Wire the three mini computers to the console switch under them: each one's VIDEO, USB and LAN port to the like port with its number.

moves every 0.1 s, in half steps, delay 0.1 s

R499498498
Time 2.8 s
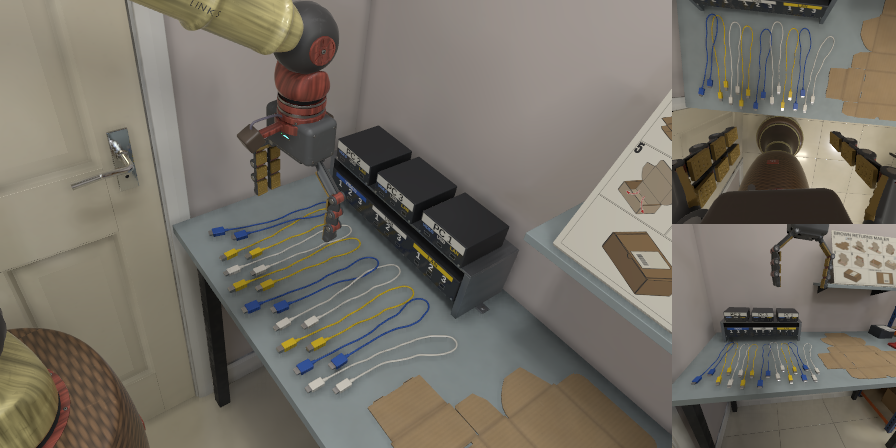C542 R498638404500600500570500428132e421527348

B501496500
B503485500
B507470500
B510456500
B512445500
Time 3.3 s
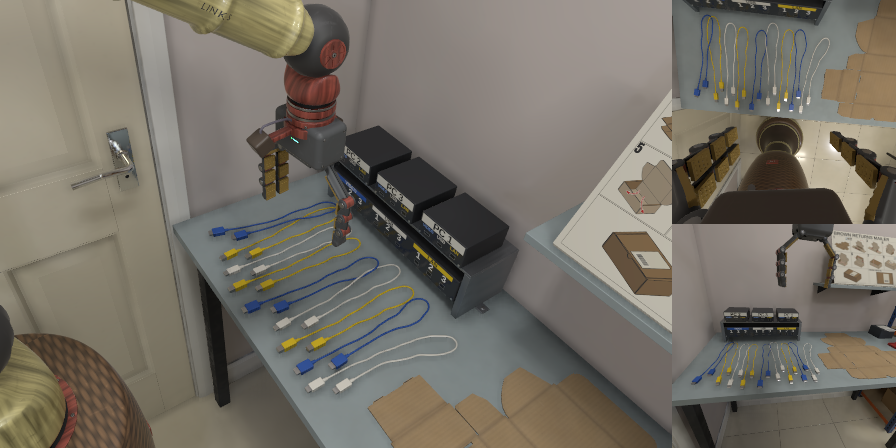C542 R504638401500600499570499428132e426527345

B513439500
B514438499
B513443499
B511451500
B508463500
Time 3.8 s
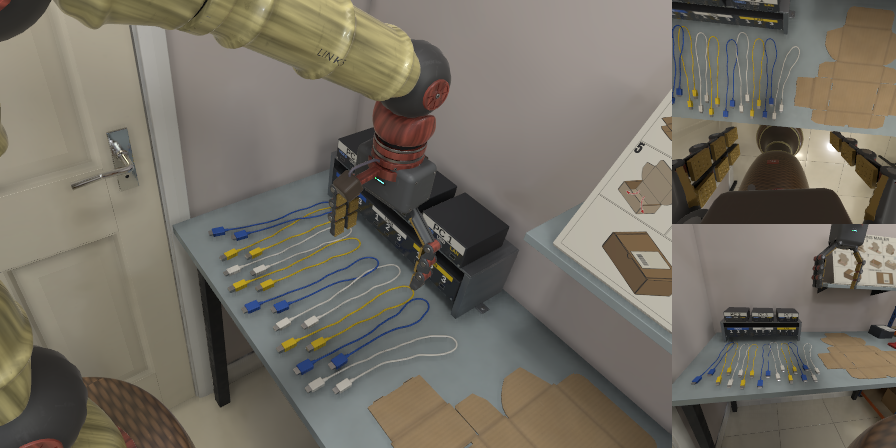C542 R531638383500600500570500428132e450527329

B505478500
hold
R492496502
hold
hold
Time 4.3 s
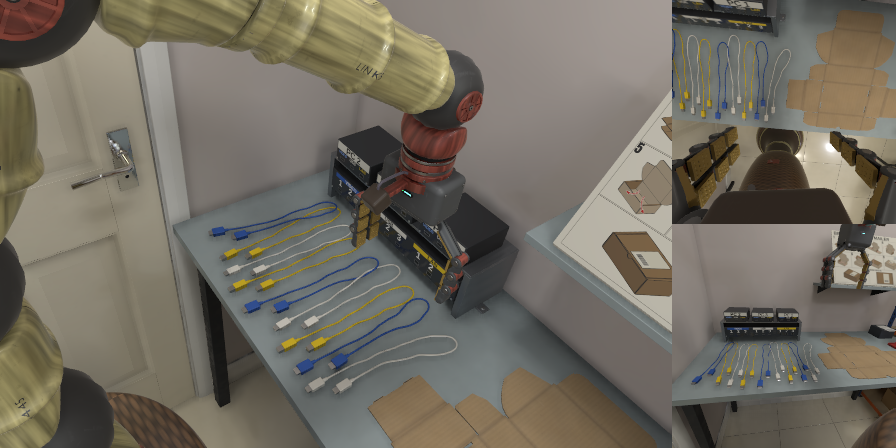C542 R536638379500600500570500428132e459526323

hold
hold
hold
hold
hold
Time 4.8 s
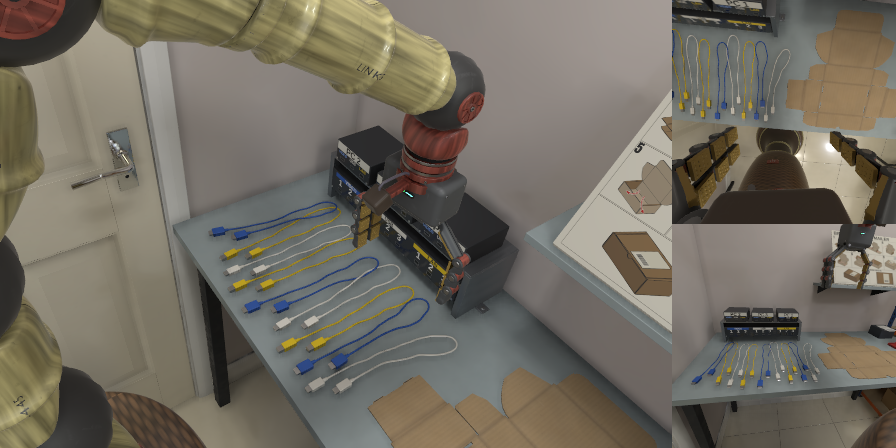C542 R537638379500600500570500428132e459527323

R490506503500496500460
R482516510500490500460
R466532521500474500460
R453544527502456499500
R445556532502436499460
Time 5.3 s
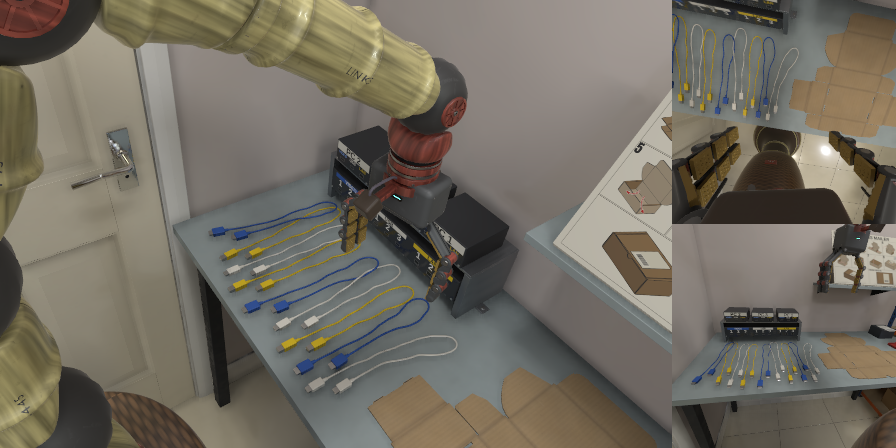C542 R533643382500600499578500437127e459527324

R446558534504422498460
R451556531504414500460
R455552526504412500460
R460550524504412503460
R461550521504410503460
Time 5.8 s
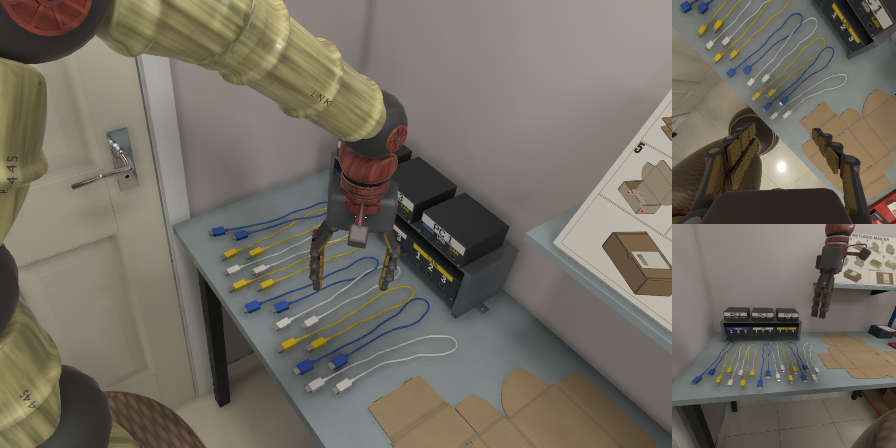C542 R520658391500600502600499503084e459529328

R465550519504410503460
R467548518505410502460
R469548519505410502464
R468550517504410503500
R470552516501410502500
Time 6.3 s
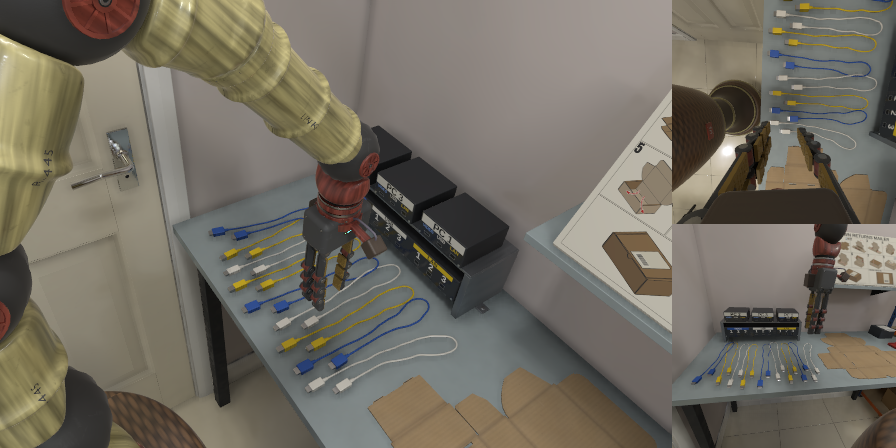C542 R512671397497600503568500573038e462532334

R471552518501410502500
R472556515502410504500
R472560515502410504500
R473566512502412504500
R474570514502414504500
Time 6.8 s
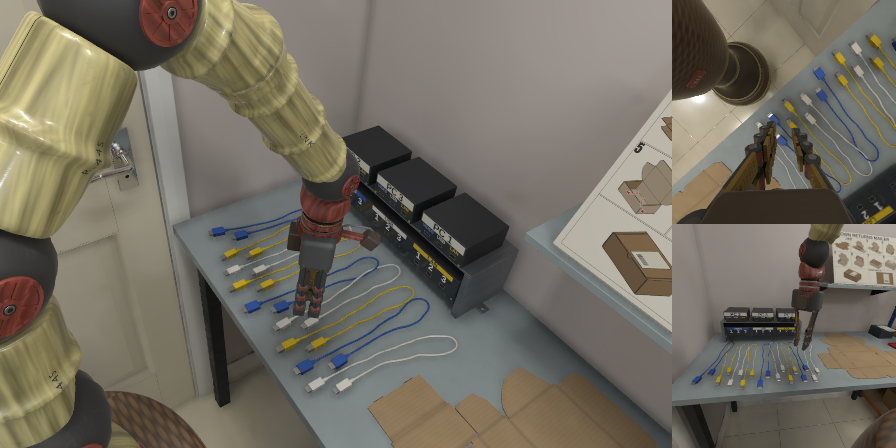C542 R504687402493600499496501600025e468538345

R474576512501422502500
R477576512501434502500
R481570508501452502500
R487558505501470502500
R492540502502486499500
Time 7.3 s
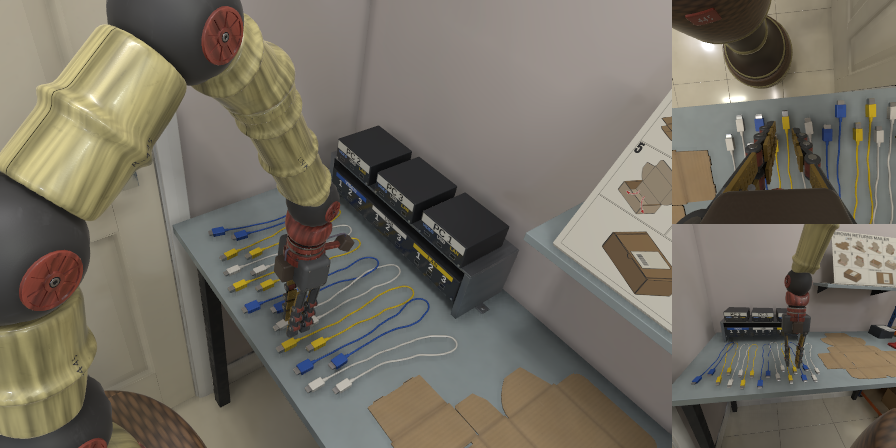C542 R499706406493600494443500582025e473548359

R496524500
hold
hold
hold
hold
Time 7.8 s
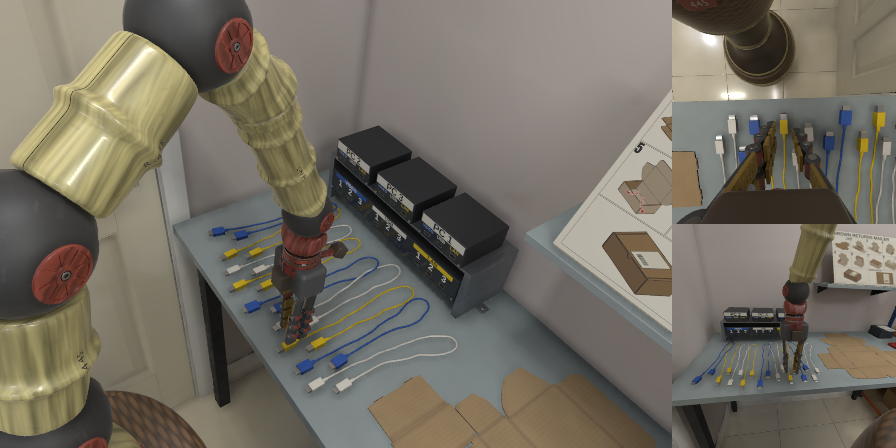C542 R498711406493600495440500580025e474552363

hold
hold
hold
R500494496
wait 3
R501500497
R502500499
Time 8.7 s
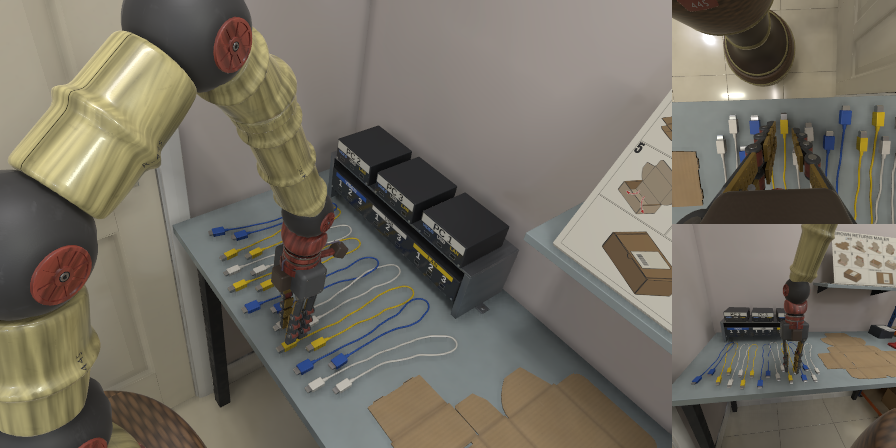C542 R498710406494600495440500580025e474551363

R502500499
hold
hold
hold
R503504501501494502500
R505512504501490502500
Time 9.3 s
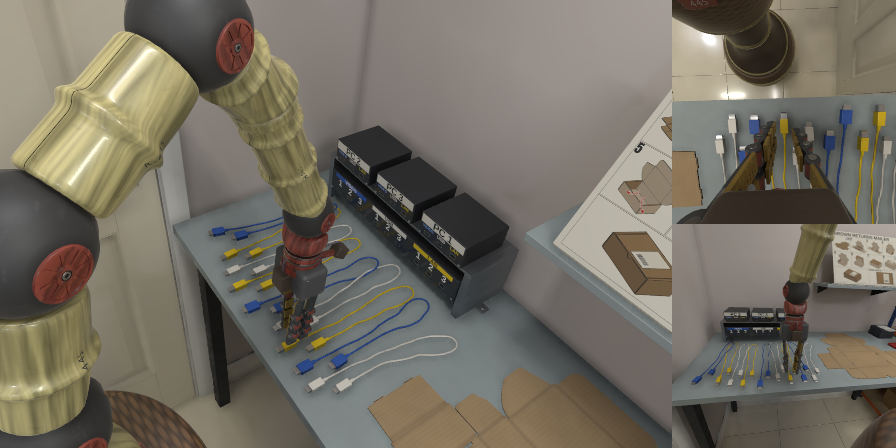C542 R498711406493600495440500580025e474552363

R506522506500484500500
R505528504500482500500
R504532503500486500500
R503530501
R501522497
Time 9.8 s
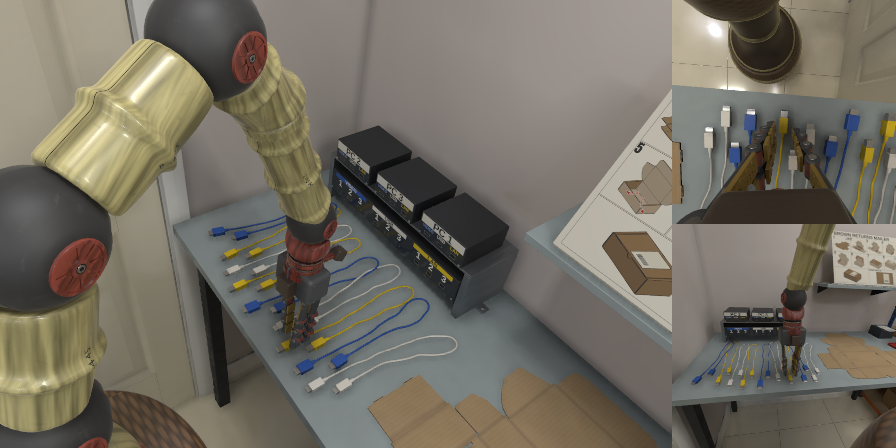C542 R500717408493600494431500572025e477557368

R501512497
R502502495502510499500
R502498495500520500500
R502496495500522500500
R503498496500516500500
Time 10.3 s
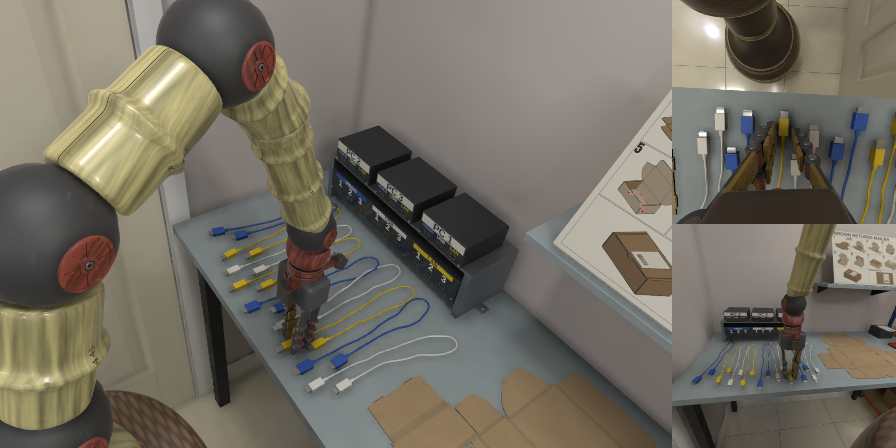C542 R500721407493600494437500577025e479559369

R503500496
R501502497
hold
hold
hold
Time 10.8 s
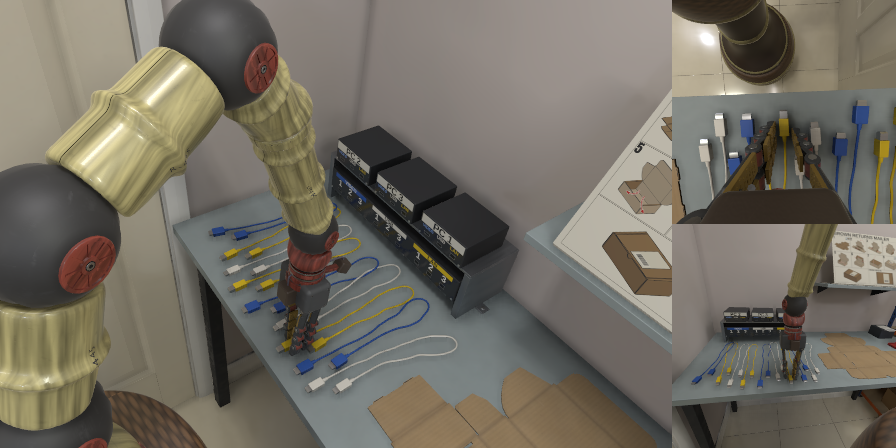C542 R500721407493600495441500580025e479559369

R501500497501500502483
hold
hold
hold
R499500498502500499500
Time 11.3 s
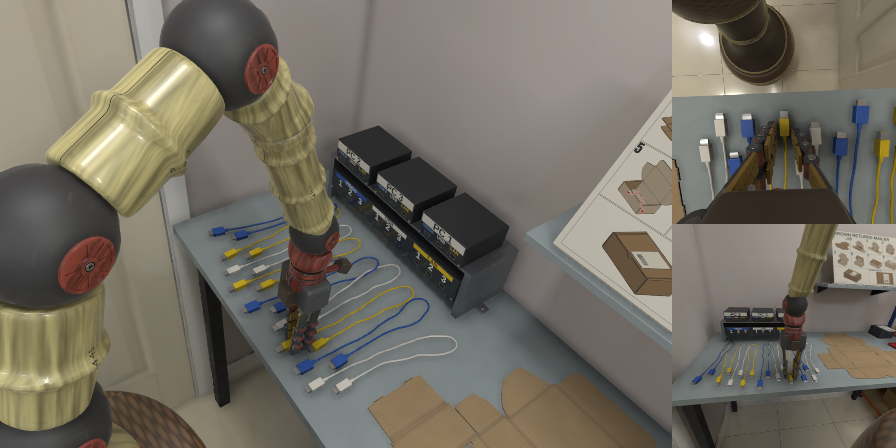C542 R501721407493600495441500581017e479559369

hold
hold
hold
hold
hold
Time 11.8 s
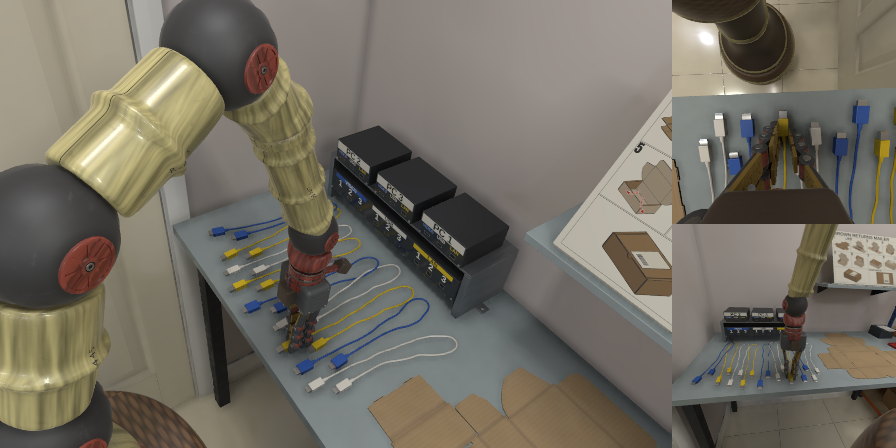C542 R500722407493600495441500581014e479559369

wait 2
R502484499
R505470502500504500500
R517450511500520500500
R526444518498542501500
R539446529500564500500
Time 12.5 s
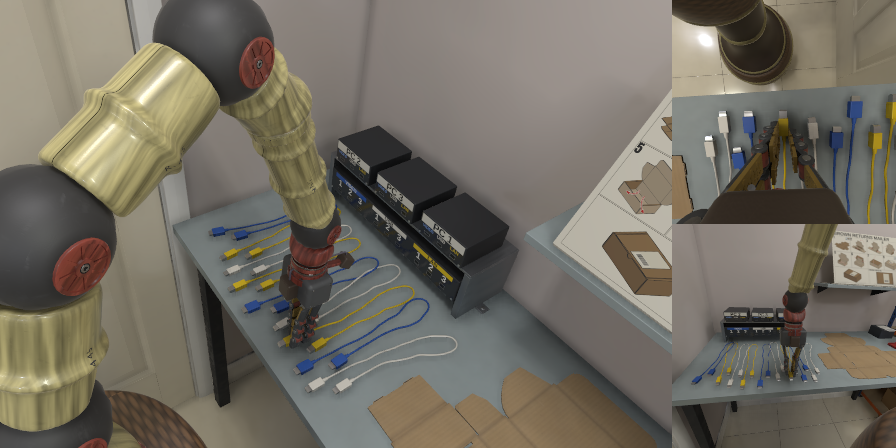C542 R502717408493600495445500584013e478557367

R540458533500580500500
R540470533500586500500
R539476529500588500500
R536482528500588500500
R534484525502590499500
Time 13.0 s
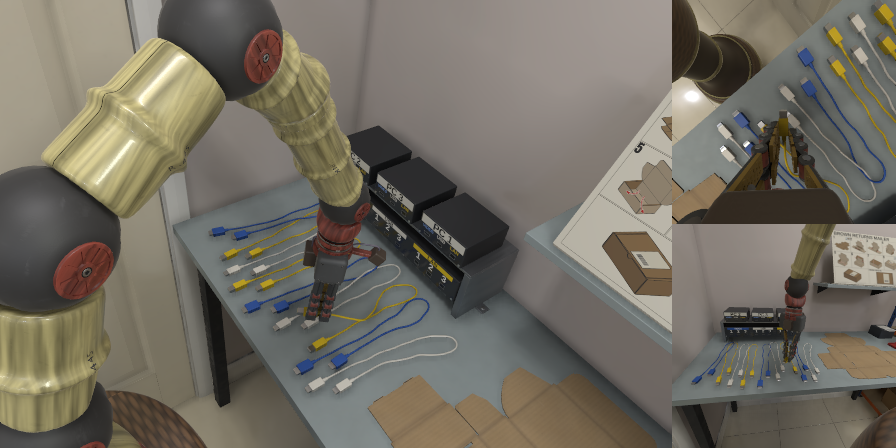C542 R513707417491600501516500599013e481554365

R533488523502588499500
R534488525502588499500
R534490525500588500500
R534490525500590500500
R533492523500590500500
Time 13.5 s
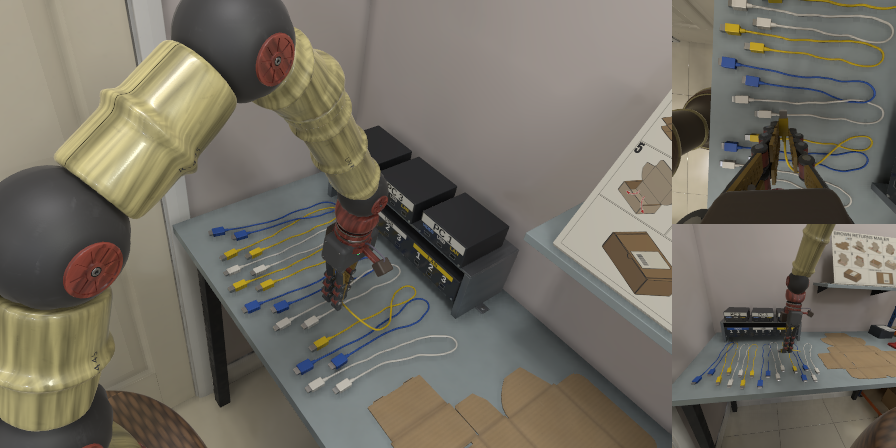C542 R520705423494600507576500565013e483554365

R533492523500590500500
R534492525500588500500
R537494526502588499500
R538496527502590499500
R539496529502590499500
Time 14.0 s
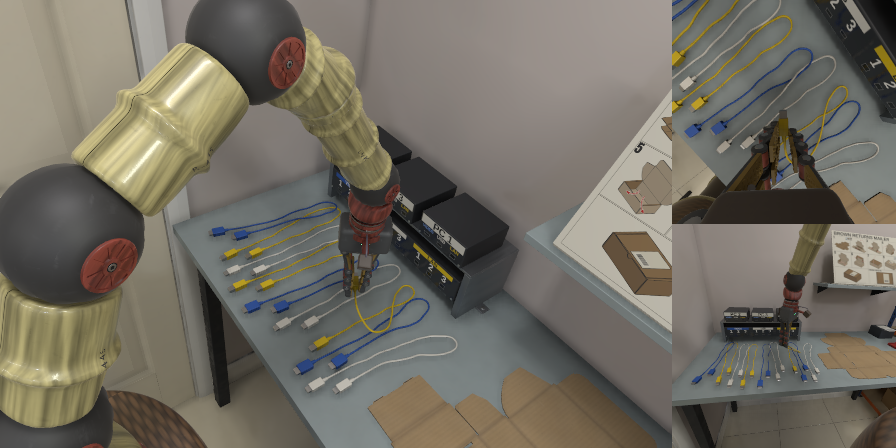C542 R529704430500600509600500493013e486556368

R543496534500588500500
R549500535500584500500
R553506539500570500500
R556510540502554499500
R551514536502530499500
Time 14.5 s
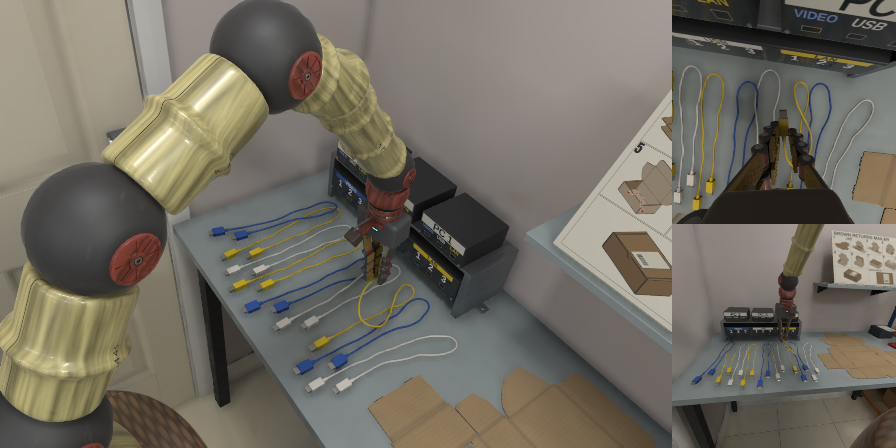C542 R541705439506600506570500428013e490563374

R544514531502512499500
R528512519
R517508511
hold
hold
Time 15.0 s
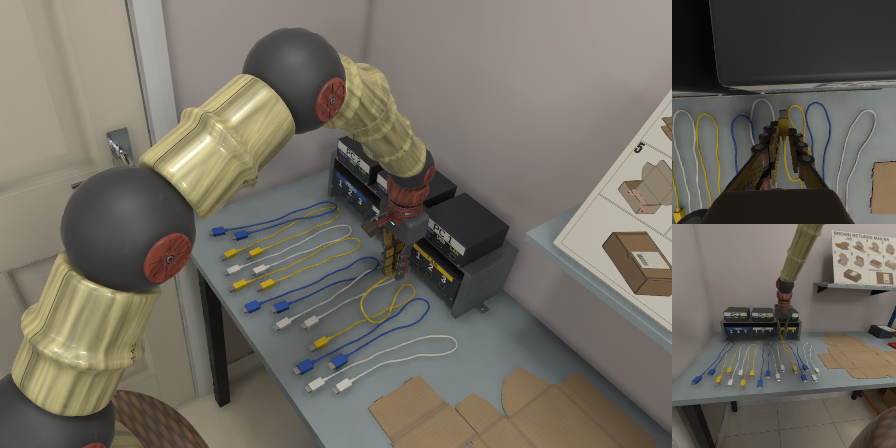C542 R551709446506600505559500420013e496571379

R499496498
hold
hold
hold
hold
R505498502
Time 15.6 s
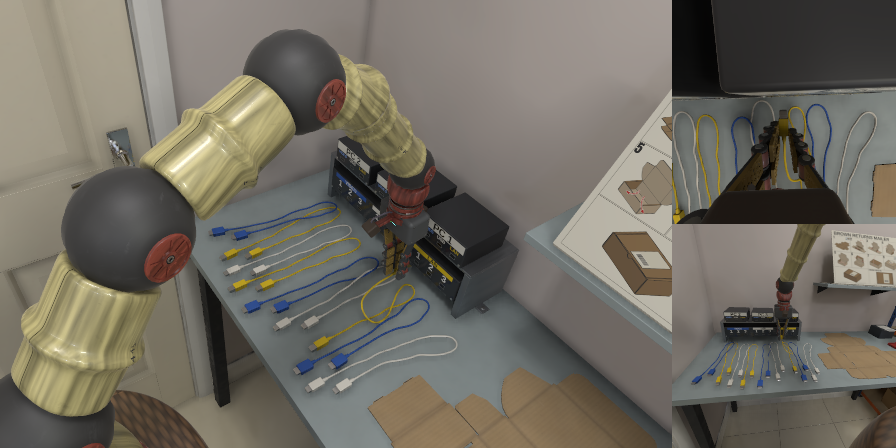C542 R551709446507600505560500420013e496571379

R511498508
R516498512
R515498510
R513496507
R512496505
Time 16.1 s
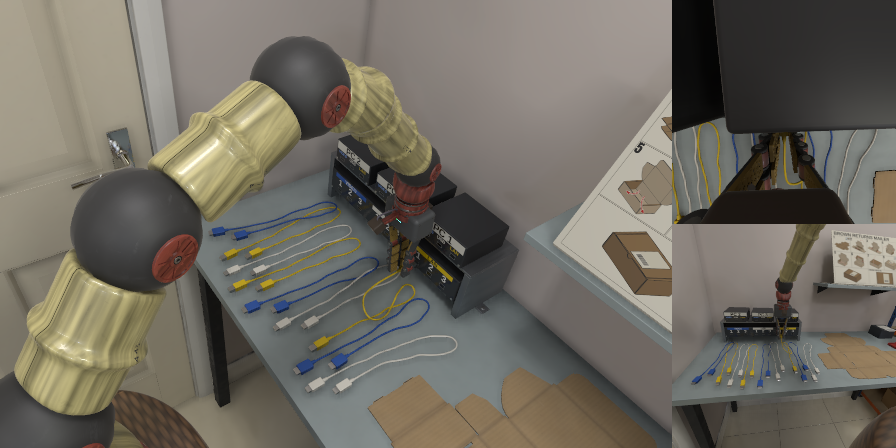C542 R554709449507600505560500420013e498574381

R510494506
R509496504
R509496504
R512496505
R514496509
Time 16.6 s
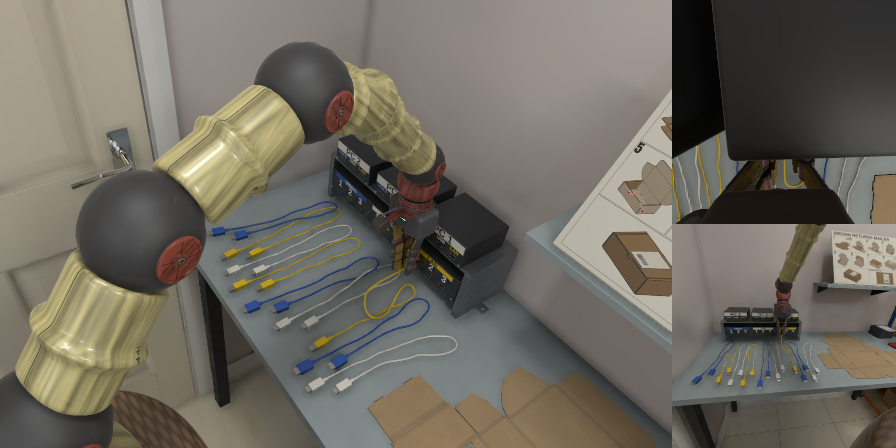C542 R556709450506600505560500420013e499575381

R514496509
R515496510
R517496511
R521496514
R520496512
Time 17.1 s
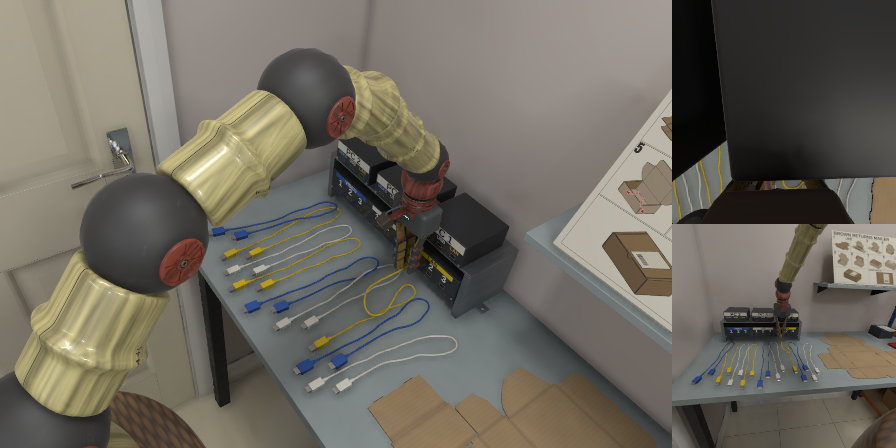C542 R557709451506600504560500420013e500577382

R517496511
hold
R517496511
hold
hold
R513496507
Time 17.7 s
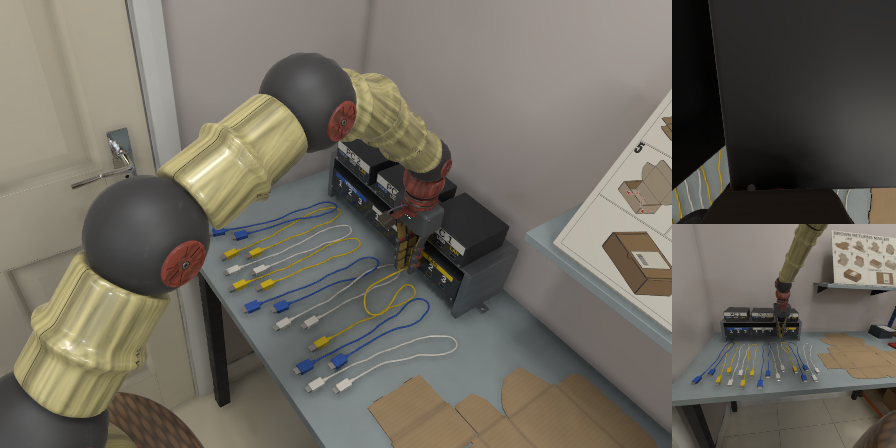C542 R557709451504600503560500420013e501579383

R506496503
R502496499
R498494496504502495500
hold
hold
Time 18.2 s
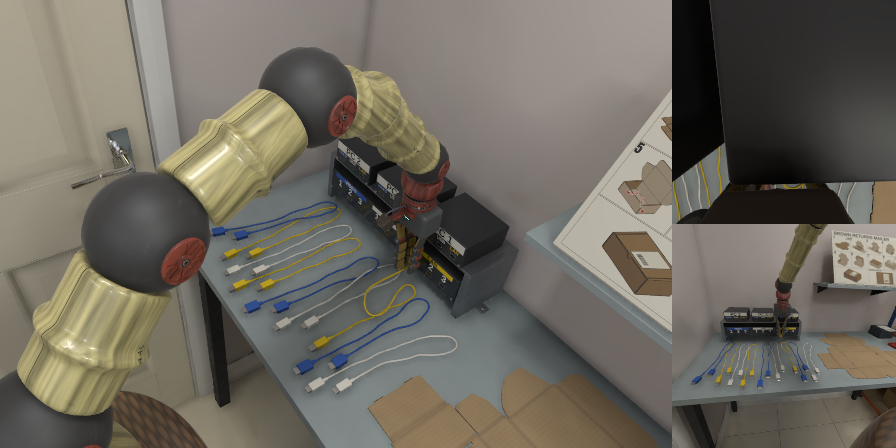C542 R557709451506600505560500420013e500577382

hold
R500494496501500497510
R500494496502500499508
hold
hold
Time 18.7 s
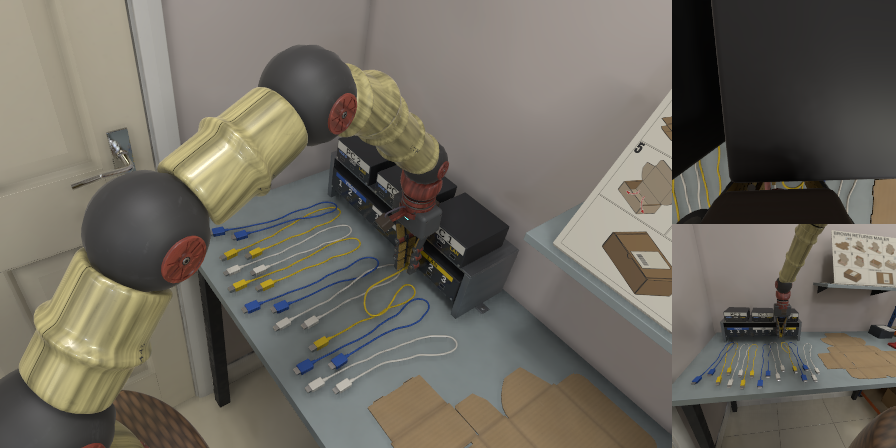C542 R557709451506600505560501420013e499576382

hold
hold
R499498498
hold
hold
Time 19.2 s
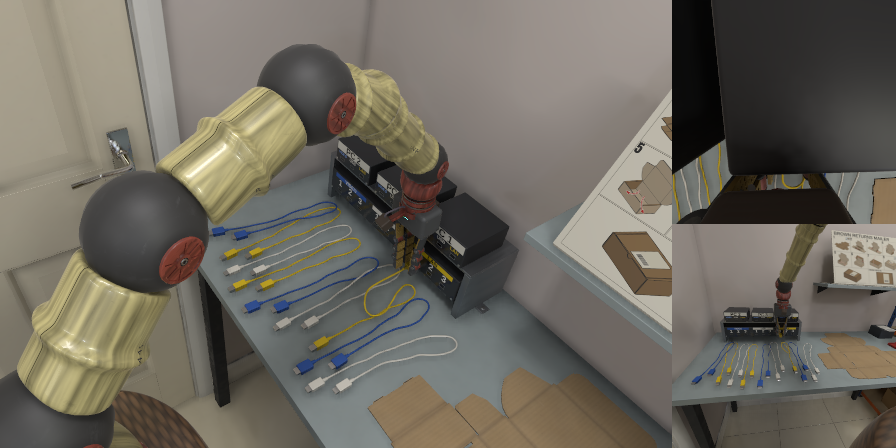C542 R557709451507600506560501420022e499576382

hold
R498488496
R497480495
R493470490
R483466486
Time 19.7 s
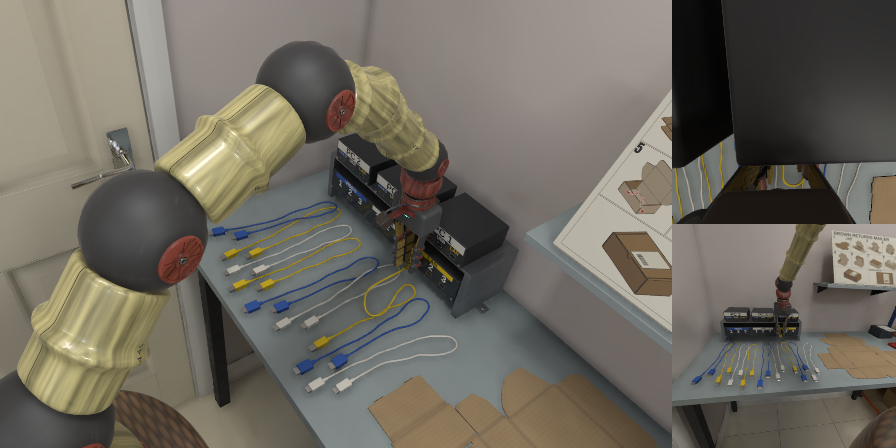C542 R557706451507600506560501420022e498574381

R465464473500494500500
R448466462500484500508
R428476450500458500500
R418486449498430501500
R417496456498412501500
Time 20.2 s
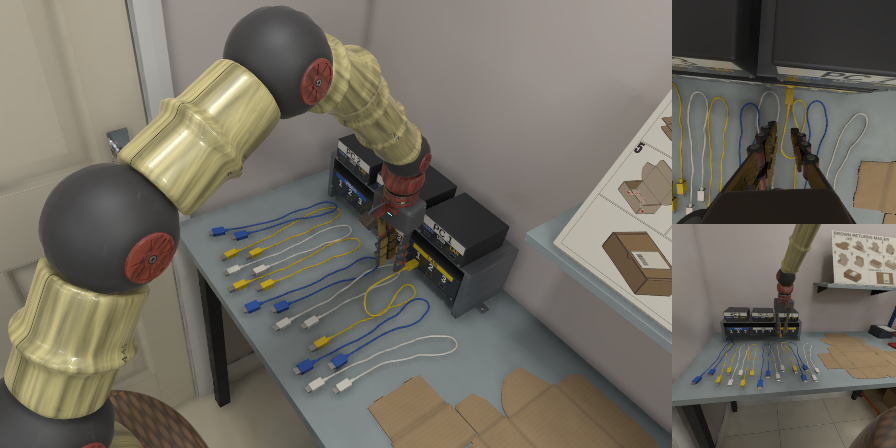C542 R542700442506600507579500439021e490561373

R425500466498406501500
R431502474498404501500
R435504476498404501500
R438502479500404500500
R439504480498404501500
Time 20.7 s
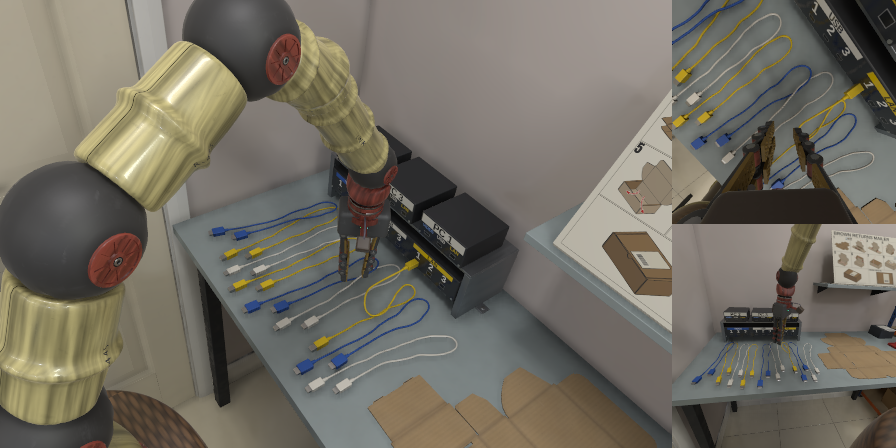C542 R526701436500600508600500508030e484557370

R440502482498402501500
R441502484498402501500
R440504485501402502500
R438504486501404502500
R438504486500404500500
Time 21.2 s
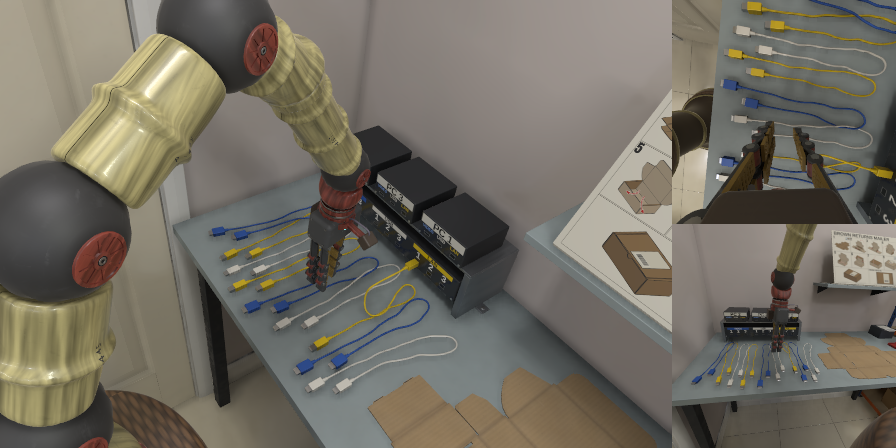C542 R511703433493600505559500580029e479555370

R436504487500402500500
R432508484498404501500
R428510484499406503500
R424512486501414502500
R424516486501424502500
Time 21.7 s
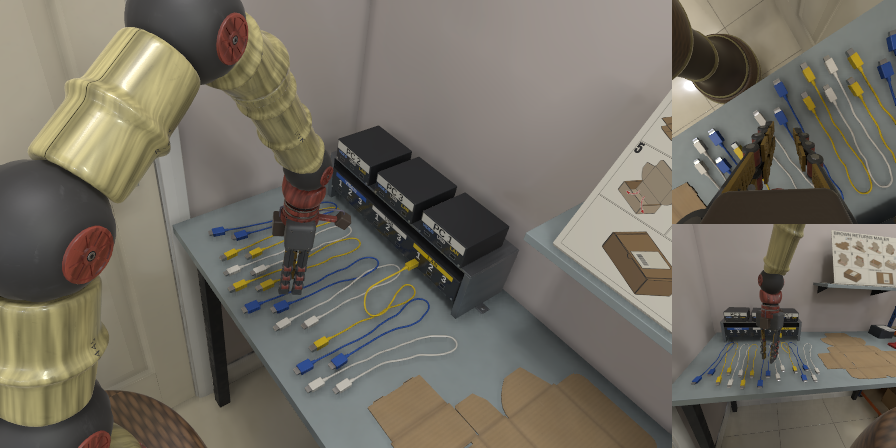C542 R494705430492600498480501598029e471554371

R429518486500442500500
R440518489500462500500
R457514492501482502500
R474510494501494502500
hold
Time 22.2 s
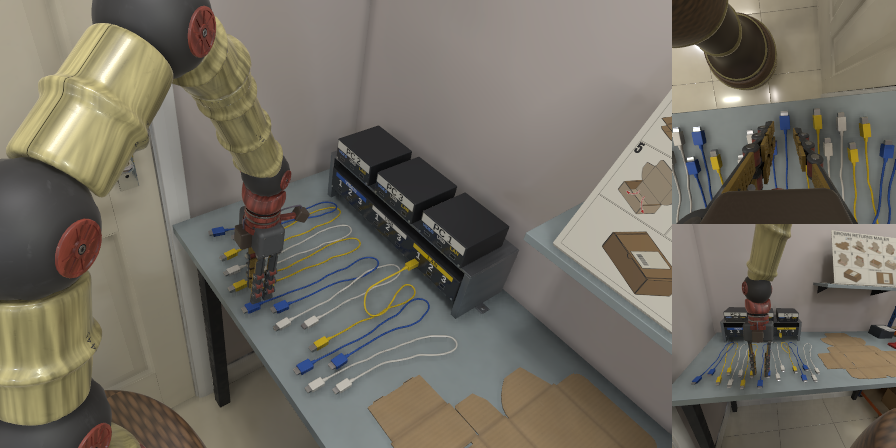C542 R478710429493600495446501584029e464555374

hold
Re504502516
hold
R498498496
hold
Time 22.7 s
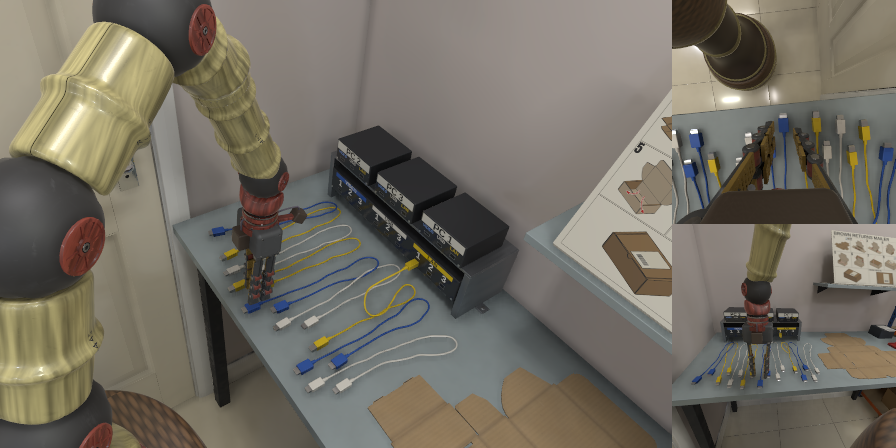C542 R478711428493600495446500584029e463555375

hold
hold
R504504498500506500503
R506512499500514500500
R508520498500524500500
R508524498500530500500
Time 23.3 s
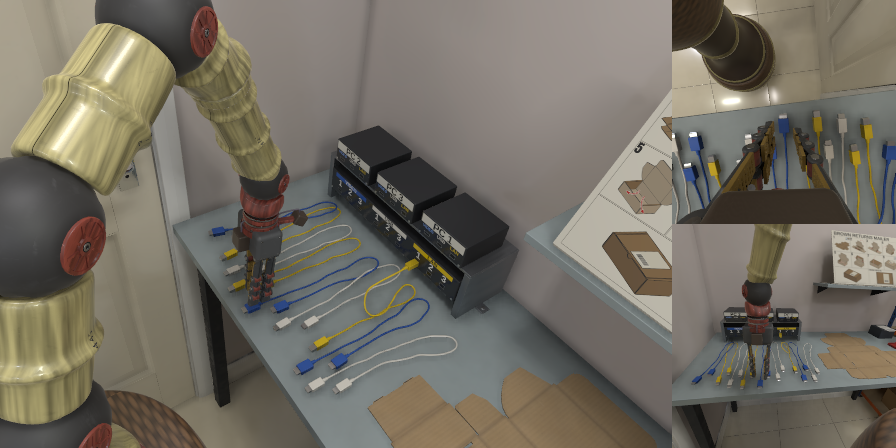C542 R478712428493600495449500586030e464556376

R506530494500524500500
R504532495500512500500
R501524497
R500514500500498500500
R499504498500484500500
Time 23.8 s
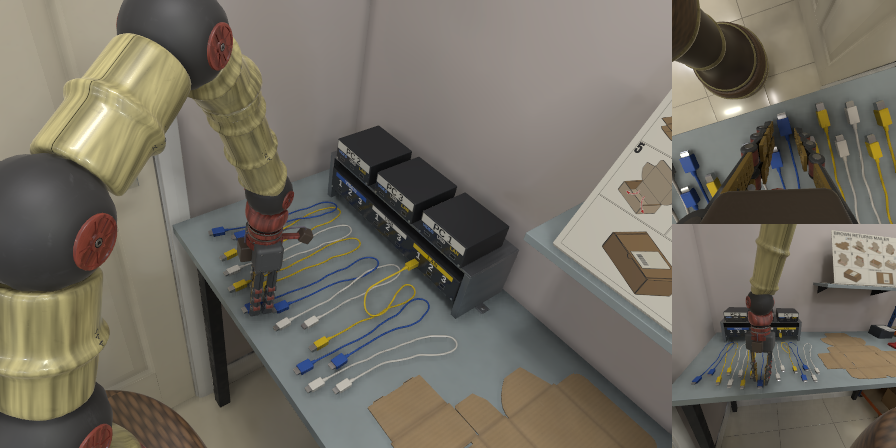C542 R479720428492600496463501593032e466561379

R500500500503470501500
R498496501503468501500
R497496499500476500500
R499498498
R501502497
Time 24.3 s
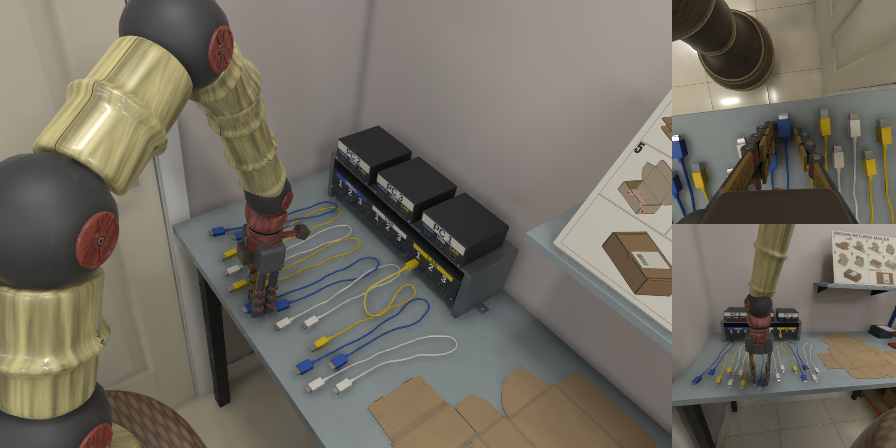C542 R479721429493600495446500584032e466562380

hold
R501500497502500499477
hold
hold
hold
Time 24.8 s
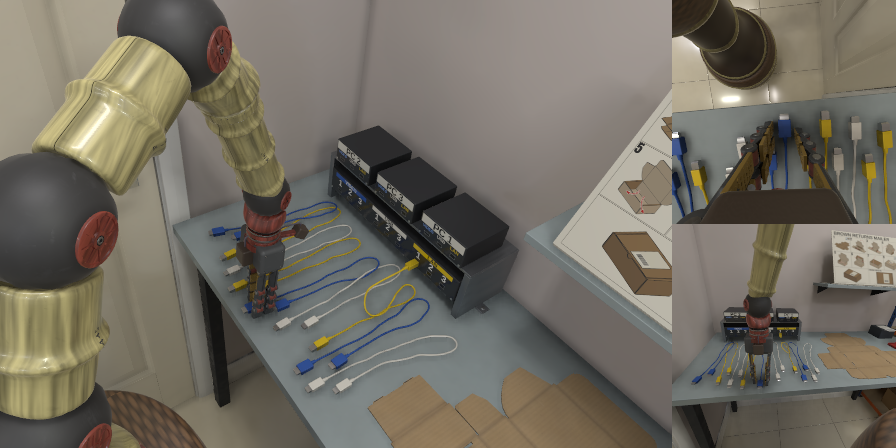C542 R479721429493600495445501583032e466562381

hold
hold
hold
hold
hold
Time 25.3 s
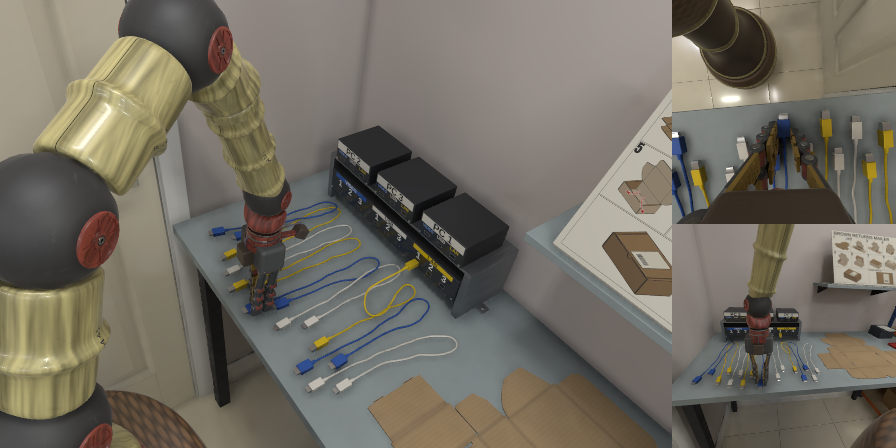C542 R479721429493600495445501583019e466562381

hold
hold
hold
hold
R500486500
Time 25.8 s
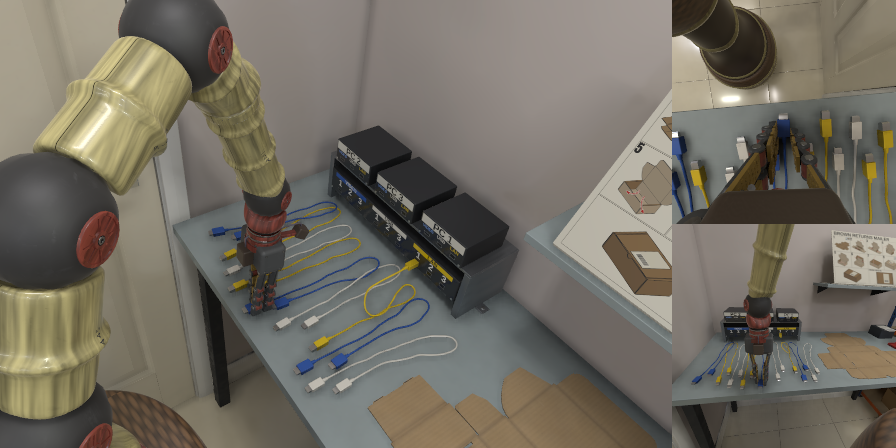C542 R479721429493600495445501583018e466562381

R503470505501502502500
R512450523501518502500
R523442538500538500500
R529446550498560501500
R532460555500578500500
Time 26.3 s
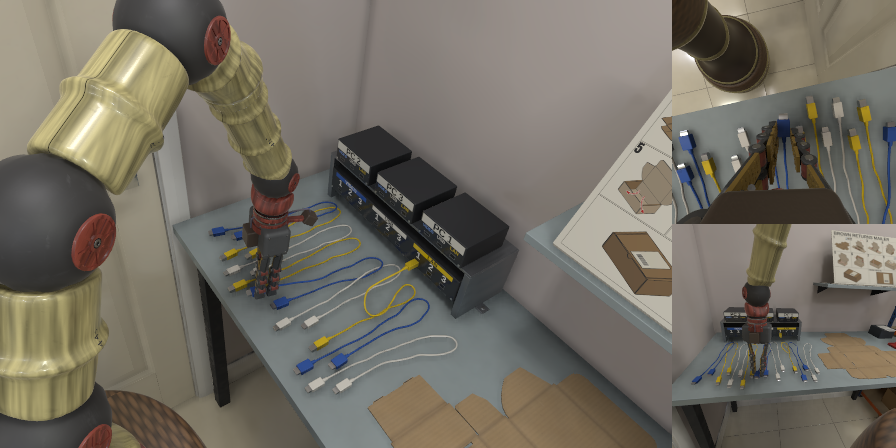C542 R482712434492600496460500592018e466559378

R531472554500586500500
R529478550502588499500
R526482545500590500500
R526484545502590499500
R527486542502590499500
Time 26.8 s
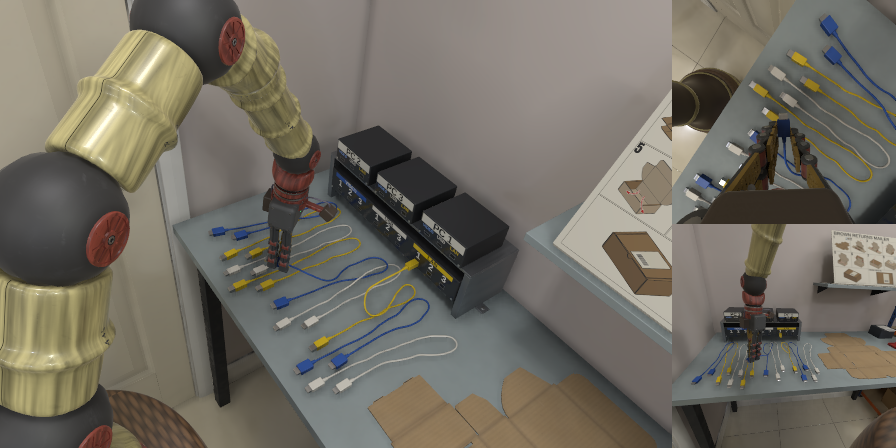C542 R491706449492600503541501591018e470559380

R526490540502590499500
R526488540500590500500
R524490540500590500500
R524492540500590500500
R525492541502590499500
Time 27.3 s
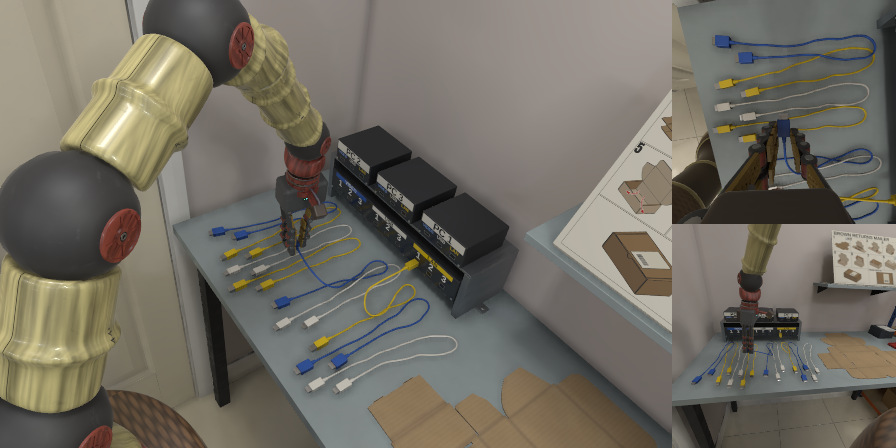C542 R497705460496600507594501535018e471562384

R527492542502590499500
R529494541502590499500
R531494545500590500500
R533494548500590500500
R536498553502588499500
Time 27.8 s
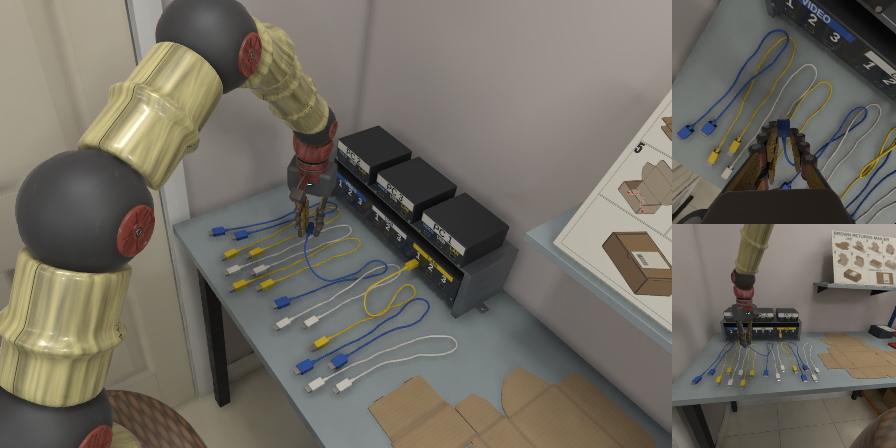C542 R504704470502600508594500466018e472566388

R540502558502582499500
R546506559502566499500
R550508559502548499500
R547514550502526499500
R541514537
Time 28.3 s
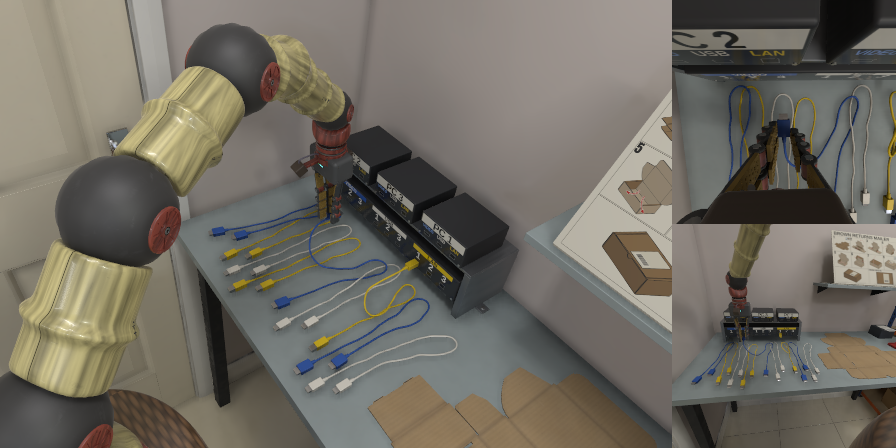C542 R516706485507600505560500420018e476579398

R528512522
R517506511
R506500503
hold
hold
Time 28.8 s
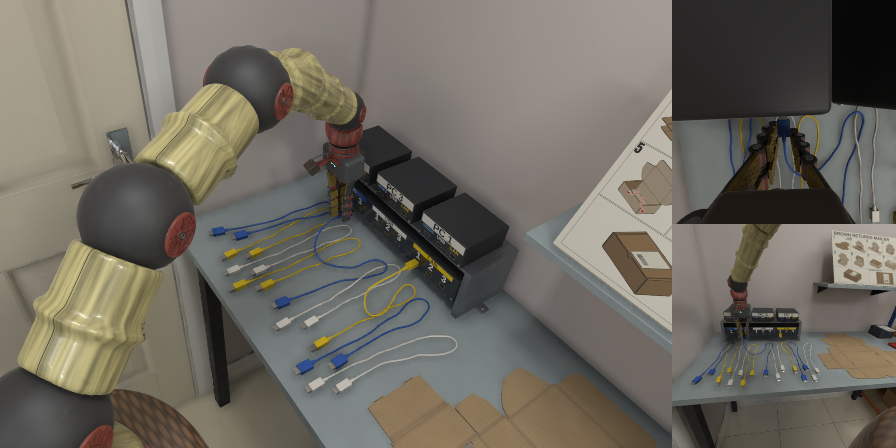C542 R521709490507600505559500419018e480587402

hold
hold
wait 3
R504494500
R510492501500498500500
R514492504
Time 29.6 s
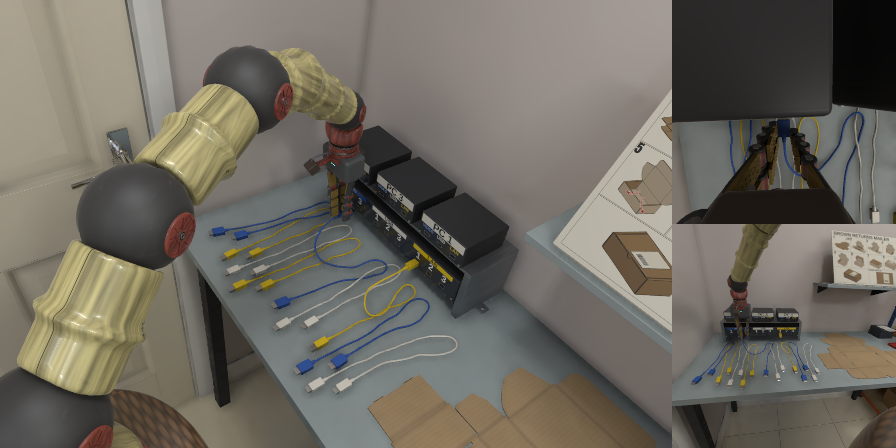C542 R522709491507600505559500419018e480587402

R515496506
R513498507
R513496507
R510494506
R511494503
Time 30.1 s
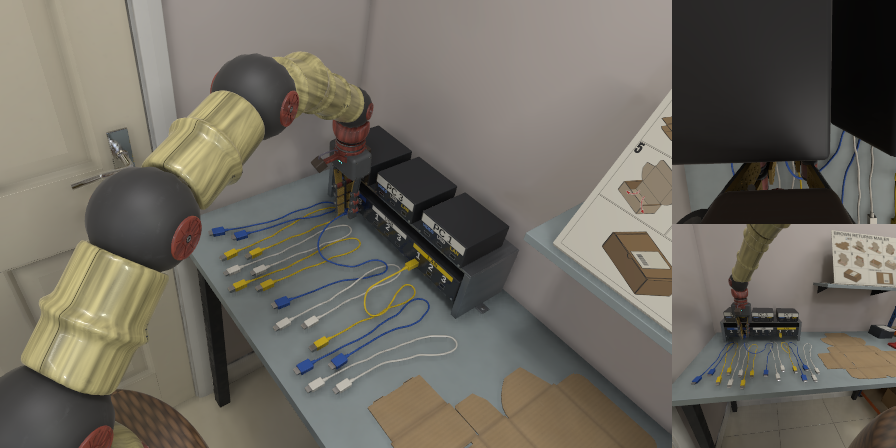C542 R525709493507600505560500420018e482590403

R512494505
R513494507
R516494509
R517494511
R521494514
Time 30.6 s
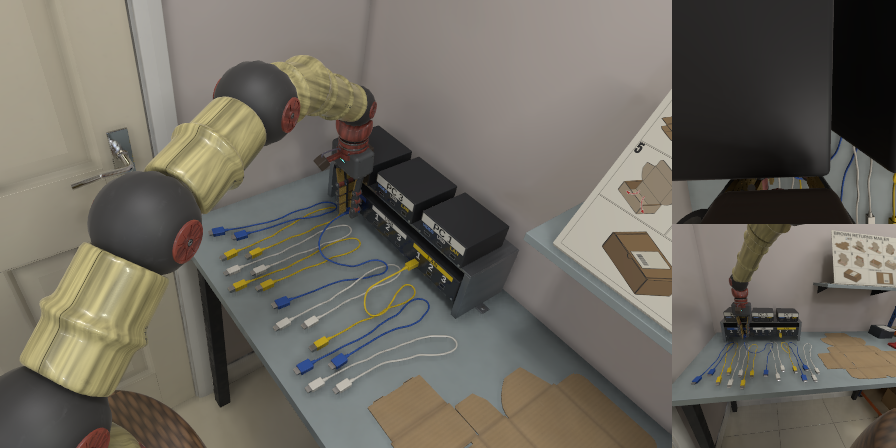C542 R526709494506600504560500420018e484594404

R518494513
R517494511
hold
hold
hold
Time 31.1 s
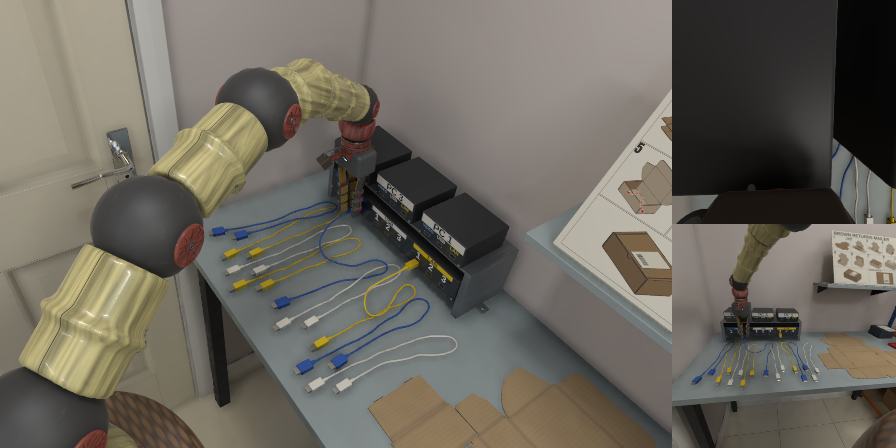C542 R527709494505600503560499420018e484596405

hold
R512494505
R505494502
R502494499
R501494497
R500494496
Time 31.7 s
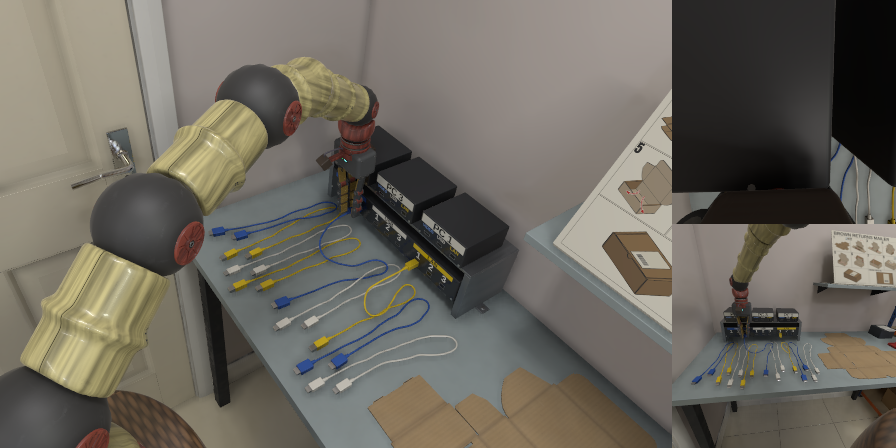C542 R527709494506600504560500420018e484594404

hold
hold
R501492497501502497510
R501492497501502497508
hold
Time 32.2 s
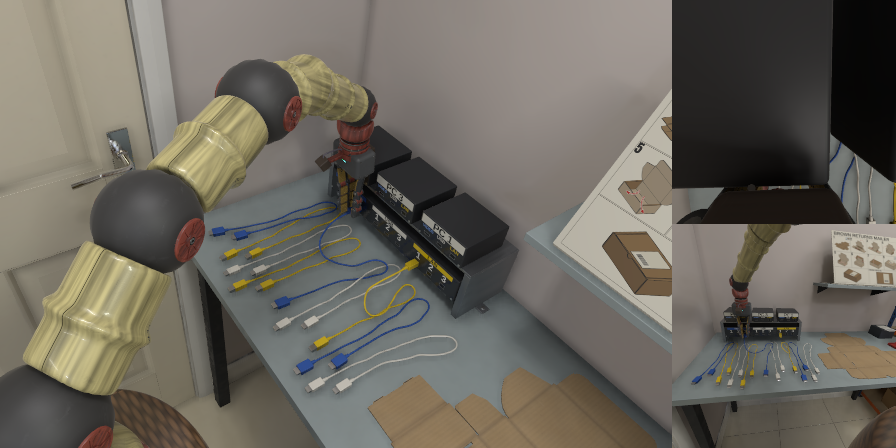C542 R526709494506600505560500420018e483592404

hold
hold
hold
hold
hold
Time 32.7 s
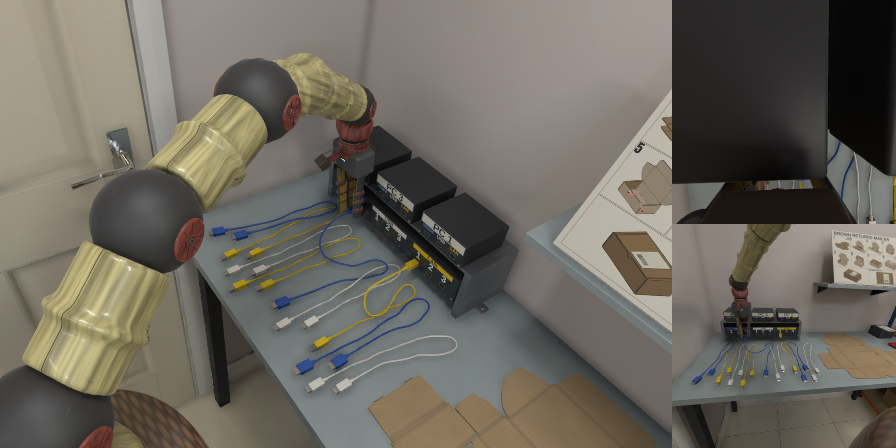C542 R526709494508600505559499420026e483592403

hold
hold
R500496496
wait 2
R497490495
R496482493
R493470490
R485462485
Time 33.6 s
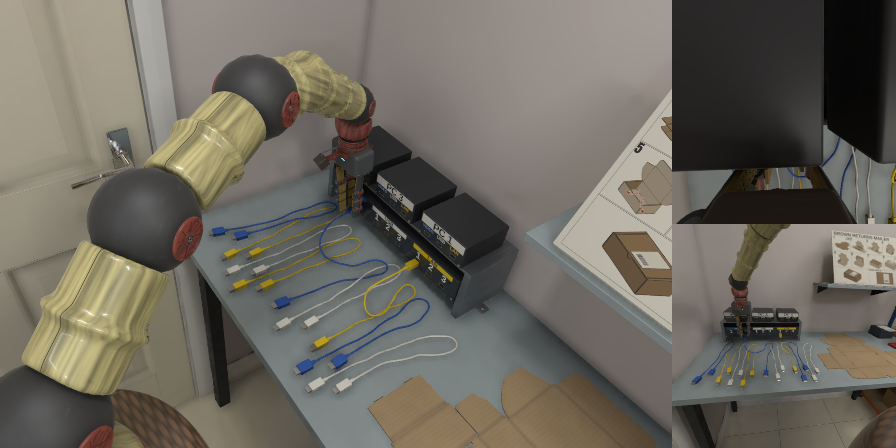C542 R526707493507600505559499420026e482590403

R470460473500494500500
R453466459500484500500
R442474443500460500500
R438484431498436501500
R445492427498420501500
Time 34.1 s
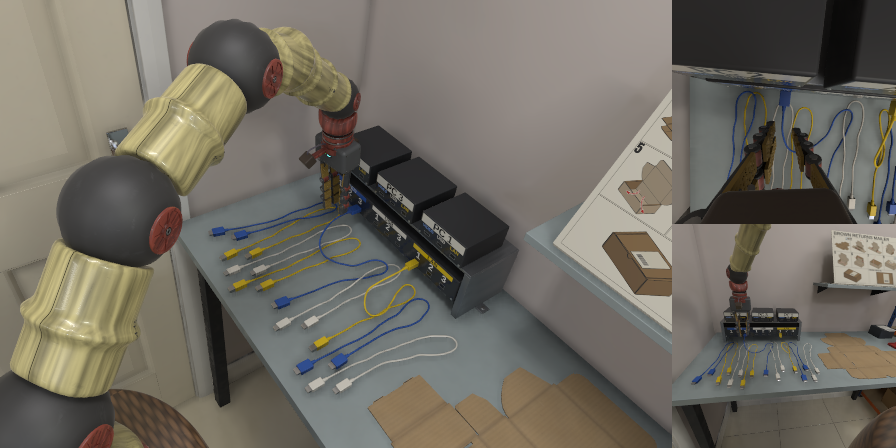C542 R516700485507600507573500432026e477577397

R457498432499414503500
R468502437499410503500
R474504439498410501500
R478502442500408500500
R479502441500408500500
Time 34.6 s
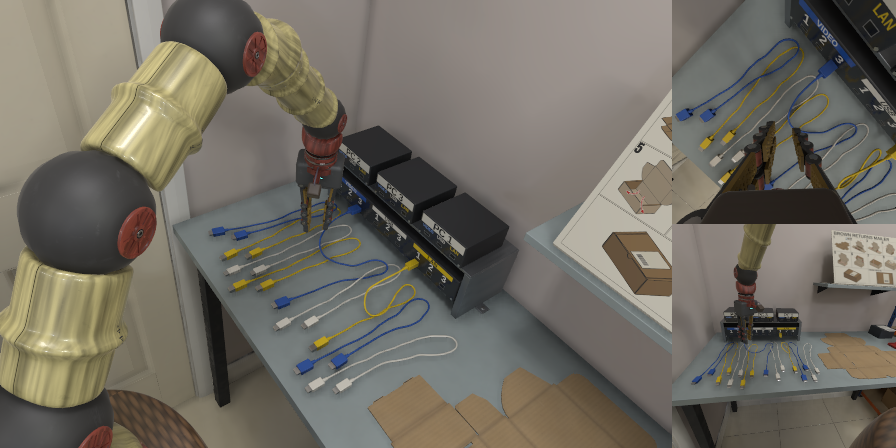C542 R506701469500600509600500501026e474565387

R482502442500408500500
R485502442498408501500
R486502444498408501500
R487504443500408500500
R487504443500410500500
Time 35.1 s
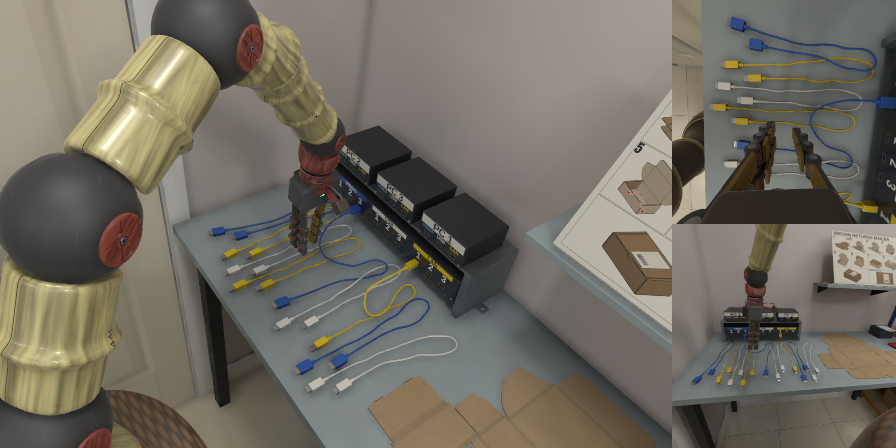C542 R501702455493600506568500573026e474561381

R488504440500410500500
R487504439500408500500
R488506436500408500500
R488508431499410498500
R489510429499412498500
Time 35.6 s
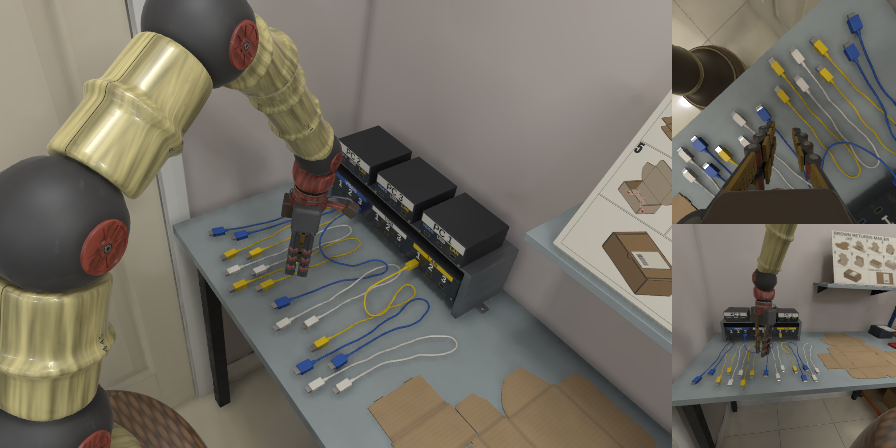C542 R498704440491600500496499600026e473558376

R487514425500418500500
R489516424498428501500
R490518431498446501500
R494518442500464500500
R495516457500482500500
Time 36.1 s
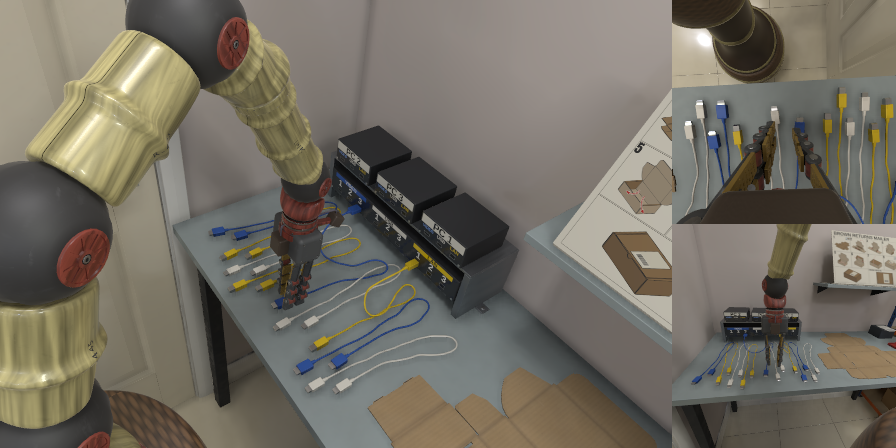C542 R495709423493600495439499580026e472555371

R496510472
hold
R499500494
hold
hold
hold
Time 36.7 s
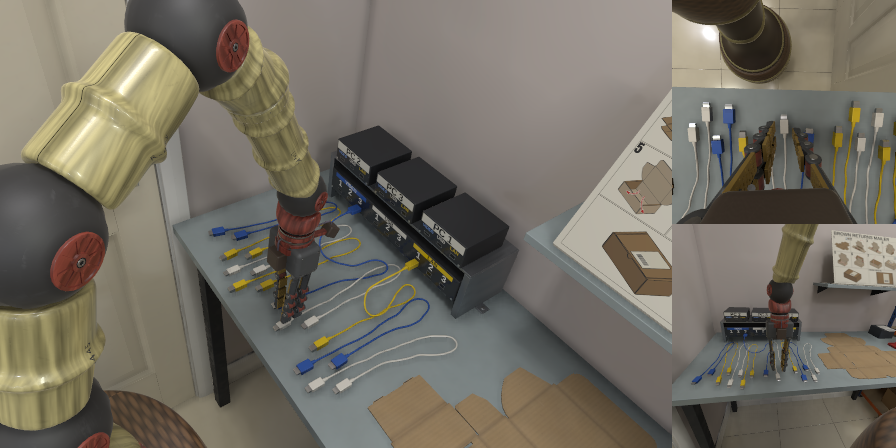C542 R494711418493600494436500576026e472555369

R503504501500496500500
R504512503500490500500
R505522504500482500500
R504526507502480499500
R503530505502484499500
R503528501
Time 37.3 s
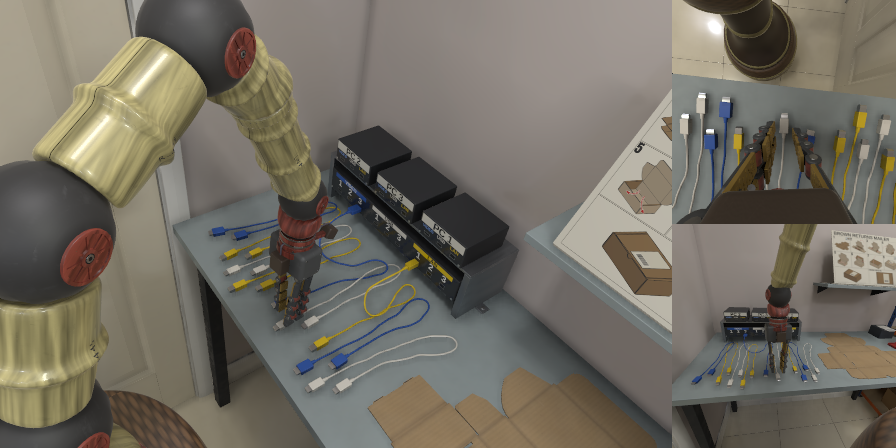C542 R495716420493600494428500569026e473558373

R501522497
R501512497500502500500
R503504496500512500500
R504498495500520500500
R503498494500520500500
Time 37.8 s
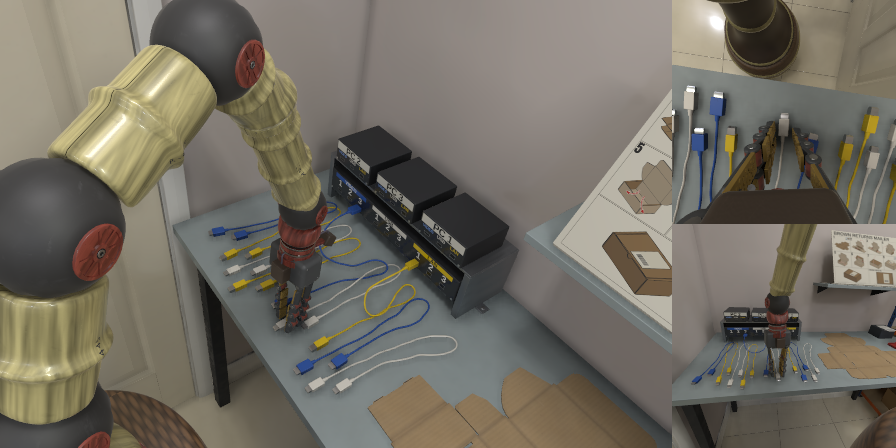C542 R496721420494600494428500569026e475562375

R502496495502516499500
R500500496
R499502498
hold
hold
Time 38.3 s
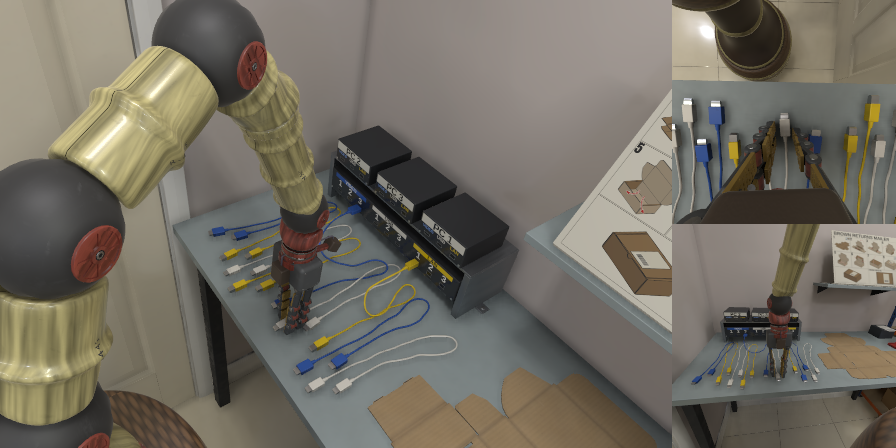C542 R496721420493600495436500577026e475562375

hold
R499500498500500500481
Re508504519
hold
hold
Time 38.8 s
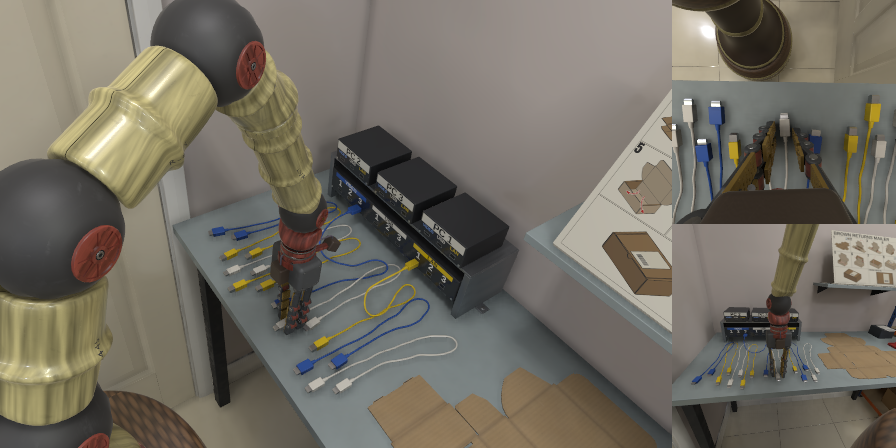C542 R496721420494600495436500577027e475562375

hold
hold
hold
hold
hold
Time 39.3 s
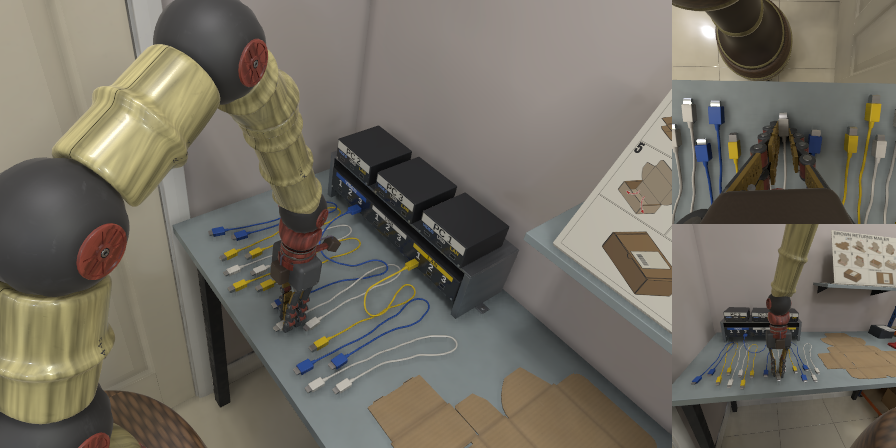C542 R496722420494600494436500577015e476562376

hold
hold
hold
R502486499
R504470503500504500500
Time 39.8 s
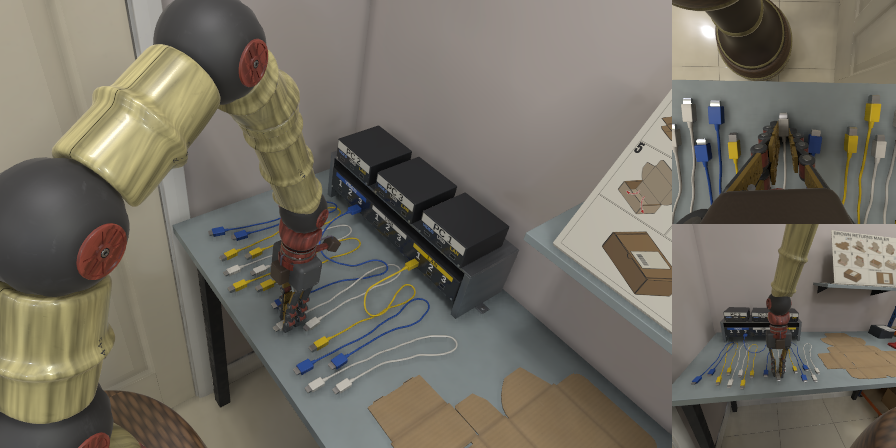C542 R496722420494600495436500577014e476562376

R515450510500522500500
R525442521500544500500
R534446529501566502500
R537460535501580502500
R536472533500588500500
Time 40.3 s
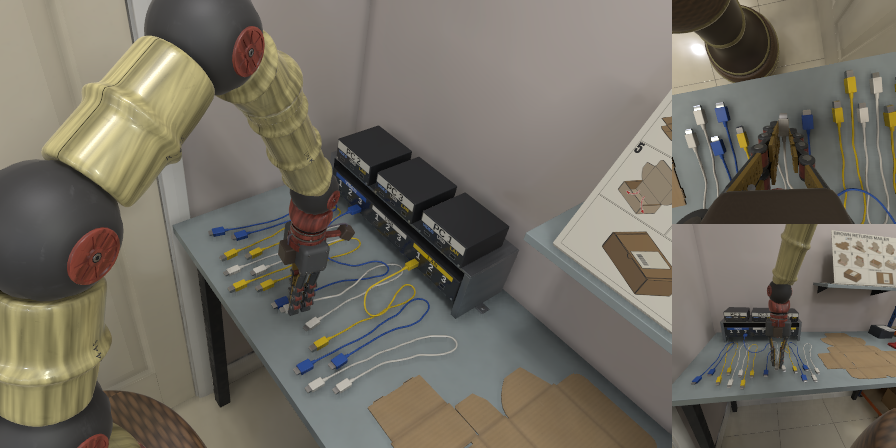C542 R501711424492600497459500591014e476557372

R533476532500590500500
R531480529500590500500
R530484527502590499500
R529488525502590499500
R529488525502590499500
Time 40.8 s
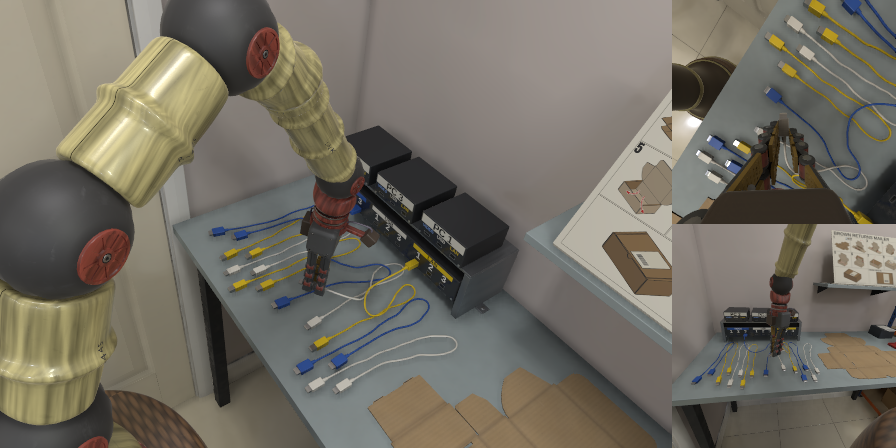C542 R509706432492600503535500594014e479557372

R530488527500590500500
R530490527500590500500
R529492525500590500500
R529492525502590499500
R530492527502592499500
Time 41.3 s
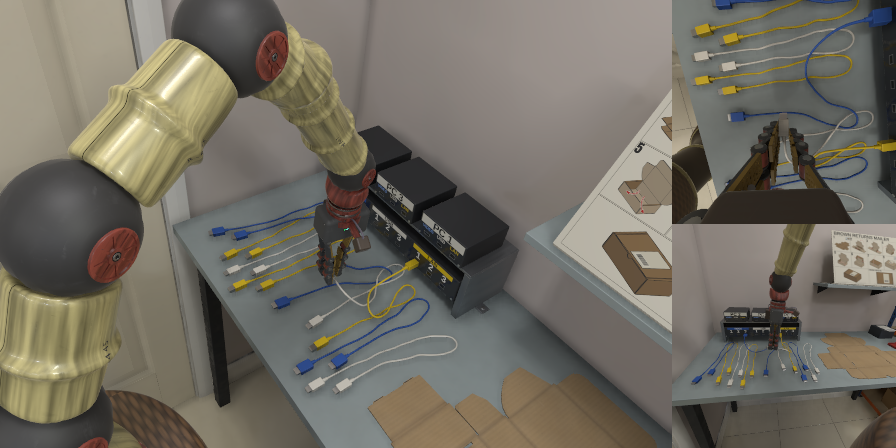C542 R517705439496600508591500541014e481558373

R530494527500592500500
R533496528500590500500
R537496530502590499500
R540498533502588499500
R542500536502586499500
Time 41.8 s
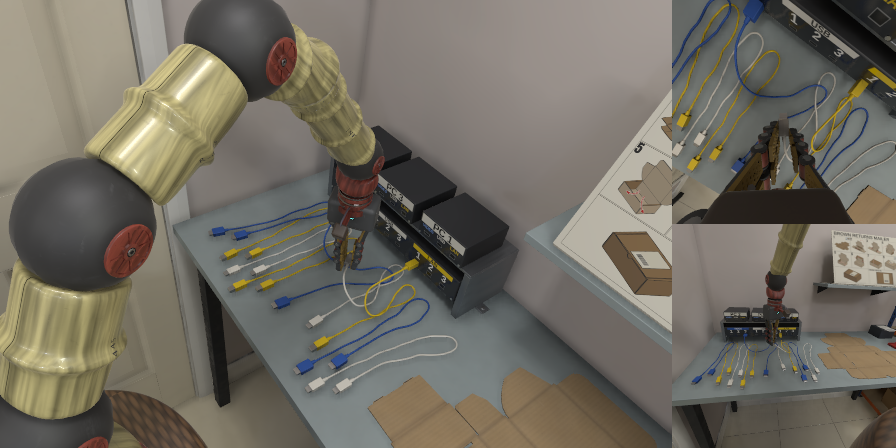C542 R525704447503600508593500464014e483561377

R549504540502574499500
R551508540502558499500
R548514538500534500500
R542516532
R529512521502502499500
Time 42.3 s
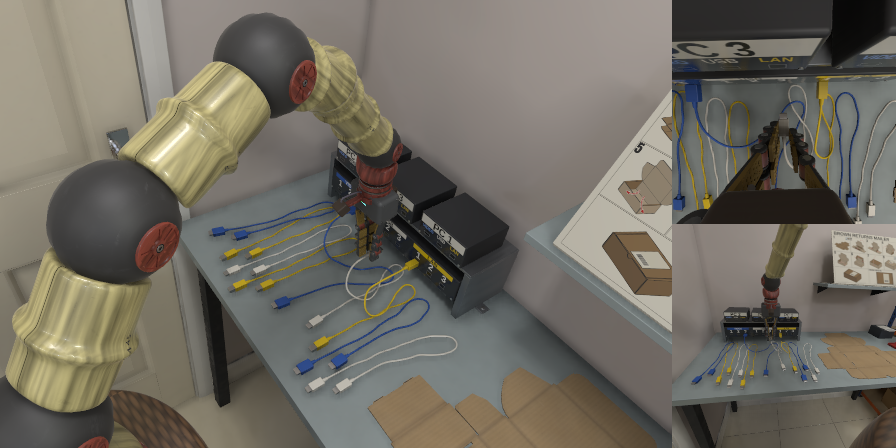C542 R537706457507600505559500420014e488570384

R519506510
R508500502
hold
hold
hold
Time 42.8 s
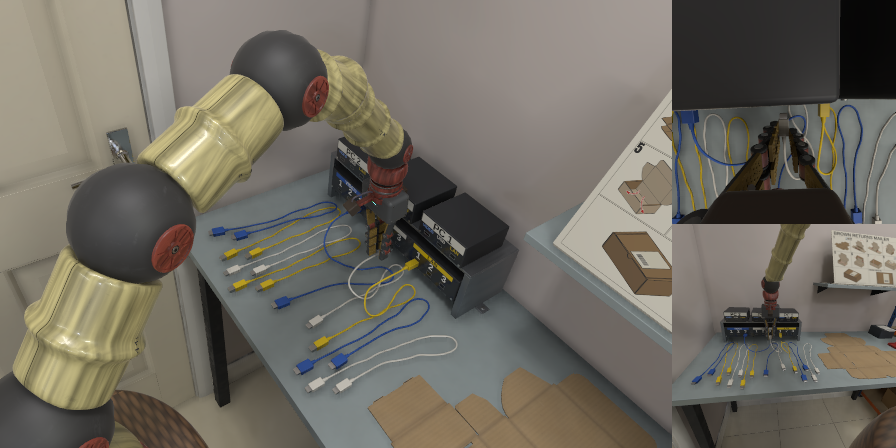C542 R542709460507600505559500419014e491575386

hold
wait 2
R504496503
R508494507500498500500
R515494510
R516496509
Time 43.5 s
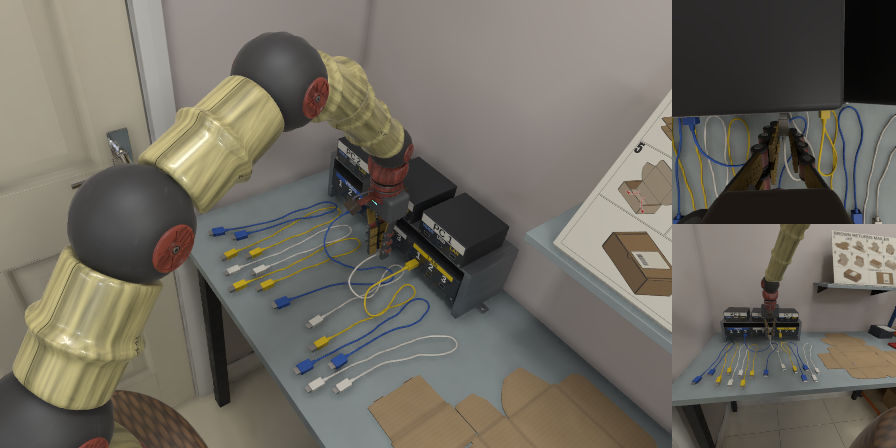C542 R543709461507600505559500420014e492576387

R514496509
R510496506
R510494506
R511494503
R512494505
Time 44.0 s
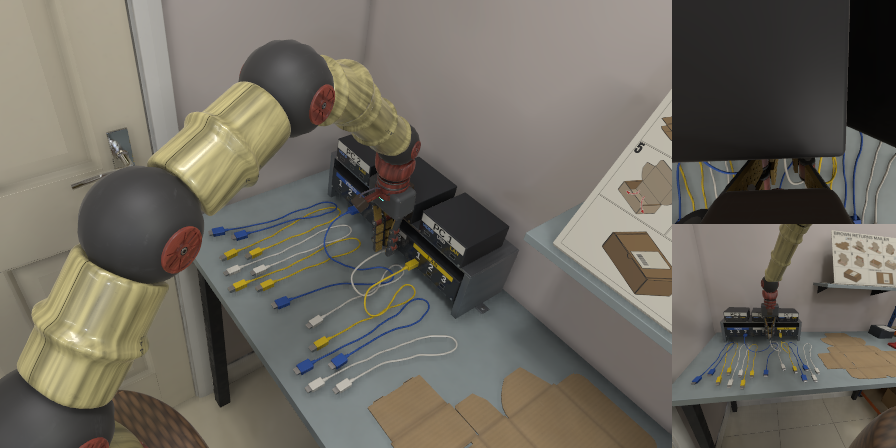C542 R546709464507600505559500420014e493578388

R513492507
R514492509
R517494511
R518494513
R518494513
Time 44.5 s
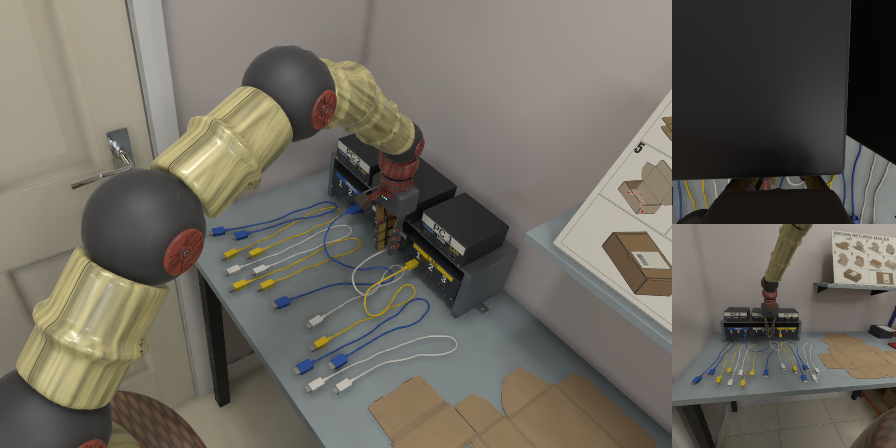C542 R547709464506600504560499420014e495580389

R517494511
hold
hold
hold
hold
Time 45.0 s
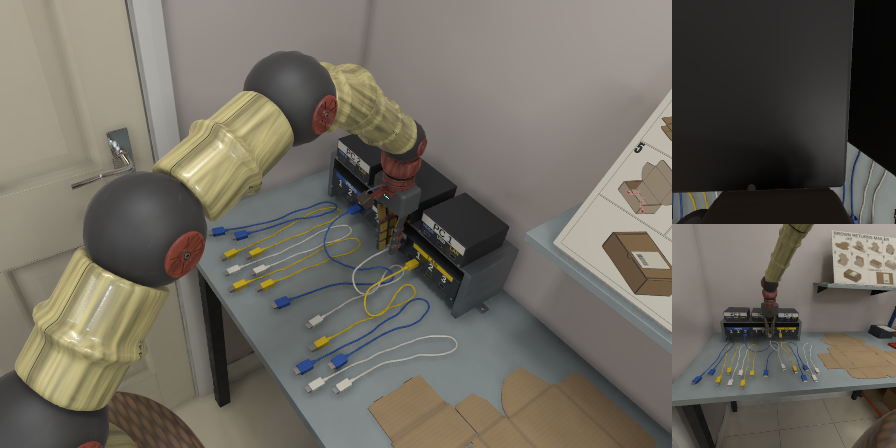C542 R548709465505600503560499420014e495582390

R510492506
R505492502
R502492499
R498492496
hold
hold
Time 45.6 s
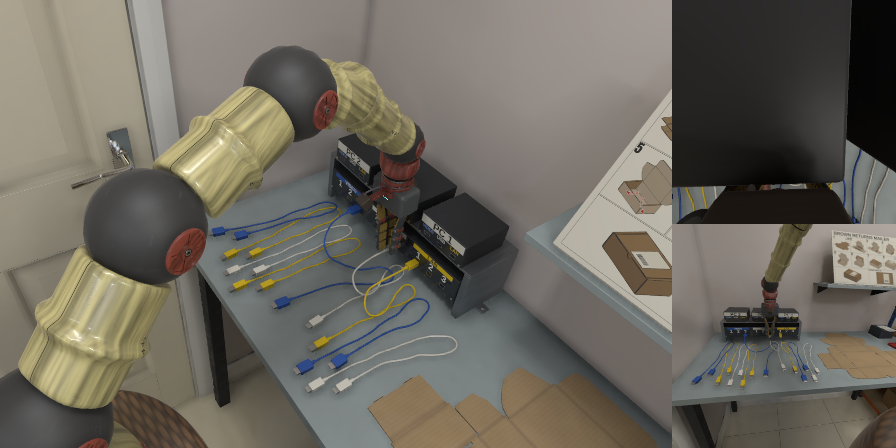C542 R548709465507600504560500420014e494580389

hold
R500492496502500499510
R498492496502500499508
hold
R498492496
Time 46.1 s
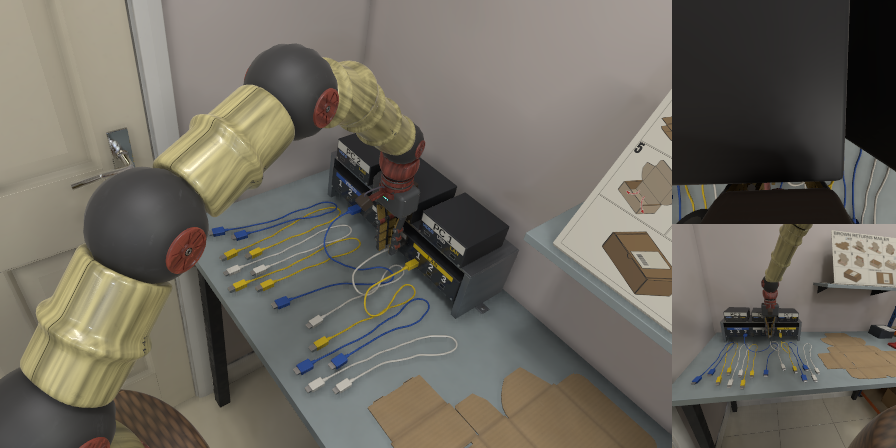C542 R548709465507600505560500420015e494579389

hold
hold
hold
hold
hold
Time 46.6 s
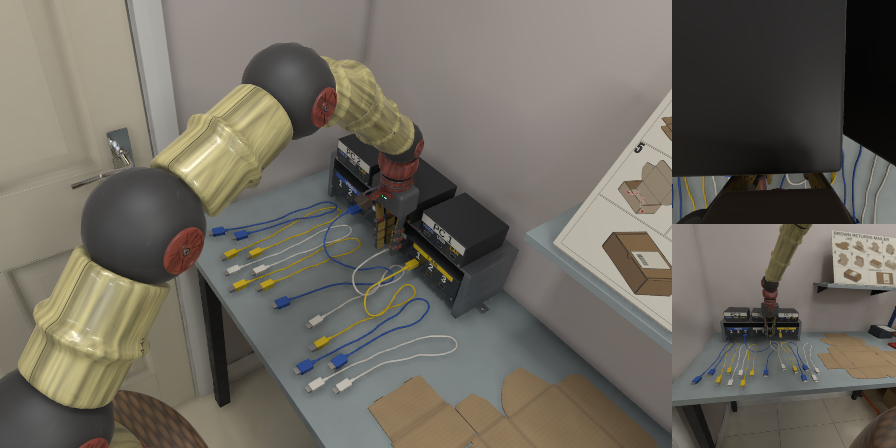C542 R548708465507600505560500420022e494579388

hold
R500490496
R497482495
R493470492
R483462486
R465460473500498500500
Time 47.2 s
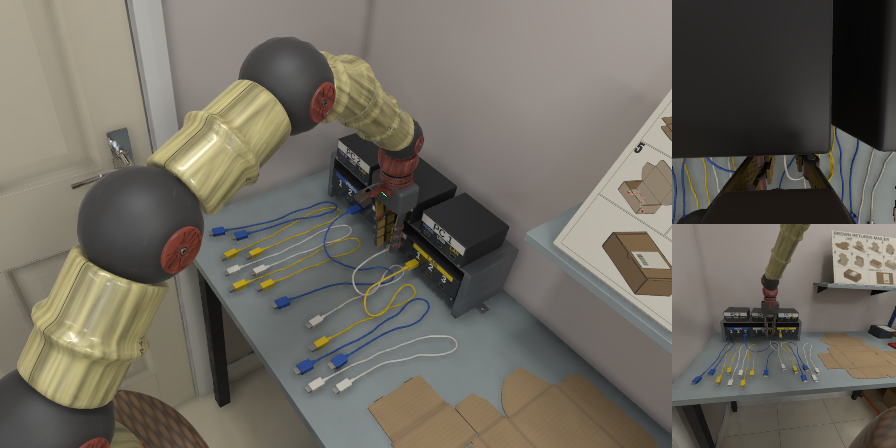C542 R546704464507600505560500420022e492575387

R442468463500490500507
R413476461500466500500
R393486467500442500500
R390496482498424501500
R396502497498414501500
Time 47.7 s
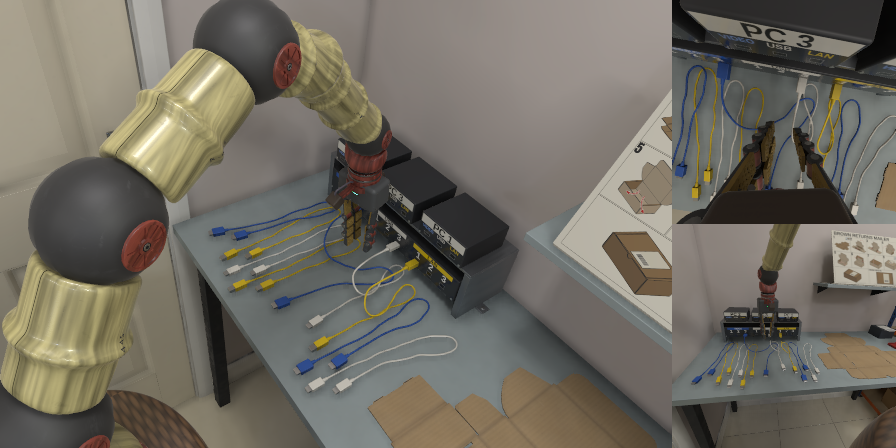C542 R525699457506600508584499445029e481562380

R405504510499408503500
R413504515499406503500
R419502519501404502500
R420502520500404500500
R423502521500404500500
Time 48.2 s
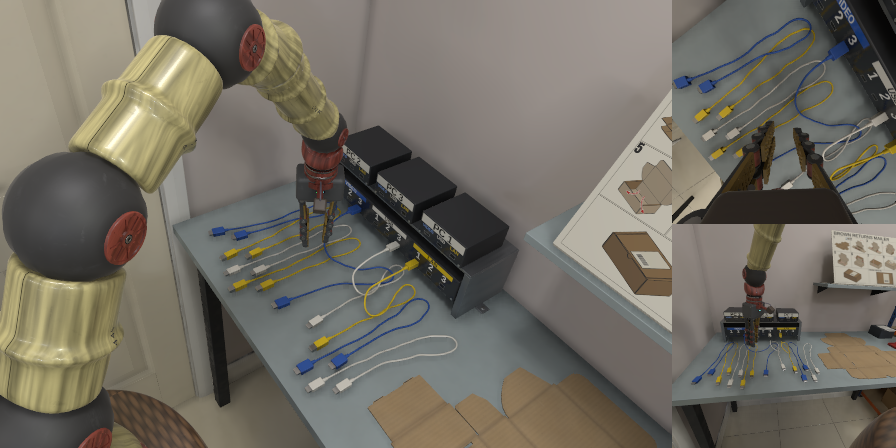C542 R505701461499600509599500516029e474561382

R424504523500404500500
R425504525501402502500
R425504525501402502500
R424504527501404502500
R420506529500406500500
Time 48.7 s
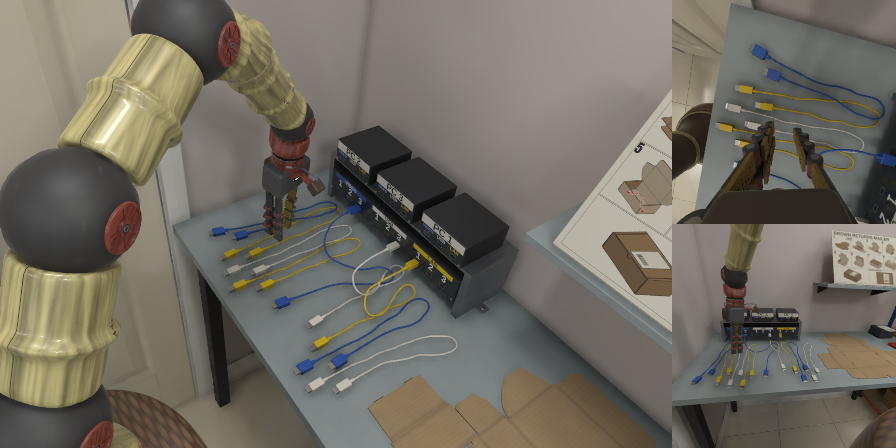C542 R485703468493600505553500585029e467564387

R415508532500406500500
R412510534501410502500
R411512537501420502500
R413516536501432502500
R423518530500452500500
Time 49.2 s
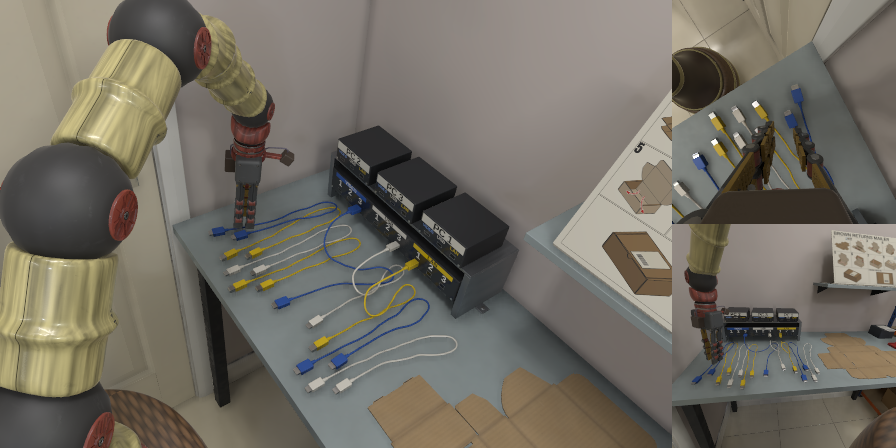C542 R463706477492600498480500598029e457570396

R438516524503472501500
R458510516503488501500
R475506509
R490500503
hold
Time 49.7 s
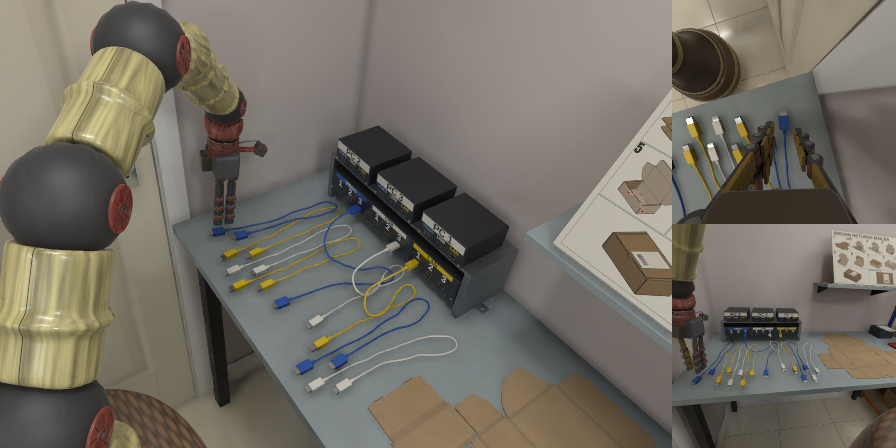C542 R451710483492600497462500593029e450576401

hold
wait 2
R498504496500506500500
R497512495500514500500
R497522490500524500500
R497524490500532500500
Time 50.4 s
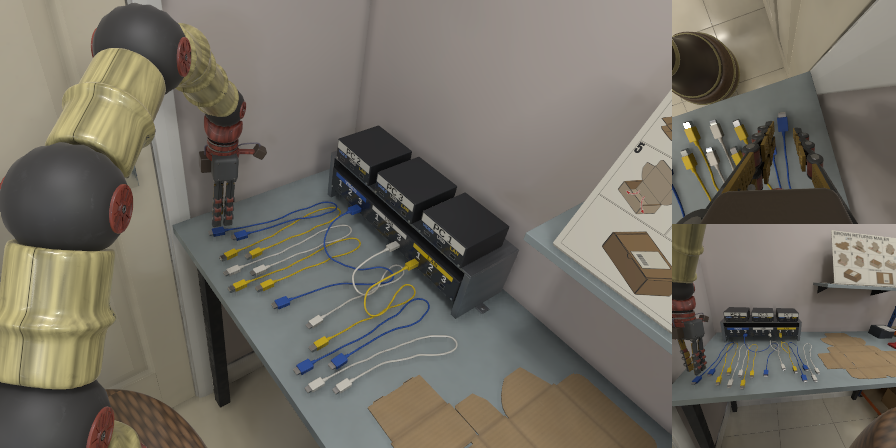C542 R451712483492600497466500594029e449577402

R498530492500524500500
R497532495500512500500
R498526496
R501514497500498500500
R504504500502484499500
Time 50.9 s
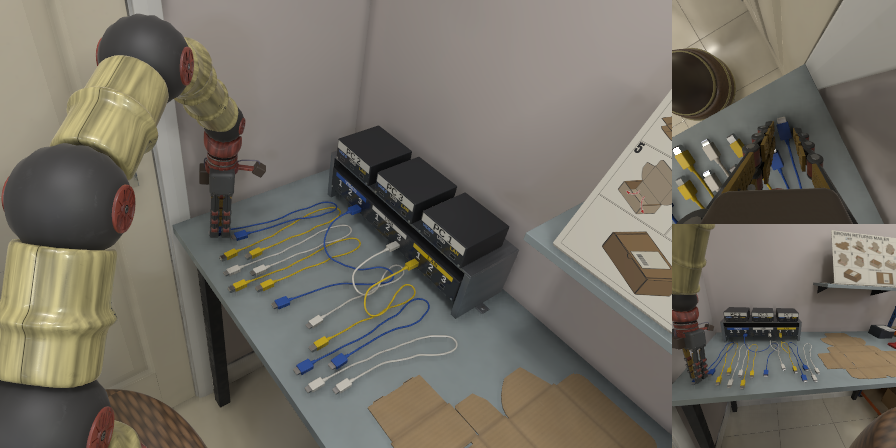C542 R450720482491600498482500598029e449581404

R507498501502470499500
R508496502501468502500
R506496503500476500500
R504500500500488500500
R501500497
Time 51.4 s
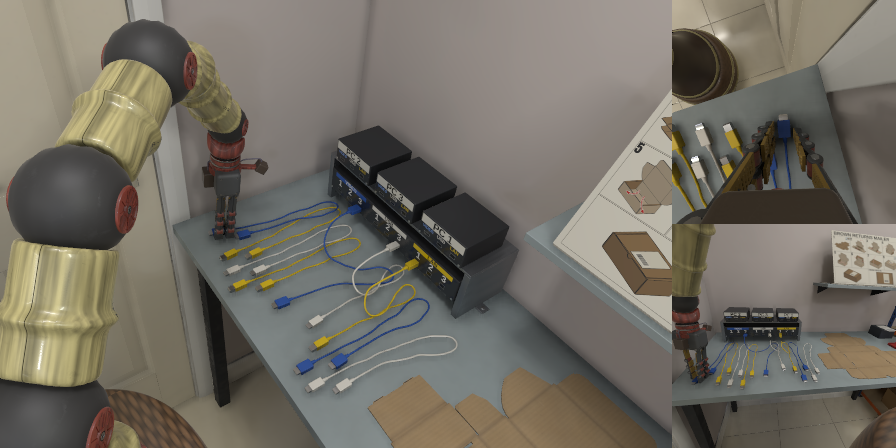C542 R452721483492600497463500593029e450583405

R500500496
hold
R500500496500500500480
hold
hold
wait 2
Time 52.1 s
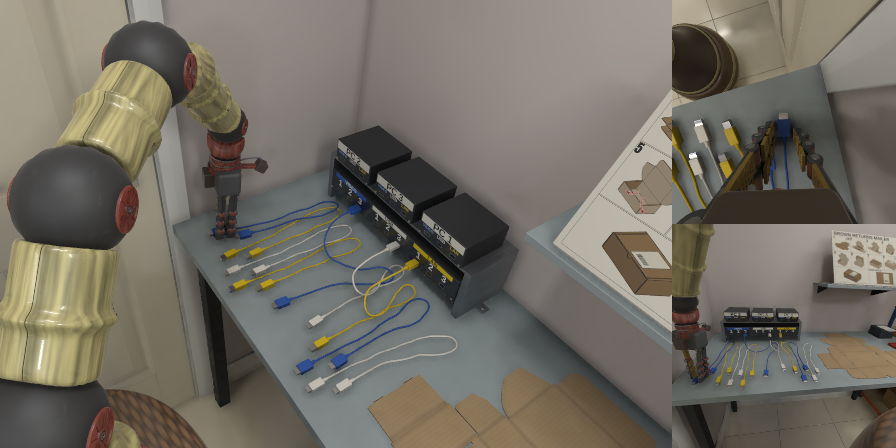C542 R452721483492600496461501592026e450583405

hold
R499498498
hold
hold
hold
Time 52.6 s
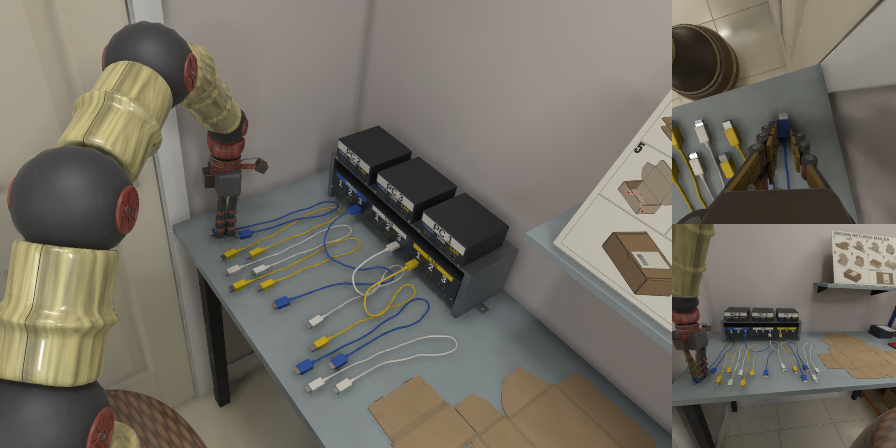C542 R452721483492600496462501592019e450583405

hold
hold
R501484497
R506470499500504500500
R523448501500522500500
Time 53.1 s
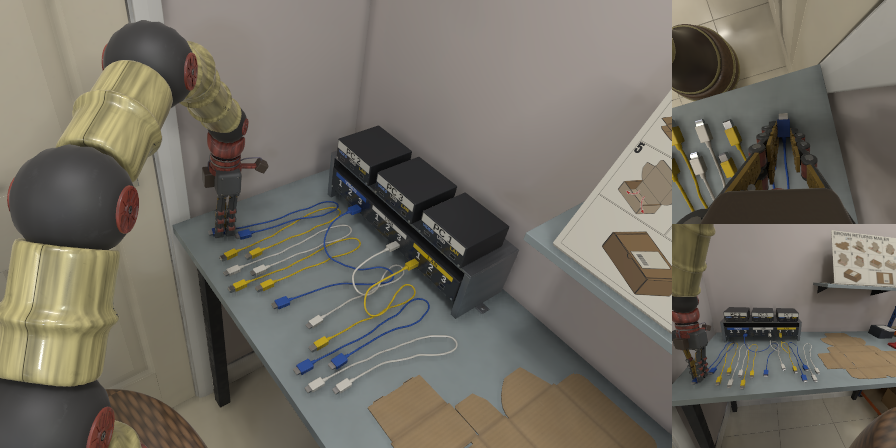C542 R452720483492600496462500592018e450583405

R542438502500542500500
R556442506501564502500
R558456507500580500500
R557470508500590500500
R552476508500592500500
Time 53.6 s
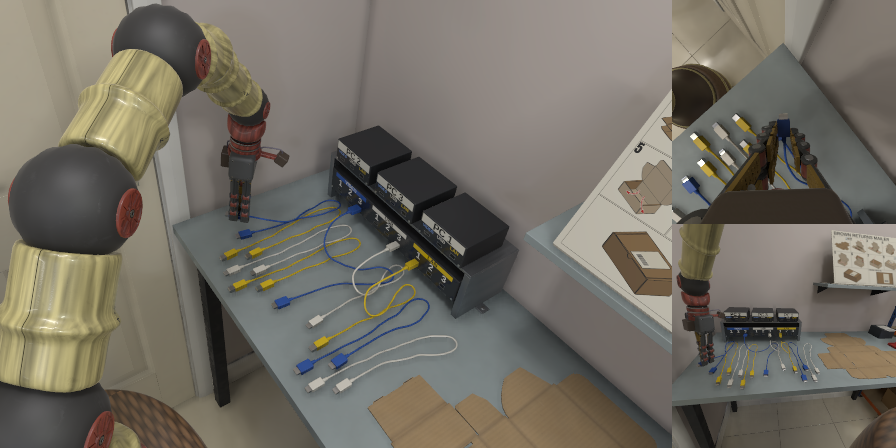C542 R464709484491600501510500600018e456576400

R549482507500592500500
R549484506499590498500
R549486506499590498500
R547488507501592497500
R547490507502592499500
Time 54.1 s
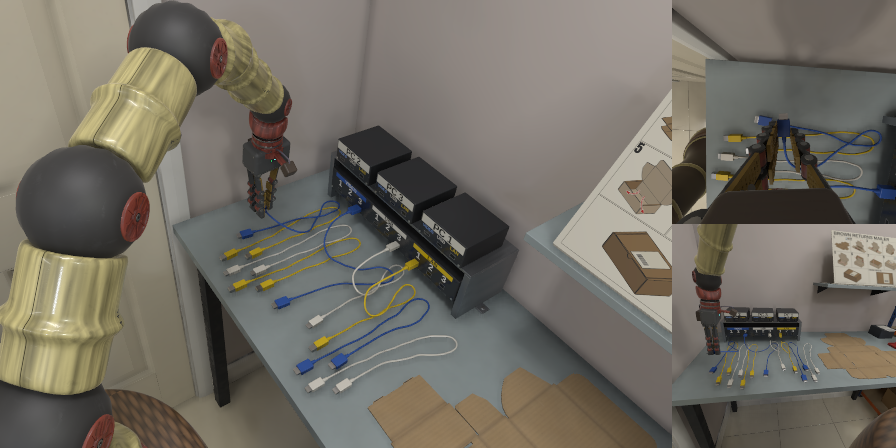C542 R478705487495600507583500556018e462574398

R546490505500592500500
R549490506500592500500
R549492507500592500500
R552494508502592499500
R555496509502592499500
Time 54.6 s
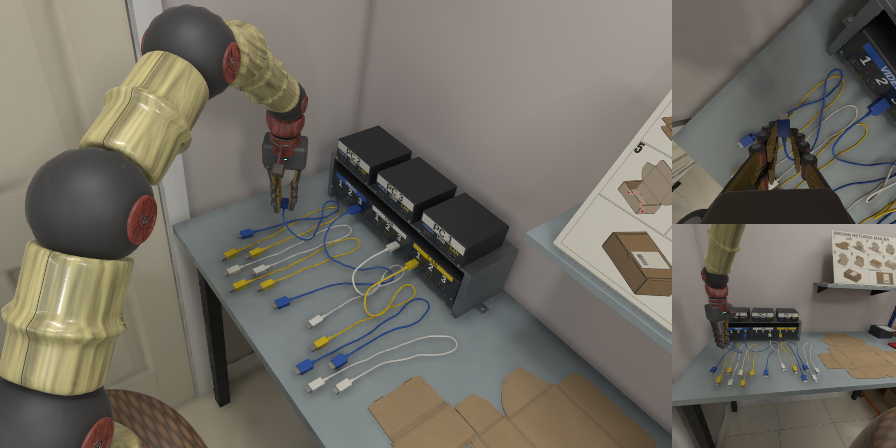C542 R490704489501600508598500479018e466575398

R559498512500590500500
R563498516500586500500
R570504519500572500500
R571510523502556499500
R562516523502532499500
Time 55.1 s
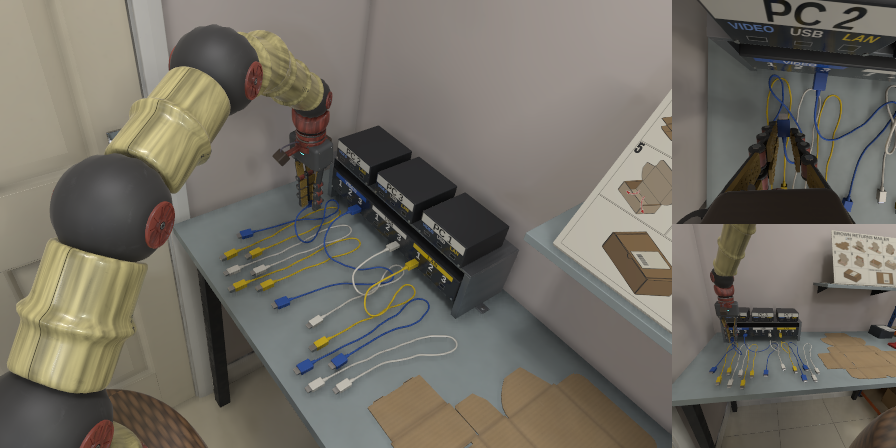C542 R505705493506600505566500425018e471581401

R551516523
R532512517
R519506510
hold
R501498497
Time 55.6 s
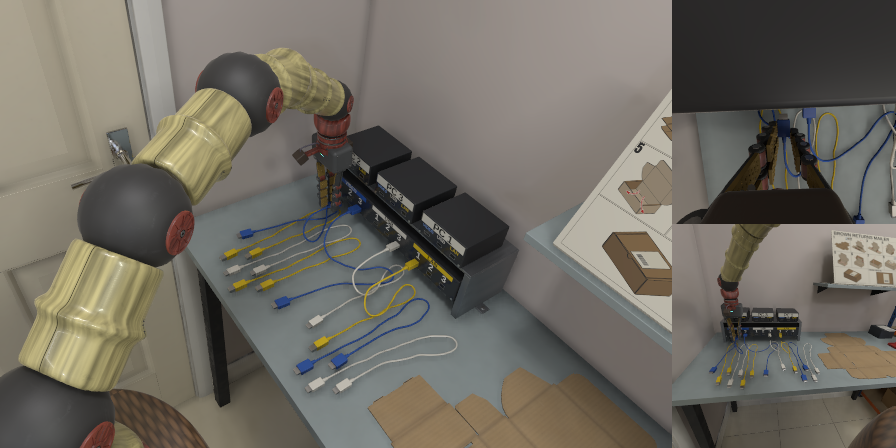C542 R515709498507600505559500419018e477591405

hold
hold
hold
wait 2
R505494502
R512494505499500498500
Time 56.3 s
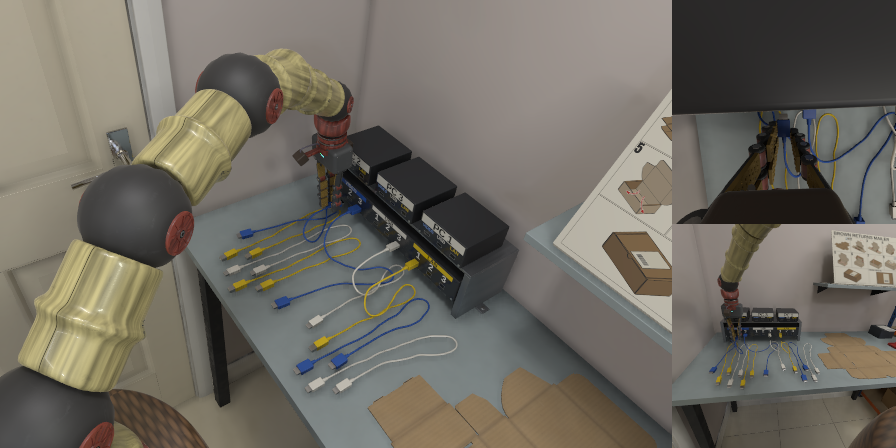C542 R515709498507600505559500419018e477591405

R515494508
R515496508
R513496507
R512494505
R509496504
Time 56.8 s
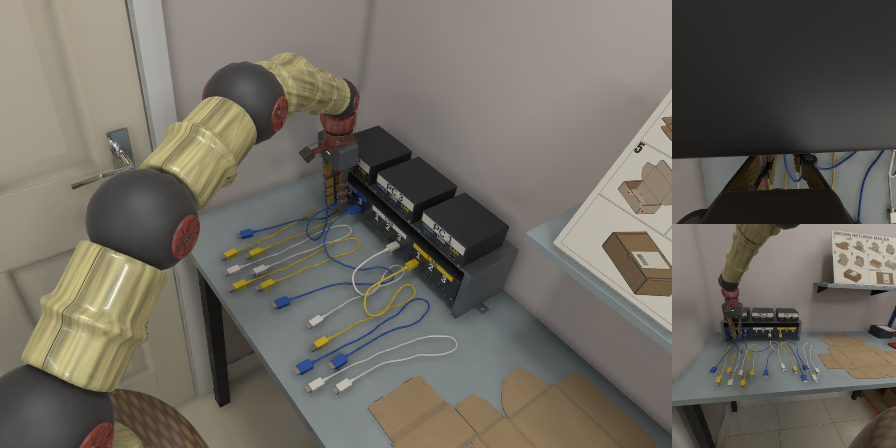C542 R518709501507600505559499419018e478595407

R509494504
R512494505
R514494509
R515494508
R517494511
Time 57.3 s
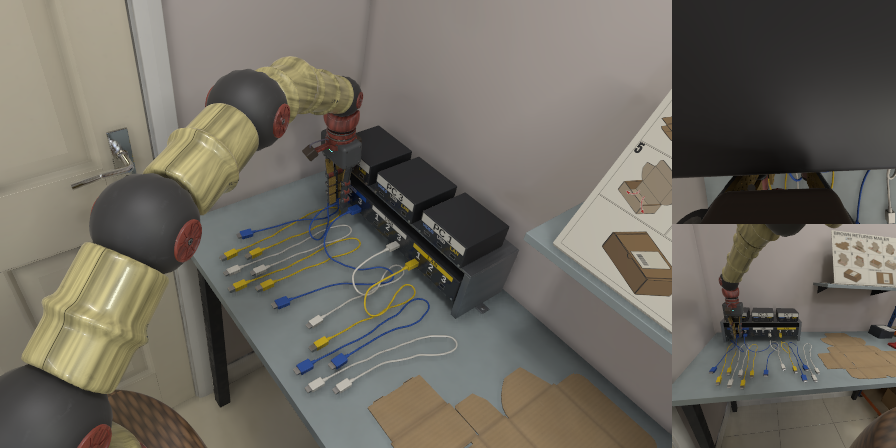C542 R519709501507600504559499419018e479598408

R520494512
R520494512
hold
hold
hold
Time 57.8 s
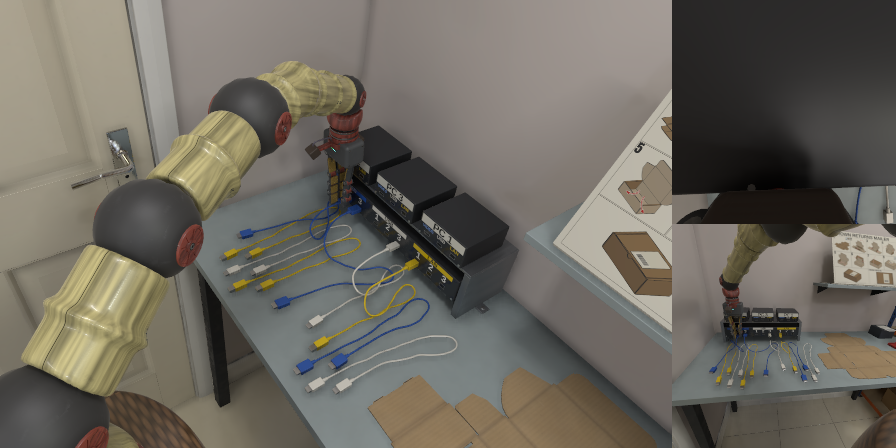C542 R520709502506600503559499420018e481602409

hold
hold
R512494505
R507494501
R502494499
R500494496
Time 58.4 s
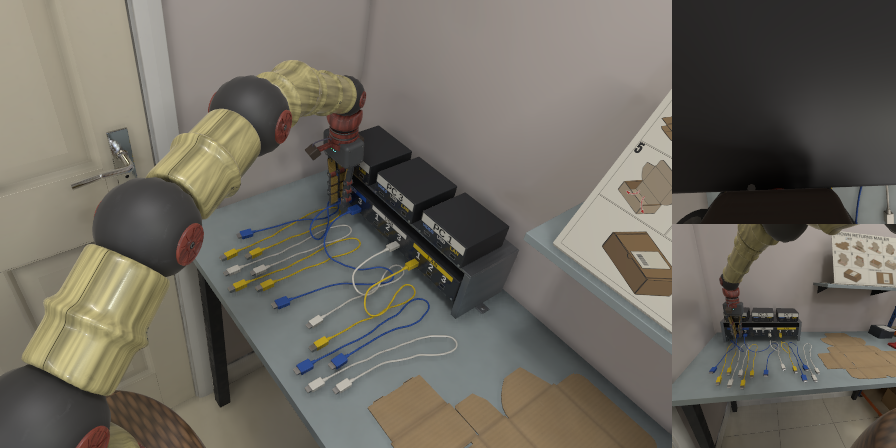C542 R520709502506600504560499420018e481601409

R500494496
hold
hold
R500494496502502499510
R500494496502500499508
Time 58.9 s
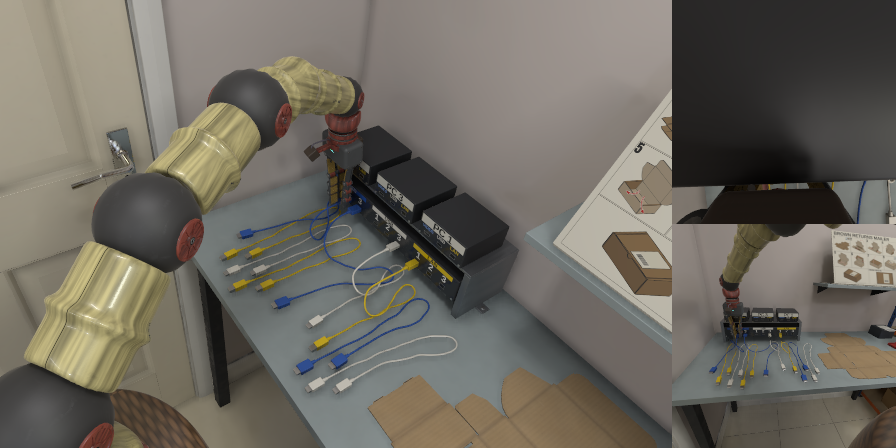C542 R520709502507600505560499420018e480598408

hold
hold
R500492496500502500500
hold
hold
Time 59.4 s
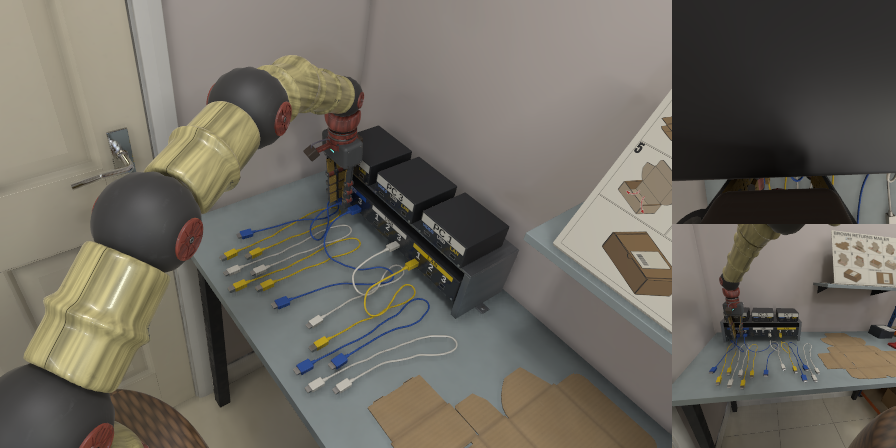C542 R520708502507600505559500419026e479597407

hold
hold
hold
R498490496
R497482495
R493470490
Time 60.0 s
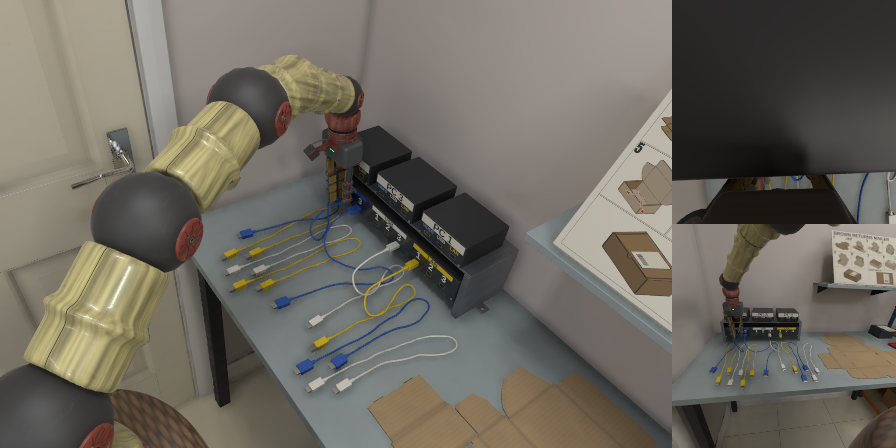C542 R520708502507600505559500419026e479597407

R484464483500498500500
R467462472500492500500
R450466461500480500500
R436474448500452500500
R433482443500426500500
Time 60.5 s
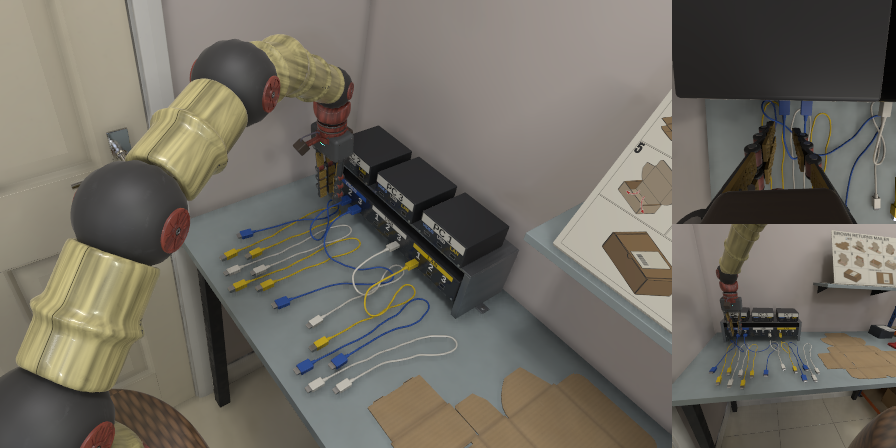C542 R511700495507600506571500430026e474582401

R438492445498412501500
R447498452498406501500
R452502458498404501500
R455502458498404501500
R458502459498404501500
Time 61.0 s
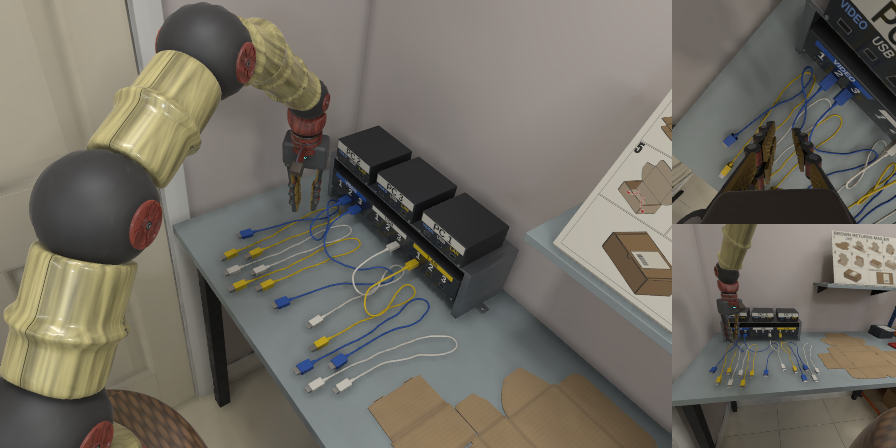C542 R498700485501600509600499495026e470572395

R459500458500404500500
R460502460500402500500
R461502462500402500500
R460504460498404501500
R460502460498404501500
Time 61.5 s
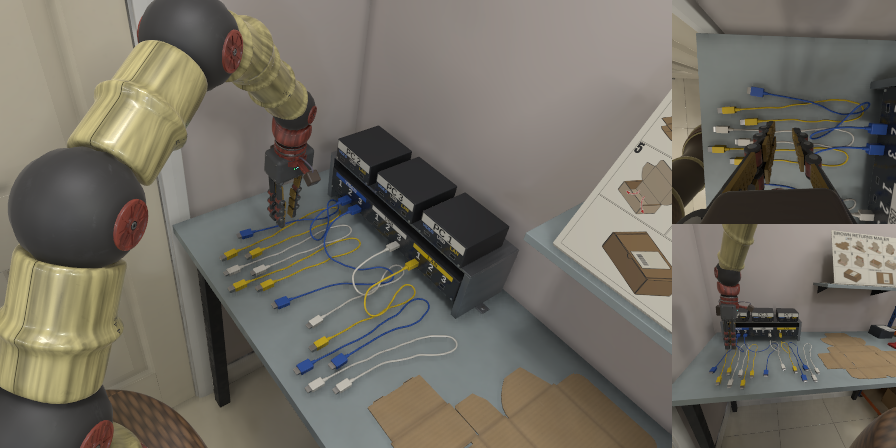C542 R487702474494600506564499577026e466567390

R459504458498404501500
R459504458500404500500
R458508452500404500500
R456508453500404500500
R453512450498412501500
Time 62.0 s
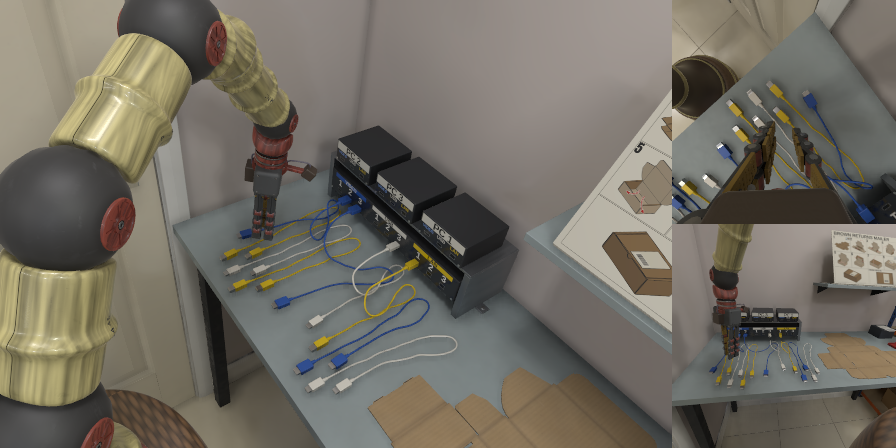C542 R477704465492600500494500600026e463565389

R452518449498422501500
R456520451500440500500
R461520457500458500500
R472514470500478500500
R482512480
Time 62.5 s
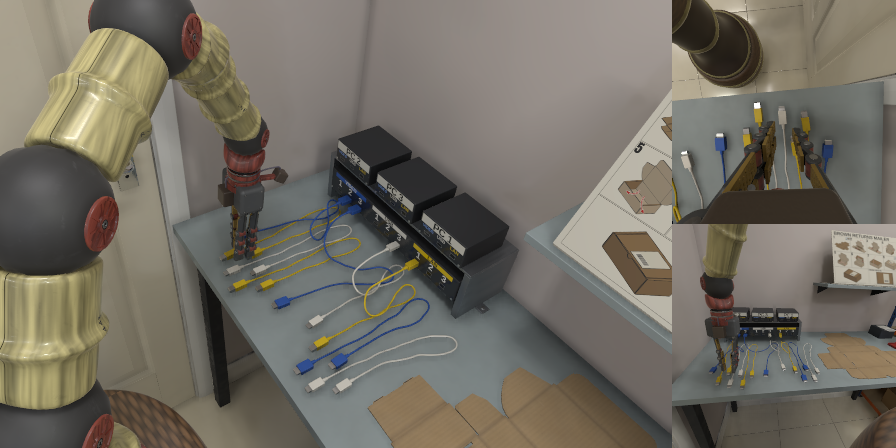C542 R466709454493600495443500582026e457563386

hold
R499500494499500503500
hold
R501496497500500500500
hold
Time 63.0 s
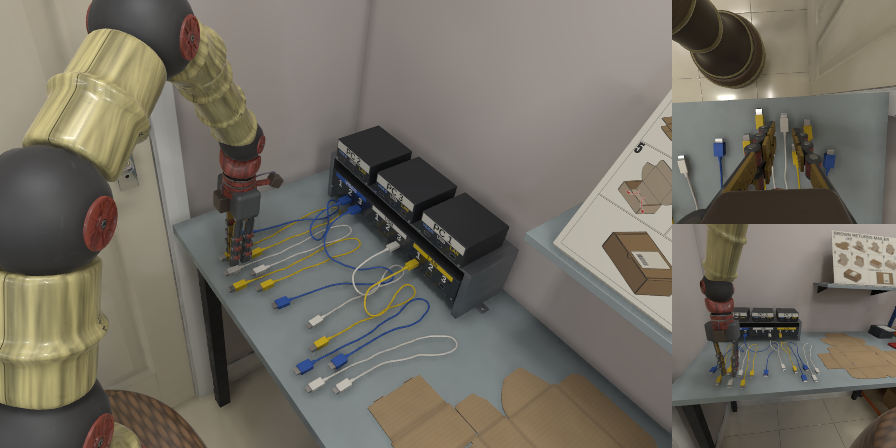C542 R464711453493600495441500581026e456563387

R499496498
hold
hold
R502504499500494500500
R501512502500484500500
R501520502501474502500
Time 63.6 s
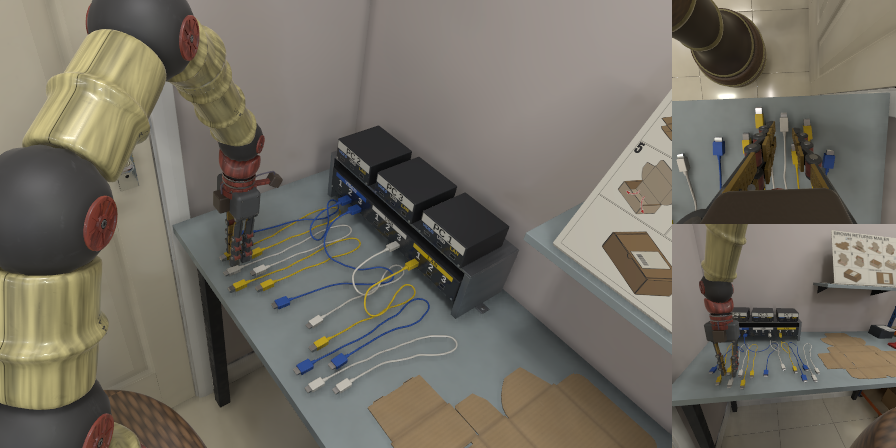C542 R464712453493600494438500578026e456565388

R502524504503468501500
R503528501502476499500
R502532499500488500500
R499526498500496500500
R502514499502502499500
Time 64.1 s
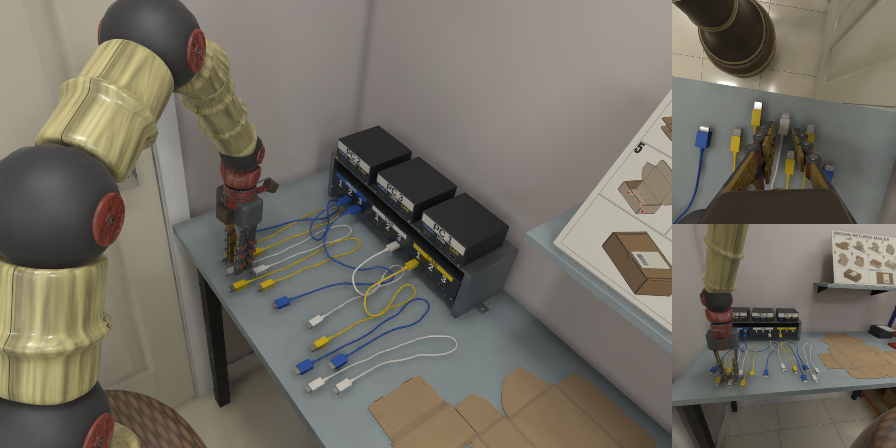C542 R465719454494600493426500567026e456569391

R501504497502516499500
R503498494500530500500
R502496495500530500500
R502496495500522500500
R500500496500512500500
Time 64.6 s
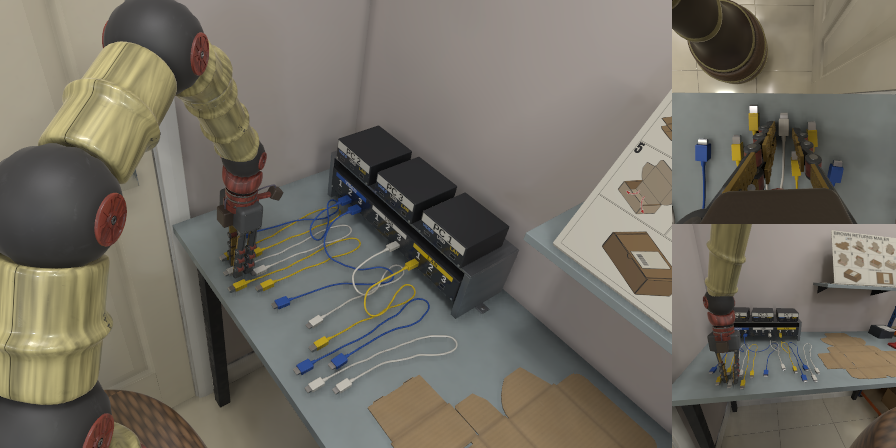C542 R465721454493600495438500579026e457570392

R501502497
hold
hold
R501500497501500502481
hold
hold
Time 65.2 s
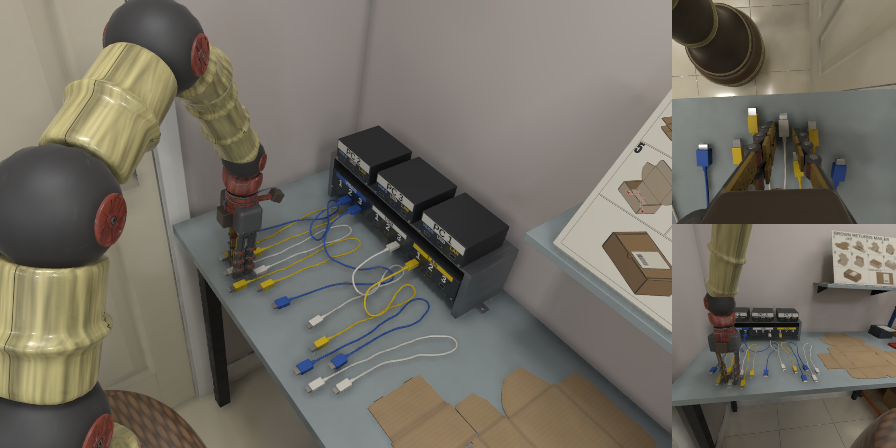C542 R465721454493600495441500581026e457570392

hold
Re500498516
hold
hold
R499498498
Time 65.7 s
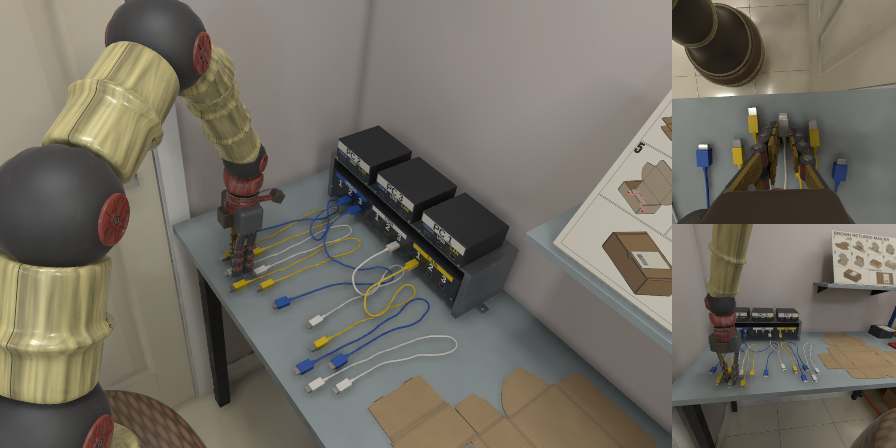C542 R465722454493600495441500581015e458570392

hold
hold
hold
hold
R501484497
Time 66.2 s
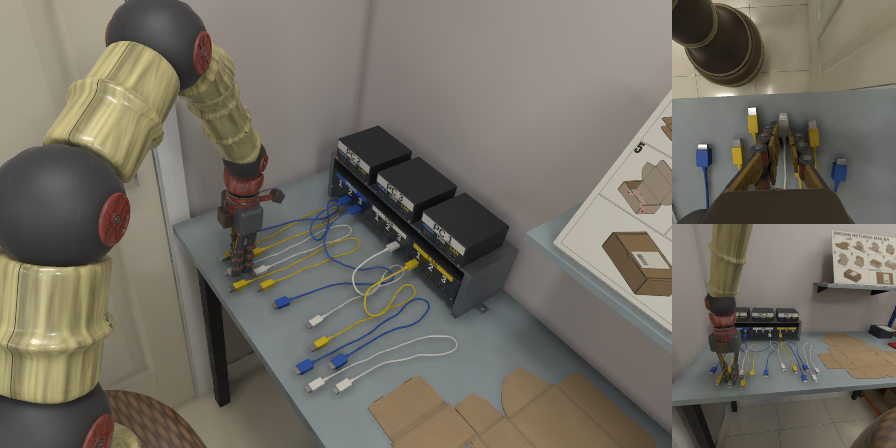C542 R465722454492600495441500581014e458570392

R506470499502502499500
R526450502502518499500
R545440503500540500500
R559444504498562501500
R564458504498578501500
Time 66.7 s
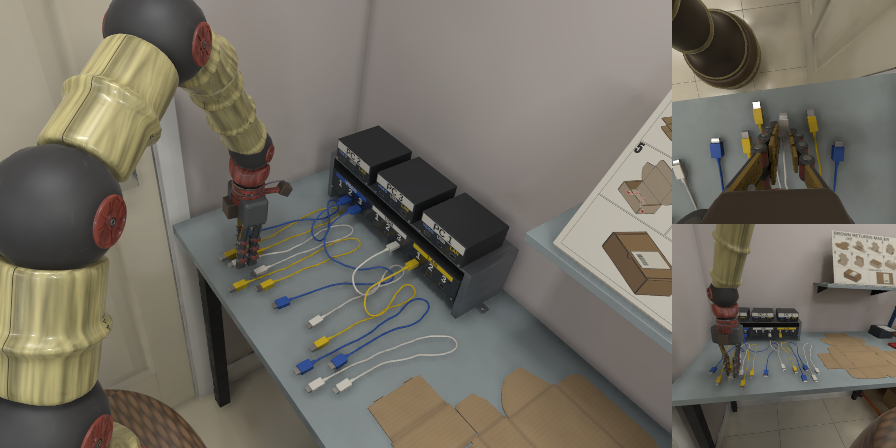C542 R471712454492600497457499590014e461564387

R560472506500588500500
R556478506500590500500
R553480505499590498500
R550484505499590498500
R549486506500590500500
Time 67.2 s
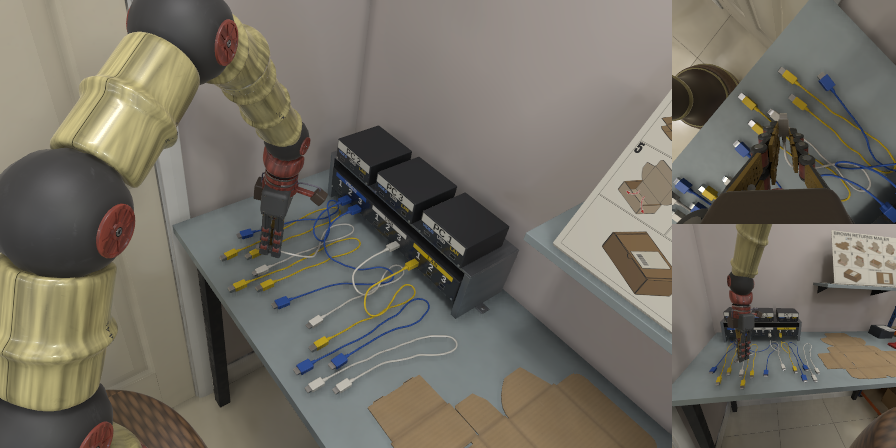C542 R485707456491600502524500597014e467562384

R548488504500590500500
R548490504500590500500
R548492504499590498500
R549492506502592499500
R549492507502592499500
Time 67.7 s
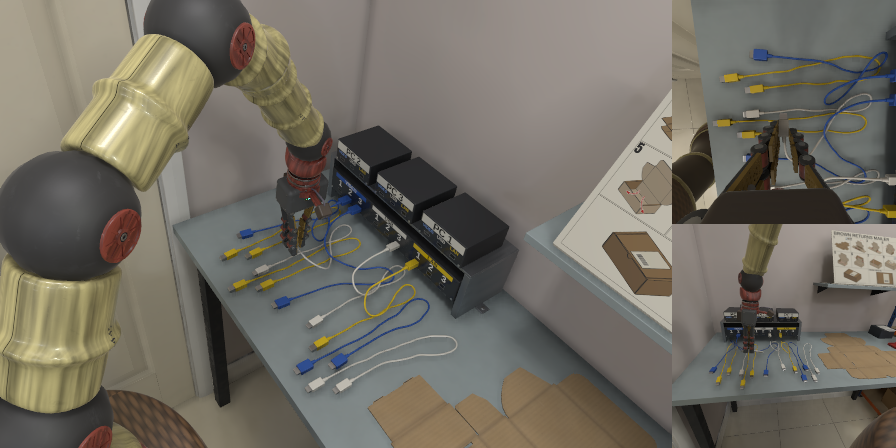C542 R499705458496600507589501545014e472562383

R549492506500590500500
R551494506500590500500
R554494507500590500500
R557496508500590500500
R563498511500588500500
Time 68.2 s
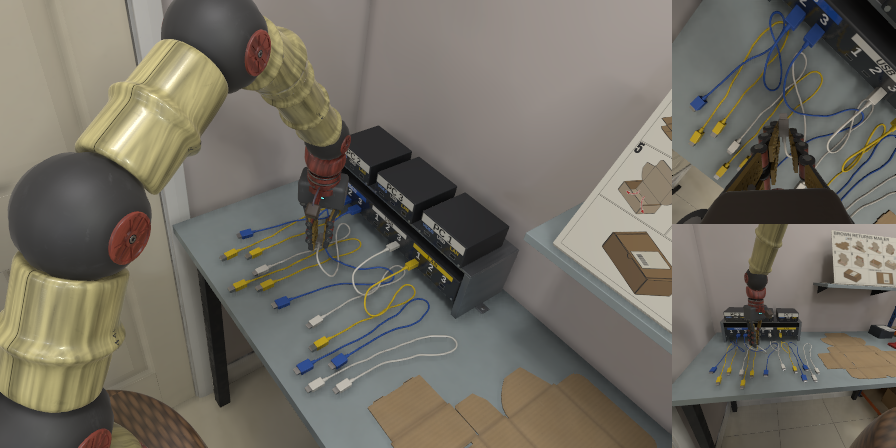C542 R510704460502600509597501475014e476563383

R569500515500584500500
R573504517500570500500
R575510521501550497500
R565514524501526497500
R551516523
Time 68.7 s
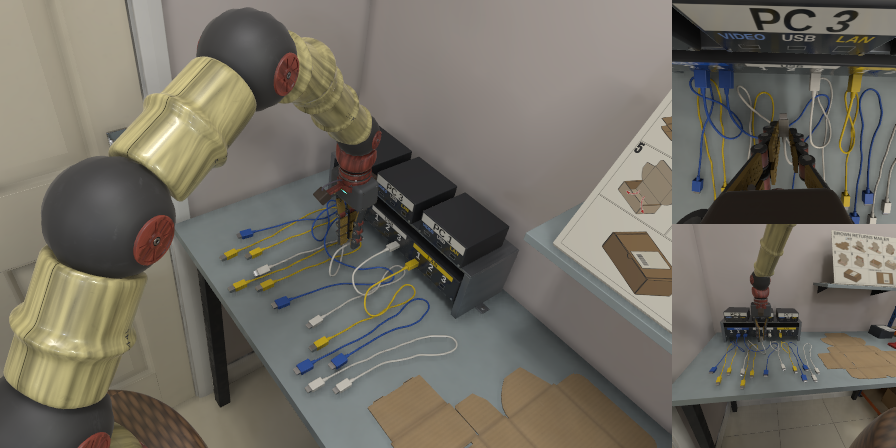C542 R530706465506600505560500420014e485573388

R532512517502502499500
R517506511
R506502503
R502498499
hold
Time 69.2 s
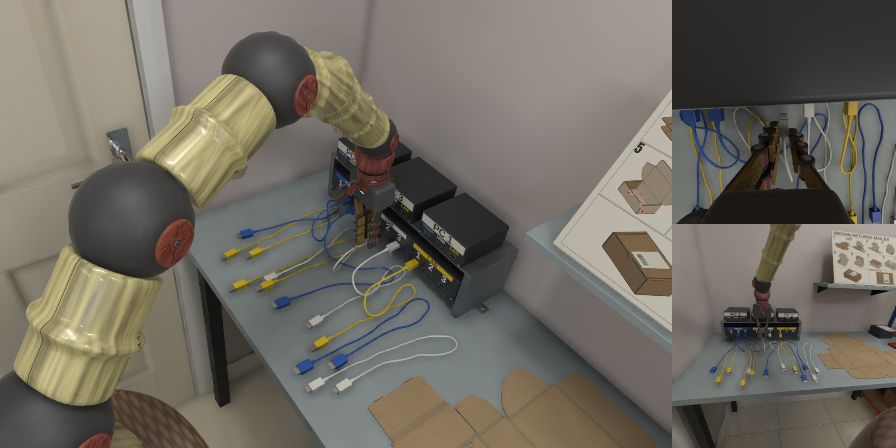C542 R536709469507600505559500419014e488577390

hold
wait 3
R507494501500498500500
R514492504
R518494508500498500500
R516496509
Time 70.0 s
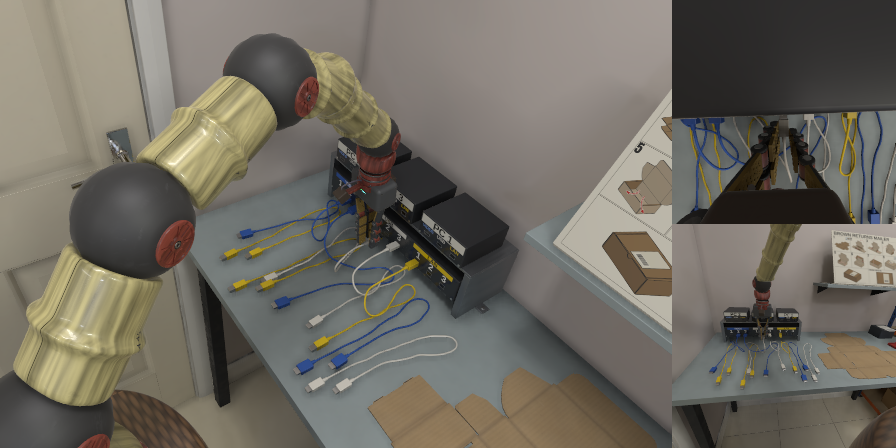C542 R537709469507600505560500420014e489578391

R514496509
R510496506
R509494504
R510492506
R513492507
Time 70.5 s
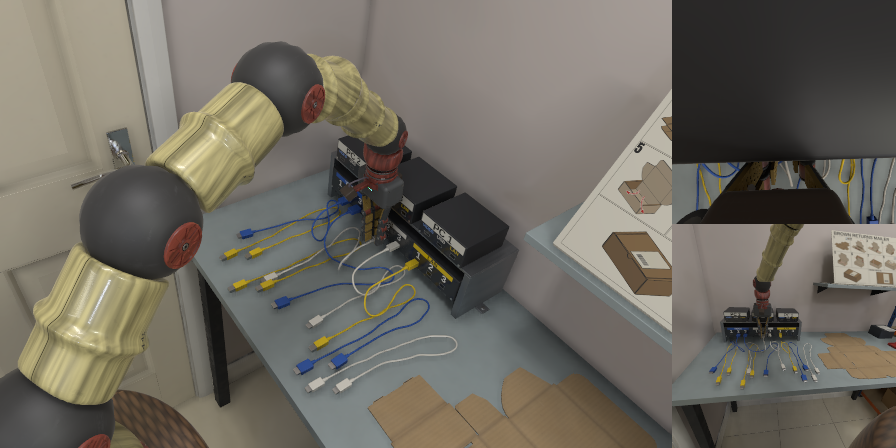C542 R540709472506600505560500420014e491581392

R515492508
R516492509
R520492512
R521492514
R524492514
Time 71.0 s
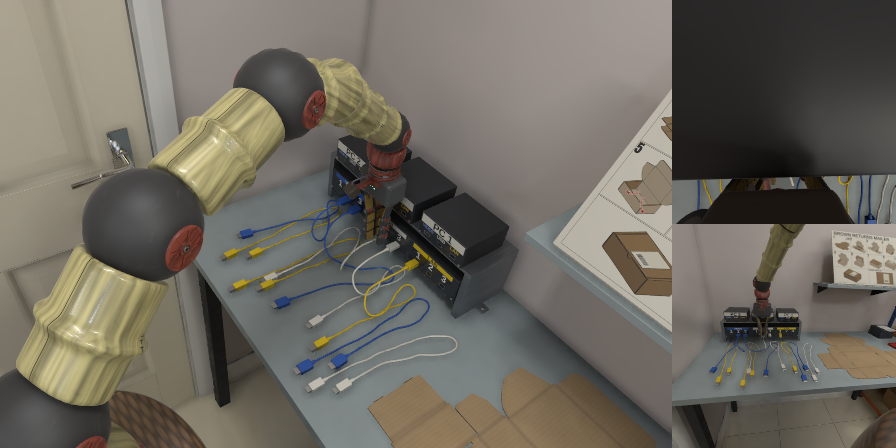C542 R541709472505600504560500420014e492583393

hold
hold
hold
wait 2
R512492505
R507492501
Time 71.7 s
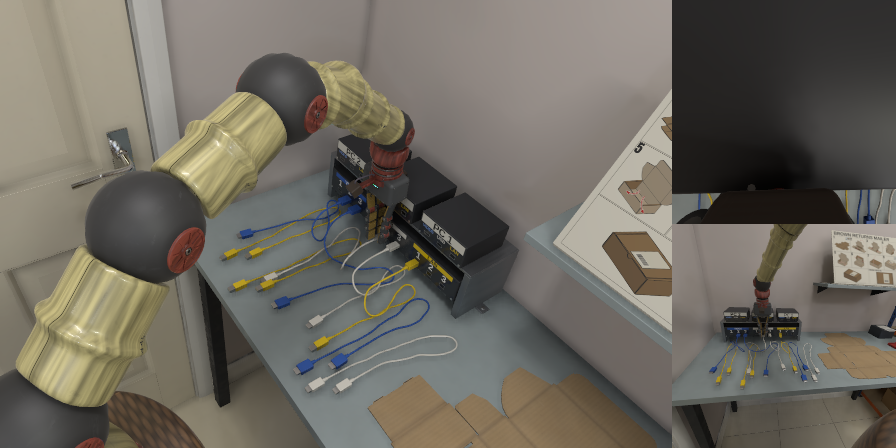C542 R542709473504600503560500420014e493585394

R502492499
R500492496
R500492496
R500492496
hold
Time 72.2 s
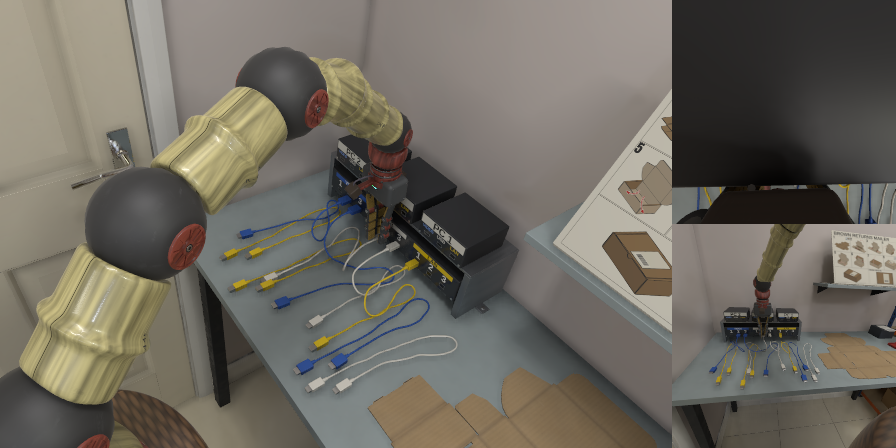C542 R542709473506600505560500420014e492582393

hold
R500492496501502497510
R500492496501502497508
hold
hold
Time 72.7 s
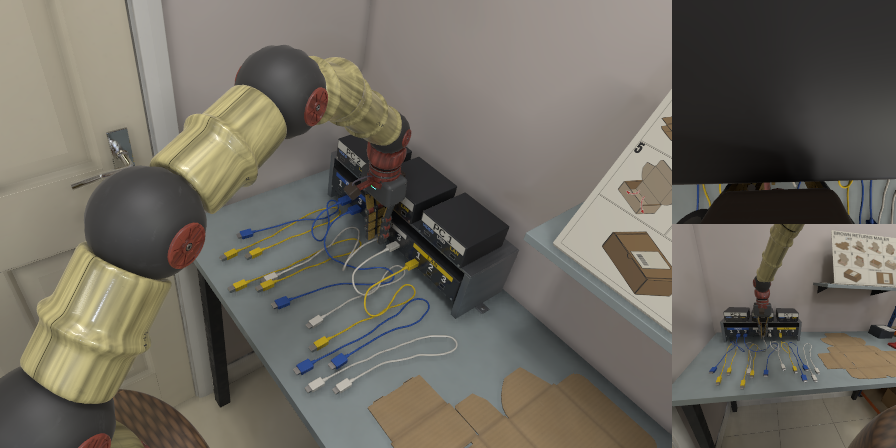C542 R542709473507600505560500420014e491582393

hold
R498494496500500500500
R499498498
hold
hold
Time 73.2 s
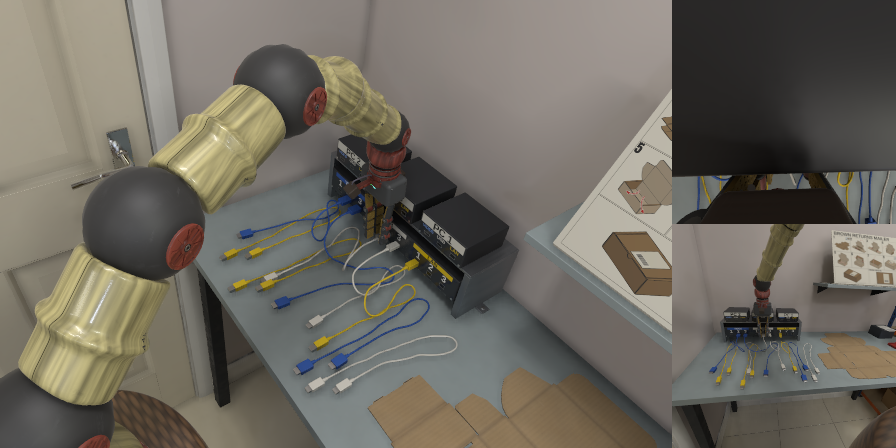C542 R542709473507600505560500420022e491582392

hold
hold
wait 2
R498490496
R497482495
R493470490
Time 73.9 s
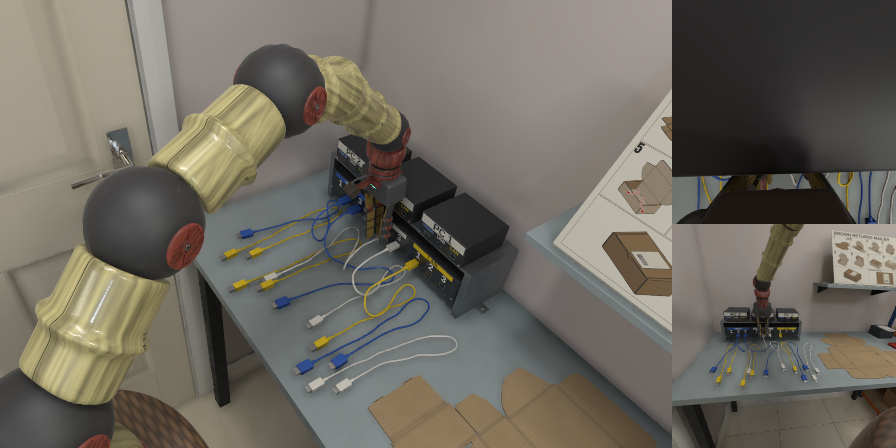C542 R542707472507600505560500420022e491581392

R485464485500498500500
R468462474500490500500
R453468464500478500503
R441478454500450500500
R437484455500426500500
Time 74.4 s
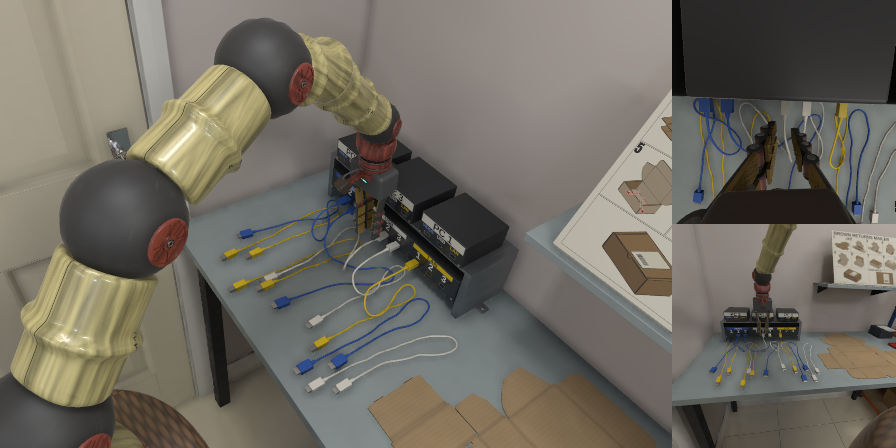C542 R534701467507600506568500427022e487572388

R441492459498410501500
R448496467498406501500
R453502471498406501500
R456502474500406500500
R456502474500406500500
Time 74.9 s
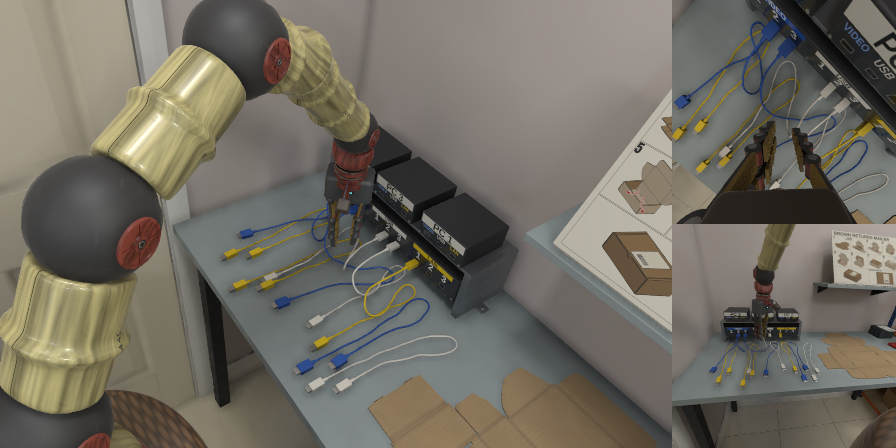C542 R520700459501600509600499496025e481563382

R456500474500404500500
R457502475498404501500
R458502477498404501500
R459504479498406501500
R459504479500406500500
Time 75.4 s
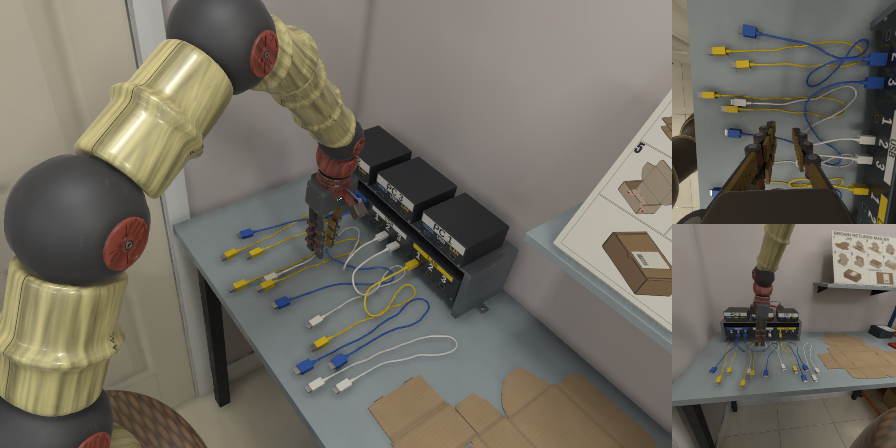C542 R509701453494600505564500577025e477561380

R456504478501406502500
R454506477501404502500
R451508476500404500500
R450512475500406500500
R448514476500414500500
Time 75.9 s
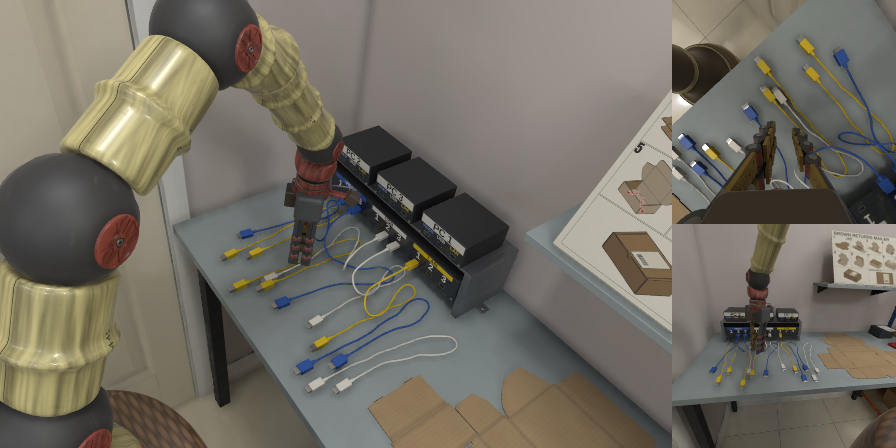C542 R498704449492600500495500600025e473560380

R448516476500422500500
R449520477500438500500
R456522481500456500500
R467520486498476501500
R481514490
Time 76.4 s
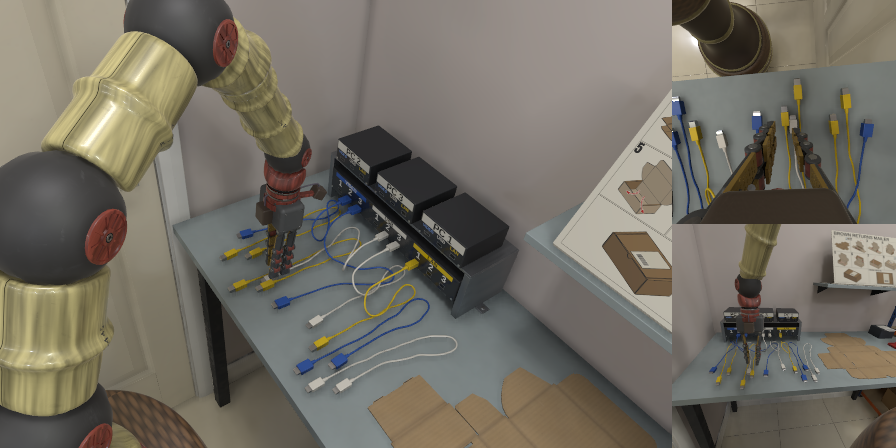C542 R486709444493600495443500582025e467561381

hold
R497500495
hold
hold
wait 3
R493500492502498499496
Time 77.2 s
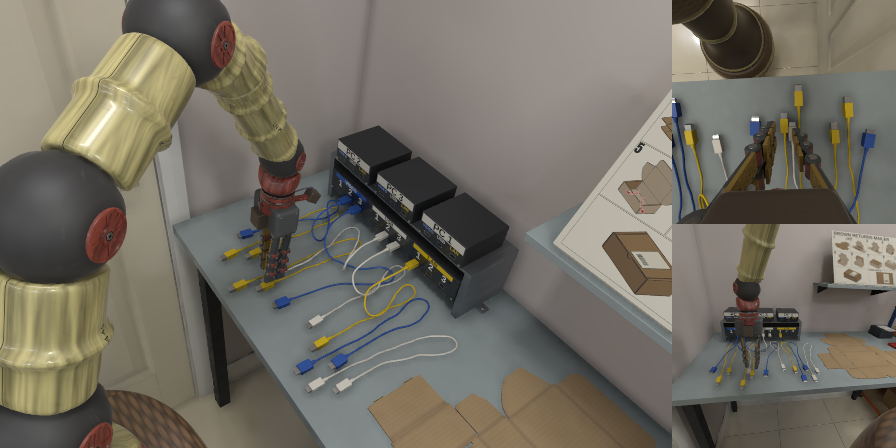C542 R484711443493600495442500581025e466562382

R485506485
R479518482
R480530484
R487536489
R493534492
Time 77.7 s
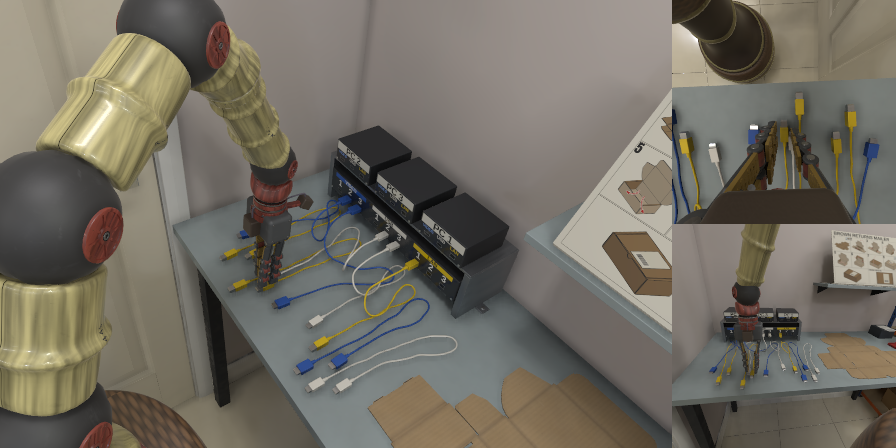C542 R480716441494600495441500581021e465564384

R498522496
R500510496
R501502497
hold
hold
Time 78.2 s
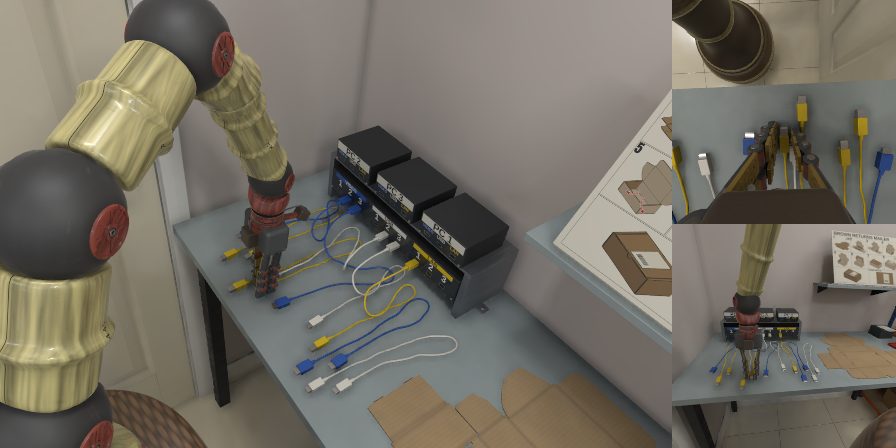C542 R480721440493600495441500581021e465566385

R499496498500502500488
hold
hold
hold
hold
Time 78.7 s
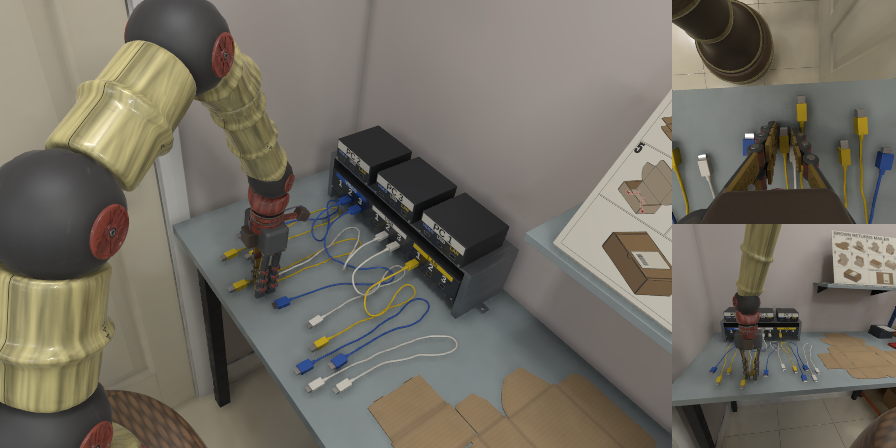C542 R480721441493600495442500581021e465566385

hold
hold
hold
R501496497501500502495
hold
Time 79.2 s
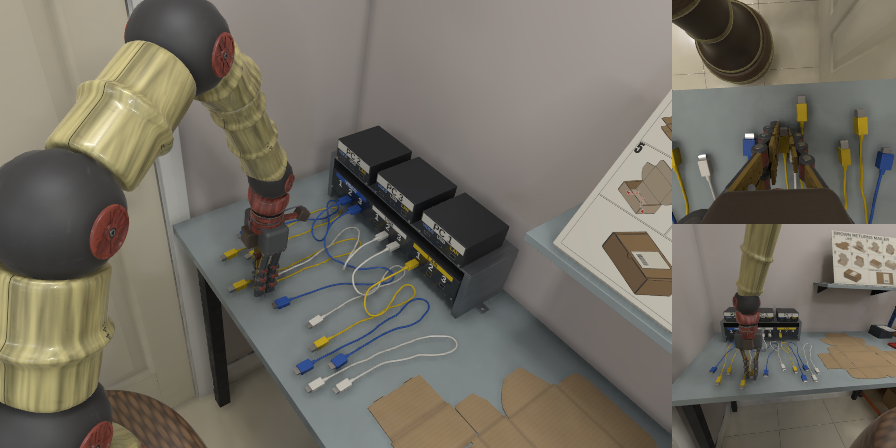C542 R480721441493600495442500581014e465566385

R500496496
R497496490500498500504
R495496482
R493496474
R493496470
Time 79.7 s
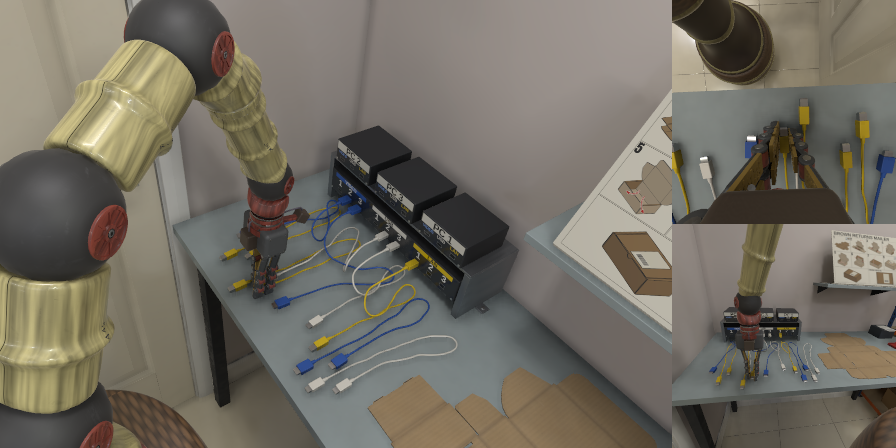C542 R479721439493600495441500581014e465565385

R492498473
R494498481500500500510
R496496488500500500509
hold
hold
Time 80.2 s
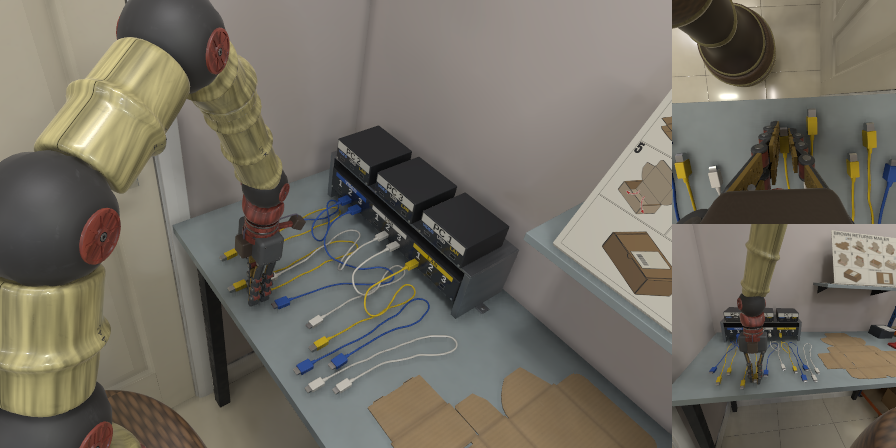C542 R477721434493600495441499581014e465564382

R501498497
hold
R502496499
R509496504
R517496511
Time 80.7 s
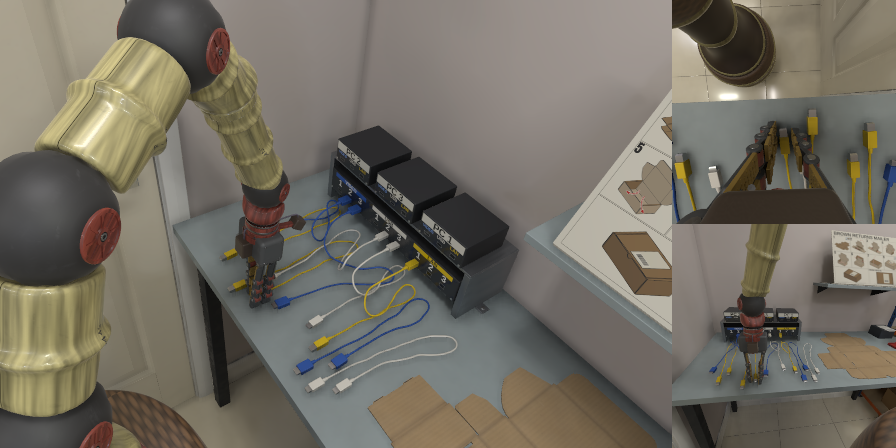C542 R478721434493600495441500581023e465564382

R524496514
R525496516
R517496511
R509498504
R503498501
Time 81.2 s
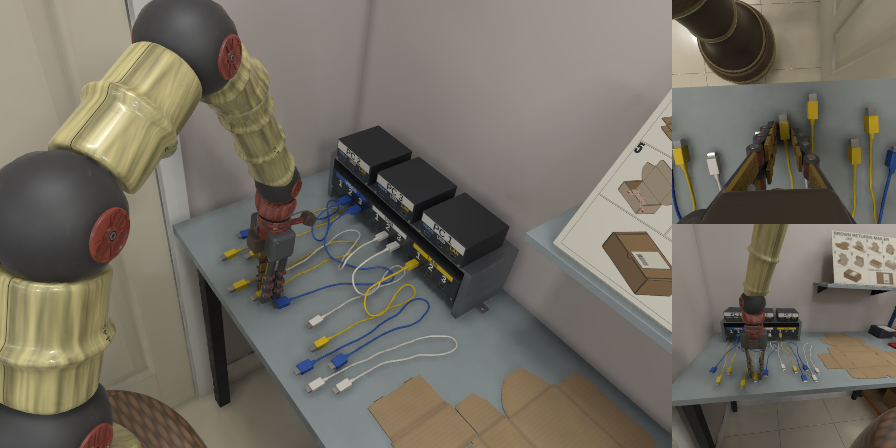C542 R483721438492600495441500581023e467566384

R501500497
R499500498
R499500498500500500485
hold
hold
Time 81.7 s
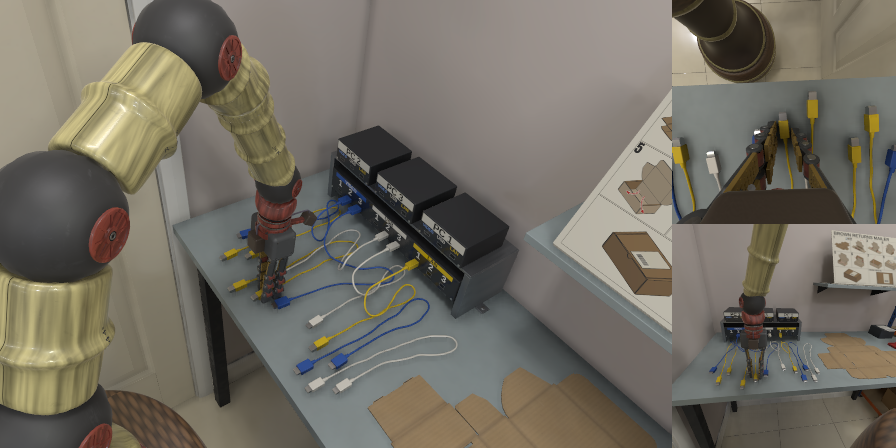C542 R483721438493600495441500581023e468566384

hold
hold
hold
hold
hold
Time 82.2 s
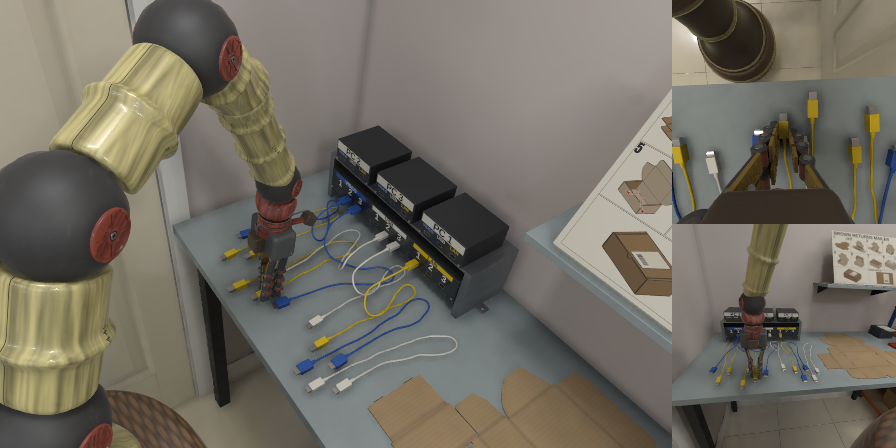C542 R483722438493600495441500581014e468566384

hold
hold
hold
hold
R503486496
R509470495500504500500
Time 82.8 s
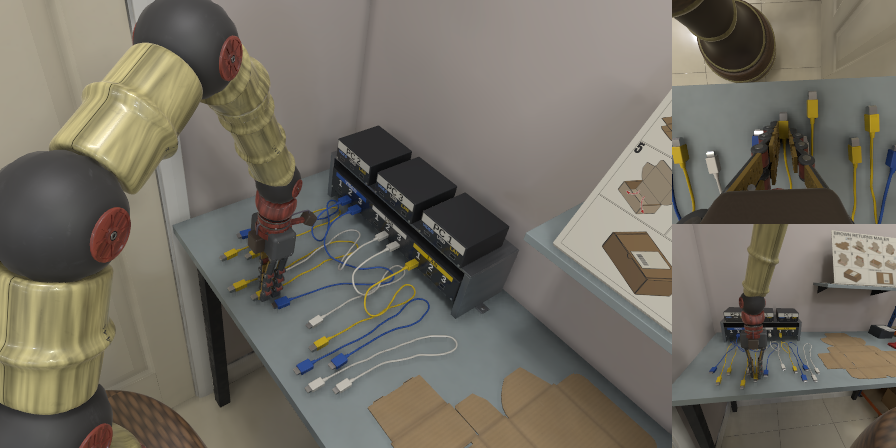C542 R483722438493600495441500581014e468566384

R529450491502518499500
R551440484500536500500
R568446479500560500500
R574458481500578500500
R571472484500588500500
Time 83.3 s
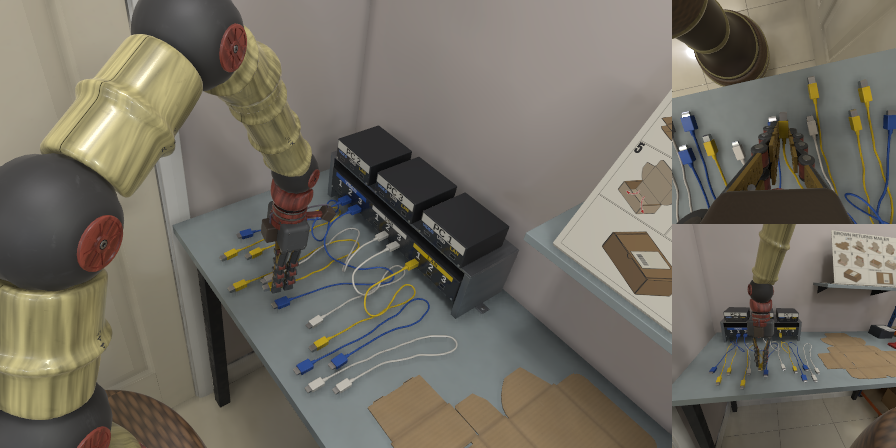C542 R492711436492600497462499592014e471559377

R565478485500590500500
R559484487498590501500
R556486486500592500500
R555488488500592500500
R554488487499592498500
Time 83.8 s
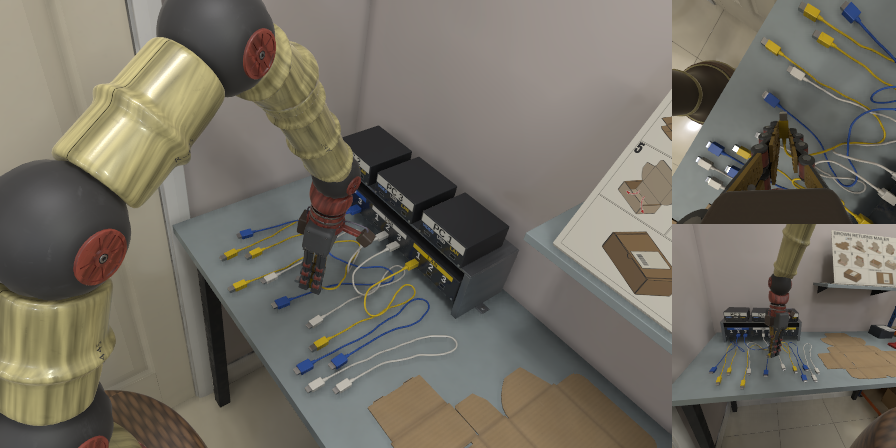C542 R510706432492600505546500589014e480557370

R554488487499592498500
R552490488500592500500
R553492489500592500500
R553494489500592500500
R556496490500592500500
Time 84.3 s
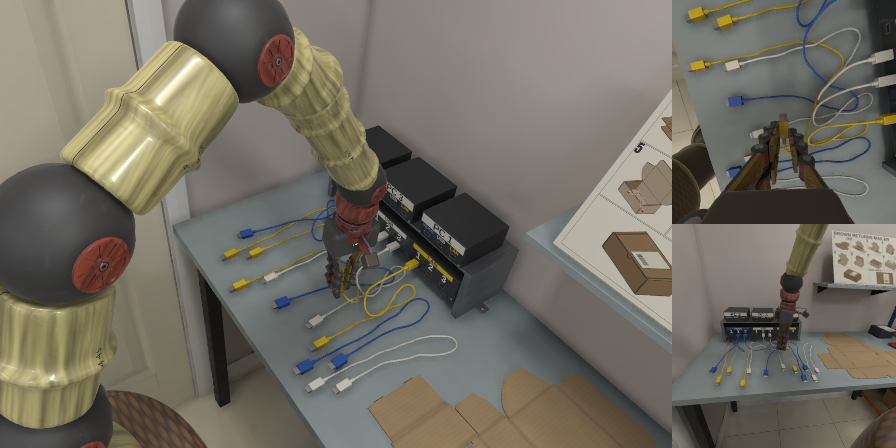C542 R522705430497600509593500536014e483556367

R558494489500592500500
R563494491500592500500
R568494491500592500500
R573500492500590500500
R580502497499584498500
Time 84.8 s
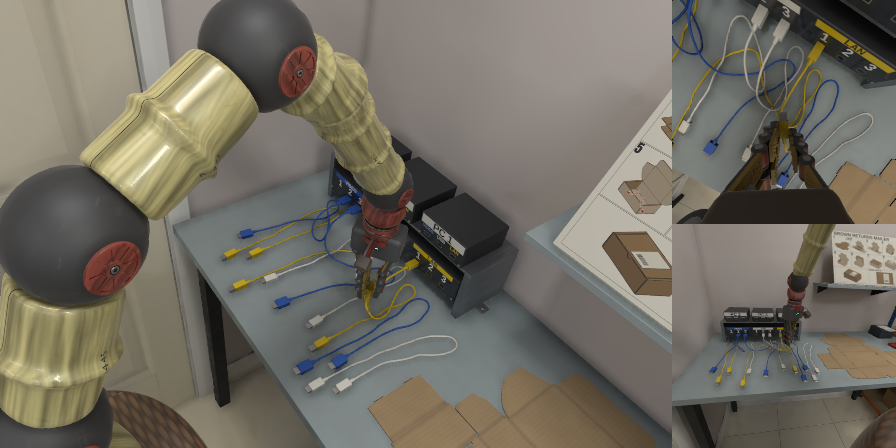C542 R537704427503600508591501458014e489558367

R586506504499564498500
R585508511501544497500
R571514514502522499500
R557514517
R534512513
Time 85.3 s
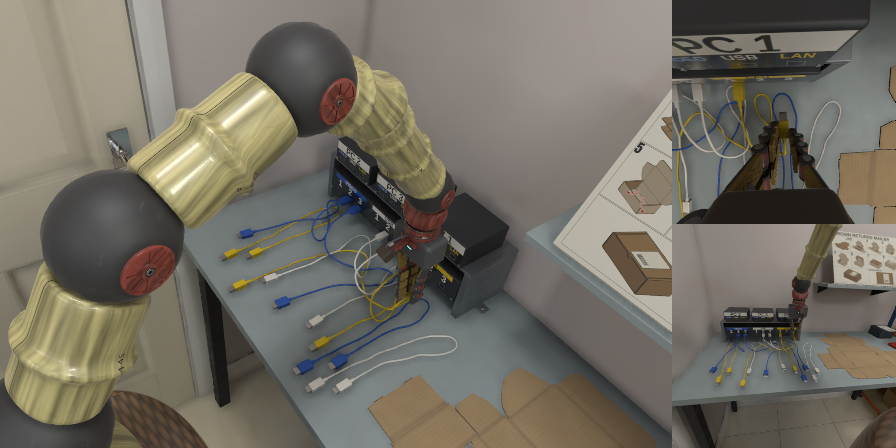C542 R558707429506600505560500420014e499566369

R519506510501500497500
R507500505
R503496501
hold
hold
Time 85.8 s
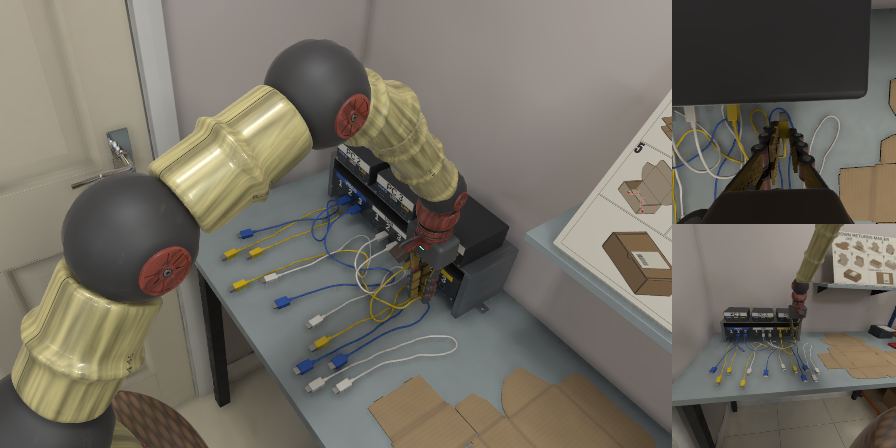C542 R563709432507600506559500420014e502570371

Re514504513
hold
hold
hold
hold
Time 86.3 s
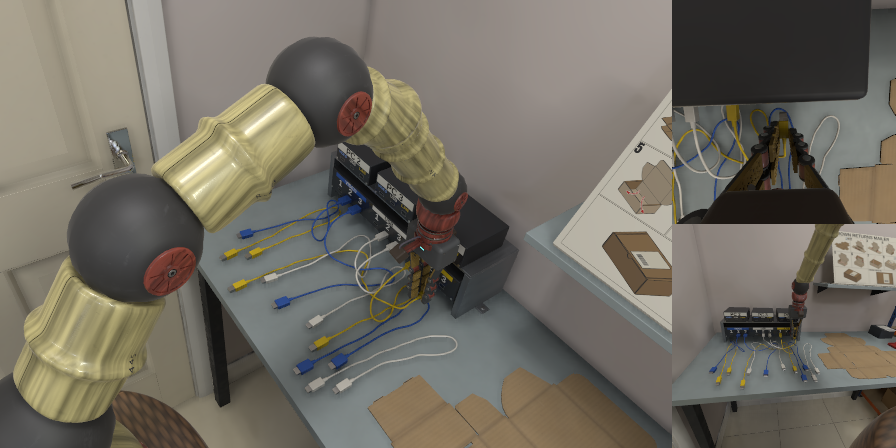C542 R563709432507600506559500420014e502569372

R497496495
R498498492
hold
hold
hold
R507496501
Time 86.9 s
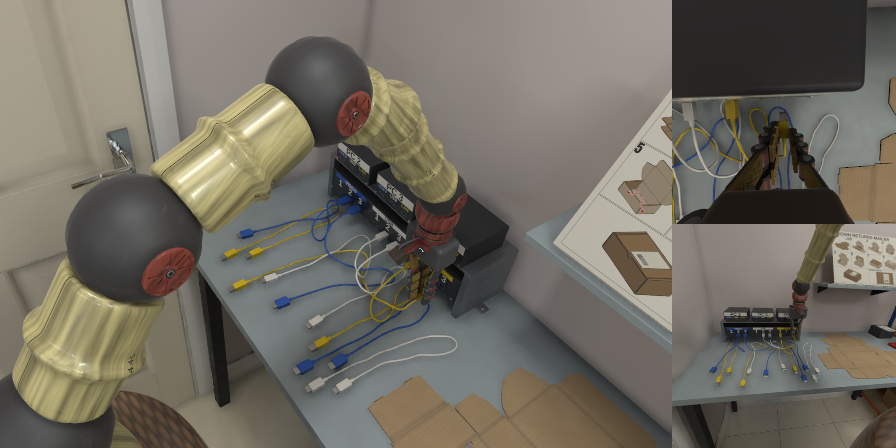C542 R563710431507600506559500420014e502569371

R513494502
R516494505498502501500
R515496508
R514498509500500500500
R511496508
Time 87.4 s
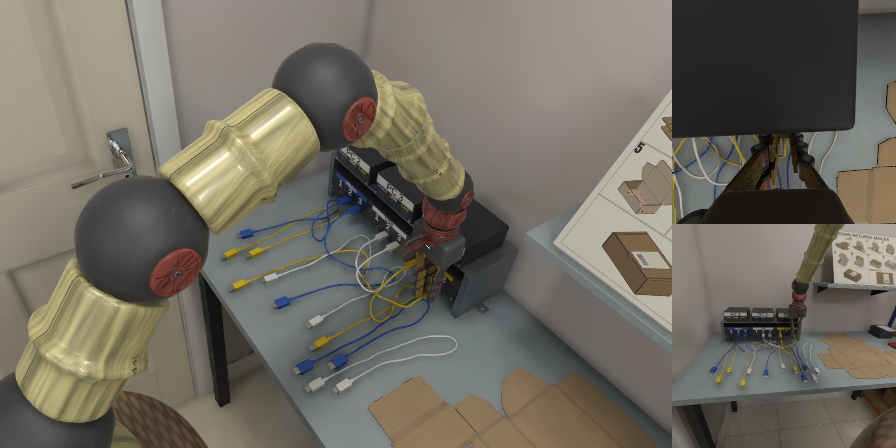C542 R566709433507600504559500419014e504571372

R510494506
R509494504
R509496504
R511496503
R512496505
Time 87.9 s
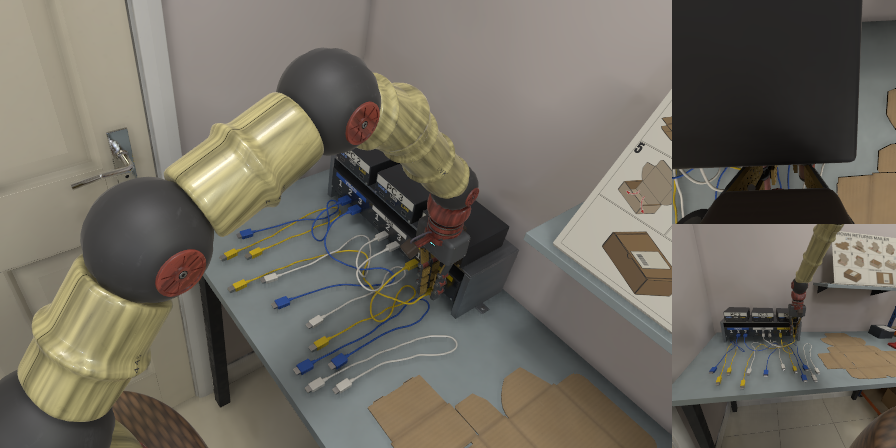C542 R568709434507600505559500419014e505573373

R515496506
R515496506
R515496508
R519498510
R520498512
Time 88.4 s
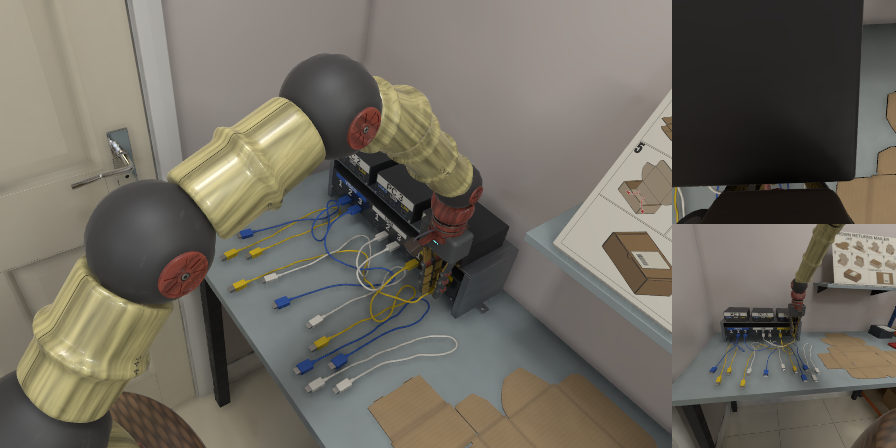C542 R570709435506600504559500419014e506574374

hold
R515496508
hold
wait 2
R511496503
R506496499
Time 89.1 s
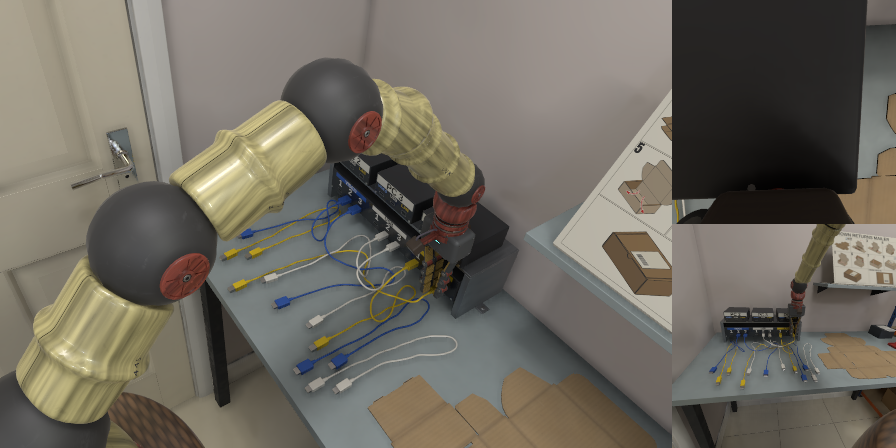C542 R570709436505600504559500420014e507576375

R503496496
R500496496
hold
R500496496
hold
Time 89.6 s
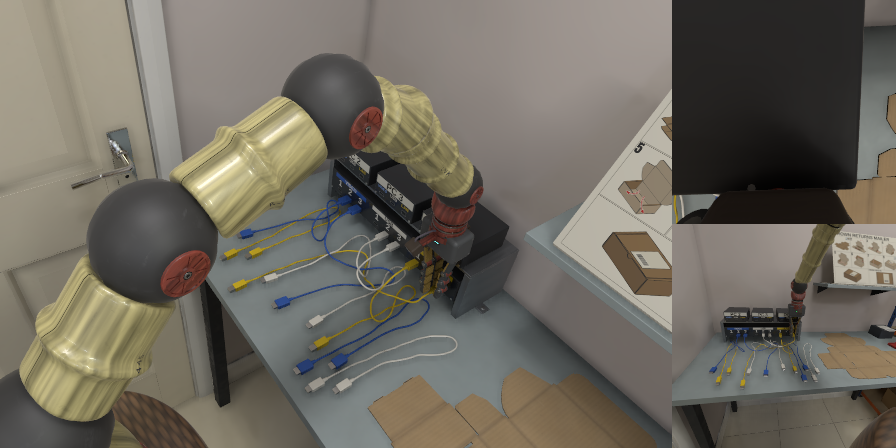C542 R570709436506600505559500420014e506574374

hold
R500494496502502499510
R500494496502502499508
hold
hold
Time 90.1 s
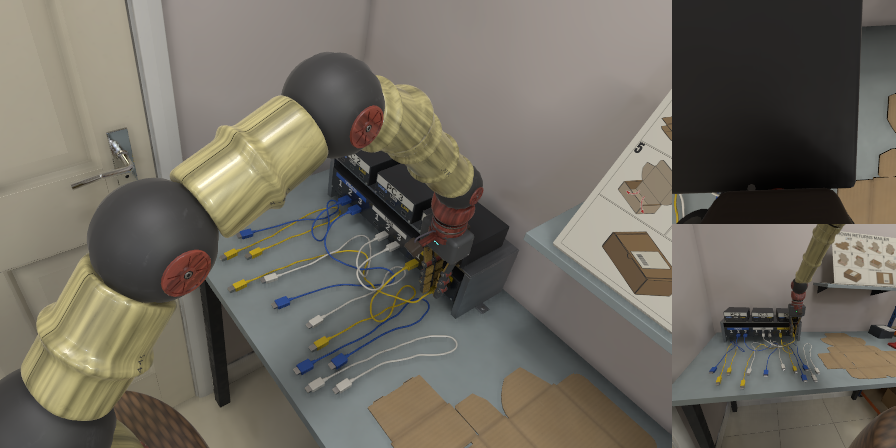C542 R570709436506600505559500419015e506574374

R500496496500500500500
hold
R499498498
hold
hold
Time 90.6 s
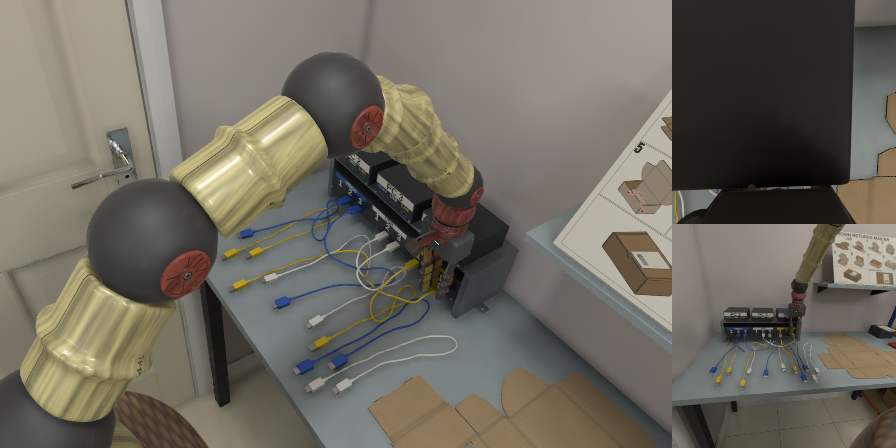C542 R570709436507600505559500419022e506574374

hold
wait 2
R500490496
R497482495
R493470492
R483464486
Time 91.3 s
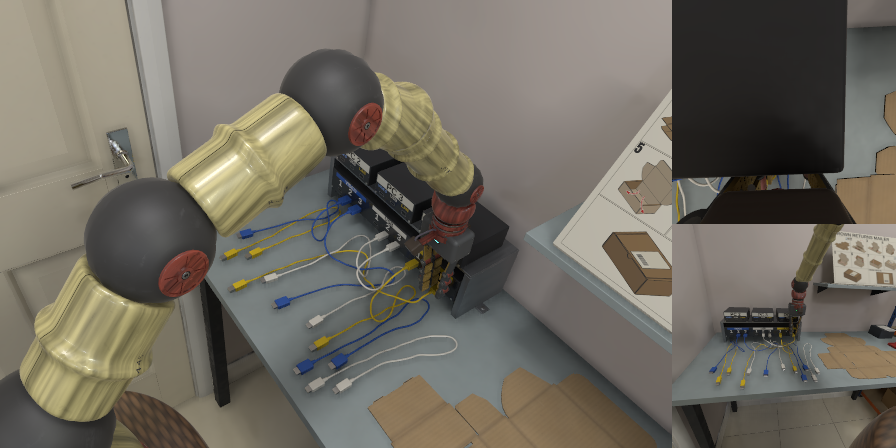C542 R570707435507600505559500419022e506573373

R466462475500496500500
R442468463500490500503
R415476464500468500500
R394486473500442500500
R391498493498422501500
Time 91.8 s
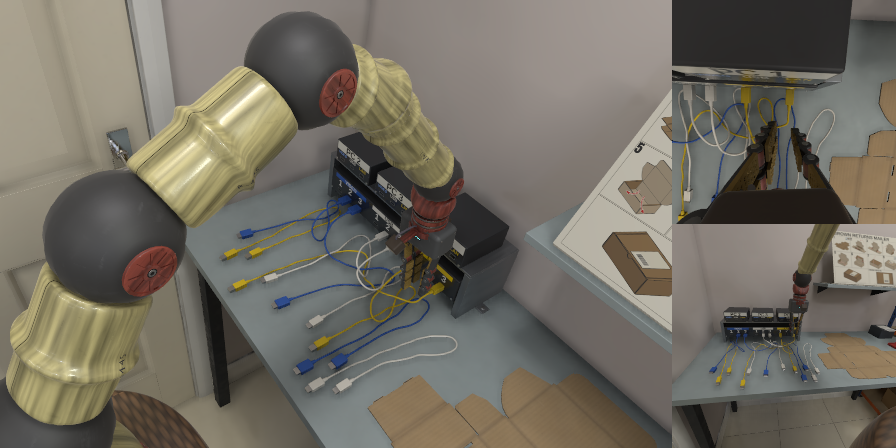C542 R556700429506600507570500429022e498562368

R400502509498414501500
R411504521498408501500
R418504526498406501500
R424504527499406503500
R429502529501406502500
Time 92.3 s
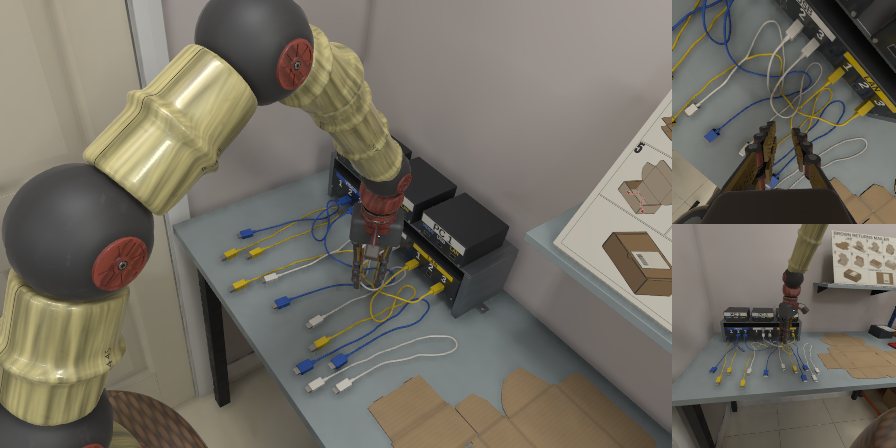C542 R532701433501600508600499498025e487557369

R432502530501404502500
R435502531500404500500
R433504532500404500500
R435504531501404502500
R436502532501404502500
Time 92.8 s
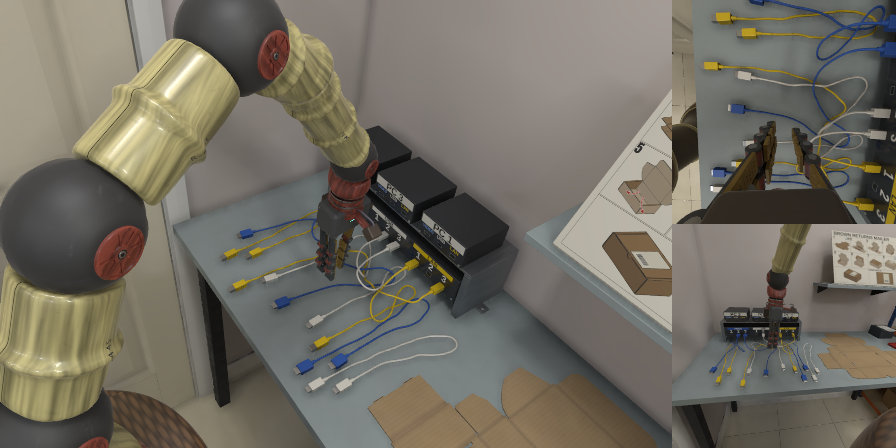C542 R515703442495600505568500573025e481558374

R435502535501404502500
R431506537500404500500
R430508538500406500500
R425508543501408502500
R423508546501410502500
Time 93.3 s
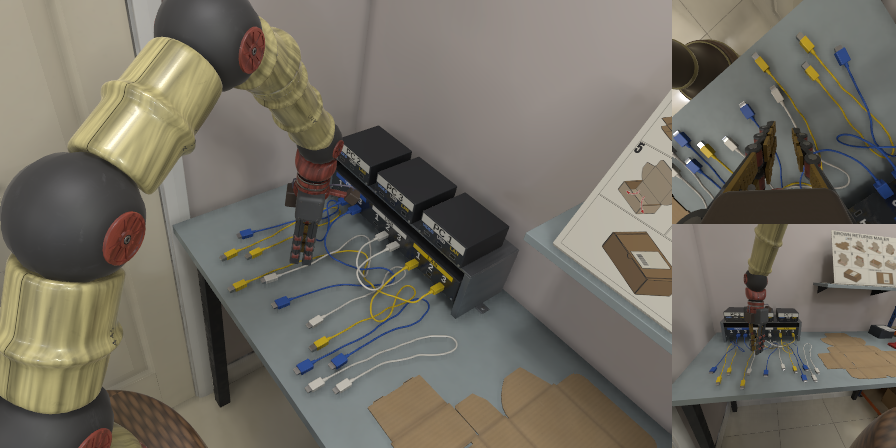C542 R498705452492600499492501600025e474562382

R421512547501420502500
R421514547501432502500
R431516540501452502500
R443516533500472500500
R462512523503488501500
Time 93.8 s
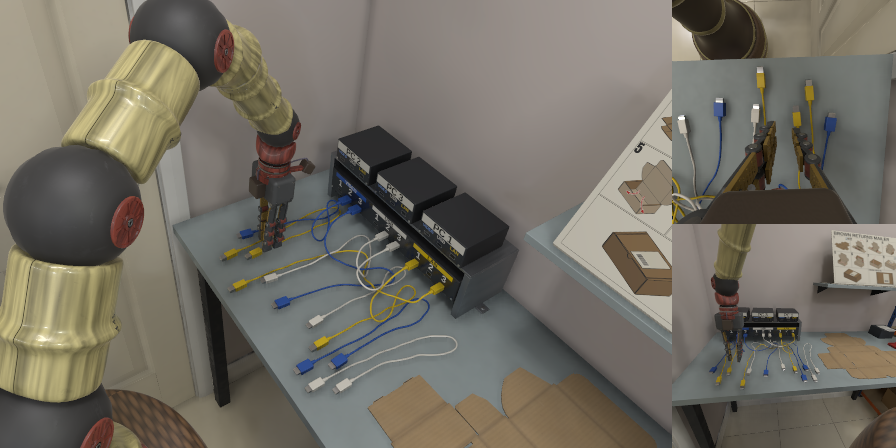C542 R479710464494600494438501578025e464568392

R477506512503496501500
R490500503
hold
hold
hold
hold
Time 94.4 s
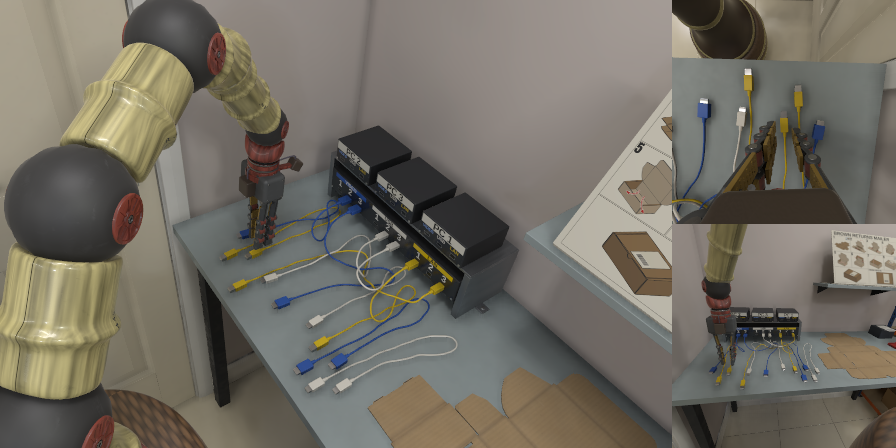C542 R475711467494600494435500576025e461571395

R502504499
R503514501
R504528500
R504534500
R502534499
R500526500
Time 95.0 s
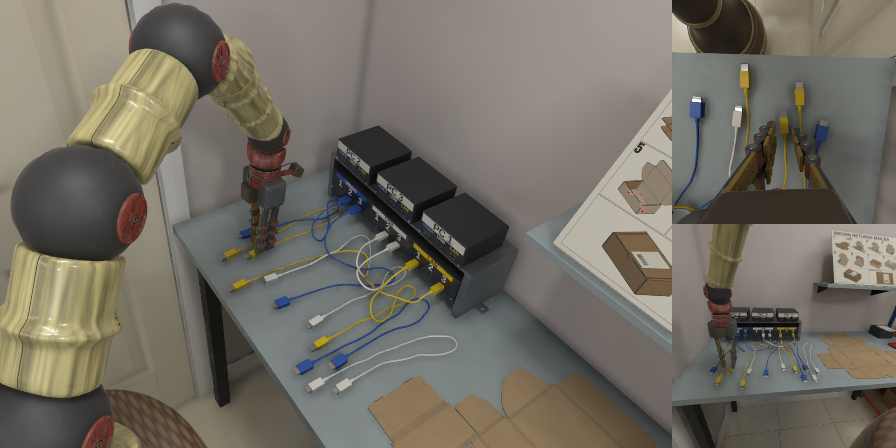C542 R476717468494600494435500576025e462575397

R499514498
R500508496
Re504510516
hold
hold
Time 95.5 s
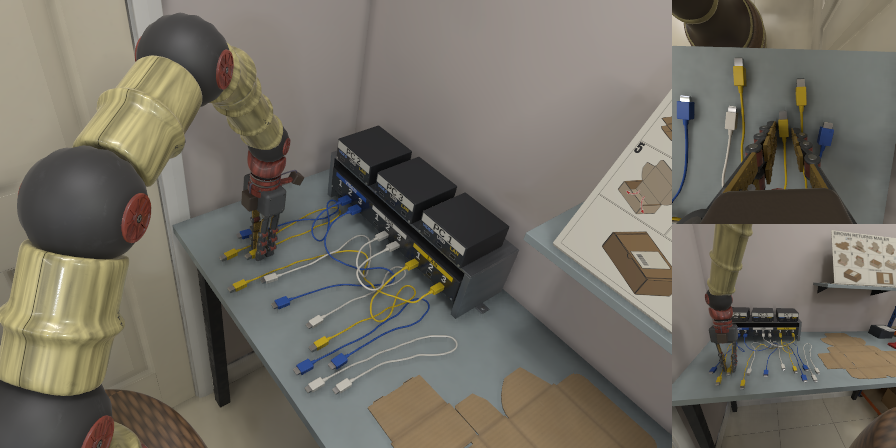C542 R476721468494600495435500576025e462577399

R501500497500500500483
hold
hold
hold
hold
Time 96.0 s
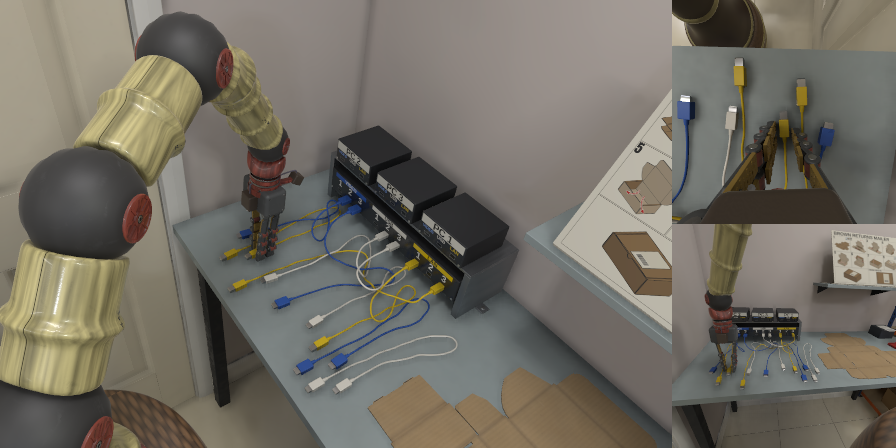C542 R476721468494600494435501576024e462577399

R497498499501500502500
hold
hold
hold
hold
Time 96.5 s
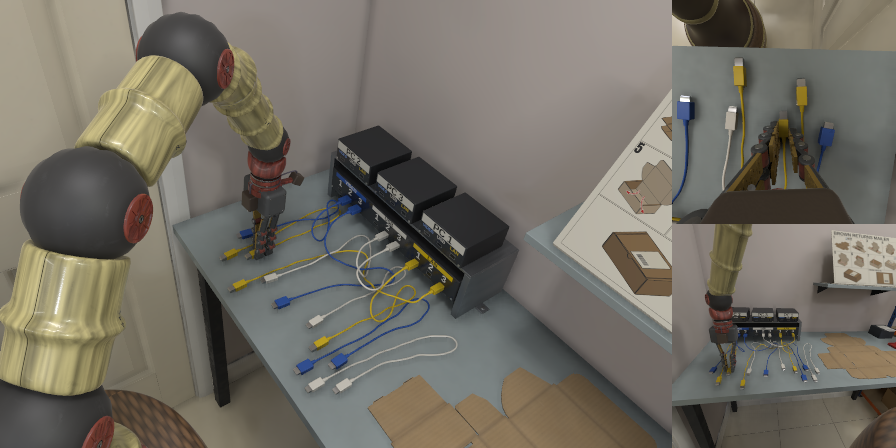C542 R476722468494600494435500576014e463577399

hold
hold
R503484496
R508470493501502502500
R527452483500514500500
R546442468500530500500
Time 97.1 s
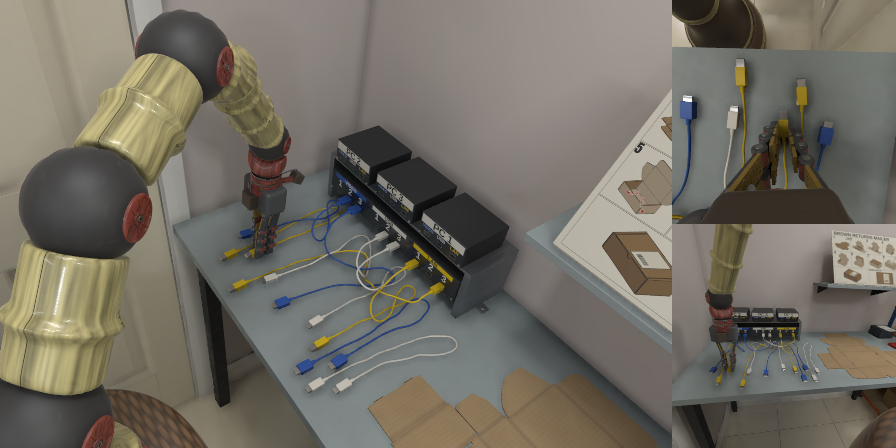C542 R476720468493600495436500577013e463576398

R564446459500552500500
R569458456498570501500
R565472460498582501500
R559478466500586500500
R554482469499586498500
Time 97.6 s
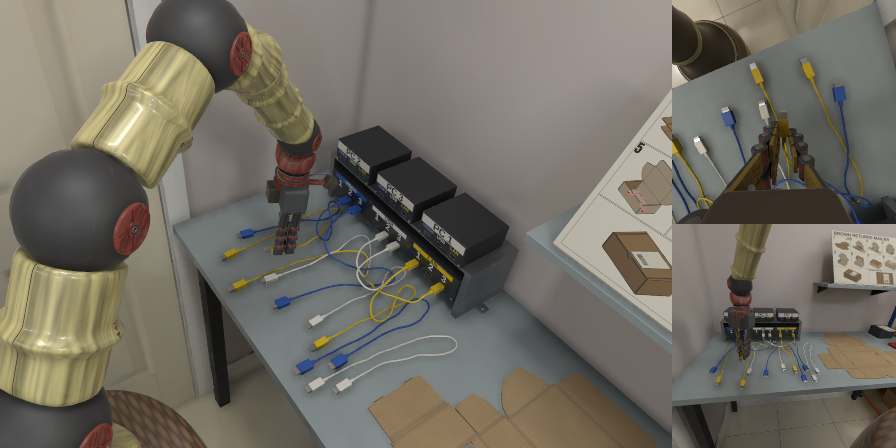C542 R492708458491600499486500599013e472565387

R551486468499588498500
R549488469500588500500
R549488469500588500500
R550488471499586498500
R549490473499586498500
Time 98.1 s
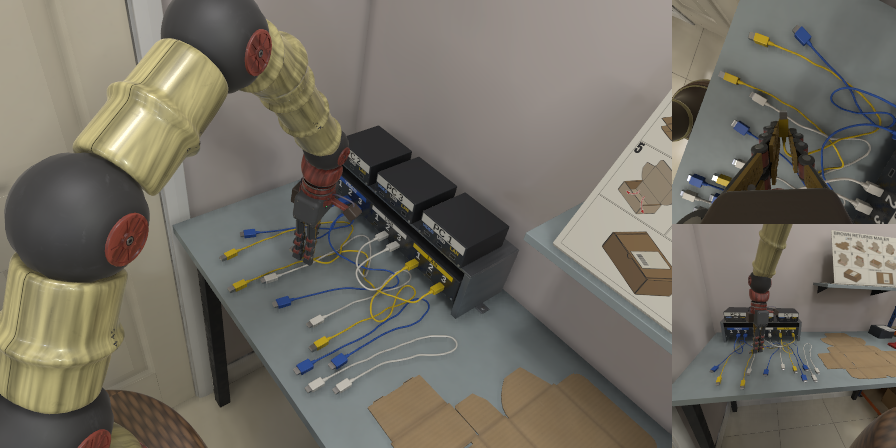C542 R505706451493600505558500581013e477561380

R548492474500588500500
R548492474500588500500
R549492473500588500500
R551492472500588500500
R554494473500588500500
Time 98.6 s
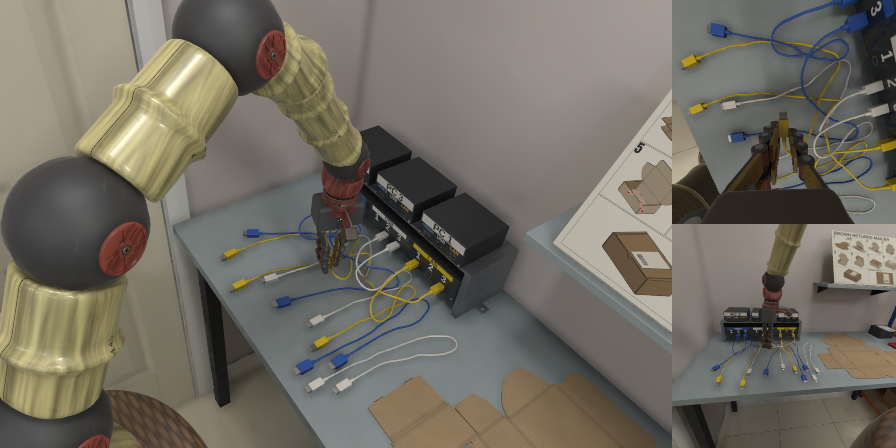C542 R516705445498600509597500526013e480559376

R556496472499588498500
R560496472499586498500
R565496474500586500500
R575498475500584500500
R582502476500578500500
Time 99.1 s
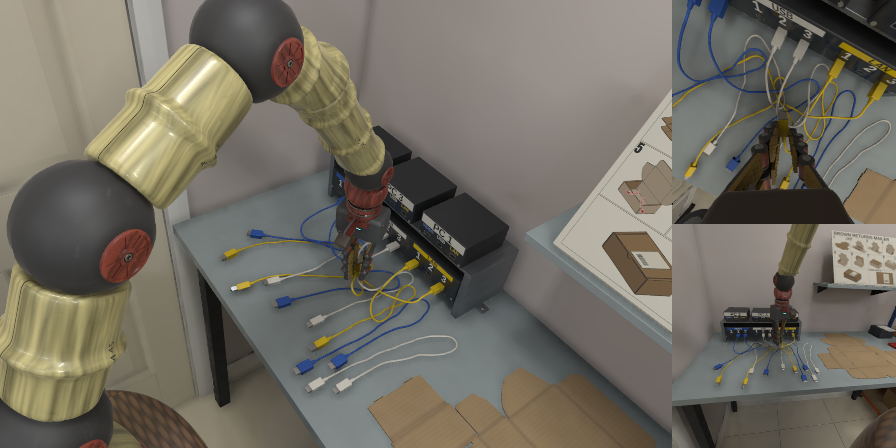C542 R531704439504600508588500452013e486559373

R587508485499556498500
R586512495499534498500
R572514507499516498500
R554514512
R532512512
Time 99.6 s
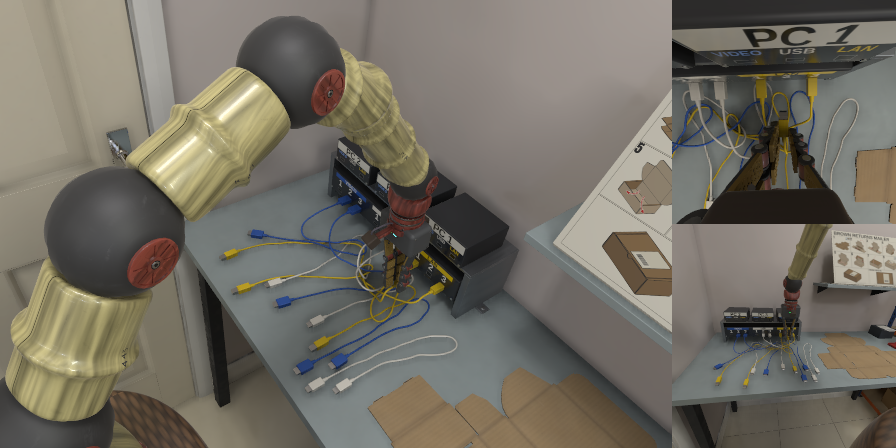C542 R552707436506600504559500419013e496566374

R519506510
hold
R504496498502500499500
R501496497
hold
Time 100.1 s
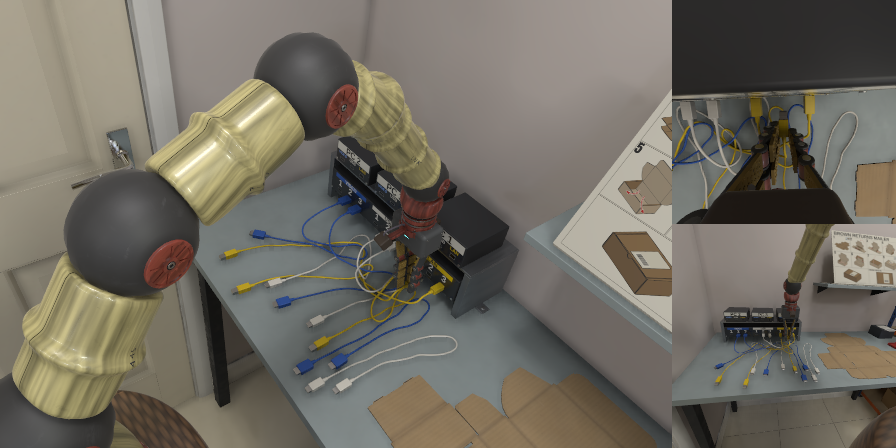C542 R556710438507600504559499419013e499570376

hold
hold
hold
R505494502502498499500
R513492507
R517492511503498501500
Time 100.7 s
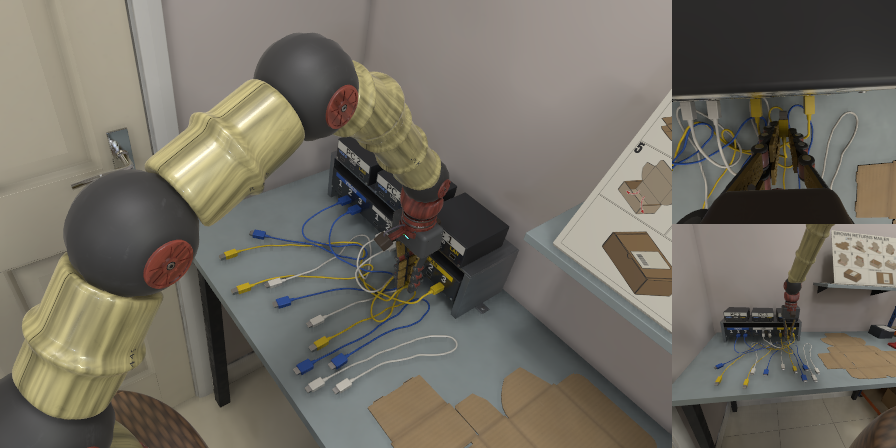C542 R557710439507600505559500419013e499570376

R516496509
R513498507
R511496508
R510494506
R509496504
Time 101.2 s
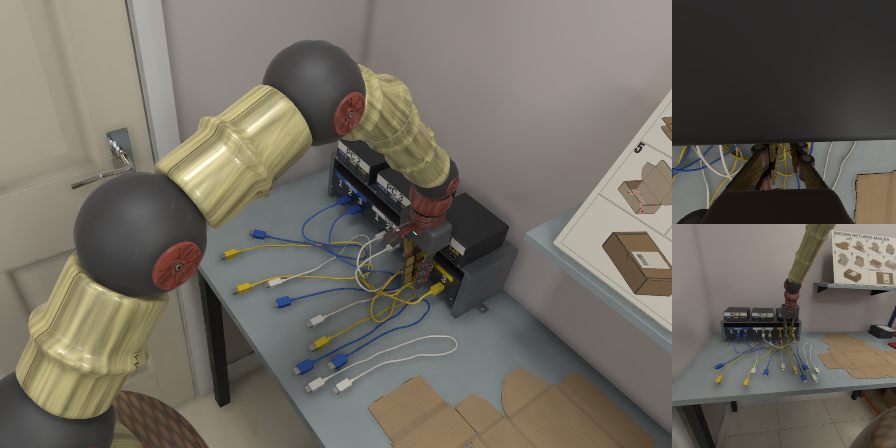C542 R561709442507600506560501420013e501573377

R509496504
R510494506
R513496507
R514496509
R515496508
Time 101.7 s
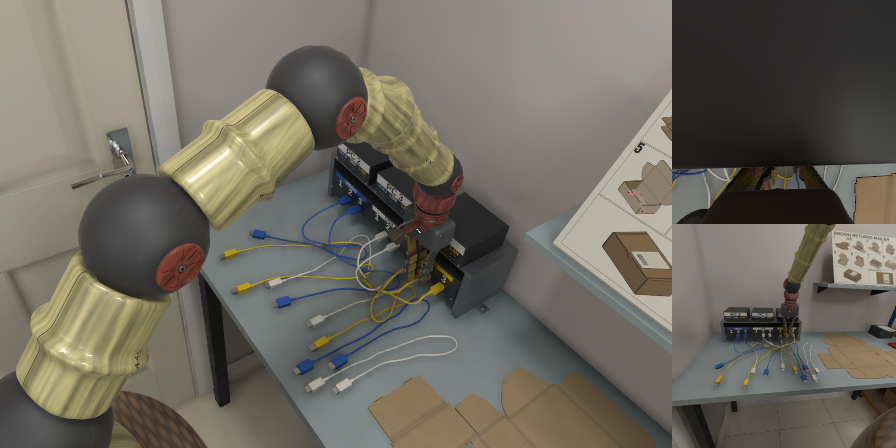C542 R562709443506600505560501420013e502574378

R517496511
R520494512
R521494514503500496500
hold
hold
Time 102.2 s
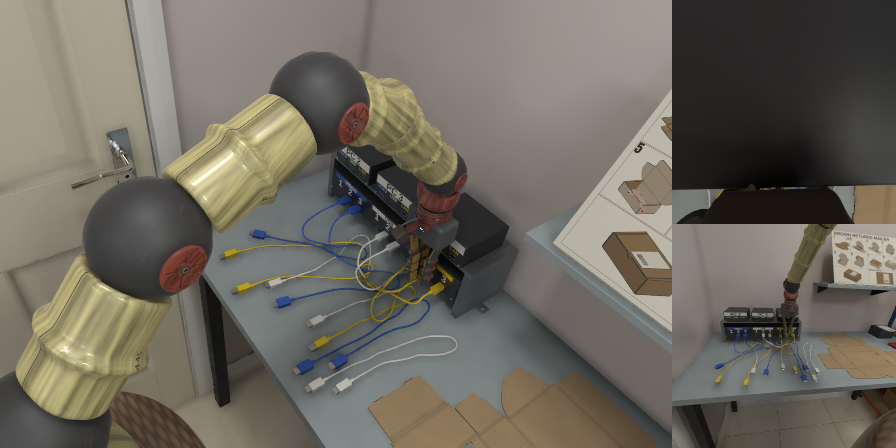C542 R564709444505600504560500420013e504577379

hold
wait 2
R510494506
R505494502
R502492499
R498492496
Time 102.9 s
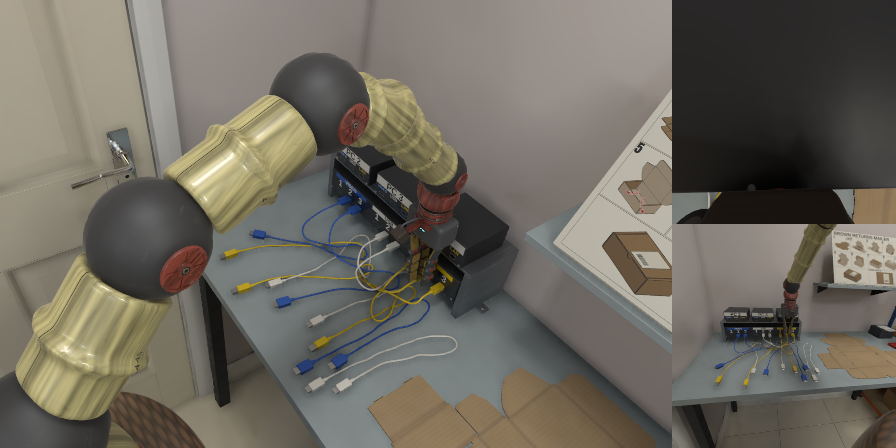C542 R564709444505600505560500420013e504576379

R498492496
hold
hold
R498492496501500497510
R498492496502500499508
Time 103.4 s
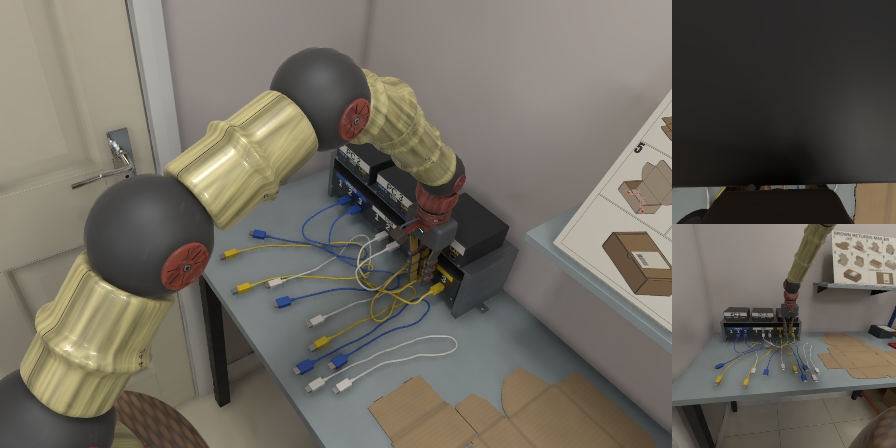C542 R564709444506600505560501420013e503575378

hold
hold
hold
hold
R501500497
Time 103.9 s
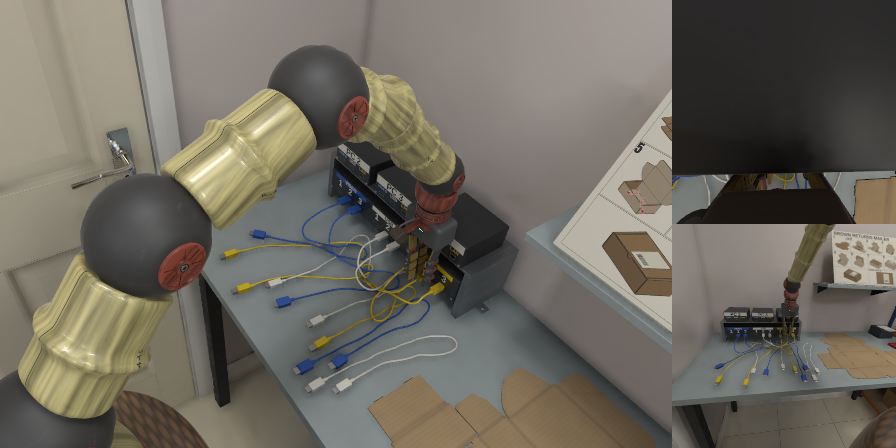C542 R563708443507600506560501420022e502574377

hold
hold
hold
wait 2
R498490496
R497482495
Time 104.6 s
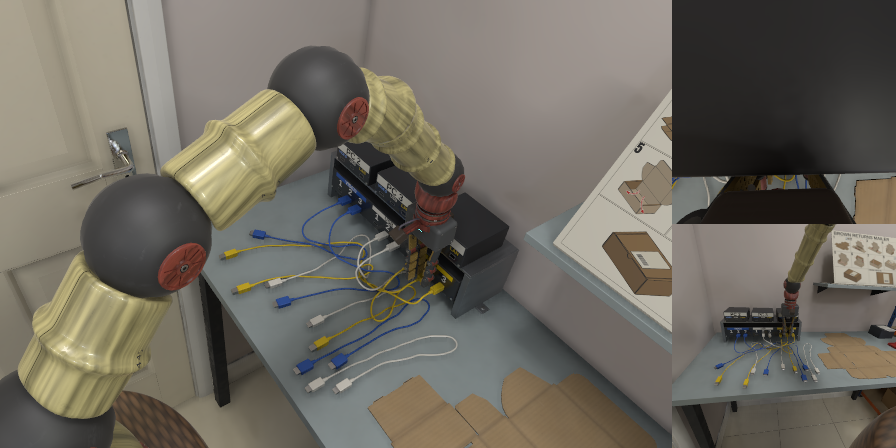C542 R563709443507600506560501420021e502574377

R493470492
R485464485
R467462472500492500500
R449468460498480501508
R437476450498452501500
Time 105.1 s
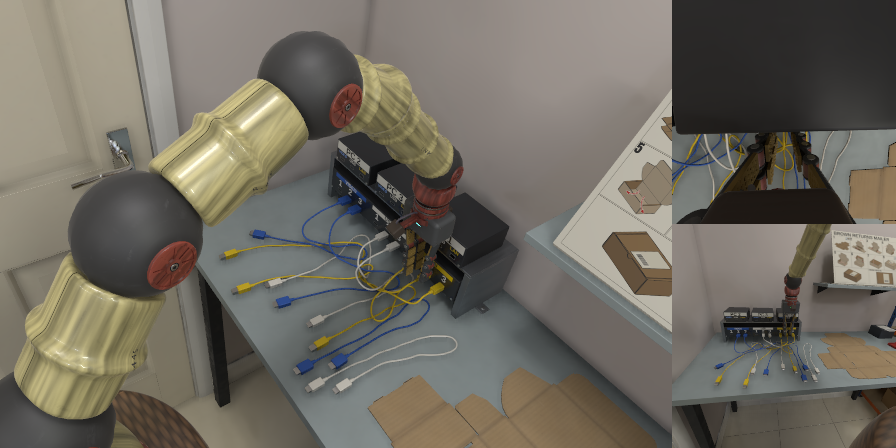C542 R560703441507600506561501421021e499568374

R432486446498428501500
R437494447500412500500
R446498450500406500500
R453500455498404501500
R455502458498404501500
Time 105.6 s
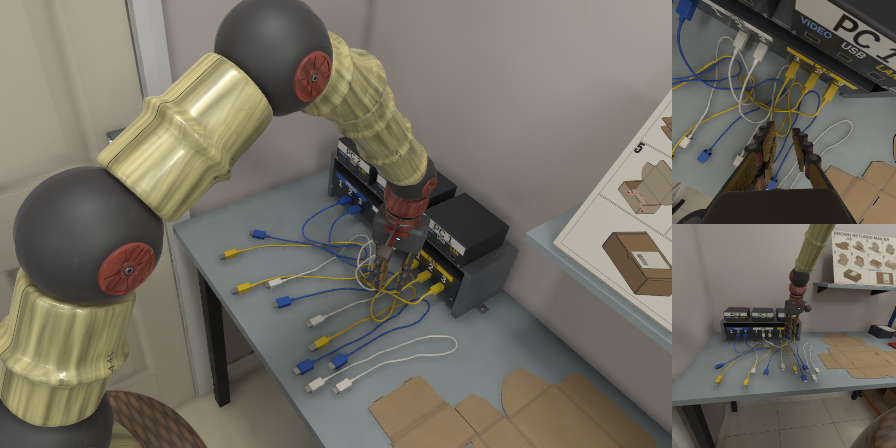C542 R543700428502600509598500478030e491556365

R456502460498404501500
R459502461498404501500
R460502460498402501500
R461502462500402500500
R460504460500404500500
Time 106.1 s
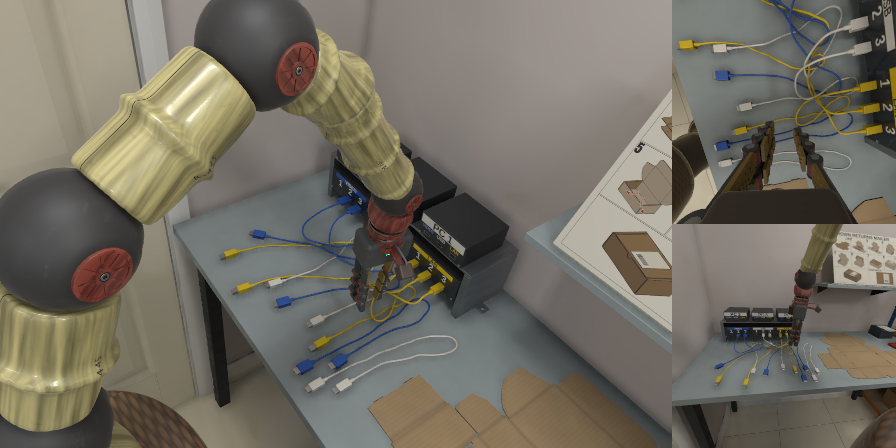C542 R533701420496600507586500551029e488554362

R460504460500404500500
R459506458498404501500
R458506457498404501500
R457508455498404501500
R456508453501404502500
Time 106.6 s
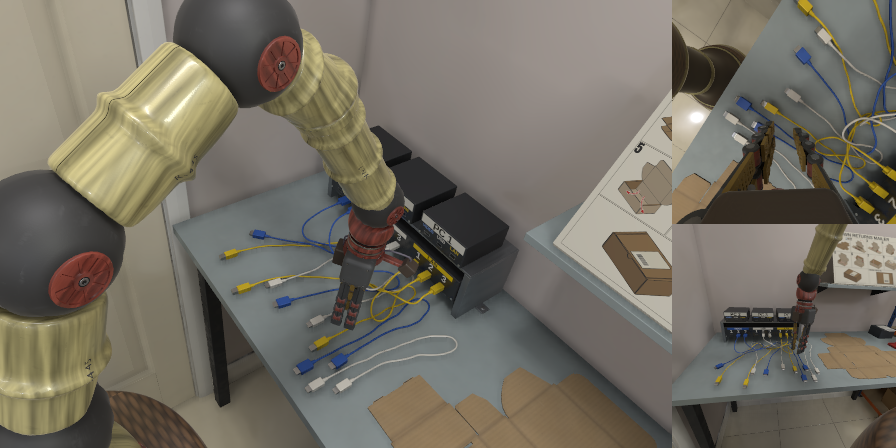C542 R522703409492600500511501599029e484551359

R452514449501412502500
R452516449500422500500
R454518452498440501500
R461518457498458501500
R472518470500478500500
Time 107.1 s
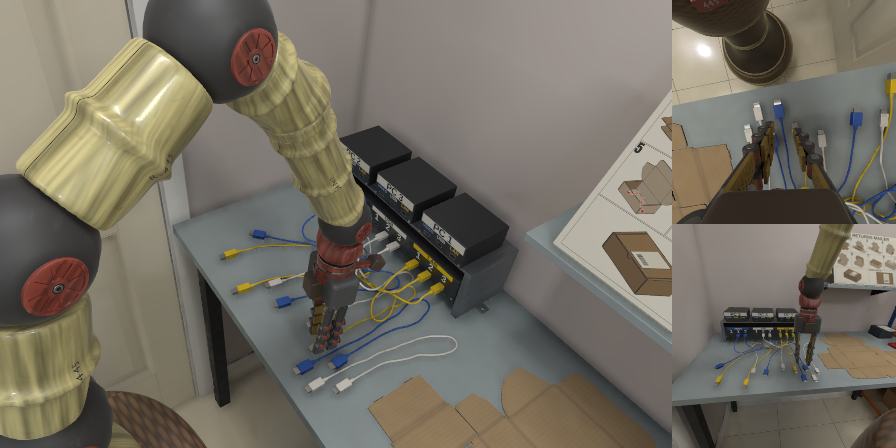C542 R510708398493600495447501585029e479550357

R482512480
R493504490
hold
hold
hold
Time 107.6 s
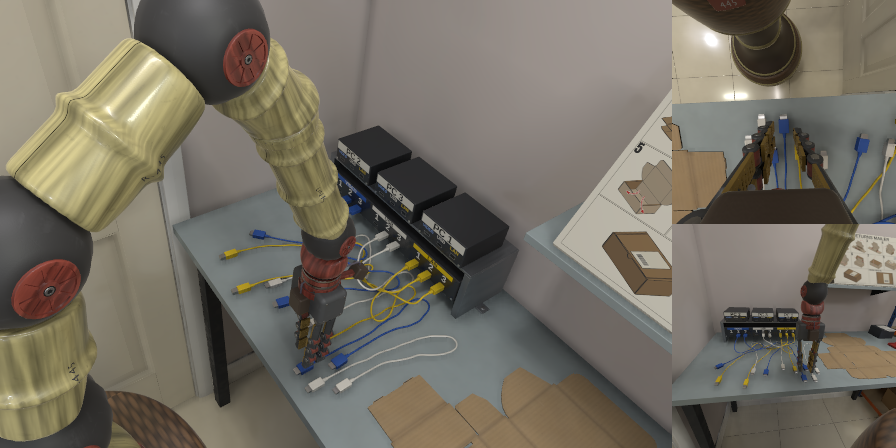C542 R507710394494600495442501581029e479550357

hold
R502506499
R504518500501500502500
R508532502
R511538503
R507536501
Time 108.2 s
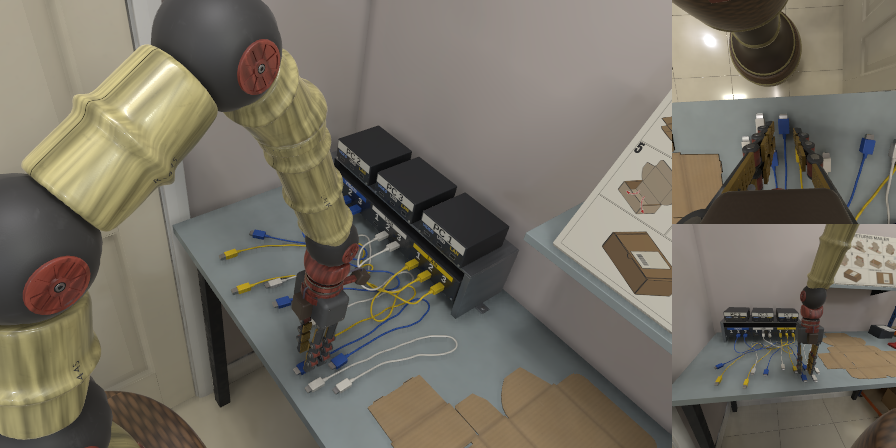C542 R508715395493600495442500581029e481553359

R504528498
R501518497
R498510496
R498504496
hold
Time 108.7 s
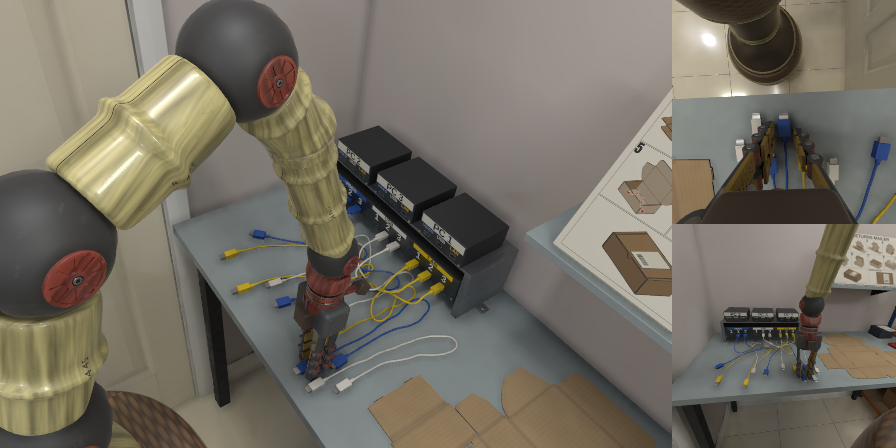C542 R509721395493600495442500581030e484558363

hold
R498502496499500503480
hold
hold
hold
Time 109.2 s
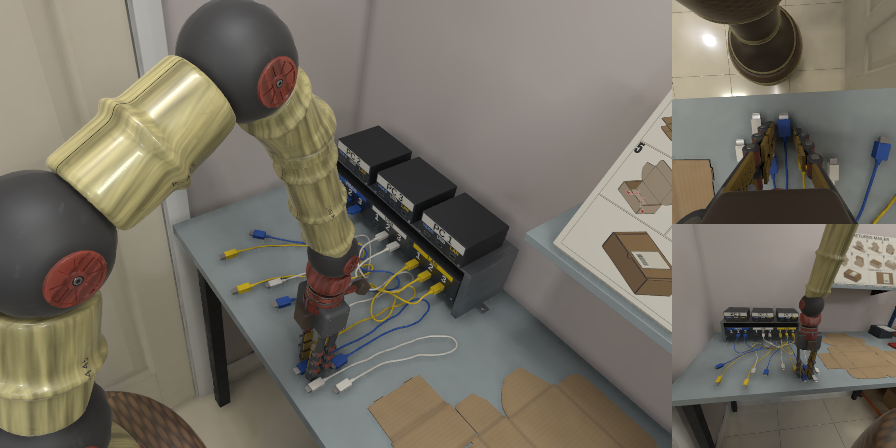C542 R509721395493600494442500581029e484558363

hold
hold
hold
hold
hold
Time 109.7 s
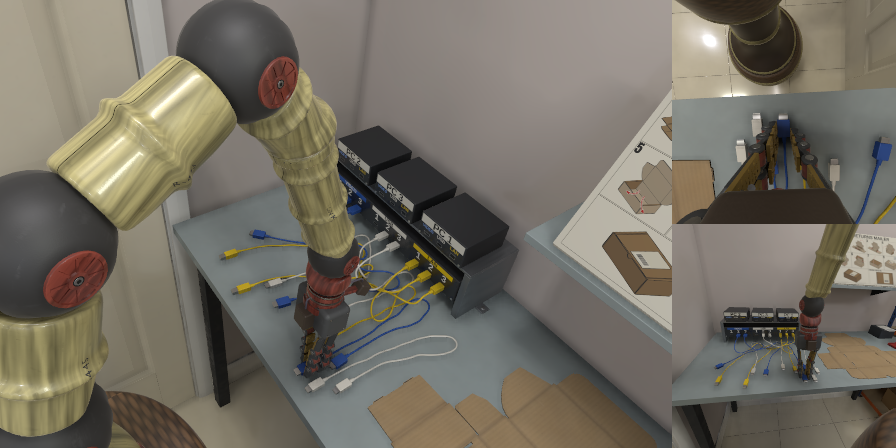C542 R509721395493600494442500581019e484558363

hold
hold
hold
R498488501
R496472509
R492454536502508499500
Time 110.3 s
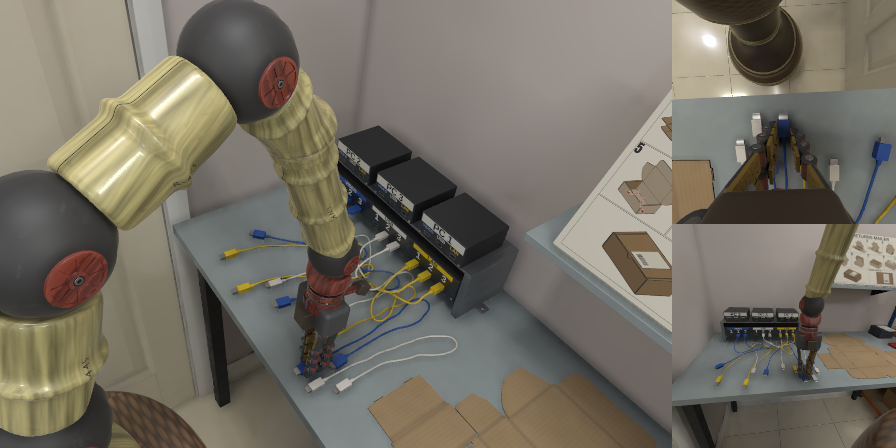C542 R509721395492600494442500581018e484558363

R489446563500522500500
R484448588500544500500
R483458598500564500500
R484470597500578500500
R485476590501586502500
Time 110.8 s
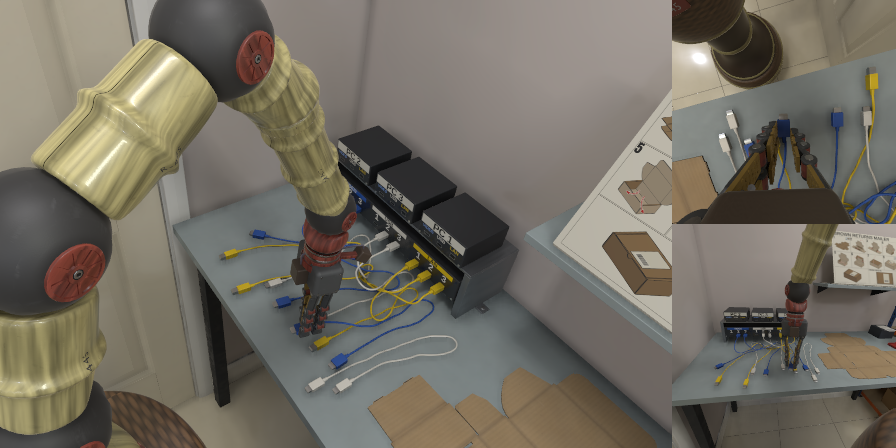C542 R506710412492600496466501594018e478554365

R487482582503590501500
R487484577503590501500
R490486574502590499500
R489488572502590499500
R491490571502592499500
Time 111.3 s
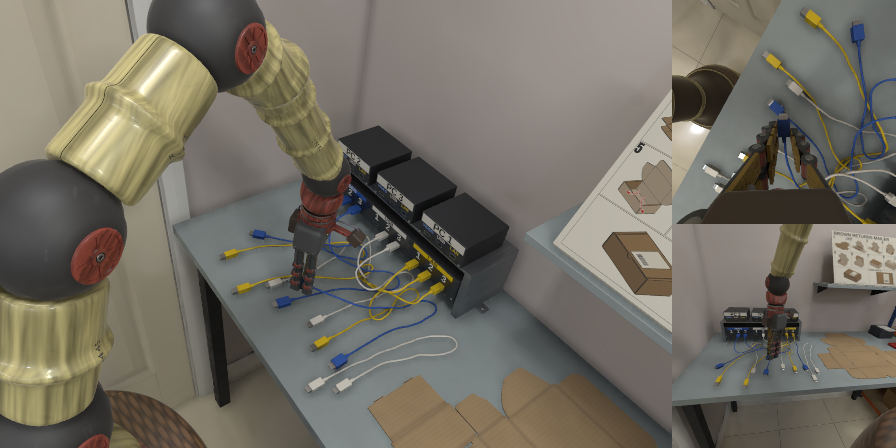C542 R502706436492600503548501588018e475557374

R489492567500592500500
R491490568500592500500
R492490570502590499500
R492492570503590501500
R493492572503592501500
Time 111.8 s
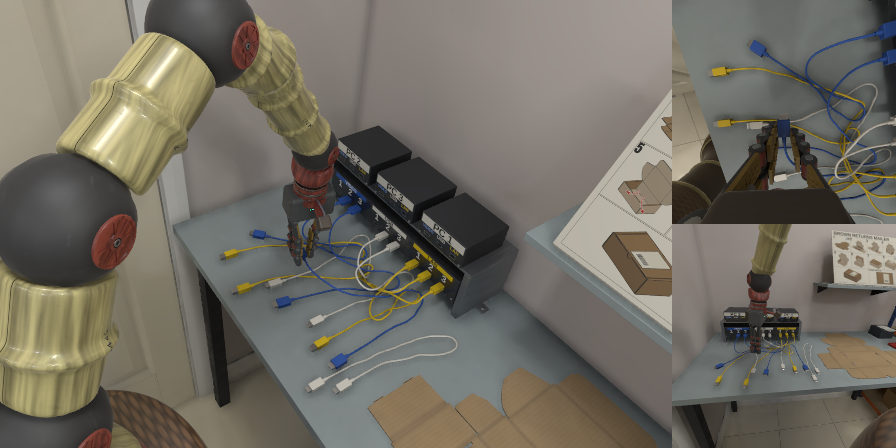C542 R500705454498600508596500528018e472561382

R494496574500592500500
R494494578500590500500
R495496584502588499500
R498496592502586499500
R504500600502580499500
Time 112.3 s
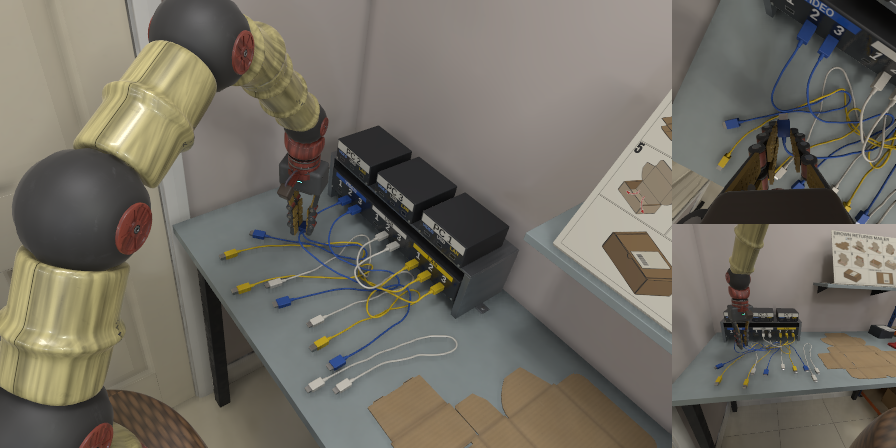C542 R499704473503600507591500458018e470568390

R511502608502570499500
R521508602502546499500
R526510590503524501500
R530512568
R532512546
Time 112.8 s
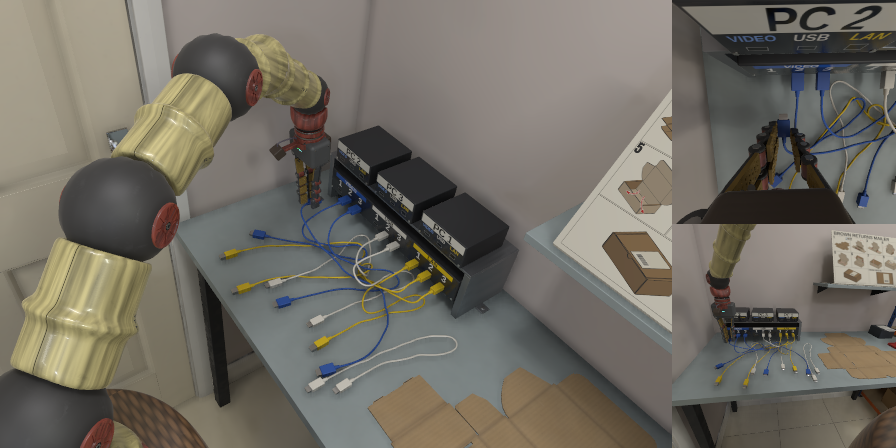C542 R504707500506600504559499419018e472591407

R526510527
R518504513
R509500504
hold
hold
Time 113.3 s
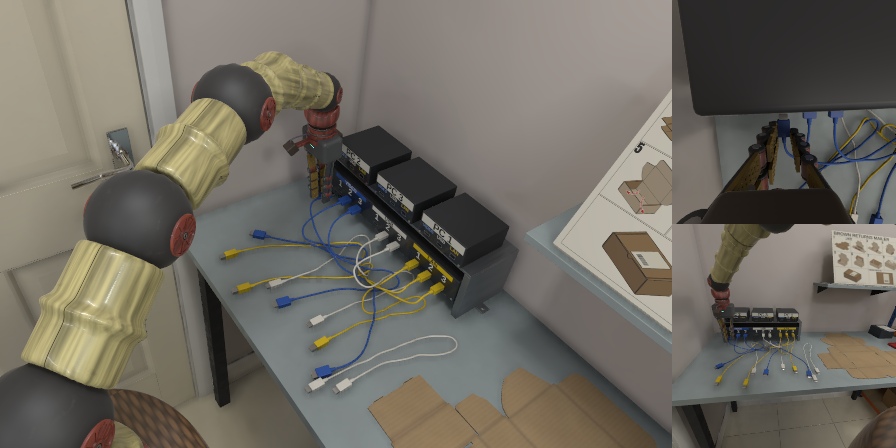C542 R509710506506600505559500419018e474598410

hold
hold
hold
hold
hold
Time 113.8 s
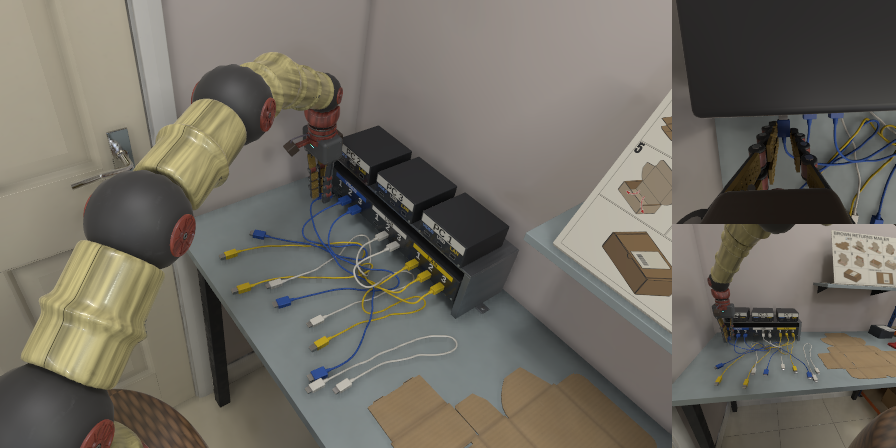C542 R509710506506600505559500419018e474598410

hold
hold
hold
hold
hold
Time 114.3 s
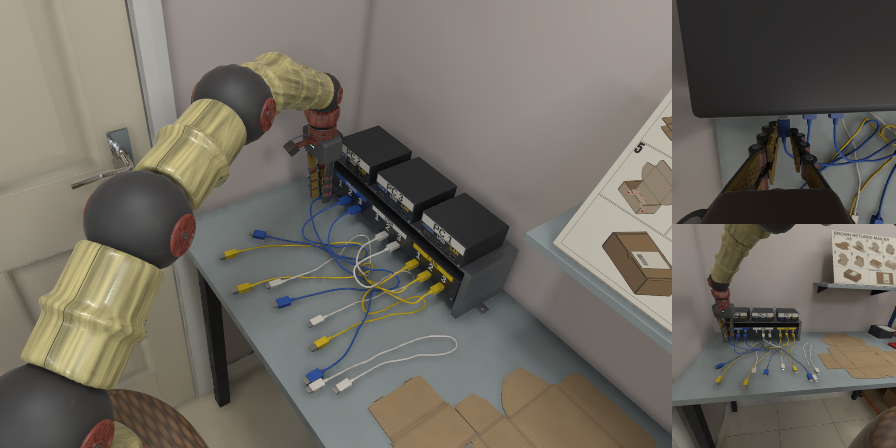C542 R509710506506600505559500419018e474598410

hold
hold
hold
hold
R504492500
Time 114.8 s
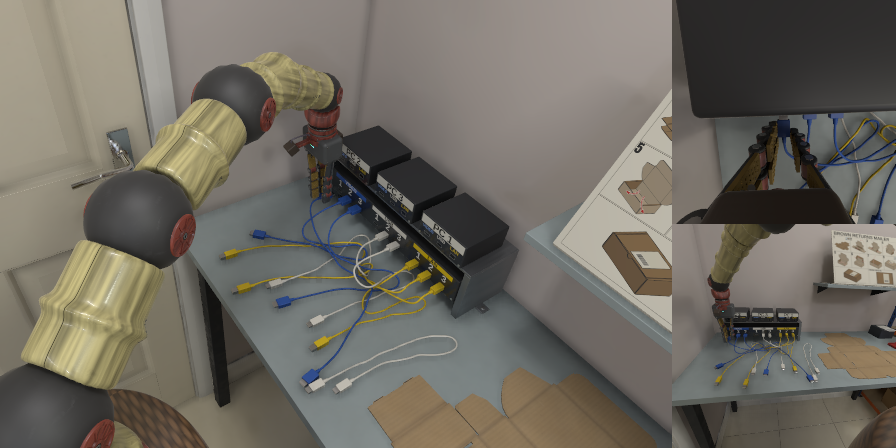C542 R509710506506600505559500419018e474598410

R511490503501500497500
R517492507
R515496508
R515496506
R512494505
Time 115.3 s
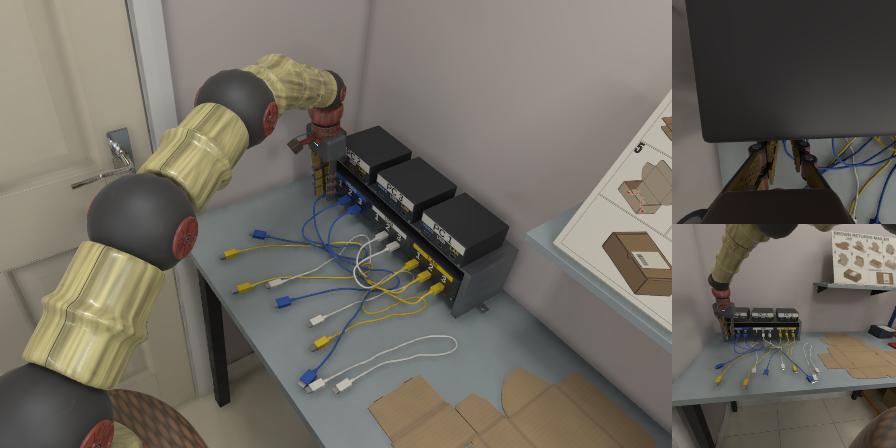C542 R512709508507600505559500419018e475600411

R509494504
R509496504
R510494506
R513494507
R515494508
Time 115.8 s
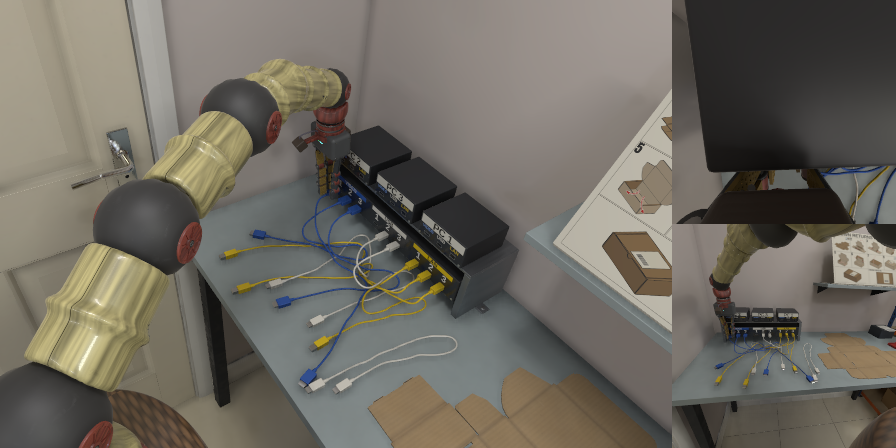C542 R514709509507600504559499419018e476605412

R517494511
R519494510
R517494511
hold
hold
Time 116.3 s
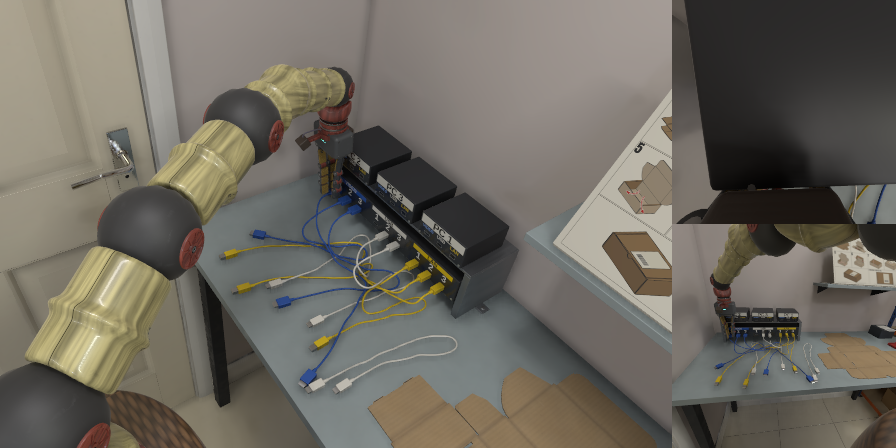C542 R515709510506600503560499420018e477608413

hold
hold
hold
R512494505
R505494502
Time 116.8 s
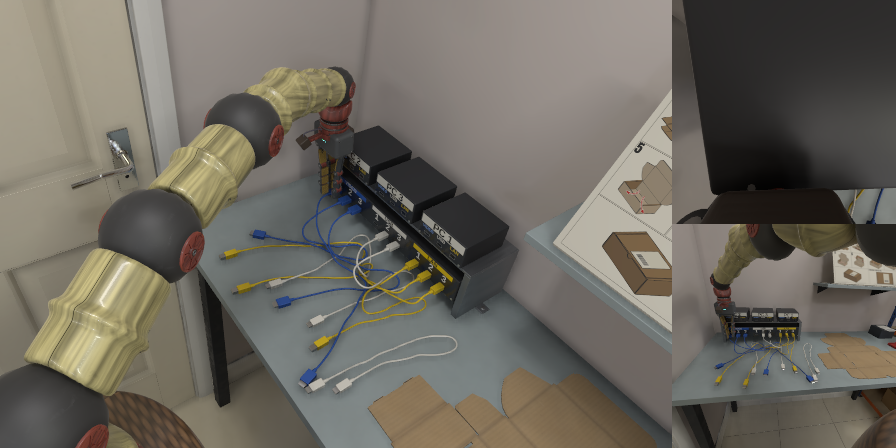C542 R515709510505600503560499420018e478610413

R501494497
R499494494
hold
hold
R500492496
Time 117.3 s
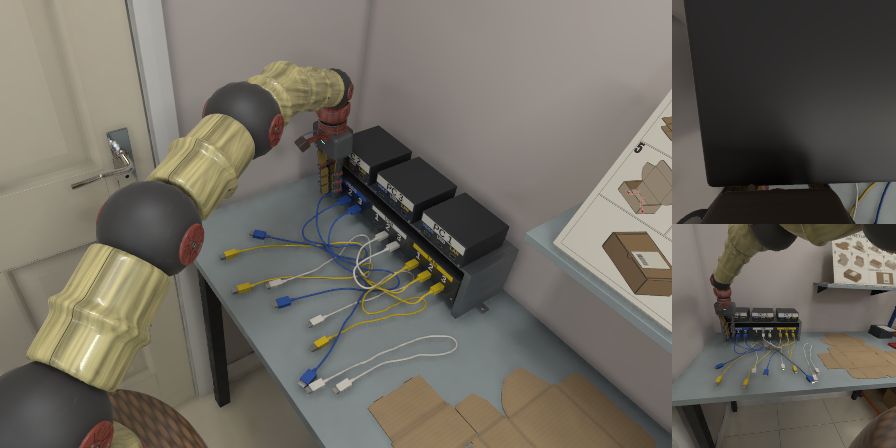C542 R515709510507600505560500420018e477605412

hold
R500492496502502499500
hold
hold
R500492496502502499510
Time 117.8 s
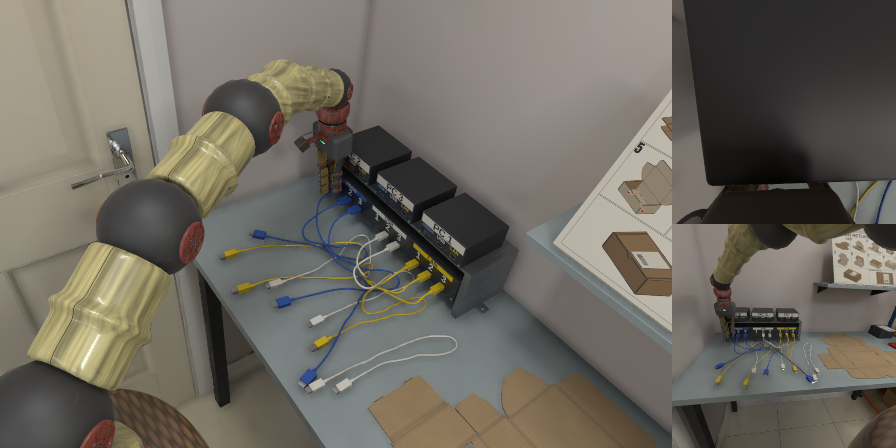C542 R515709510507600505560500420018e477604412

R500492496502502499508
hold
hold
R497496495500500500500
hold
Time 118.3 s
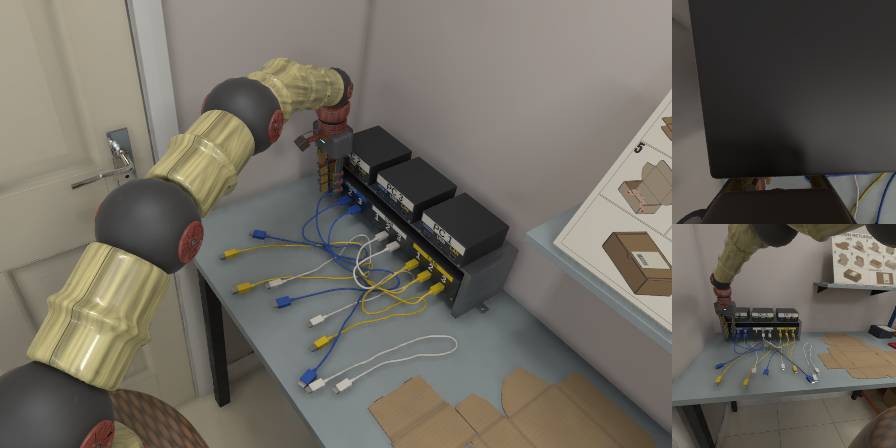C542 R515708510507600506559500419026e477603411

R498500496
hold
hold
hold
R500488496
R497480495
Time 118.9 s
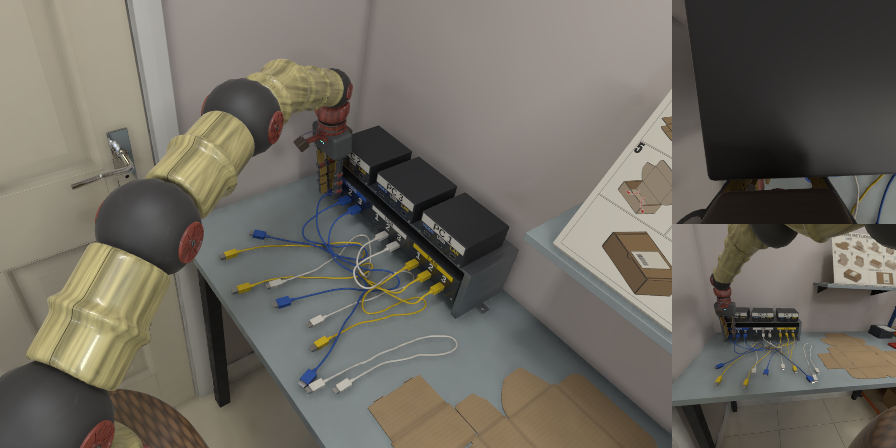C542 R514709510507600505559500419026e476603411

R493470490
R483464482
R467462468500498500500
R453464450500494500500
R448476421500478500500
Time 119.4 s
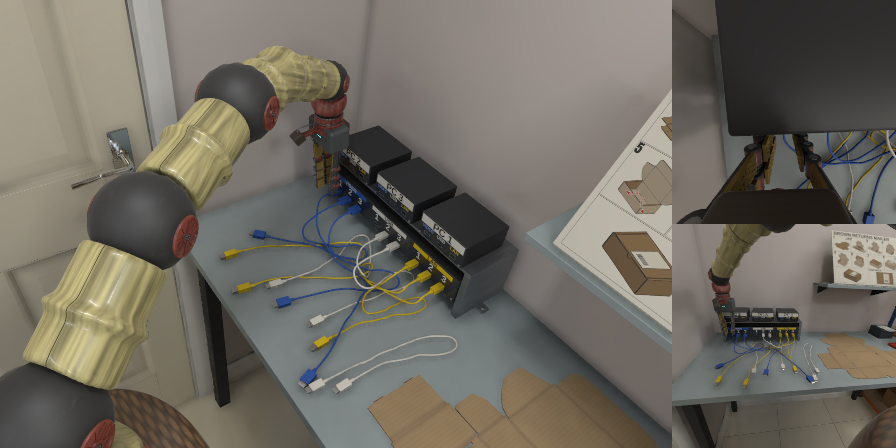C542 R511703507507600506559500420026e474595409

R455484399500462500500
R471494384498444501500
R488498381499430503500
R504504386499420503500
R511504394499416503500
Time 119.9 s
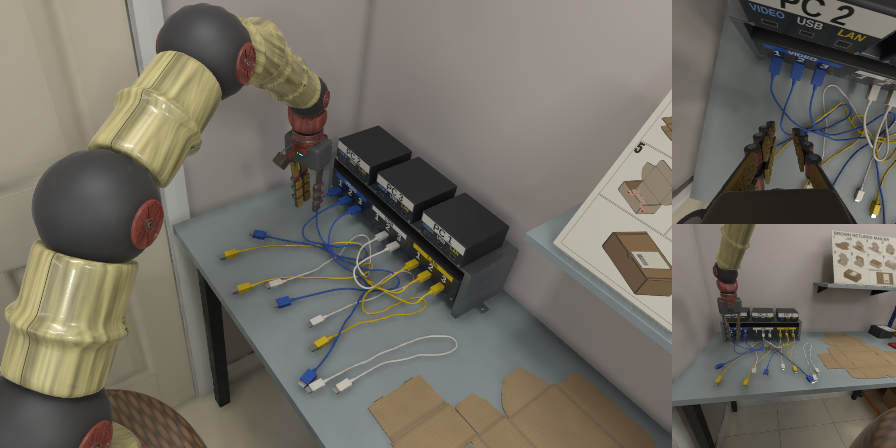C542 R501700481504600509588501453026e471568391

R514502399498412501500
R517502405496410502500
R519502405496408502500
R521502409496408502500
R520502412498408501500
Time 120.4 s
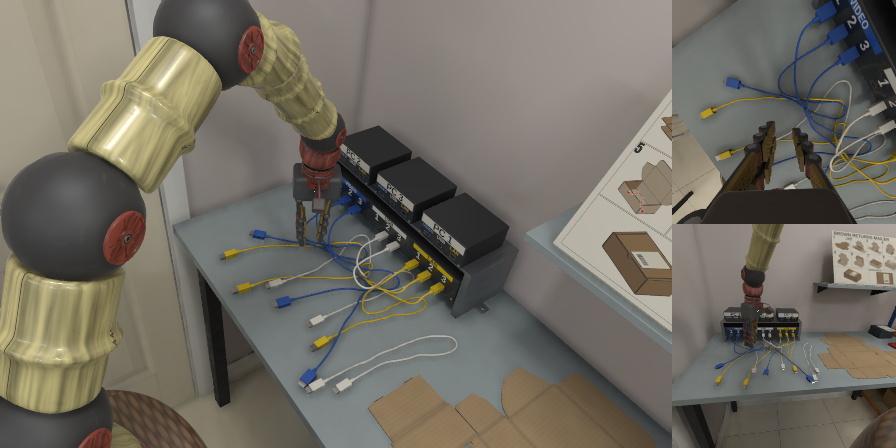C542 R505702459496600508598502520026e474561381

R520502412498408501500
R522504411496406502500
R524502410496406502500
R524504410496408500500
R526504409497410499500
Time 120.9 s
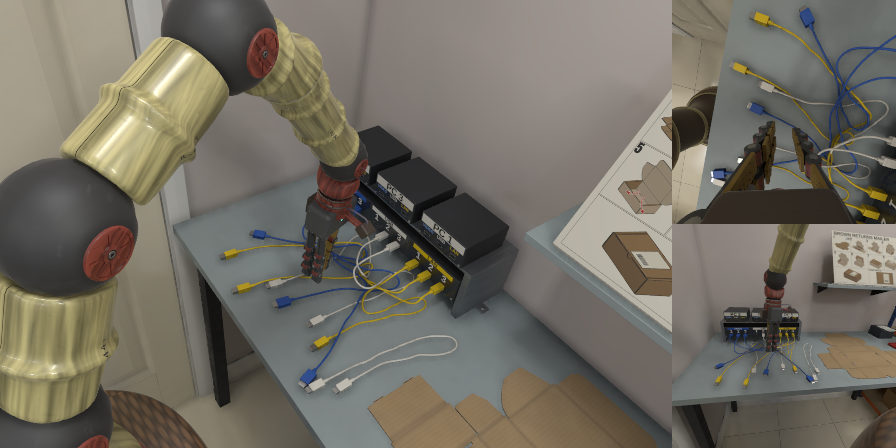C542 R510703434490600501546504589026e480557371

R527504406497410499500
R528506401496412500500
R531508397497414499500
R532512392497420499500
R535512392497432499500
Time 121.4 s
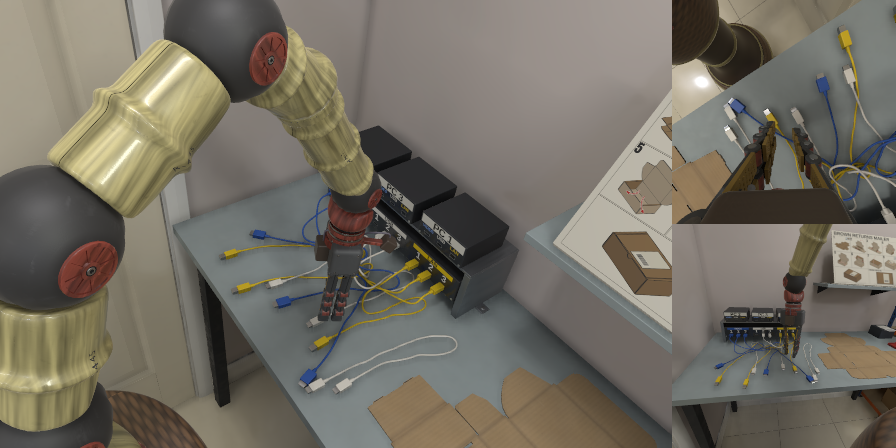C542 R516705413493599493479505598026e482554364

R533512398496444497500
R528514412497462499500
R524512430499478498500
R516510450499490498500
R510506467
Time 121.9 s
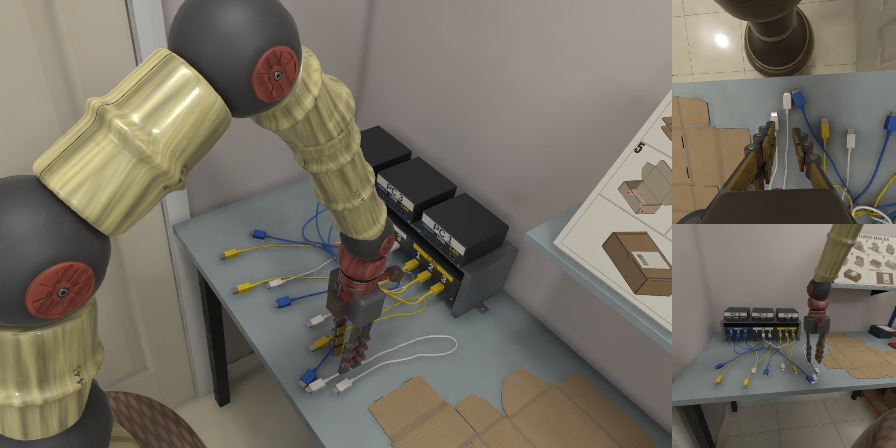C542 R524709389497599490440506580026e486552355

R506502485
hold
hold
hold
R499496498
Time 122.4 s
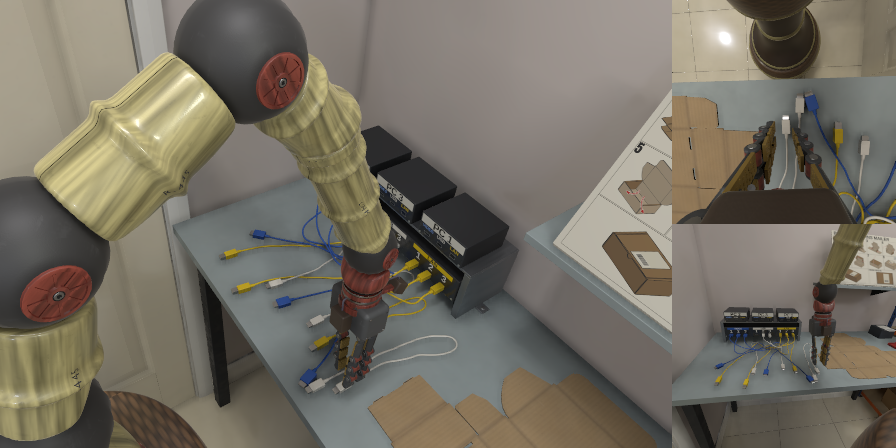C542 R525711385498599489439507579026e487552354

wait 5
R499498498
hold
hold
hold
R502498499
hold
hold
hold
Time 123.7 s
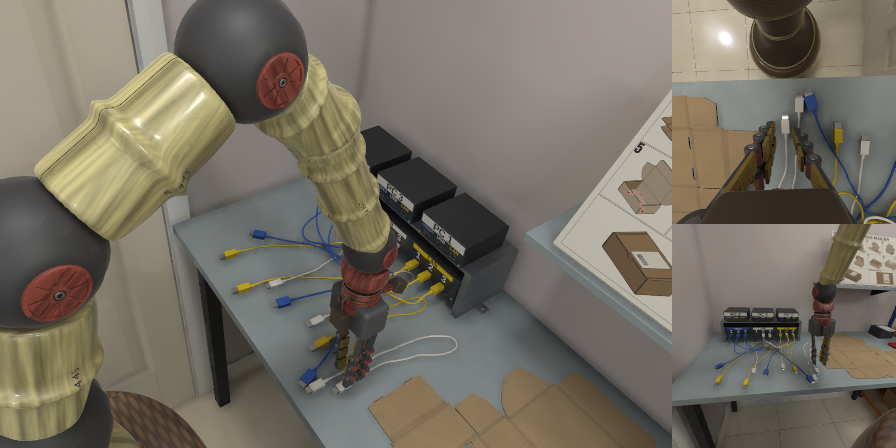C542 R525711386498599489439507579026e487553354

R504506500
R508516502
R509530504
R509536504
R505536502
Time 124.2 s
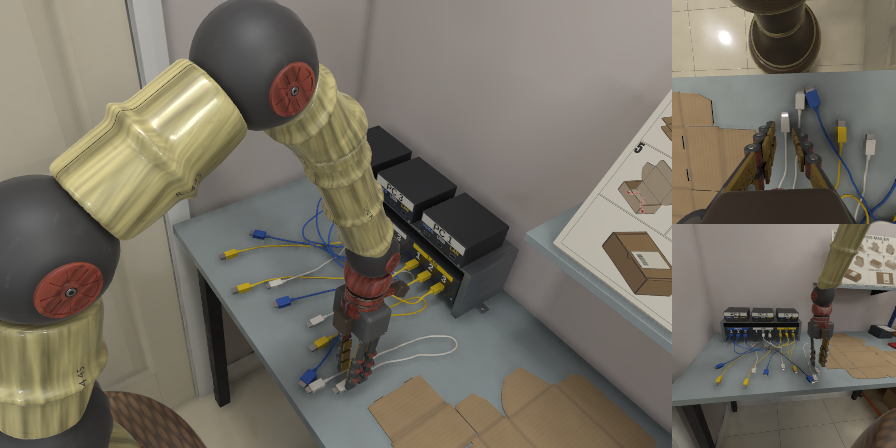C542 R527715387498599489439507579026e489555356

R503528501
R499518498
R498510496
hold
hold
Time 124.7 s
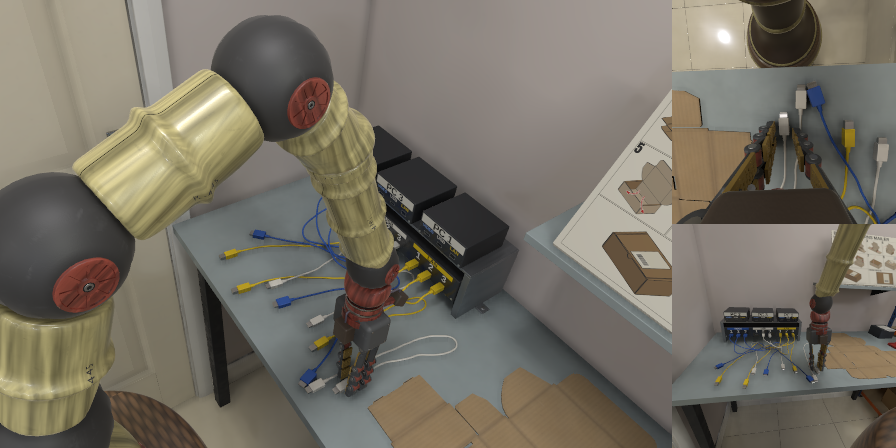C542 R527721387498599489439507579026e492560359

hold
R501500497500500500481
hold
hold
hold
hold
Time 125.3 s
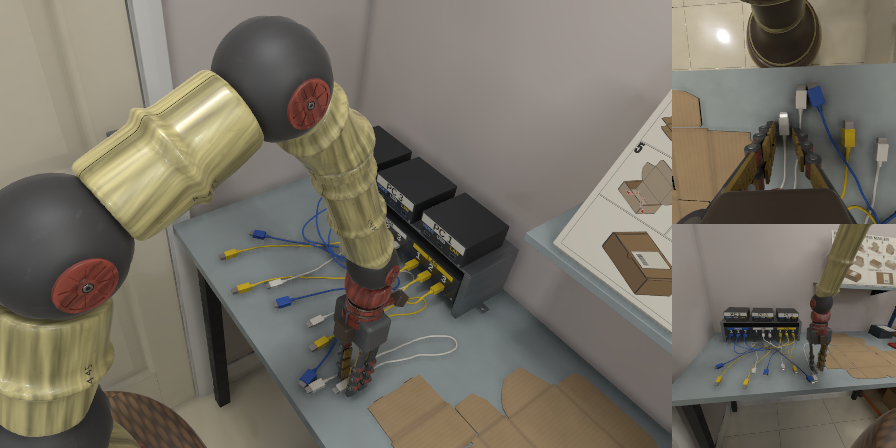C542 R527721387497599490439507579025e493560359

Re519498519
R499498498
hold
hold
hold
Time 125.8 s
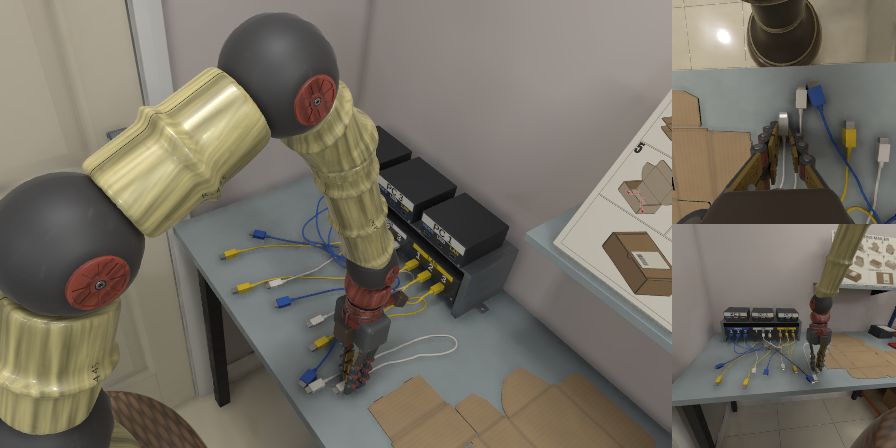C542 R527722387498599489439507579015e493560360

hold
hold
R499484498
R500466500501502502500
R503440505501518502500
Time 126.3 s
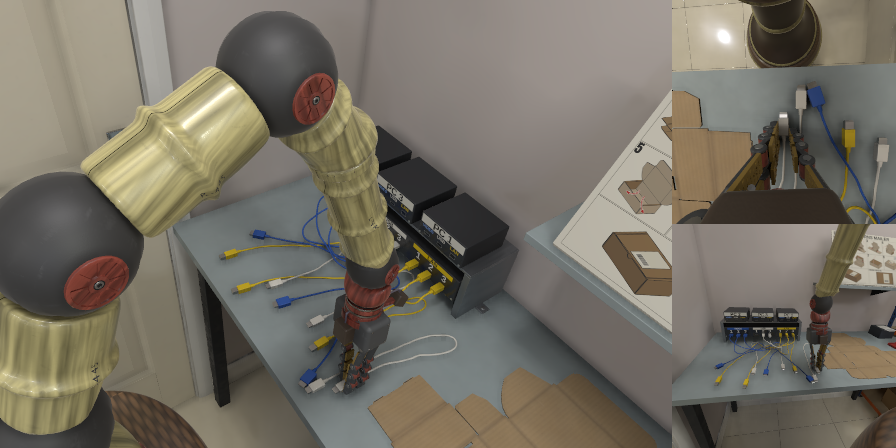C542 R527720387498599489439507579014e493559360

R506426511501540502500
R510422519500562500500
R513428525501578502500
R514440531501588502500
R515448533503592501500
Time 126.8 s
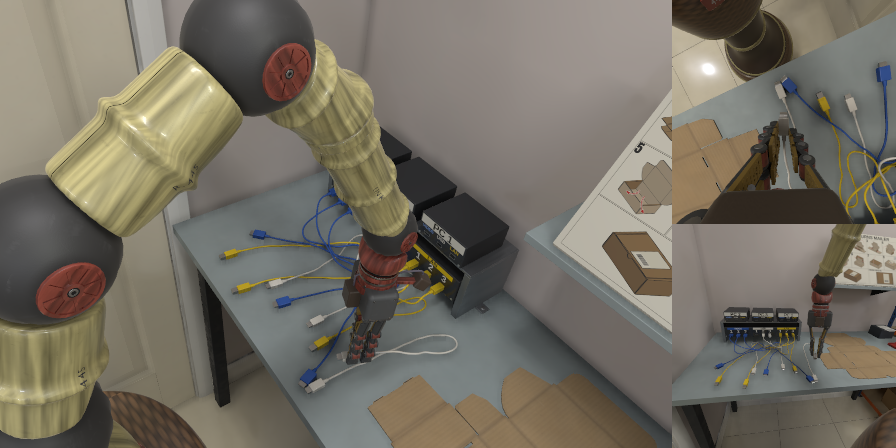C542 R530702393492599493489506599014e488550353

R514456531503592501500
R515460533503592501500
R515466533502590499500
R516468534502590499500
R517470536502592499500
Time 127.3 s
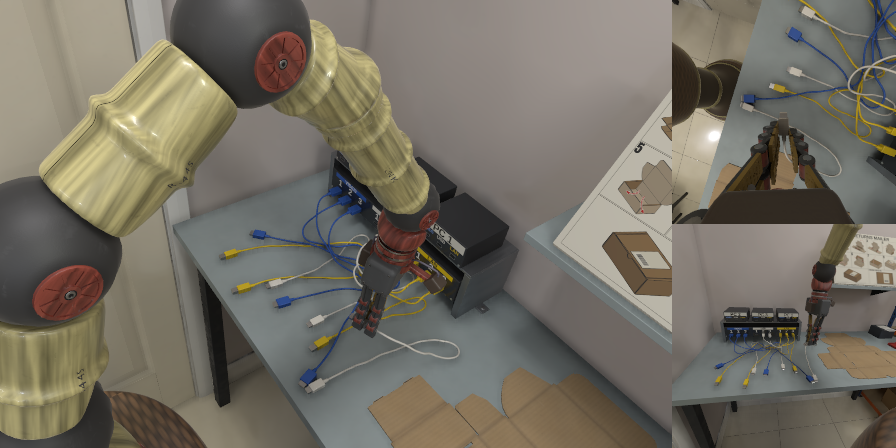C542 R533693401490600501558505582014e487547351

R517472536502592499500
R517476536501592497500
R518476538501592497500
R520476541501592497500
R523478542501590497500
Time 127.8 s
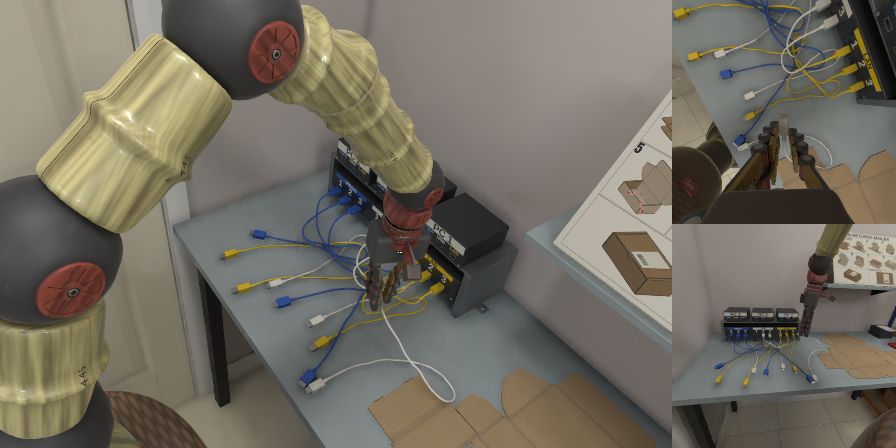C542 R539687412497600508600502507014e485546352

R524480544501590497500
R526482548501590497500
R531480554501590497500
R535486556502586499500
R541490560502570499500
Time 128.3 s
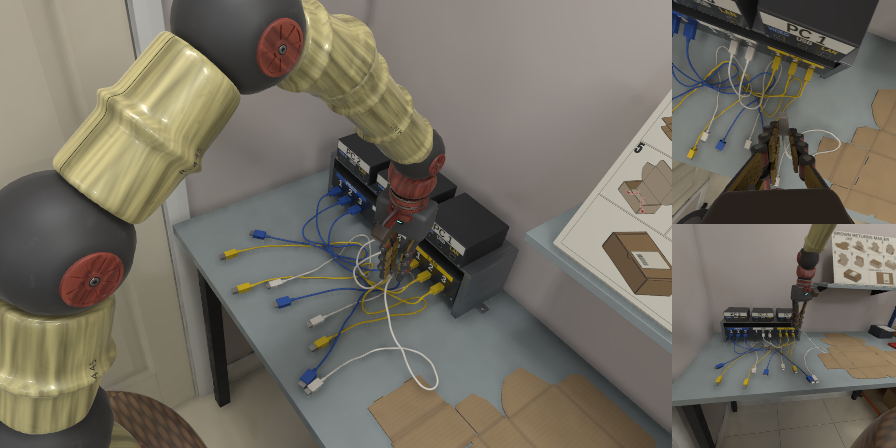C542 R545683423505600507581500441014e486547357

R547498561500550500500
R545506553500528500500
R540512540
R528512523
R517506511
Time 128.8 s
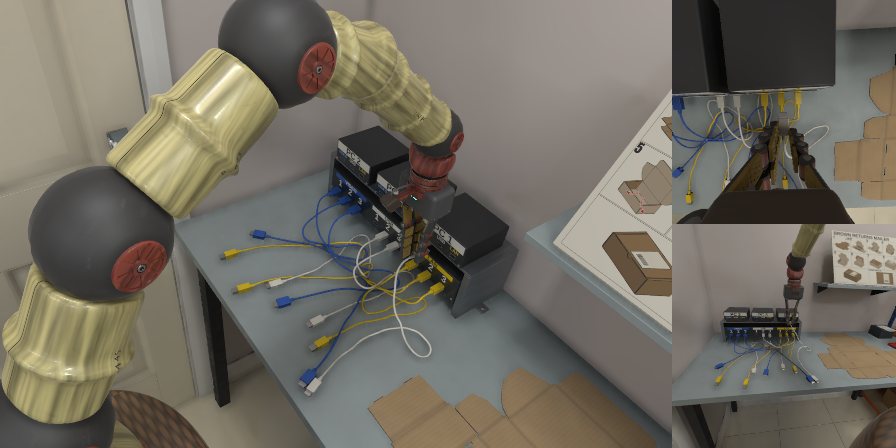C542 R556685437506600505559500419014e492556367

hold
R502496499
hold
hold
hold
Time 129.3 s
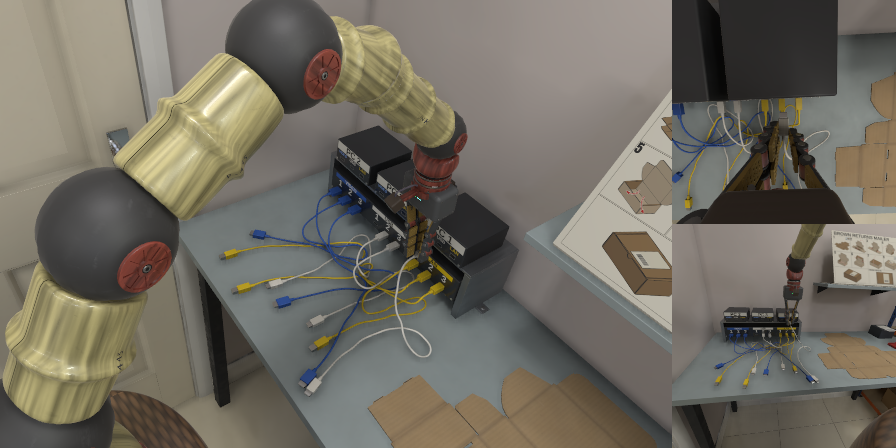C542 R558686438507600505559500419014e494558368

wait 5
R500496496
hold
hold
hold
hold
R499498498
hold
hold
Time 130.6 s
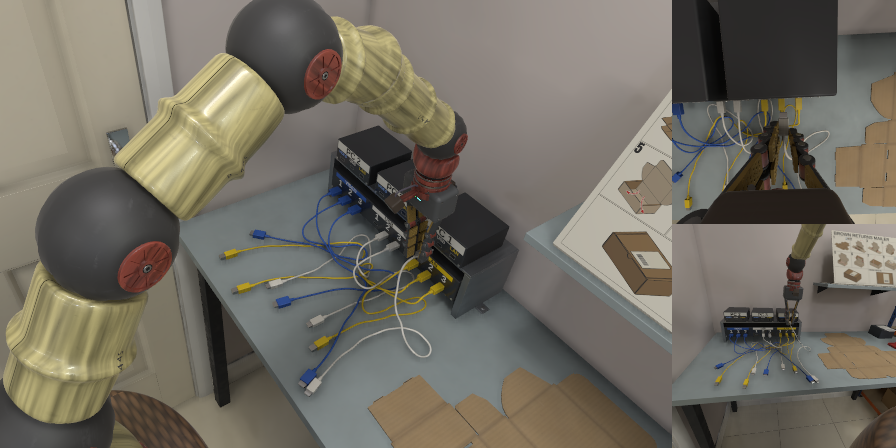C542 R558686438507600505559500419014e494558369

hold
R507494501504498503500
R514492504506496503500
R517492507506498503500
R515496508
R514496509
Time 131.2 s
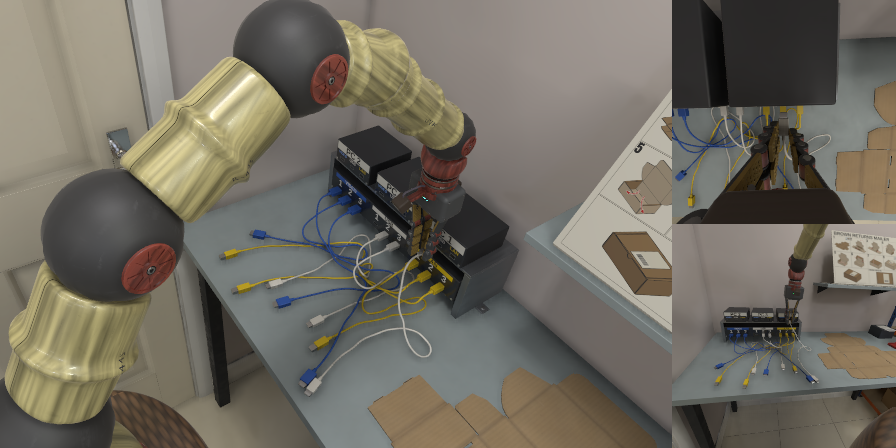C542 R560685439505600509560504420014e496559368

R513496507
R509496504
R509496504
R511494503
R513494507
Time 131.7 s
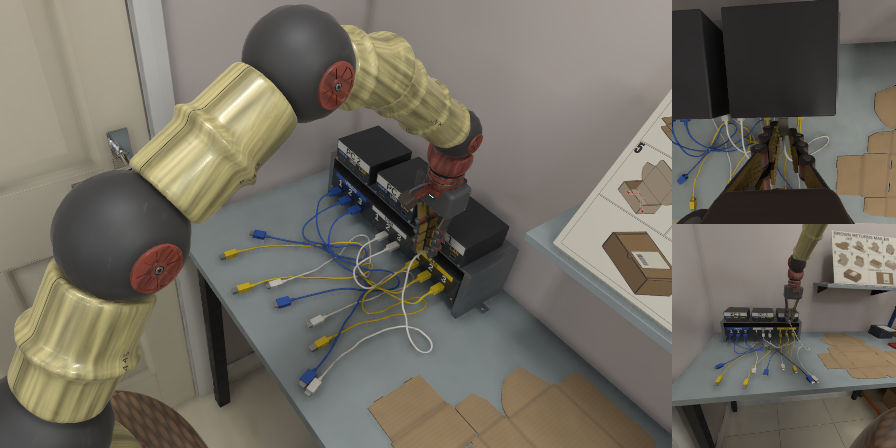C542 R563685441504600508560504420014e497561370

R515494508
R517494511
R520494512
R523494513
R523494513
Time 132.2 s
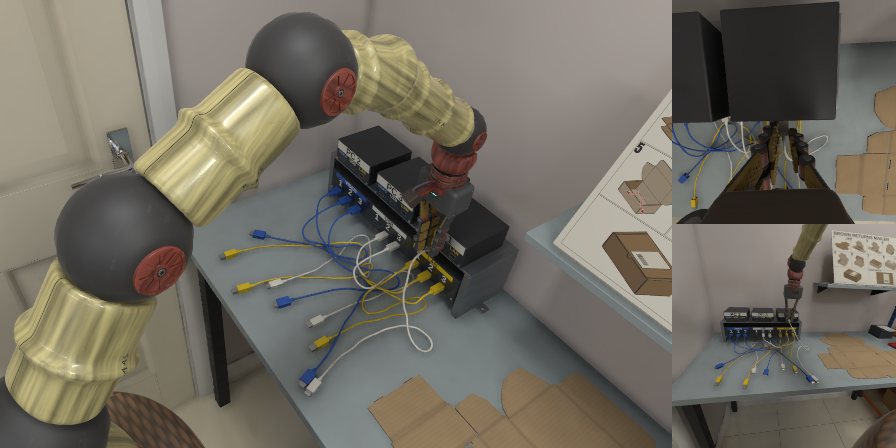C542 R563685442502600507560504420014e499563371

hold
hold
R514492509
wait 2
R509492504
R504492500
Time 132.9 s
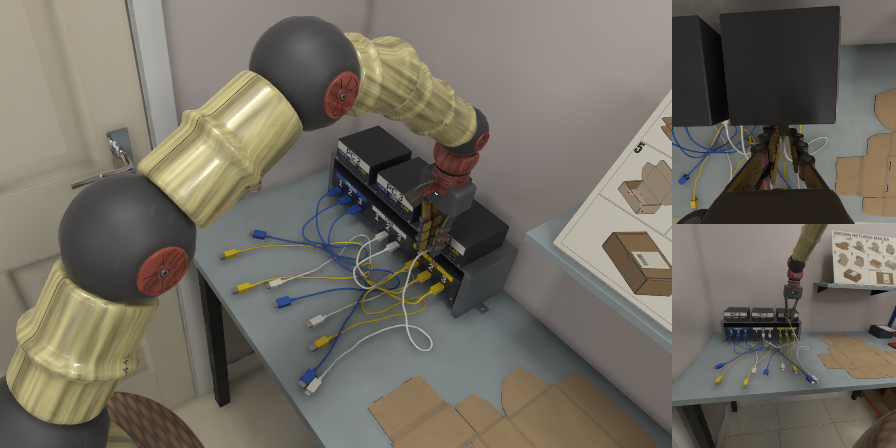C542 R564686442502600507560504420014e500564372

R501492497
R498492496
hold
hold
hold
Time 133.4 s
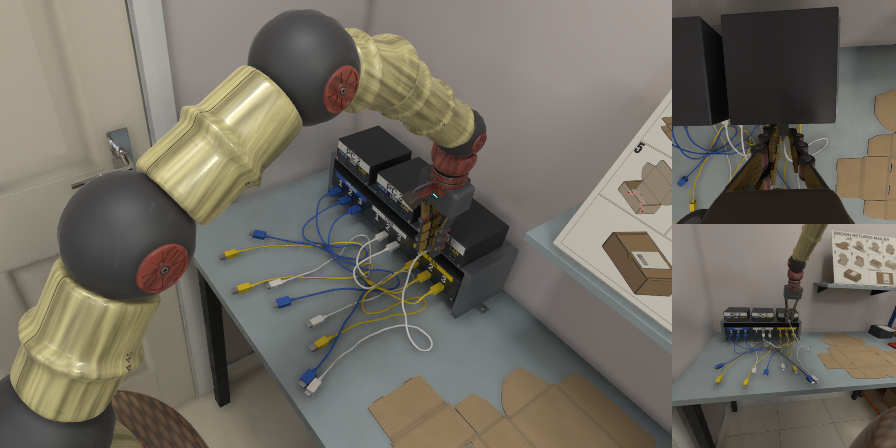C542 R564686442504600508560504420014e499562370

R498490496502500499510
R498490496502500499508
hold
hold
hold
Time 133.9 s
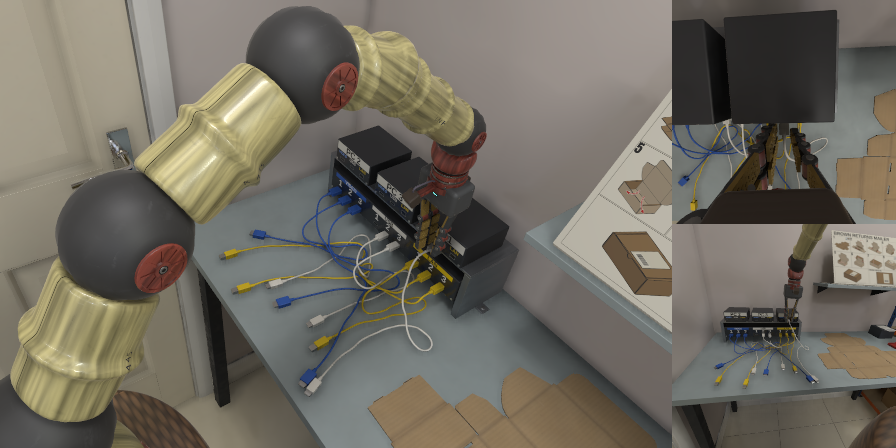C542 R564684442505599509560504420023e498561370

R501502497
hold
hold
R500496496
hold
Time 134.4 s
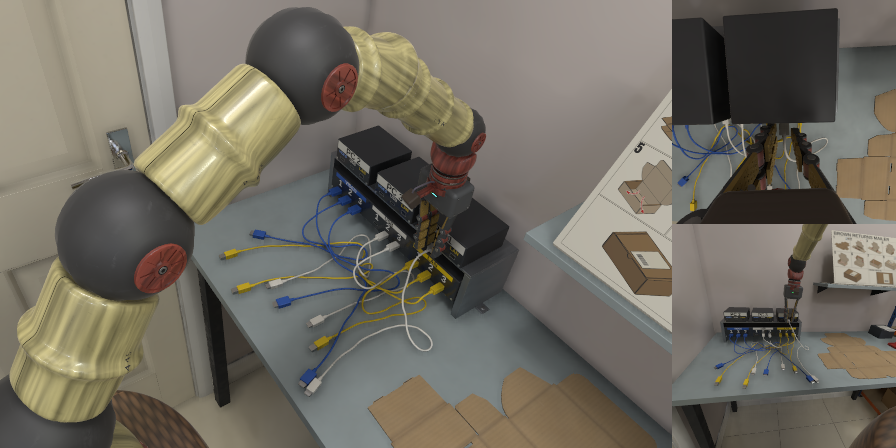C542 R564685442504600509560504420022e498562370

hold
R498490496
R497482495
R493470492
R485464485
R466462471500506500500
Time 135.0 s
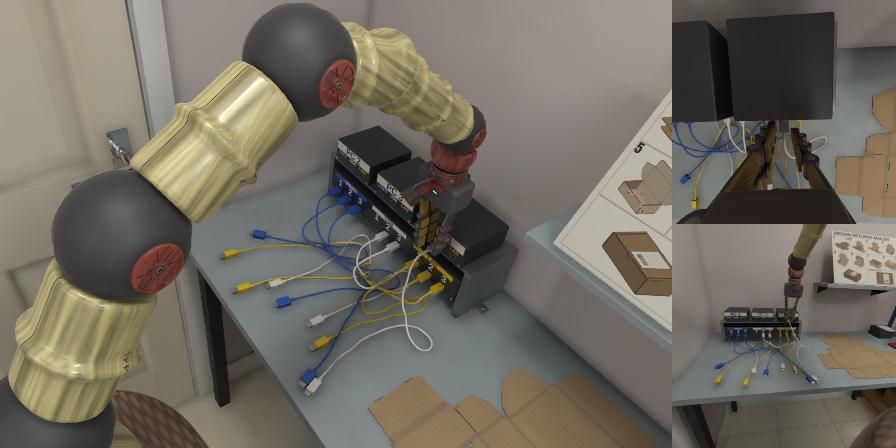C542 R563683442505599509560504420022e497560369

R447468456498516501503
R432480441498542501500
R424492432498568501500
R429504432497586499500
R438512436497594499500
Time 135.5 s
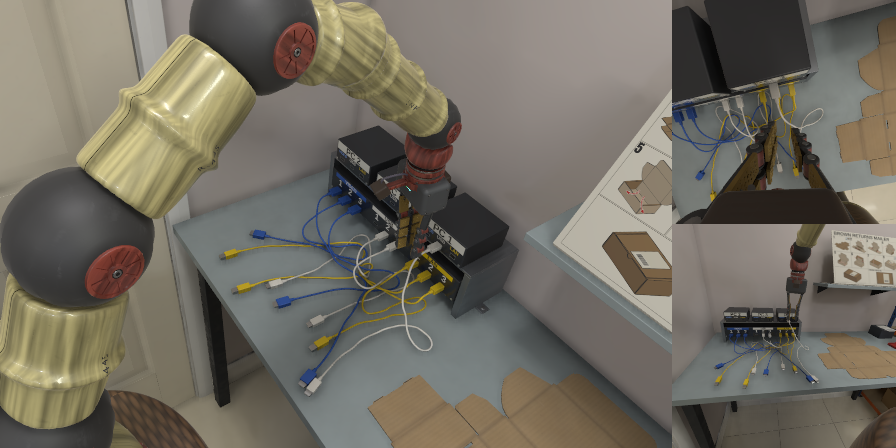C542 R548677429507600506530504405026e484547359

R450518441498598501500
R454520445499598503500
R457520446499598503500
R459520445498598501500
R462522446498598501500
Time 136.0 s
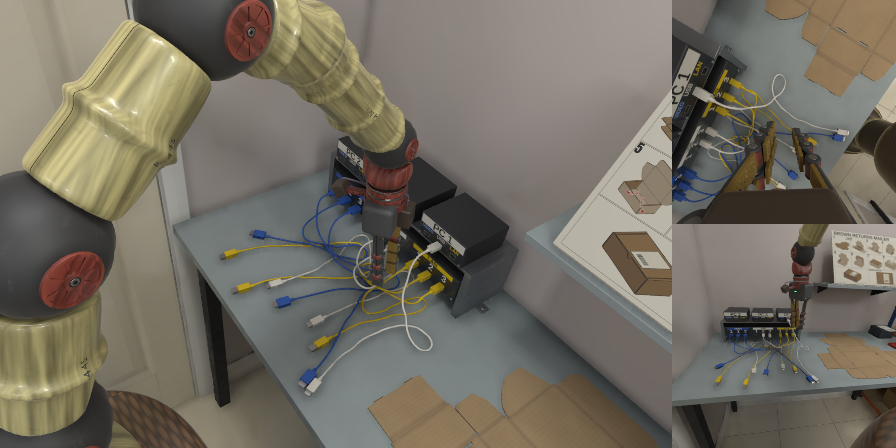C542 R535682416509600498448503414025e478544355

R462526446498598501500
R464528449499598503500
R463534447499598503500
R464540447501598502500
R464550447501596502500
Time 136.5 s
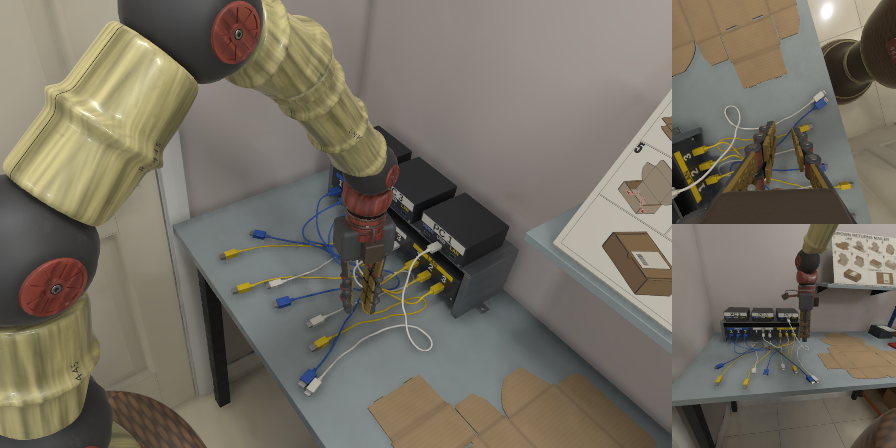C542 R527689404504600492403501474025e477544354

R466556450501588502500
R468562454499576503500
R475560461500556500500
R481554469500536500500
R488540482500518500500
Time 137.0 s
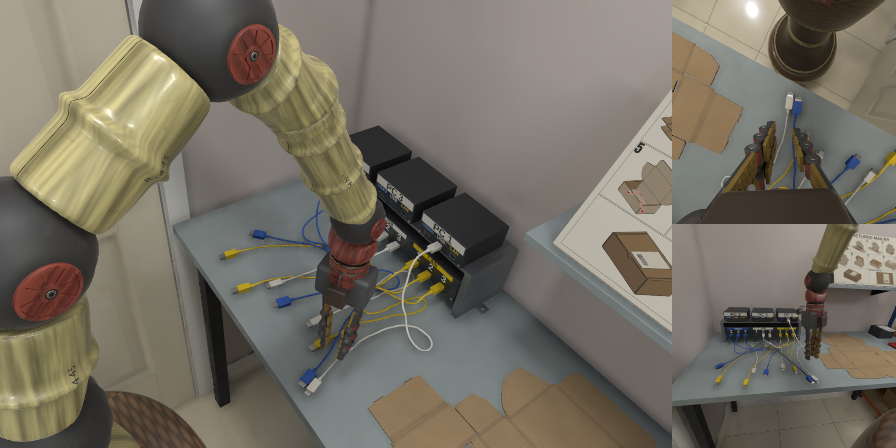C542 R518706392496600492411500546025e482550355

R492526489
R496510493
hold
R501496497
hold
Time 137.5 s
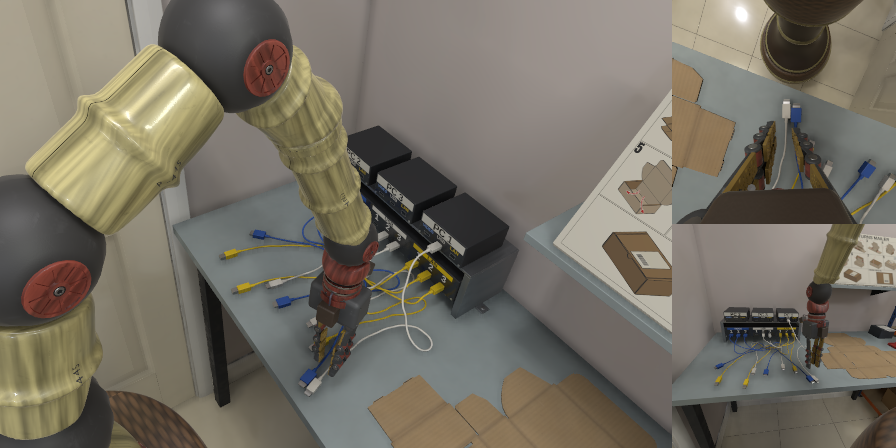C542 R516711390495600492414500551025e483551356

hold
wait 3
R500498500
hold
hold
R501496497
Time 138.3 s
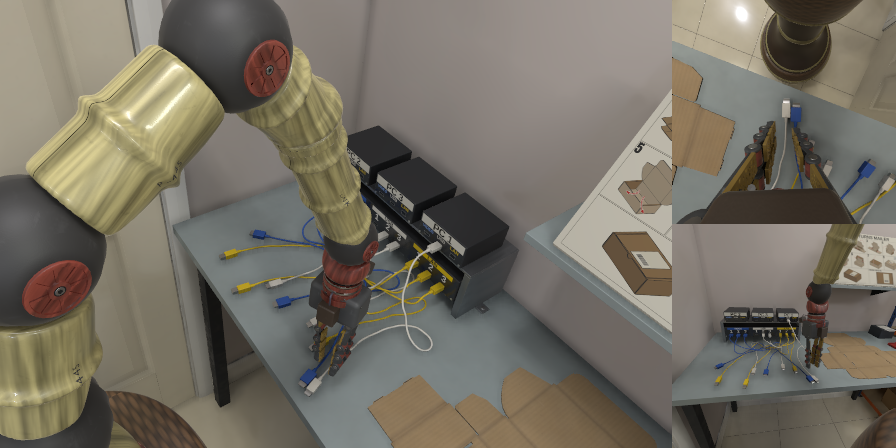C542 R517711391496600492414500550025e483552356

hold
R500496496
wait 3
R502506499504500498492
R505518502505500497500
R506530503507502496500
R507538505507502496500
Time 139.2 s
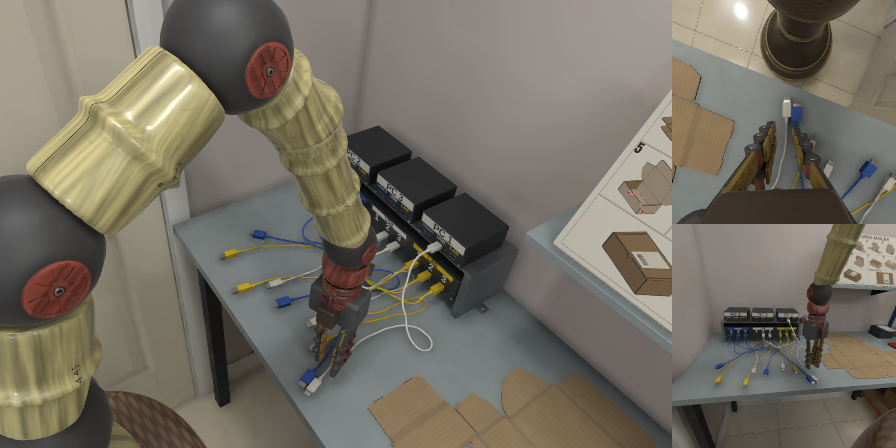C542 R517713391497600494414500550025e484552356

R504536503505500497500
R502530499
R502518499
R501510497
hold
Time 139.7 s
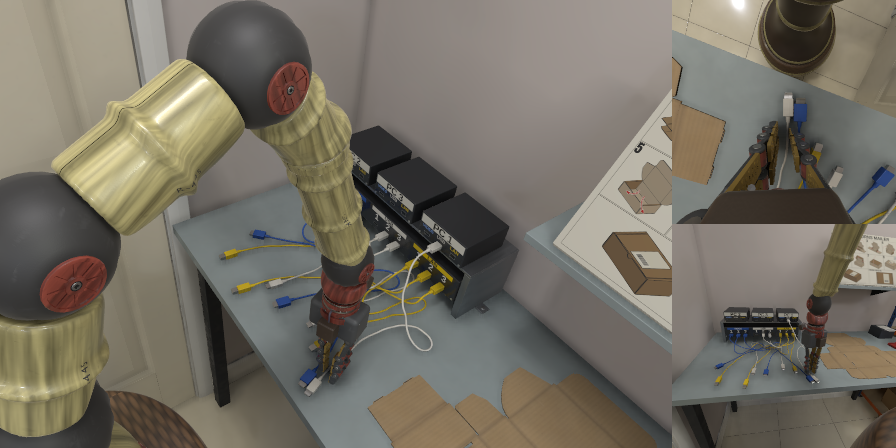C542 R518721392498600497414500551017e487558360

hold
R498498496502500499482
hold
hold
R501498497
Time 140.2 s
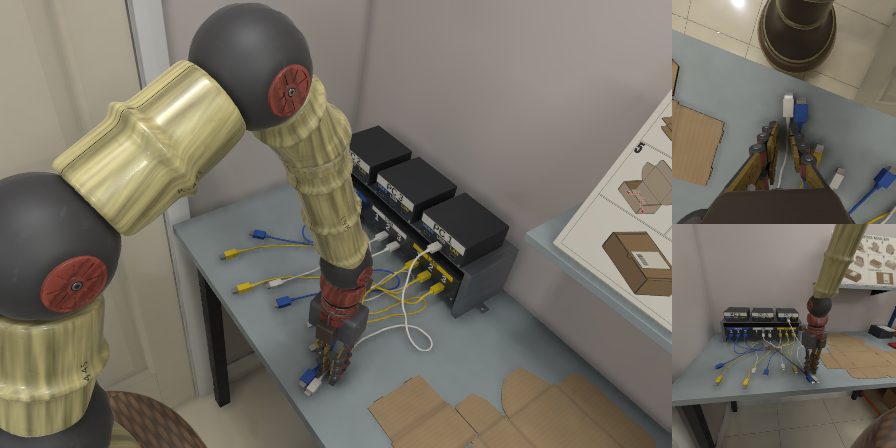C542 R518722392499600497414500551017e488558360

hold
hold
hold
hold
hold
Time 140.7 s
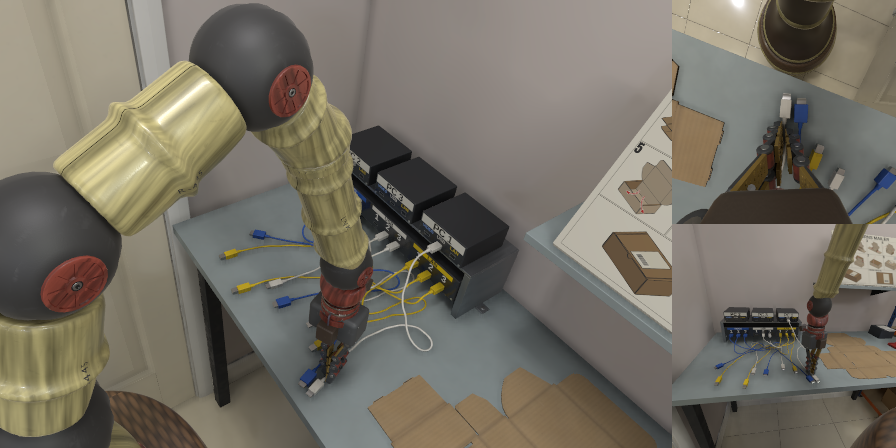C542 R518722392499600497414500551003e488558360

hold
hold
R504496495498498501500
R511494494496496502500
R518492490495492503500
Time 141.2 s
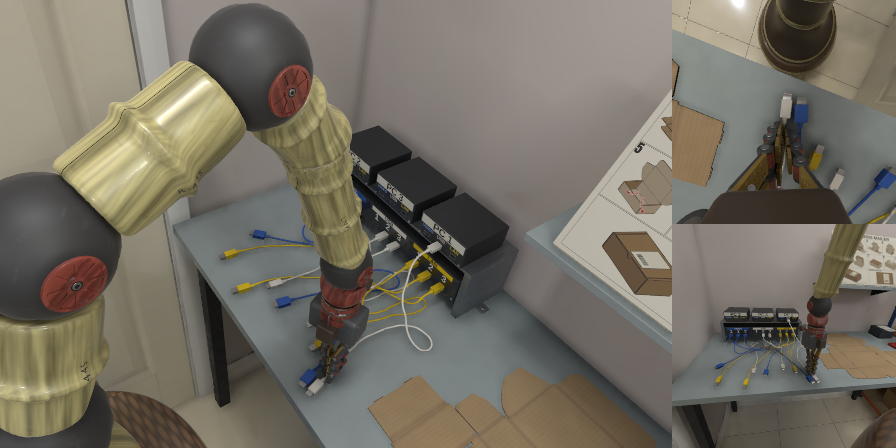C542 R518722392499600497414500550003e488558360

R521492489495490503500
R521494489496490502500
R518496490496492502523
hold
hold
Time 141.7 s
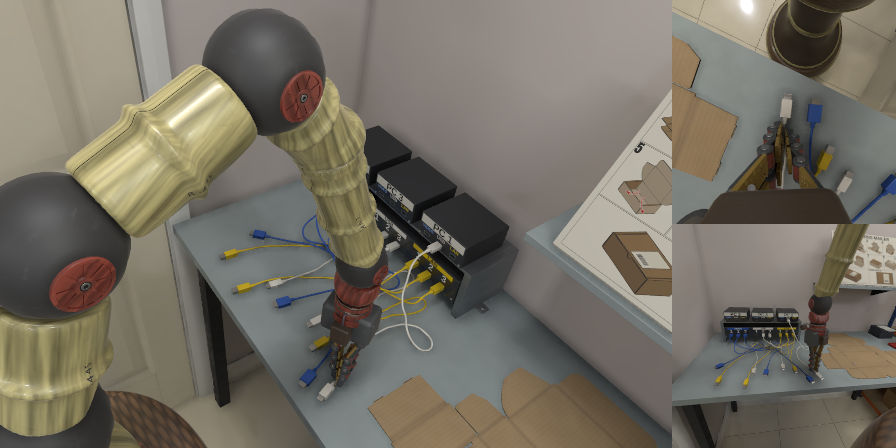C542 R523721390496600493410500544003e491559360

hold
hold
R501496497
hold
hold
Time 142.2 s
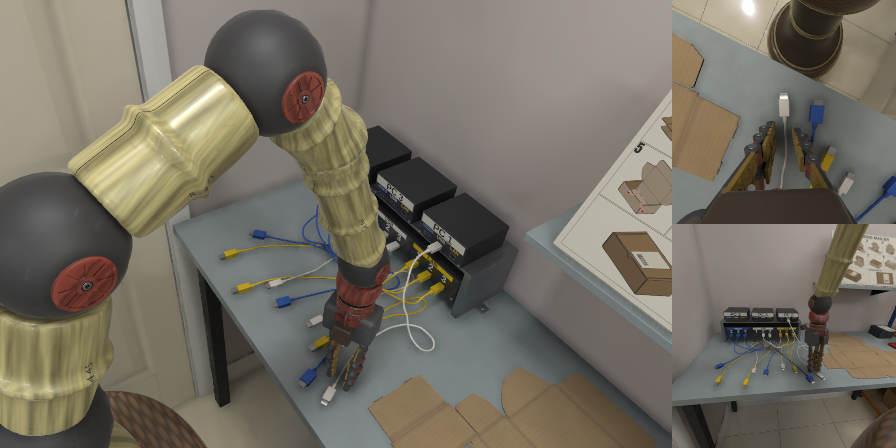C542 R523721389496600492410500544026e491559360

hold
hold
R495498491
R491498484
R488498474
R486496469
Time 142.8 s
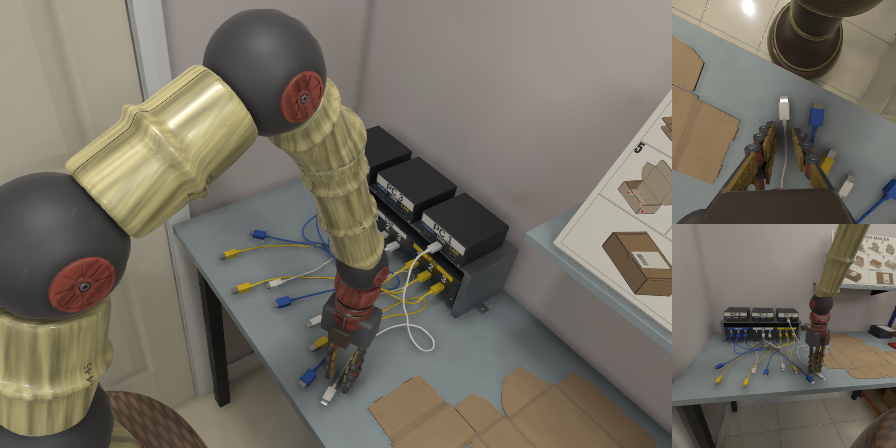C542 R522721388496600492410500544026e491559359

R487498471
R489498479
R492502486
R496502493
hold
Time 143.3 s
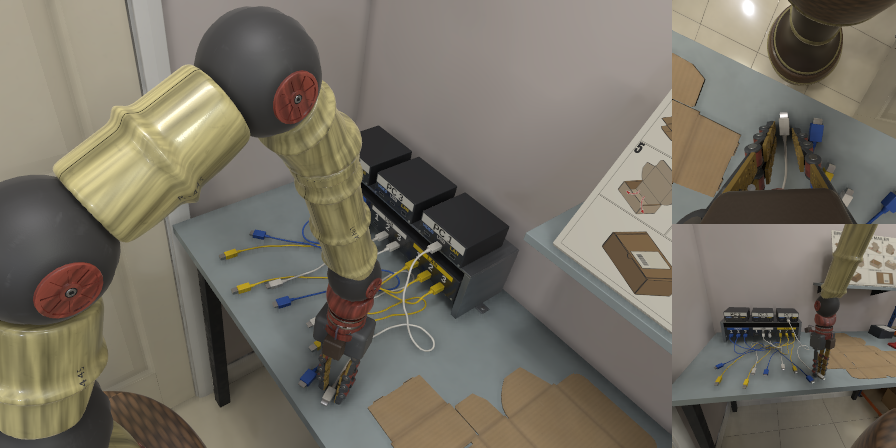C542 R520721383497600493410500544026e490557357

R497502495498500501500
hold
R497500495498500501482
hold
hold
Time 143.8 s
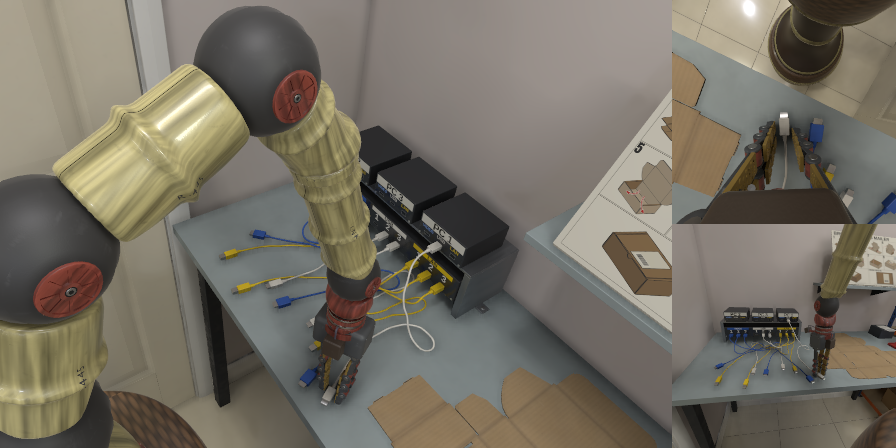C542 R520721383497600492410501543026e490557357

hold
hold
hold
R499500498
hold
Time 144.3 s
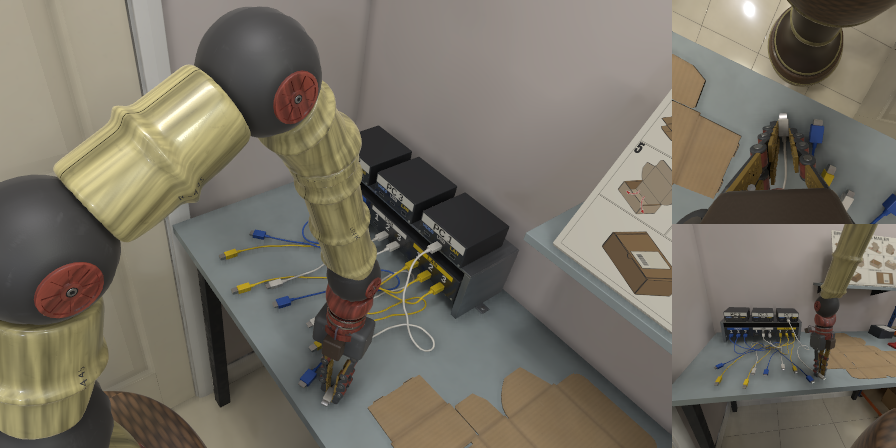C542 R520722382497600492410501544015e490557357

hold
hold
hold
hold
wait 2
R498488501
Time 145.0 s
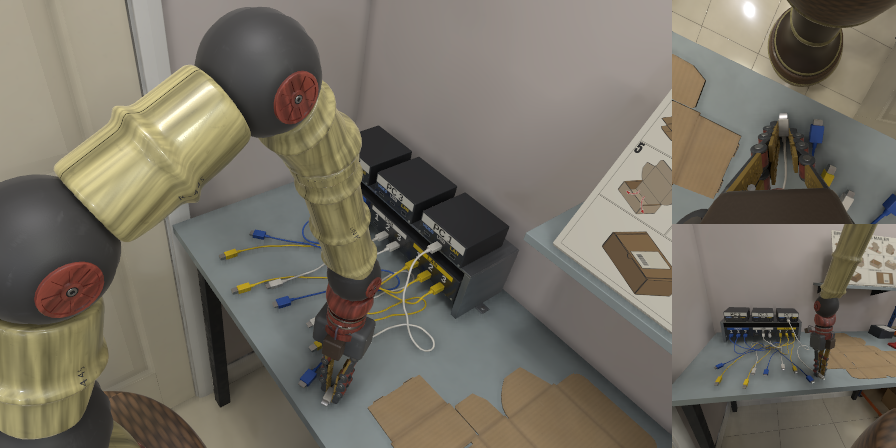C542 R520722382497600492410501544014e490558357

R499474507501498502500
R498454530500490500500
R495442555500478500500
R494444578500458500500
R493458588501438502500
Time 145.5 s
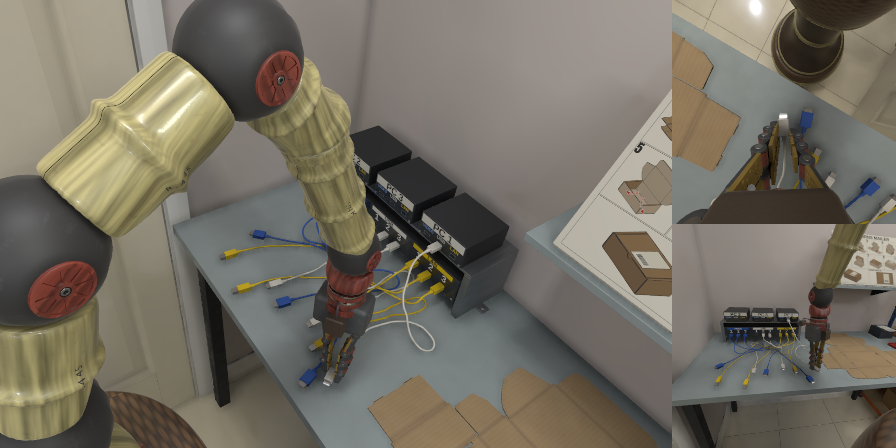C542 R519713390498600491406501534014e485554357

R496470589501426502500
R496476582501422502500
R497480574503418501500
R497484570503416501500
R498486567502416499500
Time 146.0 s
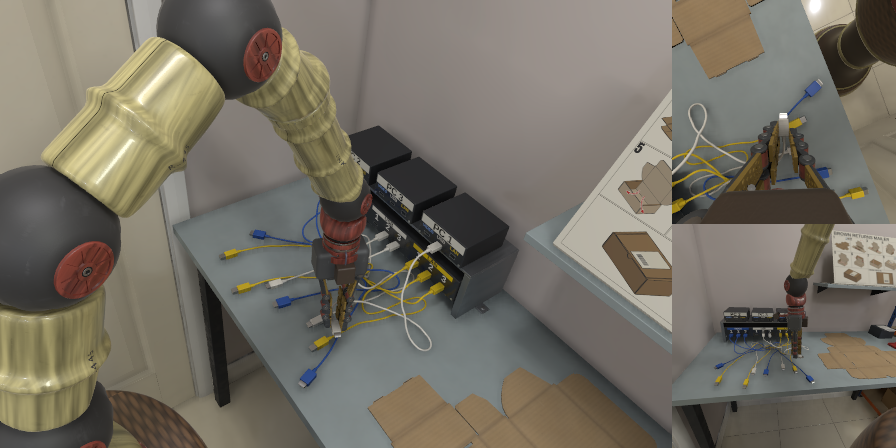C542 R518707412503600491405500468014e480554365

R498490567500418500500
R498490567500416500500
R499490566503416501500
R499492566503416501500
R499492566501416502500
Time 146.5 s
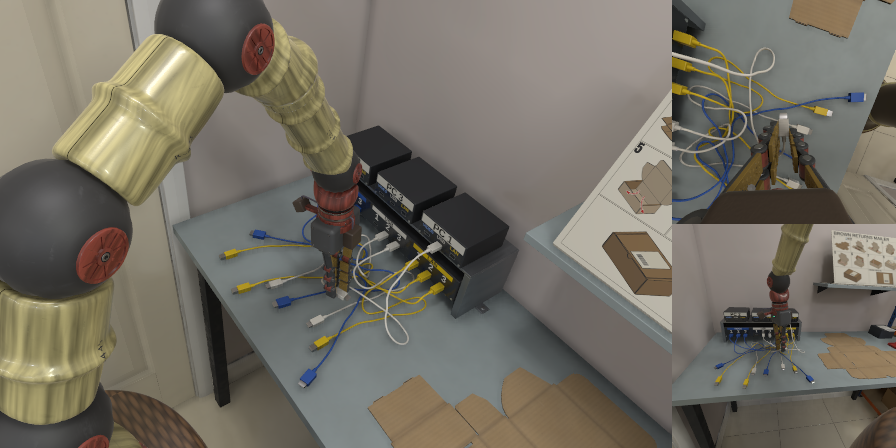C542 R518705430508600495451500413014e478556372

R501492570500416500500
R502496572502416499500
R505496577502418499500
R506496583503420501500
R511498592501426502500
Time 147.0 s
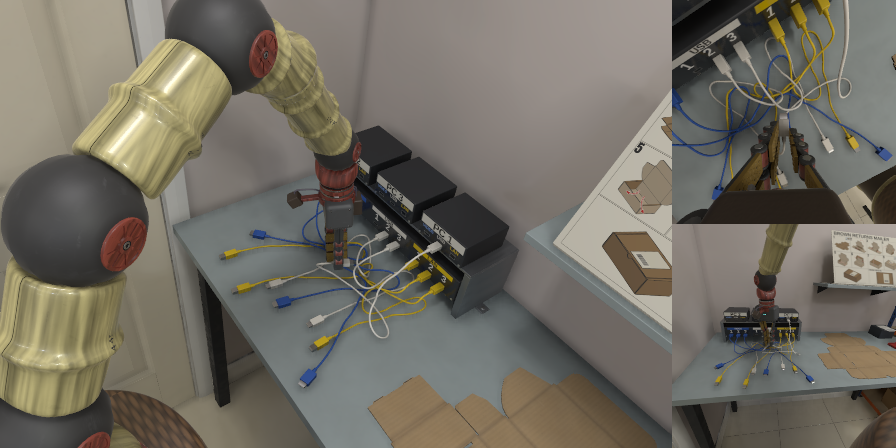C542 R519704449509600501521499402014e478561379

R517502595502434499500
R527508592502454499500
R532512580502474499500
R533512562
R530512543
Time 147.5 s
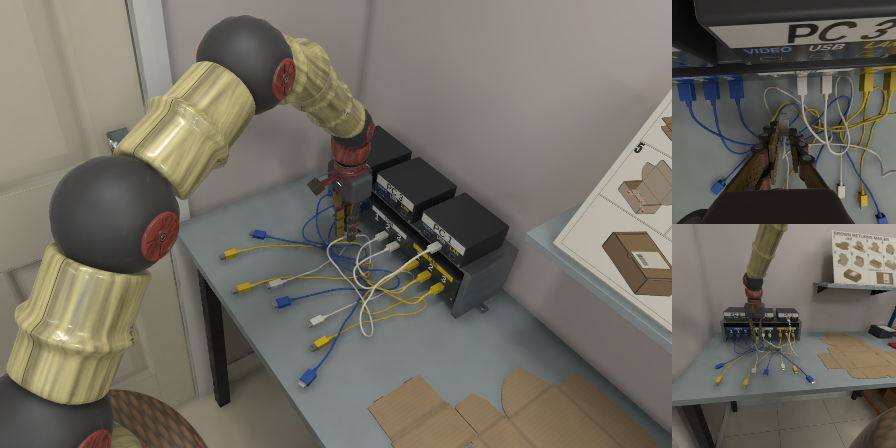C542 R525707472507600504559499419014e481573391

R524510523
R517506511
hold
hold
hold
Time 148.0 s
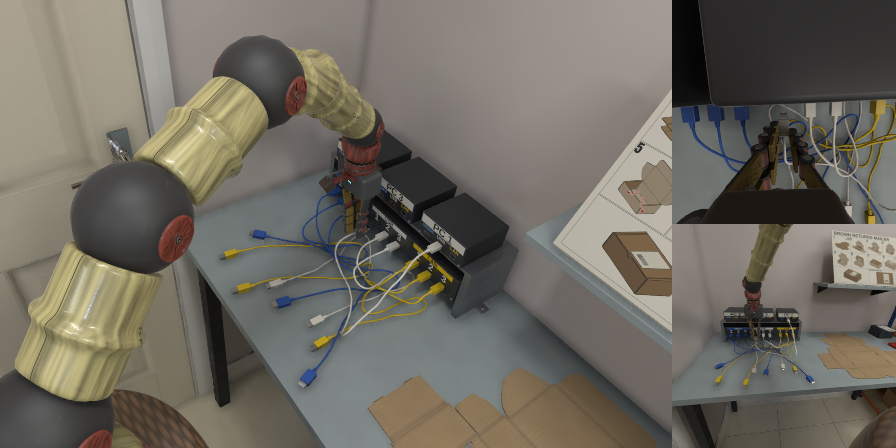C542 R530709477507600505559500419014e485580395

hold
hold
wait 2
R507494501500498500500
R515492506501496502500
R518492508
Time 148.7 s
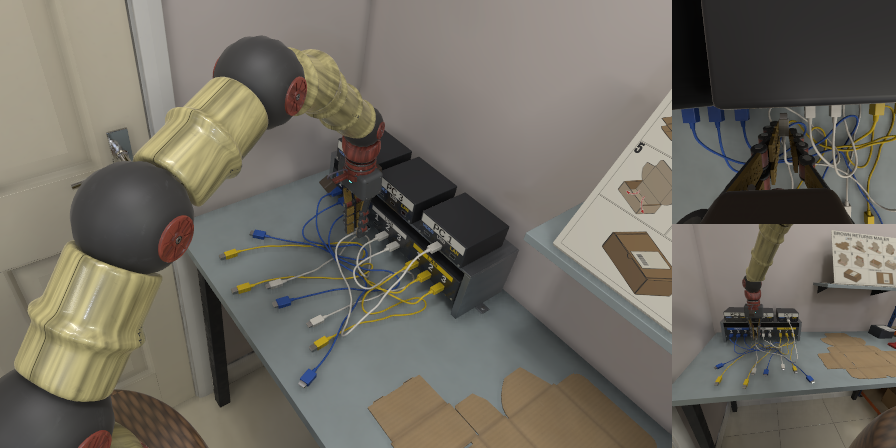C542 R531709477507600505560499420014e485581395

R517496507
R513498507
R511494508
R510494506
R510494506502500499500
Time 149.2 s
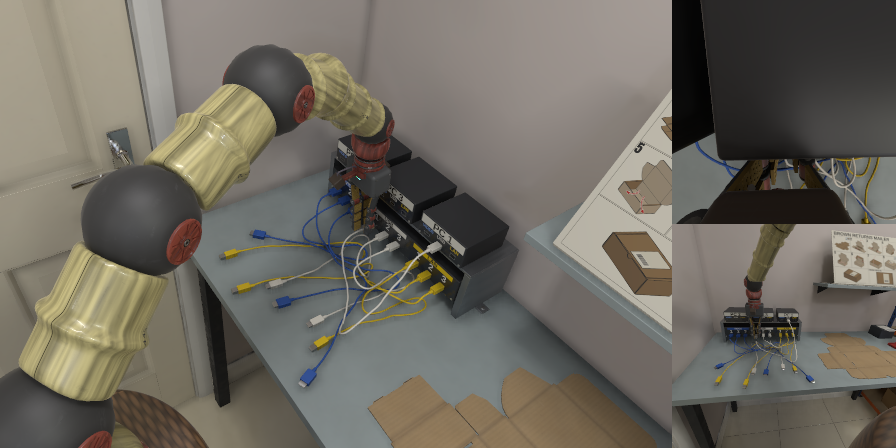C542 R534709480506600505560500420014e487584396

R512494505
R514494509
R517494511
R518494513
R521494514
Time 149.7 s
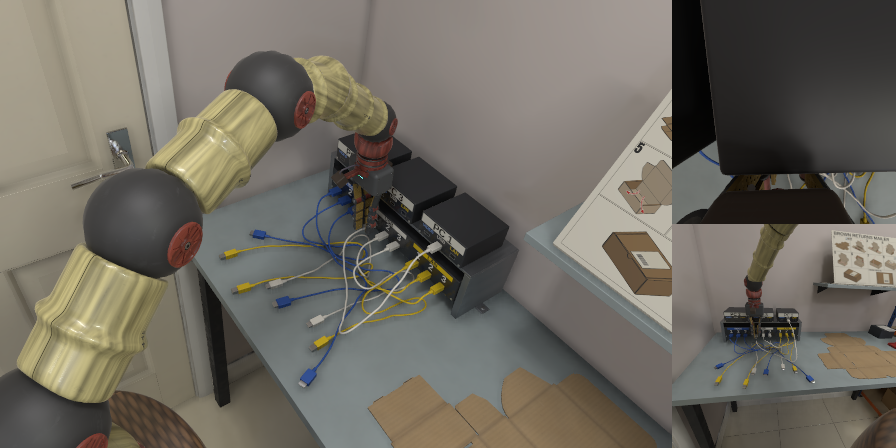C542 R535709480505600504560500420014e488586397

R524494514
R520494512
hold
hold
hold
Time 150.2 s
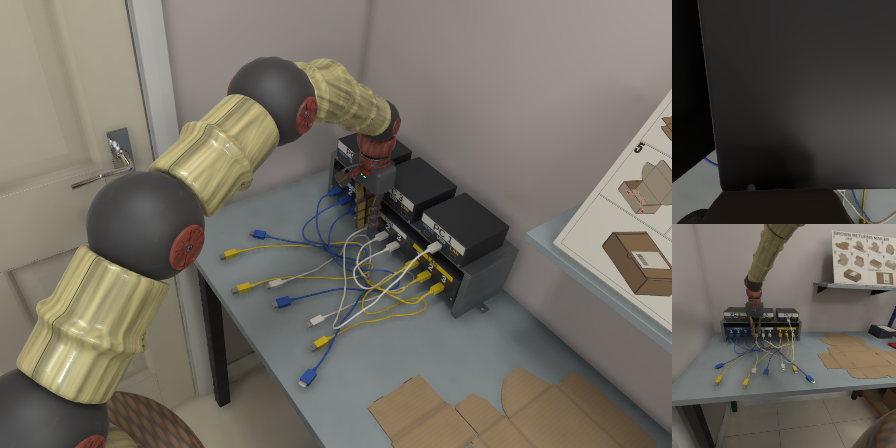C542 R536709481504600504561500421014e489588398

hold
R511492508
R505492502
R502492499
R500492496
R500492496503500496500
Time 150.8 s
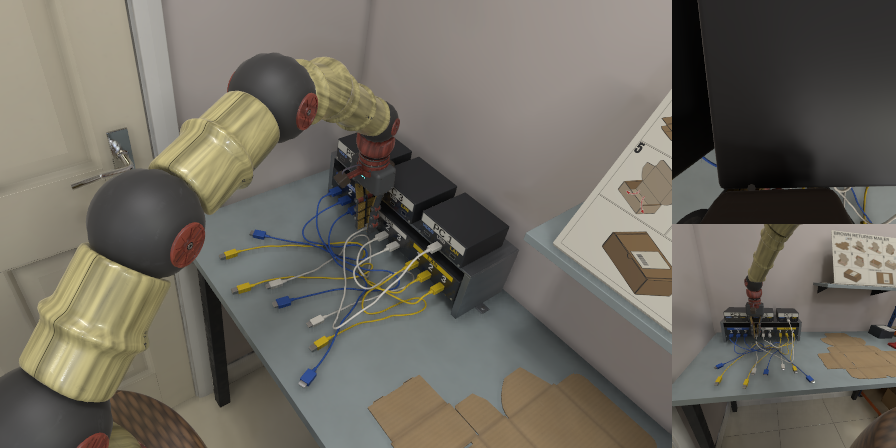C542 R536709481505600505561500420014e489587397

hold
hold
R500492496502500499510
R500492496502500499508
hold
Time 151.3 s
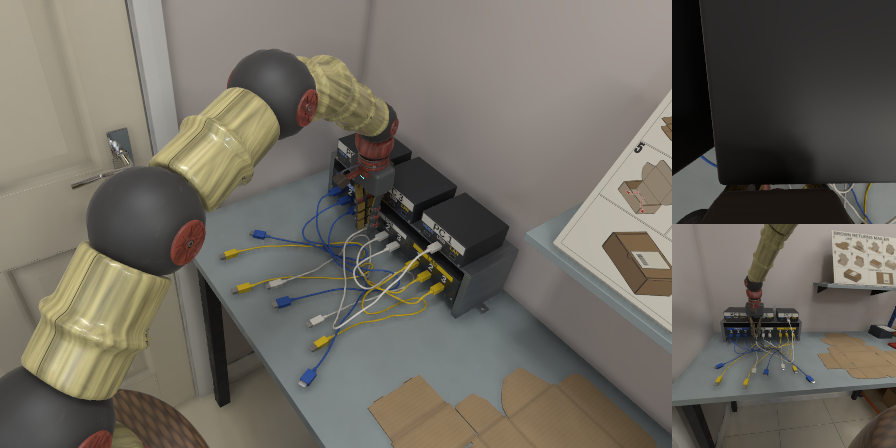C542 R536709481506600505561501421014e488585397

hold
hold
R499498498
hold
hold
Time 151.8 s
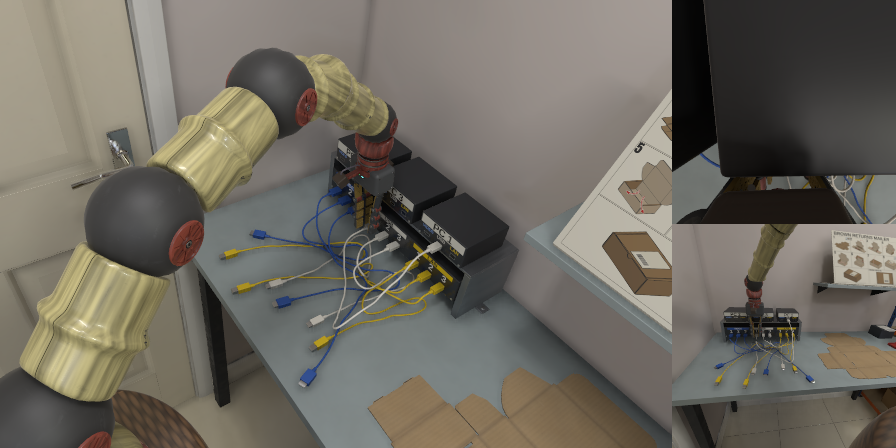C542 R536708481507600506561500421022e488585396

hold
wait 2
Re504504512
R500496496
hold
hold
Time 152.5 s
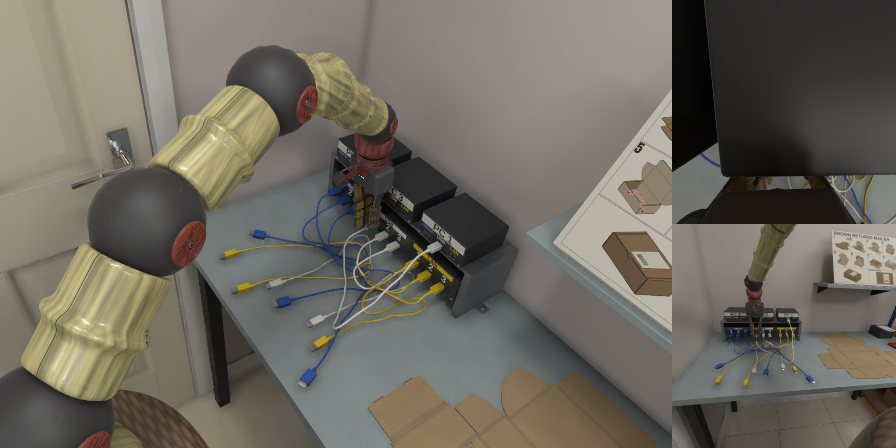C542 R536709481507600506561500421022e488584397

hold
R498488496
R495480496
R491470491
R484464483
R473462467500504500500
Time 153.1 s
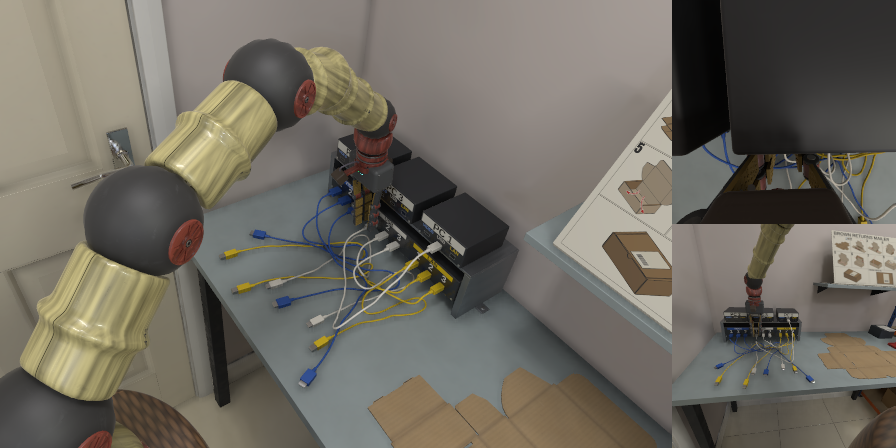C542 R534704479507600506561501421022e487580395

R462464446500512500507
R456470419500532500500
R456472401500554500500
R459478395498574501500
R465482401496584502500
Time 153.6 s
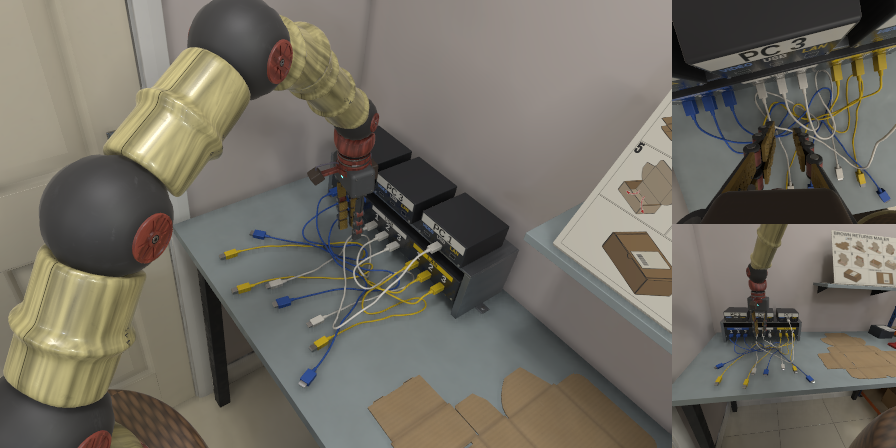C542 R525698463509600504537501407030e481566386

R471488409496590502500
R476492413496592502500
R479494416498594501500
R481494419498594501500
R480494420496594502500
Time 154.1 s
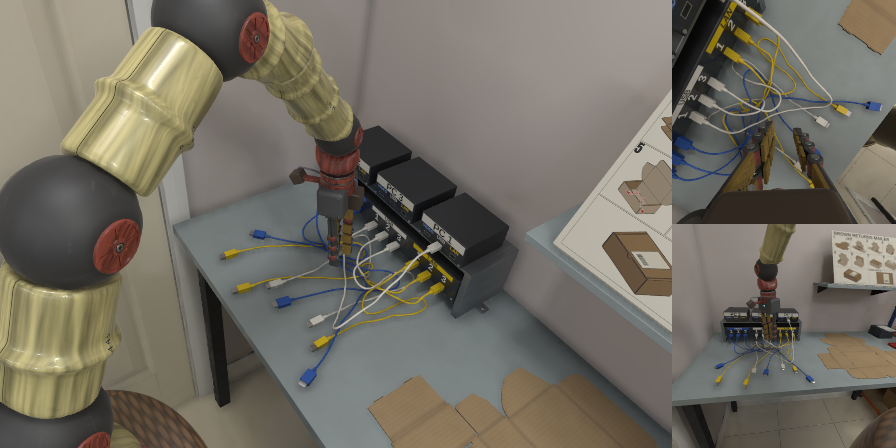C542 R518696441508600497460500408029e476555375

R481496422496594502500
R482500421498594501500
R484502420499594503500
R485504417499592503500
R486506415499592503500
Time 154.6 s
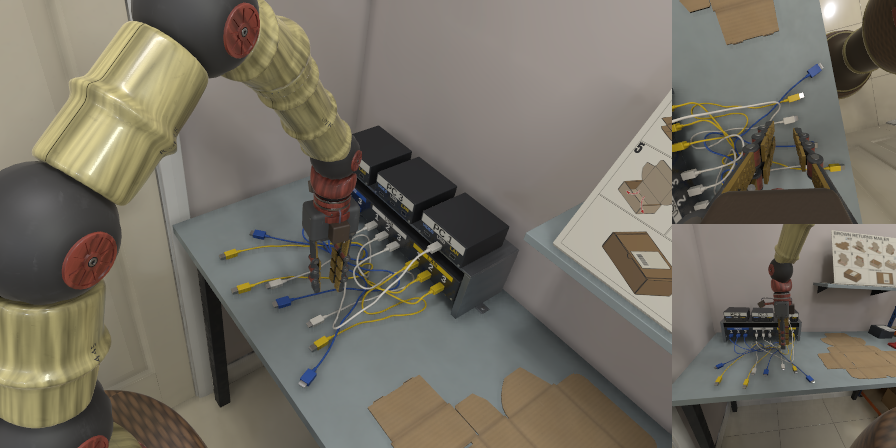C542 R513696420500600492403498474029e475549365

R486514410498590501500
R486520407500588500500
R487530409500578500500
R489536413501564502500
R492540427499546503500
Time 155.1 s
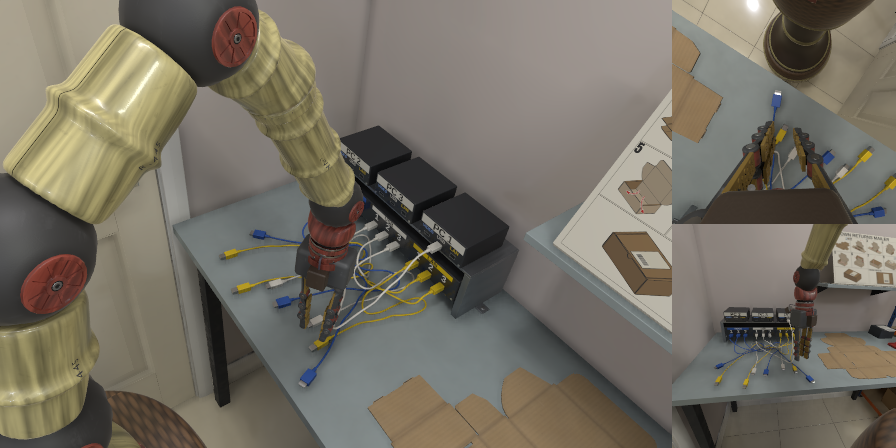C542 R509703397494600494410497543029e477547355

R495538444498528501500
R497530465499512498500
R496520480
R500508491
hold
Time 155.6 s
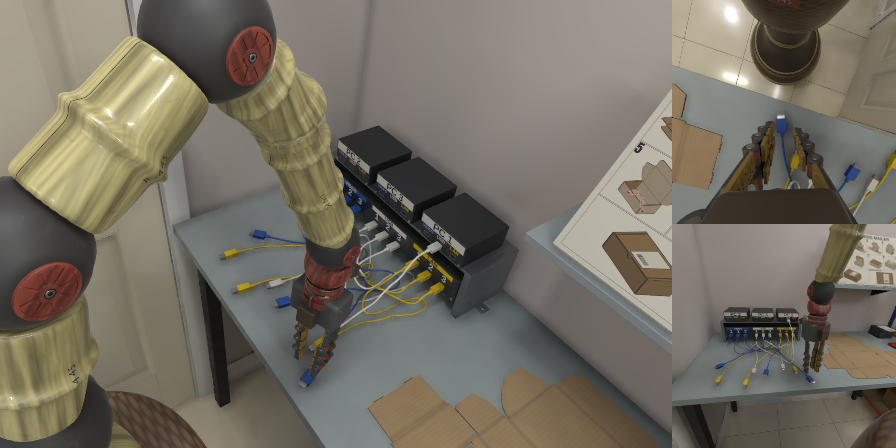C542 R508710389493600495416497555029e480549355

hold
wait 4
R499498498
Re516500517
hold
hold
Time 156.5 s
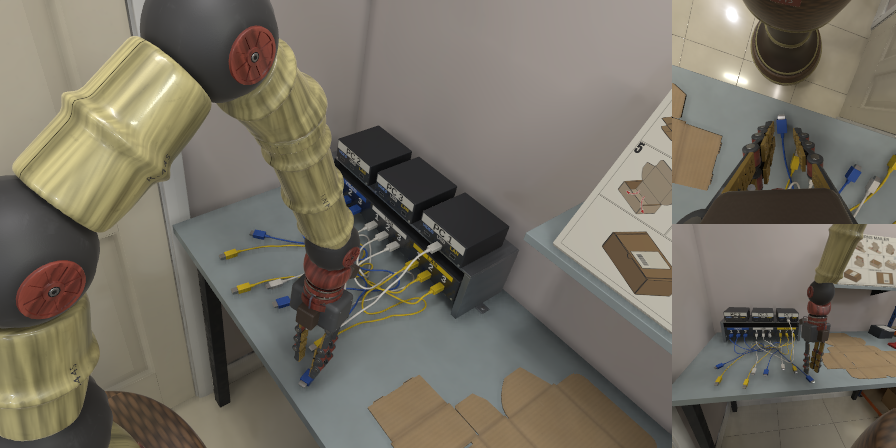C542 R508710389493600495416497554029e480549355

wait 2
R501496497
R504498498
hold
R501498497
hold
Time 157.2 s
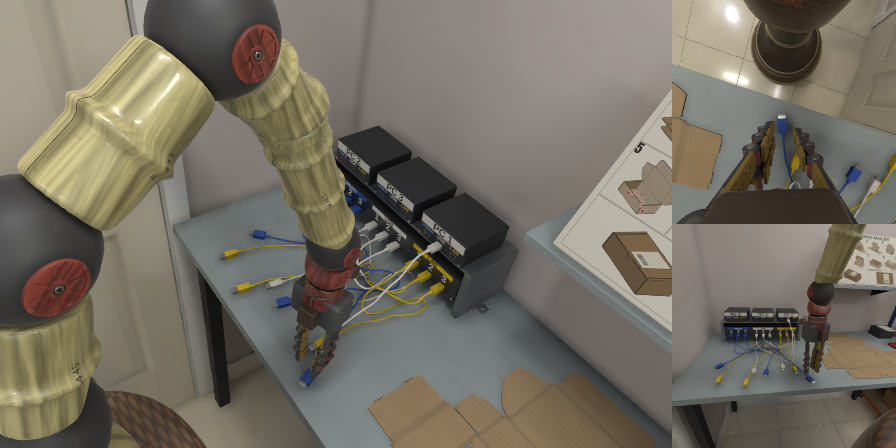C542 R508711389493600495416497554029e481549356

hold
R503506501
R506516503
R509530504499500503500
R508536502
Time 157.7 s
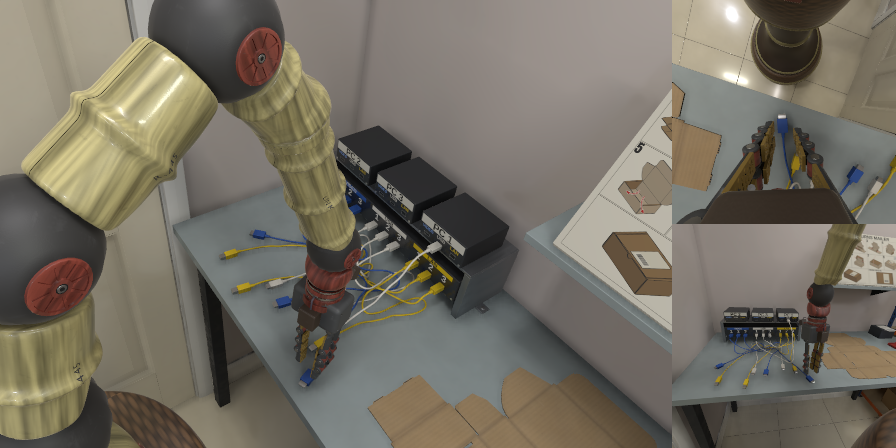C542 R509712390493600495416497554029e482550357

R504536500
R502528499
R501518497
R501510497502498499500
R501504497
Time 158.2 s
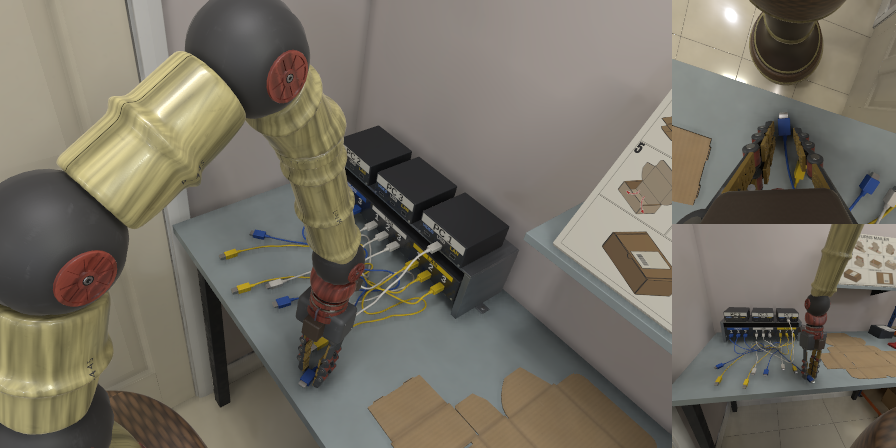C542 R510721391492599494416496554029e487556362

R499500498500500500480
hold
hold
hold
hold
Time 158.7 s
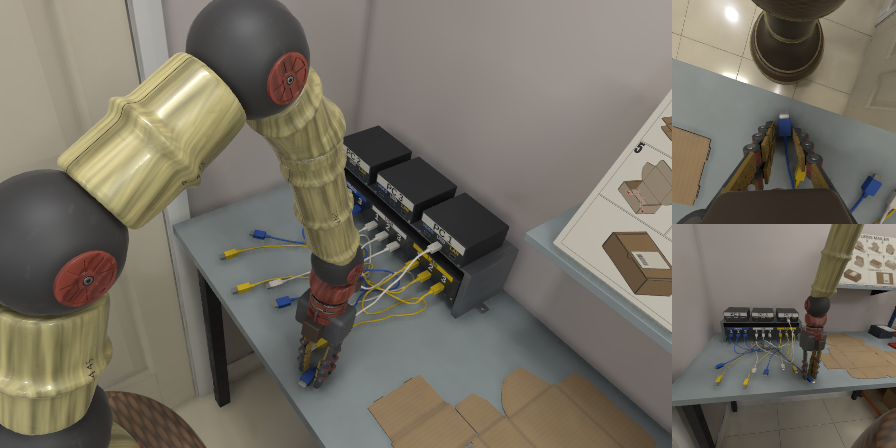C542 R510721391492600494416497554025e487557362

hold
hold
hold
hold
hold
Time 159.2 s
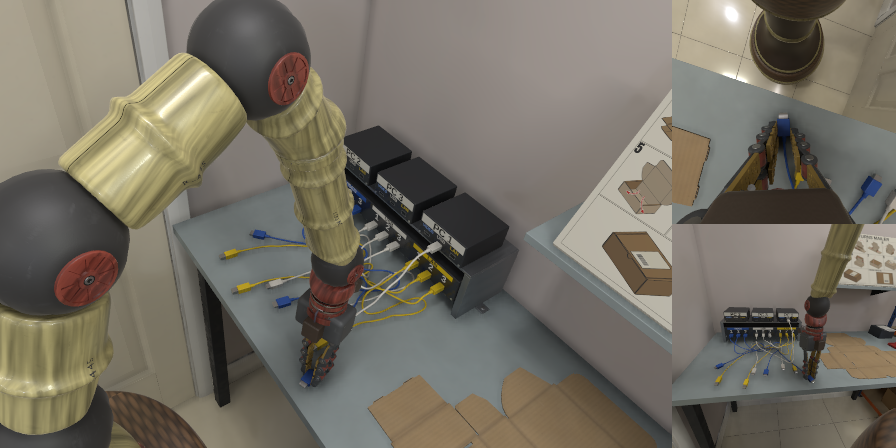C542 R510721391492600494416497554019e487557362

hold
hold
R498496496500494500500
R500488496500490500500
R501468497
R501446497503492501500
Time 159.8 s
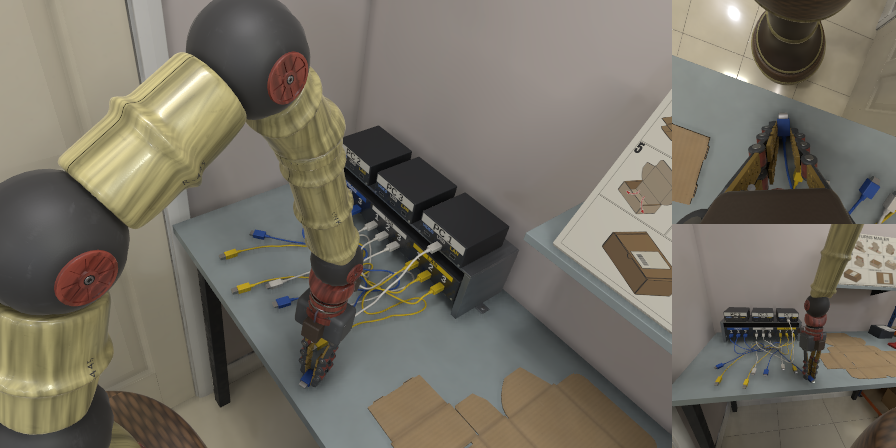C542 R510721390492600494414497551018e487556362

R499416498502476499500
R498394496500452500500
R500388504499432498500
R503400510498420501500
R512418526498414501500
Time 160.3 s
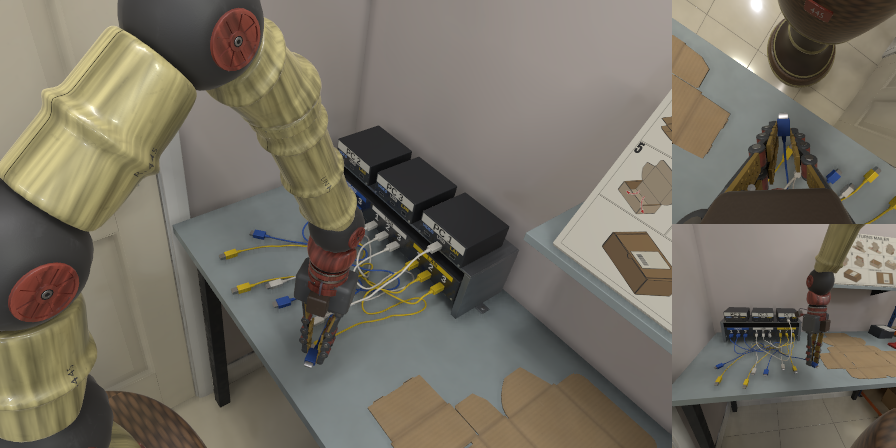C542 R510700391495600493403497524018e476543351

R523436538498410501500
R530454547499410498500
R535466552502410499500
R536474553502410499500
R536478553502410499500
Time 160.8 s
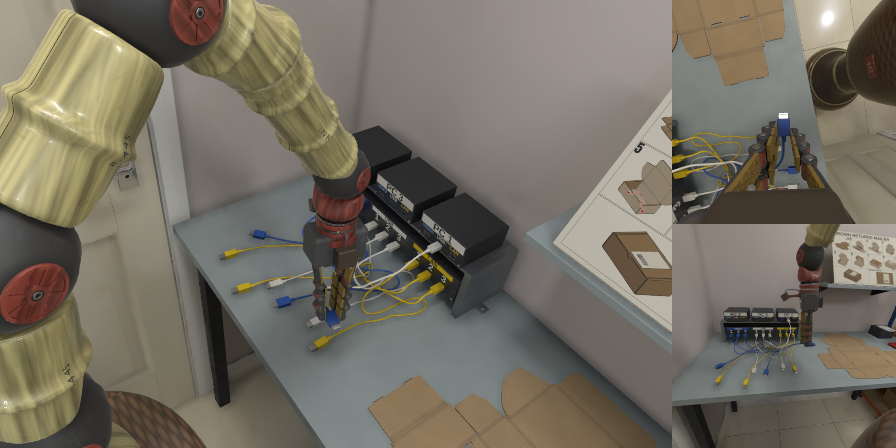C542 R517685402503600492418497443018e472539351

R537482553502410499500
R538484554502410499500
R542486557504410498500
R543488559504410498500
R546488559503412501500
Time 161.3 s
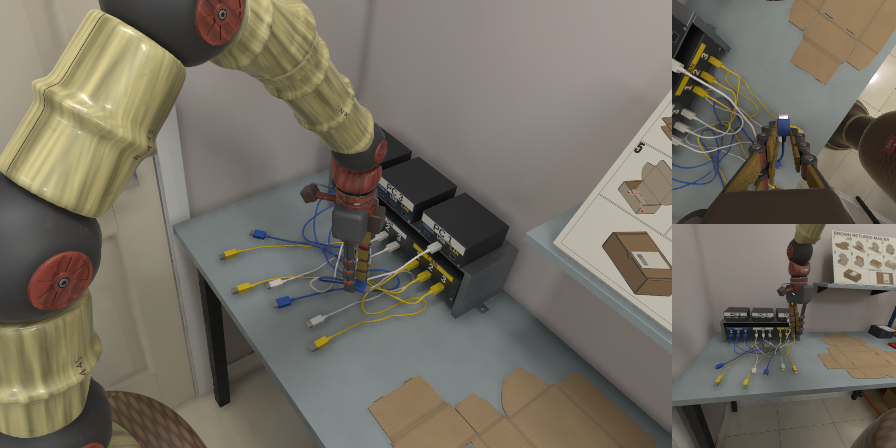C542 R527682416508600497483499402018e475542356

R550490564503414501500
R557492572502416499500
R561498576502424499500
R563504575502446499500
R560514565502468499500
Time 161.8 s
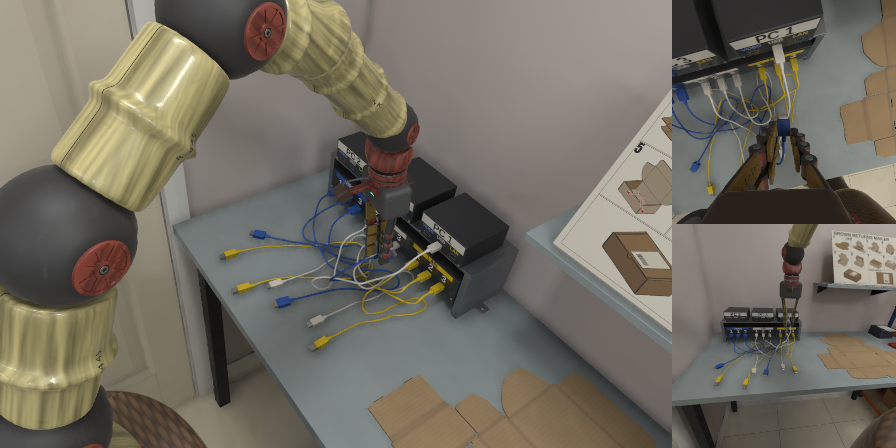C542 R539681433507600503546499411018e482548363

R553518551504486498500
R542518536
R529512521
R516506509
R508502502
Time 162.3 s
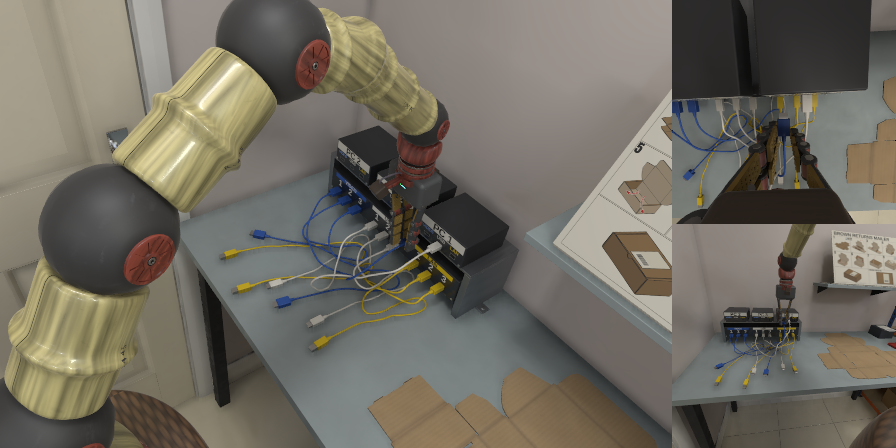C542 R552685445507600505559500419018e491558372

R502498499500500500500
hold
hold
hold
hold
hold
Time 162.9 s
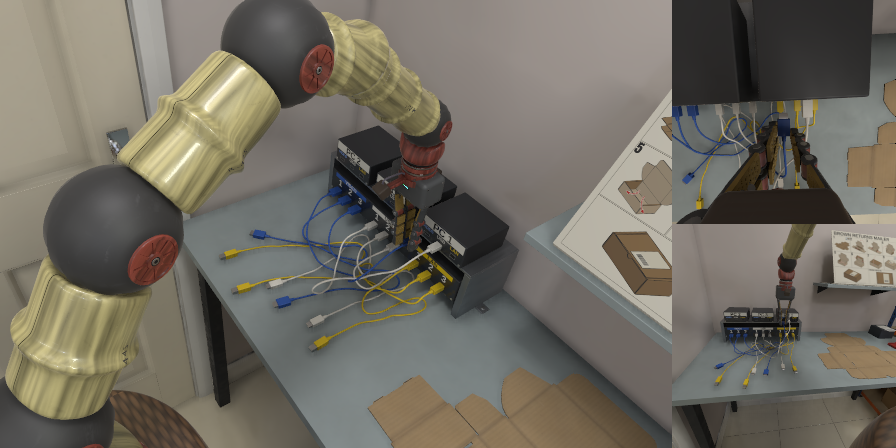C542 R553686446507600505559500419018e492559373

R505496502498498496500
R510494506494498494500
R513494511
R515496510
R515498506500498500500
R514494504
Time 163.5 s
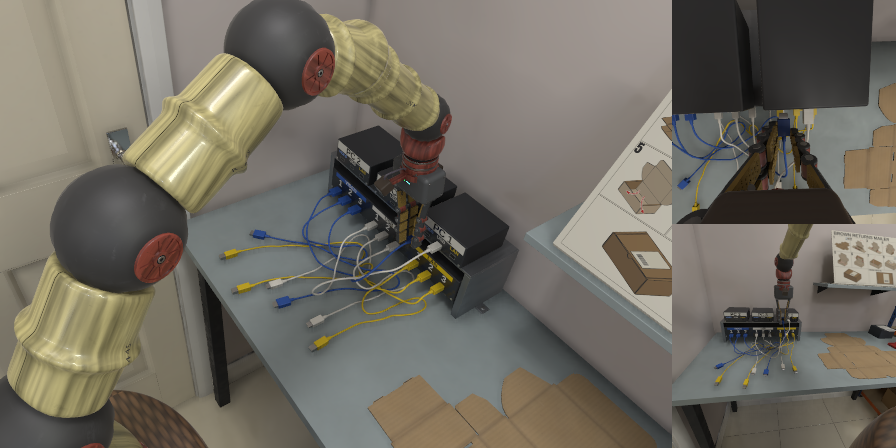C542 R555686448509600502559496420018e493562375

R509494504
R510494506
R510494506
R513494507
R514494509
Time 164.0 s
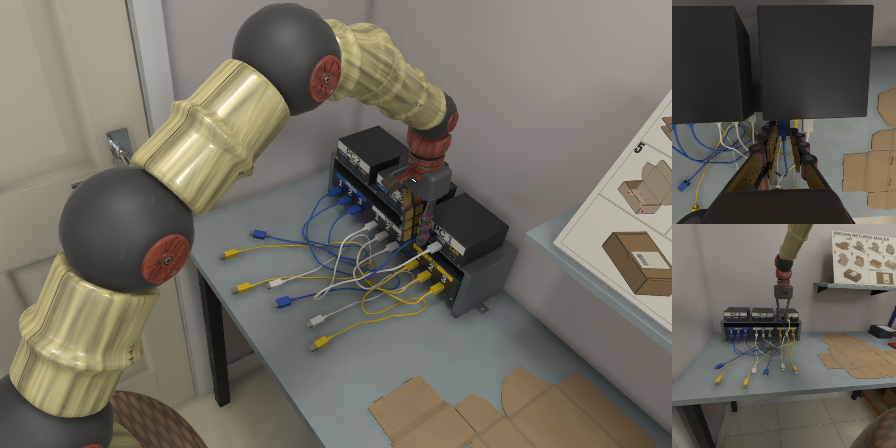C542 R557686449508600502560496420018e494564377

R516494509
R517494511503500496500
R517494511
hold
hold
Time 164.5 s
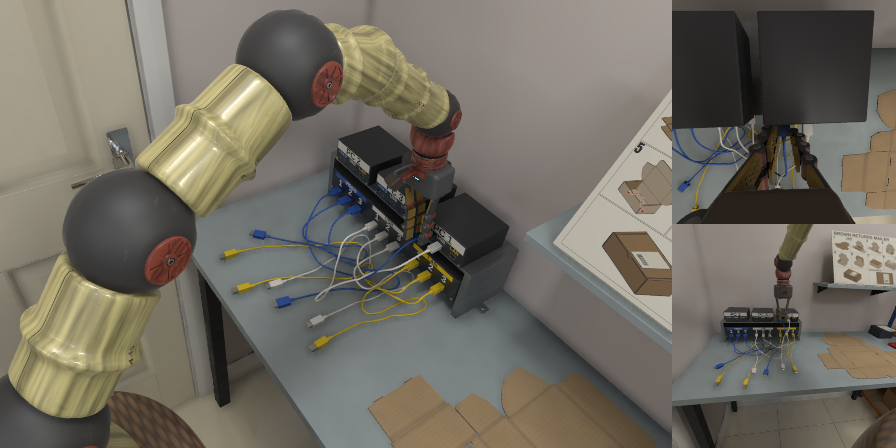C542 R558686450508600501560496420018e496566378

hold
hold
hold
R510494506
R505494502
R502494499
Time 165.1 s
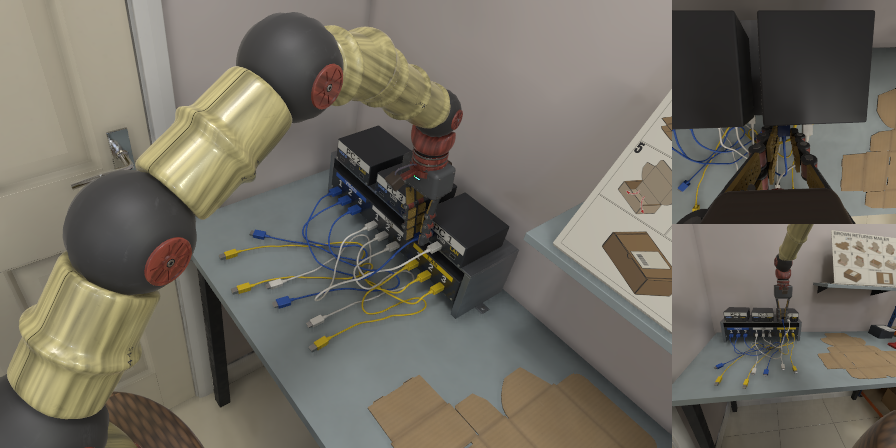C542 R559686450508600500560496420018e496566378

R498494496
hold
hold
hold
R498494496502502499510
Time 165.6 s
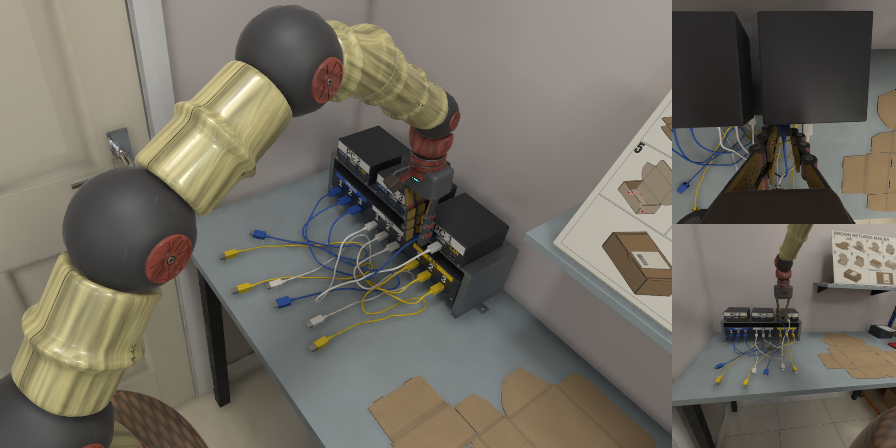C542 R558686450509600502560496420018e495564377

R498494496502502499508
hold
hold
hold
R500496496500500500500
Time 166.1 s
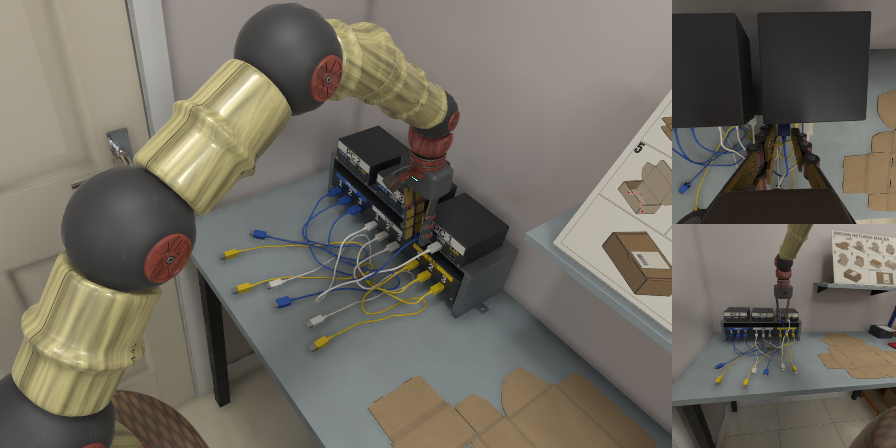C542 R558685450509600502560496420026e494563376

hold
hold
hold
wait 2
R498490496
R497482495
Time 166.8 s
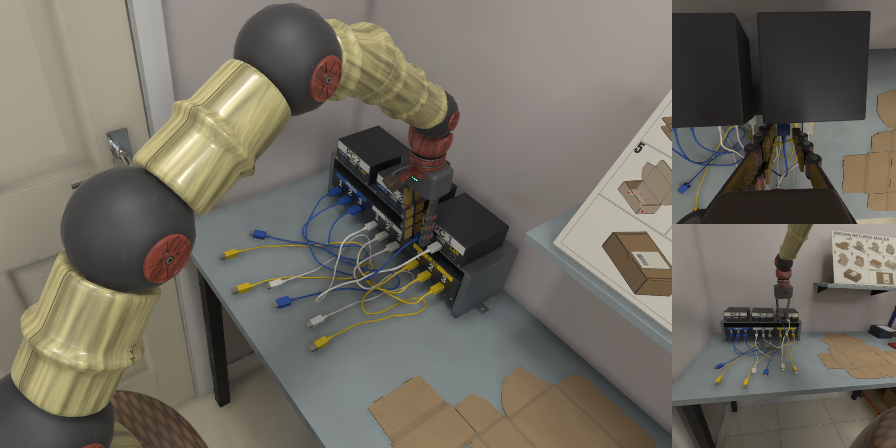C542 R558685450509600502560496420026e494564376

R493470492
R485464485500498500500
R468466470500492500500
R451474451500480500500
R440484435500454500500
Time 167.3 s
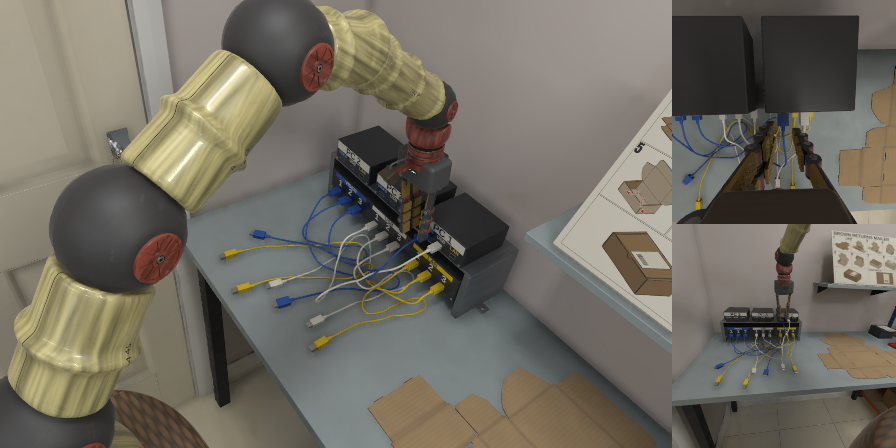C542 R555680448509600502561496421026e491558373

R437492430501428502500
R443502433499410503500
R450504441499404503500
R456508449499402503500
R457508450499402503500
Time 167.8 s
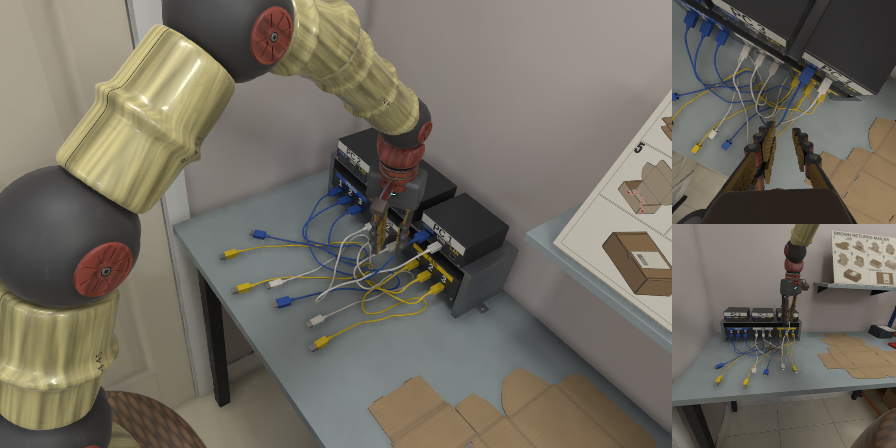C542 R539679431505600508598497479026e482546359

R461508453498402501500
R461508453498402501500
R462512455498400501500
R463512456499400503500
R463516456498400501500
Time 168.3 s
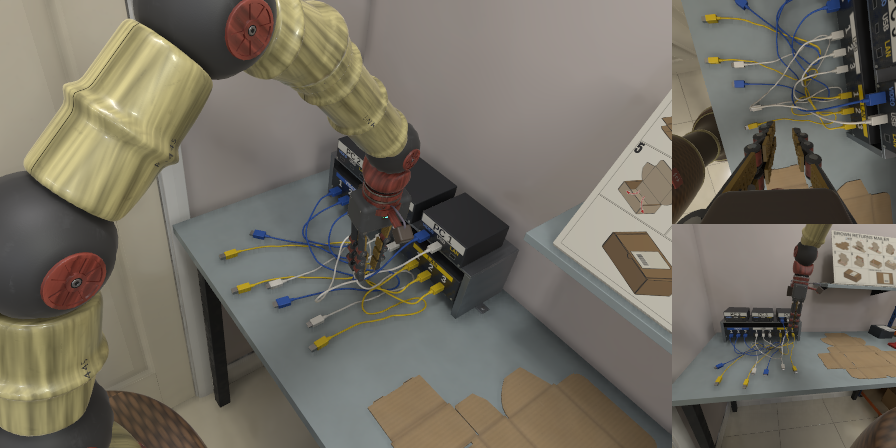C542 R530682421498600508585497553026e480543355

R464518458498402501500
R462524459498402501500
R461532462498402501500
R464542467498402501500
R471552475498404501500
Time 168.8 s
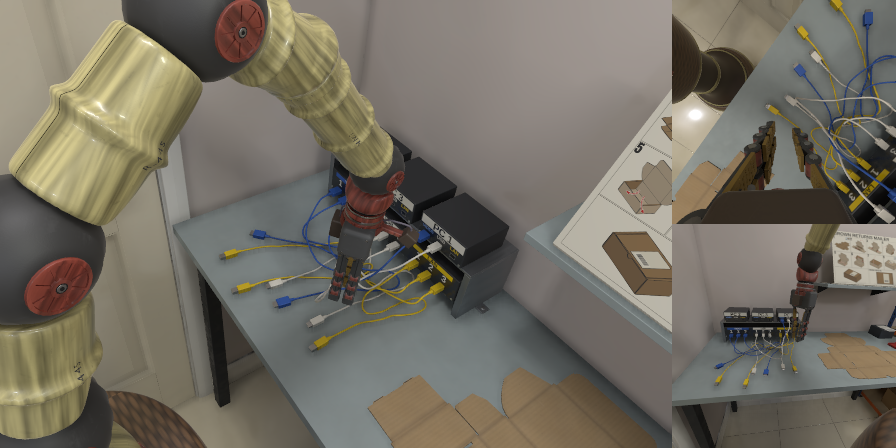C542 R520688411492600502515499599026e478544353

R476564481498410501500
R483568489500420500500
R487566493500438500500
R494558497502458499500
R495544496502480499500
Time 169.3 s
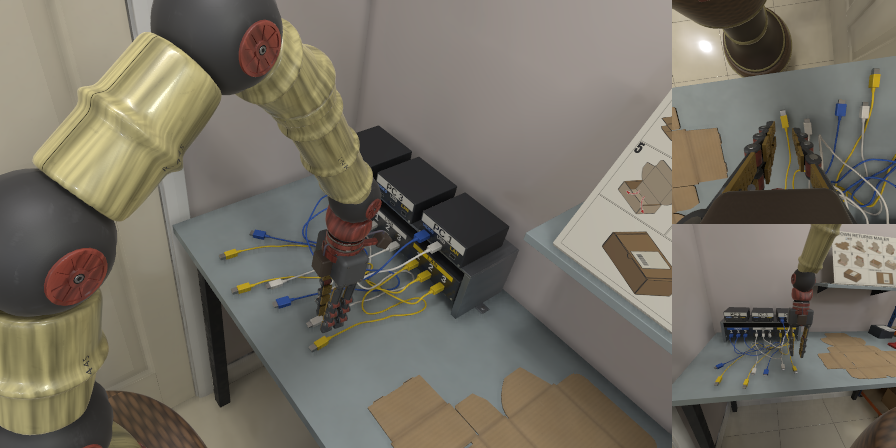C542 R514706408493600495442500582026e482553363

R498526496502494499500
R499510498
R499500498500500500500
hold
hold
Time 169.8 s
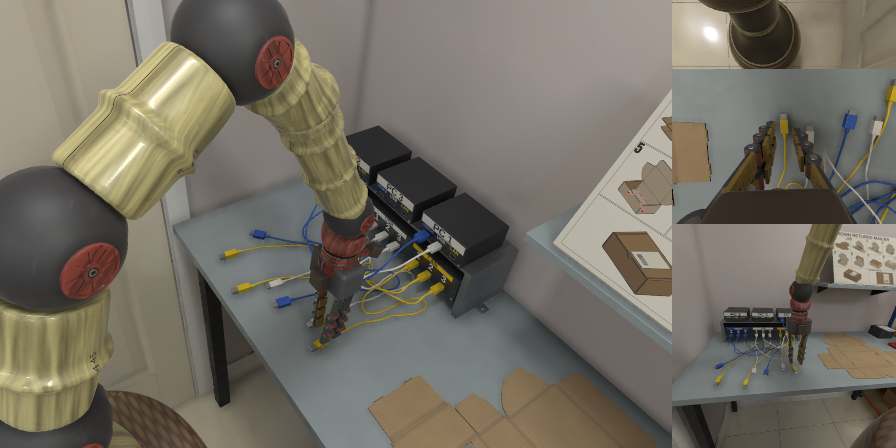C542 R514711408493600495437500578026e483555365

hold
R504506498
R505516502
R506530503
R506536503500498500500
R505534502
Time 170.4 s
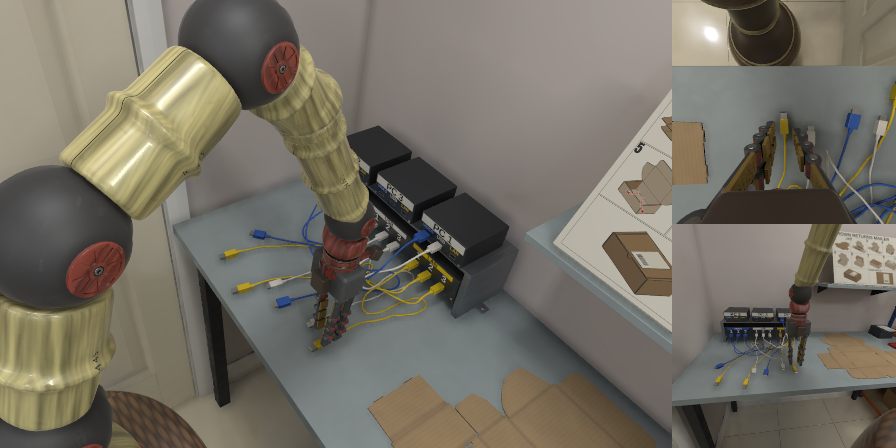C542 R515715409493600494437500578026e485557367

R504526498
R502516499
R499510498
hold
R499500498502500499481
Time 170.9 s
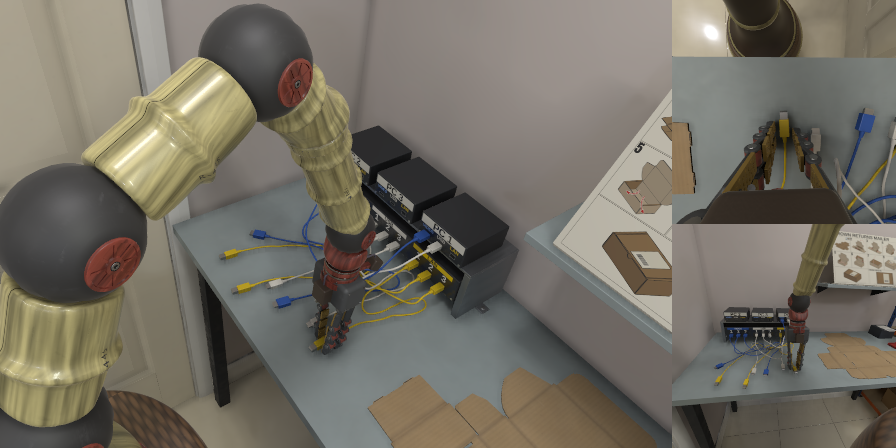C542 R516721409493600494437500578026e487562370

hold
hold
hold
hold
hold
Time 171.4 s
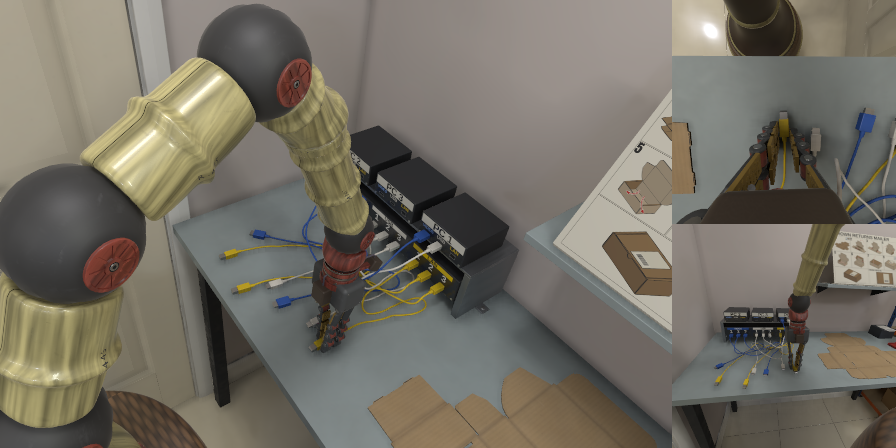C542 R516722409494600495437500578015e487562370

hold
hold
hold
hold
hold
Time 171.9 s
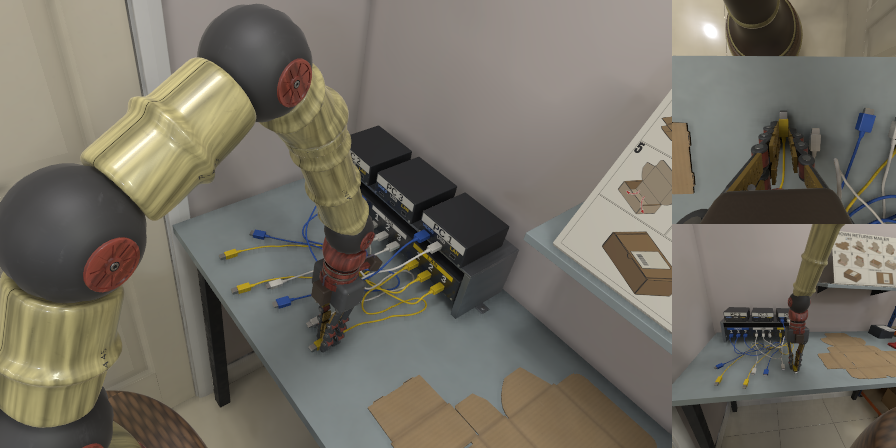C542 R516722409494600495437500578013e487562370

hold
R500494496500506500500
R500488496500510500500
R502470499500510500500
R504450500500510500500
R510430501500534500500
R515422503500560500500
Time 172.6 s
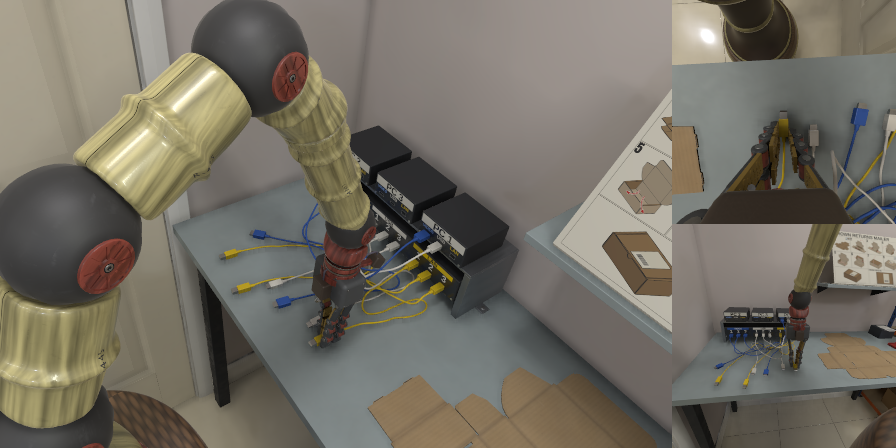C542 R516715409493600495444500583013e485557366

R522428506501578502500
R524440507501584502500
R525450509500586500500
R525458509500586500500
R525462509500586500500
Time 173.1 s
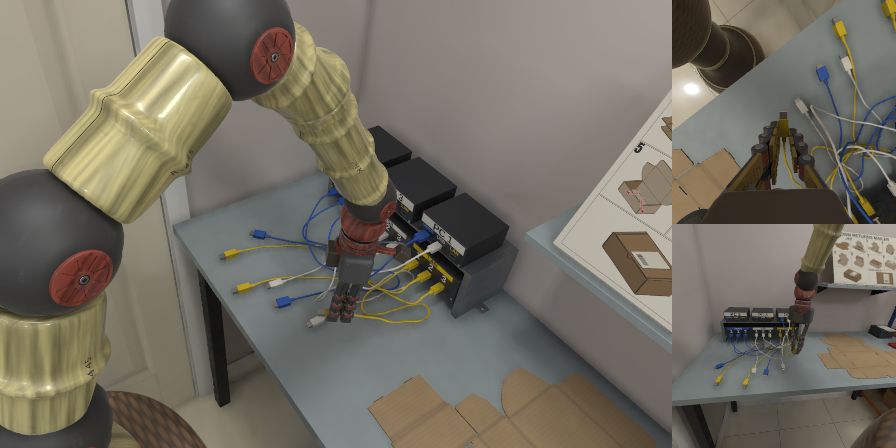C542 R522700411492600501510500599013e483550359

R527464508500586500500
R529466507500586500500
R532470508500586500500
R533472510500586500500
R533474510500586500500
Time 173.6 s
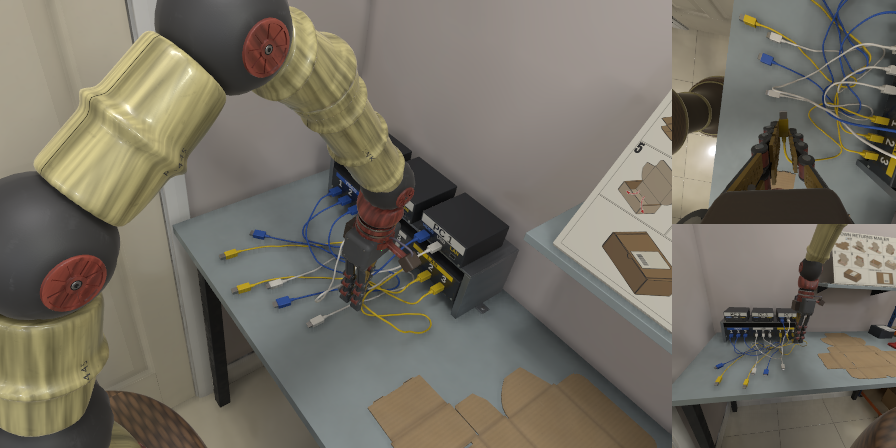C542 R528693414494600506570500571013e483547356

R533476510500586500500
R533476511502586499500
R536476512502586499500
R539478513502586499500
R542482514500588500500
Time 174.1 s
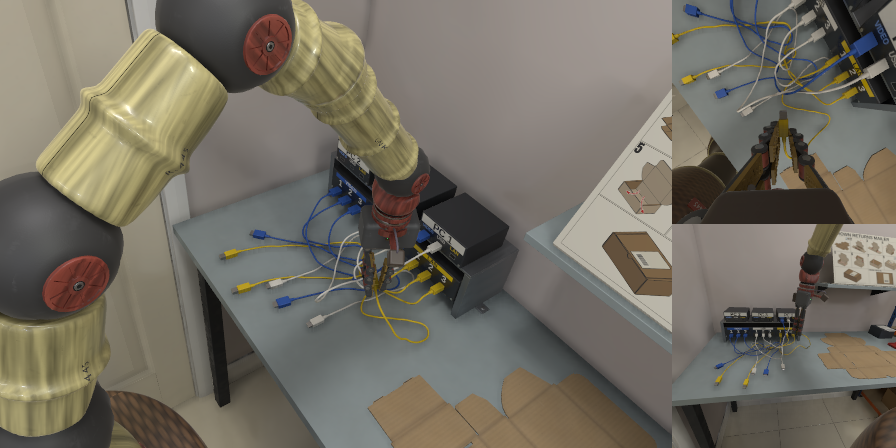C542 R537687417500600509600500504013e484546355

R545482516500588500500
R551482518500584500500
R557484521502580499500
R560492527502568499500
R562498530502552499500
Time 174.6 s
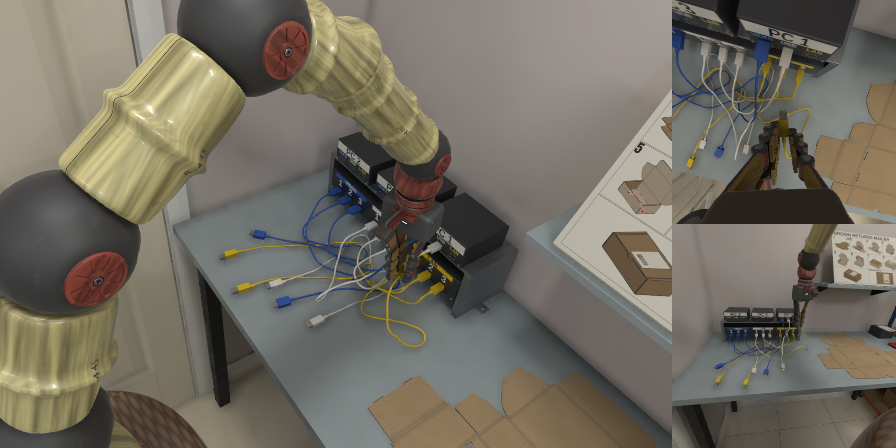C542 R549683422506600506576500435013e488549358

R555508530500528500500
R546512525
R532510517
R518506508
hold
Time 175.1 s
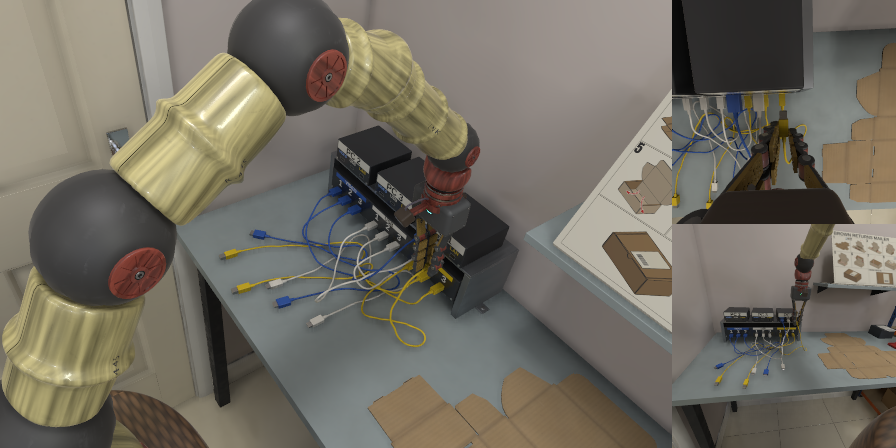C542 R562686429507600505559500419013e495556364

R501498497
hold
hold
hold
hold
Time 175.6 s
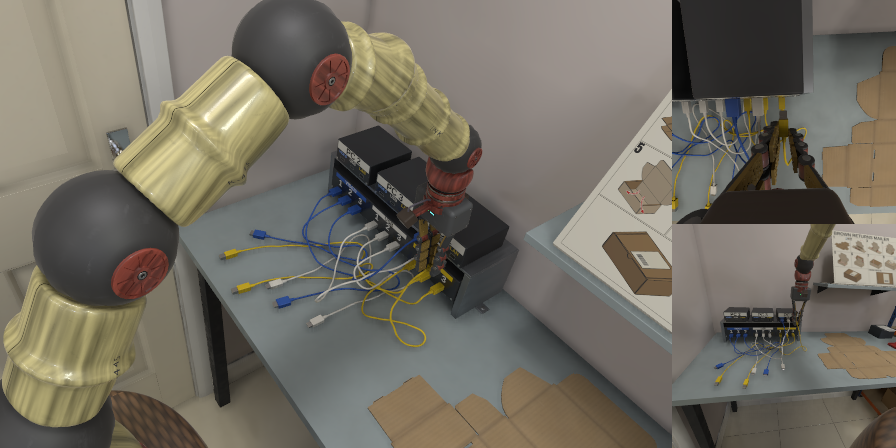C542 R563686430507600505559500419013e496557365

hold
R506494503
R514494509
R517494511
R516498509
R515496506
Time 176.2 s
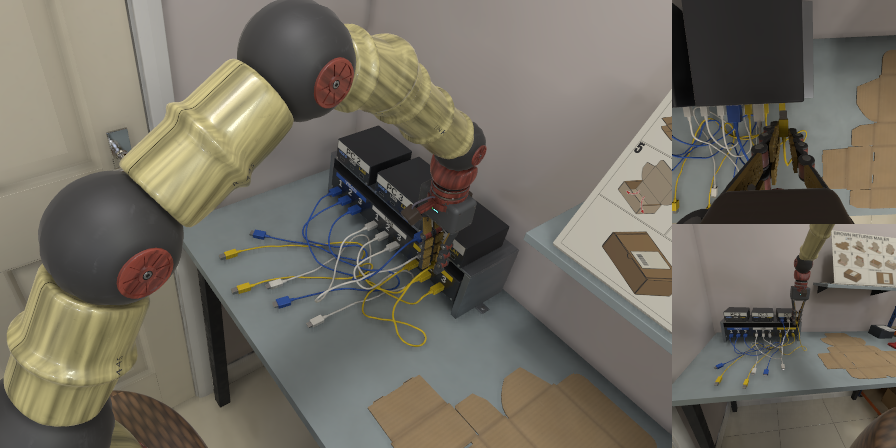C542 R565686431507600505559500419013e497558366

R512496505
R509494504
R509496504
R509496504
R512496505502500499500
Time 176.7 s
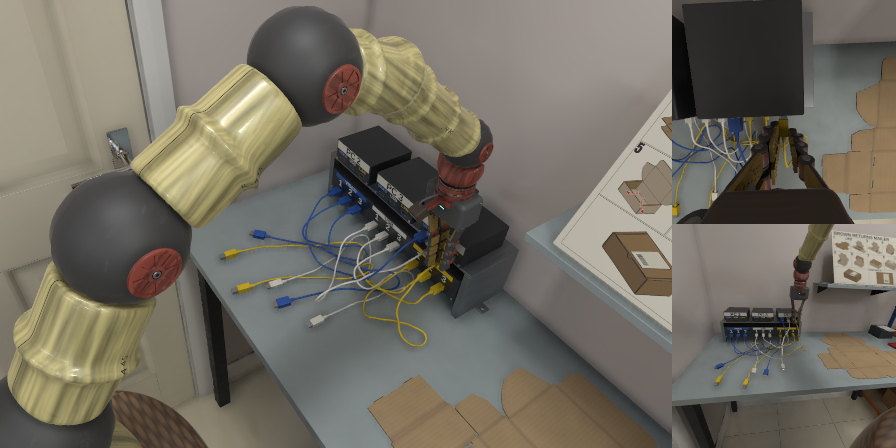C542 R568686434507600505559500419013e499561367

R513496507
R515496508
R515496508
R519496510
R520496512
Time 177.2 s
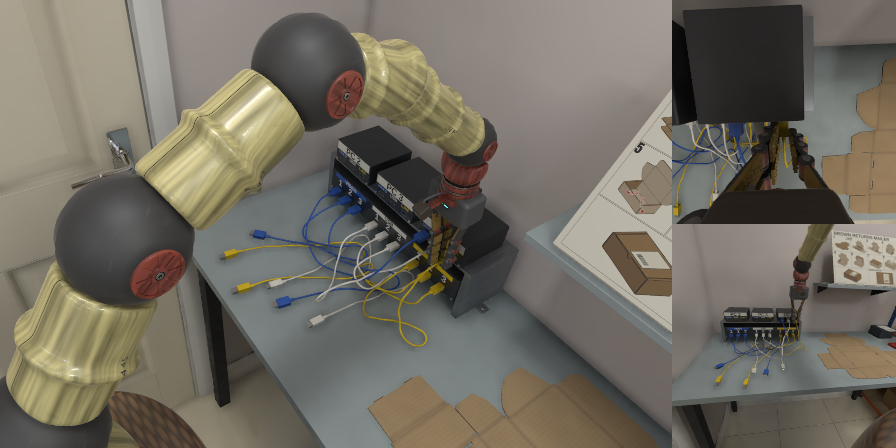C542 R569686434506600505559500420013e501562368

R523496513
hold
hold
hold
hold
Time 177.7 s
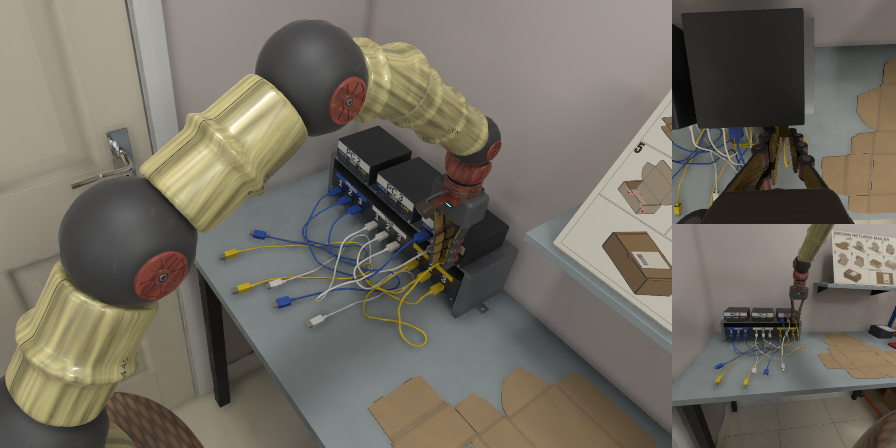C542 R570686435505600504560500420013e502564369

hold
R512494505
R507494501
R502494499
R500494496
hold
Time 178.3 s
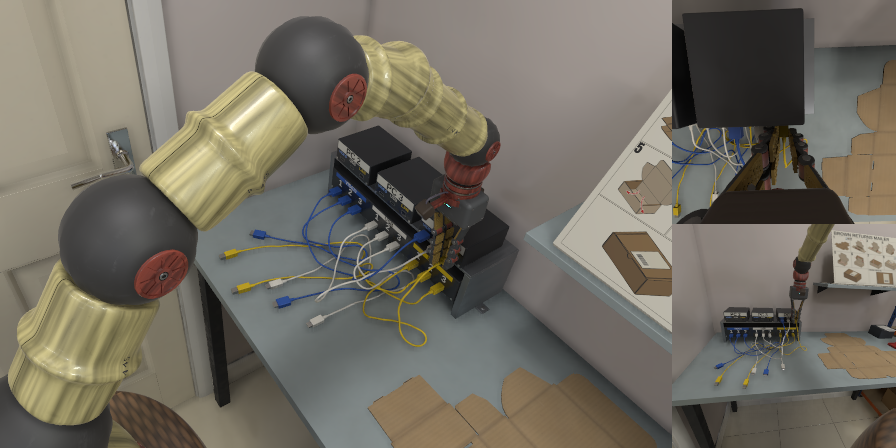C542 R570686435506600505560500420013e501563368

hold
hold
R500492496502502499510
R500492496502502499508
hold
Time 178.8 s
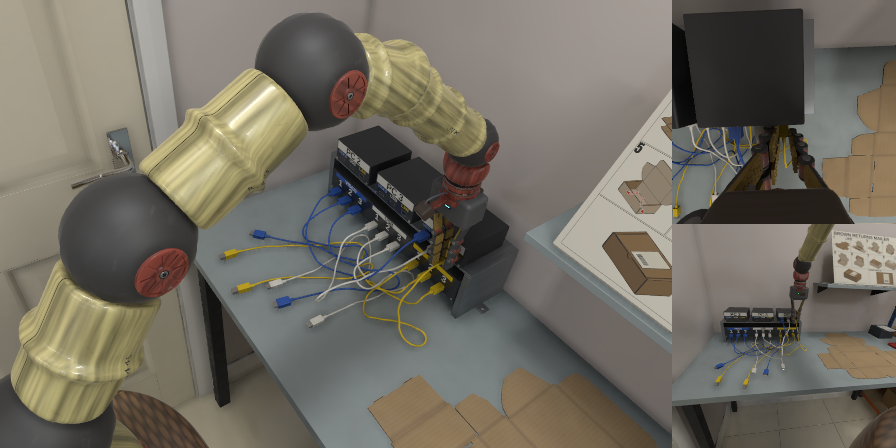C542 R570686435506600505560501420013e501562368

hold
hold
hold
hold
R499498498
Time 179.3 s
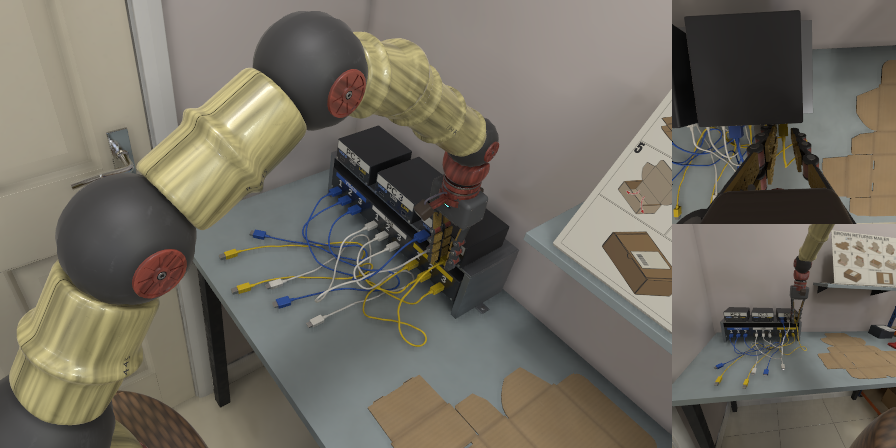C542 R570686435507600506559501419021e500561367

hold
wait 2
R500490496
R497482495
R493470492
R483464486
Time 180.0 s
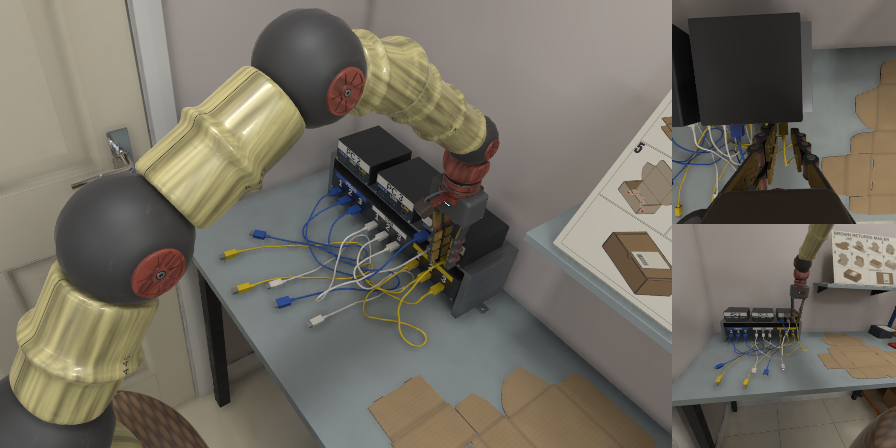C542 R569684434507600506559501419021e500561367

R466462475500498500500
R443468465500494500508
R412480468500480500500
R388494483500464500500
R381508507498446501500
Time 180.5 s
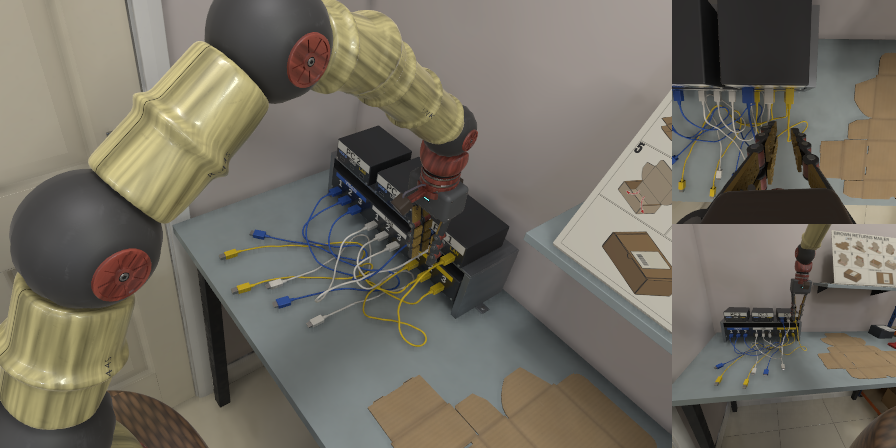C542 R552678429507600507569500428022e488549360

R385516528498434501500
R395520545498426501500
R402520551498422501500
R410518553499418503500
R413518554501416502500
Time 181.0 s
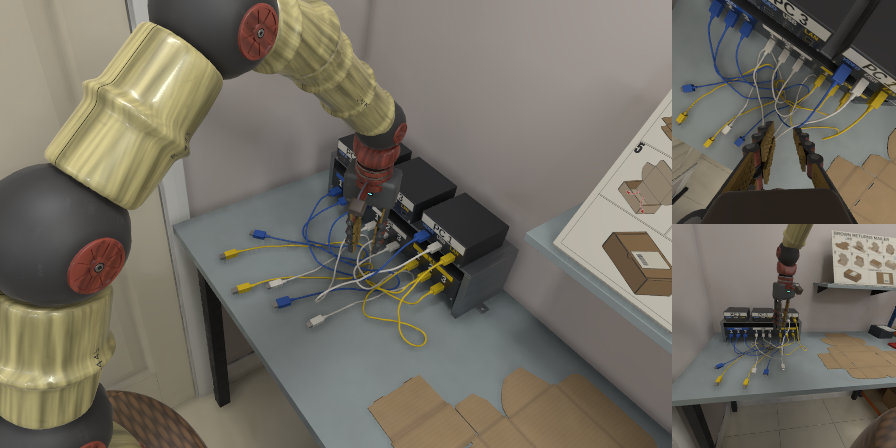C542 R528682439503600508597499476029e479548363

R417518556501416502500
R419520555501416502500
R419522557501414502500
R420524559501414502500
R419530560501416502500
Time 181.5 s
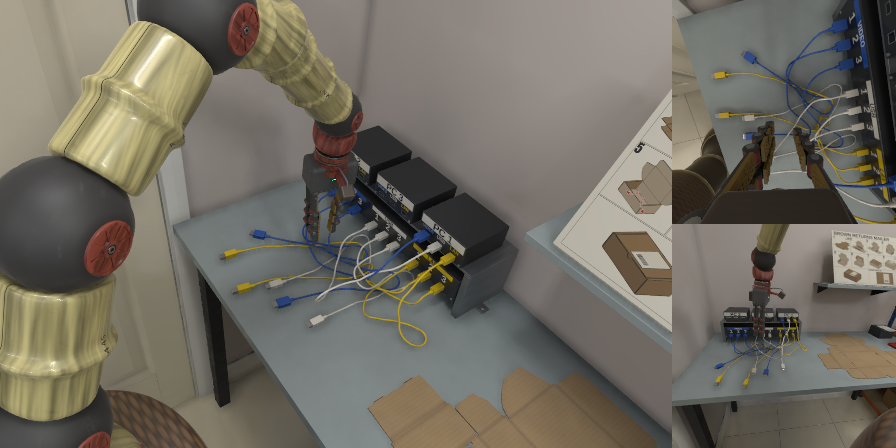C542 R507688454496600507587500548029e474553373

R419532560501420502500
R418538563503424501500
R419542564503428501500
R424550561503440501500
R433552557503454501500
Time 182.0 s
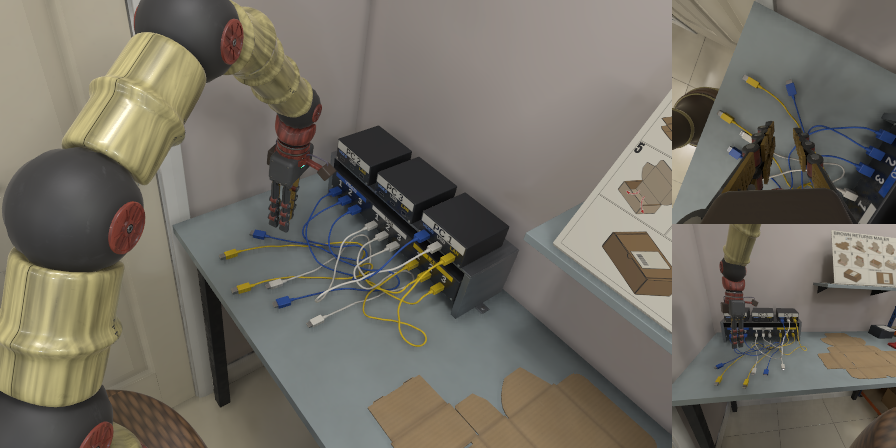C542 R487699471492600503538501592029e467563387

R446550543502470499500
R458542532502484499500
R474530519503494501500
R487518509
R495506503501500502500
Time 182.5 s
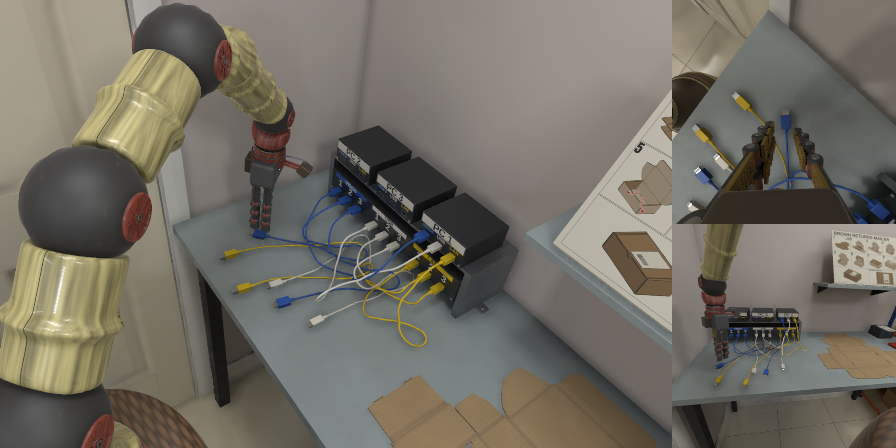C542 R476710480492600501519500598029e462574398

hold
hold
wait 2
R503506496
R503516496
R504530495502500499500
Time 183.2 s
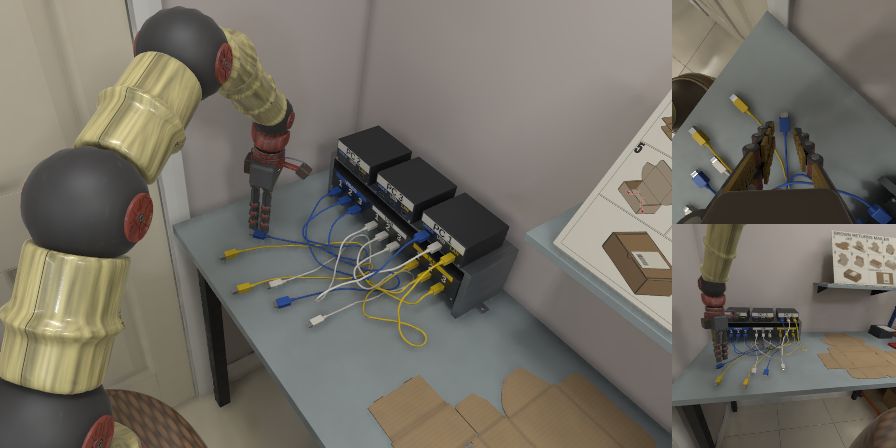C542 R475711481491600501519500598029e462576399

R504534498
R504534498
R502526499
R501516497
R498508496
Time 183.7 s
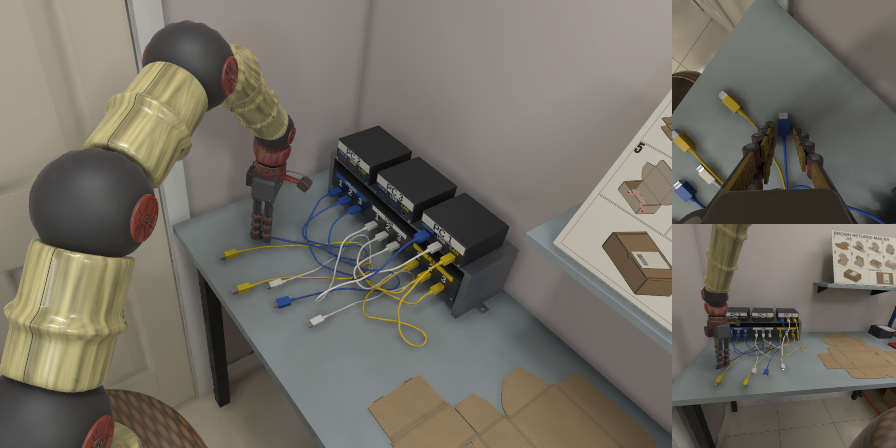C542 R476720481492600502519500598029e463581402

hold
hold
hold
R500502496501500502480
hold
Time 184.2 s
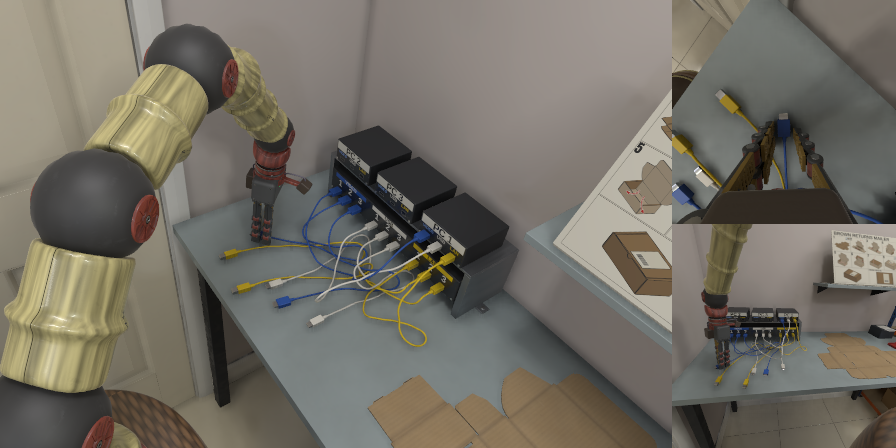C542 R476721481492600502519500598029e463582402

hold
hold
hold
R499500498
hold
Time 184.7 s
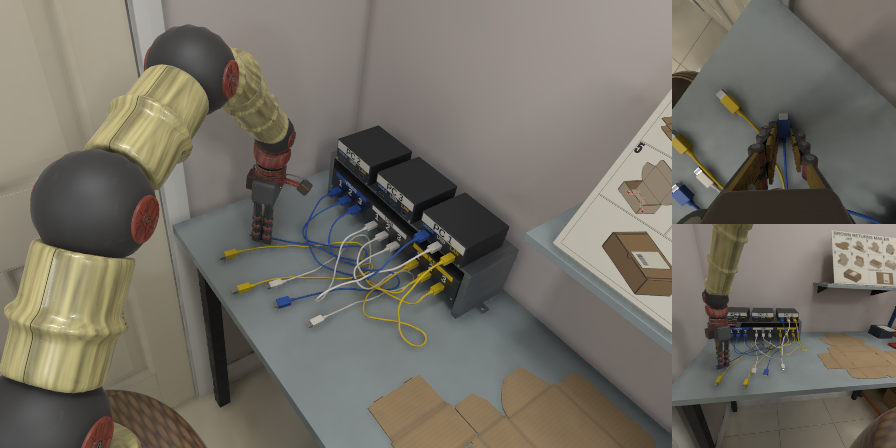C542 R476721481491600502519500598019e463582402

hold
hold
hold
hold
hold
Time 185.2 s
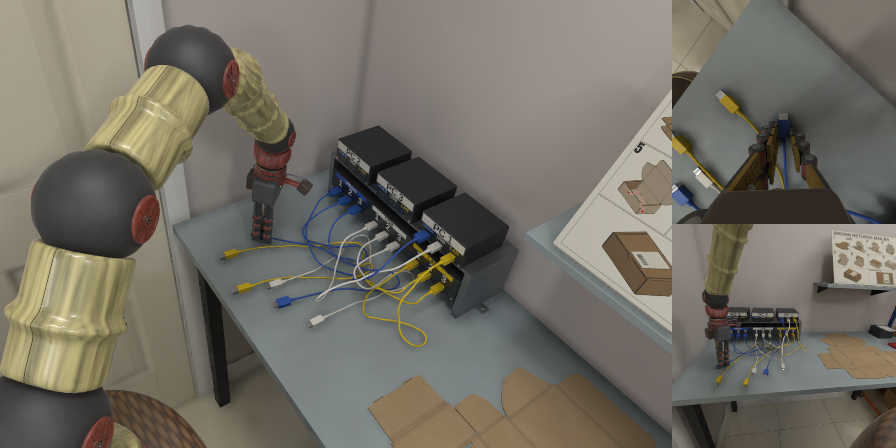C542 R476721481491600502519500598018e463582402

R499486498
R501468497502504499500
R503440501500522500500
R506420503500544500500
R511414508500566500500
R516422509500582500500
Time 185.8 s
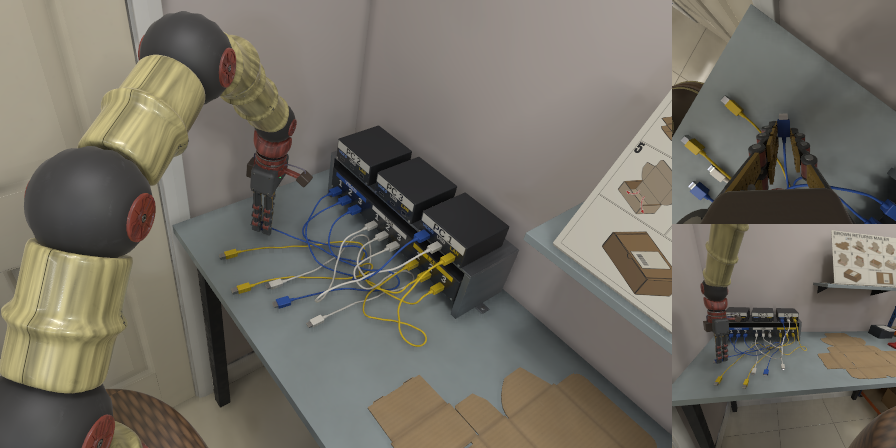C542 R477710482492600504539499592018e463573397

R518434513500590500500
R522442515500592500500
R523446517500594500500
R526450518501594502500
R528454522501594502500
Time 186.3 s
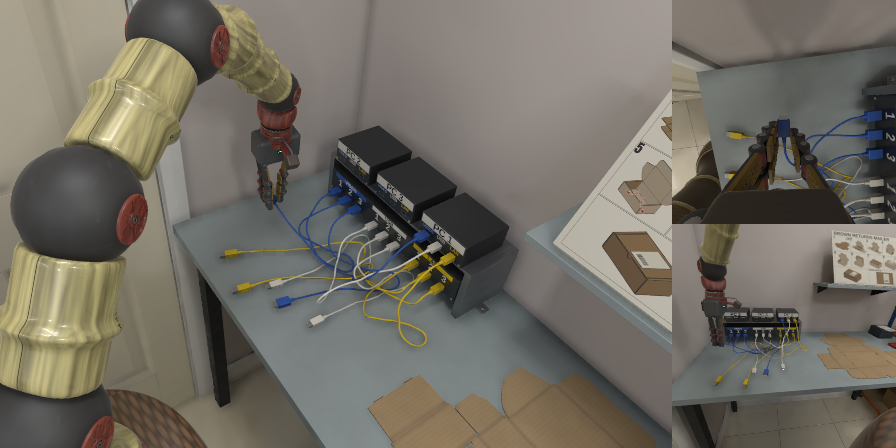C542 R482695486497600508593499537018e463567394

R531458524500594500500
R535460527500592500500
R539464529500592500500
R545466533502592499500
R549472537502588499500
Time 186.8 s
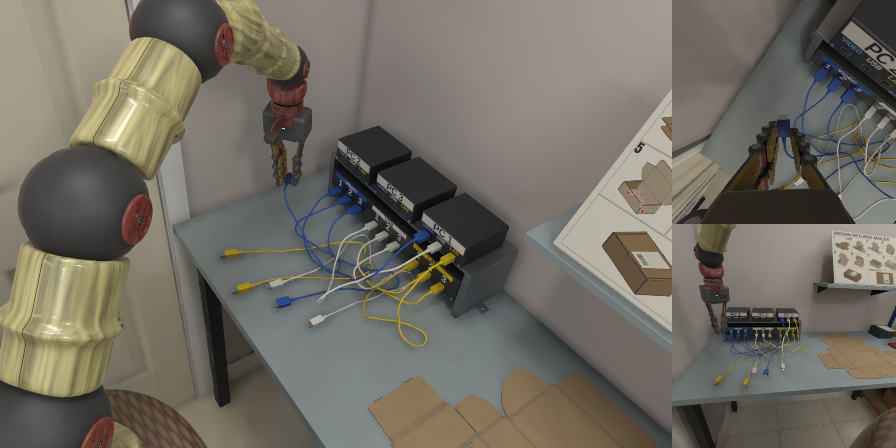C542 R490687492503600508594500466018e464568395

R555482543503576501500
R558492544501560502500
R556504540500534500500
R547510532
R531510520
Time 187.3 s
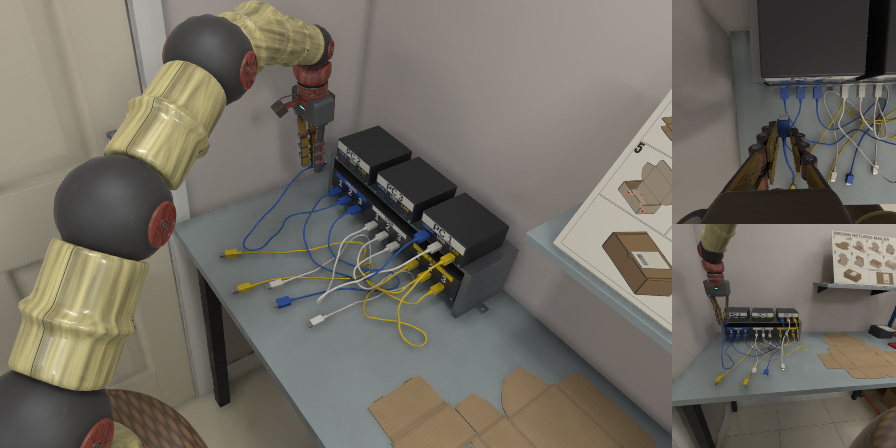C542 R504684503507600505559500419018e470580403

R516506509
R506500503
R502498499502500499500
hold
hold
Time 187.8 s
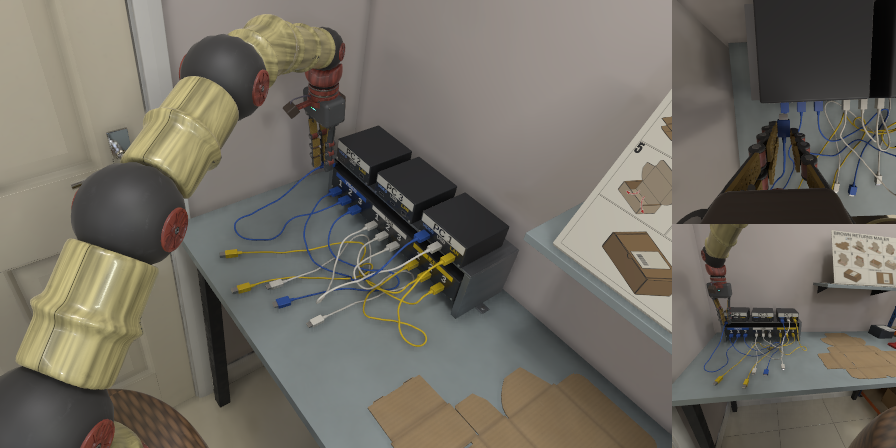C542 R509686507507600505559500419018e472586406

hold
hold
hold
hold
hold
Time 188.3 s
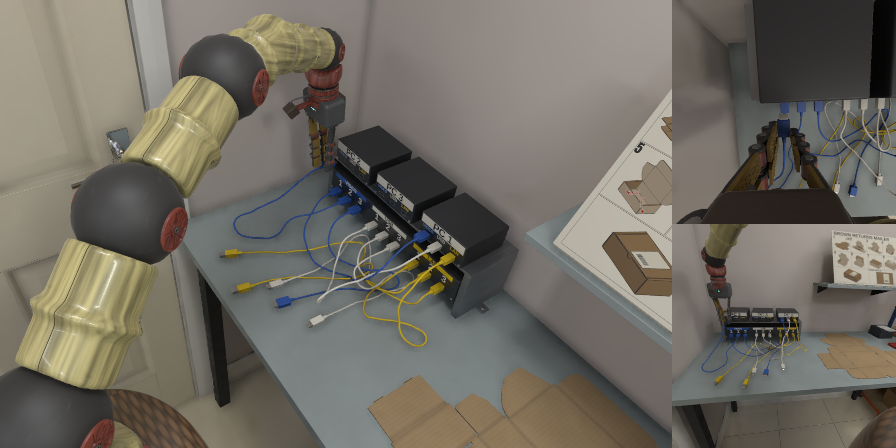C542 R509686506507600505559500419018e472586406

R500494496
hold
R500494496
hold
hold
hold
R498496496
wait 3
R505496502501498502500
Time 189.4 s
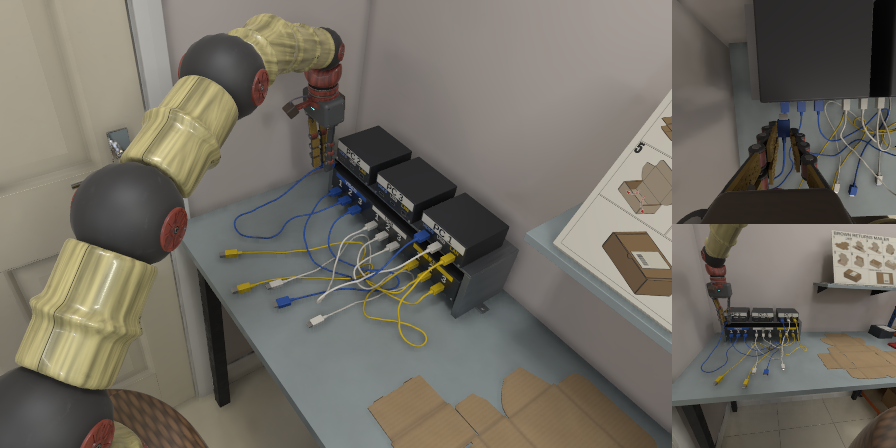C542 R508686506507600505559500419018e472586406

R512494505
R515496508501498502500
R515498508
R513498507
R512494505
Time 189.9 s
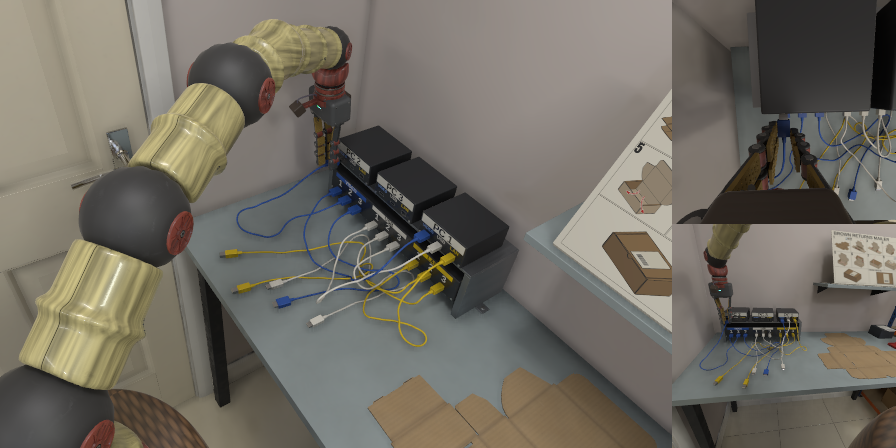C542 R511686509506600506560501420018e474589407

R509494504
R510494501
R512494505
R515492506
R516492509
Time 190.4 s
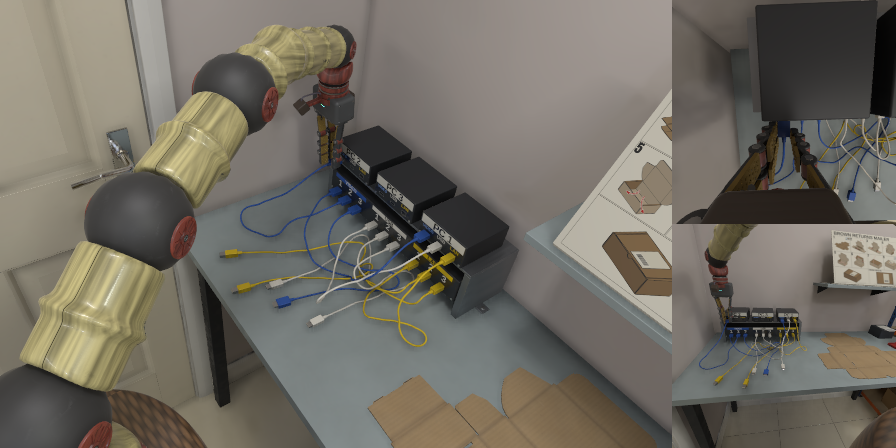C542 R513686510505600504560500420018e476594409

R519494510e509532513
R521494514
R524494514
hold
hold
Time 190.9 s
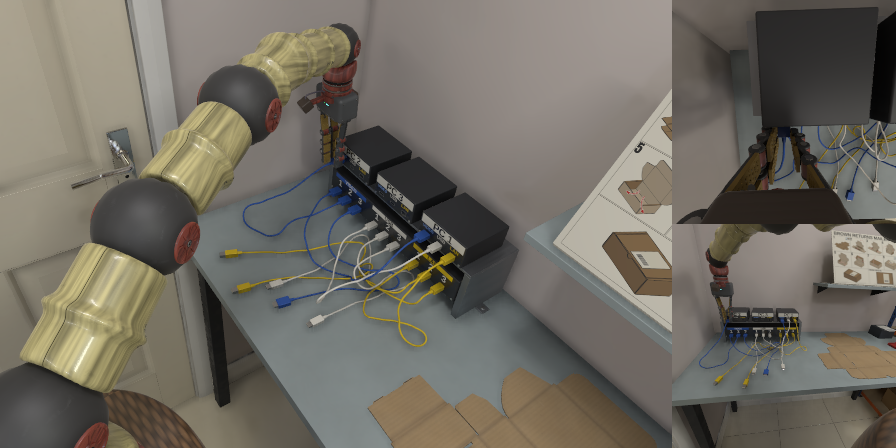C542 R514686511504600503560500420018e477598411

hold
hold
hold
R512494505
R505494502
R501494497
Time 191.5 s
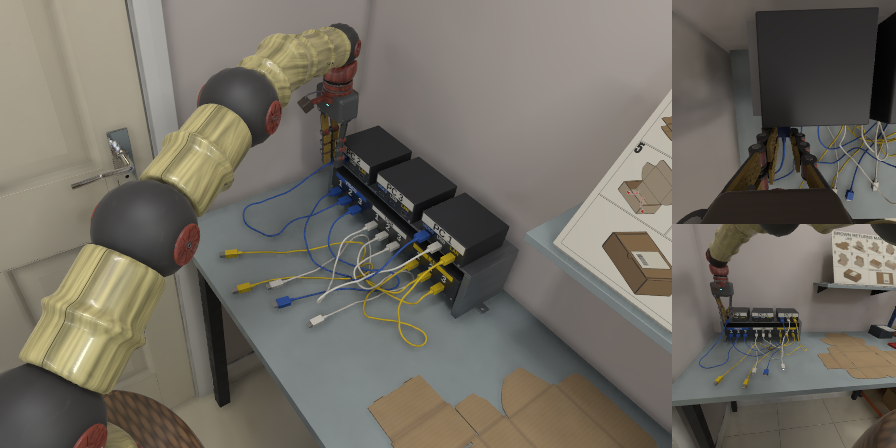C542 R514686511504600504560500420018e477599411

R500494496
R500494496
hold
hold
R500494496502502499510
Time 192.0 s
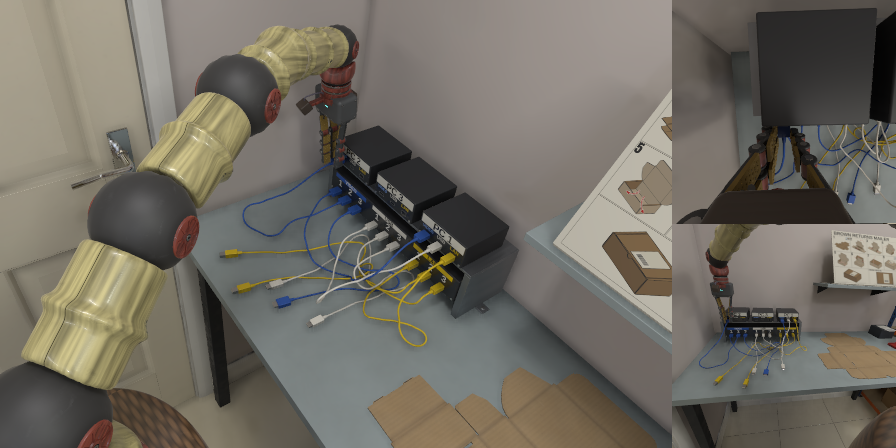C542 R514686511506600505561501420018e476594409

R500494496502502499508
hold
hold
hold
hold
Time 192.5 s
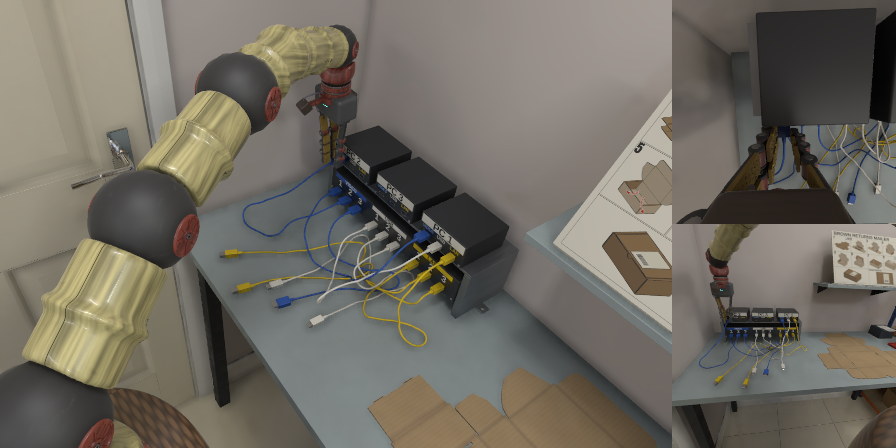C542 R514686511506600506560501420024e476592409

hold
hold
hold
hold
R499488494
R497480495
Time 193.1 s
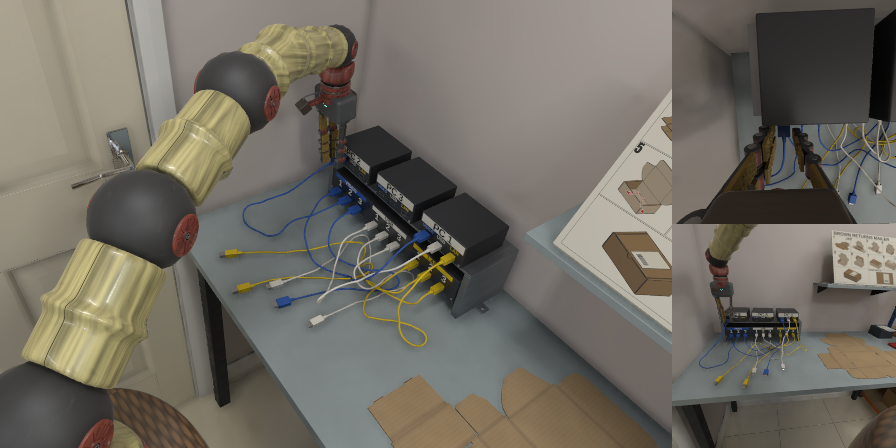C542 R514686511506600506560501420026e476592409

R493468490
R483464484
R465464469500494500500
R447470452500484500500
R431478435500458500500
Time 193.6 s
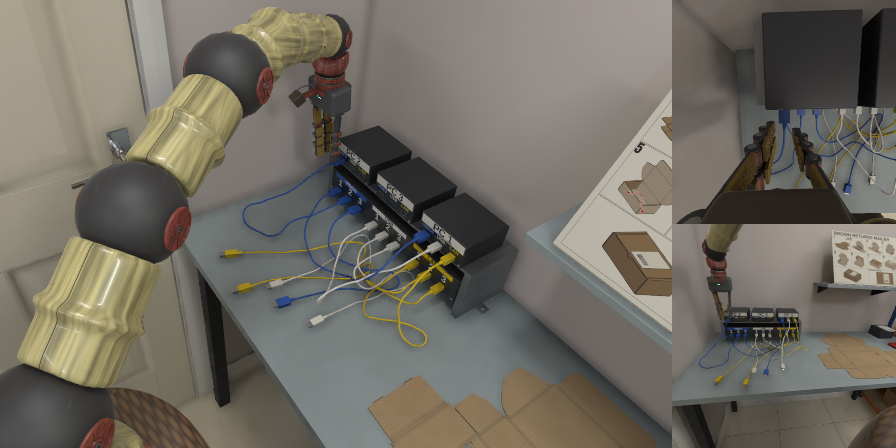C542 R507679506506600506564501423026e471580403

R423486425500432500500
R426496426498414501500
R433500434497408499500
R441506441497404499500
R443508445498402501500
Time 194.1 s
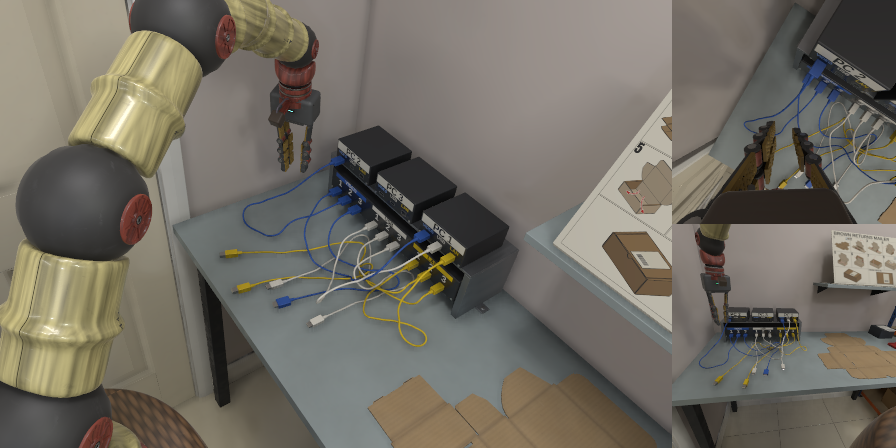C542 R491678491502600509597500475026e465565393

R446510447498402501500
R449510448498402501500
R449516448498400501500
R450518450500400500500
R451526451500400500500
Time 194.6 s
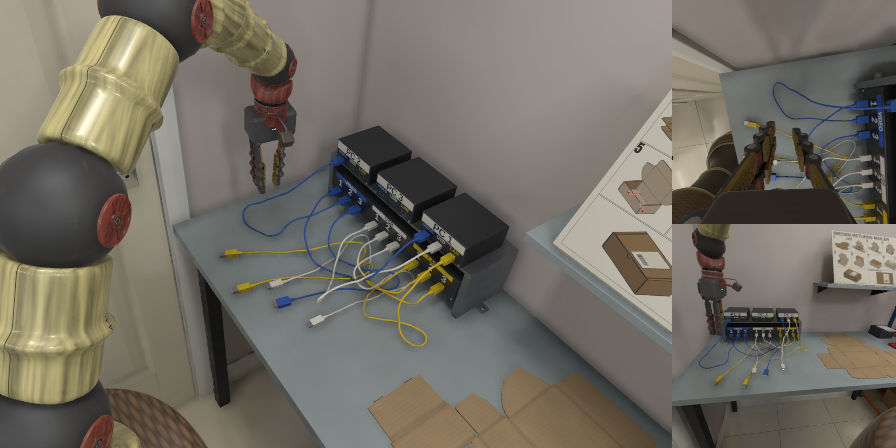C542 R477682478495600507582500557026e460558386

R452532453500402500500
R455546454498402501500
R459556458498404501500
R465568464500412500500
R470574471501424502500
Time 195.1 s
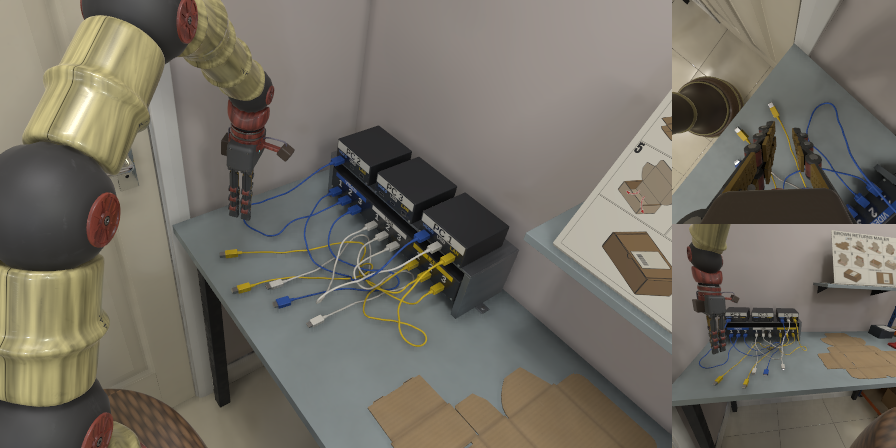C542 R466694468492600500511501599026e456558386

R480572479501444502500
R487562484500464500500
R493542492500482500500
R496526493
R500510496
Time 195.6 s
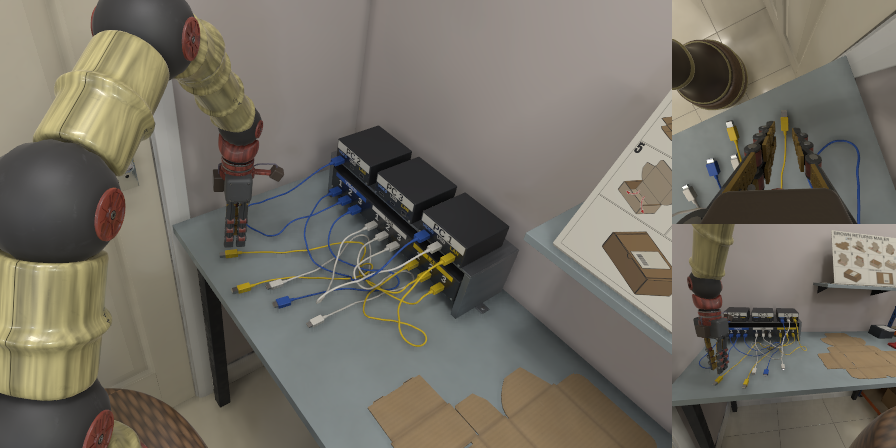C542 R462710465492600497474501597026e455566392

hold
Re501494518
hold
hold
hold
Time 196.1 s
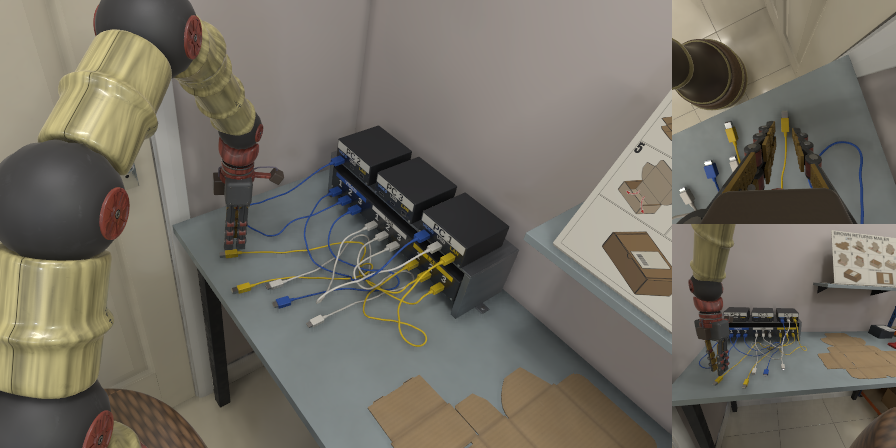C542 R462711464492600497475501597026e455566393

hold
R502504499
R504516500503500501500
R504530500
R506534499
R504534498
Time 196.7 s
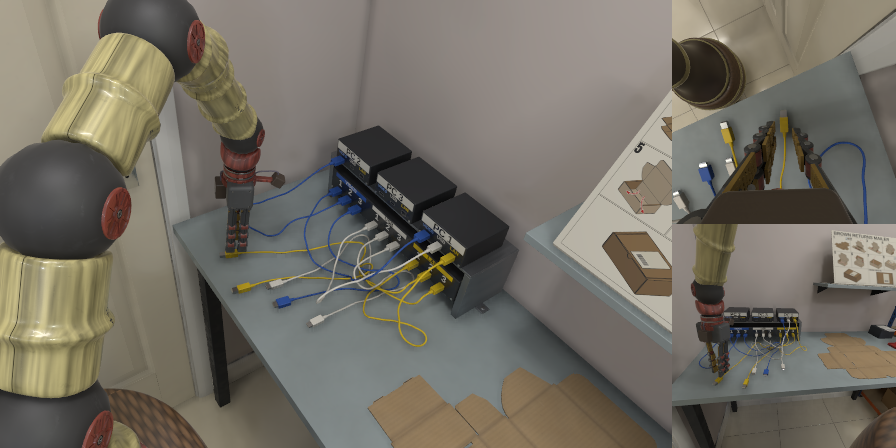C542 R462714465491600498475500597026e456568394

R502526499
R498518496
R499508498
Re500504513
R501498497
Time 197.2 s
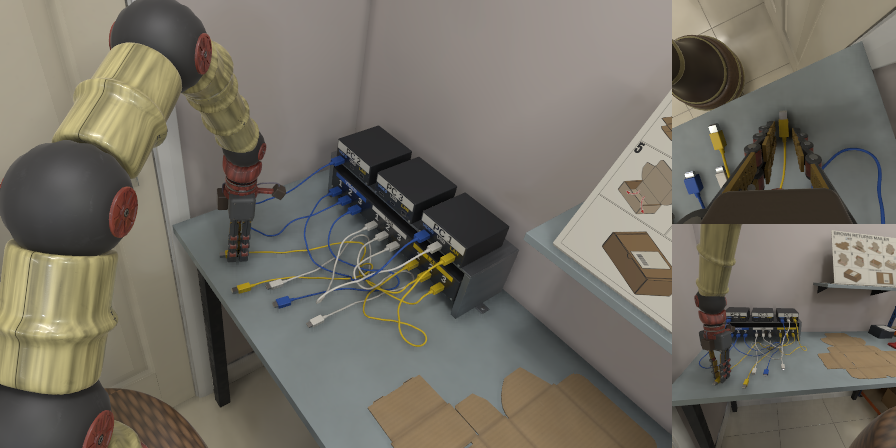C542 R463721465491600498475500597026e457573397

hold
R501498497500500500481
hold
hold
hold
hold
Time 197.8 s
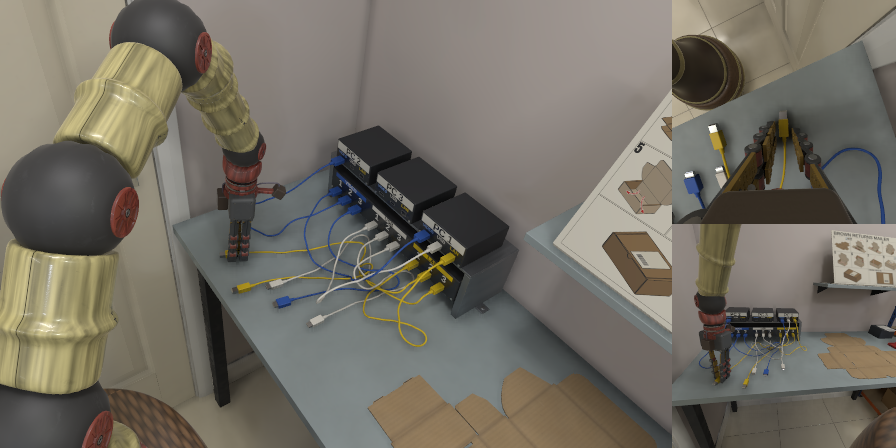C542 R463721465492600498475500597023e457573398

hold
hold
hold
hold
hold
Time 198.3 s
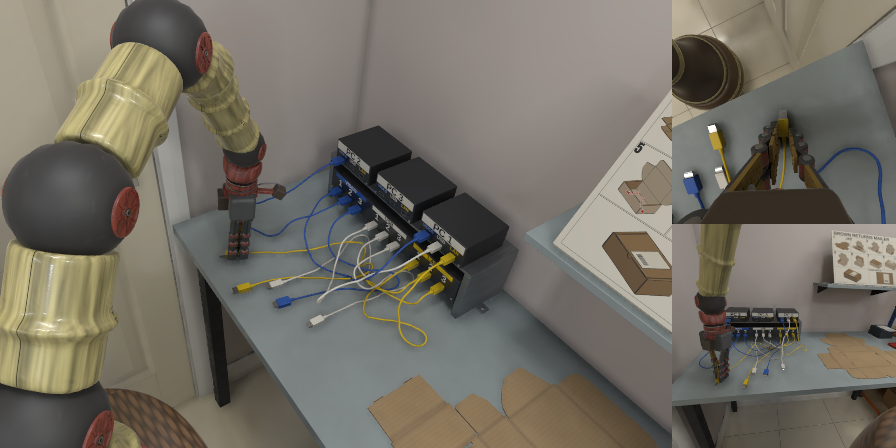C542 R463722465491600498475500597014e457573398

hold
hold
R501482497
R501466497500504500500
R507438501502518499500
R515422503500536500500
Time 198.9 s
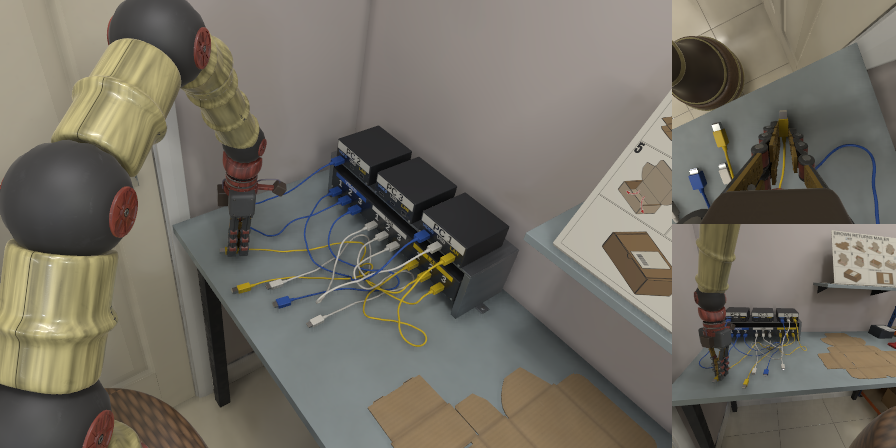C542 R463718465492600498477500597013e457571396

R527414508501558502500
R533424510499576503500
R539436513498586501500
R541444517498588501500
R540452515500590500500
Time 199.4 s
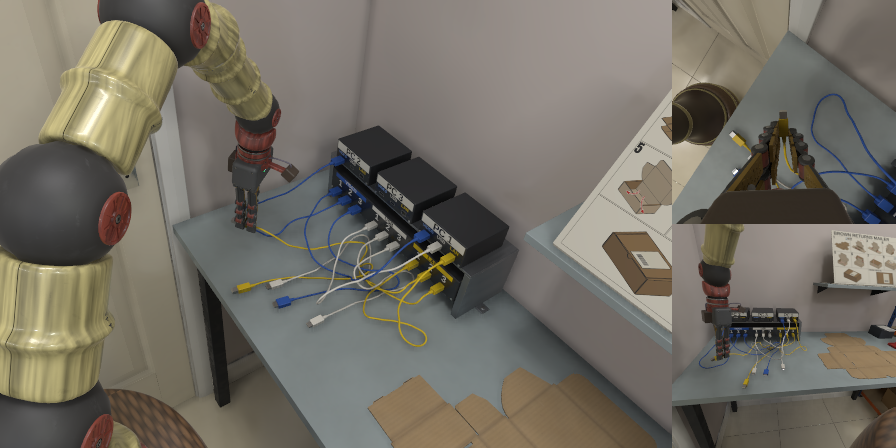C542 R472699468491600504542500591013e459560388

R540456515500590500500
R542462514500590500500
R544468515500590500500
R545470516500590500500
R546472518500590500500
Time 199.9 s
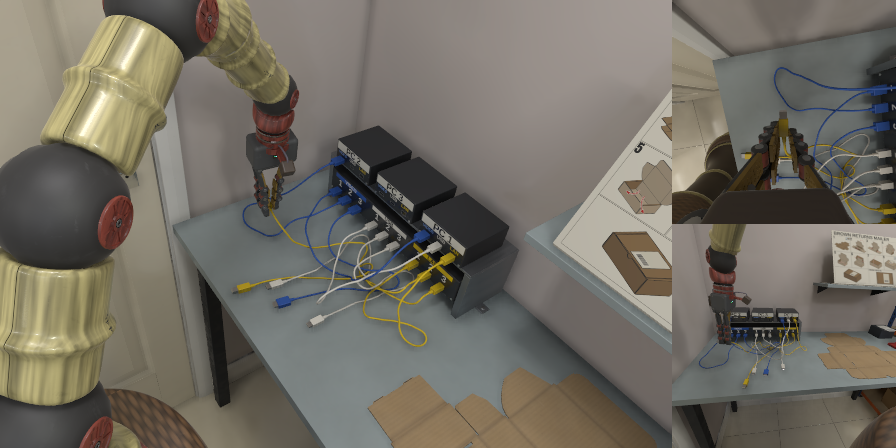C542 R483690473496600509594500534013e462557385

R547474520500590500500
R551476518500590500500
R553476519500590500500
R557476521500590500500
R563480525500588500500
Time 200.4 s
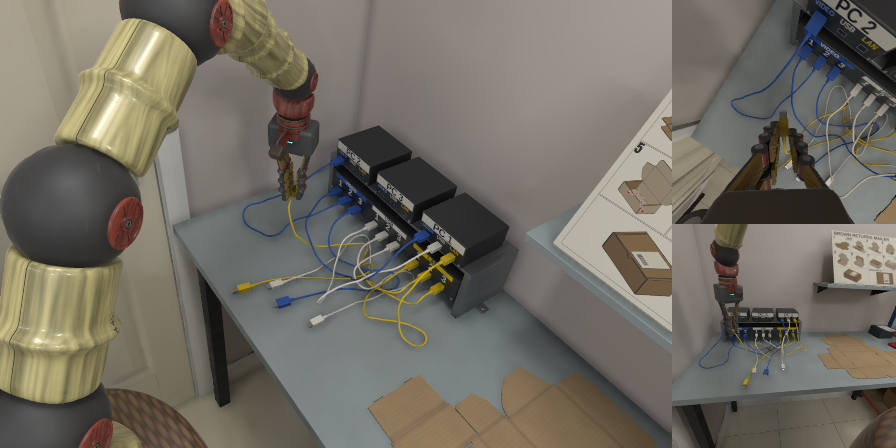C542 R494685478503600509594501465013e465558386

R571484530500582500500
R575490534502566499500
R572498536502546499500
R563506532502524499500
R549510528
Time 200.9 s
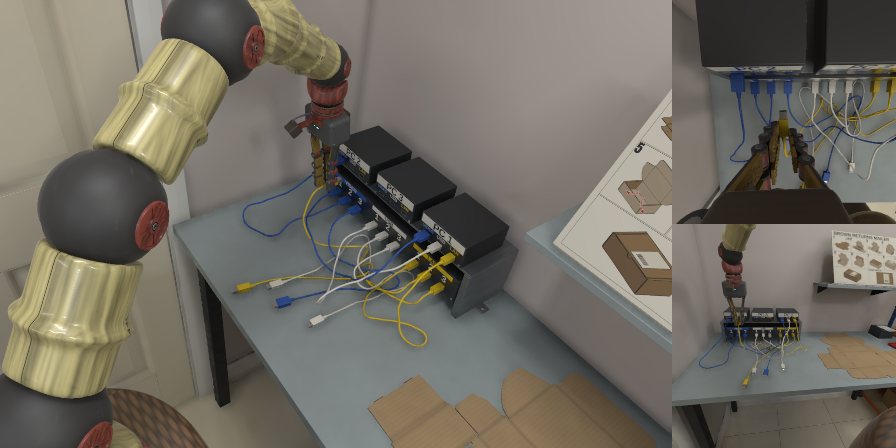C542 R514684487506600505559501419013e474568394

R533510519
R519506510
hold
hold
hold
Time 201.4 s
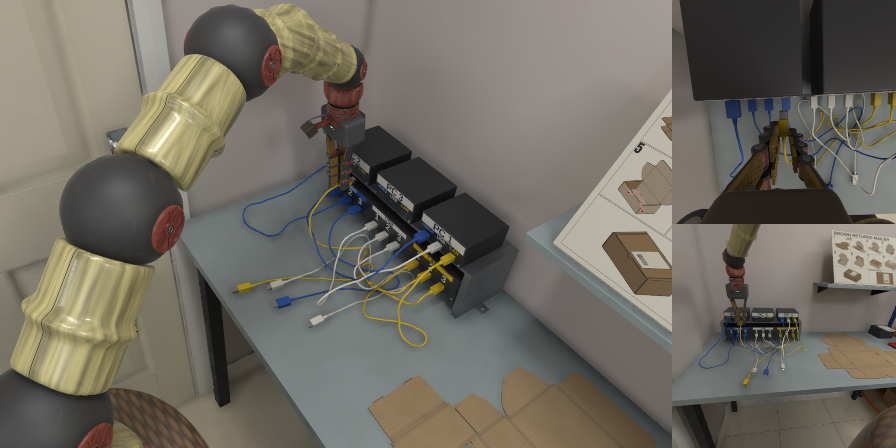C542 R519686490507600506559501419013e477573396

hold
hold
hold
R501496497
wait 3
R504496503
R511496508497498499500
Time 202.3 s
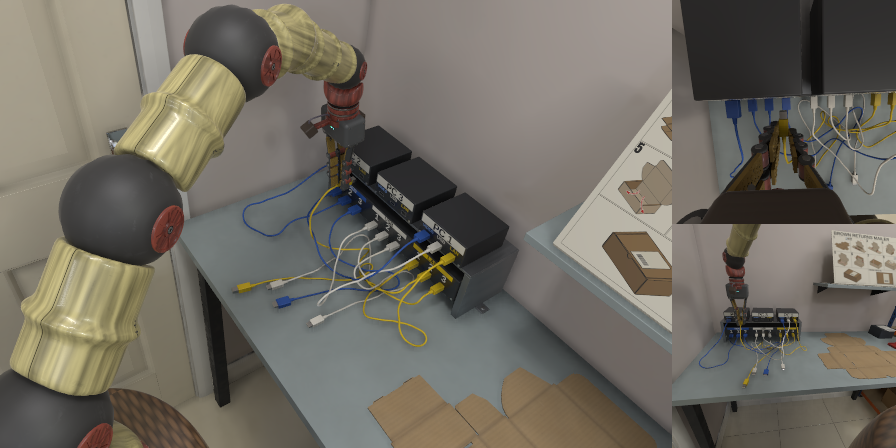C542 R519686490507600506559501419013e477573396

R515496510
R516496509
R514494509
R512494505
R509494504
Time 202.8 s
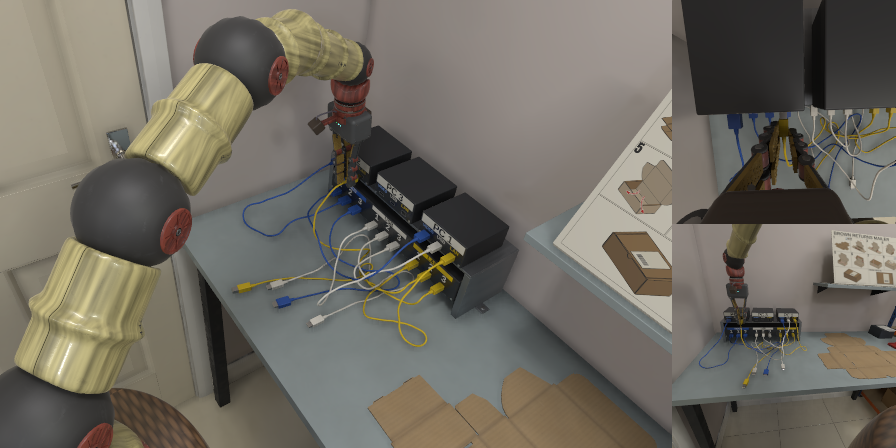C542 R522686493507600504559499420013e479577399

R509496504
R509496504
R512496505502500499500
R513496507
R513496507
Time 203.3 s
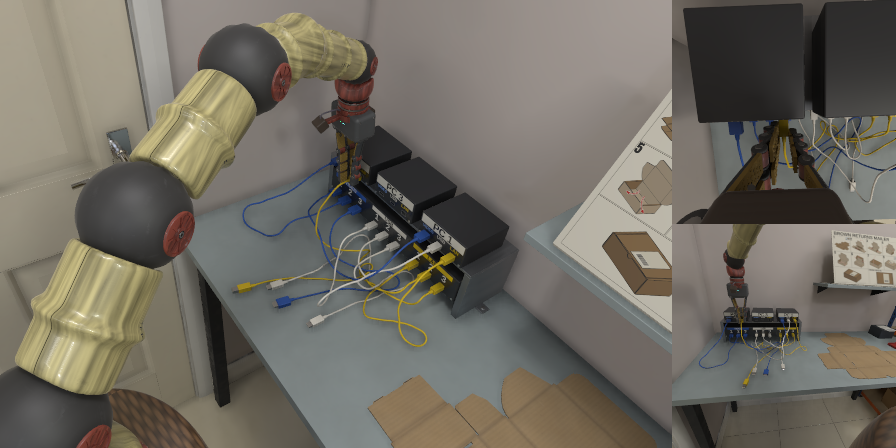C542 R524686494507600504559499420013e480580400

R515496508
R516496509
R517496511
R517496511
hold
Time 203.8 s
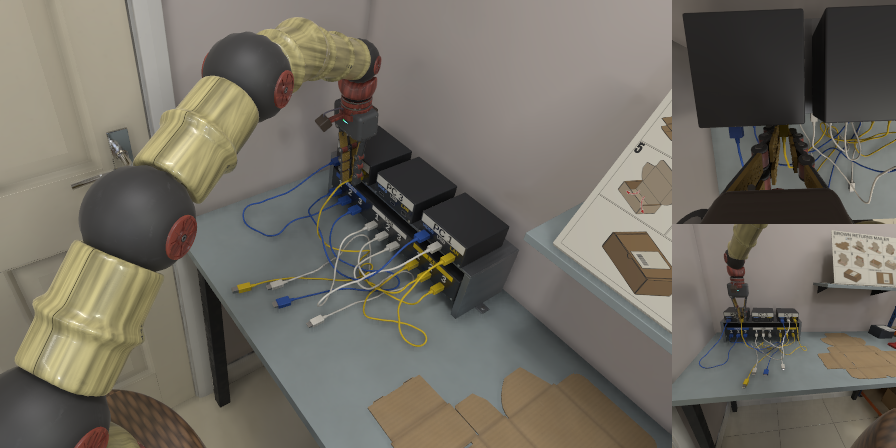C542 R525686495506600503560499420013e481582401

R517494511
hold
hold
hold
R512494505
R505494502
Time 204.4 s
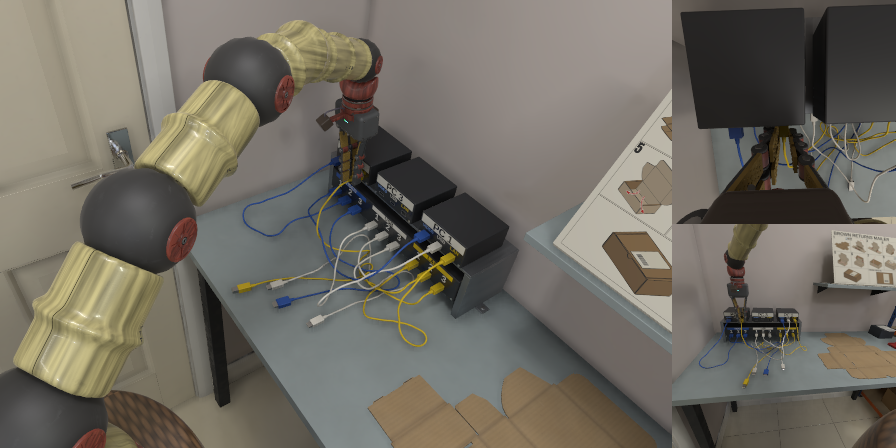C542 R525686495505600503560499420013e482584402

R502494499
R498494496
hold
R500492496
hold
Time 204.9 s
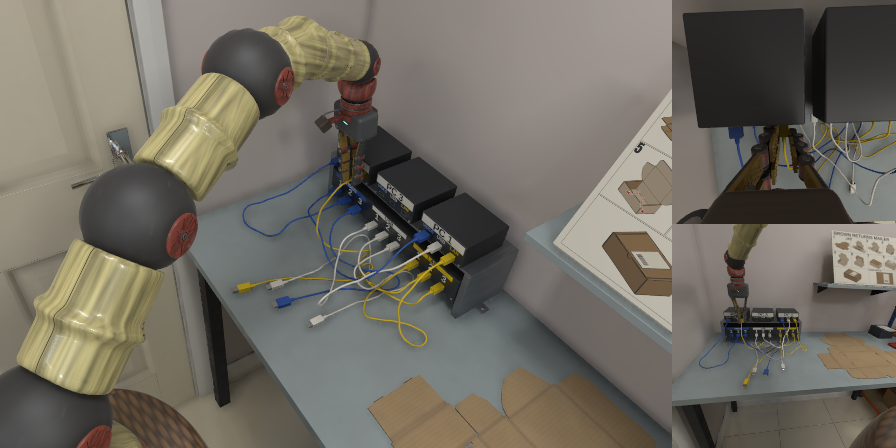C542 R525686495507600504560500420013e481581400

hold
R500492496502500499510
R500492496502500499508
hold
hold
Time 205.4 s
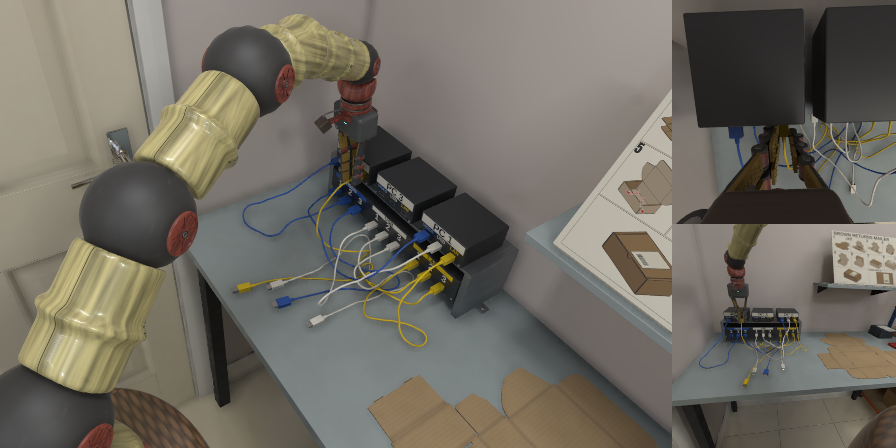C542 R525686495507600505560500420013e480580400

hold
hold
hold
hold
hold
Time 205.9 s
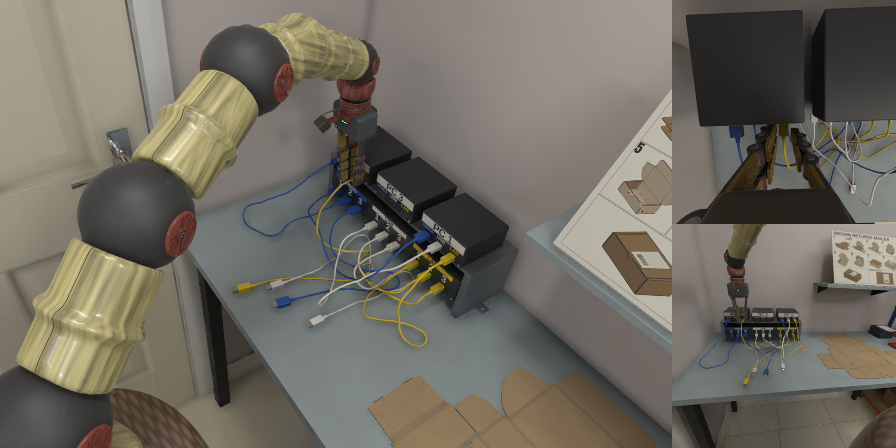C542 R525686495507600505560500420021e480580400

R498490496
R497482495
R493470490
R484462483
R467462472500494500500
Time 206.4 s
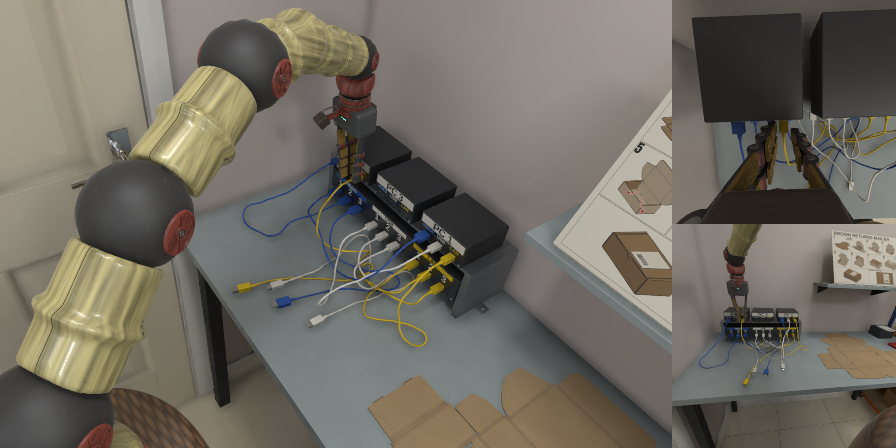C542 R524683494507600505560500420021e480578399

R451468460500484500504
R439478446500458500500
R434488438500432500500
R441500437498416501500
R451508442498410501500
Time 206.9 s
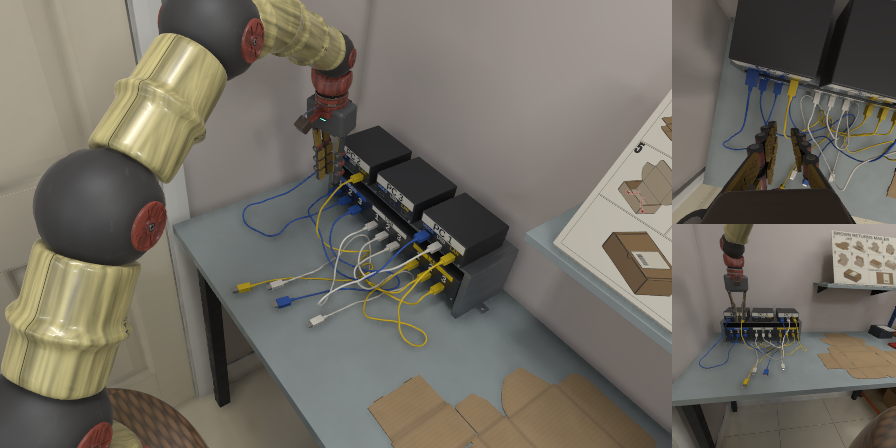C542 R510677483506600508583500445022e473563390

R461514448498410501500
R466516450498408501500
R471514450498408501500
R472516449498408501500
R476518452500408500500
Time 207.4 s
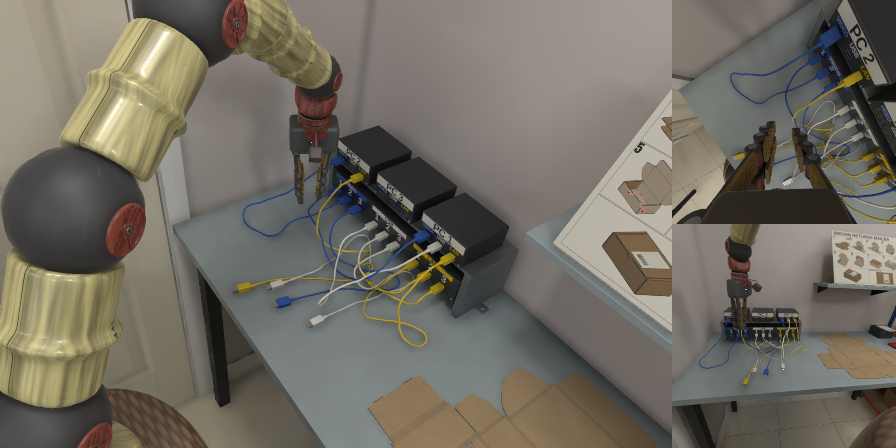C542 R500682470498600508596500529025e469555381

R478520451500408500500
R479522452500408500500
R480524454498408501500
R482530453498406501500
R482532453500406500500
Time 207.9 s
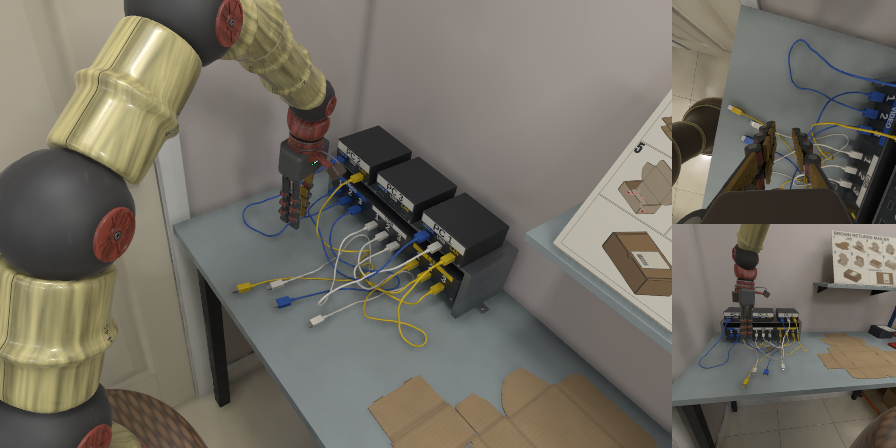C542 R495688460493600504553500585025e469554379

R482540450500408500500
R482544453500410500500
R485550456500418500500
R486556457500426500500
R490556465500444500500
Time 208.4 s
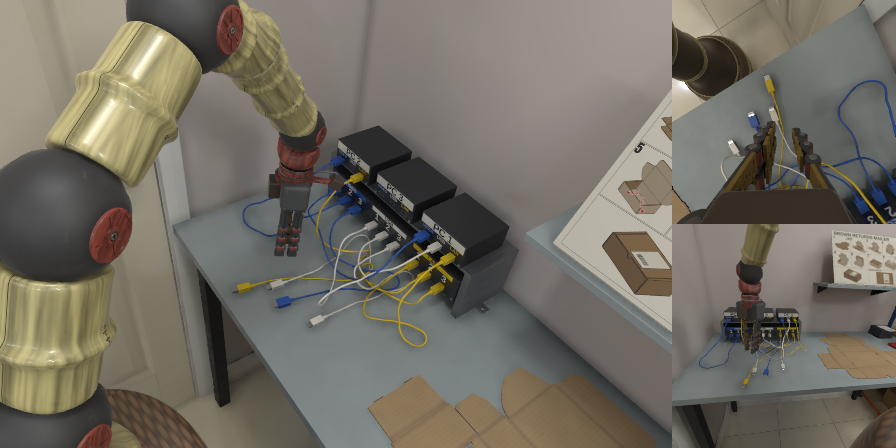C542 R491700449492600498479500598025e469556380

R490550473500462500500
R495536482500480500500
R495522487
R499508494
hold
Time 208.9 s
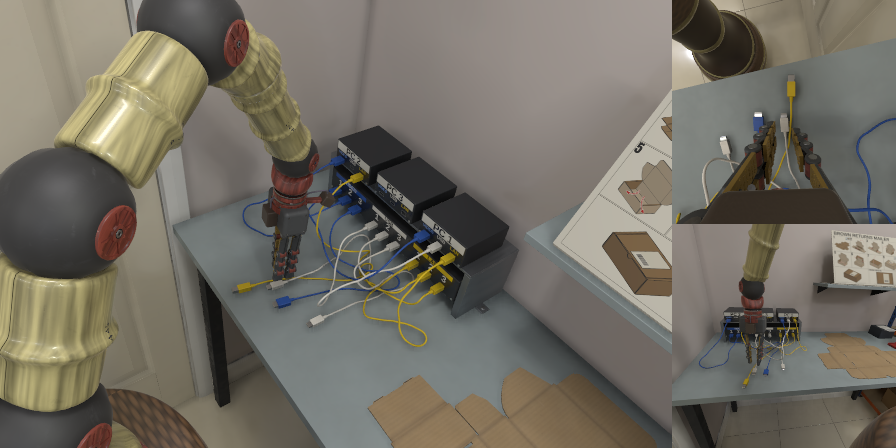C542 R489711444492600496456500590025e470561383

hold
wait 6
R502506499502498499500
R503514501503498496500
R503526501503496494500
R504530503505494493500
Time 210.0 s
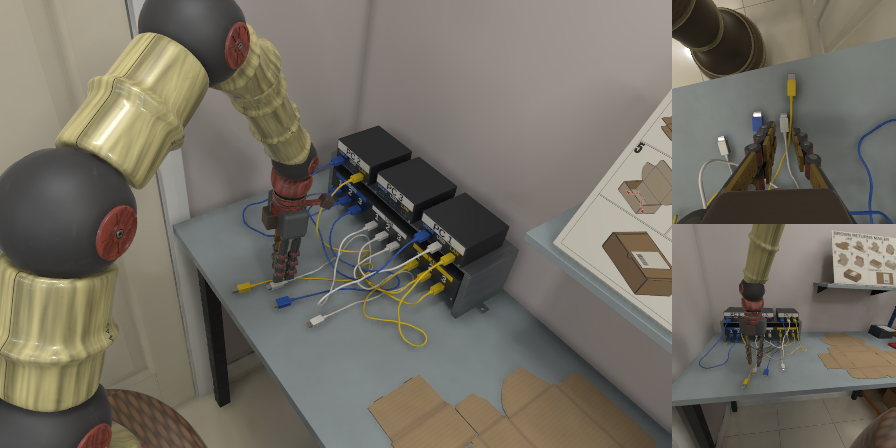C542 R489713444493600497456500590025e470562384

R502532499
R502524499
R501514497
R501506497
hold
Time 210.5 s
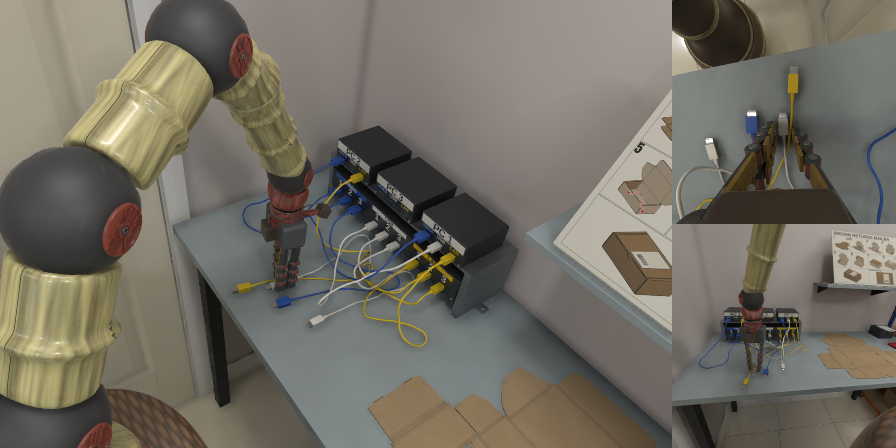C542 R490720445496600498453500588025e470566387

hold
R501498497500500500485
Re502500517
hold
R499496498
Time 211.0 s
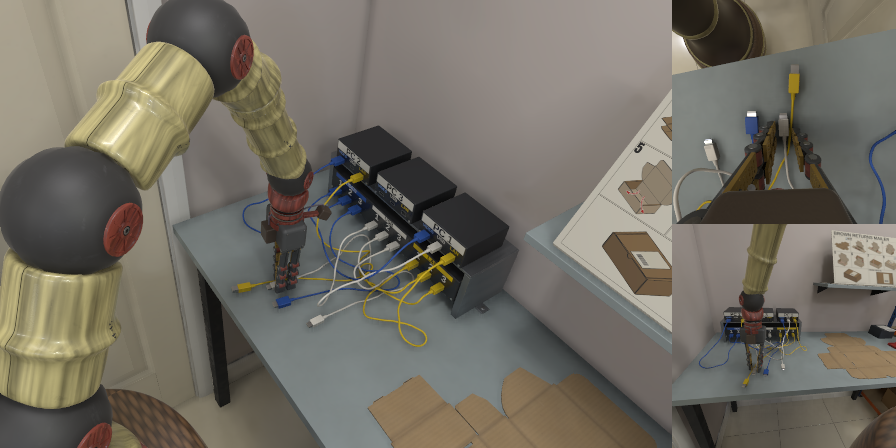C542 R490721445496600498453500588025e470567387

hold
hold
hold
hold
hold
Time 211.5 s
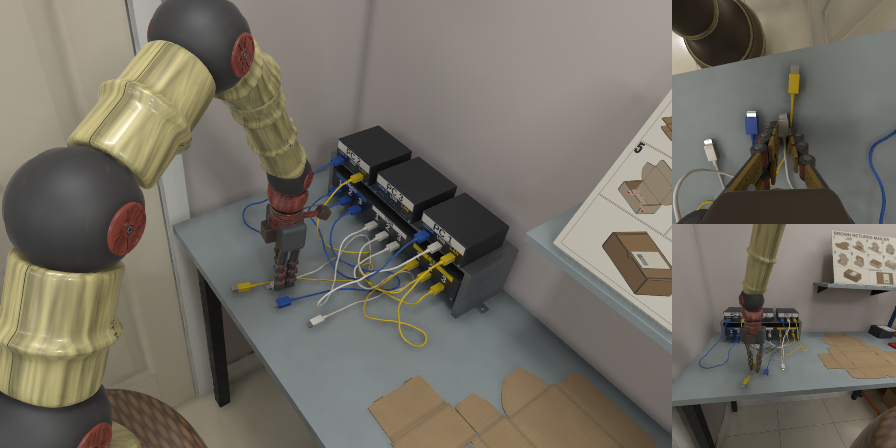C542 R490721445496600498453500588015e470566387

R497496490
R495496482
R491496475
R490496473
R489498476
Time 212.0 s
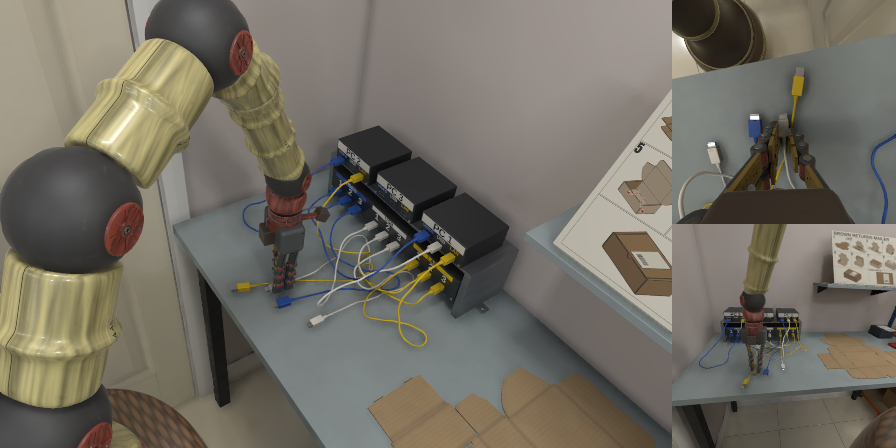C542 R489721443496600499453500588015e470565386

R492496481500500500510
R496498488500500500508
hold
hold
hold
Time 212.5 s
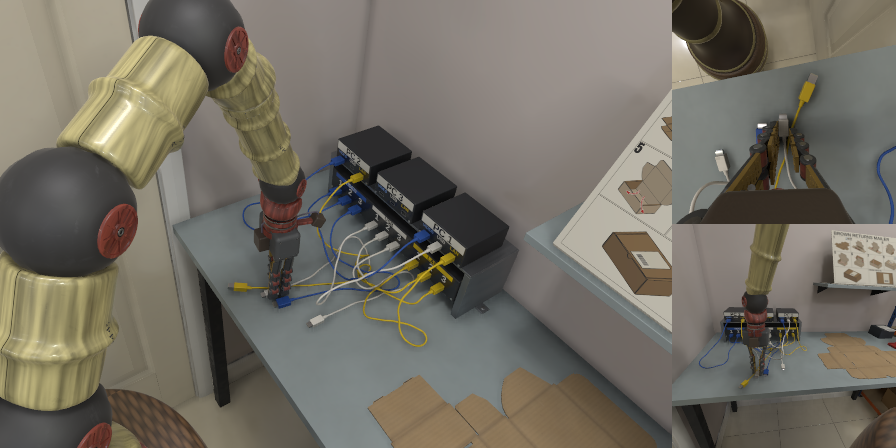C542 R488721439497600499453500588022e469564385

hold
hold
R501498497497500504500
R503502496496500509500
R503504496
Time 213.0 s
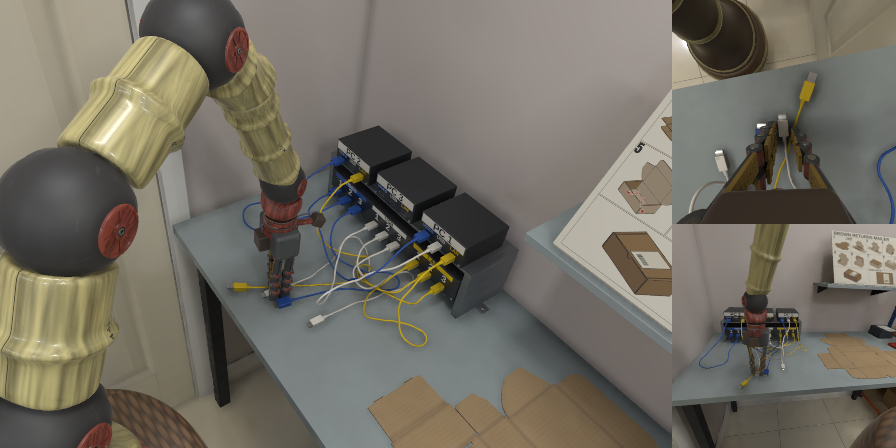C542 R488721439496600498453500588023e470564385

R501504497497500504500
R500504496498500501485
hold
hold
hold
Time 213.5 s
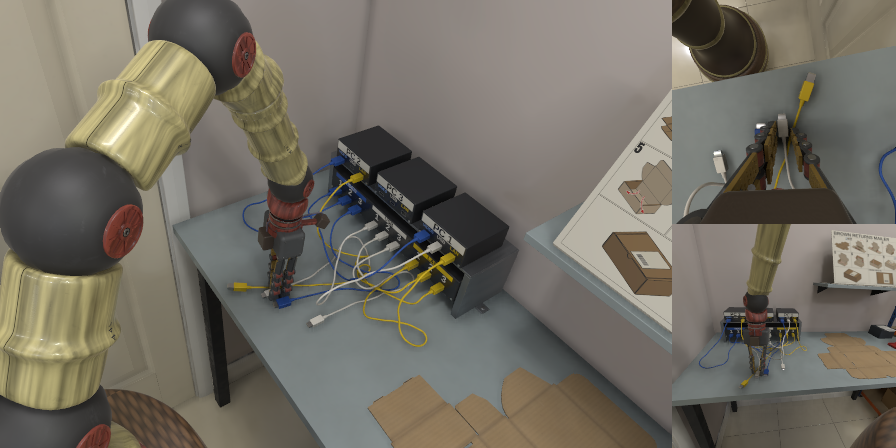C542 R488721440492600496453499588022e471565386

hold
R501502493
hold
hold
hold
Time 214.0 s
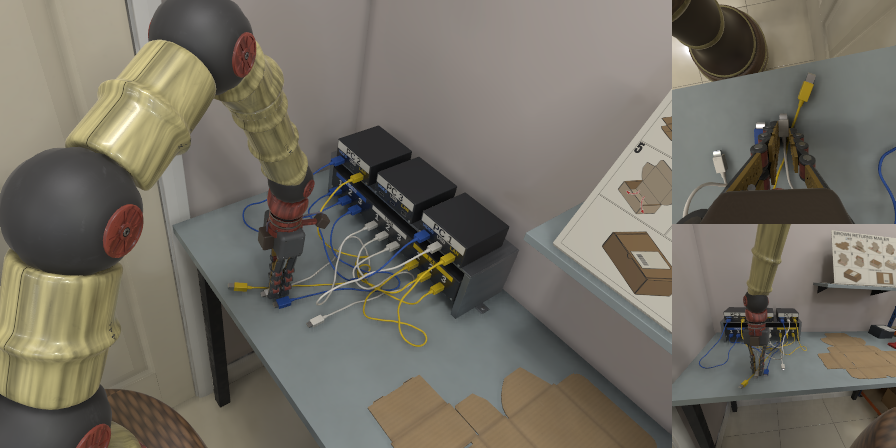C542 R488721440492600496453499588015e471565386

hold
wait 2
R501494493
R501484493
R500470496
R499460498
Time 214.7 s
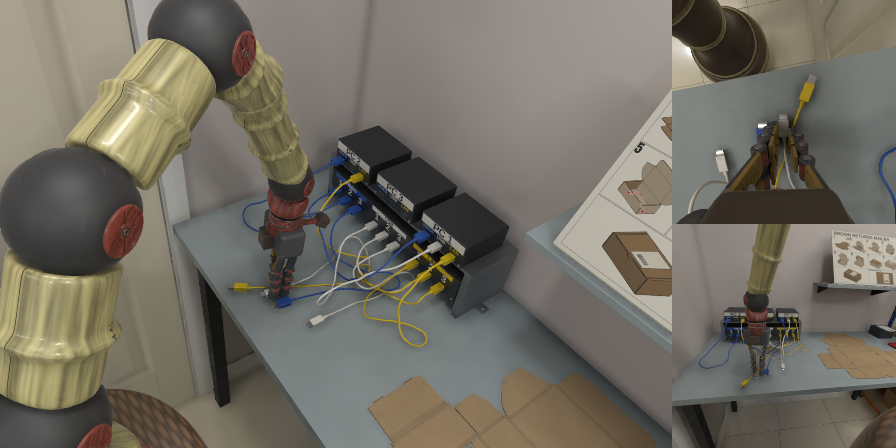C542 R488720439492600496453500588014e471565385

R499462498
R500472496
R501484497
hold
hold
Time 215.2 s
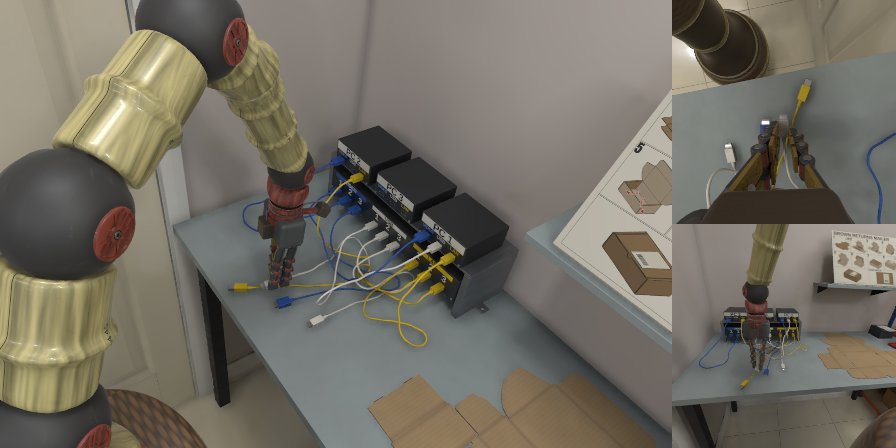C542 R488713439492600496453500588014e470560382

hold
hold
R501482497
R500466500502502499500
R503442510502516499500
R504430520500536500500
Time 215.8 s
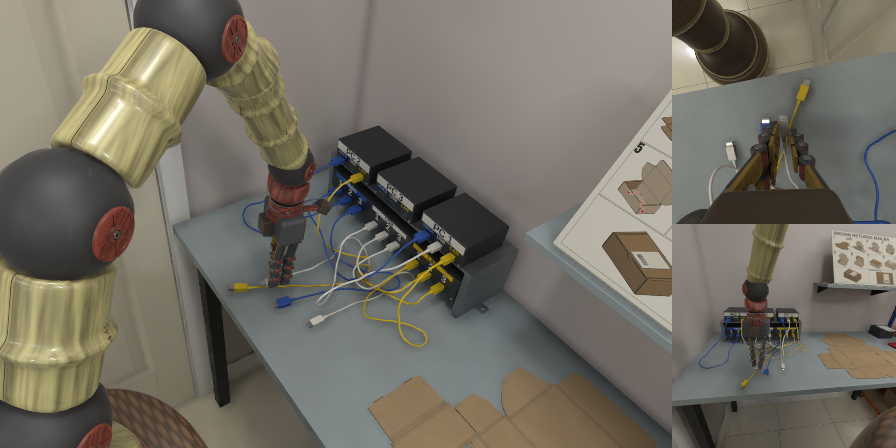C542 R488710440492600497455500589014e469557380

R509426534498558501500
R511436542498574501500
R513448545500584500500
R513456545502586499500
R512464543503588501500
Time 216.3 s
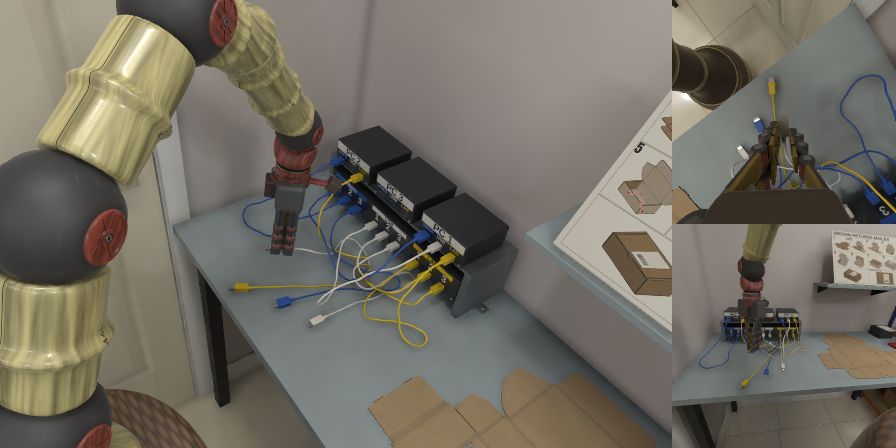C542 R491694449492600501511500599014e468553377

R511468542503588501500
R513472541500588500500
R513476541500586500500
R514478543500588500500
R514478543502588499500
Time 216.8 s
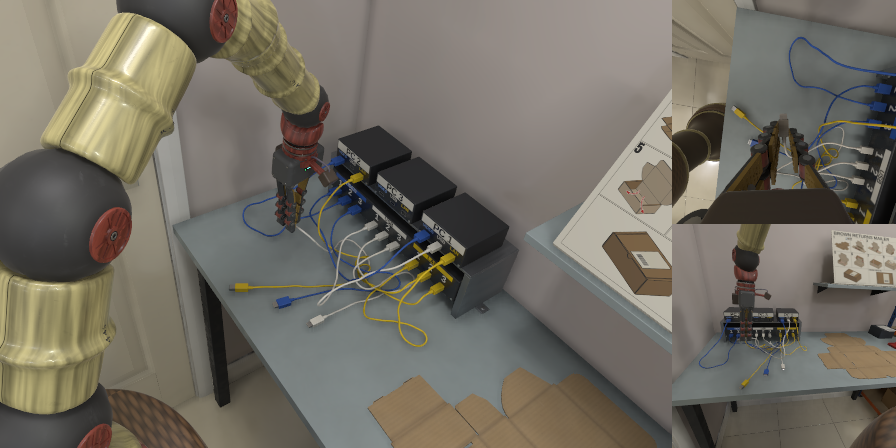C542 R494688459494600506571500570014e468553378

R513480541502588499500
R513482541503586501500
R515482544503588501500
R518484545500588500500
R519486549500588500500
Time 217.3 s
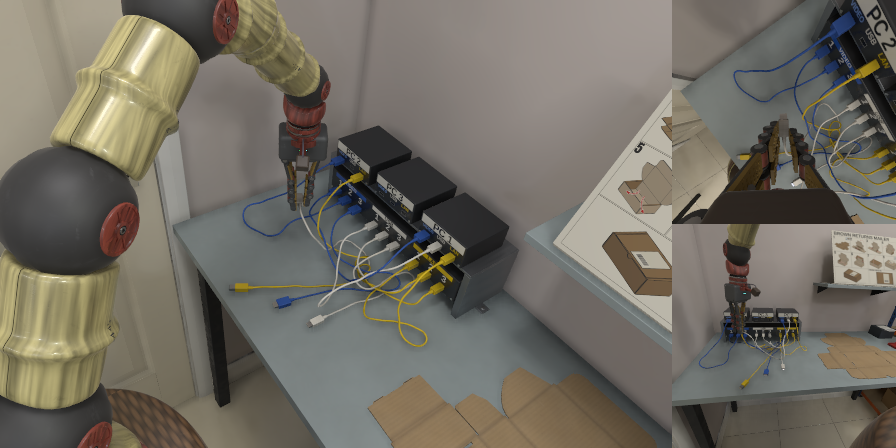C542 R497684471500600509600500501014e467555382

R521486552502586499500
R524488557503584501500
R529490562502580499500
R536494567502564499500
R540502565502546499500
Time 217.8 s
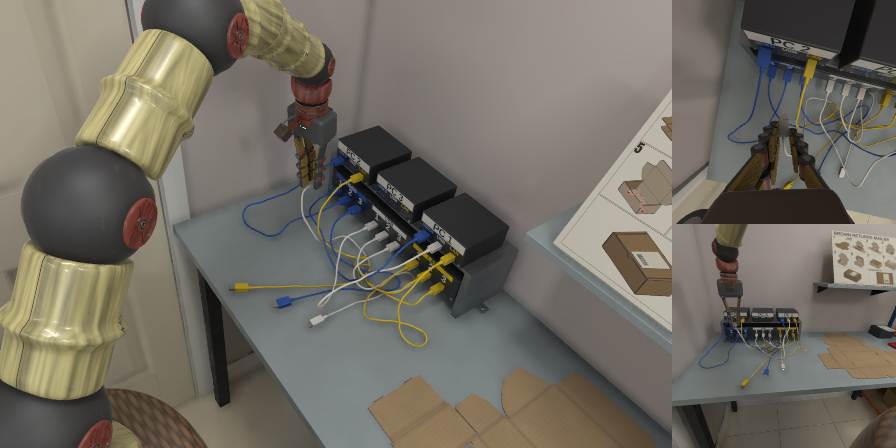C542 R503682485506600506575500433014e469564391

R540508553503524501500
R537512539
R528510522
R517506511
hold
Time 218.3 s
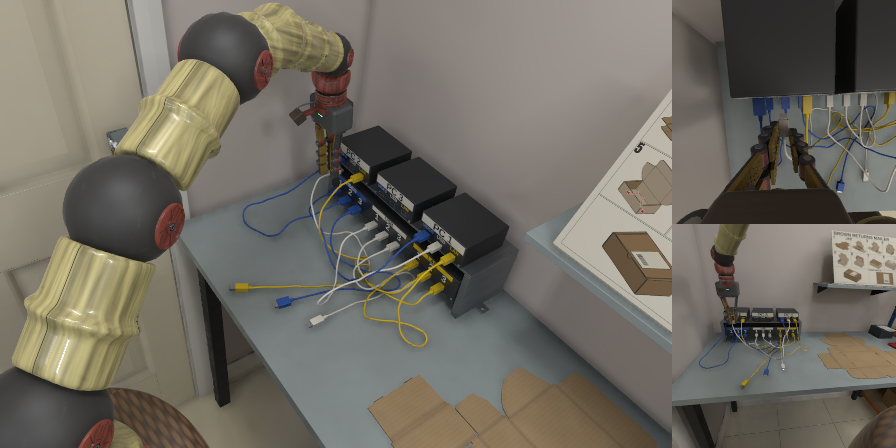C542 R513685498507600505559500419014e474577401

hold
hold
R501496497
hold
hold
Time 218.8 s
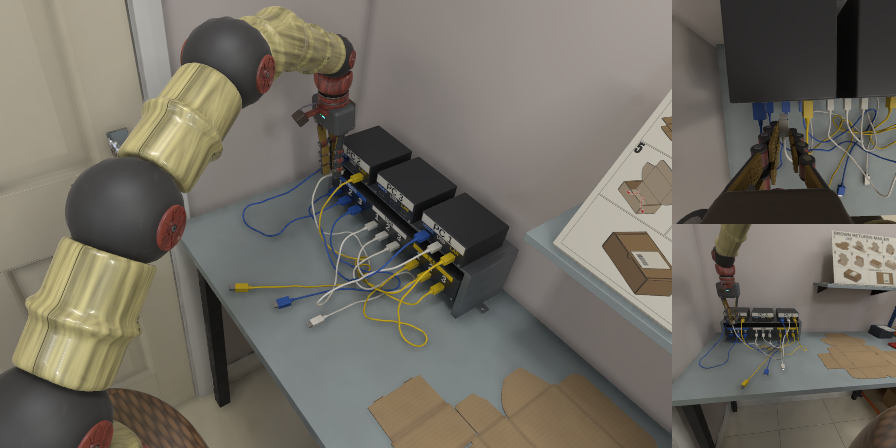C542 R514685499507600506559500419014e475579401

hold
hold
hold
R504496500498500501500
R512496505
R517496507
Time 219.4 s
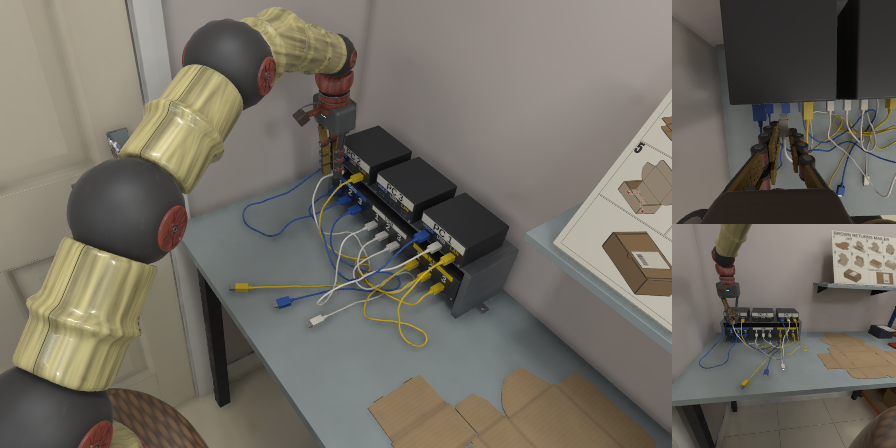C542 R514685499507600505559500419014e475579402

R517496507
R515494506
R510494506
R509496504
R509494504
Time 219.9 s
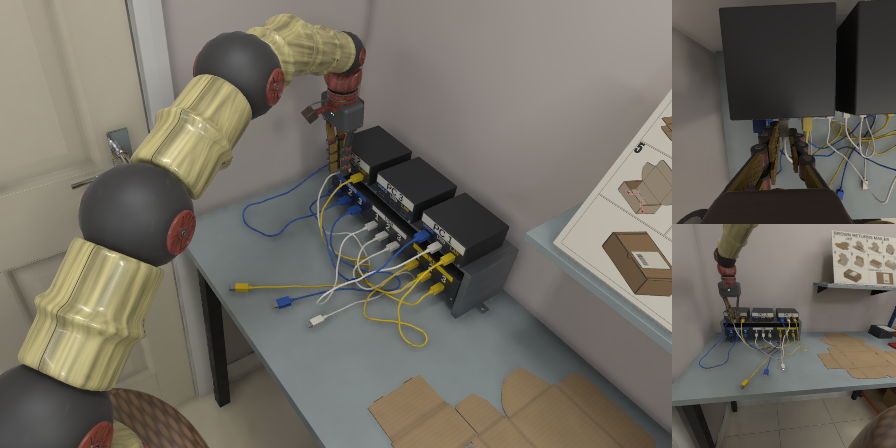C542 R518685502507600505559500419014e477584404

R512494505
R515494508
R516494509
R520494512
R523494513
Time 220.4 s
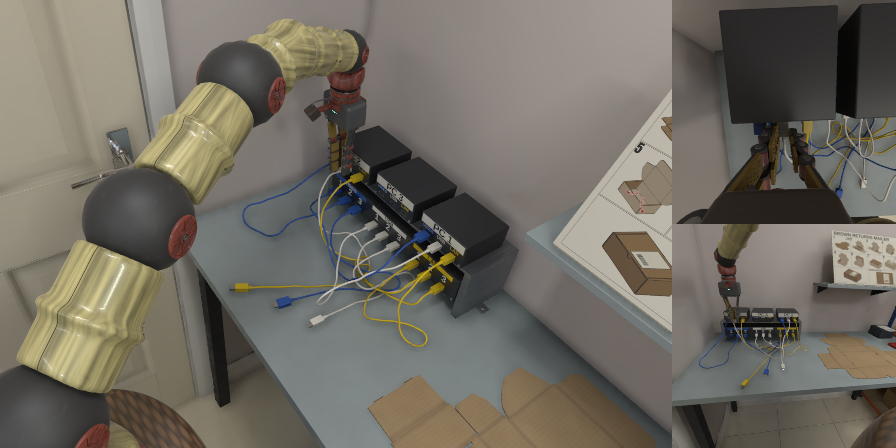C542 R519685502505600503559499419014e479588406

R524494514
R524496514
hold
R518494508
hold
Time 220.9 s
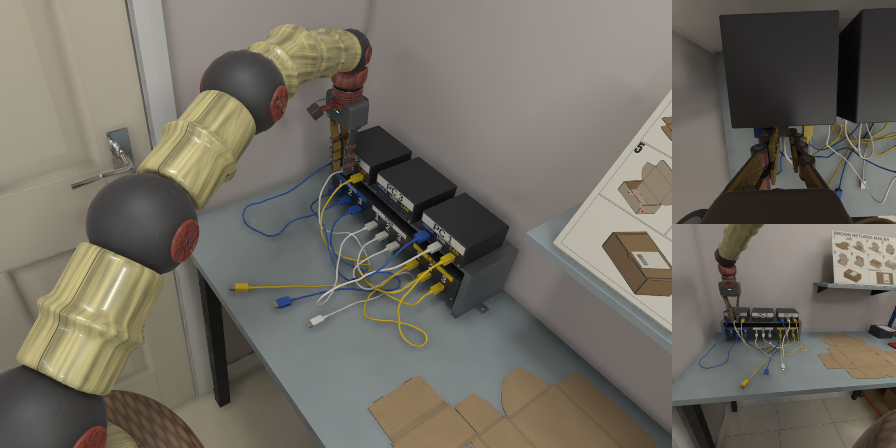C542 R520685503505600503559499420014e480591407

hold
R512494505
R506494499
R503494496
R499492494
R499492494
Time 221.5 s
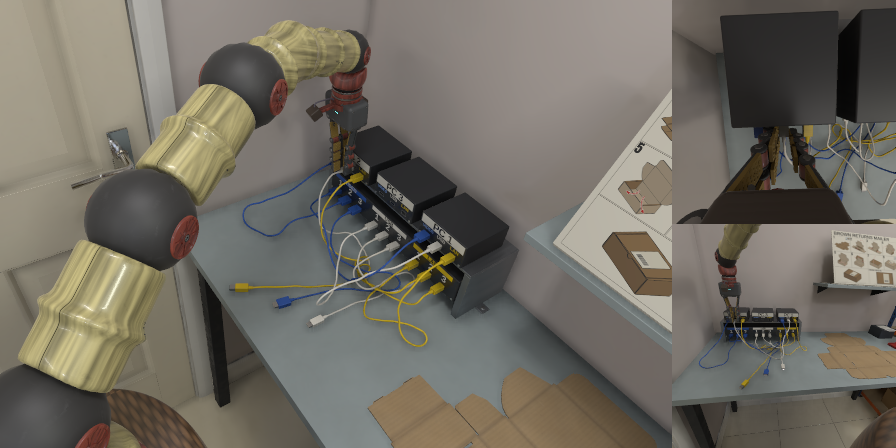C542 R520685503506600504560500420014e479588405

hold
hold
R501492493501500497510
R499492494501500497508
R499492494
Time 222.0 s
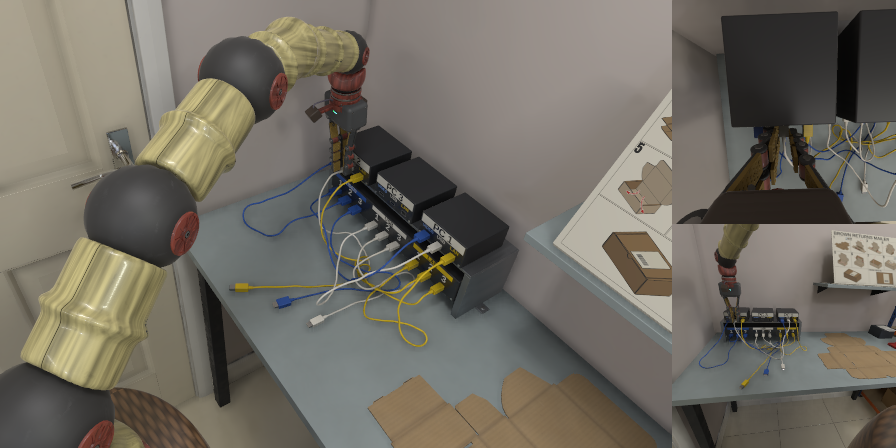C542 R520686503507600505560500420014e478585404

hold
hold
hold
hold
hold
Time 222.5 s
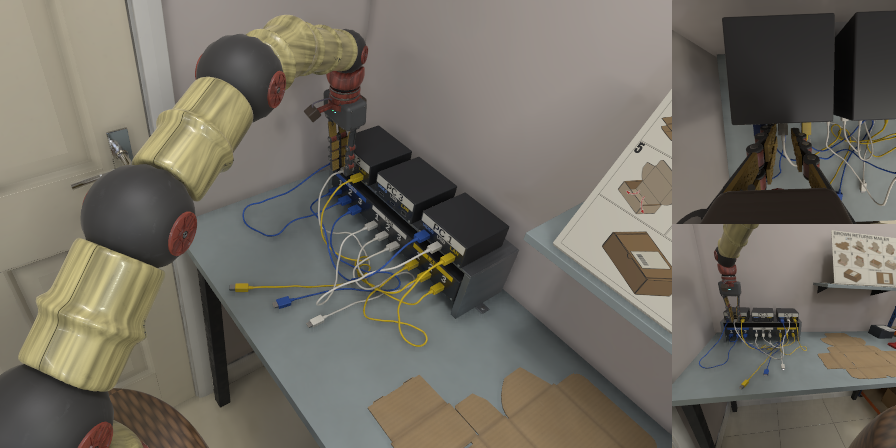C542 R520685503507600505560499420022e478585404

hold
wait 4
R500496496
hold
hold
R499490494
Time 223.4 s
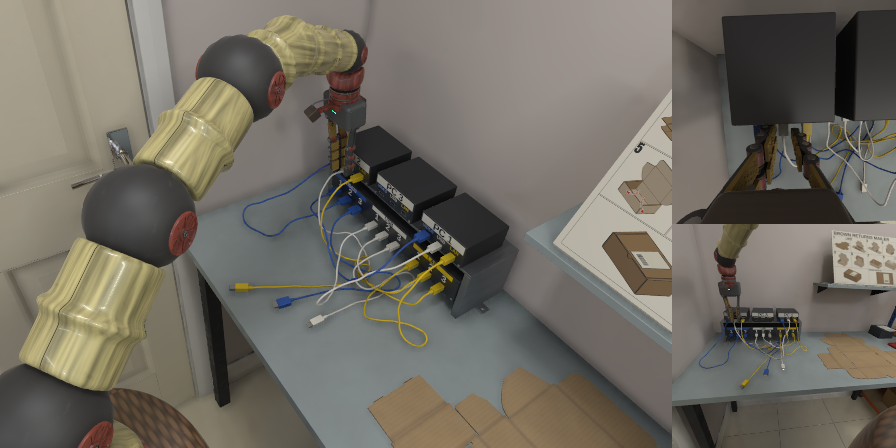C542 R520685503507600505560499420022e478585404

R496482493
R493470490
R484462483
R471462468501498502500
R457470446501490502503
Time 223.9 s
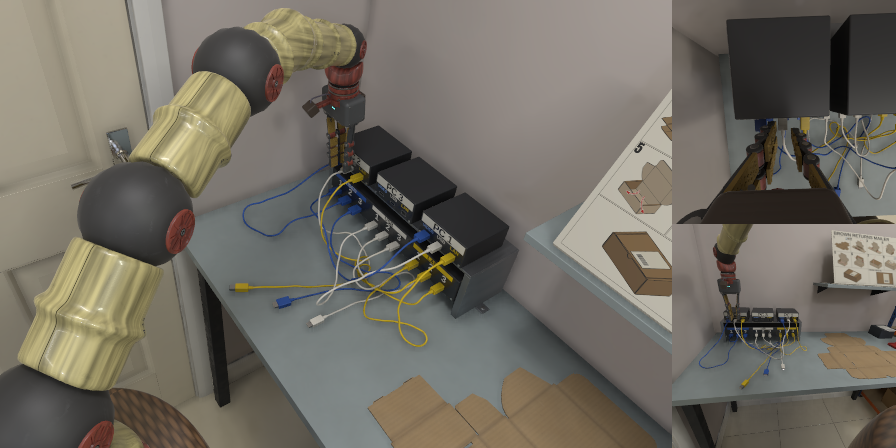C542 R518680501508600505560500420022e475578401

R449482418500468500500
R447492401500444500500
R450500400500426500500
R459506406498418501500
R463512415498412501500
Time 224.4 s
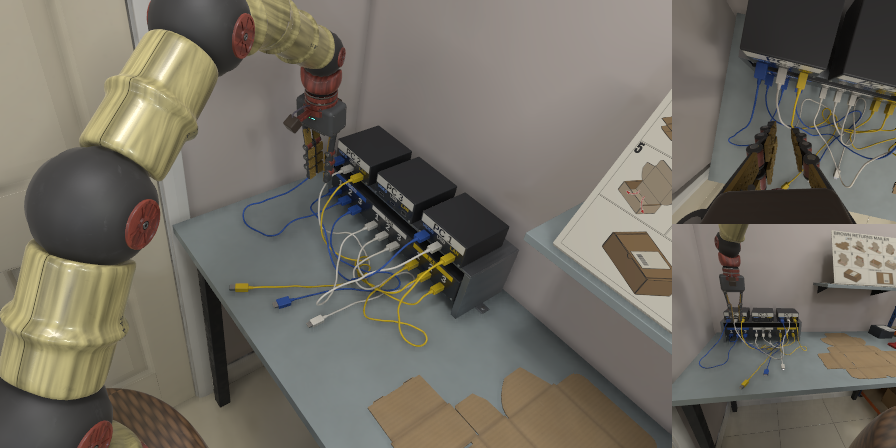C542 R506677483505600508583500444022e470560388

R469518421498408501500
R471518425498408501500
R473520428498408501500
R475522432500406500500
R476530435500406500500
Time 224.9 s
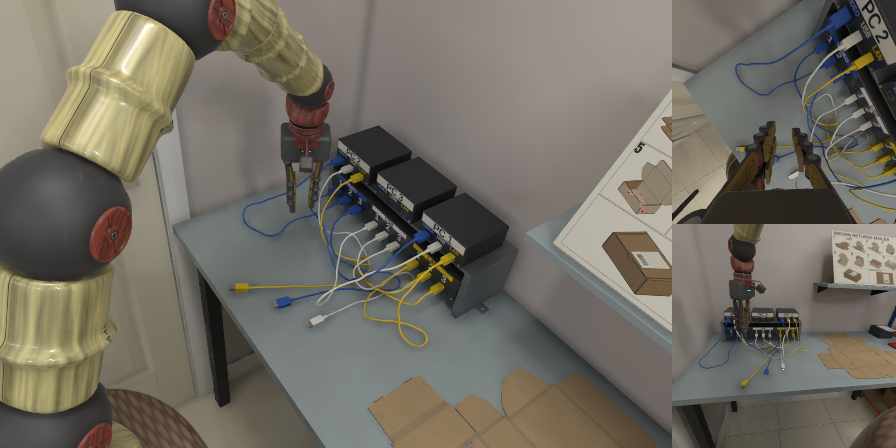C542 R497682464498600509598500519026e467551377

R480534438500406500500
R483540439500406500500
R487546443500406500500
R493550445499406498500
R501558447499406498500
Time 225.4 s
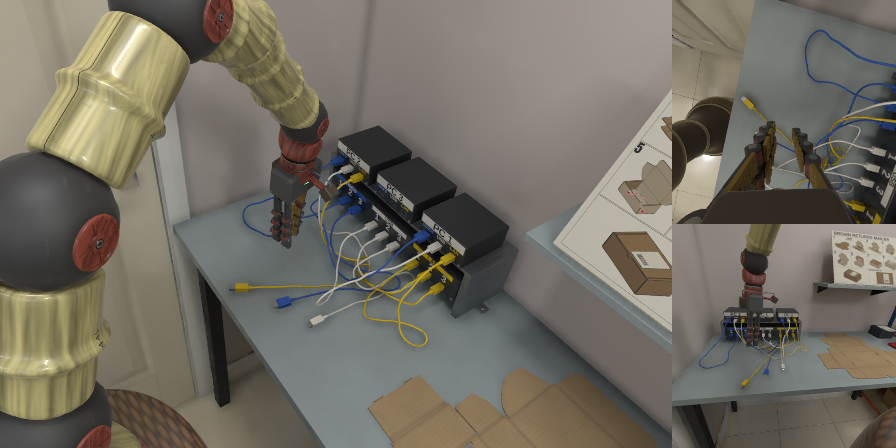C542 R492692449492600506553499585026e468551374

R508560448500406500500
R525558446500408500500
R543550440500412500500
R556536436500422500500
R564522434500436500500
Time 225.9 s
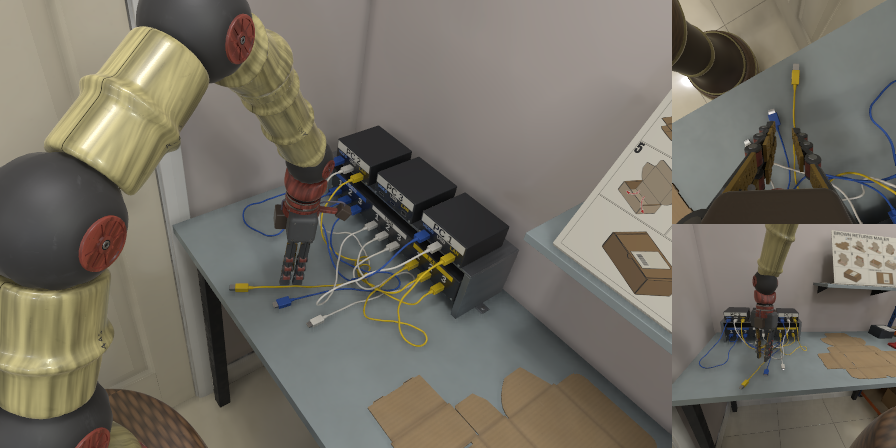C542 R496707436491600498475500597026e473557376

R562508442502454499500
R551502452501472497500
R535498468499486498500
R521496480
R510496490
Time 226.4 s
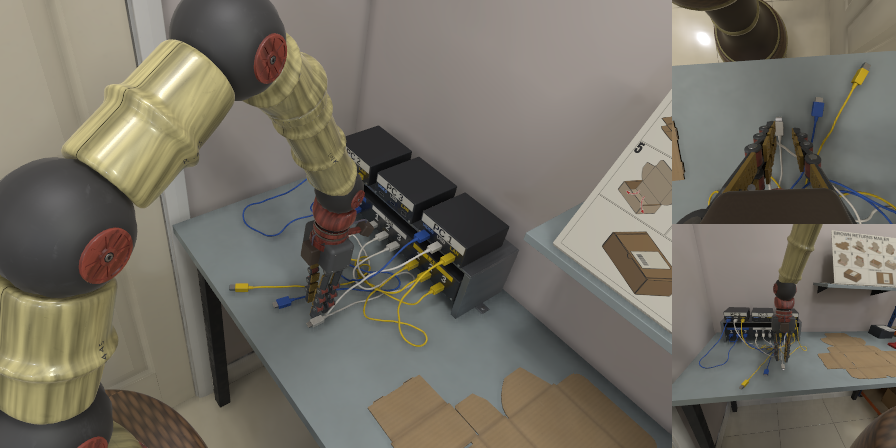C542 R510711422492600495442499582026e481558372

hold
hold
hold
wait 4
R500498500
Re509496516
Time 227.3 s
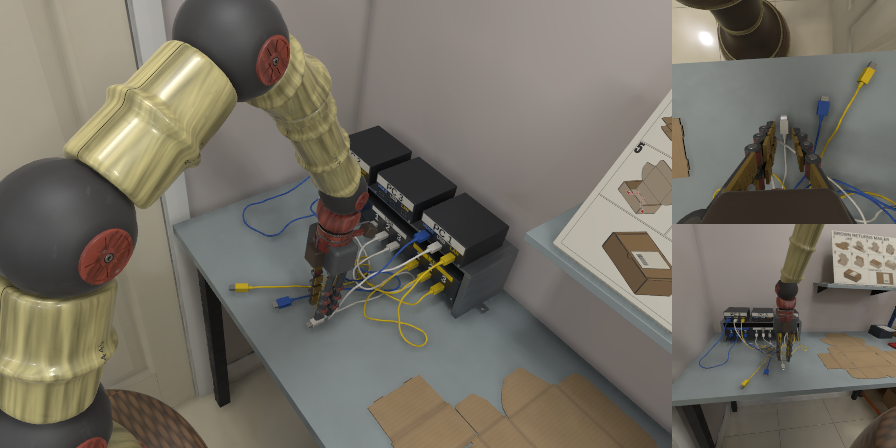C542 R511711421492600495442500581026e481558371

hold
Re507496512
R500496496
hold
R501496497
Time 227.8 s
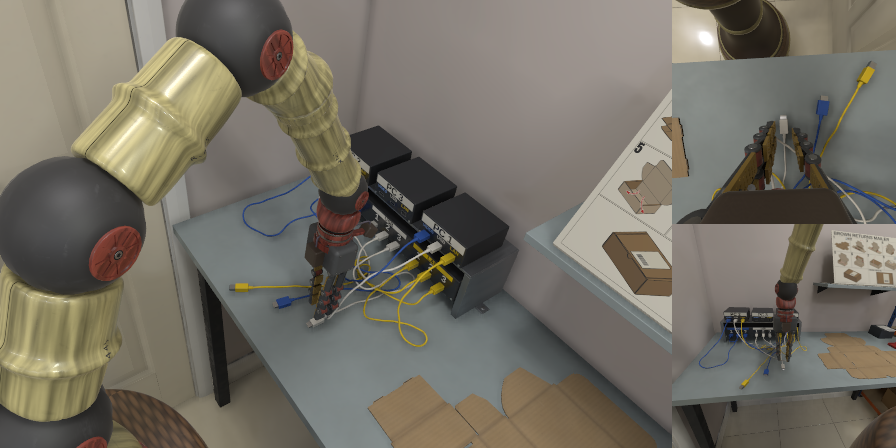C542 R511711422492600495442500581026e482557373

R503496496
hold
R503496496
hold
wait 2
R494502494
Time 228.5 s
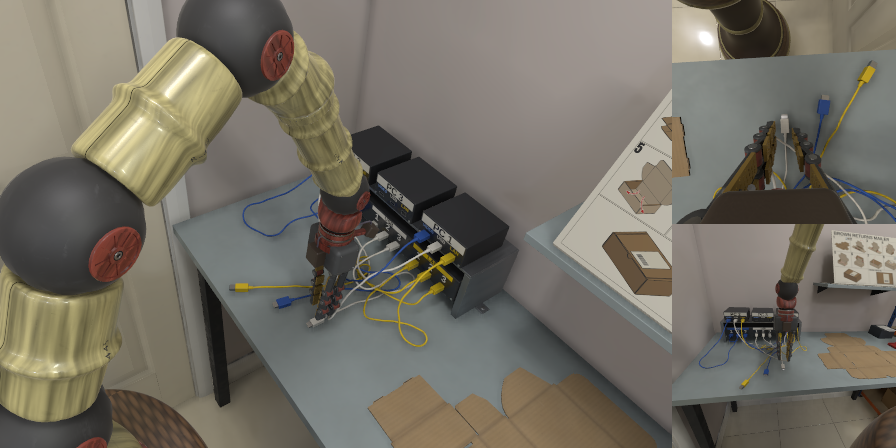C542 R512711421492600495442500581026e482557372

R487510489
R483522484502500499500
R483528486
R487532489
R492532493
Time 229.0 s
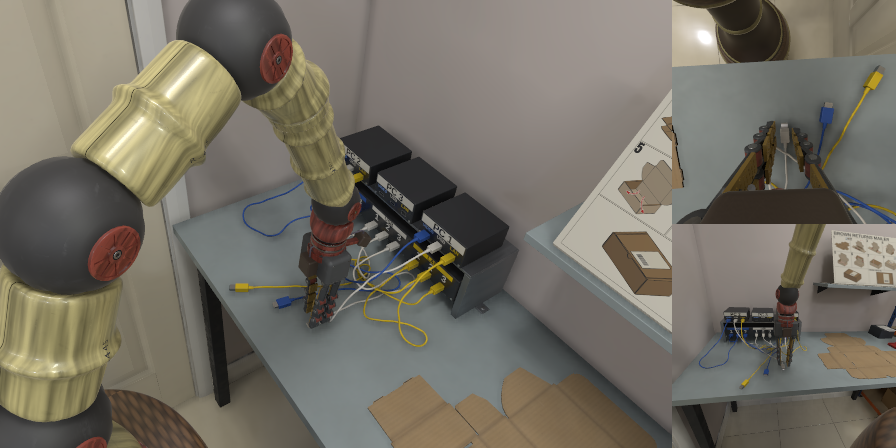C542 R508717419493600495442500581026e482559374

R497524495
R502514499
R511504503
R518500508
R523496513
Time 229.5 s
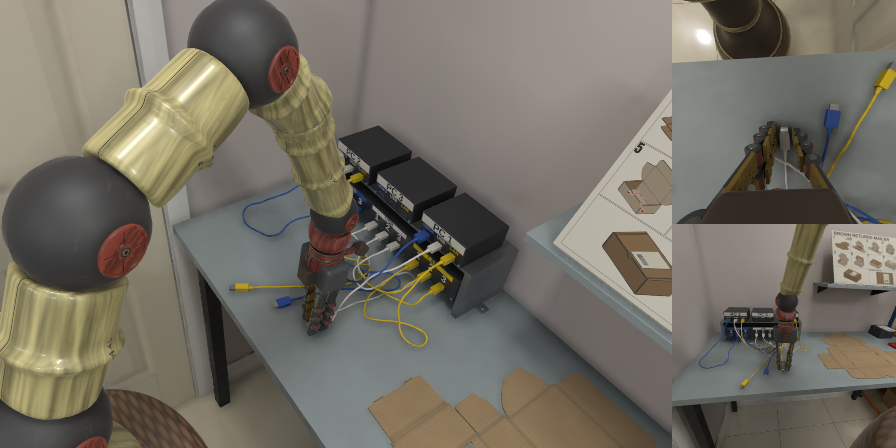C542 R510721420493600495442500581025e484563376

R521496514
R516496512
R508498507
R503500501
R502500499
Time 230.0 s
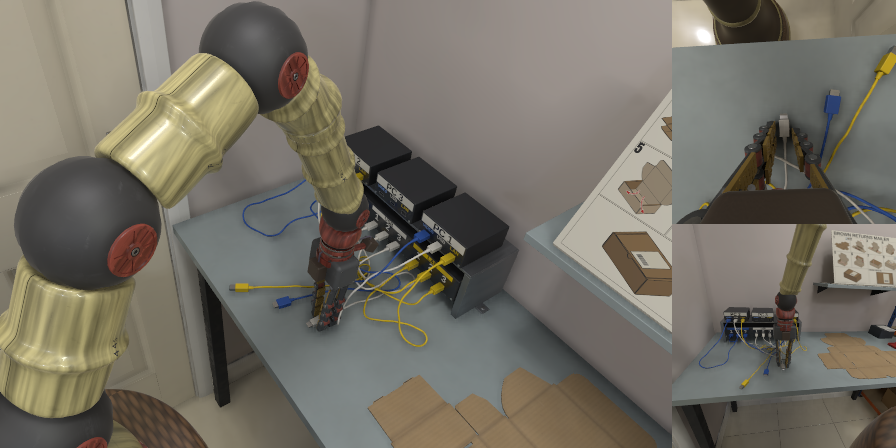C542 R513721423493600495442500581025e486564377

R501502497
R501502497500500500482
hold
hold
hold
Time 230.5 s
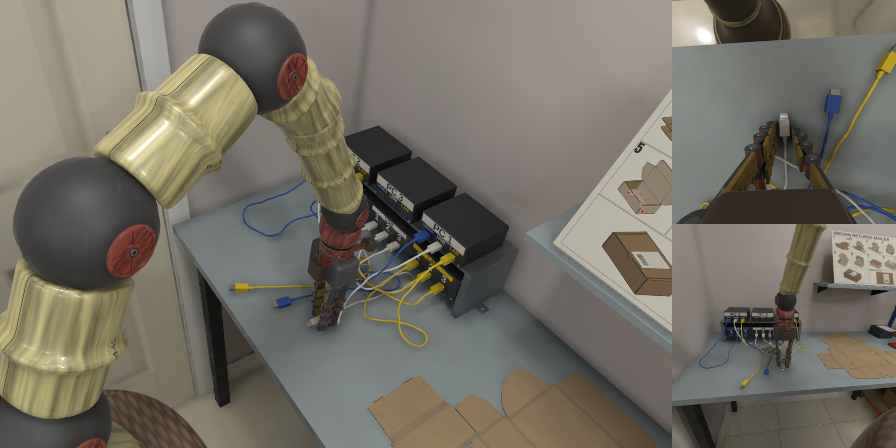C542 R513721423493600495442500582025e486565377

hold
R499500498
hold
hold
hold
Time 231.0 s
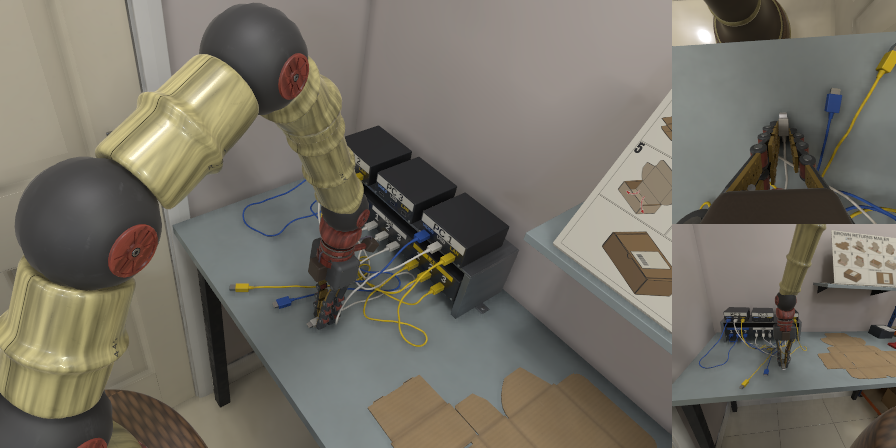C542 R513722423493600495442500582015e486565378

hold
hold
hold
R498486496
R498468496500502500500
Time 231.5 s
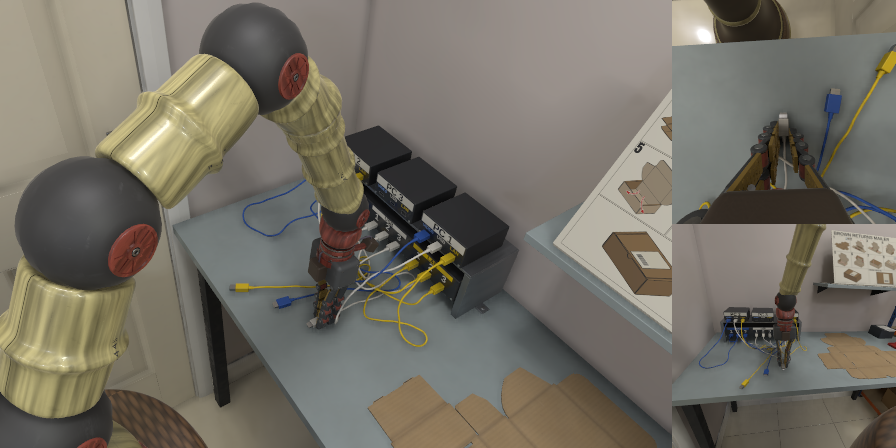C542 R513722423493600495442500581014e486565377

R494438494500510500500
R490414490500524500500
R480402484500546500500
R470404478501568502500
R457422471499580503500
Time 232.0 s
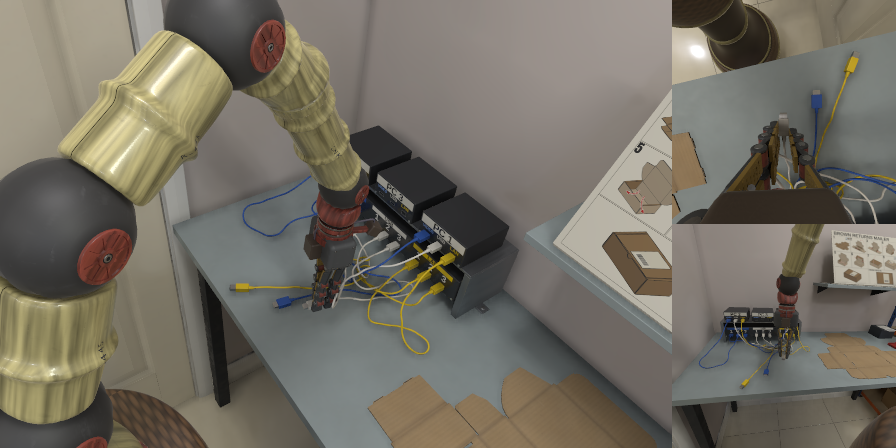C542 R510704421493600497462500592014e480554369

R452438469499584503500
R452450474498586501500
R458450486498588501500
R480448504499588503500
R502448524501588502500
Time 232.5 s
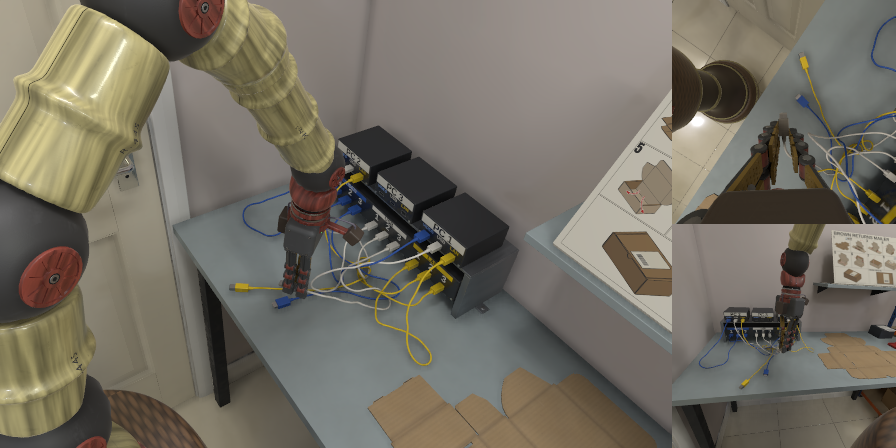C542 R499688416493600504542499591014e468540354

R519456540501588502500
R526464548500590500500
R529474550500590500500
R532476551500588500500
R532482551501588502500
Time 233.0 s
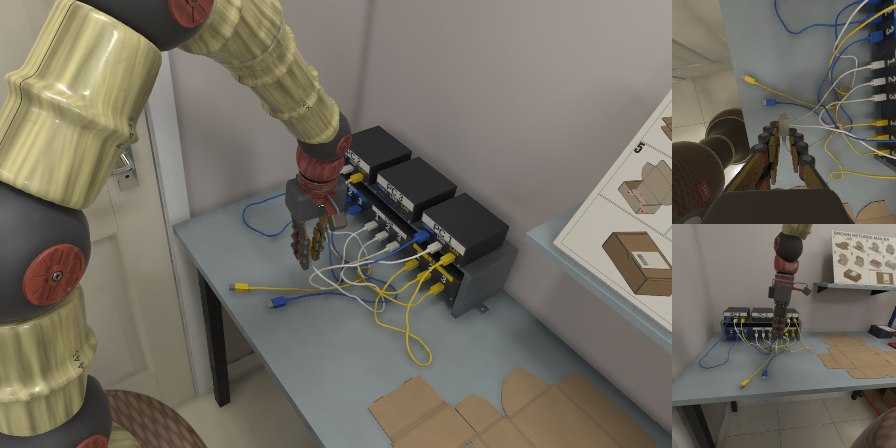C542 R505680428497600508594500535014e468539356

R533486553502588499500
R535490556502588499500
R536492558502588499500
R540494562503588501500
R545496567502586499500
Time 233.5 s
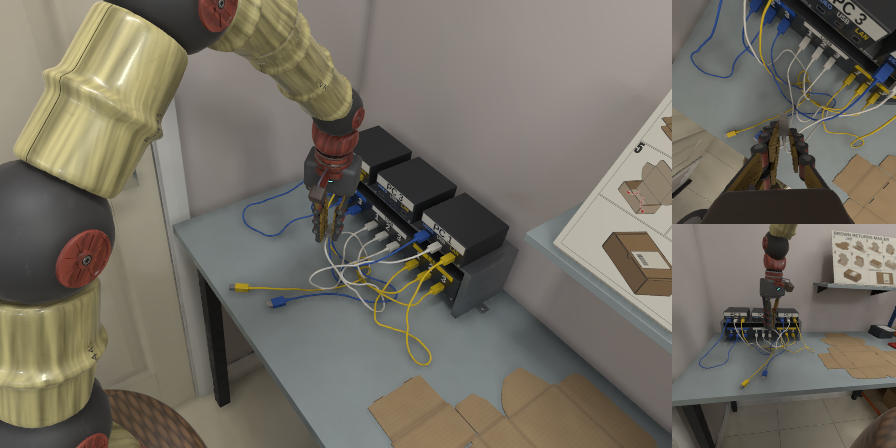C542 R514679442503600508595500468014e471543363

R552502574500580500500
R556506579500572500500
R559514575502550499500
R558520566504528498500
R552522549
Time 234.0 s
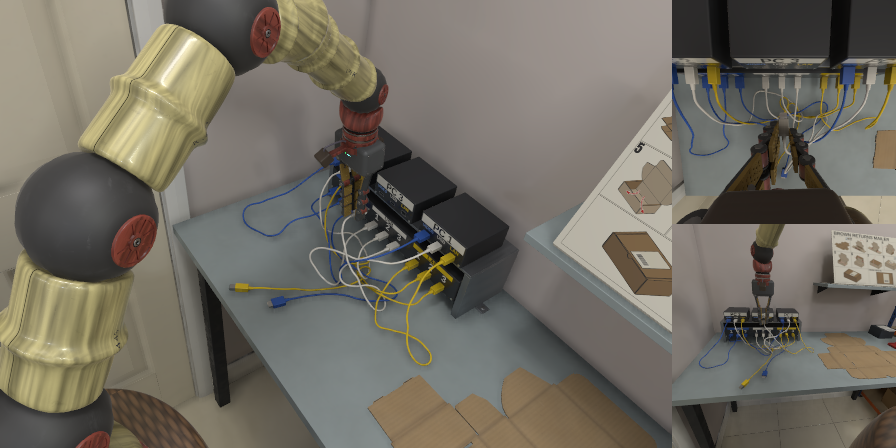C542 R527681461507600504561500421014e478555377

R543520534502504499500
R528514519
R516508509502500499500
R506502503
hold
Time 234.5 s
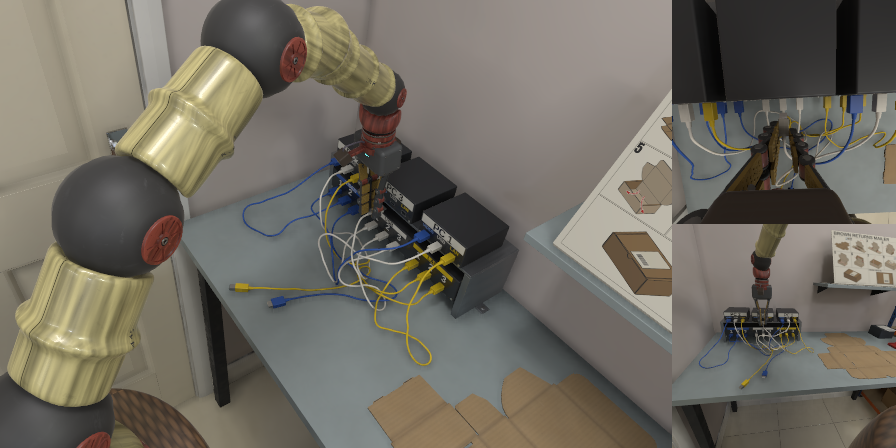C542 R536686468507600505558500419014e484564385

hold
hold
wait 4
R505494502500498500500
R512492505
R516492509
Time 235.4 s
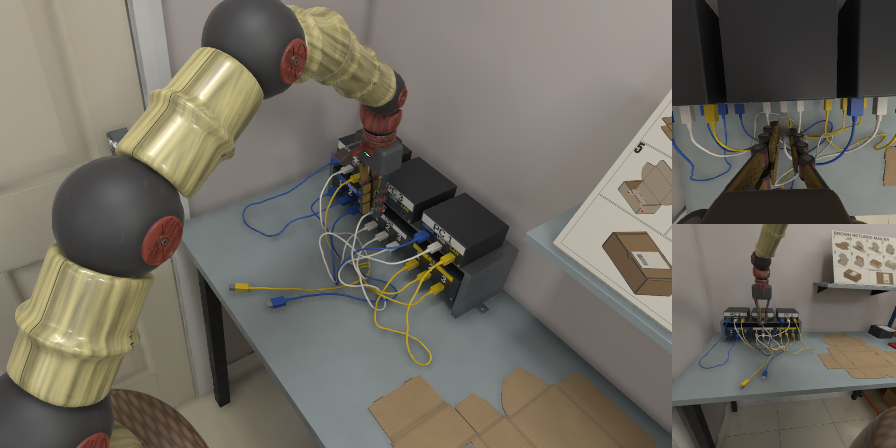C542 R537686469507600505559500420014e485565385

R515496508
R514496509
R512496505
R511496503
R511494503
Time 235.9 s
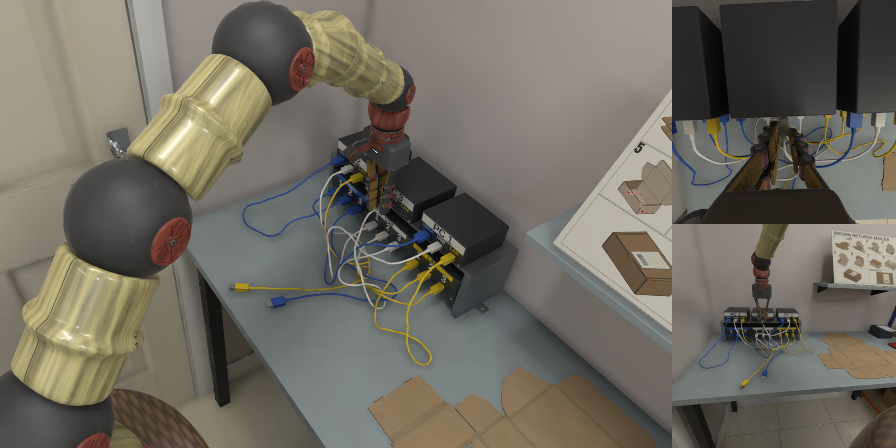C542 R540686471507600505559500420014e487568387

R512494505
R514494509
R516494509504500498500
R517494511
R521494514
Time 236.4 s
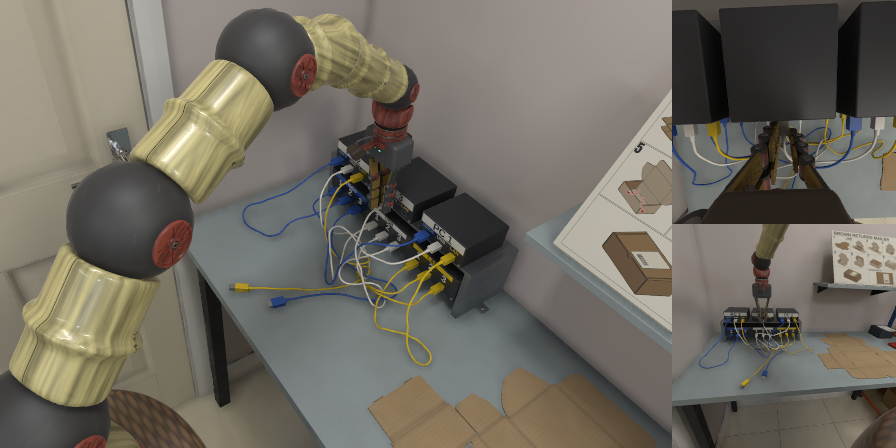C542 R541685472506600504560500420014e488570388

R522494515
R520494512
R516492509504500495500
hold
hold
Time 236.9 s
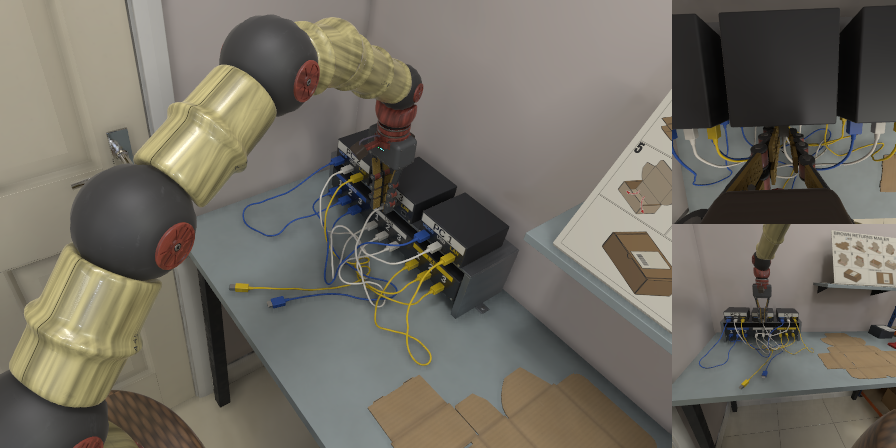C542 R542686473505600503560500420014e490572389

hold
R510492506
R505492502
R502492499
R498492496
hold
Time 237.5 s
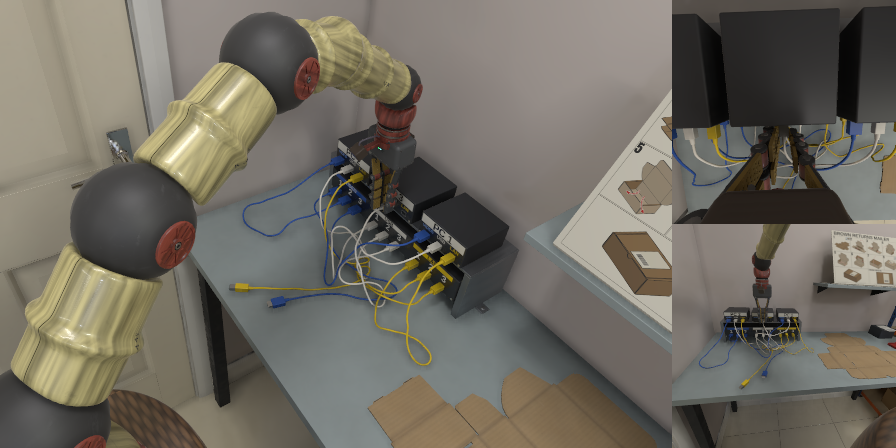C542 R542686473505600504560500420014e489571388

hold
hold
R500490496502502499510
R500490496502502499508
hold
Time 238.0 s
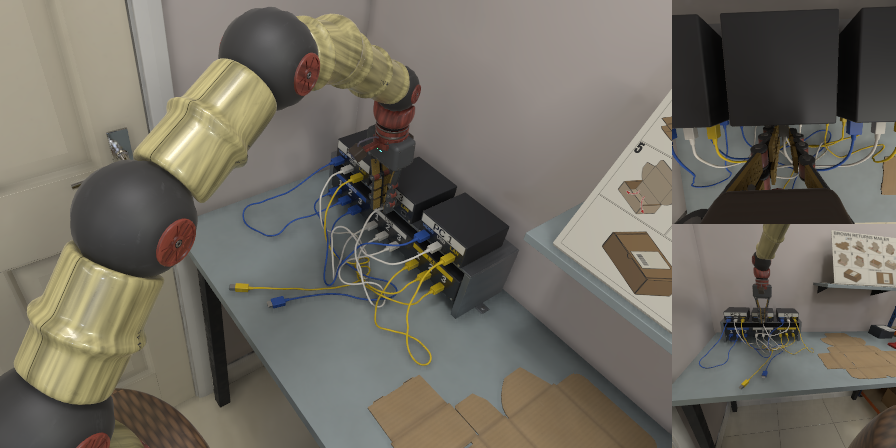C542 R542686473506600505560500420014e488569387

hold
hold
R498494496
hold
hold
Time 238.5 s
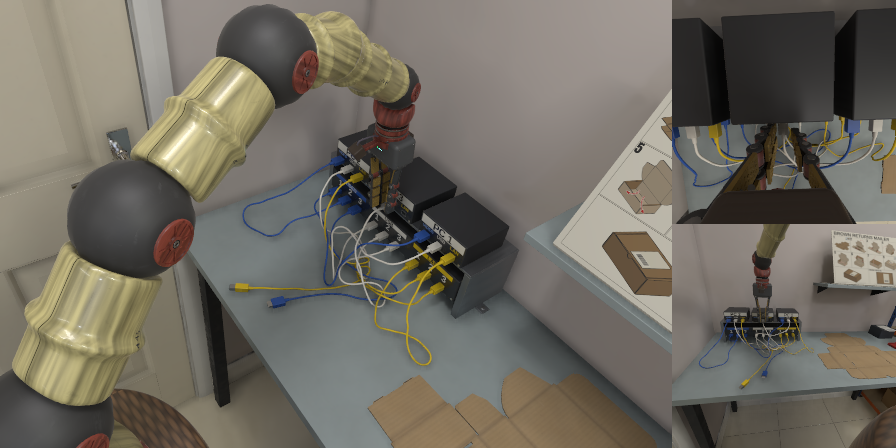C542 R542685472507600506559501420022e488568387

hold
hold
hold
hold
R498490496
R497482495
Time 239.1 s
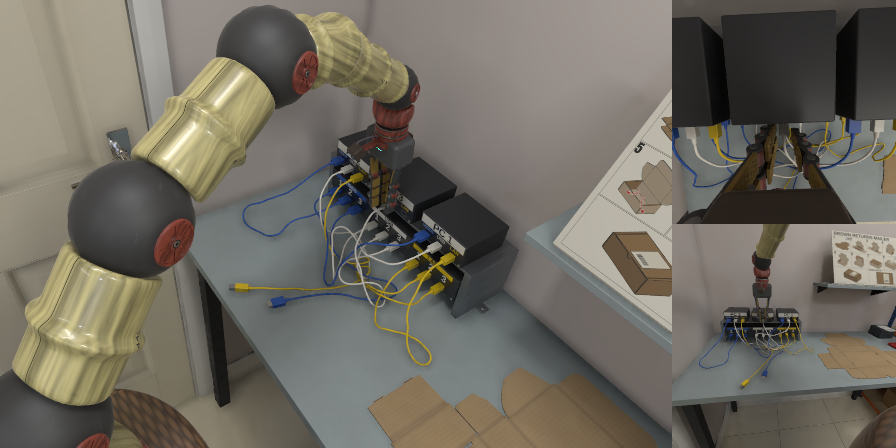C542 R542685473507600505559500420022e488569387

R493470490
R485464485500498500500
R469464471500494500500
R451470456500486500507
R435478442500462500500
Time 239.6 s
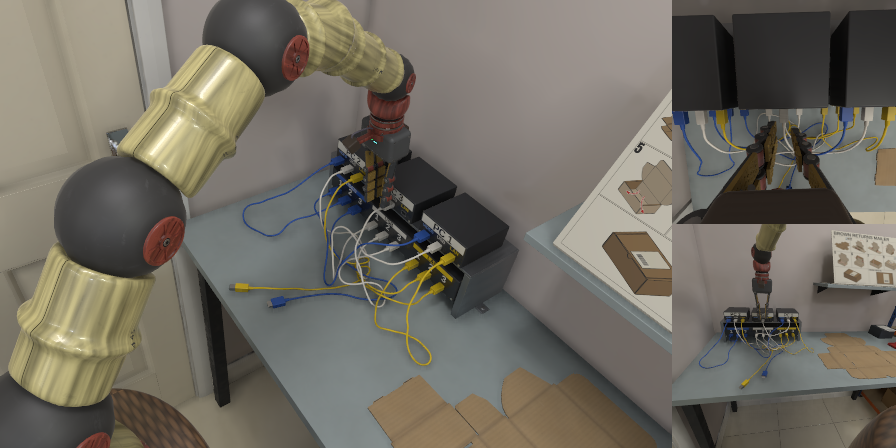C542 R537679469507600506562500421022e485563384

R425484433500436500500
R429492436498420501500
R436496441498414501500
R445502448498410501500
R449504452498408501500
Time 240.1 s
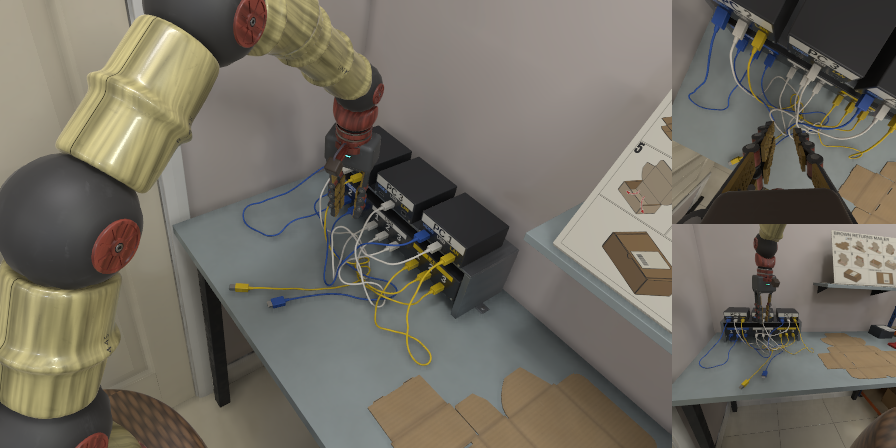C542 R519677454502600509597500478029e475548370

R452506453498408501500
R453508455500408500500
R453510455500408500500
R452512458498406501500
R453516459498406501500
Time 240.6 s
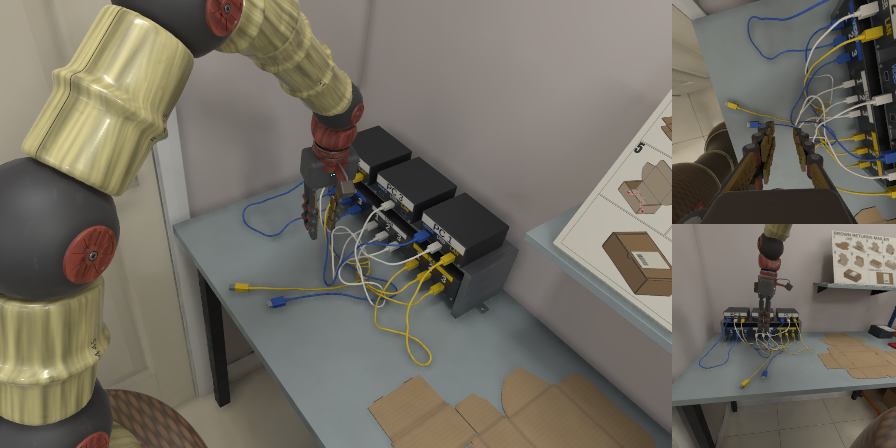C542 R508679444496600508588499548029e471545366

R456522460500408500500
R459532461500408500500
R460540465500408500500
R465552469498408501500
R471560475500410500500
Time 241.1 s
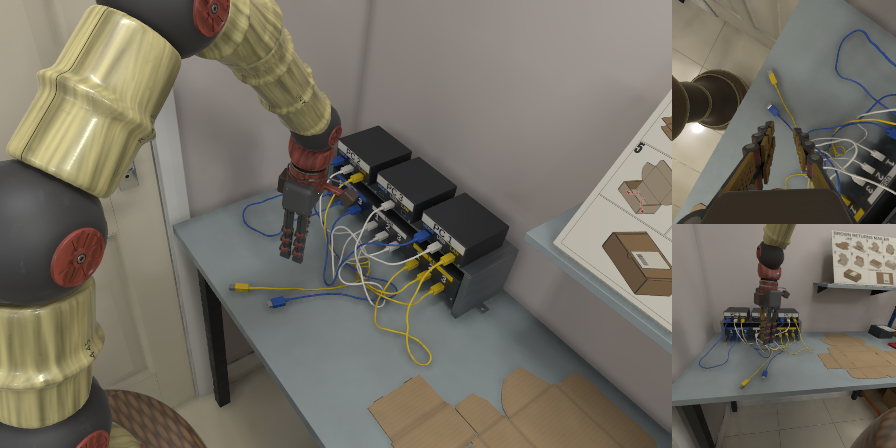C542 R497688435492600502526500597029e469545365

R476570481500418500500
R483574484500430500500
R488570486500448500500
R493558490501466502500
R494540494503484501500
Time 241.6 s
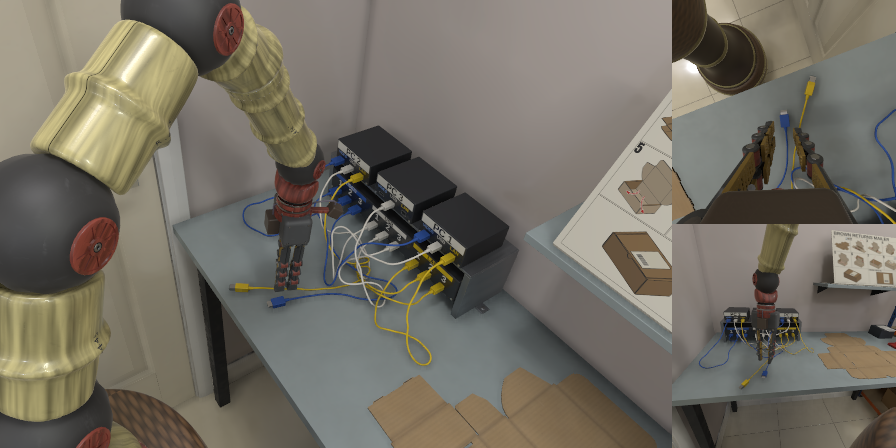C542 R492706432492600496466501594029e470553374

R497524495
R499508498502500499500
hold
hold
hold
hold
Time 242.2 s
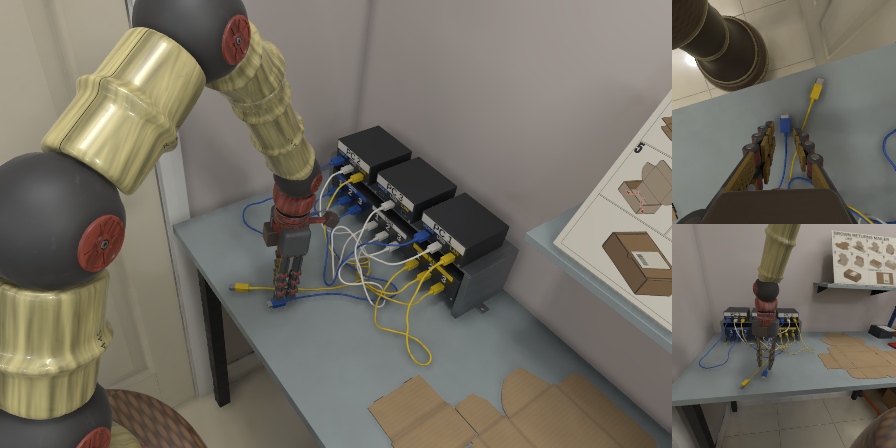C542 R491711432492600497462500593029e471557377

R502506499
R504516500
R505530502
R506536503
R503534501
R502526499
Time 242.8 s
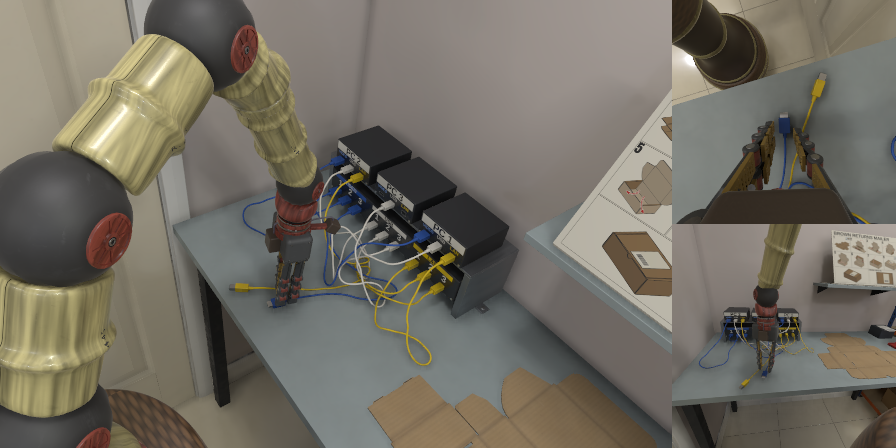C542 R492717433492600497462500593029e473561380

R501516497
R501508497
R499502498
R499500498
hold
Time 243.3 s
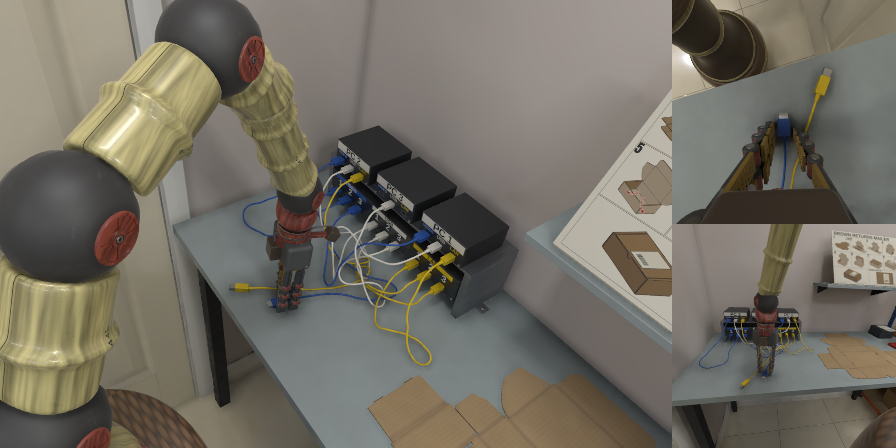C542 R493721433492600497462500593030e474564382

R499500498500500500480
hold
hold
hold
hold
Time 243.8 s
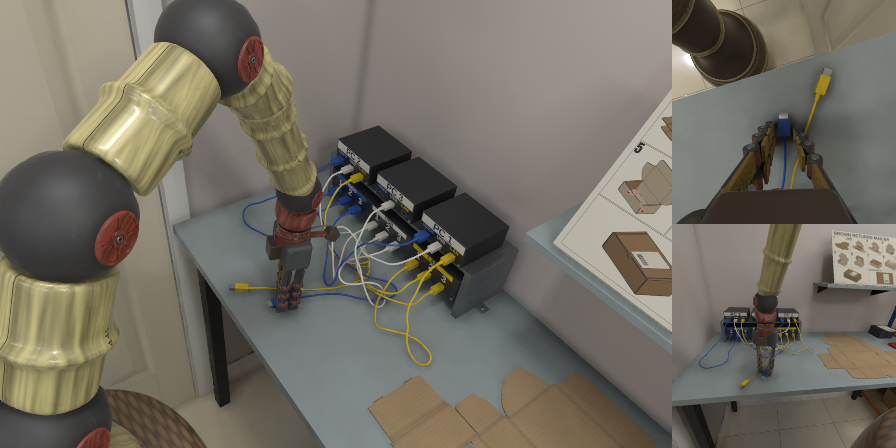C542 R493721433493600496462501593027e474564382

hold
hold
hold
hold
hold
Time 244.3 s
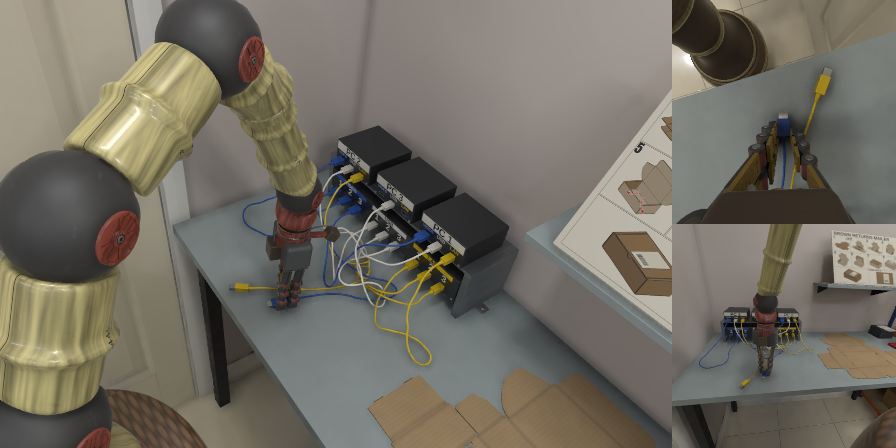C542 R493721433492600496462500593019e474564382

hold
hold
R500486496
R498470496500502500500
R499440498500514500500
R499416498500530500500
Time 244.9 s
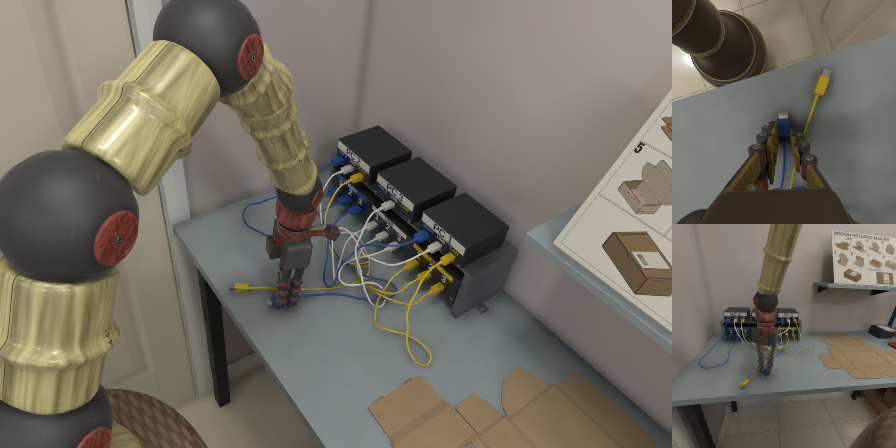C542 R492719433492600497463500593018e473563381

R500404500500552500500
R499408498500570500500
R501416502501582502500
R502424508501586502500
R506432511498586501500
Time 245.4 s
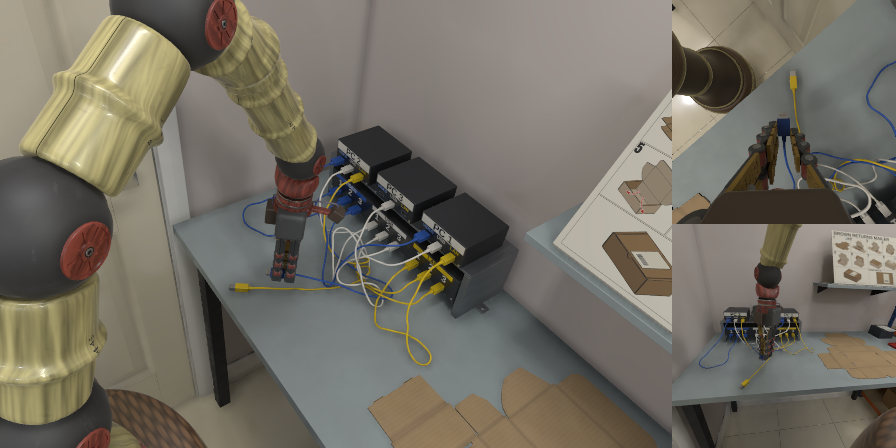C542 R492698433492600501509499600018e469550369

R510440518498586501500
R517450527500586500500
R524460532500588500500
R530468538500588500500
R533474539500588500500
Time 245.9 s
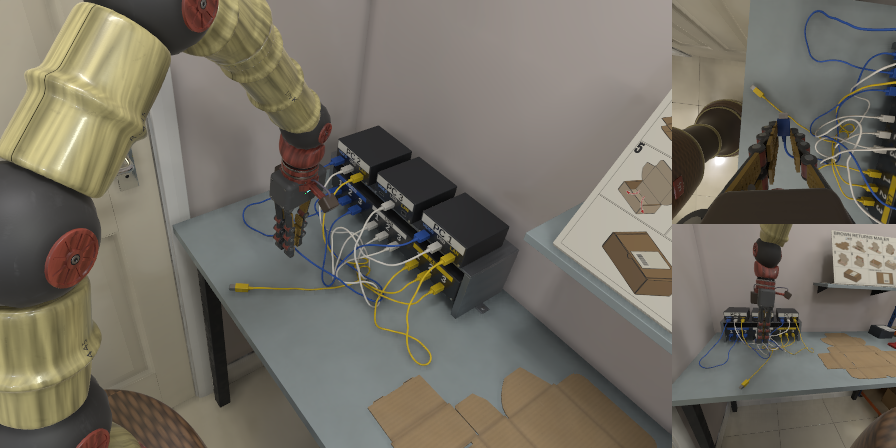C542 R496685439495600506575500566018e467544364

R534480541502586499500
R534482543502588499500
R537486544502588499500
R539488547502588499500
R542492548500586500500
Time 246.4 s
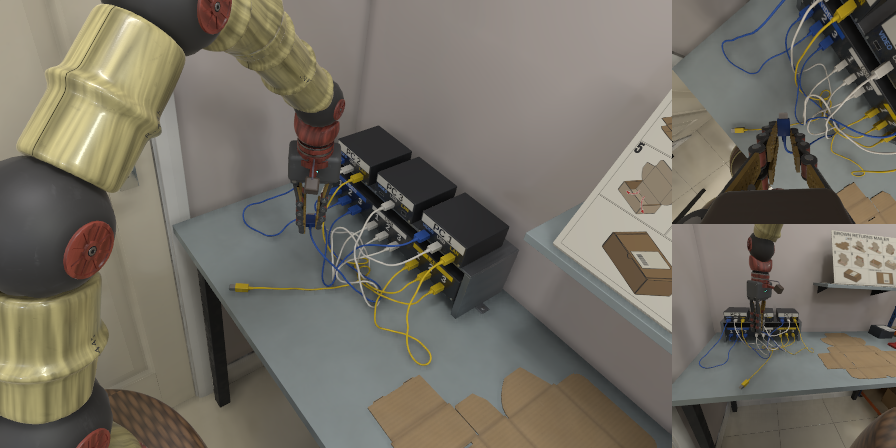C542 R504681450501600508600500495018e469546369

R545494550502586499500
R553496556502582499500
R557500560502576499500
R560510561502558499500
R561516558502536499500
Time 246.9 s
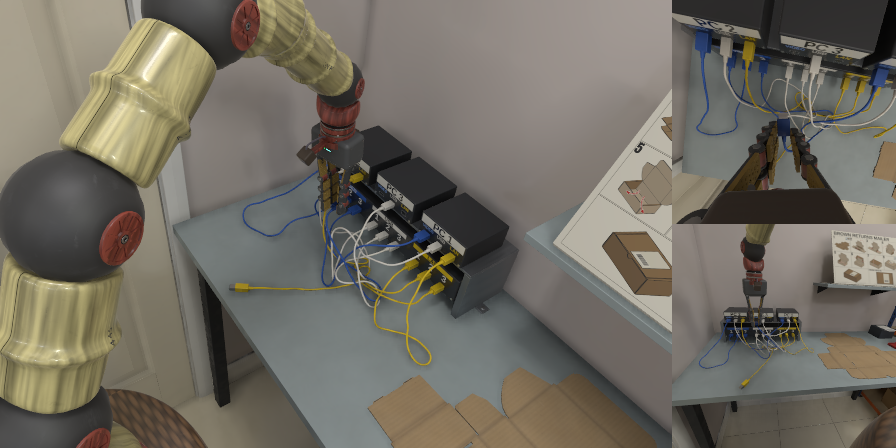C542 R517680464506600505572499430018e474555379

R552520545502516499500
R540518533502506499500
R527514520
R516506509
R508500502
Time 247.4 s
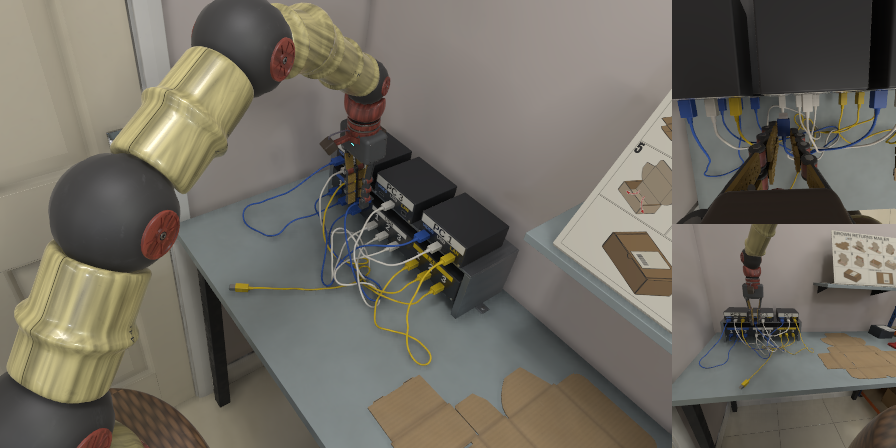C542 R530686476507600504559499419018e482567389

hold
hold
hold
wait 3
R504496500
R512494505503498501500
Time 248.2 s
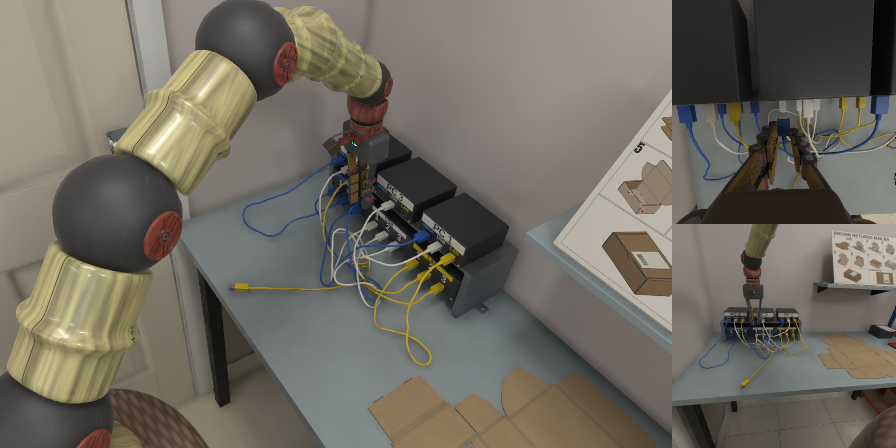C542 R530686476507600505559499419018e482568389

R515494508
R516496509
R513498507
R511496508
R510494506
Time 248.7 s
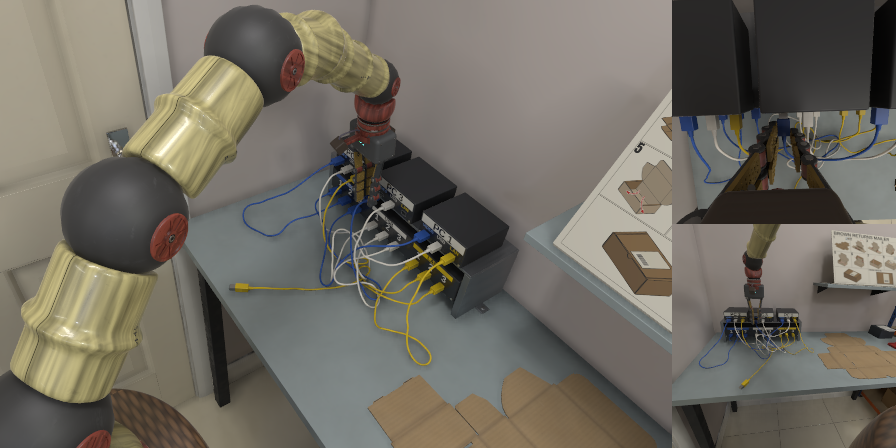C542 R534686478507600506560500420018e484570390

R509494504
R510494506
R513494507
R515494510
R516494509
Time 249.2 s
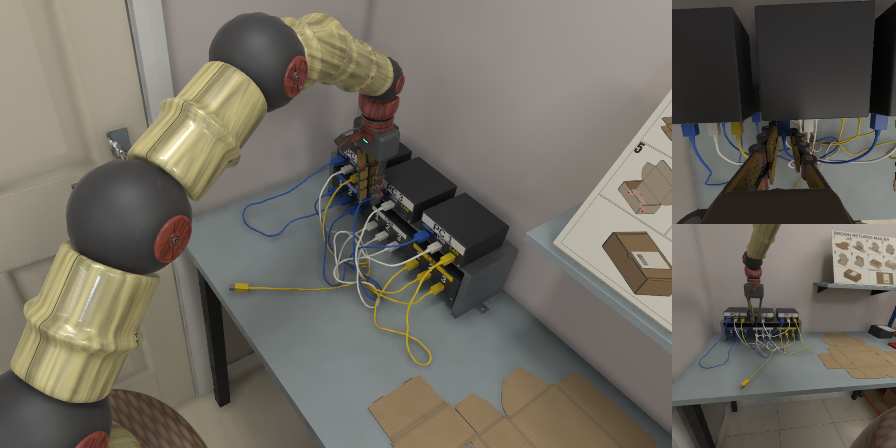C542 R535686480506600505560500420018e485573392

R520494512
R518494513
R517494511
hold
hold
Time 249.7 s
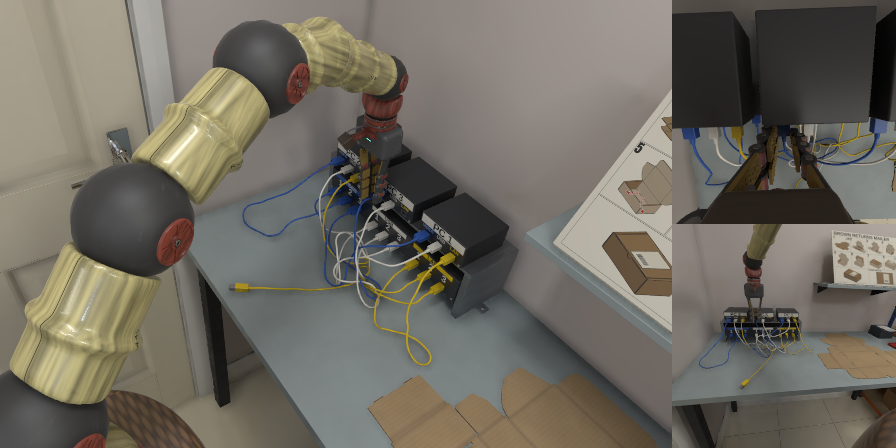C542 R536686480505600504560500420018e487575393

hold
hold
R510494506
R505494502
R502494499
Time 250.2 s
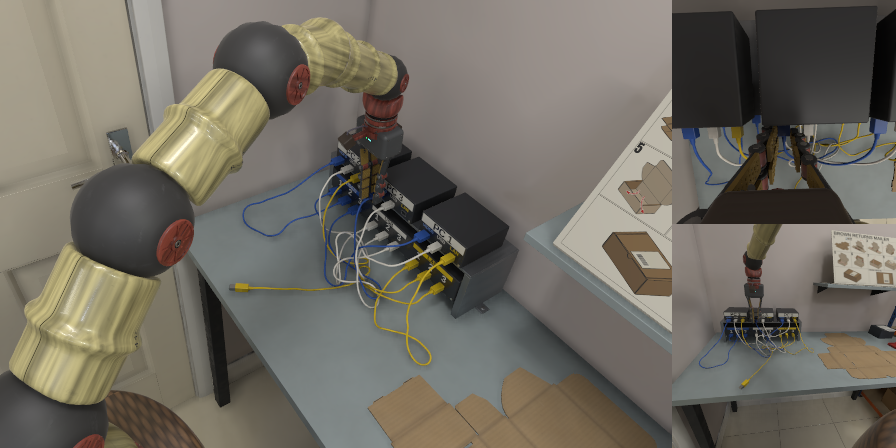C542 R536686480505600504560500420018e487576393

R498494496
hold
hold
hold
R500494496502502499510
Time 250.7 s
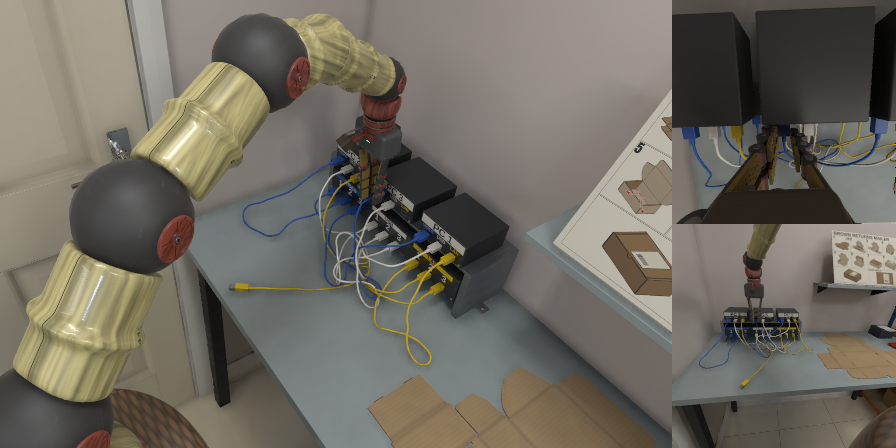C542 R536686480506600505560500420018e486573392

R500494496502502499508
hold
hold
R498496496
hold
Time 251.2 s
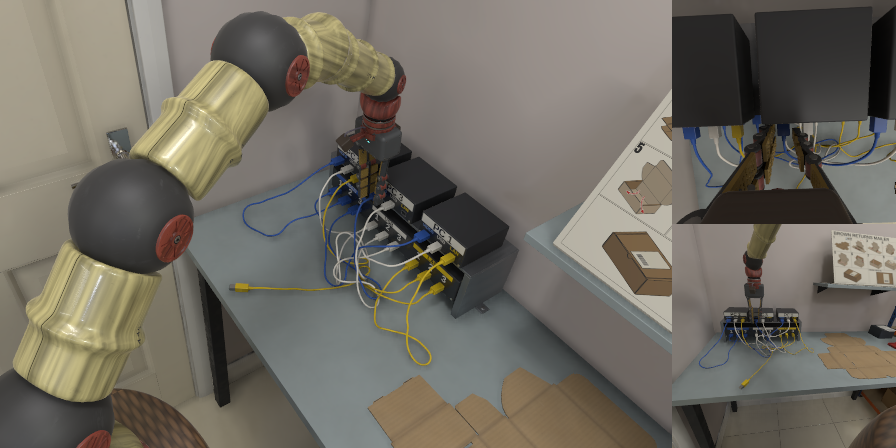C542 R536686480507600506559501420026e485572391

hold
hold
R500490496
R497482495
R493470490
R483462484500498500500
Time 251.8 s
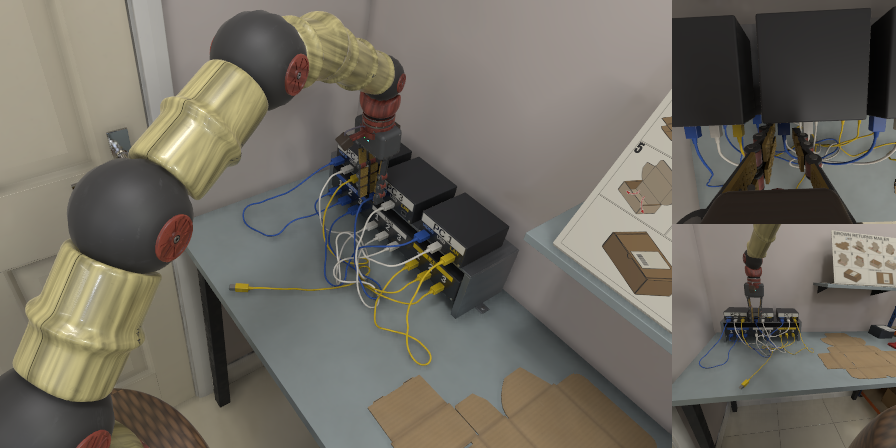C542 R536685480507600506559501419026e485571391

R466462471500496500500
R447470456500488500500
R427480440500466500500
R413486431498442501500
R412494429498424501500
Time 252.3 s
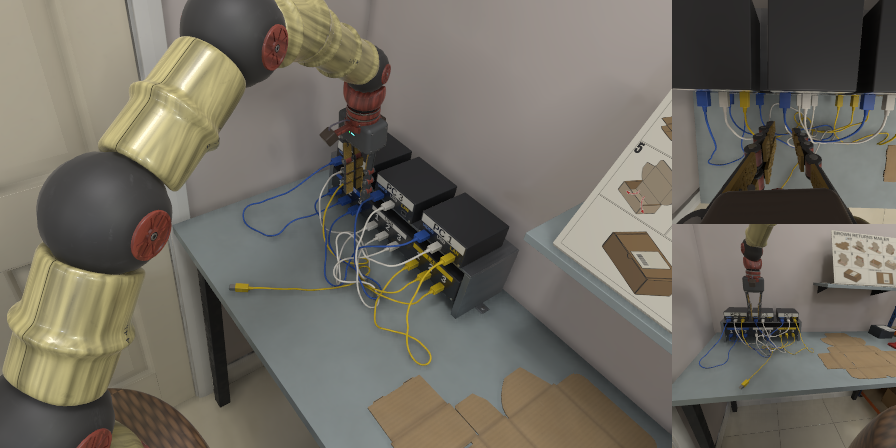C542 R525678473507600507568501426026e478560383

R420500436498414501500
R427504441498408501500
R430508447498406501500
R432510450498406501500
R433512452498406501500
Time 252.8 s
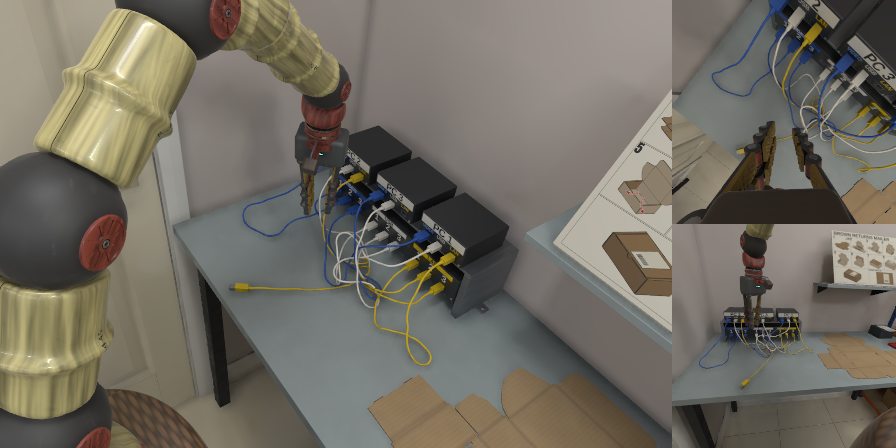C542 R505678458501600509600500491026e469549372

R436516453498406501500
R437520455498404501500
R436526457498404501500
R435534460500406500500
R437548464501408502500
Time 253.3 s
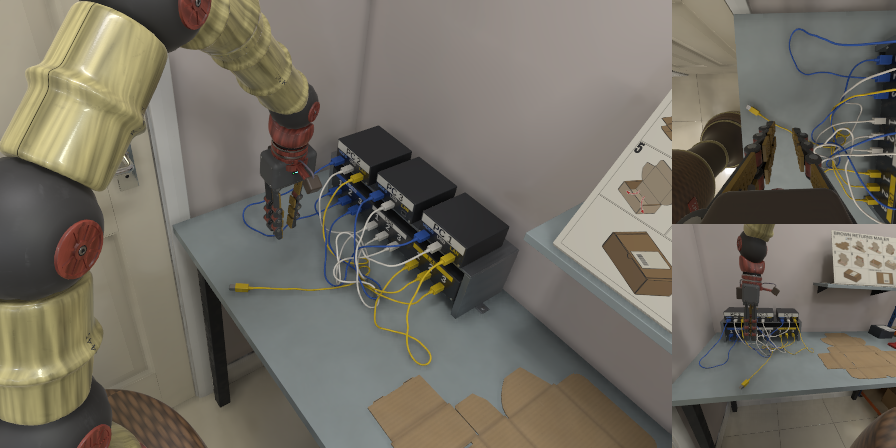C542 R487685446494600505568500573026e462546368

R441560466501410502500
R448572471498420501500
R456578478500432500500
R469574485500452500500
R481560490501470502500
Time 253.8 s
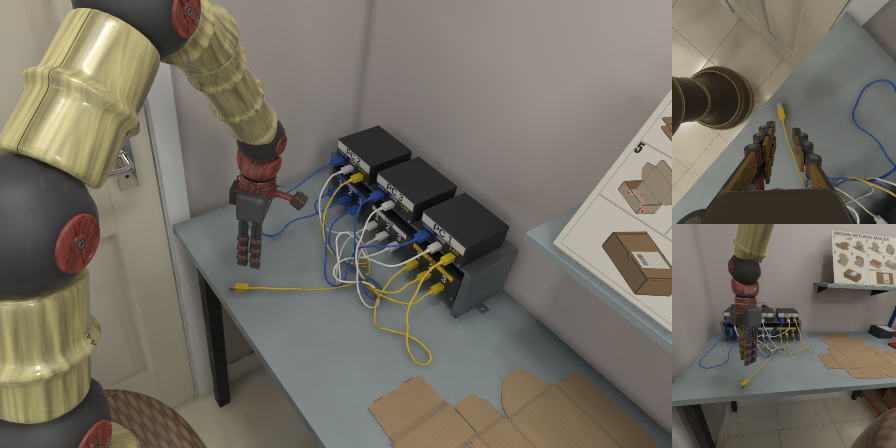C542 R473702440492600500506501600026e460553376

R489542492501486502500
R494524494
R498508496
hold
hold
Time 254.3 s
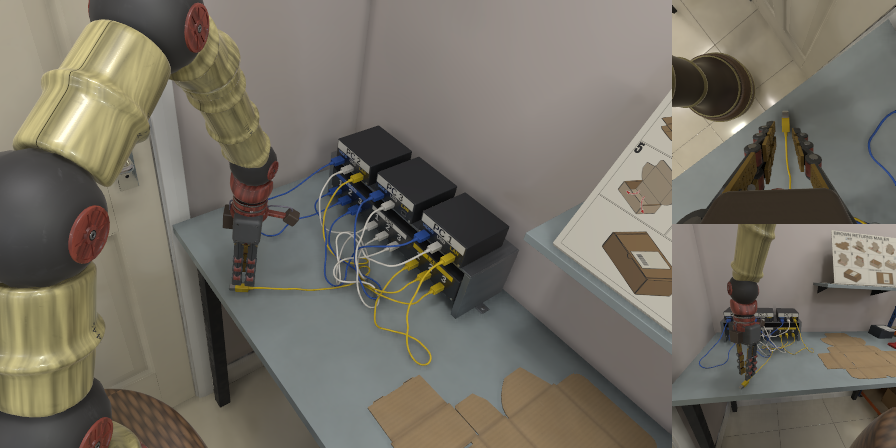C542 R471711439491600499496501600026e460557379

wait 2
R502506499
R504518500502502499500
R504530500
R504536500502502499500
R504534500500502500500
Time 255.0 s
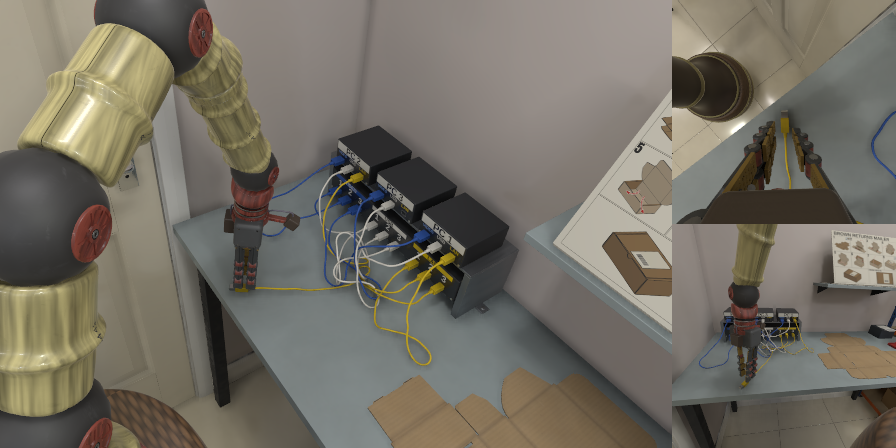C542 R472716439492600500497500600026e462561382

R504528498
R501516497
R500508496
R500502496
hold
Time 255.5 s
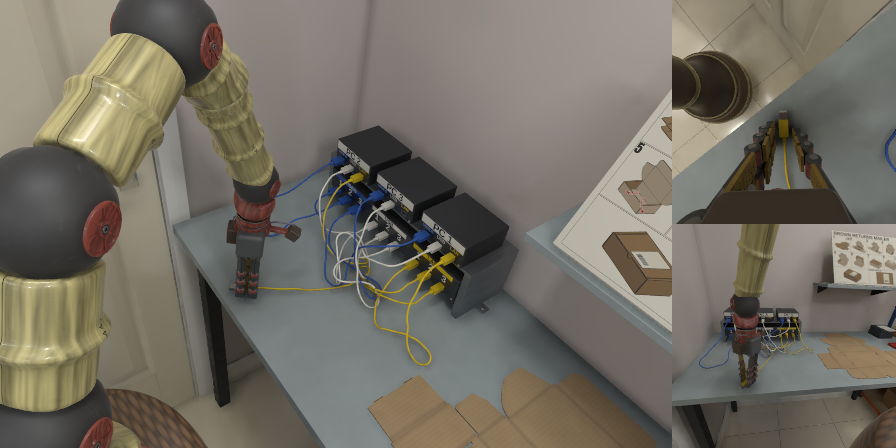C542 R472721440491600500498500600026e462564384

hold
R501500497500500500481
hold
hold
hold
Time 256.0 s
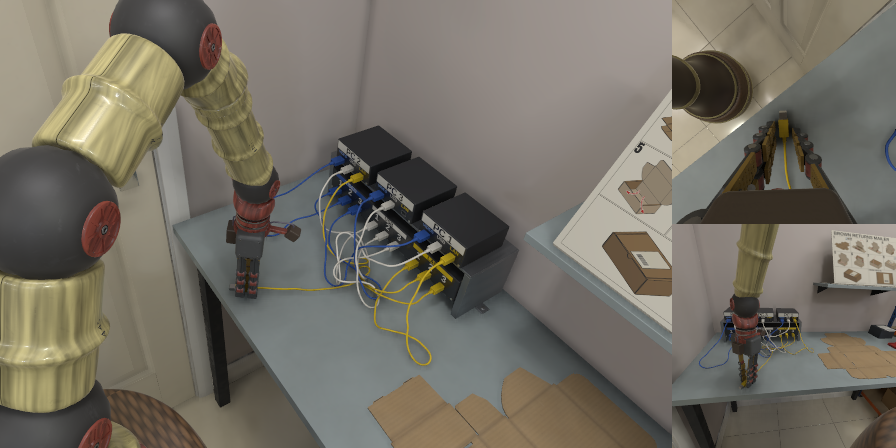C542 R472721440492600499498500600026e462564385

hold
hold
hold
hold
hold
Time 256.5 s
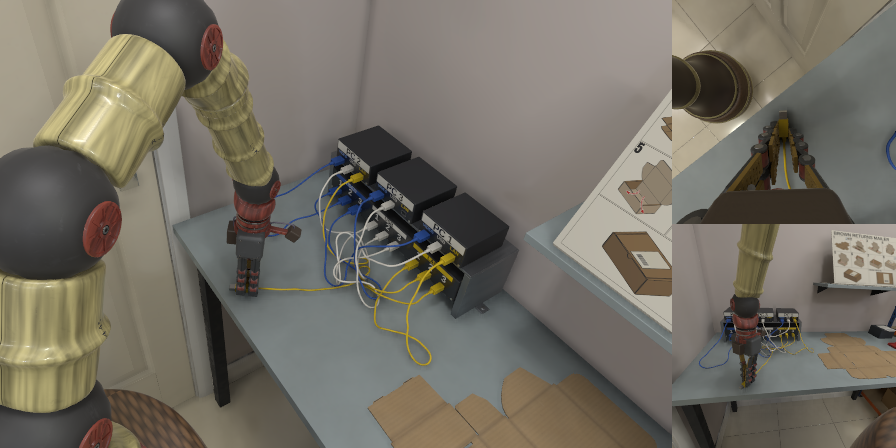C542 R473722439492600499498500600014e463564385

hold
hold
hold
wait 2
R499484498
R499468498
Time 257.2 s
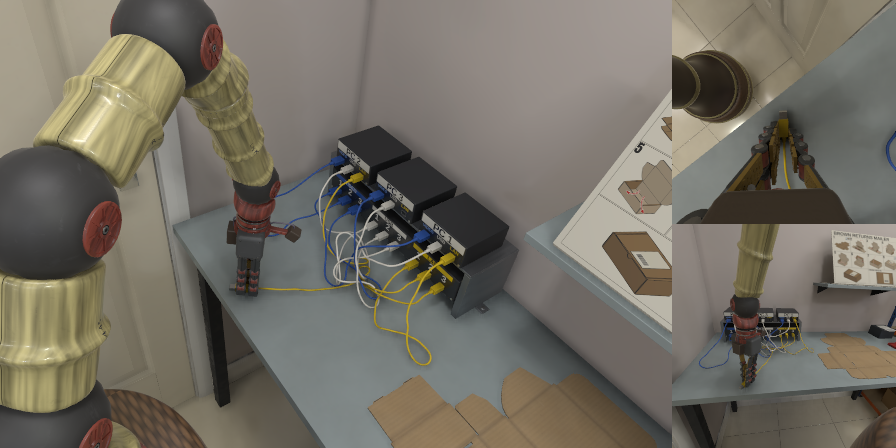C542 R473722440492600499498500600013e463564385

R503436496502510499500
R507412496500526500500
R517396498501548502500
R526396497499566503500
R536408499498580501500
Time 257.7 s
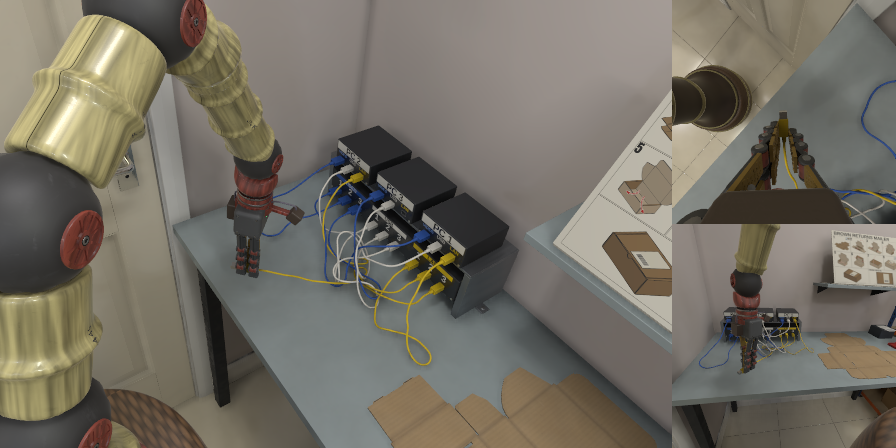C542 R475703439492600503521499598013e461554376

R544420501500586500500
R551436502500588500500
R556444504500588500500
R562456505498588501500
R565464510500588500500
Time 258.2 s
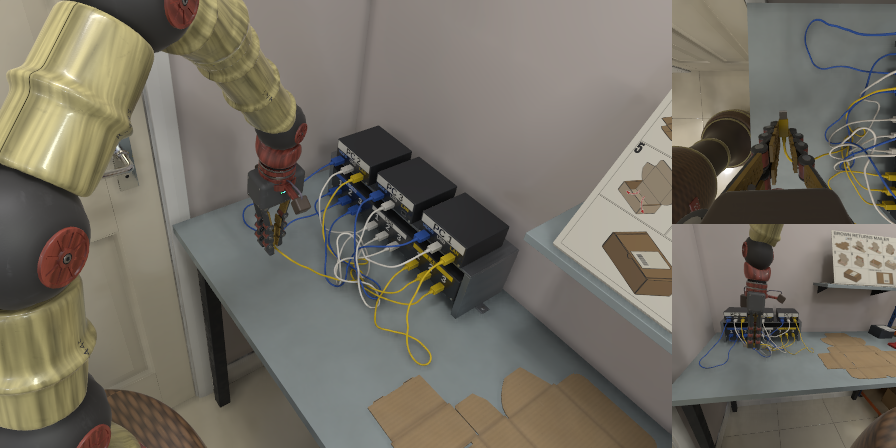C542 R487686440495600507582500557013e462544365

R568472513499588498500
R568476513499588498500
R570480517500588500500
R572484520502588499500
R578486522502588499500
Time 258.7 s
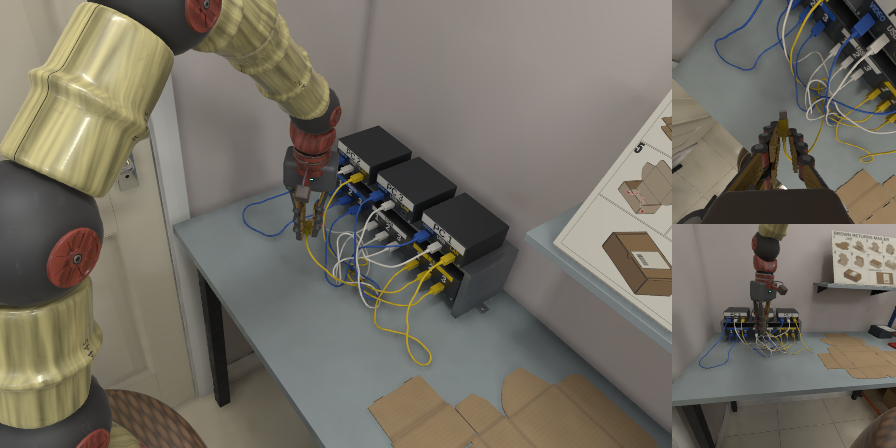C542 R504681444501600508599500484013e467544364

R582490526502586499500
R590496531500582500500
R592504536499572498500
R592510539501552497500
R580518539501530497500
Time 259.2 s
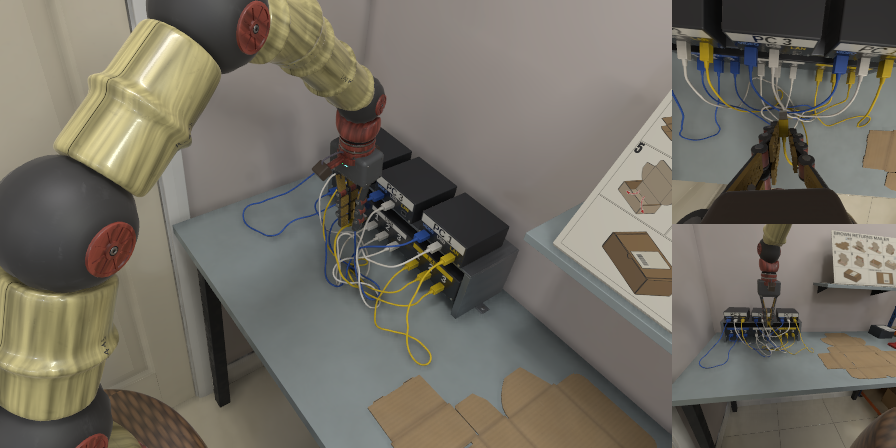C542 R529681453506600505563500422013e479553374

R565520533502512499500
R548520526502504499500
R530514518
R517508511
hold
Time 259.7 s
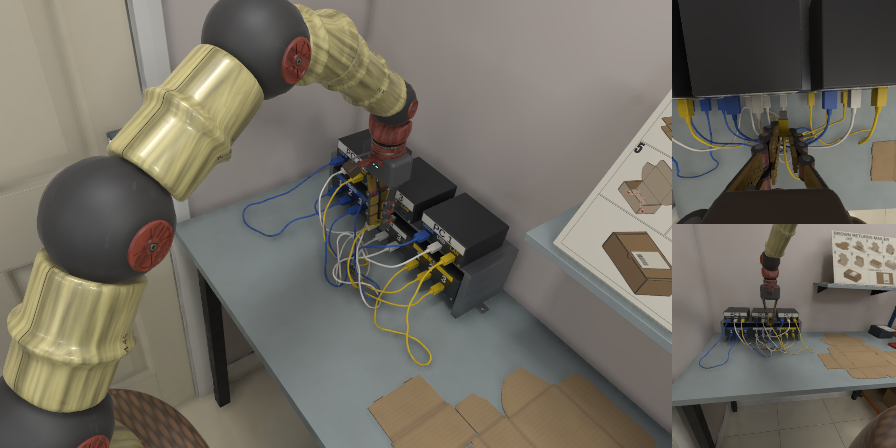C542 R540686460507600505558500419013e486561379

hold
hold
hold
hold
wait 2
R506496503500498500500
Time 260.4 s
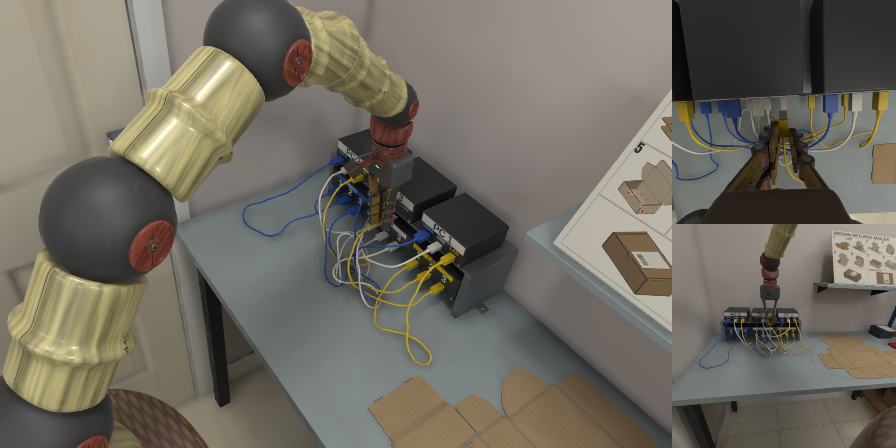C542 R541686460507600505558500419013e486562380

R513494507502496499500
R516496509
R516496509
R514496509
R513496507
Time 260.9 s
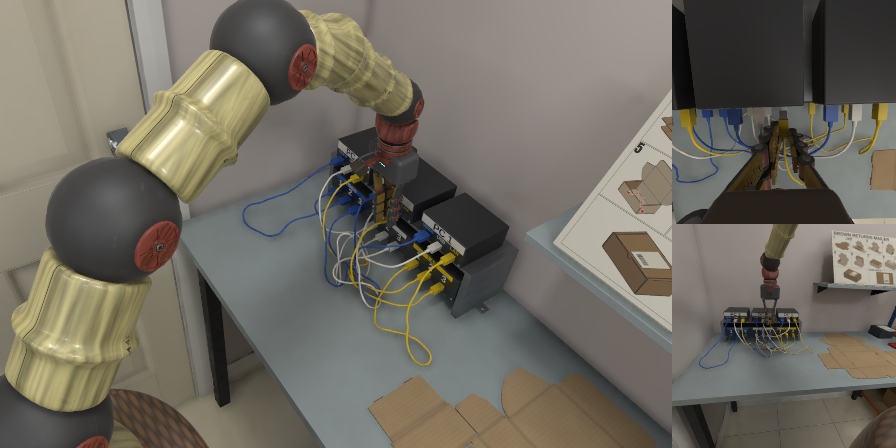C542 R544686462507600506560500420013e488564381

R510494506
R508496502
R509496504
R510496506
R513496507
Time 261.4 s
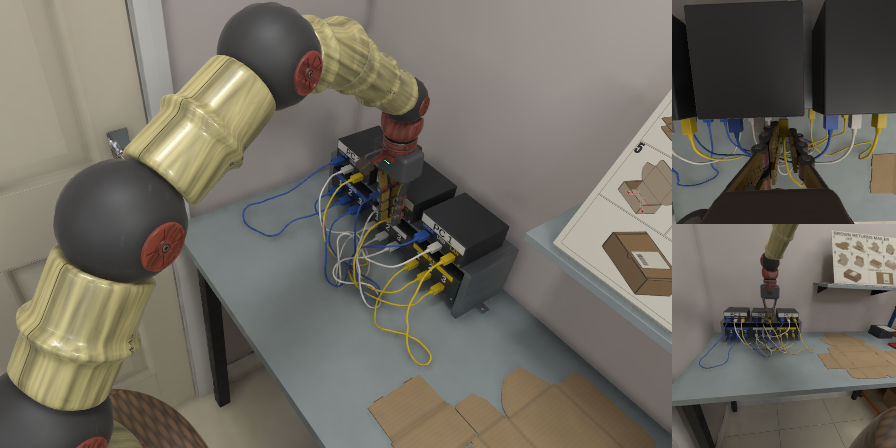C542 R546686464507600505560500420013e489566382

R514496509
R516496509
R517496511
R520496512
R520496512
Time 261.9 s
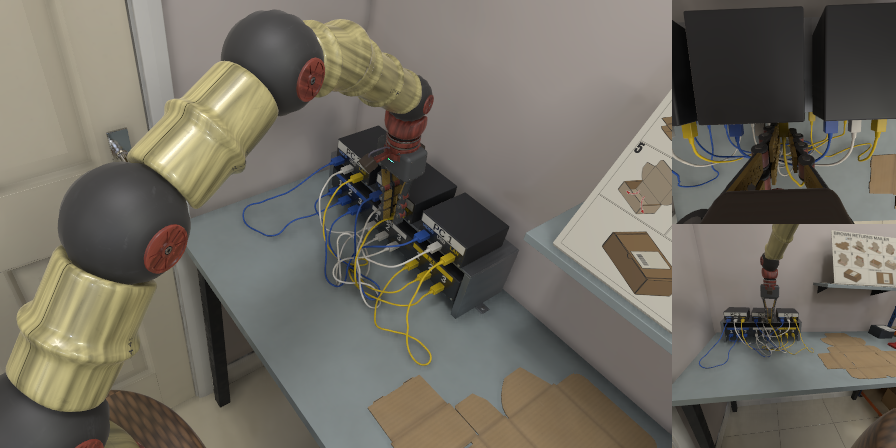C542 R547686465506600504560500420013e491569384

R517496511
hold
hold
hold
hold
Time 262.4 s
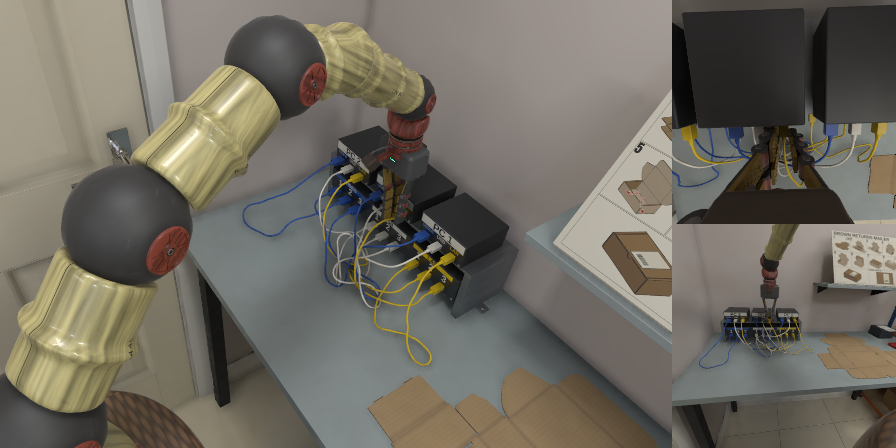C542 R548686465505600504560500420013e492570385

R512494505
R505494502
R502494499
R498494496
hold
hold
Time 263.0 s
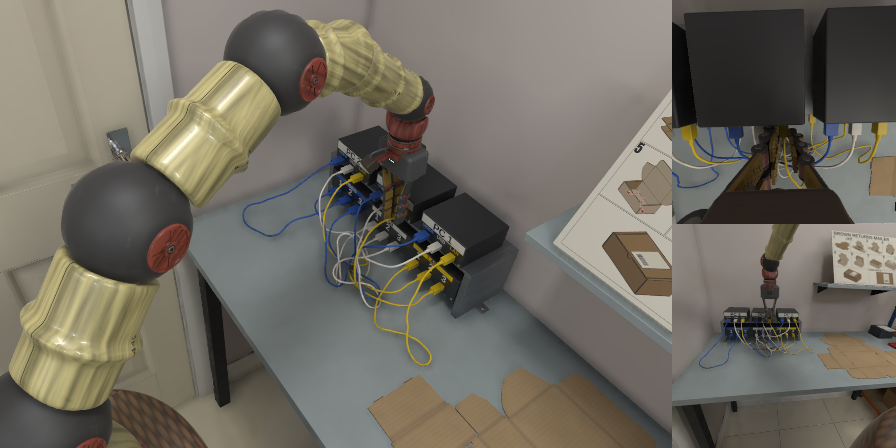C542 R548686465507600505560500420013e491568383

hold
R500494496502502499510
R500494496502500499508
hold
hold
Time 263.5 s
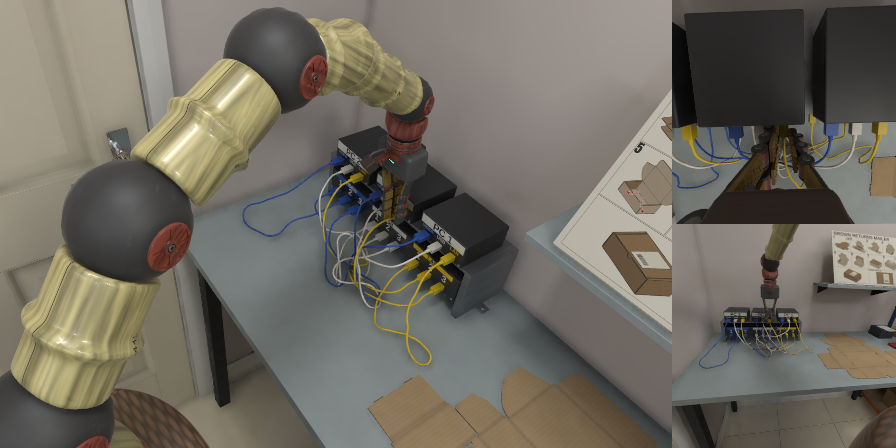C542 R548686465507600505560500420013e490567383

hold
R498494496
hold
hold
hold
hold
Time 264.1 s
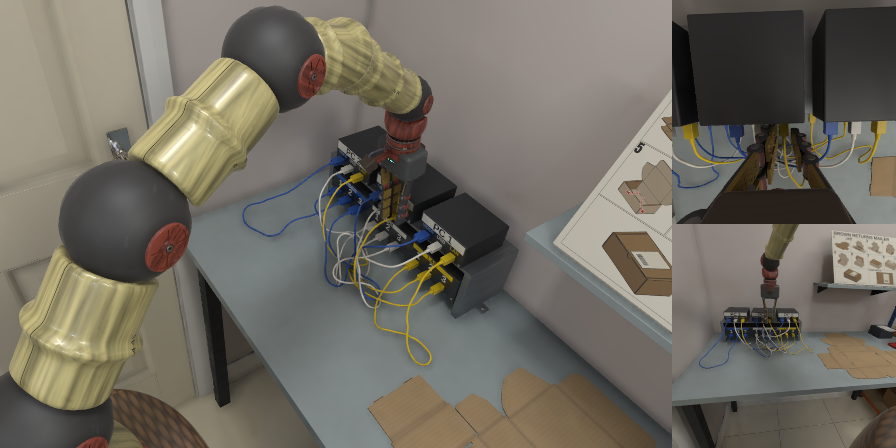C542 R547686465507600506560500420021e490567383

R500490496
R497482495
R493470492
R483464486
R468464474
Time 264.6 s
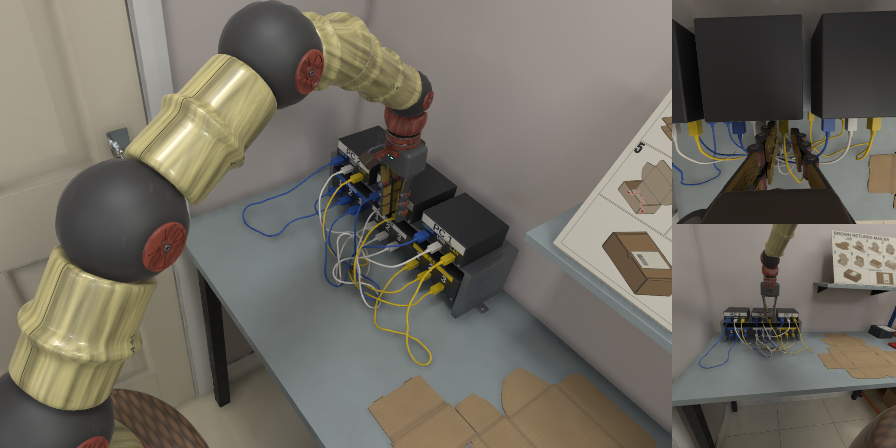C542 R547682464507600506560500420021e489565382

R449468460499500498540
R426470447501500497540
R408470438503498496540
R399472434504496495540
R397472435504496495540
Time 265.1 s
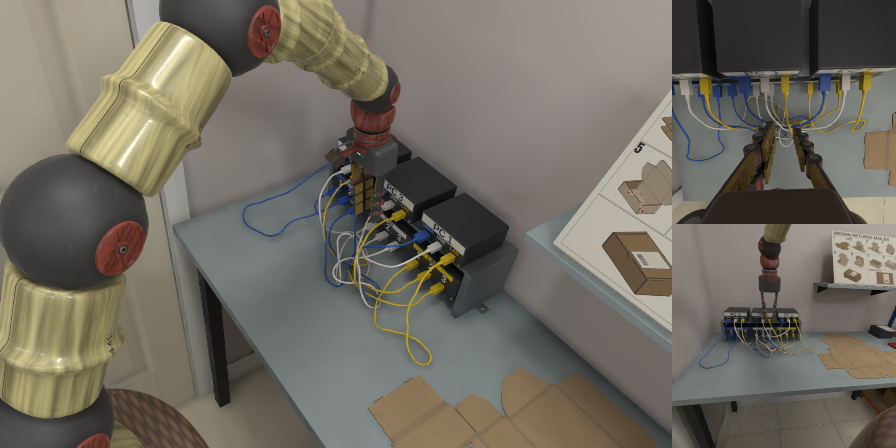C542 R527675452511599508561500421036e475549369

R397470440504496495540
R399468443503496494540
R403466450504496495540
R410466455503498496540
R425470463502498499540
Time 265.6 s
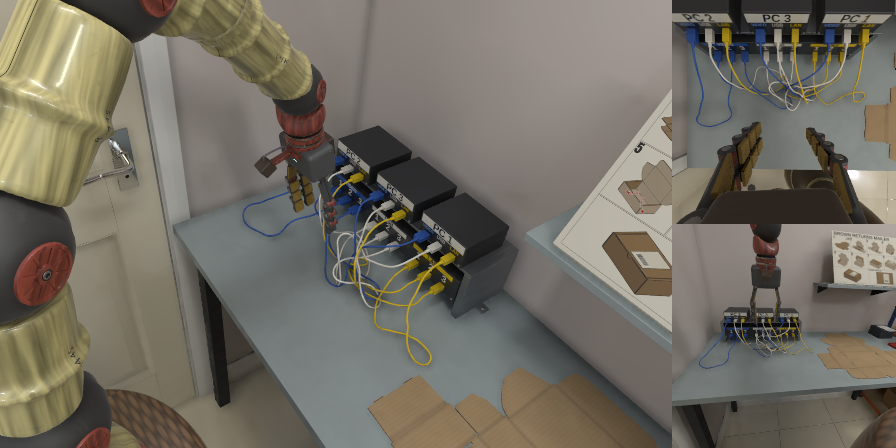C542 R504668440516598513564500423075e461538355

R444476471500500500540
R464482483498500501540
R478488489498500501534
R490492494
hold
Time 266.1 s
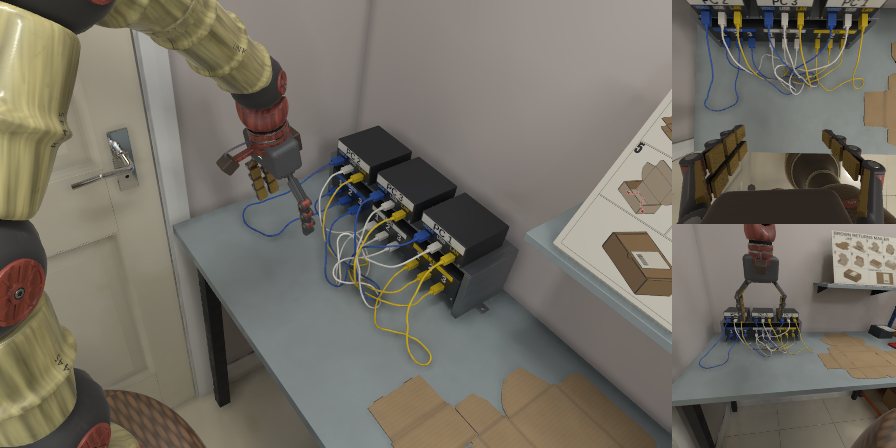C542 R492664435517598513564499423124e454533346

hold
hold
hold
hold
hold
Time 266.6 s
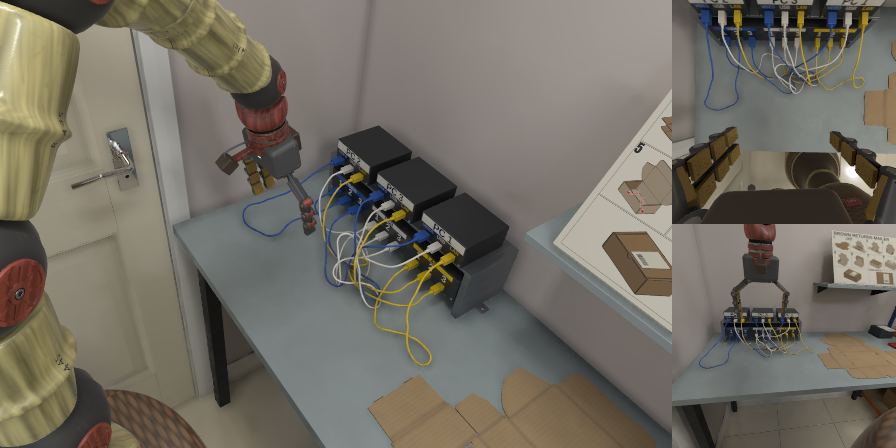C542 R492664435516598513564499423132e454533346

hold
hold
hold
hold
hold
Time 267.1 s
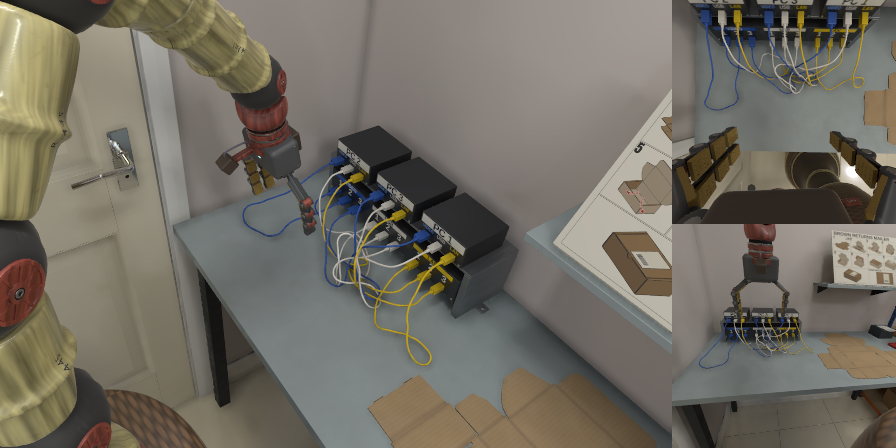C542 R492664435516598513564499423132e454533346

done
